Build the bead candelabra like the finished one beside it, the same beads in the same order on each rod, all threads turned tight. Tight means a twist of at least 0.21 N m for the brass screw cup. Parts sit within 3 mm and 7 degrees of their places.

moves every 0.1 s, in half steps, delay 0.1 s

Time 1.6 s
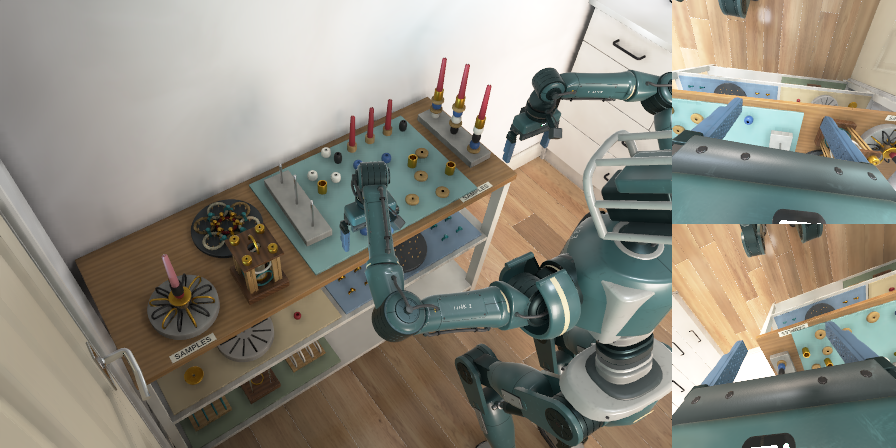C552 R623777524500600500411500455110e696734531 L519787462499600499411499454110e530754392

hold
L513500504
L532500511501500498500
L559498519e496502515
L580498527501500498500e495496524
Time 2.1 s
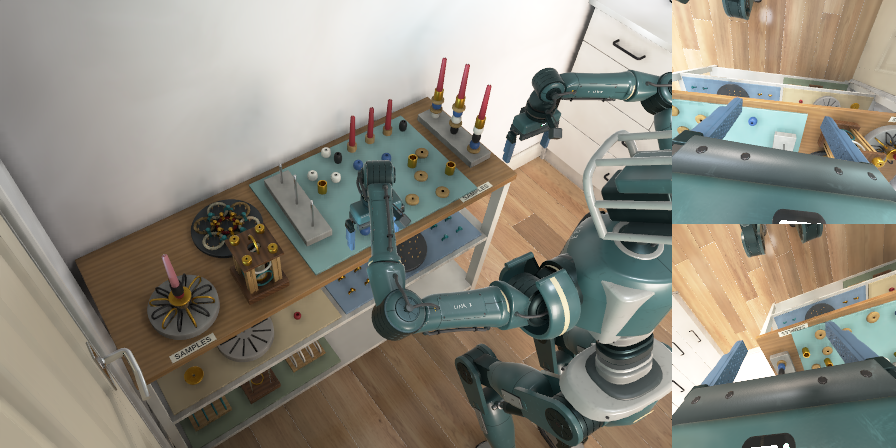C552 R623777524500600500411500455110e696734531 L524787464500600500411500454110e530754392

L591500530
L595500531
L580500525
L559500519
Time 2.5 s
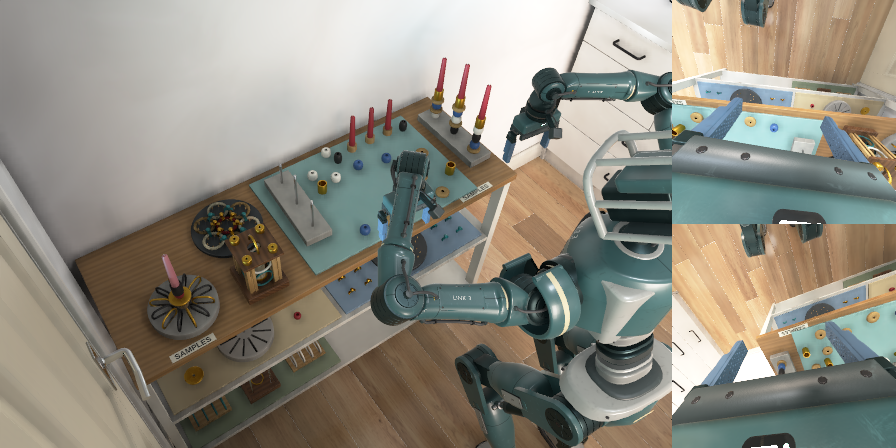C552 R623777524500600500411500455110e696734531 L543787470499600499411499455110e529750398

L534500512501500498500
hold
L502500501
hold
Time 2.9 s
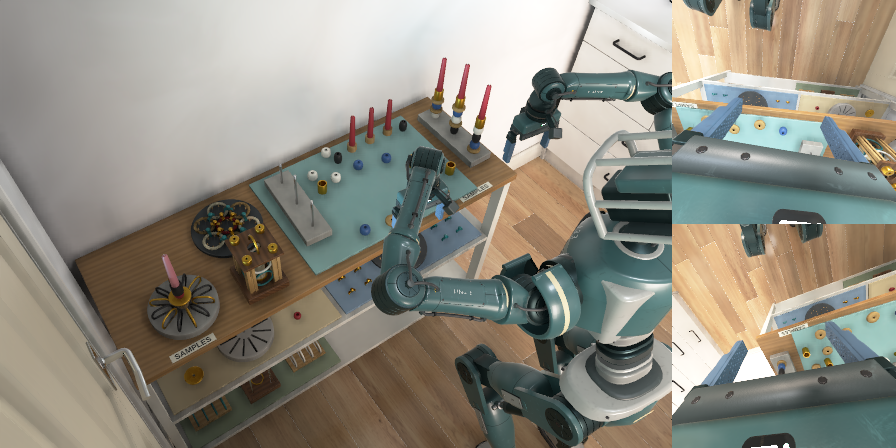C552 R623777524500600500411500455110e696734531 L549787473500600500411500454110e530747402

hold
R500494500 L500494500e502490499
R500480500e500480500 L500482500e502476499
R500464500e500464500 L500466500e500464500
R500454500e500456500 L498454499e500458500
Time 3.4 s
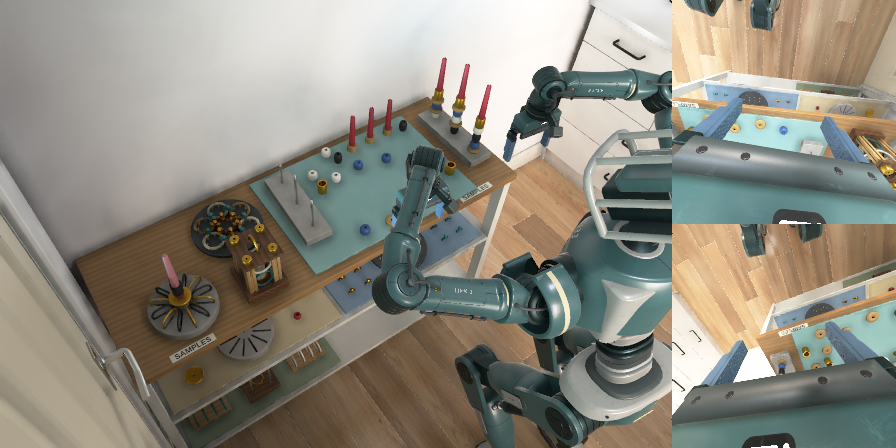C552 R623775524500600500411500455110e696732531 L549785473500600500411500455110e530745402

R500450500e498456499 L498450499e500456500
R500454500e498456499 L500452500e500456500
R500464500e500460500 L500464500e500458500
R500480500e501472502 L500480500e498472499
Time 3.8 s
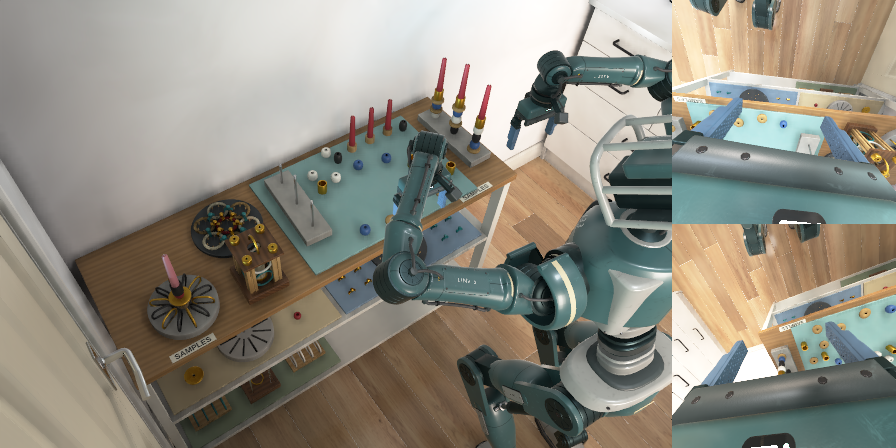C552 R623766524500600500411500455110e696723531 L549776472500600500411500455110e530735402

R500496500
R500502500
hold
hold
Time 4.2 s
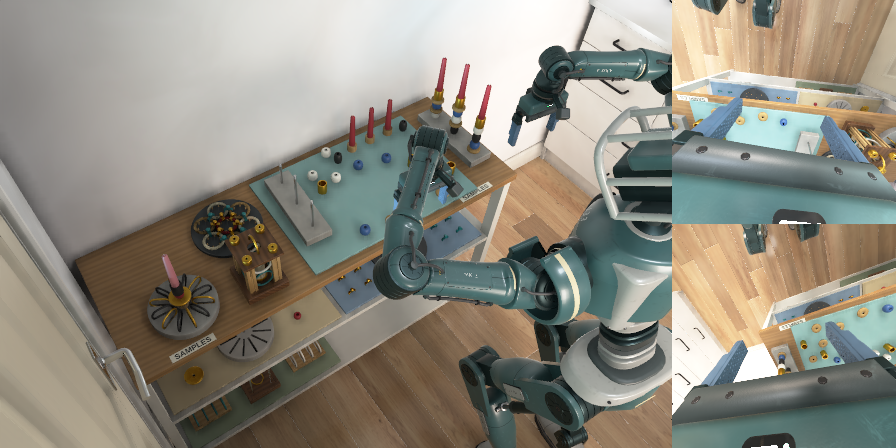C552 R623763524500600500411500455110e696719531 L549772473500600500411500454110e530732402

hold
B501501501
B502504504
B504507508
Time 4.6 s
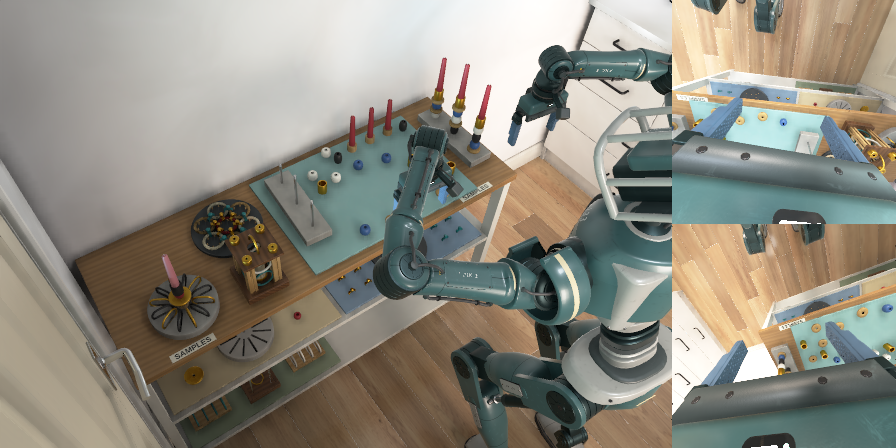C552 R623763524500600500411500455110e696719531 L549772472500600500411500454110e530732402

B507511512
B509514516
B511518519
B512521522
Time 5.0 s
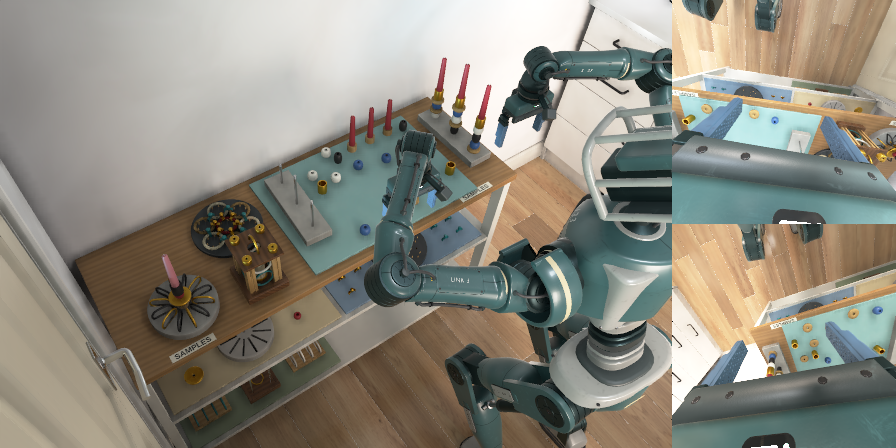C552 R614763523500600500412500452110e687719533 L542772469500600500413500451110e525732398

B514524526
B516527529
B517530532
B518532534
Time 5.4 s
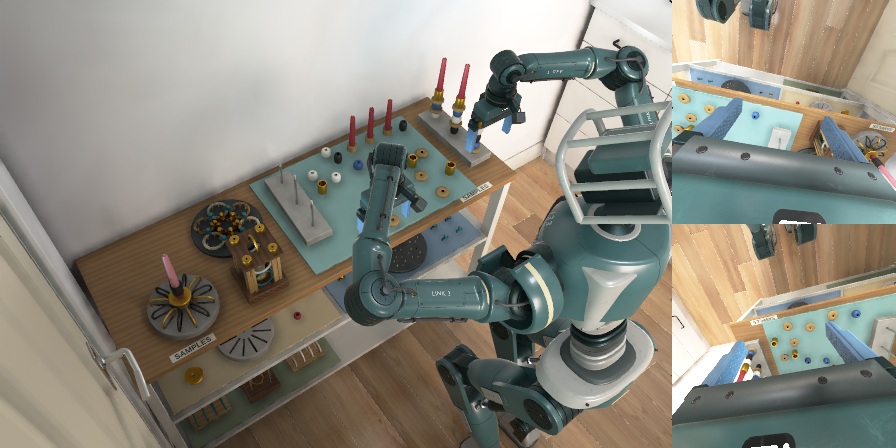C552 R592763520500600500417500444110e667719535 L525772459500600500417500444110e516732388

B520534537
B521536538
B521537540
B522538541
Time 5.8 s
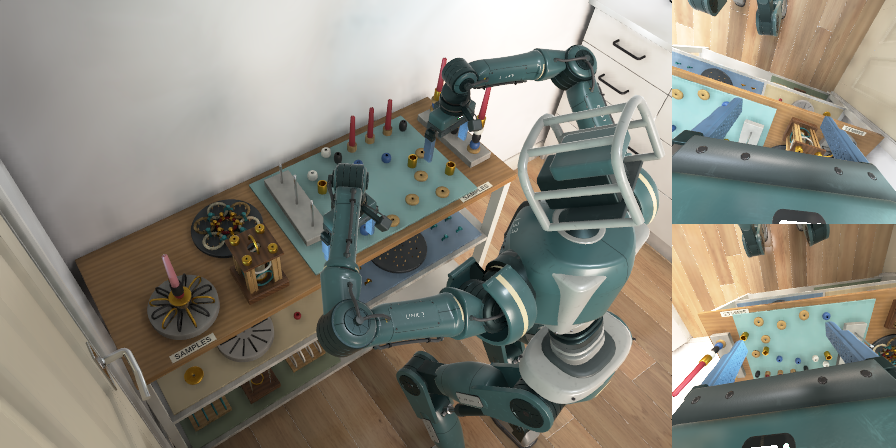C552 R564763512500600500424500435110e638719536 L505772444500600500424500435110e504732373

B522539542
B522540542
B522540542
B523539542
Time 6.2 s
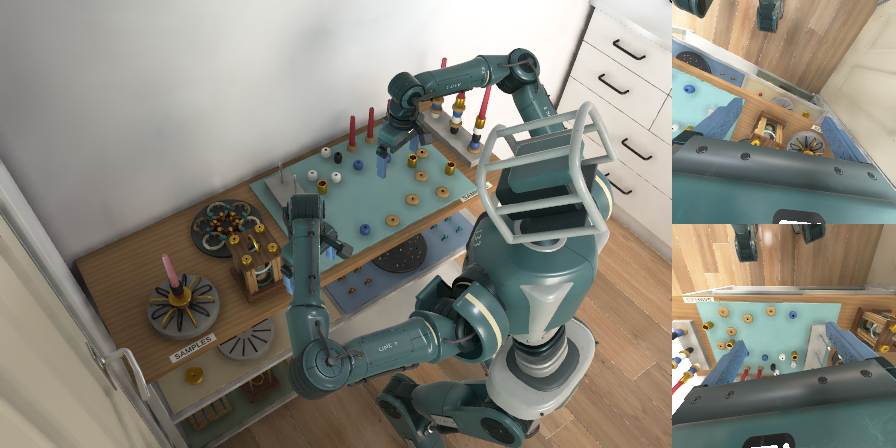C552 R535763500501600500433500426110e604719533 L484772425500600500433500426110e493732354

B522538541
B521537540
B521536539
B520534537
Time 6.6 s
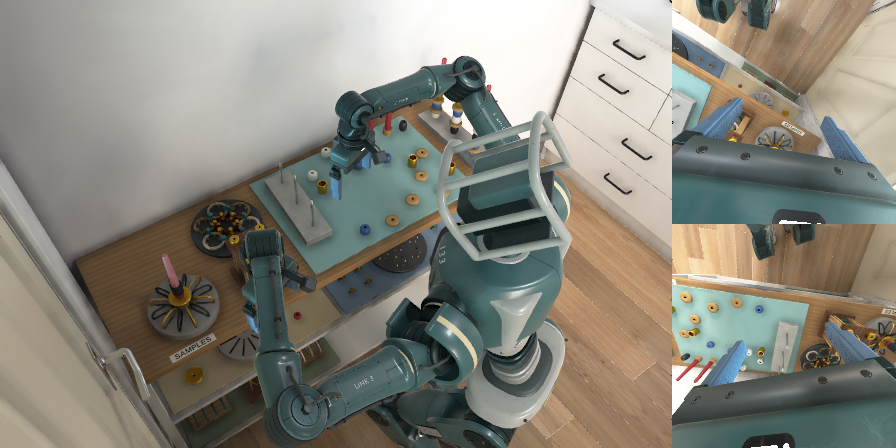C552 R507763484501600500442500418110e572719526 L467772403500600500443500418110e484732334

B519533535
B518531533
B516528530
B514524527
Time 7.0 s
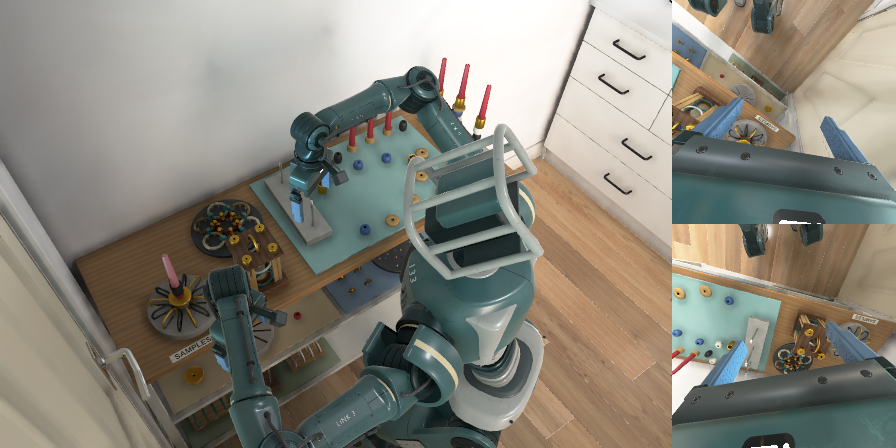C552 R488763470501600500450500413110e545719516 L455772386500600500451500413110e478732316

B513521523
B511519520
B509516517
B507512513
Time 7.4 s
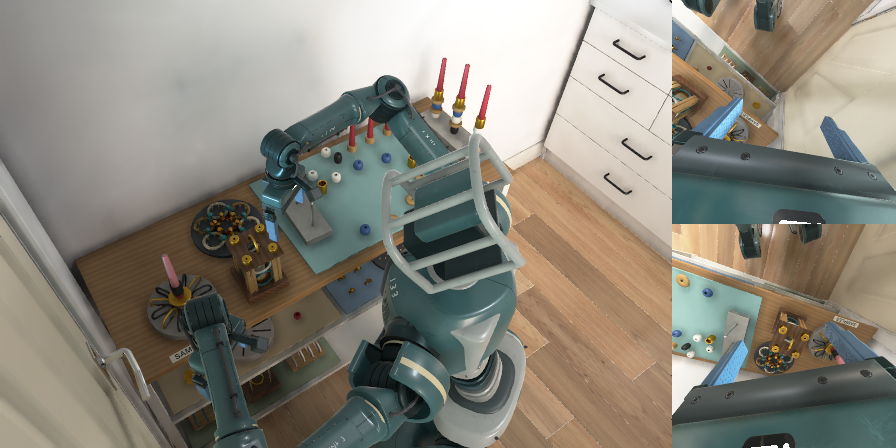C552 R473763457501600500458500409110e528719508 L447772370500600500458500409110e476732304

B505508509
B503504505
hold
hold
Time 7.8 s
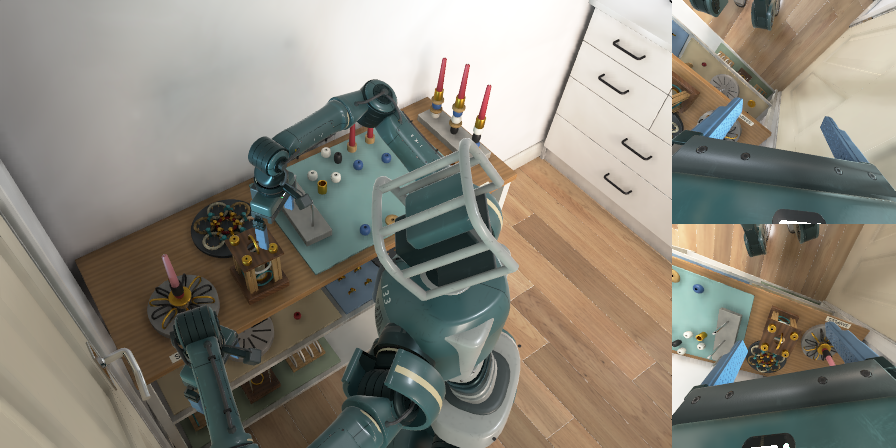C552 R469763453501600500460500408110e521719505 L444772366500600500460500408110e475732299

R509488507498504499460
R518480516499508498460
R540504534496516493460
R560538552495524490460
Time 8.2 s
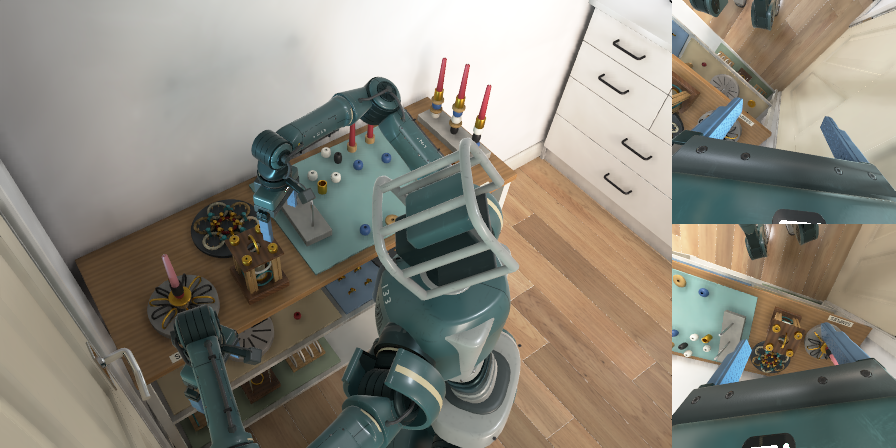C552 R472760455502600499456500410094e522719506 L445772366500600500460500408110e475732299

R568558561493530490466
R566560559493530490500e565534562
R567562557493530488500e571536558
R567562557491530489500e574542552
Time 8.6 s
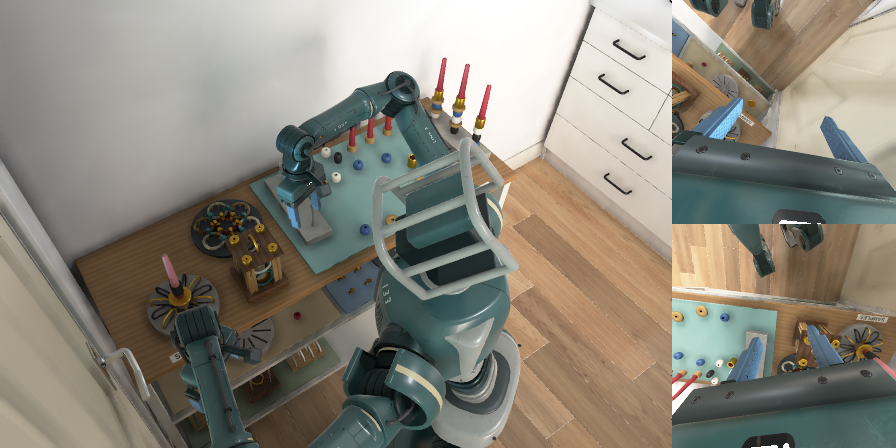C552 R484771467508599494439500420063e535725520 L445772366500600500460500408110e475732299

R565562558490530491500
R565560558490530491500
R565560558490530491500
R565562556490528491500
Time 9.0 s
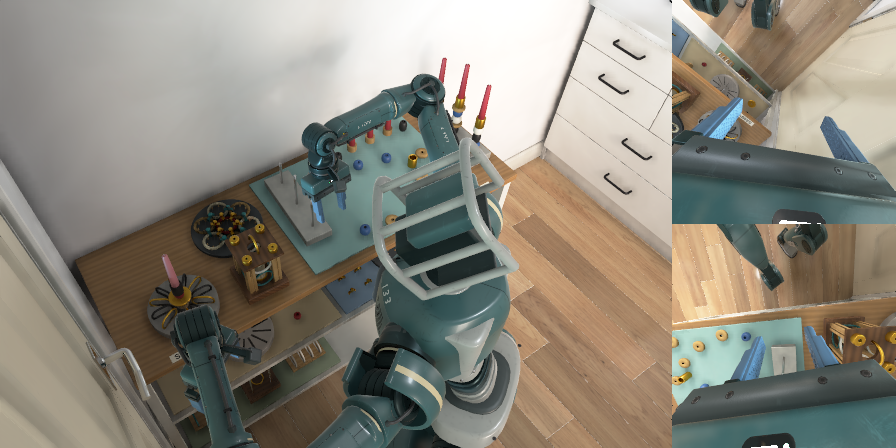C552 R499784479512598484423499437056e552736531 L445772366500600500460500408110e475732299

R565562556490528493500
R565562558490530493500
R565560558490530493500
R565560558489528495500
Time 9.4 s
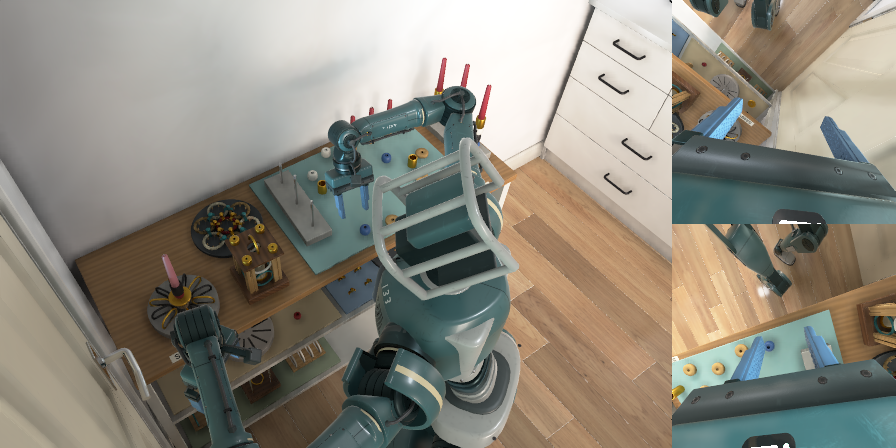C552 R514800493513595471409500458056e574748535 L445772366500600500460500408110e475732299

R563562557489530495500
R563562557489530495500
R563562556490528497500
R563562556490530499500
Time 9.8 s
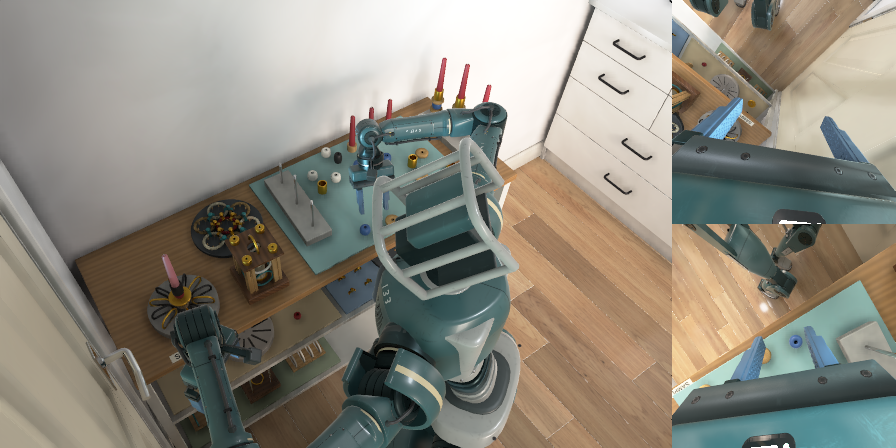C552 R526811504509592462403500477056e595758532 L445772366500600500460500408110e475732299

R559566554488530499500e564526464
R553566548488528499500
R536558535492522500500
R521544521496514499500
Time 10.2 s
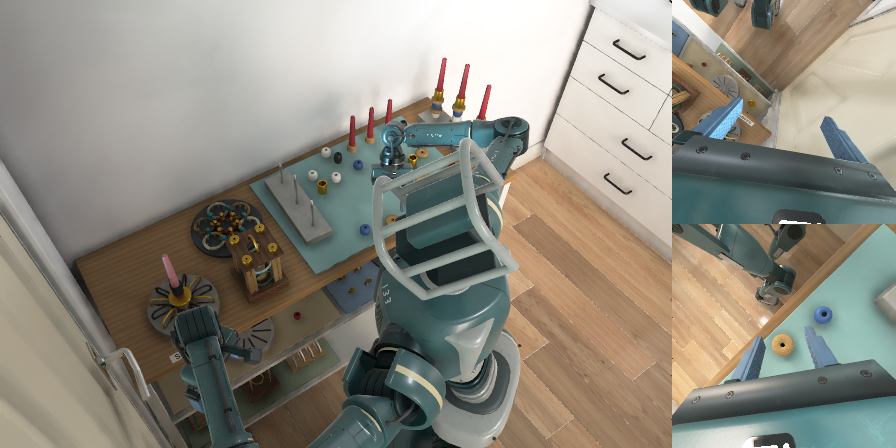C552 R540827516499587451400500501056e610763525 L445772366500600500460500408110e475732299

R508524509498508499500
hold
hold
R500500500
hold
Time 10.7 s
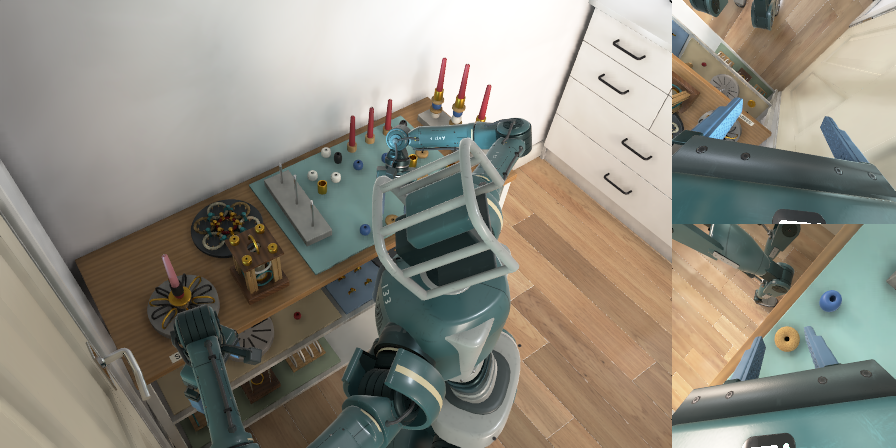C552 R542831518497587450400500506056e611763524 L445772366500600500460500408110e475732299

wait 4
R498500499
hold
hold
hold
R497502495
R496506491
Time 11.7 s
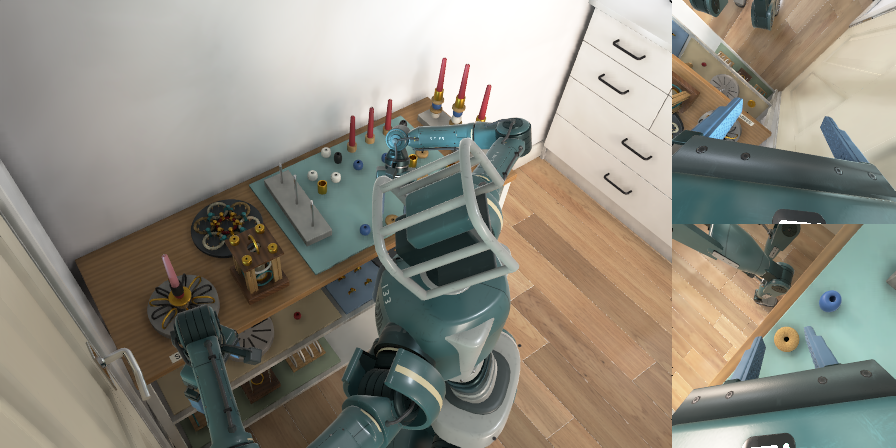C552 R541831518497587450400500506056e611763524 L445772366500600500460500408110e475732299

R500524494
R501540498
R502538501
R502528501
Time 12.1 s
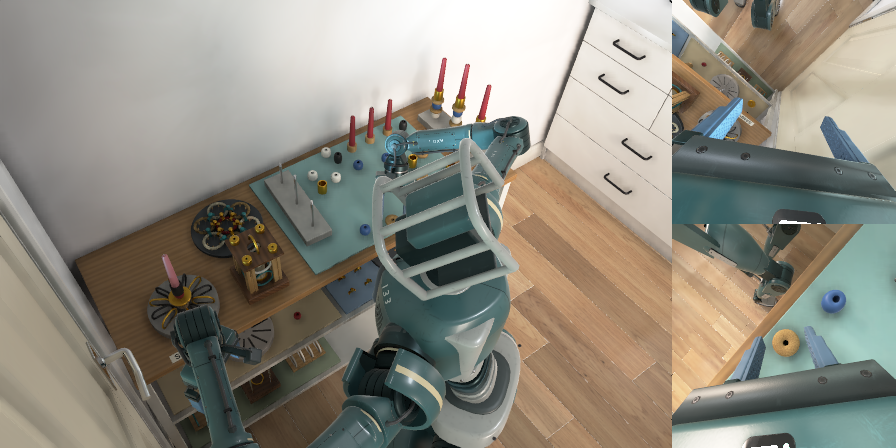C552 R541836517497587450400500506056e610762525 L445772366500600500460500408110e475732299

R500514500
hold
R500500500
R500500500500498500480
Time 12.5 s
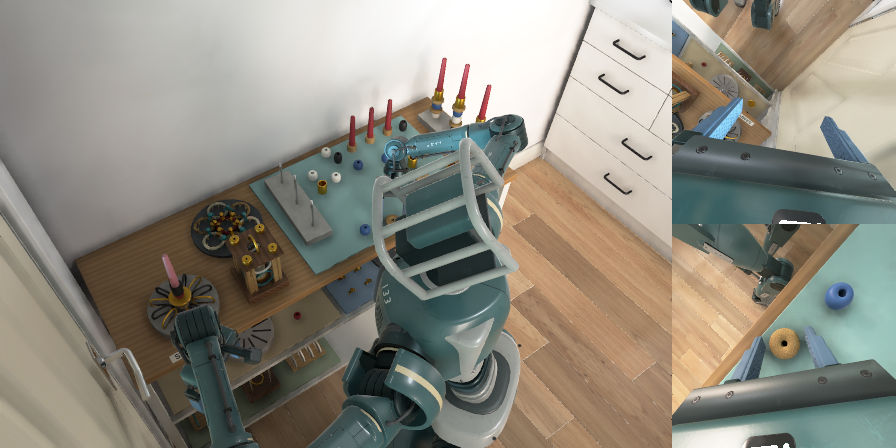C552 R541840516497586450400500506056e608762526 L445772366500600500460500408110e475732299

hold
R500502500500500500500
hold
hold
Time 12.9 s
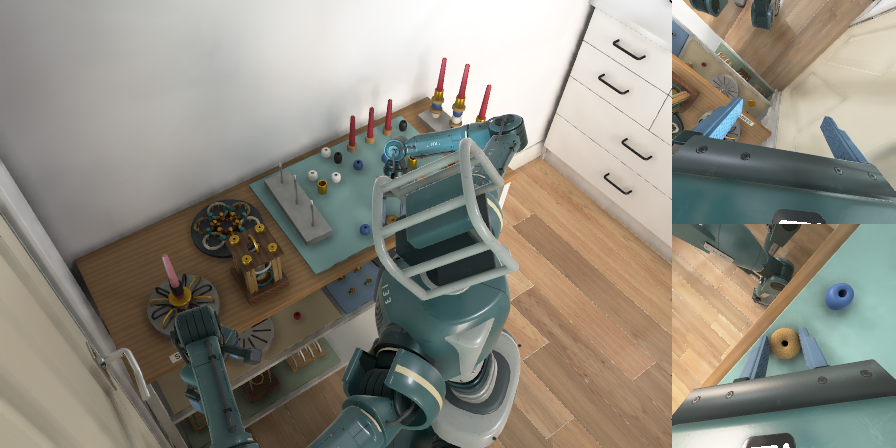C552 R541840516497586450400500506041e608762526 L445772366500600500460500408110e475732299

hold
R496484499500504500500
R490466499500510500500
R471454500500520500500
R452450499500530500500
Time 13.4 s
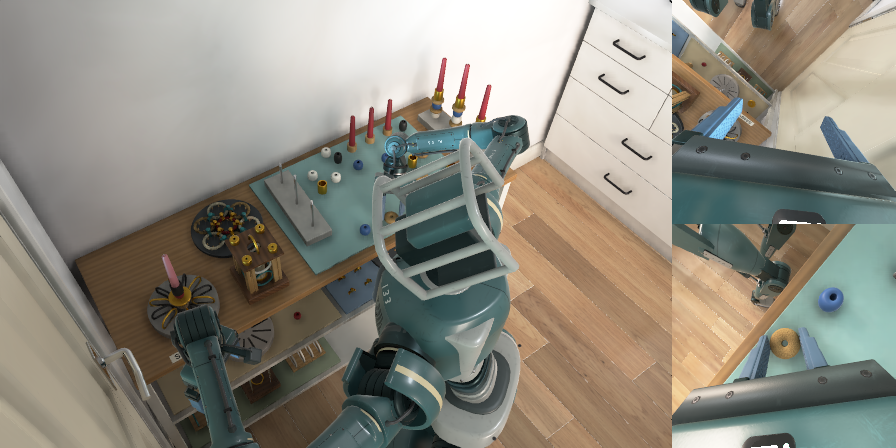C552 R540837516495587450400500509041e609762525 L445772366500600500460500408110e475732299

R442450498500534500500
R438450497499534502500
R437452496499534502500
R436454498500534500500
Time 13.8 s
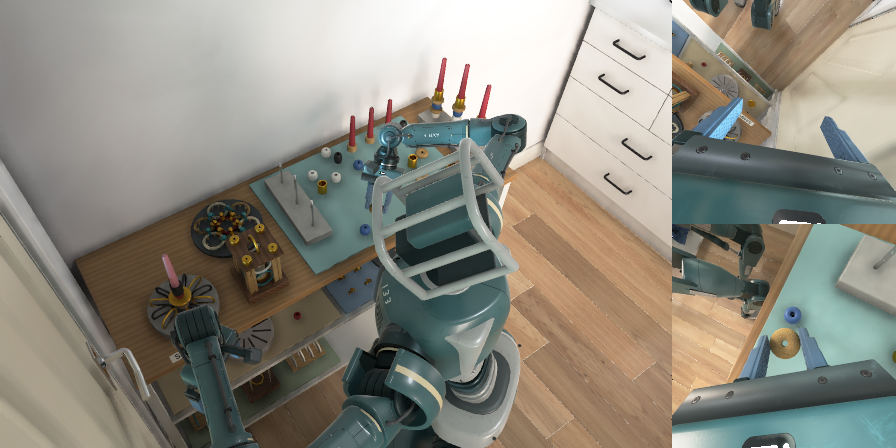C552 R527824516482587453407500536041e608762526 L445772366500600500460500408110e475732299

R436456498500534500500
R436456498499534502500
R436456498499534502500
R435456500500534500500
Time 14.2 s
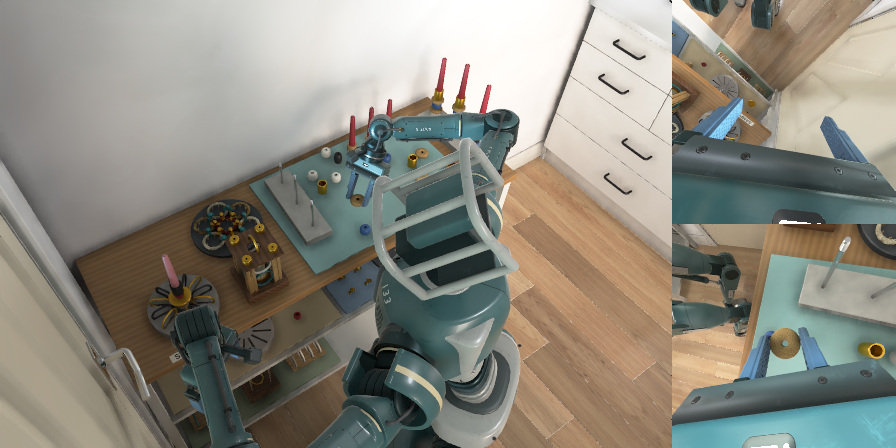C552 R513815515471587459419500558041e603760528 L445772366500600500460500408110e475732299

R434458498500534500500
R434460498500534500500
R435464496499534502500
R438472493499532502500
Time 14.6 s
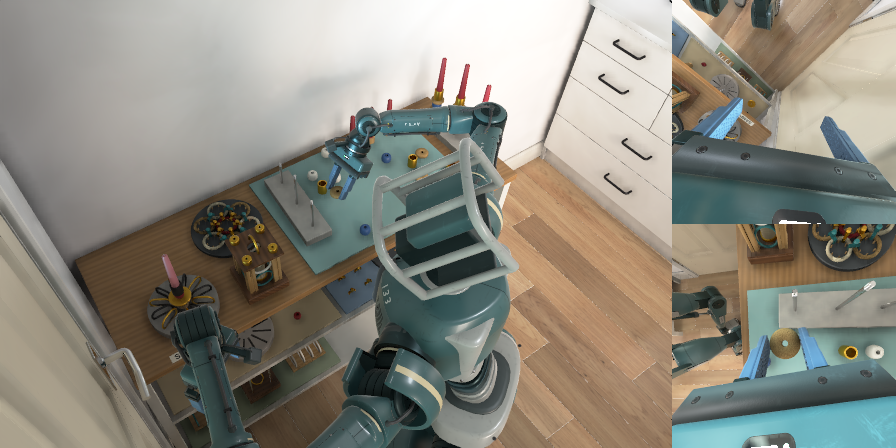C552 R499806515462587468436500577041e595758532 L445772366500600500460500408110e475732299

R450484492500524500500
R465494492500516500500
R481500495500510500500
hold
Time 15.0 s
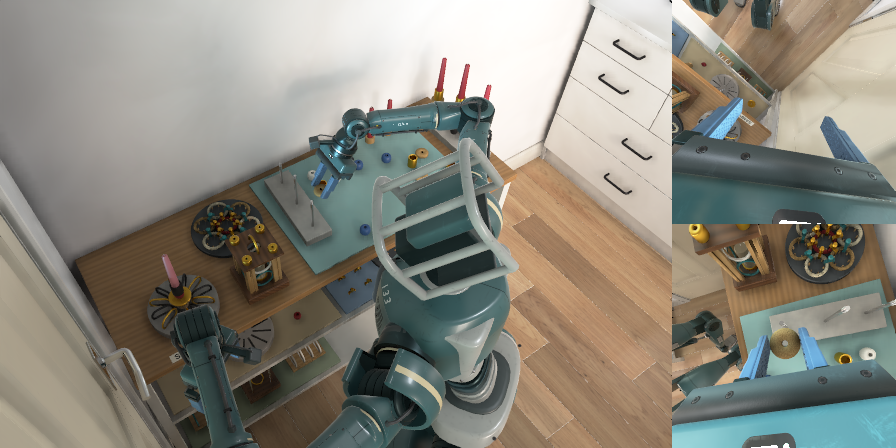C552 R489803513457587475450500586041e587755534 L445772366500600500460500408110e475732299

hold
hold
hold
R490500493e489490501
R479502486e478486504
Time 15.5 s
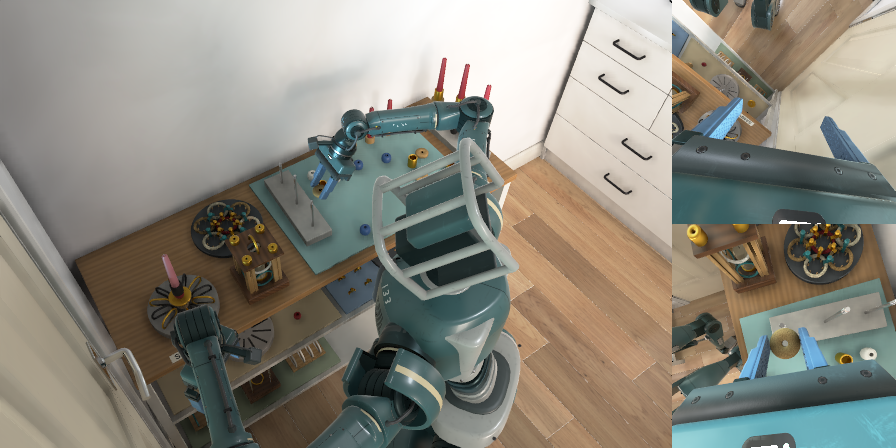C552 R489803513457587475451500587041e586755534 L445772366500600500460500408110e475732299

R471504484
R473510484
R484514489
R495518496
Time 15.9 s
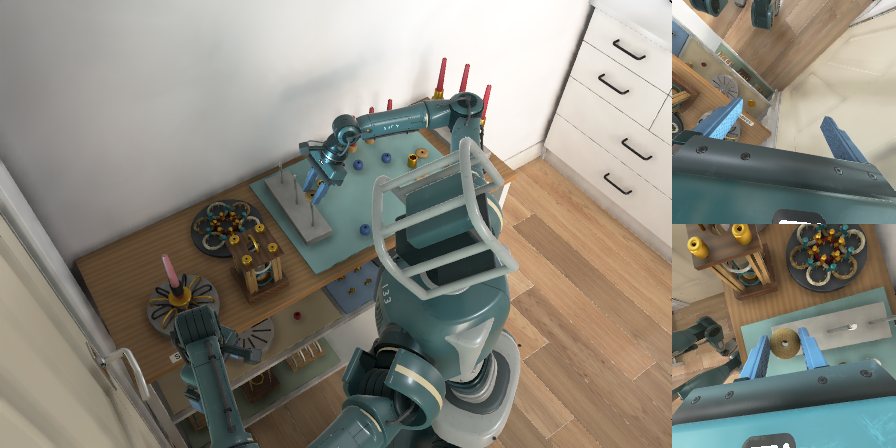C552 R483805509457587475450500587041e581753535 L445772366500600500460500408110e475732299

R500518500
R500516500
R500508500
R500502500
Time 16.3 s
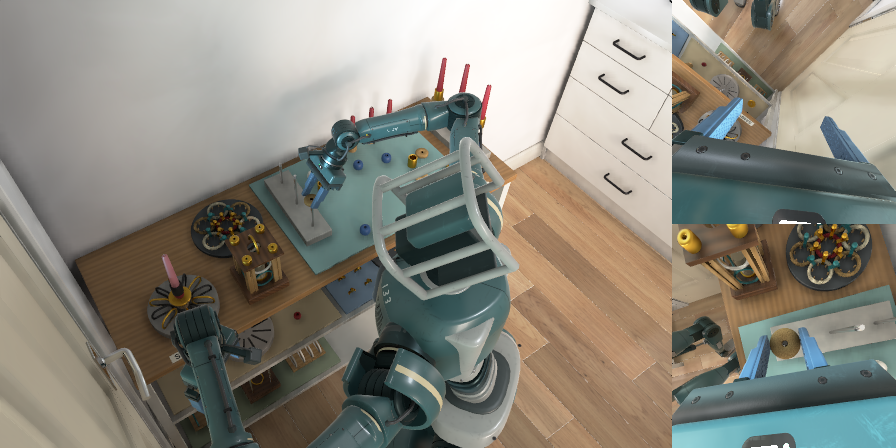C552 R483808509457587475450500587041e580753535 L445772366500600500460500408110e475732299

hold
hold
R500520500
R500540500
R500556500
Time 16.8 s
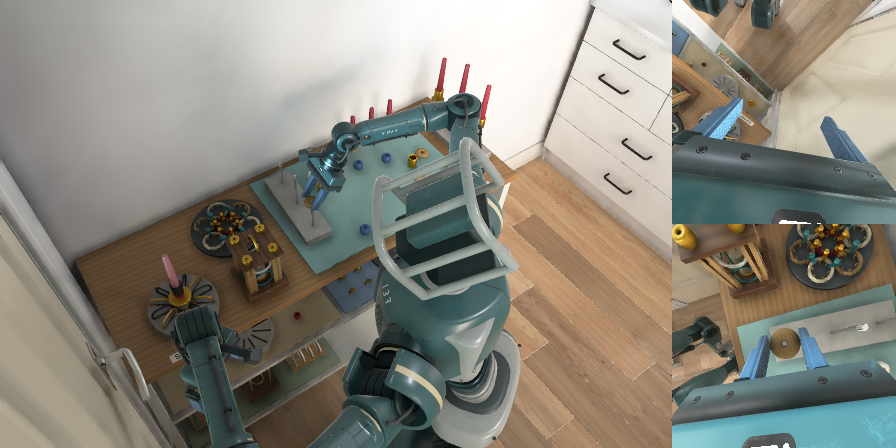C552 R483811509457587475450501587041e579754535 L445772366500600500460500408110e475732299

R500564500
R502568501
R502566501
R500558500e485504502 Le499500502
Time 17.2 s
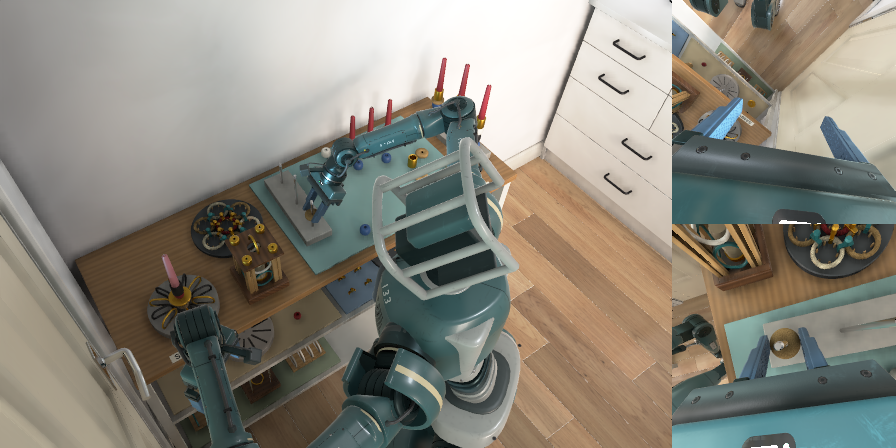C552 R483825509457587475450501587041e577756536 L445772366500600500460500408110e475732299

R500546500502500501500
R499528502
R502514501500500500515
R500504500
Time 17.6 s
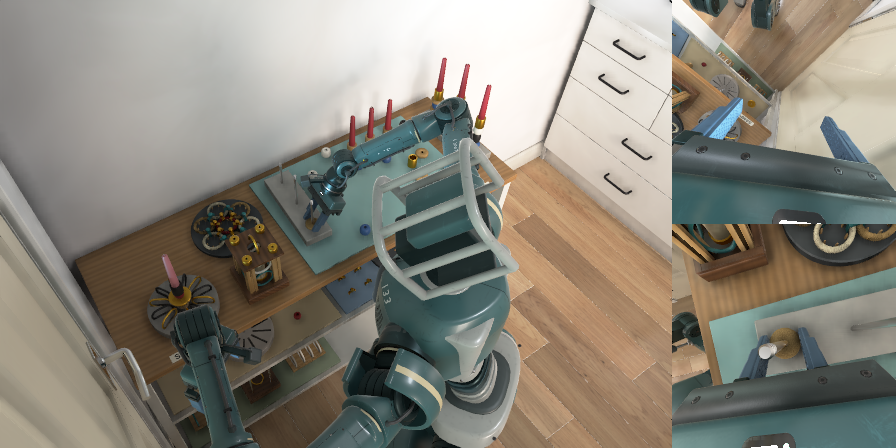C552 R483833509457587475450500587042e574758536 L445772366500600500460500408110e475732299

hold
hold
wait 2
R512486503
R529472506500498500500
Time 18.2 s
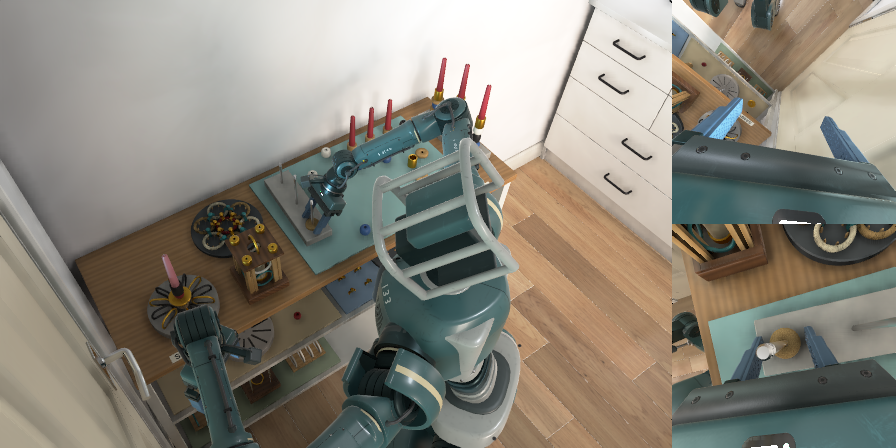C552 R483834509457587475450500587056e574758536 L445772366500600500460500408110e475732299

R557470504500496500500
R581476500500496500490
R593484495500494500500
R596492492498494499500
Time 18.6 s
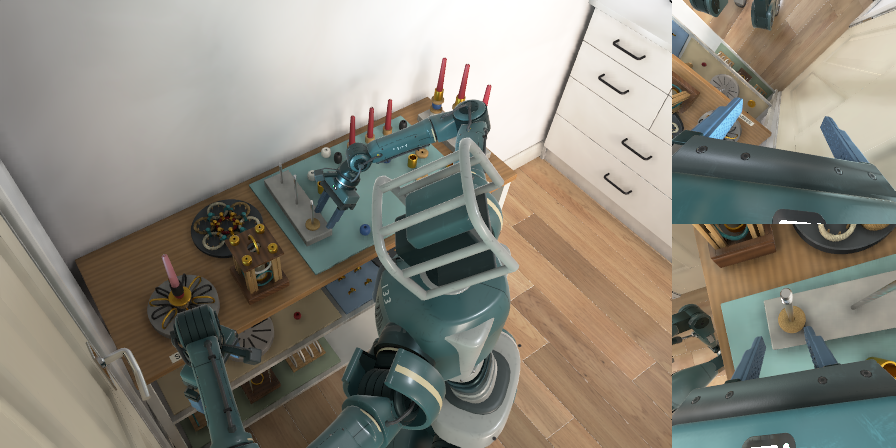C552 R494828510457587475449500586050e589758534 L445772366500600500460500408110e475732299

R596500492498494499500
R590506492e589514451
R564516493501496498500e560514463
R537522496501496498500
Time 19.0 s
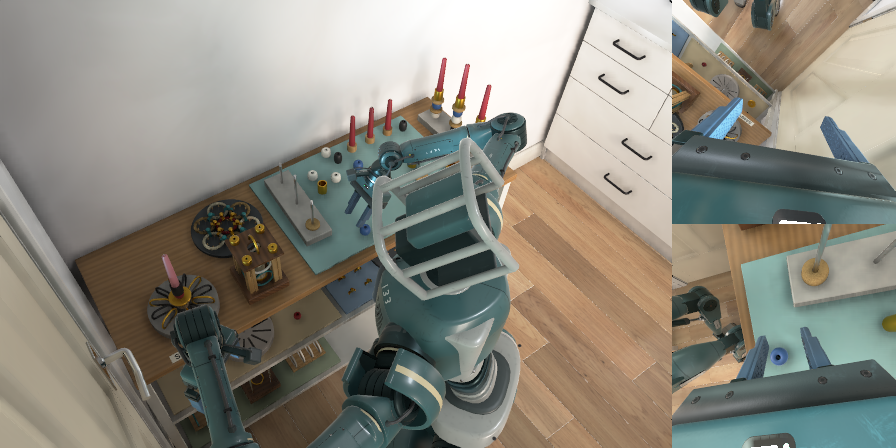C552 R515827509458586473446500584046e610761524 L445772366500600500460500408110e475732299

R515516498
R504506499
R502502501
hold
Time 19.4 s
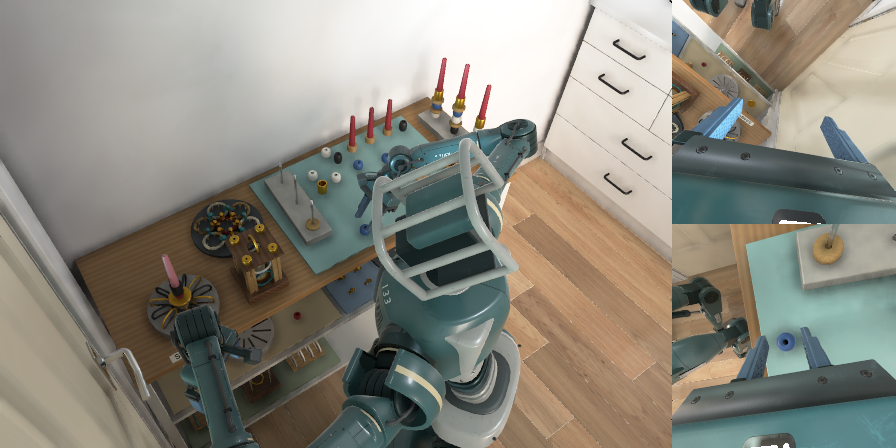C552 R520830508459587472444500583046e614762522 L445772366500600500460500408110e475732299

hold
hold
R500526500
R502548499
R502546499
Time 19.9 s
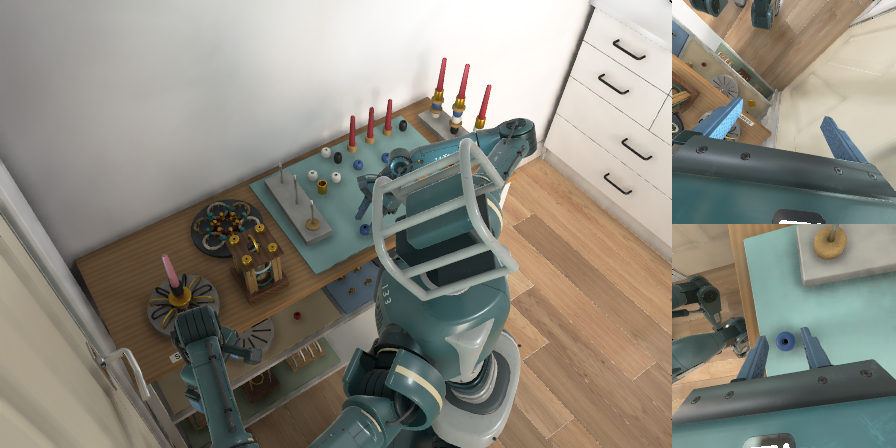C552 R520834508459587472444500583046e613762522 L445772366500600500460500408110e475732299

R502530501500500500480
R502516501
hold
R500502500
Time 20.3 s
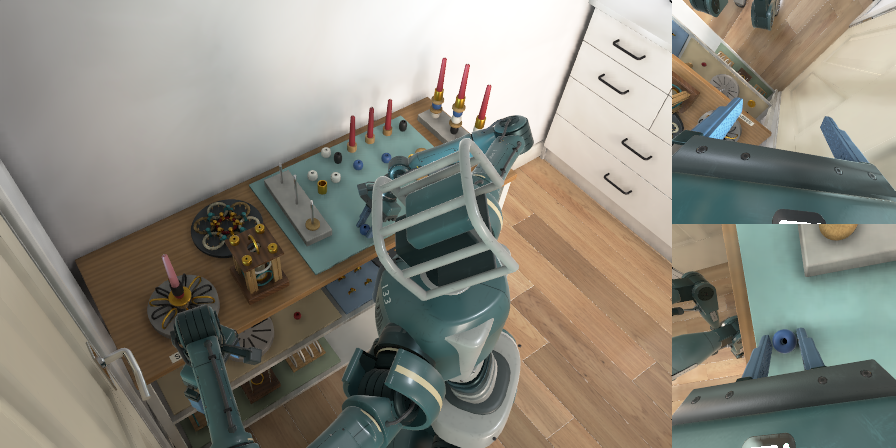C552 R520840508459587472444500583032e611761524 L445772366500600500460500408110e475732299

hold
hold
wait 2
R496482501
R487460501
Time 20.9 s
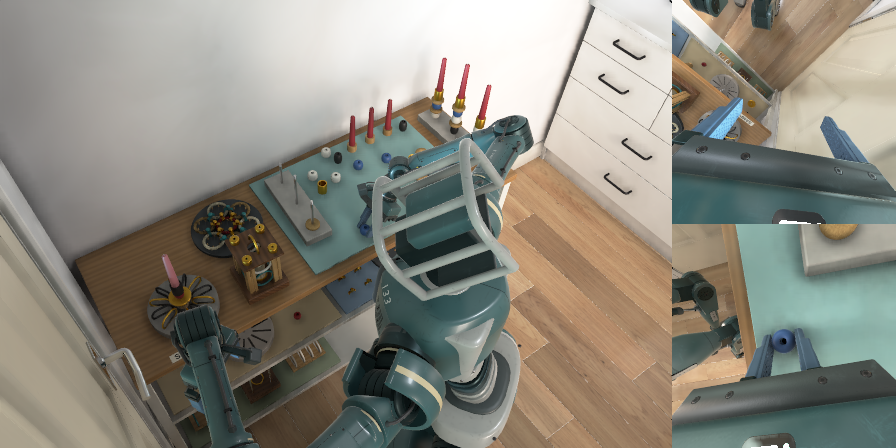C552 R520840508459587472444500583030e611761524 L445772366500600500460500408110e475732299

R468440501500502500500
R448430502500504500500
R435426502499504502500
R430428503499504502500
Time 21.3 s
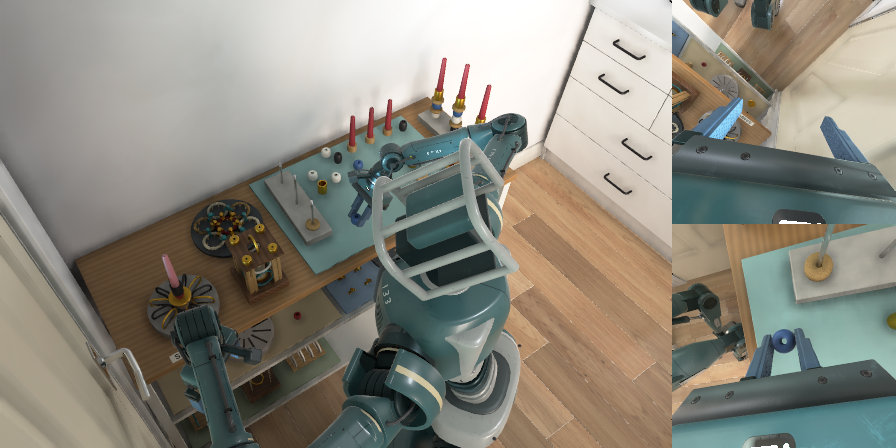C552 R512826508458587473446500584030e609761526 L445772366500600500460500408110e475732299

R429428502500504500500
R429430502500504500500
R426432504500504500500
R426438504499504502500e430474519
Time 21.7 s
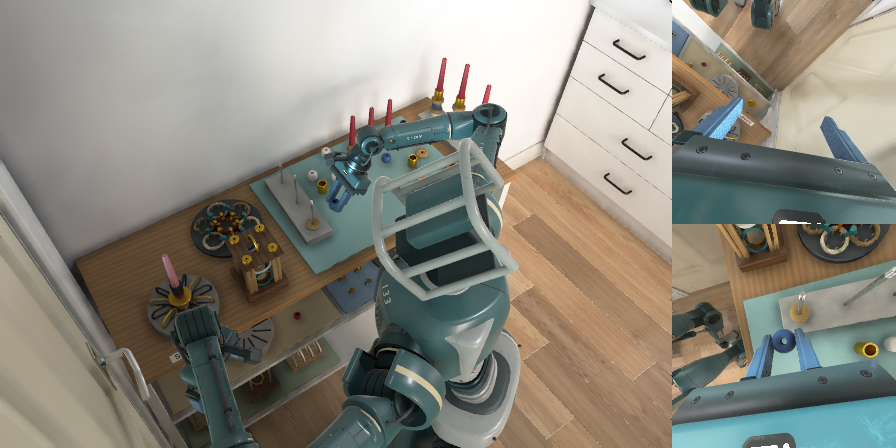C552 R497811509458587474448500585030e596758531 L445772366500600500460500408110e475732299

R435458502499504502500e436472513
R448480502
R470504502500502500500
R491520502
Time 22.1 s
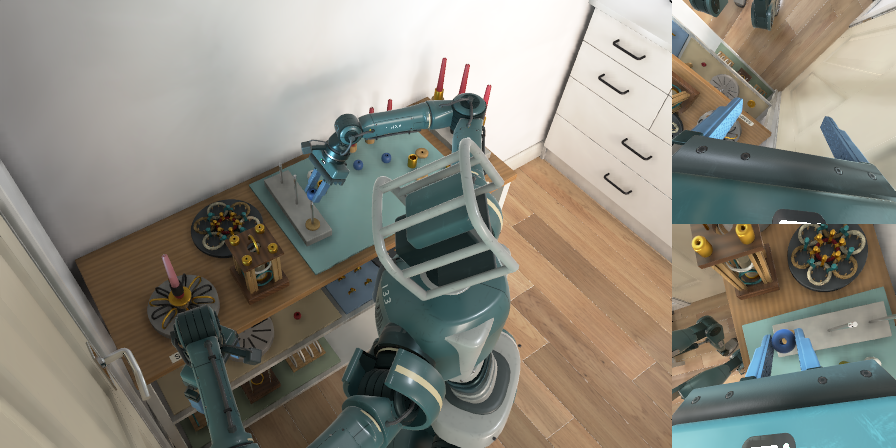C552 R484803509457587475450500587030e582753535 L445772366500600500460500408110e475732299

R499522502
R500516500
R500510500
hold
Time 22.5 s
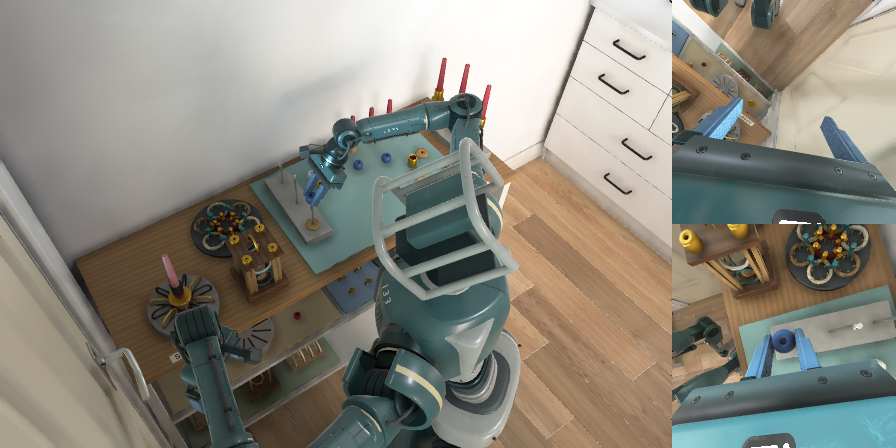C552 R483807510457587475450501587030e580754535 L445772366500600500460500408110e475732299

hold
hold
R500518500
R500536500
R500550500
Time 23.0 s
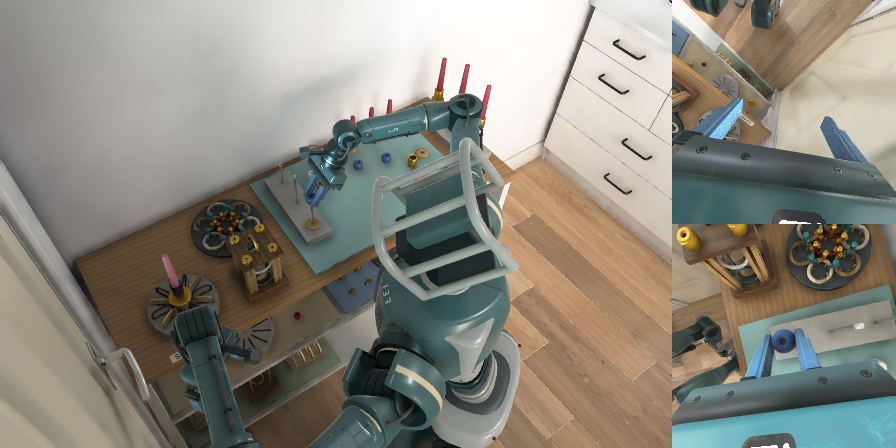C552 R483808510457587475450500587030e580754535 L445772366500600500460500408110e475732299

R500556500
R502560501
R502558501
R502552501502500501500
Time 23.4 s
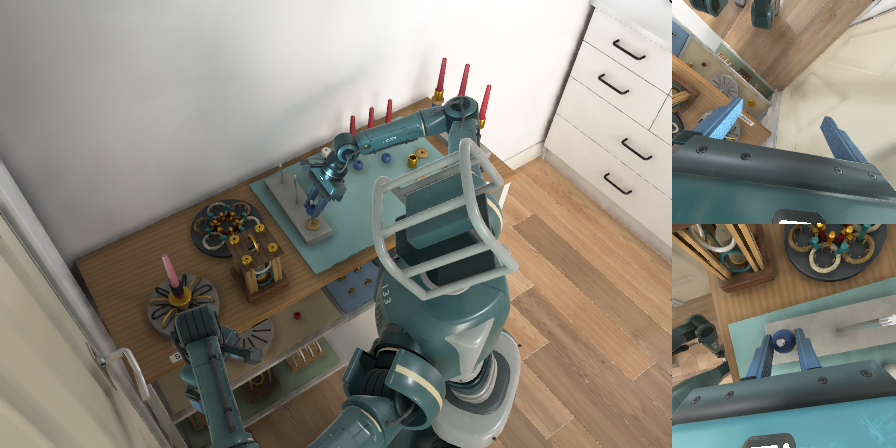C552 R483821509457587475450501587030e579756536 L445772366500600500460500408110e475732299

R500542500
R500526500
R500512500500500500516
hold
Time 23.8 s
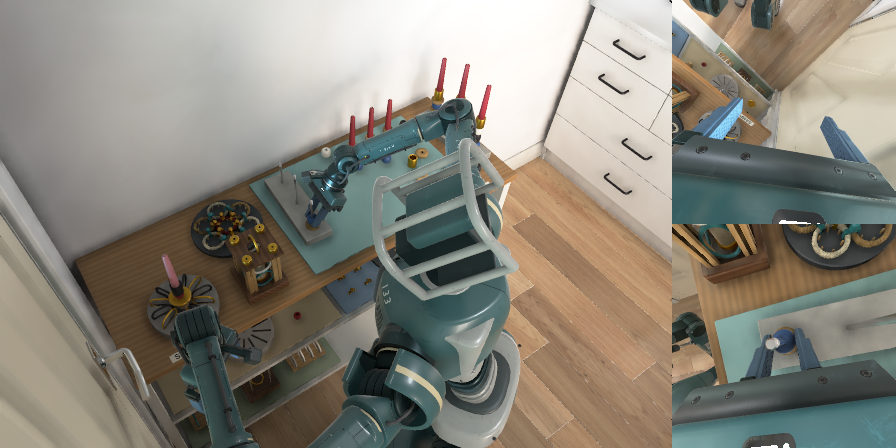C552 R483830509456587475450500587030e577758536 L445772366500600500460500408110e475732299

R500502500
hold
hold
hold
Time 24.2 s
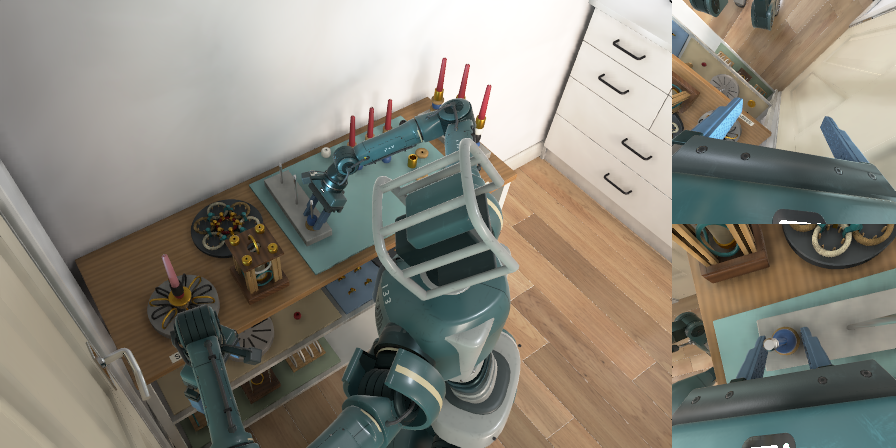C552 R483830509457587475450500587046e576758536 L445772366500600500460500408110e475732299

R520488512
R537476529500502500495
R545472561500516500500
R543476589500532500500
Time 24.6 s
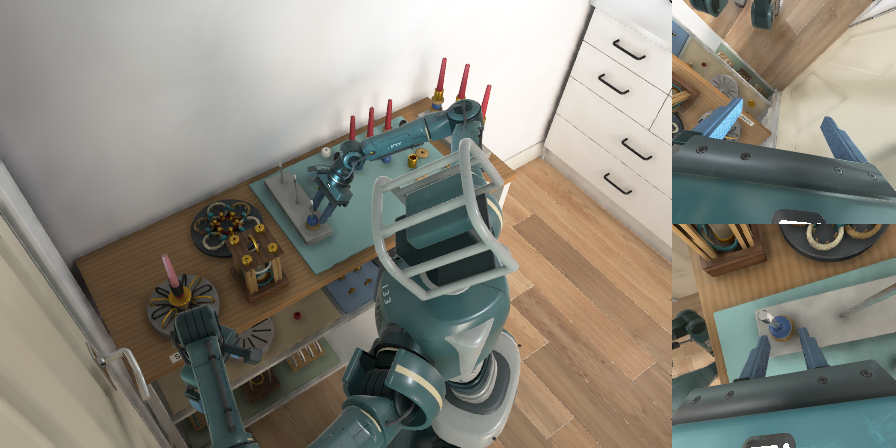C552 R489827514456587476452500588041e582758535 L445772366500600500460500408110e475732299

R534486607500548500500
R525492615500560500500
R521498616500564500500
R518500618500564500500
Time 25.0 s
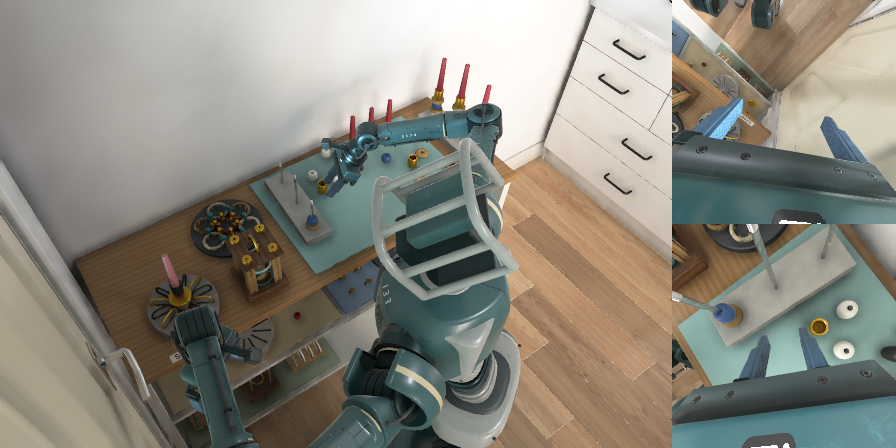C552 R495824538450587494489500599041e594759532 L445772366500600500460500408110e475732299

R518502620500564500500
R518504620500564500500
R518506618502564501500
R517512609502562501500
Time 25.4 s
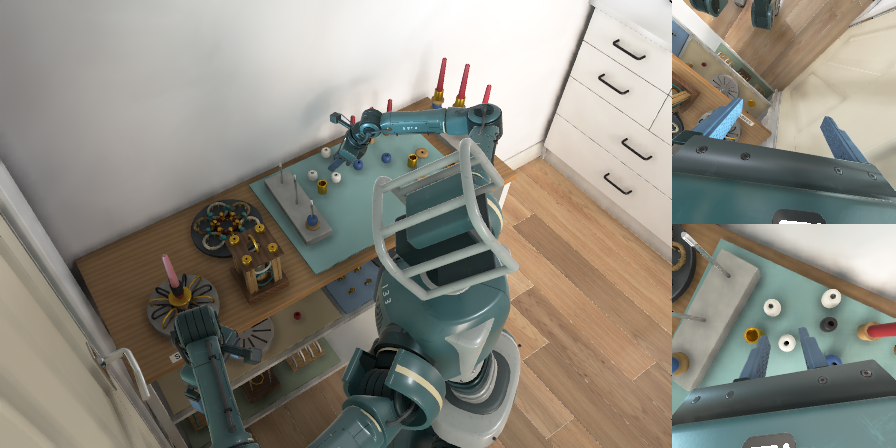C552 R499825564453587518536501593041e594759532 L445772366500600500460500408110e475732299

R514522581502550501500e468494510 Le500500500
R509526550502534501500
R504514524502518501500
R502508507
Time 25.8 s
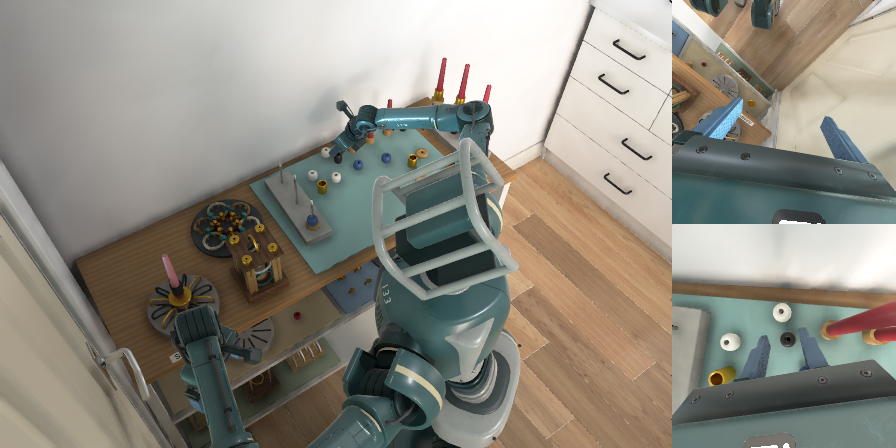C552 R501829579461586532563501577041e588758534 L445772366500600500460500408110e475732299

hold
hold
hold
R498526499
R498548499
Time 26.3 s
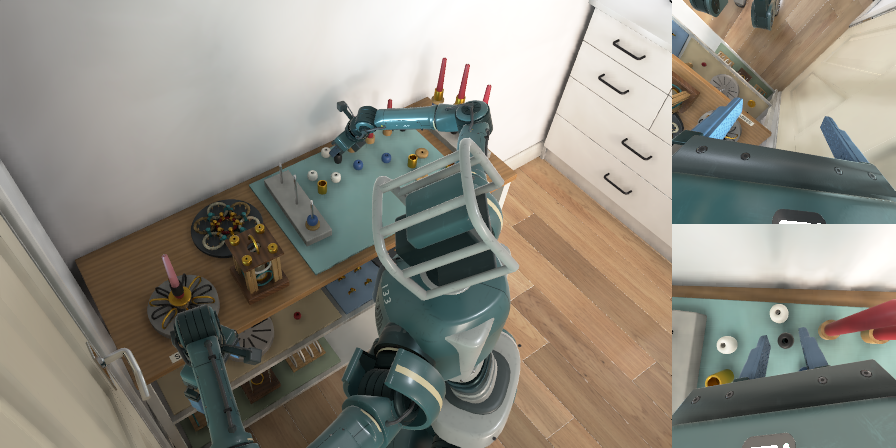C552 R501830580462586533566500576041e587758534 L445772366500600500460500408110e475732299

R500546500
R500530500500500500480
R500516500
R500508500
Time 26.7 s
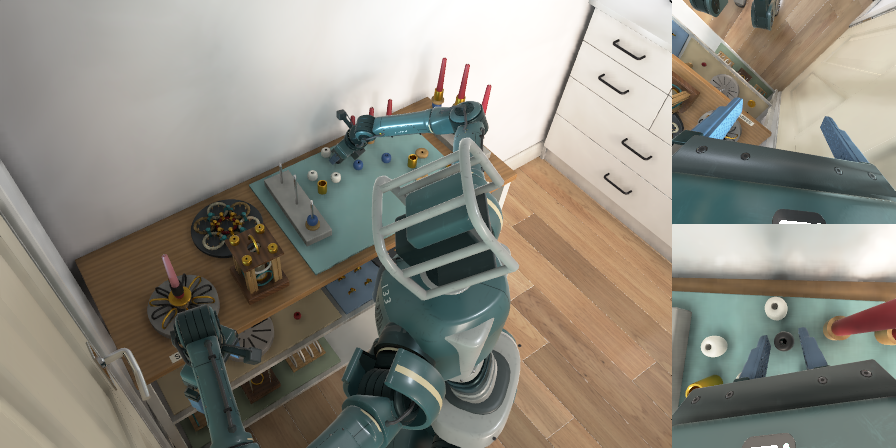C552 R501839580462586533566500576036e584759535 L445772366500600500460500408110e475732299

hold
hold
R498480493
R495460482501496498500
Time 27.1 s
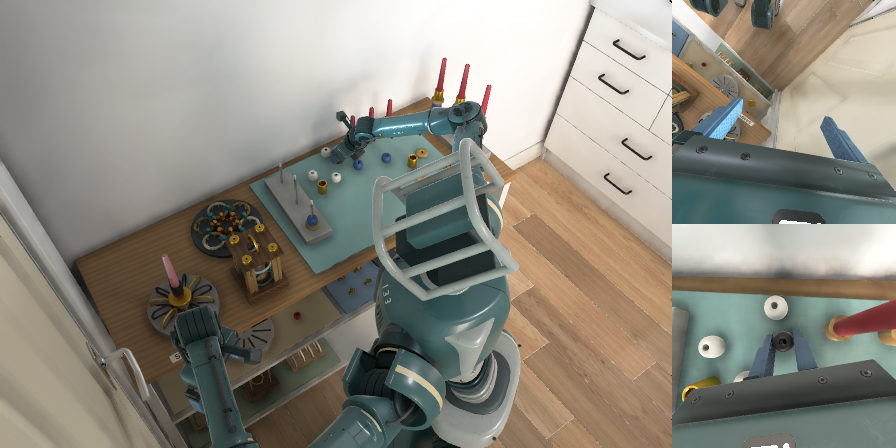C552 R501839580462586533566500576025e583760535 L445772366500600500460500408110e475732299

R488450461500482500500
R483452443500470500500
R479456434498464499500
R478460431498462499500
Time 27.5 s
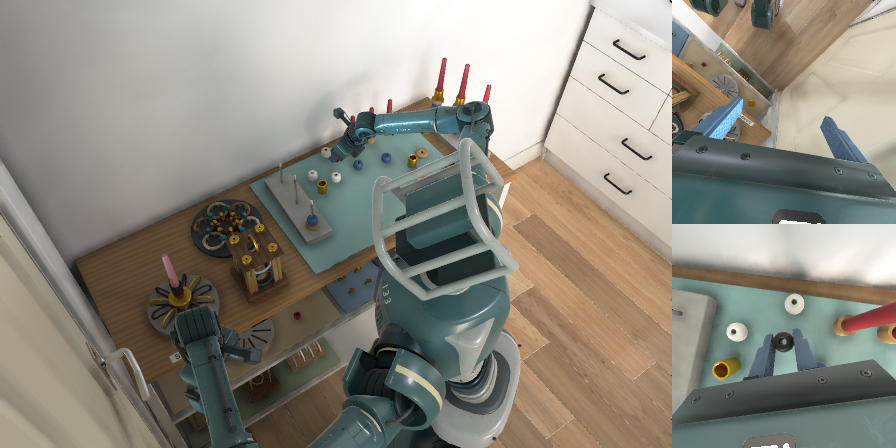C552 R499830572459587528556499583025e588759534 L445772366500600500460500408110e475732299

R479462429500464500500
R479464427500464500500
R479464427498462499500
R479464427498462499500
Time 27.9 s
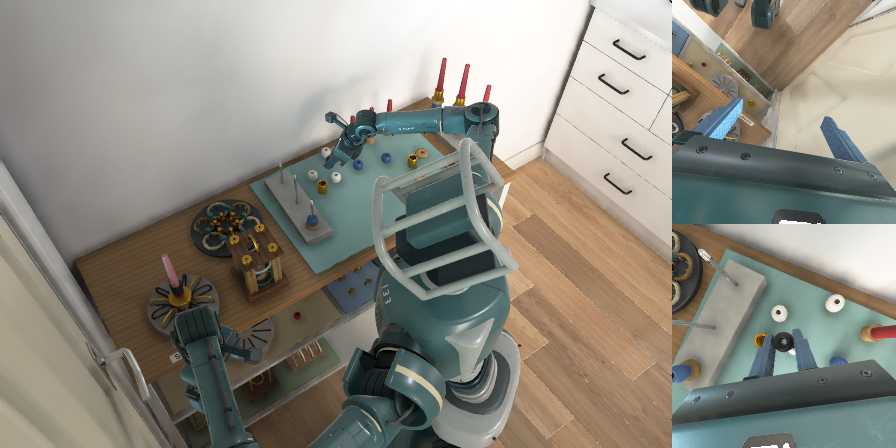C552 R495822558453587518534499594025e592758533 L445772366500600500460500408110e475732299

R479462427500464500500
R479462427500464500500
R481464428498462499500
R481464428498462499500
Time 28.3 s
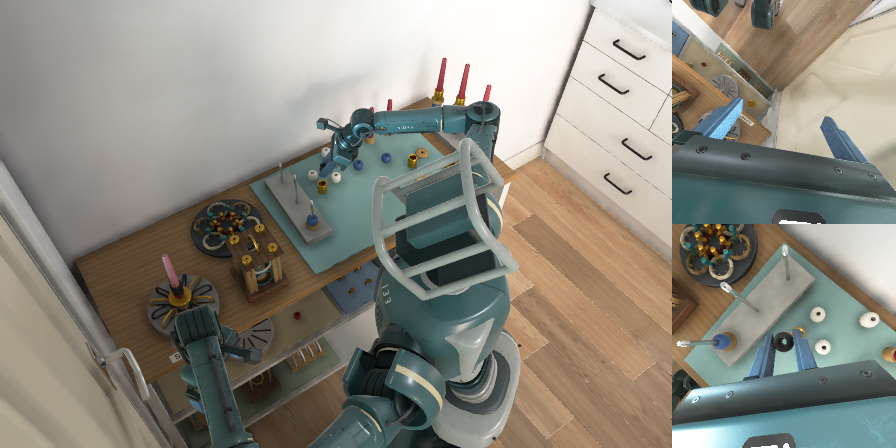C552 R491814543450587504507499600025e591758533 L445772366500600500460500408110e475732299

R481464428498464499500
R482464426500464500500e478486504
R480464426499464502500e474482503
R482470426498464499500
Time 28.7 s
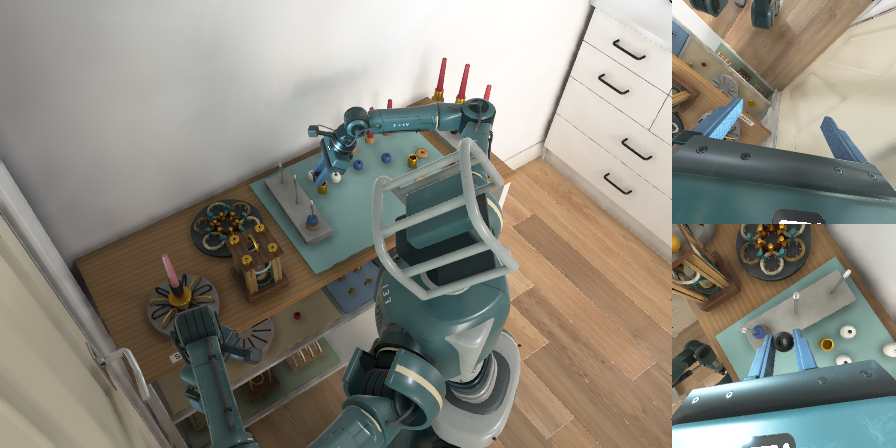C552 R487806527452587489478500598025e587756534 L445772366500600500460500408110e475731299

R485488435498468499500
R488506449500472500500
R494516471500484500500
R498522491
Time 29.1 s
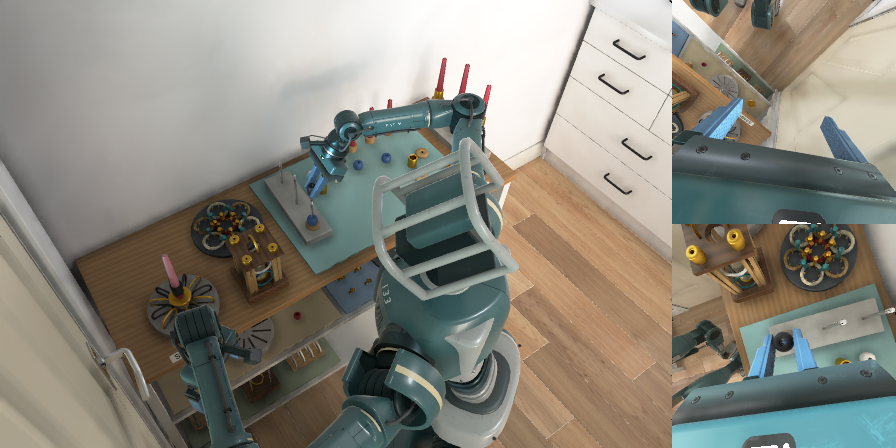C552 R484802512456587477454500589025e581753535 L445772366500600500460500408110e475732299

R500522500
R500518500
hold
R500502500
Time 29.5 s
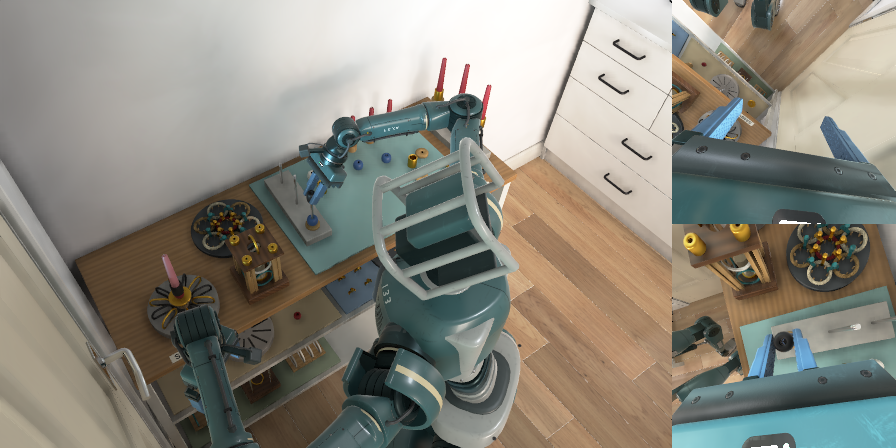C552 R483806509457587475450500587025e580754535 L445772366500600500460500408110e475732299

hold
hold
R500518500
R500538500
R499550502
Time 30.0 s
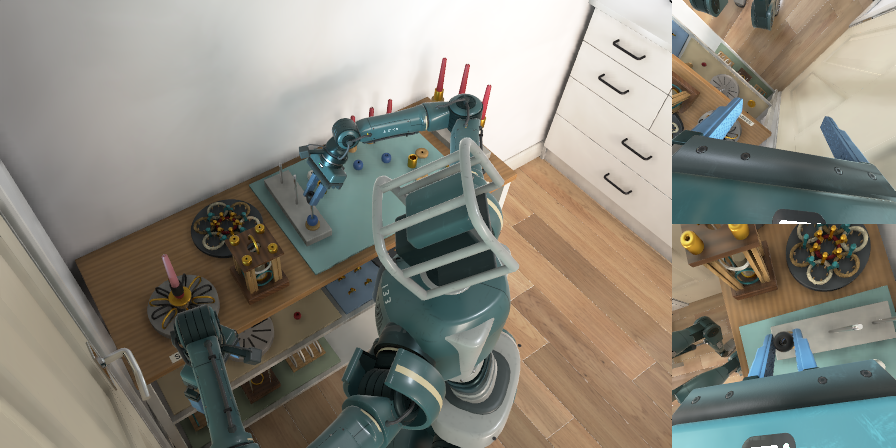C552 R483808509457587475450500587025e580754535 L445772366500600500460500408110e475732299

R499554502
R500550500
R502542501
R502526501
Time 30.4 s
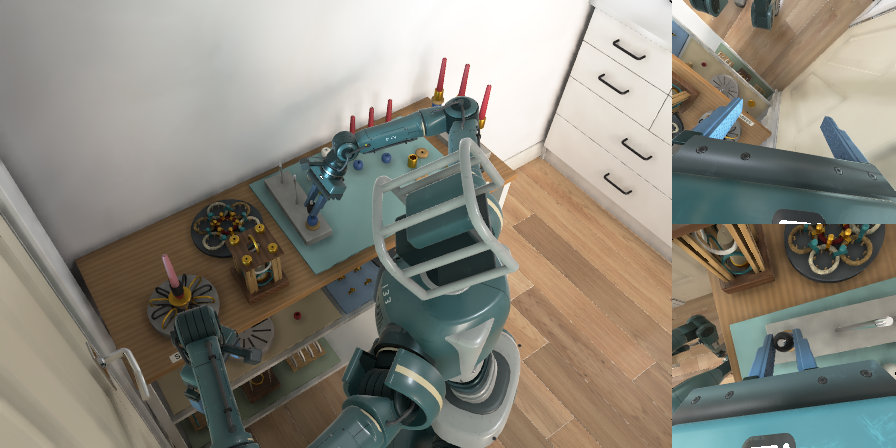C552 R483819509457587475450500587025e579756535 L445772366500600500460500408110e475732299

R500512500500500500516
R500504500
R500502500
hold
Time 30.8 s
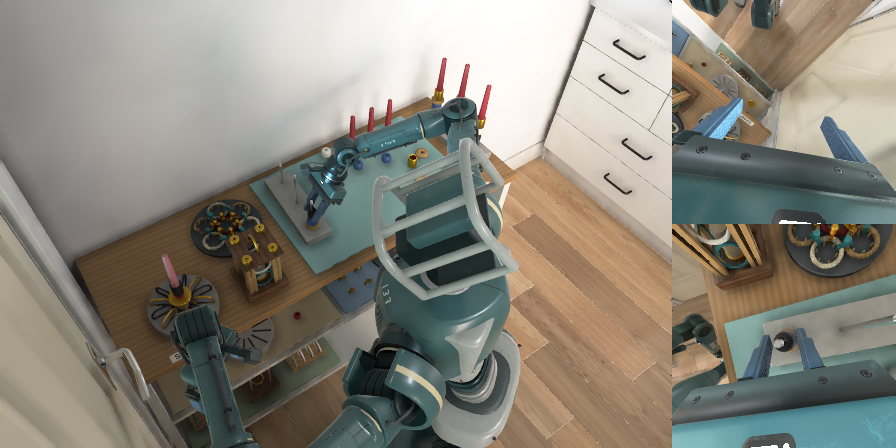C552 R483823509457587475450501587039e578757536 L445772366500600500460500408110e475732299

hold
hold
R516490511
R532480526
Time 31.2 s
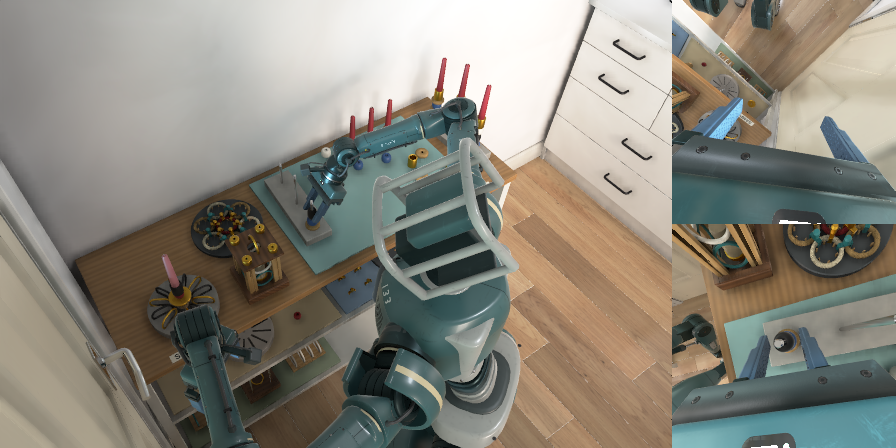C552 R484823510457587475450501587041e578757536 L445772366500600500460500408110e475732299

R542478549500506500500
R545486569500512500505
R538496579500522500500
R526506582500530500500
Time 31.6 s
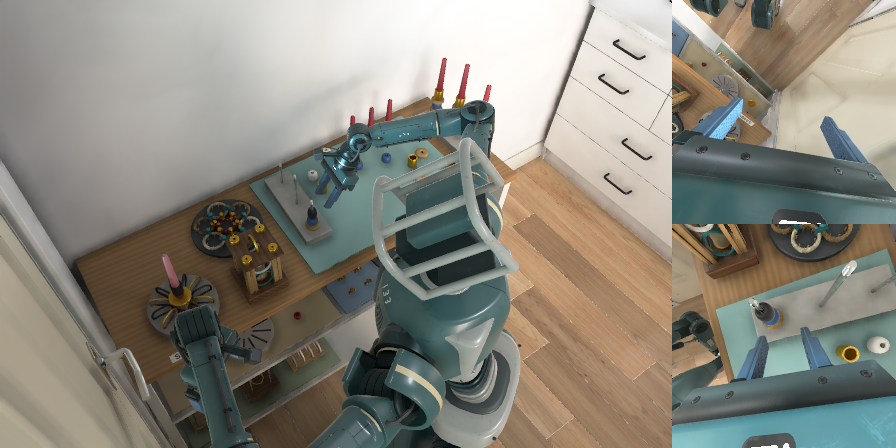C552 R492819522455587478456500590046e589758534 L445772366500600500460500408110e475732299

R518512582500534500500
R516516584500536500500
R514518583502536501500
R512518582502534501500
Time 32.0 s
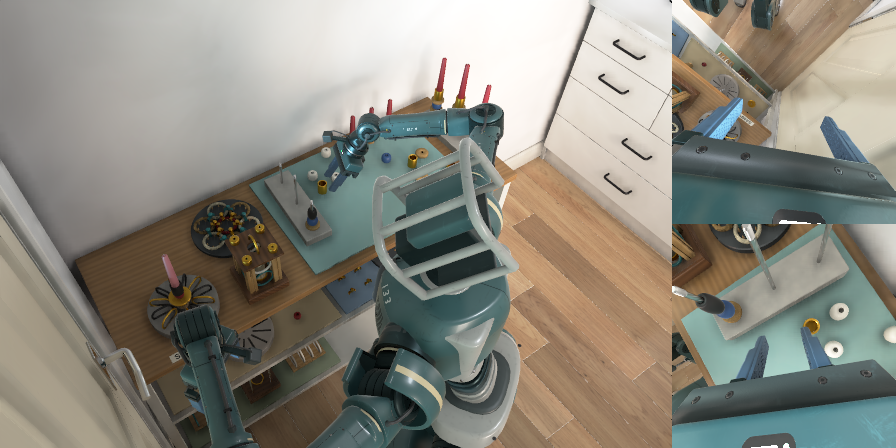C552 R496821538452587488477501597046e594759532 L445772366500600500460500408110e475732299

R512522580500534500500
R512528574500532500500
R509532555502520501500
R505530535
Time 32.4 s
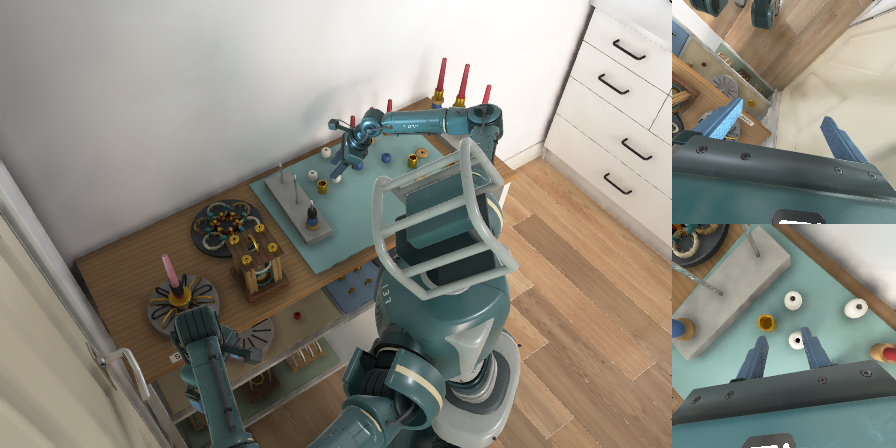C552 R498826555450587501503501600046e594759532 L445772366500600500460500408110e475732299

R504520516
hold
hold
hold
hold
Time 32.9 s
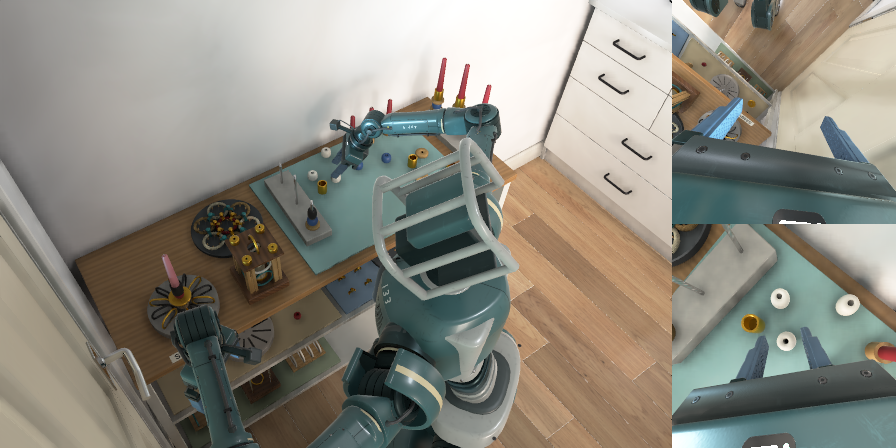C552 R499830559450586503506500600046e593759533 L445772366500600500460500408110e475732299

R500524500
R500546500
R500546500
R501530498500500500480
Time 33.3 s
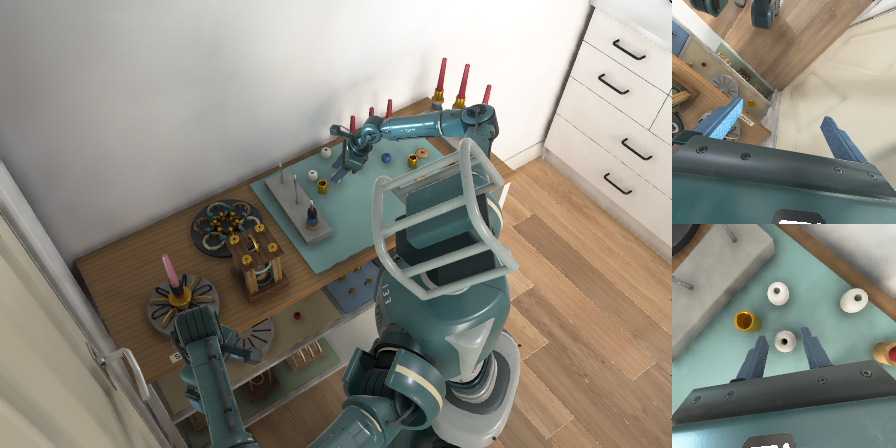C552 R499837559450587503506500600046e591760533 L445772366500600500460500408110e475732299

R502516499
R500506500
hold
R500500500
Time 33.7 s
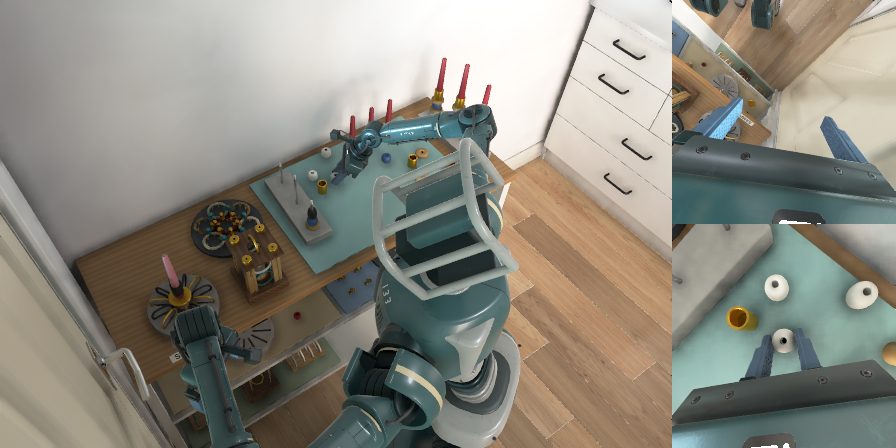C552 R499840559450587503506500600031e590761533 L445772366500600500460500408110e475732299

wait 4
R497482495500498500500
R496462486500492500500
R487444465500484500500
R479438442498478499500
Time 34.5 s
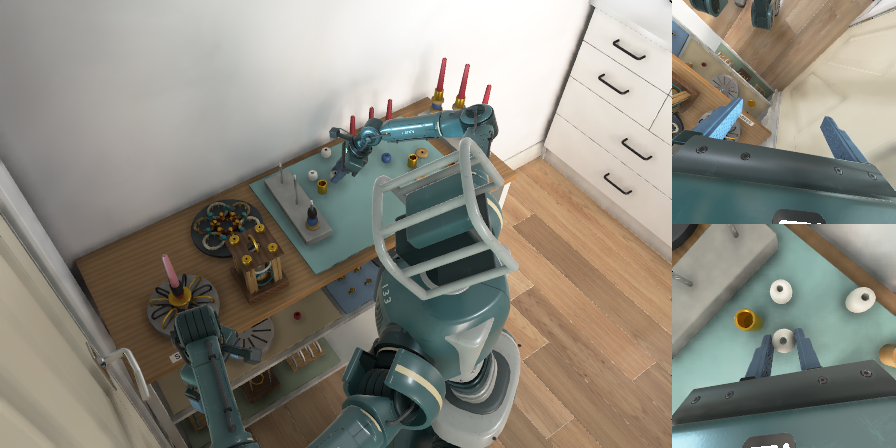C552 R499837559450586502504500600031e591760533 L445772366500600500460500408110e475732299

R475438428498476499500
R474442422500476500500
R473442421500474500500
R473442421498474499500
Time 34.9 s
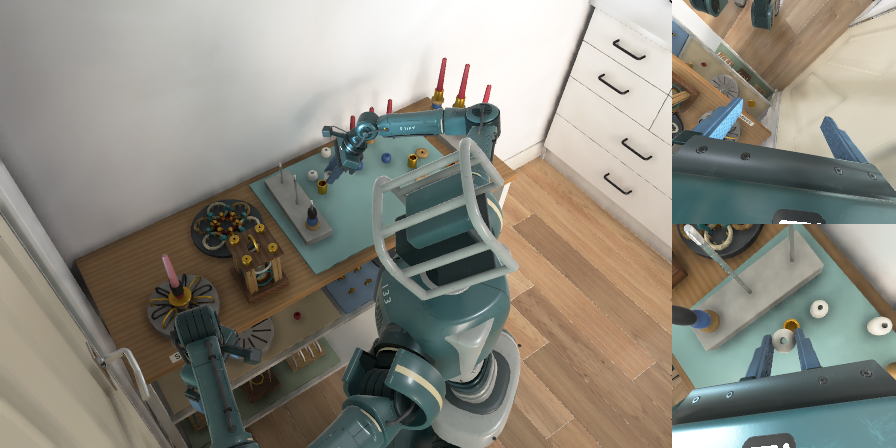C552 R494822544450587493486500599031e593759533 L445772366500600500460500408110e475732299

R473444420498474499500
R473444420500474500500
R473446420500474500500
R473452420498474499500
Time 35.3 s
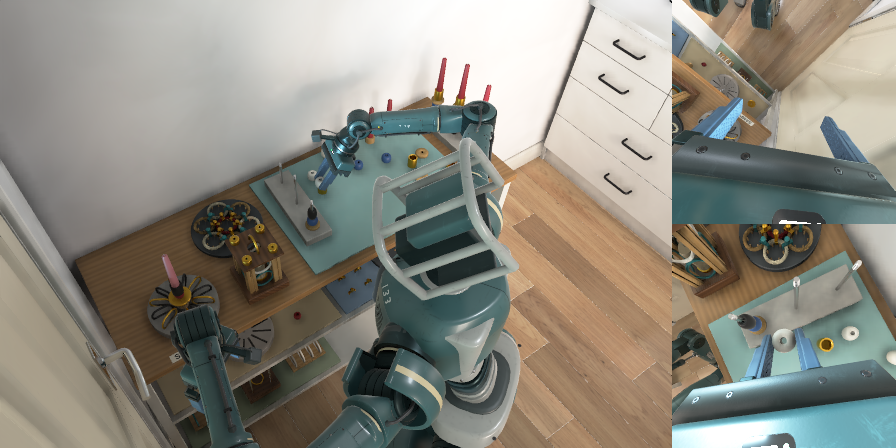C552 R489810526453587484467499594031e589758534 L445772366500600500460500408110e475732299

R477470429498478499500e465486507 Le500500500
R481490445500482500500
R488508468
R497522489
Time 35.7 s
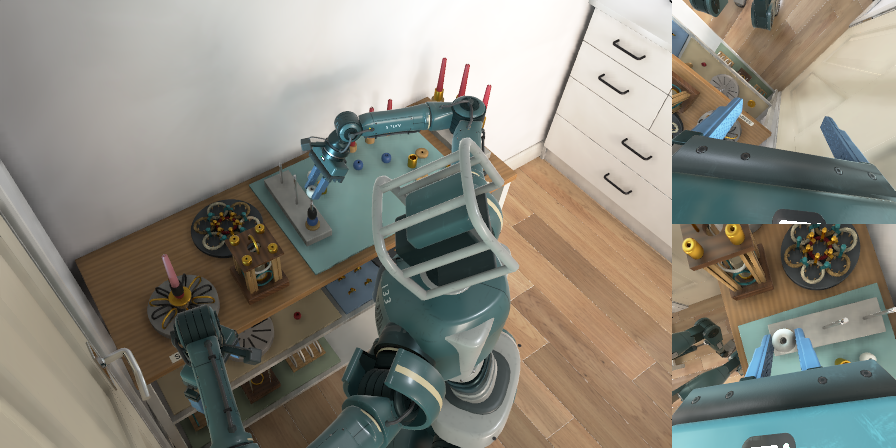C552 R484803511457587476451500587031e581755535 L445772366500600500460500408110e475732299

R500522500
R499518502
R499510502
hold
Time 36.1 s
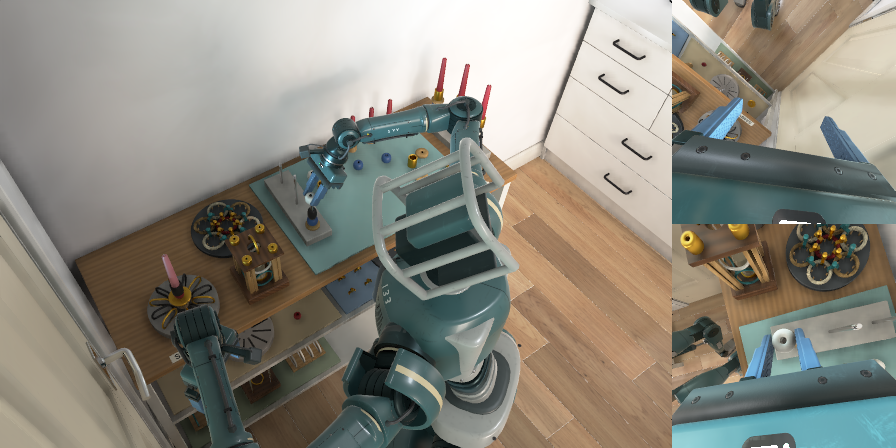C552 R483807510457587475451500587031e580756535 L445772366500600500460500408110e475732299

hold
R500524500
R500546500
R500538500
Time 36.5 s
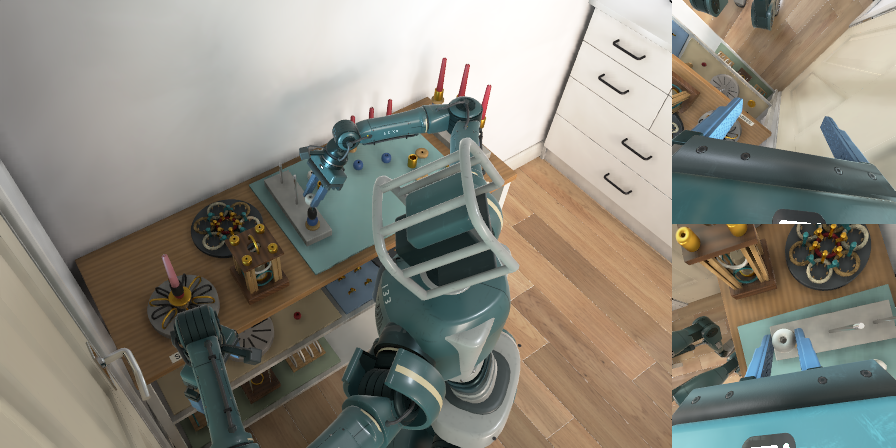C552 R483808510457587476451500587031e580757535 L445772366500600500460500408110e475732299

R500518500500498500516
hold
R500500500500500500500
hold
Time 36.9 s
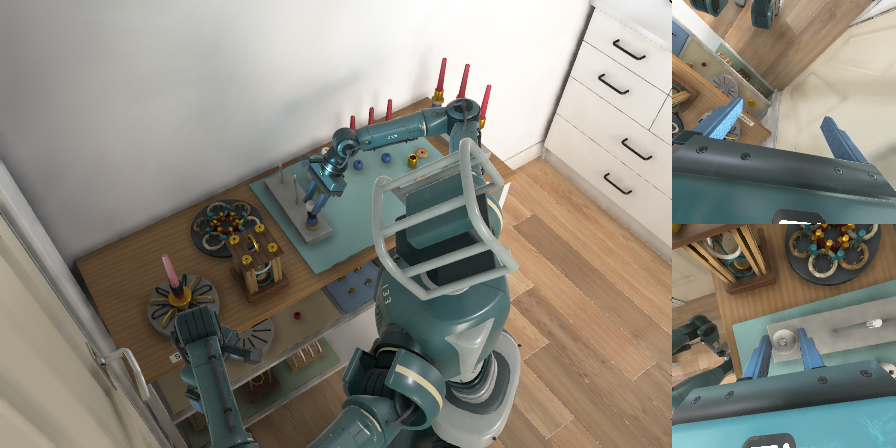C552 R483815510457587475450500587041e580758535 L445772366500600500460500408110e475732299

hold
hold
R518488509
R538476521
R557462533
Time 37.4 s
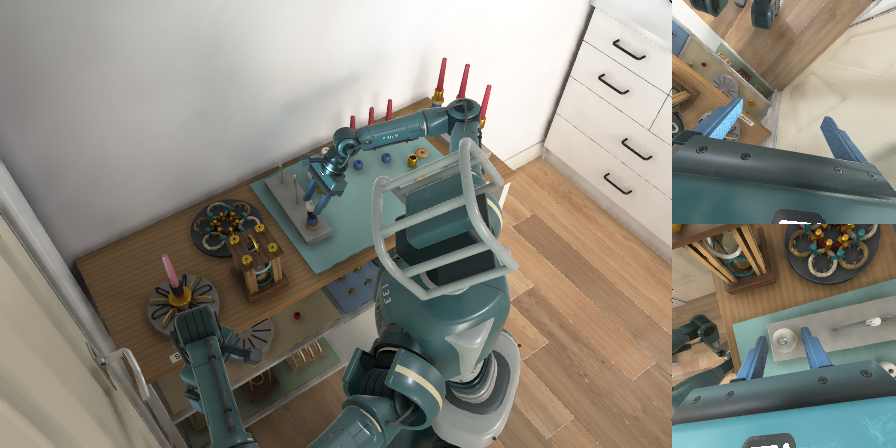C552 R484814510457587475450500587046e582758535 L445772366500600500460500408110e475732299

R569454541500500500495
R576450547
R579452550
R579454552498500499500
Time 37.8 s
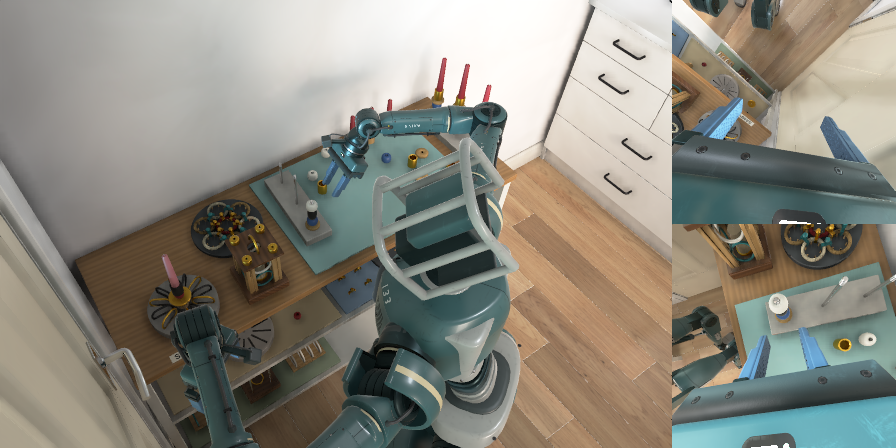C552 R499804519457587476450499587041e597758531 L445772366500600500460500408110e475732299

R578456556
R577460557e548516470
R576464561e538518476
R574470567
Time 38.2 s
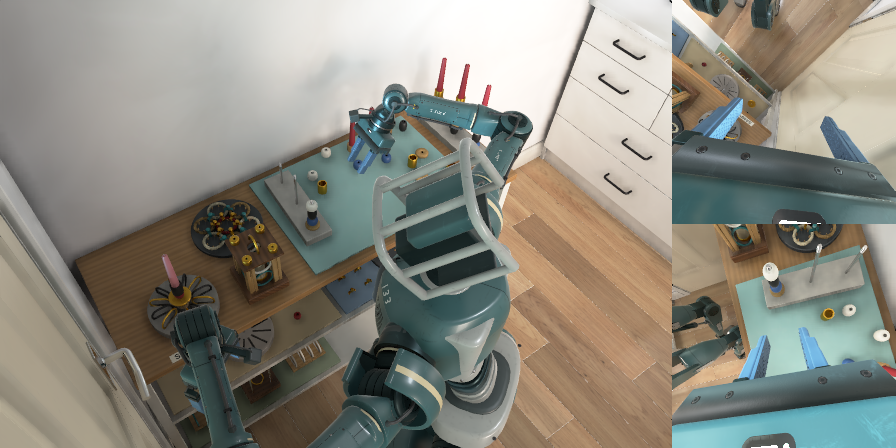C552 R514796529456587475450500587041e610760524 L445772366500600500460500408110e475732299

R573480573
R565494579
R557508585
R546524588
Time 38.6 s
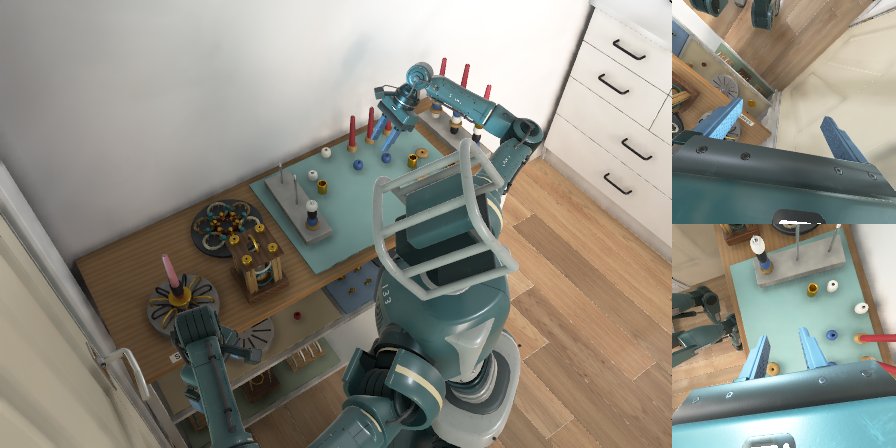C552 R532790547456586475450500587041e615761521 L445772366500600500460500408110e475732299

R534538591
R530544592
R528544591502504499500
R527544589502518499500
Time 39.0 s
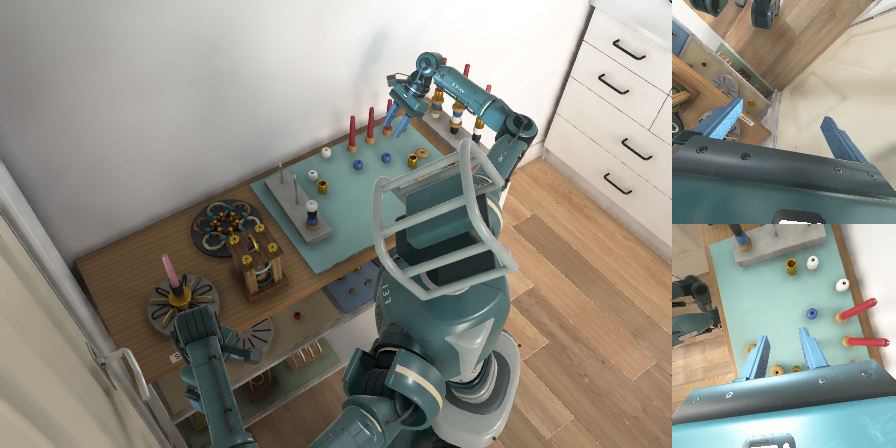C552 R540797567456586474450501587041e611760524 L445772366500600500460500408110e475732299

R525542588502536499500
R523540588502552499500
R523538588502560499500
R523538586502564499500
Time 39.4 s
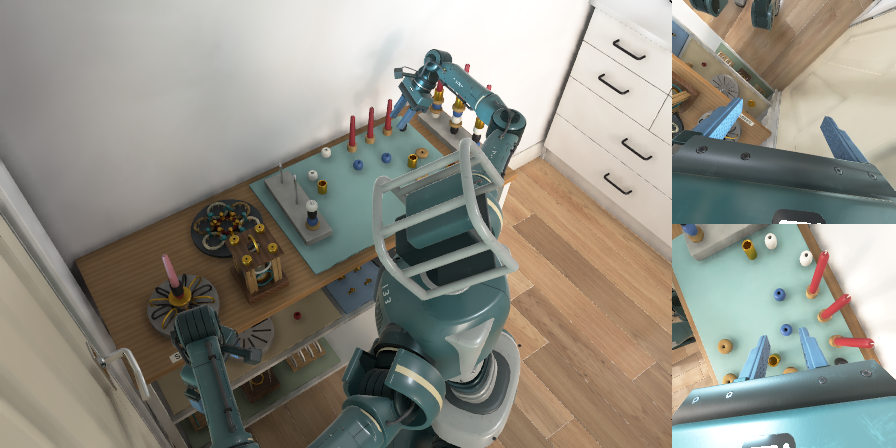C552 R545805586452586486472500596041e606759527 L445772366500600500460500408110e475732299

R524538584502566499500
R524544582502568501500
R523550579502566501500
R519558570502564501500
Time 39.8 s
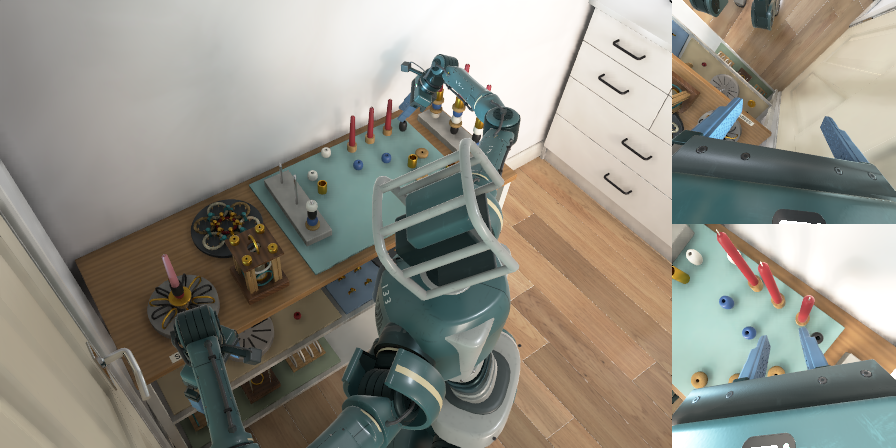C552 R550813601451587507513500599041e603758529 L445772366500600500460500408110e475732299

R517562557502562501500
R510556536502550501500
R505544518501536498500
R500524506501518498500
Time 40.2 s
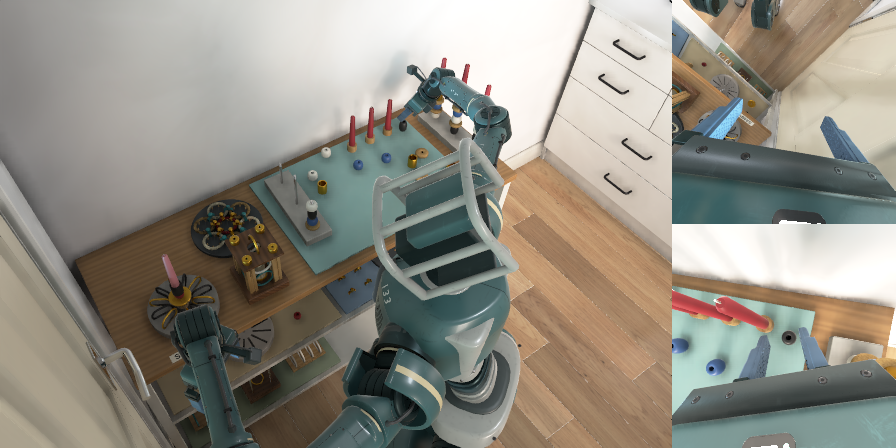C552 R555826616459586530559500581041e598759531 L445772366500600500460500408110e475732299

R499508502500506500500
hold
hold
hold
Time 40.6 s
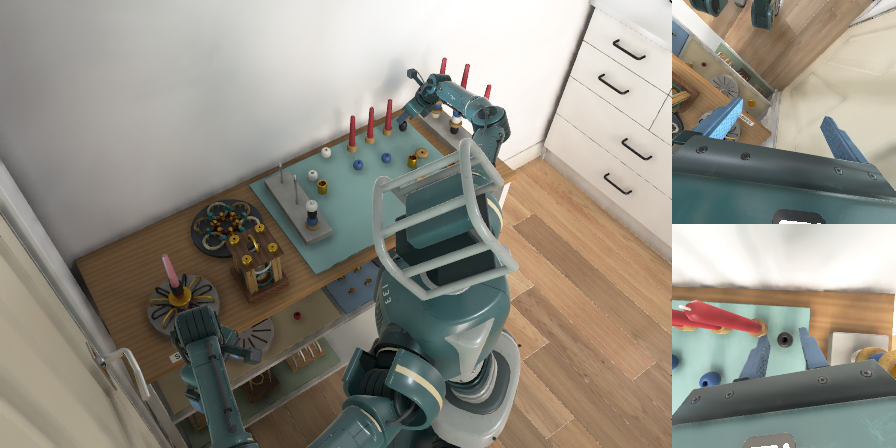C552 R555829617462587533565500576041e598760531 L445772366500600500460500408110e475732299

hold
hold
R498502499
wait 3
R500526500
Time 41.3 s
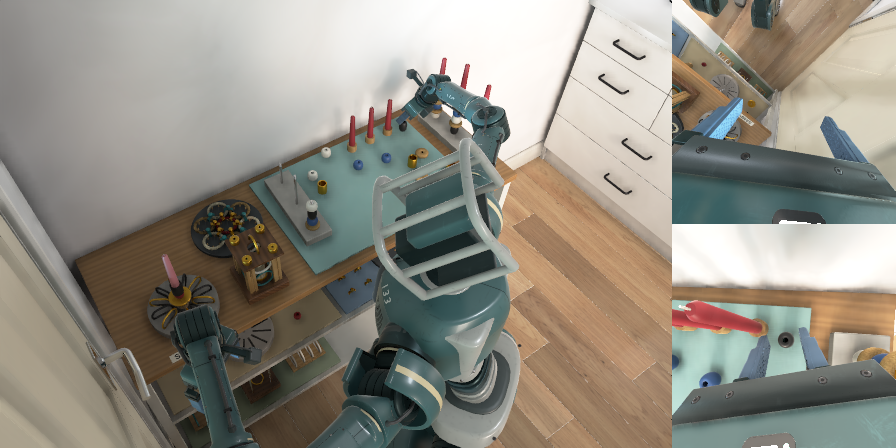C552 R555830616462587533565500576041e597760531 L445772366500600500460500408110e475732299

R498548501502500501500
R498546501
R500532500500500500480
R498516499
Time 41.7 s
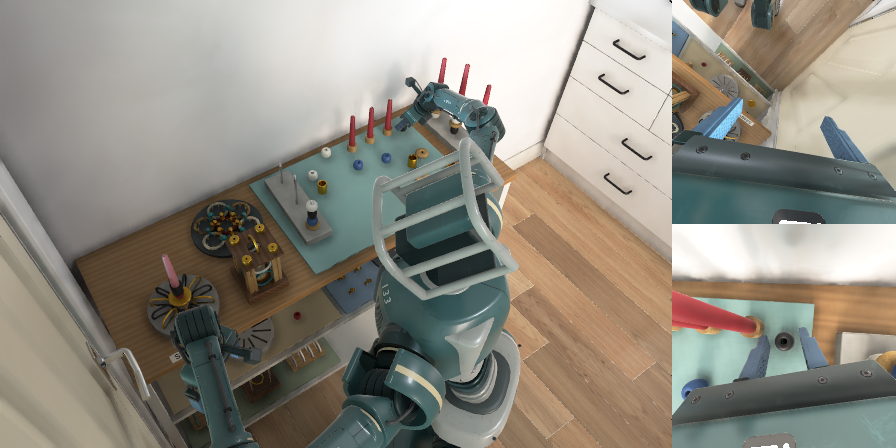C552 R554838617462586533565500576041e594761532 L445772366500600500460500408110e475732299

R498506499
R500502500
hold
hold
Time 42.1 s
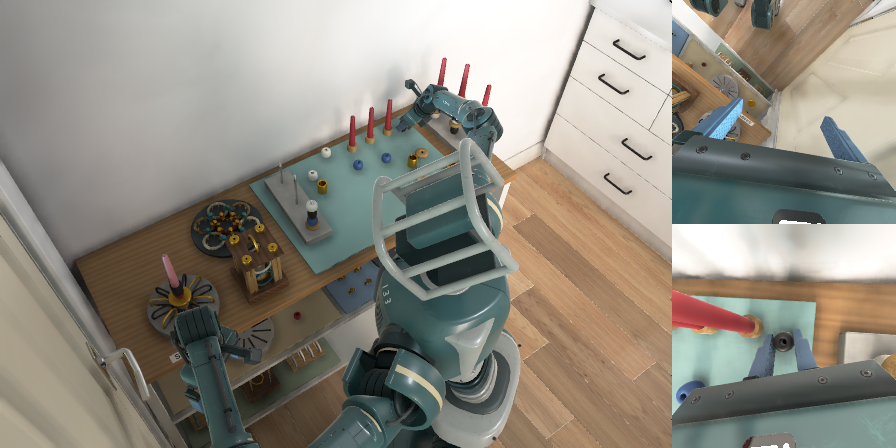C552 R554839617462586533565500576025e593762532 L445772366500600500460500408110e475732299

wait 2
R500480500500496500500
R499454498500492500500
R497422495500486500500
R493404494500478500500
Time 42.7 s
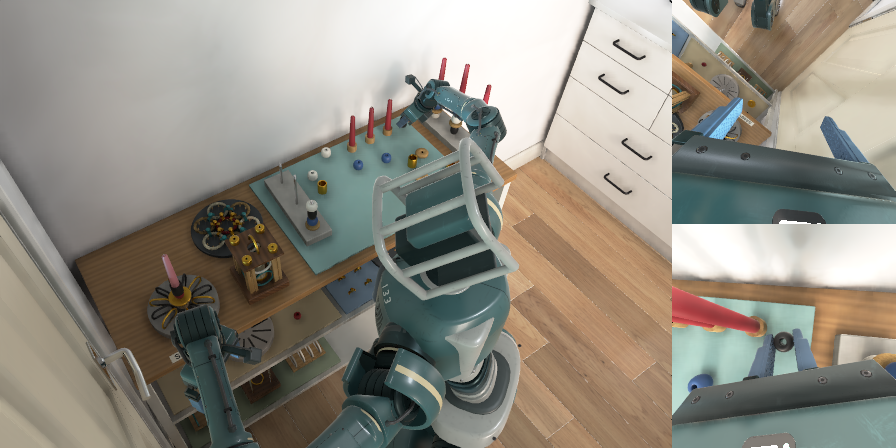C552 R554835616461586532563500578025e595761532 L445772366500600500460500408110e475732299

R491396489498476499500
R488398484498476499500
R481400478500474500500
R475402472499474502500
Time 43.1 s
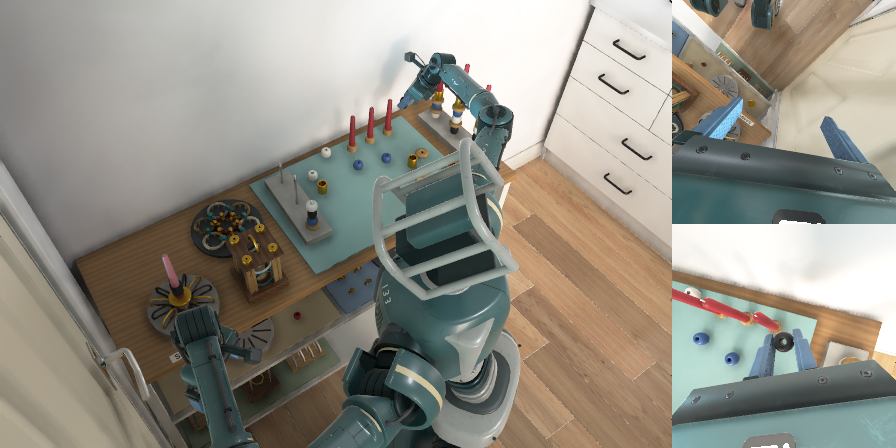C552 R552813614457587525549499587025e600758530 L445772366500600500460500408110e475732299

R465410461498474501500
R455424448498474499500
R442450434500474500500
R435474423499474502500
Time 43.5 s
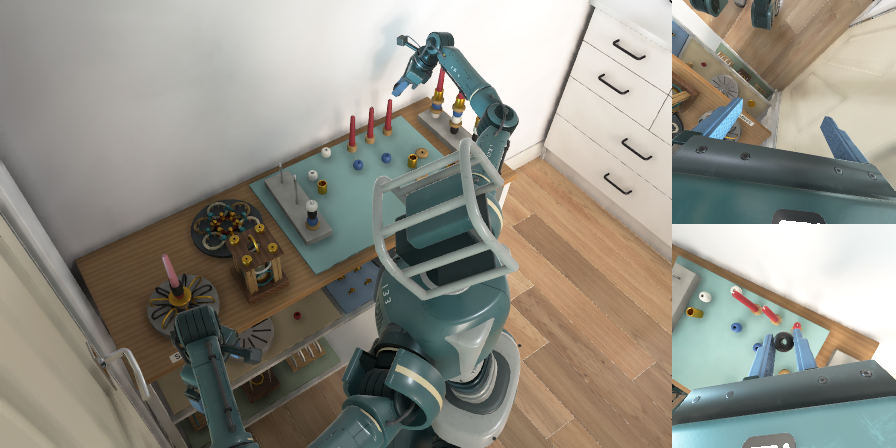C552 R544791604453587515529499596025e601757530 L445772366500600500460500408110e475732299

R430492418498474501500
R428500417498474499500
R430502418500474500500
R430500418499474502500
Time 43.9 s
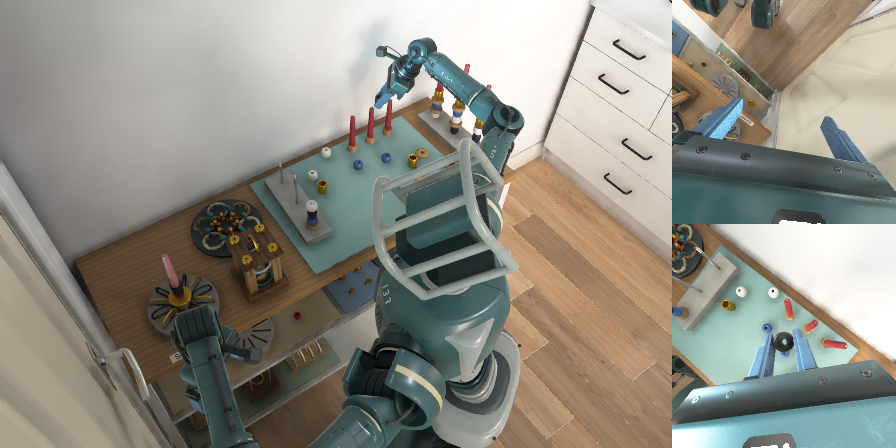C552 R529790586451587505509499600025e604757528 L445772366500600500460500408110e475732299

R431500416498476501500
R431502416498476499500
R430502418500474500500
R430500418499474502500
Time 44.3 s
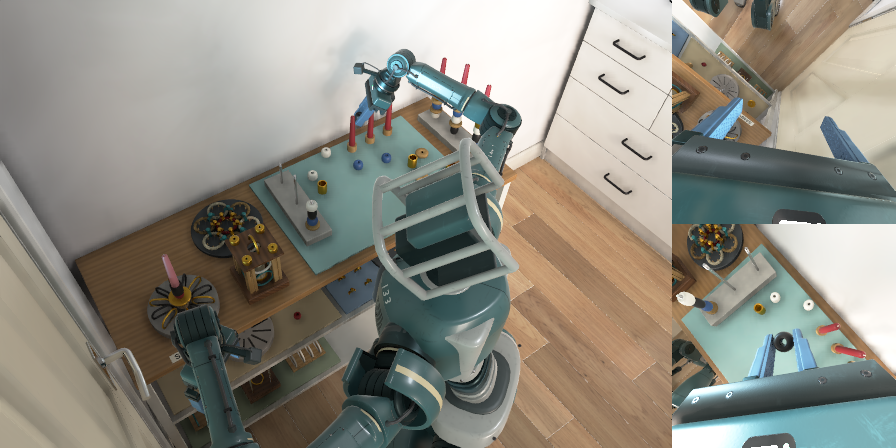C552 R514790567451587496491499600025e602757529 L445772366500600500460500408110e475732299

R430502418499474502500
R429506419500474500500
R426514425500474500500
R423520428500474500500e443496517 Le500500500
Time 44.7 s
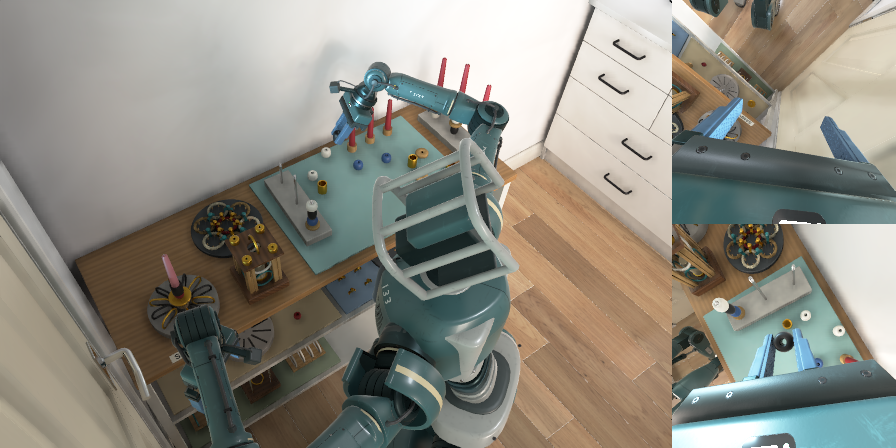C552 R501791551452587487474499596025e595757532 L445772366500600500460500408110e475732299

R424528432500474500500e435494517
R425528441500476500500e434498514
R442530456498482499500e443500509
R458522473500488500500
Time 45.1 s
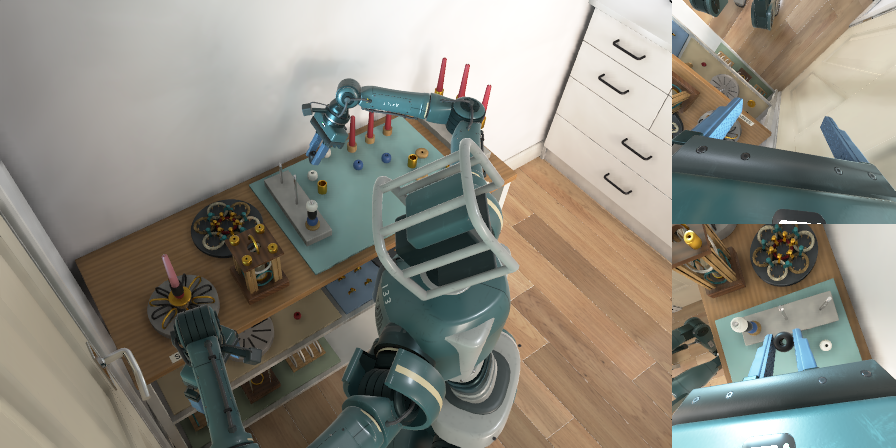C552 R483797535456587477454500589025e581757535 L445772366500600500460500408110e475732299

R479510488
R495504496500498500500
R500500500
hold
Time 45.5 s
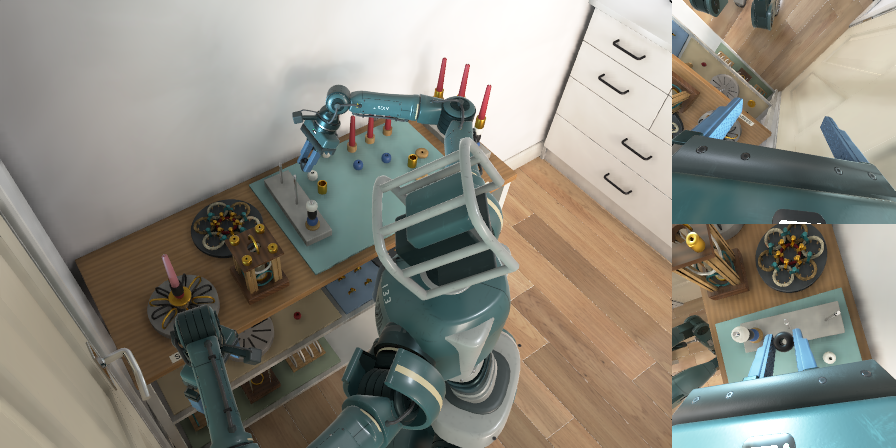C552 R479799533457587475450500587025e576757536 L445772366500600500460500408110e475732299

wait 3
R502500501
R502498501
R502498501
hold
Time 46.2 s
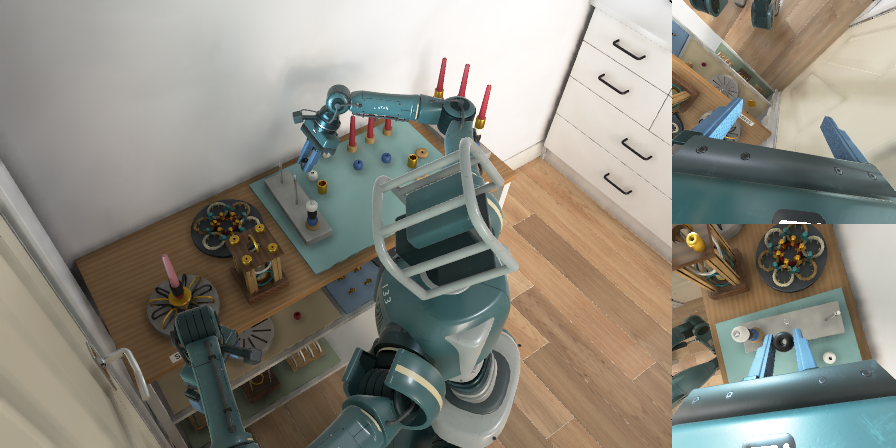C552 R479799533457587475450500587025e576757536 L445772366500600500460500408110e475732299

hold
R487500496
R474500490
R464506488
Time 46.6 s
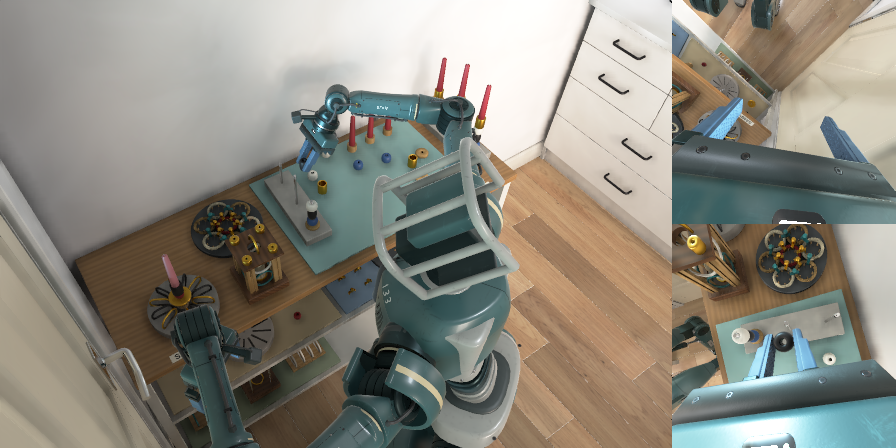C552 R477799532457587475450500587025e575756536 L445772366500600500460500408110e475732299

R466510488
R479514494
R494516498
R500518500
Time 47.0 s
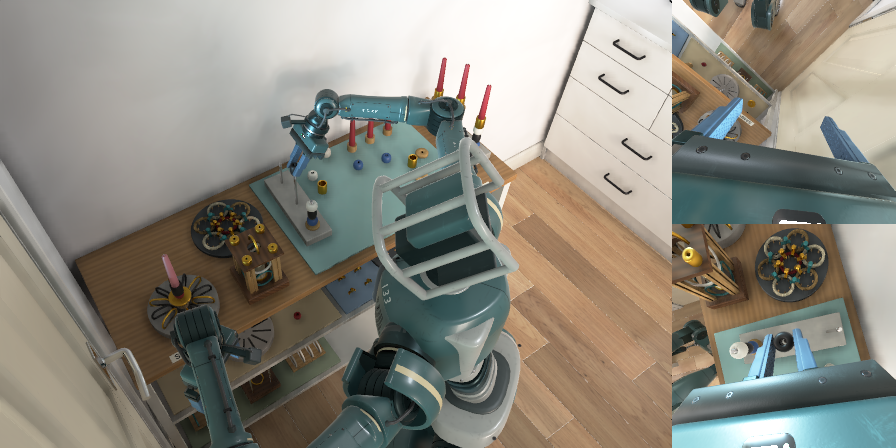C552 R472801530457587475450500587025e569757536 L445772366500600500460500408110e475732299

R500516500
R500510500
hold
hold
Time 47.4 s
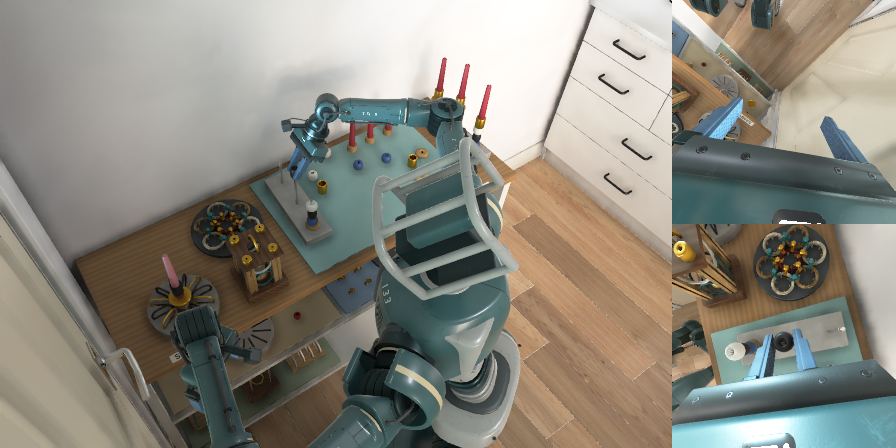C552 R472804530457587475450500587025e569758536 L445772366500600500460500408110e475732299

hold
R500520500
R502544501
R501564502
R501574502
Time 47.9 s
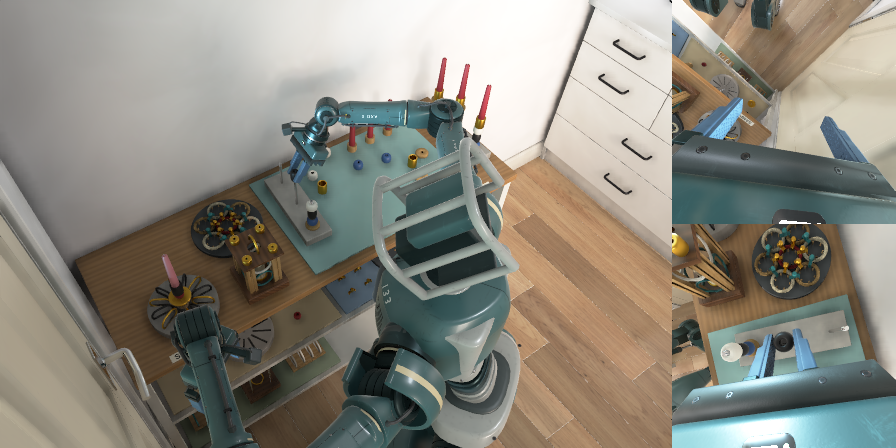C552 R472808530457587475450500587026e569759536 L445772366500600500460500408110e475732299

R502576501
R500574500
R500566500
R500554500e490510499
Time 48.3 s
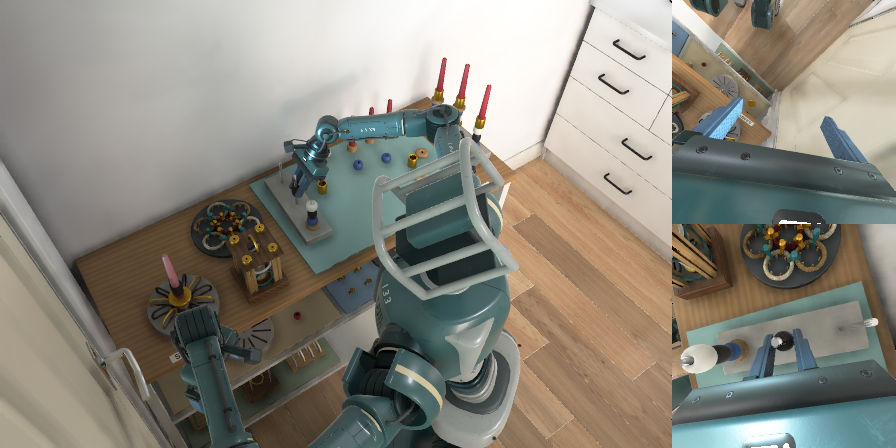C552 R472824530457587475450500587026e568764536 L445772366500600500460500408110e475732299

R500532500
R499512502502500501516
hold
hold
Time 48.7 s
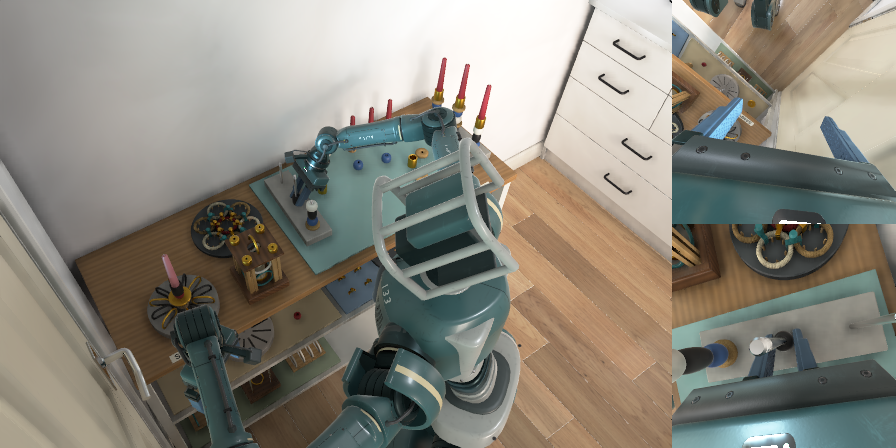C552 R472832530457587475450500587030e566765536 L445772366500600500460500408110e475732299

R500500500
hold
hold
R516490509500506500500
R536478521500516500500
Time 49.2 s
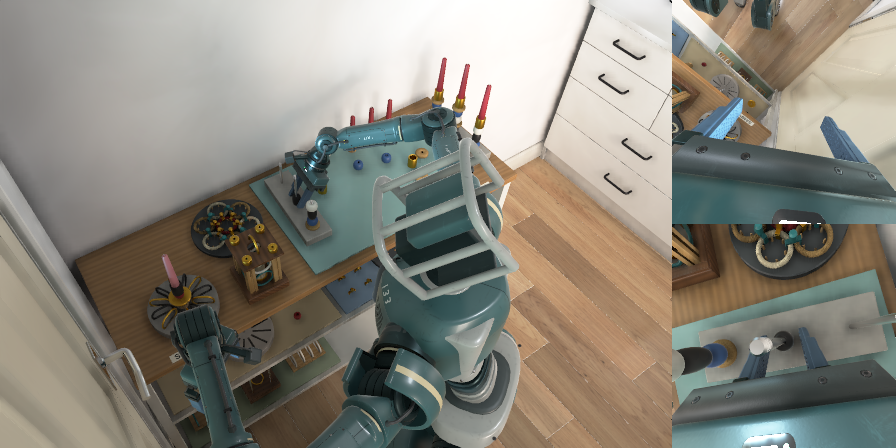C552 R472832530457587476450500587041e566765536 L445772366500600500460500408110e475732299

R558468537499534502500
R573466550499552502515
R582470555498560499500
R586478556498562499500
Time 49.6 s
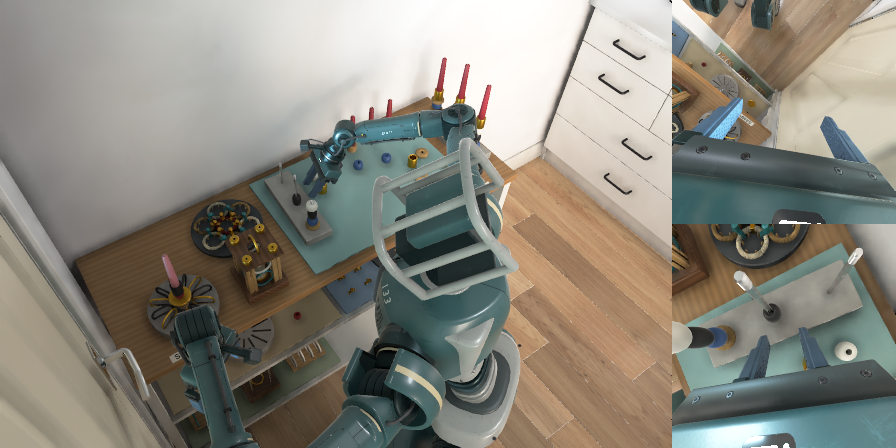C552 R483826538452587487473499596045e581762535 L445772366500600500460500408110e475732299

R588488556500562500500
R592496557500562500500
R592500557500562500500
R592504557500562500500
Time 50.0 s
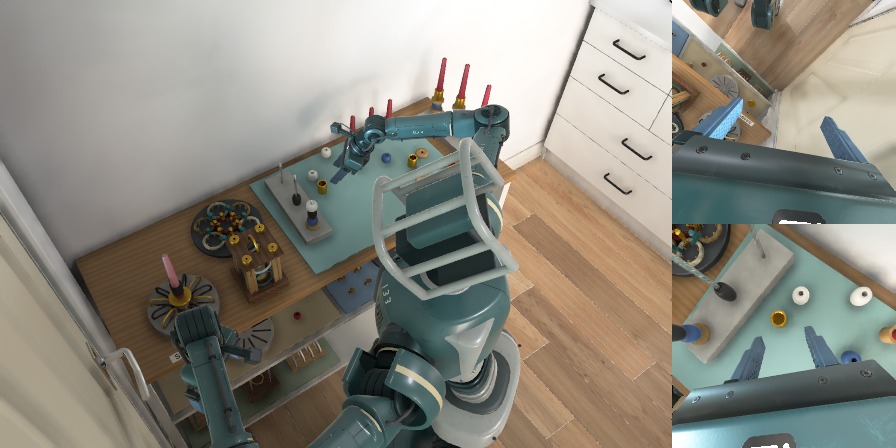C552 R500823549450587507514499599056e600758530 L445772366500600500460500408110e475732299

R594504558498564499500e554494472
R596504557498564499500e548498472
R594504556500562500500
R595504554500562500500
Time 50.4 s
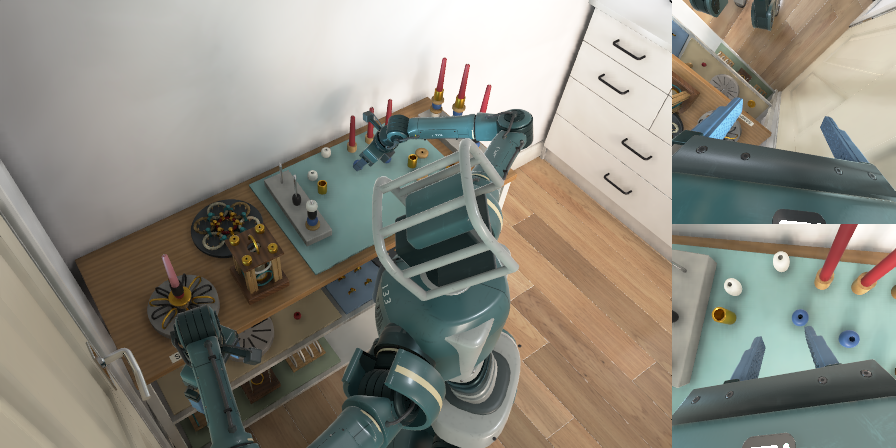C552 R522824563461587531563500578056e612757523 L445772366500600500460500408110e475732299

R597506555500562500500
R597504555500562500500
R597506553500562500500
R598506551501564498500e510506493
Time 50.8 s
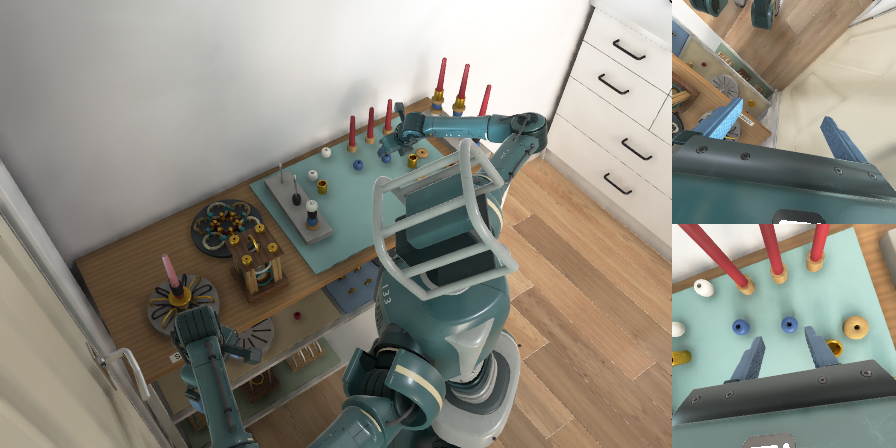C552 R541824574476586544588500547056e618755519 L445772366500600500460500408110e475732299

R596512548501562498500
R589516546500558500500
R567522534500546500500
R538524519500532500500
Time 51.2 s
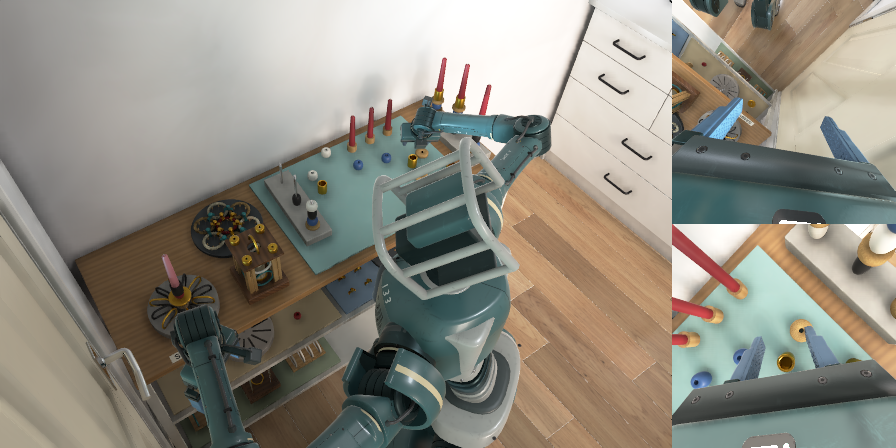C552 R564827587502587550600500496056e620755518 L445772366500600500460500408110e475731299

R517516507501516498500
R506506502
R500502500500500500500
hold
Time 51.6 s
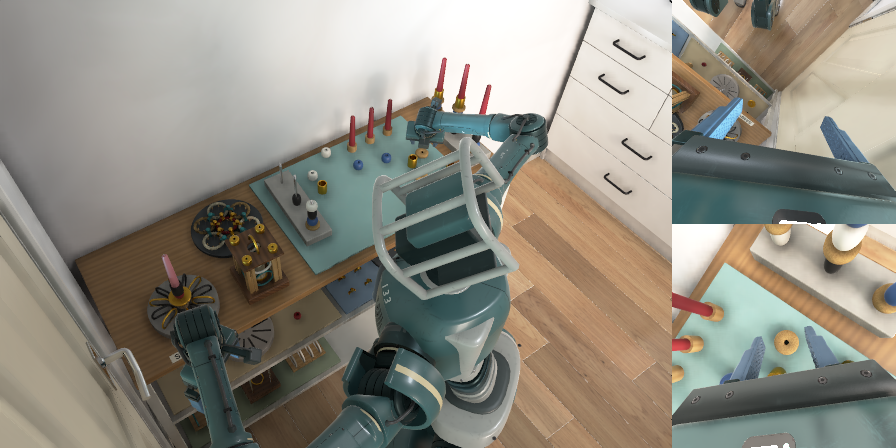C552 R569831589510587549598500481056e618756519 L445772366500600500460500408110e475732299

hold
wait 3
R498500499
hold
hold
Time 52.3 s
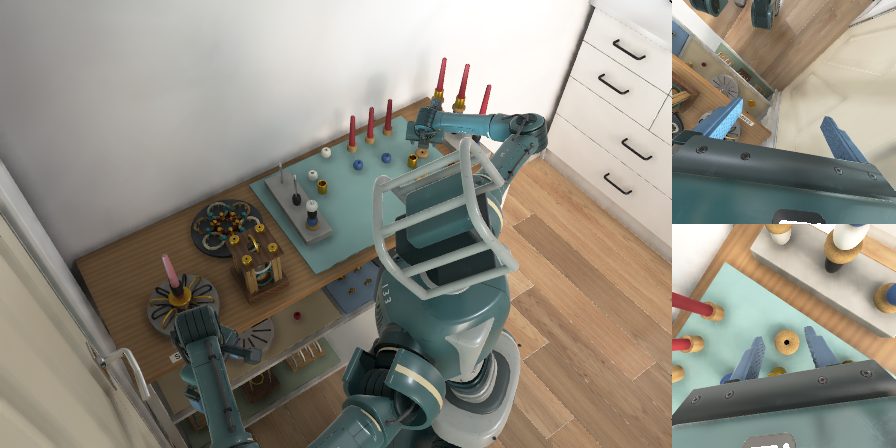C552 R569831589510587549598500481056e618756519 L445772366500600500460500408110e475731299

hold
R500524500
R500546500
R498546499
R500530500502500501480
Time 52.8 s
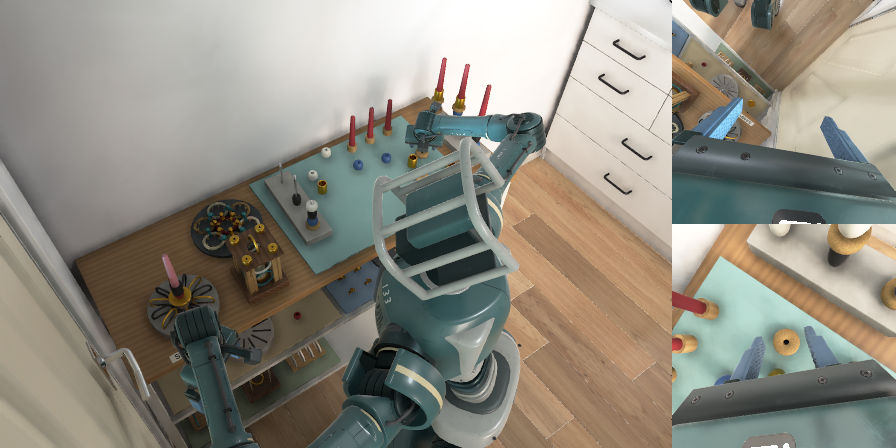C552 R569836589510587549598500481056e616756521 L445772366500600500460500408110e475731299

R500516500
hold
hold
R500500500
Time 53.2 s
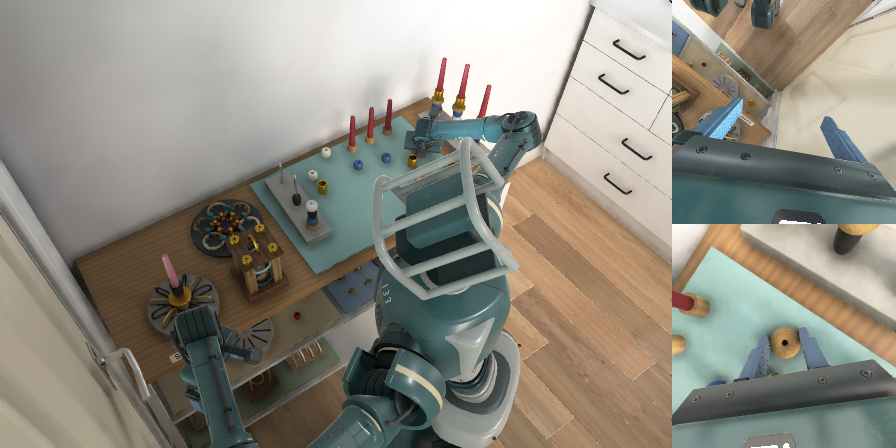C552 R569840589509586550598500481041e614756522 L445772366500600500460500408110e475731299

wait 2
R496478499500492500500
R487452494498480499500e526502480
R464436481498464499500e530500475
R436432469500448500500
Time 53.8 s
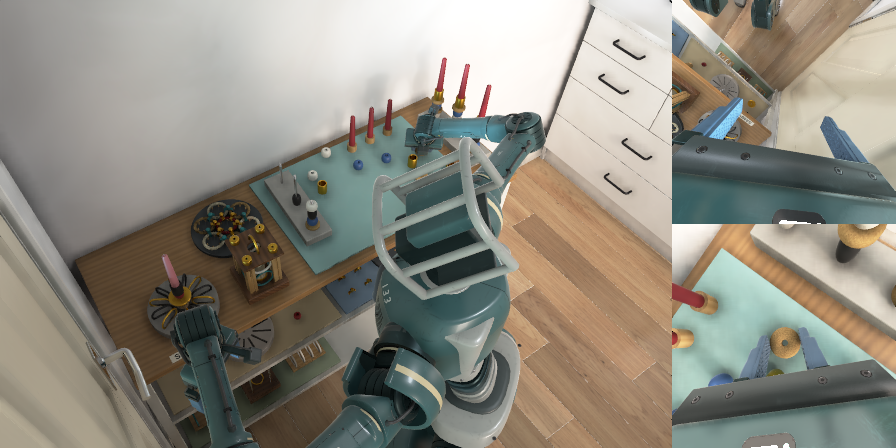C552 R568837589507586550599500485041e617756520 L445772366500600500460500408110e475732299

R416442459500442500500
R406454452500440500500
R403464447500440500500
R403470447500440500500
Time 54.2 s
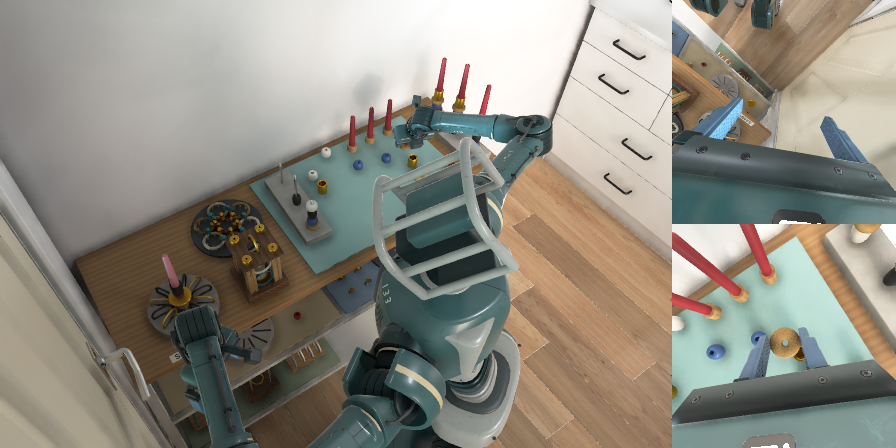C552 R551822580486586548596499529041e620755517 L445772366500600500460500408110e475731299

R401470447499440502500
R399470444498440501500e476510520
R404470443500440500500
R404468443500440500500
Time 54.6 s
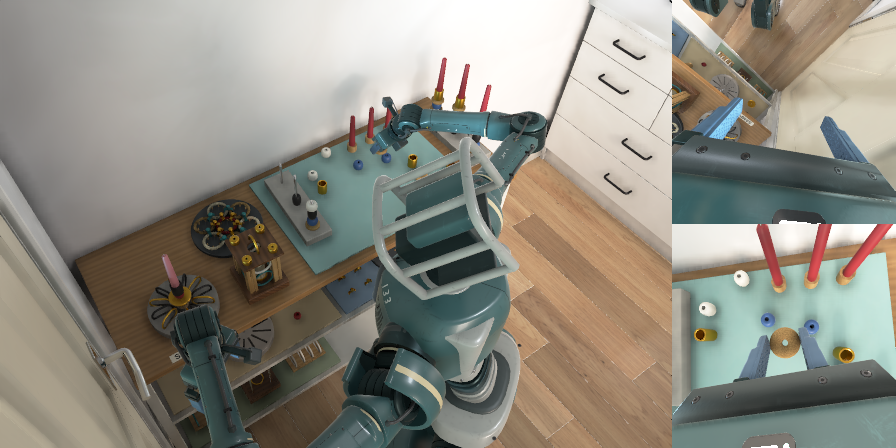C552 R532816569468586539577500564041e616755520 L445772366500600500460500408110e475732299

R404468443500440500500
R404468443500440500500
R404468441500440500500
R406470442500442500500
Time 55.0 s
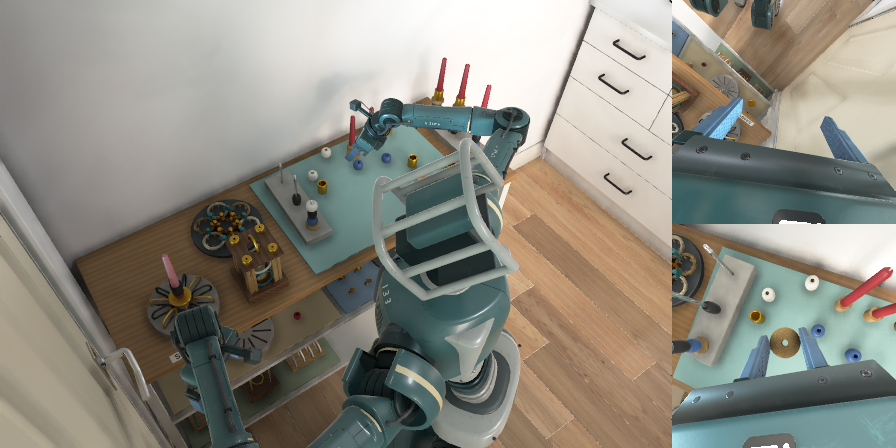C552 R509809555454587518535499594041e606757527 L445772366500600500460500408110e475732299

R408470443500442500500
R409468441500440500500
R409470441499440502500
R411476441499442502500e403498520
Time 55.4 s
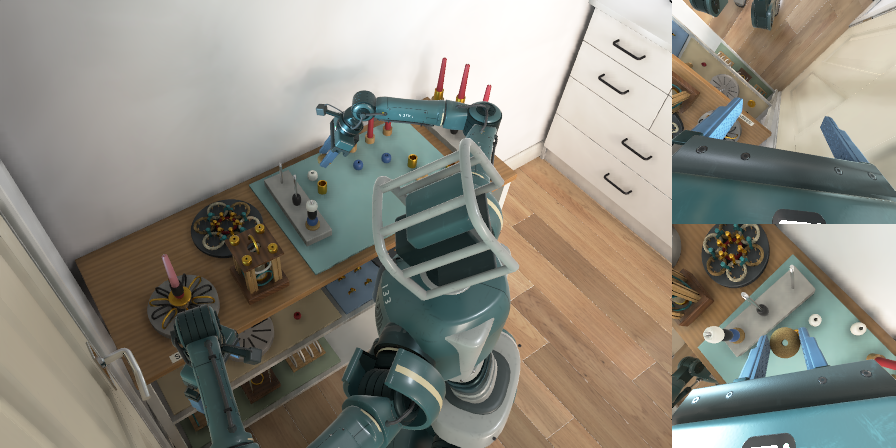C552 R489802542451587496491500600041e589758533 L445772366500600500460500408110e475732299

R423494449500448500500e411498512
R439512460502458501500e423500507
R467524478500476500500
R491522495500492500500
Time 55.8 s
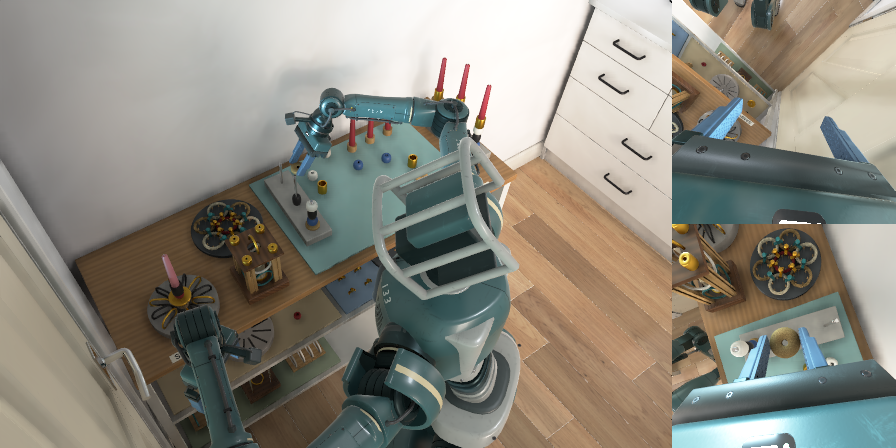C552 R474800532455587478457500590041e570758536 L445772366500600500460500408110e475732299

R502520501
R502518501
hold
hold
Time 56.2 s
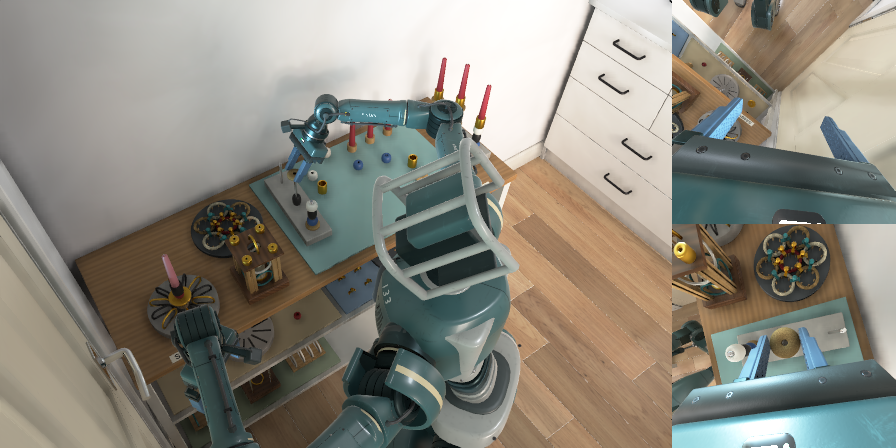C552 R471804530457587475450500587041e569759536 L445772366500600500460500408110e475732299

hold
R500500500
R500504500
R500522500
R500544500
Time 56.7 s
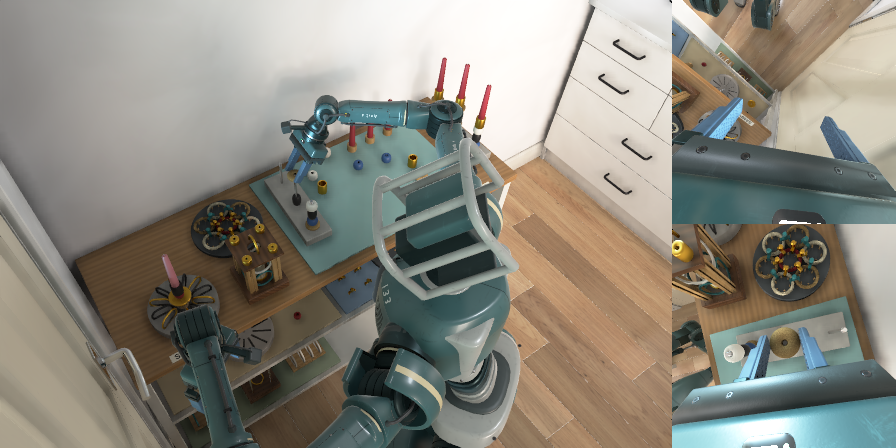C552 R471805530457587475451500587041e569760536 L445772366500600500460500408110e475732299

R499560502
R500566500
R500562500
R502550501
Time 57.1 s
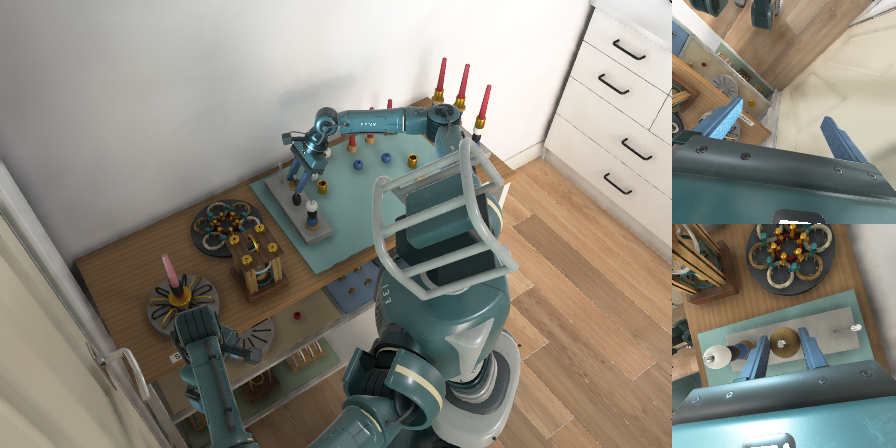C552 R471817530457587475451500587041e568763536 L445772366500600500460500408110e475732299

R502532501
R500514500502500501515
R500504500
hold
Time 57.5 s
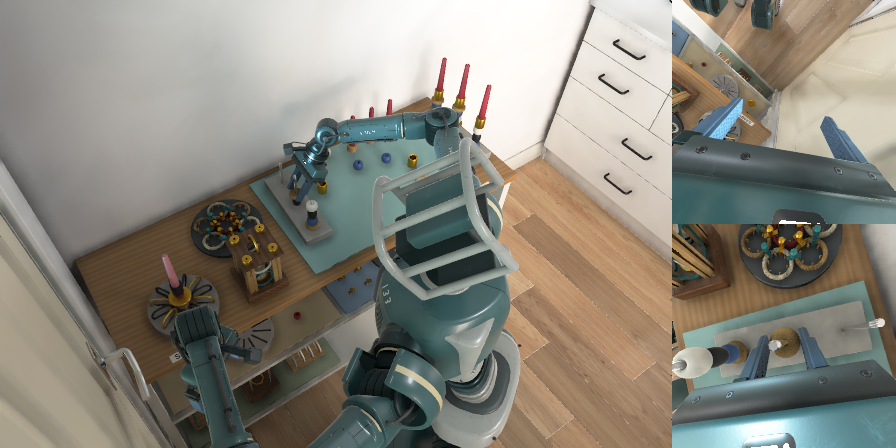C552 R471824530457587475451500587041e568765536 L445772366500600500460500408110e475732299

R500500500
hold
hold
R514490508500504500500
R529480521498514499500
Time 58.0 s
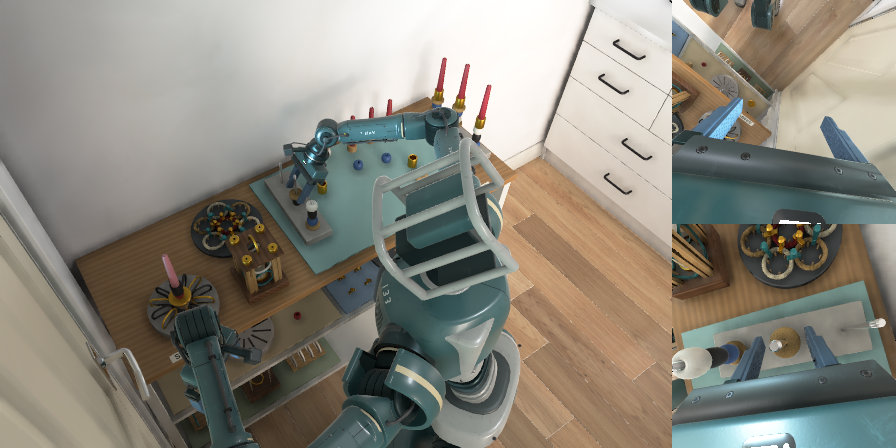C552 R471825530457587476451499587056e568765536 L445772366500600500460500408110e475732299

R543470539498532499500
R551468556500548500490
R549472570500558500500
R541480580500560500500
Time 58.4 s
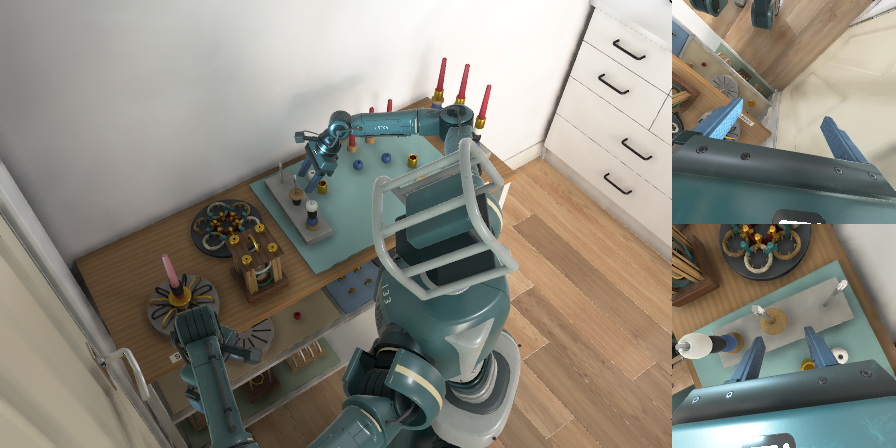C552 R478820536453587483466500594056e579762535 L445772366500600500460500408110e475732299

R533490588500560500500
R526498593500560500500
R519504593500560500500
R515510594502560501500
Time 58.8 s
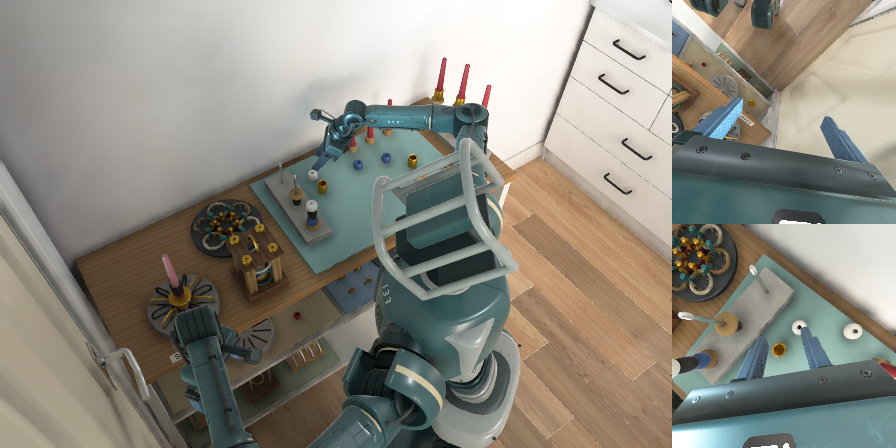C552 R487816557451587508516500599046e585761534 L445772366500600500460500408110e475732299

R513516593502560501500
R514524589500560500500e469504506
R515538579500560500500e463504506
R510548565502556501500
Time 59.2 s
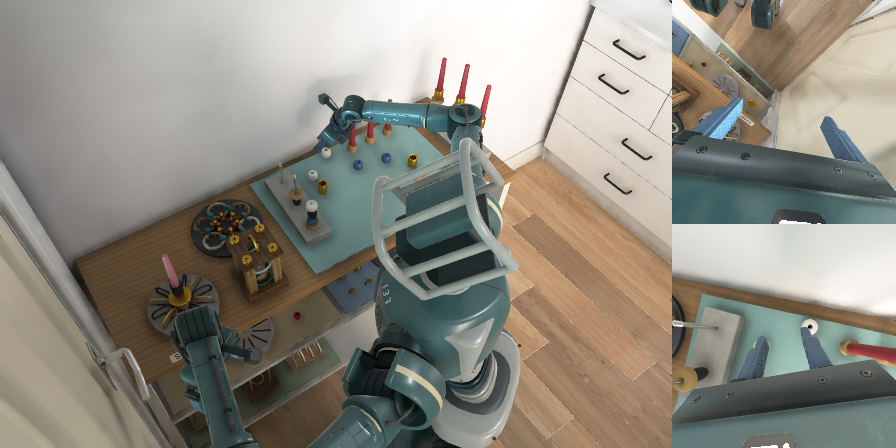C552 R490820577459587529558500581046e581762535 L445772366500600500460500408110e475732299

R507548540502544501500
R505538518500530500500
R503522505500516500500
hold
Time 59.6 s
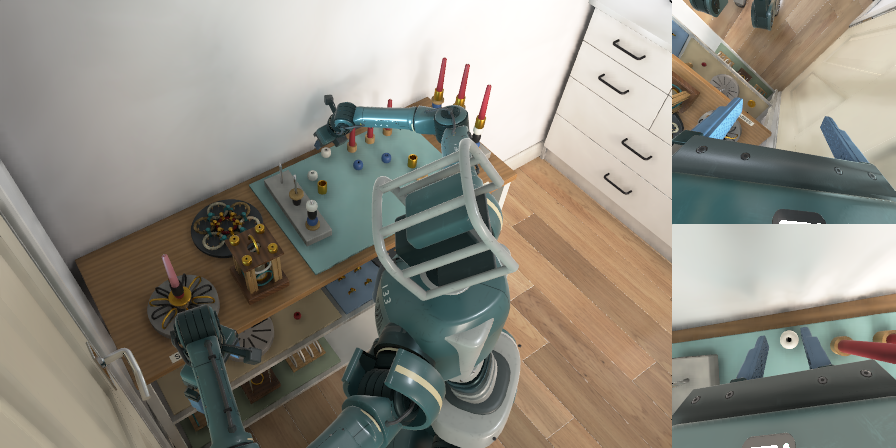C552 R491829587471587541582500558046e574764536 L445772366500600500460500408110e475732299

hold
hold
R500500500
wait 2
R501524502
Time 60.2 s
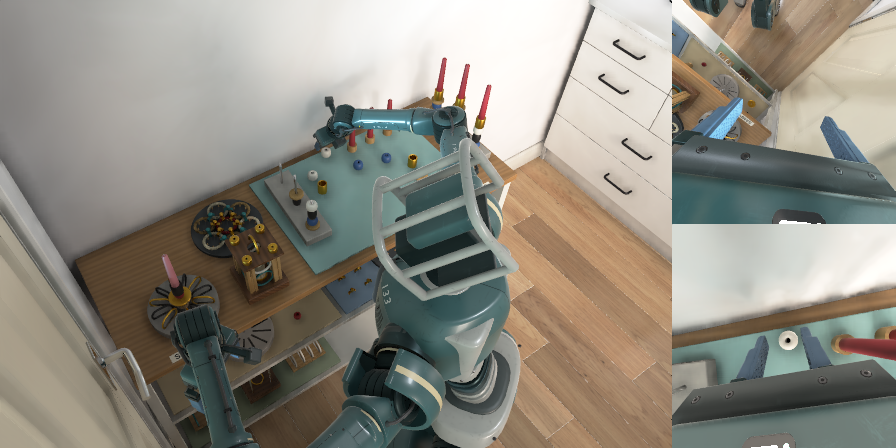C552 R492830587472586542583500556046e573764536 L445772366500600500460500408110e475732299

R503548503
R502546501
R502530501500500500480
R500514500
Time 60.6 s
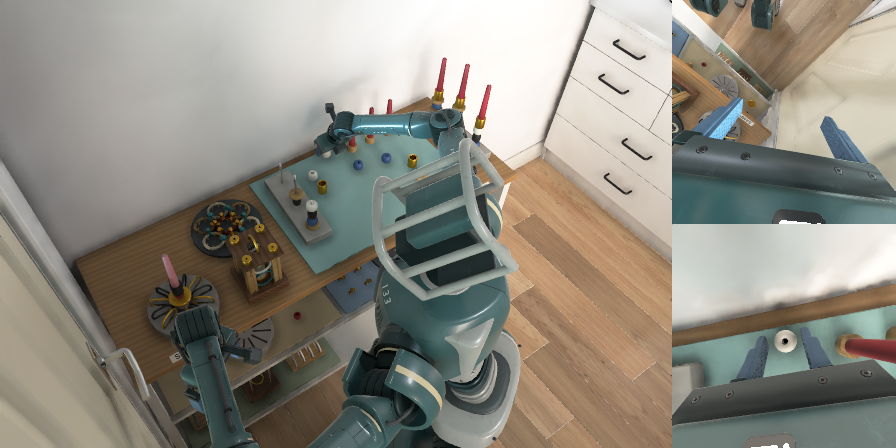C552 R492838588472587542583500556046e572766536 L445772366500600500460500408110e475732299

R500506500
R500502500
hold
hold
R498482493500490500500
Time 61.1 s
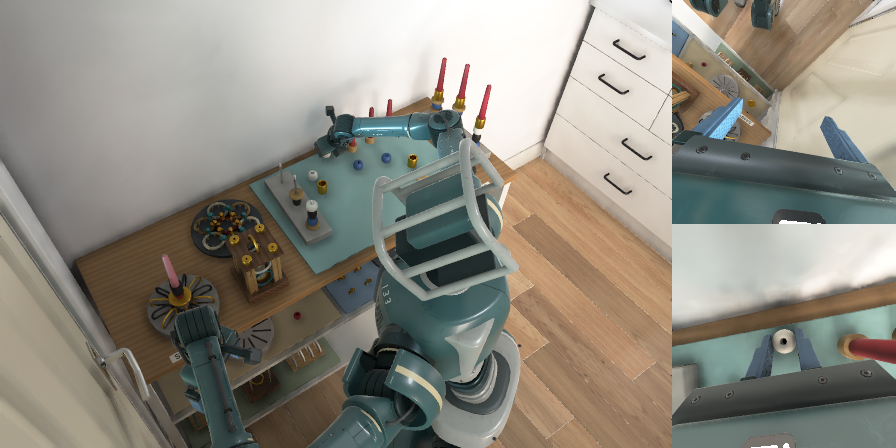C552 R492839588472586542583500556030e571767535 L445772366500600500460500408110e475732299

R490458483500478500500
R481438459500460500500
R469434433500444500500
R465436419500436500500
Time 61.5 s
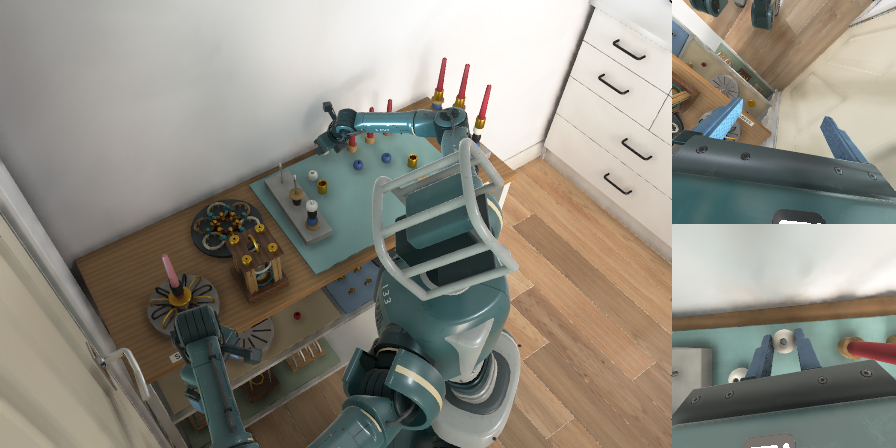C552 R491834585467586538576500565030e575765536 L445772366500600500460500408110e475732299

R465436413498436499500
R465438411499436498500
R465440411500434500500
R466440409498434499500
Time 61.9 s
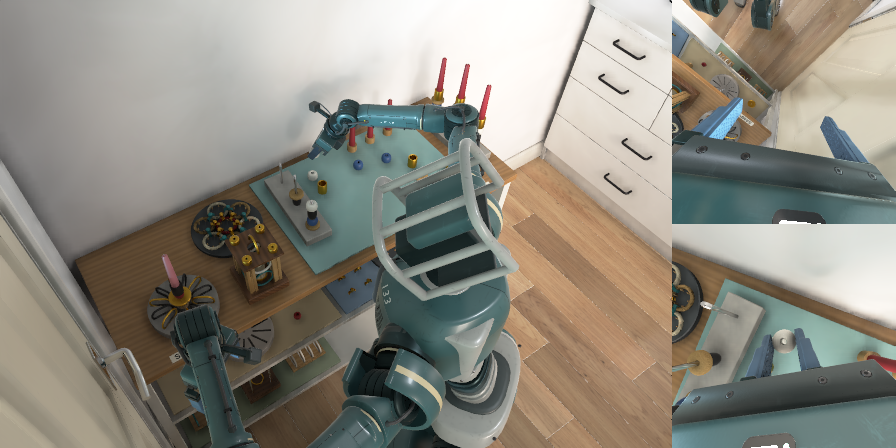C552 R483818564453587517532499595030e580762535 L445772366500600500460500408110e475732299

R466440409498434499500e482488503
R466442407500434500500e470486504
R470446410500436500500
R474466418500442500500
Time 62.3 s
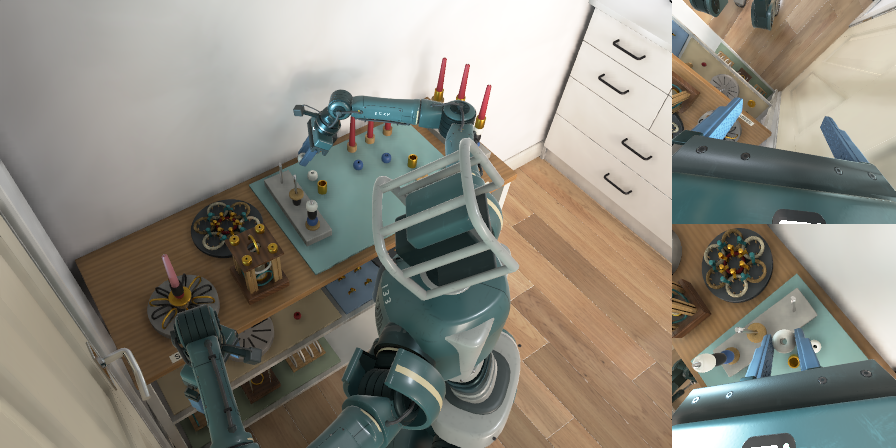C552 R477806547450587495489500599030e576759536 L445772366500600500460500408110e475732299

R477488433500452500500
R488508463498472499500
R497520489
R500522500
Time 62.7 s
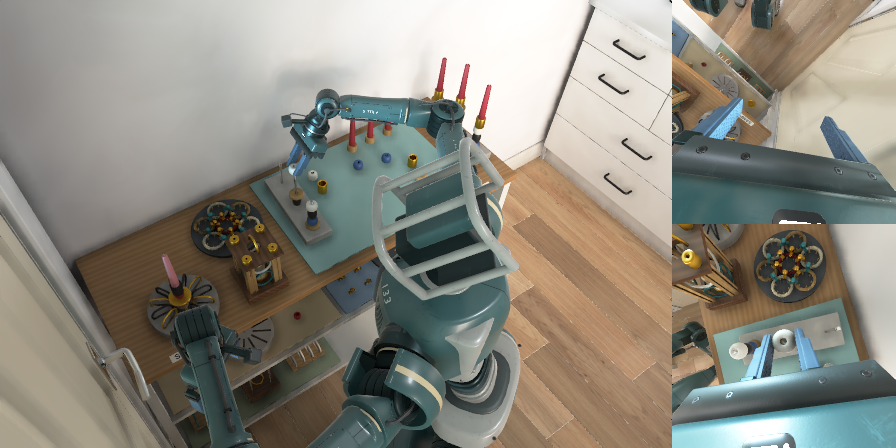C552 R472800531456587476451499587030e569759536 L445772366500600500460500408110e475732299

R499518502
R499512502
R500504500
hold
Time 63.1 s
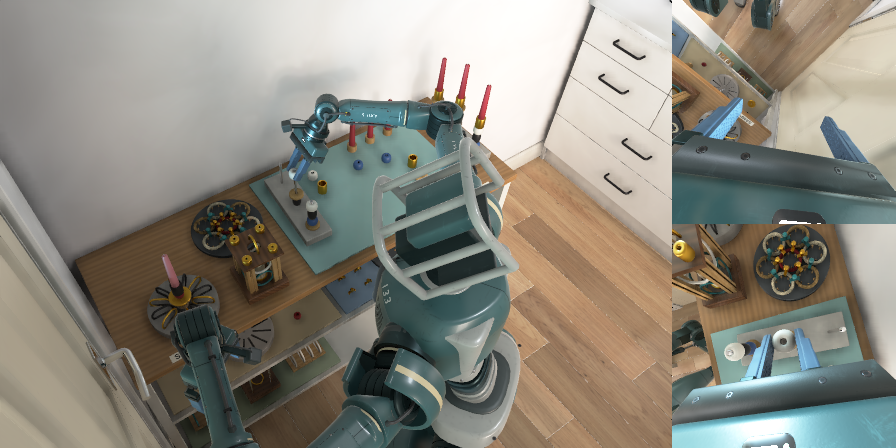C552 R471805530457587475450500587030e569760536 L445772366500600500460500408110e475732299

hold
R500518500
R500538500
R502552501
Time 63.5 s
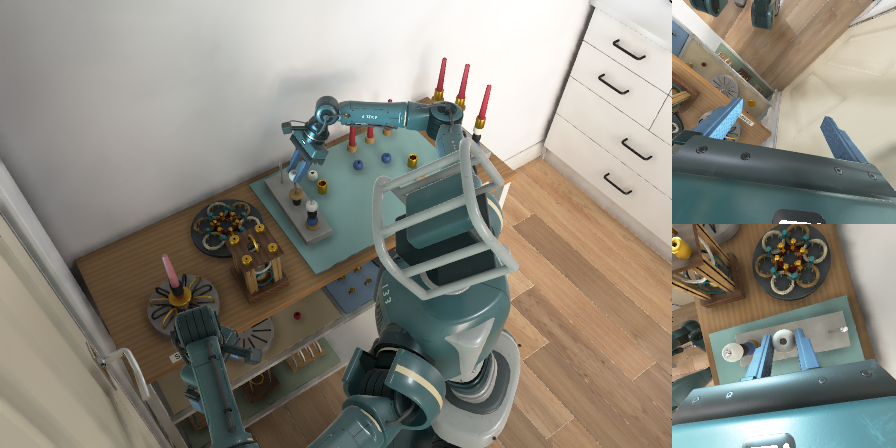C552 R471807530457587475450500587030e569761536 L445772366500600500460500408110e475732299

R501554502
R500552500
R500544500
R500528500502500501500
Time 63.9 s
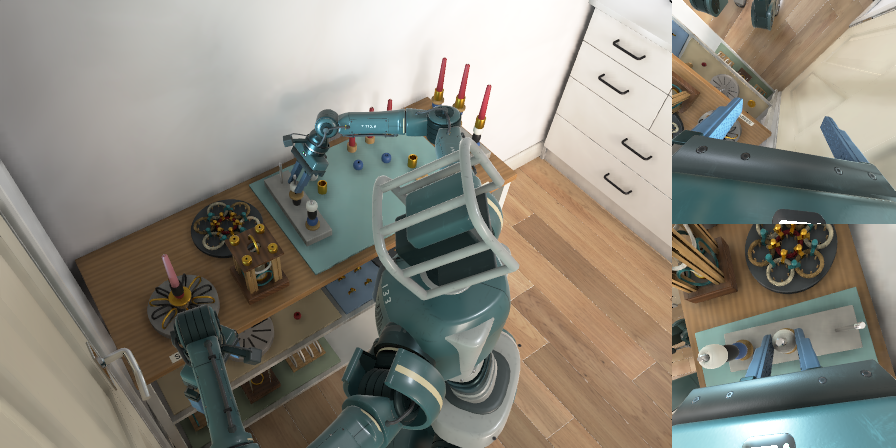C552 R471818530457587475450500587030e569764536 L445772366500600500460500408110e475732299

R500512500502500501516
R500504500
hold
hold
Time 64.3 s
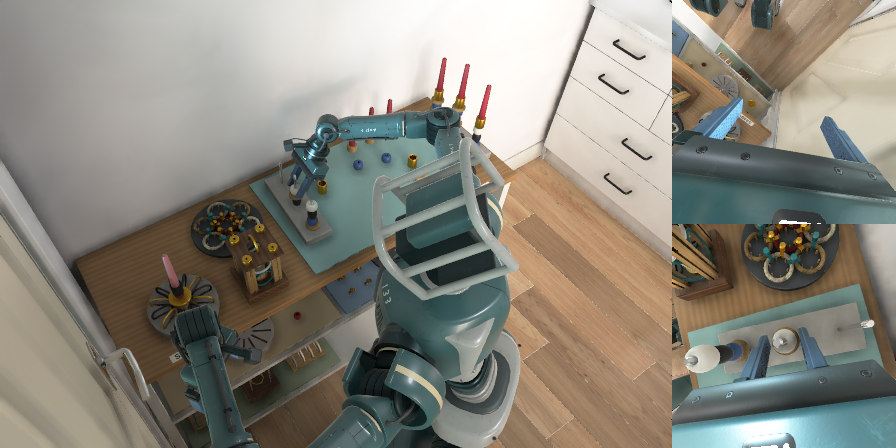C552 R471821530457587476450500587041e569765536 L445772366500600500460500408110e475732299

hold
hold
R516488509500502500500
R536478521500508500500
R556470537500516500500
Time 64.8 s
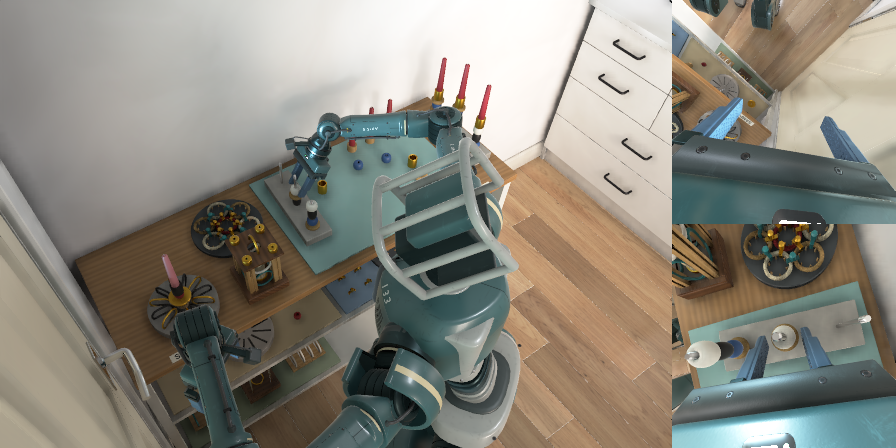C552 R474820532456587476452499587046e570764536 L444772366500600500460500408110e475732299

R572470548500524500500
R580478554498528499500
R583488559498530499500
R582500561500528500500
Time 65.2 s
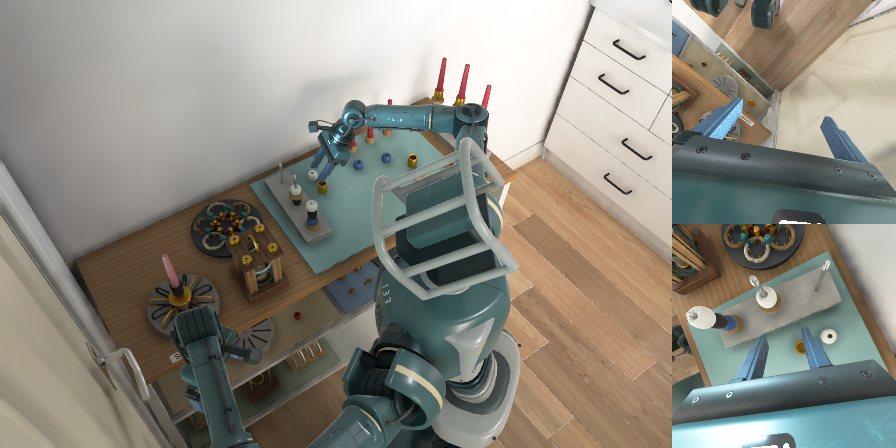C552 R487814541453587483466500594046e585761534 L445772366500600500460500408110e475732299

R582510561500528500500
R582518563500530500500
R582522563500530500500
R582524563500528500500e548494478
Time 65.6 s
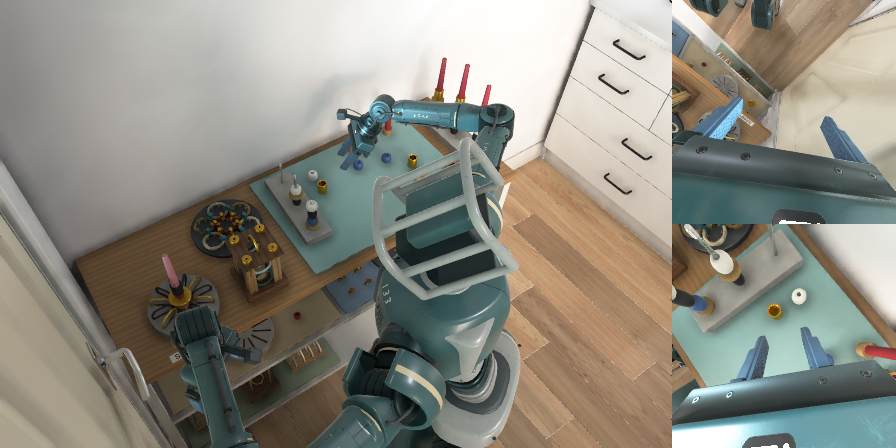C552 R507817556450587495490500600046e600757530 L445772366500600500460500408110e475732299

R582522563500528500500e543498479
R580522562500530500500
R580524560501530498500
R579530558501528498500
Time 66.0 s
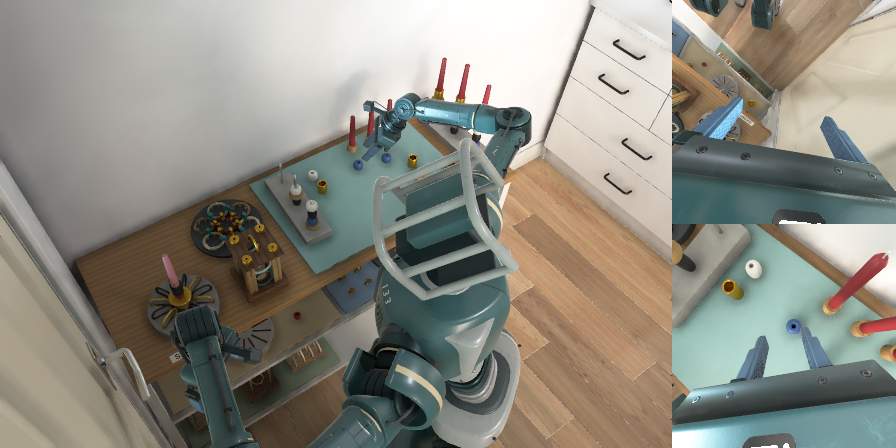C552 R524822570450586506512500599046e610756525 L445772366500600500460500408110e475732299

R571532556502526501500
R553534540502520501500
R531532523501514498500
R514520510501508498500
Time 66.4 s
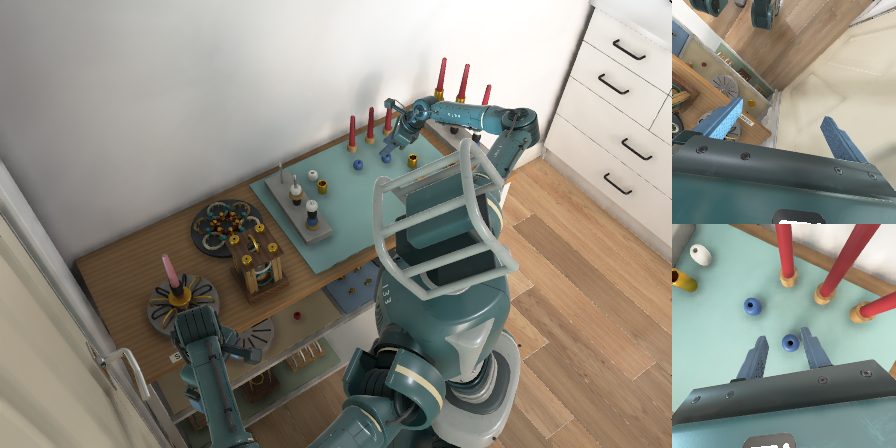C552 R538828580452586515529500596046e613754523 L445772366500600500460500408110e475732299

hold
R500500500
hold
hold
R498524499
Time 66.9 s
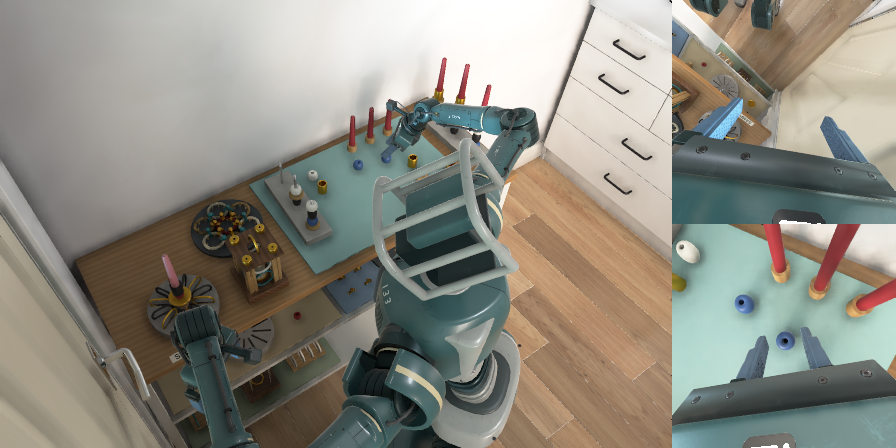C552 R539830581453587516532499595046e613754523 L445772366500600500460500408110e475732299

R499548498
R501548498
R500530500500500500480
R500514500
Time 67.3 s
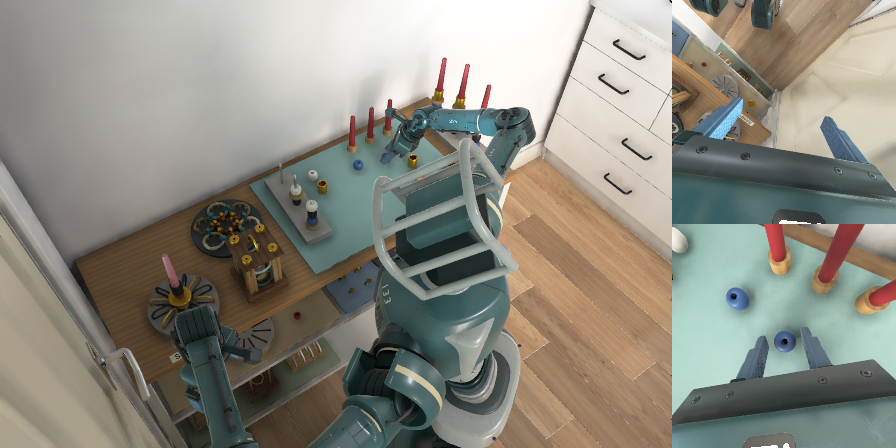C552 R538838580453587516531500595046e610755525 L445772366500600500460500408110e475732299

R500506500
hold
hold
hold
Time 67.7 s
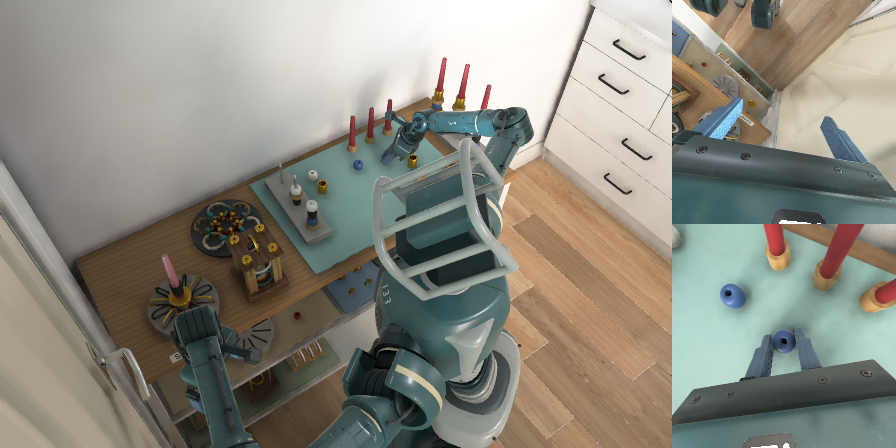C552 R538840581453587516532500595031e609756525 L445772366500600500460500408110e475732299

hold
R493480494500496500500
R481460486500492500500
R458448471500484500500
R436446455500476500500
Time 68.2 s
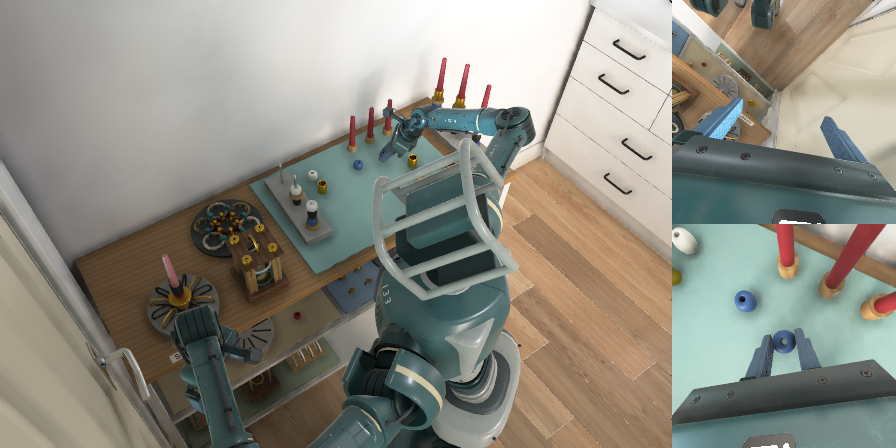C552 R536834578452587514527499596031e610755524 L445772366500600500460500408110e475732299

R424448445500472500500e491510508
R421452442498472501500
R418452443498472501500
R419454441500472500500
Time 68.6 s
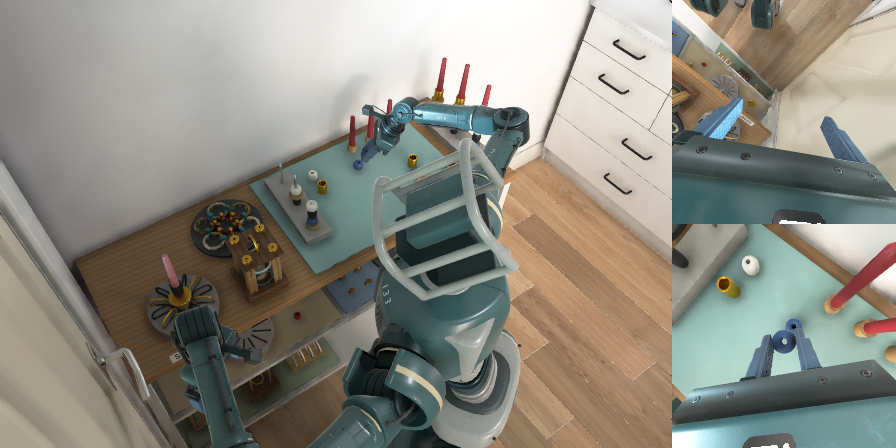C552 R520823566450587504507500600031e608756526 L445772366500600500460500408110e475732299

R419454441500472500500
R419456441500472500500
R419456441498474499500
R421454442499474502500
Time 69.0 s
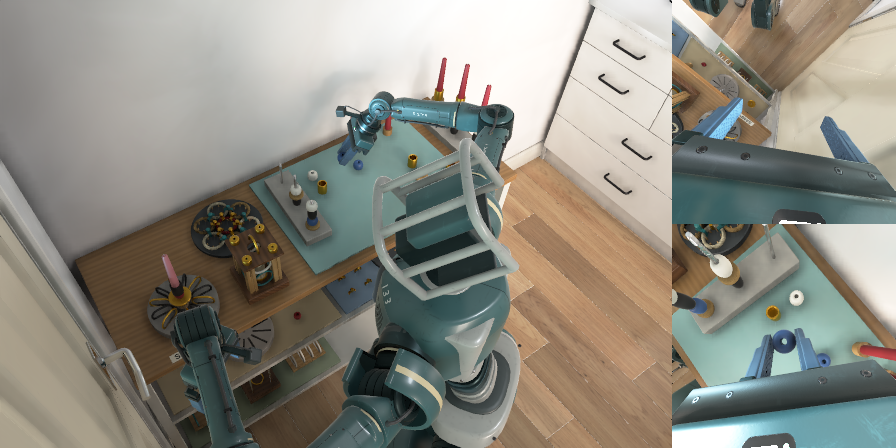C552 R502813554451587493486500599031e600758530 L445772366500600500460500408110e475732299

R421454442499472502500
R421456442500472500500
R419458441500472500500
R421462442500474500500e421496513
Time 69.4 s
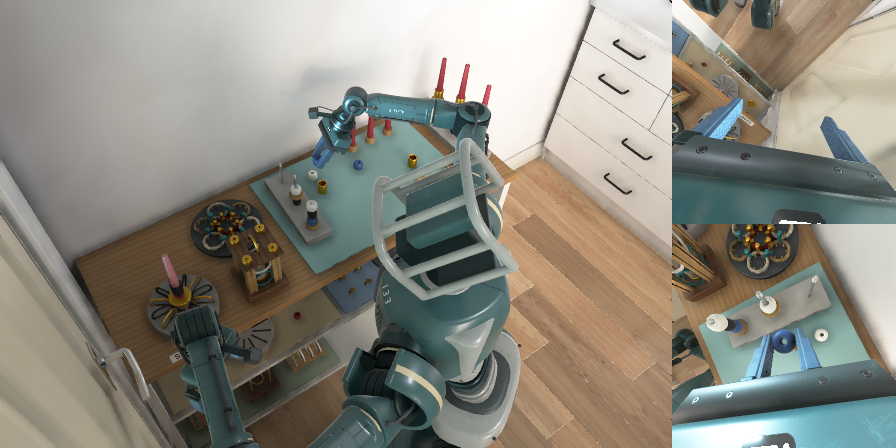C552 R485803541453587483466500594031e586759534 L445772366500600500460500408110e475732299

R431480449500476500500e429494509
R445500459500480500500
R469516477
R491522493
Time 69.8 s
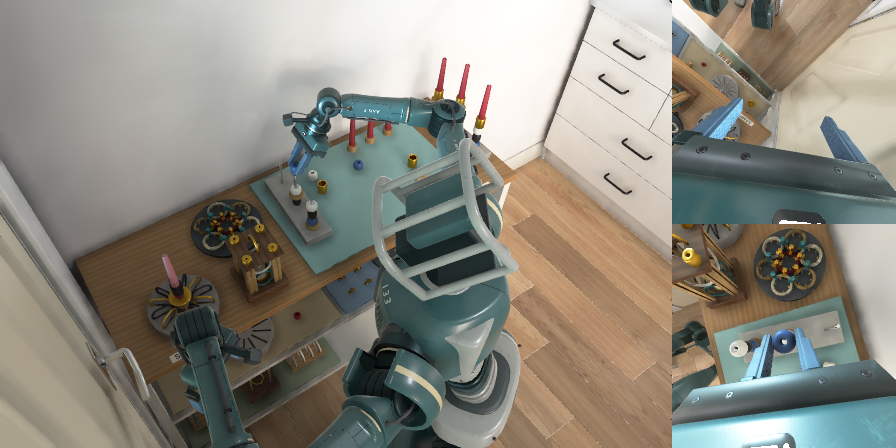C552 R471800530457587476451500587031e570759536 L445772366500600500460500408110e475732299

R502522501499500502500
R500516500
R500510500
hold
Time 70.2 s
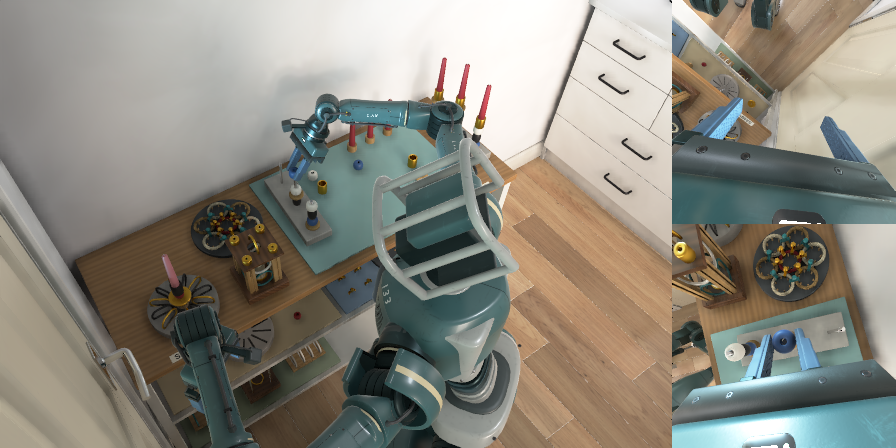C552 R471804530456587475451500587031e569760536 L445772366500600500460500408110e475732299

hold
hold
R500536500
R500568500
R500556500
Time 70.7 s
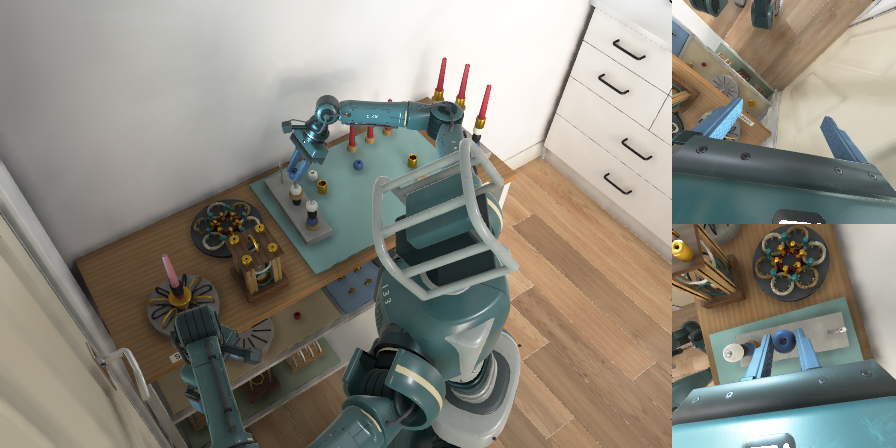C552 R471807530456587476451500587031e569761536 L445772366500600500460500408110e475732299

R500522500500500500515
hold
hold
hold
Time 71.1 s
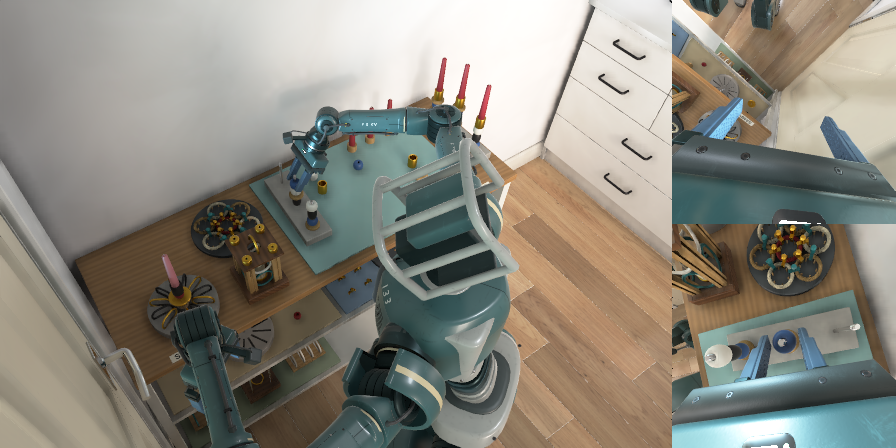C552 R471814530456586475451500587044e569763536 L445772366500600500460500408110e475732299

hold
R500500500
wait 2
R518490509500498500500
R538480519500494500500
R566478523500486500500
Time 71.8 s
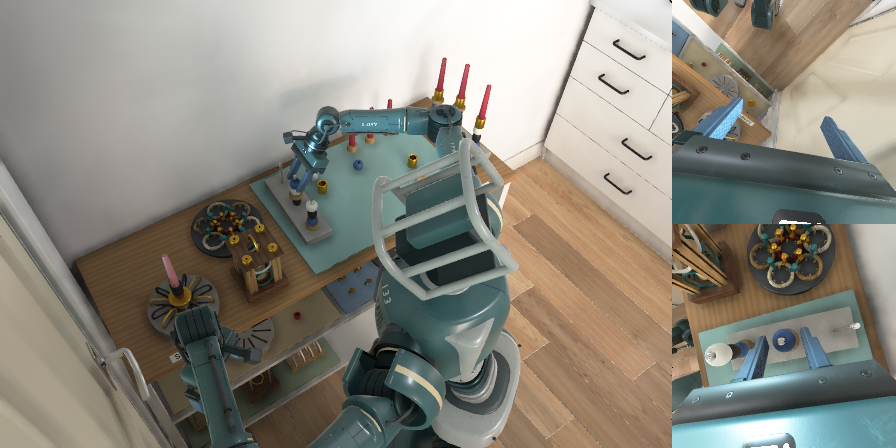C552 R473814531457587475450500587046e570763536 L444772366500600500460500408110e475732299

R589484523500480500510
R601496518500478500500
R604506515501476498500
R603514511501476498500
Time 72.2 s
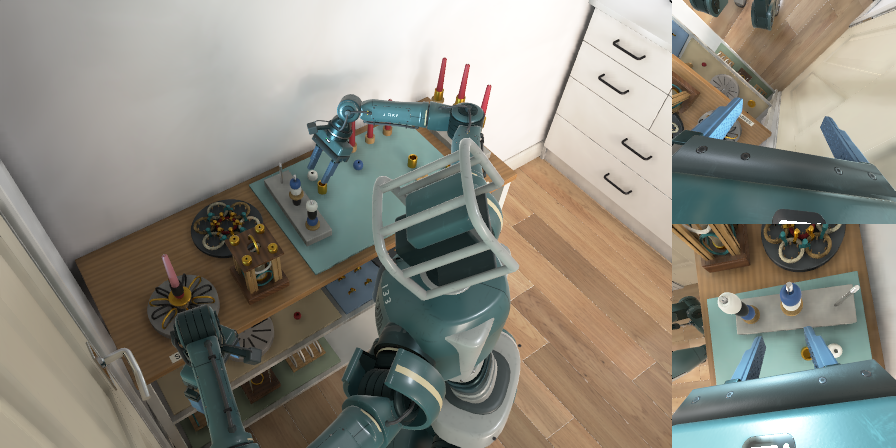C552 R488810536459587471441499581055e584761535 L445772366500600500460500408110e475732299

R604518509498476499500
R604518509498476499500
R604518509500476500500
R604520507500476500500
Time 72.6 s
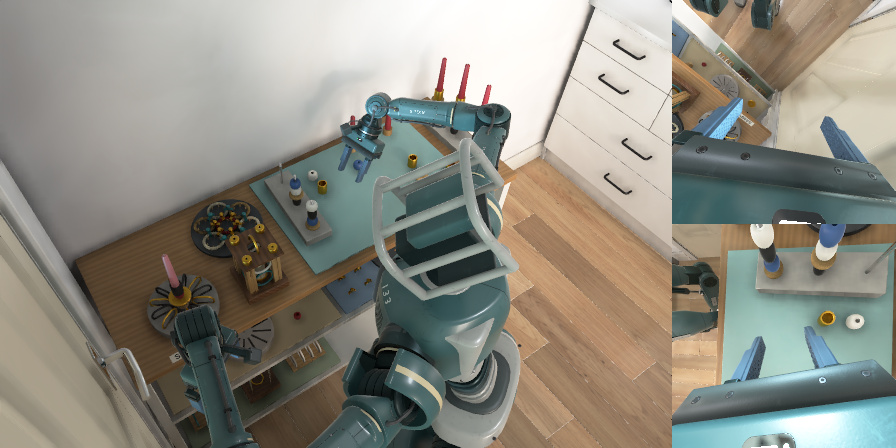C552 R513814538466587463426500567056e600757530 L445772366500600500460500408110e475732299

R605520509501476498500e551488473
R604518509501476498500e548496472
R604518509500476500500e544492471
R605520509500476500500
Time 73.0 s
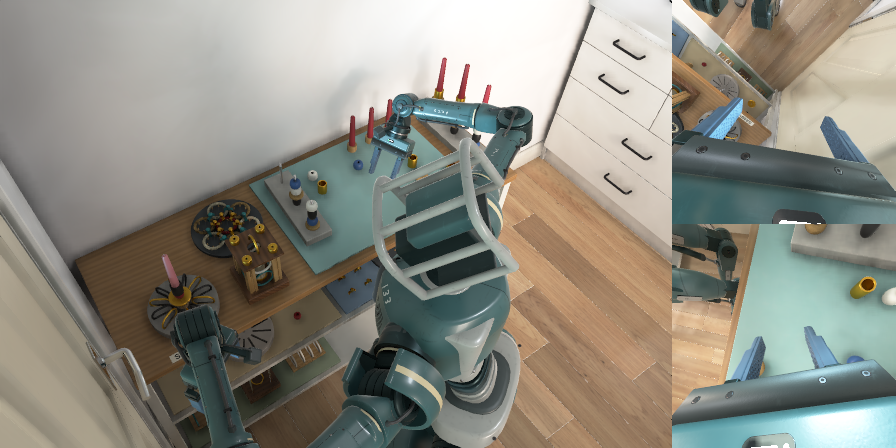C552 R536818540473587458415500553056e611755524 L445772366500600500460500408110e475732299

R605520509501476498500
R604520509501476498500
R604520509501476498500
R602526508501476498500
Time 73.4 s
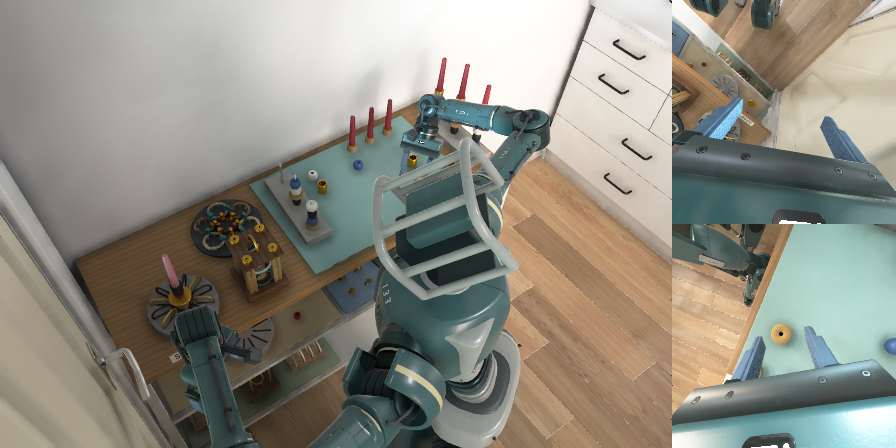C552 R558822542481587454407500537056e619752518 L445772366500600500460500408110e475732299

R593530508500478500500e517500484
R569532505500482500500
R541530503501488498500
R518520503501494498500
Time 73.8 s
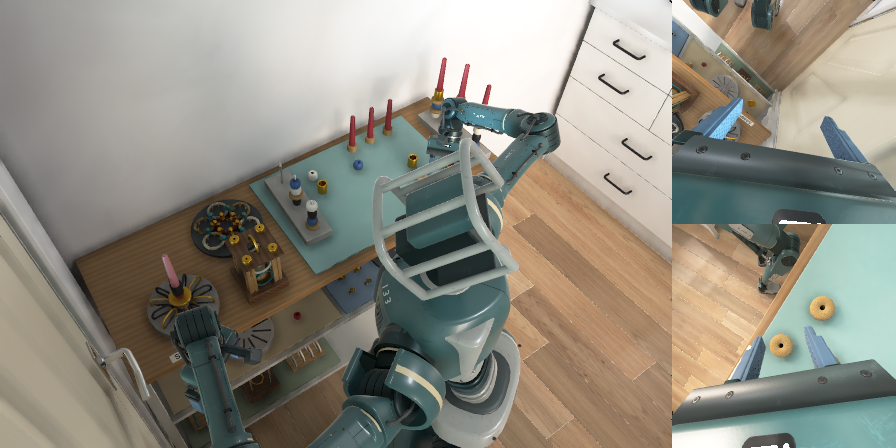C552 R577827544488587452403499523056e623751515 L445772366500600500460500408110e475732299

hold
hold
hold
hold
R501524498
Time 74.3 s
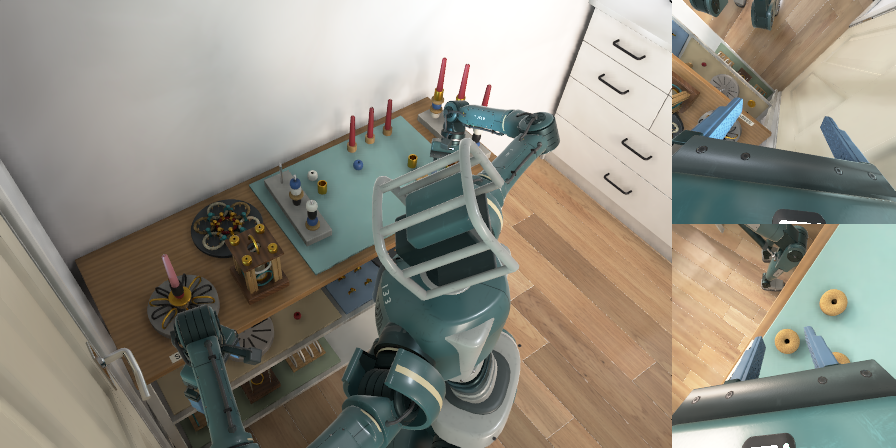C552 R580831544490587451402500519056e622751515 L445772366500600500460500408110e475732299

R501546498
R498546499
R499530502500500500480
R500516500
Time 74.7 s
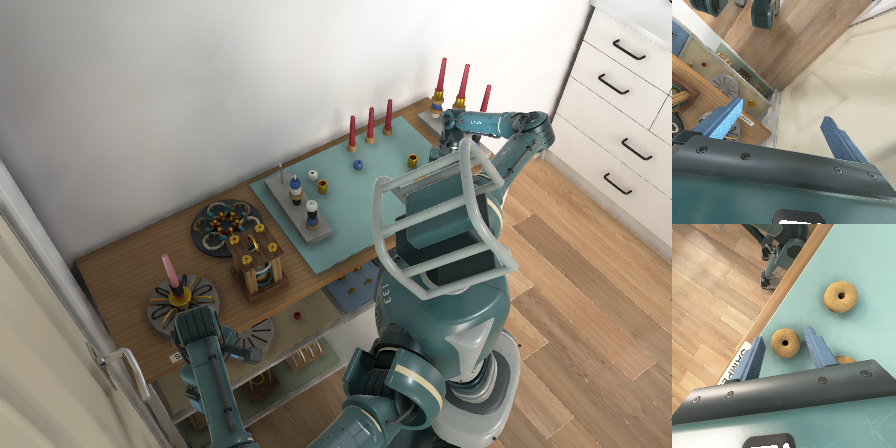C552 R580839544490587451402500519056e620752517 L445772366500600500460500408110e475732299

hold
hold
hold
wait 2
R490480499500502500500
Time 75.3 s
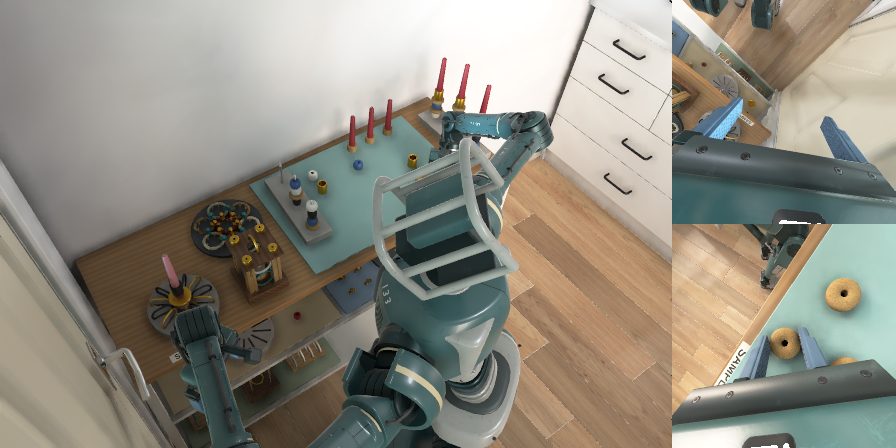C552 R580840544490587451402500519041e619753518 L445772366500600500460500408110e475732299

R476460497500508500500
R448452493500514500500
R420454490500520500500e500502500
R402458487498522499500e491508508
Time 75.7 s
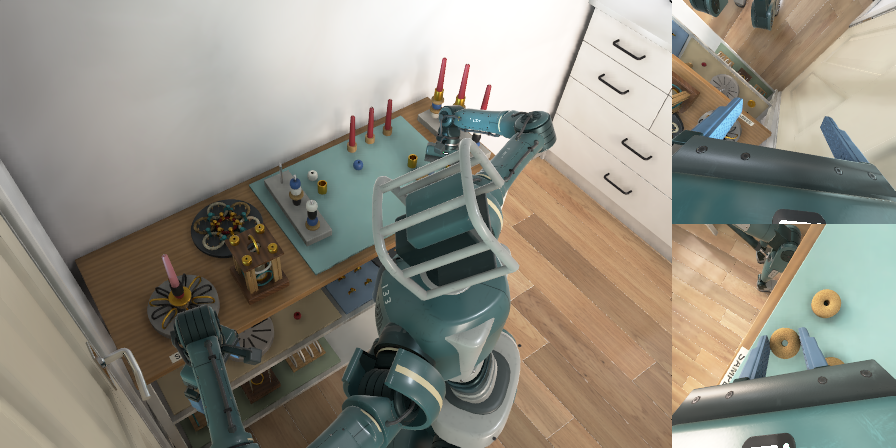C552 R576834544488587452403500523041e620751517 L445772366500600500460500408110e475732299

R398460487499522502500
R398462487499522502500
R396464487499522502500
R396464487499524502500
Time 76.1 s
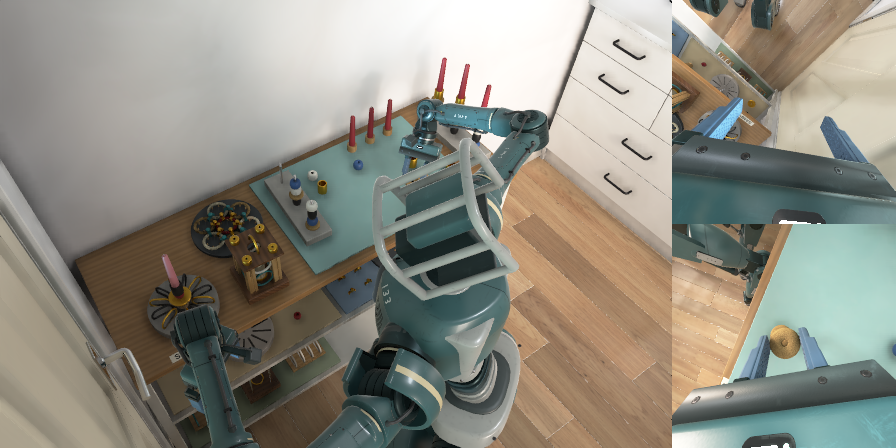C552 R553824540480587455408500540041e617753520 L445772366500600500460500408110e475732299

R398464487500524500500
R398464487500522500500
R398466487499522502500
R397464489499524502500
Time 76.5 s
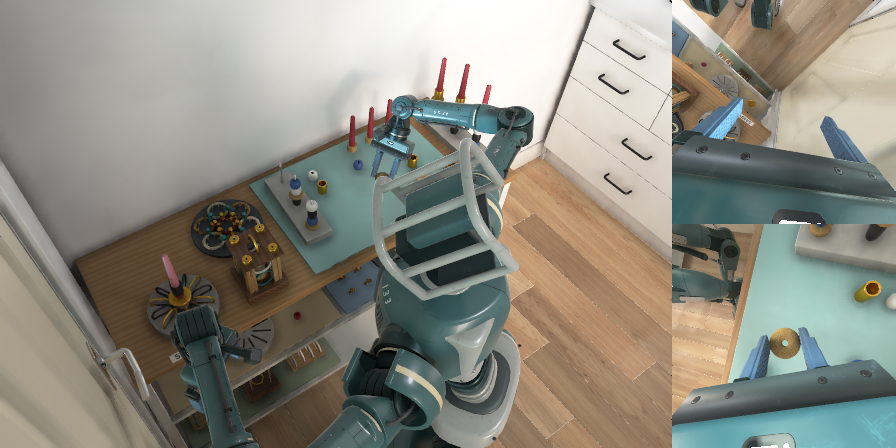C552 R530816537473587459417500555041e609755525 L445772366500600500460500408110e475732299

R399464488500524500500
R399464488500522500500
R398464487499522502500
R399464488500524500500
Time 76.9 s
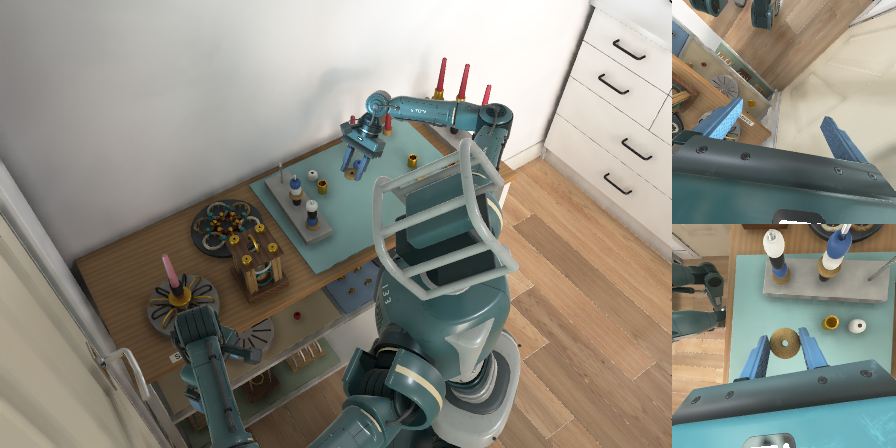C552 R511810535467587463426500567041e597758531 L445772366500600500460500408110e475732299

R399466488500524500500
R398468487500522500500e422500517
R399472488499522502500e421494513
R413488490499520502500
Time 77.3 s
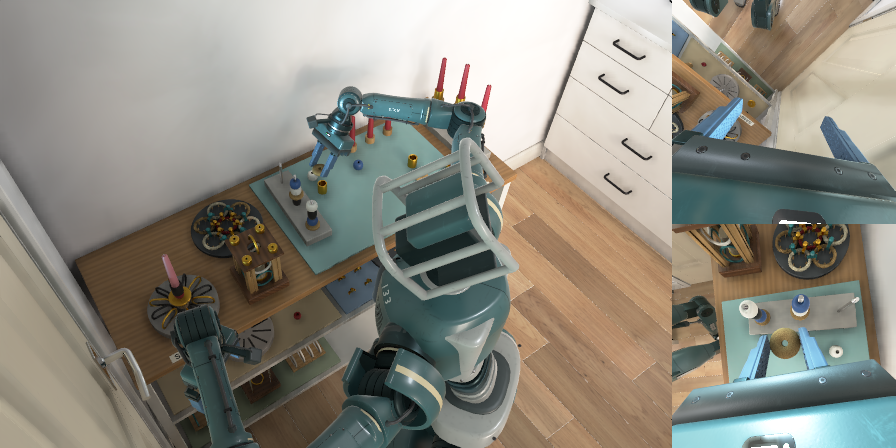C552 R486801532461587470440500580041e580760535 L445772366500600500460500408110e475731299

R431508493500516500500
R461520497502510501500
R488524499
R502520499
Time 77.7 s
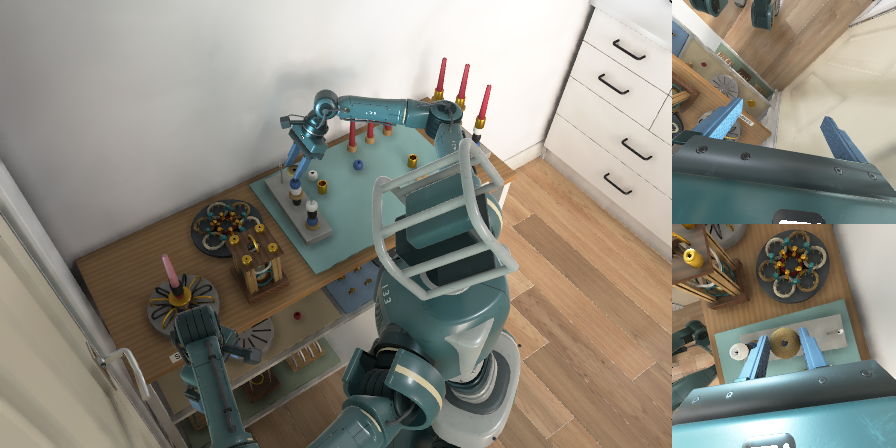C552 R471802530457587475450500587041e568760536 L445772366500600500460500408110e475732299

R502516501
R500510500
R500504500
hold
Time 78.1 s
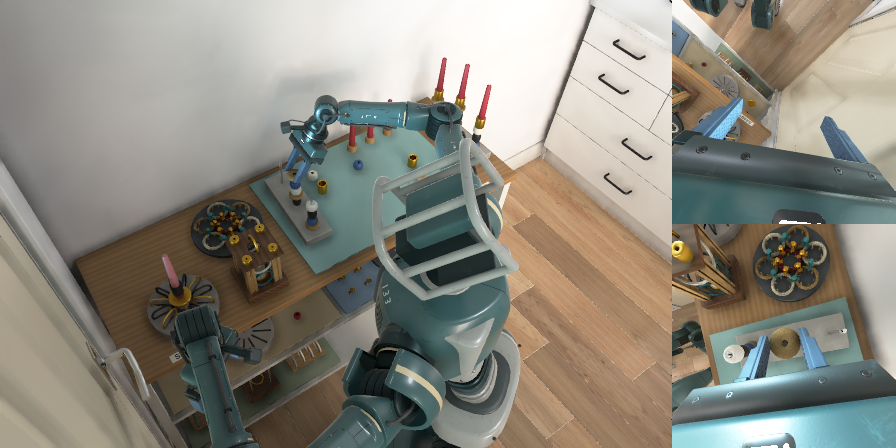C552 R471805530457587476450500587041e568761536 L445772366500600500460500408110e475732299

hold
R500512500
R500522500
R500518500
R500508500500500500515
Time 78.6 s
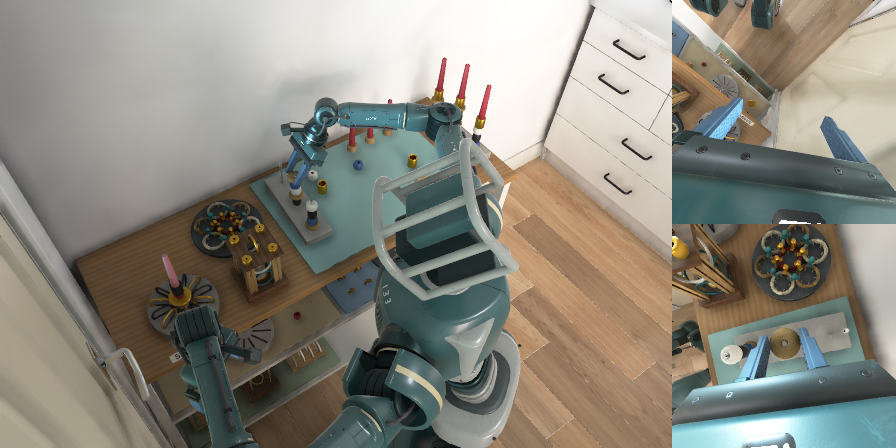C552 R471808530457587475450500587041e568762536 L445772366500600500460500408110e475732299

R500504500
hold
hold
hold
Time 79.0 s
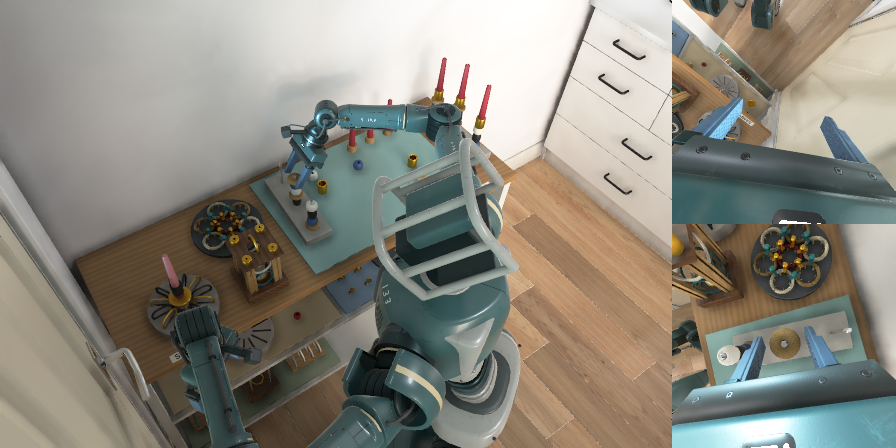C552 R471809530457587475450500587056e568762536 L445772366500600500460500408110e475732299

hold
R516490509
R531480523
R541480547500498500500
R543488568500496500490
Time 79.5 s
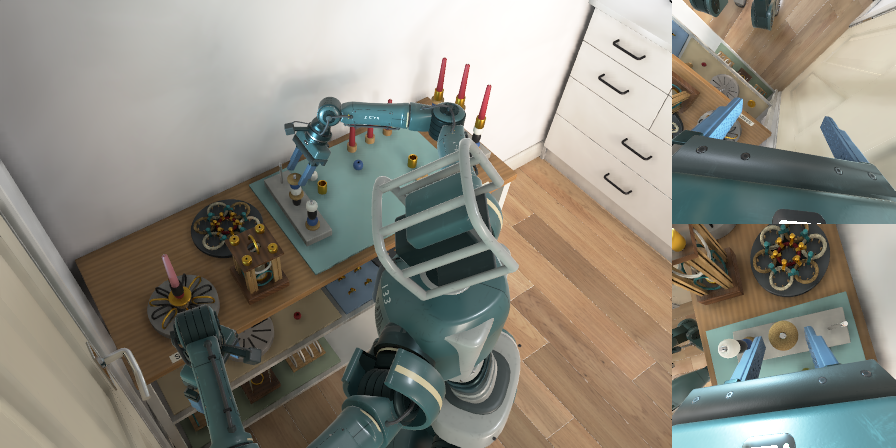C552 R474807532457587476450500587056e571761536 L445772366500600500460500408110e475732299

R532504584500496500500
R518522590500496500500
R509548579500494500500
R504566566
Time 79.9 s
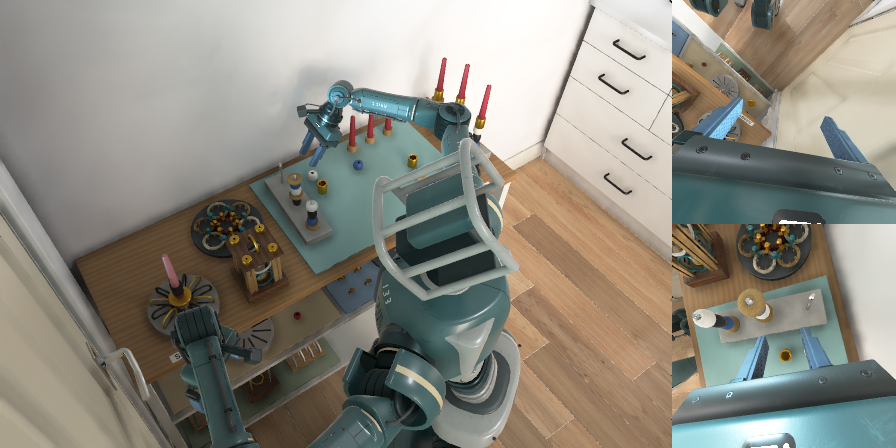C552 R481807549457587474448500585046e573762536 L445772366500600500460500408110e475732299

R501582546501496498500
R502586528
R502570513502498501500
R501548504502498501500
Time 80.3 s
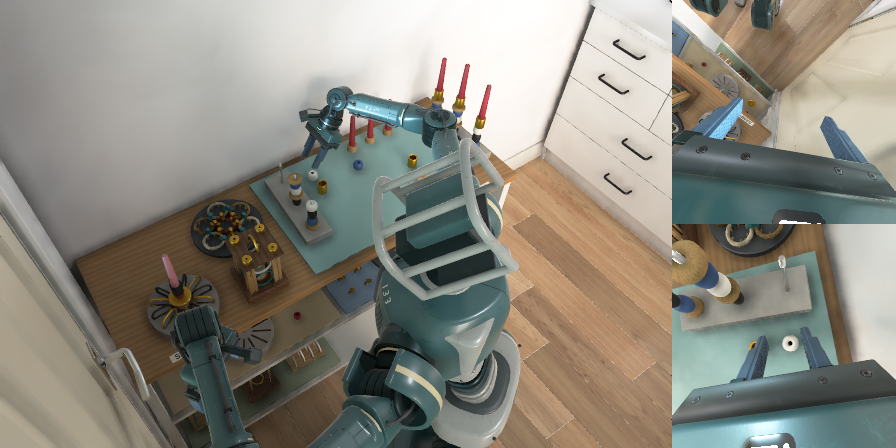C552 R481821560459587472445501583046e566767535 L445772366500600500460500408110e475732299

R500524500
hold
R500500500
hold
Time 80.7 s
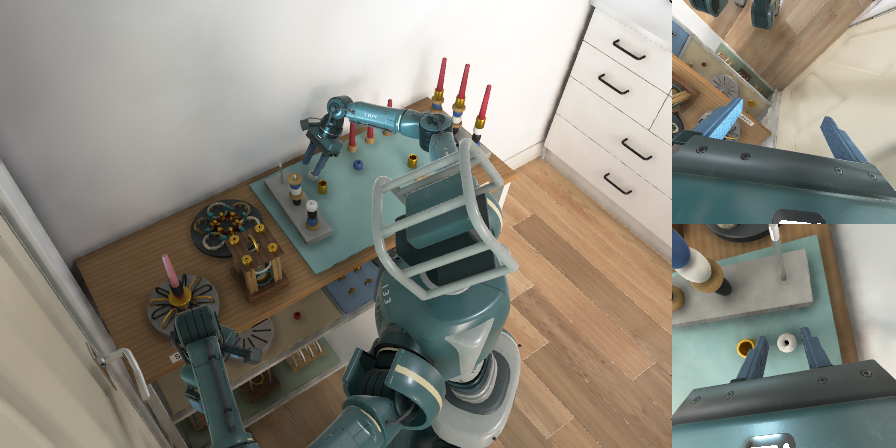C552 R481830561459587472444500583046e565770535 L445772366500600500460500408110e475732299

hold
R502524501
R503546503e490510497
R503546503
R502530501500500500480
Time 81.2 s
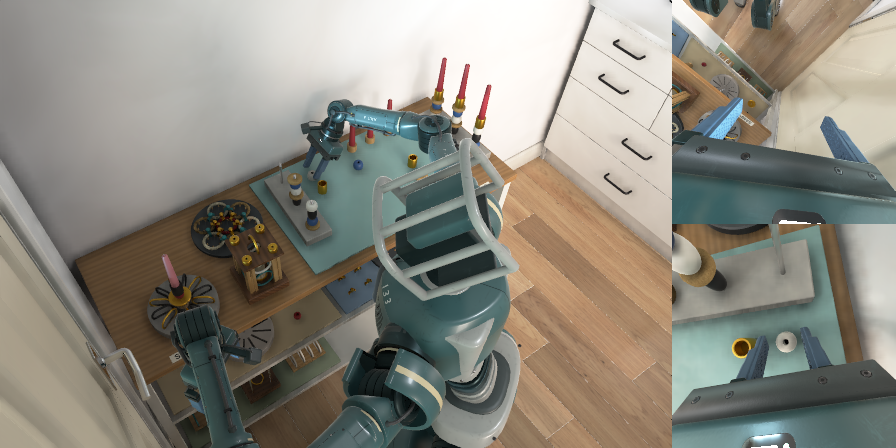C552 R481835561459587472444500583046e564771535 L445772366500600500460500408110e475732299

R502516501
hold
hold
R500500500
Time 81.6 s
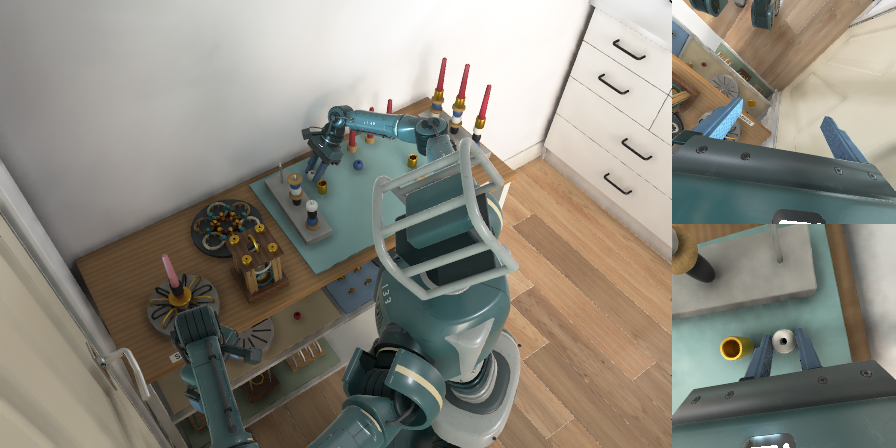C552 R482839561459587472444500583032e563772534 L445772366500600500460500408110e475732299

hold
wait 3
R500482500
R498458499500502500500
R494432498500504500500
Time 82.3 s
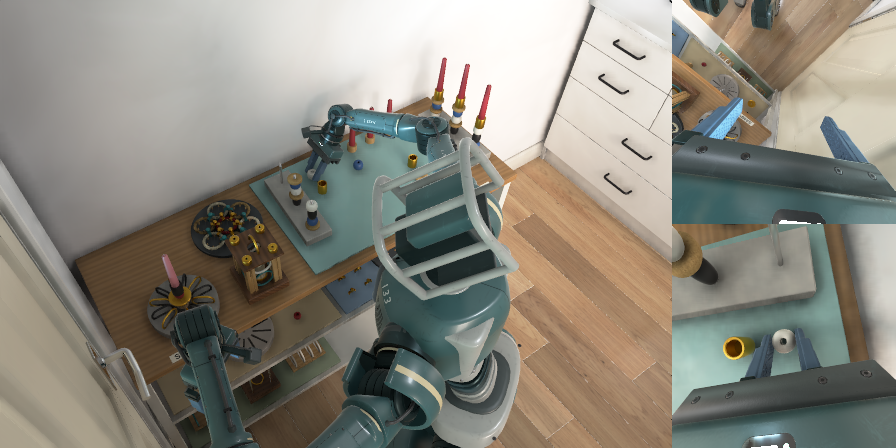C552 R482837561459587472444500583031e563772534 L445772366500600500460500408110e475732299

R490416497500504500500
R483410493500504500500
R472412488500506500500
R455424481
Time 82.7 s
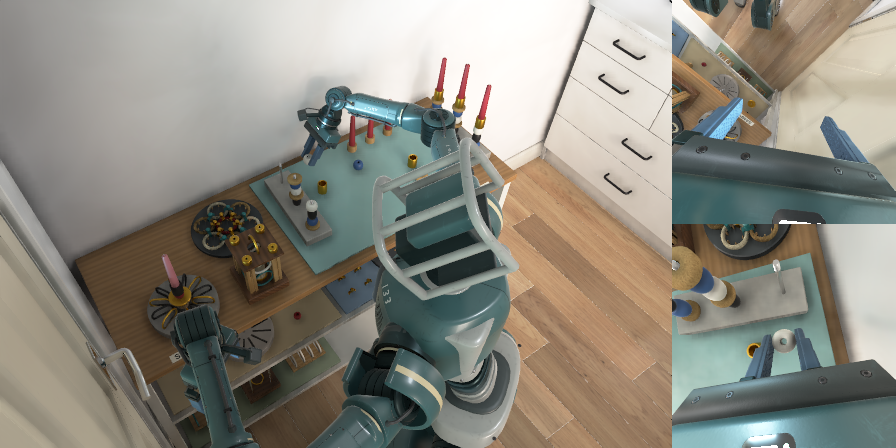C552 R479819560458587474447500585031e565766536 L445772366500600500460500408110e475732299

R443440475500504500500
R448468477
R461490483500504500500
R479502492
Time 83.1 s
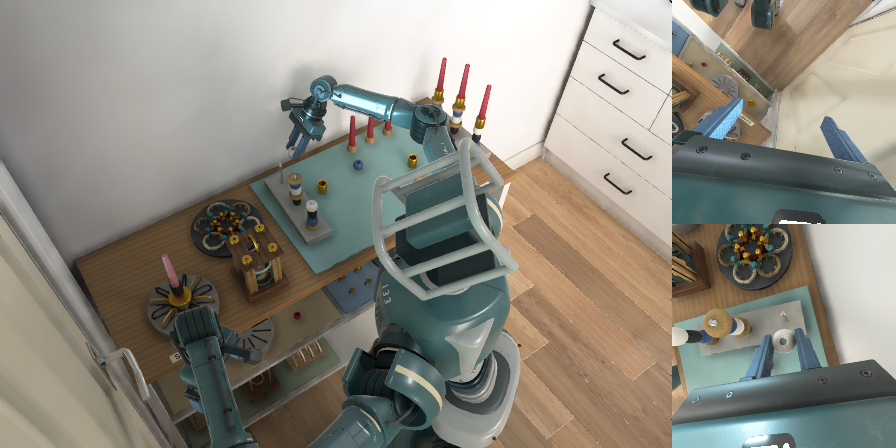C552 R468808555457587475450500586031e559762535 L445772366500600500460500408110e475732299

hold
hold
hold
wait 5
R488500492
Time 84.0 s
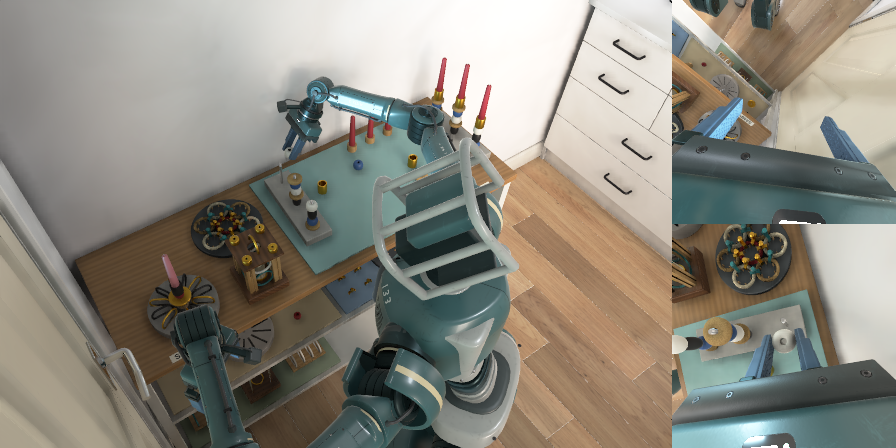C552 R467809555457587476451500587031e557763535 L445772366500600500460500408110e475732299

R475500487
R466504482
R466510482
R480514490
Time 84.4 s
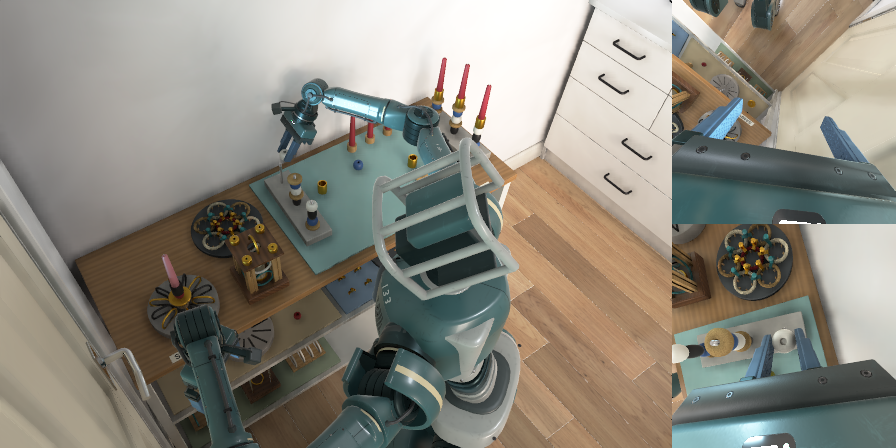C552 R463809553457587476450500587031e553763534 L445772366500600500460500408110e475732299

R494516498
R500518500
R500516500
R500510500
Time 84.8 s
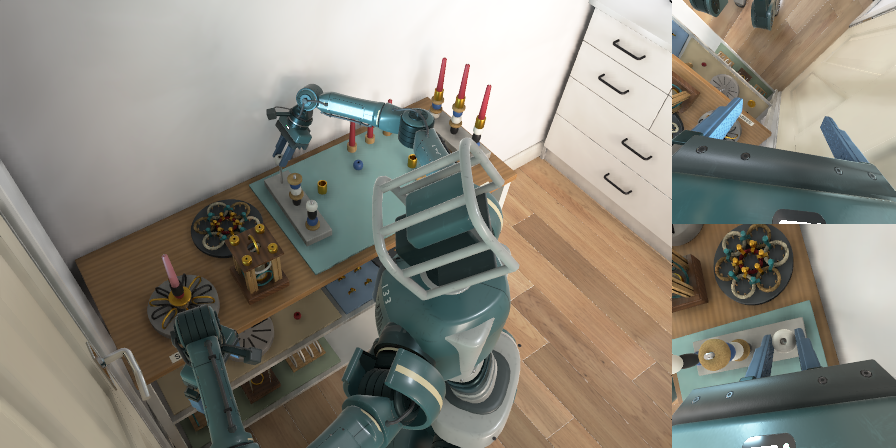C552 R460812551457587476451500587031e551764534 L445772366500600500460500408110e475732299

hold
hold
R500520500
R500544500
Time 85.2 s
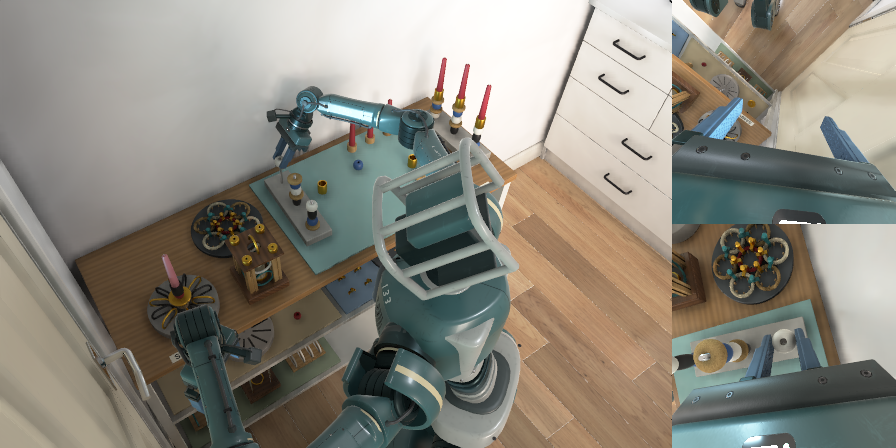C552 R460814551457587476451500587031e551765533 L445772366500600500460500408110e475732299

R500562500
R500566500
R500562500e491520495
R502552501e490514497
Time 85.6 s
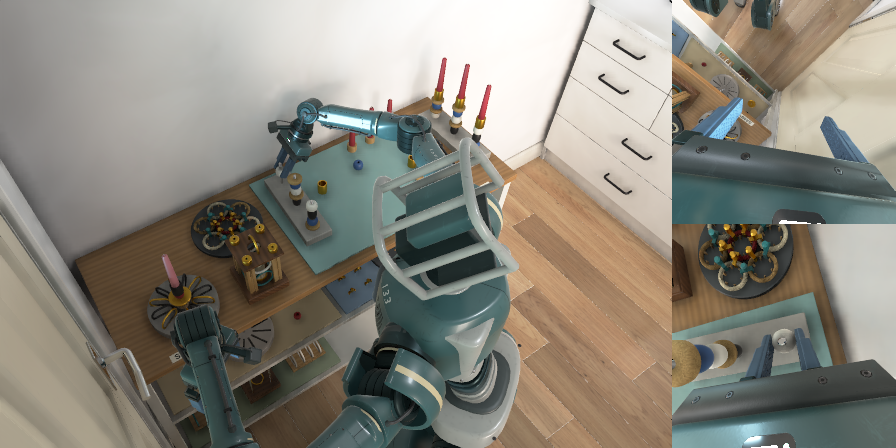C552 R459826551457587475450500587031e550769533 L445772366500600500460500408110e475732299

R500530500
R500514500500500500516
hold
hold
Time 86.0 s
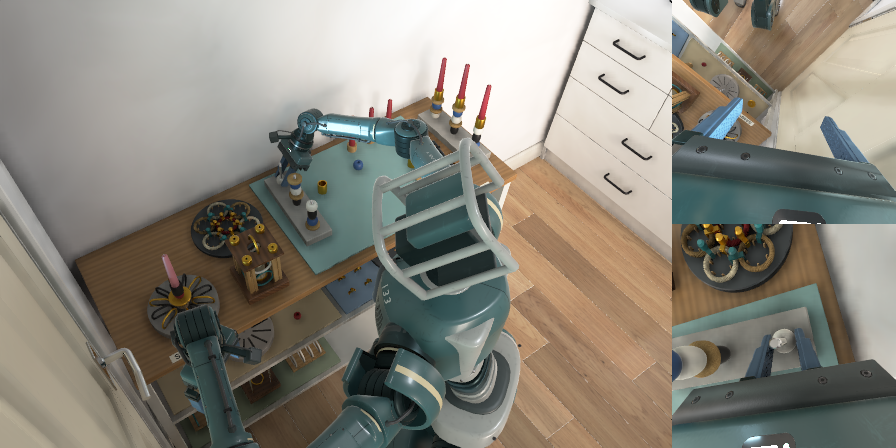C552 R459833551457587475450500587035e549772532 L445772366500600500460500408110e475732299

hold
hold
hold
R513486504500496500500
R532472505500492500500
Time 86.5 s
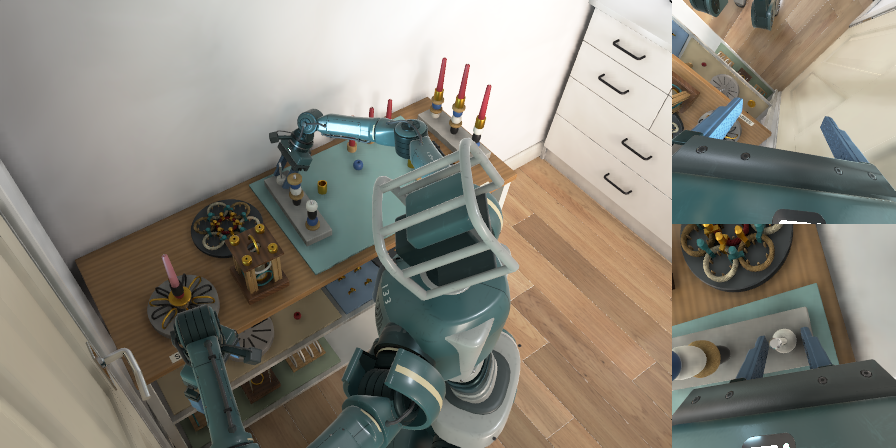C552 R459833551457587475450500587046e549772532 L445772366500600500460500408110e475732299

R563472499500484500500
R588482490500476500510
R602492485500472500500
R603496482498470499500
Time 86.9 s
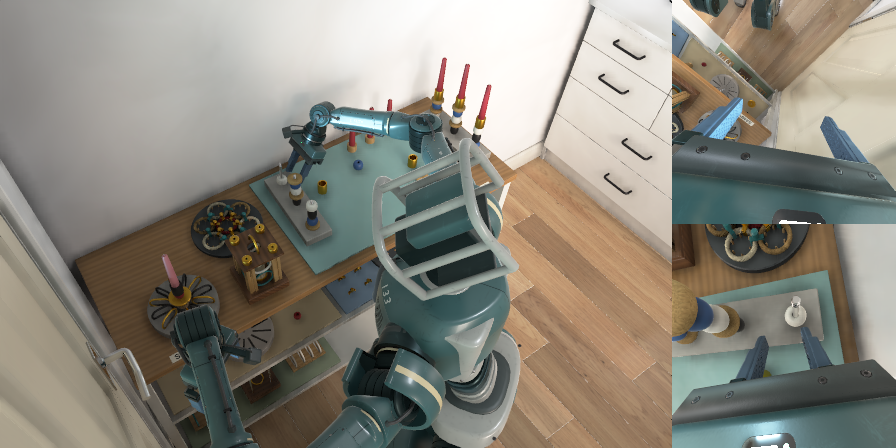C552 R472828551460587471441500581047e560769535 L445772366500600500460500408110e475732299

R604498480498468499500
R604498480498468499500
R605498480498468499500
R605498482498470499500
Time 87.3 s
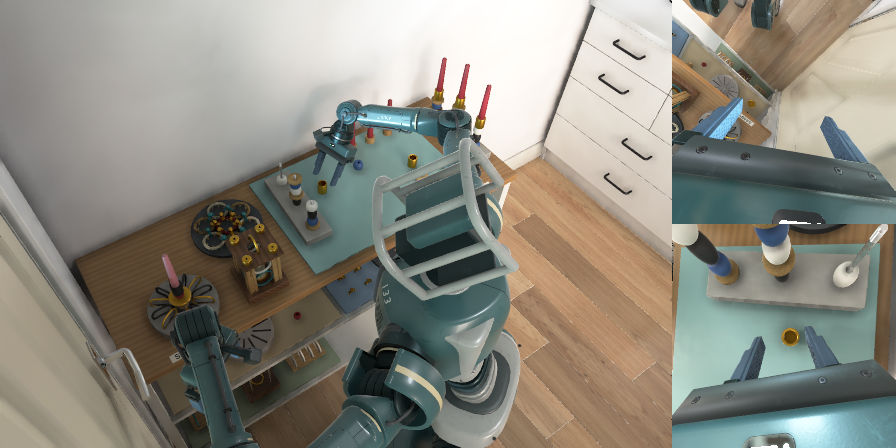C552 R492827547467587463426500567056e578766535 L445772366500600500460500408110e475732299

R604498484500470500500
R605498482500468500500
R605498482498468499500
R605498482499470498500
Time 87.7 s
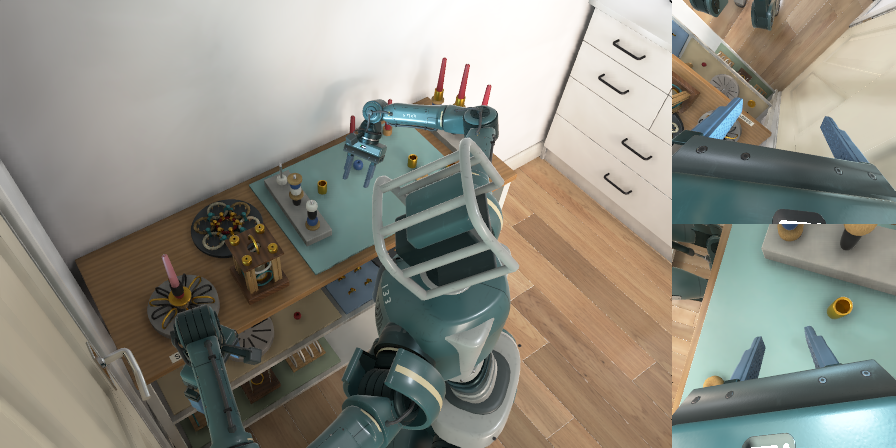C552 R515827544476587457412499548056e593760532 L445772366500600500460500408110e475732299

R605500482501470498500
R605500482500470500500e555476474
R604506484498470499500
R596512486498472499500
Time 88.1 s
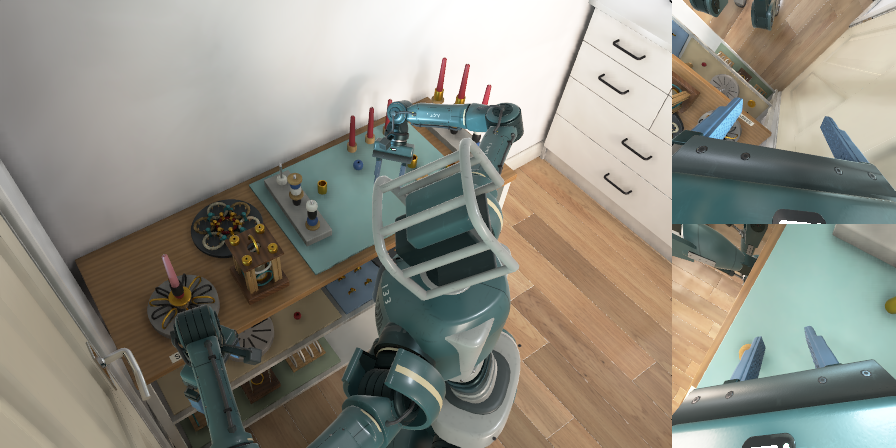C552 R541826539488587452403500524056e606754527 L445772366500600500460500408110e475732299

R572520489501478498500
R543522494501484498500
R520516497
R504508499500498500500
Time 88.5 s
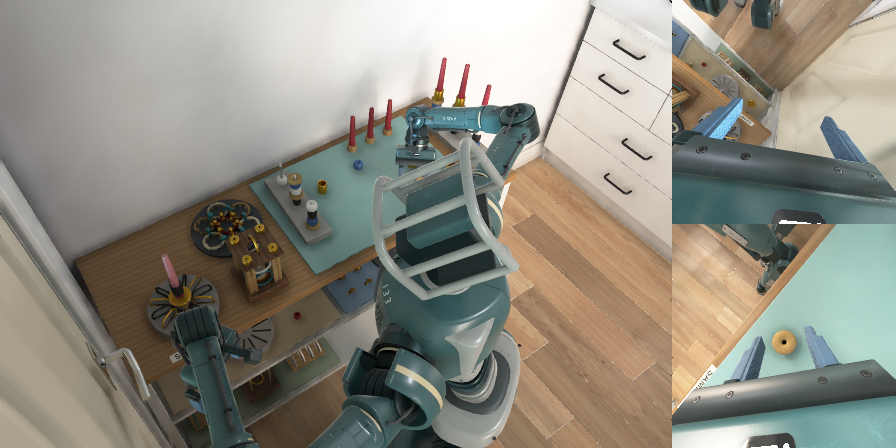C552 R557830537496587450400500507056e612751523 L445772366500600500460500408110e475732299

hold
hold
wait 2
R500498500
hold
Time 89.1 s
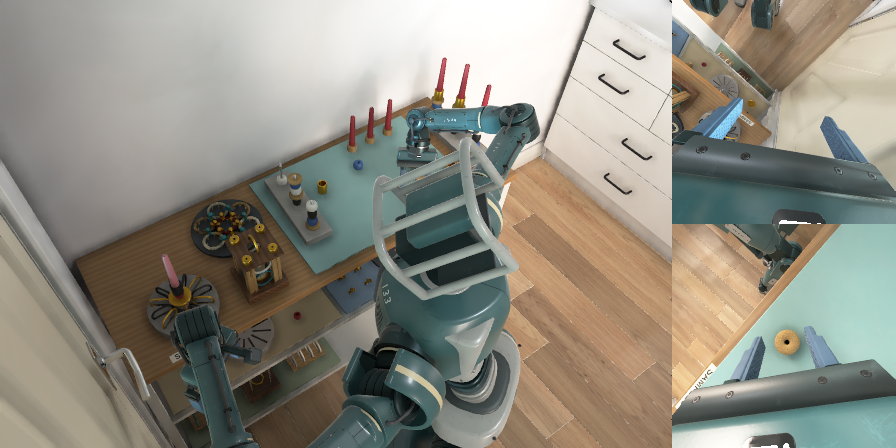C552 R557831537497587450400500506056e612751523 L445772366500600500460500408110e475732299

hold
hold
R500524500
R500546500
R499546502
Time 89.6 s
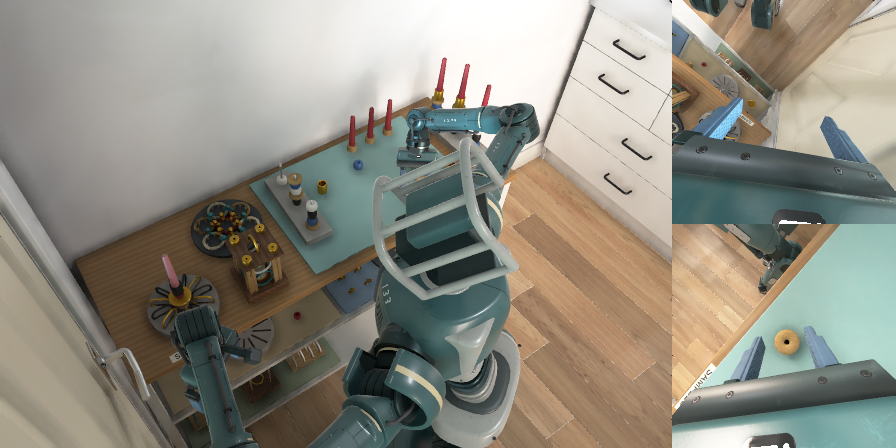C552 R557832537497587450400500506056e611751524 L445772366500600500460500408110e475732299

R500530500500498500480
R502516501
hold
R500502500
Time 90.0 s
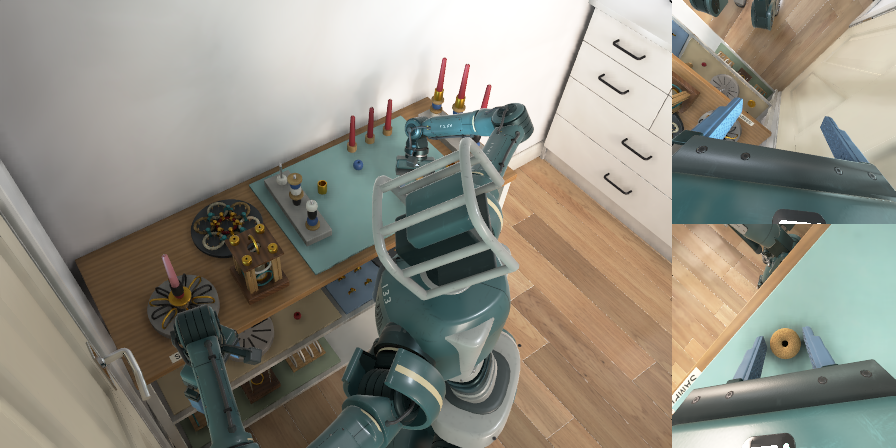C552 R557840537497587450400500506047e608753525 L445772366500600500460500408110e475732299

hold
hold
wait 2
R489480501500506500500
R476462504500510500500
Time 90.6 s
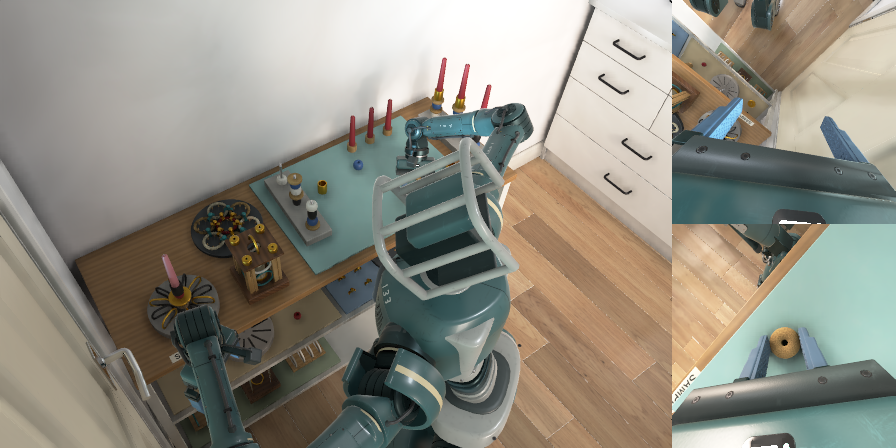C552 R557840537497587450400500506040e608753525 L445772366500600500460500408110e475732299

R448454508500518500500
R418456510500526500500
R401462513500528500500
R396466514500528500500
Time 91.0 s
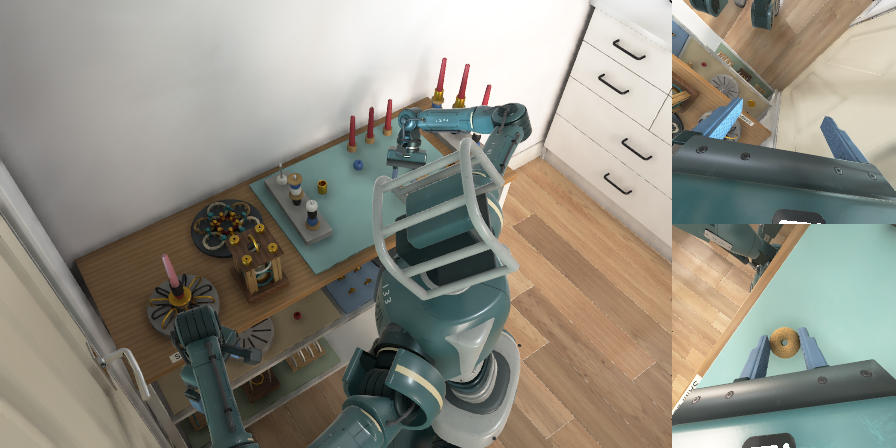C552 R546831538491587451402500519040e607754526 L445772366500600500460500408110e475732299

R398468515499528502500
R398468515499530502500
R396470514500530500500
R398470515500528500500
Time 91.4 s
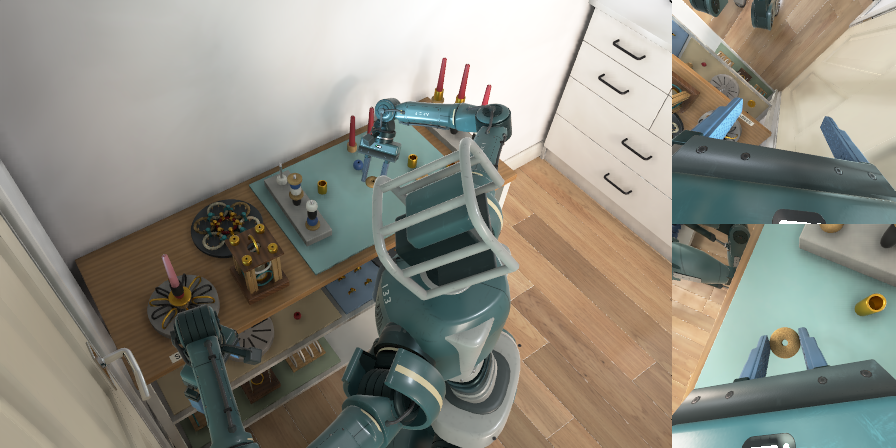C552 R524824541480587454408500539040e597758531 L445772366500600500460500408110e475732299

R398470515500528500500
R398470515502530501500
R398470515502530501500e432508514
R398468515499530502500e428504511
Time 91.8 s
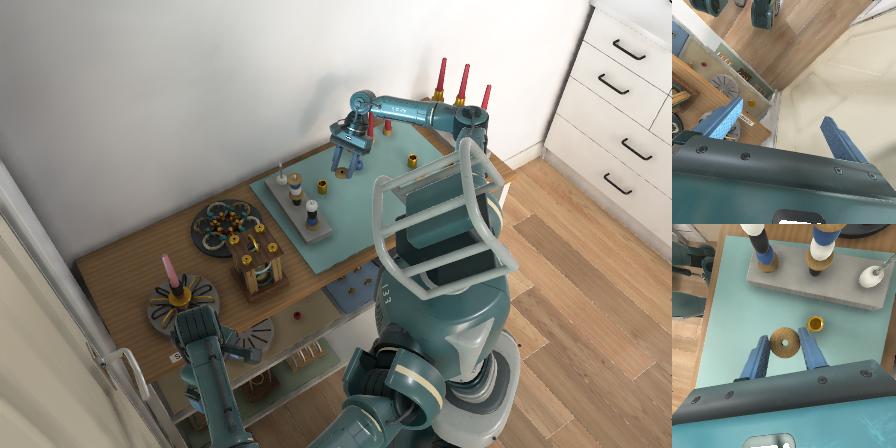C552 R501817544471587459419500558040e584763535 L445772366500600500460500408110e475732299

R398468516499528502500e430502505
R398470516502528501500
R398472516502530501500
R402478516502530501500
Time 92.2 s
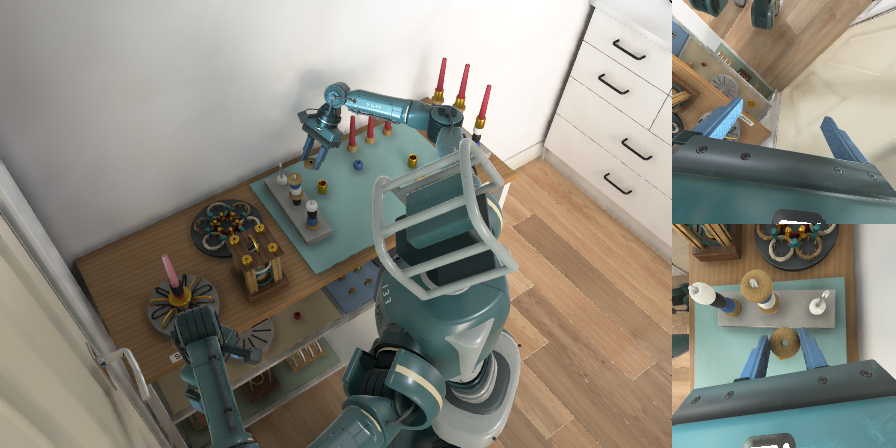C552 R479810548463587466433500574040e567763536 L445772366500600500460500408110e475732299

R415494513502526501500
R432512512502520501500
R463524506500512500500
R489526503
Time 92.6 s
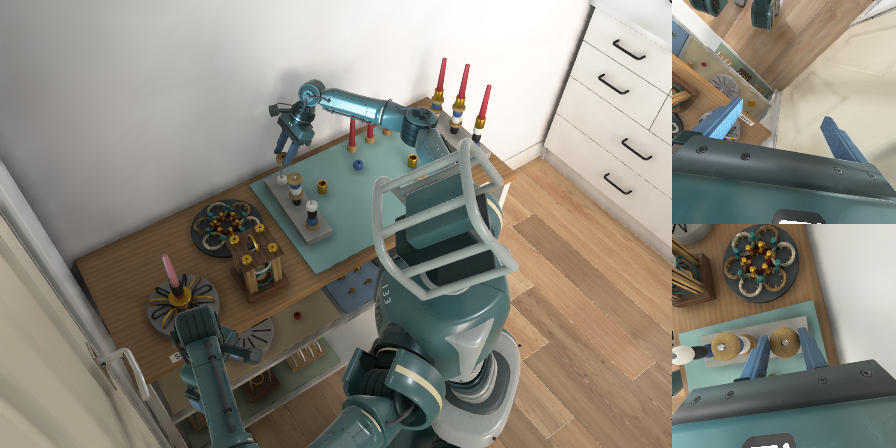C552 R462808550458587474447500585040e551764534 L445772366500600500460500408110e475732299

R501522502
R502516501
hold
R500506500
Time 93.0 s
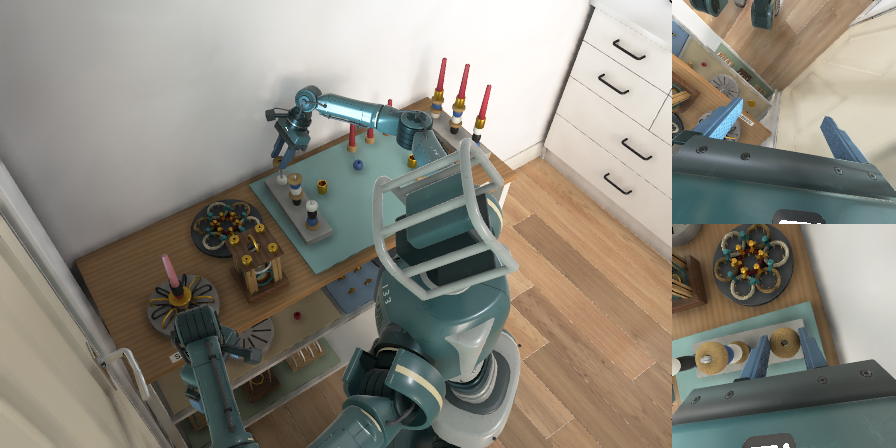C552 R459813551457587475451500587040e550766533 L445772366500600500460500408110e475732299

R500502500
hold
hold
hold
R500524500
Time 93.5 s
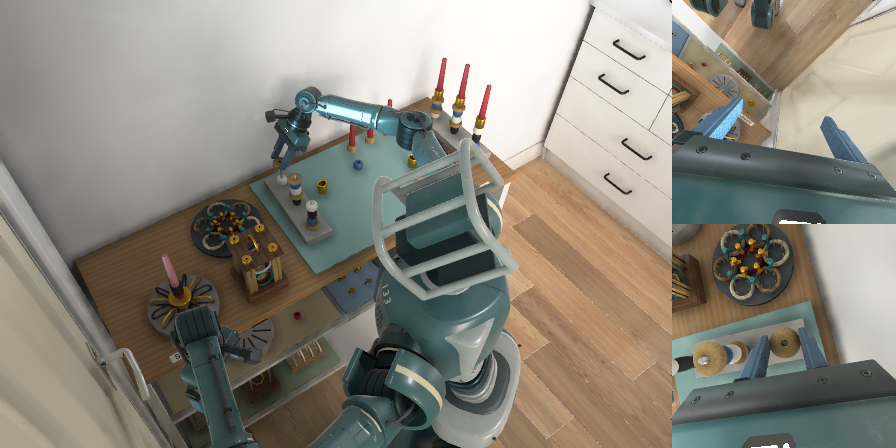C552 R459814551457587475450500587040e550766533 L445772366500600500460500408110e475732299

R500548500
R500558500
R500552500
R500534500
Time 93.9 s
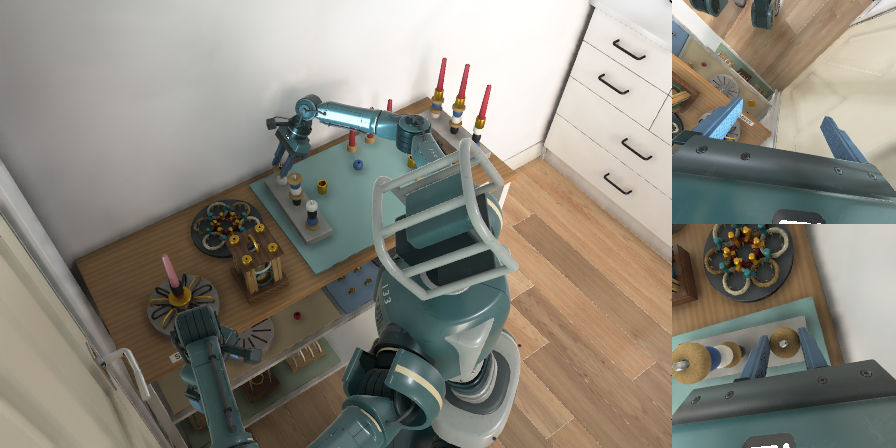C552 R459822551457587475450500587040e550769533 L445772366500600500460500408110e475732299

R500514500502500501516
R500504500
R502502501500500500500
hold
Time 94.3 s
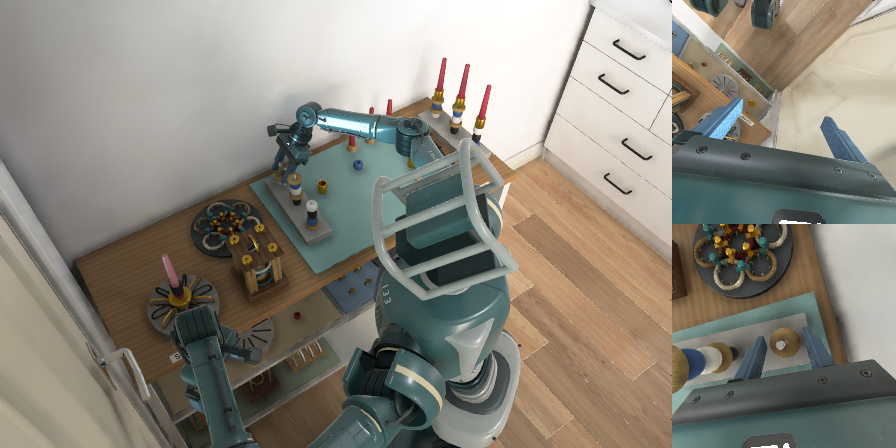C552 R459827551457587476450500587055e549771532 L445772366500600500460500408110e475732299

R500500500
hold
hold
R516488509500502500500
R536478521500504500500
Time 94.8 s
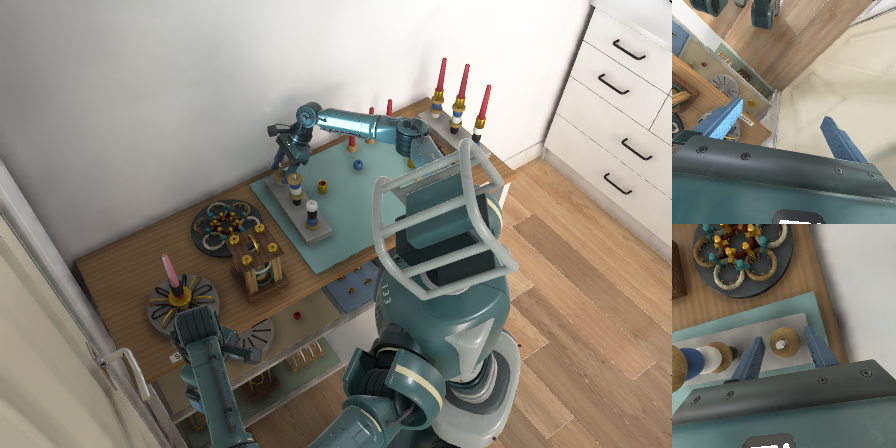C552 R459827551457587475450500587056e549771532 L445772366500600500460500408110e475732299

R559470534500512500500
R576470538500518500490
R588476540500520500500
R593488537498520499500
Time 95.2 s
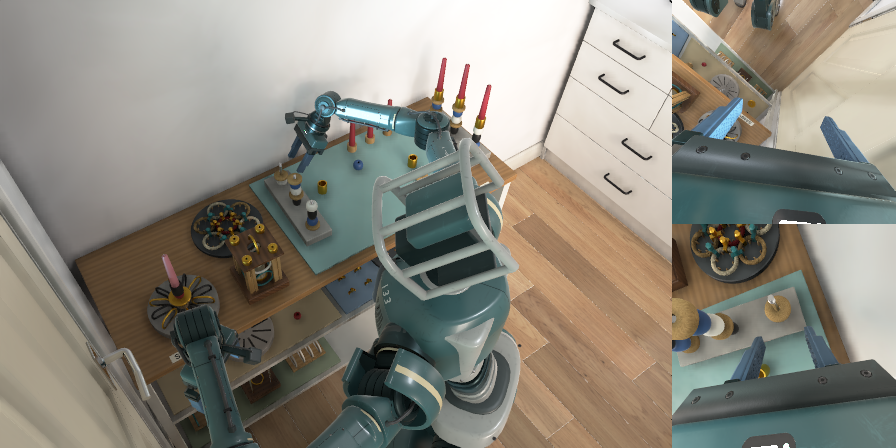C552 R471821557455587480458499591056e562768535 L445772366500600500460500408110e475732299

R596500536498522501500
R598508534500522500500
R598514530500520500500
R596520529500520500500
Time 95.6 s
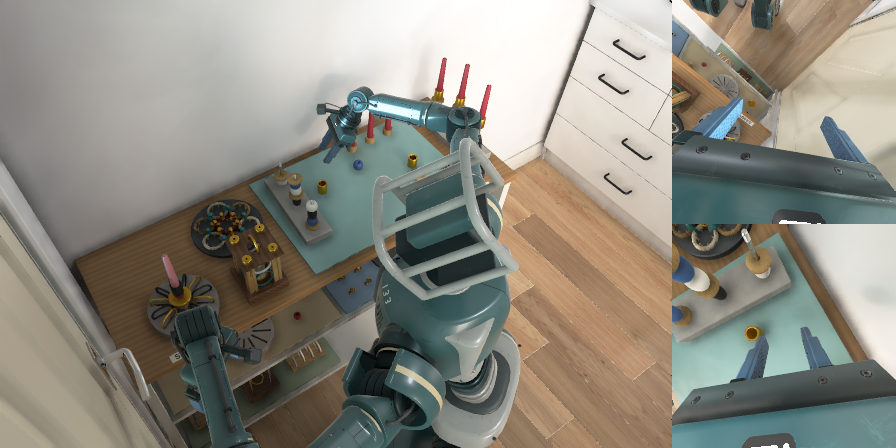C552 R494821566452587488475499597046e581764535 L445772366500600500460500408110e475732299

R594528529500520500500
R588532525500520500500
R563532518500516500500
R537530510500510500500
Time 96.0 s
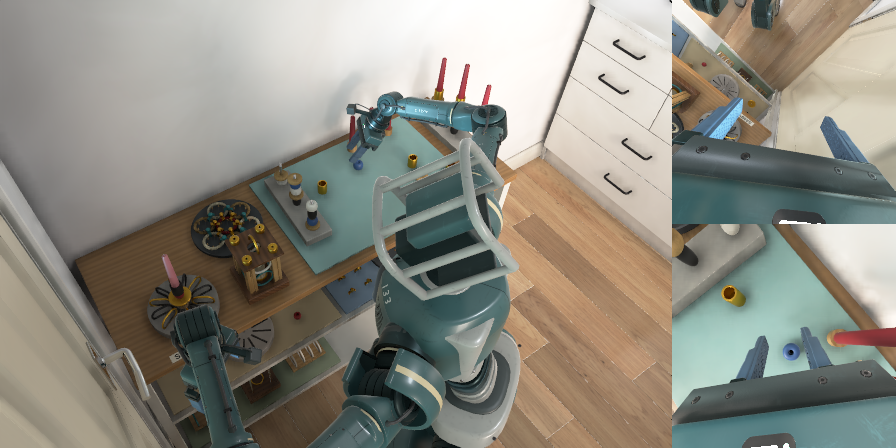C552 R511826571450587495488499599046e596759531 L445772366500600500460500408110e475732299

R515520506
R505508504
hold
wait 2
R501526498
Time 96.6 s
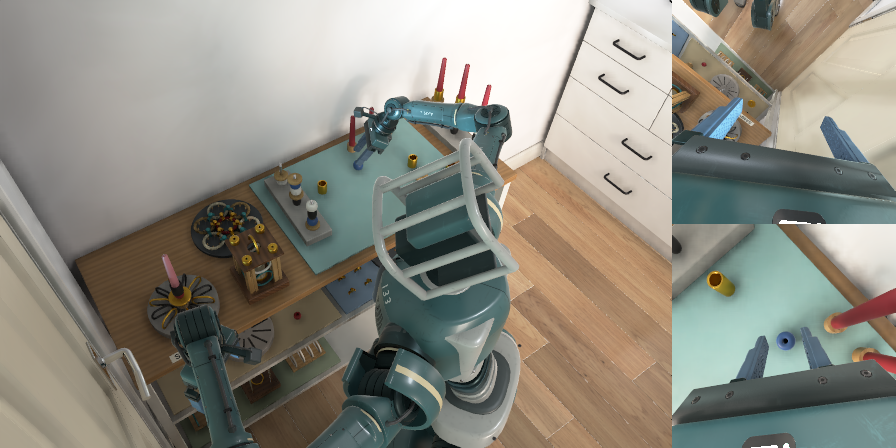C552 R516830573450586497493500600046e599758530 L445772366500600500460500408110e475732299

R501548498
R501548498
R500532500501502498480
R500516500
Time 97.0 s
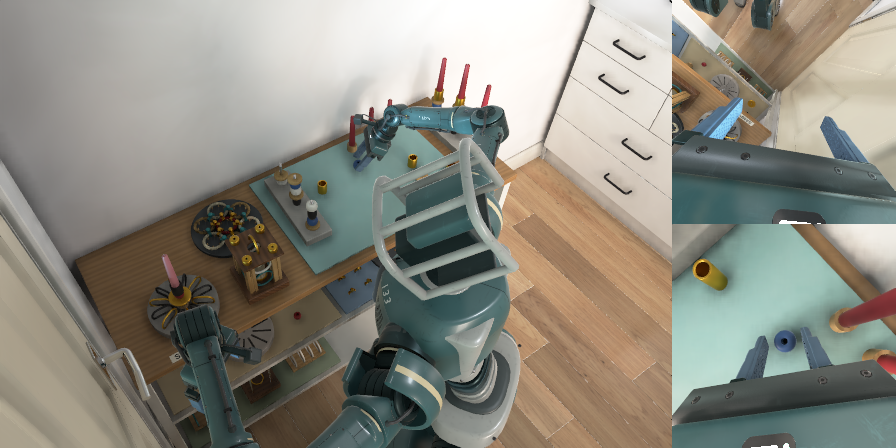C552 R516837573450586496493500600046e597760531 L445772366500600500460500408110e475732299

R500506500500500500500
hold
hold
hold
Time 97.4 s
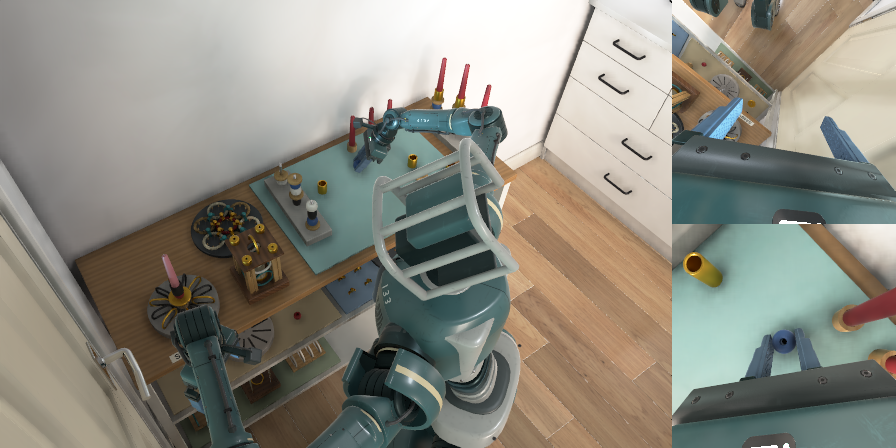C552 R516840572450587497493500600030e596761531 L445772366500600500460500408110e475732299

hold
R492480498500498500500
R479458492500494500500
R453444482500488500500
R429444473500482500500
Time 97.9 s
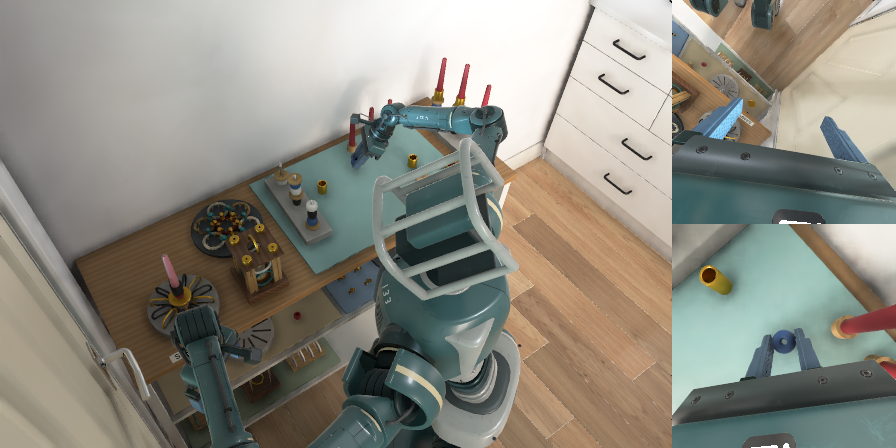C552 R513834571451587495490500599030e596760531 L445772366500600500460500408110e475732299

R413448469500480500500
R409450468498480499500e441512516
R407452467500480500500
R407452467499482502500
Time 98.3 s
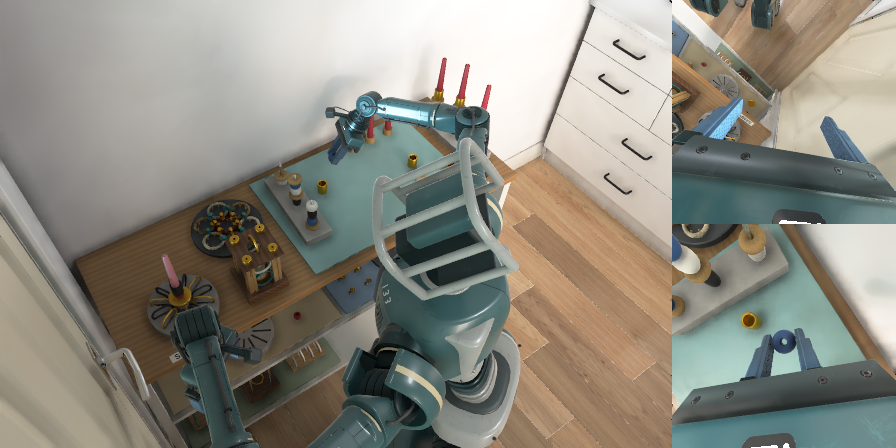C552 R497824565452587488477500597030e587763534 L445772366500600500460500408110e475732299

R408454465499482502500
R410454466500480500500
R410454466500480500500
R410460466502482501500
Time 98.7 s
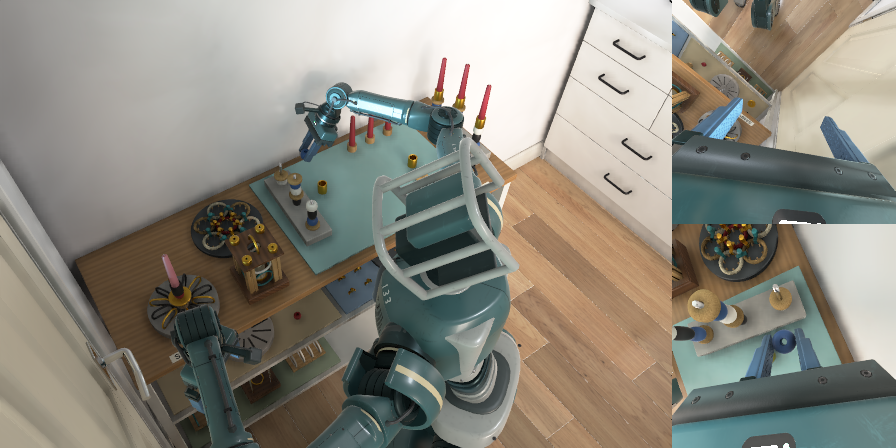C552 R475812557454587480461500592030e570764536 L445772366500600500460500408110e475732299

R421480471502484501500
R436500476500486500500
R464514488500492500500
R488520497
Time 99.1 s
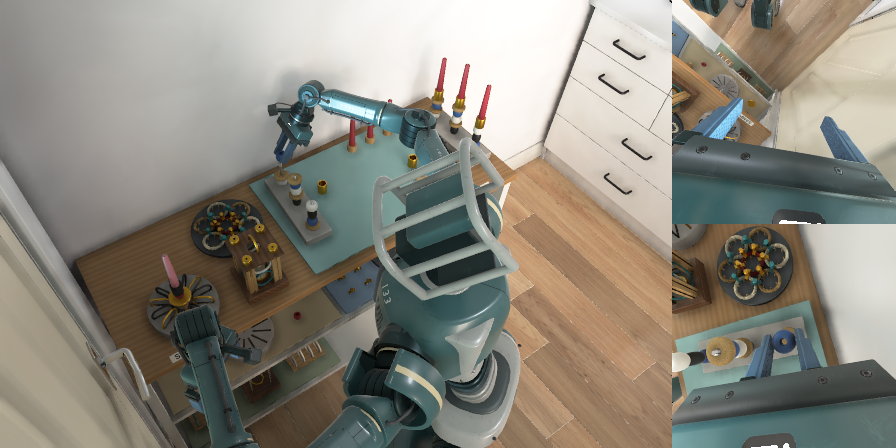C552 R459809551457587475451500587030e552765534 L445772366500600500460500408110e475732299

R500522500
R502518501
R500510500
hold
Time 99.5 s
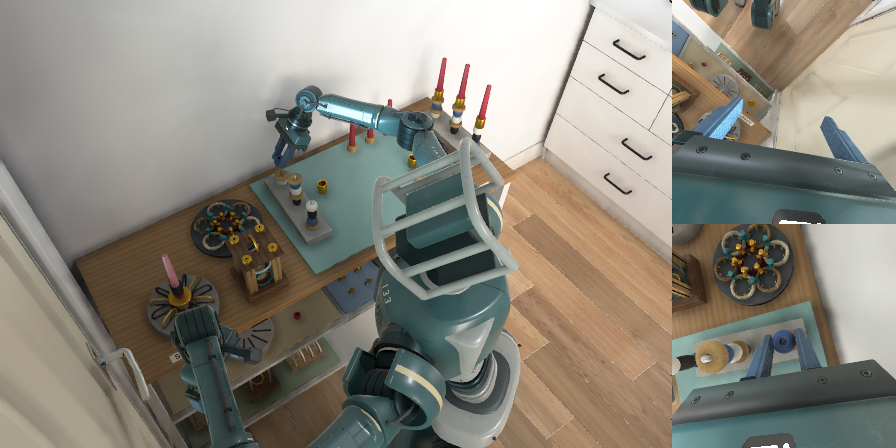C552 R459813551457587476450500587030e551766533 L445772366500600500460500408110e475732299

hold
R500536500
R502568501
R502556501
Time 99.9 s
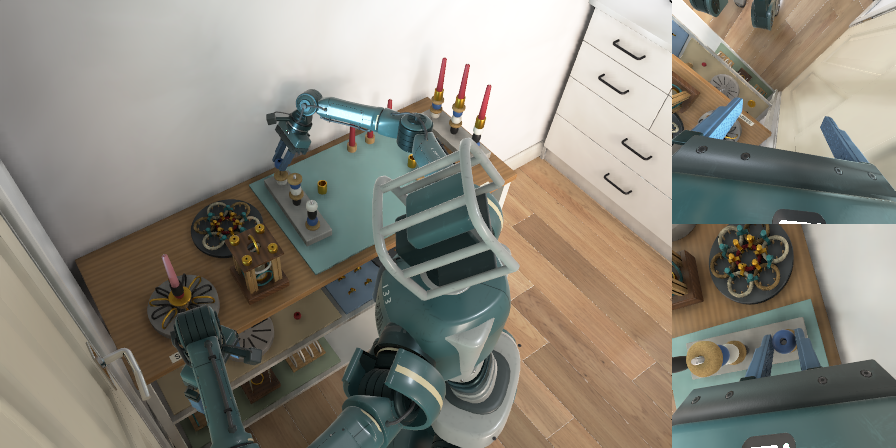C552 R459819551457587476450500587030e550767533 L445772366500600500460500408110e475732299

R500522500500500500516
hold
hold
hold
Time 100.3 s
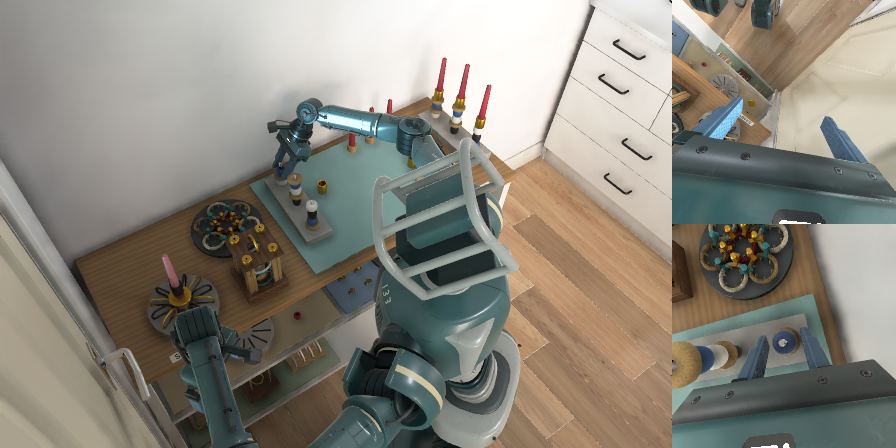C552 R459824551457587475450500587044e550770532 L445772366500600500460500408110e475732299

hold
R500500500
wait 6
R520488510500496500500
R544476521500492500510
R571468529500486500500
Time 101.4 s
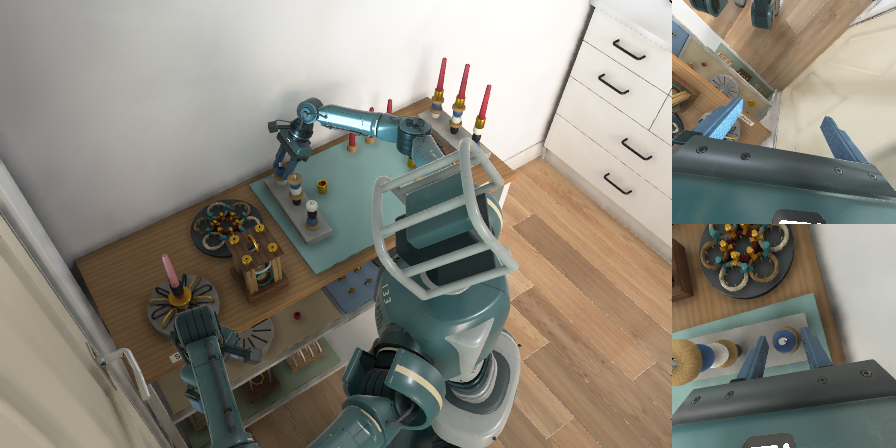C552 R461823552457587475449500586046e551770533 L444772366500600500460500408110e475732299

R592468528500478500500
R605476524498474499500e568482509
R610488517498474499500e571484506
R611500511500474500500e574486502
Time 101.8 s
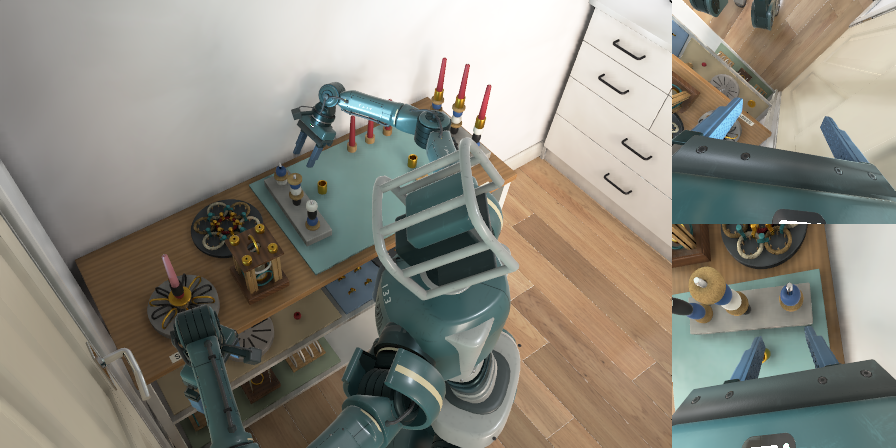C552 R479816558461587469437500578056e564767535 L445772366500600500460500408110e475732299

R613510505500474500500
R613514503498474499500
R614514501498474499500
R614516501500474500500
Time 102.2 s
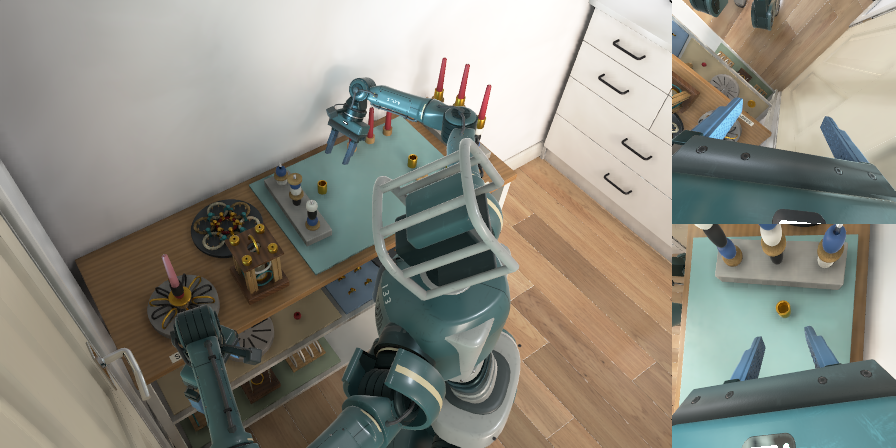C552 R504818559468587462423500564056e580764535 L445772366500600500460500408110e475732299

R615516499500474500500
R614516501501474498500
R612516501501474498500
R612516501500474500500
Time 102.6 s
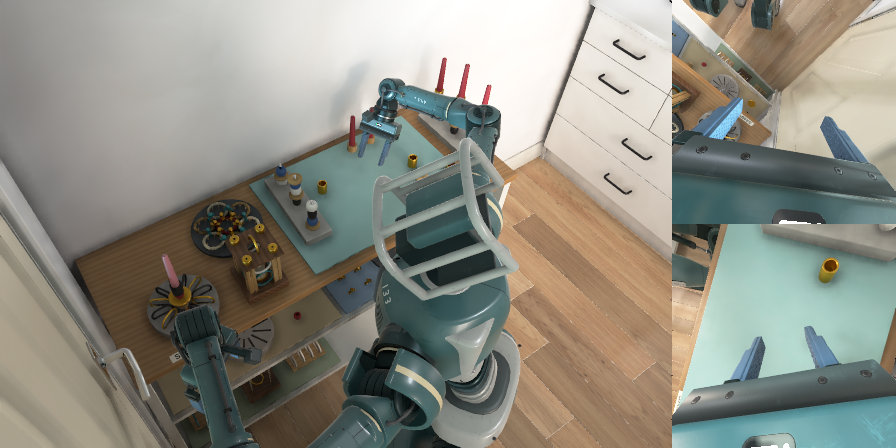C552 R529821560476587457412500548056e594760532 L445772366500600500460500408110e475732299

R614516501498474499500
R613522503499474498500
R606528501501474498500
R579530502500480500500
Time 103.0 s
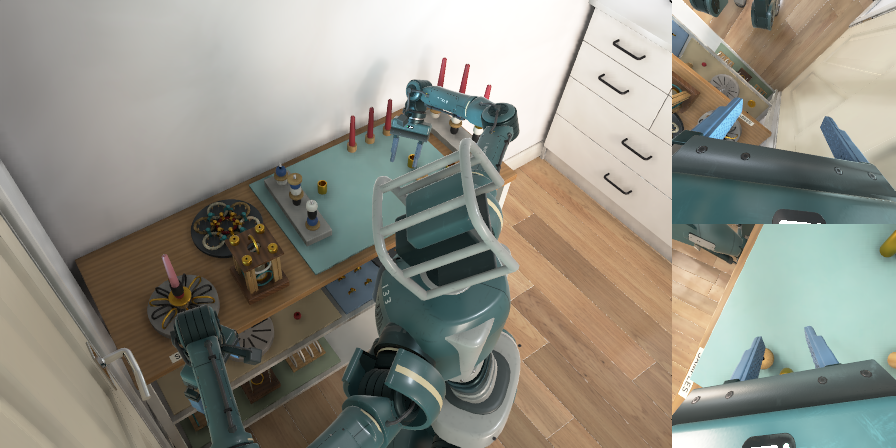C552 R554825560485587452405500530056e603755528 L445772366500600500460500408110e475732299

R548530501500486500500
R521522500
R506508500
hold
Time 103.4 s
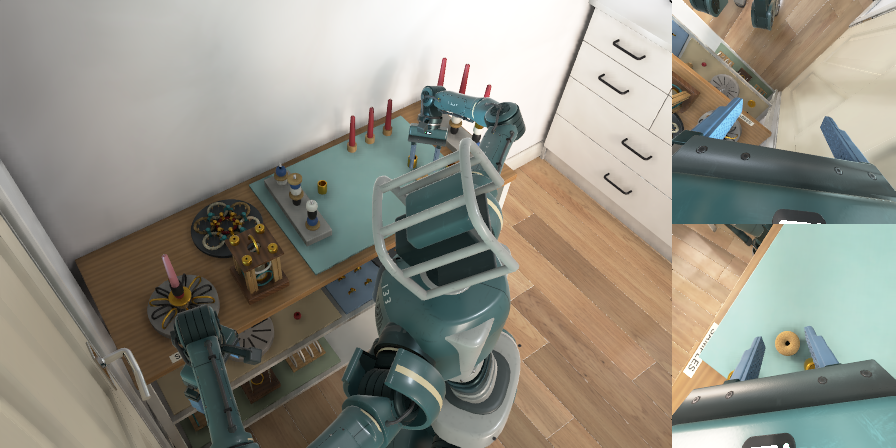C552 R565831560490586451402500519056e605754528 L445772366500600500460500408110e475732299

hold
hold
R499524502500498500500
R499546502
R498546501
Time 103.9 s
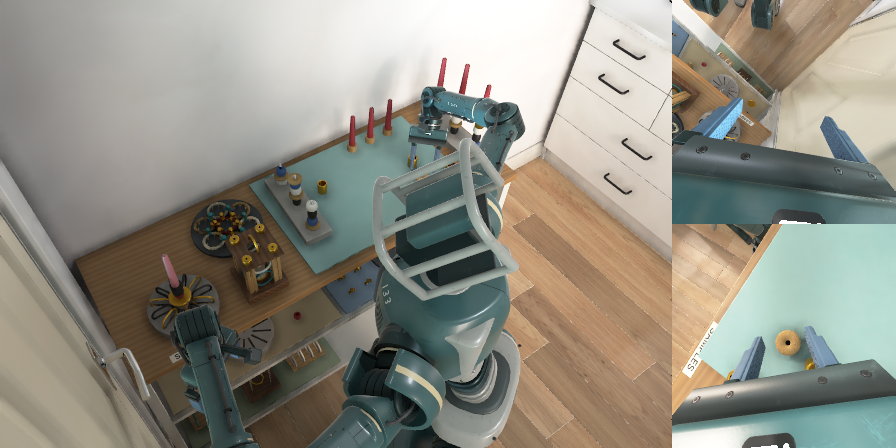C552 R566832561490587451402500519056e604755528 L445772366500600500460500408110e475732299

R499530502502500499480
R500516500
R502506501500500500500
R500502500
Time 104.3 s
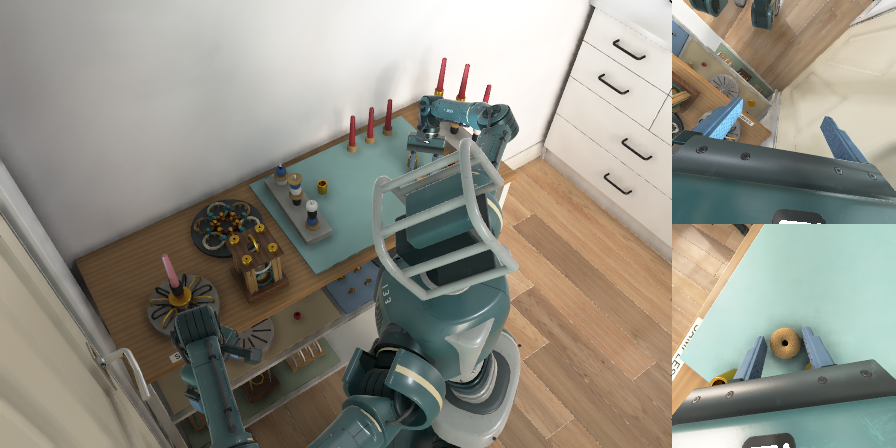C552 R565839561491587451402500519050e601757529 L445772366500600500460500408110e475732299

hold
hold
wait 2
R492482500500504500500
R478464498500508500500
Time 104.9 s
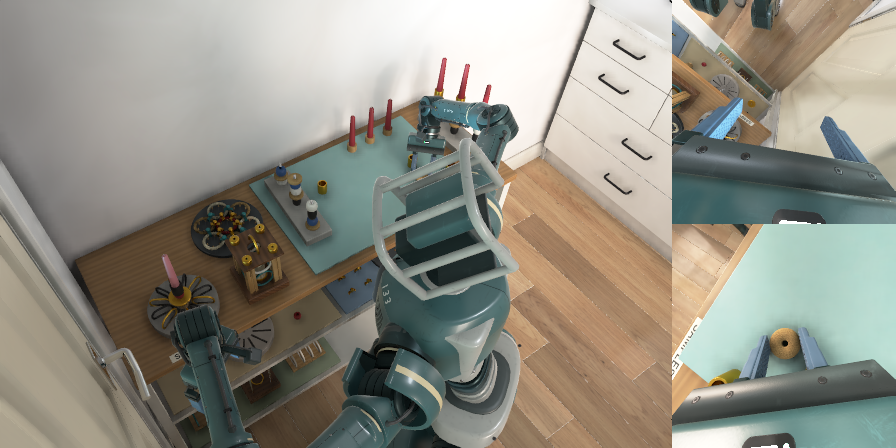C552 R565840561491587451402500519041e601757529 L445772366500600500460500408110e475732299

R449456496500514500500
R419458491500520500500
R403464491499522502500
R400468492499522502500
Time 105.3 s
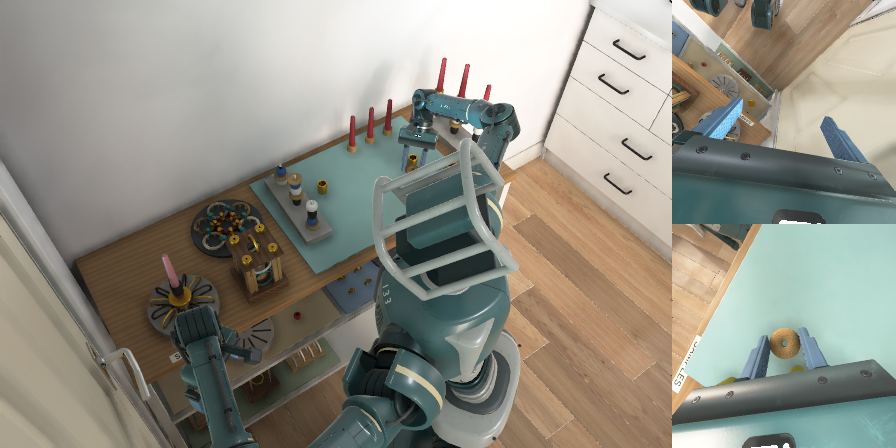C552 R555831560486587453404500529041e602756529 L445772366500600500460500408110e475732299

R398470492499522502500
R399472490500522500500
R399474490500524500500
R399474490500524500500
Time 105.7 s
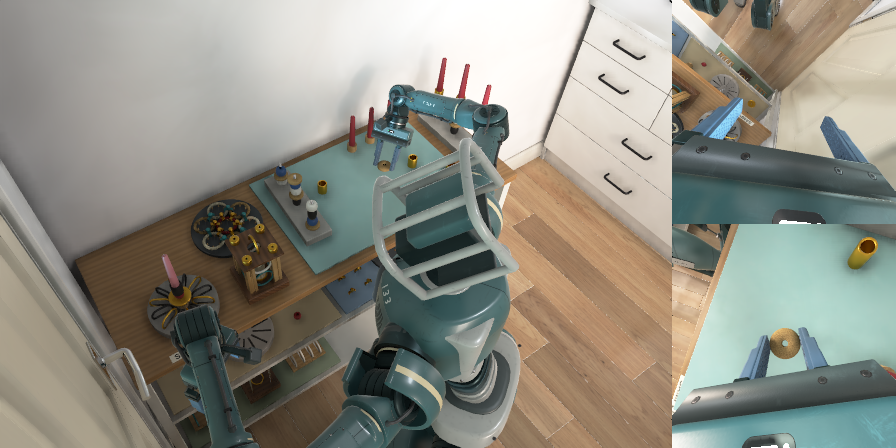C552 R533825558478587456410500544041e596759531 L445772366500600500460500408110e475732299

R398472492499522502500
R398472492499522502500e452510513
R400472492500524500500e449504512
R401472490500524500500
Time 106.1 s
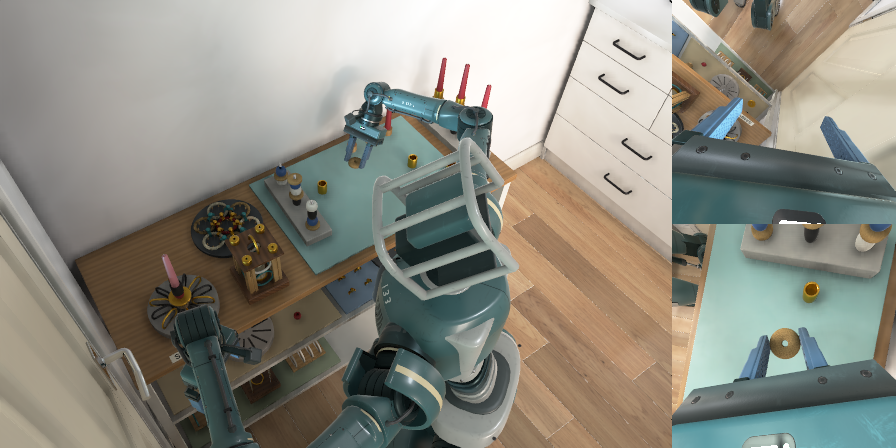C552 R511819555471587460419500559041e587763534 L445772366500600500460500408110e475732299

R401474490500522500500
R400472492500522500500
R398472492500524500500
R400474492502524501500
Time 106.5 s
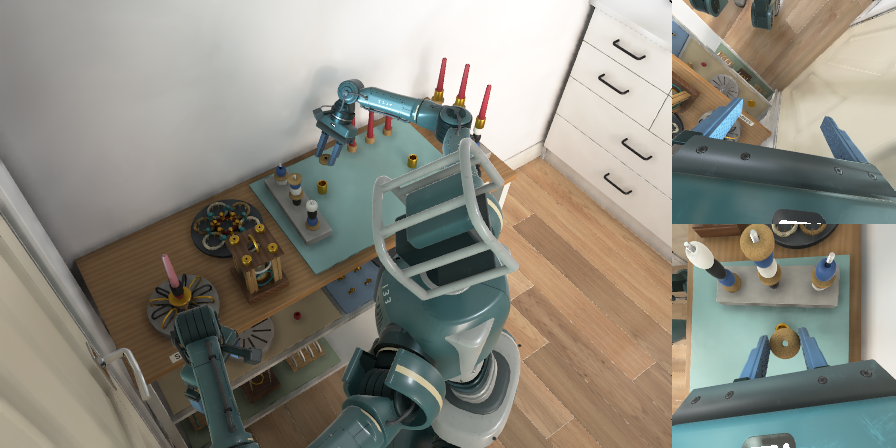C552 R489813553465587465430501572041e573764536 L445772366500600500460500408110e475732299

R400476492501522502500
R403480491499522502500
R415496492500520500500
R435514496502516501500
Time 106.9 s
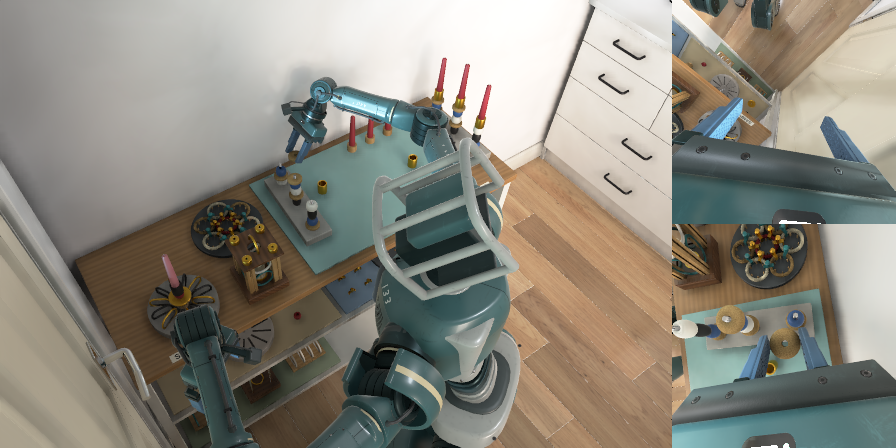C552 R470808552459587471442500581041e557764535 L445772366500600500460500408110e475732299

R465524498
R490524499500504500500
R502522501
R502518501
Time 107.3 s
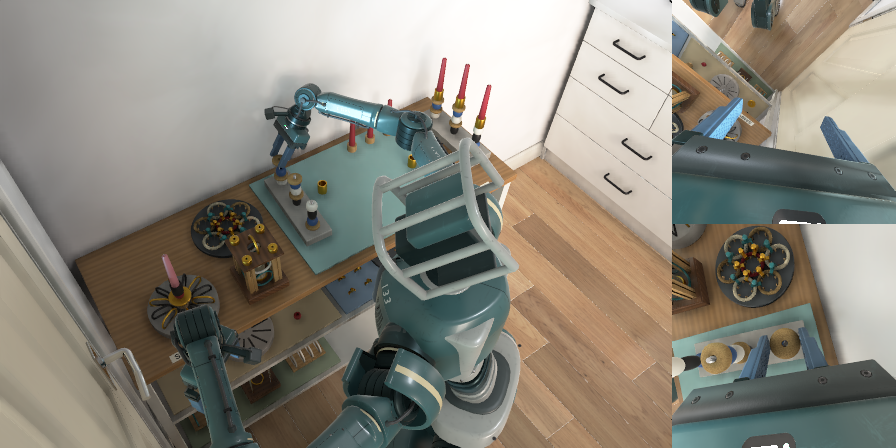C552 R458811551457587475450500587041e550766533 L445772366500600500460500408110e475732299

hold
hold
hold
R500512500
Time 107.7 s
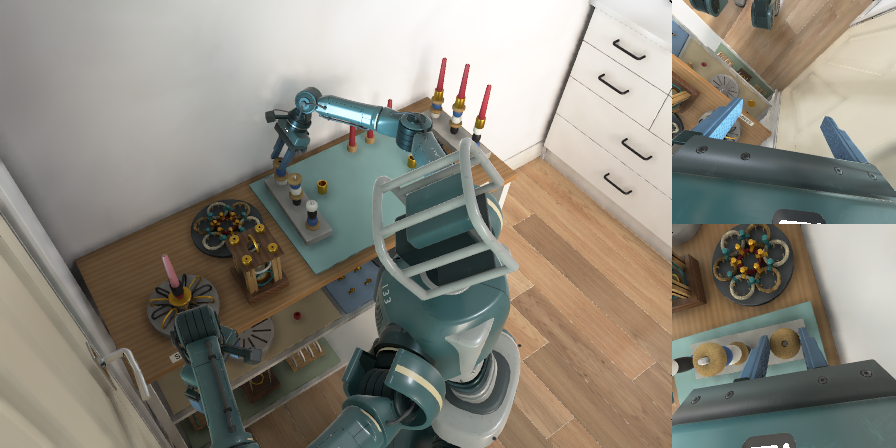C552 R459814551457587475451500587041e550767533 L445772366500600500460500408110e475732299

R500520500
R500518500
R500508500500500500515
R500504500
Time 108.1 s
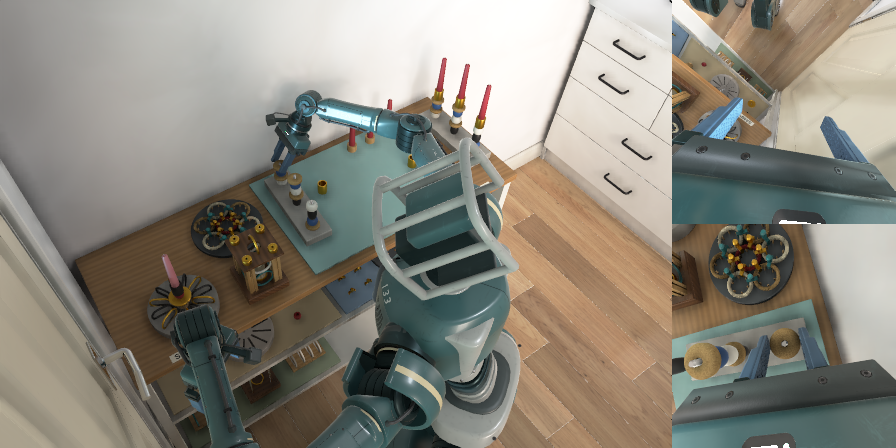C552 R459817551457587475451500587041e550768533 L445772366500600500460500408110e475732299

hold
hold
hold
hold
R501480498502492499500
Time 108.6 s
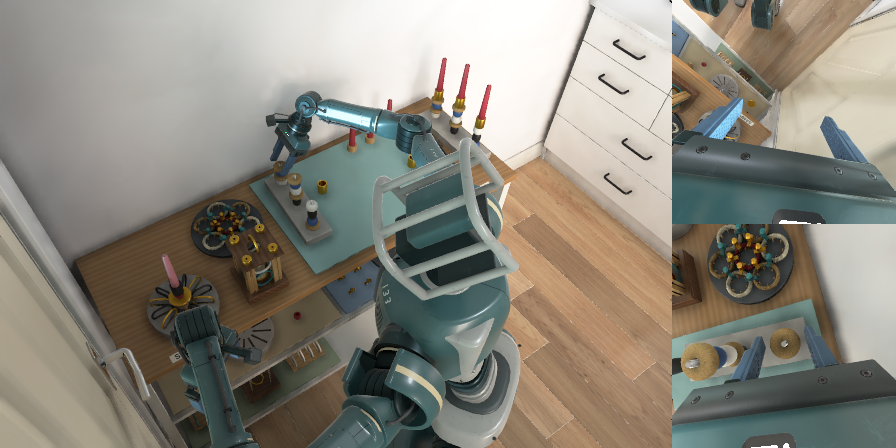C552 R459818551457587475451500587056e550768533 L445772366500600500460500408110e475732299

R503460497503484497500
R512444495507468491500
R524438495510450486487
R546450492515442484500
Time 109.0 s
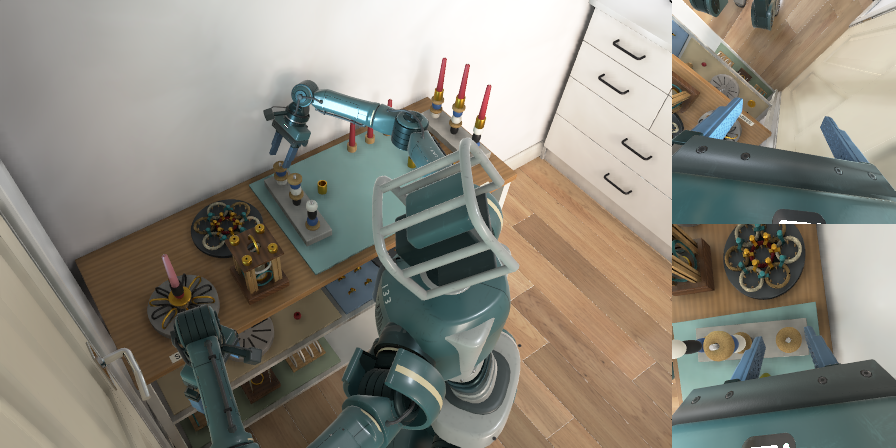C552 R461809550465589472436499576055e547765532 L445772366500600500460500408110e475732299

R565470491516440486500e509470507
R575496492516440488500
R577518493517440490500
R571538493519440491500
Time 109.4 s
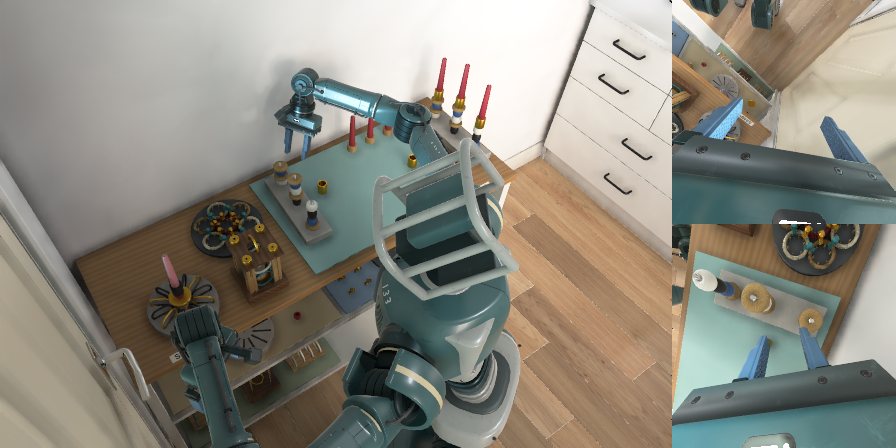C552 R475804548487595473408499540043e548759533 L445772366500600500460500408110e475732299

R561548497521440493500
R551558498520440495500
R539566501519440499500
R526570503520440502500
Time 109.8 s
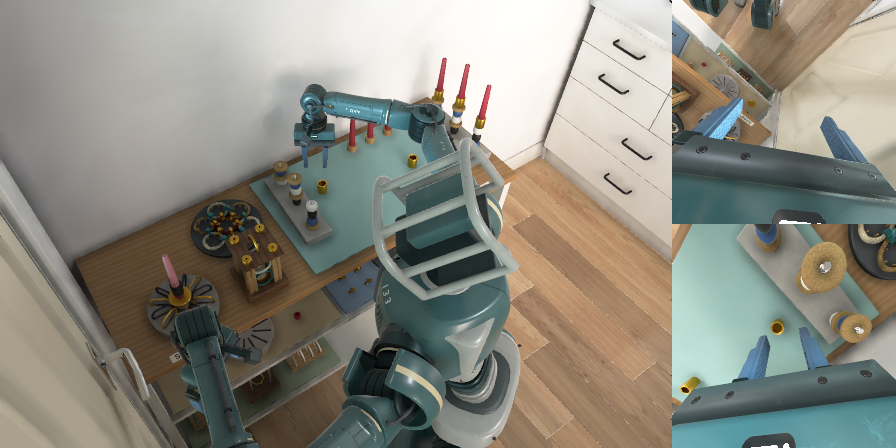C552 R487815548501599486400500496043e557761535 L445772366500600500460500408110e475732299

R516568502520444504500
R506554502515456504500
R501538502509470505500
R501520502504484501500
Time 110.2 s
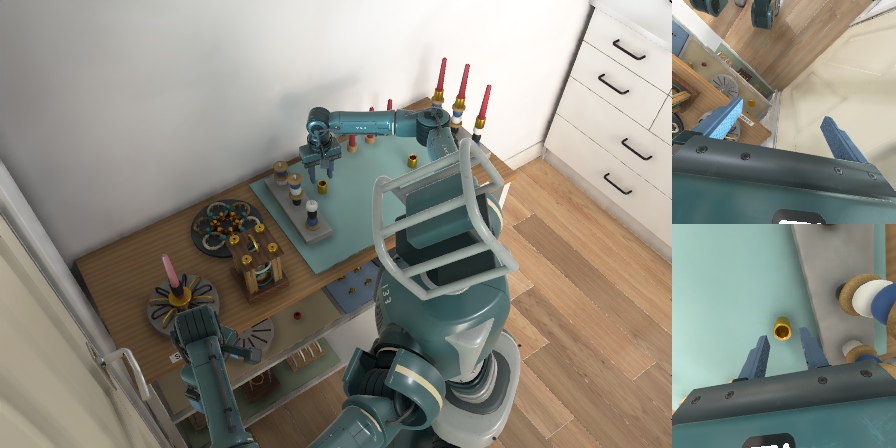C552 R490827548501600498408500462043e562765535 L445772366500600500460500408110e475732299

hold
R498500499
hold
R500500500
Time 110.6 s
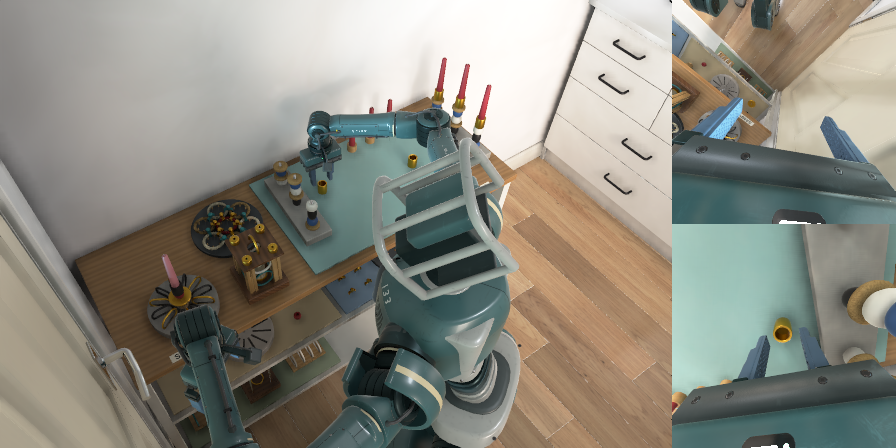C552 R490830548501600500411500455043e562766535 L445772366500600500460500408110e475732299

hold
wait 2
R502526501
R504548501
R504546501
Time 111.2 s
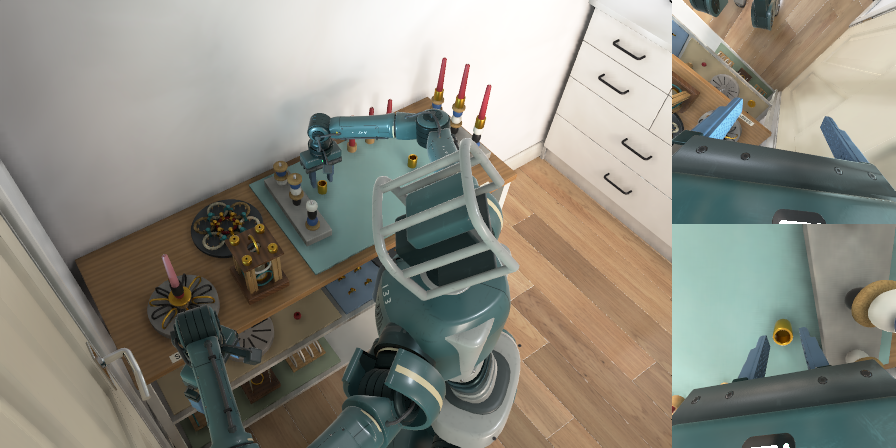C552 R490832548500600500411500455043e562766535 L445772366500600500460500408110e475732299

R501530502502500501481
R500516500
hold
R500502500
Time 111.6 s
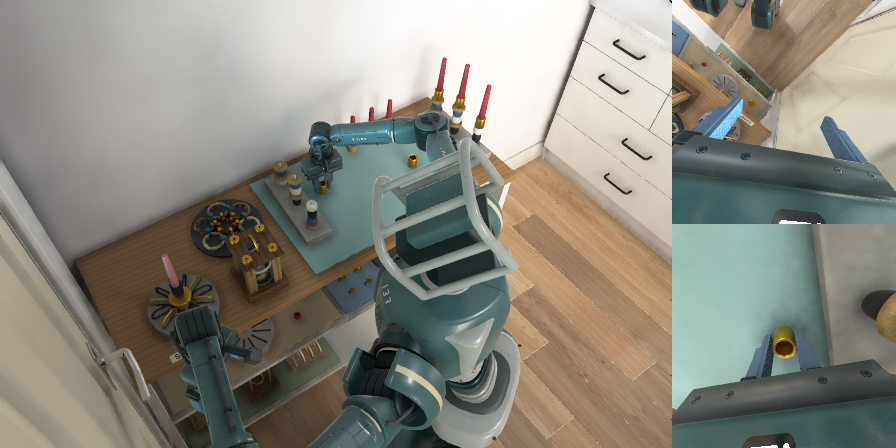C552 R491839549500600501411501455028e562768535 L445772366500600500460500408110e475732299

hold
hold
R500480500500496500500
R496456501500492500500
R485426502500484500500
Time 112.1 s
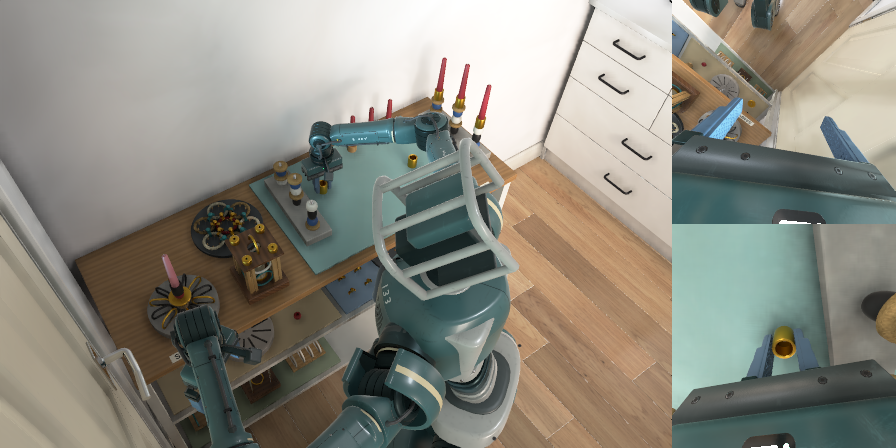C552 R491839549501600500411501455028e562768535 L445772366500600500460500408110e475732299

R474410503500478500500
R457410506498474499500e461468497
R439418510500472500500
R426430510500472500500
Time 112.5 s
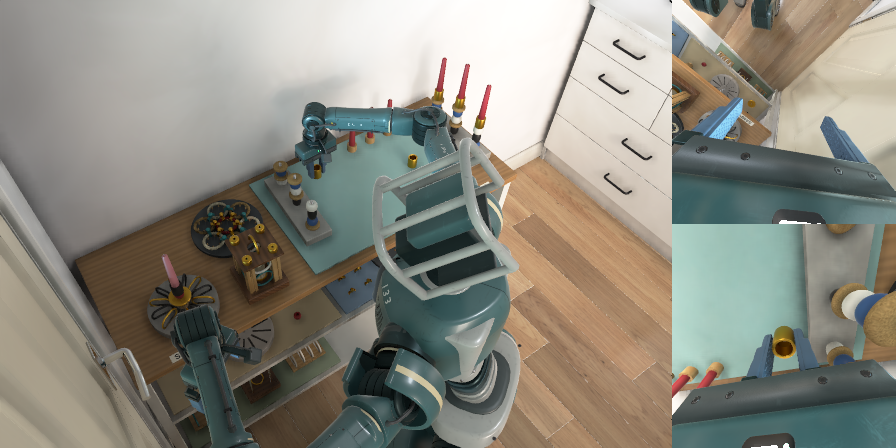C552 R487823549500600500418500443028e558763535 L445772366500600500460500408110e475732299

R418442512500474500500
R413452513502474501500
R415462513502474501500
R435484510502480501500
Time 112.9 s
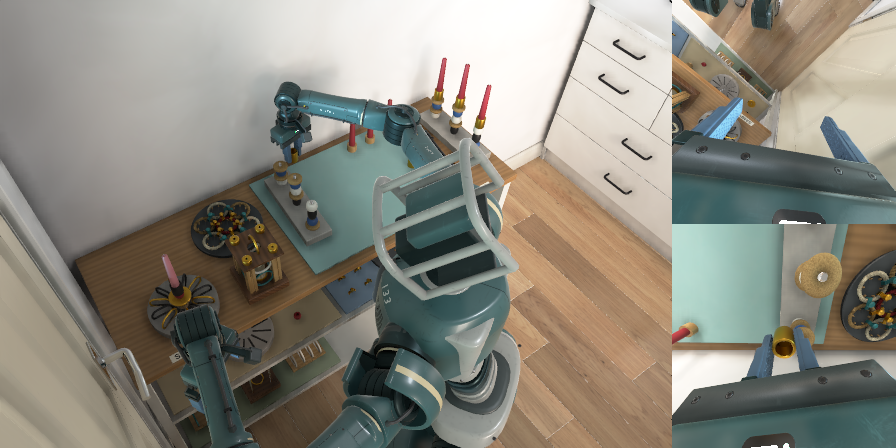C552 R470809552500600499431500427028e538758529 L445772366500600500460500408110e475732299

R459504507502486501500
R480508505
R493504502
hold
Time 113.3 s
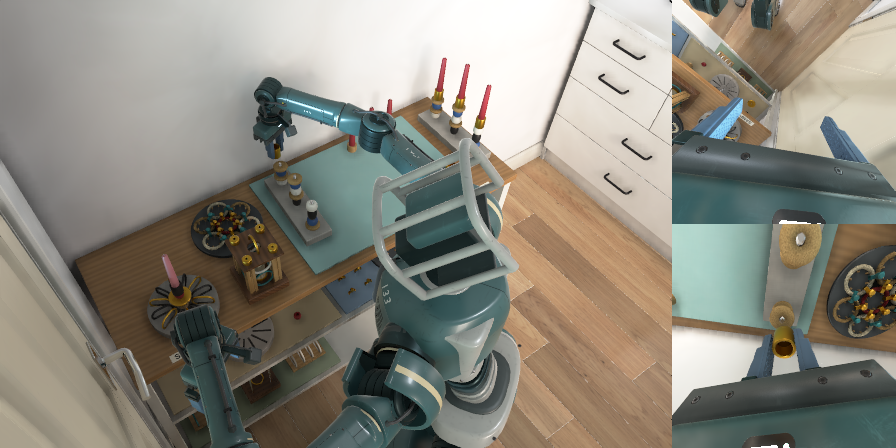C552 R457807553500600500442500419028e525756522 L445772366500600500460500408110e475732299

hold
R500500500
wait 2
R507500496
R513502489
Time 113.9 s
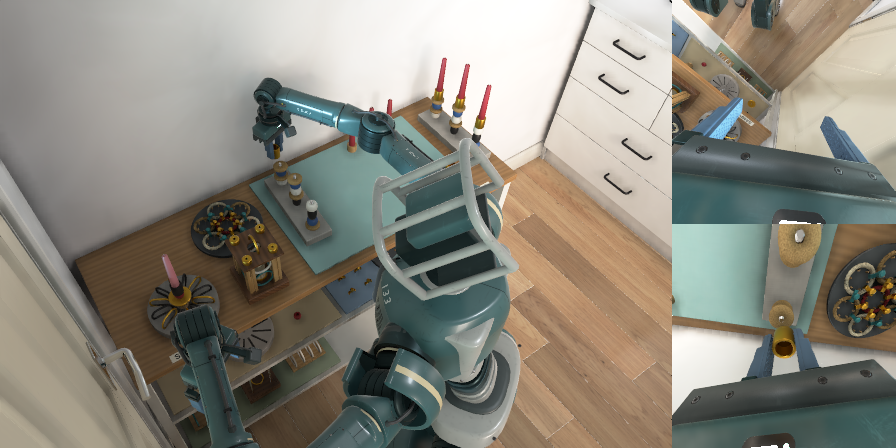C552 R457807553500600500442500419028e525756522 L445772366500600500460500408110e475732299

R515510490
R513516491
R508520494
R502518499
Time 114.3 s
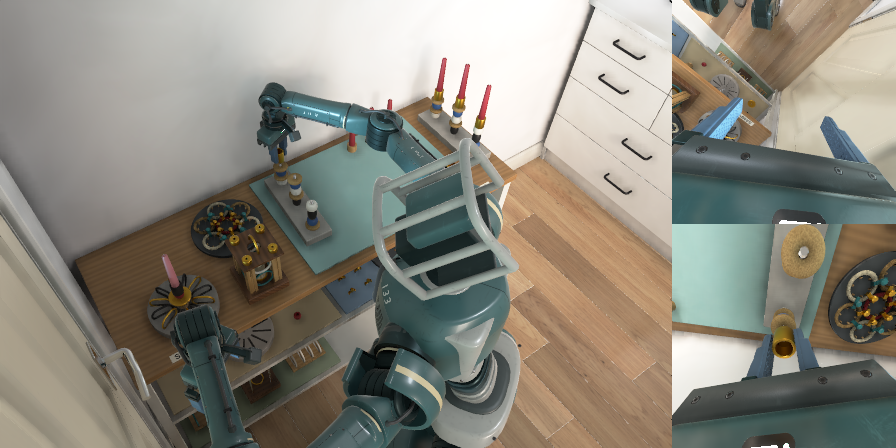C552 R460809551500600500442500419028e530758525 L445772366500600500460500408110e475732299

R498514499
R498512499
hold
hold
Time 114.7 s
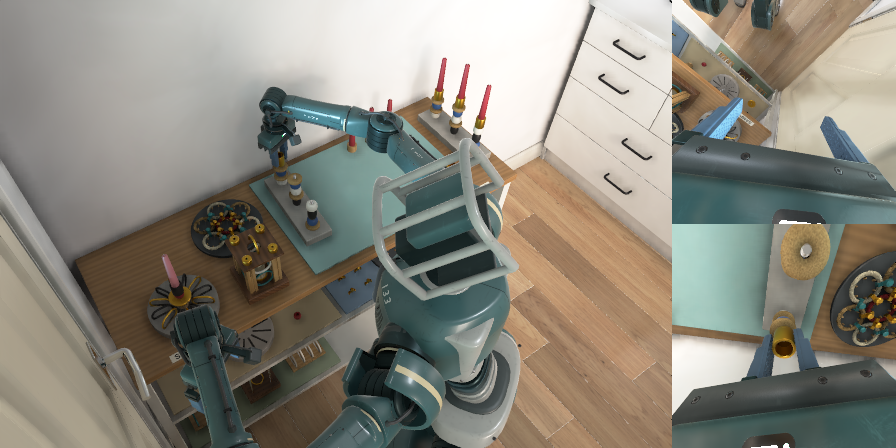C552 R460812551500600500442500419028e530759525 L445772366500600500460500408110e475732299

hold
R500500500500546500500
R500500500500592500500
R500498500500608500500
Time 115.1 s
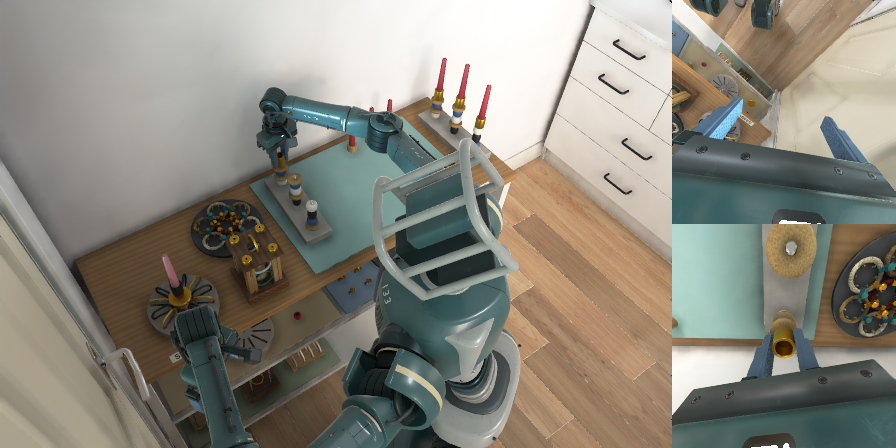C552 R460813551500600500424500435028e530760525 L445772366500600500460500408110e475732299

R500498500499608502500
R500498500499610502500
R500500500500610500500
R500500500500610500500
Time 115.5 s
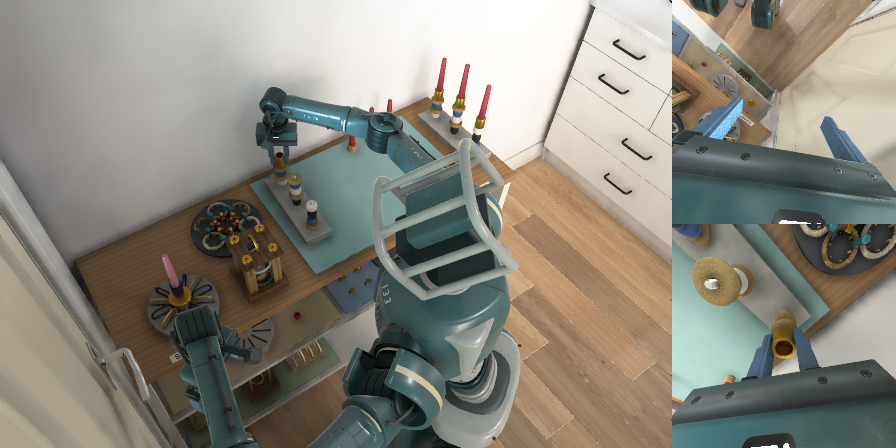C552 R460813551500600500401500511028e530760525 L445772366500600500460500408110e475732299

R500500500500610500500
R500498500500610500500
R500498500500612500500
R502500501500610500500
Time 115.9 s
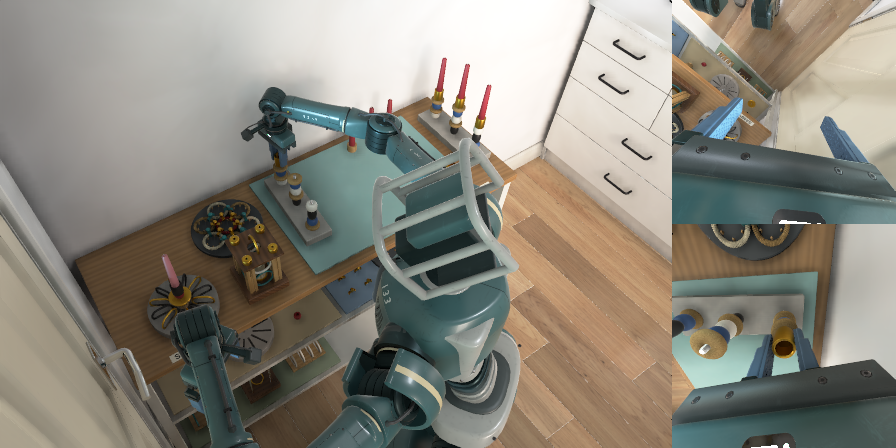C552 R460813551500600500441500581028e530760525 L445772366500600500460500408110e475732299

R502500501500610500500
R502500501500610500500
R502500499500604500500
R502500499500564500500
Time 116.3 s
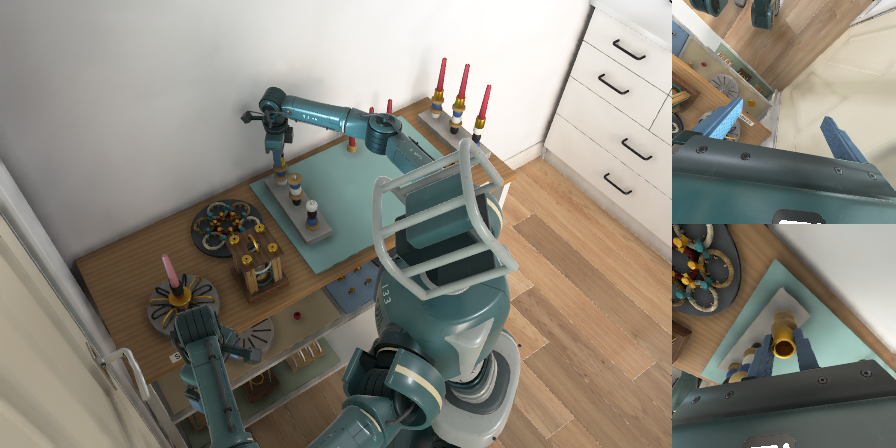C552 R460813552500600500519500598028e530761525 L445772366500600500460500408110e475732299

R502500499500522500500
hold
hold
R502500499499458498510
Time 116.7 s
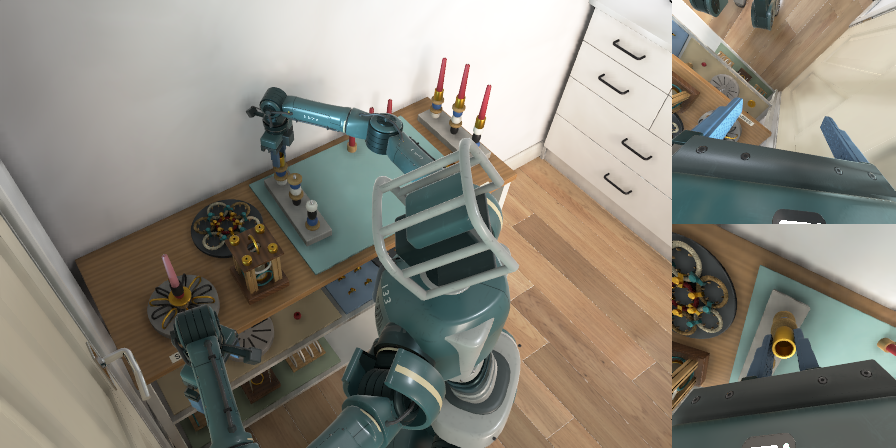C552 R460813552499600500537500593028e530761525 L445772366500600500460500408110e475732299

R502500499501416498500
R502500499501400498500
R500500500501400498500
R499500498501400498500
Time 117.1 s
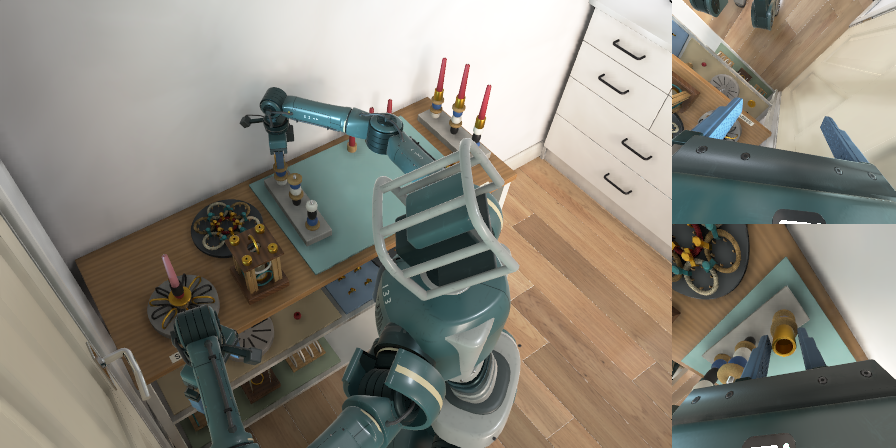C552 R460813552500600500480500598038e530761525 L445772366500600500460500408110e475732299

R500500500500400500500
R500500500498400499500
R500500500498400499500
R500500500500400500500
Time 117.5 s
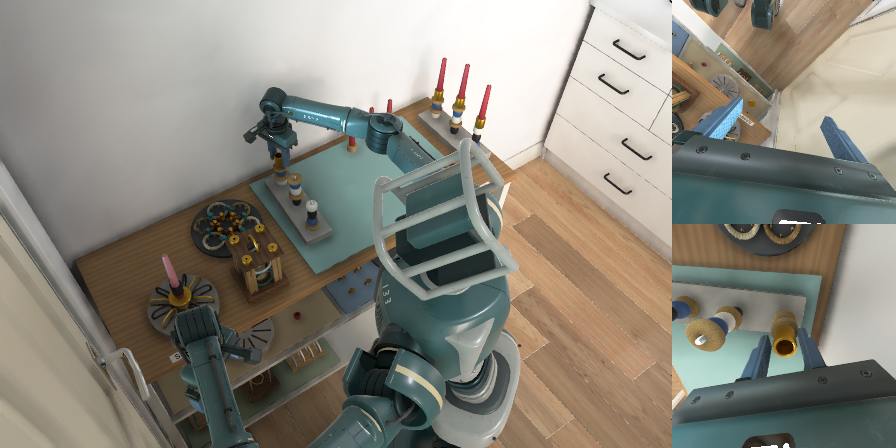C552 R460813552500600500424500565038e530761525 L445772366500600500460500408110e475732299

R500500500500400500500
R500500500501400498500
R500500500501400498500
R500500500500400500500
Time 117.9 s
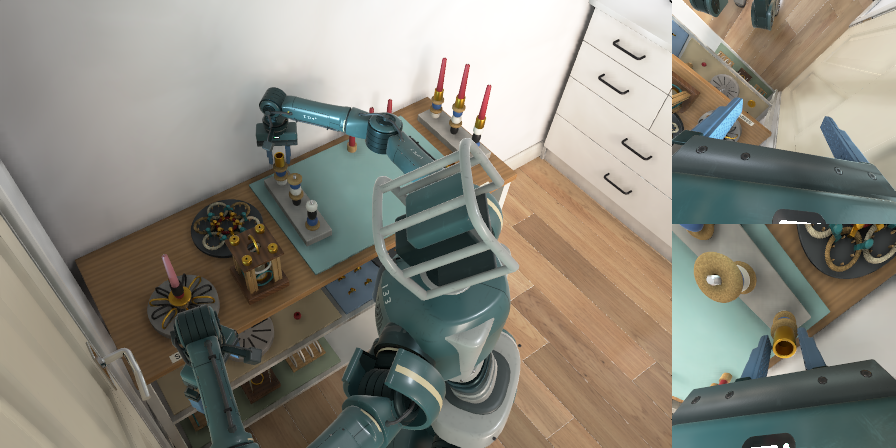C552 R460813551500600500400500496038e530760525 L445772366500600500460500408110e475732299

R500500500500400500500
R500500500500400500500
R500498500500414500486
R500500500500484500500
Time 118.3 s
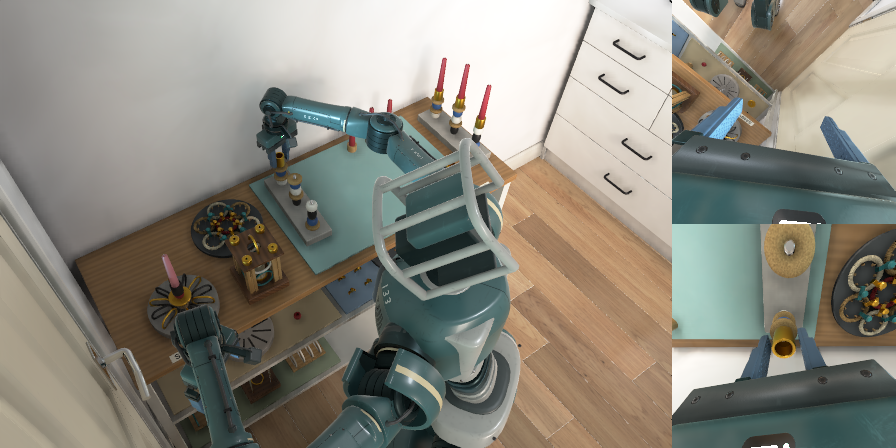C552 R460813551500600500436500423037e530760525 L445772366500600500460500408110e475732299

R500500500500558500500
R500500500500594500500
R500500500500600500500
R500500500500602500500
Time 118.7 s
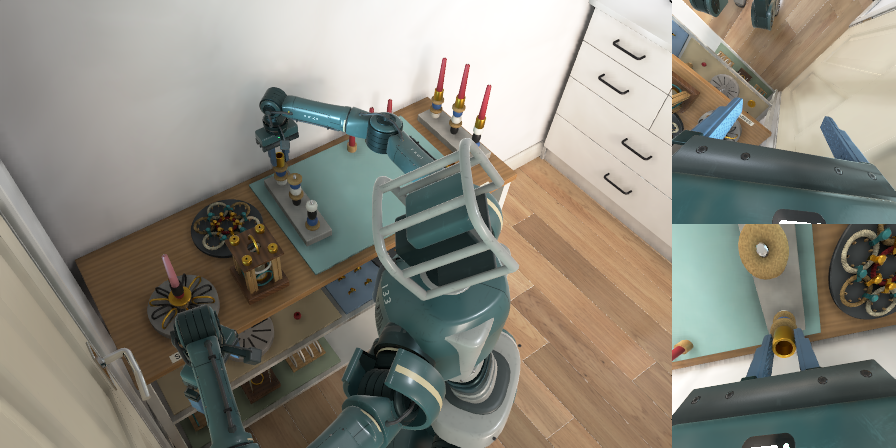C552 R460813552500600500411500454029e530760525 L445772366500600500460500408110e475732299

R500500500500600500500
R500500500500600500500
R500500500499602502500
R502500501499600502500
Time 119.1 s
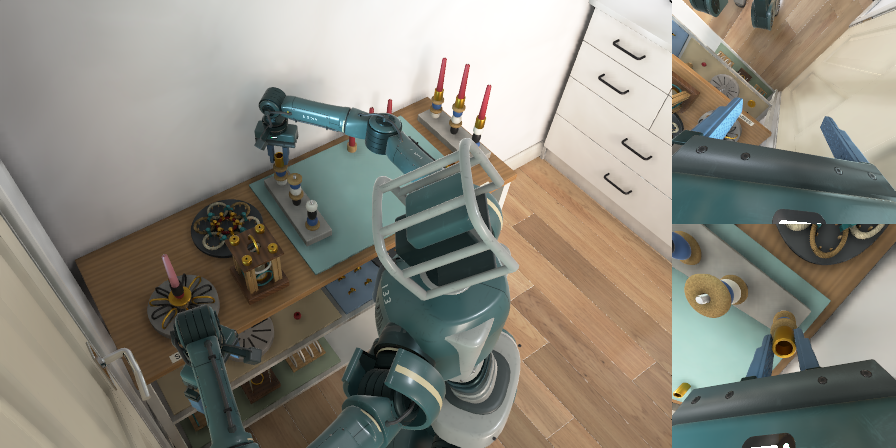C552 R460813552500600500404500528029e530760525 L445772366500600500460500408110e475732299

R502500501500600500500
R502500501500600500500
R502502499502600501500
R502500499502600501500
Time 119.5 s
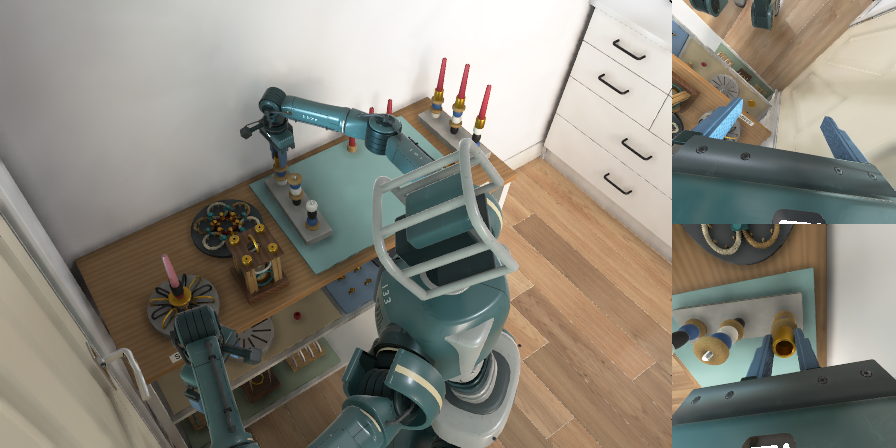C552 R460813552500600500449500586029e529761525 L445772366500600500460500408110e475732299

R502500499500600500500e504494501
R502500499500602500500
R502500499500594500500
R502500499500558500500
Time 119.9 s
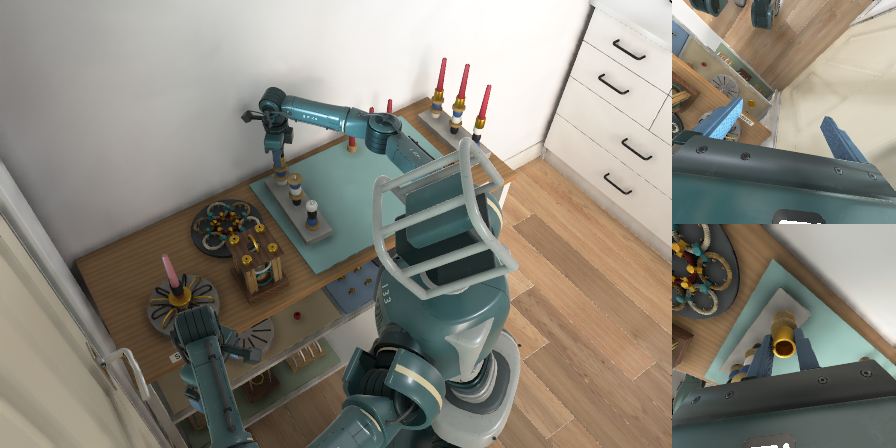C552 R460813552500600500522500598029e529760525 L444772366500600500460500408110e475732299

R503500497500520500500
hold
hold
R502500499501458498510
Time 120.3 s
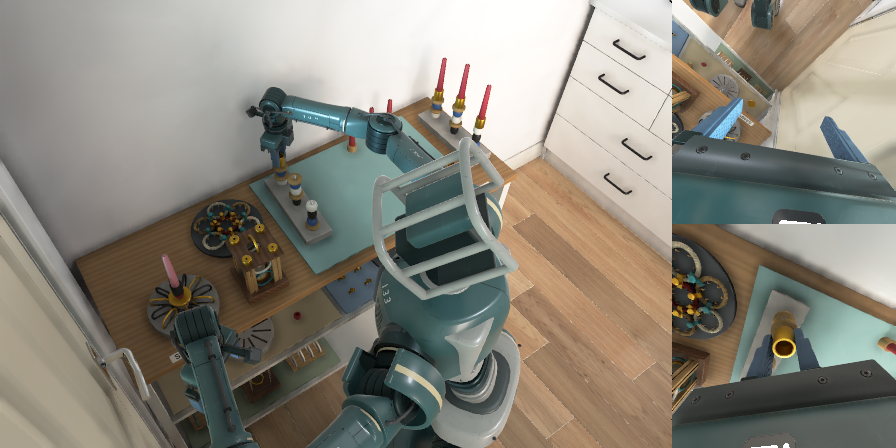C552 R460813552500600500538500592029e530760525 L445772366500600500460500408110e475732299

R502500501501416498509
R500500500500400500500
R499500502500398500500
R499500502501400498500
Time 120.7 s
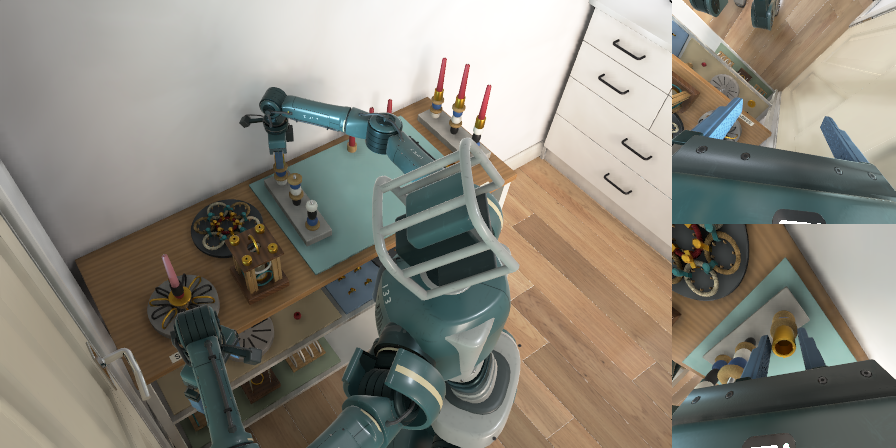C552 R460813552500600500490500599038e530760525 L445772366500600500460500408110e475732299

R500500500501400498500
R500500500500400500500
R500500500500400500500
R500500500500400500500
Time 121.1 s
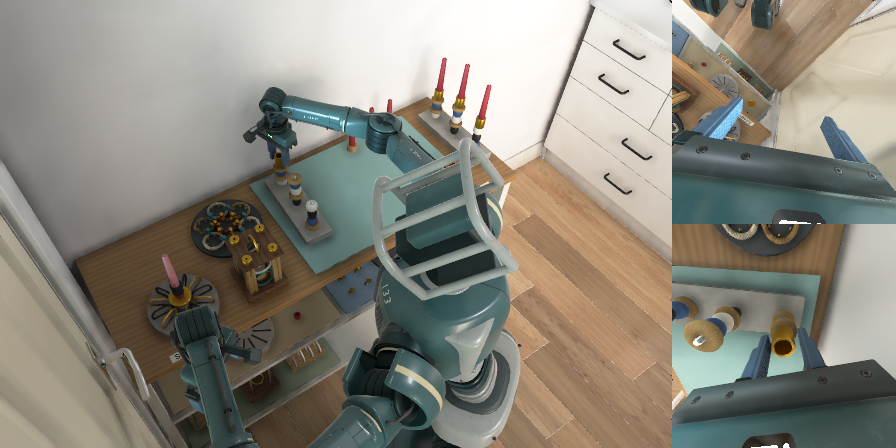C552 R460813552500600500419500558038e530760525 L445772366500600500460500408110e475732299

R498500499501400498500
R500500500501400498500
R500500500498400499500
R502500501498400499500
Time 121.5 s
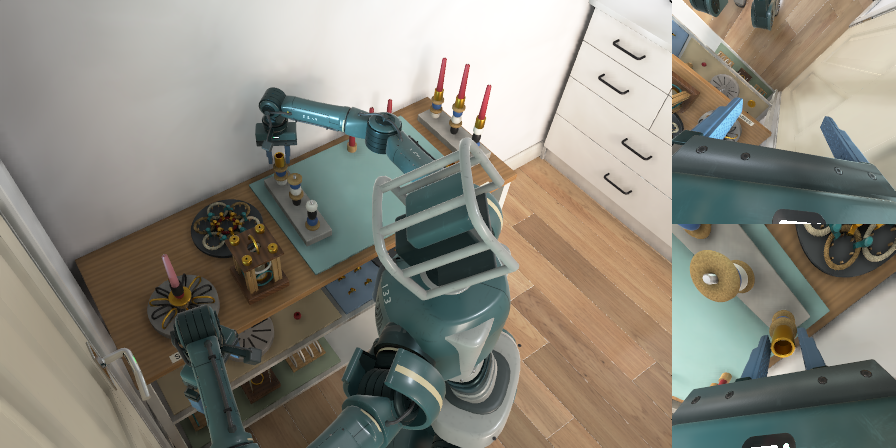C552 R460813552500600501400500496038e529760525 L445772366500600500460500408110e475732299

R500500500500400500500
R500498500502400499500
R500498500501414498486
R500500500500482500500
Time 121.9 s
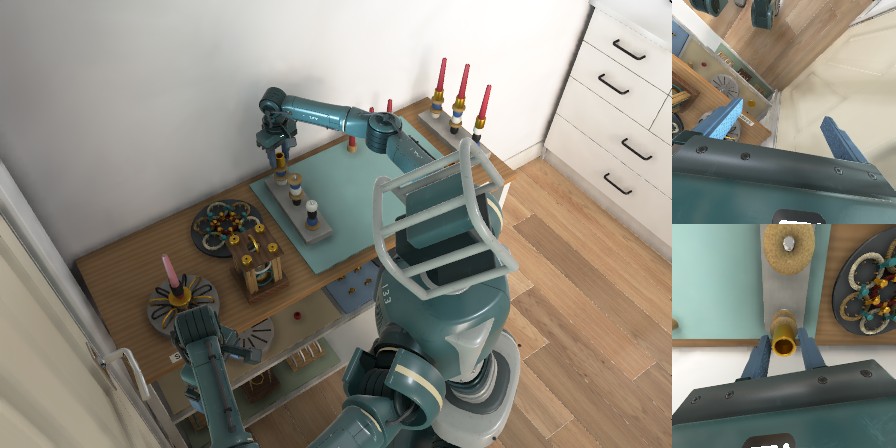C552 R460813552500600500430500429038e530760525 L445772366500600500460500408110e475732299

R500502500500558500500
R500502500500594500500
R500502500500600500500
R500502500500600500500
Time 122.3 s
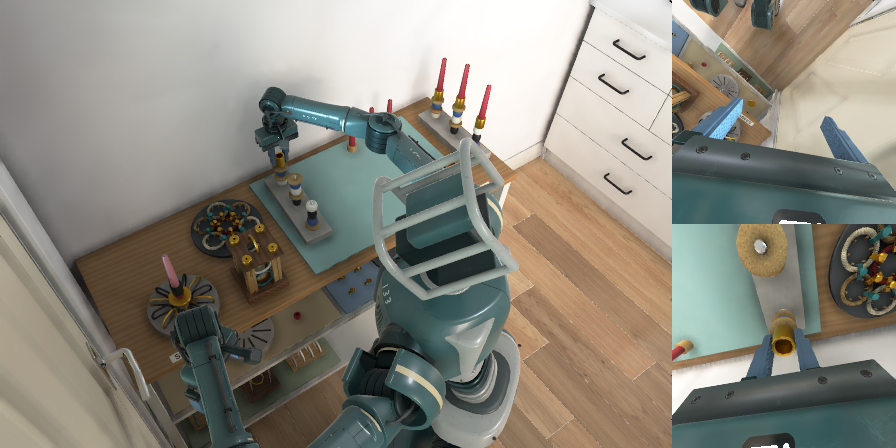C552 R460813552500600500411500455029e529760525 L445772366500600500460500408110e475732299

R500502500499602502500
R500502500499600502500
R498502499500600500500
R498502499502600501500
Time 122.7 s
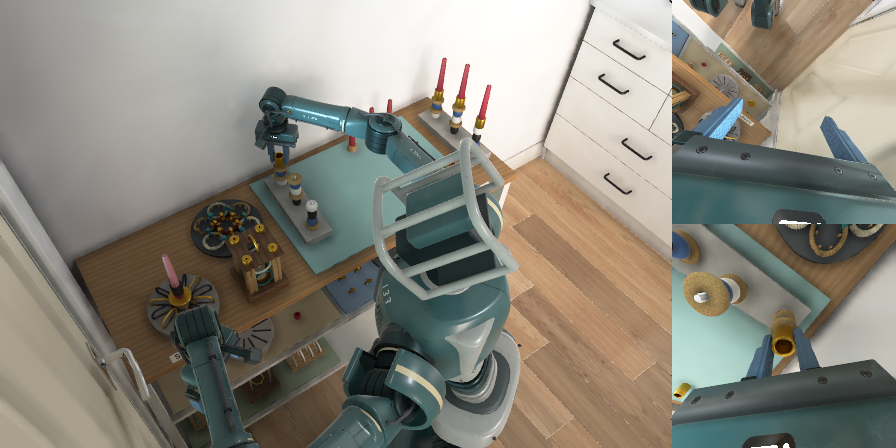C552 R460813552500600500404501528029e529760525 L445772366500600500460500408110e475732299

R498502499501600502500
R498502499499600502500
R498502501499600502500
R498502501501600502500
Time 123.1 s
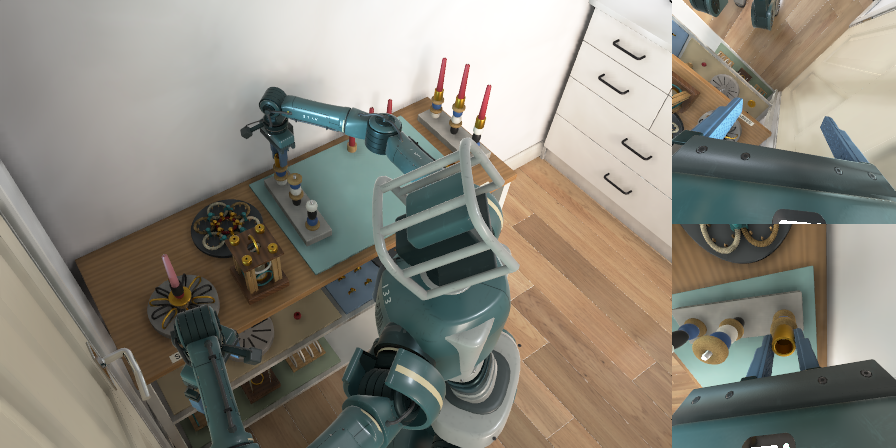C552 R460813552501600500450501586029e529760525 L445772366500600500460500408110e475732299

R498502501501600502500
R498502501501600502500
R498502501502594501500
R498502501502558501500
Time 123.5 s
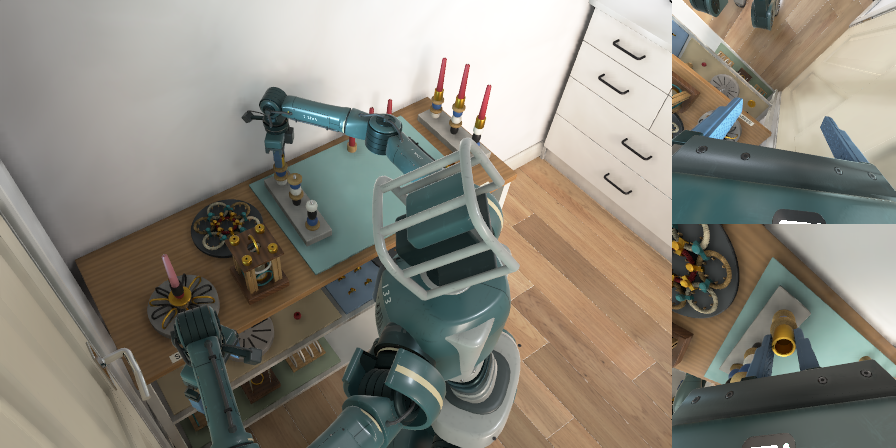C552 R460813552500600500522500598029e529761525 L445772366500600500460500408110e475732299

R497502503502522501500
hold
hold
R498502501502456501510
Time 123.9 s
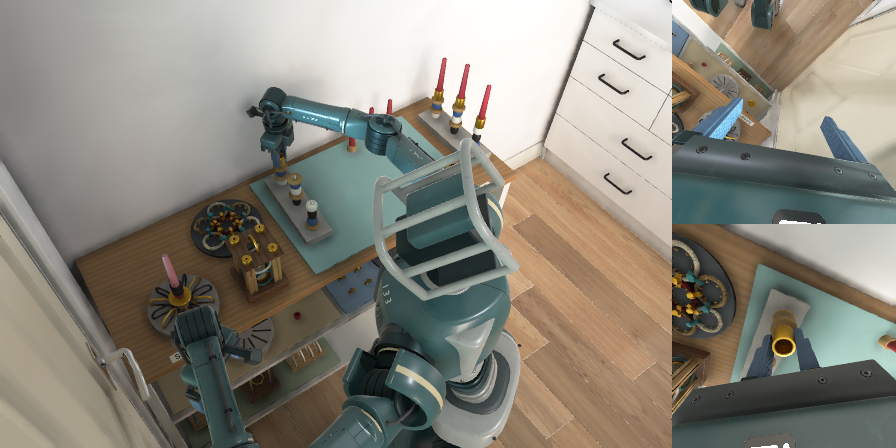C552 R460813552501600500539500592029e529761525 L445772366500600500460500408110e475732299

R499502502502414501509
R500502500500400500500
R500498500500400500500
R500498500500400500500
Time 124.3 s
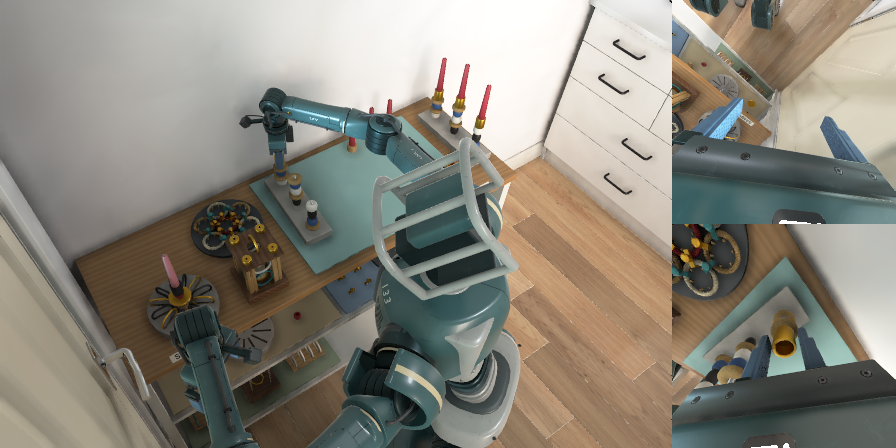C552 R460813552500600500481500598038e530761525 L445772366500600500460500408110e475732299

R500500500500400500500
R499500502500400500500
R499500502500400500500
R500500500500400500500
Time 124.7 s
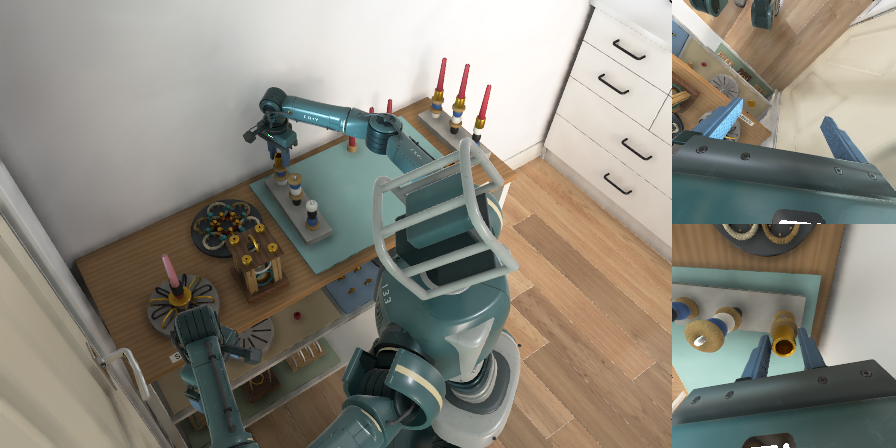C552 R460813552500600500425500566038e530761525 L445772366500600500460500408110e475732299

R501500498500400500500
R500500500501400498500
R500500500501400498500
R500500500500400500500
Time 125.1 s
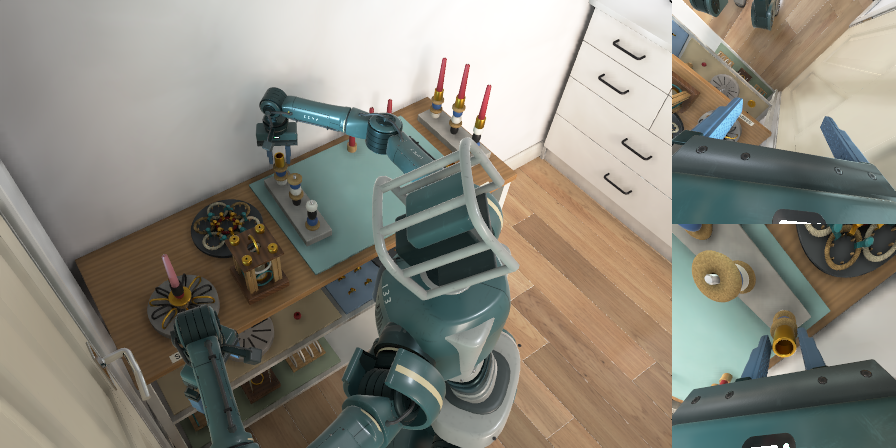C552 R460813552500600500400500496038e530760525 L445772366500600500460500408110e475732299

R500500500500400500500
R500500500500400500500
R500500500501414498486
R500500500500484500500
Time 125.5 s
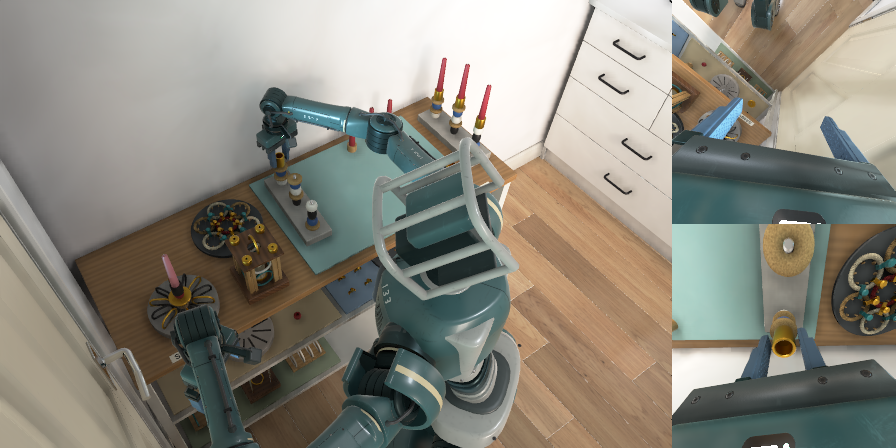C552 R460813552500600500430500429038e530760525 L445772366500600500460500408110e475732299

R500500500500558500500
R500500500500594500500
R500500500500600500500
R500500500500600500500
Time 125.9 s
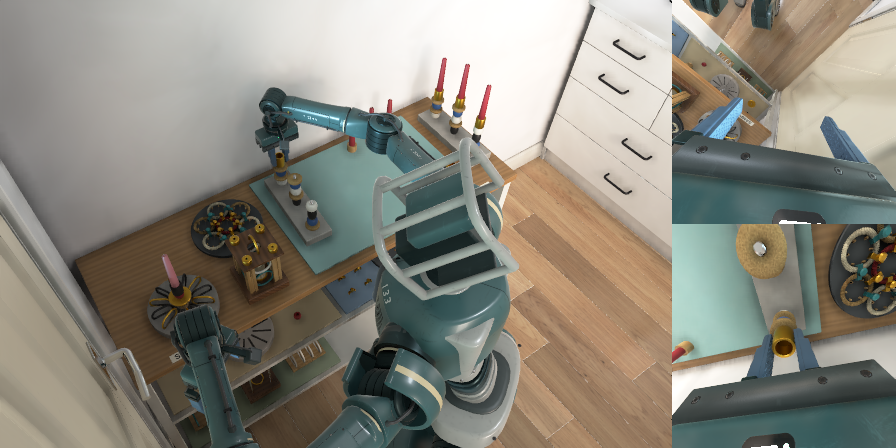C552 R460813552500600500411500455028e530760525 L445772366500600500460500408110e475732299

R500500500500602500500
R502500501499600502500
R502500501499600502500
R500500500500600500500
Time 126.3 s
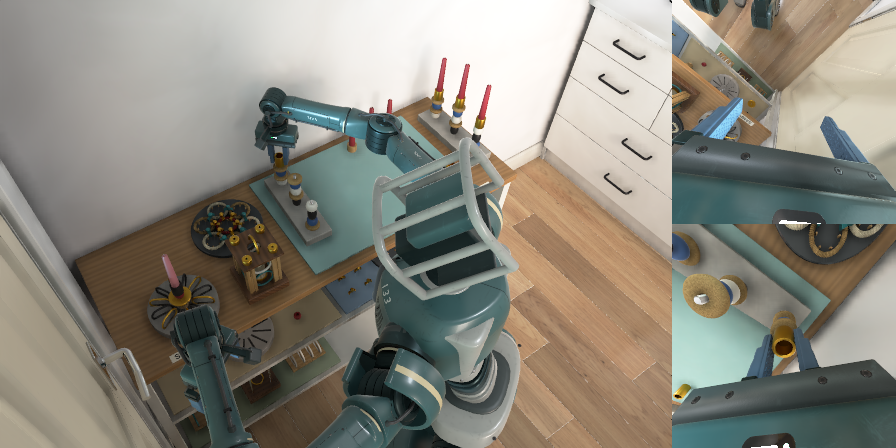C552 R460813552500600500404500528028e530761525 L445772366500600500460500408110e475732299

R500500500500600500500
R502500501502600501500
R502500501502602501500
R502500501502602501500e501494502
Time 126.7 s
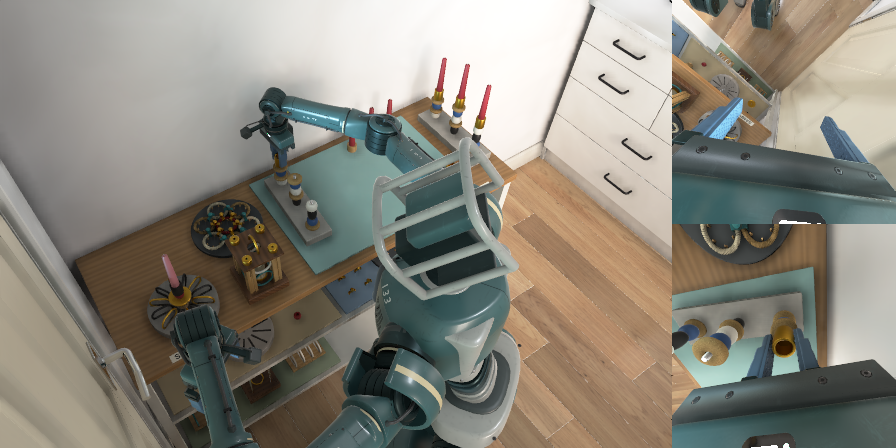C552 R460813552500600500450500586028e529761525 L445772366500600500460500408110e475732299

R502500501502600501500
R502500501502600501500
R502500501502594501500
R502500501502558501500
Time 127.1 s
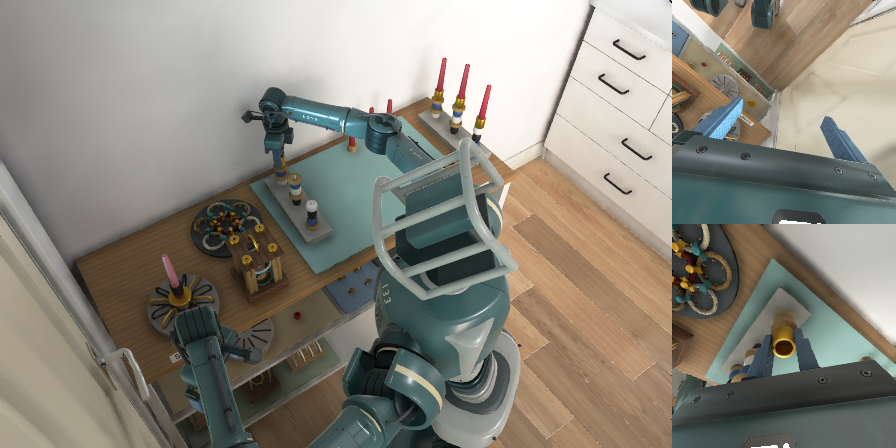C552 R460813552500600500513500599028e529760525 L445772366500600500460500408110e475732299

R502500501502520501500
hold
hold
R500500500500458500510
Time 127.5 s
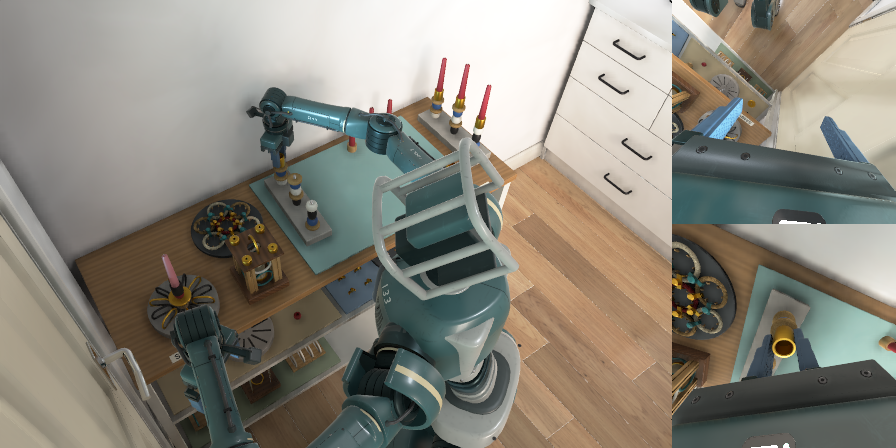C552 R460813552500600500539500592028e530761525 L445772366500600500460500408110e475732299

R500500500501416498500
R500500500501400498500
R500500500500398500500
R499500502500398500500
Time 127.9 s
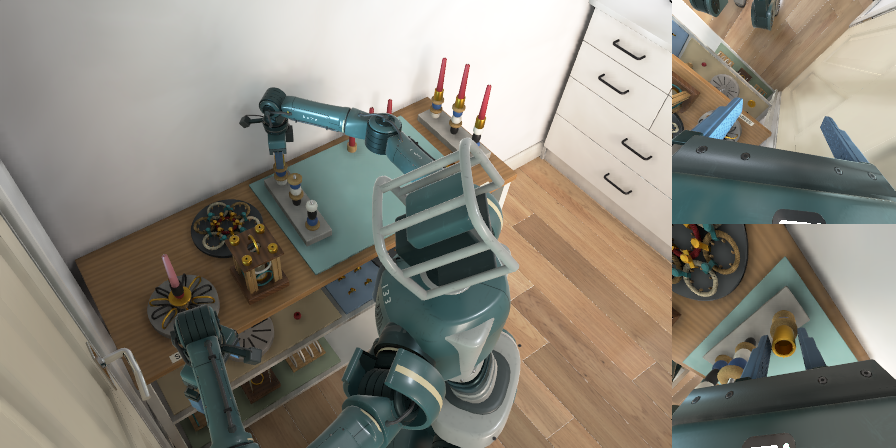C552 R460813552501600500481500598038e529760525 L445772366500600500460500408110e475732299

R499500502500400500500
R498500499500400500500
R500500500500400500500
R500500500500400500500
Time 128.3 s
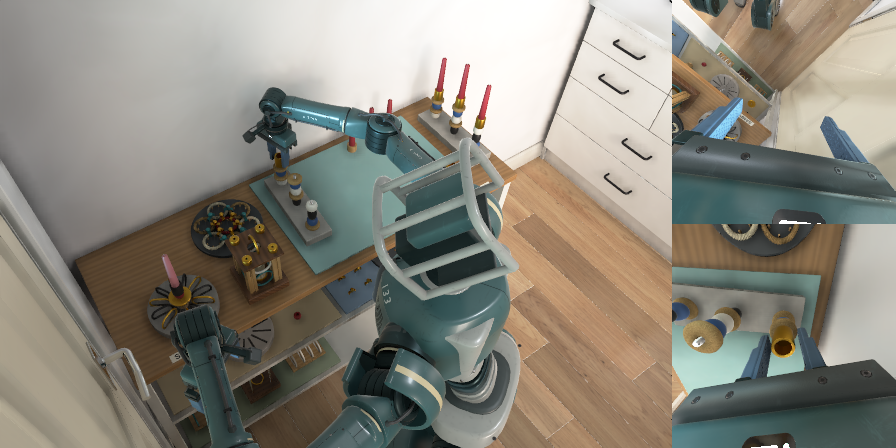C552 R460813552500600500419500558038e529760525 L445772366500600500460500408110e475732299

R500500500500400500500
R500500500501398498500
R500500500501400498500
R500500500500400500500
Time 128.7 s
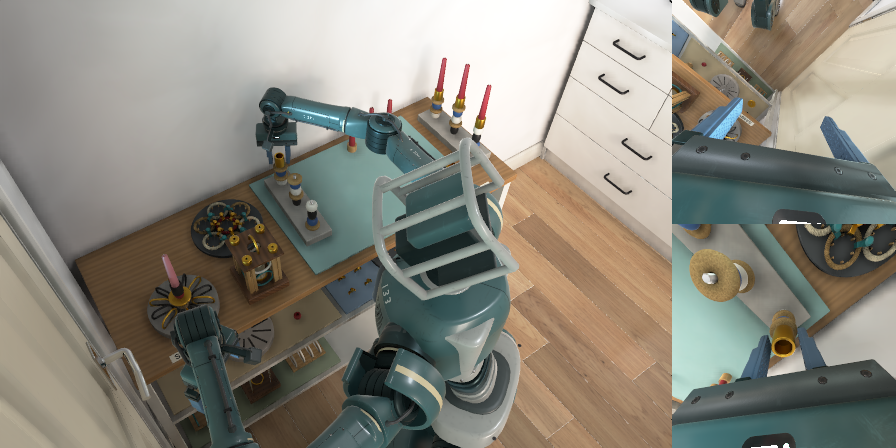C552 R460813552500600500401500487038e530760525 L445772366500600500460500408110e475732299

R500498500500400500500
R500498500500400500500
R500500500501414498486
R500502500500484500500
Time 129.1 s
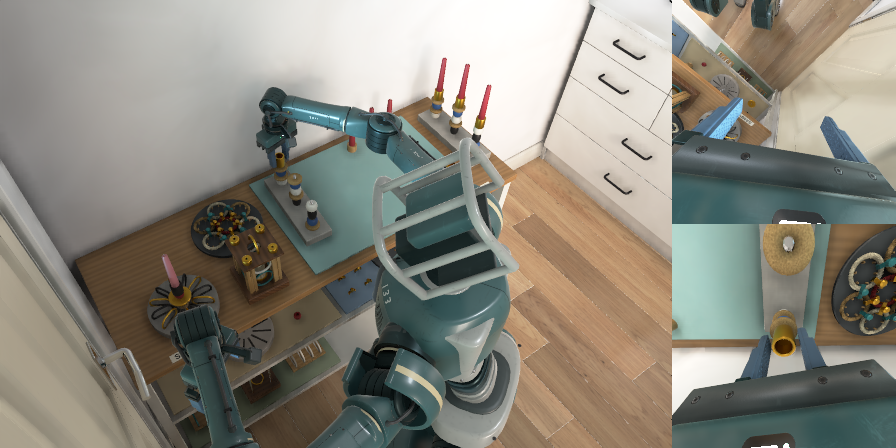C552 R460813552500600500436500423037e530760525 L445772366500600500460500408110e475732299

R500500500500558500500
R500500500500592500500
R500500500500600500500
R500500500500600500500
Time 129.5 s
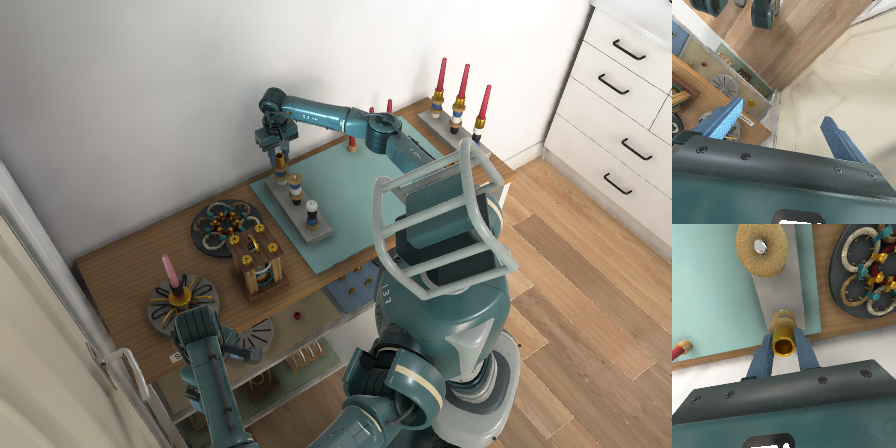C552 R460813552500600500411500455029e529760525 L445772366500600500460500408110e475732299

R500500500499602502500
R500500500499600502500
R500500500500600500500
R498500499502600501500
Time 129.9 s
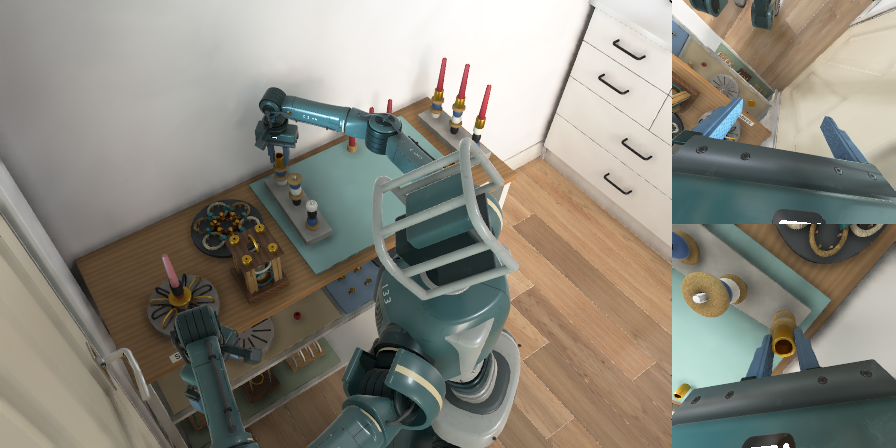C552 R460813552500600500404500528029e529760525 L445772366500600500460500408110e475732299

R498500499501600502500
R498500499501600502500
R498500499501600502500
R498500499501600502500
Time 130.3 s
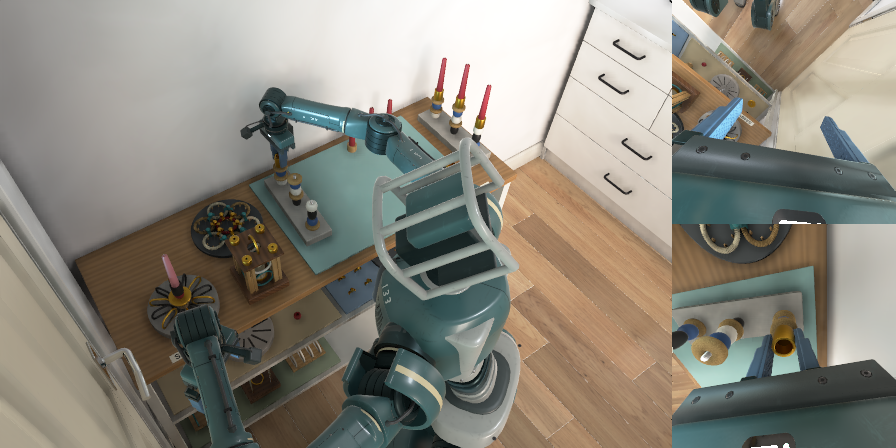C552 R460813552501600500442500581029e529761525 L445772366500600500460500408110e475732299

R498500501501600502500
R498500501501602502500
R498500501502594501500
R498500501502558501500
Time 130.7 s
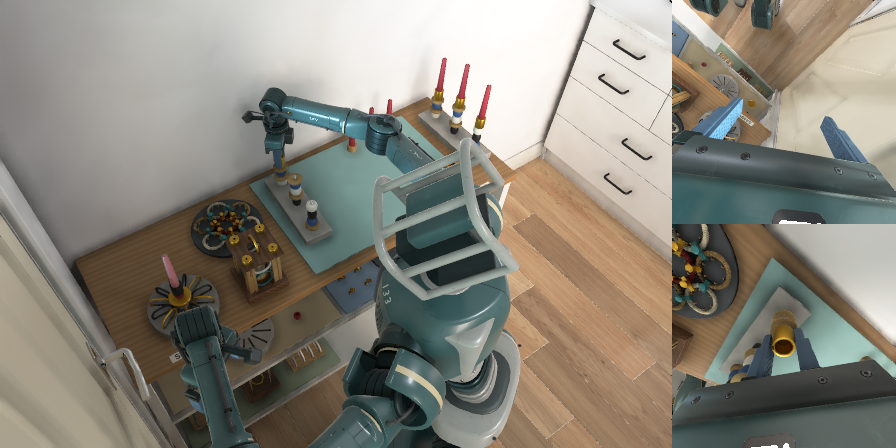C552 R460813552500600500522500598029e529761525 L445772366500600500460500408110e475732299

R498500501502520501500
hold
hold
R499500502502458501510
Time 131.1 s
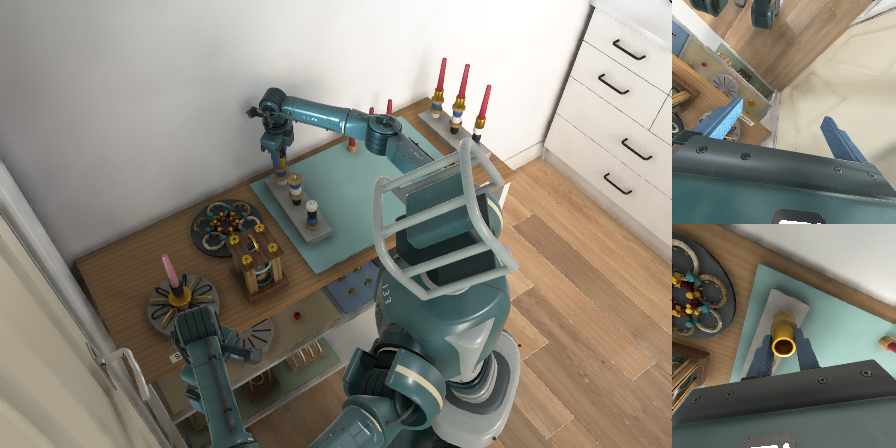C552 R460813552501600500538500592029e529761525 L445772366500600500460500408110e475732299

R499500502502416501509
R500500500500400500500
R500500500500400500500
R502500501500400500500
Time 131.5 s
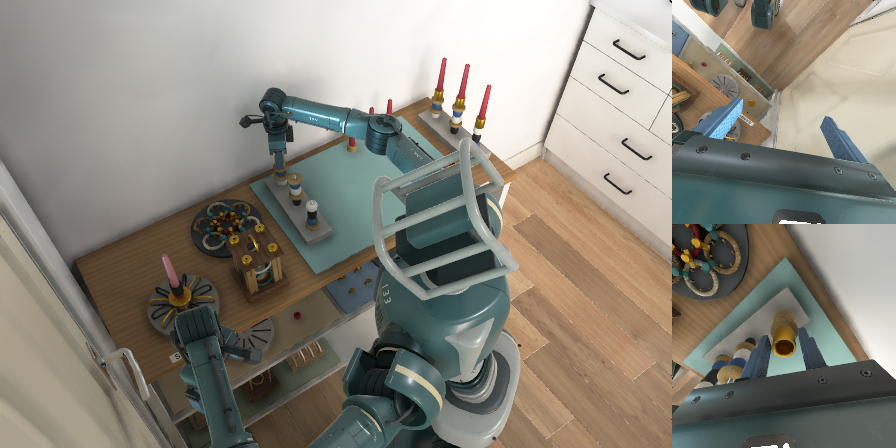C552 R460813552500600500481500598039e530761525 L445772366500600500460500408110e475732299

R502500501500400500500
R500500500501400498500
R500500500501400498500
R500500500500400500500
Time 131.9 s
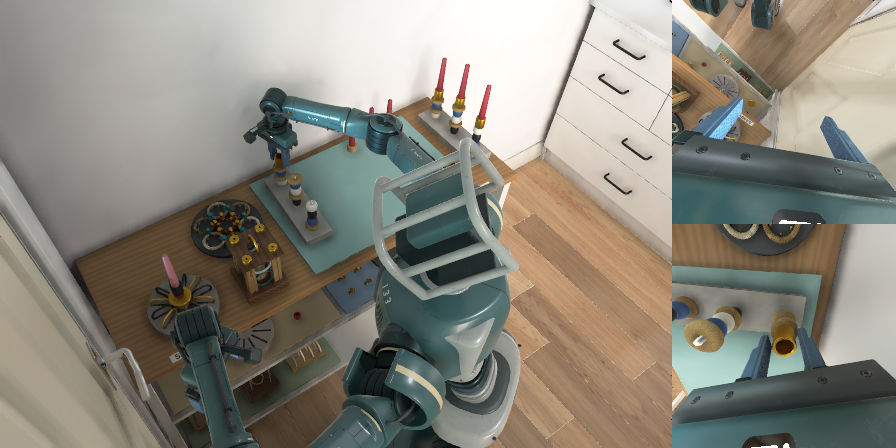C552 R460813552500600500419500558038e530761525 L445772366500600500460500408110e475732299

R499500502500400500500
R500500500500400500500
R498500499500400500500
R500500500501402498500
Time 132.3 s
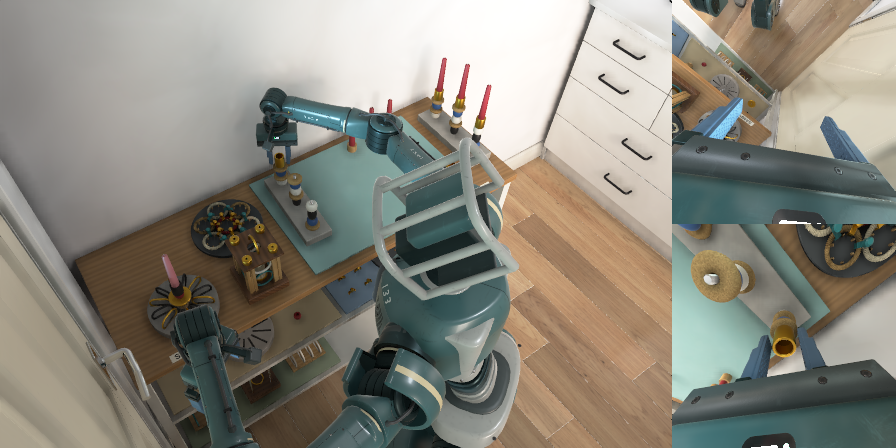C552 R460813552500600500401500487038e530761525 L445772366500600500460500408110e475732299

R500500500501400498500
R500500500500400500500
R500500500500414500486
R500500500500484500500
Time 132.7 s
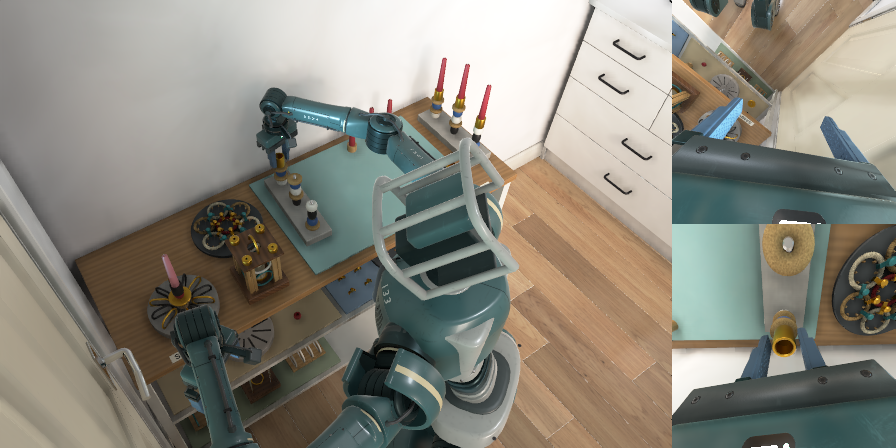C552 R460813552500600500435500424038e530760525 L445772366500600500460500408110e475732299

R500500500500558500500
R502502501500594500500
R502502501500600500500
R502502501500600500500
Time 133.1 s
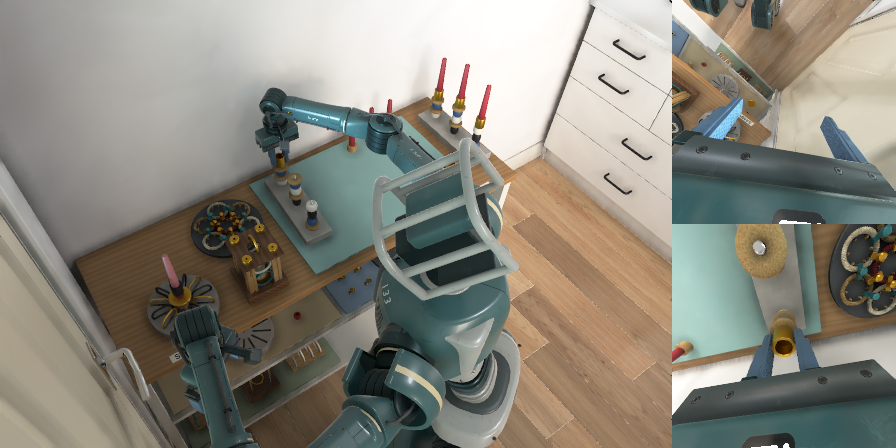C552 R460813552500600500410500456028e530761525 L445772366500600500460500408110e475732299

R500502500500600500500
R500502500500602500500
R500502500499600502500
R502502501499600502500
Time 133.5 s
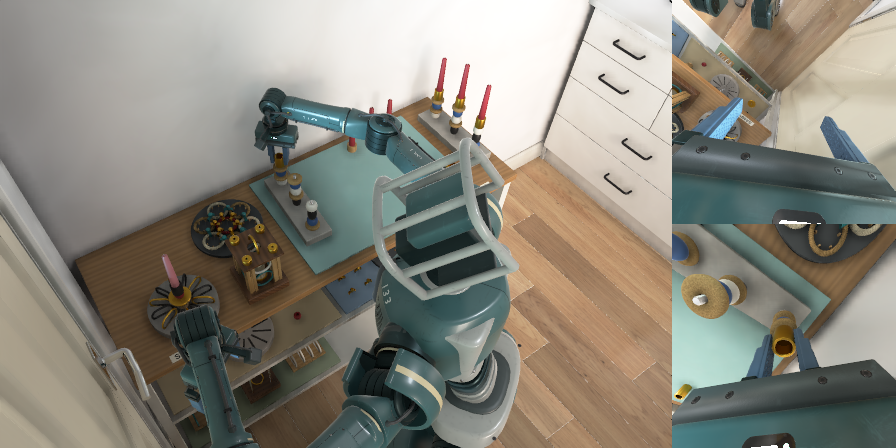C552 R460813552500600500404500529028e529761525 L445772366500600500460500408110e475732299

R502502501499602502500
R500502500500600500500e500492500
R500502500500600500500
R500502500500600500500
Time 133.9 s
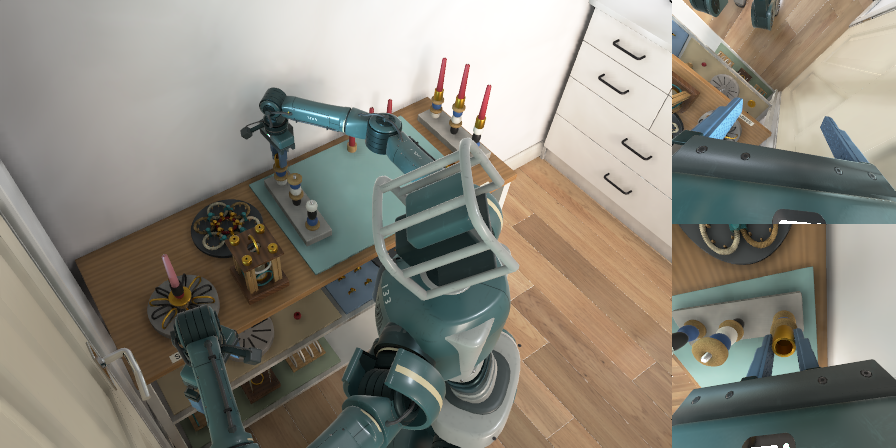C552 R460813552500600500450500587028e530760525 L445772366500600500460500408110e475732299

R502502501500600500500
R502502501500600500500
R500502500500594500500
R500502500500558500500
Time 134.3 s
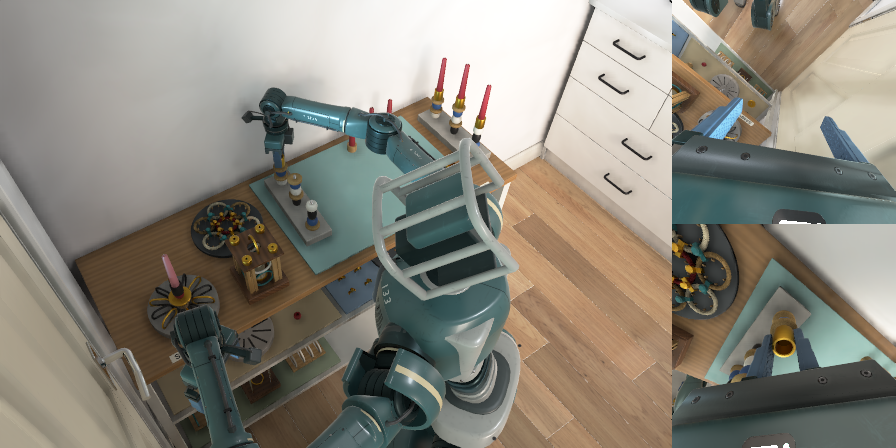C552 R460813552500600500514500599028e530760525 L445772366500600500460500408110e475732299

R500502500502522501500
hold
hold
R502502501500456500510
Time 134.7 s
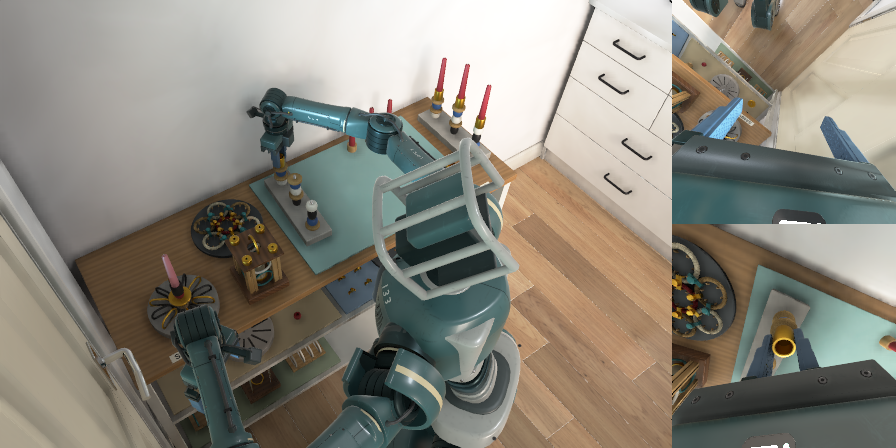C552 R460813552500600500540500592028e530760525 L445772366500600500460500408110e475732299

R502502501501414498500
R500500500501400498500
R498498499500400500500
R500498500500400500500
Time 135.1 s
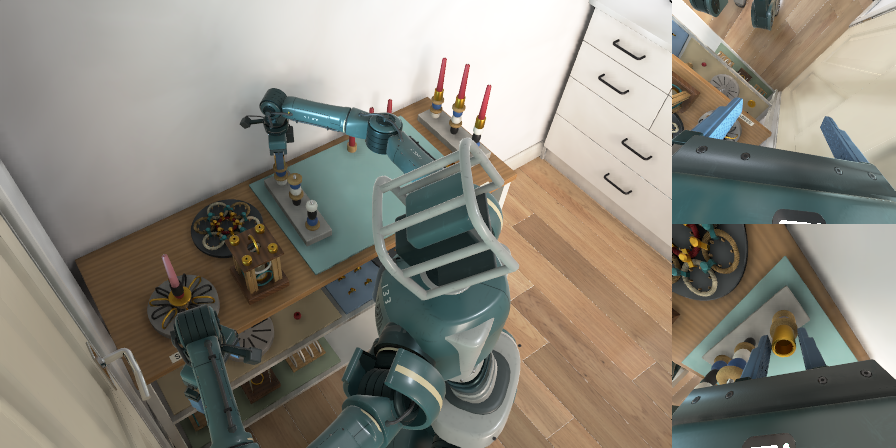C552 R460814552500600500481500598038e530760525 L445772366500600500460500408110e475732299

R499500502500400500500
R498500499500398500500
R498500499500398500500
R500498500501400498500
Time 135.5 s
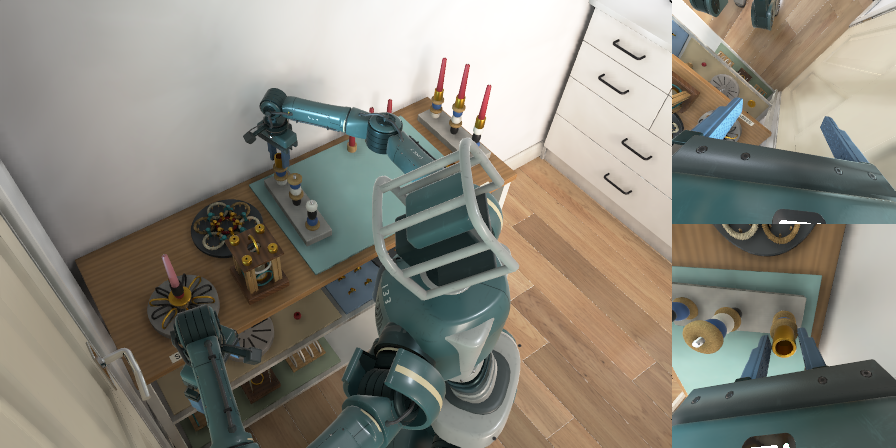C552 R460814552500600500419500558038e530760525 L445772366500600500460500408110e475732299

R500498500501400498500
R500500500500398500500
R502500501500398500500
R502500501500400500500
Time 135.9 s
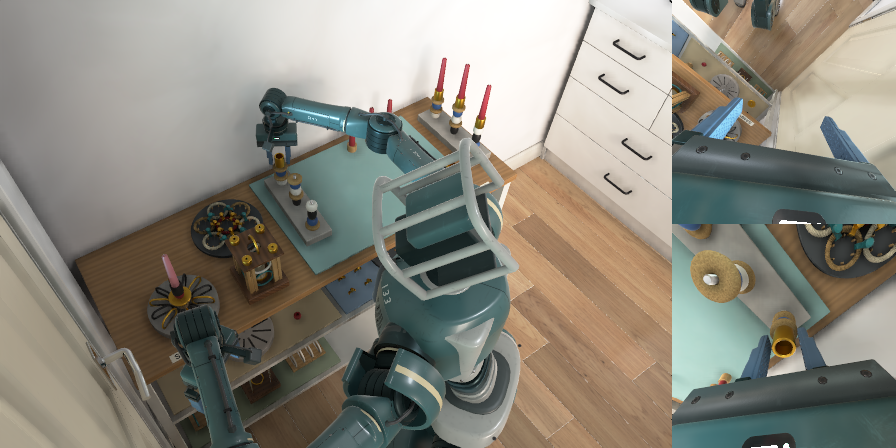C552 R460813552500600500401500486038e530760525 L445772366500600500460500408110e475732299

R500500500500400500500
R498500499501400498500
R500500500501414498486
R500500500500482500500
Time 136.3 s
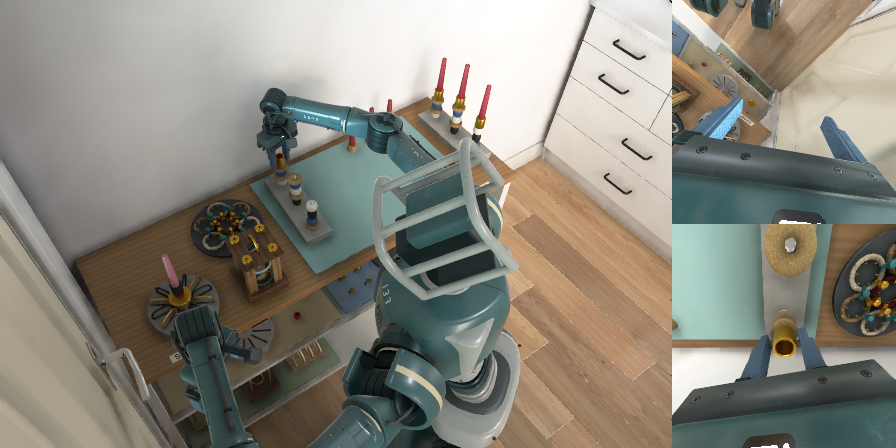C552 R460813552500600500436500423038e530760525 L445772366500600500460500408110e475732299

R500500500500558500500
R499500502500594500500
R499502502500600500500
R499500502500602500500
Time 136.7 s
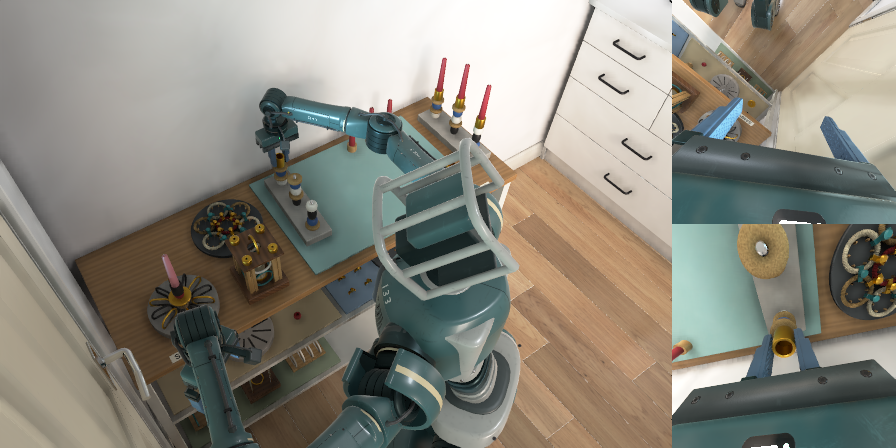C552 R460813552500600500416500446029e530760525 L445772366500600500460500408110e475732299

R501500502500602500500
R501500502502600501500
R501502502502600501500
R501502502499600502500
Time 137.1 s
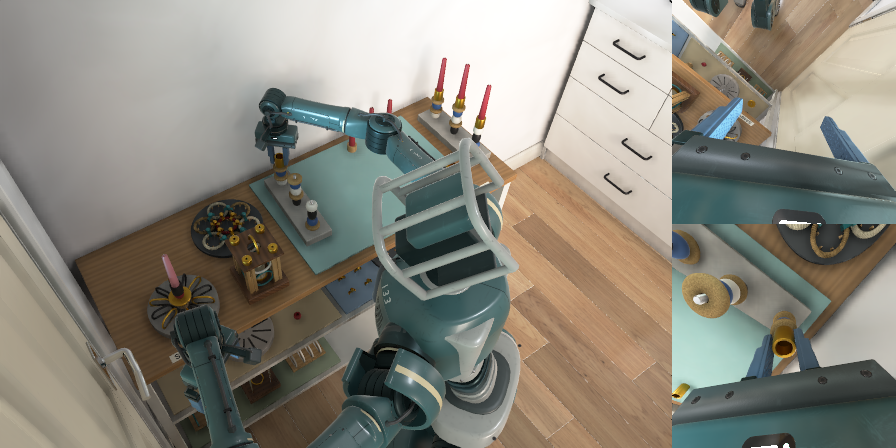C552 R460813552500600500404500527029e530760525 L445772366500600500460500408110e475732299

R501502502499602502500
R501502502502602501500
R502502501502600501500
R502502501502600501500
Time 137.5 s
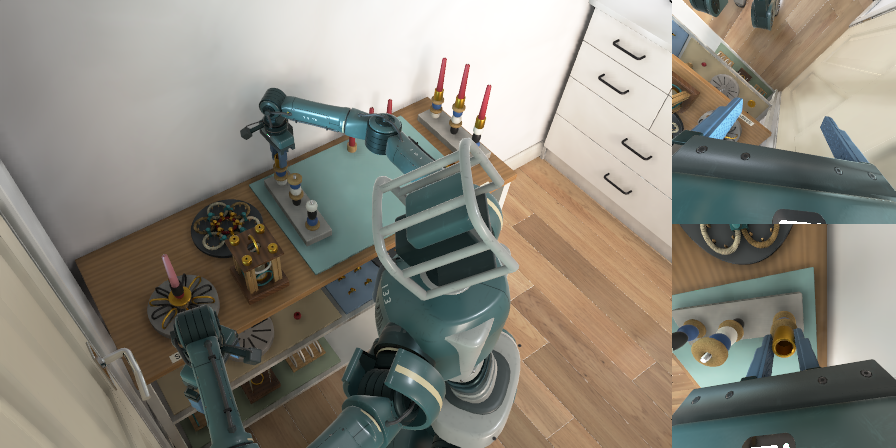C552 R460813552500600500441500581029e529761525 L445772366500600500460500408110e475732299

R502502501500600500500
R502502501500600500500
R502502501500594500500
R502502501500560500500
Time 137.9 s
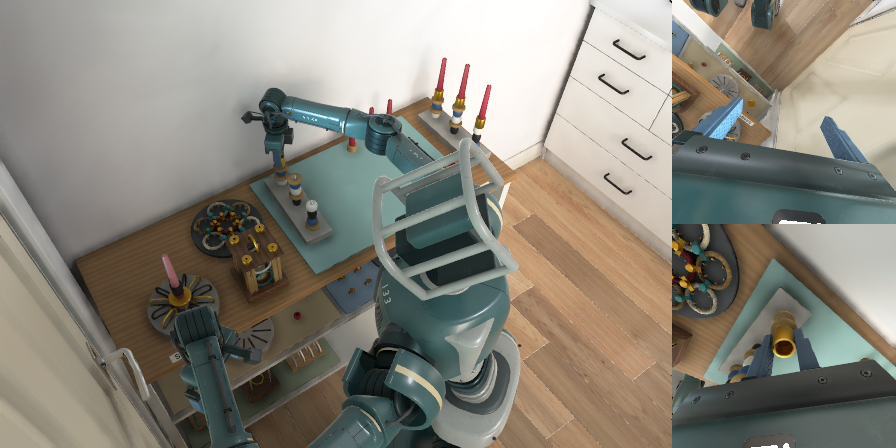C552 R460813552500600500521500598029e529761525 L445772366500600500460500408110e475732299

hold
hold
hold
R502502501500458500510
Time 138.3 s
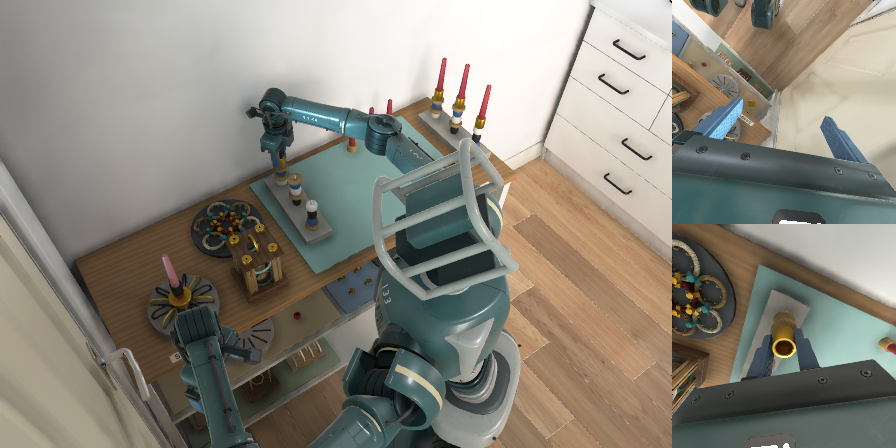C552 R460814552500600500538500593029e529761525 L445772366500600500460500408110e475732299

R502502501500416500500
R500500500500400500500
R500498500500400500500
R500498500500400500500
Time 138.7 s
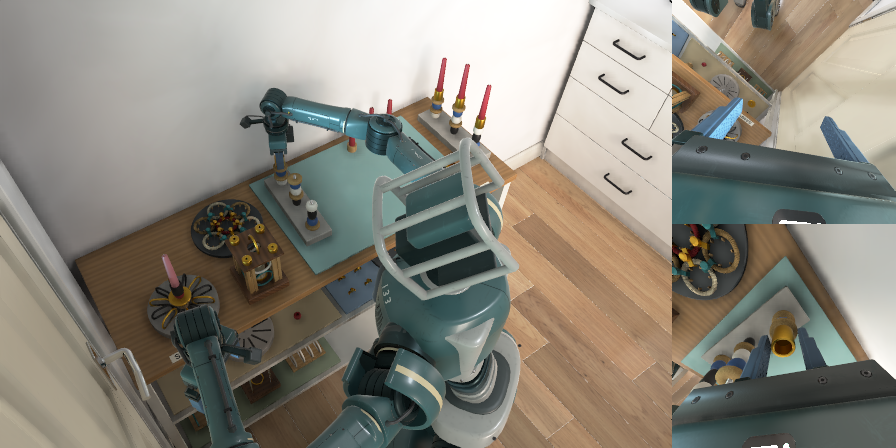C552 R460814552500600500480500598039e530761525 L445772366500600500460500408110e475732299

R500500500500400500500
R498500499500400500500
R500500500500400500500
R500500500500400500500
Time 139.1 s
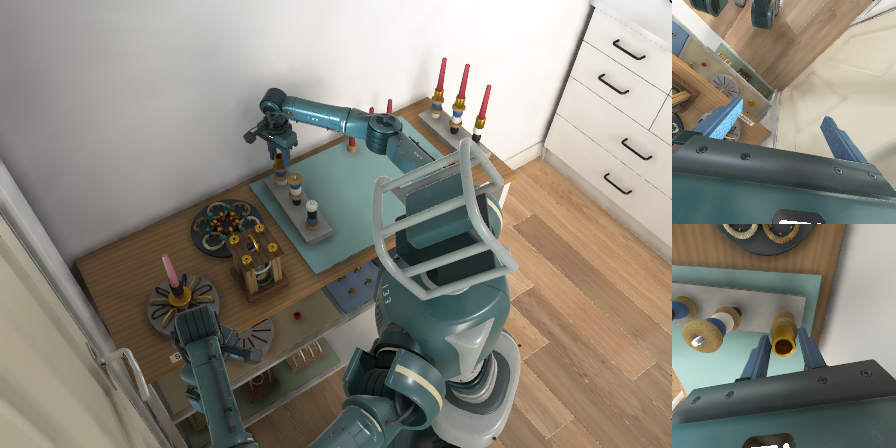C552 R460814552500600500419500558039e530761525 L445772366500600500460500408110e475732299

R500500500501400498500
R501500498501402498500
R501500498500400500500
R500500500500400500500
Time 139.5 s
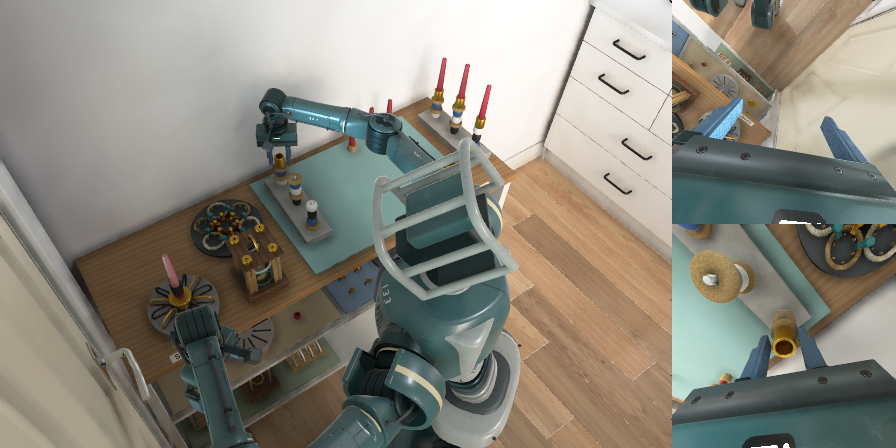C552 R460814552500600500401500487039e530761525 L445772366500600500460500408110e475732299

R500500500501400498500
R500500500501400498500
R500500500500414500485
R500500500500484500500
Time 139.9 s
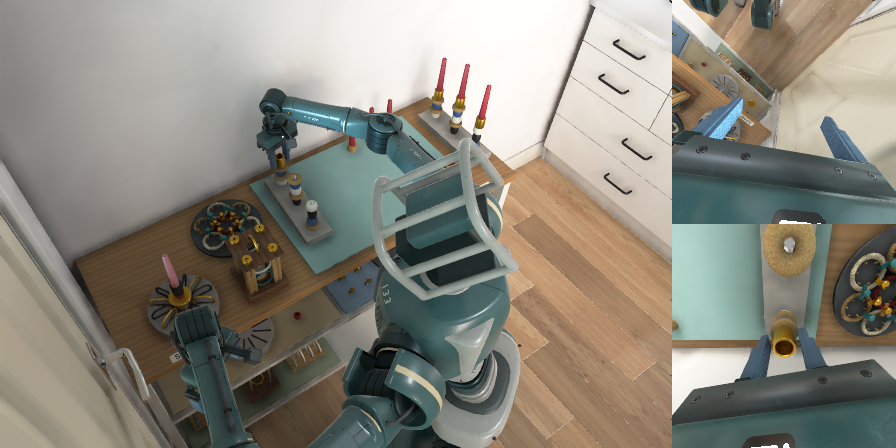C552 R460814552500600500436500423038e530760525 L445772366500600500460500408110e475732299

R500500500500560500500
R499500502500594500500
R499500502500600500500
R499500502500600500500
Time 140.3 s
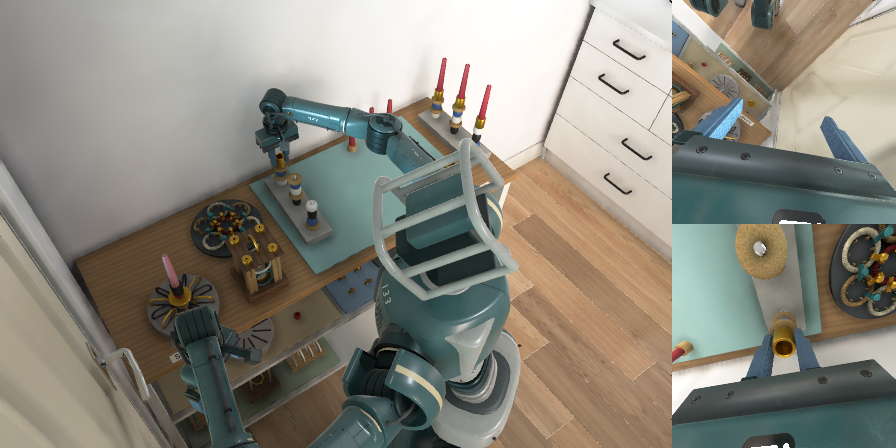C552 R460814552500600500415500447029e530761525 L445772366500600500460500408110e475732299

R499500502499602502500
R501500502499602502500
R501500502499600502500
R501500502502600501500
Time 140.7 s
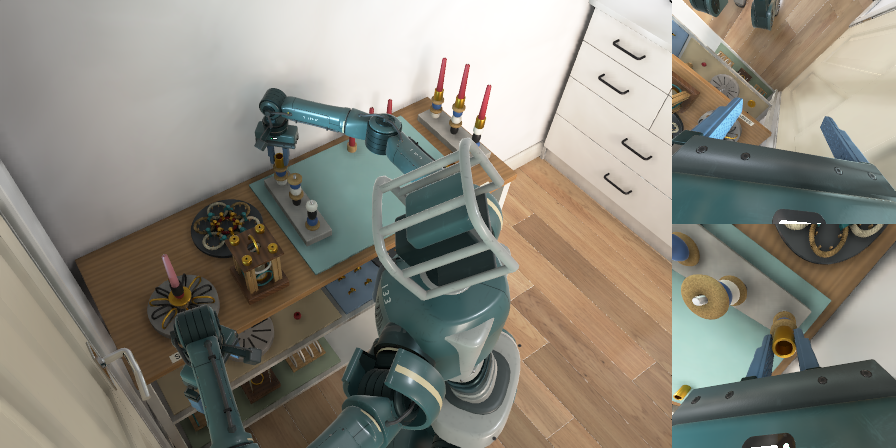C552 R460814552500600500402500520029e530761525 L445772366500600500460500408110e475732299

R501500502502600501500
R501500502502600501500
R502502501502602501500
R502502501502602501500
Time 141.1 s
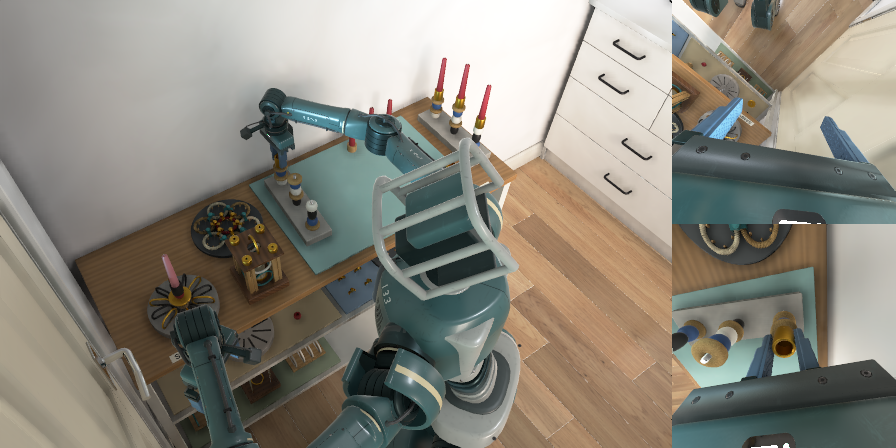C552 R460814552500600500450500587029e529761525 L445772366500600500460500408110e475732299

R502500501502600501500e501496502
R502502501502600501500
R502502501502592501500
R502502501500558500500
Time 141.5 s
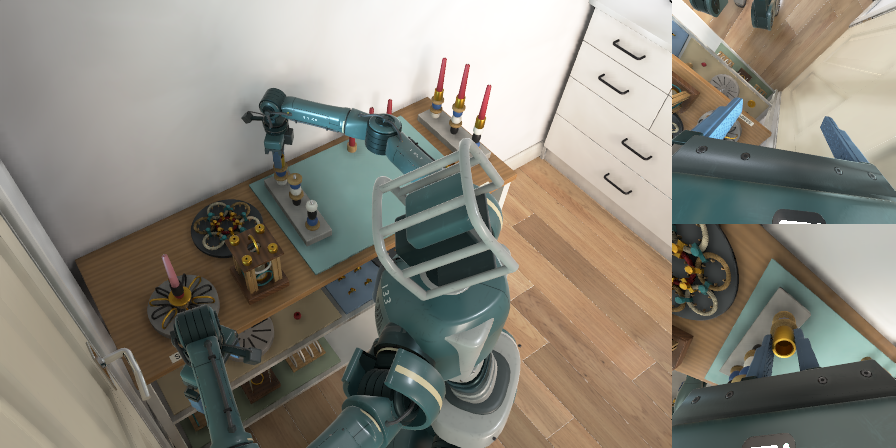C552 R460814552500600500514500599029e529761525 L445772366500600500460500408110e475732299

R502500501500522500500
hold
hold
R502500501500456500510
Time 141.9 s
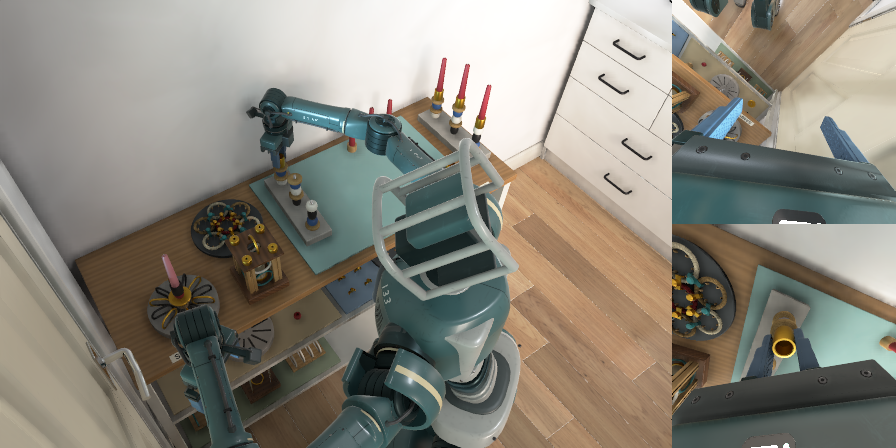C552 R460814552500600500539500592029e530761525 L445772366500600500460500408110e475732299

R502500501500414500500
R502500501500400500500
R500500500500400500500
R499500498500400500500
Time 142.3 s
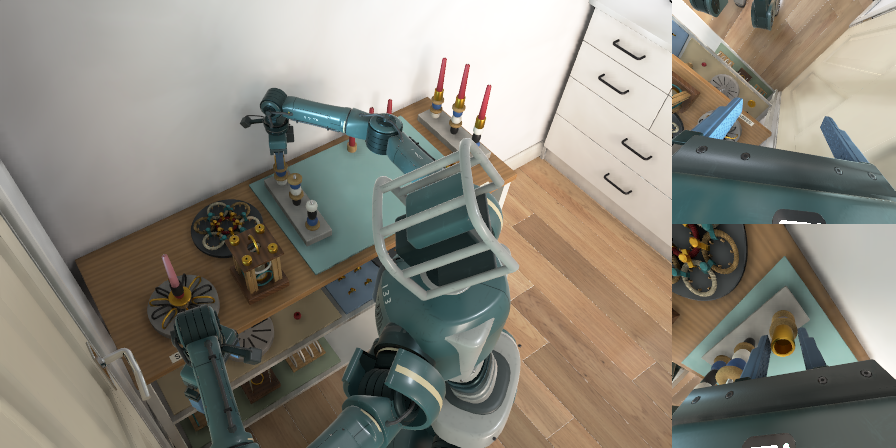C552 R460814552500600500481500598039e530761525 L445772366500600500460500408110e475732299

R499500498500400500500
R500500500501398498500
R500500500501398498500
R500500500500400500500
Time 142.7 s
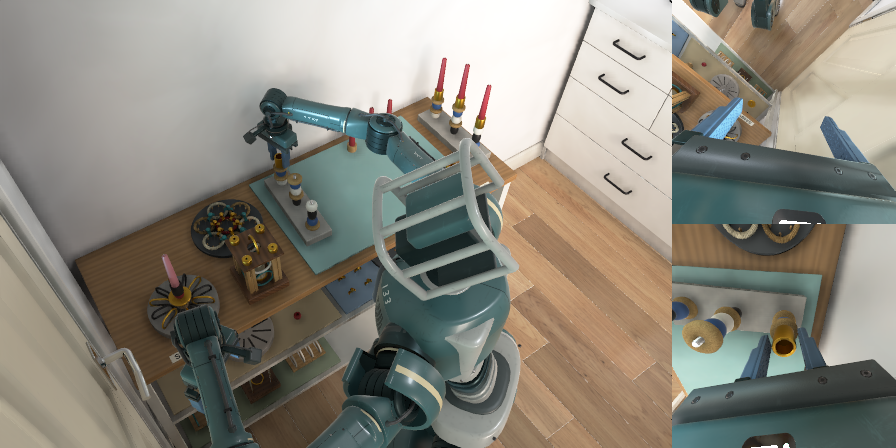C552 R460814552500600500419500558039e530761525 L445772366500600500460500408110e475732299

R500500500500400500500
R500500500500400500500
R500500500500400500500
R500500500501400498500
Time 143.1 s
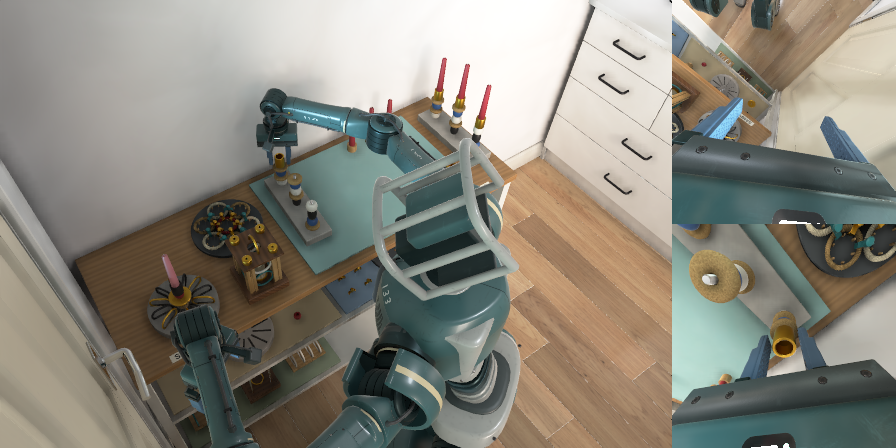C552 R460814552500600500401500487039e530761525 L445772366500600500460500408110e475732299

R500500500501400498500
R500500500500400500500
R500500500500412500485
R500500500500482500500
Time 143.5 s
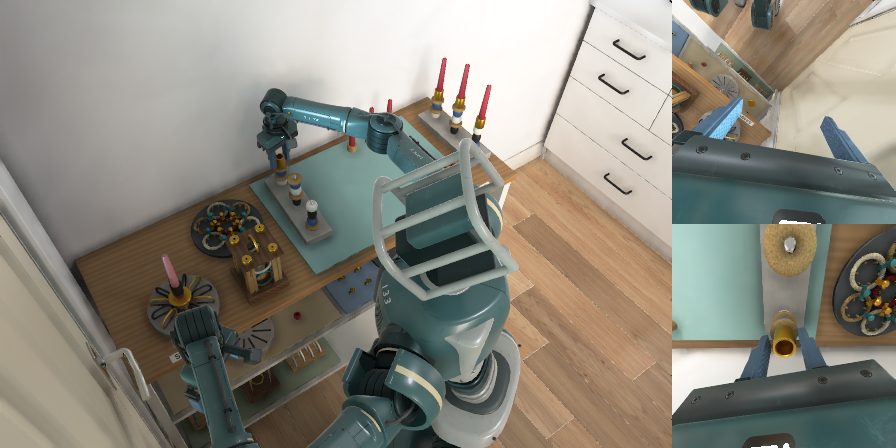C552 R460814552500600500436500423038e530760525 L445772366500600500460500408110e475732299

R498500499500554500500
R499500502500588500500
R499500502500596500500
R499500502500596500500
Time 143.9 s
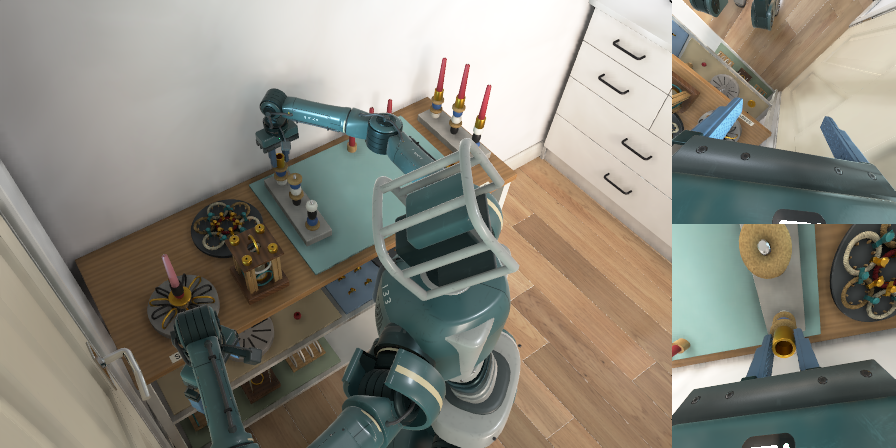C552 R460814552500600500412500452028e530761525 L445772366500600500460500408110e475732299

R499500502500592500500
R501500502500576500500
R501500502500558500500
R501500502500550500500
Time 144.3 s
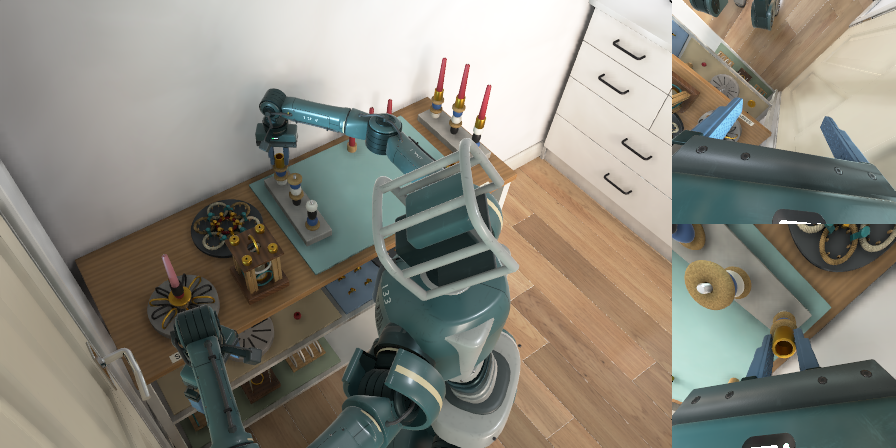C552 R460814552500600500401500511028e530761525 L445772366500600500460500408110e475732299

R501500502500550500500
R501500502500548500500
R501500502500548500500
R501500502502548501500
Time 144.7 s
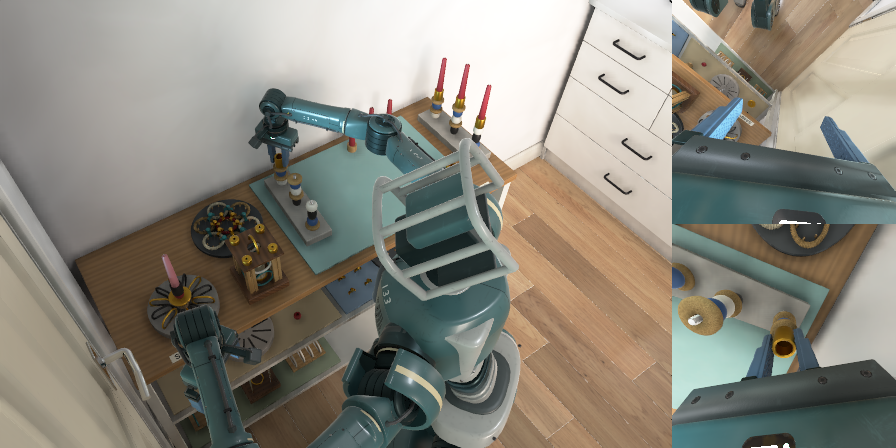C552 R460814552500600500409500541028e530761525 L445772366500600500460500408110e475732299

R501500502502548501500
R502500501500546500500
R502500501499546502500
R502500501499548502500
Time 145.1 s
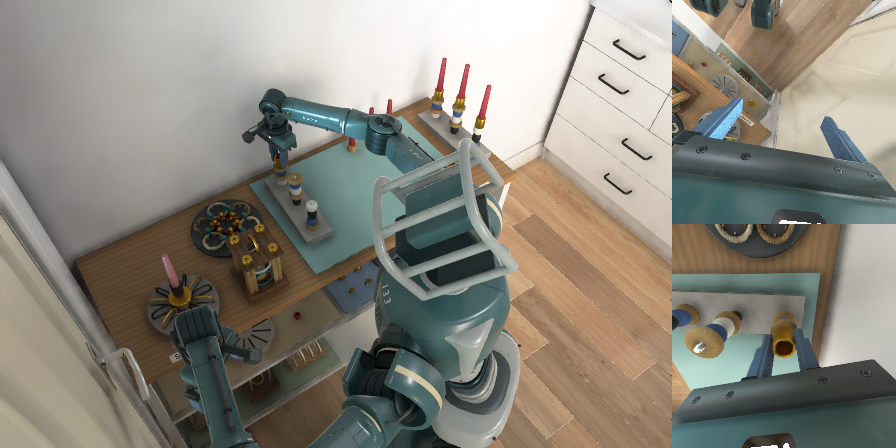C552 R460814552500600500432500573028e529761525 L445772366500600500460500408110e475732299

R502500501500548500500
R502500501502546501500
R502500501502546501500
R502500501500548500500
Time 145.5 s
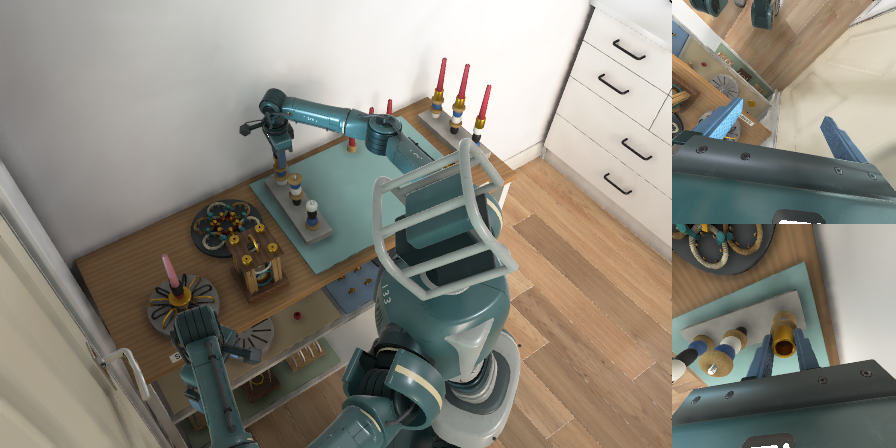C552 R460814552500600500462500592028e530761525 L444772366500600500460500408110e475732299

R502500501500548500500
R502500501500546500500
R502500501502546501500
R502500501502548501500
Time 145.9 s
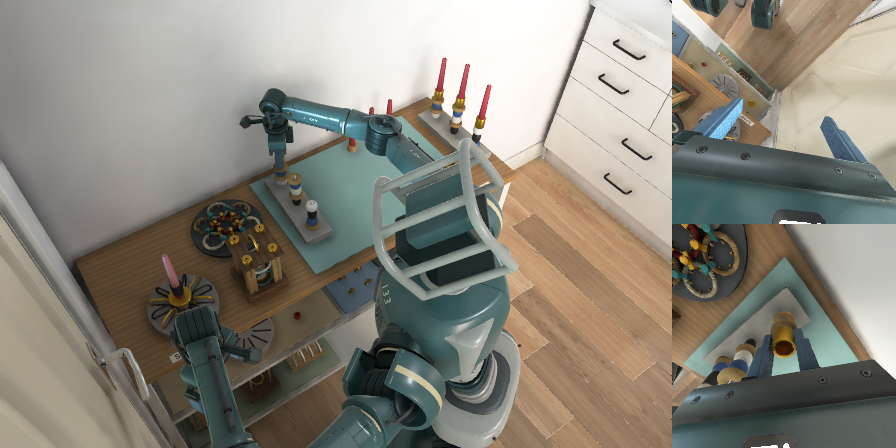C552 R460814552500600500496500600028e530762525 L445772366500600500460500408110e475732299

R502500501500548500500
R500500500500546500500
R500500500502542501500
R500500500502528501500
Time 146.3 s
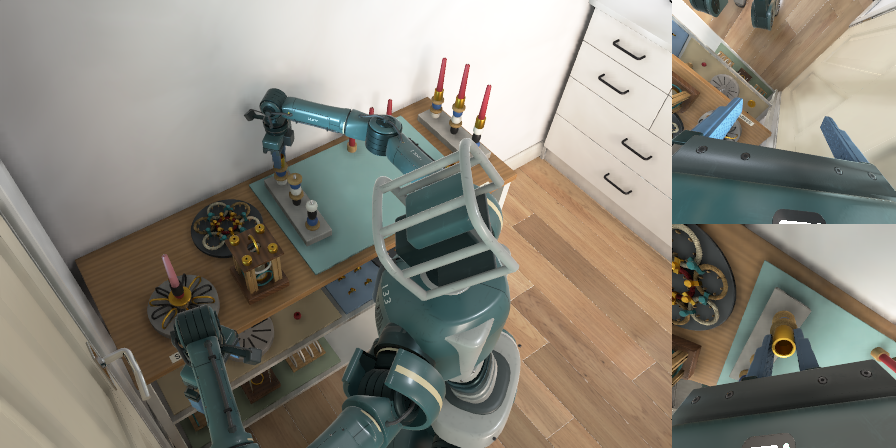C552 R460814552500600500531500595028e530762525 L445772366500600500460500408110e475732299

hold
hold
R500500500500458500510
R500500500500416500500
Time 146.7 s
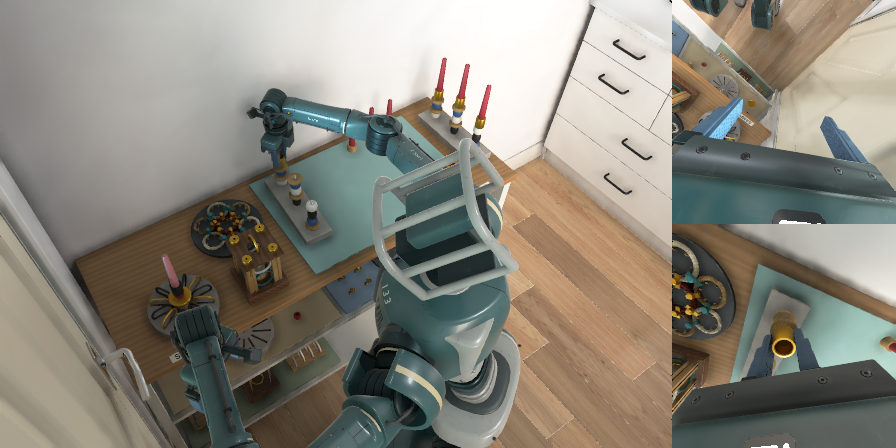C552 R460814552500600500539500592028e530762525 L445772366500600500460500408110e475732299

R500500500502400501500
R499500502502400501500
R499500502501400498500
R500500500501400498500
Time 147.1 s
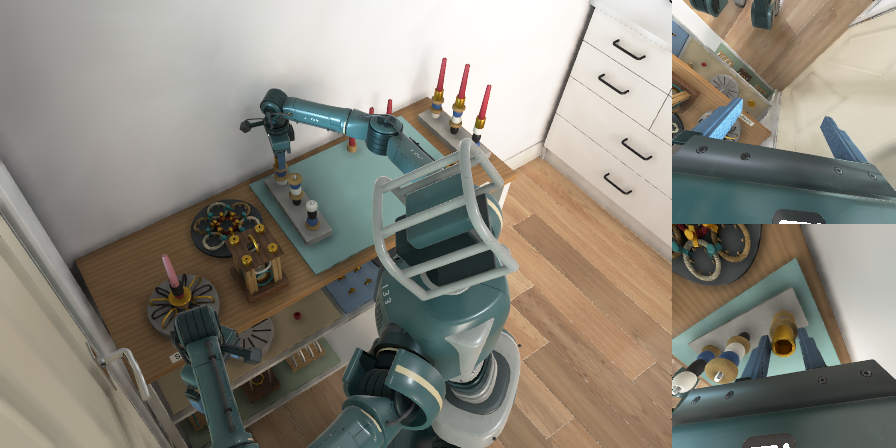C552 R460814552500600500463500593038e530762525 L445772366500600500460500408110e475732299

R500500500500400500500
R500500500500400500500
R500500500500398500500
R500500500501400498500
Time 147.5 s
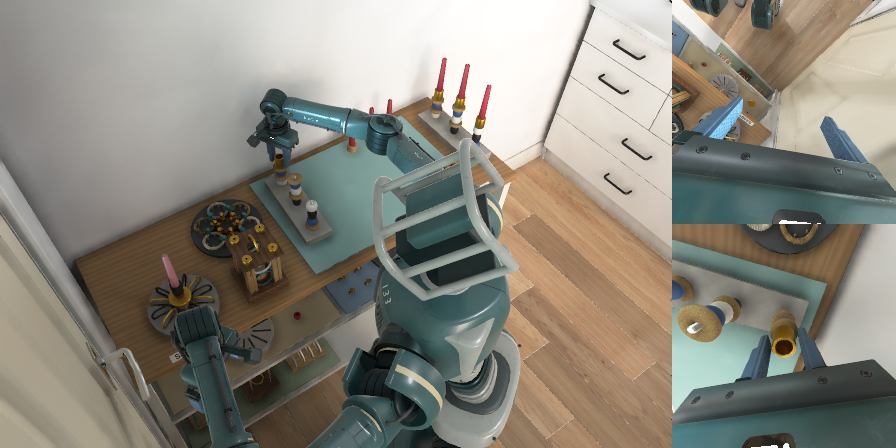C552 R460814552500600500409500542038e530761525 L445772366500600500460500408110e475732299

R500500500501400498500
R500500500500400500500
R500500500500400500500
R500500500501400498500
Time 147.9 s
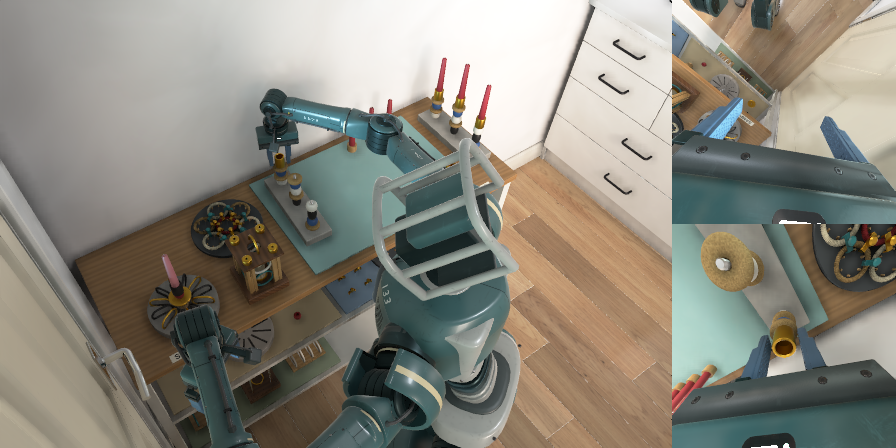C552 R460814552500600500405500469038e530761525 L445772366500600500460500408110e475732299

R501500498501398498500
R500500500498410499486
R500500500500464500500
R500500500500518500500
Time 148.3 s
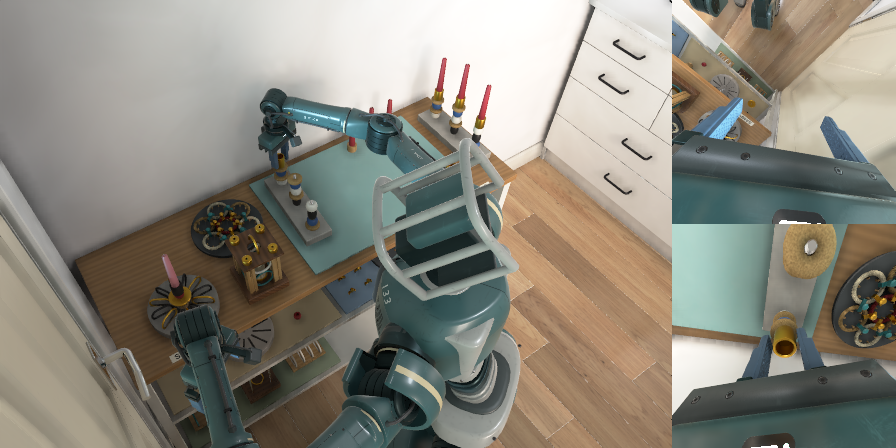C552 R460814552500600500445500417031e530761525 L445772366500600500460500408110e475732299

R500500500500544500500
R500500500500550500500
R500500500500552500500
R500500500500552500500
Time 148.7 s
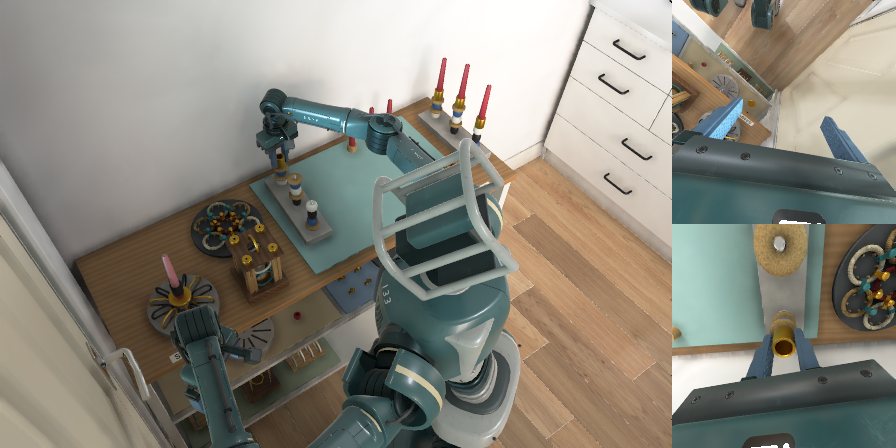C552 R460814552500600500425500434029e530761525 L445772366500600500460500408110e475732299

R500500500500550500500
R500500500500550500500
R500500500500550500500e500494500
R500500500500548500500
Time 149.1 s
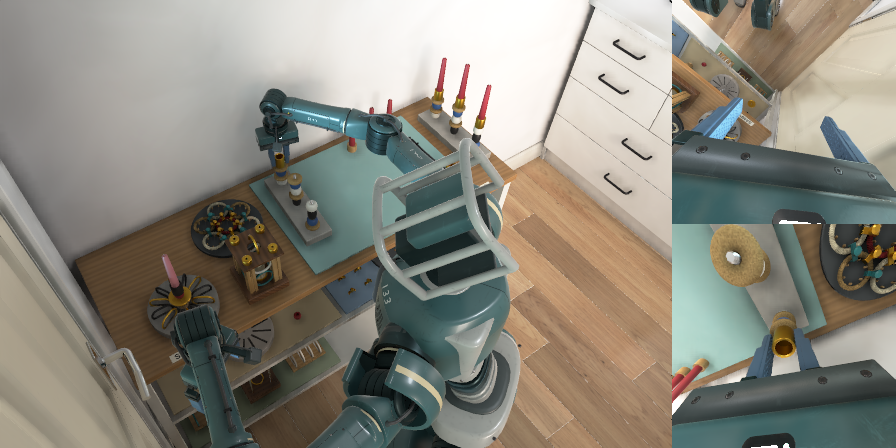C552 R460814552500600500404500472029e530761525 L445772366500600500460500408110e475732299

R500500500500548500500
R500500500500550500500
R500500500500550500500
R500500500500550500500
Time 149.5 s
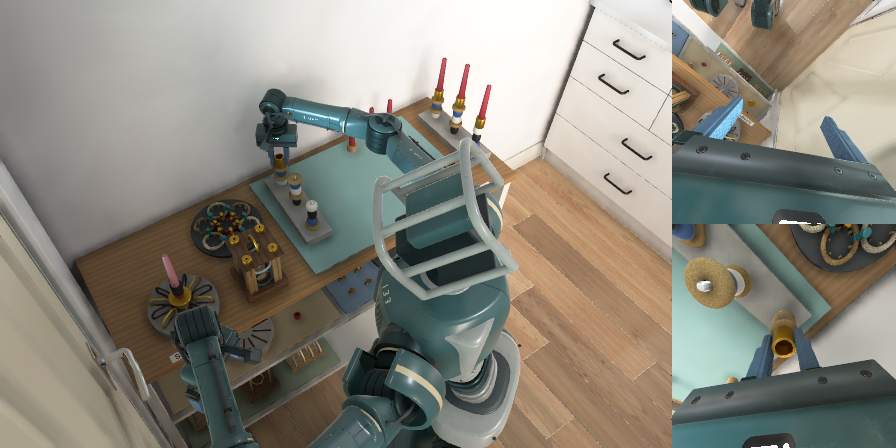C552 R460814552500600500400500509029e530760525 L445772366500600500460500408110e475732299

R500500500500550500500
R500500500500550500500
R500500500500550500500
R500500500500550500500
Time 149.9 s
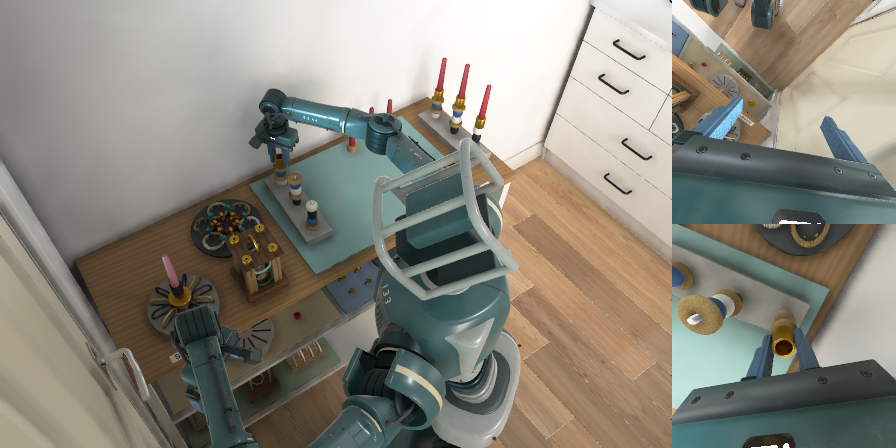C552 R460814552501600500411500545029e529761525 L445772366500600500460500408110e475732299

R500500500499550502500
R500500500501550502500
R500500500502550501500
R500500500500548500500
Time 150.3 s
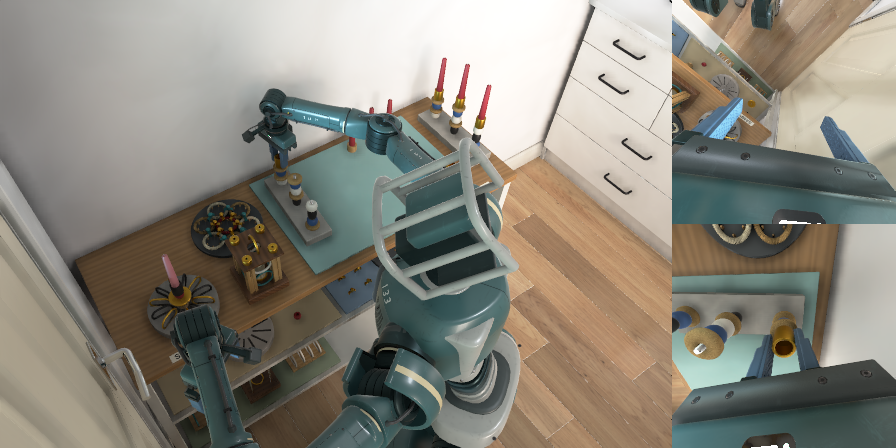C552 R460814552500600500434500575029e530761525 L445772366500600500460500408110e475732299

R500500500500548500500
R500500500500550500500
R500500500500550500500
R500500500502550501500
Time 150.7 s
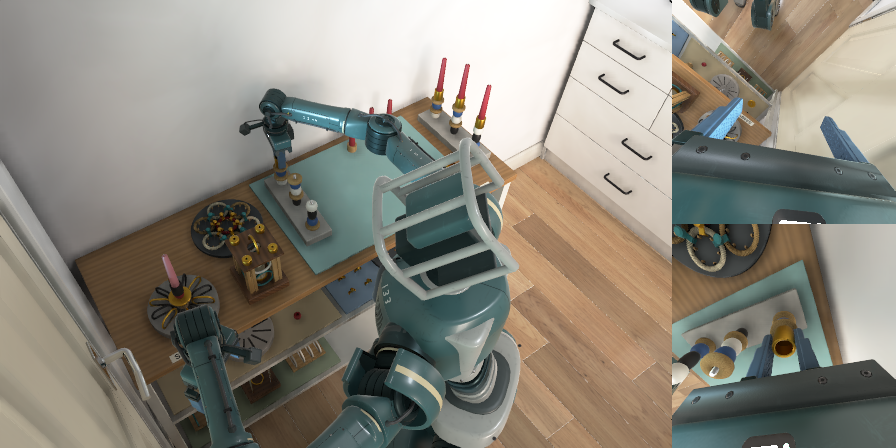C552 R460814552500600500461500592029e529761525 L445772366500600500460500408110e475732299

R500500500502550501500
R500500500502550501500
R500500500502550501500
R500500500500492500500
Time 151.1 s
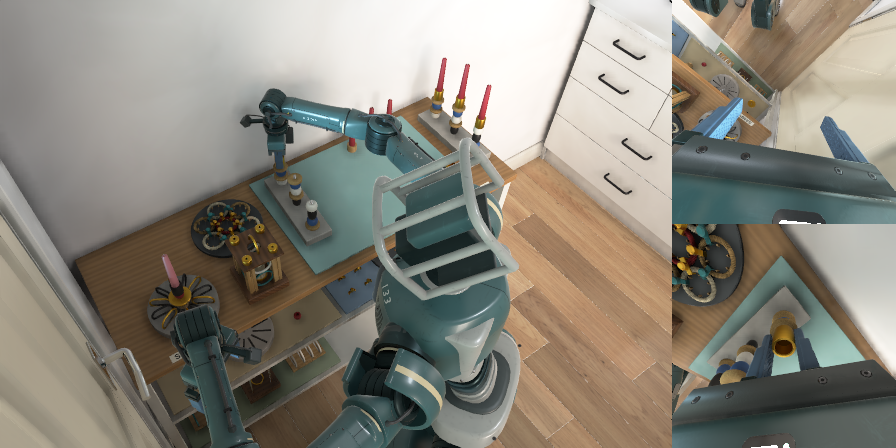C552 R460814552501600500502500600029e529761525 L445772366500600500460500408110e475732299

hold
hold
hold
hold
R500500500502522501490
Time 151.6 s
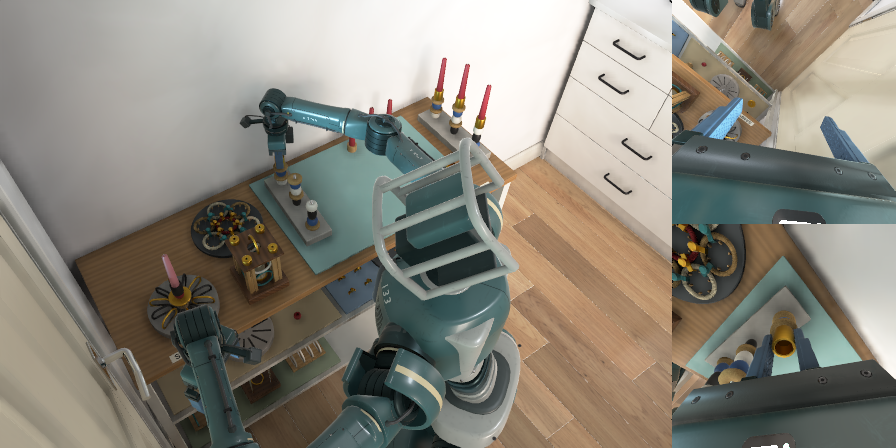C552 R460814552501600500494500600029e529761525 L445772366500600500460500408110e475732299

R500500500502542501500
R498500499501532502500
hold
hold
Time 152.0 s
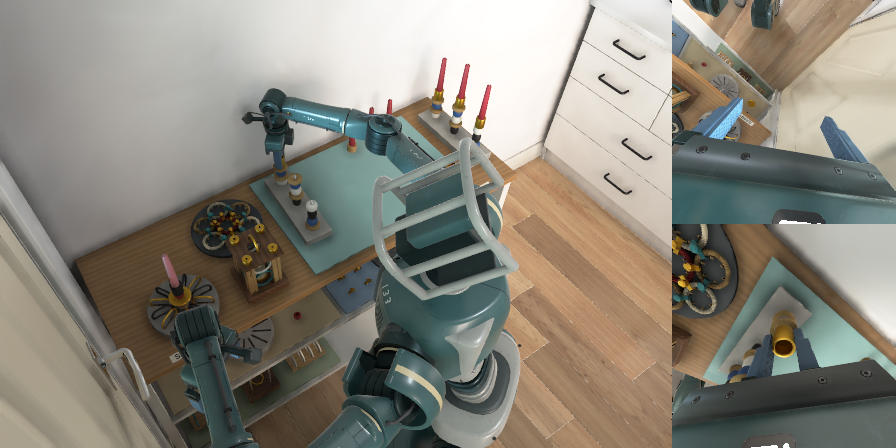C552 R460814552501600500514500599028e530761525 L445772366500600500460500408110e475732299

R498500499502502501500
hold
hold
R500500500502522501500
R500500500502540501500
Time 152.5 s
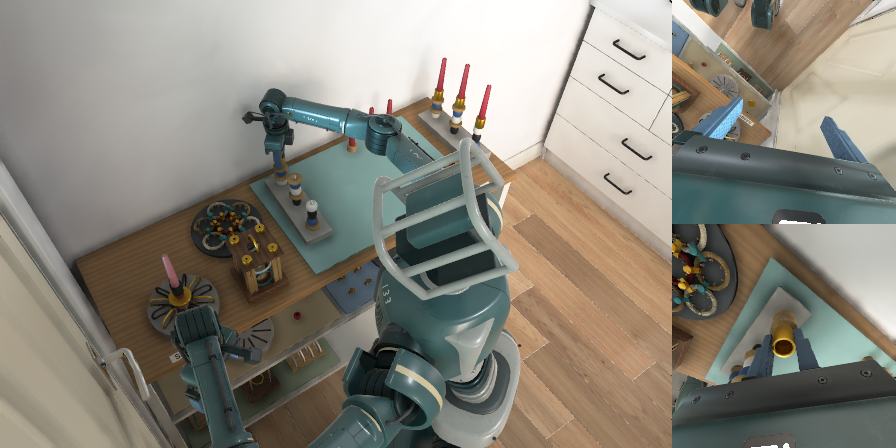C552 R460814552501600500516500599028e529761525 L445772366500600500460500408110e475732299

R498500499502530501500
R498500499502512501500
hold
hold
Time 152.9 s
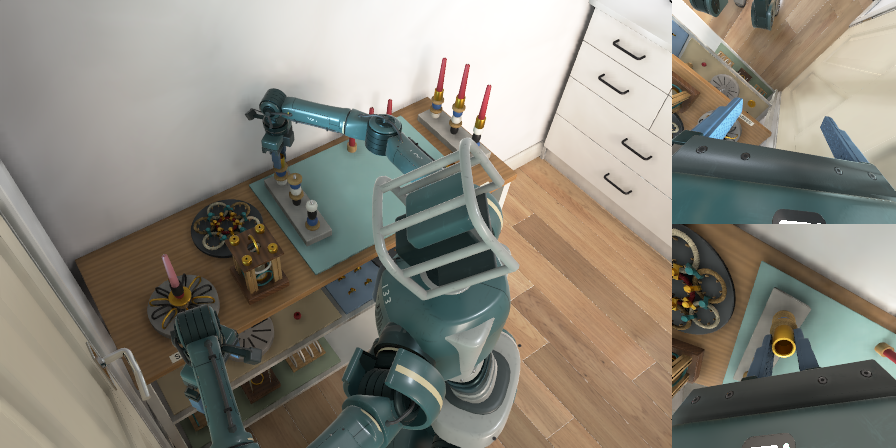C552 R460814552501600500532500595028e529761525 L445772366500600500460500408110e475732299

R500498500502504501515
hold
R499498502
hold
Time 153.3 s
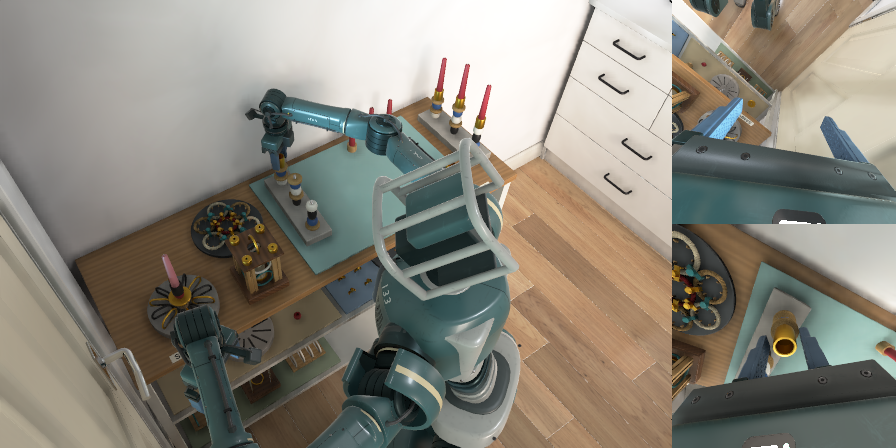C552 R460814551500600500533500594043e530761525 L445772366500600500460500408110e475732299

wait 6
R501500502
hold
hold
hold
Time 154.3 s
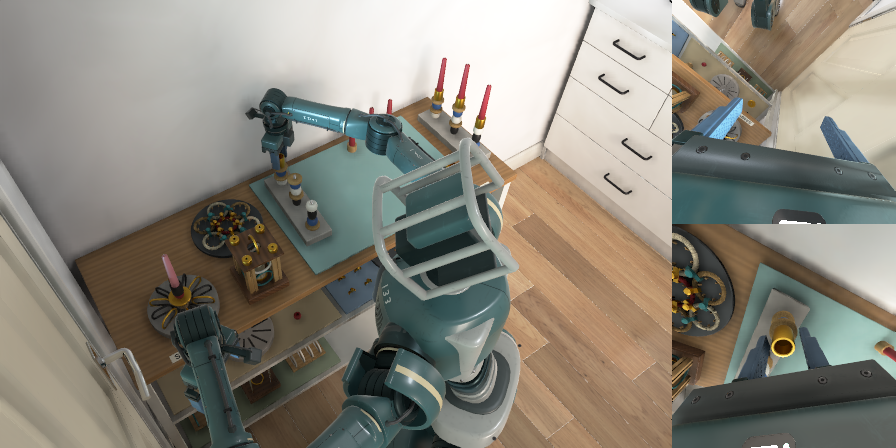C552 R460814552500600500534500594043e530761525 L445772366500600500460500408110e475732299

R500474500
R506448500
R528432504
R554432513499498502500
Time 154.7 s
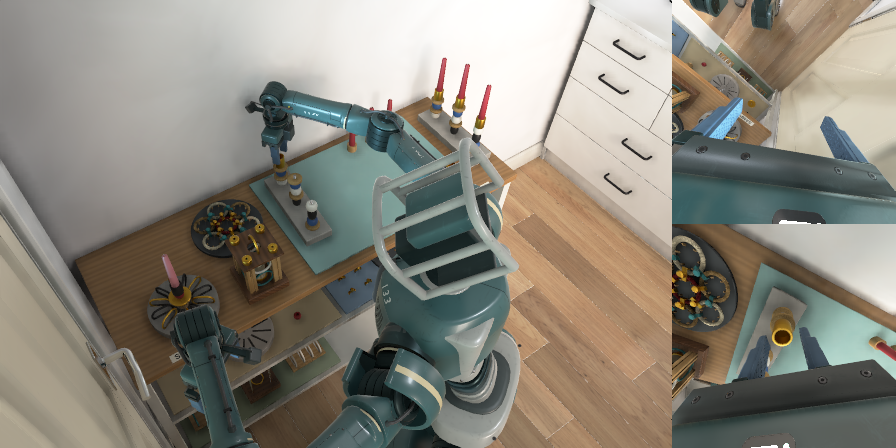C552 R462806552500600500534499594043e530759525 L445772366500600500460500408110e475732299

R579458521498494501500
R598492522498490499500
R604518523499488498500
R604530523500486500500
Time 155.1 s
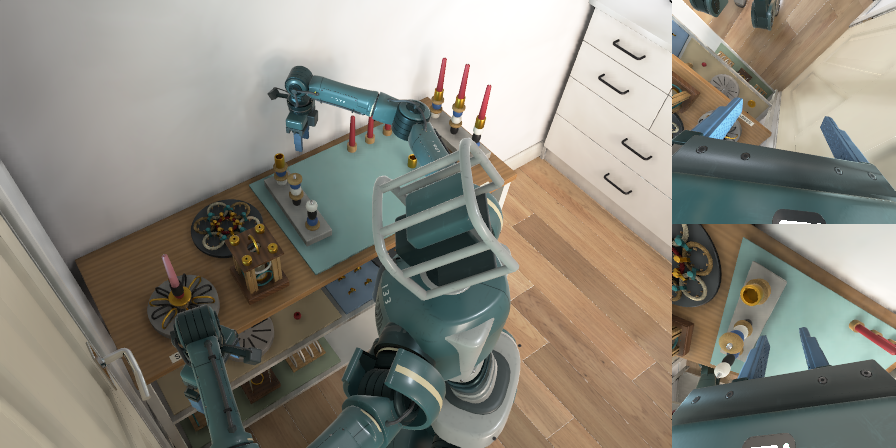C552 R477799556499600500530500595043e547756533 L445772366500600500460500408110e475732299

R604534523500486500500
R604532523498488499500
R601532525498488499500
R603534525500488500500
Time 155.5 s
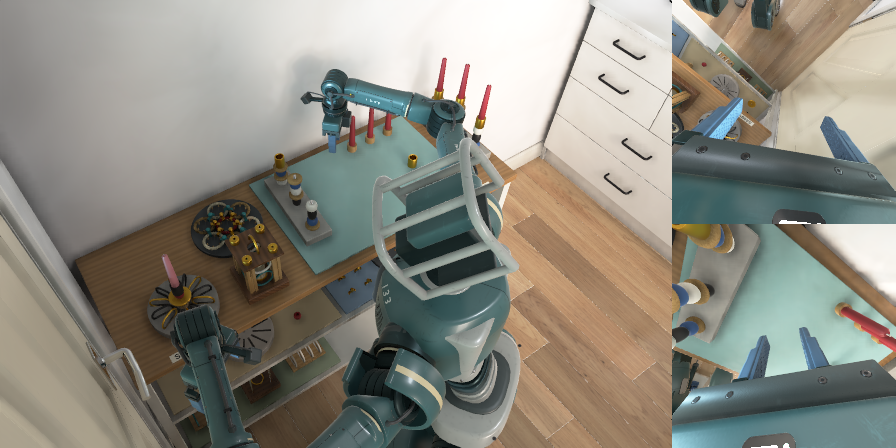C552 R503807562500600500519500598043e569759536 L445772366500600500460500408110e475732299

R604534523501486498500
R604532523498486499500
R603532525498488499500
R603532525500488500500
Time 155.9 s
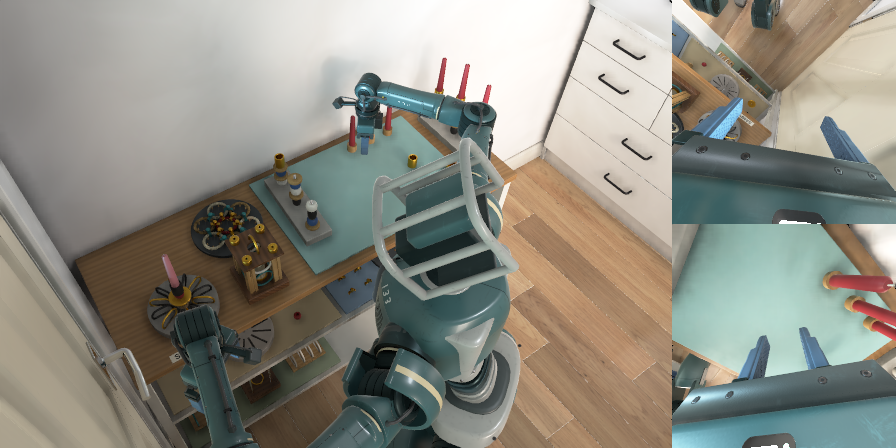C552 R522813566500600500510500599043e589759534 L445772366500600500460500408110e475732299

R602532523500488500500
R602534523500488500500
R602538523501488498500
R593542523501488498500e544494477
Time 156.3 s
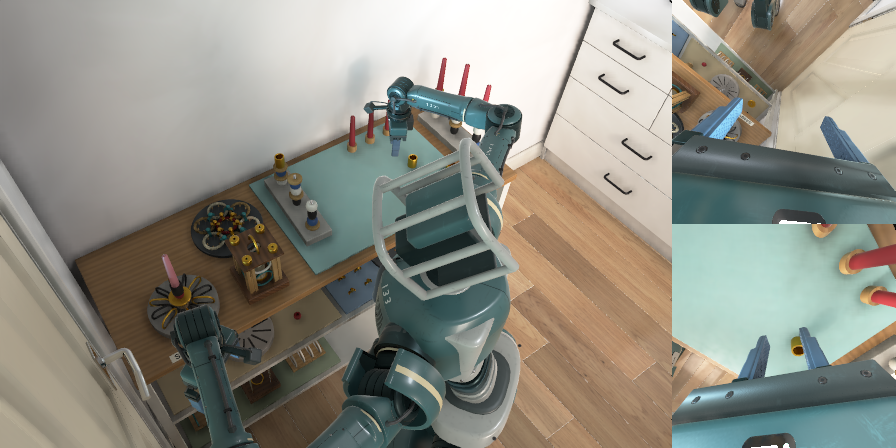C552 R547821572500600500500500600043e604756528 L445772366500600500460500408110e475732299

R568542515500490500500
R539536509500492500500
R518522503
R506508502
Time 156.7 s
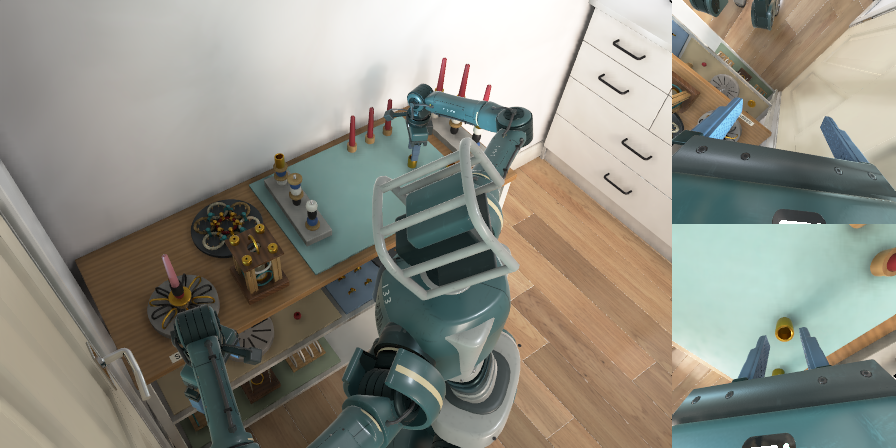C552 R560830575500600500492500600043e610755525 L445772366500600500460500408110e475732299

hold
hold
hold
R498524499
R498546499
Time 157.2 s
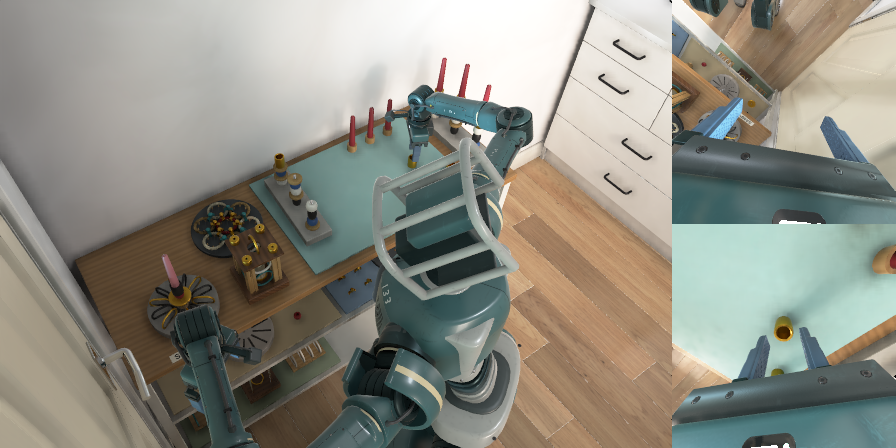C552 R560830576500600500493500600043e610755525 L445772366500600500460500408110e475732299

R499546502
R499530502502500501481
R500514500
R500506500
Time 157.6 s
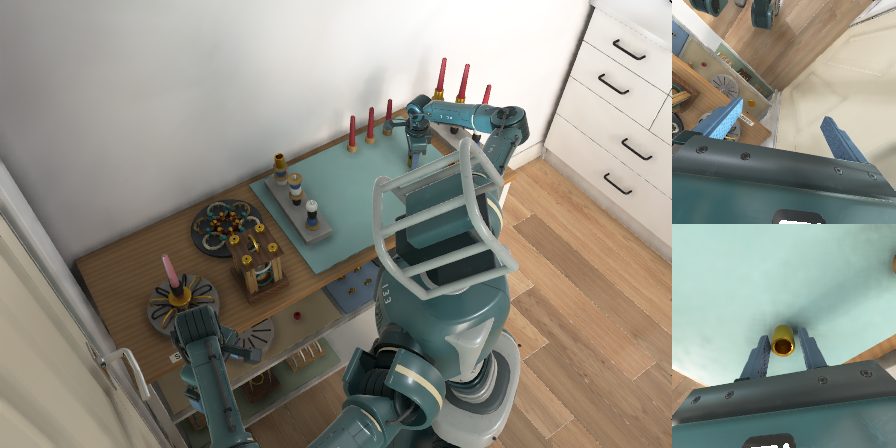C552 R560839576500600500493500600035e608756526 L445772366500600500460500408110e475732299

R500502500
hold
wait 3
R500480500500492500500
R497456497500480500500
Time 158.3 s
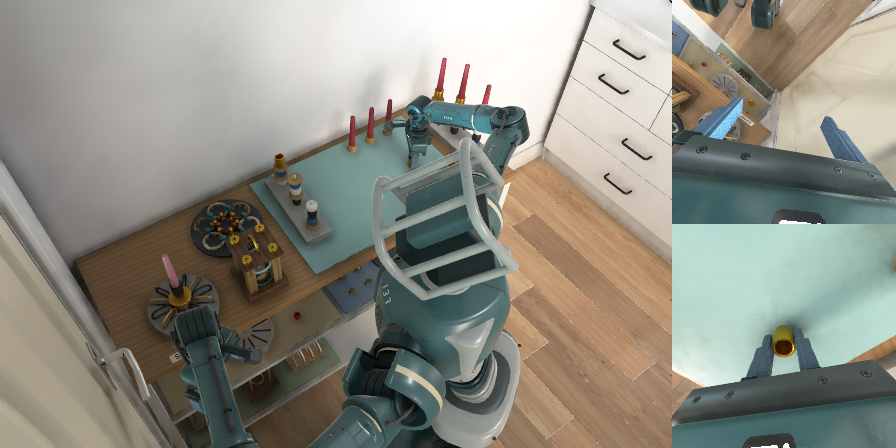C552 R560839576500600500492500600029e608756526 L445772366500600500460500408110e475732299

R488432490500462500500
R478418483500444500500
R464420473498438499500
R451428461498436499500e499508502
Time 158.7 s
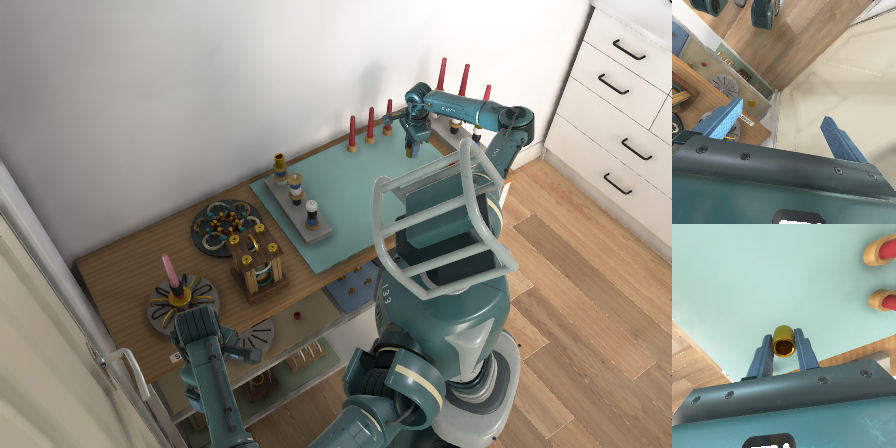C552 R557824573500600501460499592029e611754524 L445772366500600500460500408110e475732299

R440442454500436500500
R436452448500436500500
R432460445498436499500
R429464444498436499500
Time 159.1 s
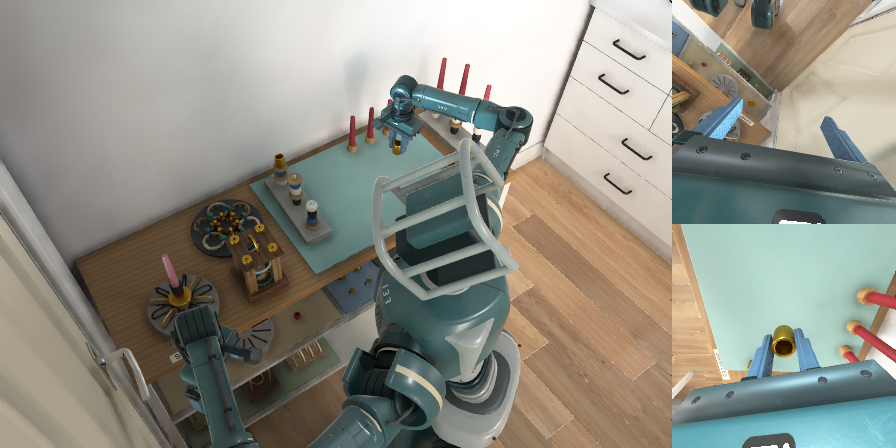C552 R544812562500600501422500562029e609755525 L445772366500600500460500408110e475732299

R429466444499436502500
R431466445499436502500
R429466444500436500500
R429466442500438500500
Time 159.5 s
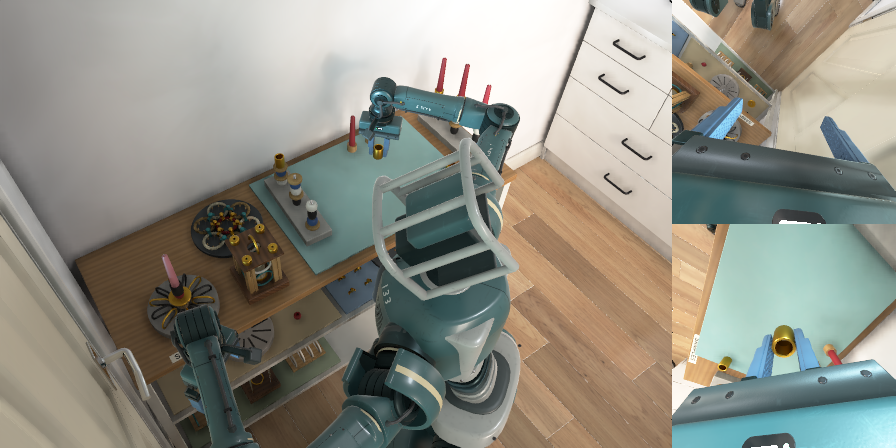C552 R529804550500600501402500517029e602756529 L445772366500600500460500408110e475732299

R429466442498438499500
R431466445498436499500
R429466444500436500500
R429466442500436500500e427494515 Le500500500
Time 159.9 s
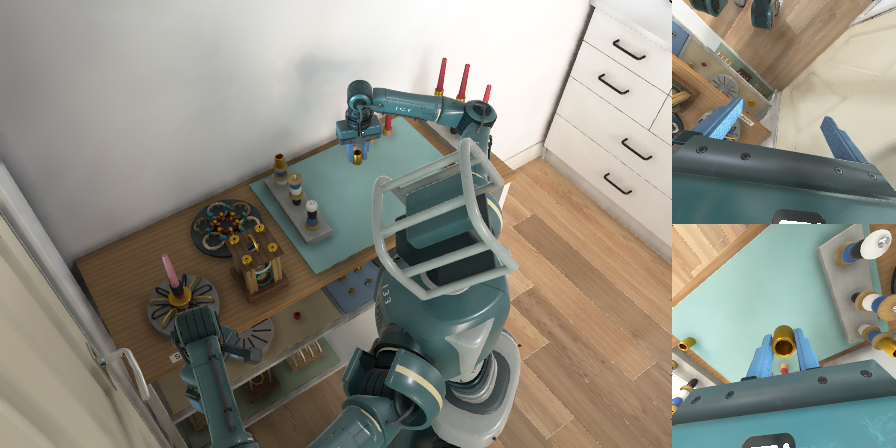C552 R514797538500600500405500469029e588758534 L445772366500600500460500408110e475732299

R431466443500436500500
R431466443500436500500
R431468443500436500500
R429470444499436502500
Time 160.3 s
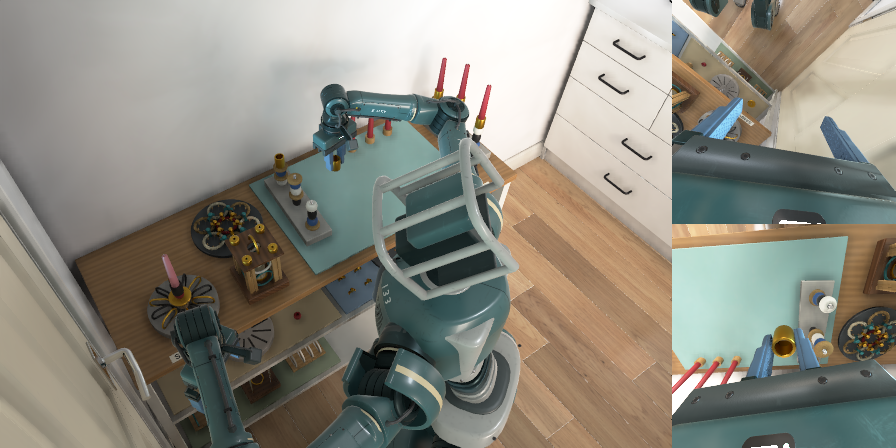C552 R499790525501600500431501428029e571757536 L445772366500600500460500408110e475732299

R429484442499438502500
R431504443500438500500
R444536455500436500500
R461562470500440500500
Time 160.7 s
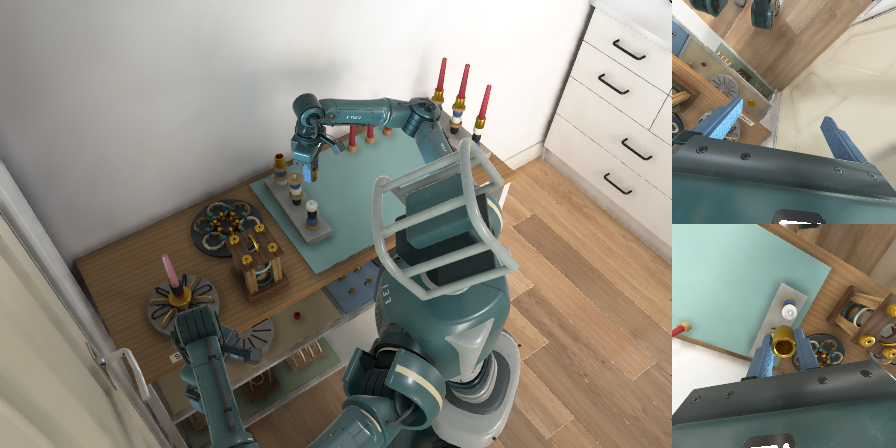C552 R483788513500600500472500404029e553756534 L445772366500600500460500408110e475732299

R479564486499452502500
R493548494499466502500
R501524498500484500500
R500506500
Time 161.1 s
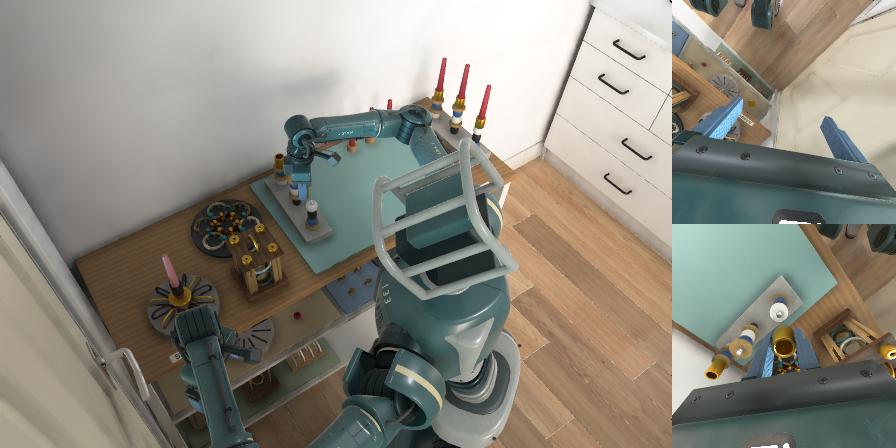C552 R480800510500600500504500400029e548761533 L445772366500600500460500408110e475732299

R500500500500500500500
hold
hold
hold
hold
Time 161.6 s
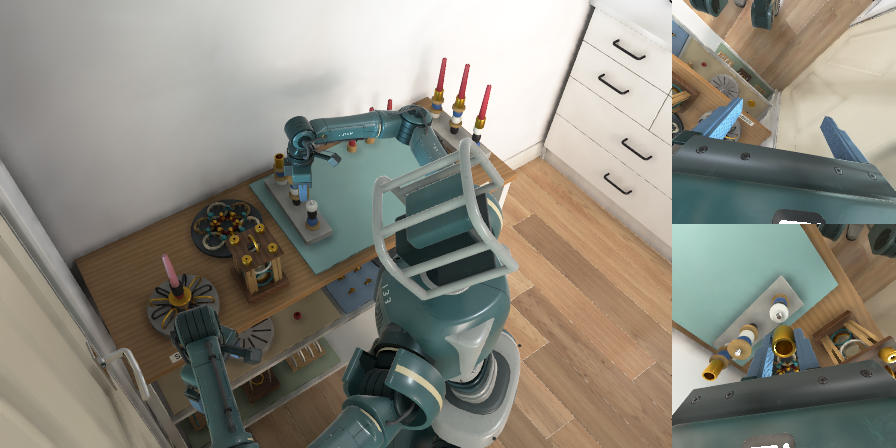C552 R480800510500600500505500400029e549761533 L445772366500600500460500408110e475732299

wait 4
R510500503
R520502504
R524510505
R520518504
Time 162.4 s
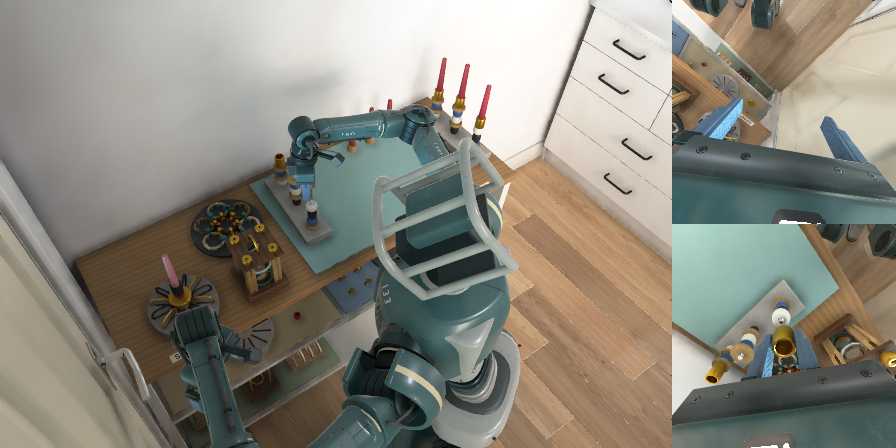C552 R482801510500600500504500400029e551761534 L445772366500600500460500408110e475732299

R512520501
R504516501
R500514500
R500512500
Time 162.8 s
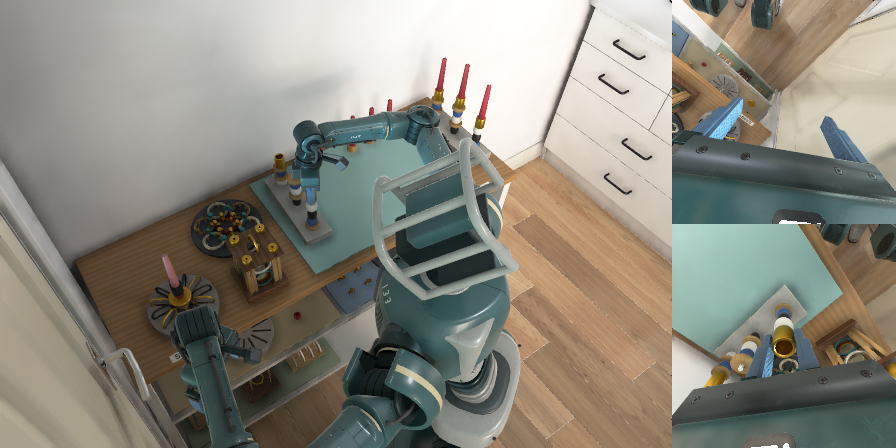C552 R485805511500600500504500400029e554762534 L445772366500600500460500408110e475732299

R500506500
hold
hold
R500500500500544500500
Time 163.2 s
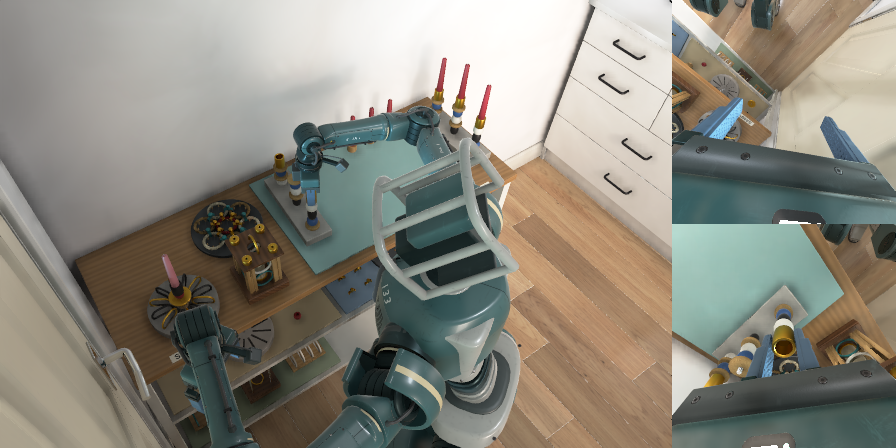C552 R484806511500600500504500400029e554763534 L445772366500600500460500408110e475732299

R500500500500590500500e500496500
R500500500500608500500
R500498500500608500500
R500498500500608500500
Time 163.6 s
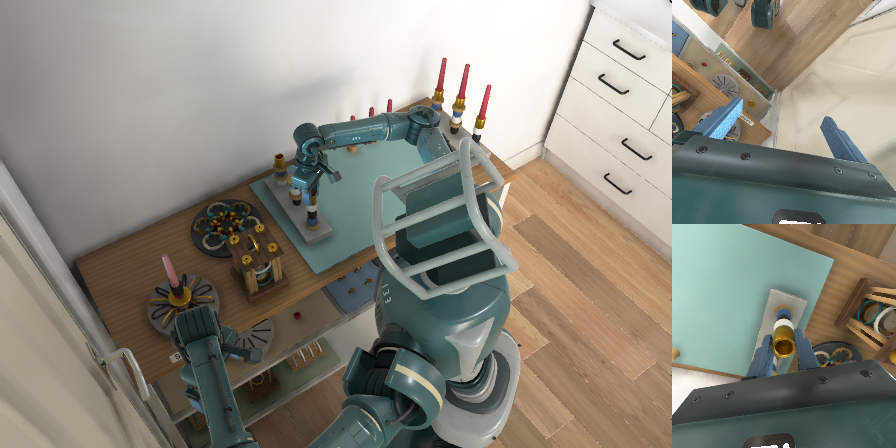C552 R485807511500600500444500417029e554763534 L445772366500600500460500408110e475731299

R500498500500608500500
R500498500500608500500
R500498500500610500500e500496500
R500498500500610500500
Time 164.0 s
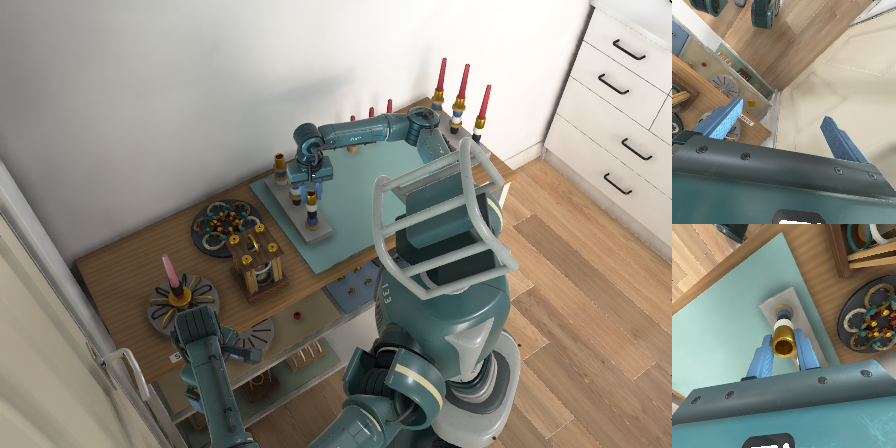C552 R485807511500600500401500483029e554763534 L445772366500600500460500408110e475731299

R500498500500608500500
R500498500500608500500
R500498500500608500500
R500498500500608500500e498498499
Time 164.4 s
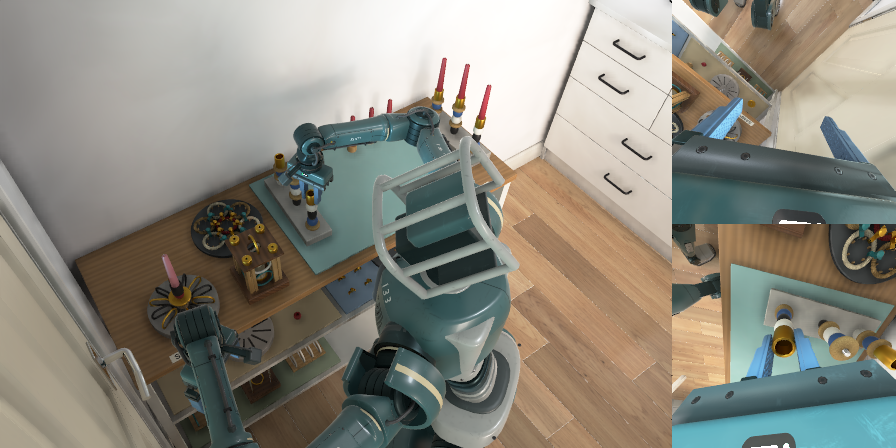C552 R485807511500600500420500560029e554763534 L445772366500600500460500408110e475731299

R500498500500610500500
R500498500500610500500
R500498500500608500500
R500498500500608500500e498498499
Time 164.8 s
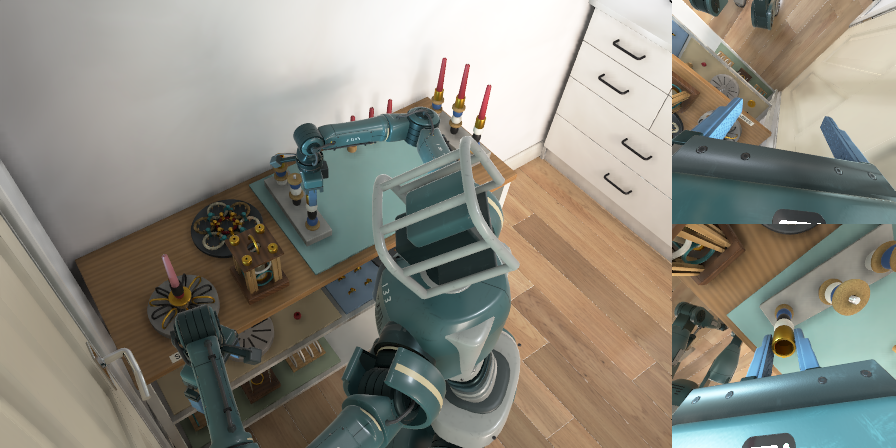C552 R485807511500600500490500599029e554764534 L445772366500600500460500408110e475731299

R500498500500608500500
R500498500500610500500
R500498500500610500500
R500498500500608500500e499494502
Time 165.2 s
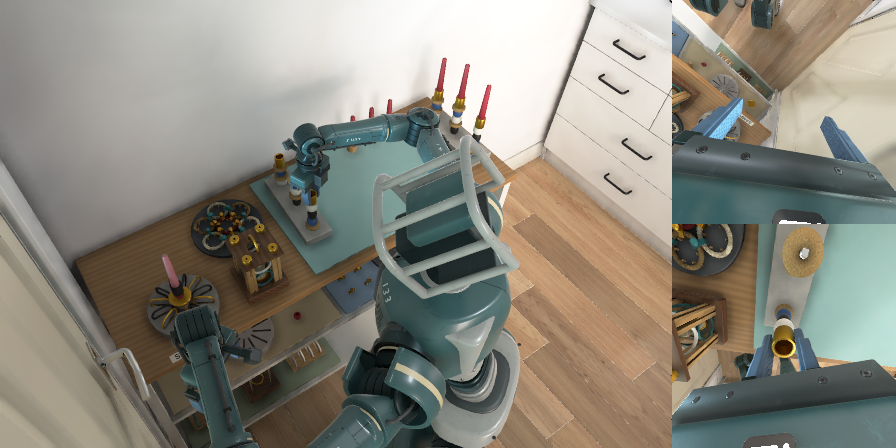C552 R485807511500600500565500576029e554764534 L445772366500600500460500408110e475731299

R498498499500608500500
R498498499500608500500
R500498500500608500500
R500498500500610500500
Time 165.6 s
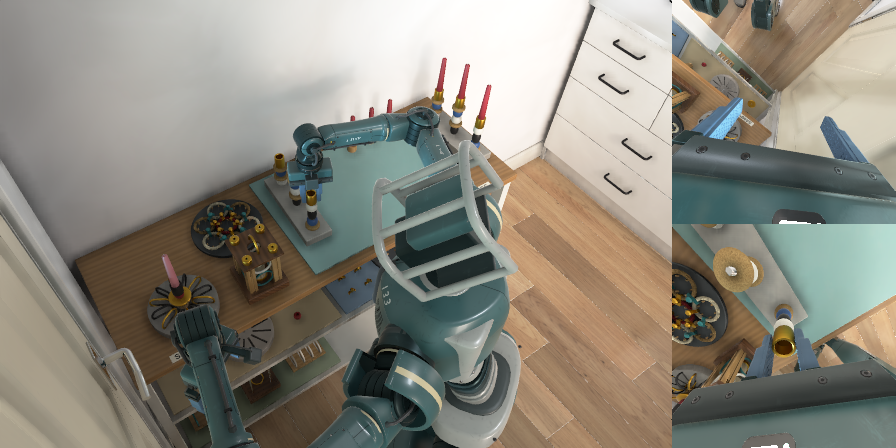C552 R485807511500600500600500505029e554764534 L445772366500600500460500408110e475732299

R500498500500608500500
R500498500500608500500
R500498500500602500500
R500498500500564500500
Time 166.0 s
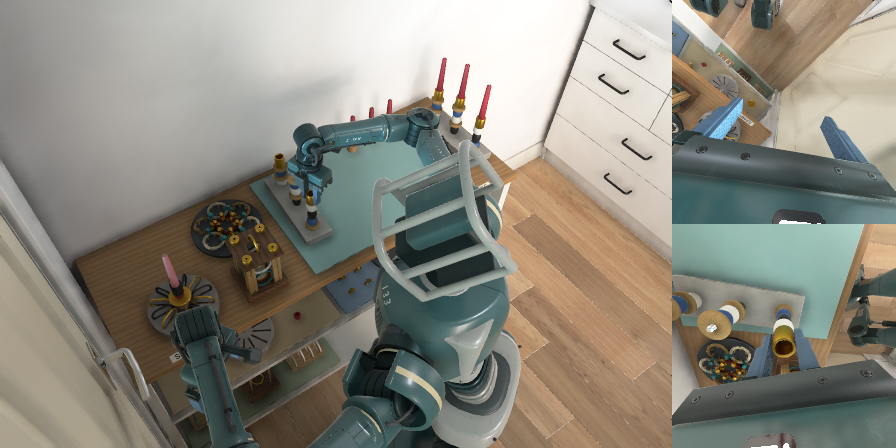C552 R484807511500600500572500431029e554764534 L445772366500600500460500408110e475732299

hold
R500498500500504500500
hold
hold
R500498500500454500510
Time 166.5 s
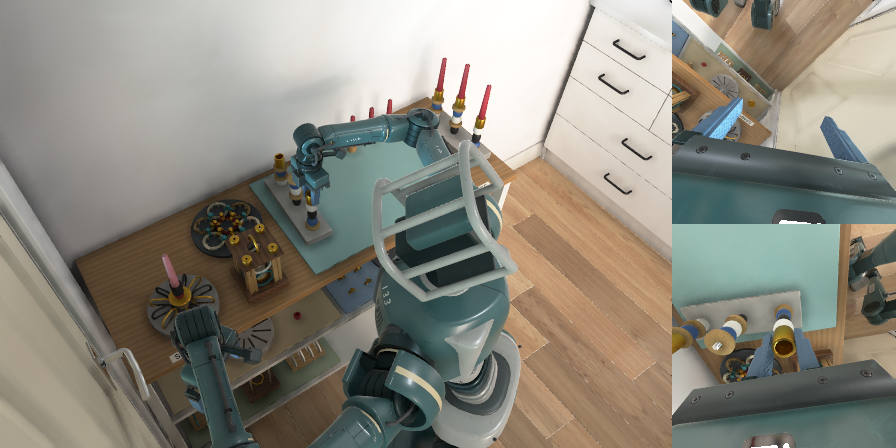C552 R484807511500600500558500418029e554765534 L445772366500600500460500408110e475732299

R500498500500408500509
R500498500500390500500
R500502500500388500500
R500502500500388500500
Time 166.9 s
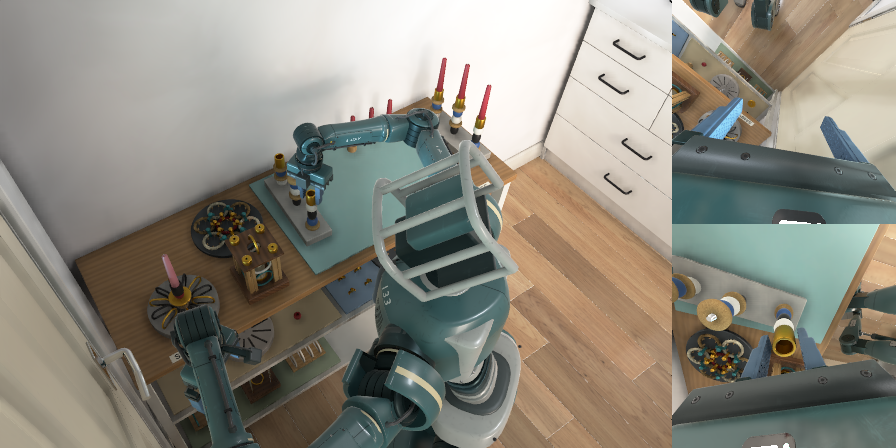C552 R484806511500600500592500460038e554765534 L445772366500600500460500408110e475732299

R500500500500390500500
R500500500500390500500
R500500500500388500500e502494501
R500500500500390500500
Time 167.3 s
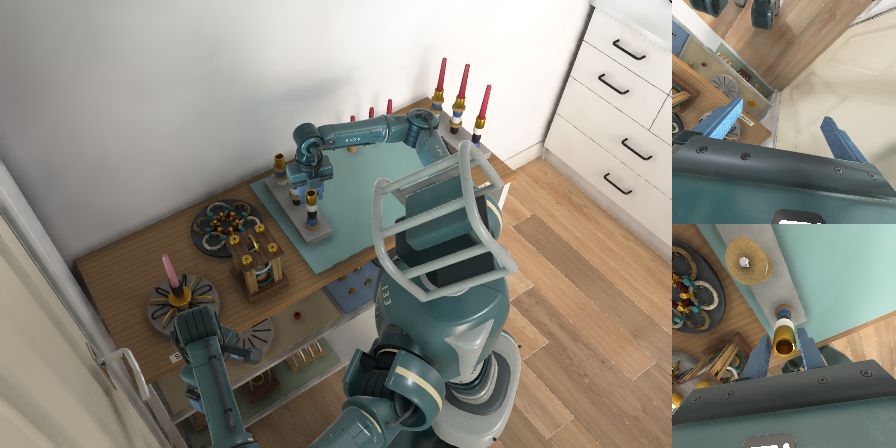C552 R484807511500600500591500541038e554765534 L445772366500600500460500408110e475732299

R500500500499390502500
R500500500500390500500
R500498500500388500500
R500500500500390500500
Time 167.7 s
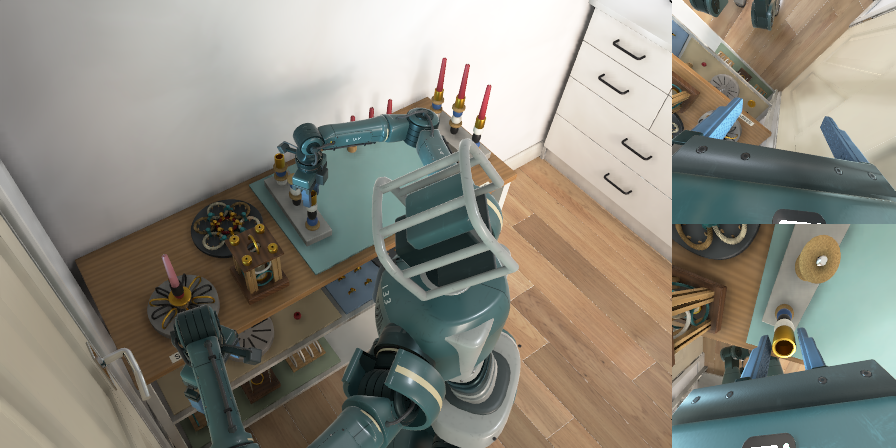C552 R484807511500600500531500595038e554764534 L445772366500600500460500408110e475732299

R500500500500390500500
R500500500499388502500
R500500500499388502500
R502500501500390500500e502494501
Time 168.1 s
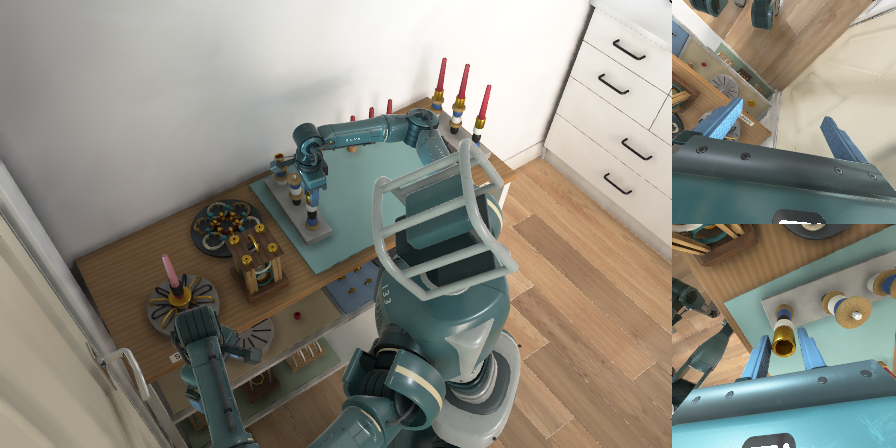C552 R484807511500600500450500587038e554765534 L445772366500600500460500408110e475732299

R500500500500390500500
R500500500500388500500
R500500500500388500500
R500500500500390500500
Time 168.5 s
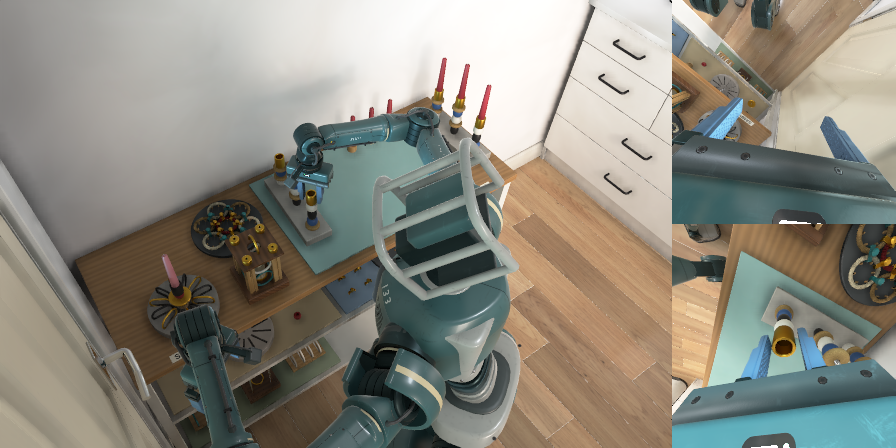C552 R485807511500600500402500521038e554764534 L445772366500600500460500408110e475732299

R500500500500390500500
R500500500500390500500
R500500500500390500500
R500500500500388500500e499492502
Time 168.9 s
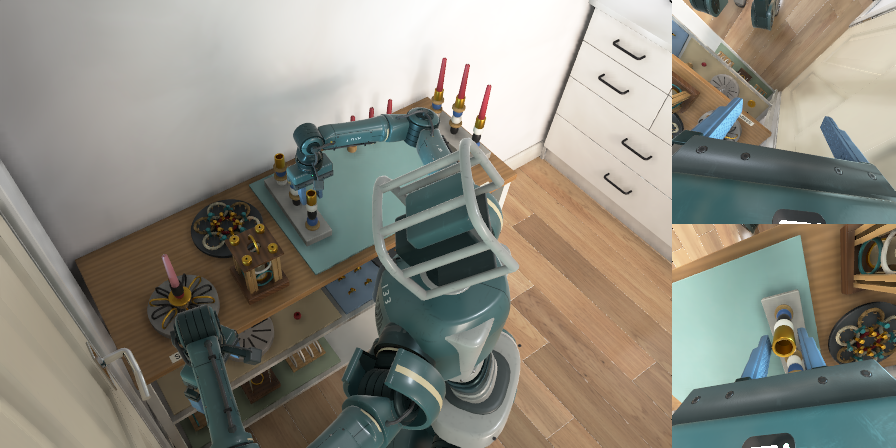C552 R485807511500600500413500451038e554764534 L445772366500600500460500408110e475732299

R500500500500390500500
R500498500500390500500
R500498500500404500486
R500502500500482500500
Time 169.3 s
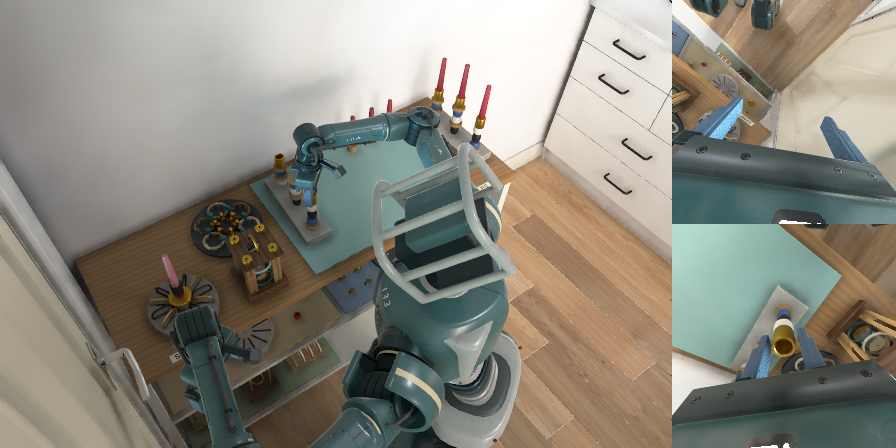C552 R484806511500600500488500401038e554763534 L445772366500600500460500408110e475733299

R500502500500566500500
R500500500500604500500
R500500500500610500500
R500500500500610500500
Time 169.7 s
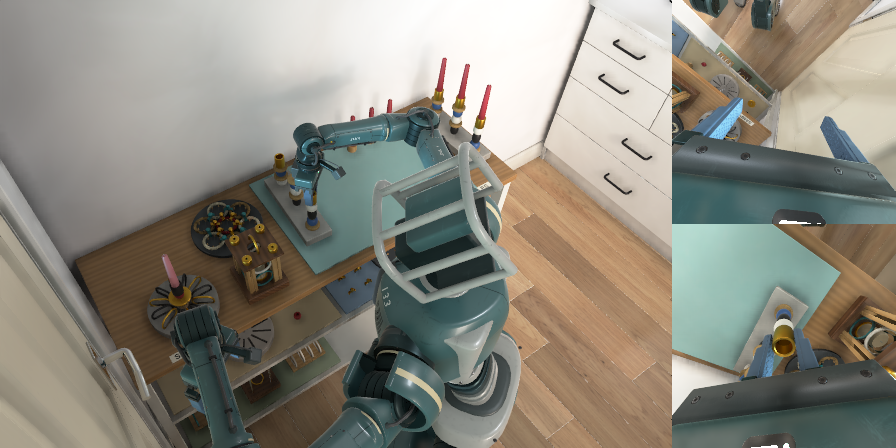C552 R485807511500600500463500407028e554764534 L445772366500600500460500408110e475733299

R500500500500610500500e500492500
R500500500500612500500
R500500500500610500500
R500500500500610500500
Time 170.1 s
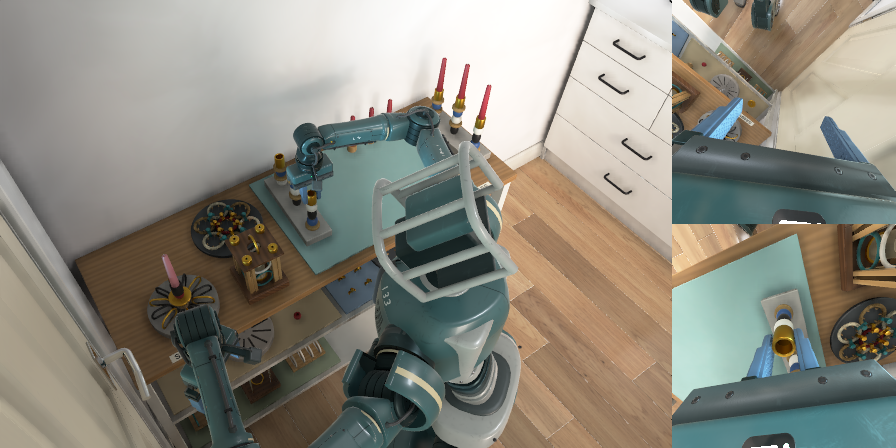C552 R485807511500600500411500455028e554763534 L445772366500600500460500408110e475733299

R500500500500612500500
R500500500500612500500
R500500500500612500500
R500502500500610500500
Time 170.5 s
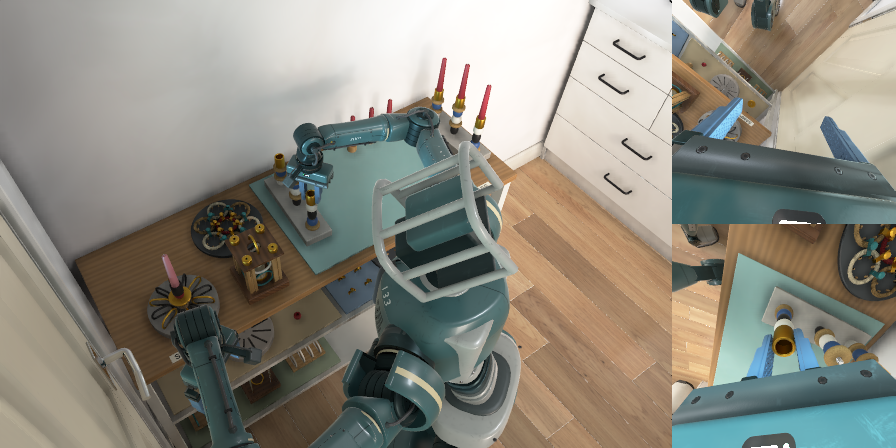C552 R485807511500600500411500546028e554764534 L445772366500600500460500408110e475733299

R500502500500610500500
R500502500500610500500
R500502500500612500500e500496500
R500500500500612500500
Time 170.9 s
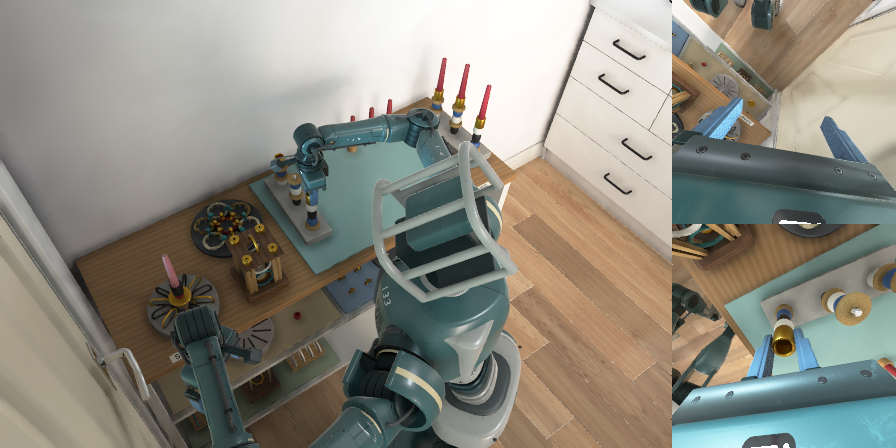C552 R485807511500600500474500596028e554765534 L445772366500600500460500408110e475733299

R500500500500610500500
R500500500500610500500
R500500500500610500500
R500502500500612500500
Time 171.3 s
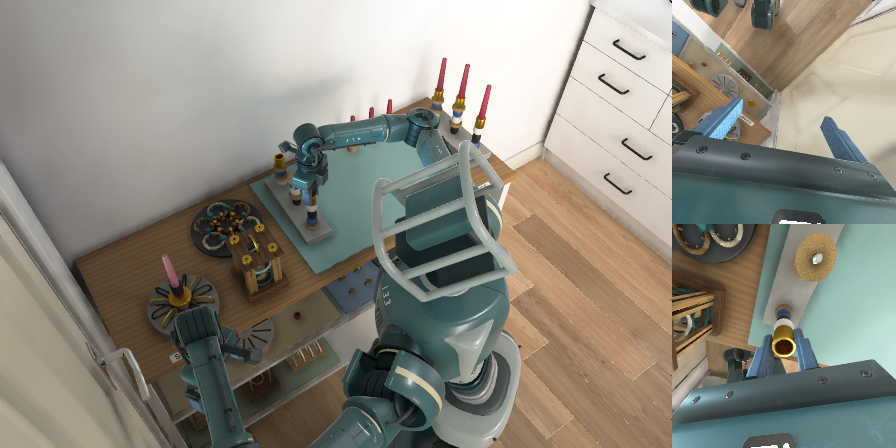C552 R485807511500600500544500590028e554764534 L445772366500600500460500408110e475733299

R500502500500612500500
R500502500500610500500e502498501
R500502500500610500500
R500502500500612500500
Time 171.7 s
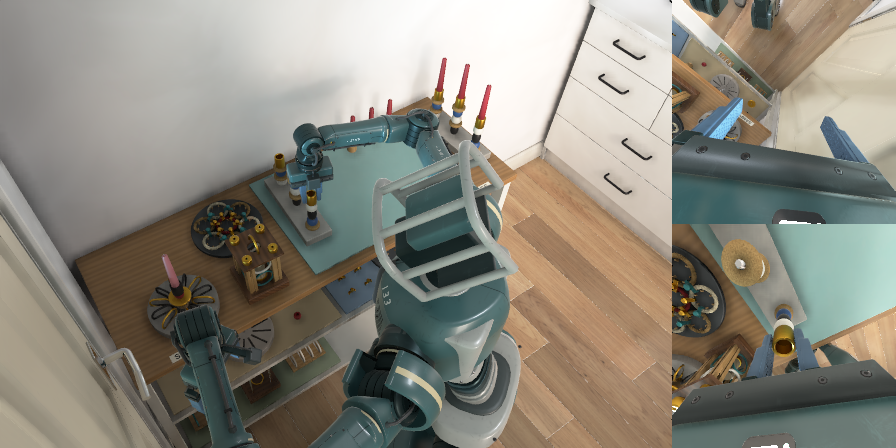C552 R485807511500600500598500517028e554765534 L445772366500600500460500408110e475732299

R500502500500612500500
R500502500500610500500
R500502500500604500500e502498501
R500502500500564500500
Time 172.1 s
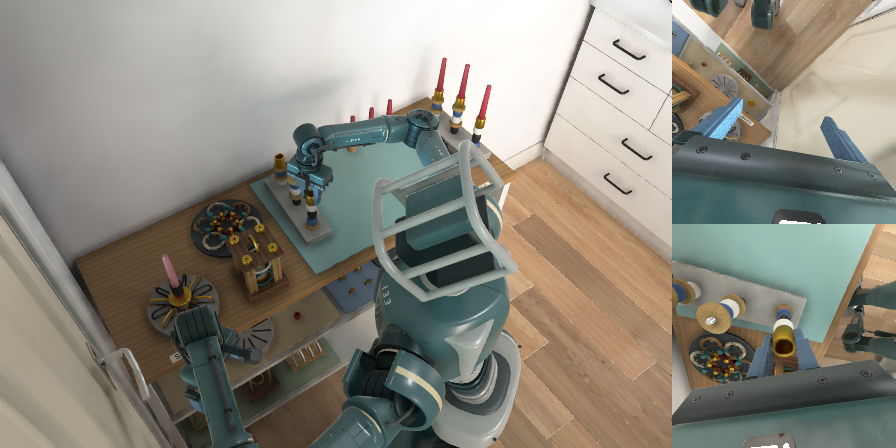C552 R485807511500600500579500439028e554765534 L445772366500600500460500408110e475732299

R500500500500524500500
hold
hold
R500500500500452500510
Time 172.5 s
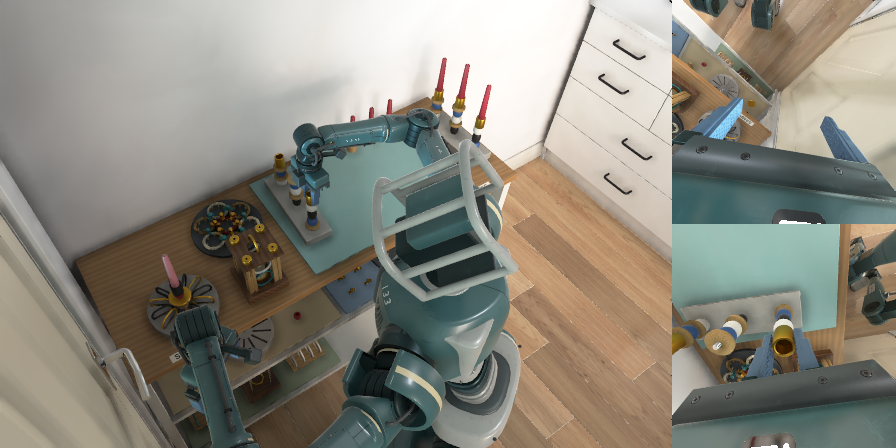C552 R484807511500600500558500418028e554765534 L445772366500600500460500408110e475732299

R500500500500406500500
R500500500500390500500
R500500500500390500500
R500500500500390500500
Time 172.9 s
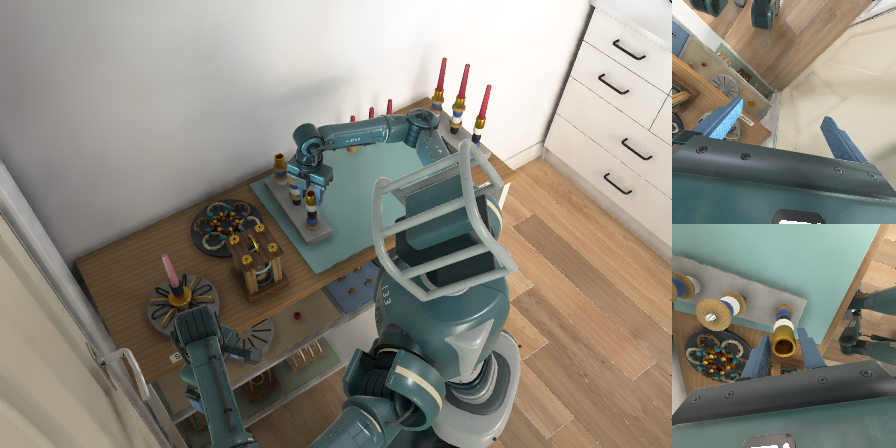C552 R485807511500600500592500461038e554765534 L445772366500600500460500408110e475732299

R500500500500390500500
R500500500500390500500e502496501
R500500500500388500500
R500500500500388500500
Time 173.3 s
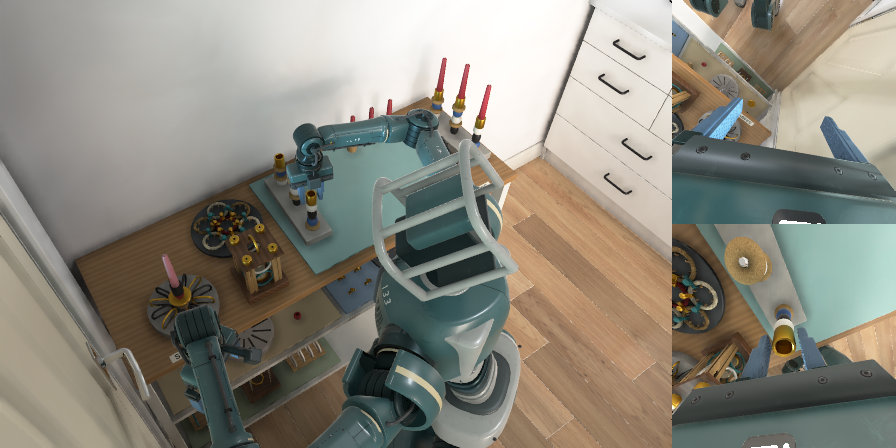C552 R485807511500600500595500531038e554765534 L445772366500600500460500408110e475732299

R500502500500390500500
R500500500500390500500
R500500500500390500500
R500500500500388500500e502494501
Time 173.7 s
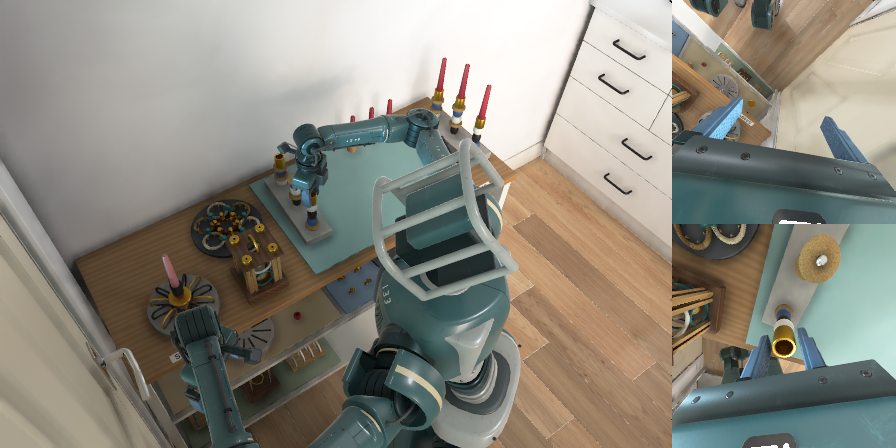C552 R485807511500600501531499595038e554765534 L445772366500600500460500408110e475732299

R500500500500388500500
R500500500500390500500
R500500500498390499500
R500500500498388499500
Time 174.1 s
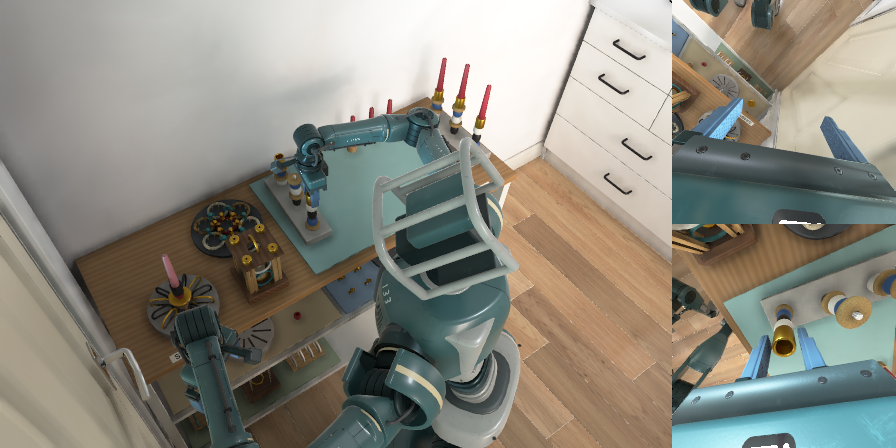C552 R485807511500600501450499587038e554764534 L445772366500600500460500408110e475732299

R500500500500390500500
R500500500500390500500
R500500500500388500500
R500500500500390500500
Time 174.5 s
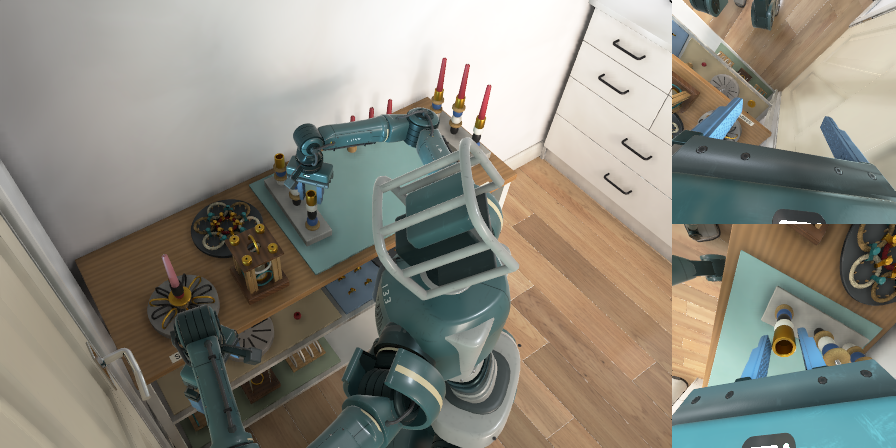C552 R485807511500600500405500532038e554764534 L445772366500600500460500408110e475732299

R500500500500390500500
R500500500500388500500e501492502
R500500500500388500500
R500498500500390500500
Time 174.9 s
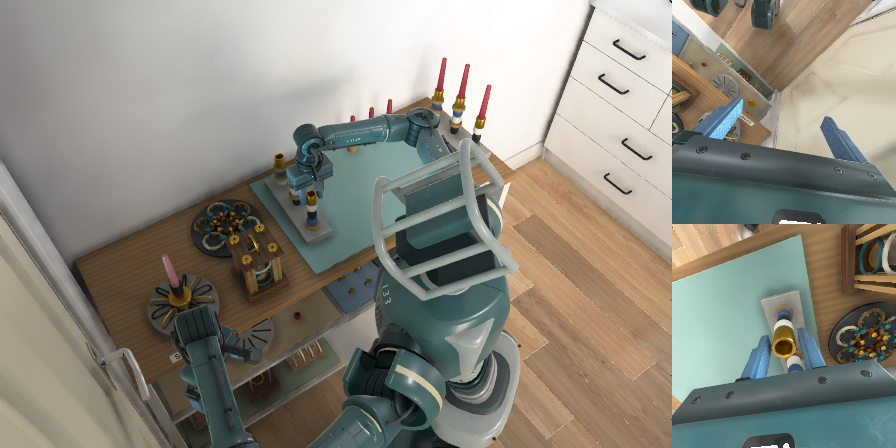C552 R485807511500600500419500442038e554764534 L445772366500600500460500408110e475733299

R500498500500390500500
R500502500500390500500
R500500500500404500486
R500500500500482500500
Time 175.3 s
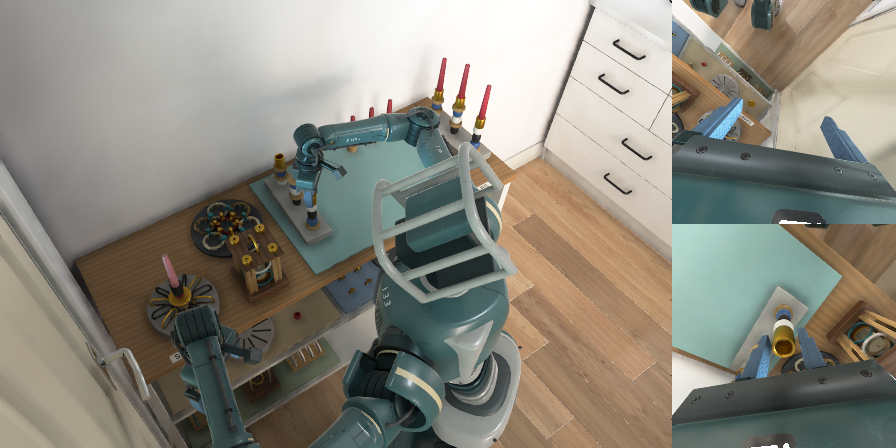C552 R485807511500600500488500401038e554764534 L445772366500600500460500408110e475733299

R500500500500564500500
R500500500500604500500e500492500
R500500500500610500500
R500500500500612500500
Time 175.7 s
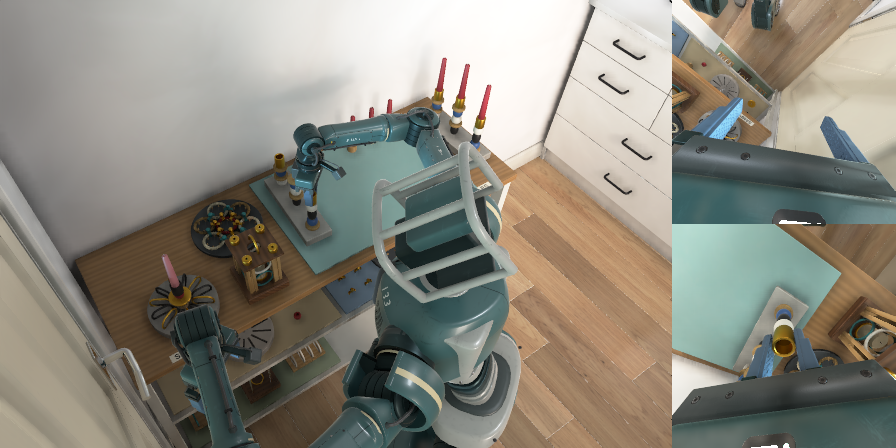C552 R484807511500600500464500407028e554763534 L445772366500600500460500408110e475733299

R500500500500612500500
R500500500500610500500
R500500500500610500500
R500500500500610500500
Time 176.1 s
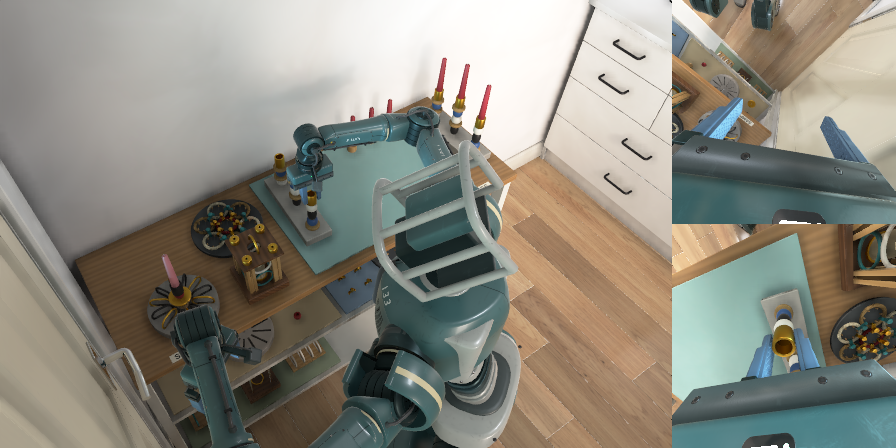C552 R485807511500600501407500464028e554764534 L445772366500600500460500408110e475733299

R500500500500612500500
R500500500500612500500
R500500500500610500500
R500500500500610500500e502496501
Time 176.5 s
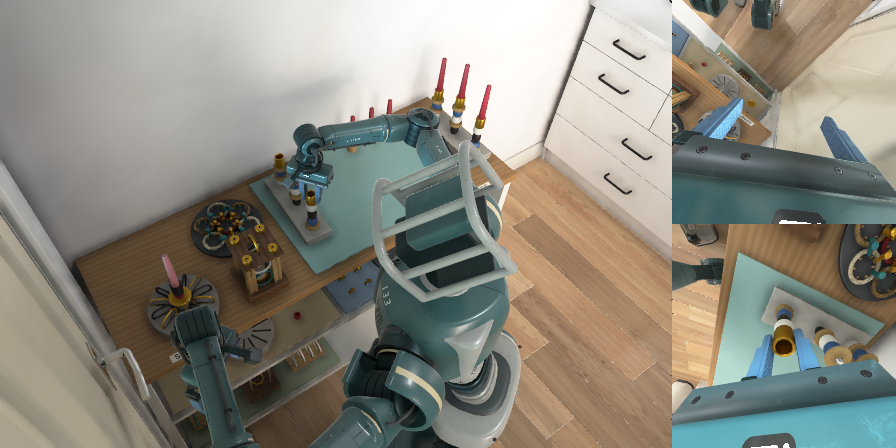C552 R485807511500600501407500536028e554764534 L445772366500600500460500408110e475733299

R500500500500612500500
R500500500499612502500
R500500500499610502500
R500500500500610500500
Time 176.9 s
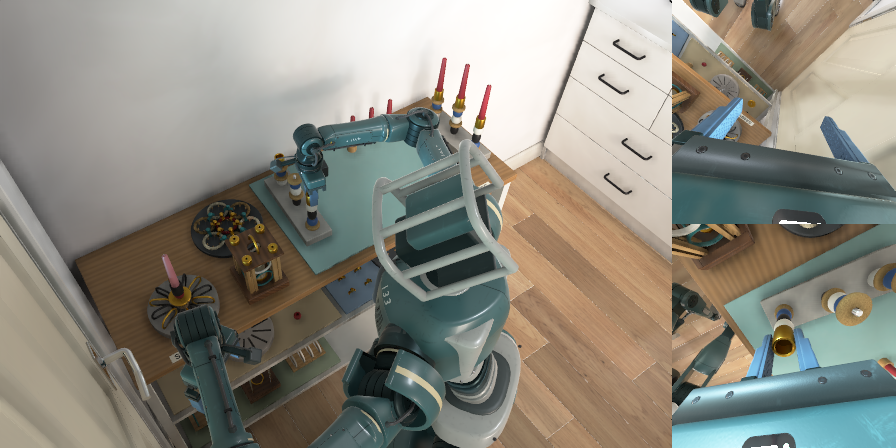C552 R485807511500600500464500593028e554764534 L445772366500600500460500408110e475732299

R500500500500612500500
R500500500500612500500e498498499
R500500500500610500500
R500500500500610500500
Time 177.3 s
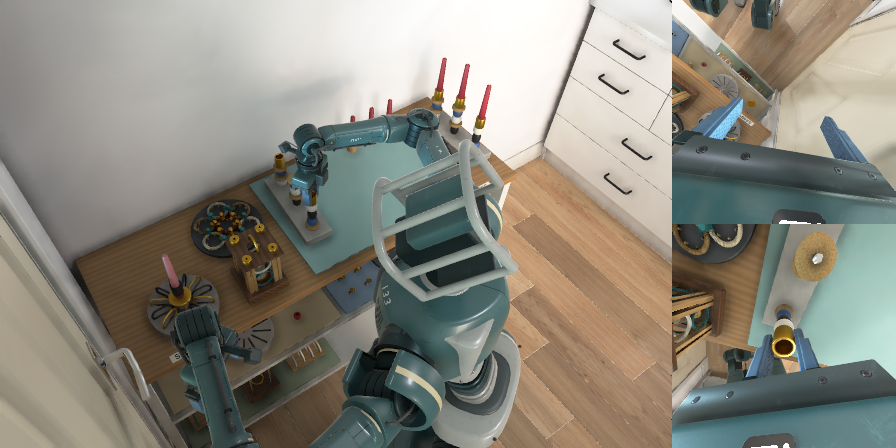C552 R485807511500600501545500589028e554765534 L445772366500600500460500408110e475732299

R500500500500612500500
R500500500500610500500e498498499
R500500500500606500500
R500500500500580500500
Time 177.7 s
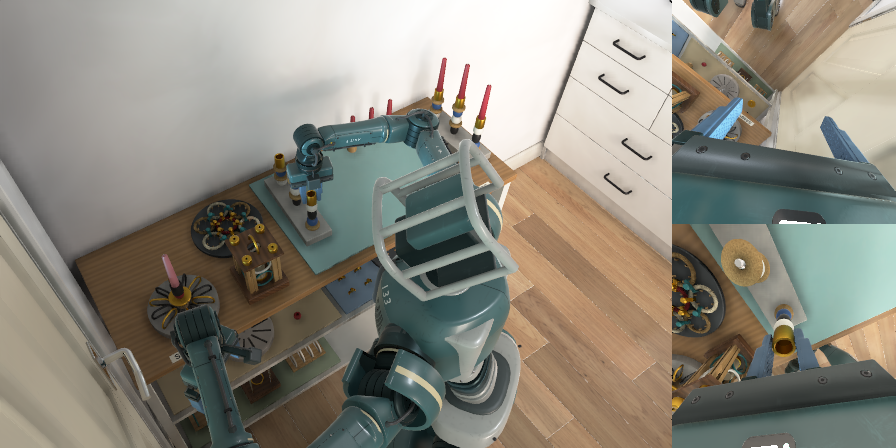C552 R485807511500600500598500518028e554765534 L445772366500600500460500408110e475732299

R500500500500552500500
R500500500500540500500
R500500500500538500500
R500500500500536500500
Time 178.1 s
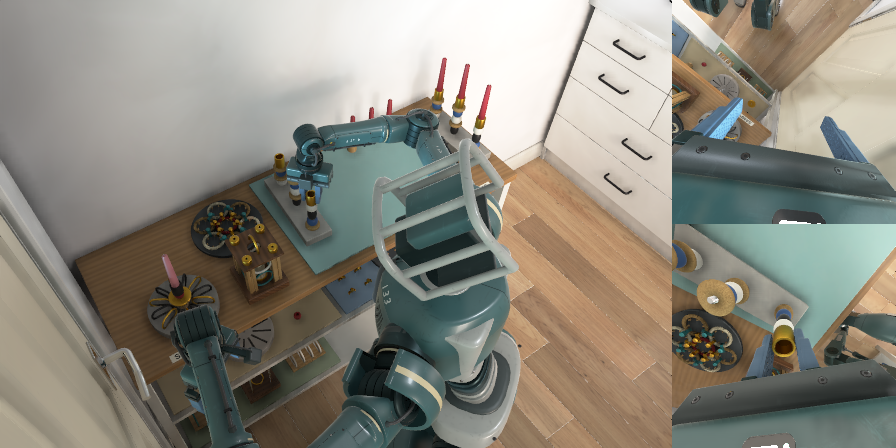C552 R485807511500600500596500470028e554765534 L445772366500600500460500408110e475732299

R500500500500540500500
R500502500500566500500
R500502500500588500500e502498501
R500502500500562500500
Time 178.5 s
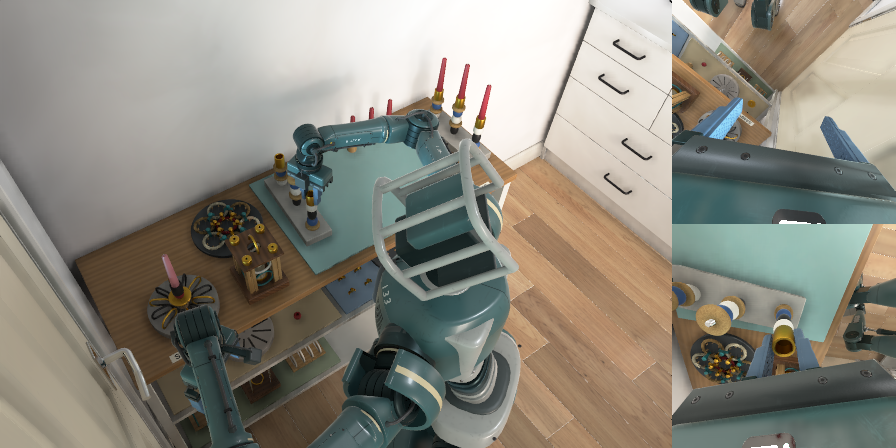C552 R485807511500600500578500438028e554765534 L445772366500600500460500408110e475732299

R500500500500522500500
R500500500500504500500
hold
hold
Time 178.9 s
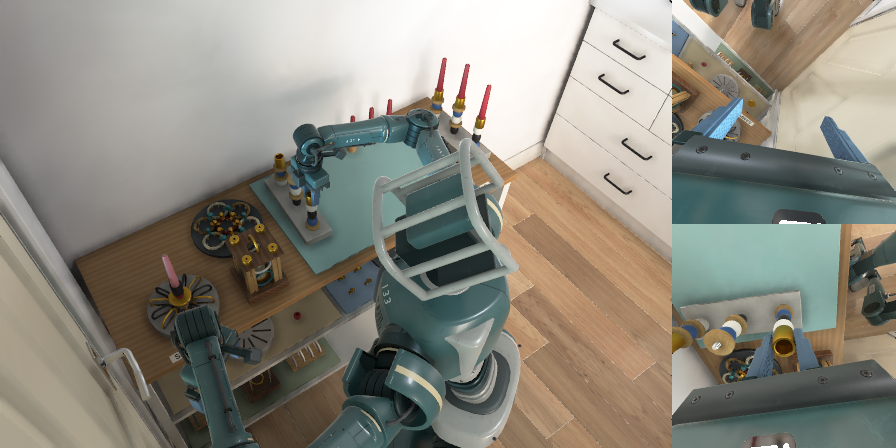C552 R484807511500600500558500419028e554765534 L445772366500600500460500408110e475732299

R500500500500454500510
R500500500500408500500
R500500500500390500500
R500500500500388500500
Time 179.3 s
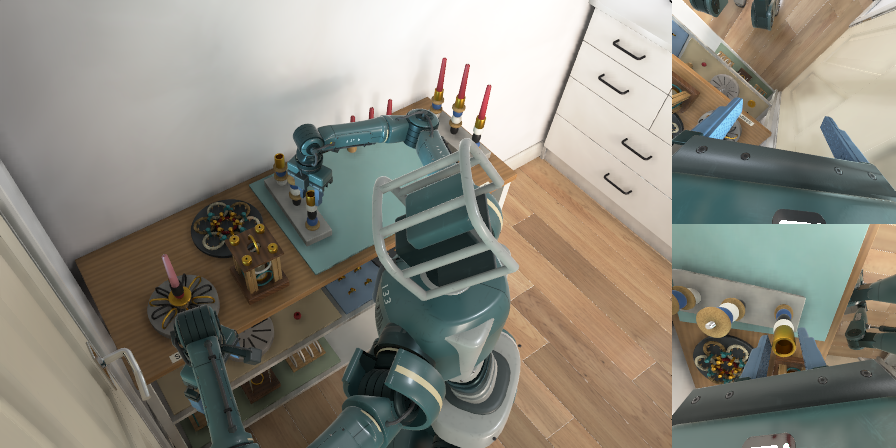C552 R485807511500600500587500451038e554765534 L445772366500600500460500408110e475732299

R500500500500388500500
R500500500500390500500
R500500500500390500500e501490502
R500500500500390500500
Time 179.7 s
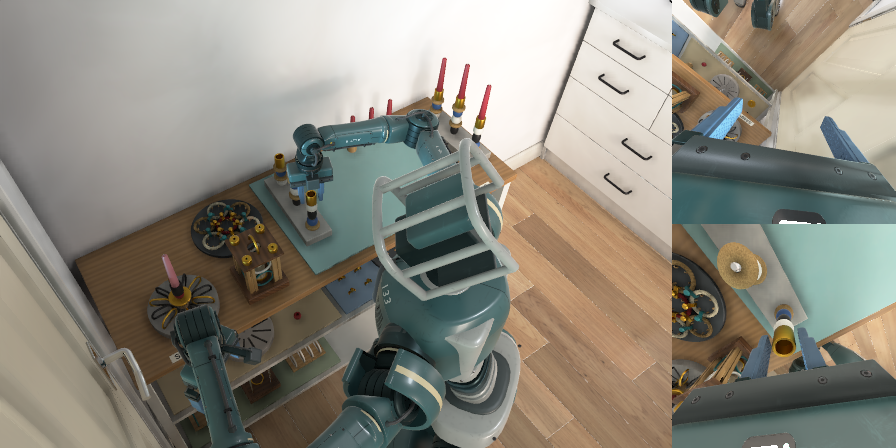C552 R485807511500600500595500532038e554765534 L445772366500600500460500408110e475732299

R500498500500390500500
R500498500499390502500
R500502500500390500500
R500502500500388500500
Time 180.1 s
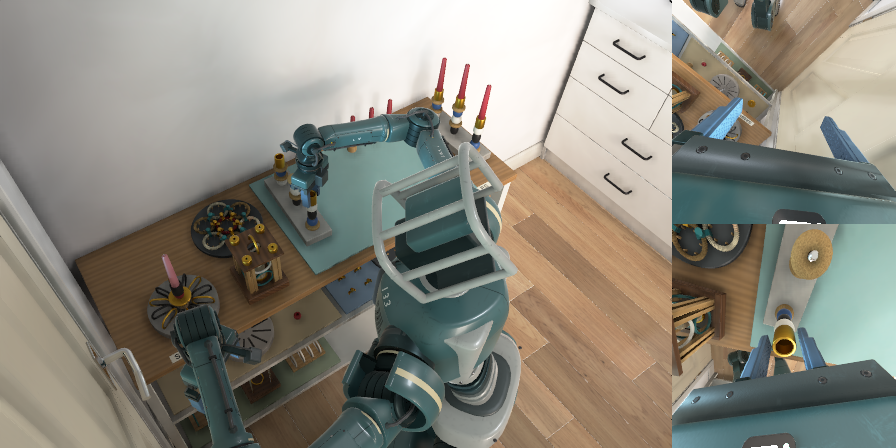C552 R485807511500600500540500591038e554764534 L445772366500600500460500408110e475733299

R500500500500388500500
R500500500500390500500
R500500500500390500500e500492500
R500500500500390500500
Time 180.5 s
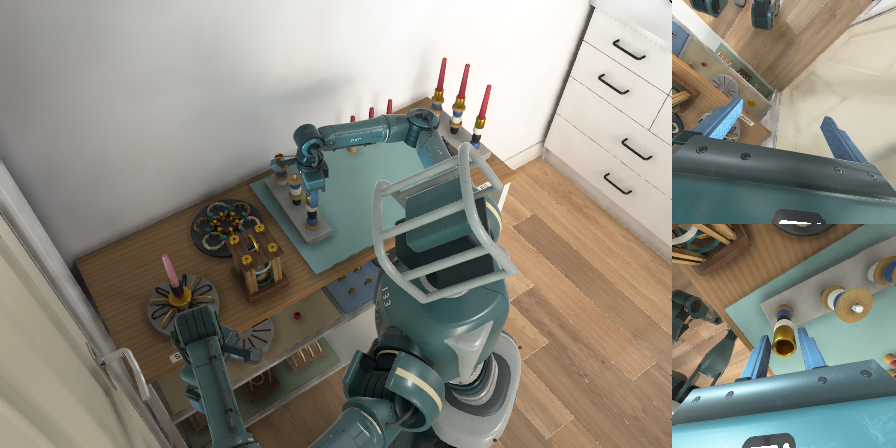C552 R485807511500600500469500595038e554765534 L445772366500600500460500408110e475733299

R500500500500390500500
R500502500500390500500
R500500500500390500500
R500500500500388500500
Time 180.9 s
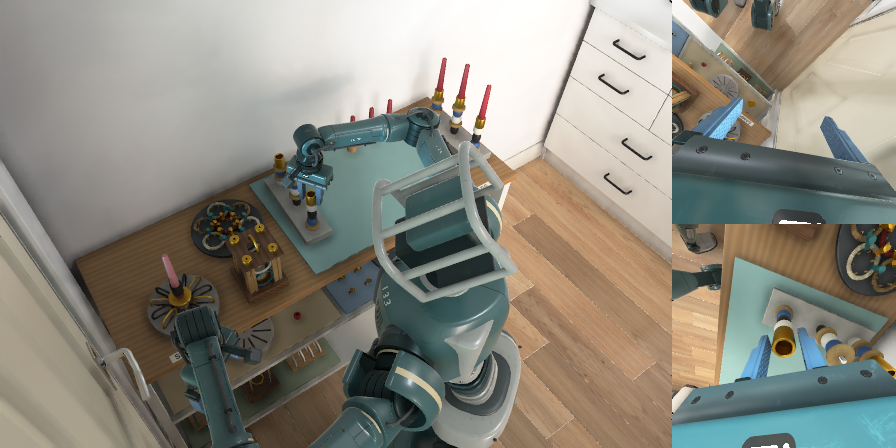C552 R484807511500600500405500532038e554764534 L445772366500600500460500408110e475733299

R500500500500388500500
R500500500500390500500
R500500500500390500500
R500500500500388500500e500492500
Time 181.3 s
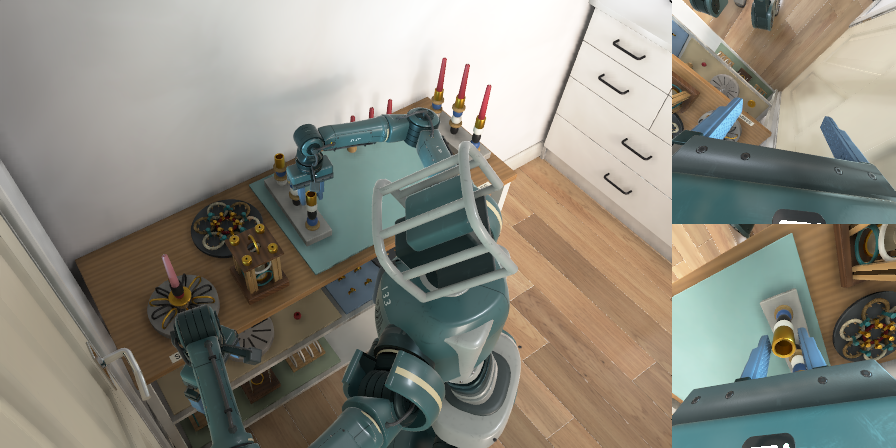C552 R485807511500600500413500451038e554764534 L445772366500600500460500408110e475733299

R500498500500388500500
R500498500500390500500
R500502500500390500500
R500500500500406500486
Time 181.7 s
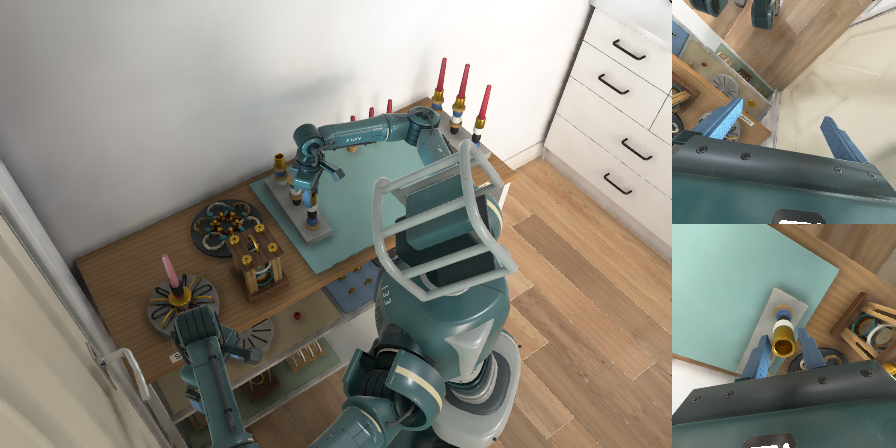C552 R485807511500600500478500402038e554763534 L445772366500600500460500408110e475732299

R500500500500482500500
R500500500500564500500
R500500500500604500500
R500500500500612500500
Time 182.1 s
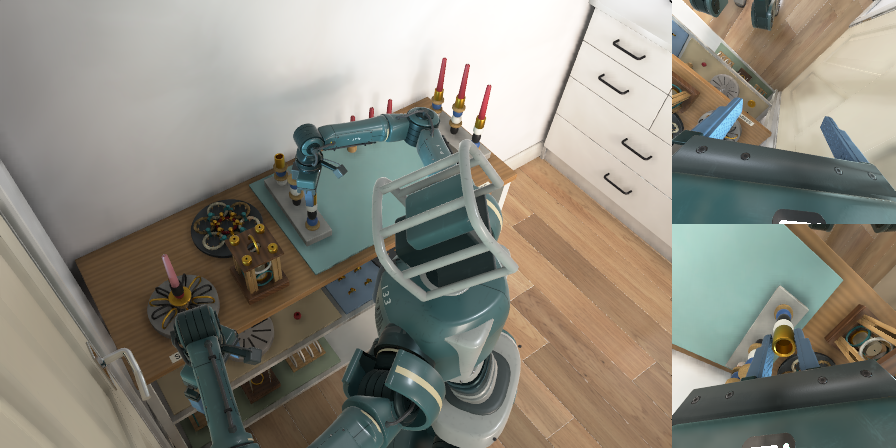C552 R484807511500600500473500404029e554764534 L445772366500600500460500408110e475732299

R500500500500610500500e500498500
R500500500500610500500
R500500500500612500500
R500500500500612500500
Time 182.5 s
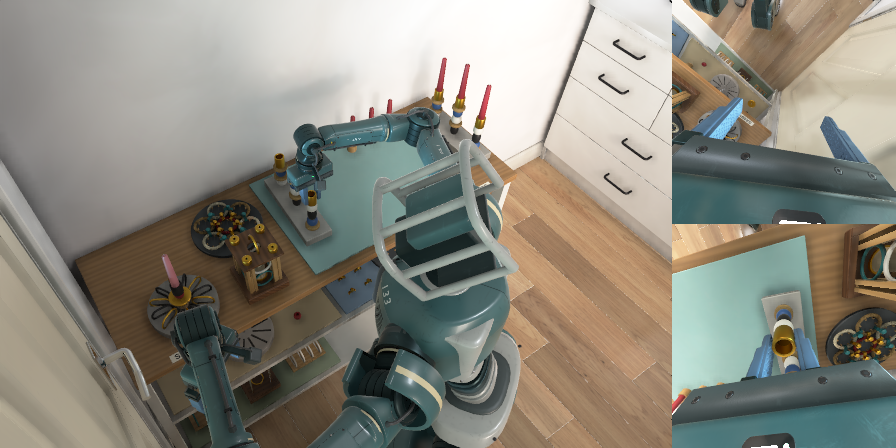C552 R484807511500600500416500446029e554764534 L445772366500600500460500408110e475732299

R500500500500610500500
R500500500500610500500e498498499
R500500500500612500500
R500500500500612500500
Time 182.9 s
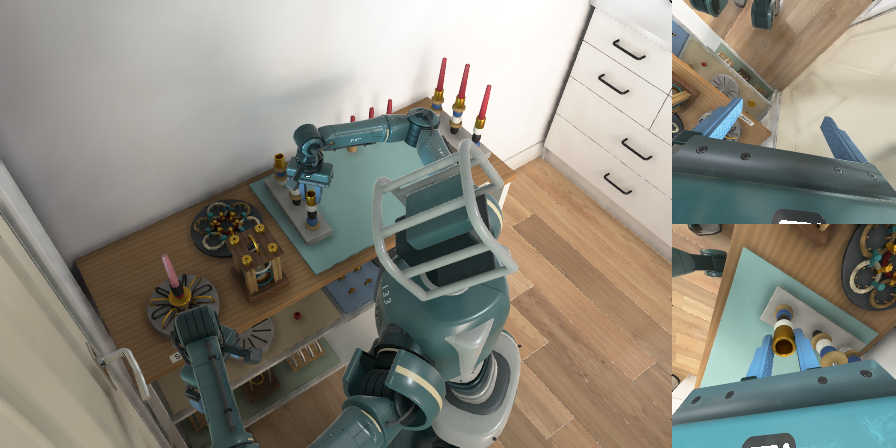C552 R485807511500600501407500536029e554764534 L445772366500600500460500408110e475732299

R500500500500612500500
R500500500500610500500e498498499
R500500500500610500500
R500500500500612500500
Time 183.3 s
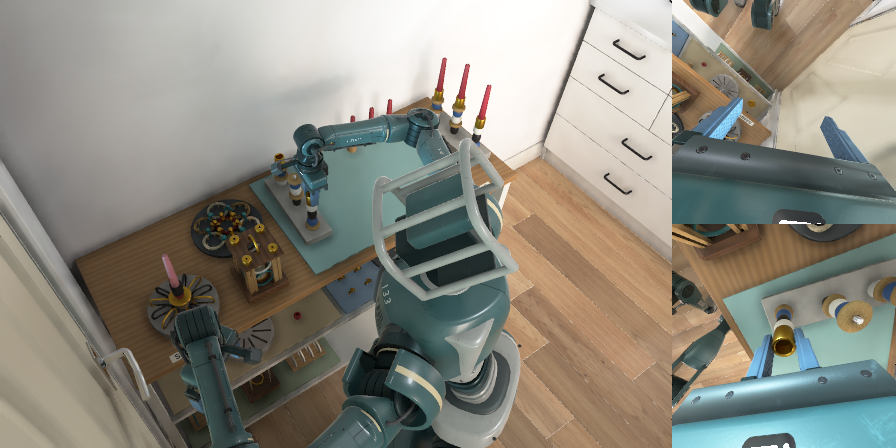C552 R485807511500600501464499593029e554764534 L445772366500600500460500408110e475732299

R500500500500610500500
R500500500500610500500e502498501
R500500500500612500500
R500500500500612500500
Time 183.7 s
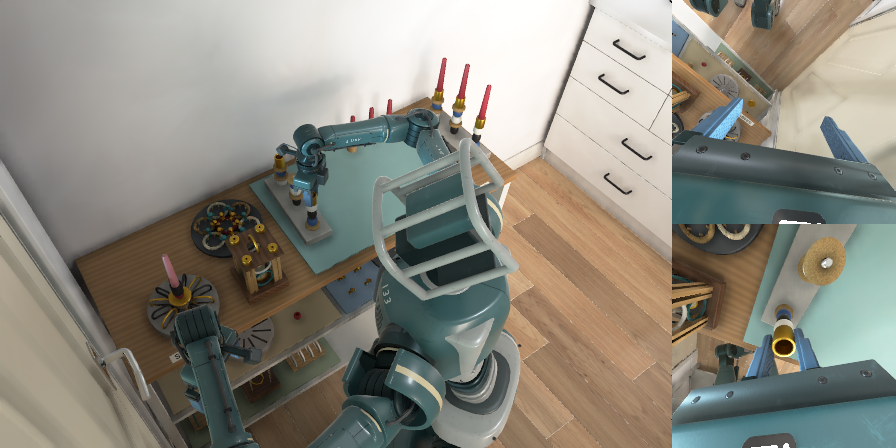C552 R485807511500600500545499590029e554765534 L445772366500600500460500408110e475732299

R500500500500610500500
R500500500500610500500
R500500500500612500500e501496502
R500500500500612500500
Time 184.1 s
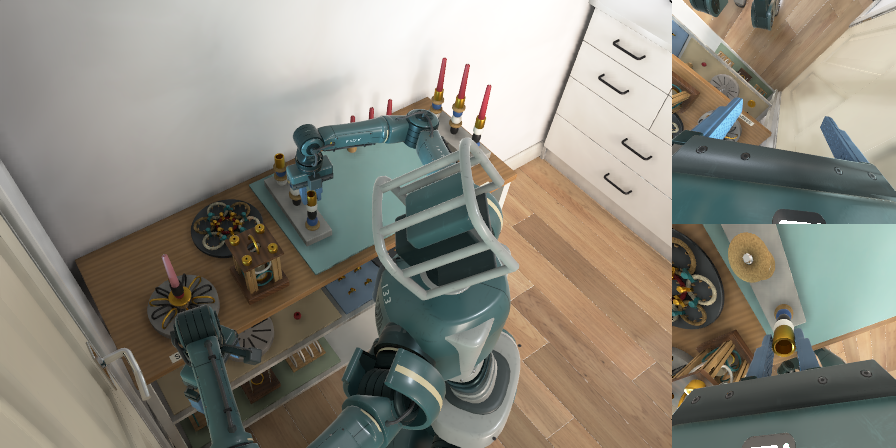C552 R485807511500600500596500527029e554765534 L445772366500600500460500408110e475732299

R500500500500612500500
R500500500500610500500
R500500500500610500500
R500500500500604500500
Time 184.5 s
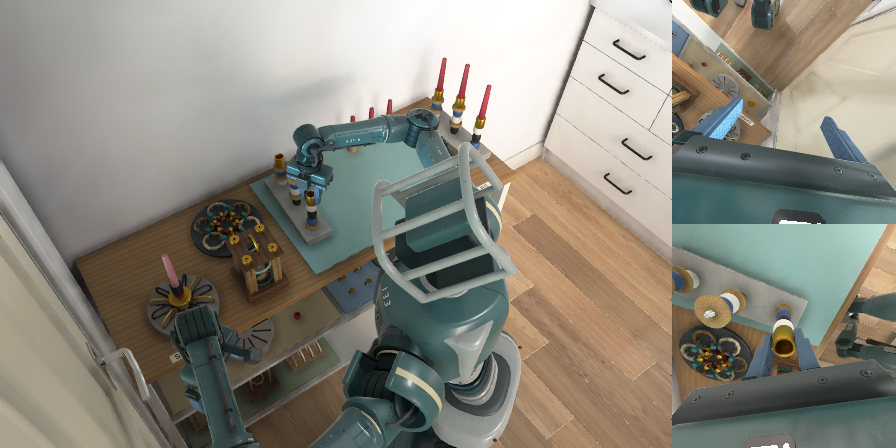C552 R485807511500600500585500447029e554765534 L445772366500600500460500408110e475733299

R500500500500564500500
R500500500500524500500
hold
hold
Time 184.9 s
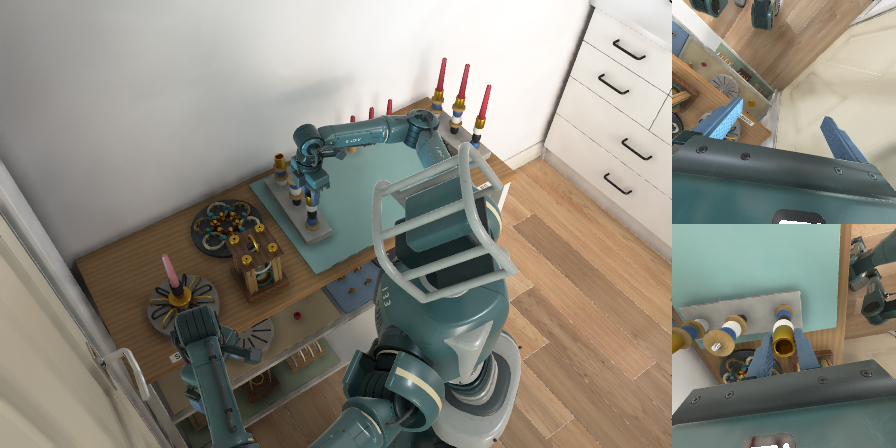C552 R484807511500600500558500418029e554765534 L445772366500600500460500408110e475733299

R500500500500452500510
R500500500500406500509
R500500500500390500500
R500500500500390500500
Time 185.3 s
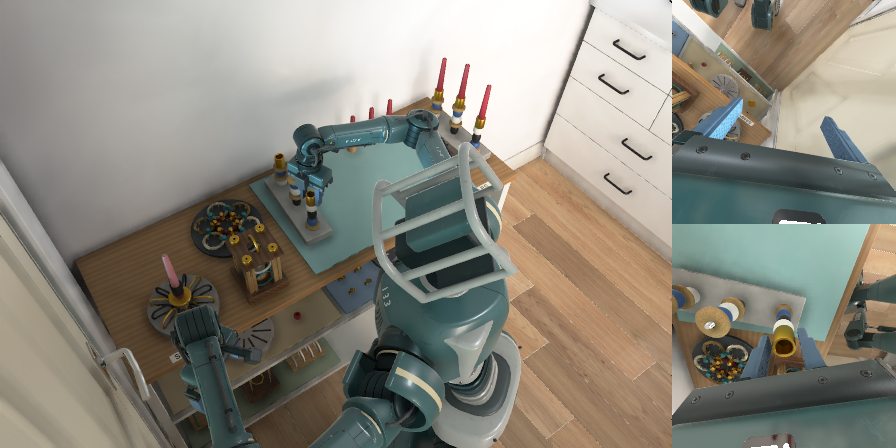C552 R484807511500600500587500451038e554766534 L445772366500600500460500408110e475733299

R500500500500390500500
R500500500500390500500
R500500500500388500500
R500500500499390502500e506496502
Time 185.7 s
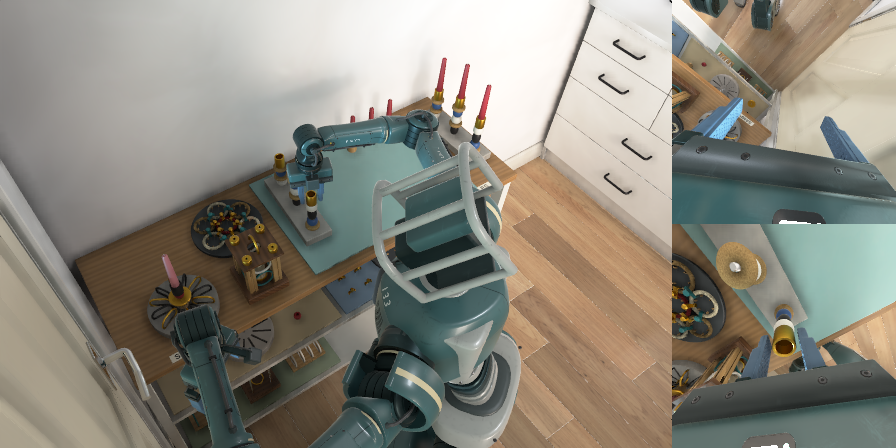C552 R484807511500600500595500532038e553766534 L445772366500600500460500408110e475733299

R500500500499390502500
R500500500500390500500
R500502500500388500500
R500500500500388500500
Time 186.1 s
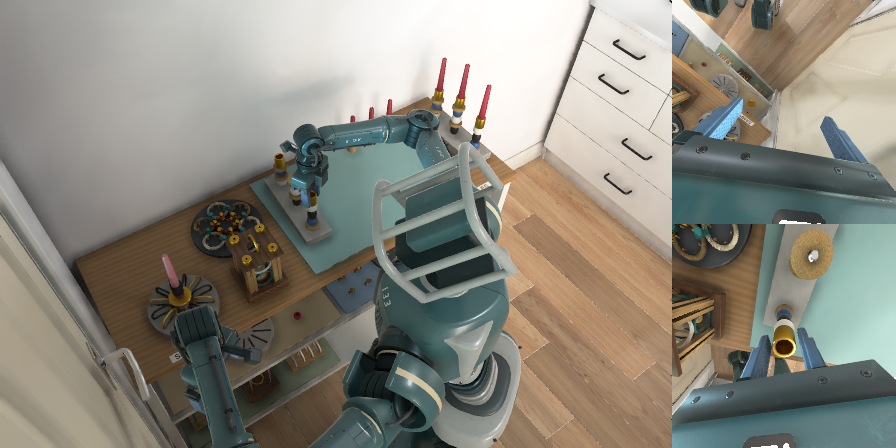C552 R485807511500600500550500587038e554765534 L445772366500600500460500408110e475733299

R500500500500390500500
R500500500500390500500e502494501
R500500500500388500500
R500500500499388502500
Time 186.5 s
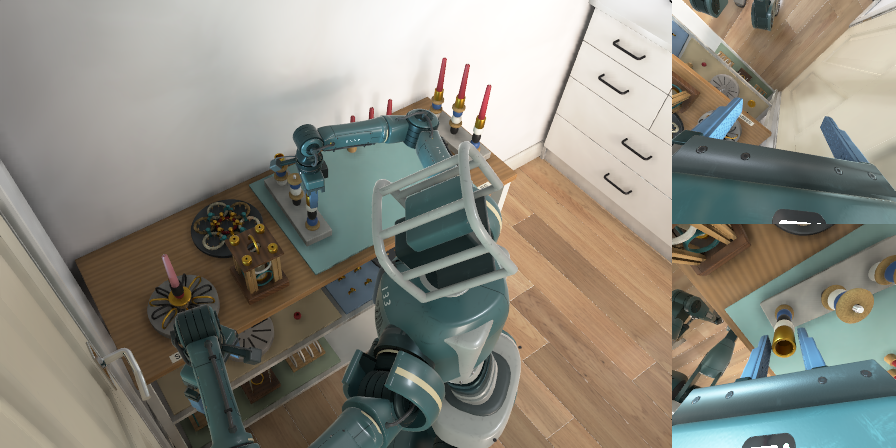C552 R484808511500600500469500595038e554765534 L445772366500600500460500408110e475733299

R500502500500390500500
R500500500500390500500
R500500500500390500500
R500500500500390500500
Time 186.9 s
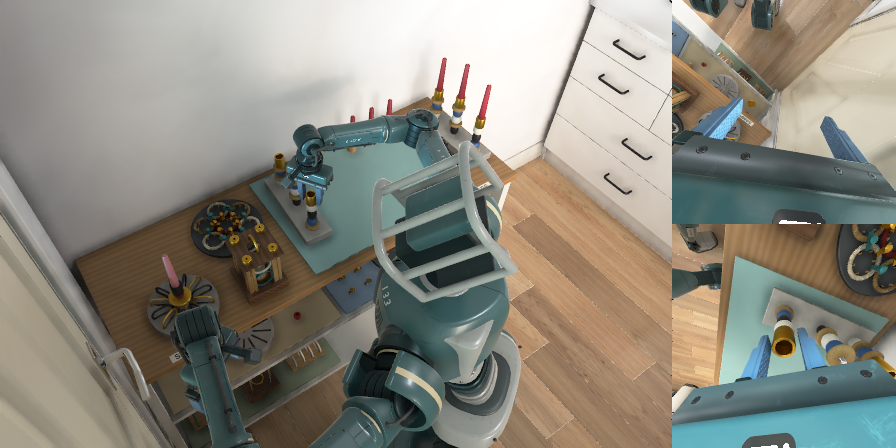C552 R484808511500600500405500532038e554765534 L445772366500600500460500408110e475733299

R500500500500388500500
R500498500500388500500
R500498500500388500500e502494501
R500500500500390500500
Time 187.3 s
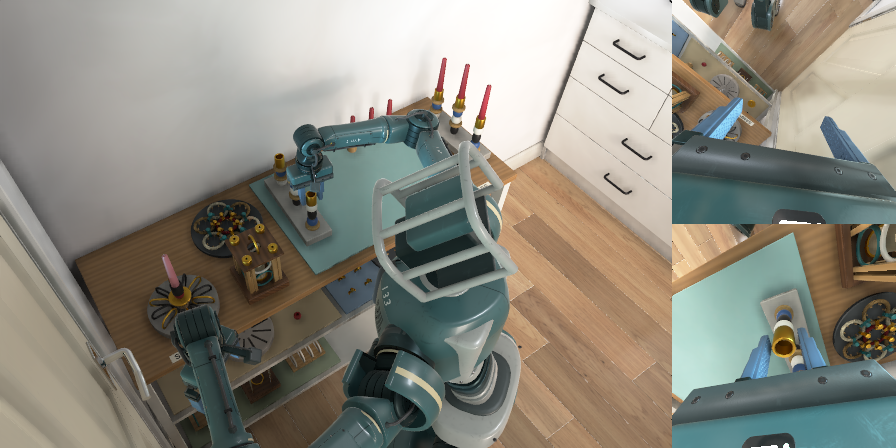C552 R485807511500600500413500451038e554765534 L445772366500600500460500408110e475733299

R500500500500390500500
R500502500500390500500
R500500500500388500500
R500500500500402500486
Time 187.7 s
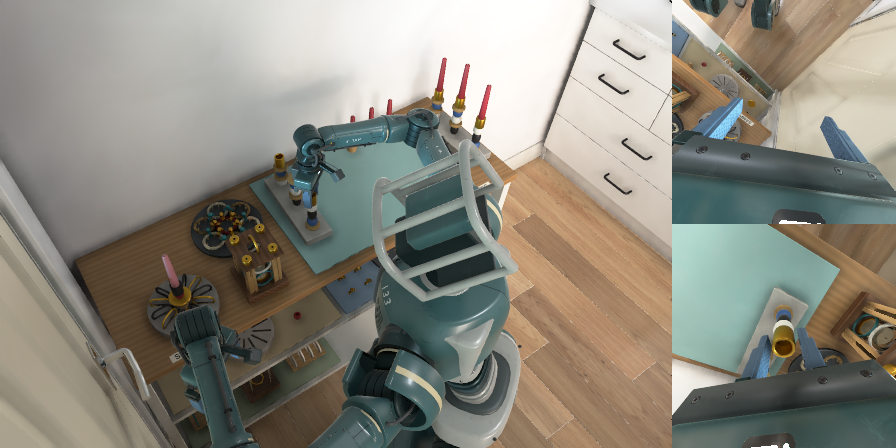C552 R485808511500600500478500403038e554765534 L445772366500600500460500408110e475732299

R500500500500478500500
R500500500500558500500
R500500500500594500500e499494502
R500500500500600500500
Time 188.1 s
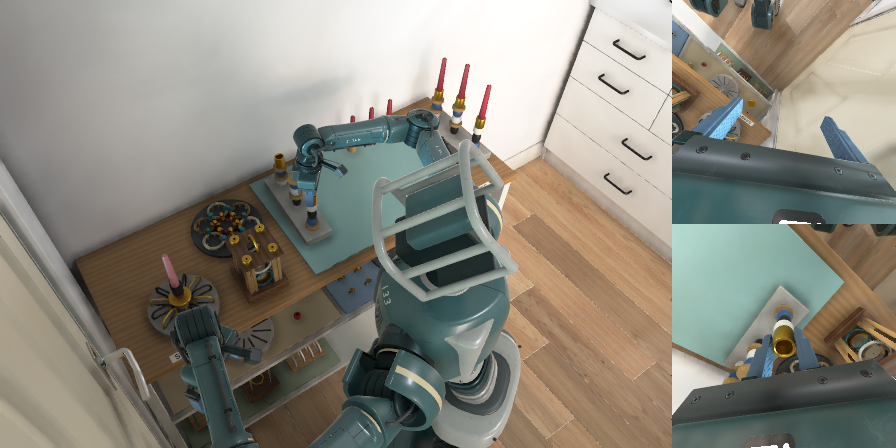C552 R485808511500600500477500403029e554765534 L445772366500600500460500408110e475732299

R500500500500600500500
R500500500500600500500
R500500500500602500500
R500500500500602500500
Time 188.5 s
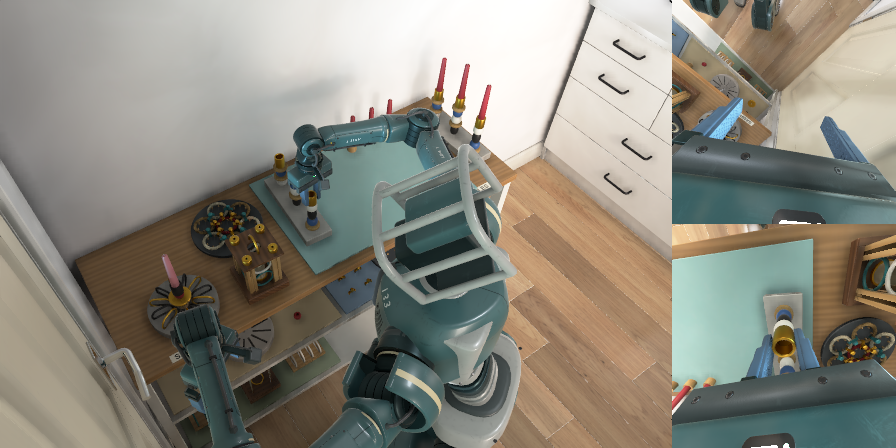C552 R485808511500600500422500437029e554765534 L445772366500600500460500408110e475734300

R500500500500600500500
R500500500500598500500
R500500500500580500500
R500500500500560500500
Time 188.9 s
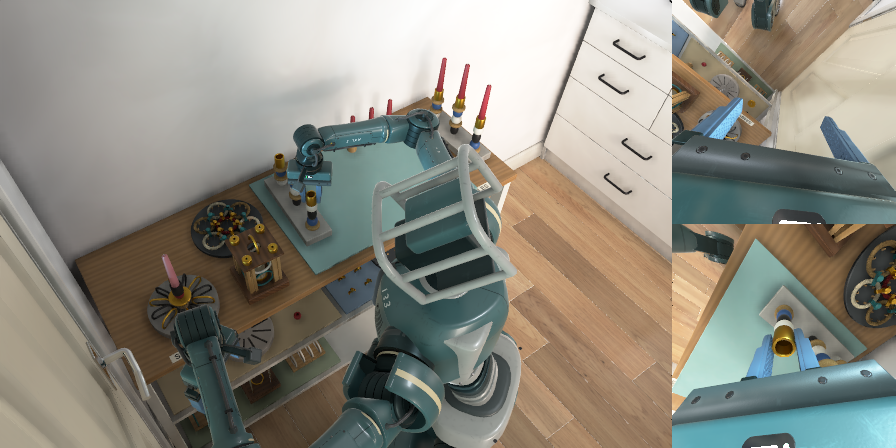C552 R485808511500600500401500515029e554765534 L445772366500600500460500408110e475734300

R500500500500550500500
R500500500500550500500e502492501
R500500500500550500500
R500500500500550500500
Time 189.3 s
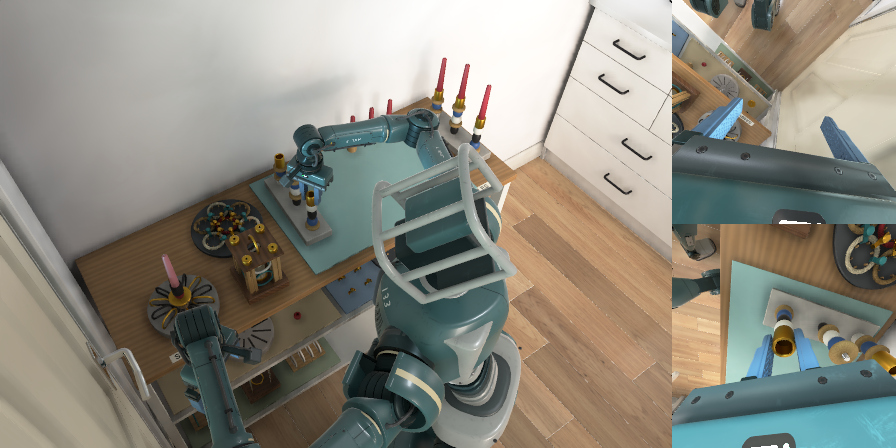C552 R485808511500600500414500552029e554765534 L445772366500600500460500408110e475734300

R500500500500548500500
R500500500500548500500
R500500500500550500500
R500500500500550500500
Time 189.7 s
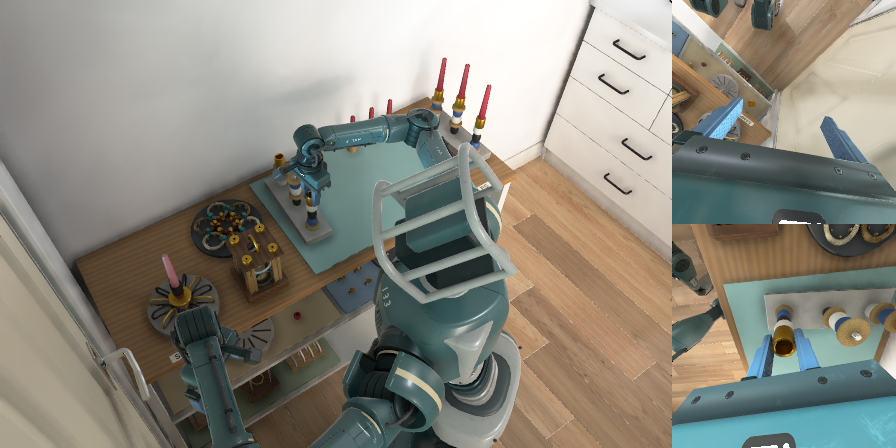C552 R485808511500600500439500579029e554765534 L445772366500600500460500408110e475733299

R500500500500550500500
R500500500500548500500
R500500500500536500500
R500500500500524500506
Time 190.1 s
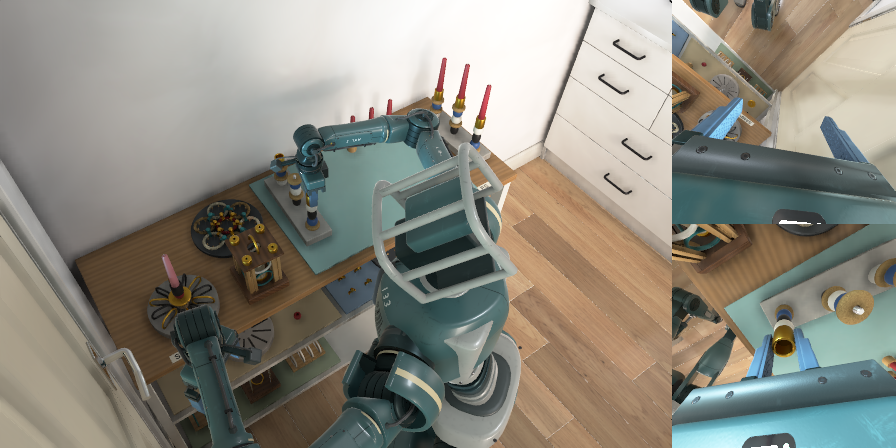C552 R485808511500600500470500596028e554765534 L445772366500600500460500408110e475733299

R500500500500518500500
R500500500500500500500
hold
hold
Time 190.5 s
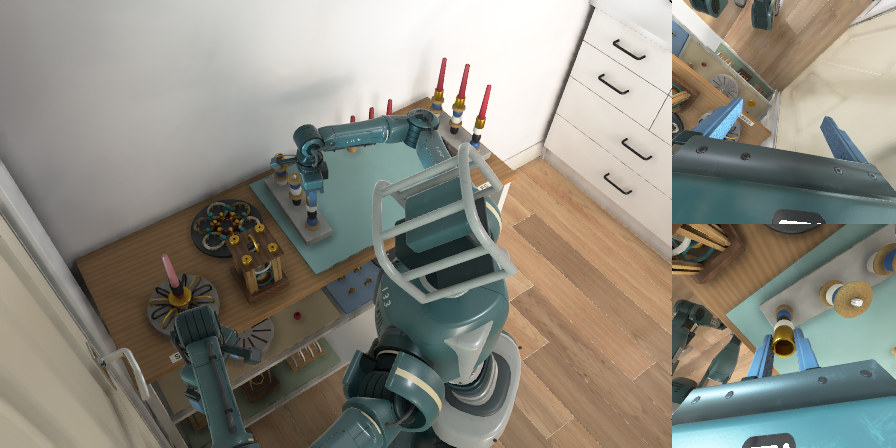C552 R485808511500600500477500597028e554765534 L445772366500600500460500408110e475733299

hold
hold
R500500500500514500490
R500500500500526500500
R500500500500522500500
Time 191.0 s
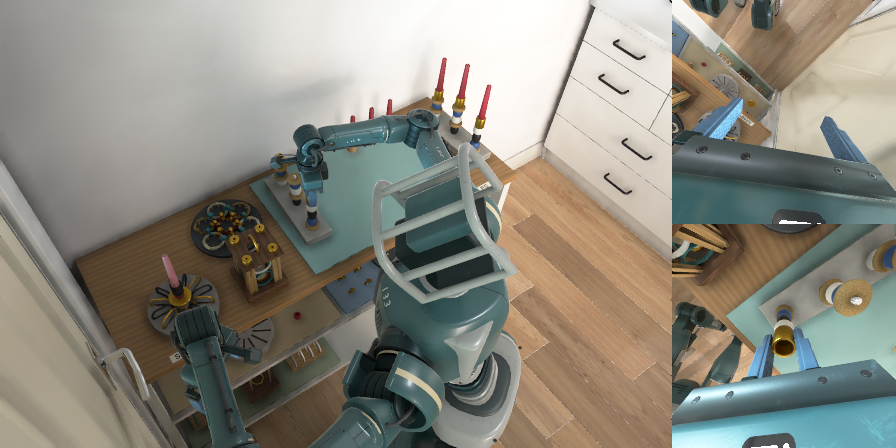C552 R485808511500600500480500598028e554765534 L445772366500600500460500408110e475733299

hold
hold
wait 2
R500498500500502500515
hold
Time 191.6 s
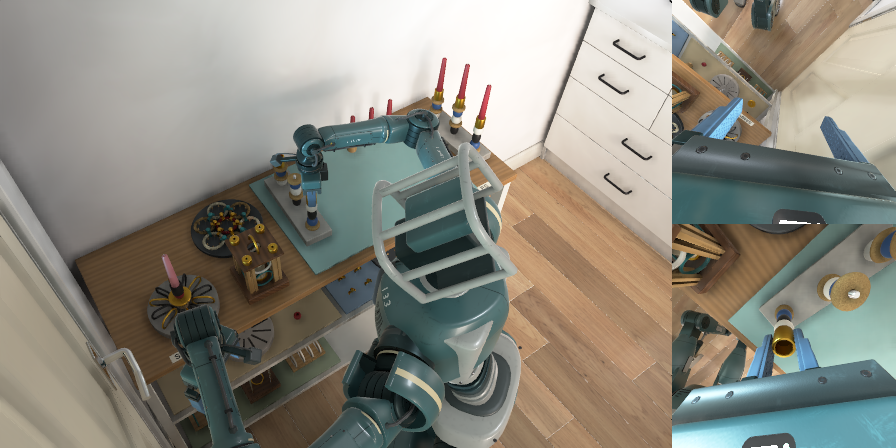C552 R485808511500600500489500599028e554765534 L445772366500600500460500408110e475733299

hold
hold
hold
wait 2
R500476500500504500500
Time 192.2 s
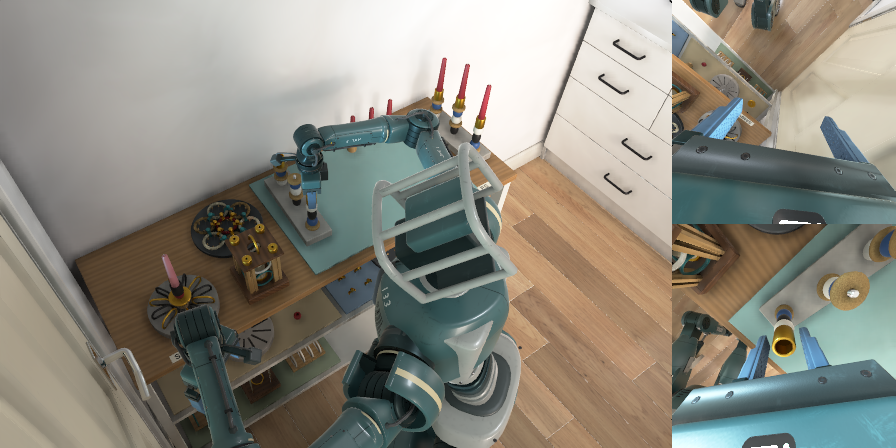C552 R485807511500600500489500599043e554765534 L445772366500600500460500408110e475733299

R504452501498506499500
R522434510498514499500
R543430523500520500500
R567454536500524500500
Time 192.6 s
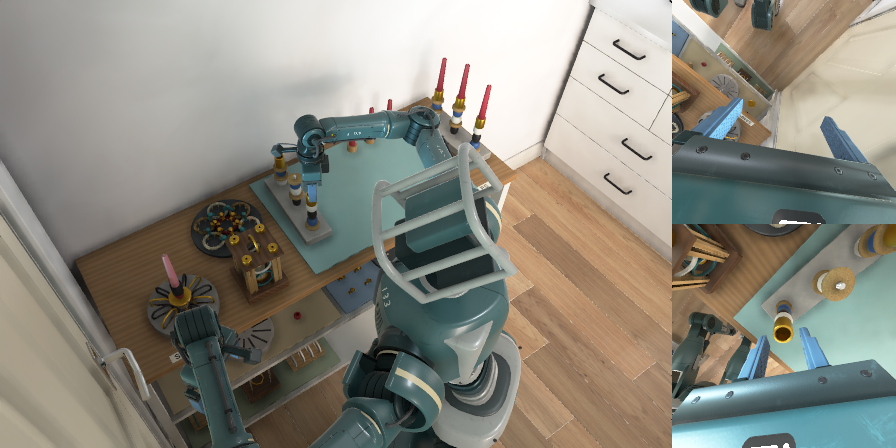C552 R485801511500600499493501600043e555762535 L445772366500600500460500408110e475733299

R584488547500524500500
R590516551500524500500
R590528549501524498500
R589530546501524498500
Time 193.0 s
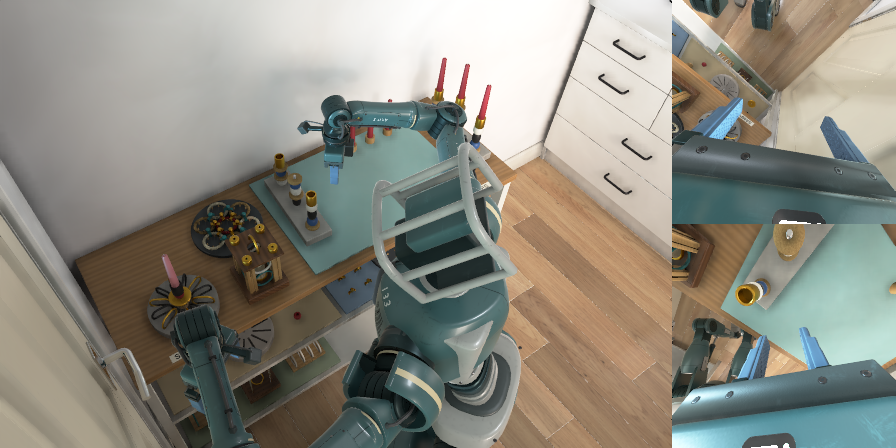C552 R501793520499600500511500599043e573761536 L445772366500600500460500408110e475733299

R588532548500524500500
R590532549500524500500
R590532549500524500500
R588532548500524500500
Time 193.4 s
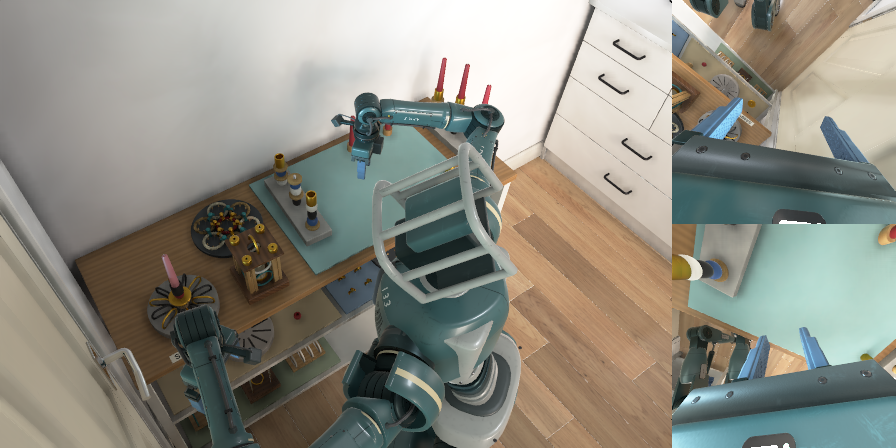C552 R523801532500600500531500595043e596760531 L445772366500600500460500408110e475733299

R590532549500526500500e579490458
R590532549501526498500
R588532548501524498500
R591532547500524500500
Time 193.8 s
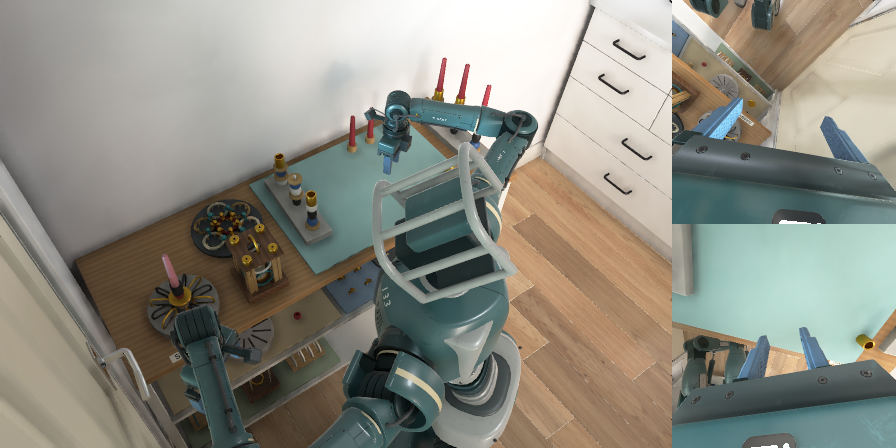C552 R542808542500600500549500587043e613757522 L445772366500600500460500408110e475733299

R591530547500524500500
R591532547501524498500
R588532548501524498500e532498468
R588532548500524500500
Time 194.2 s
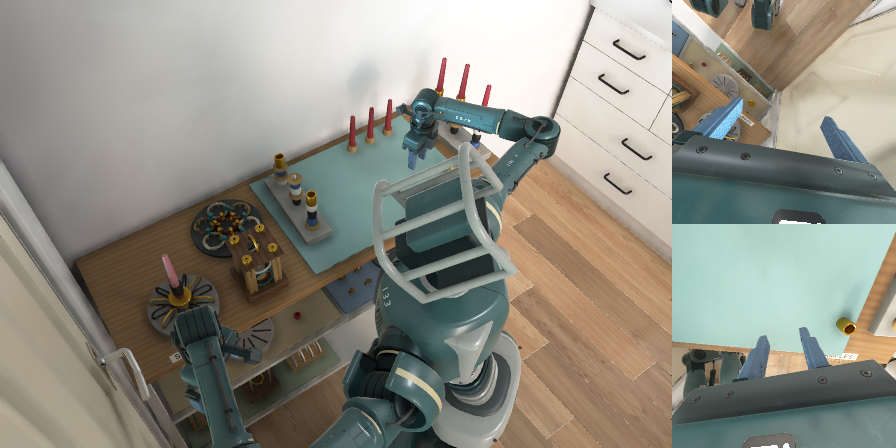C552 R561815552500600499564500577043e624754513 L445772366500600500460500408110e475733299

R589532546502524501500
R587538544502524499500
R580542541501522498500
R556540531501518498500
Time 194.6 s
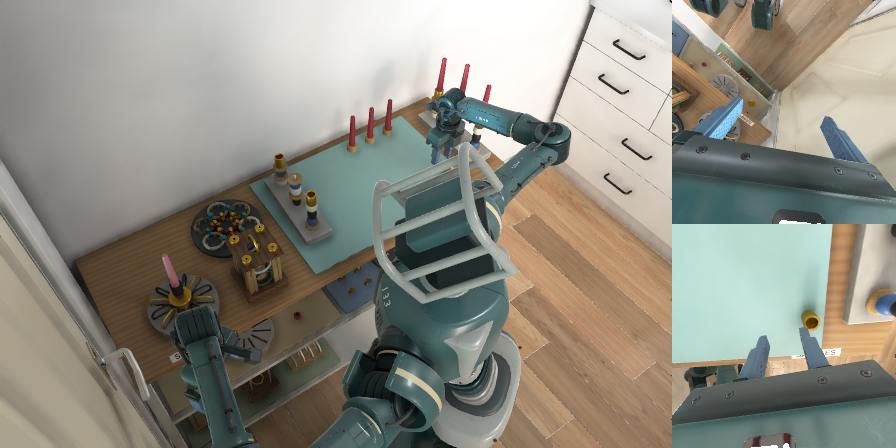C552 R580822563500600500577500564043e629753508 L445772366500600500460500408110e475733299

R532534518500512500500e499508502
R515520506500506500500e499508502
Re499506502
hold
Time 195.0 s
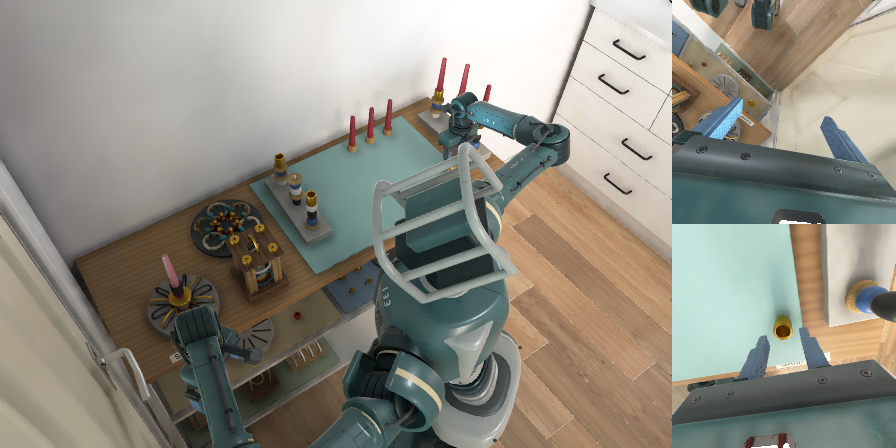C552 R589830567500600499583500556043e629754508 L445772366500600500460500408110e475733299

R498500499
hold
hold
R498526501
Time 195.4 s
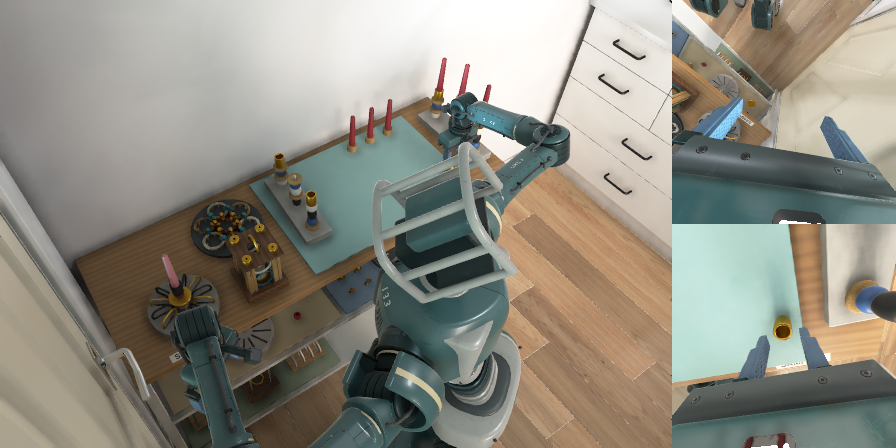C552 R589830567500600499583500556043e629755508 L445772366500600500460500408110e475733299

R497550503502500501500
R497548503
R498530501500500500481
R498514499
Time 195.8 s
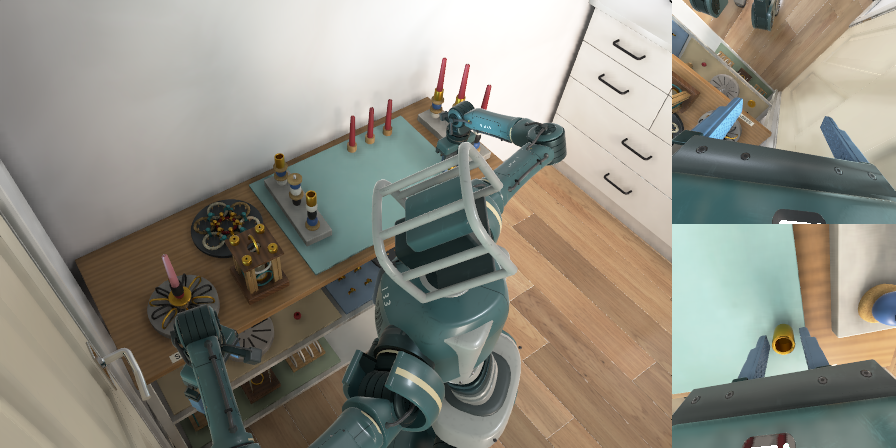C552 R588837568500600500583500556043e627755510 L445772366500600500460500408110e475733299

R500506500
R500502500
hold
hold
R498480499500490500500
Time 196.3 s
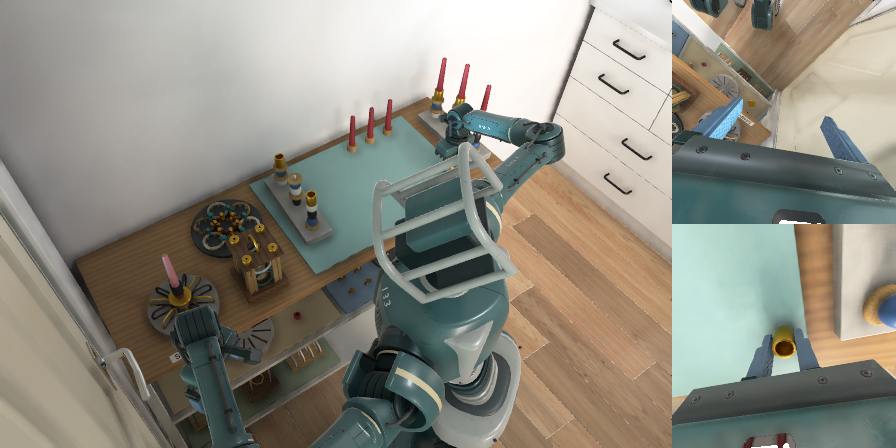C552 R588839568500600500583500556029e626756511 L445772366500600500460500408110e475733299

R496454499500476500500e513498485
R487430496500456500500e513498485
R471418492500440500500
R454422487500434500500
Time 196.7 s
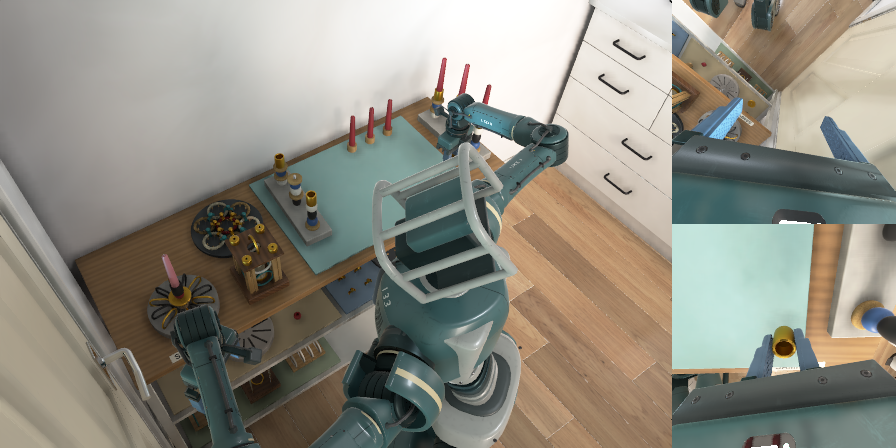C552 R587831567500600500571500570029e628755509 L445772366500600500460500408110e475733299

R438432482500432500500
R427444479500432500500
R419456477500432500500e473508530
R415464478498432501500e470514533
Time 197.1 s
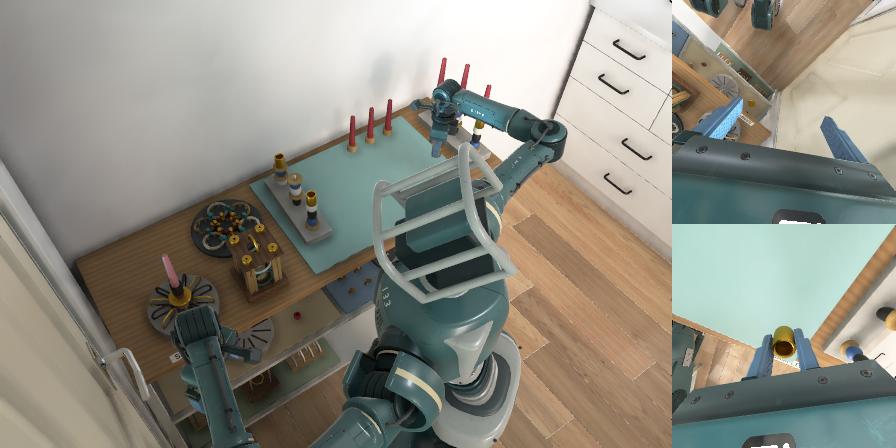C552 R572814563500600501521499598029e626753511 L445772366500600500460500408110e475733299

R411468477498432501500
R412470475500432500500
R412470475500432500500
R413468475500432500500
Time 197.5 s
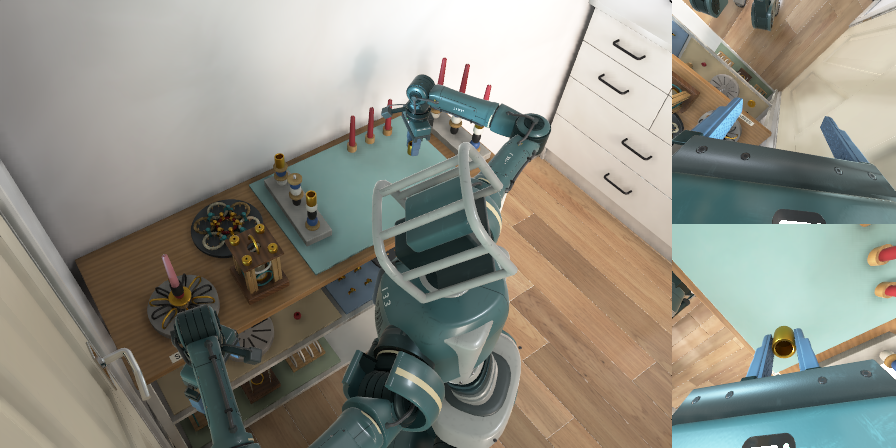C552 R556808558500600500476500597029e618756519 L445772366500600500460500408110e475733299

R413470475499432502500
R412470475499434502500
R412468475500434500500
R413468475500432500500
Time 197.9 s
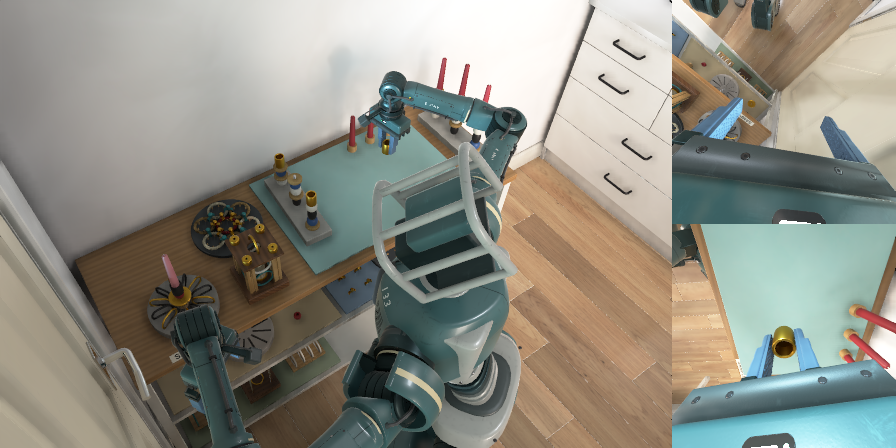C552 R534801552500600500427500568029e606758527 L445772366500600500460500408110e475733299

R413470475500432500500
R413470475502432501500
R413468475501432502500
R413468475499432502500e415498515 Le499500502
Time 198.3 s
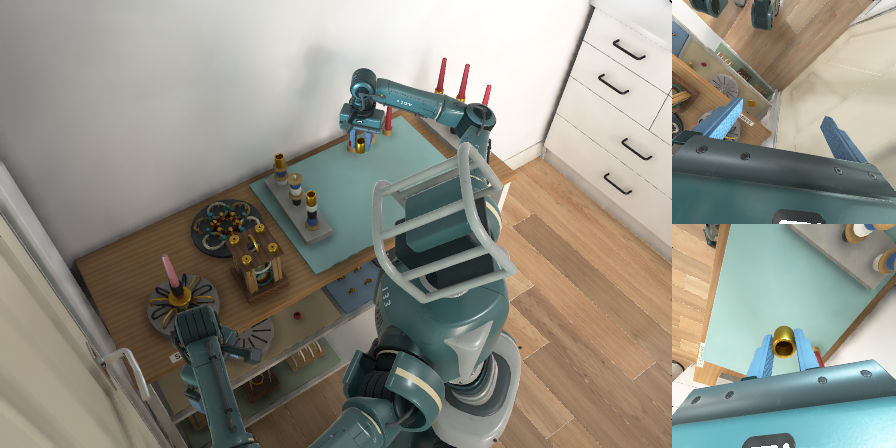C552 R516794547500600501403500522029e588760534 L445772366500600500460500408110e475733299

R413470475500432500500e412492510
R413470475500432500500
R414470473500434500500
R414470473502432501500e415474492
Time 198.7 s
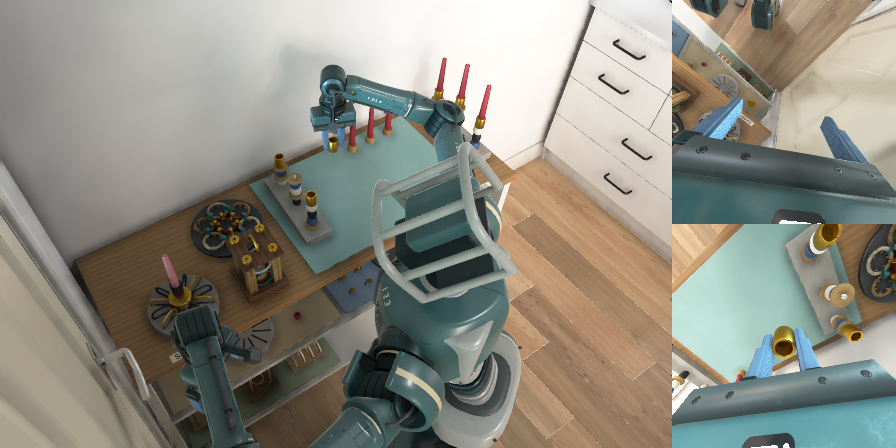C552 R497788541500600500404500471029e568759536 L445772366500600500460500408110e475733299

R413474475502432501500e418460487
R413486477502432501500e422468482
R415506476499432502500e423486480
R433538481500432500500
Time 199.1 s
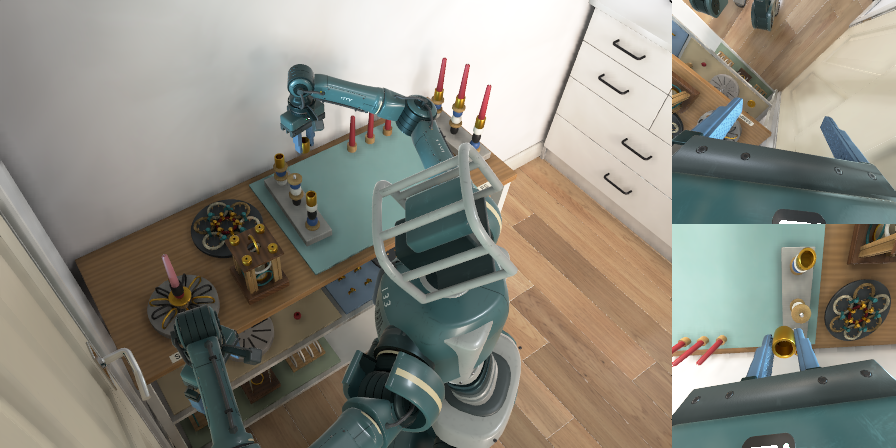C552 R478784536500600500431500428029e550753533 L445772366500600500460500408110e475733299

R452564486502434501500
R474564495501448502500
R490546497499464502500
R500524500500480500500
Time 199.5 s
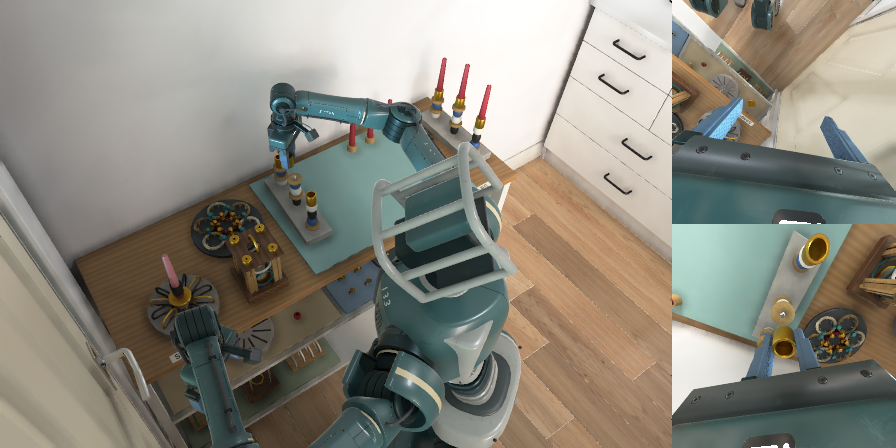C552 R469796533500600500467500405029e541756531 L445772366500600500460500408110e475733299

R500508500
R500500500
hold
hold
R509500496
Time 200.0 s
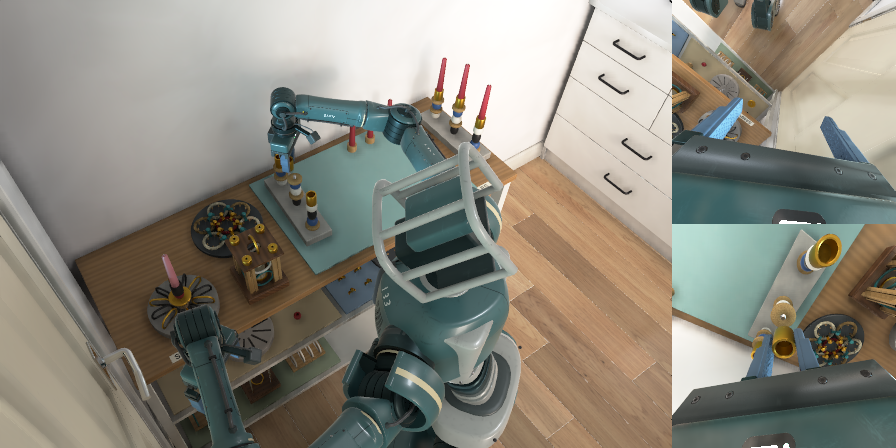C552 R469798533500600500473500404029e541758531 L445772366500600500460500408110e475733299

R517502492
R519510491
R515516492498500499500
R507518496
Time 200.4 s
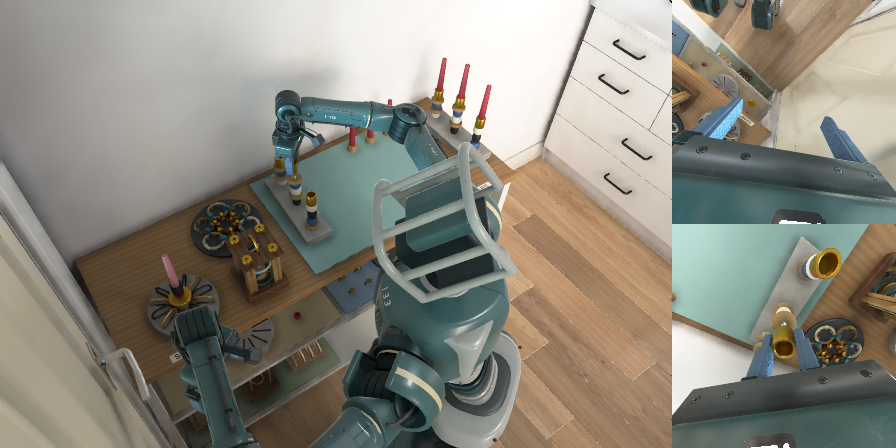C552 R472799531500600501473501404029e544759532 L445772366500600500460500408110e475733299

R504518499
R502516501
R500512500
hold
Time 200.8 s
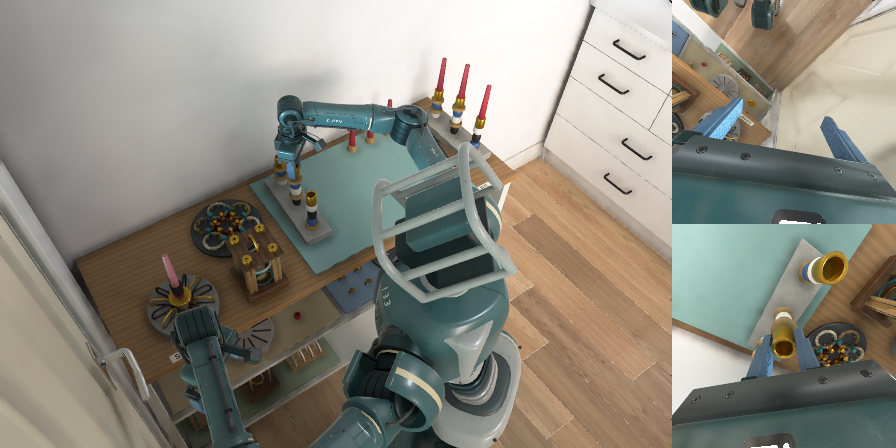C552 R473803531500600500473500404029e546760532 L445772366500600500460500408110e475733299

hold
hold
R500500500500546500500
R500500500500590500500
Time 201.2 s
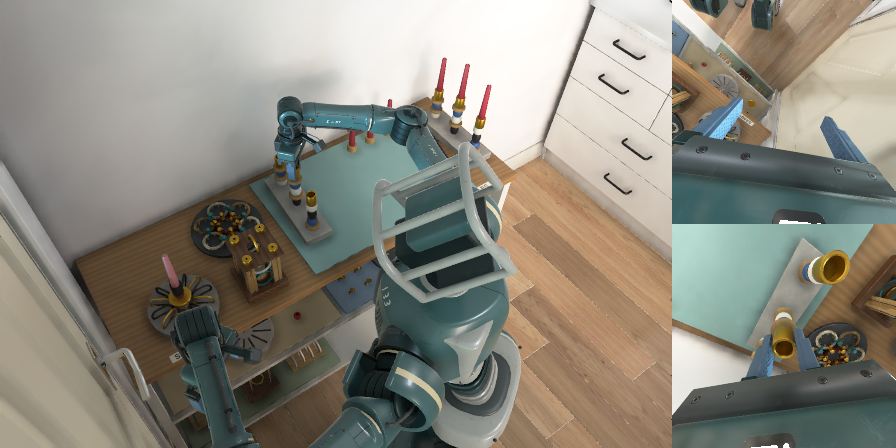C552 R473803531500600500473500404029e546761532 L445772366500600500460500408110e475733299

R498500499500606500500
R498498499500608500500
R500498500500608500500
R500498500500608500500e503496503
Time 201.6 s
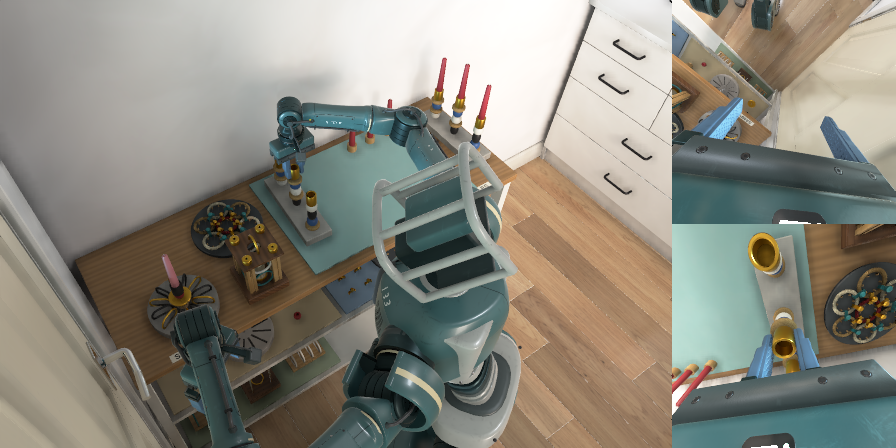C552 R472804531500600500415500447029e545761532 L445772366500600500460500408110e475733299

R500500500500608500500
R500498500500608500500
R500500500500608500500
R498500499500608500500
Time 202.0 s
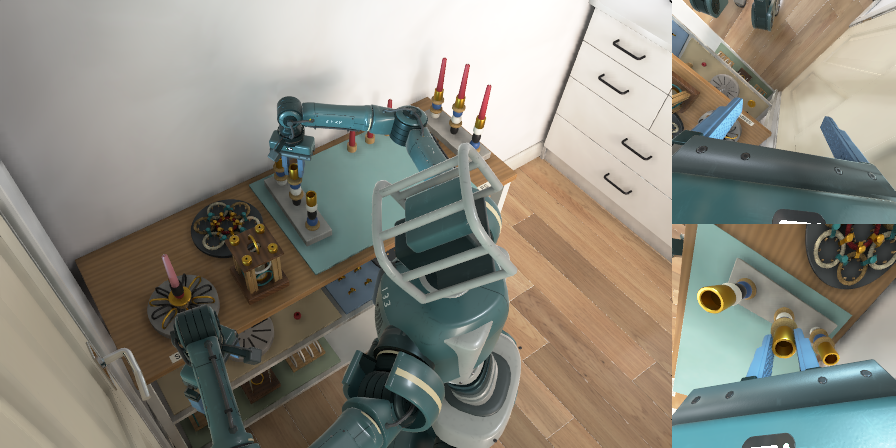C552 R472804531500600500406500535029e546761532 L445772366500600500460500408110e475733299

R498500499500608500500
R500498500500608500500
R500498500502608501500
R500498500500608500500
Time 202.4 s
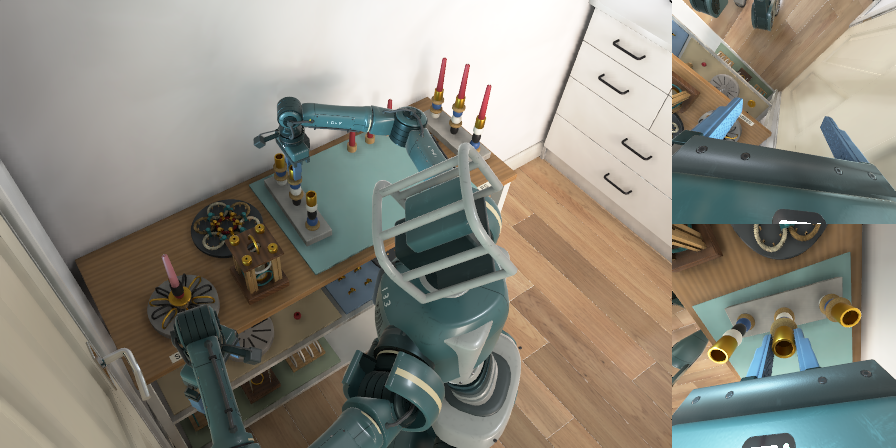C552 R472804531500600500461500592029e546762532 L445772366500600500460500408110e475733300

R500498500500608500500e502496501
R500498500500608500500
R500498500500608500500
R500498500500604500500
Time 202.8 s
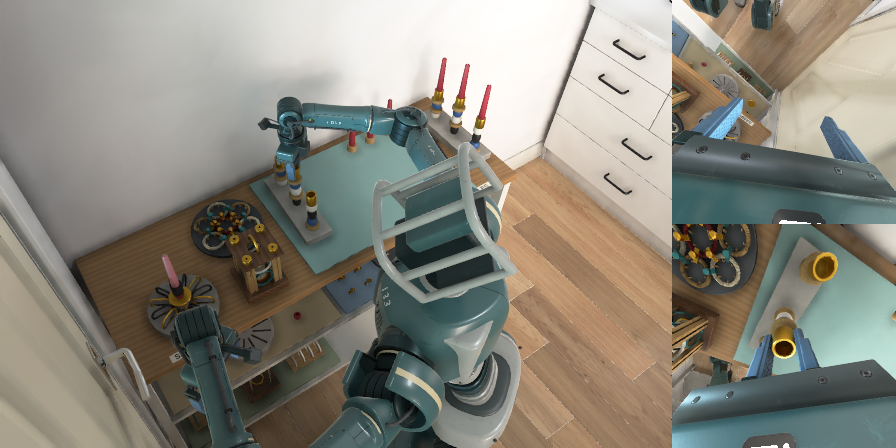C552 R472804531500600500540500592029e546761532 L445772366500600500460500408110e475733299

R500498500500578500500
R500498500500550500500
R500498500500538500500
R501498498500536500500
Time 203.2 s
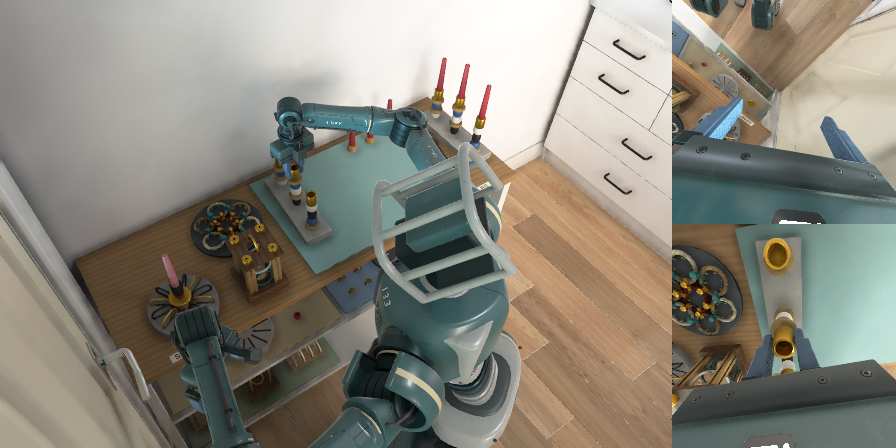C552 R472804531500600500578500562029e545762532 L445772366500600500460500408110e475733299

R501498498500536500500
R501498498500540500500
R501498498500566500500
R501498498500592500500e502496501
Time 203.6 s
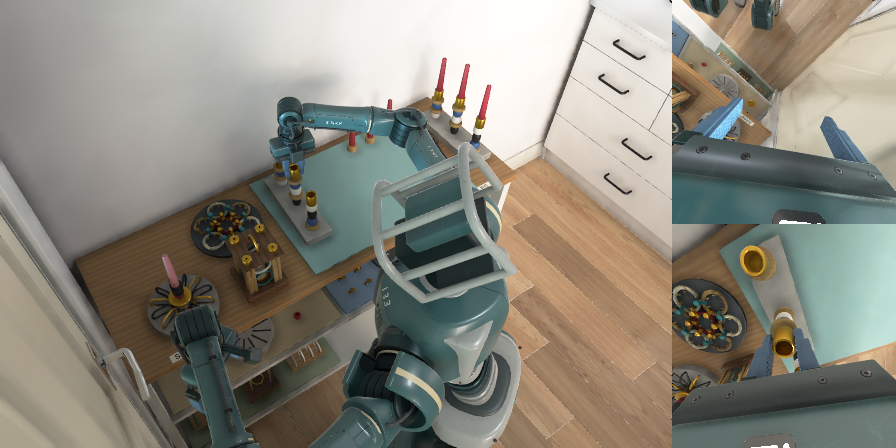C552 R472804531500600500595500531029e546762532 L445772366500600500460500408110e475733299

R501498498500604500500
R501498498500608500500
R501498498500608500500
R501498498500608500500
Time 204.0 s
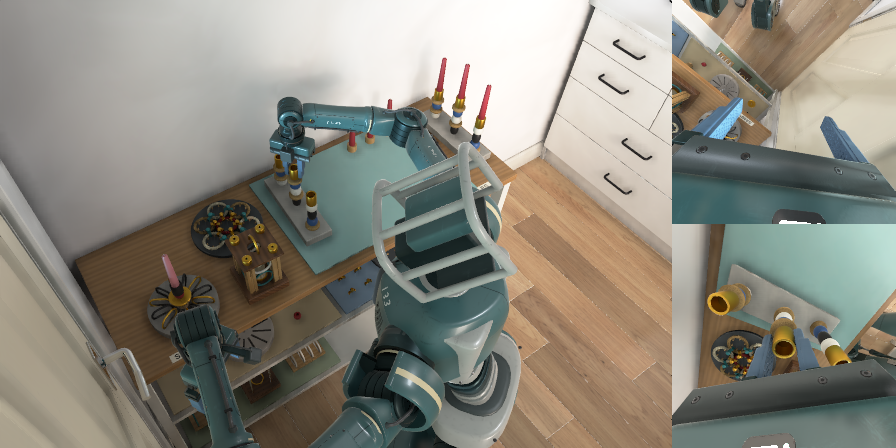C552 R472804531500600500589500455029e546762532 L445772366500600500460500408110e475733299

R501498498500608500500
R501498498500600500500
R501498498500564500500
R501498498500524500500
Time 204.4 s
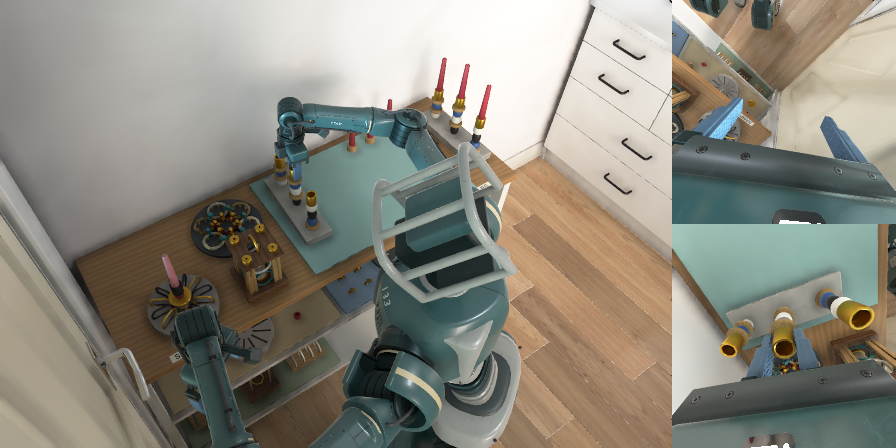C552 R473804531500600500541500409029e546763532 L445772366500600500460500408110e475733299

hold
hold
R500498500500452500510
R500498500500406500500
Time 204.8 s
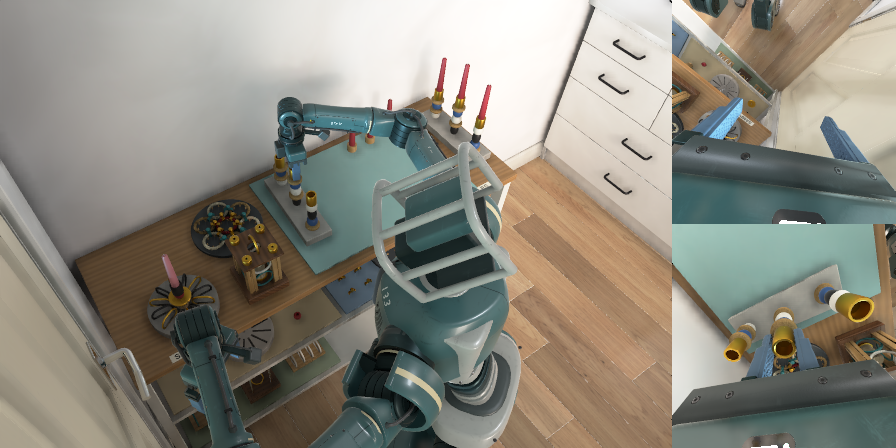C552 R473804531500600500530500405029e546763532 L445772366500600500460500408110e475733299

R499500502500390500500e502492501
R499502502500390500500
R500500500500390500500
R500500500500388500500
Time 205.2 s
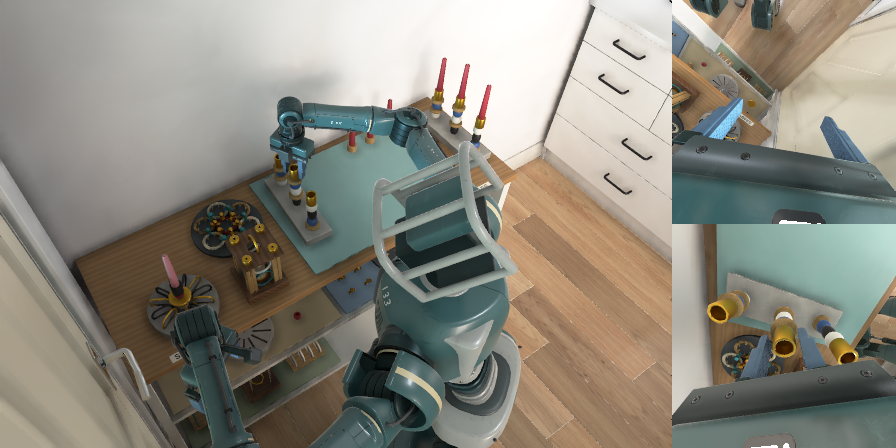C552 R472804531500600500587500451039e546762532 L445772366500600500460500408110e475733299

R500500500500390500500
R500500500500390500500
R500500500500390500500
R500500500500390500500
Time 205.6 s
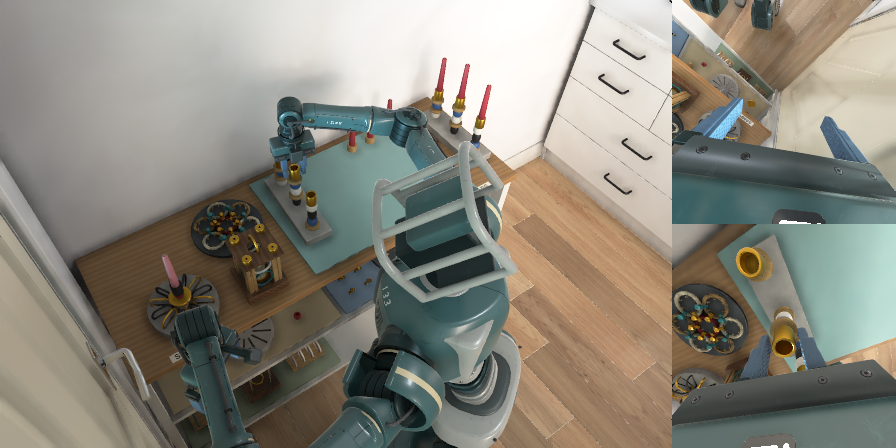C552 R472804531500600500595500532039e545762532 L445772366500600500460500408110e475733299

R500500500500388500500
R500500500500388500500
R500500500500390500500
R502500501500390500500
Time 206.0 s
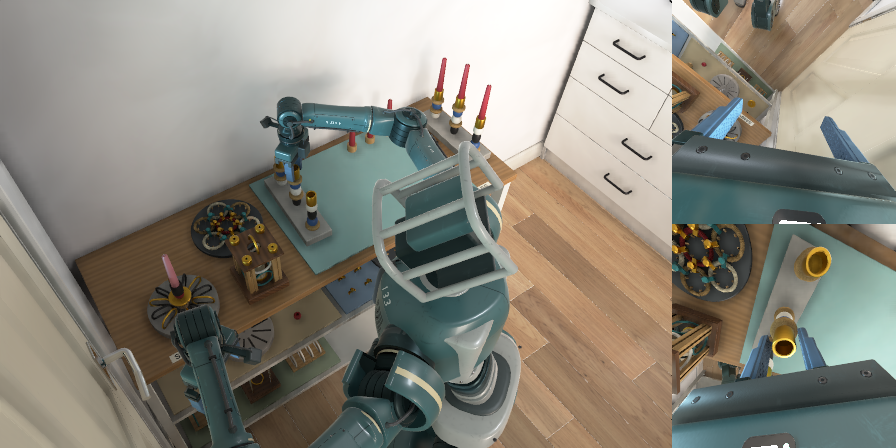C552 R472804531500600500530500595039e545762532 L445772366500600500460500408110e475733299

R502500501500390500500
R499500502500390500500
R500500500499390502500
R500500500500390500500e503490503
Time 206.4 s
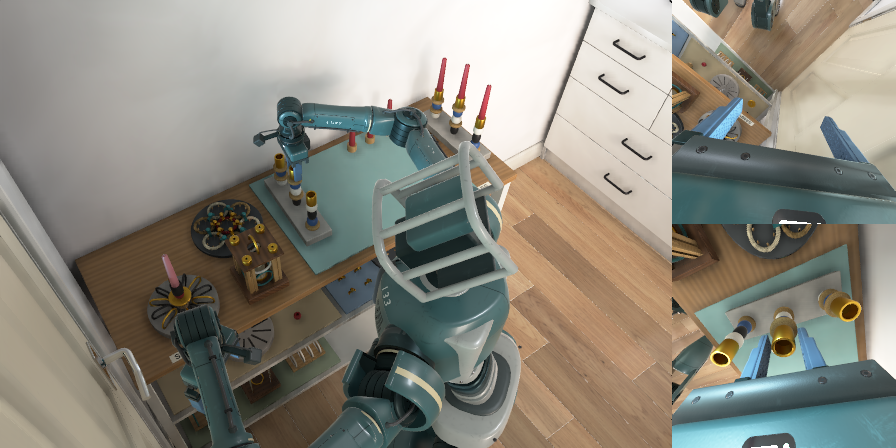C552 R472804531500600500450500586039e545762532 L445772366500600500460500408110e475733299

R500500500500388500500
R498498499500388500500
R500500500500390500500
R500500500500390500500
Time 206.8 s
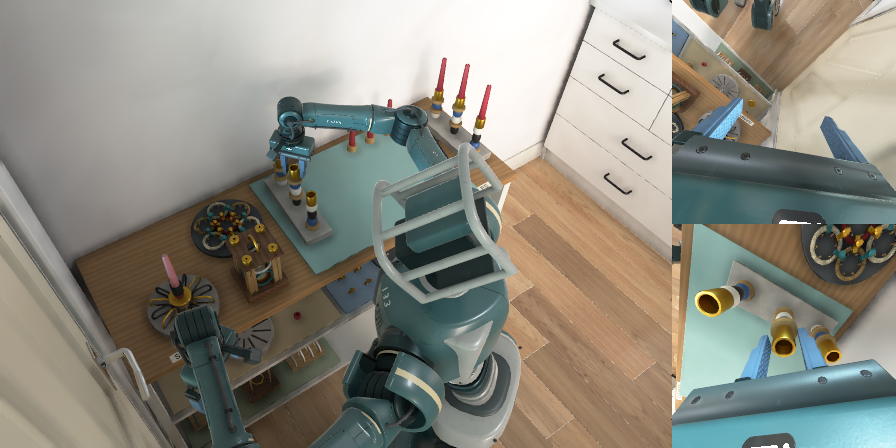C552 R472804531500600500405500531039e546761532 L445772366500600500460500408110e475733299

R500500500500388500500
R500500500500388500500
R500500500500390500500
R500500500500390500500
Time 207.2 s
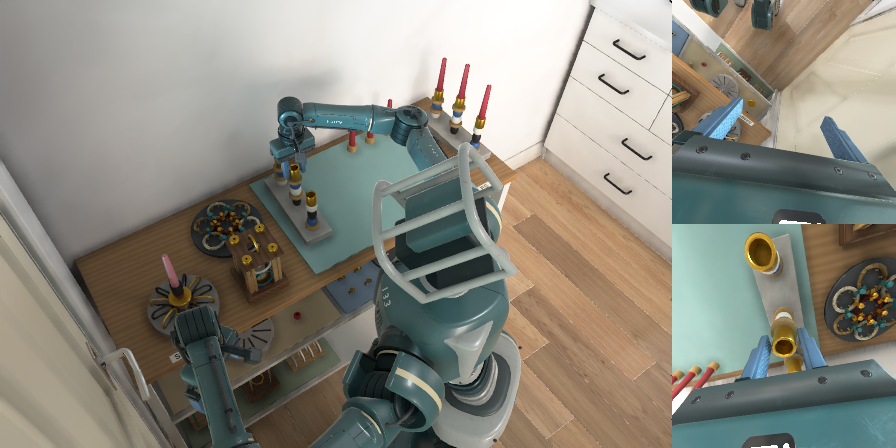C552 R472804531500600500413500450039e546761532 L445772366500600500460500408110e475733299

R500500500500390500500
R500500500500404500485
R500500500500480500500
R500500500500564500500
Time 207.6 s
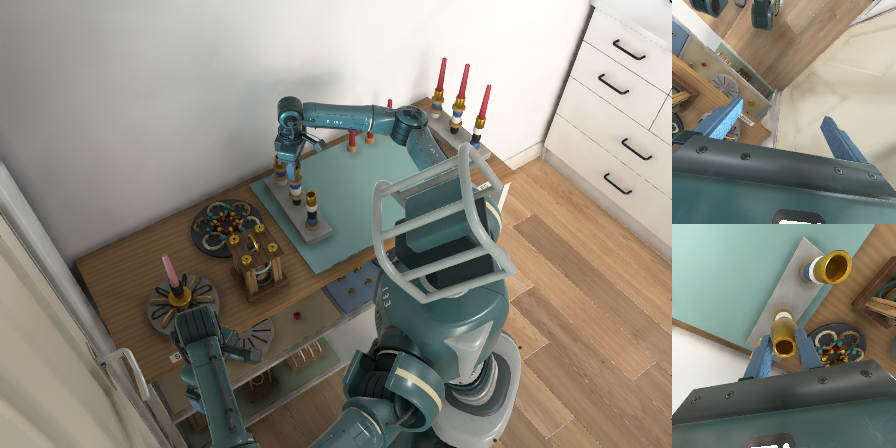C552 R472804531500600500476500403029e546761532 L445772366500600500460500408110e475733299

R500502500500604500500e499496502
R500502500500612500500
R500500500500612500500
R500500500500610500500
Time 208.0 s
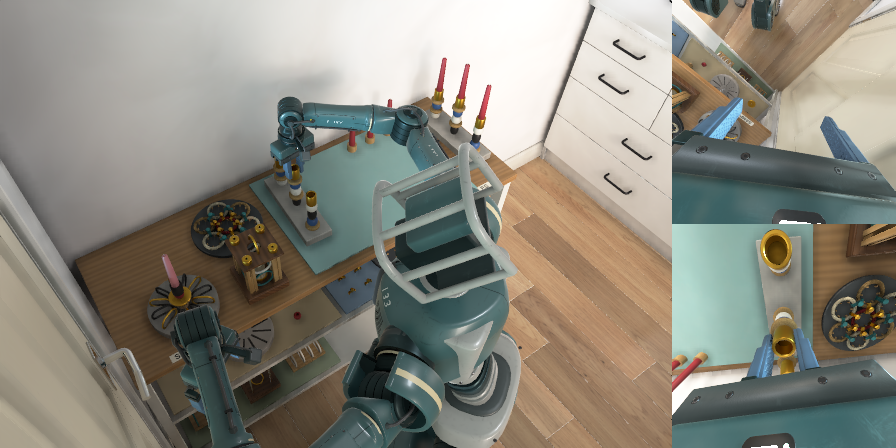C552 R472804531500600500416500446028e546761532 L445772366500600500460500408110e475733299

R500500500500610500500
R500500500500610500500
R500500500500610500500
R500502500500612500500
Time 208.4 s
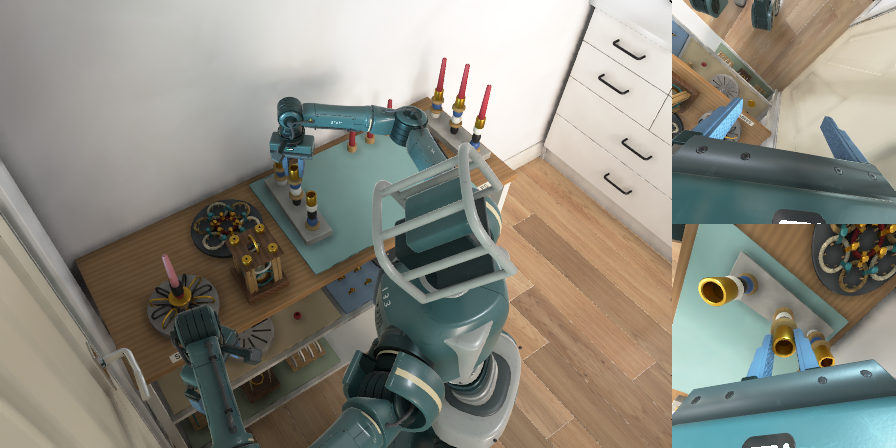C552 R472804531500600500403500525028e546761532 L445772366500600500460500408110e475733299

R500502500500612500500
R500502500500610500500e499494502
R500502500500610500500
R500502500500610500500
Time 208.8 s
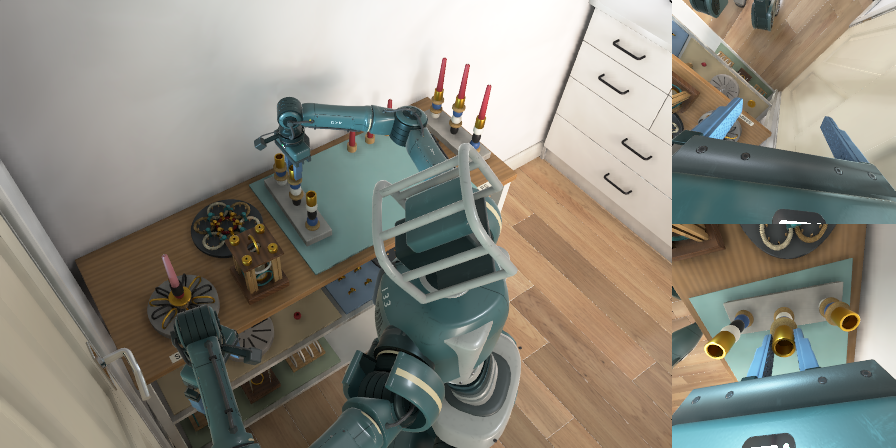C552 R472804531500600500454500589028e546761532 L445772366500600500460500408110e475733300

R500502500500610500500
R500502500499612502500
R500502500499612502500
R500502500500610500500
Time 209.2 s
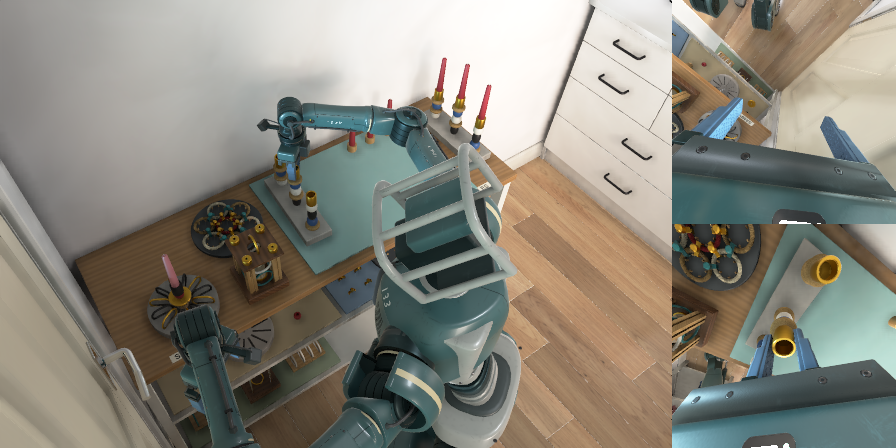C552 R472804531500600500535500594028e546761532 L445772366500600500460500408110e475733300

R500502500500610500500
R500502500500612500500
R500502500500612500500
R500502500500612500500e502496501
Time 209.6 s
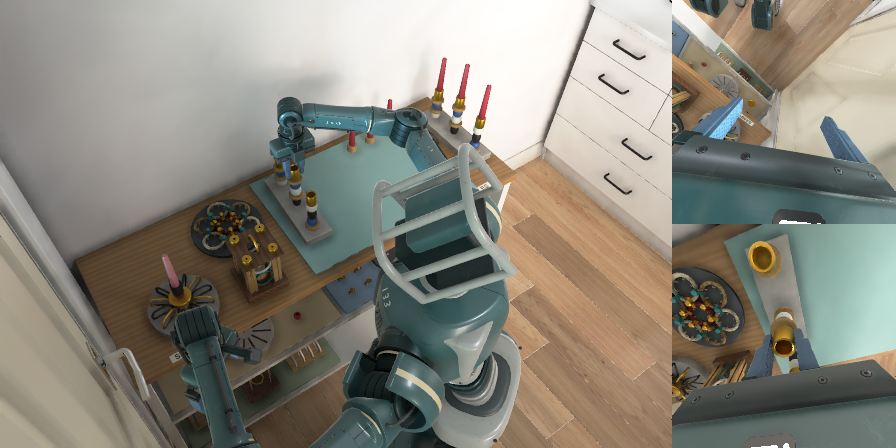C552 R472804531500600500593500538028e546762532 L445772366500600500460500408110e475733300

R500502500500610500500
R500502500500610500500
R500502500500610500500
R500502500500612500500
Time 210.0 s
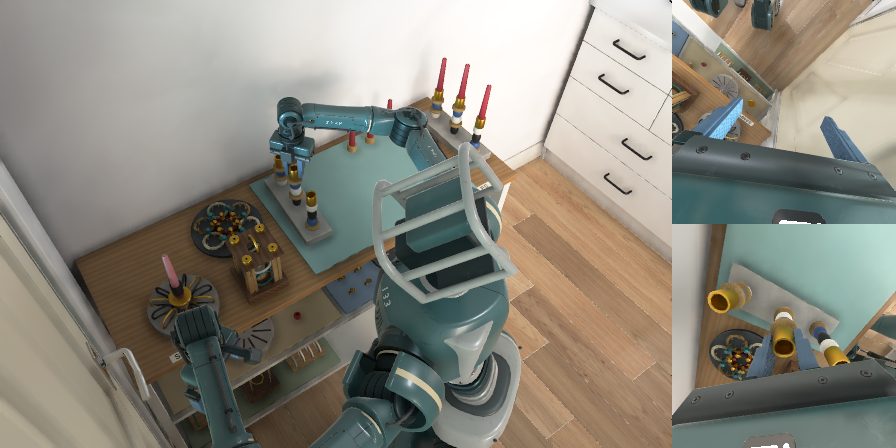C552 R472804531500600500590500457028e546762532 L445772366500600500460500408110e475733299

R500502500500610500500
R500502500500604500500
R500502500500564500500
R500502500500522500500
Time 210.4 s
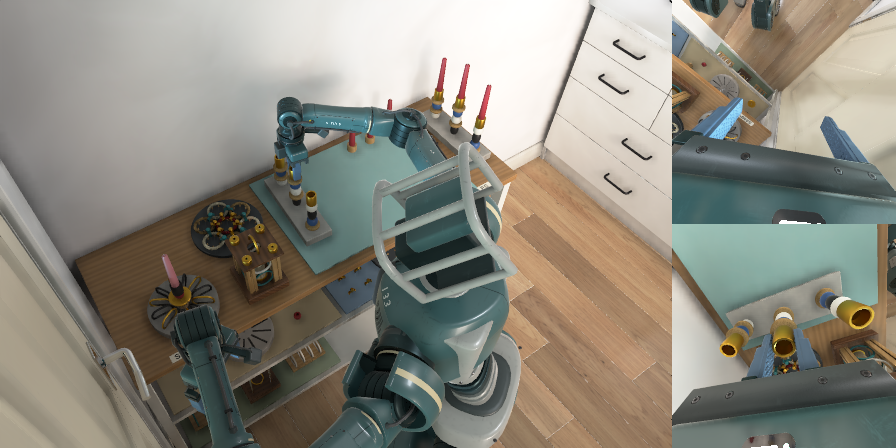C552 R472804531500600500540500409028e545763532 L445772366500600500460500408110e475733299

hold
hold
R500502500500454500510
R500502500500408500500
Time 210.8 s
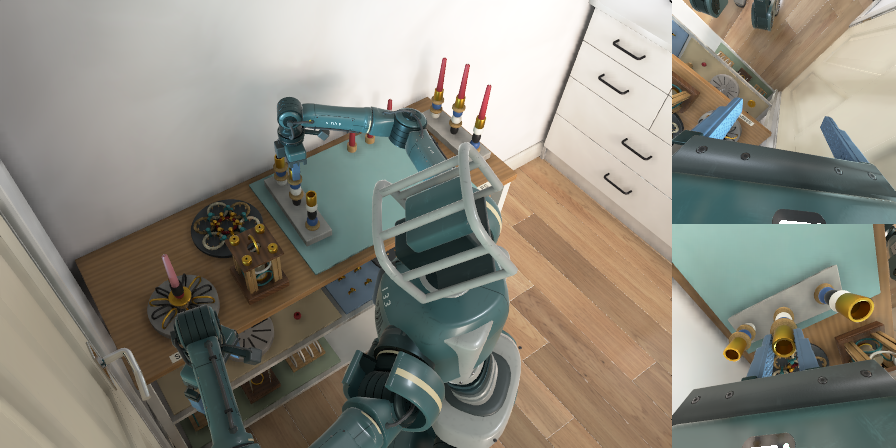C552 R472804531500600500535500406028e545763532 L445772366500600500460500408110e475733299

R500500500500390500500
R499498502500388500500
R499498502500388500500e504492501
R500500500500388500500
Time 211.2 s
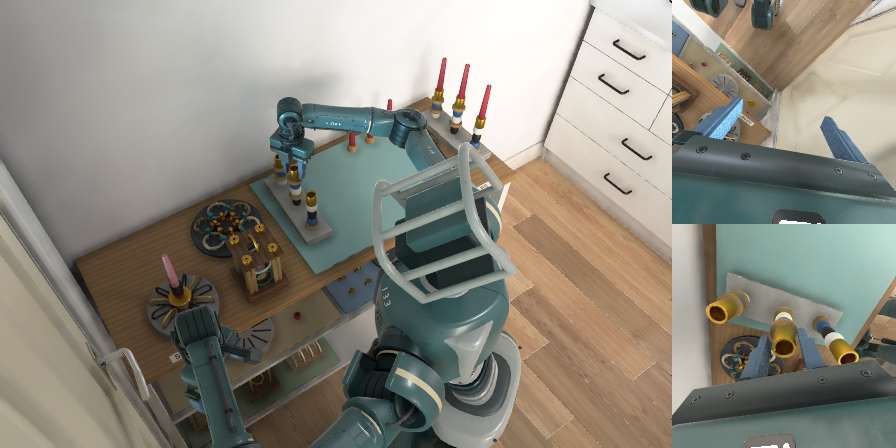C552 R472804531500600500592500461038e545763532 L445772366500600500460500408110e475733299

R500500500500390500500
R500500500500390500500
R500500500500390500500
R500500500500390500500
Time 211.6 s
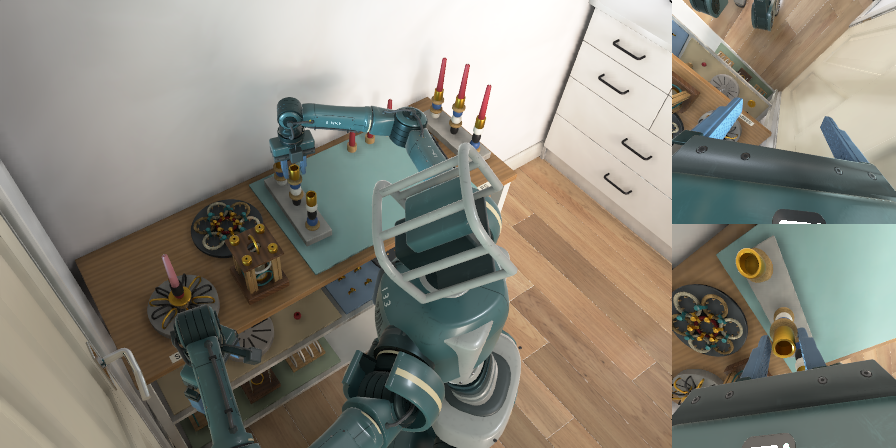C552 R472804531500600500591500542038e545762532 L445772366500600500460500408110e475733299

R500500500500390500500
R500500500500388500500
R500500500500390500500
R500500500500390500500
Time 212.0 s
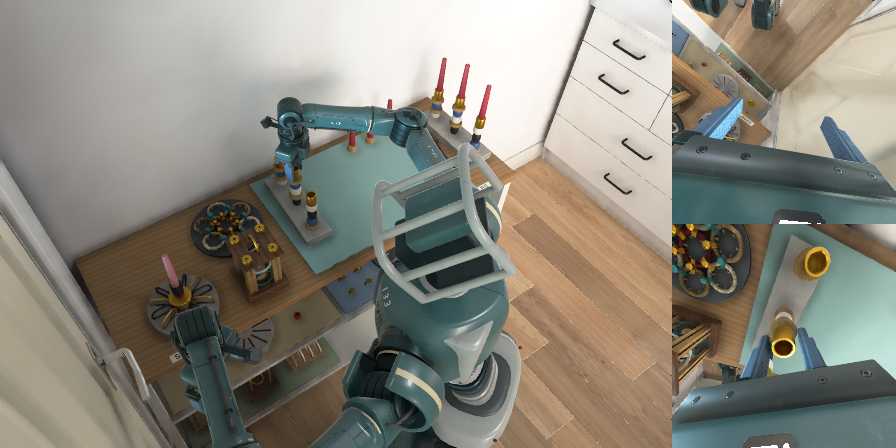C552 R472804531500600500540500592038e546762532 L445772366500600500460500408110e475733299

R500500500500390500500
R500500500500388500500
R500500500500388500500e499490502
R500500500500390500500
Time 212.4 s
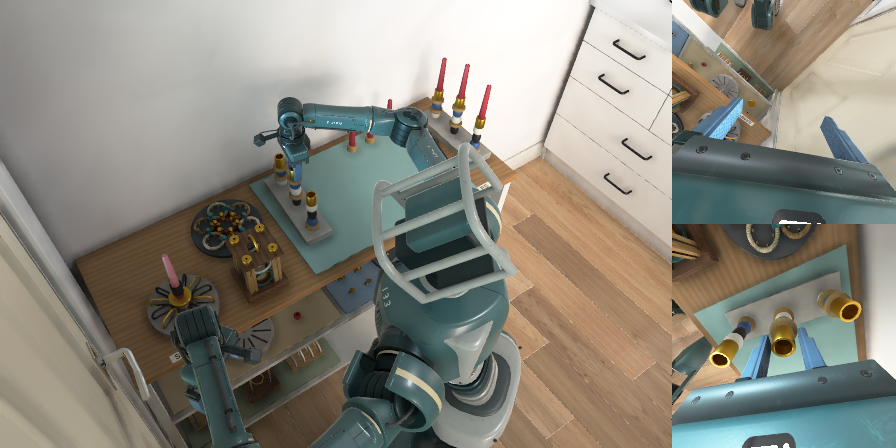C552 R473804531500600500459500591038e546762532 L445772366500600500460500408110e475733299

R500498500500390500500
R500500500501390498500
R500500500501390498500
R500500500500390500500
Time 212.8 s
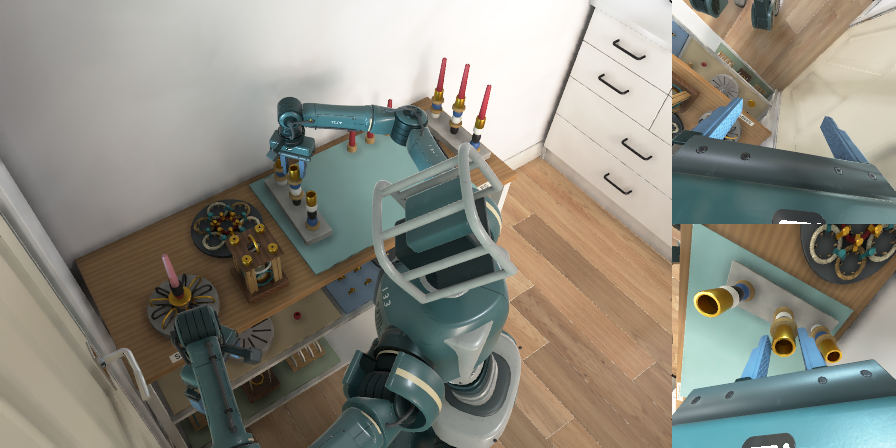C552 R472804531500600500402500521038e546761532 L445772366500600500460500408110e475733299

R500500500500388500500
R500502500500388500500
R500502500500390500500
R500500500500390500500
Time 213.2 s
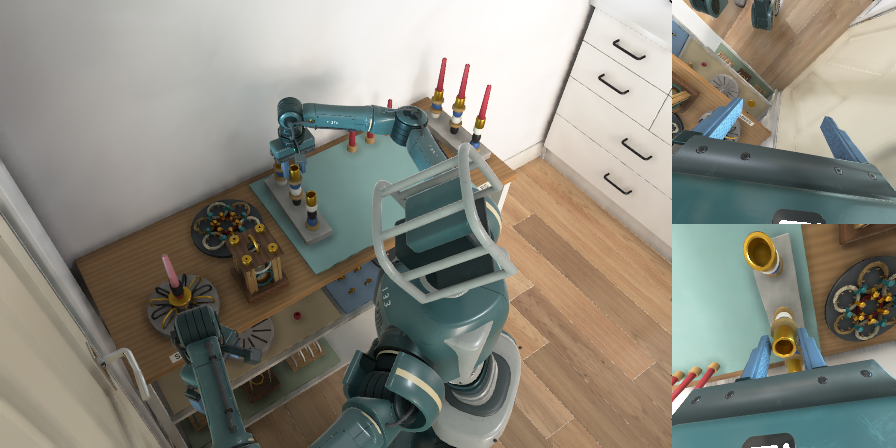C552 R472804531500600500419500442038e546761532 L445772366500600500460500408110e475733299

R500498500500390500500
R500500500501404498486
R500500500501482498500
R500500500500564500500
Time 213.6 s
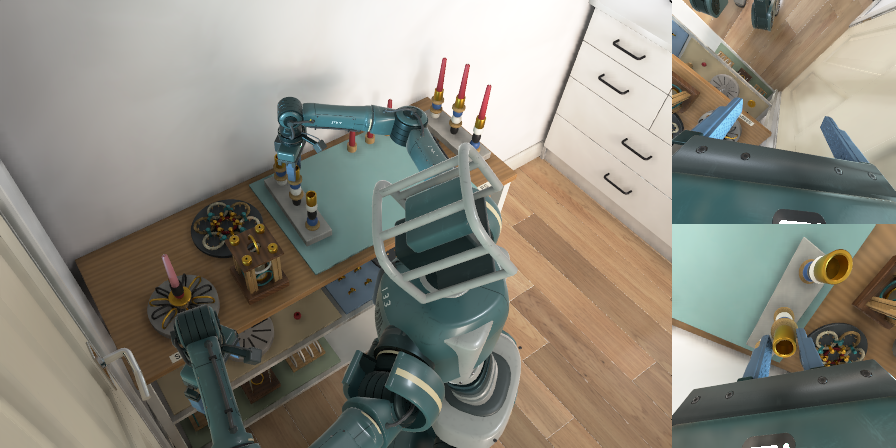C552 R473804531500600500475500403030e546761532 L445772366500600500460500408110e475733299

R500500500499604502500e503494503
R500500500500612500500
R499500502500612500500
R499500502500610500500
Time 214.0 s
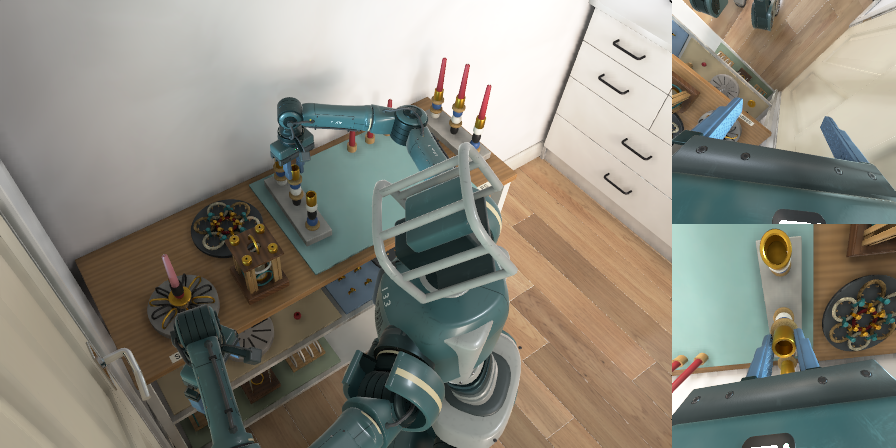C552 R472804531500600500422500437029e546760532 L445772366500600500460500408110e475733299

R499500502500610500500
R500500500500612500500
R500500500500612500500
R500500500500610500500
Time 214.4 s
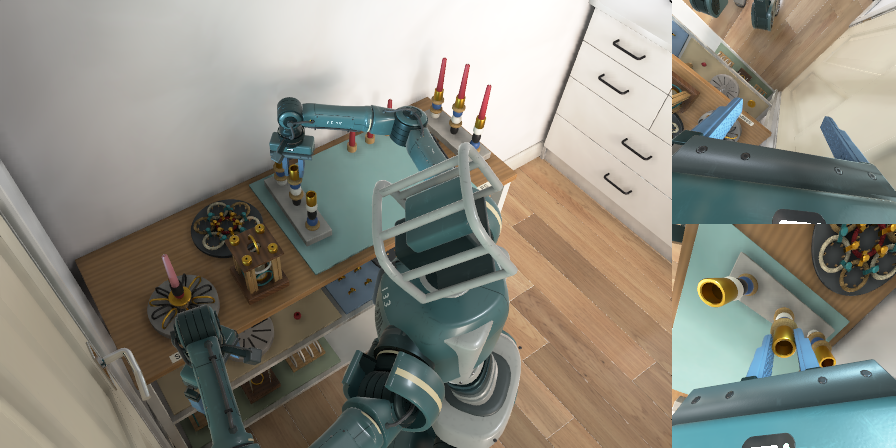C552 R472804531500600500403500526029e546761532 L445772366500600500460500408110e475733299

R499500502500610500500
R500500500500612500500
R500500500500612500500e504496501
R500500500500610500500
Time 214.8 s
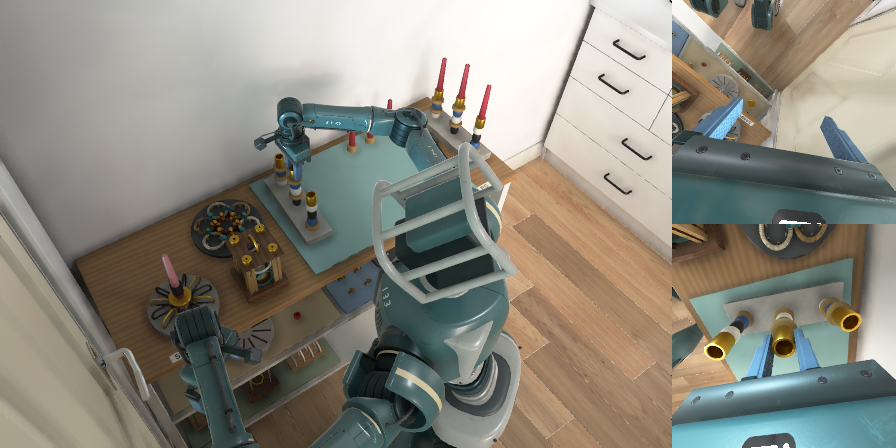C552 R472804531500600500446500584029e546762532 L445772366500600500460500408110e475733299

R500500500500610500500
R500500500500610500500
R500500500500610500500
R500500500500612500500
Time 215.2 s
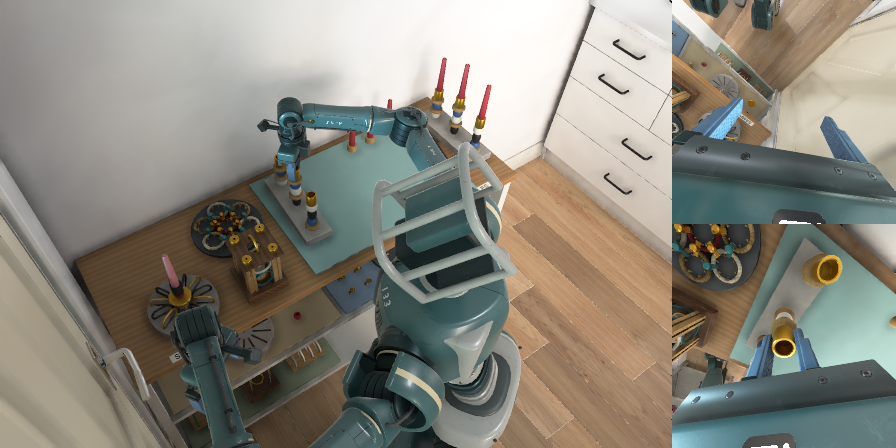C552 R472804531500600500535500594029e546762532 L445772366500600500460500408110e475733299

R500500500500612500500
R500500500500612500500
R500500500500610500500
R500500500500610500500e502498501
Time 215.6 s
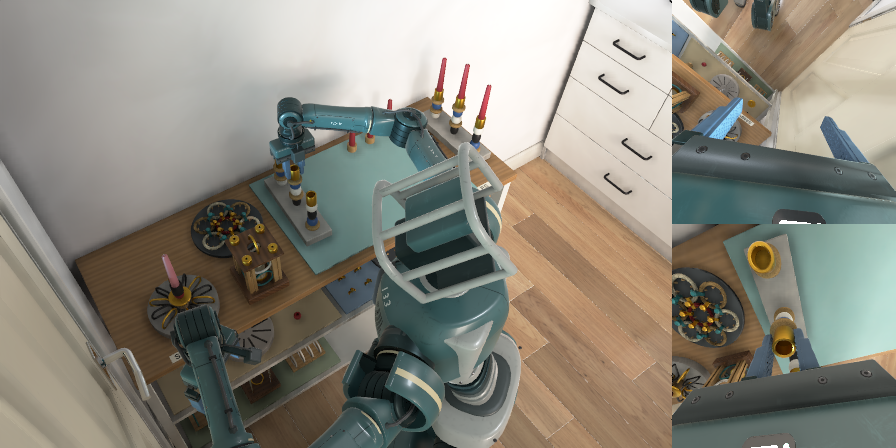C552 R472804531500600500593500537029e546762532 L445772366500600500460500408110e475733299

R500500500500610500500
R500500500500612500500
R500500500500612500500
R500500500500610500500
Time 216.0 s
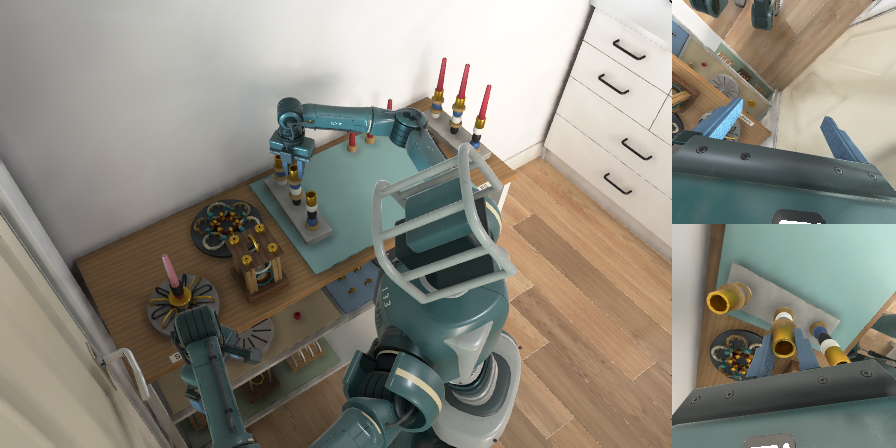C552 R472804531500600500590500456029e546762532 L445772366500600500460500408110e475733299

R500500500500610500500
R500500500500604500500e502496501
R500500500500566500500
hold
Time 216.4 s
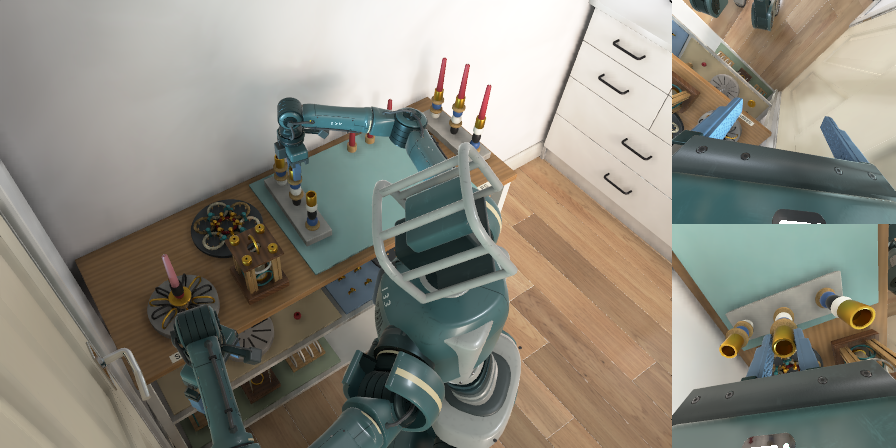C552 R472804531500600500540500408029e546763532 L445772366500600500460500408110e475733300

hold
hold
R500500500500454500510
R500500500500408500500
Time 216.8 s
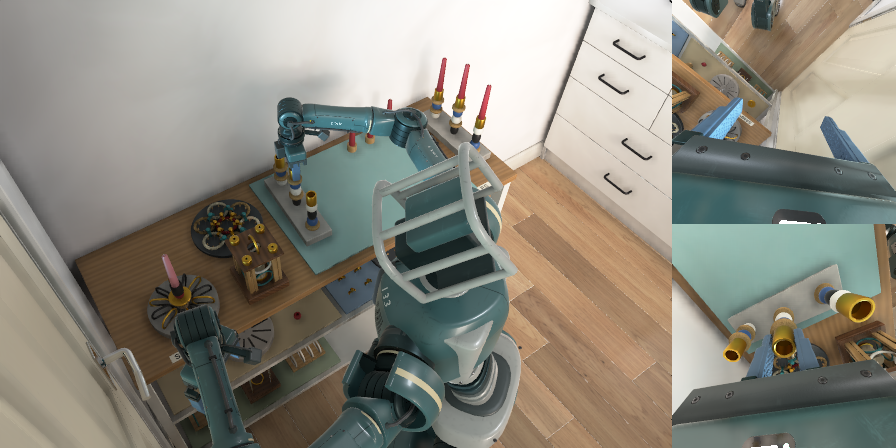C552 R472804531500600500530500405029e546762532 L445772366500600500460500408110e475733299

R500500500500390500500
R500500500500390500500
R500500500500390500500
R500500500500390500500
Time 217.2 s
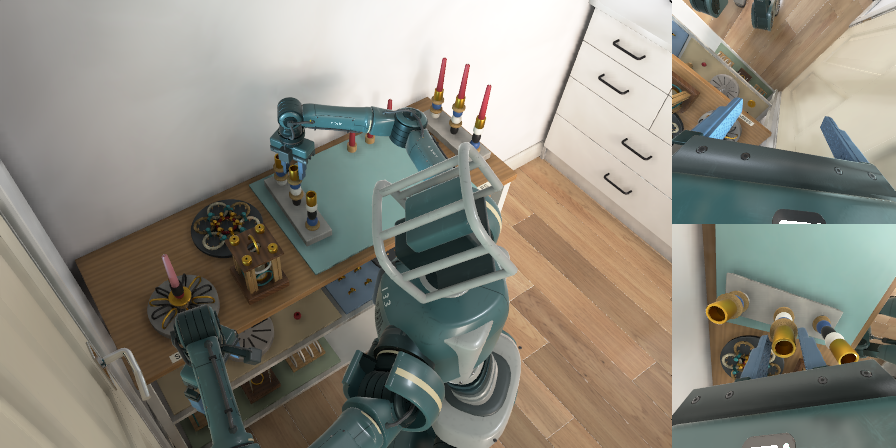C552 R472804531500600500592500460039e546762532 L445772366500600500460500408110e475733299

R500500500500390500500
R500500500500388500500
R500500500500388500500
R500500500500390500500
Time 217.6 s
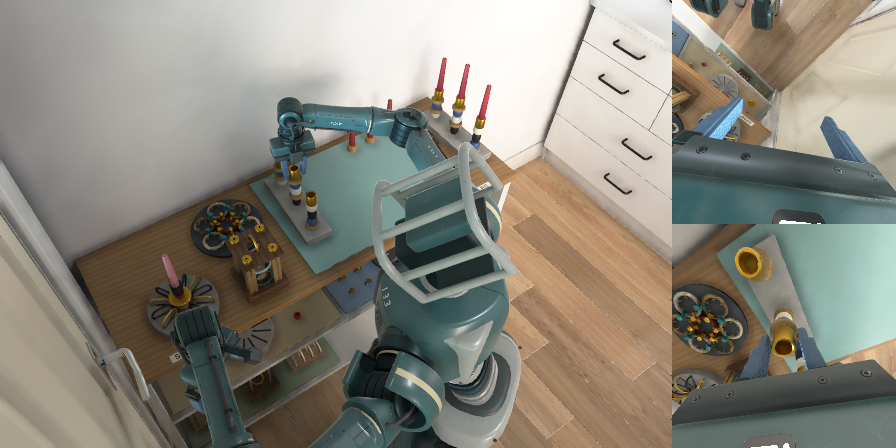C552 R472804531500600500591500542039e546762532 L445772366500600500460500408110e475733299

R500500500500390500500
R500500500500390500500e504492501
R500500500500390500500
R500500500500388500500
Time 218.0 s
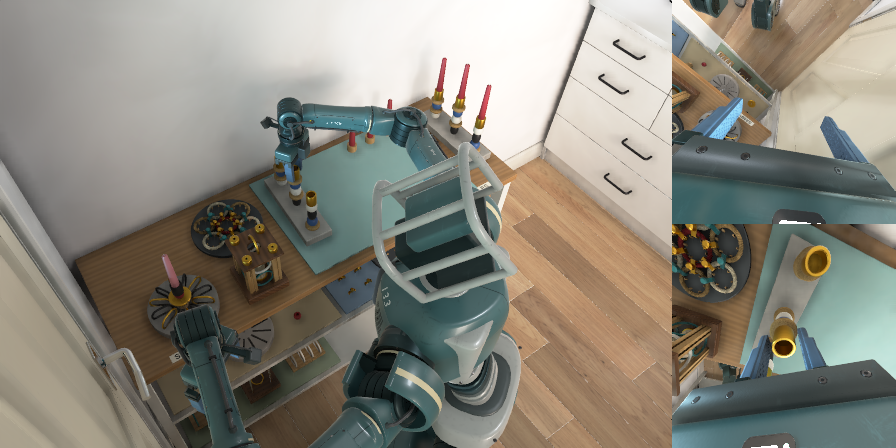C552 R473804531500600500531500595039e546762532 L445772366500600500460500408110e475733299

R500500500500388500500
R500500500500390500500
R500500500500390500500
R500500500500390500500
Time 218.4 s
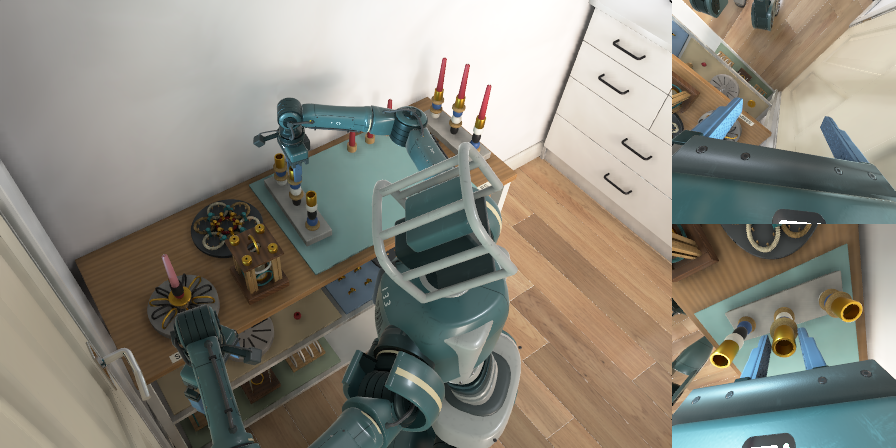C552 R473804531500600500450500587039e546761532 L445772366500600500460500408110e475733299

R500500500500388500500
R500500500500388500500
R500500500500390500500
R500500500500390500500
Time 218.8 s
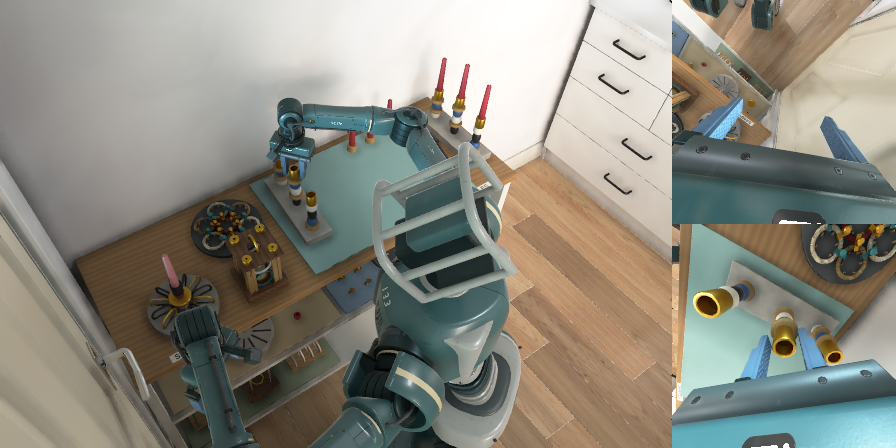C552 R473804531500600500405500531039e546761532 L445772366500600500460500408110e475733299

R500500500500388500500
R500500500500388500500
R500500500500390500500e499492502
R500500500501390498500
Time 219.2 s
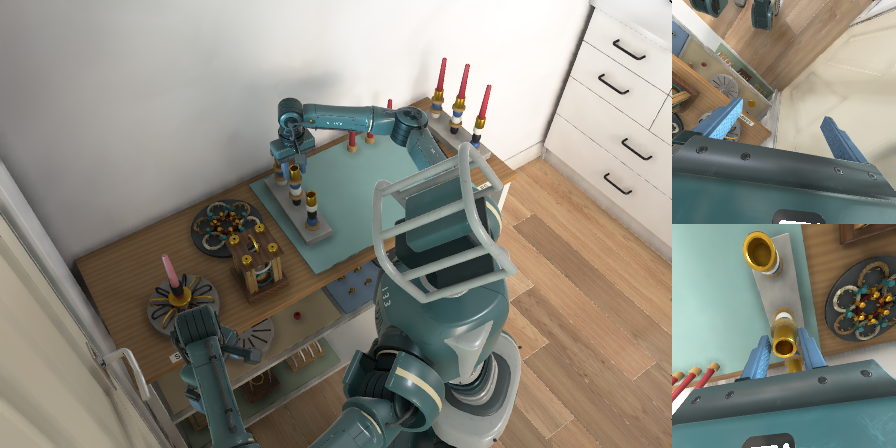C552 R473804531500600500418500442039e546762532 L445772366500600500460500408110e475733299

R499498502501390498500
R500500500500404500485
R500500500500480500500
R500500500500564500500
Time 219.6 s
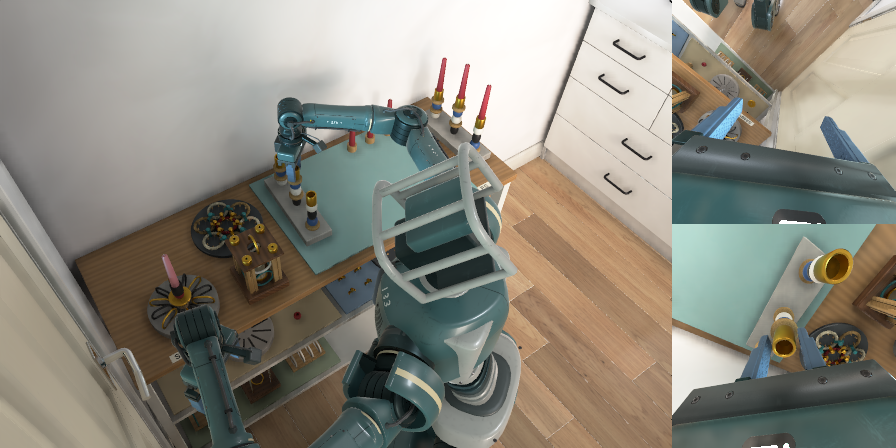C552 R473804531500600500475500403033e546761532 L445772366500600500460500408110e475733299

R500500500500604500500
R499500502500612500500
R499500502500612500500
R499500502500612500500
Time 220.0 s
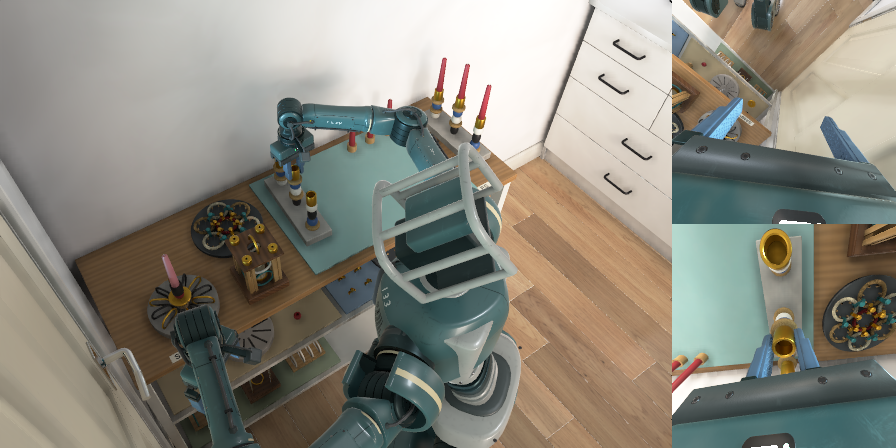C552 R472804531500600500416500446029e546761532 L445772366500600500460500408110e475733299

R499500502500610500500e502498501
R499500502499610502500
R499500502500612500500
R499500502500612500500
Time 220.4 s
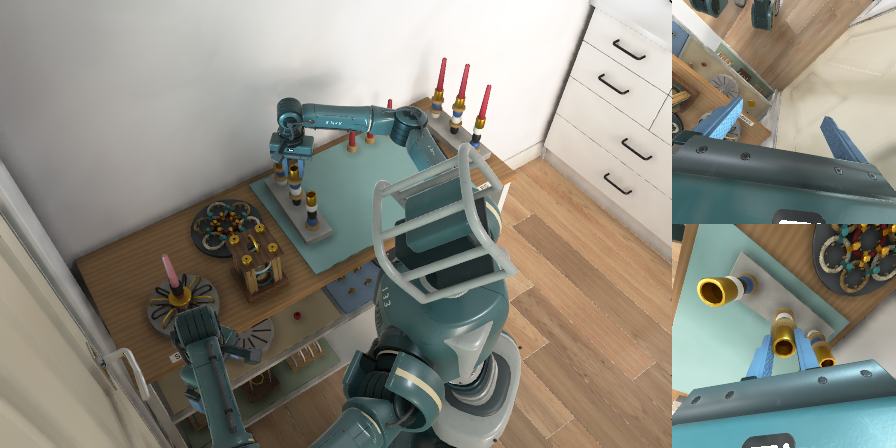C552 R472804531500600500403500526029e546761532 L445772366500600500460500408110e475733299

R499500502500612500500
R501500502500612500500
R502500501500610500500e506496502
R502500501500610500500
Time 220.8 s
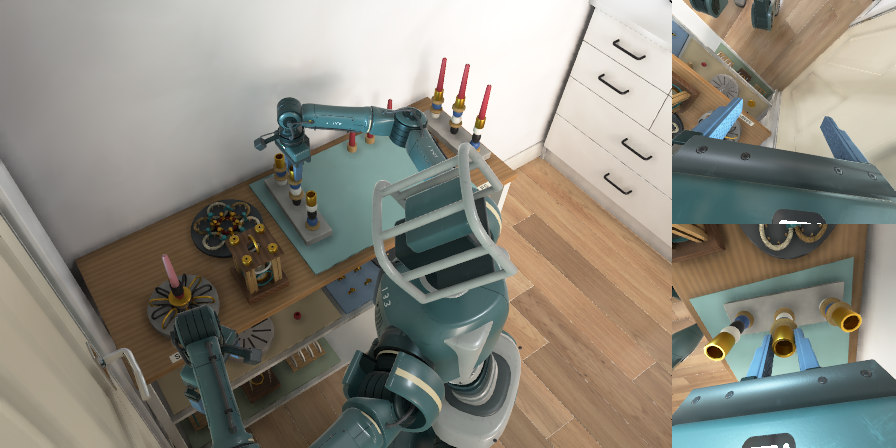C552 R472804531500600500454500589029e546762532 L445772366500600500460500408110e475733299

R500500500500610500500
R500500500500612500500
R502500501500612500500
R502500501500610500500
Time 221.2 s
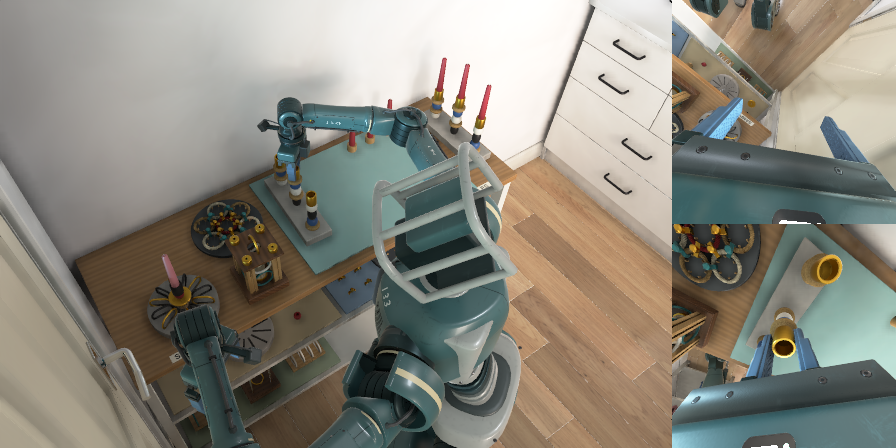C552 R472804531500600500525500597029e546762532 L445772366500600500460500408110e475733299

R502500501500610500500
R500500500500610500500
R500500500500610500500
R500500500500612500500e502498501
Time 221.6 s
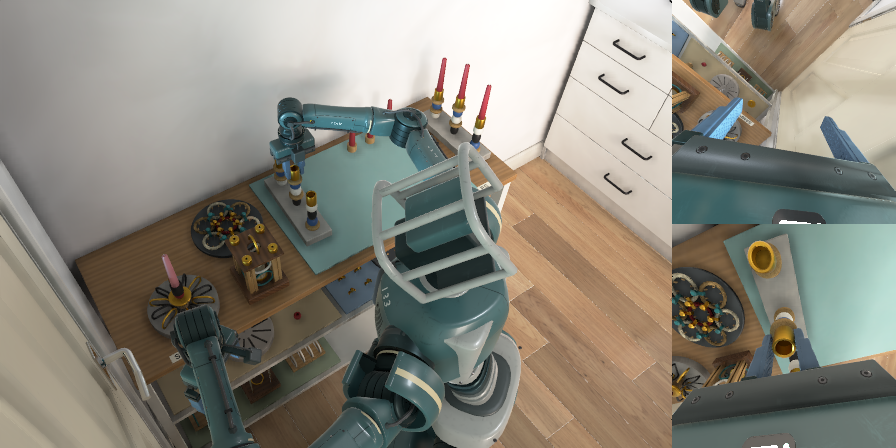C552 R472805531500600500593500537029e546762532 L445772366500600500460500408110e475733299

R500500500500612500500
R500500500500610500500
R500502500500610500500
R500502500500612500500
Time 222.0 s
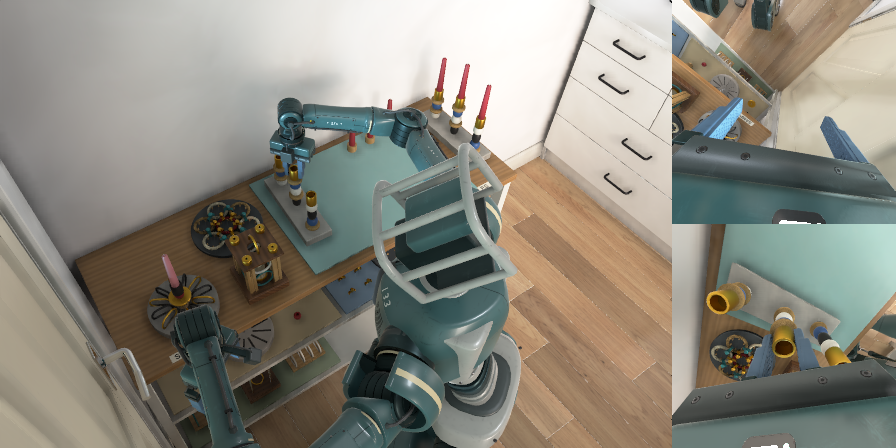C552 R472805531500600500594500466029e546762532 L445772366500600500460500408110e475733299

R500502500500612500500
R500502500500604500500
R500502500500564500500e502496501
R500500500500522500500
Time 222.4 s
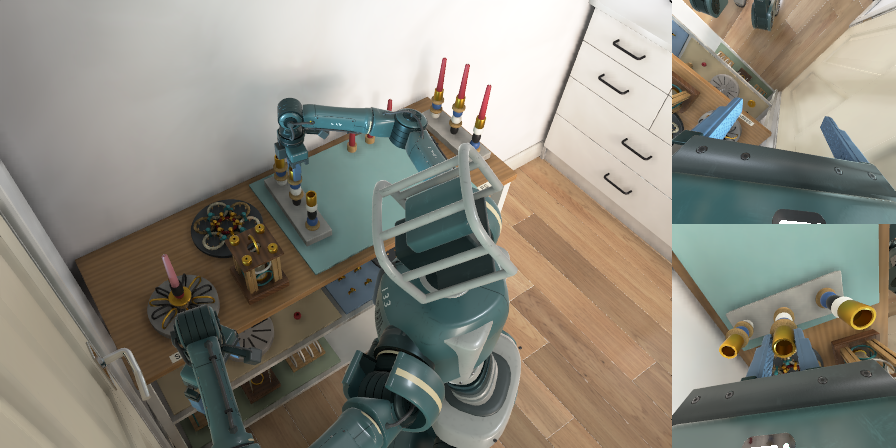C552 R473805531500600500534500406029e546763532 L445772366500600500460500408110e475733299

hold
hold
R500500500500454500510
R500500500500408500509
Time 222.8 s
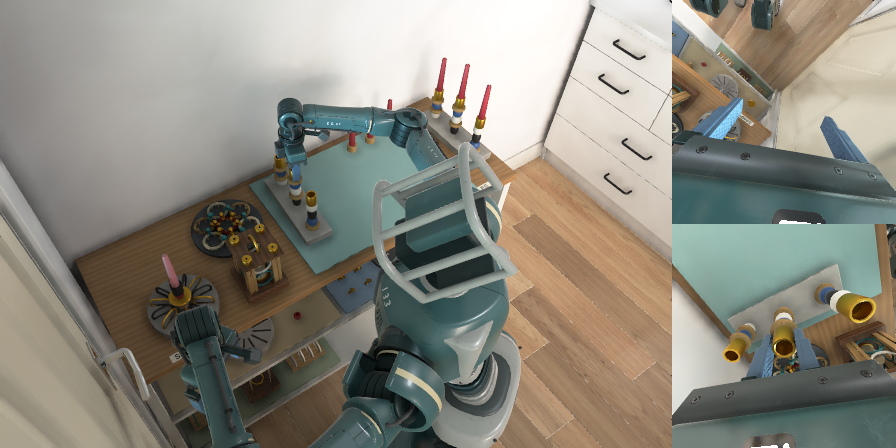C552 R473805531500600500530500405029e546762532 L445772366500600500460500408110e475733299

R500502500500390500500
R500500500500390500500
R500500500500390500500
R500500500500388500500
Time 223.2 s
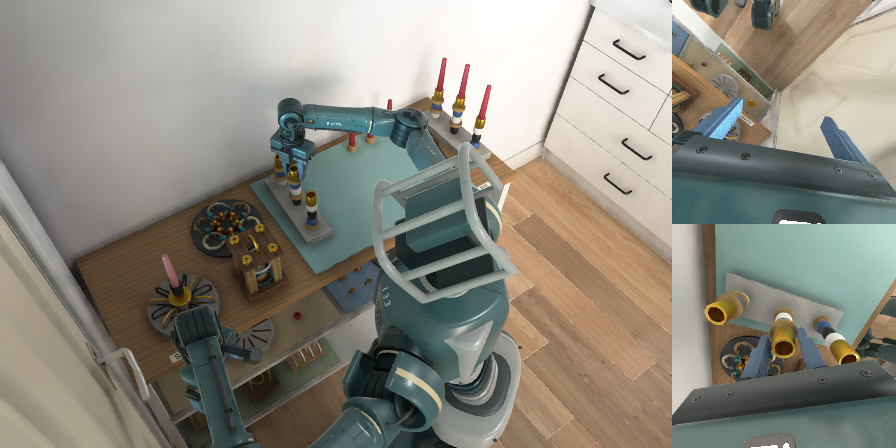C552 R473805531500600500587500451038e546763532 L445772366500600500460500408110e475733299

R500500500500388500500
R500500500500390500500
R500500500500390500500
R500500500500388500500
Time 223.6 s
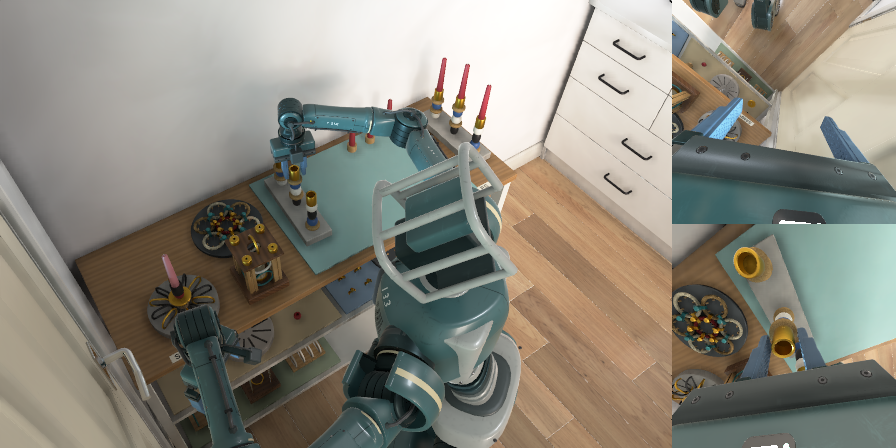C552 R473805531500600500591500541038e546763532 L445772366500600500460500408110e475733299

R500500500500388500500e499490502
R500500500500390500500
R499498502500390500500
R500500500500390500500
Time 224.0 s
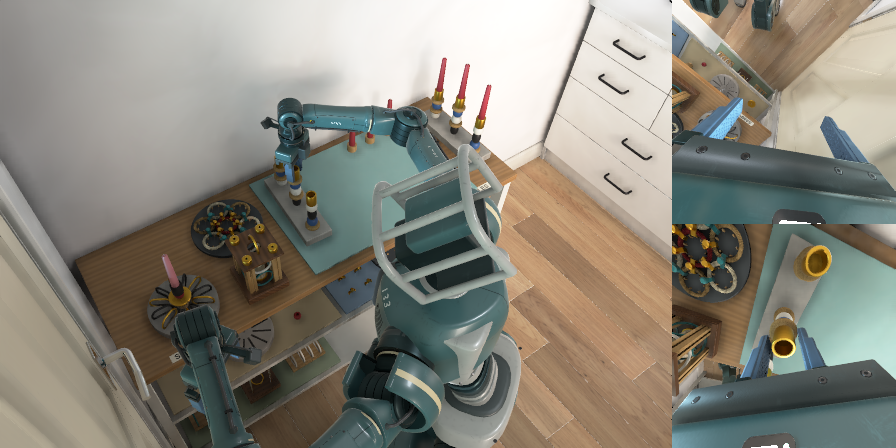C552 R473805531500600500540500592038e546761532 L445772366500600500460500408110e475734300

R500500500500390500500
R500500500500388500500
R500500500500388500500
R500502500500390500500
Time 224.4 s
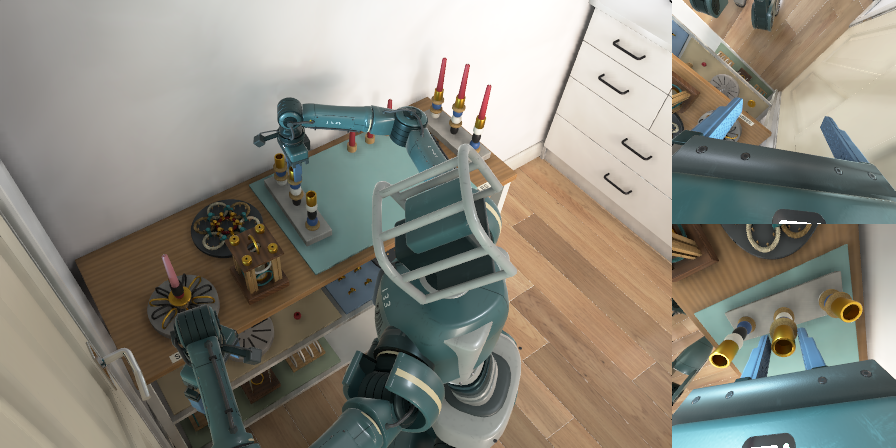C552 R473805531500600500450500587038e546761532 L445772366500600500460500408110e475734300

R500500500500390500500
R500500500500388500500
R500500500500388500500
R500500500500390500500
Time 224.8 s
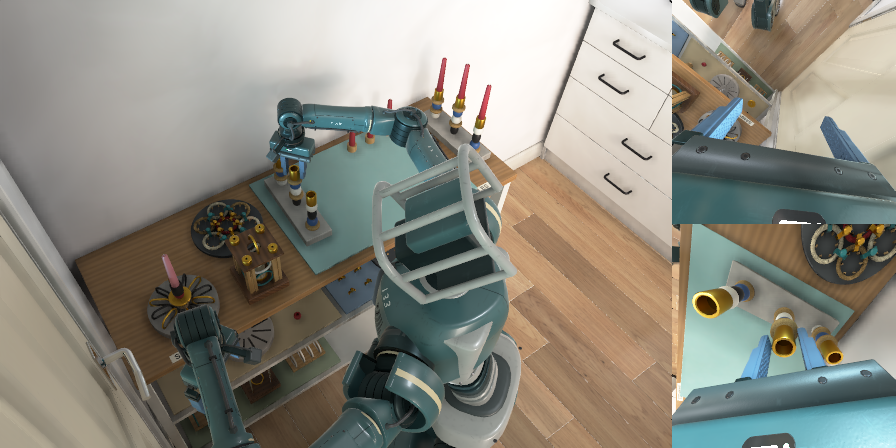C552 R473805531500600500402500521038e546762532 L445772366500600500460500408110e475734300

R500500500500390500500e501490502
R500500500500390500500
R500500500500390500500
R500500500500390500500
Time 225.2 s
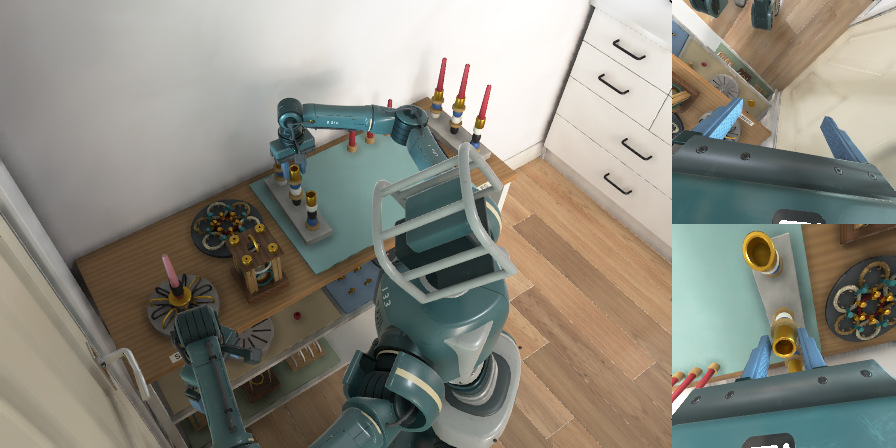C552 R473805531500600500418500442038e546760532 L445772366500600500460500408110e475733300

R500500500500388500500
R500500500500404500486
R500500500500478500500
R500500500500558500500
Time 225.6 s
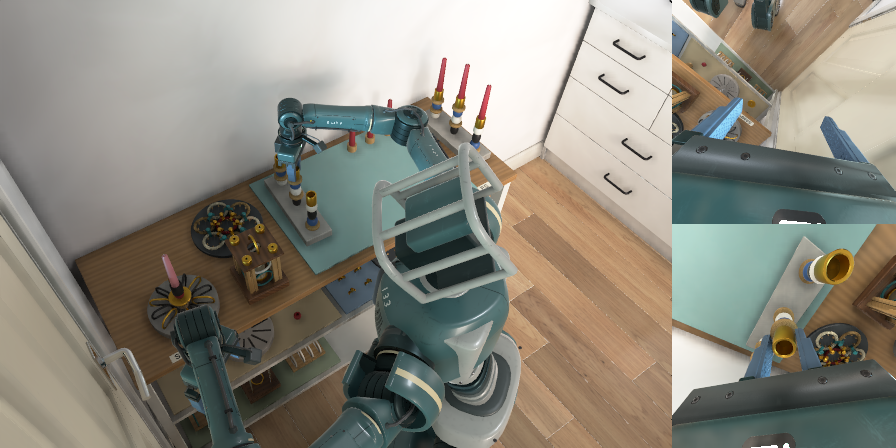C552 R472805531500600500475500403029e546761532 L445772366500600500460500408110e475733299

R500500500500594500500
R500500500500602500500
R500500500500602500500
R500500500500602500500
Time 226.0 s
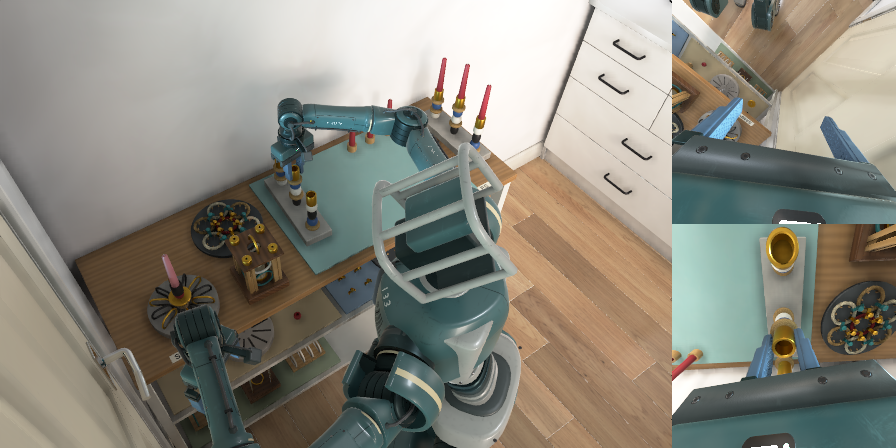C552 R472805531500600500420500440029e546761532 L445772366500600500460500408110e475733299

R500500500500602500500
R500500500500602500500e499492502
R500500500500602500500
R500500500500598500500
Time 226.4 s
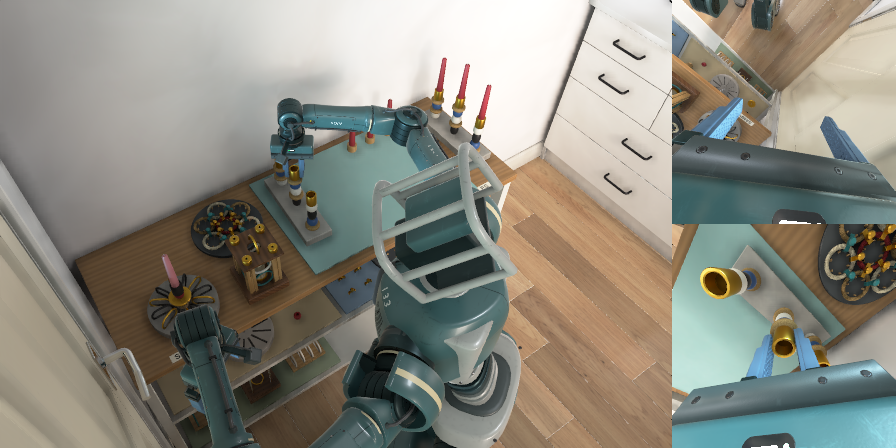C552 R472805531500600500401500512029e546761532 L445772366500600500460500408110e475733299

R500500500500580500500
R500500500500562500500
R500500500500552500500
R500500500500550500500
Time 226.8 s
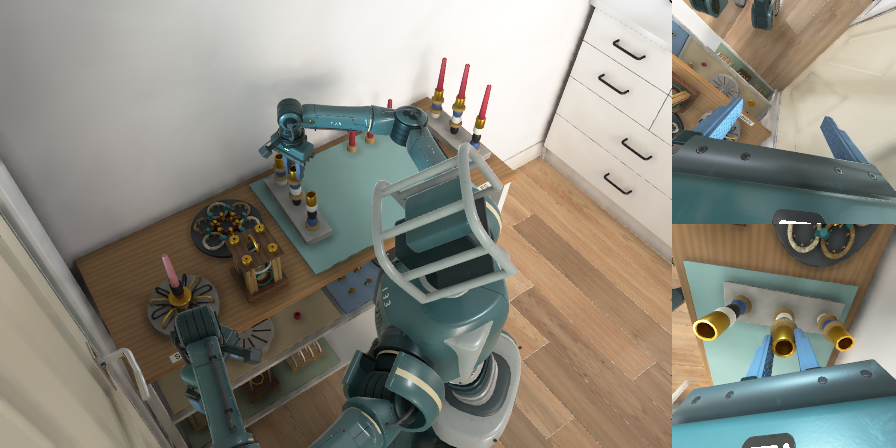C552 R472805531500600500420500560029e546761532 L445772366500600500460500408110e475733299

R500500500500548500500
R500500500500548500500
R500500500500550500500
R500500500500550500500
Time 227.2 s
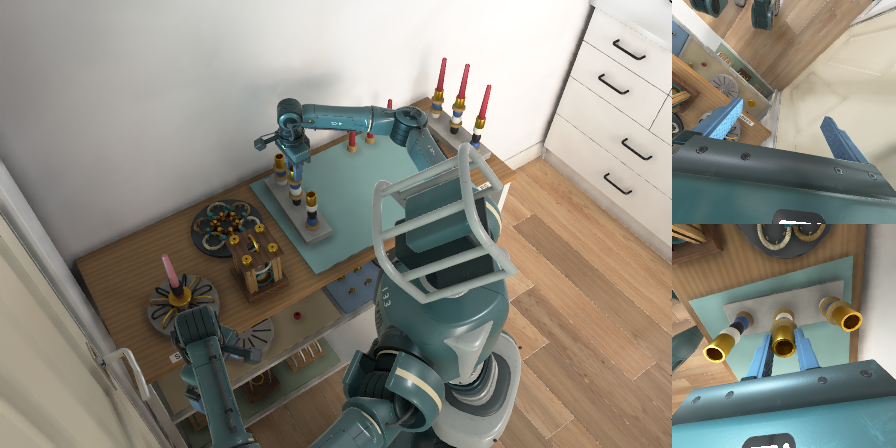C552 R472805531500600500451500587029e546761532 L445772366500600500460500408110e475733299

R500500500500548500500
R500500500500548500500
R500500500500550500500
R500500500500550500500
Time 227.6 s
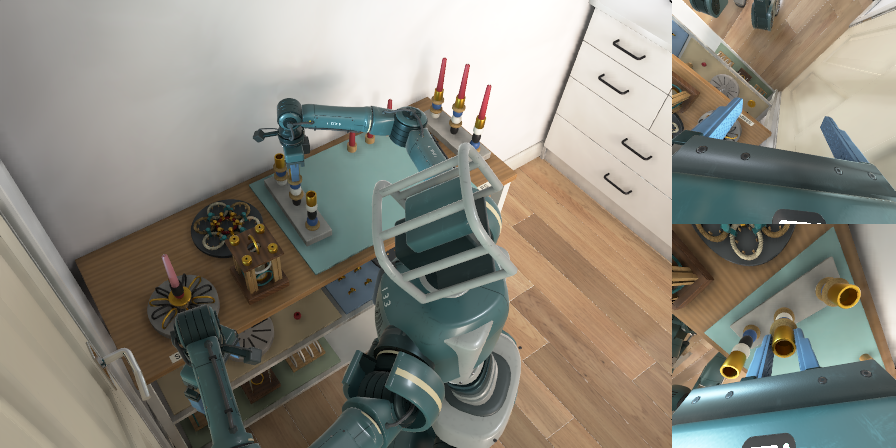C552 R472805531500600500481500598029e546762532 L445772366500600500460500408110e475733299

R500500500500550500500
R500500500500548500500
R500500500500548500500
R500500500500550500500
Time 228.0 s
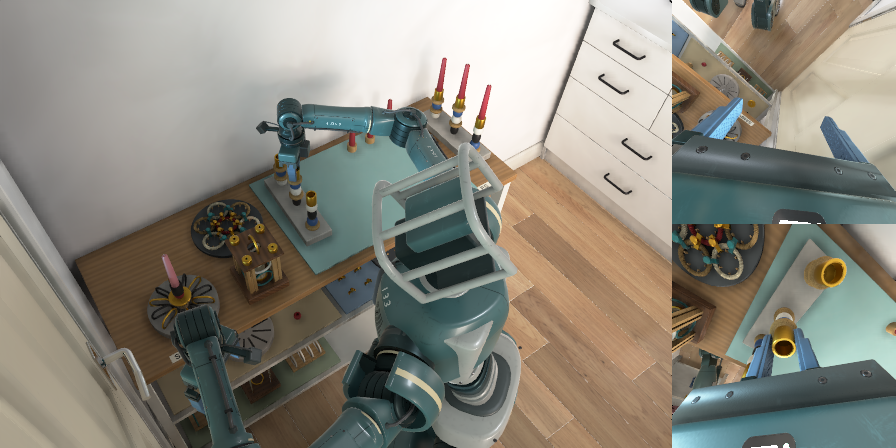C552 R472805531500600500523500597029e545762532 L445772366500600500460500408110e475733299

R500500500500550500500
R500500500500548500500
R500500500500548500500
R500500500500550500500
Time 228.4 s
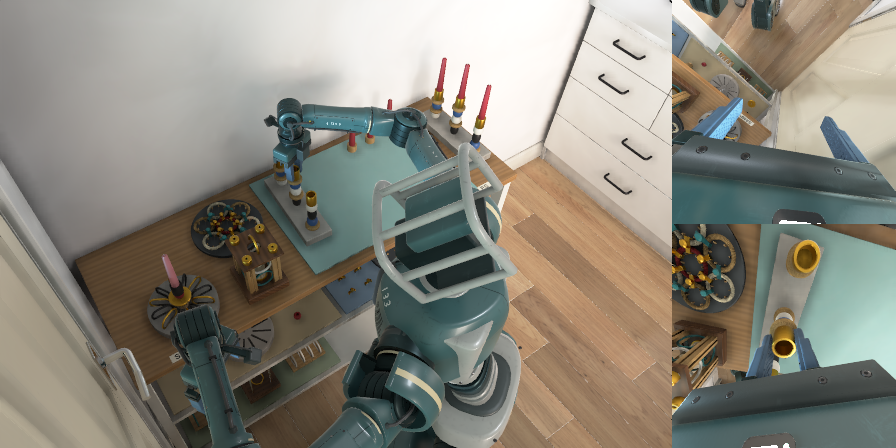C552 R472805531500600500557500582029e545762532 L445772366500600500460500408110e475733299

R500500500500550500500
R500500500500548500500
R500500500500548500500e504494501
R500500500500550500500
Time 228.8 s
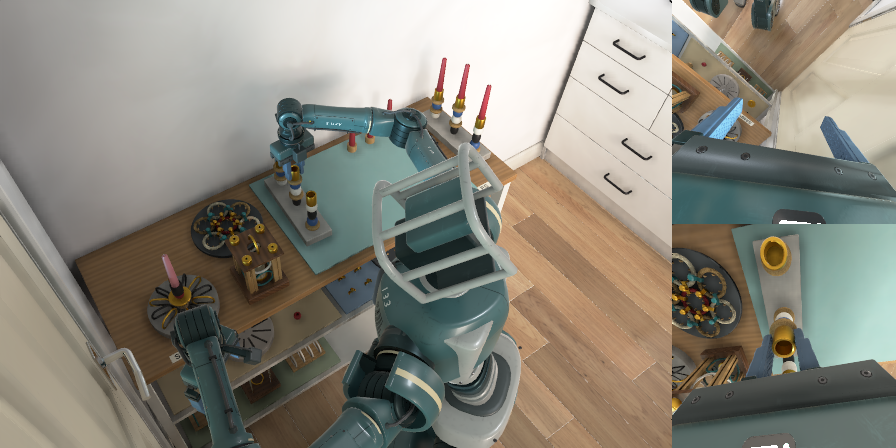C552 R472805531500600500583500556029e545763532 L445772366500600500460500408110e475733299

R500500500500550500500
R500500500500548500500
R500500500500548500500
R500500500500548500500
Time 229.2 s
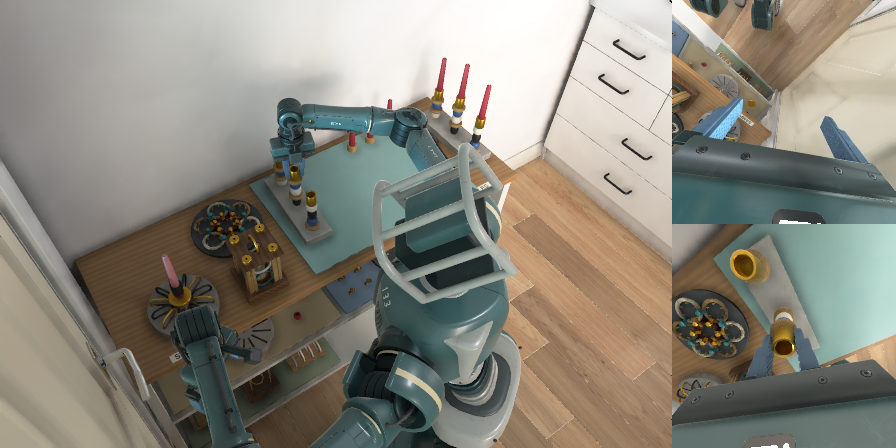C552 R472805531500600500597500522029e546762532 L445772366500600500460500408110e475733299

R500500500500538500500
R500500500500486500500
hold
hold
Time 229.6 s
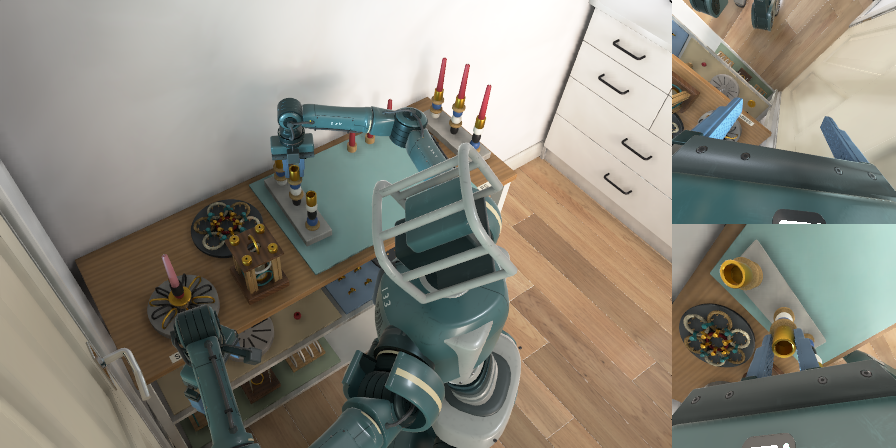C552 R472805531500600500599500514029e546762532 L445772366500600500460500408110e475733299

hold
hold
R500500500500520500490
R500500500500538500500
R500500500500530500500
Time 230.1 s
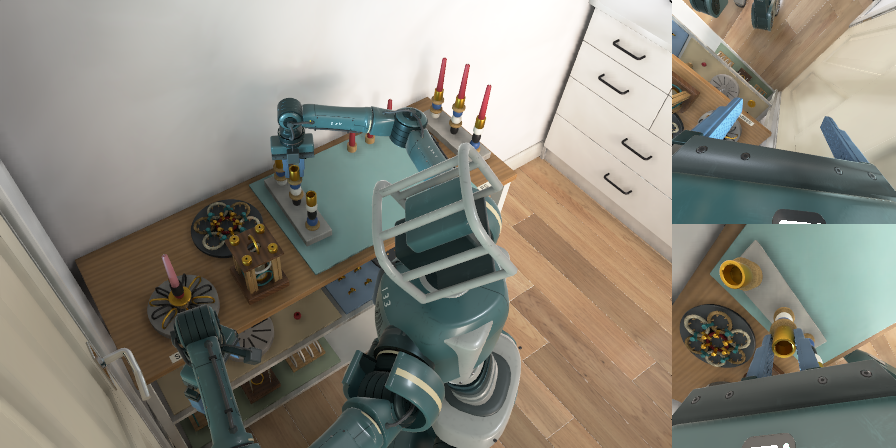C552 R472805531500600500600500505028e546762532 L445772366500600500460500408110e475733299

hold
hold
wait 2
R500500500500526500500
R500500500500550500500
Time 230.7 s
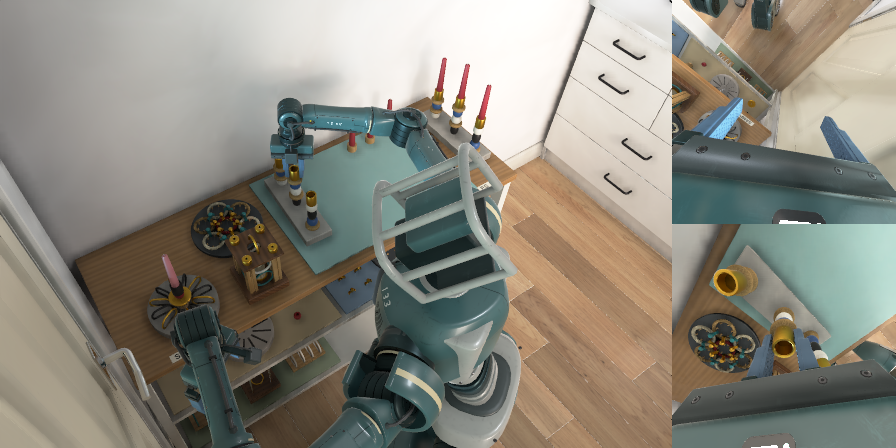C552 R472805531500600500600500496028e546762532 L445772366500600500460500408110e475733299

R500500500500538500500
hold
hold
R500498500500504500515
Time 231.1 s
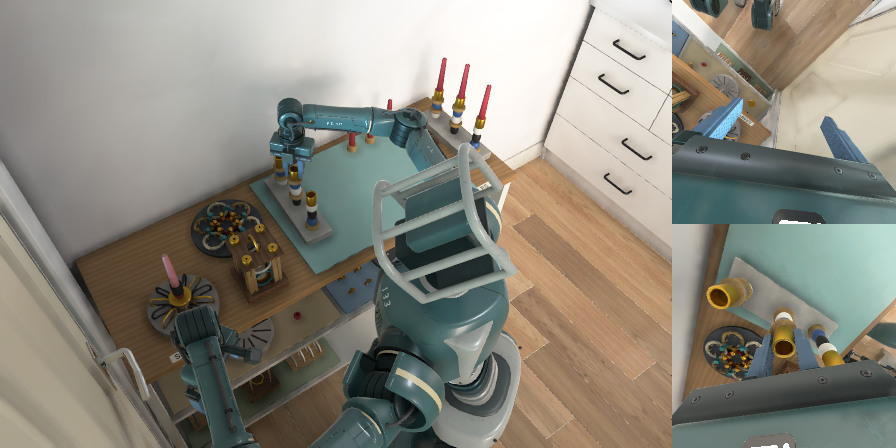C552 R472805531500600500597500474028e546763532 L445772366500600500460500408110e475733299

hold
hold
hold
hold
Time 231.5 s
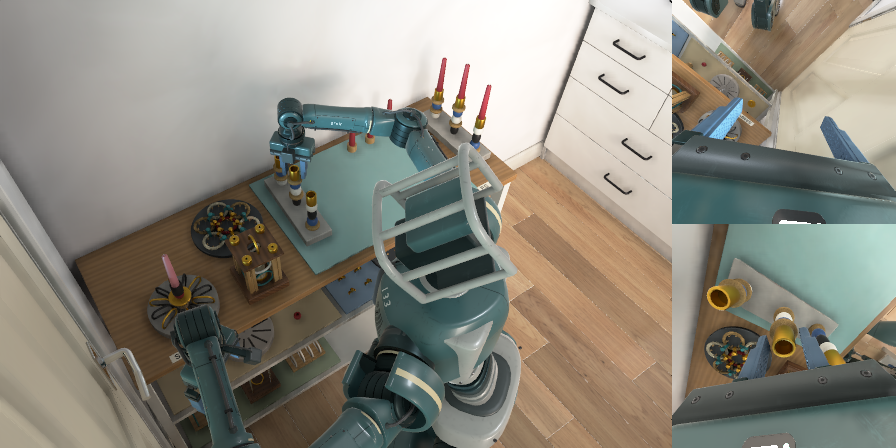C552 R472805531500600500596500473043e546763532 L445772366500600500460500408110e475733299

hold
hold
R500478500
R503452503
R519432514
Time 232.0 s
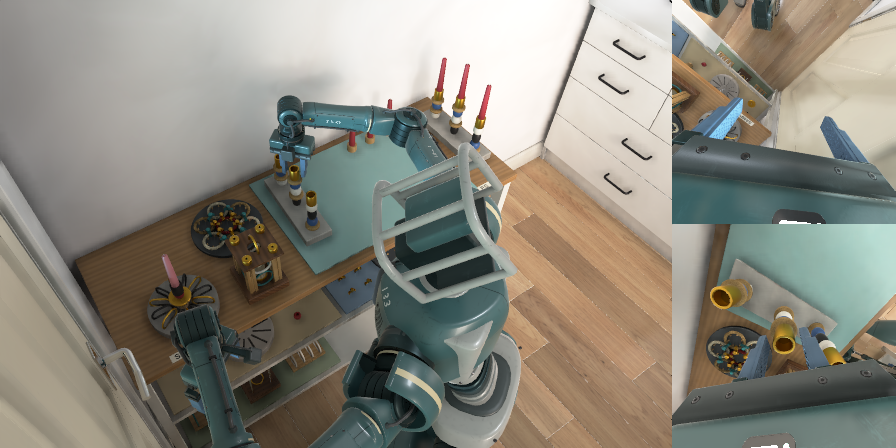C552 R473801531500600500596500472043e545762532 L445772366500600500460500408110e475733299

R535428529502498499491
R557450548507490498500
R574482563509482496500
R582506569513478498500
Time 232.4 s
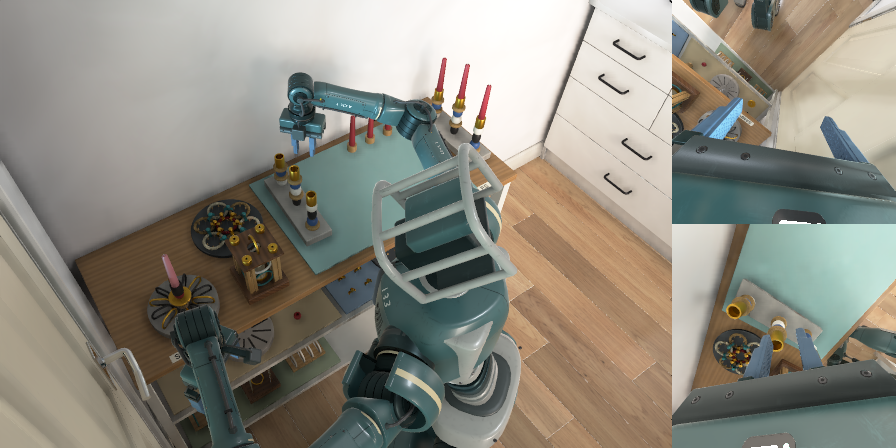C552 R480790537500600502597500476034e550757534 L445772366500600500460500408110e475733299

R580520569515476498500
R578526568516474496500
R578526568513474498500
R578524568515476500500
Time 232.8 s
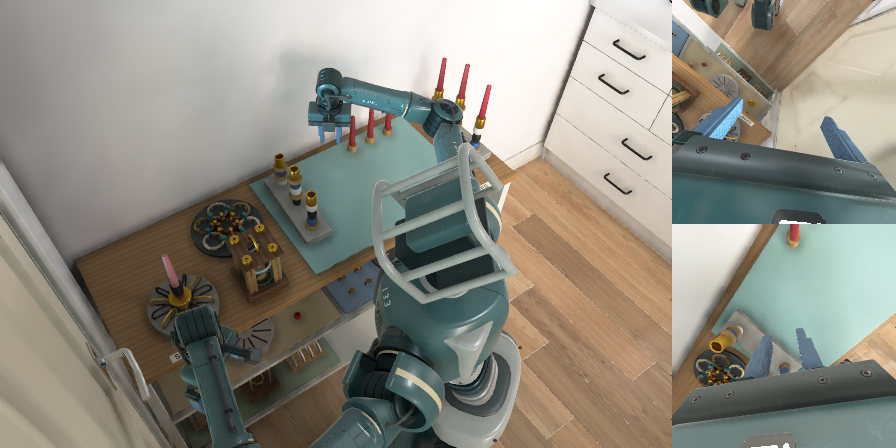C552 R497793553501599513600500493034e567759536 L445772366500600500460500408110e475733299

R578526568515476500500
R578526568515476500500
R578526568516476501500
R579524566516476502500
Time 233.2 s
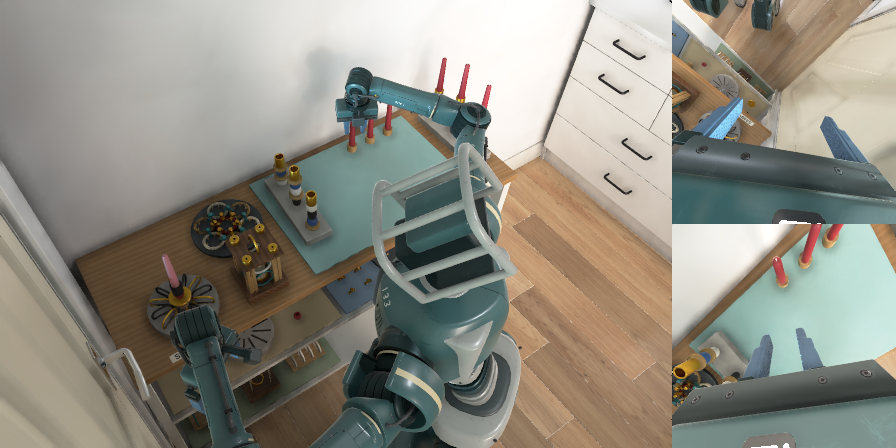C552 R516799569497597525599500514034e585760534 L445772366500600500460500408110e475733299

R579524566513476504500
R576524568513474504500
R574524567515474504500
R574528569515476504500e553500474
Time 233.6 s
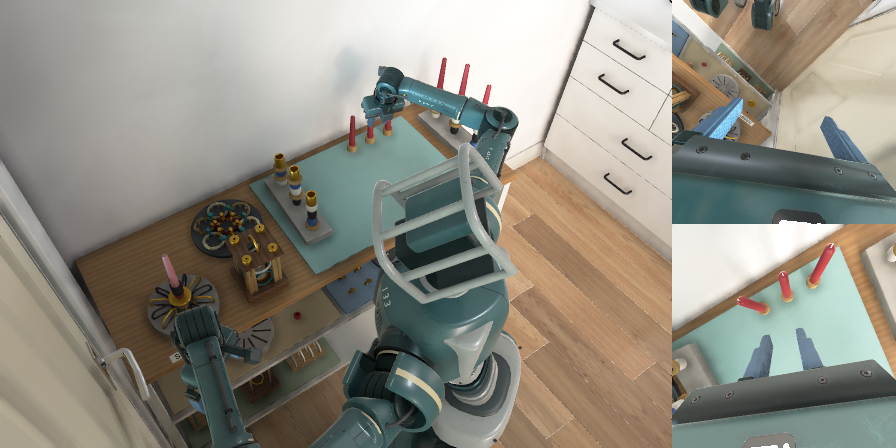C552 R533804584489594534594500533034e601759529 L445772366500600500460500408110e475733299

R569532570515476504500e541502479
R554538574513476506500e520502489
R539544574513476506500e502502501
R515542558511482505500
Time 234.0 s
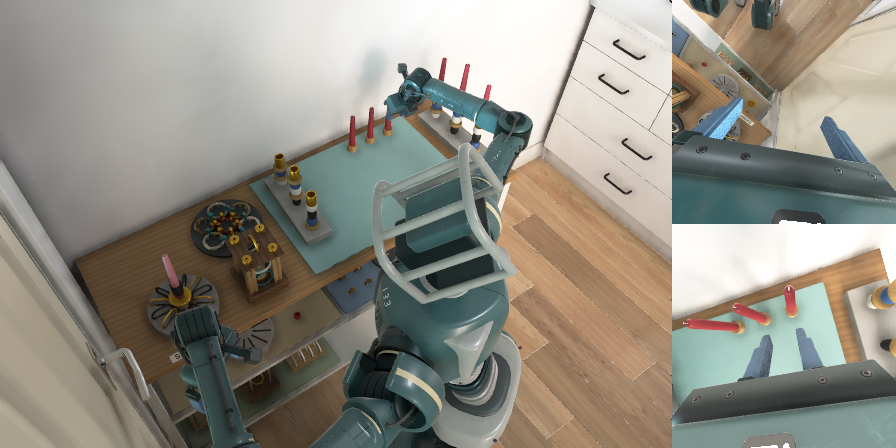C552 R546812600478589540587500549034e610759525 L445772366500600500460500408110e475733300

R497530539507488504500
R493516519504494501500
R496506505502498501500
hold
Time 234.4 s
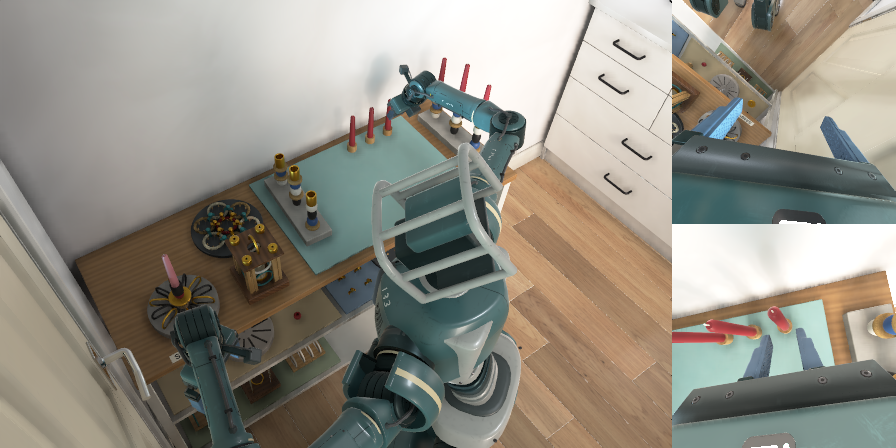C552 R546817607473587542583499556034e607760526 L445772366500600500460500408110e475733299

hold
hold
R494510507
R489520516
R483528522
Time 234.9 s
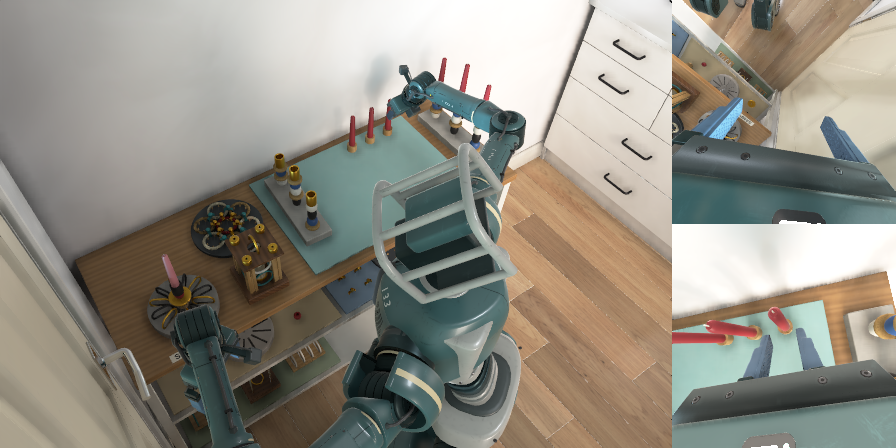C552 R546818608472587542583499556034e606760527 L445772366500600500460500408110e475733300

R482530526
R486524521
R492518514500500500477
R495508509
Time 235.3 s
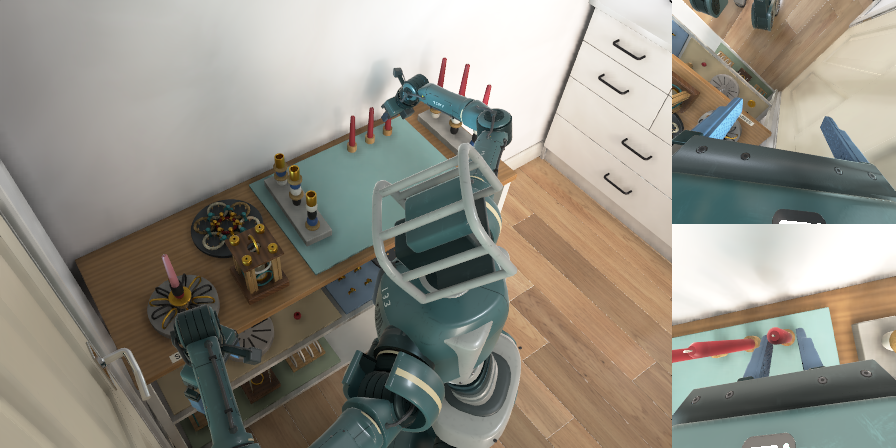C552 R543824612472587542583500556034e599761530 L445772366500600500460500408110e475733299

R497504503
hold
hold
hold
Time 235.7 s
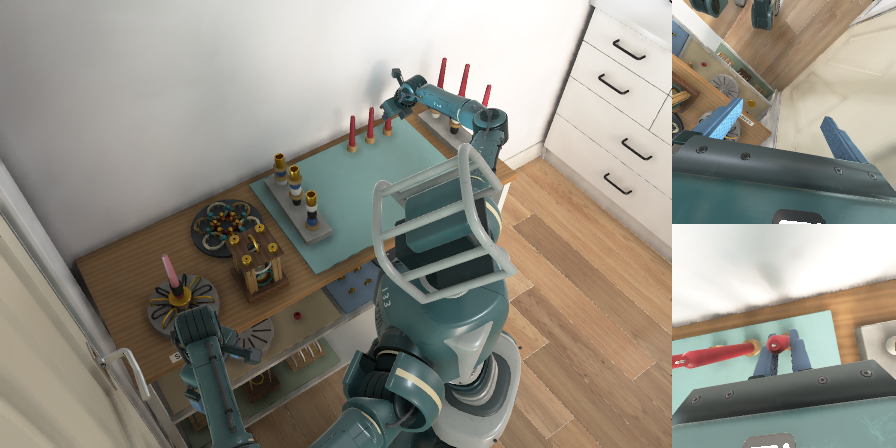C552 R542826614472587542583500556017e598762531 L445772366500600500460500408110e475733300

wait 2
R500478500
R498452499500498500500
R495424495500492500500
R490410485498484499500
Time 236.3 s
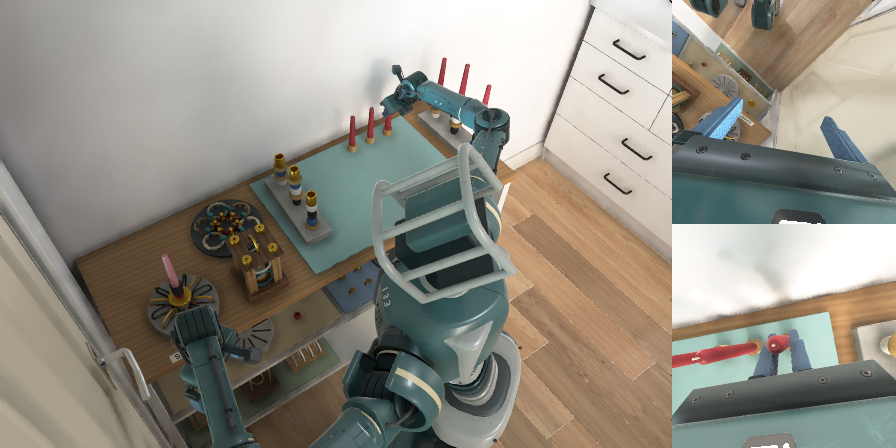C552 R542821614472587542583500556017e599761530 L445772366500600500460500408110e475733300

R480410467500474500500
R468420451500468500500
R461430439499464502500
R459436432498464501500
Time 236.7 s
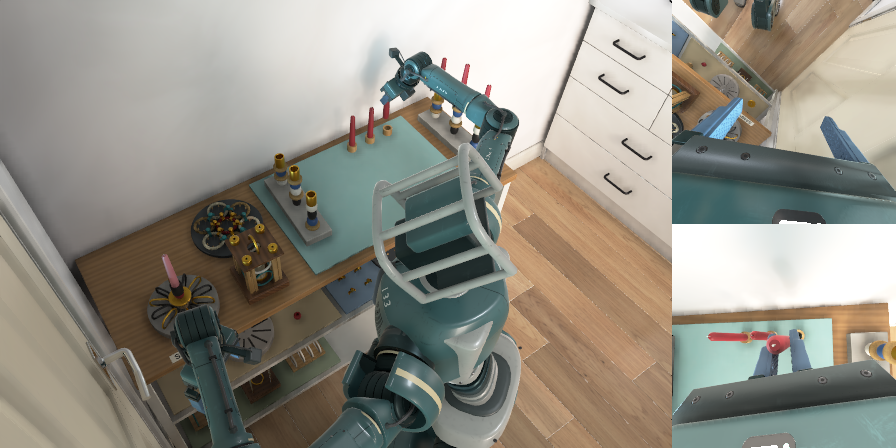C552 R538802607465587536571499570017e602760529 L445772366500600500460500408110e475733300

R458440428498464499500
R457442425500464500500
R455442425499464502500
R457442425498464501500
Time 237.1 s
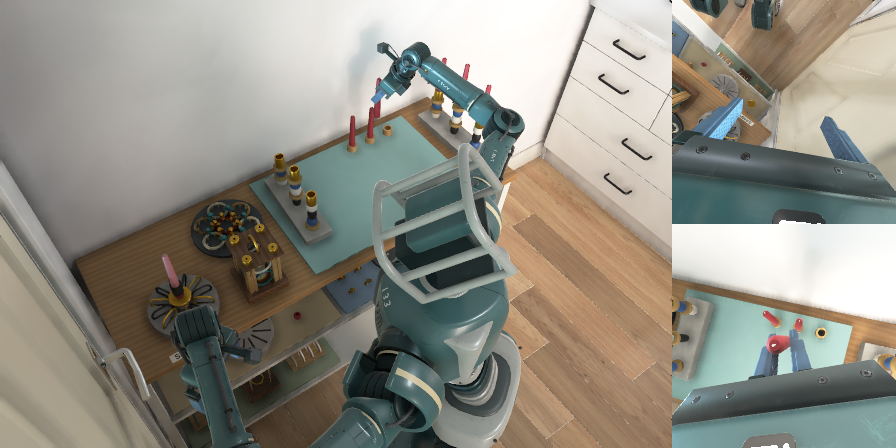C552 R529788591457587525550499587017e605759528 L445772366500600500460500408110e475733300

R456442423498464499500
R457442425500464500500
R455446425500462500500
R451452424498464499500
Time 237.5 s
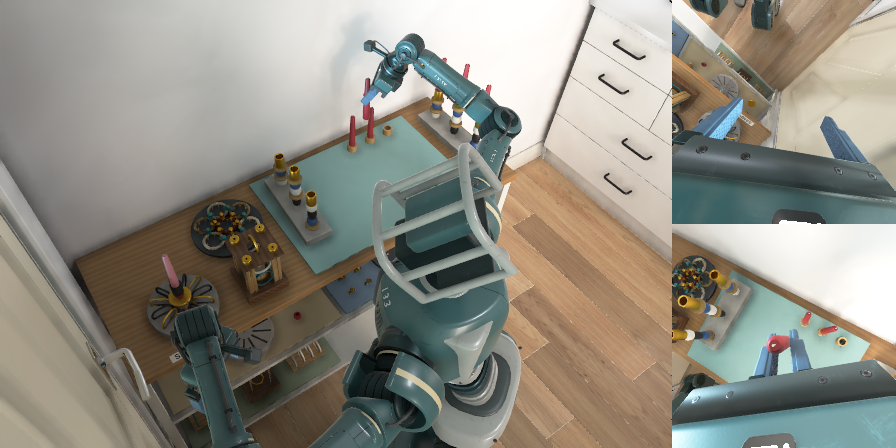C552 R521777577452587514528500596017e602759529 L445772366500600500460500408110e475733300

R441466423498464499500
R432482424500464500500
R427498429499464502500e454492514
R426510433499464502500e453490512
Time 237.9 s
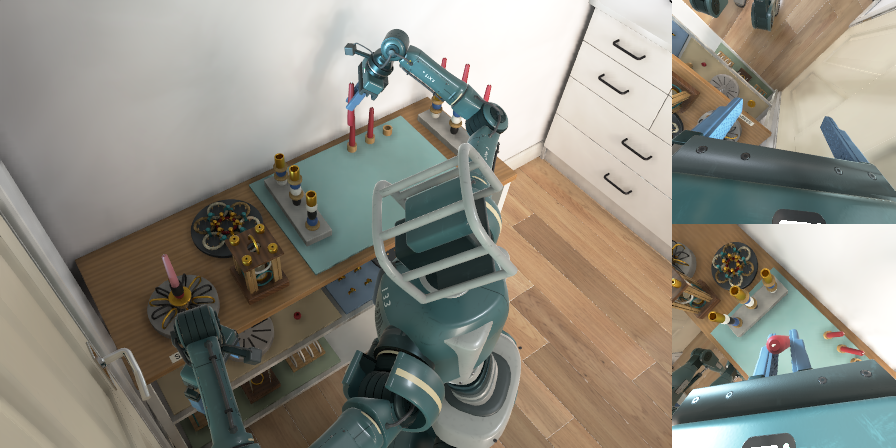C552 R508768558451587499497499600017e593758532 L445772366500600500460500408110e475733300

R424520437500464500500e449490510
R421528440500466500500
R422532444500466500500
R428536452500466500500
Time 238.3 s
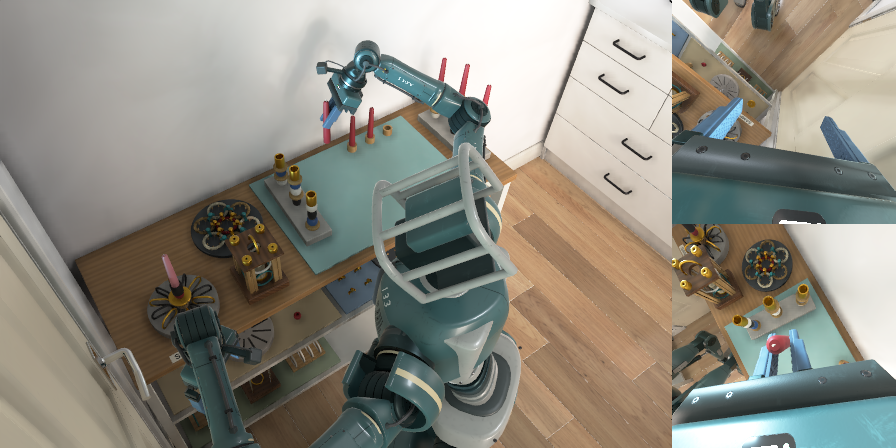C552 R491772544453587485470500595017e582756535 L445772366500600500460500408110e475733299

R442530463499472502500
R462522474499482502500
R481512486
R495504496500498500500
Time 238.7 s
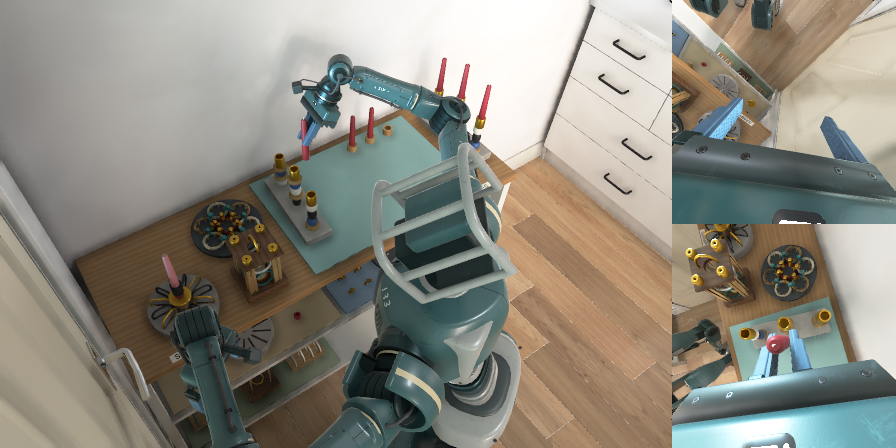C552 R479778536456587476452500588017e571757536 L445772366500600500460500408110e475733299

hold
hold
hold
R488498492
R475500485
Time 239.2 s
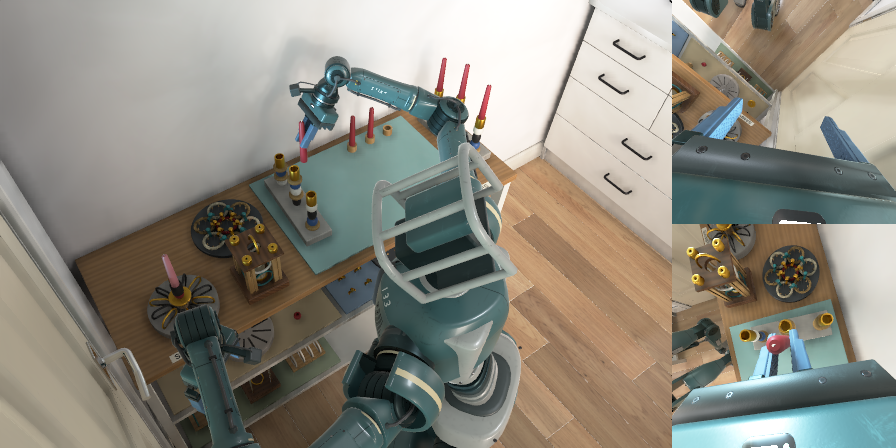C552 R478779534457587475450500587017e570757536 L445772366500600500460500408110e475733299

R468504480
R472508482
R482514489
R493518496
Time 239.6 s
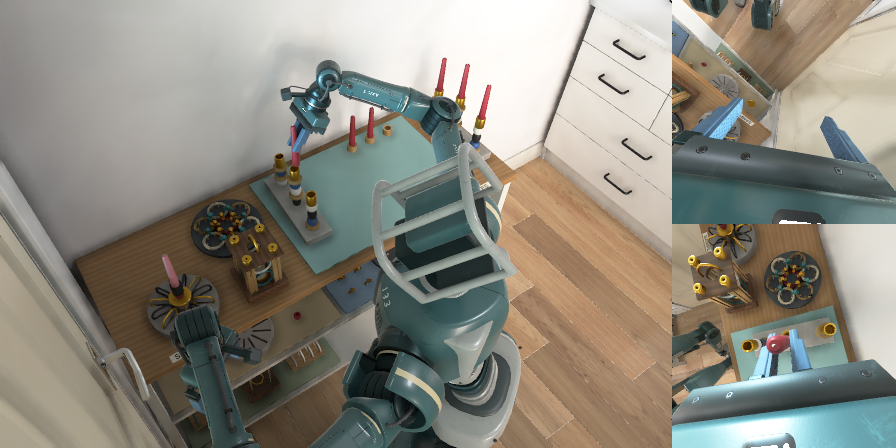C552 R472780531457587475450500587017e565757536 L445772366500600500460500408110e475733299

R500520500
R502520501
R500512500
R500504500
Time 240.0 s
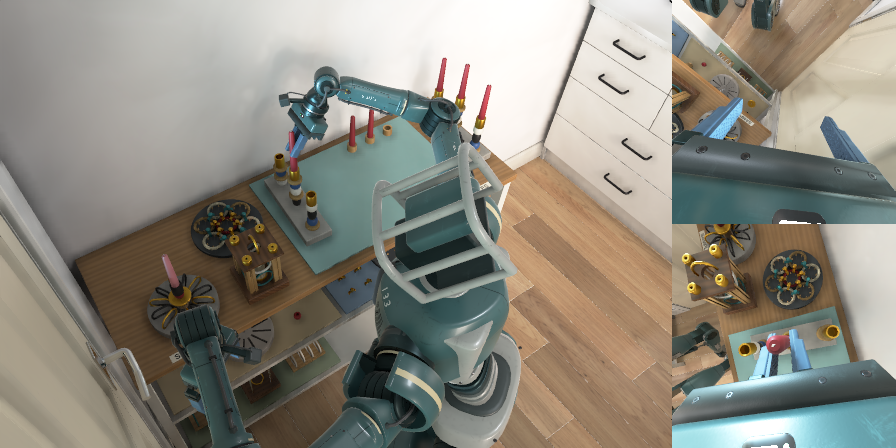C552 R471784530457587475450500587017e566758536 L445772366500600500460500408110e475733299

hold
hold
R500508500
R500518500
R500516500
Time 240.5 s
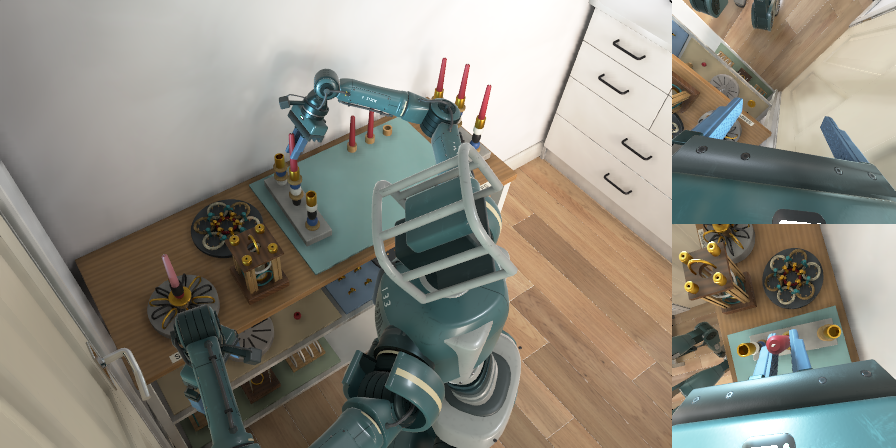C552 R471786530457587475450500587017e566758536 L445772366500600500460500408110e475733299

R500508500500500500517
hold
hold
hold
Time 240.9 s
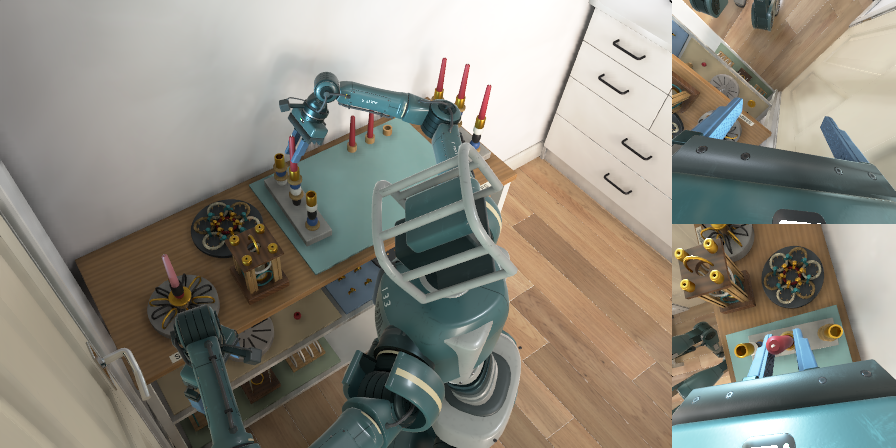C552 R471787530457587475450500587031e566759536 L445772366500600500460500408110e475733299

hold
hold
hold
hold
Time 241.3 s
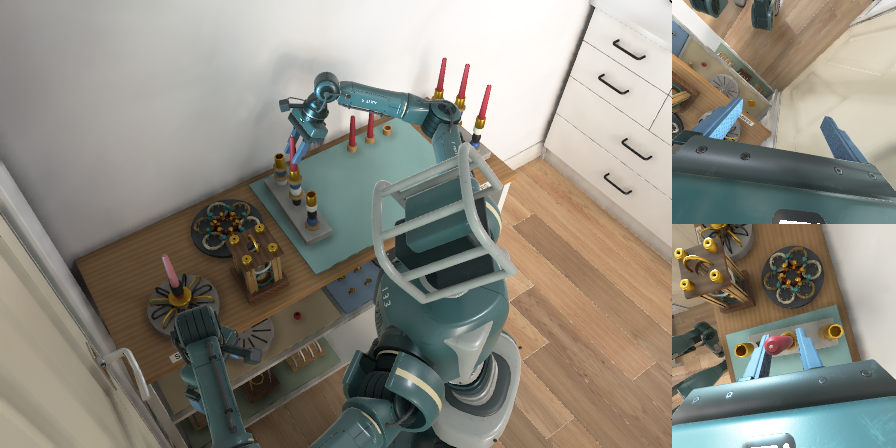C552 R471787530457587475450500587034e566759536 L445772366500600500460500408110e475733299

hold
hold
R518490511500504500500
R538482526500508500500
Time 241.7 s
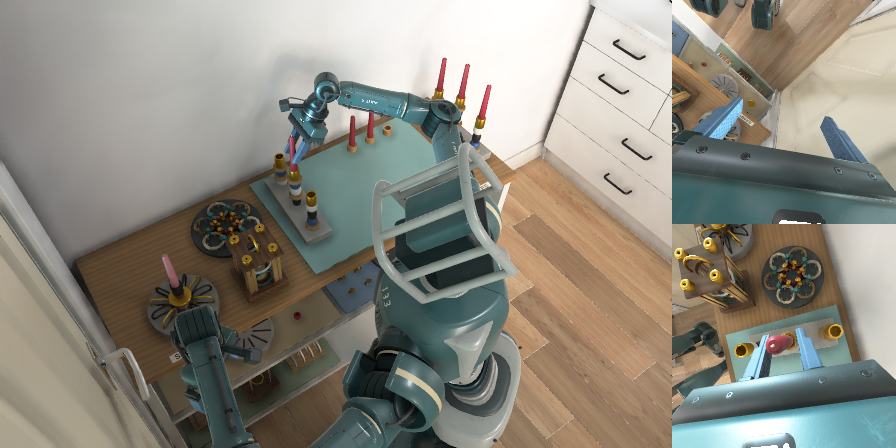C552 R472787530457587475450500587034e566759536 L445772366500600500460500408110e475733299

R560484544500516500500
R574494561500524500500
R580510571500528500500
R577522572500530500500
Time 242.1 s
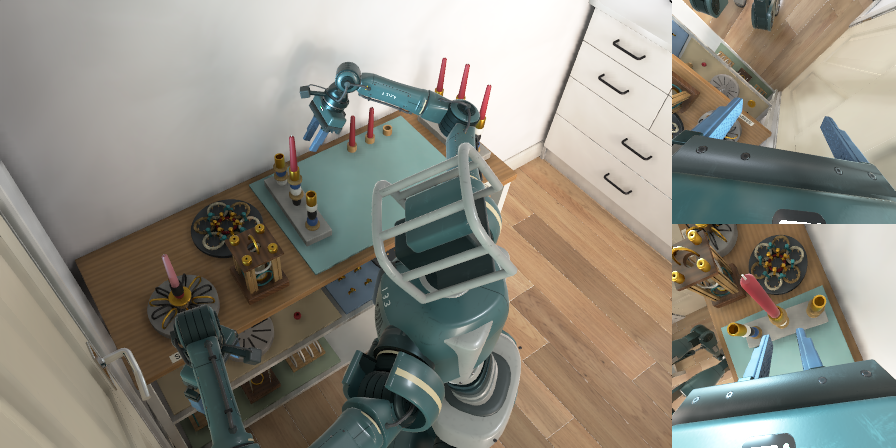C552 R485785541453587482463500593034e578759536 L445772366500600500460500408110e475733299

R575530571500530500500
R575534573500530500500
R575536573500530500500
R575536573500530500500
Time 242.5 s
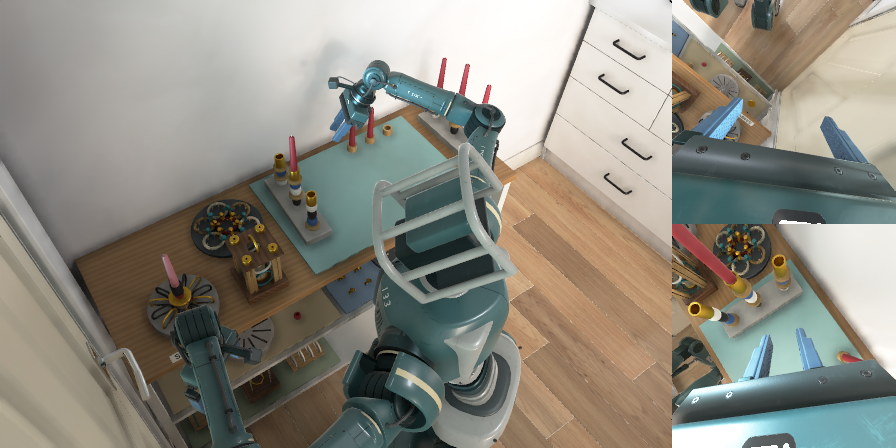C552 R502791557450586493485500599034e594760532 L445772366500600500460500408110e475733299

R575536573500528500500
R575538573501528498500
R575536573501530498500e532504484 Le500500500
R575536573500530500500
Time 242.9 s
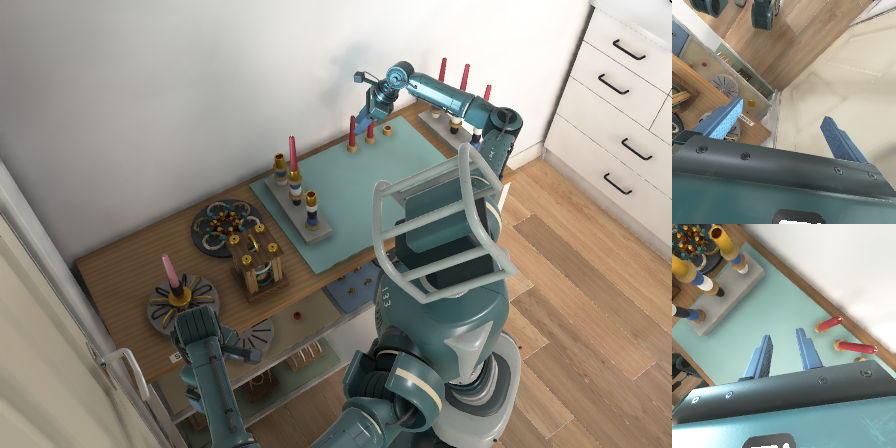C552 R518799573450587503507500600034e604759528 L445772366500600500460500408110e475733299

R573538573500530500500
R568544574501530498500
R551550575502528499500
R535556573502528501500
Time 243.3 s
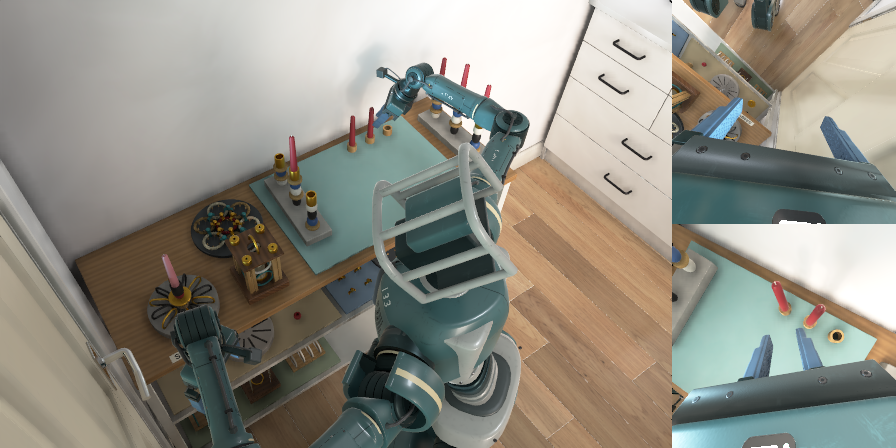C552 R532808590452587514530500596034e608759526 L445772366500600500460500408110e475733299

R509550555500522500500
R491538533500516500500
R488520513
R495506503
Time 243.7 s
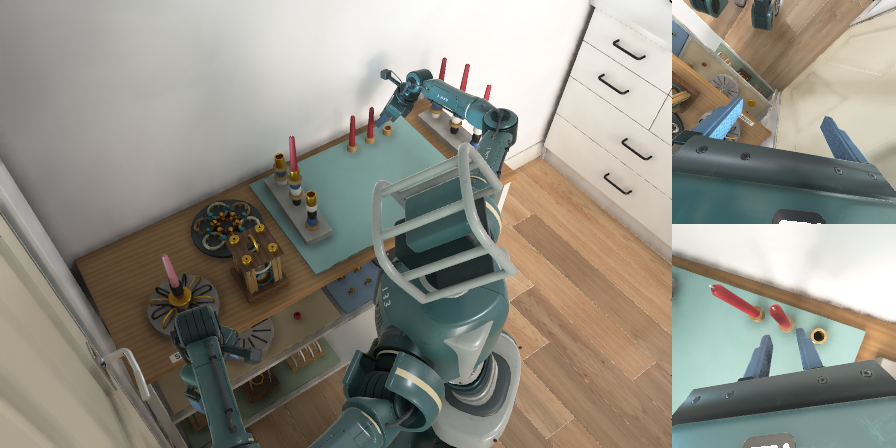C552 R534817600454587521543501590034e603760529 L445772366500600500460500408110e475733299

hold
hold
R500500500
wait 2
R493508504
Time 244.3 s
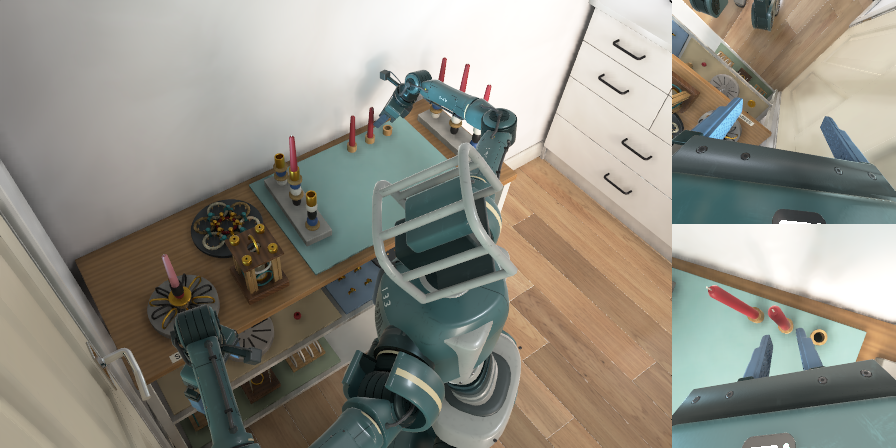C552 R534818600455587521543500590034e602760529 L445772366500600500460500408110e475733299

R483518510
R473526513501500498500
R471530515
R476524512
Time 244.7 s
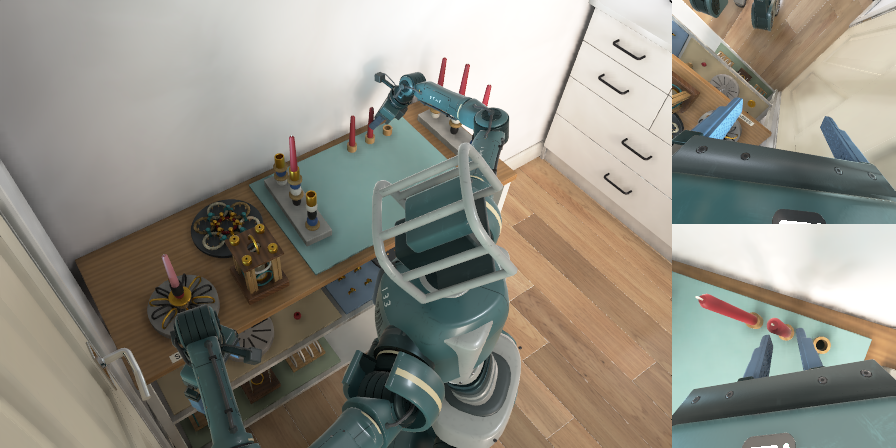C552 R529822602455587521543500590034e598761531 L445772366500600500460500408110e475733299

R485516508500500500477
R493508504
hold
hold
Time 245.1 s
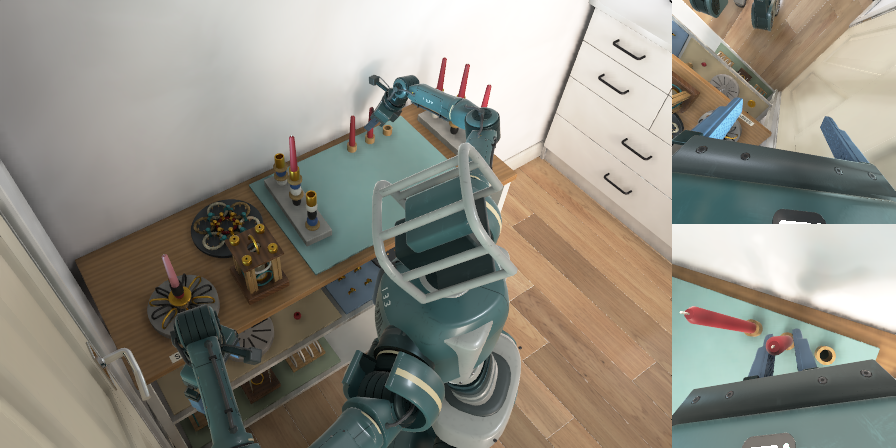C552 R526826604455587521543500590025e593762532 L445772366500600500460500408110e475733299

hold
hold
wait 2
R500476500
R500448500
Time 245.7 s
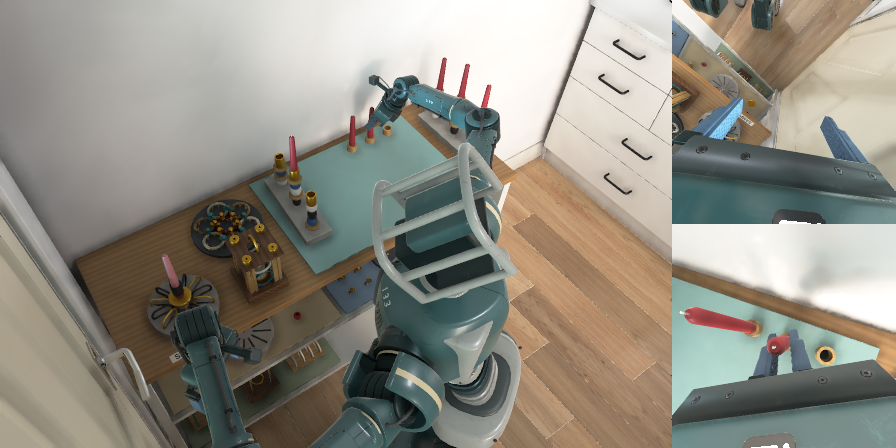C552 R526826604455587521543500590017e593762532 L445772366500600500460500408110e475733299

R499418498500494500500
R493400494500484500500
R487394488500476500500
R475396478500470500500
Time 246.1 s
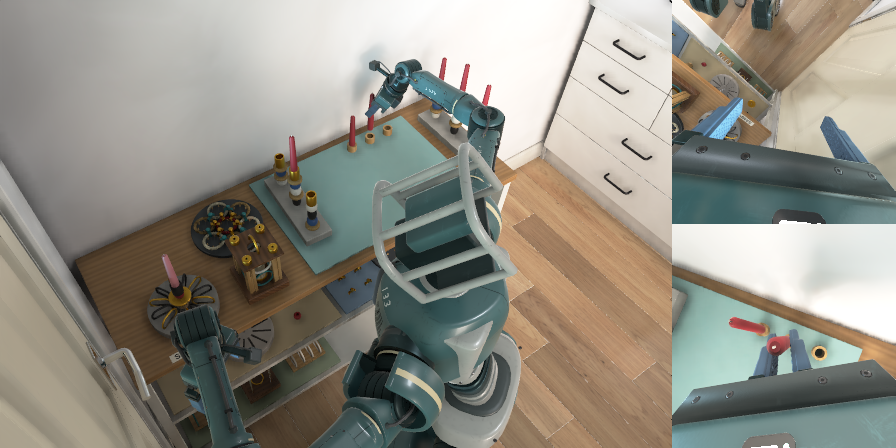C552 R526812603454587520540500592017e595761532 L445772366500600500460500408110e475733299

R460406466500468500500
R445420453498468499500
R429440442498468499500
R421460434499468502500e467488507
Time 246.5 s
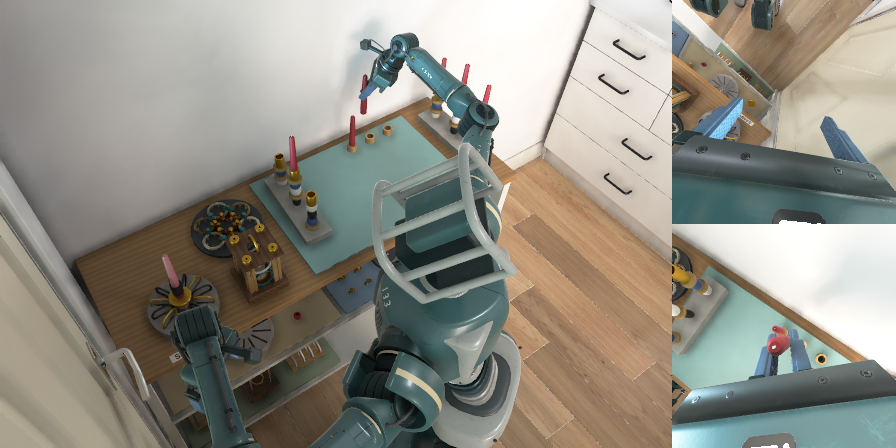C552 R518789596451587508516500599017e588759534 L445772366500600500460500408110e475733300

R416476428499468502500e467488505
R415482428500468500500e459490507
R413488427500468500500e452492507
R413492427500468500500
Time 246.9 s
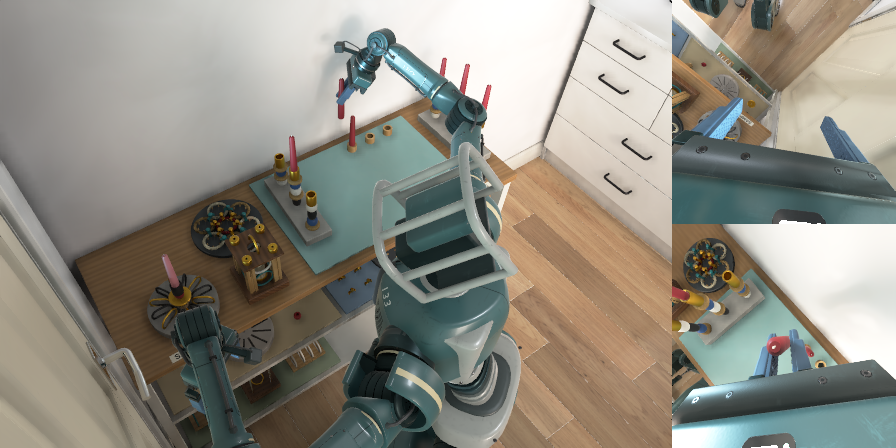C552 R501782581450587496492500600017e580757535 L445772366500600500460500408110e475733299

R414500430500470500500
R413508434499470502500
R412518437499468502500
R417526441500470500500
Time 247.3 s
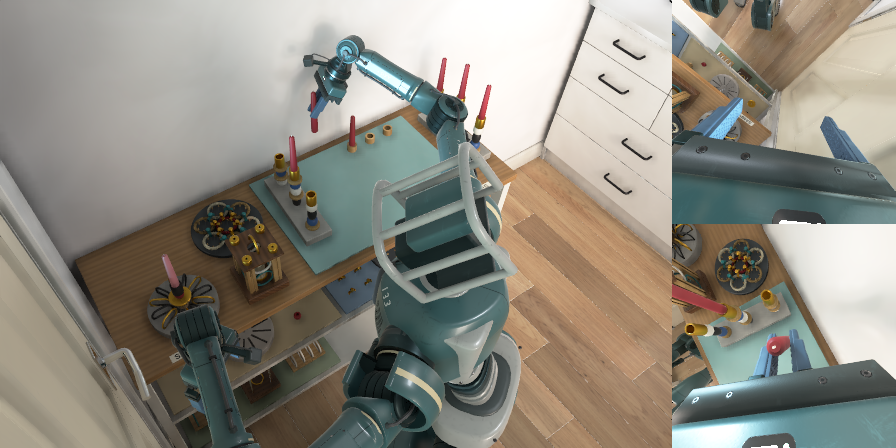C552 R482782565453587484468500595017e568756536 L445772366500600500460500408110e475733299

R434526454500476500500
R456520471500484500500
R477512485500492500500
hold
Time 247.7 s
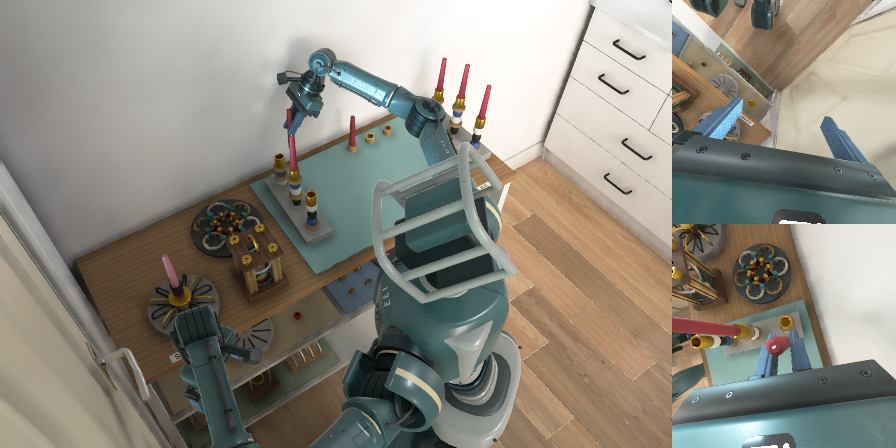C552 R468787556456587476452500588017e555757535 L445772366500600500460500408110e475733299

hold
hold
hold
R487500494
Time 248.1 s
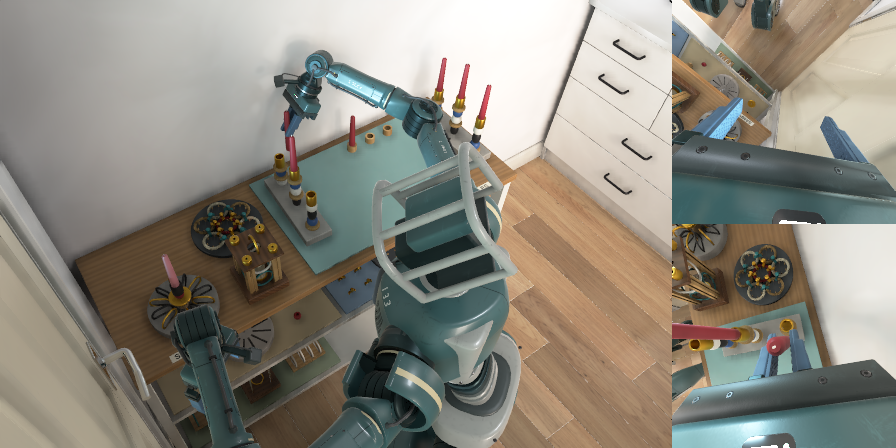C552 R466788554457587475451500587017e554757534 L445772366500600500460500408110e475733299

R474500488
R467504484
R467508484
R480514490
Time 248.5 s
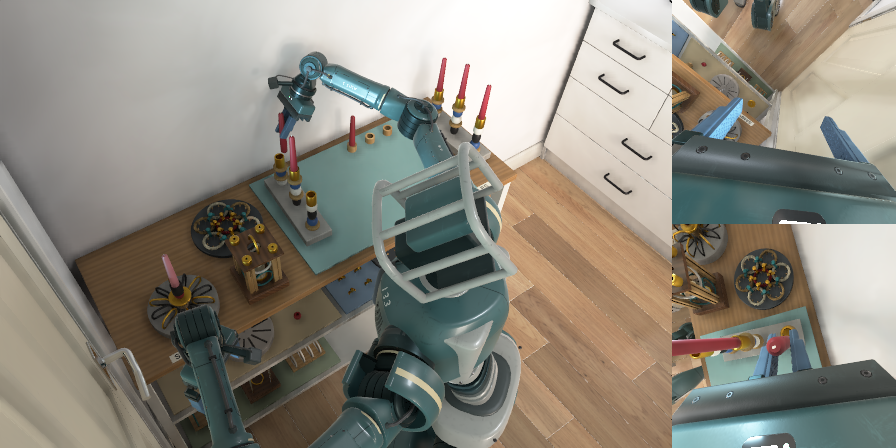C552 R462788552457587475451500587017e551757534 L445772366500600500460500408110e475733299

R493518496
R500520500
R502520501
R500512500
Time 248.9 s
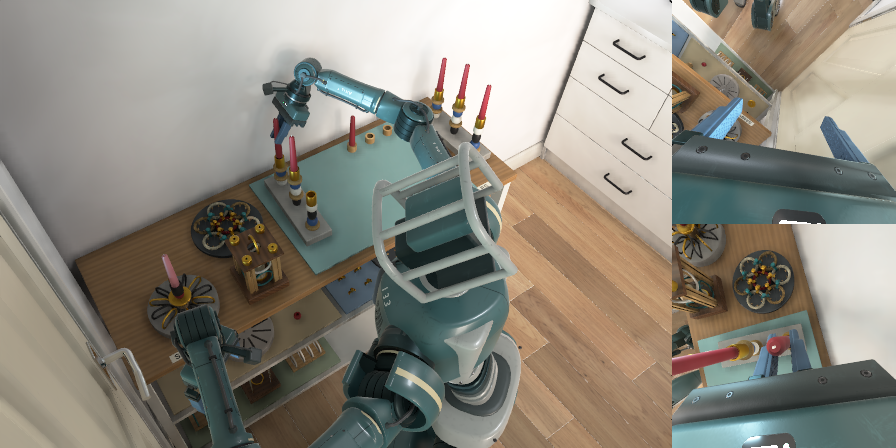C552 R459792551457587475451500587017e549758533 L445772366500600500460500408110e475733299

R500504500
hold
hold
R500510500
R500518500
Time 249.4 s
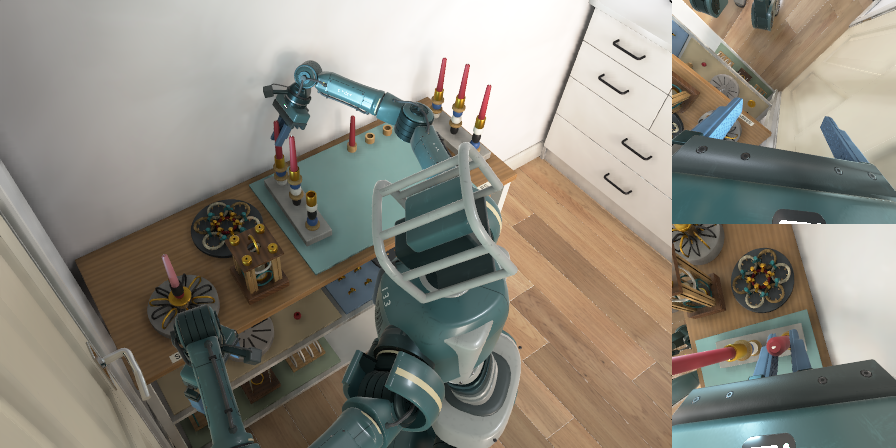C552 R459793551457587475451500587017e549759533 L445772366500600500460500408110e475733299

R500516500
R500508500500500500517
hold
hold
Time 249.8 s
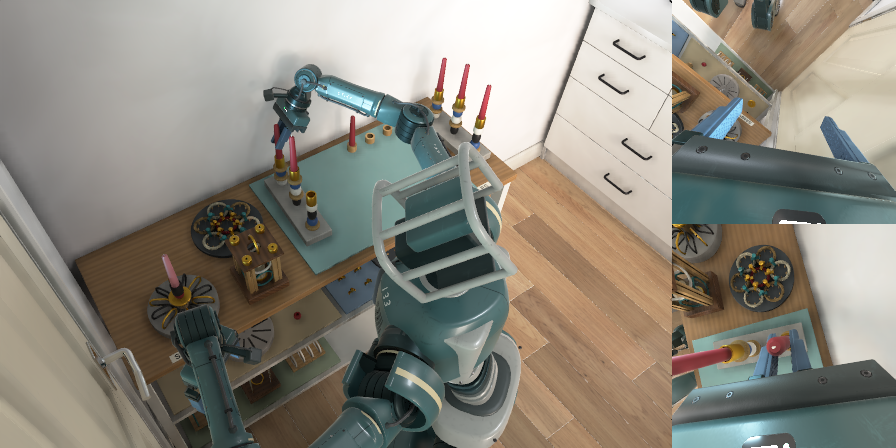C552 R459796551457587475451500587017e550760533 L445772366500600500460500408110e475733299

hold
hold
hold
R518488511500502500500
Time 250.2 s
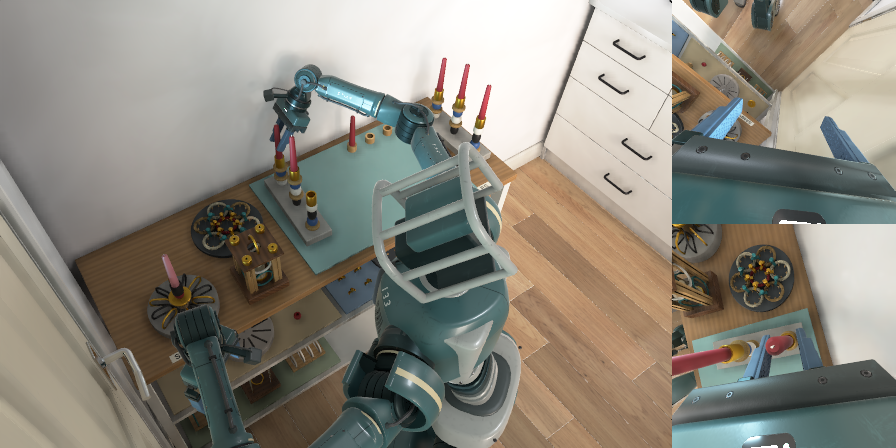C552 R459796551457587475451500587034e550760533 L445772366500600500460500408110e475733299

R539476524500508500500
R565470535500516500500e564484510
R581472544500524500500
R592484549500528500500
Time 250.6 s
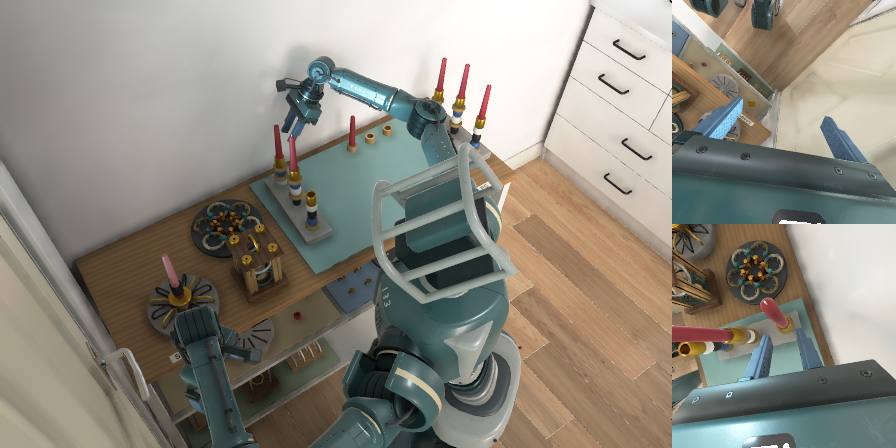C552 R469792557455587479458500591034e557758535 L445772366500600500460500408110e475733299

R594496548500528500500
R597510546500528500500
R598520545500528500500
R596526544498528499500
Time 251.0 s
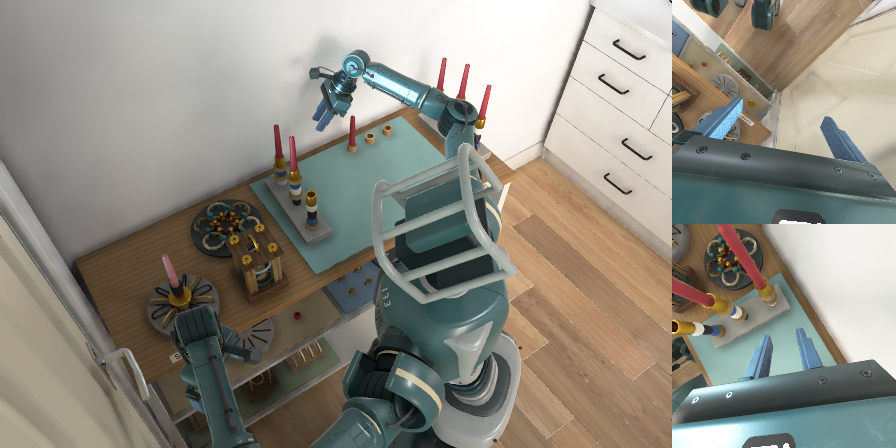C552 R487791566452587489476500597034e577759536 L445772366500600500460500408110e475733300

R596530544498530499500
R596530542500528500500
R596532542500528500500
R591540547500528500500
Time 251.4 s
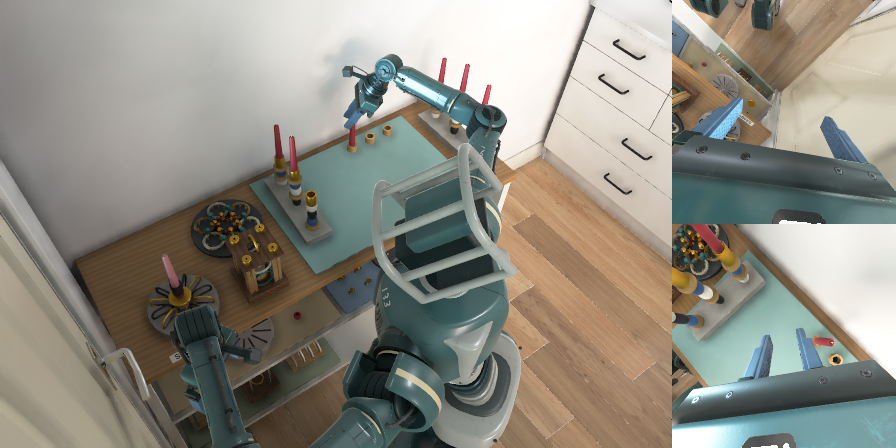C552 R511798577450587500501500600034e595760532 L445772366500600500460500408110e475733300

R577552549500528500500
R541566551500528500500
R503576549501528498500
R479564536501522498500
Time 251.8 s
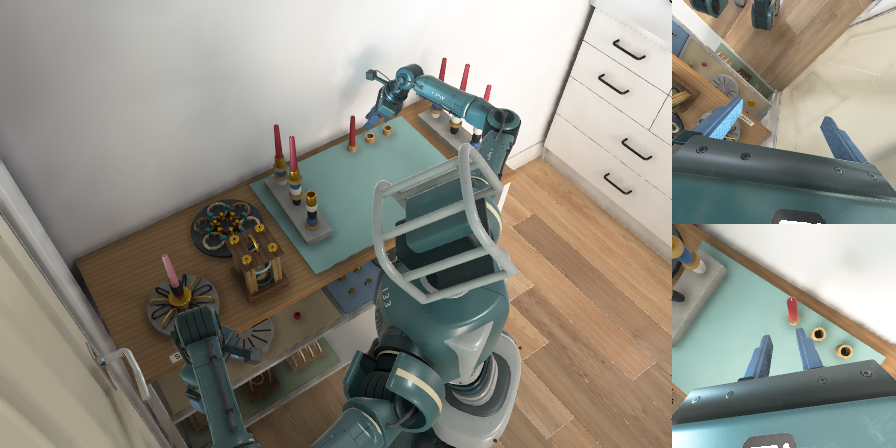C552 R523810588451586511522500597034e603760528 L445772366500600500460500408110e475733300

R476542520502516501500
R483520508502508501500
R493506502
hold
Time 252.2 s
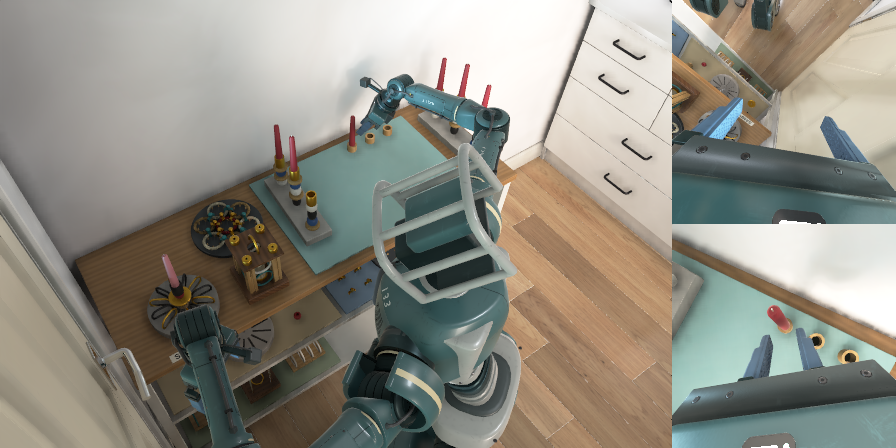C552 R519818591452587516532500595034e598761531 L445772366500600500460500408110e475733300

R500500500
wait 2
R491508502
R482518505
R473528509
R470530510
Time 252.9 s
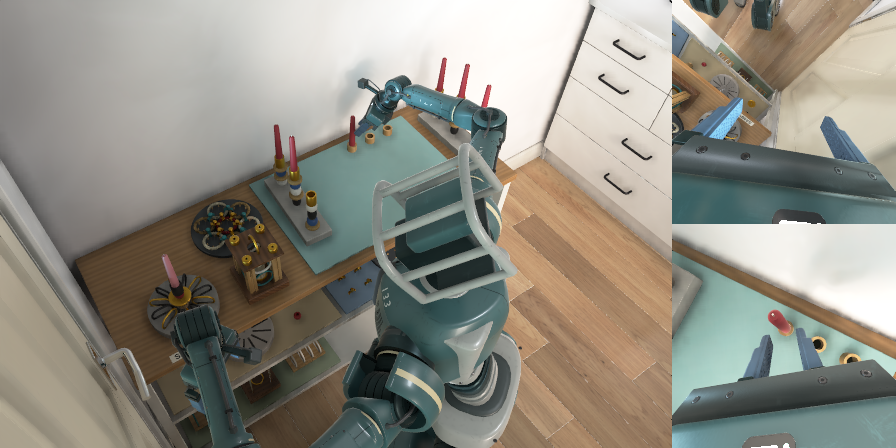C552 R517820592452587516532500595034e596762531 L445772366500600500460500408110e475733300

R474524509
R484516506500500500477
R493508502
R498504501
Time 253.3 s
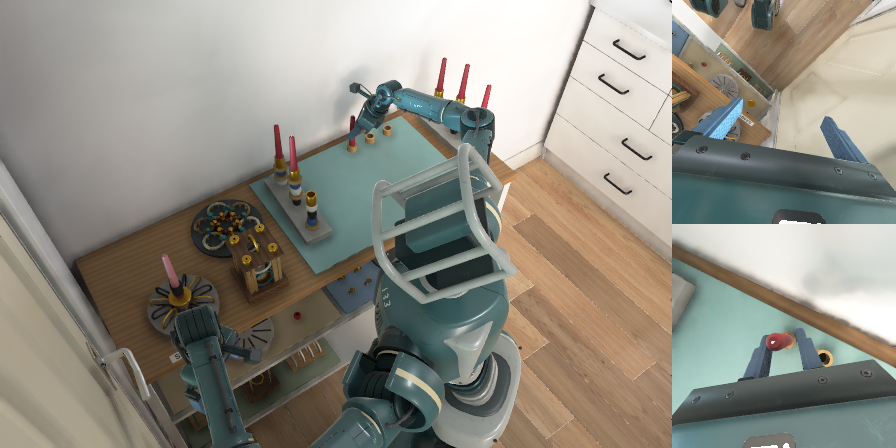C552 R512825594452587516531500595033e590763533 L445772366500600500460500408110e475733300

hold
hold
hold
hold
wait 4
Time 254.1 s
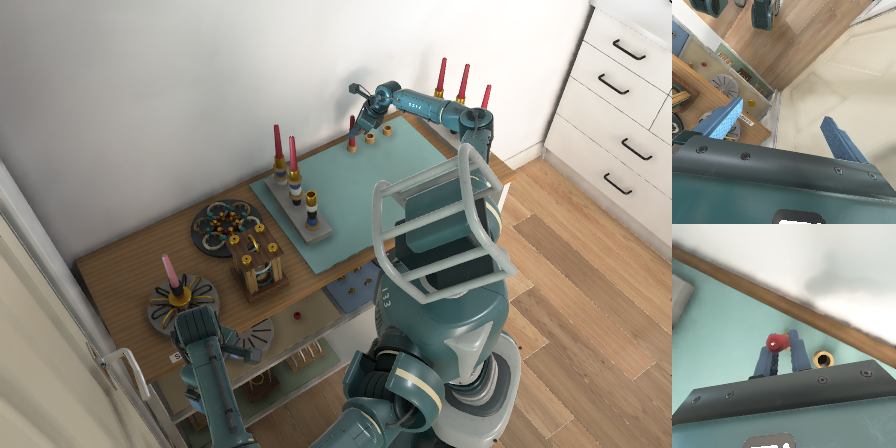C552 R512826594452586516531500595017e589764533 L445772366500600500460500408110e475733300

hold
R498478499
R498452499
R498426491500494500500
R493412479500488500500
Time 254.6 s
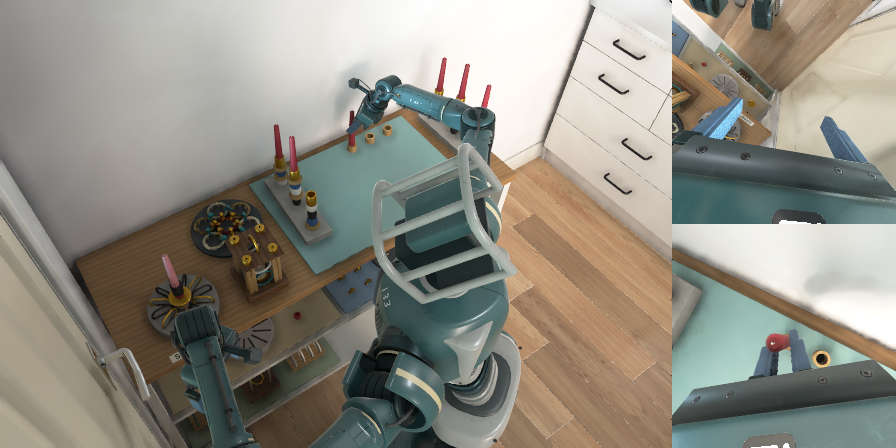C552 R512819594452587516531500595017e590763533 L445772366500600500460500408110e475733300

R487418452500480500500
R480434426498474499500
R478448410498472499500
R475458405500472500500
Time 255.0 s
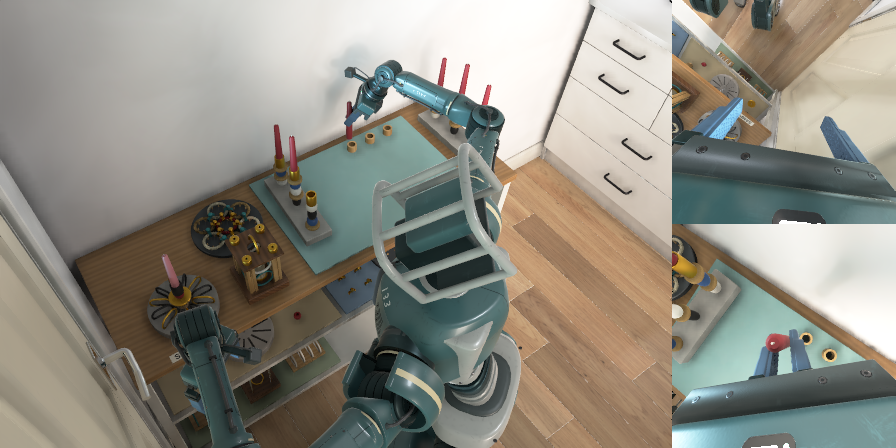C552 R509802581451587508515500599017e594761532 L445772366500600500460500408110e475733300

R474464401500472500500
R473466399498472501500
R475468399498472499500
R474466401498472499500
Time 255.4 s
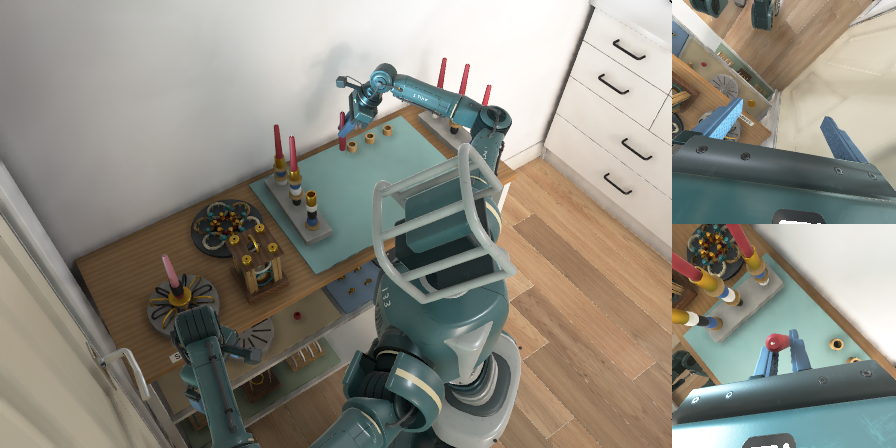C552 R503794560450587498495499600017e597760531 L445772366500600500460500408110e475733300

R475466399498470501500
R475466399498470501500
R475466399500472500500
R472468401500472500500
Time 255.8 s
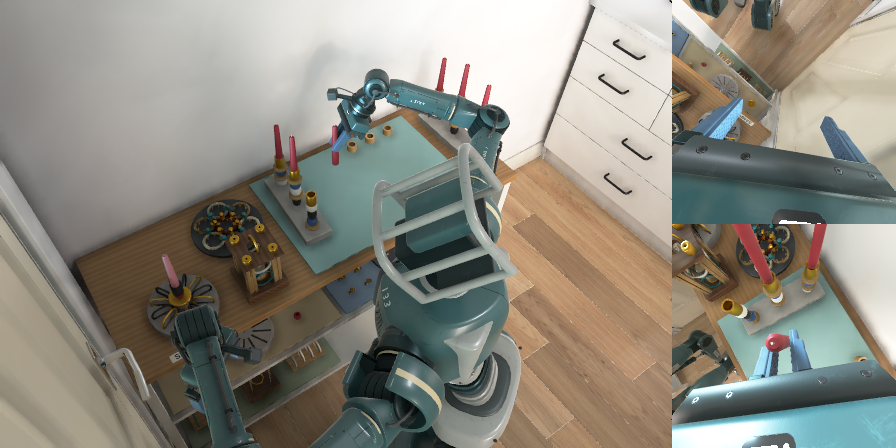C552 R499787538452587487473500596017e596759531 L445772366500600500460500408110e475733300

R470472402498472499500e466490511 Le500500500
R468476408498474499500
R470486429500480500500
R474500453500486500500
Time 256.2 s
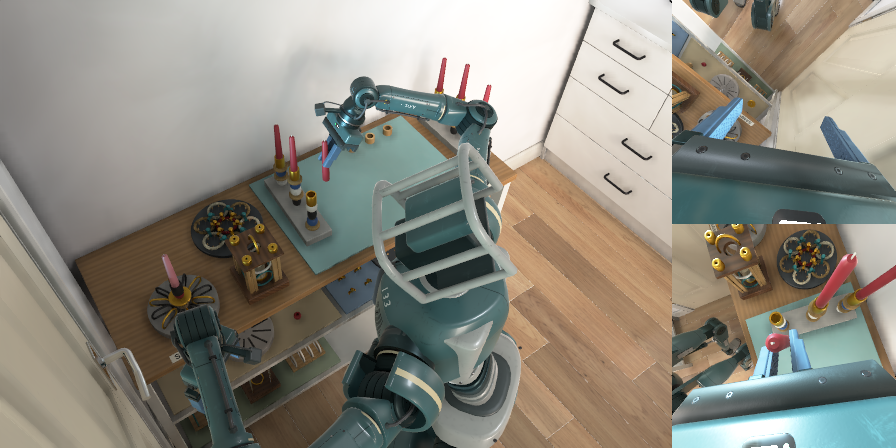C552 R492781517456587478455500589017e588758534 L445772366500600500460500408110e475733300

R483502479499492502500
hold
R500500500
hold
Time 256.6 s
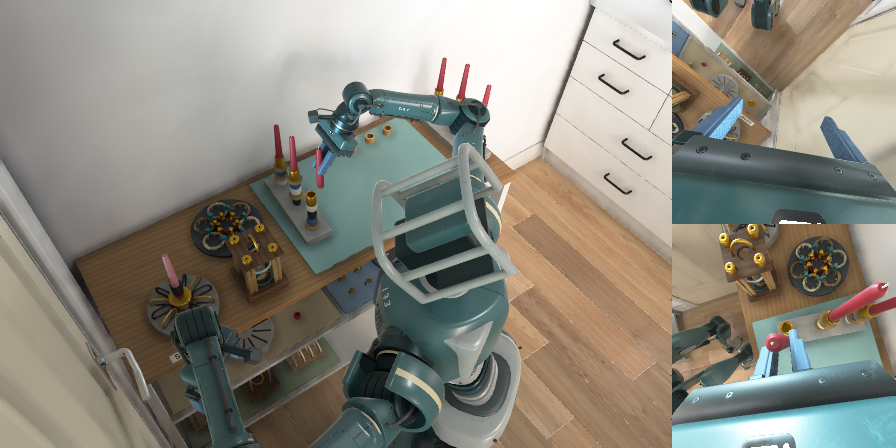C552 R490782513456587475450500587017e584757535 L445772366500600500460500408110e475733300

hold
R489500495
R479502488
R471506484
R471510484
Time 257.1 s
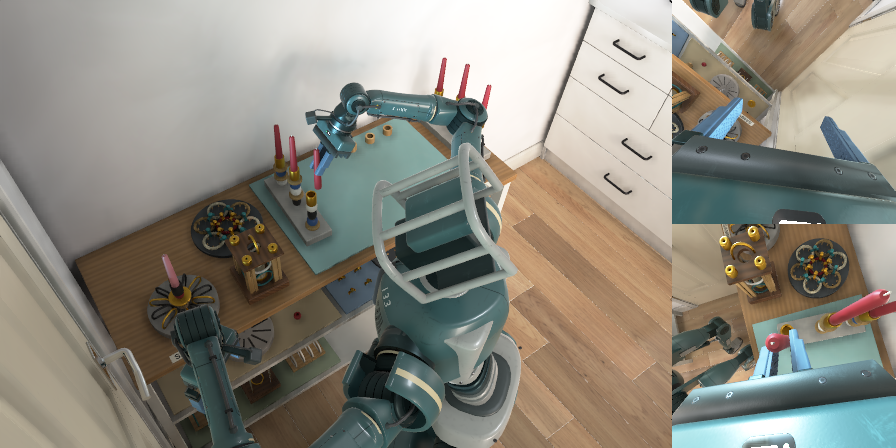C552 R487782512456587475450500587017e581757535 L445772366500600500460500408110e475733300

R482512491
R494516498
R500520500
R500520500
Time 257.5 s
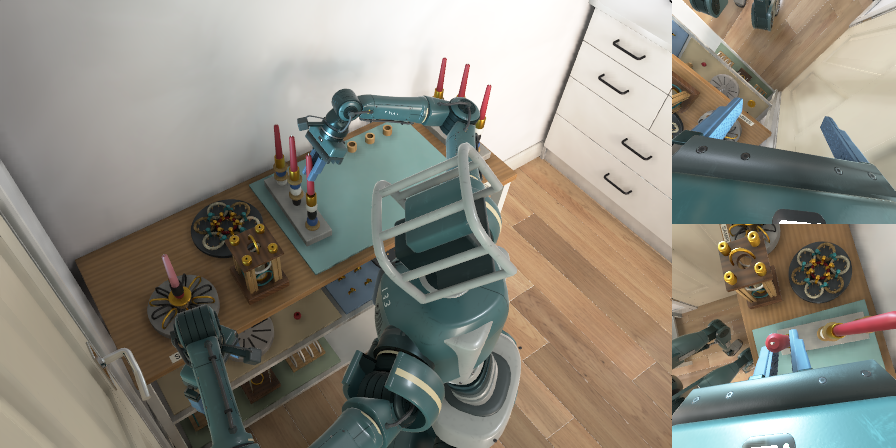C552 R483784510456587475450500587017e578757536 L445772366500600500460500408110e475733300

R500512500
R500504500
hold
hold
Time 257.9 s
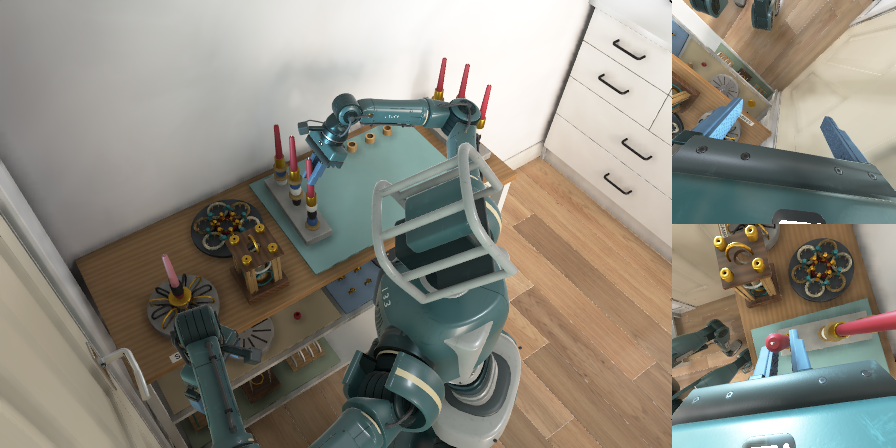C552 R483787510456586475450500587017e578758535 L445772366500600500460500408110e475733300

R500510500
R500518500
R502516501
R500508500500500500518
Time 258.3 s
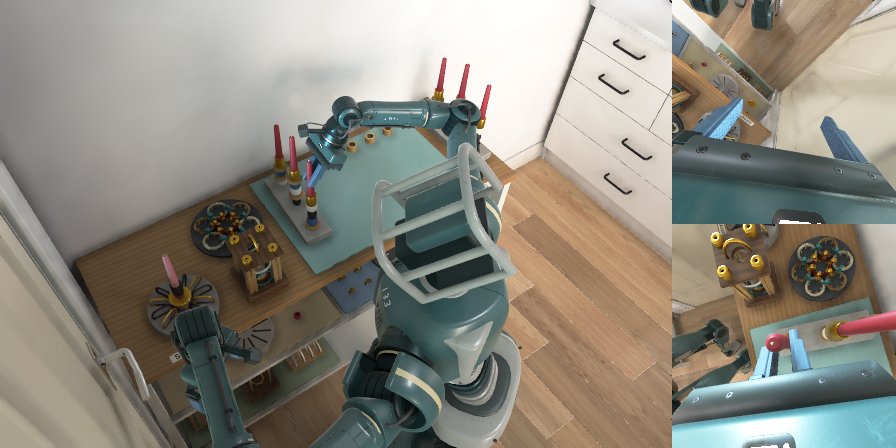C552 R483790510456586475450500587017e579758535 L445772366500600500460500408110e475733300

R500502500
hold
hold
hold
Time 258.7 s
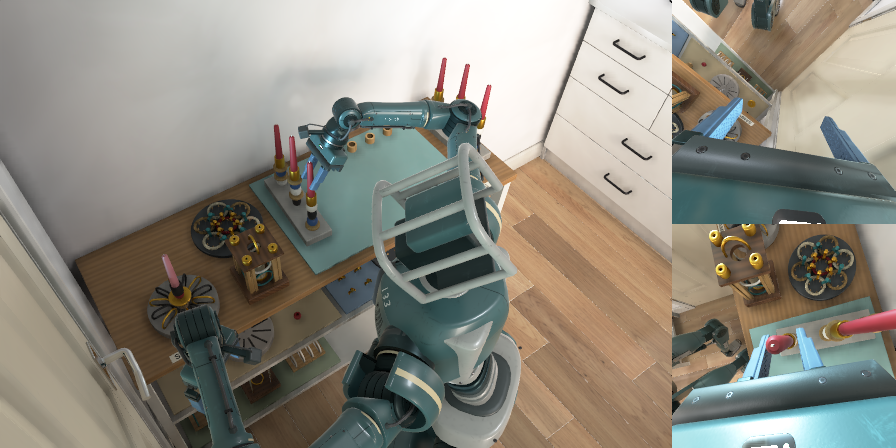C552 R483790510456586475450500587035e579759535 L445772366500600500460500408110e475733300

hold
hold
hold
hold
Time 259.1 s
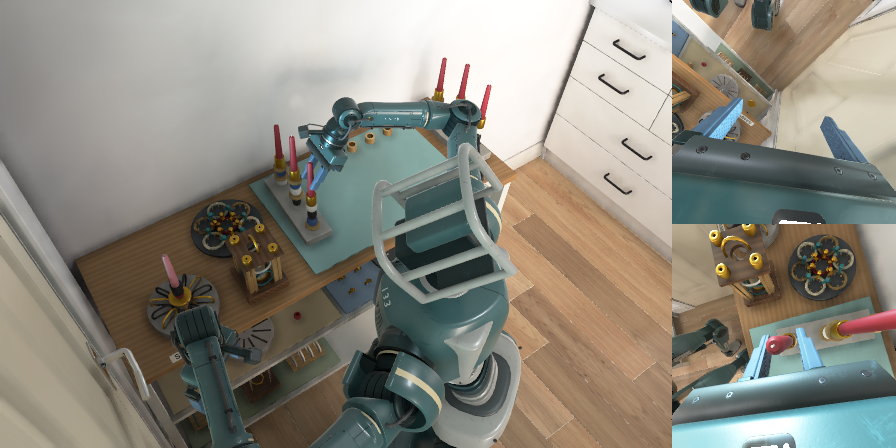C552 R483790510456586475450500587035e579759535 L445772366500600500460500408110e475733300

R500498500
hold
hold
hold
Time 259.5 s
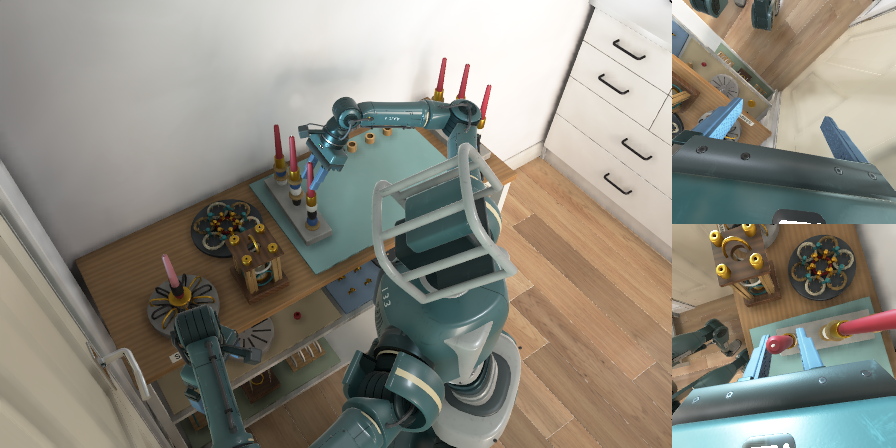C552 R483790510456586475450500587035e579759535 L445772366500600500460500408110e475733300

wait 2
R512492508
R529480516
R547466526
R557456533
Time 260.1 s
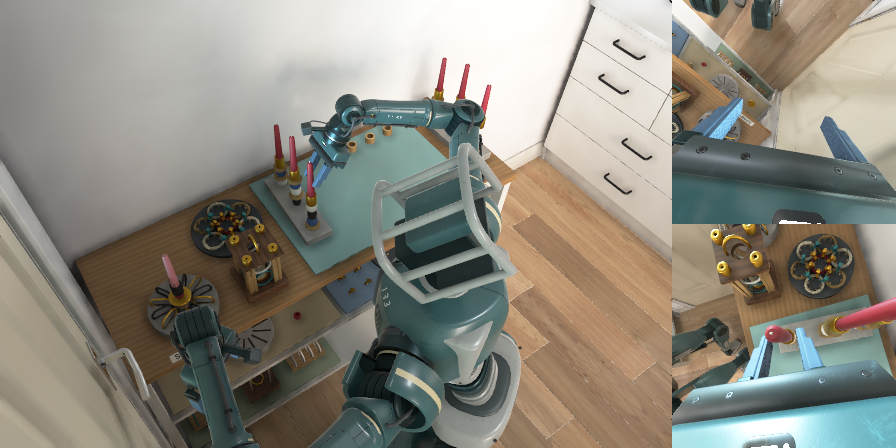C552 R486788511456586475450500587035e582758535 L445772366500600500460500408110e475733299

R561448534
R559440534
R554436530
R547438526
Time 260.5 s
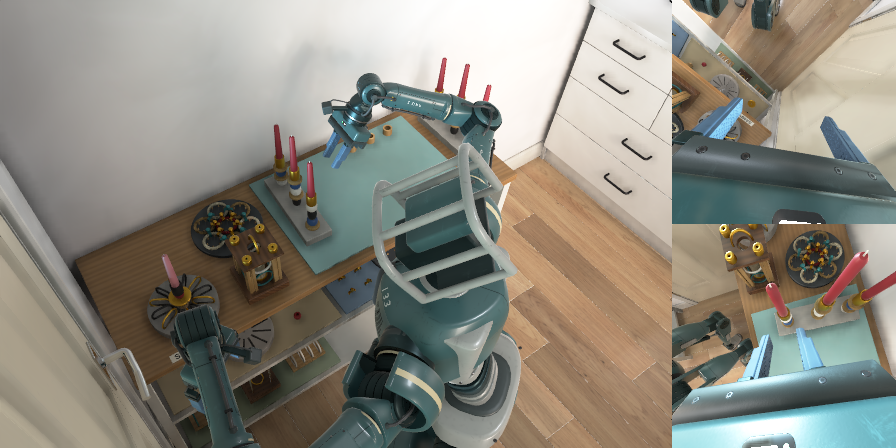C552 R497779518456586476451500587035e592758533 L445772366500600500460500408110e475733300

R534452520
R523468513
R511484505
R504496501
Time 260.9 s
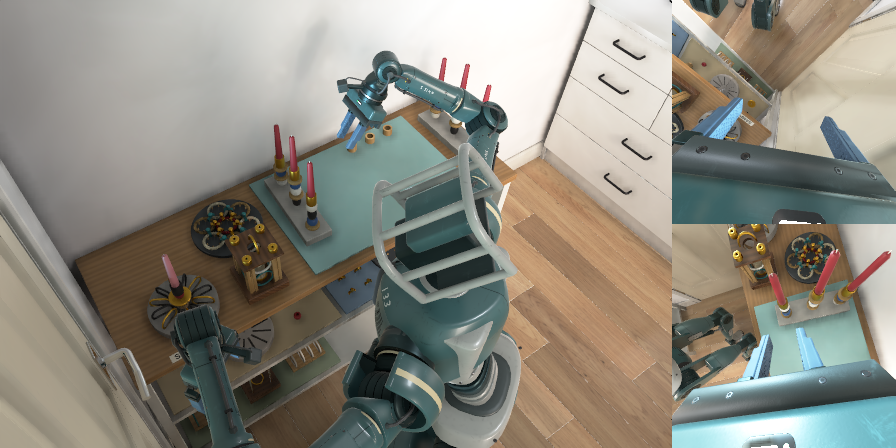C552 R506767523456587476451500587035e594757532 L445772366500600500460500408110e475733300

hold
hold
hold
hold
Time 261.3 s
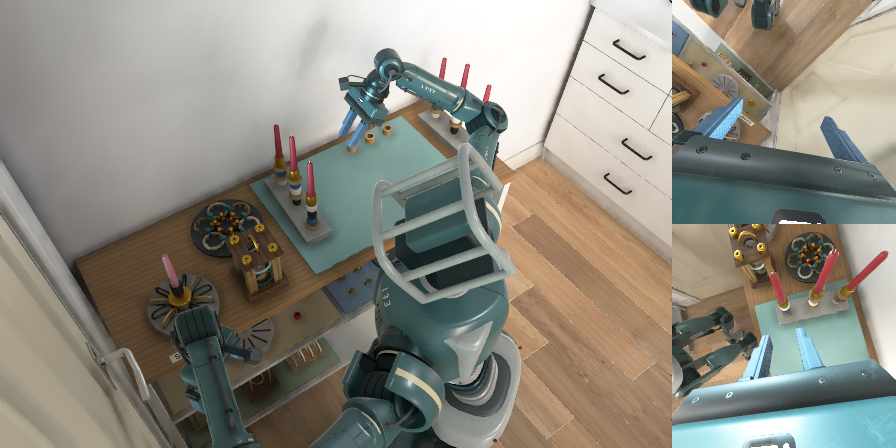C552 R507766523456587476451500587035e594757532 L445772366500600500460500408110e475733300

hold
hold
hold
hold
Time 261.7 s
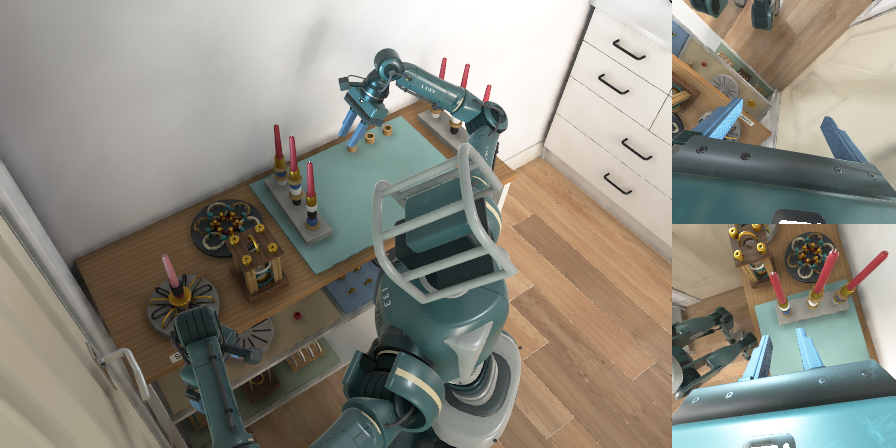C552 R507766523456587476451500587035e594757532 L445772366500600500460500408110e475733300

done
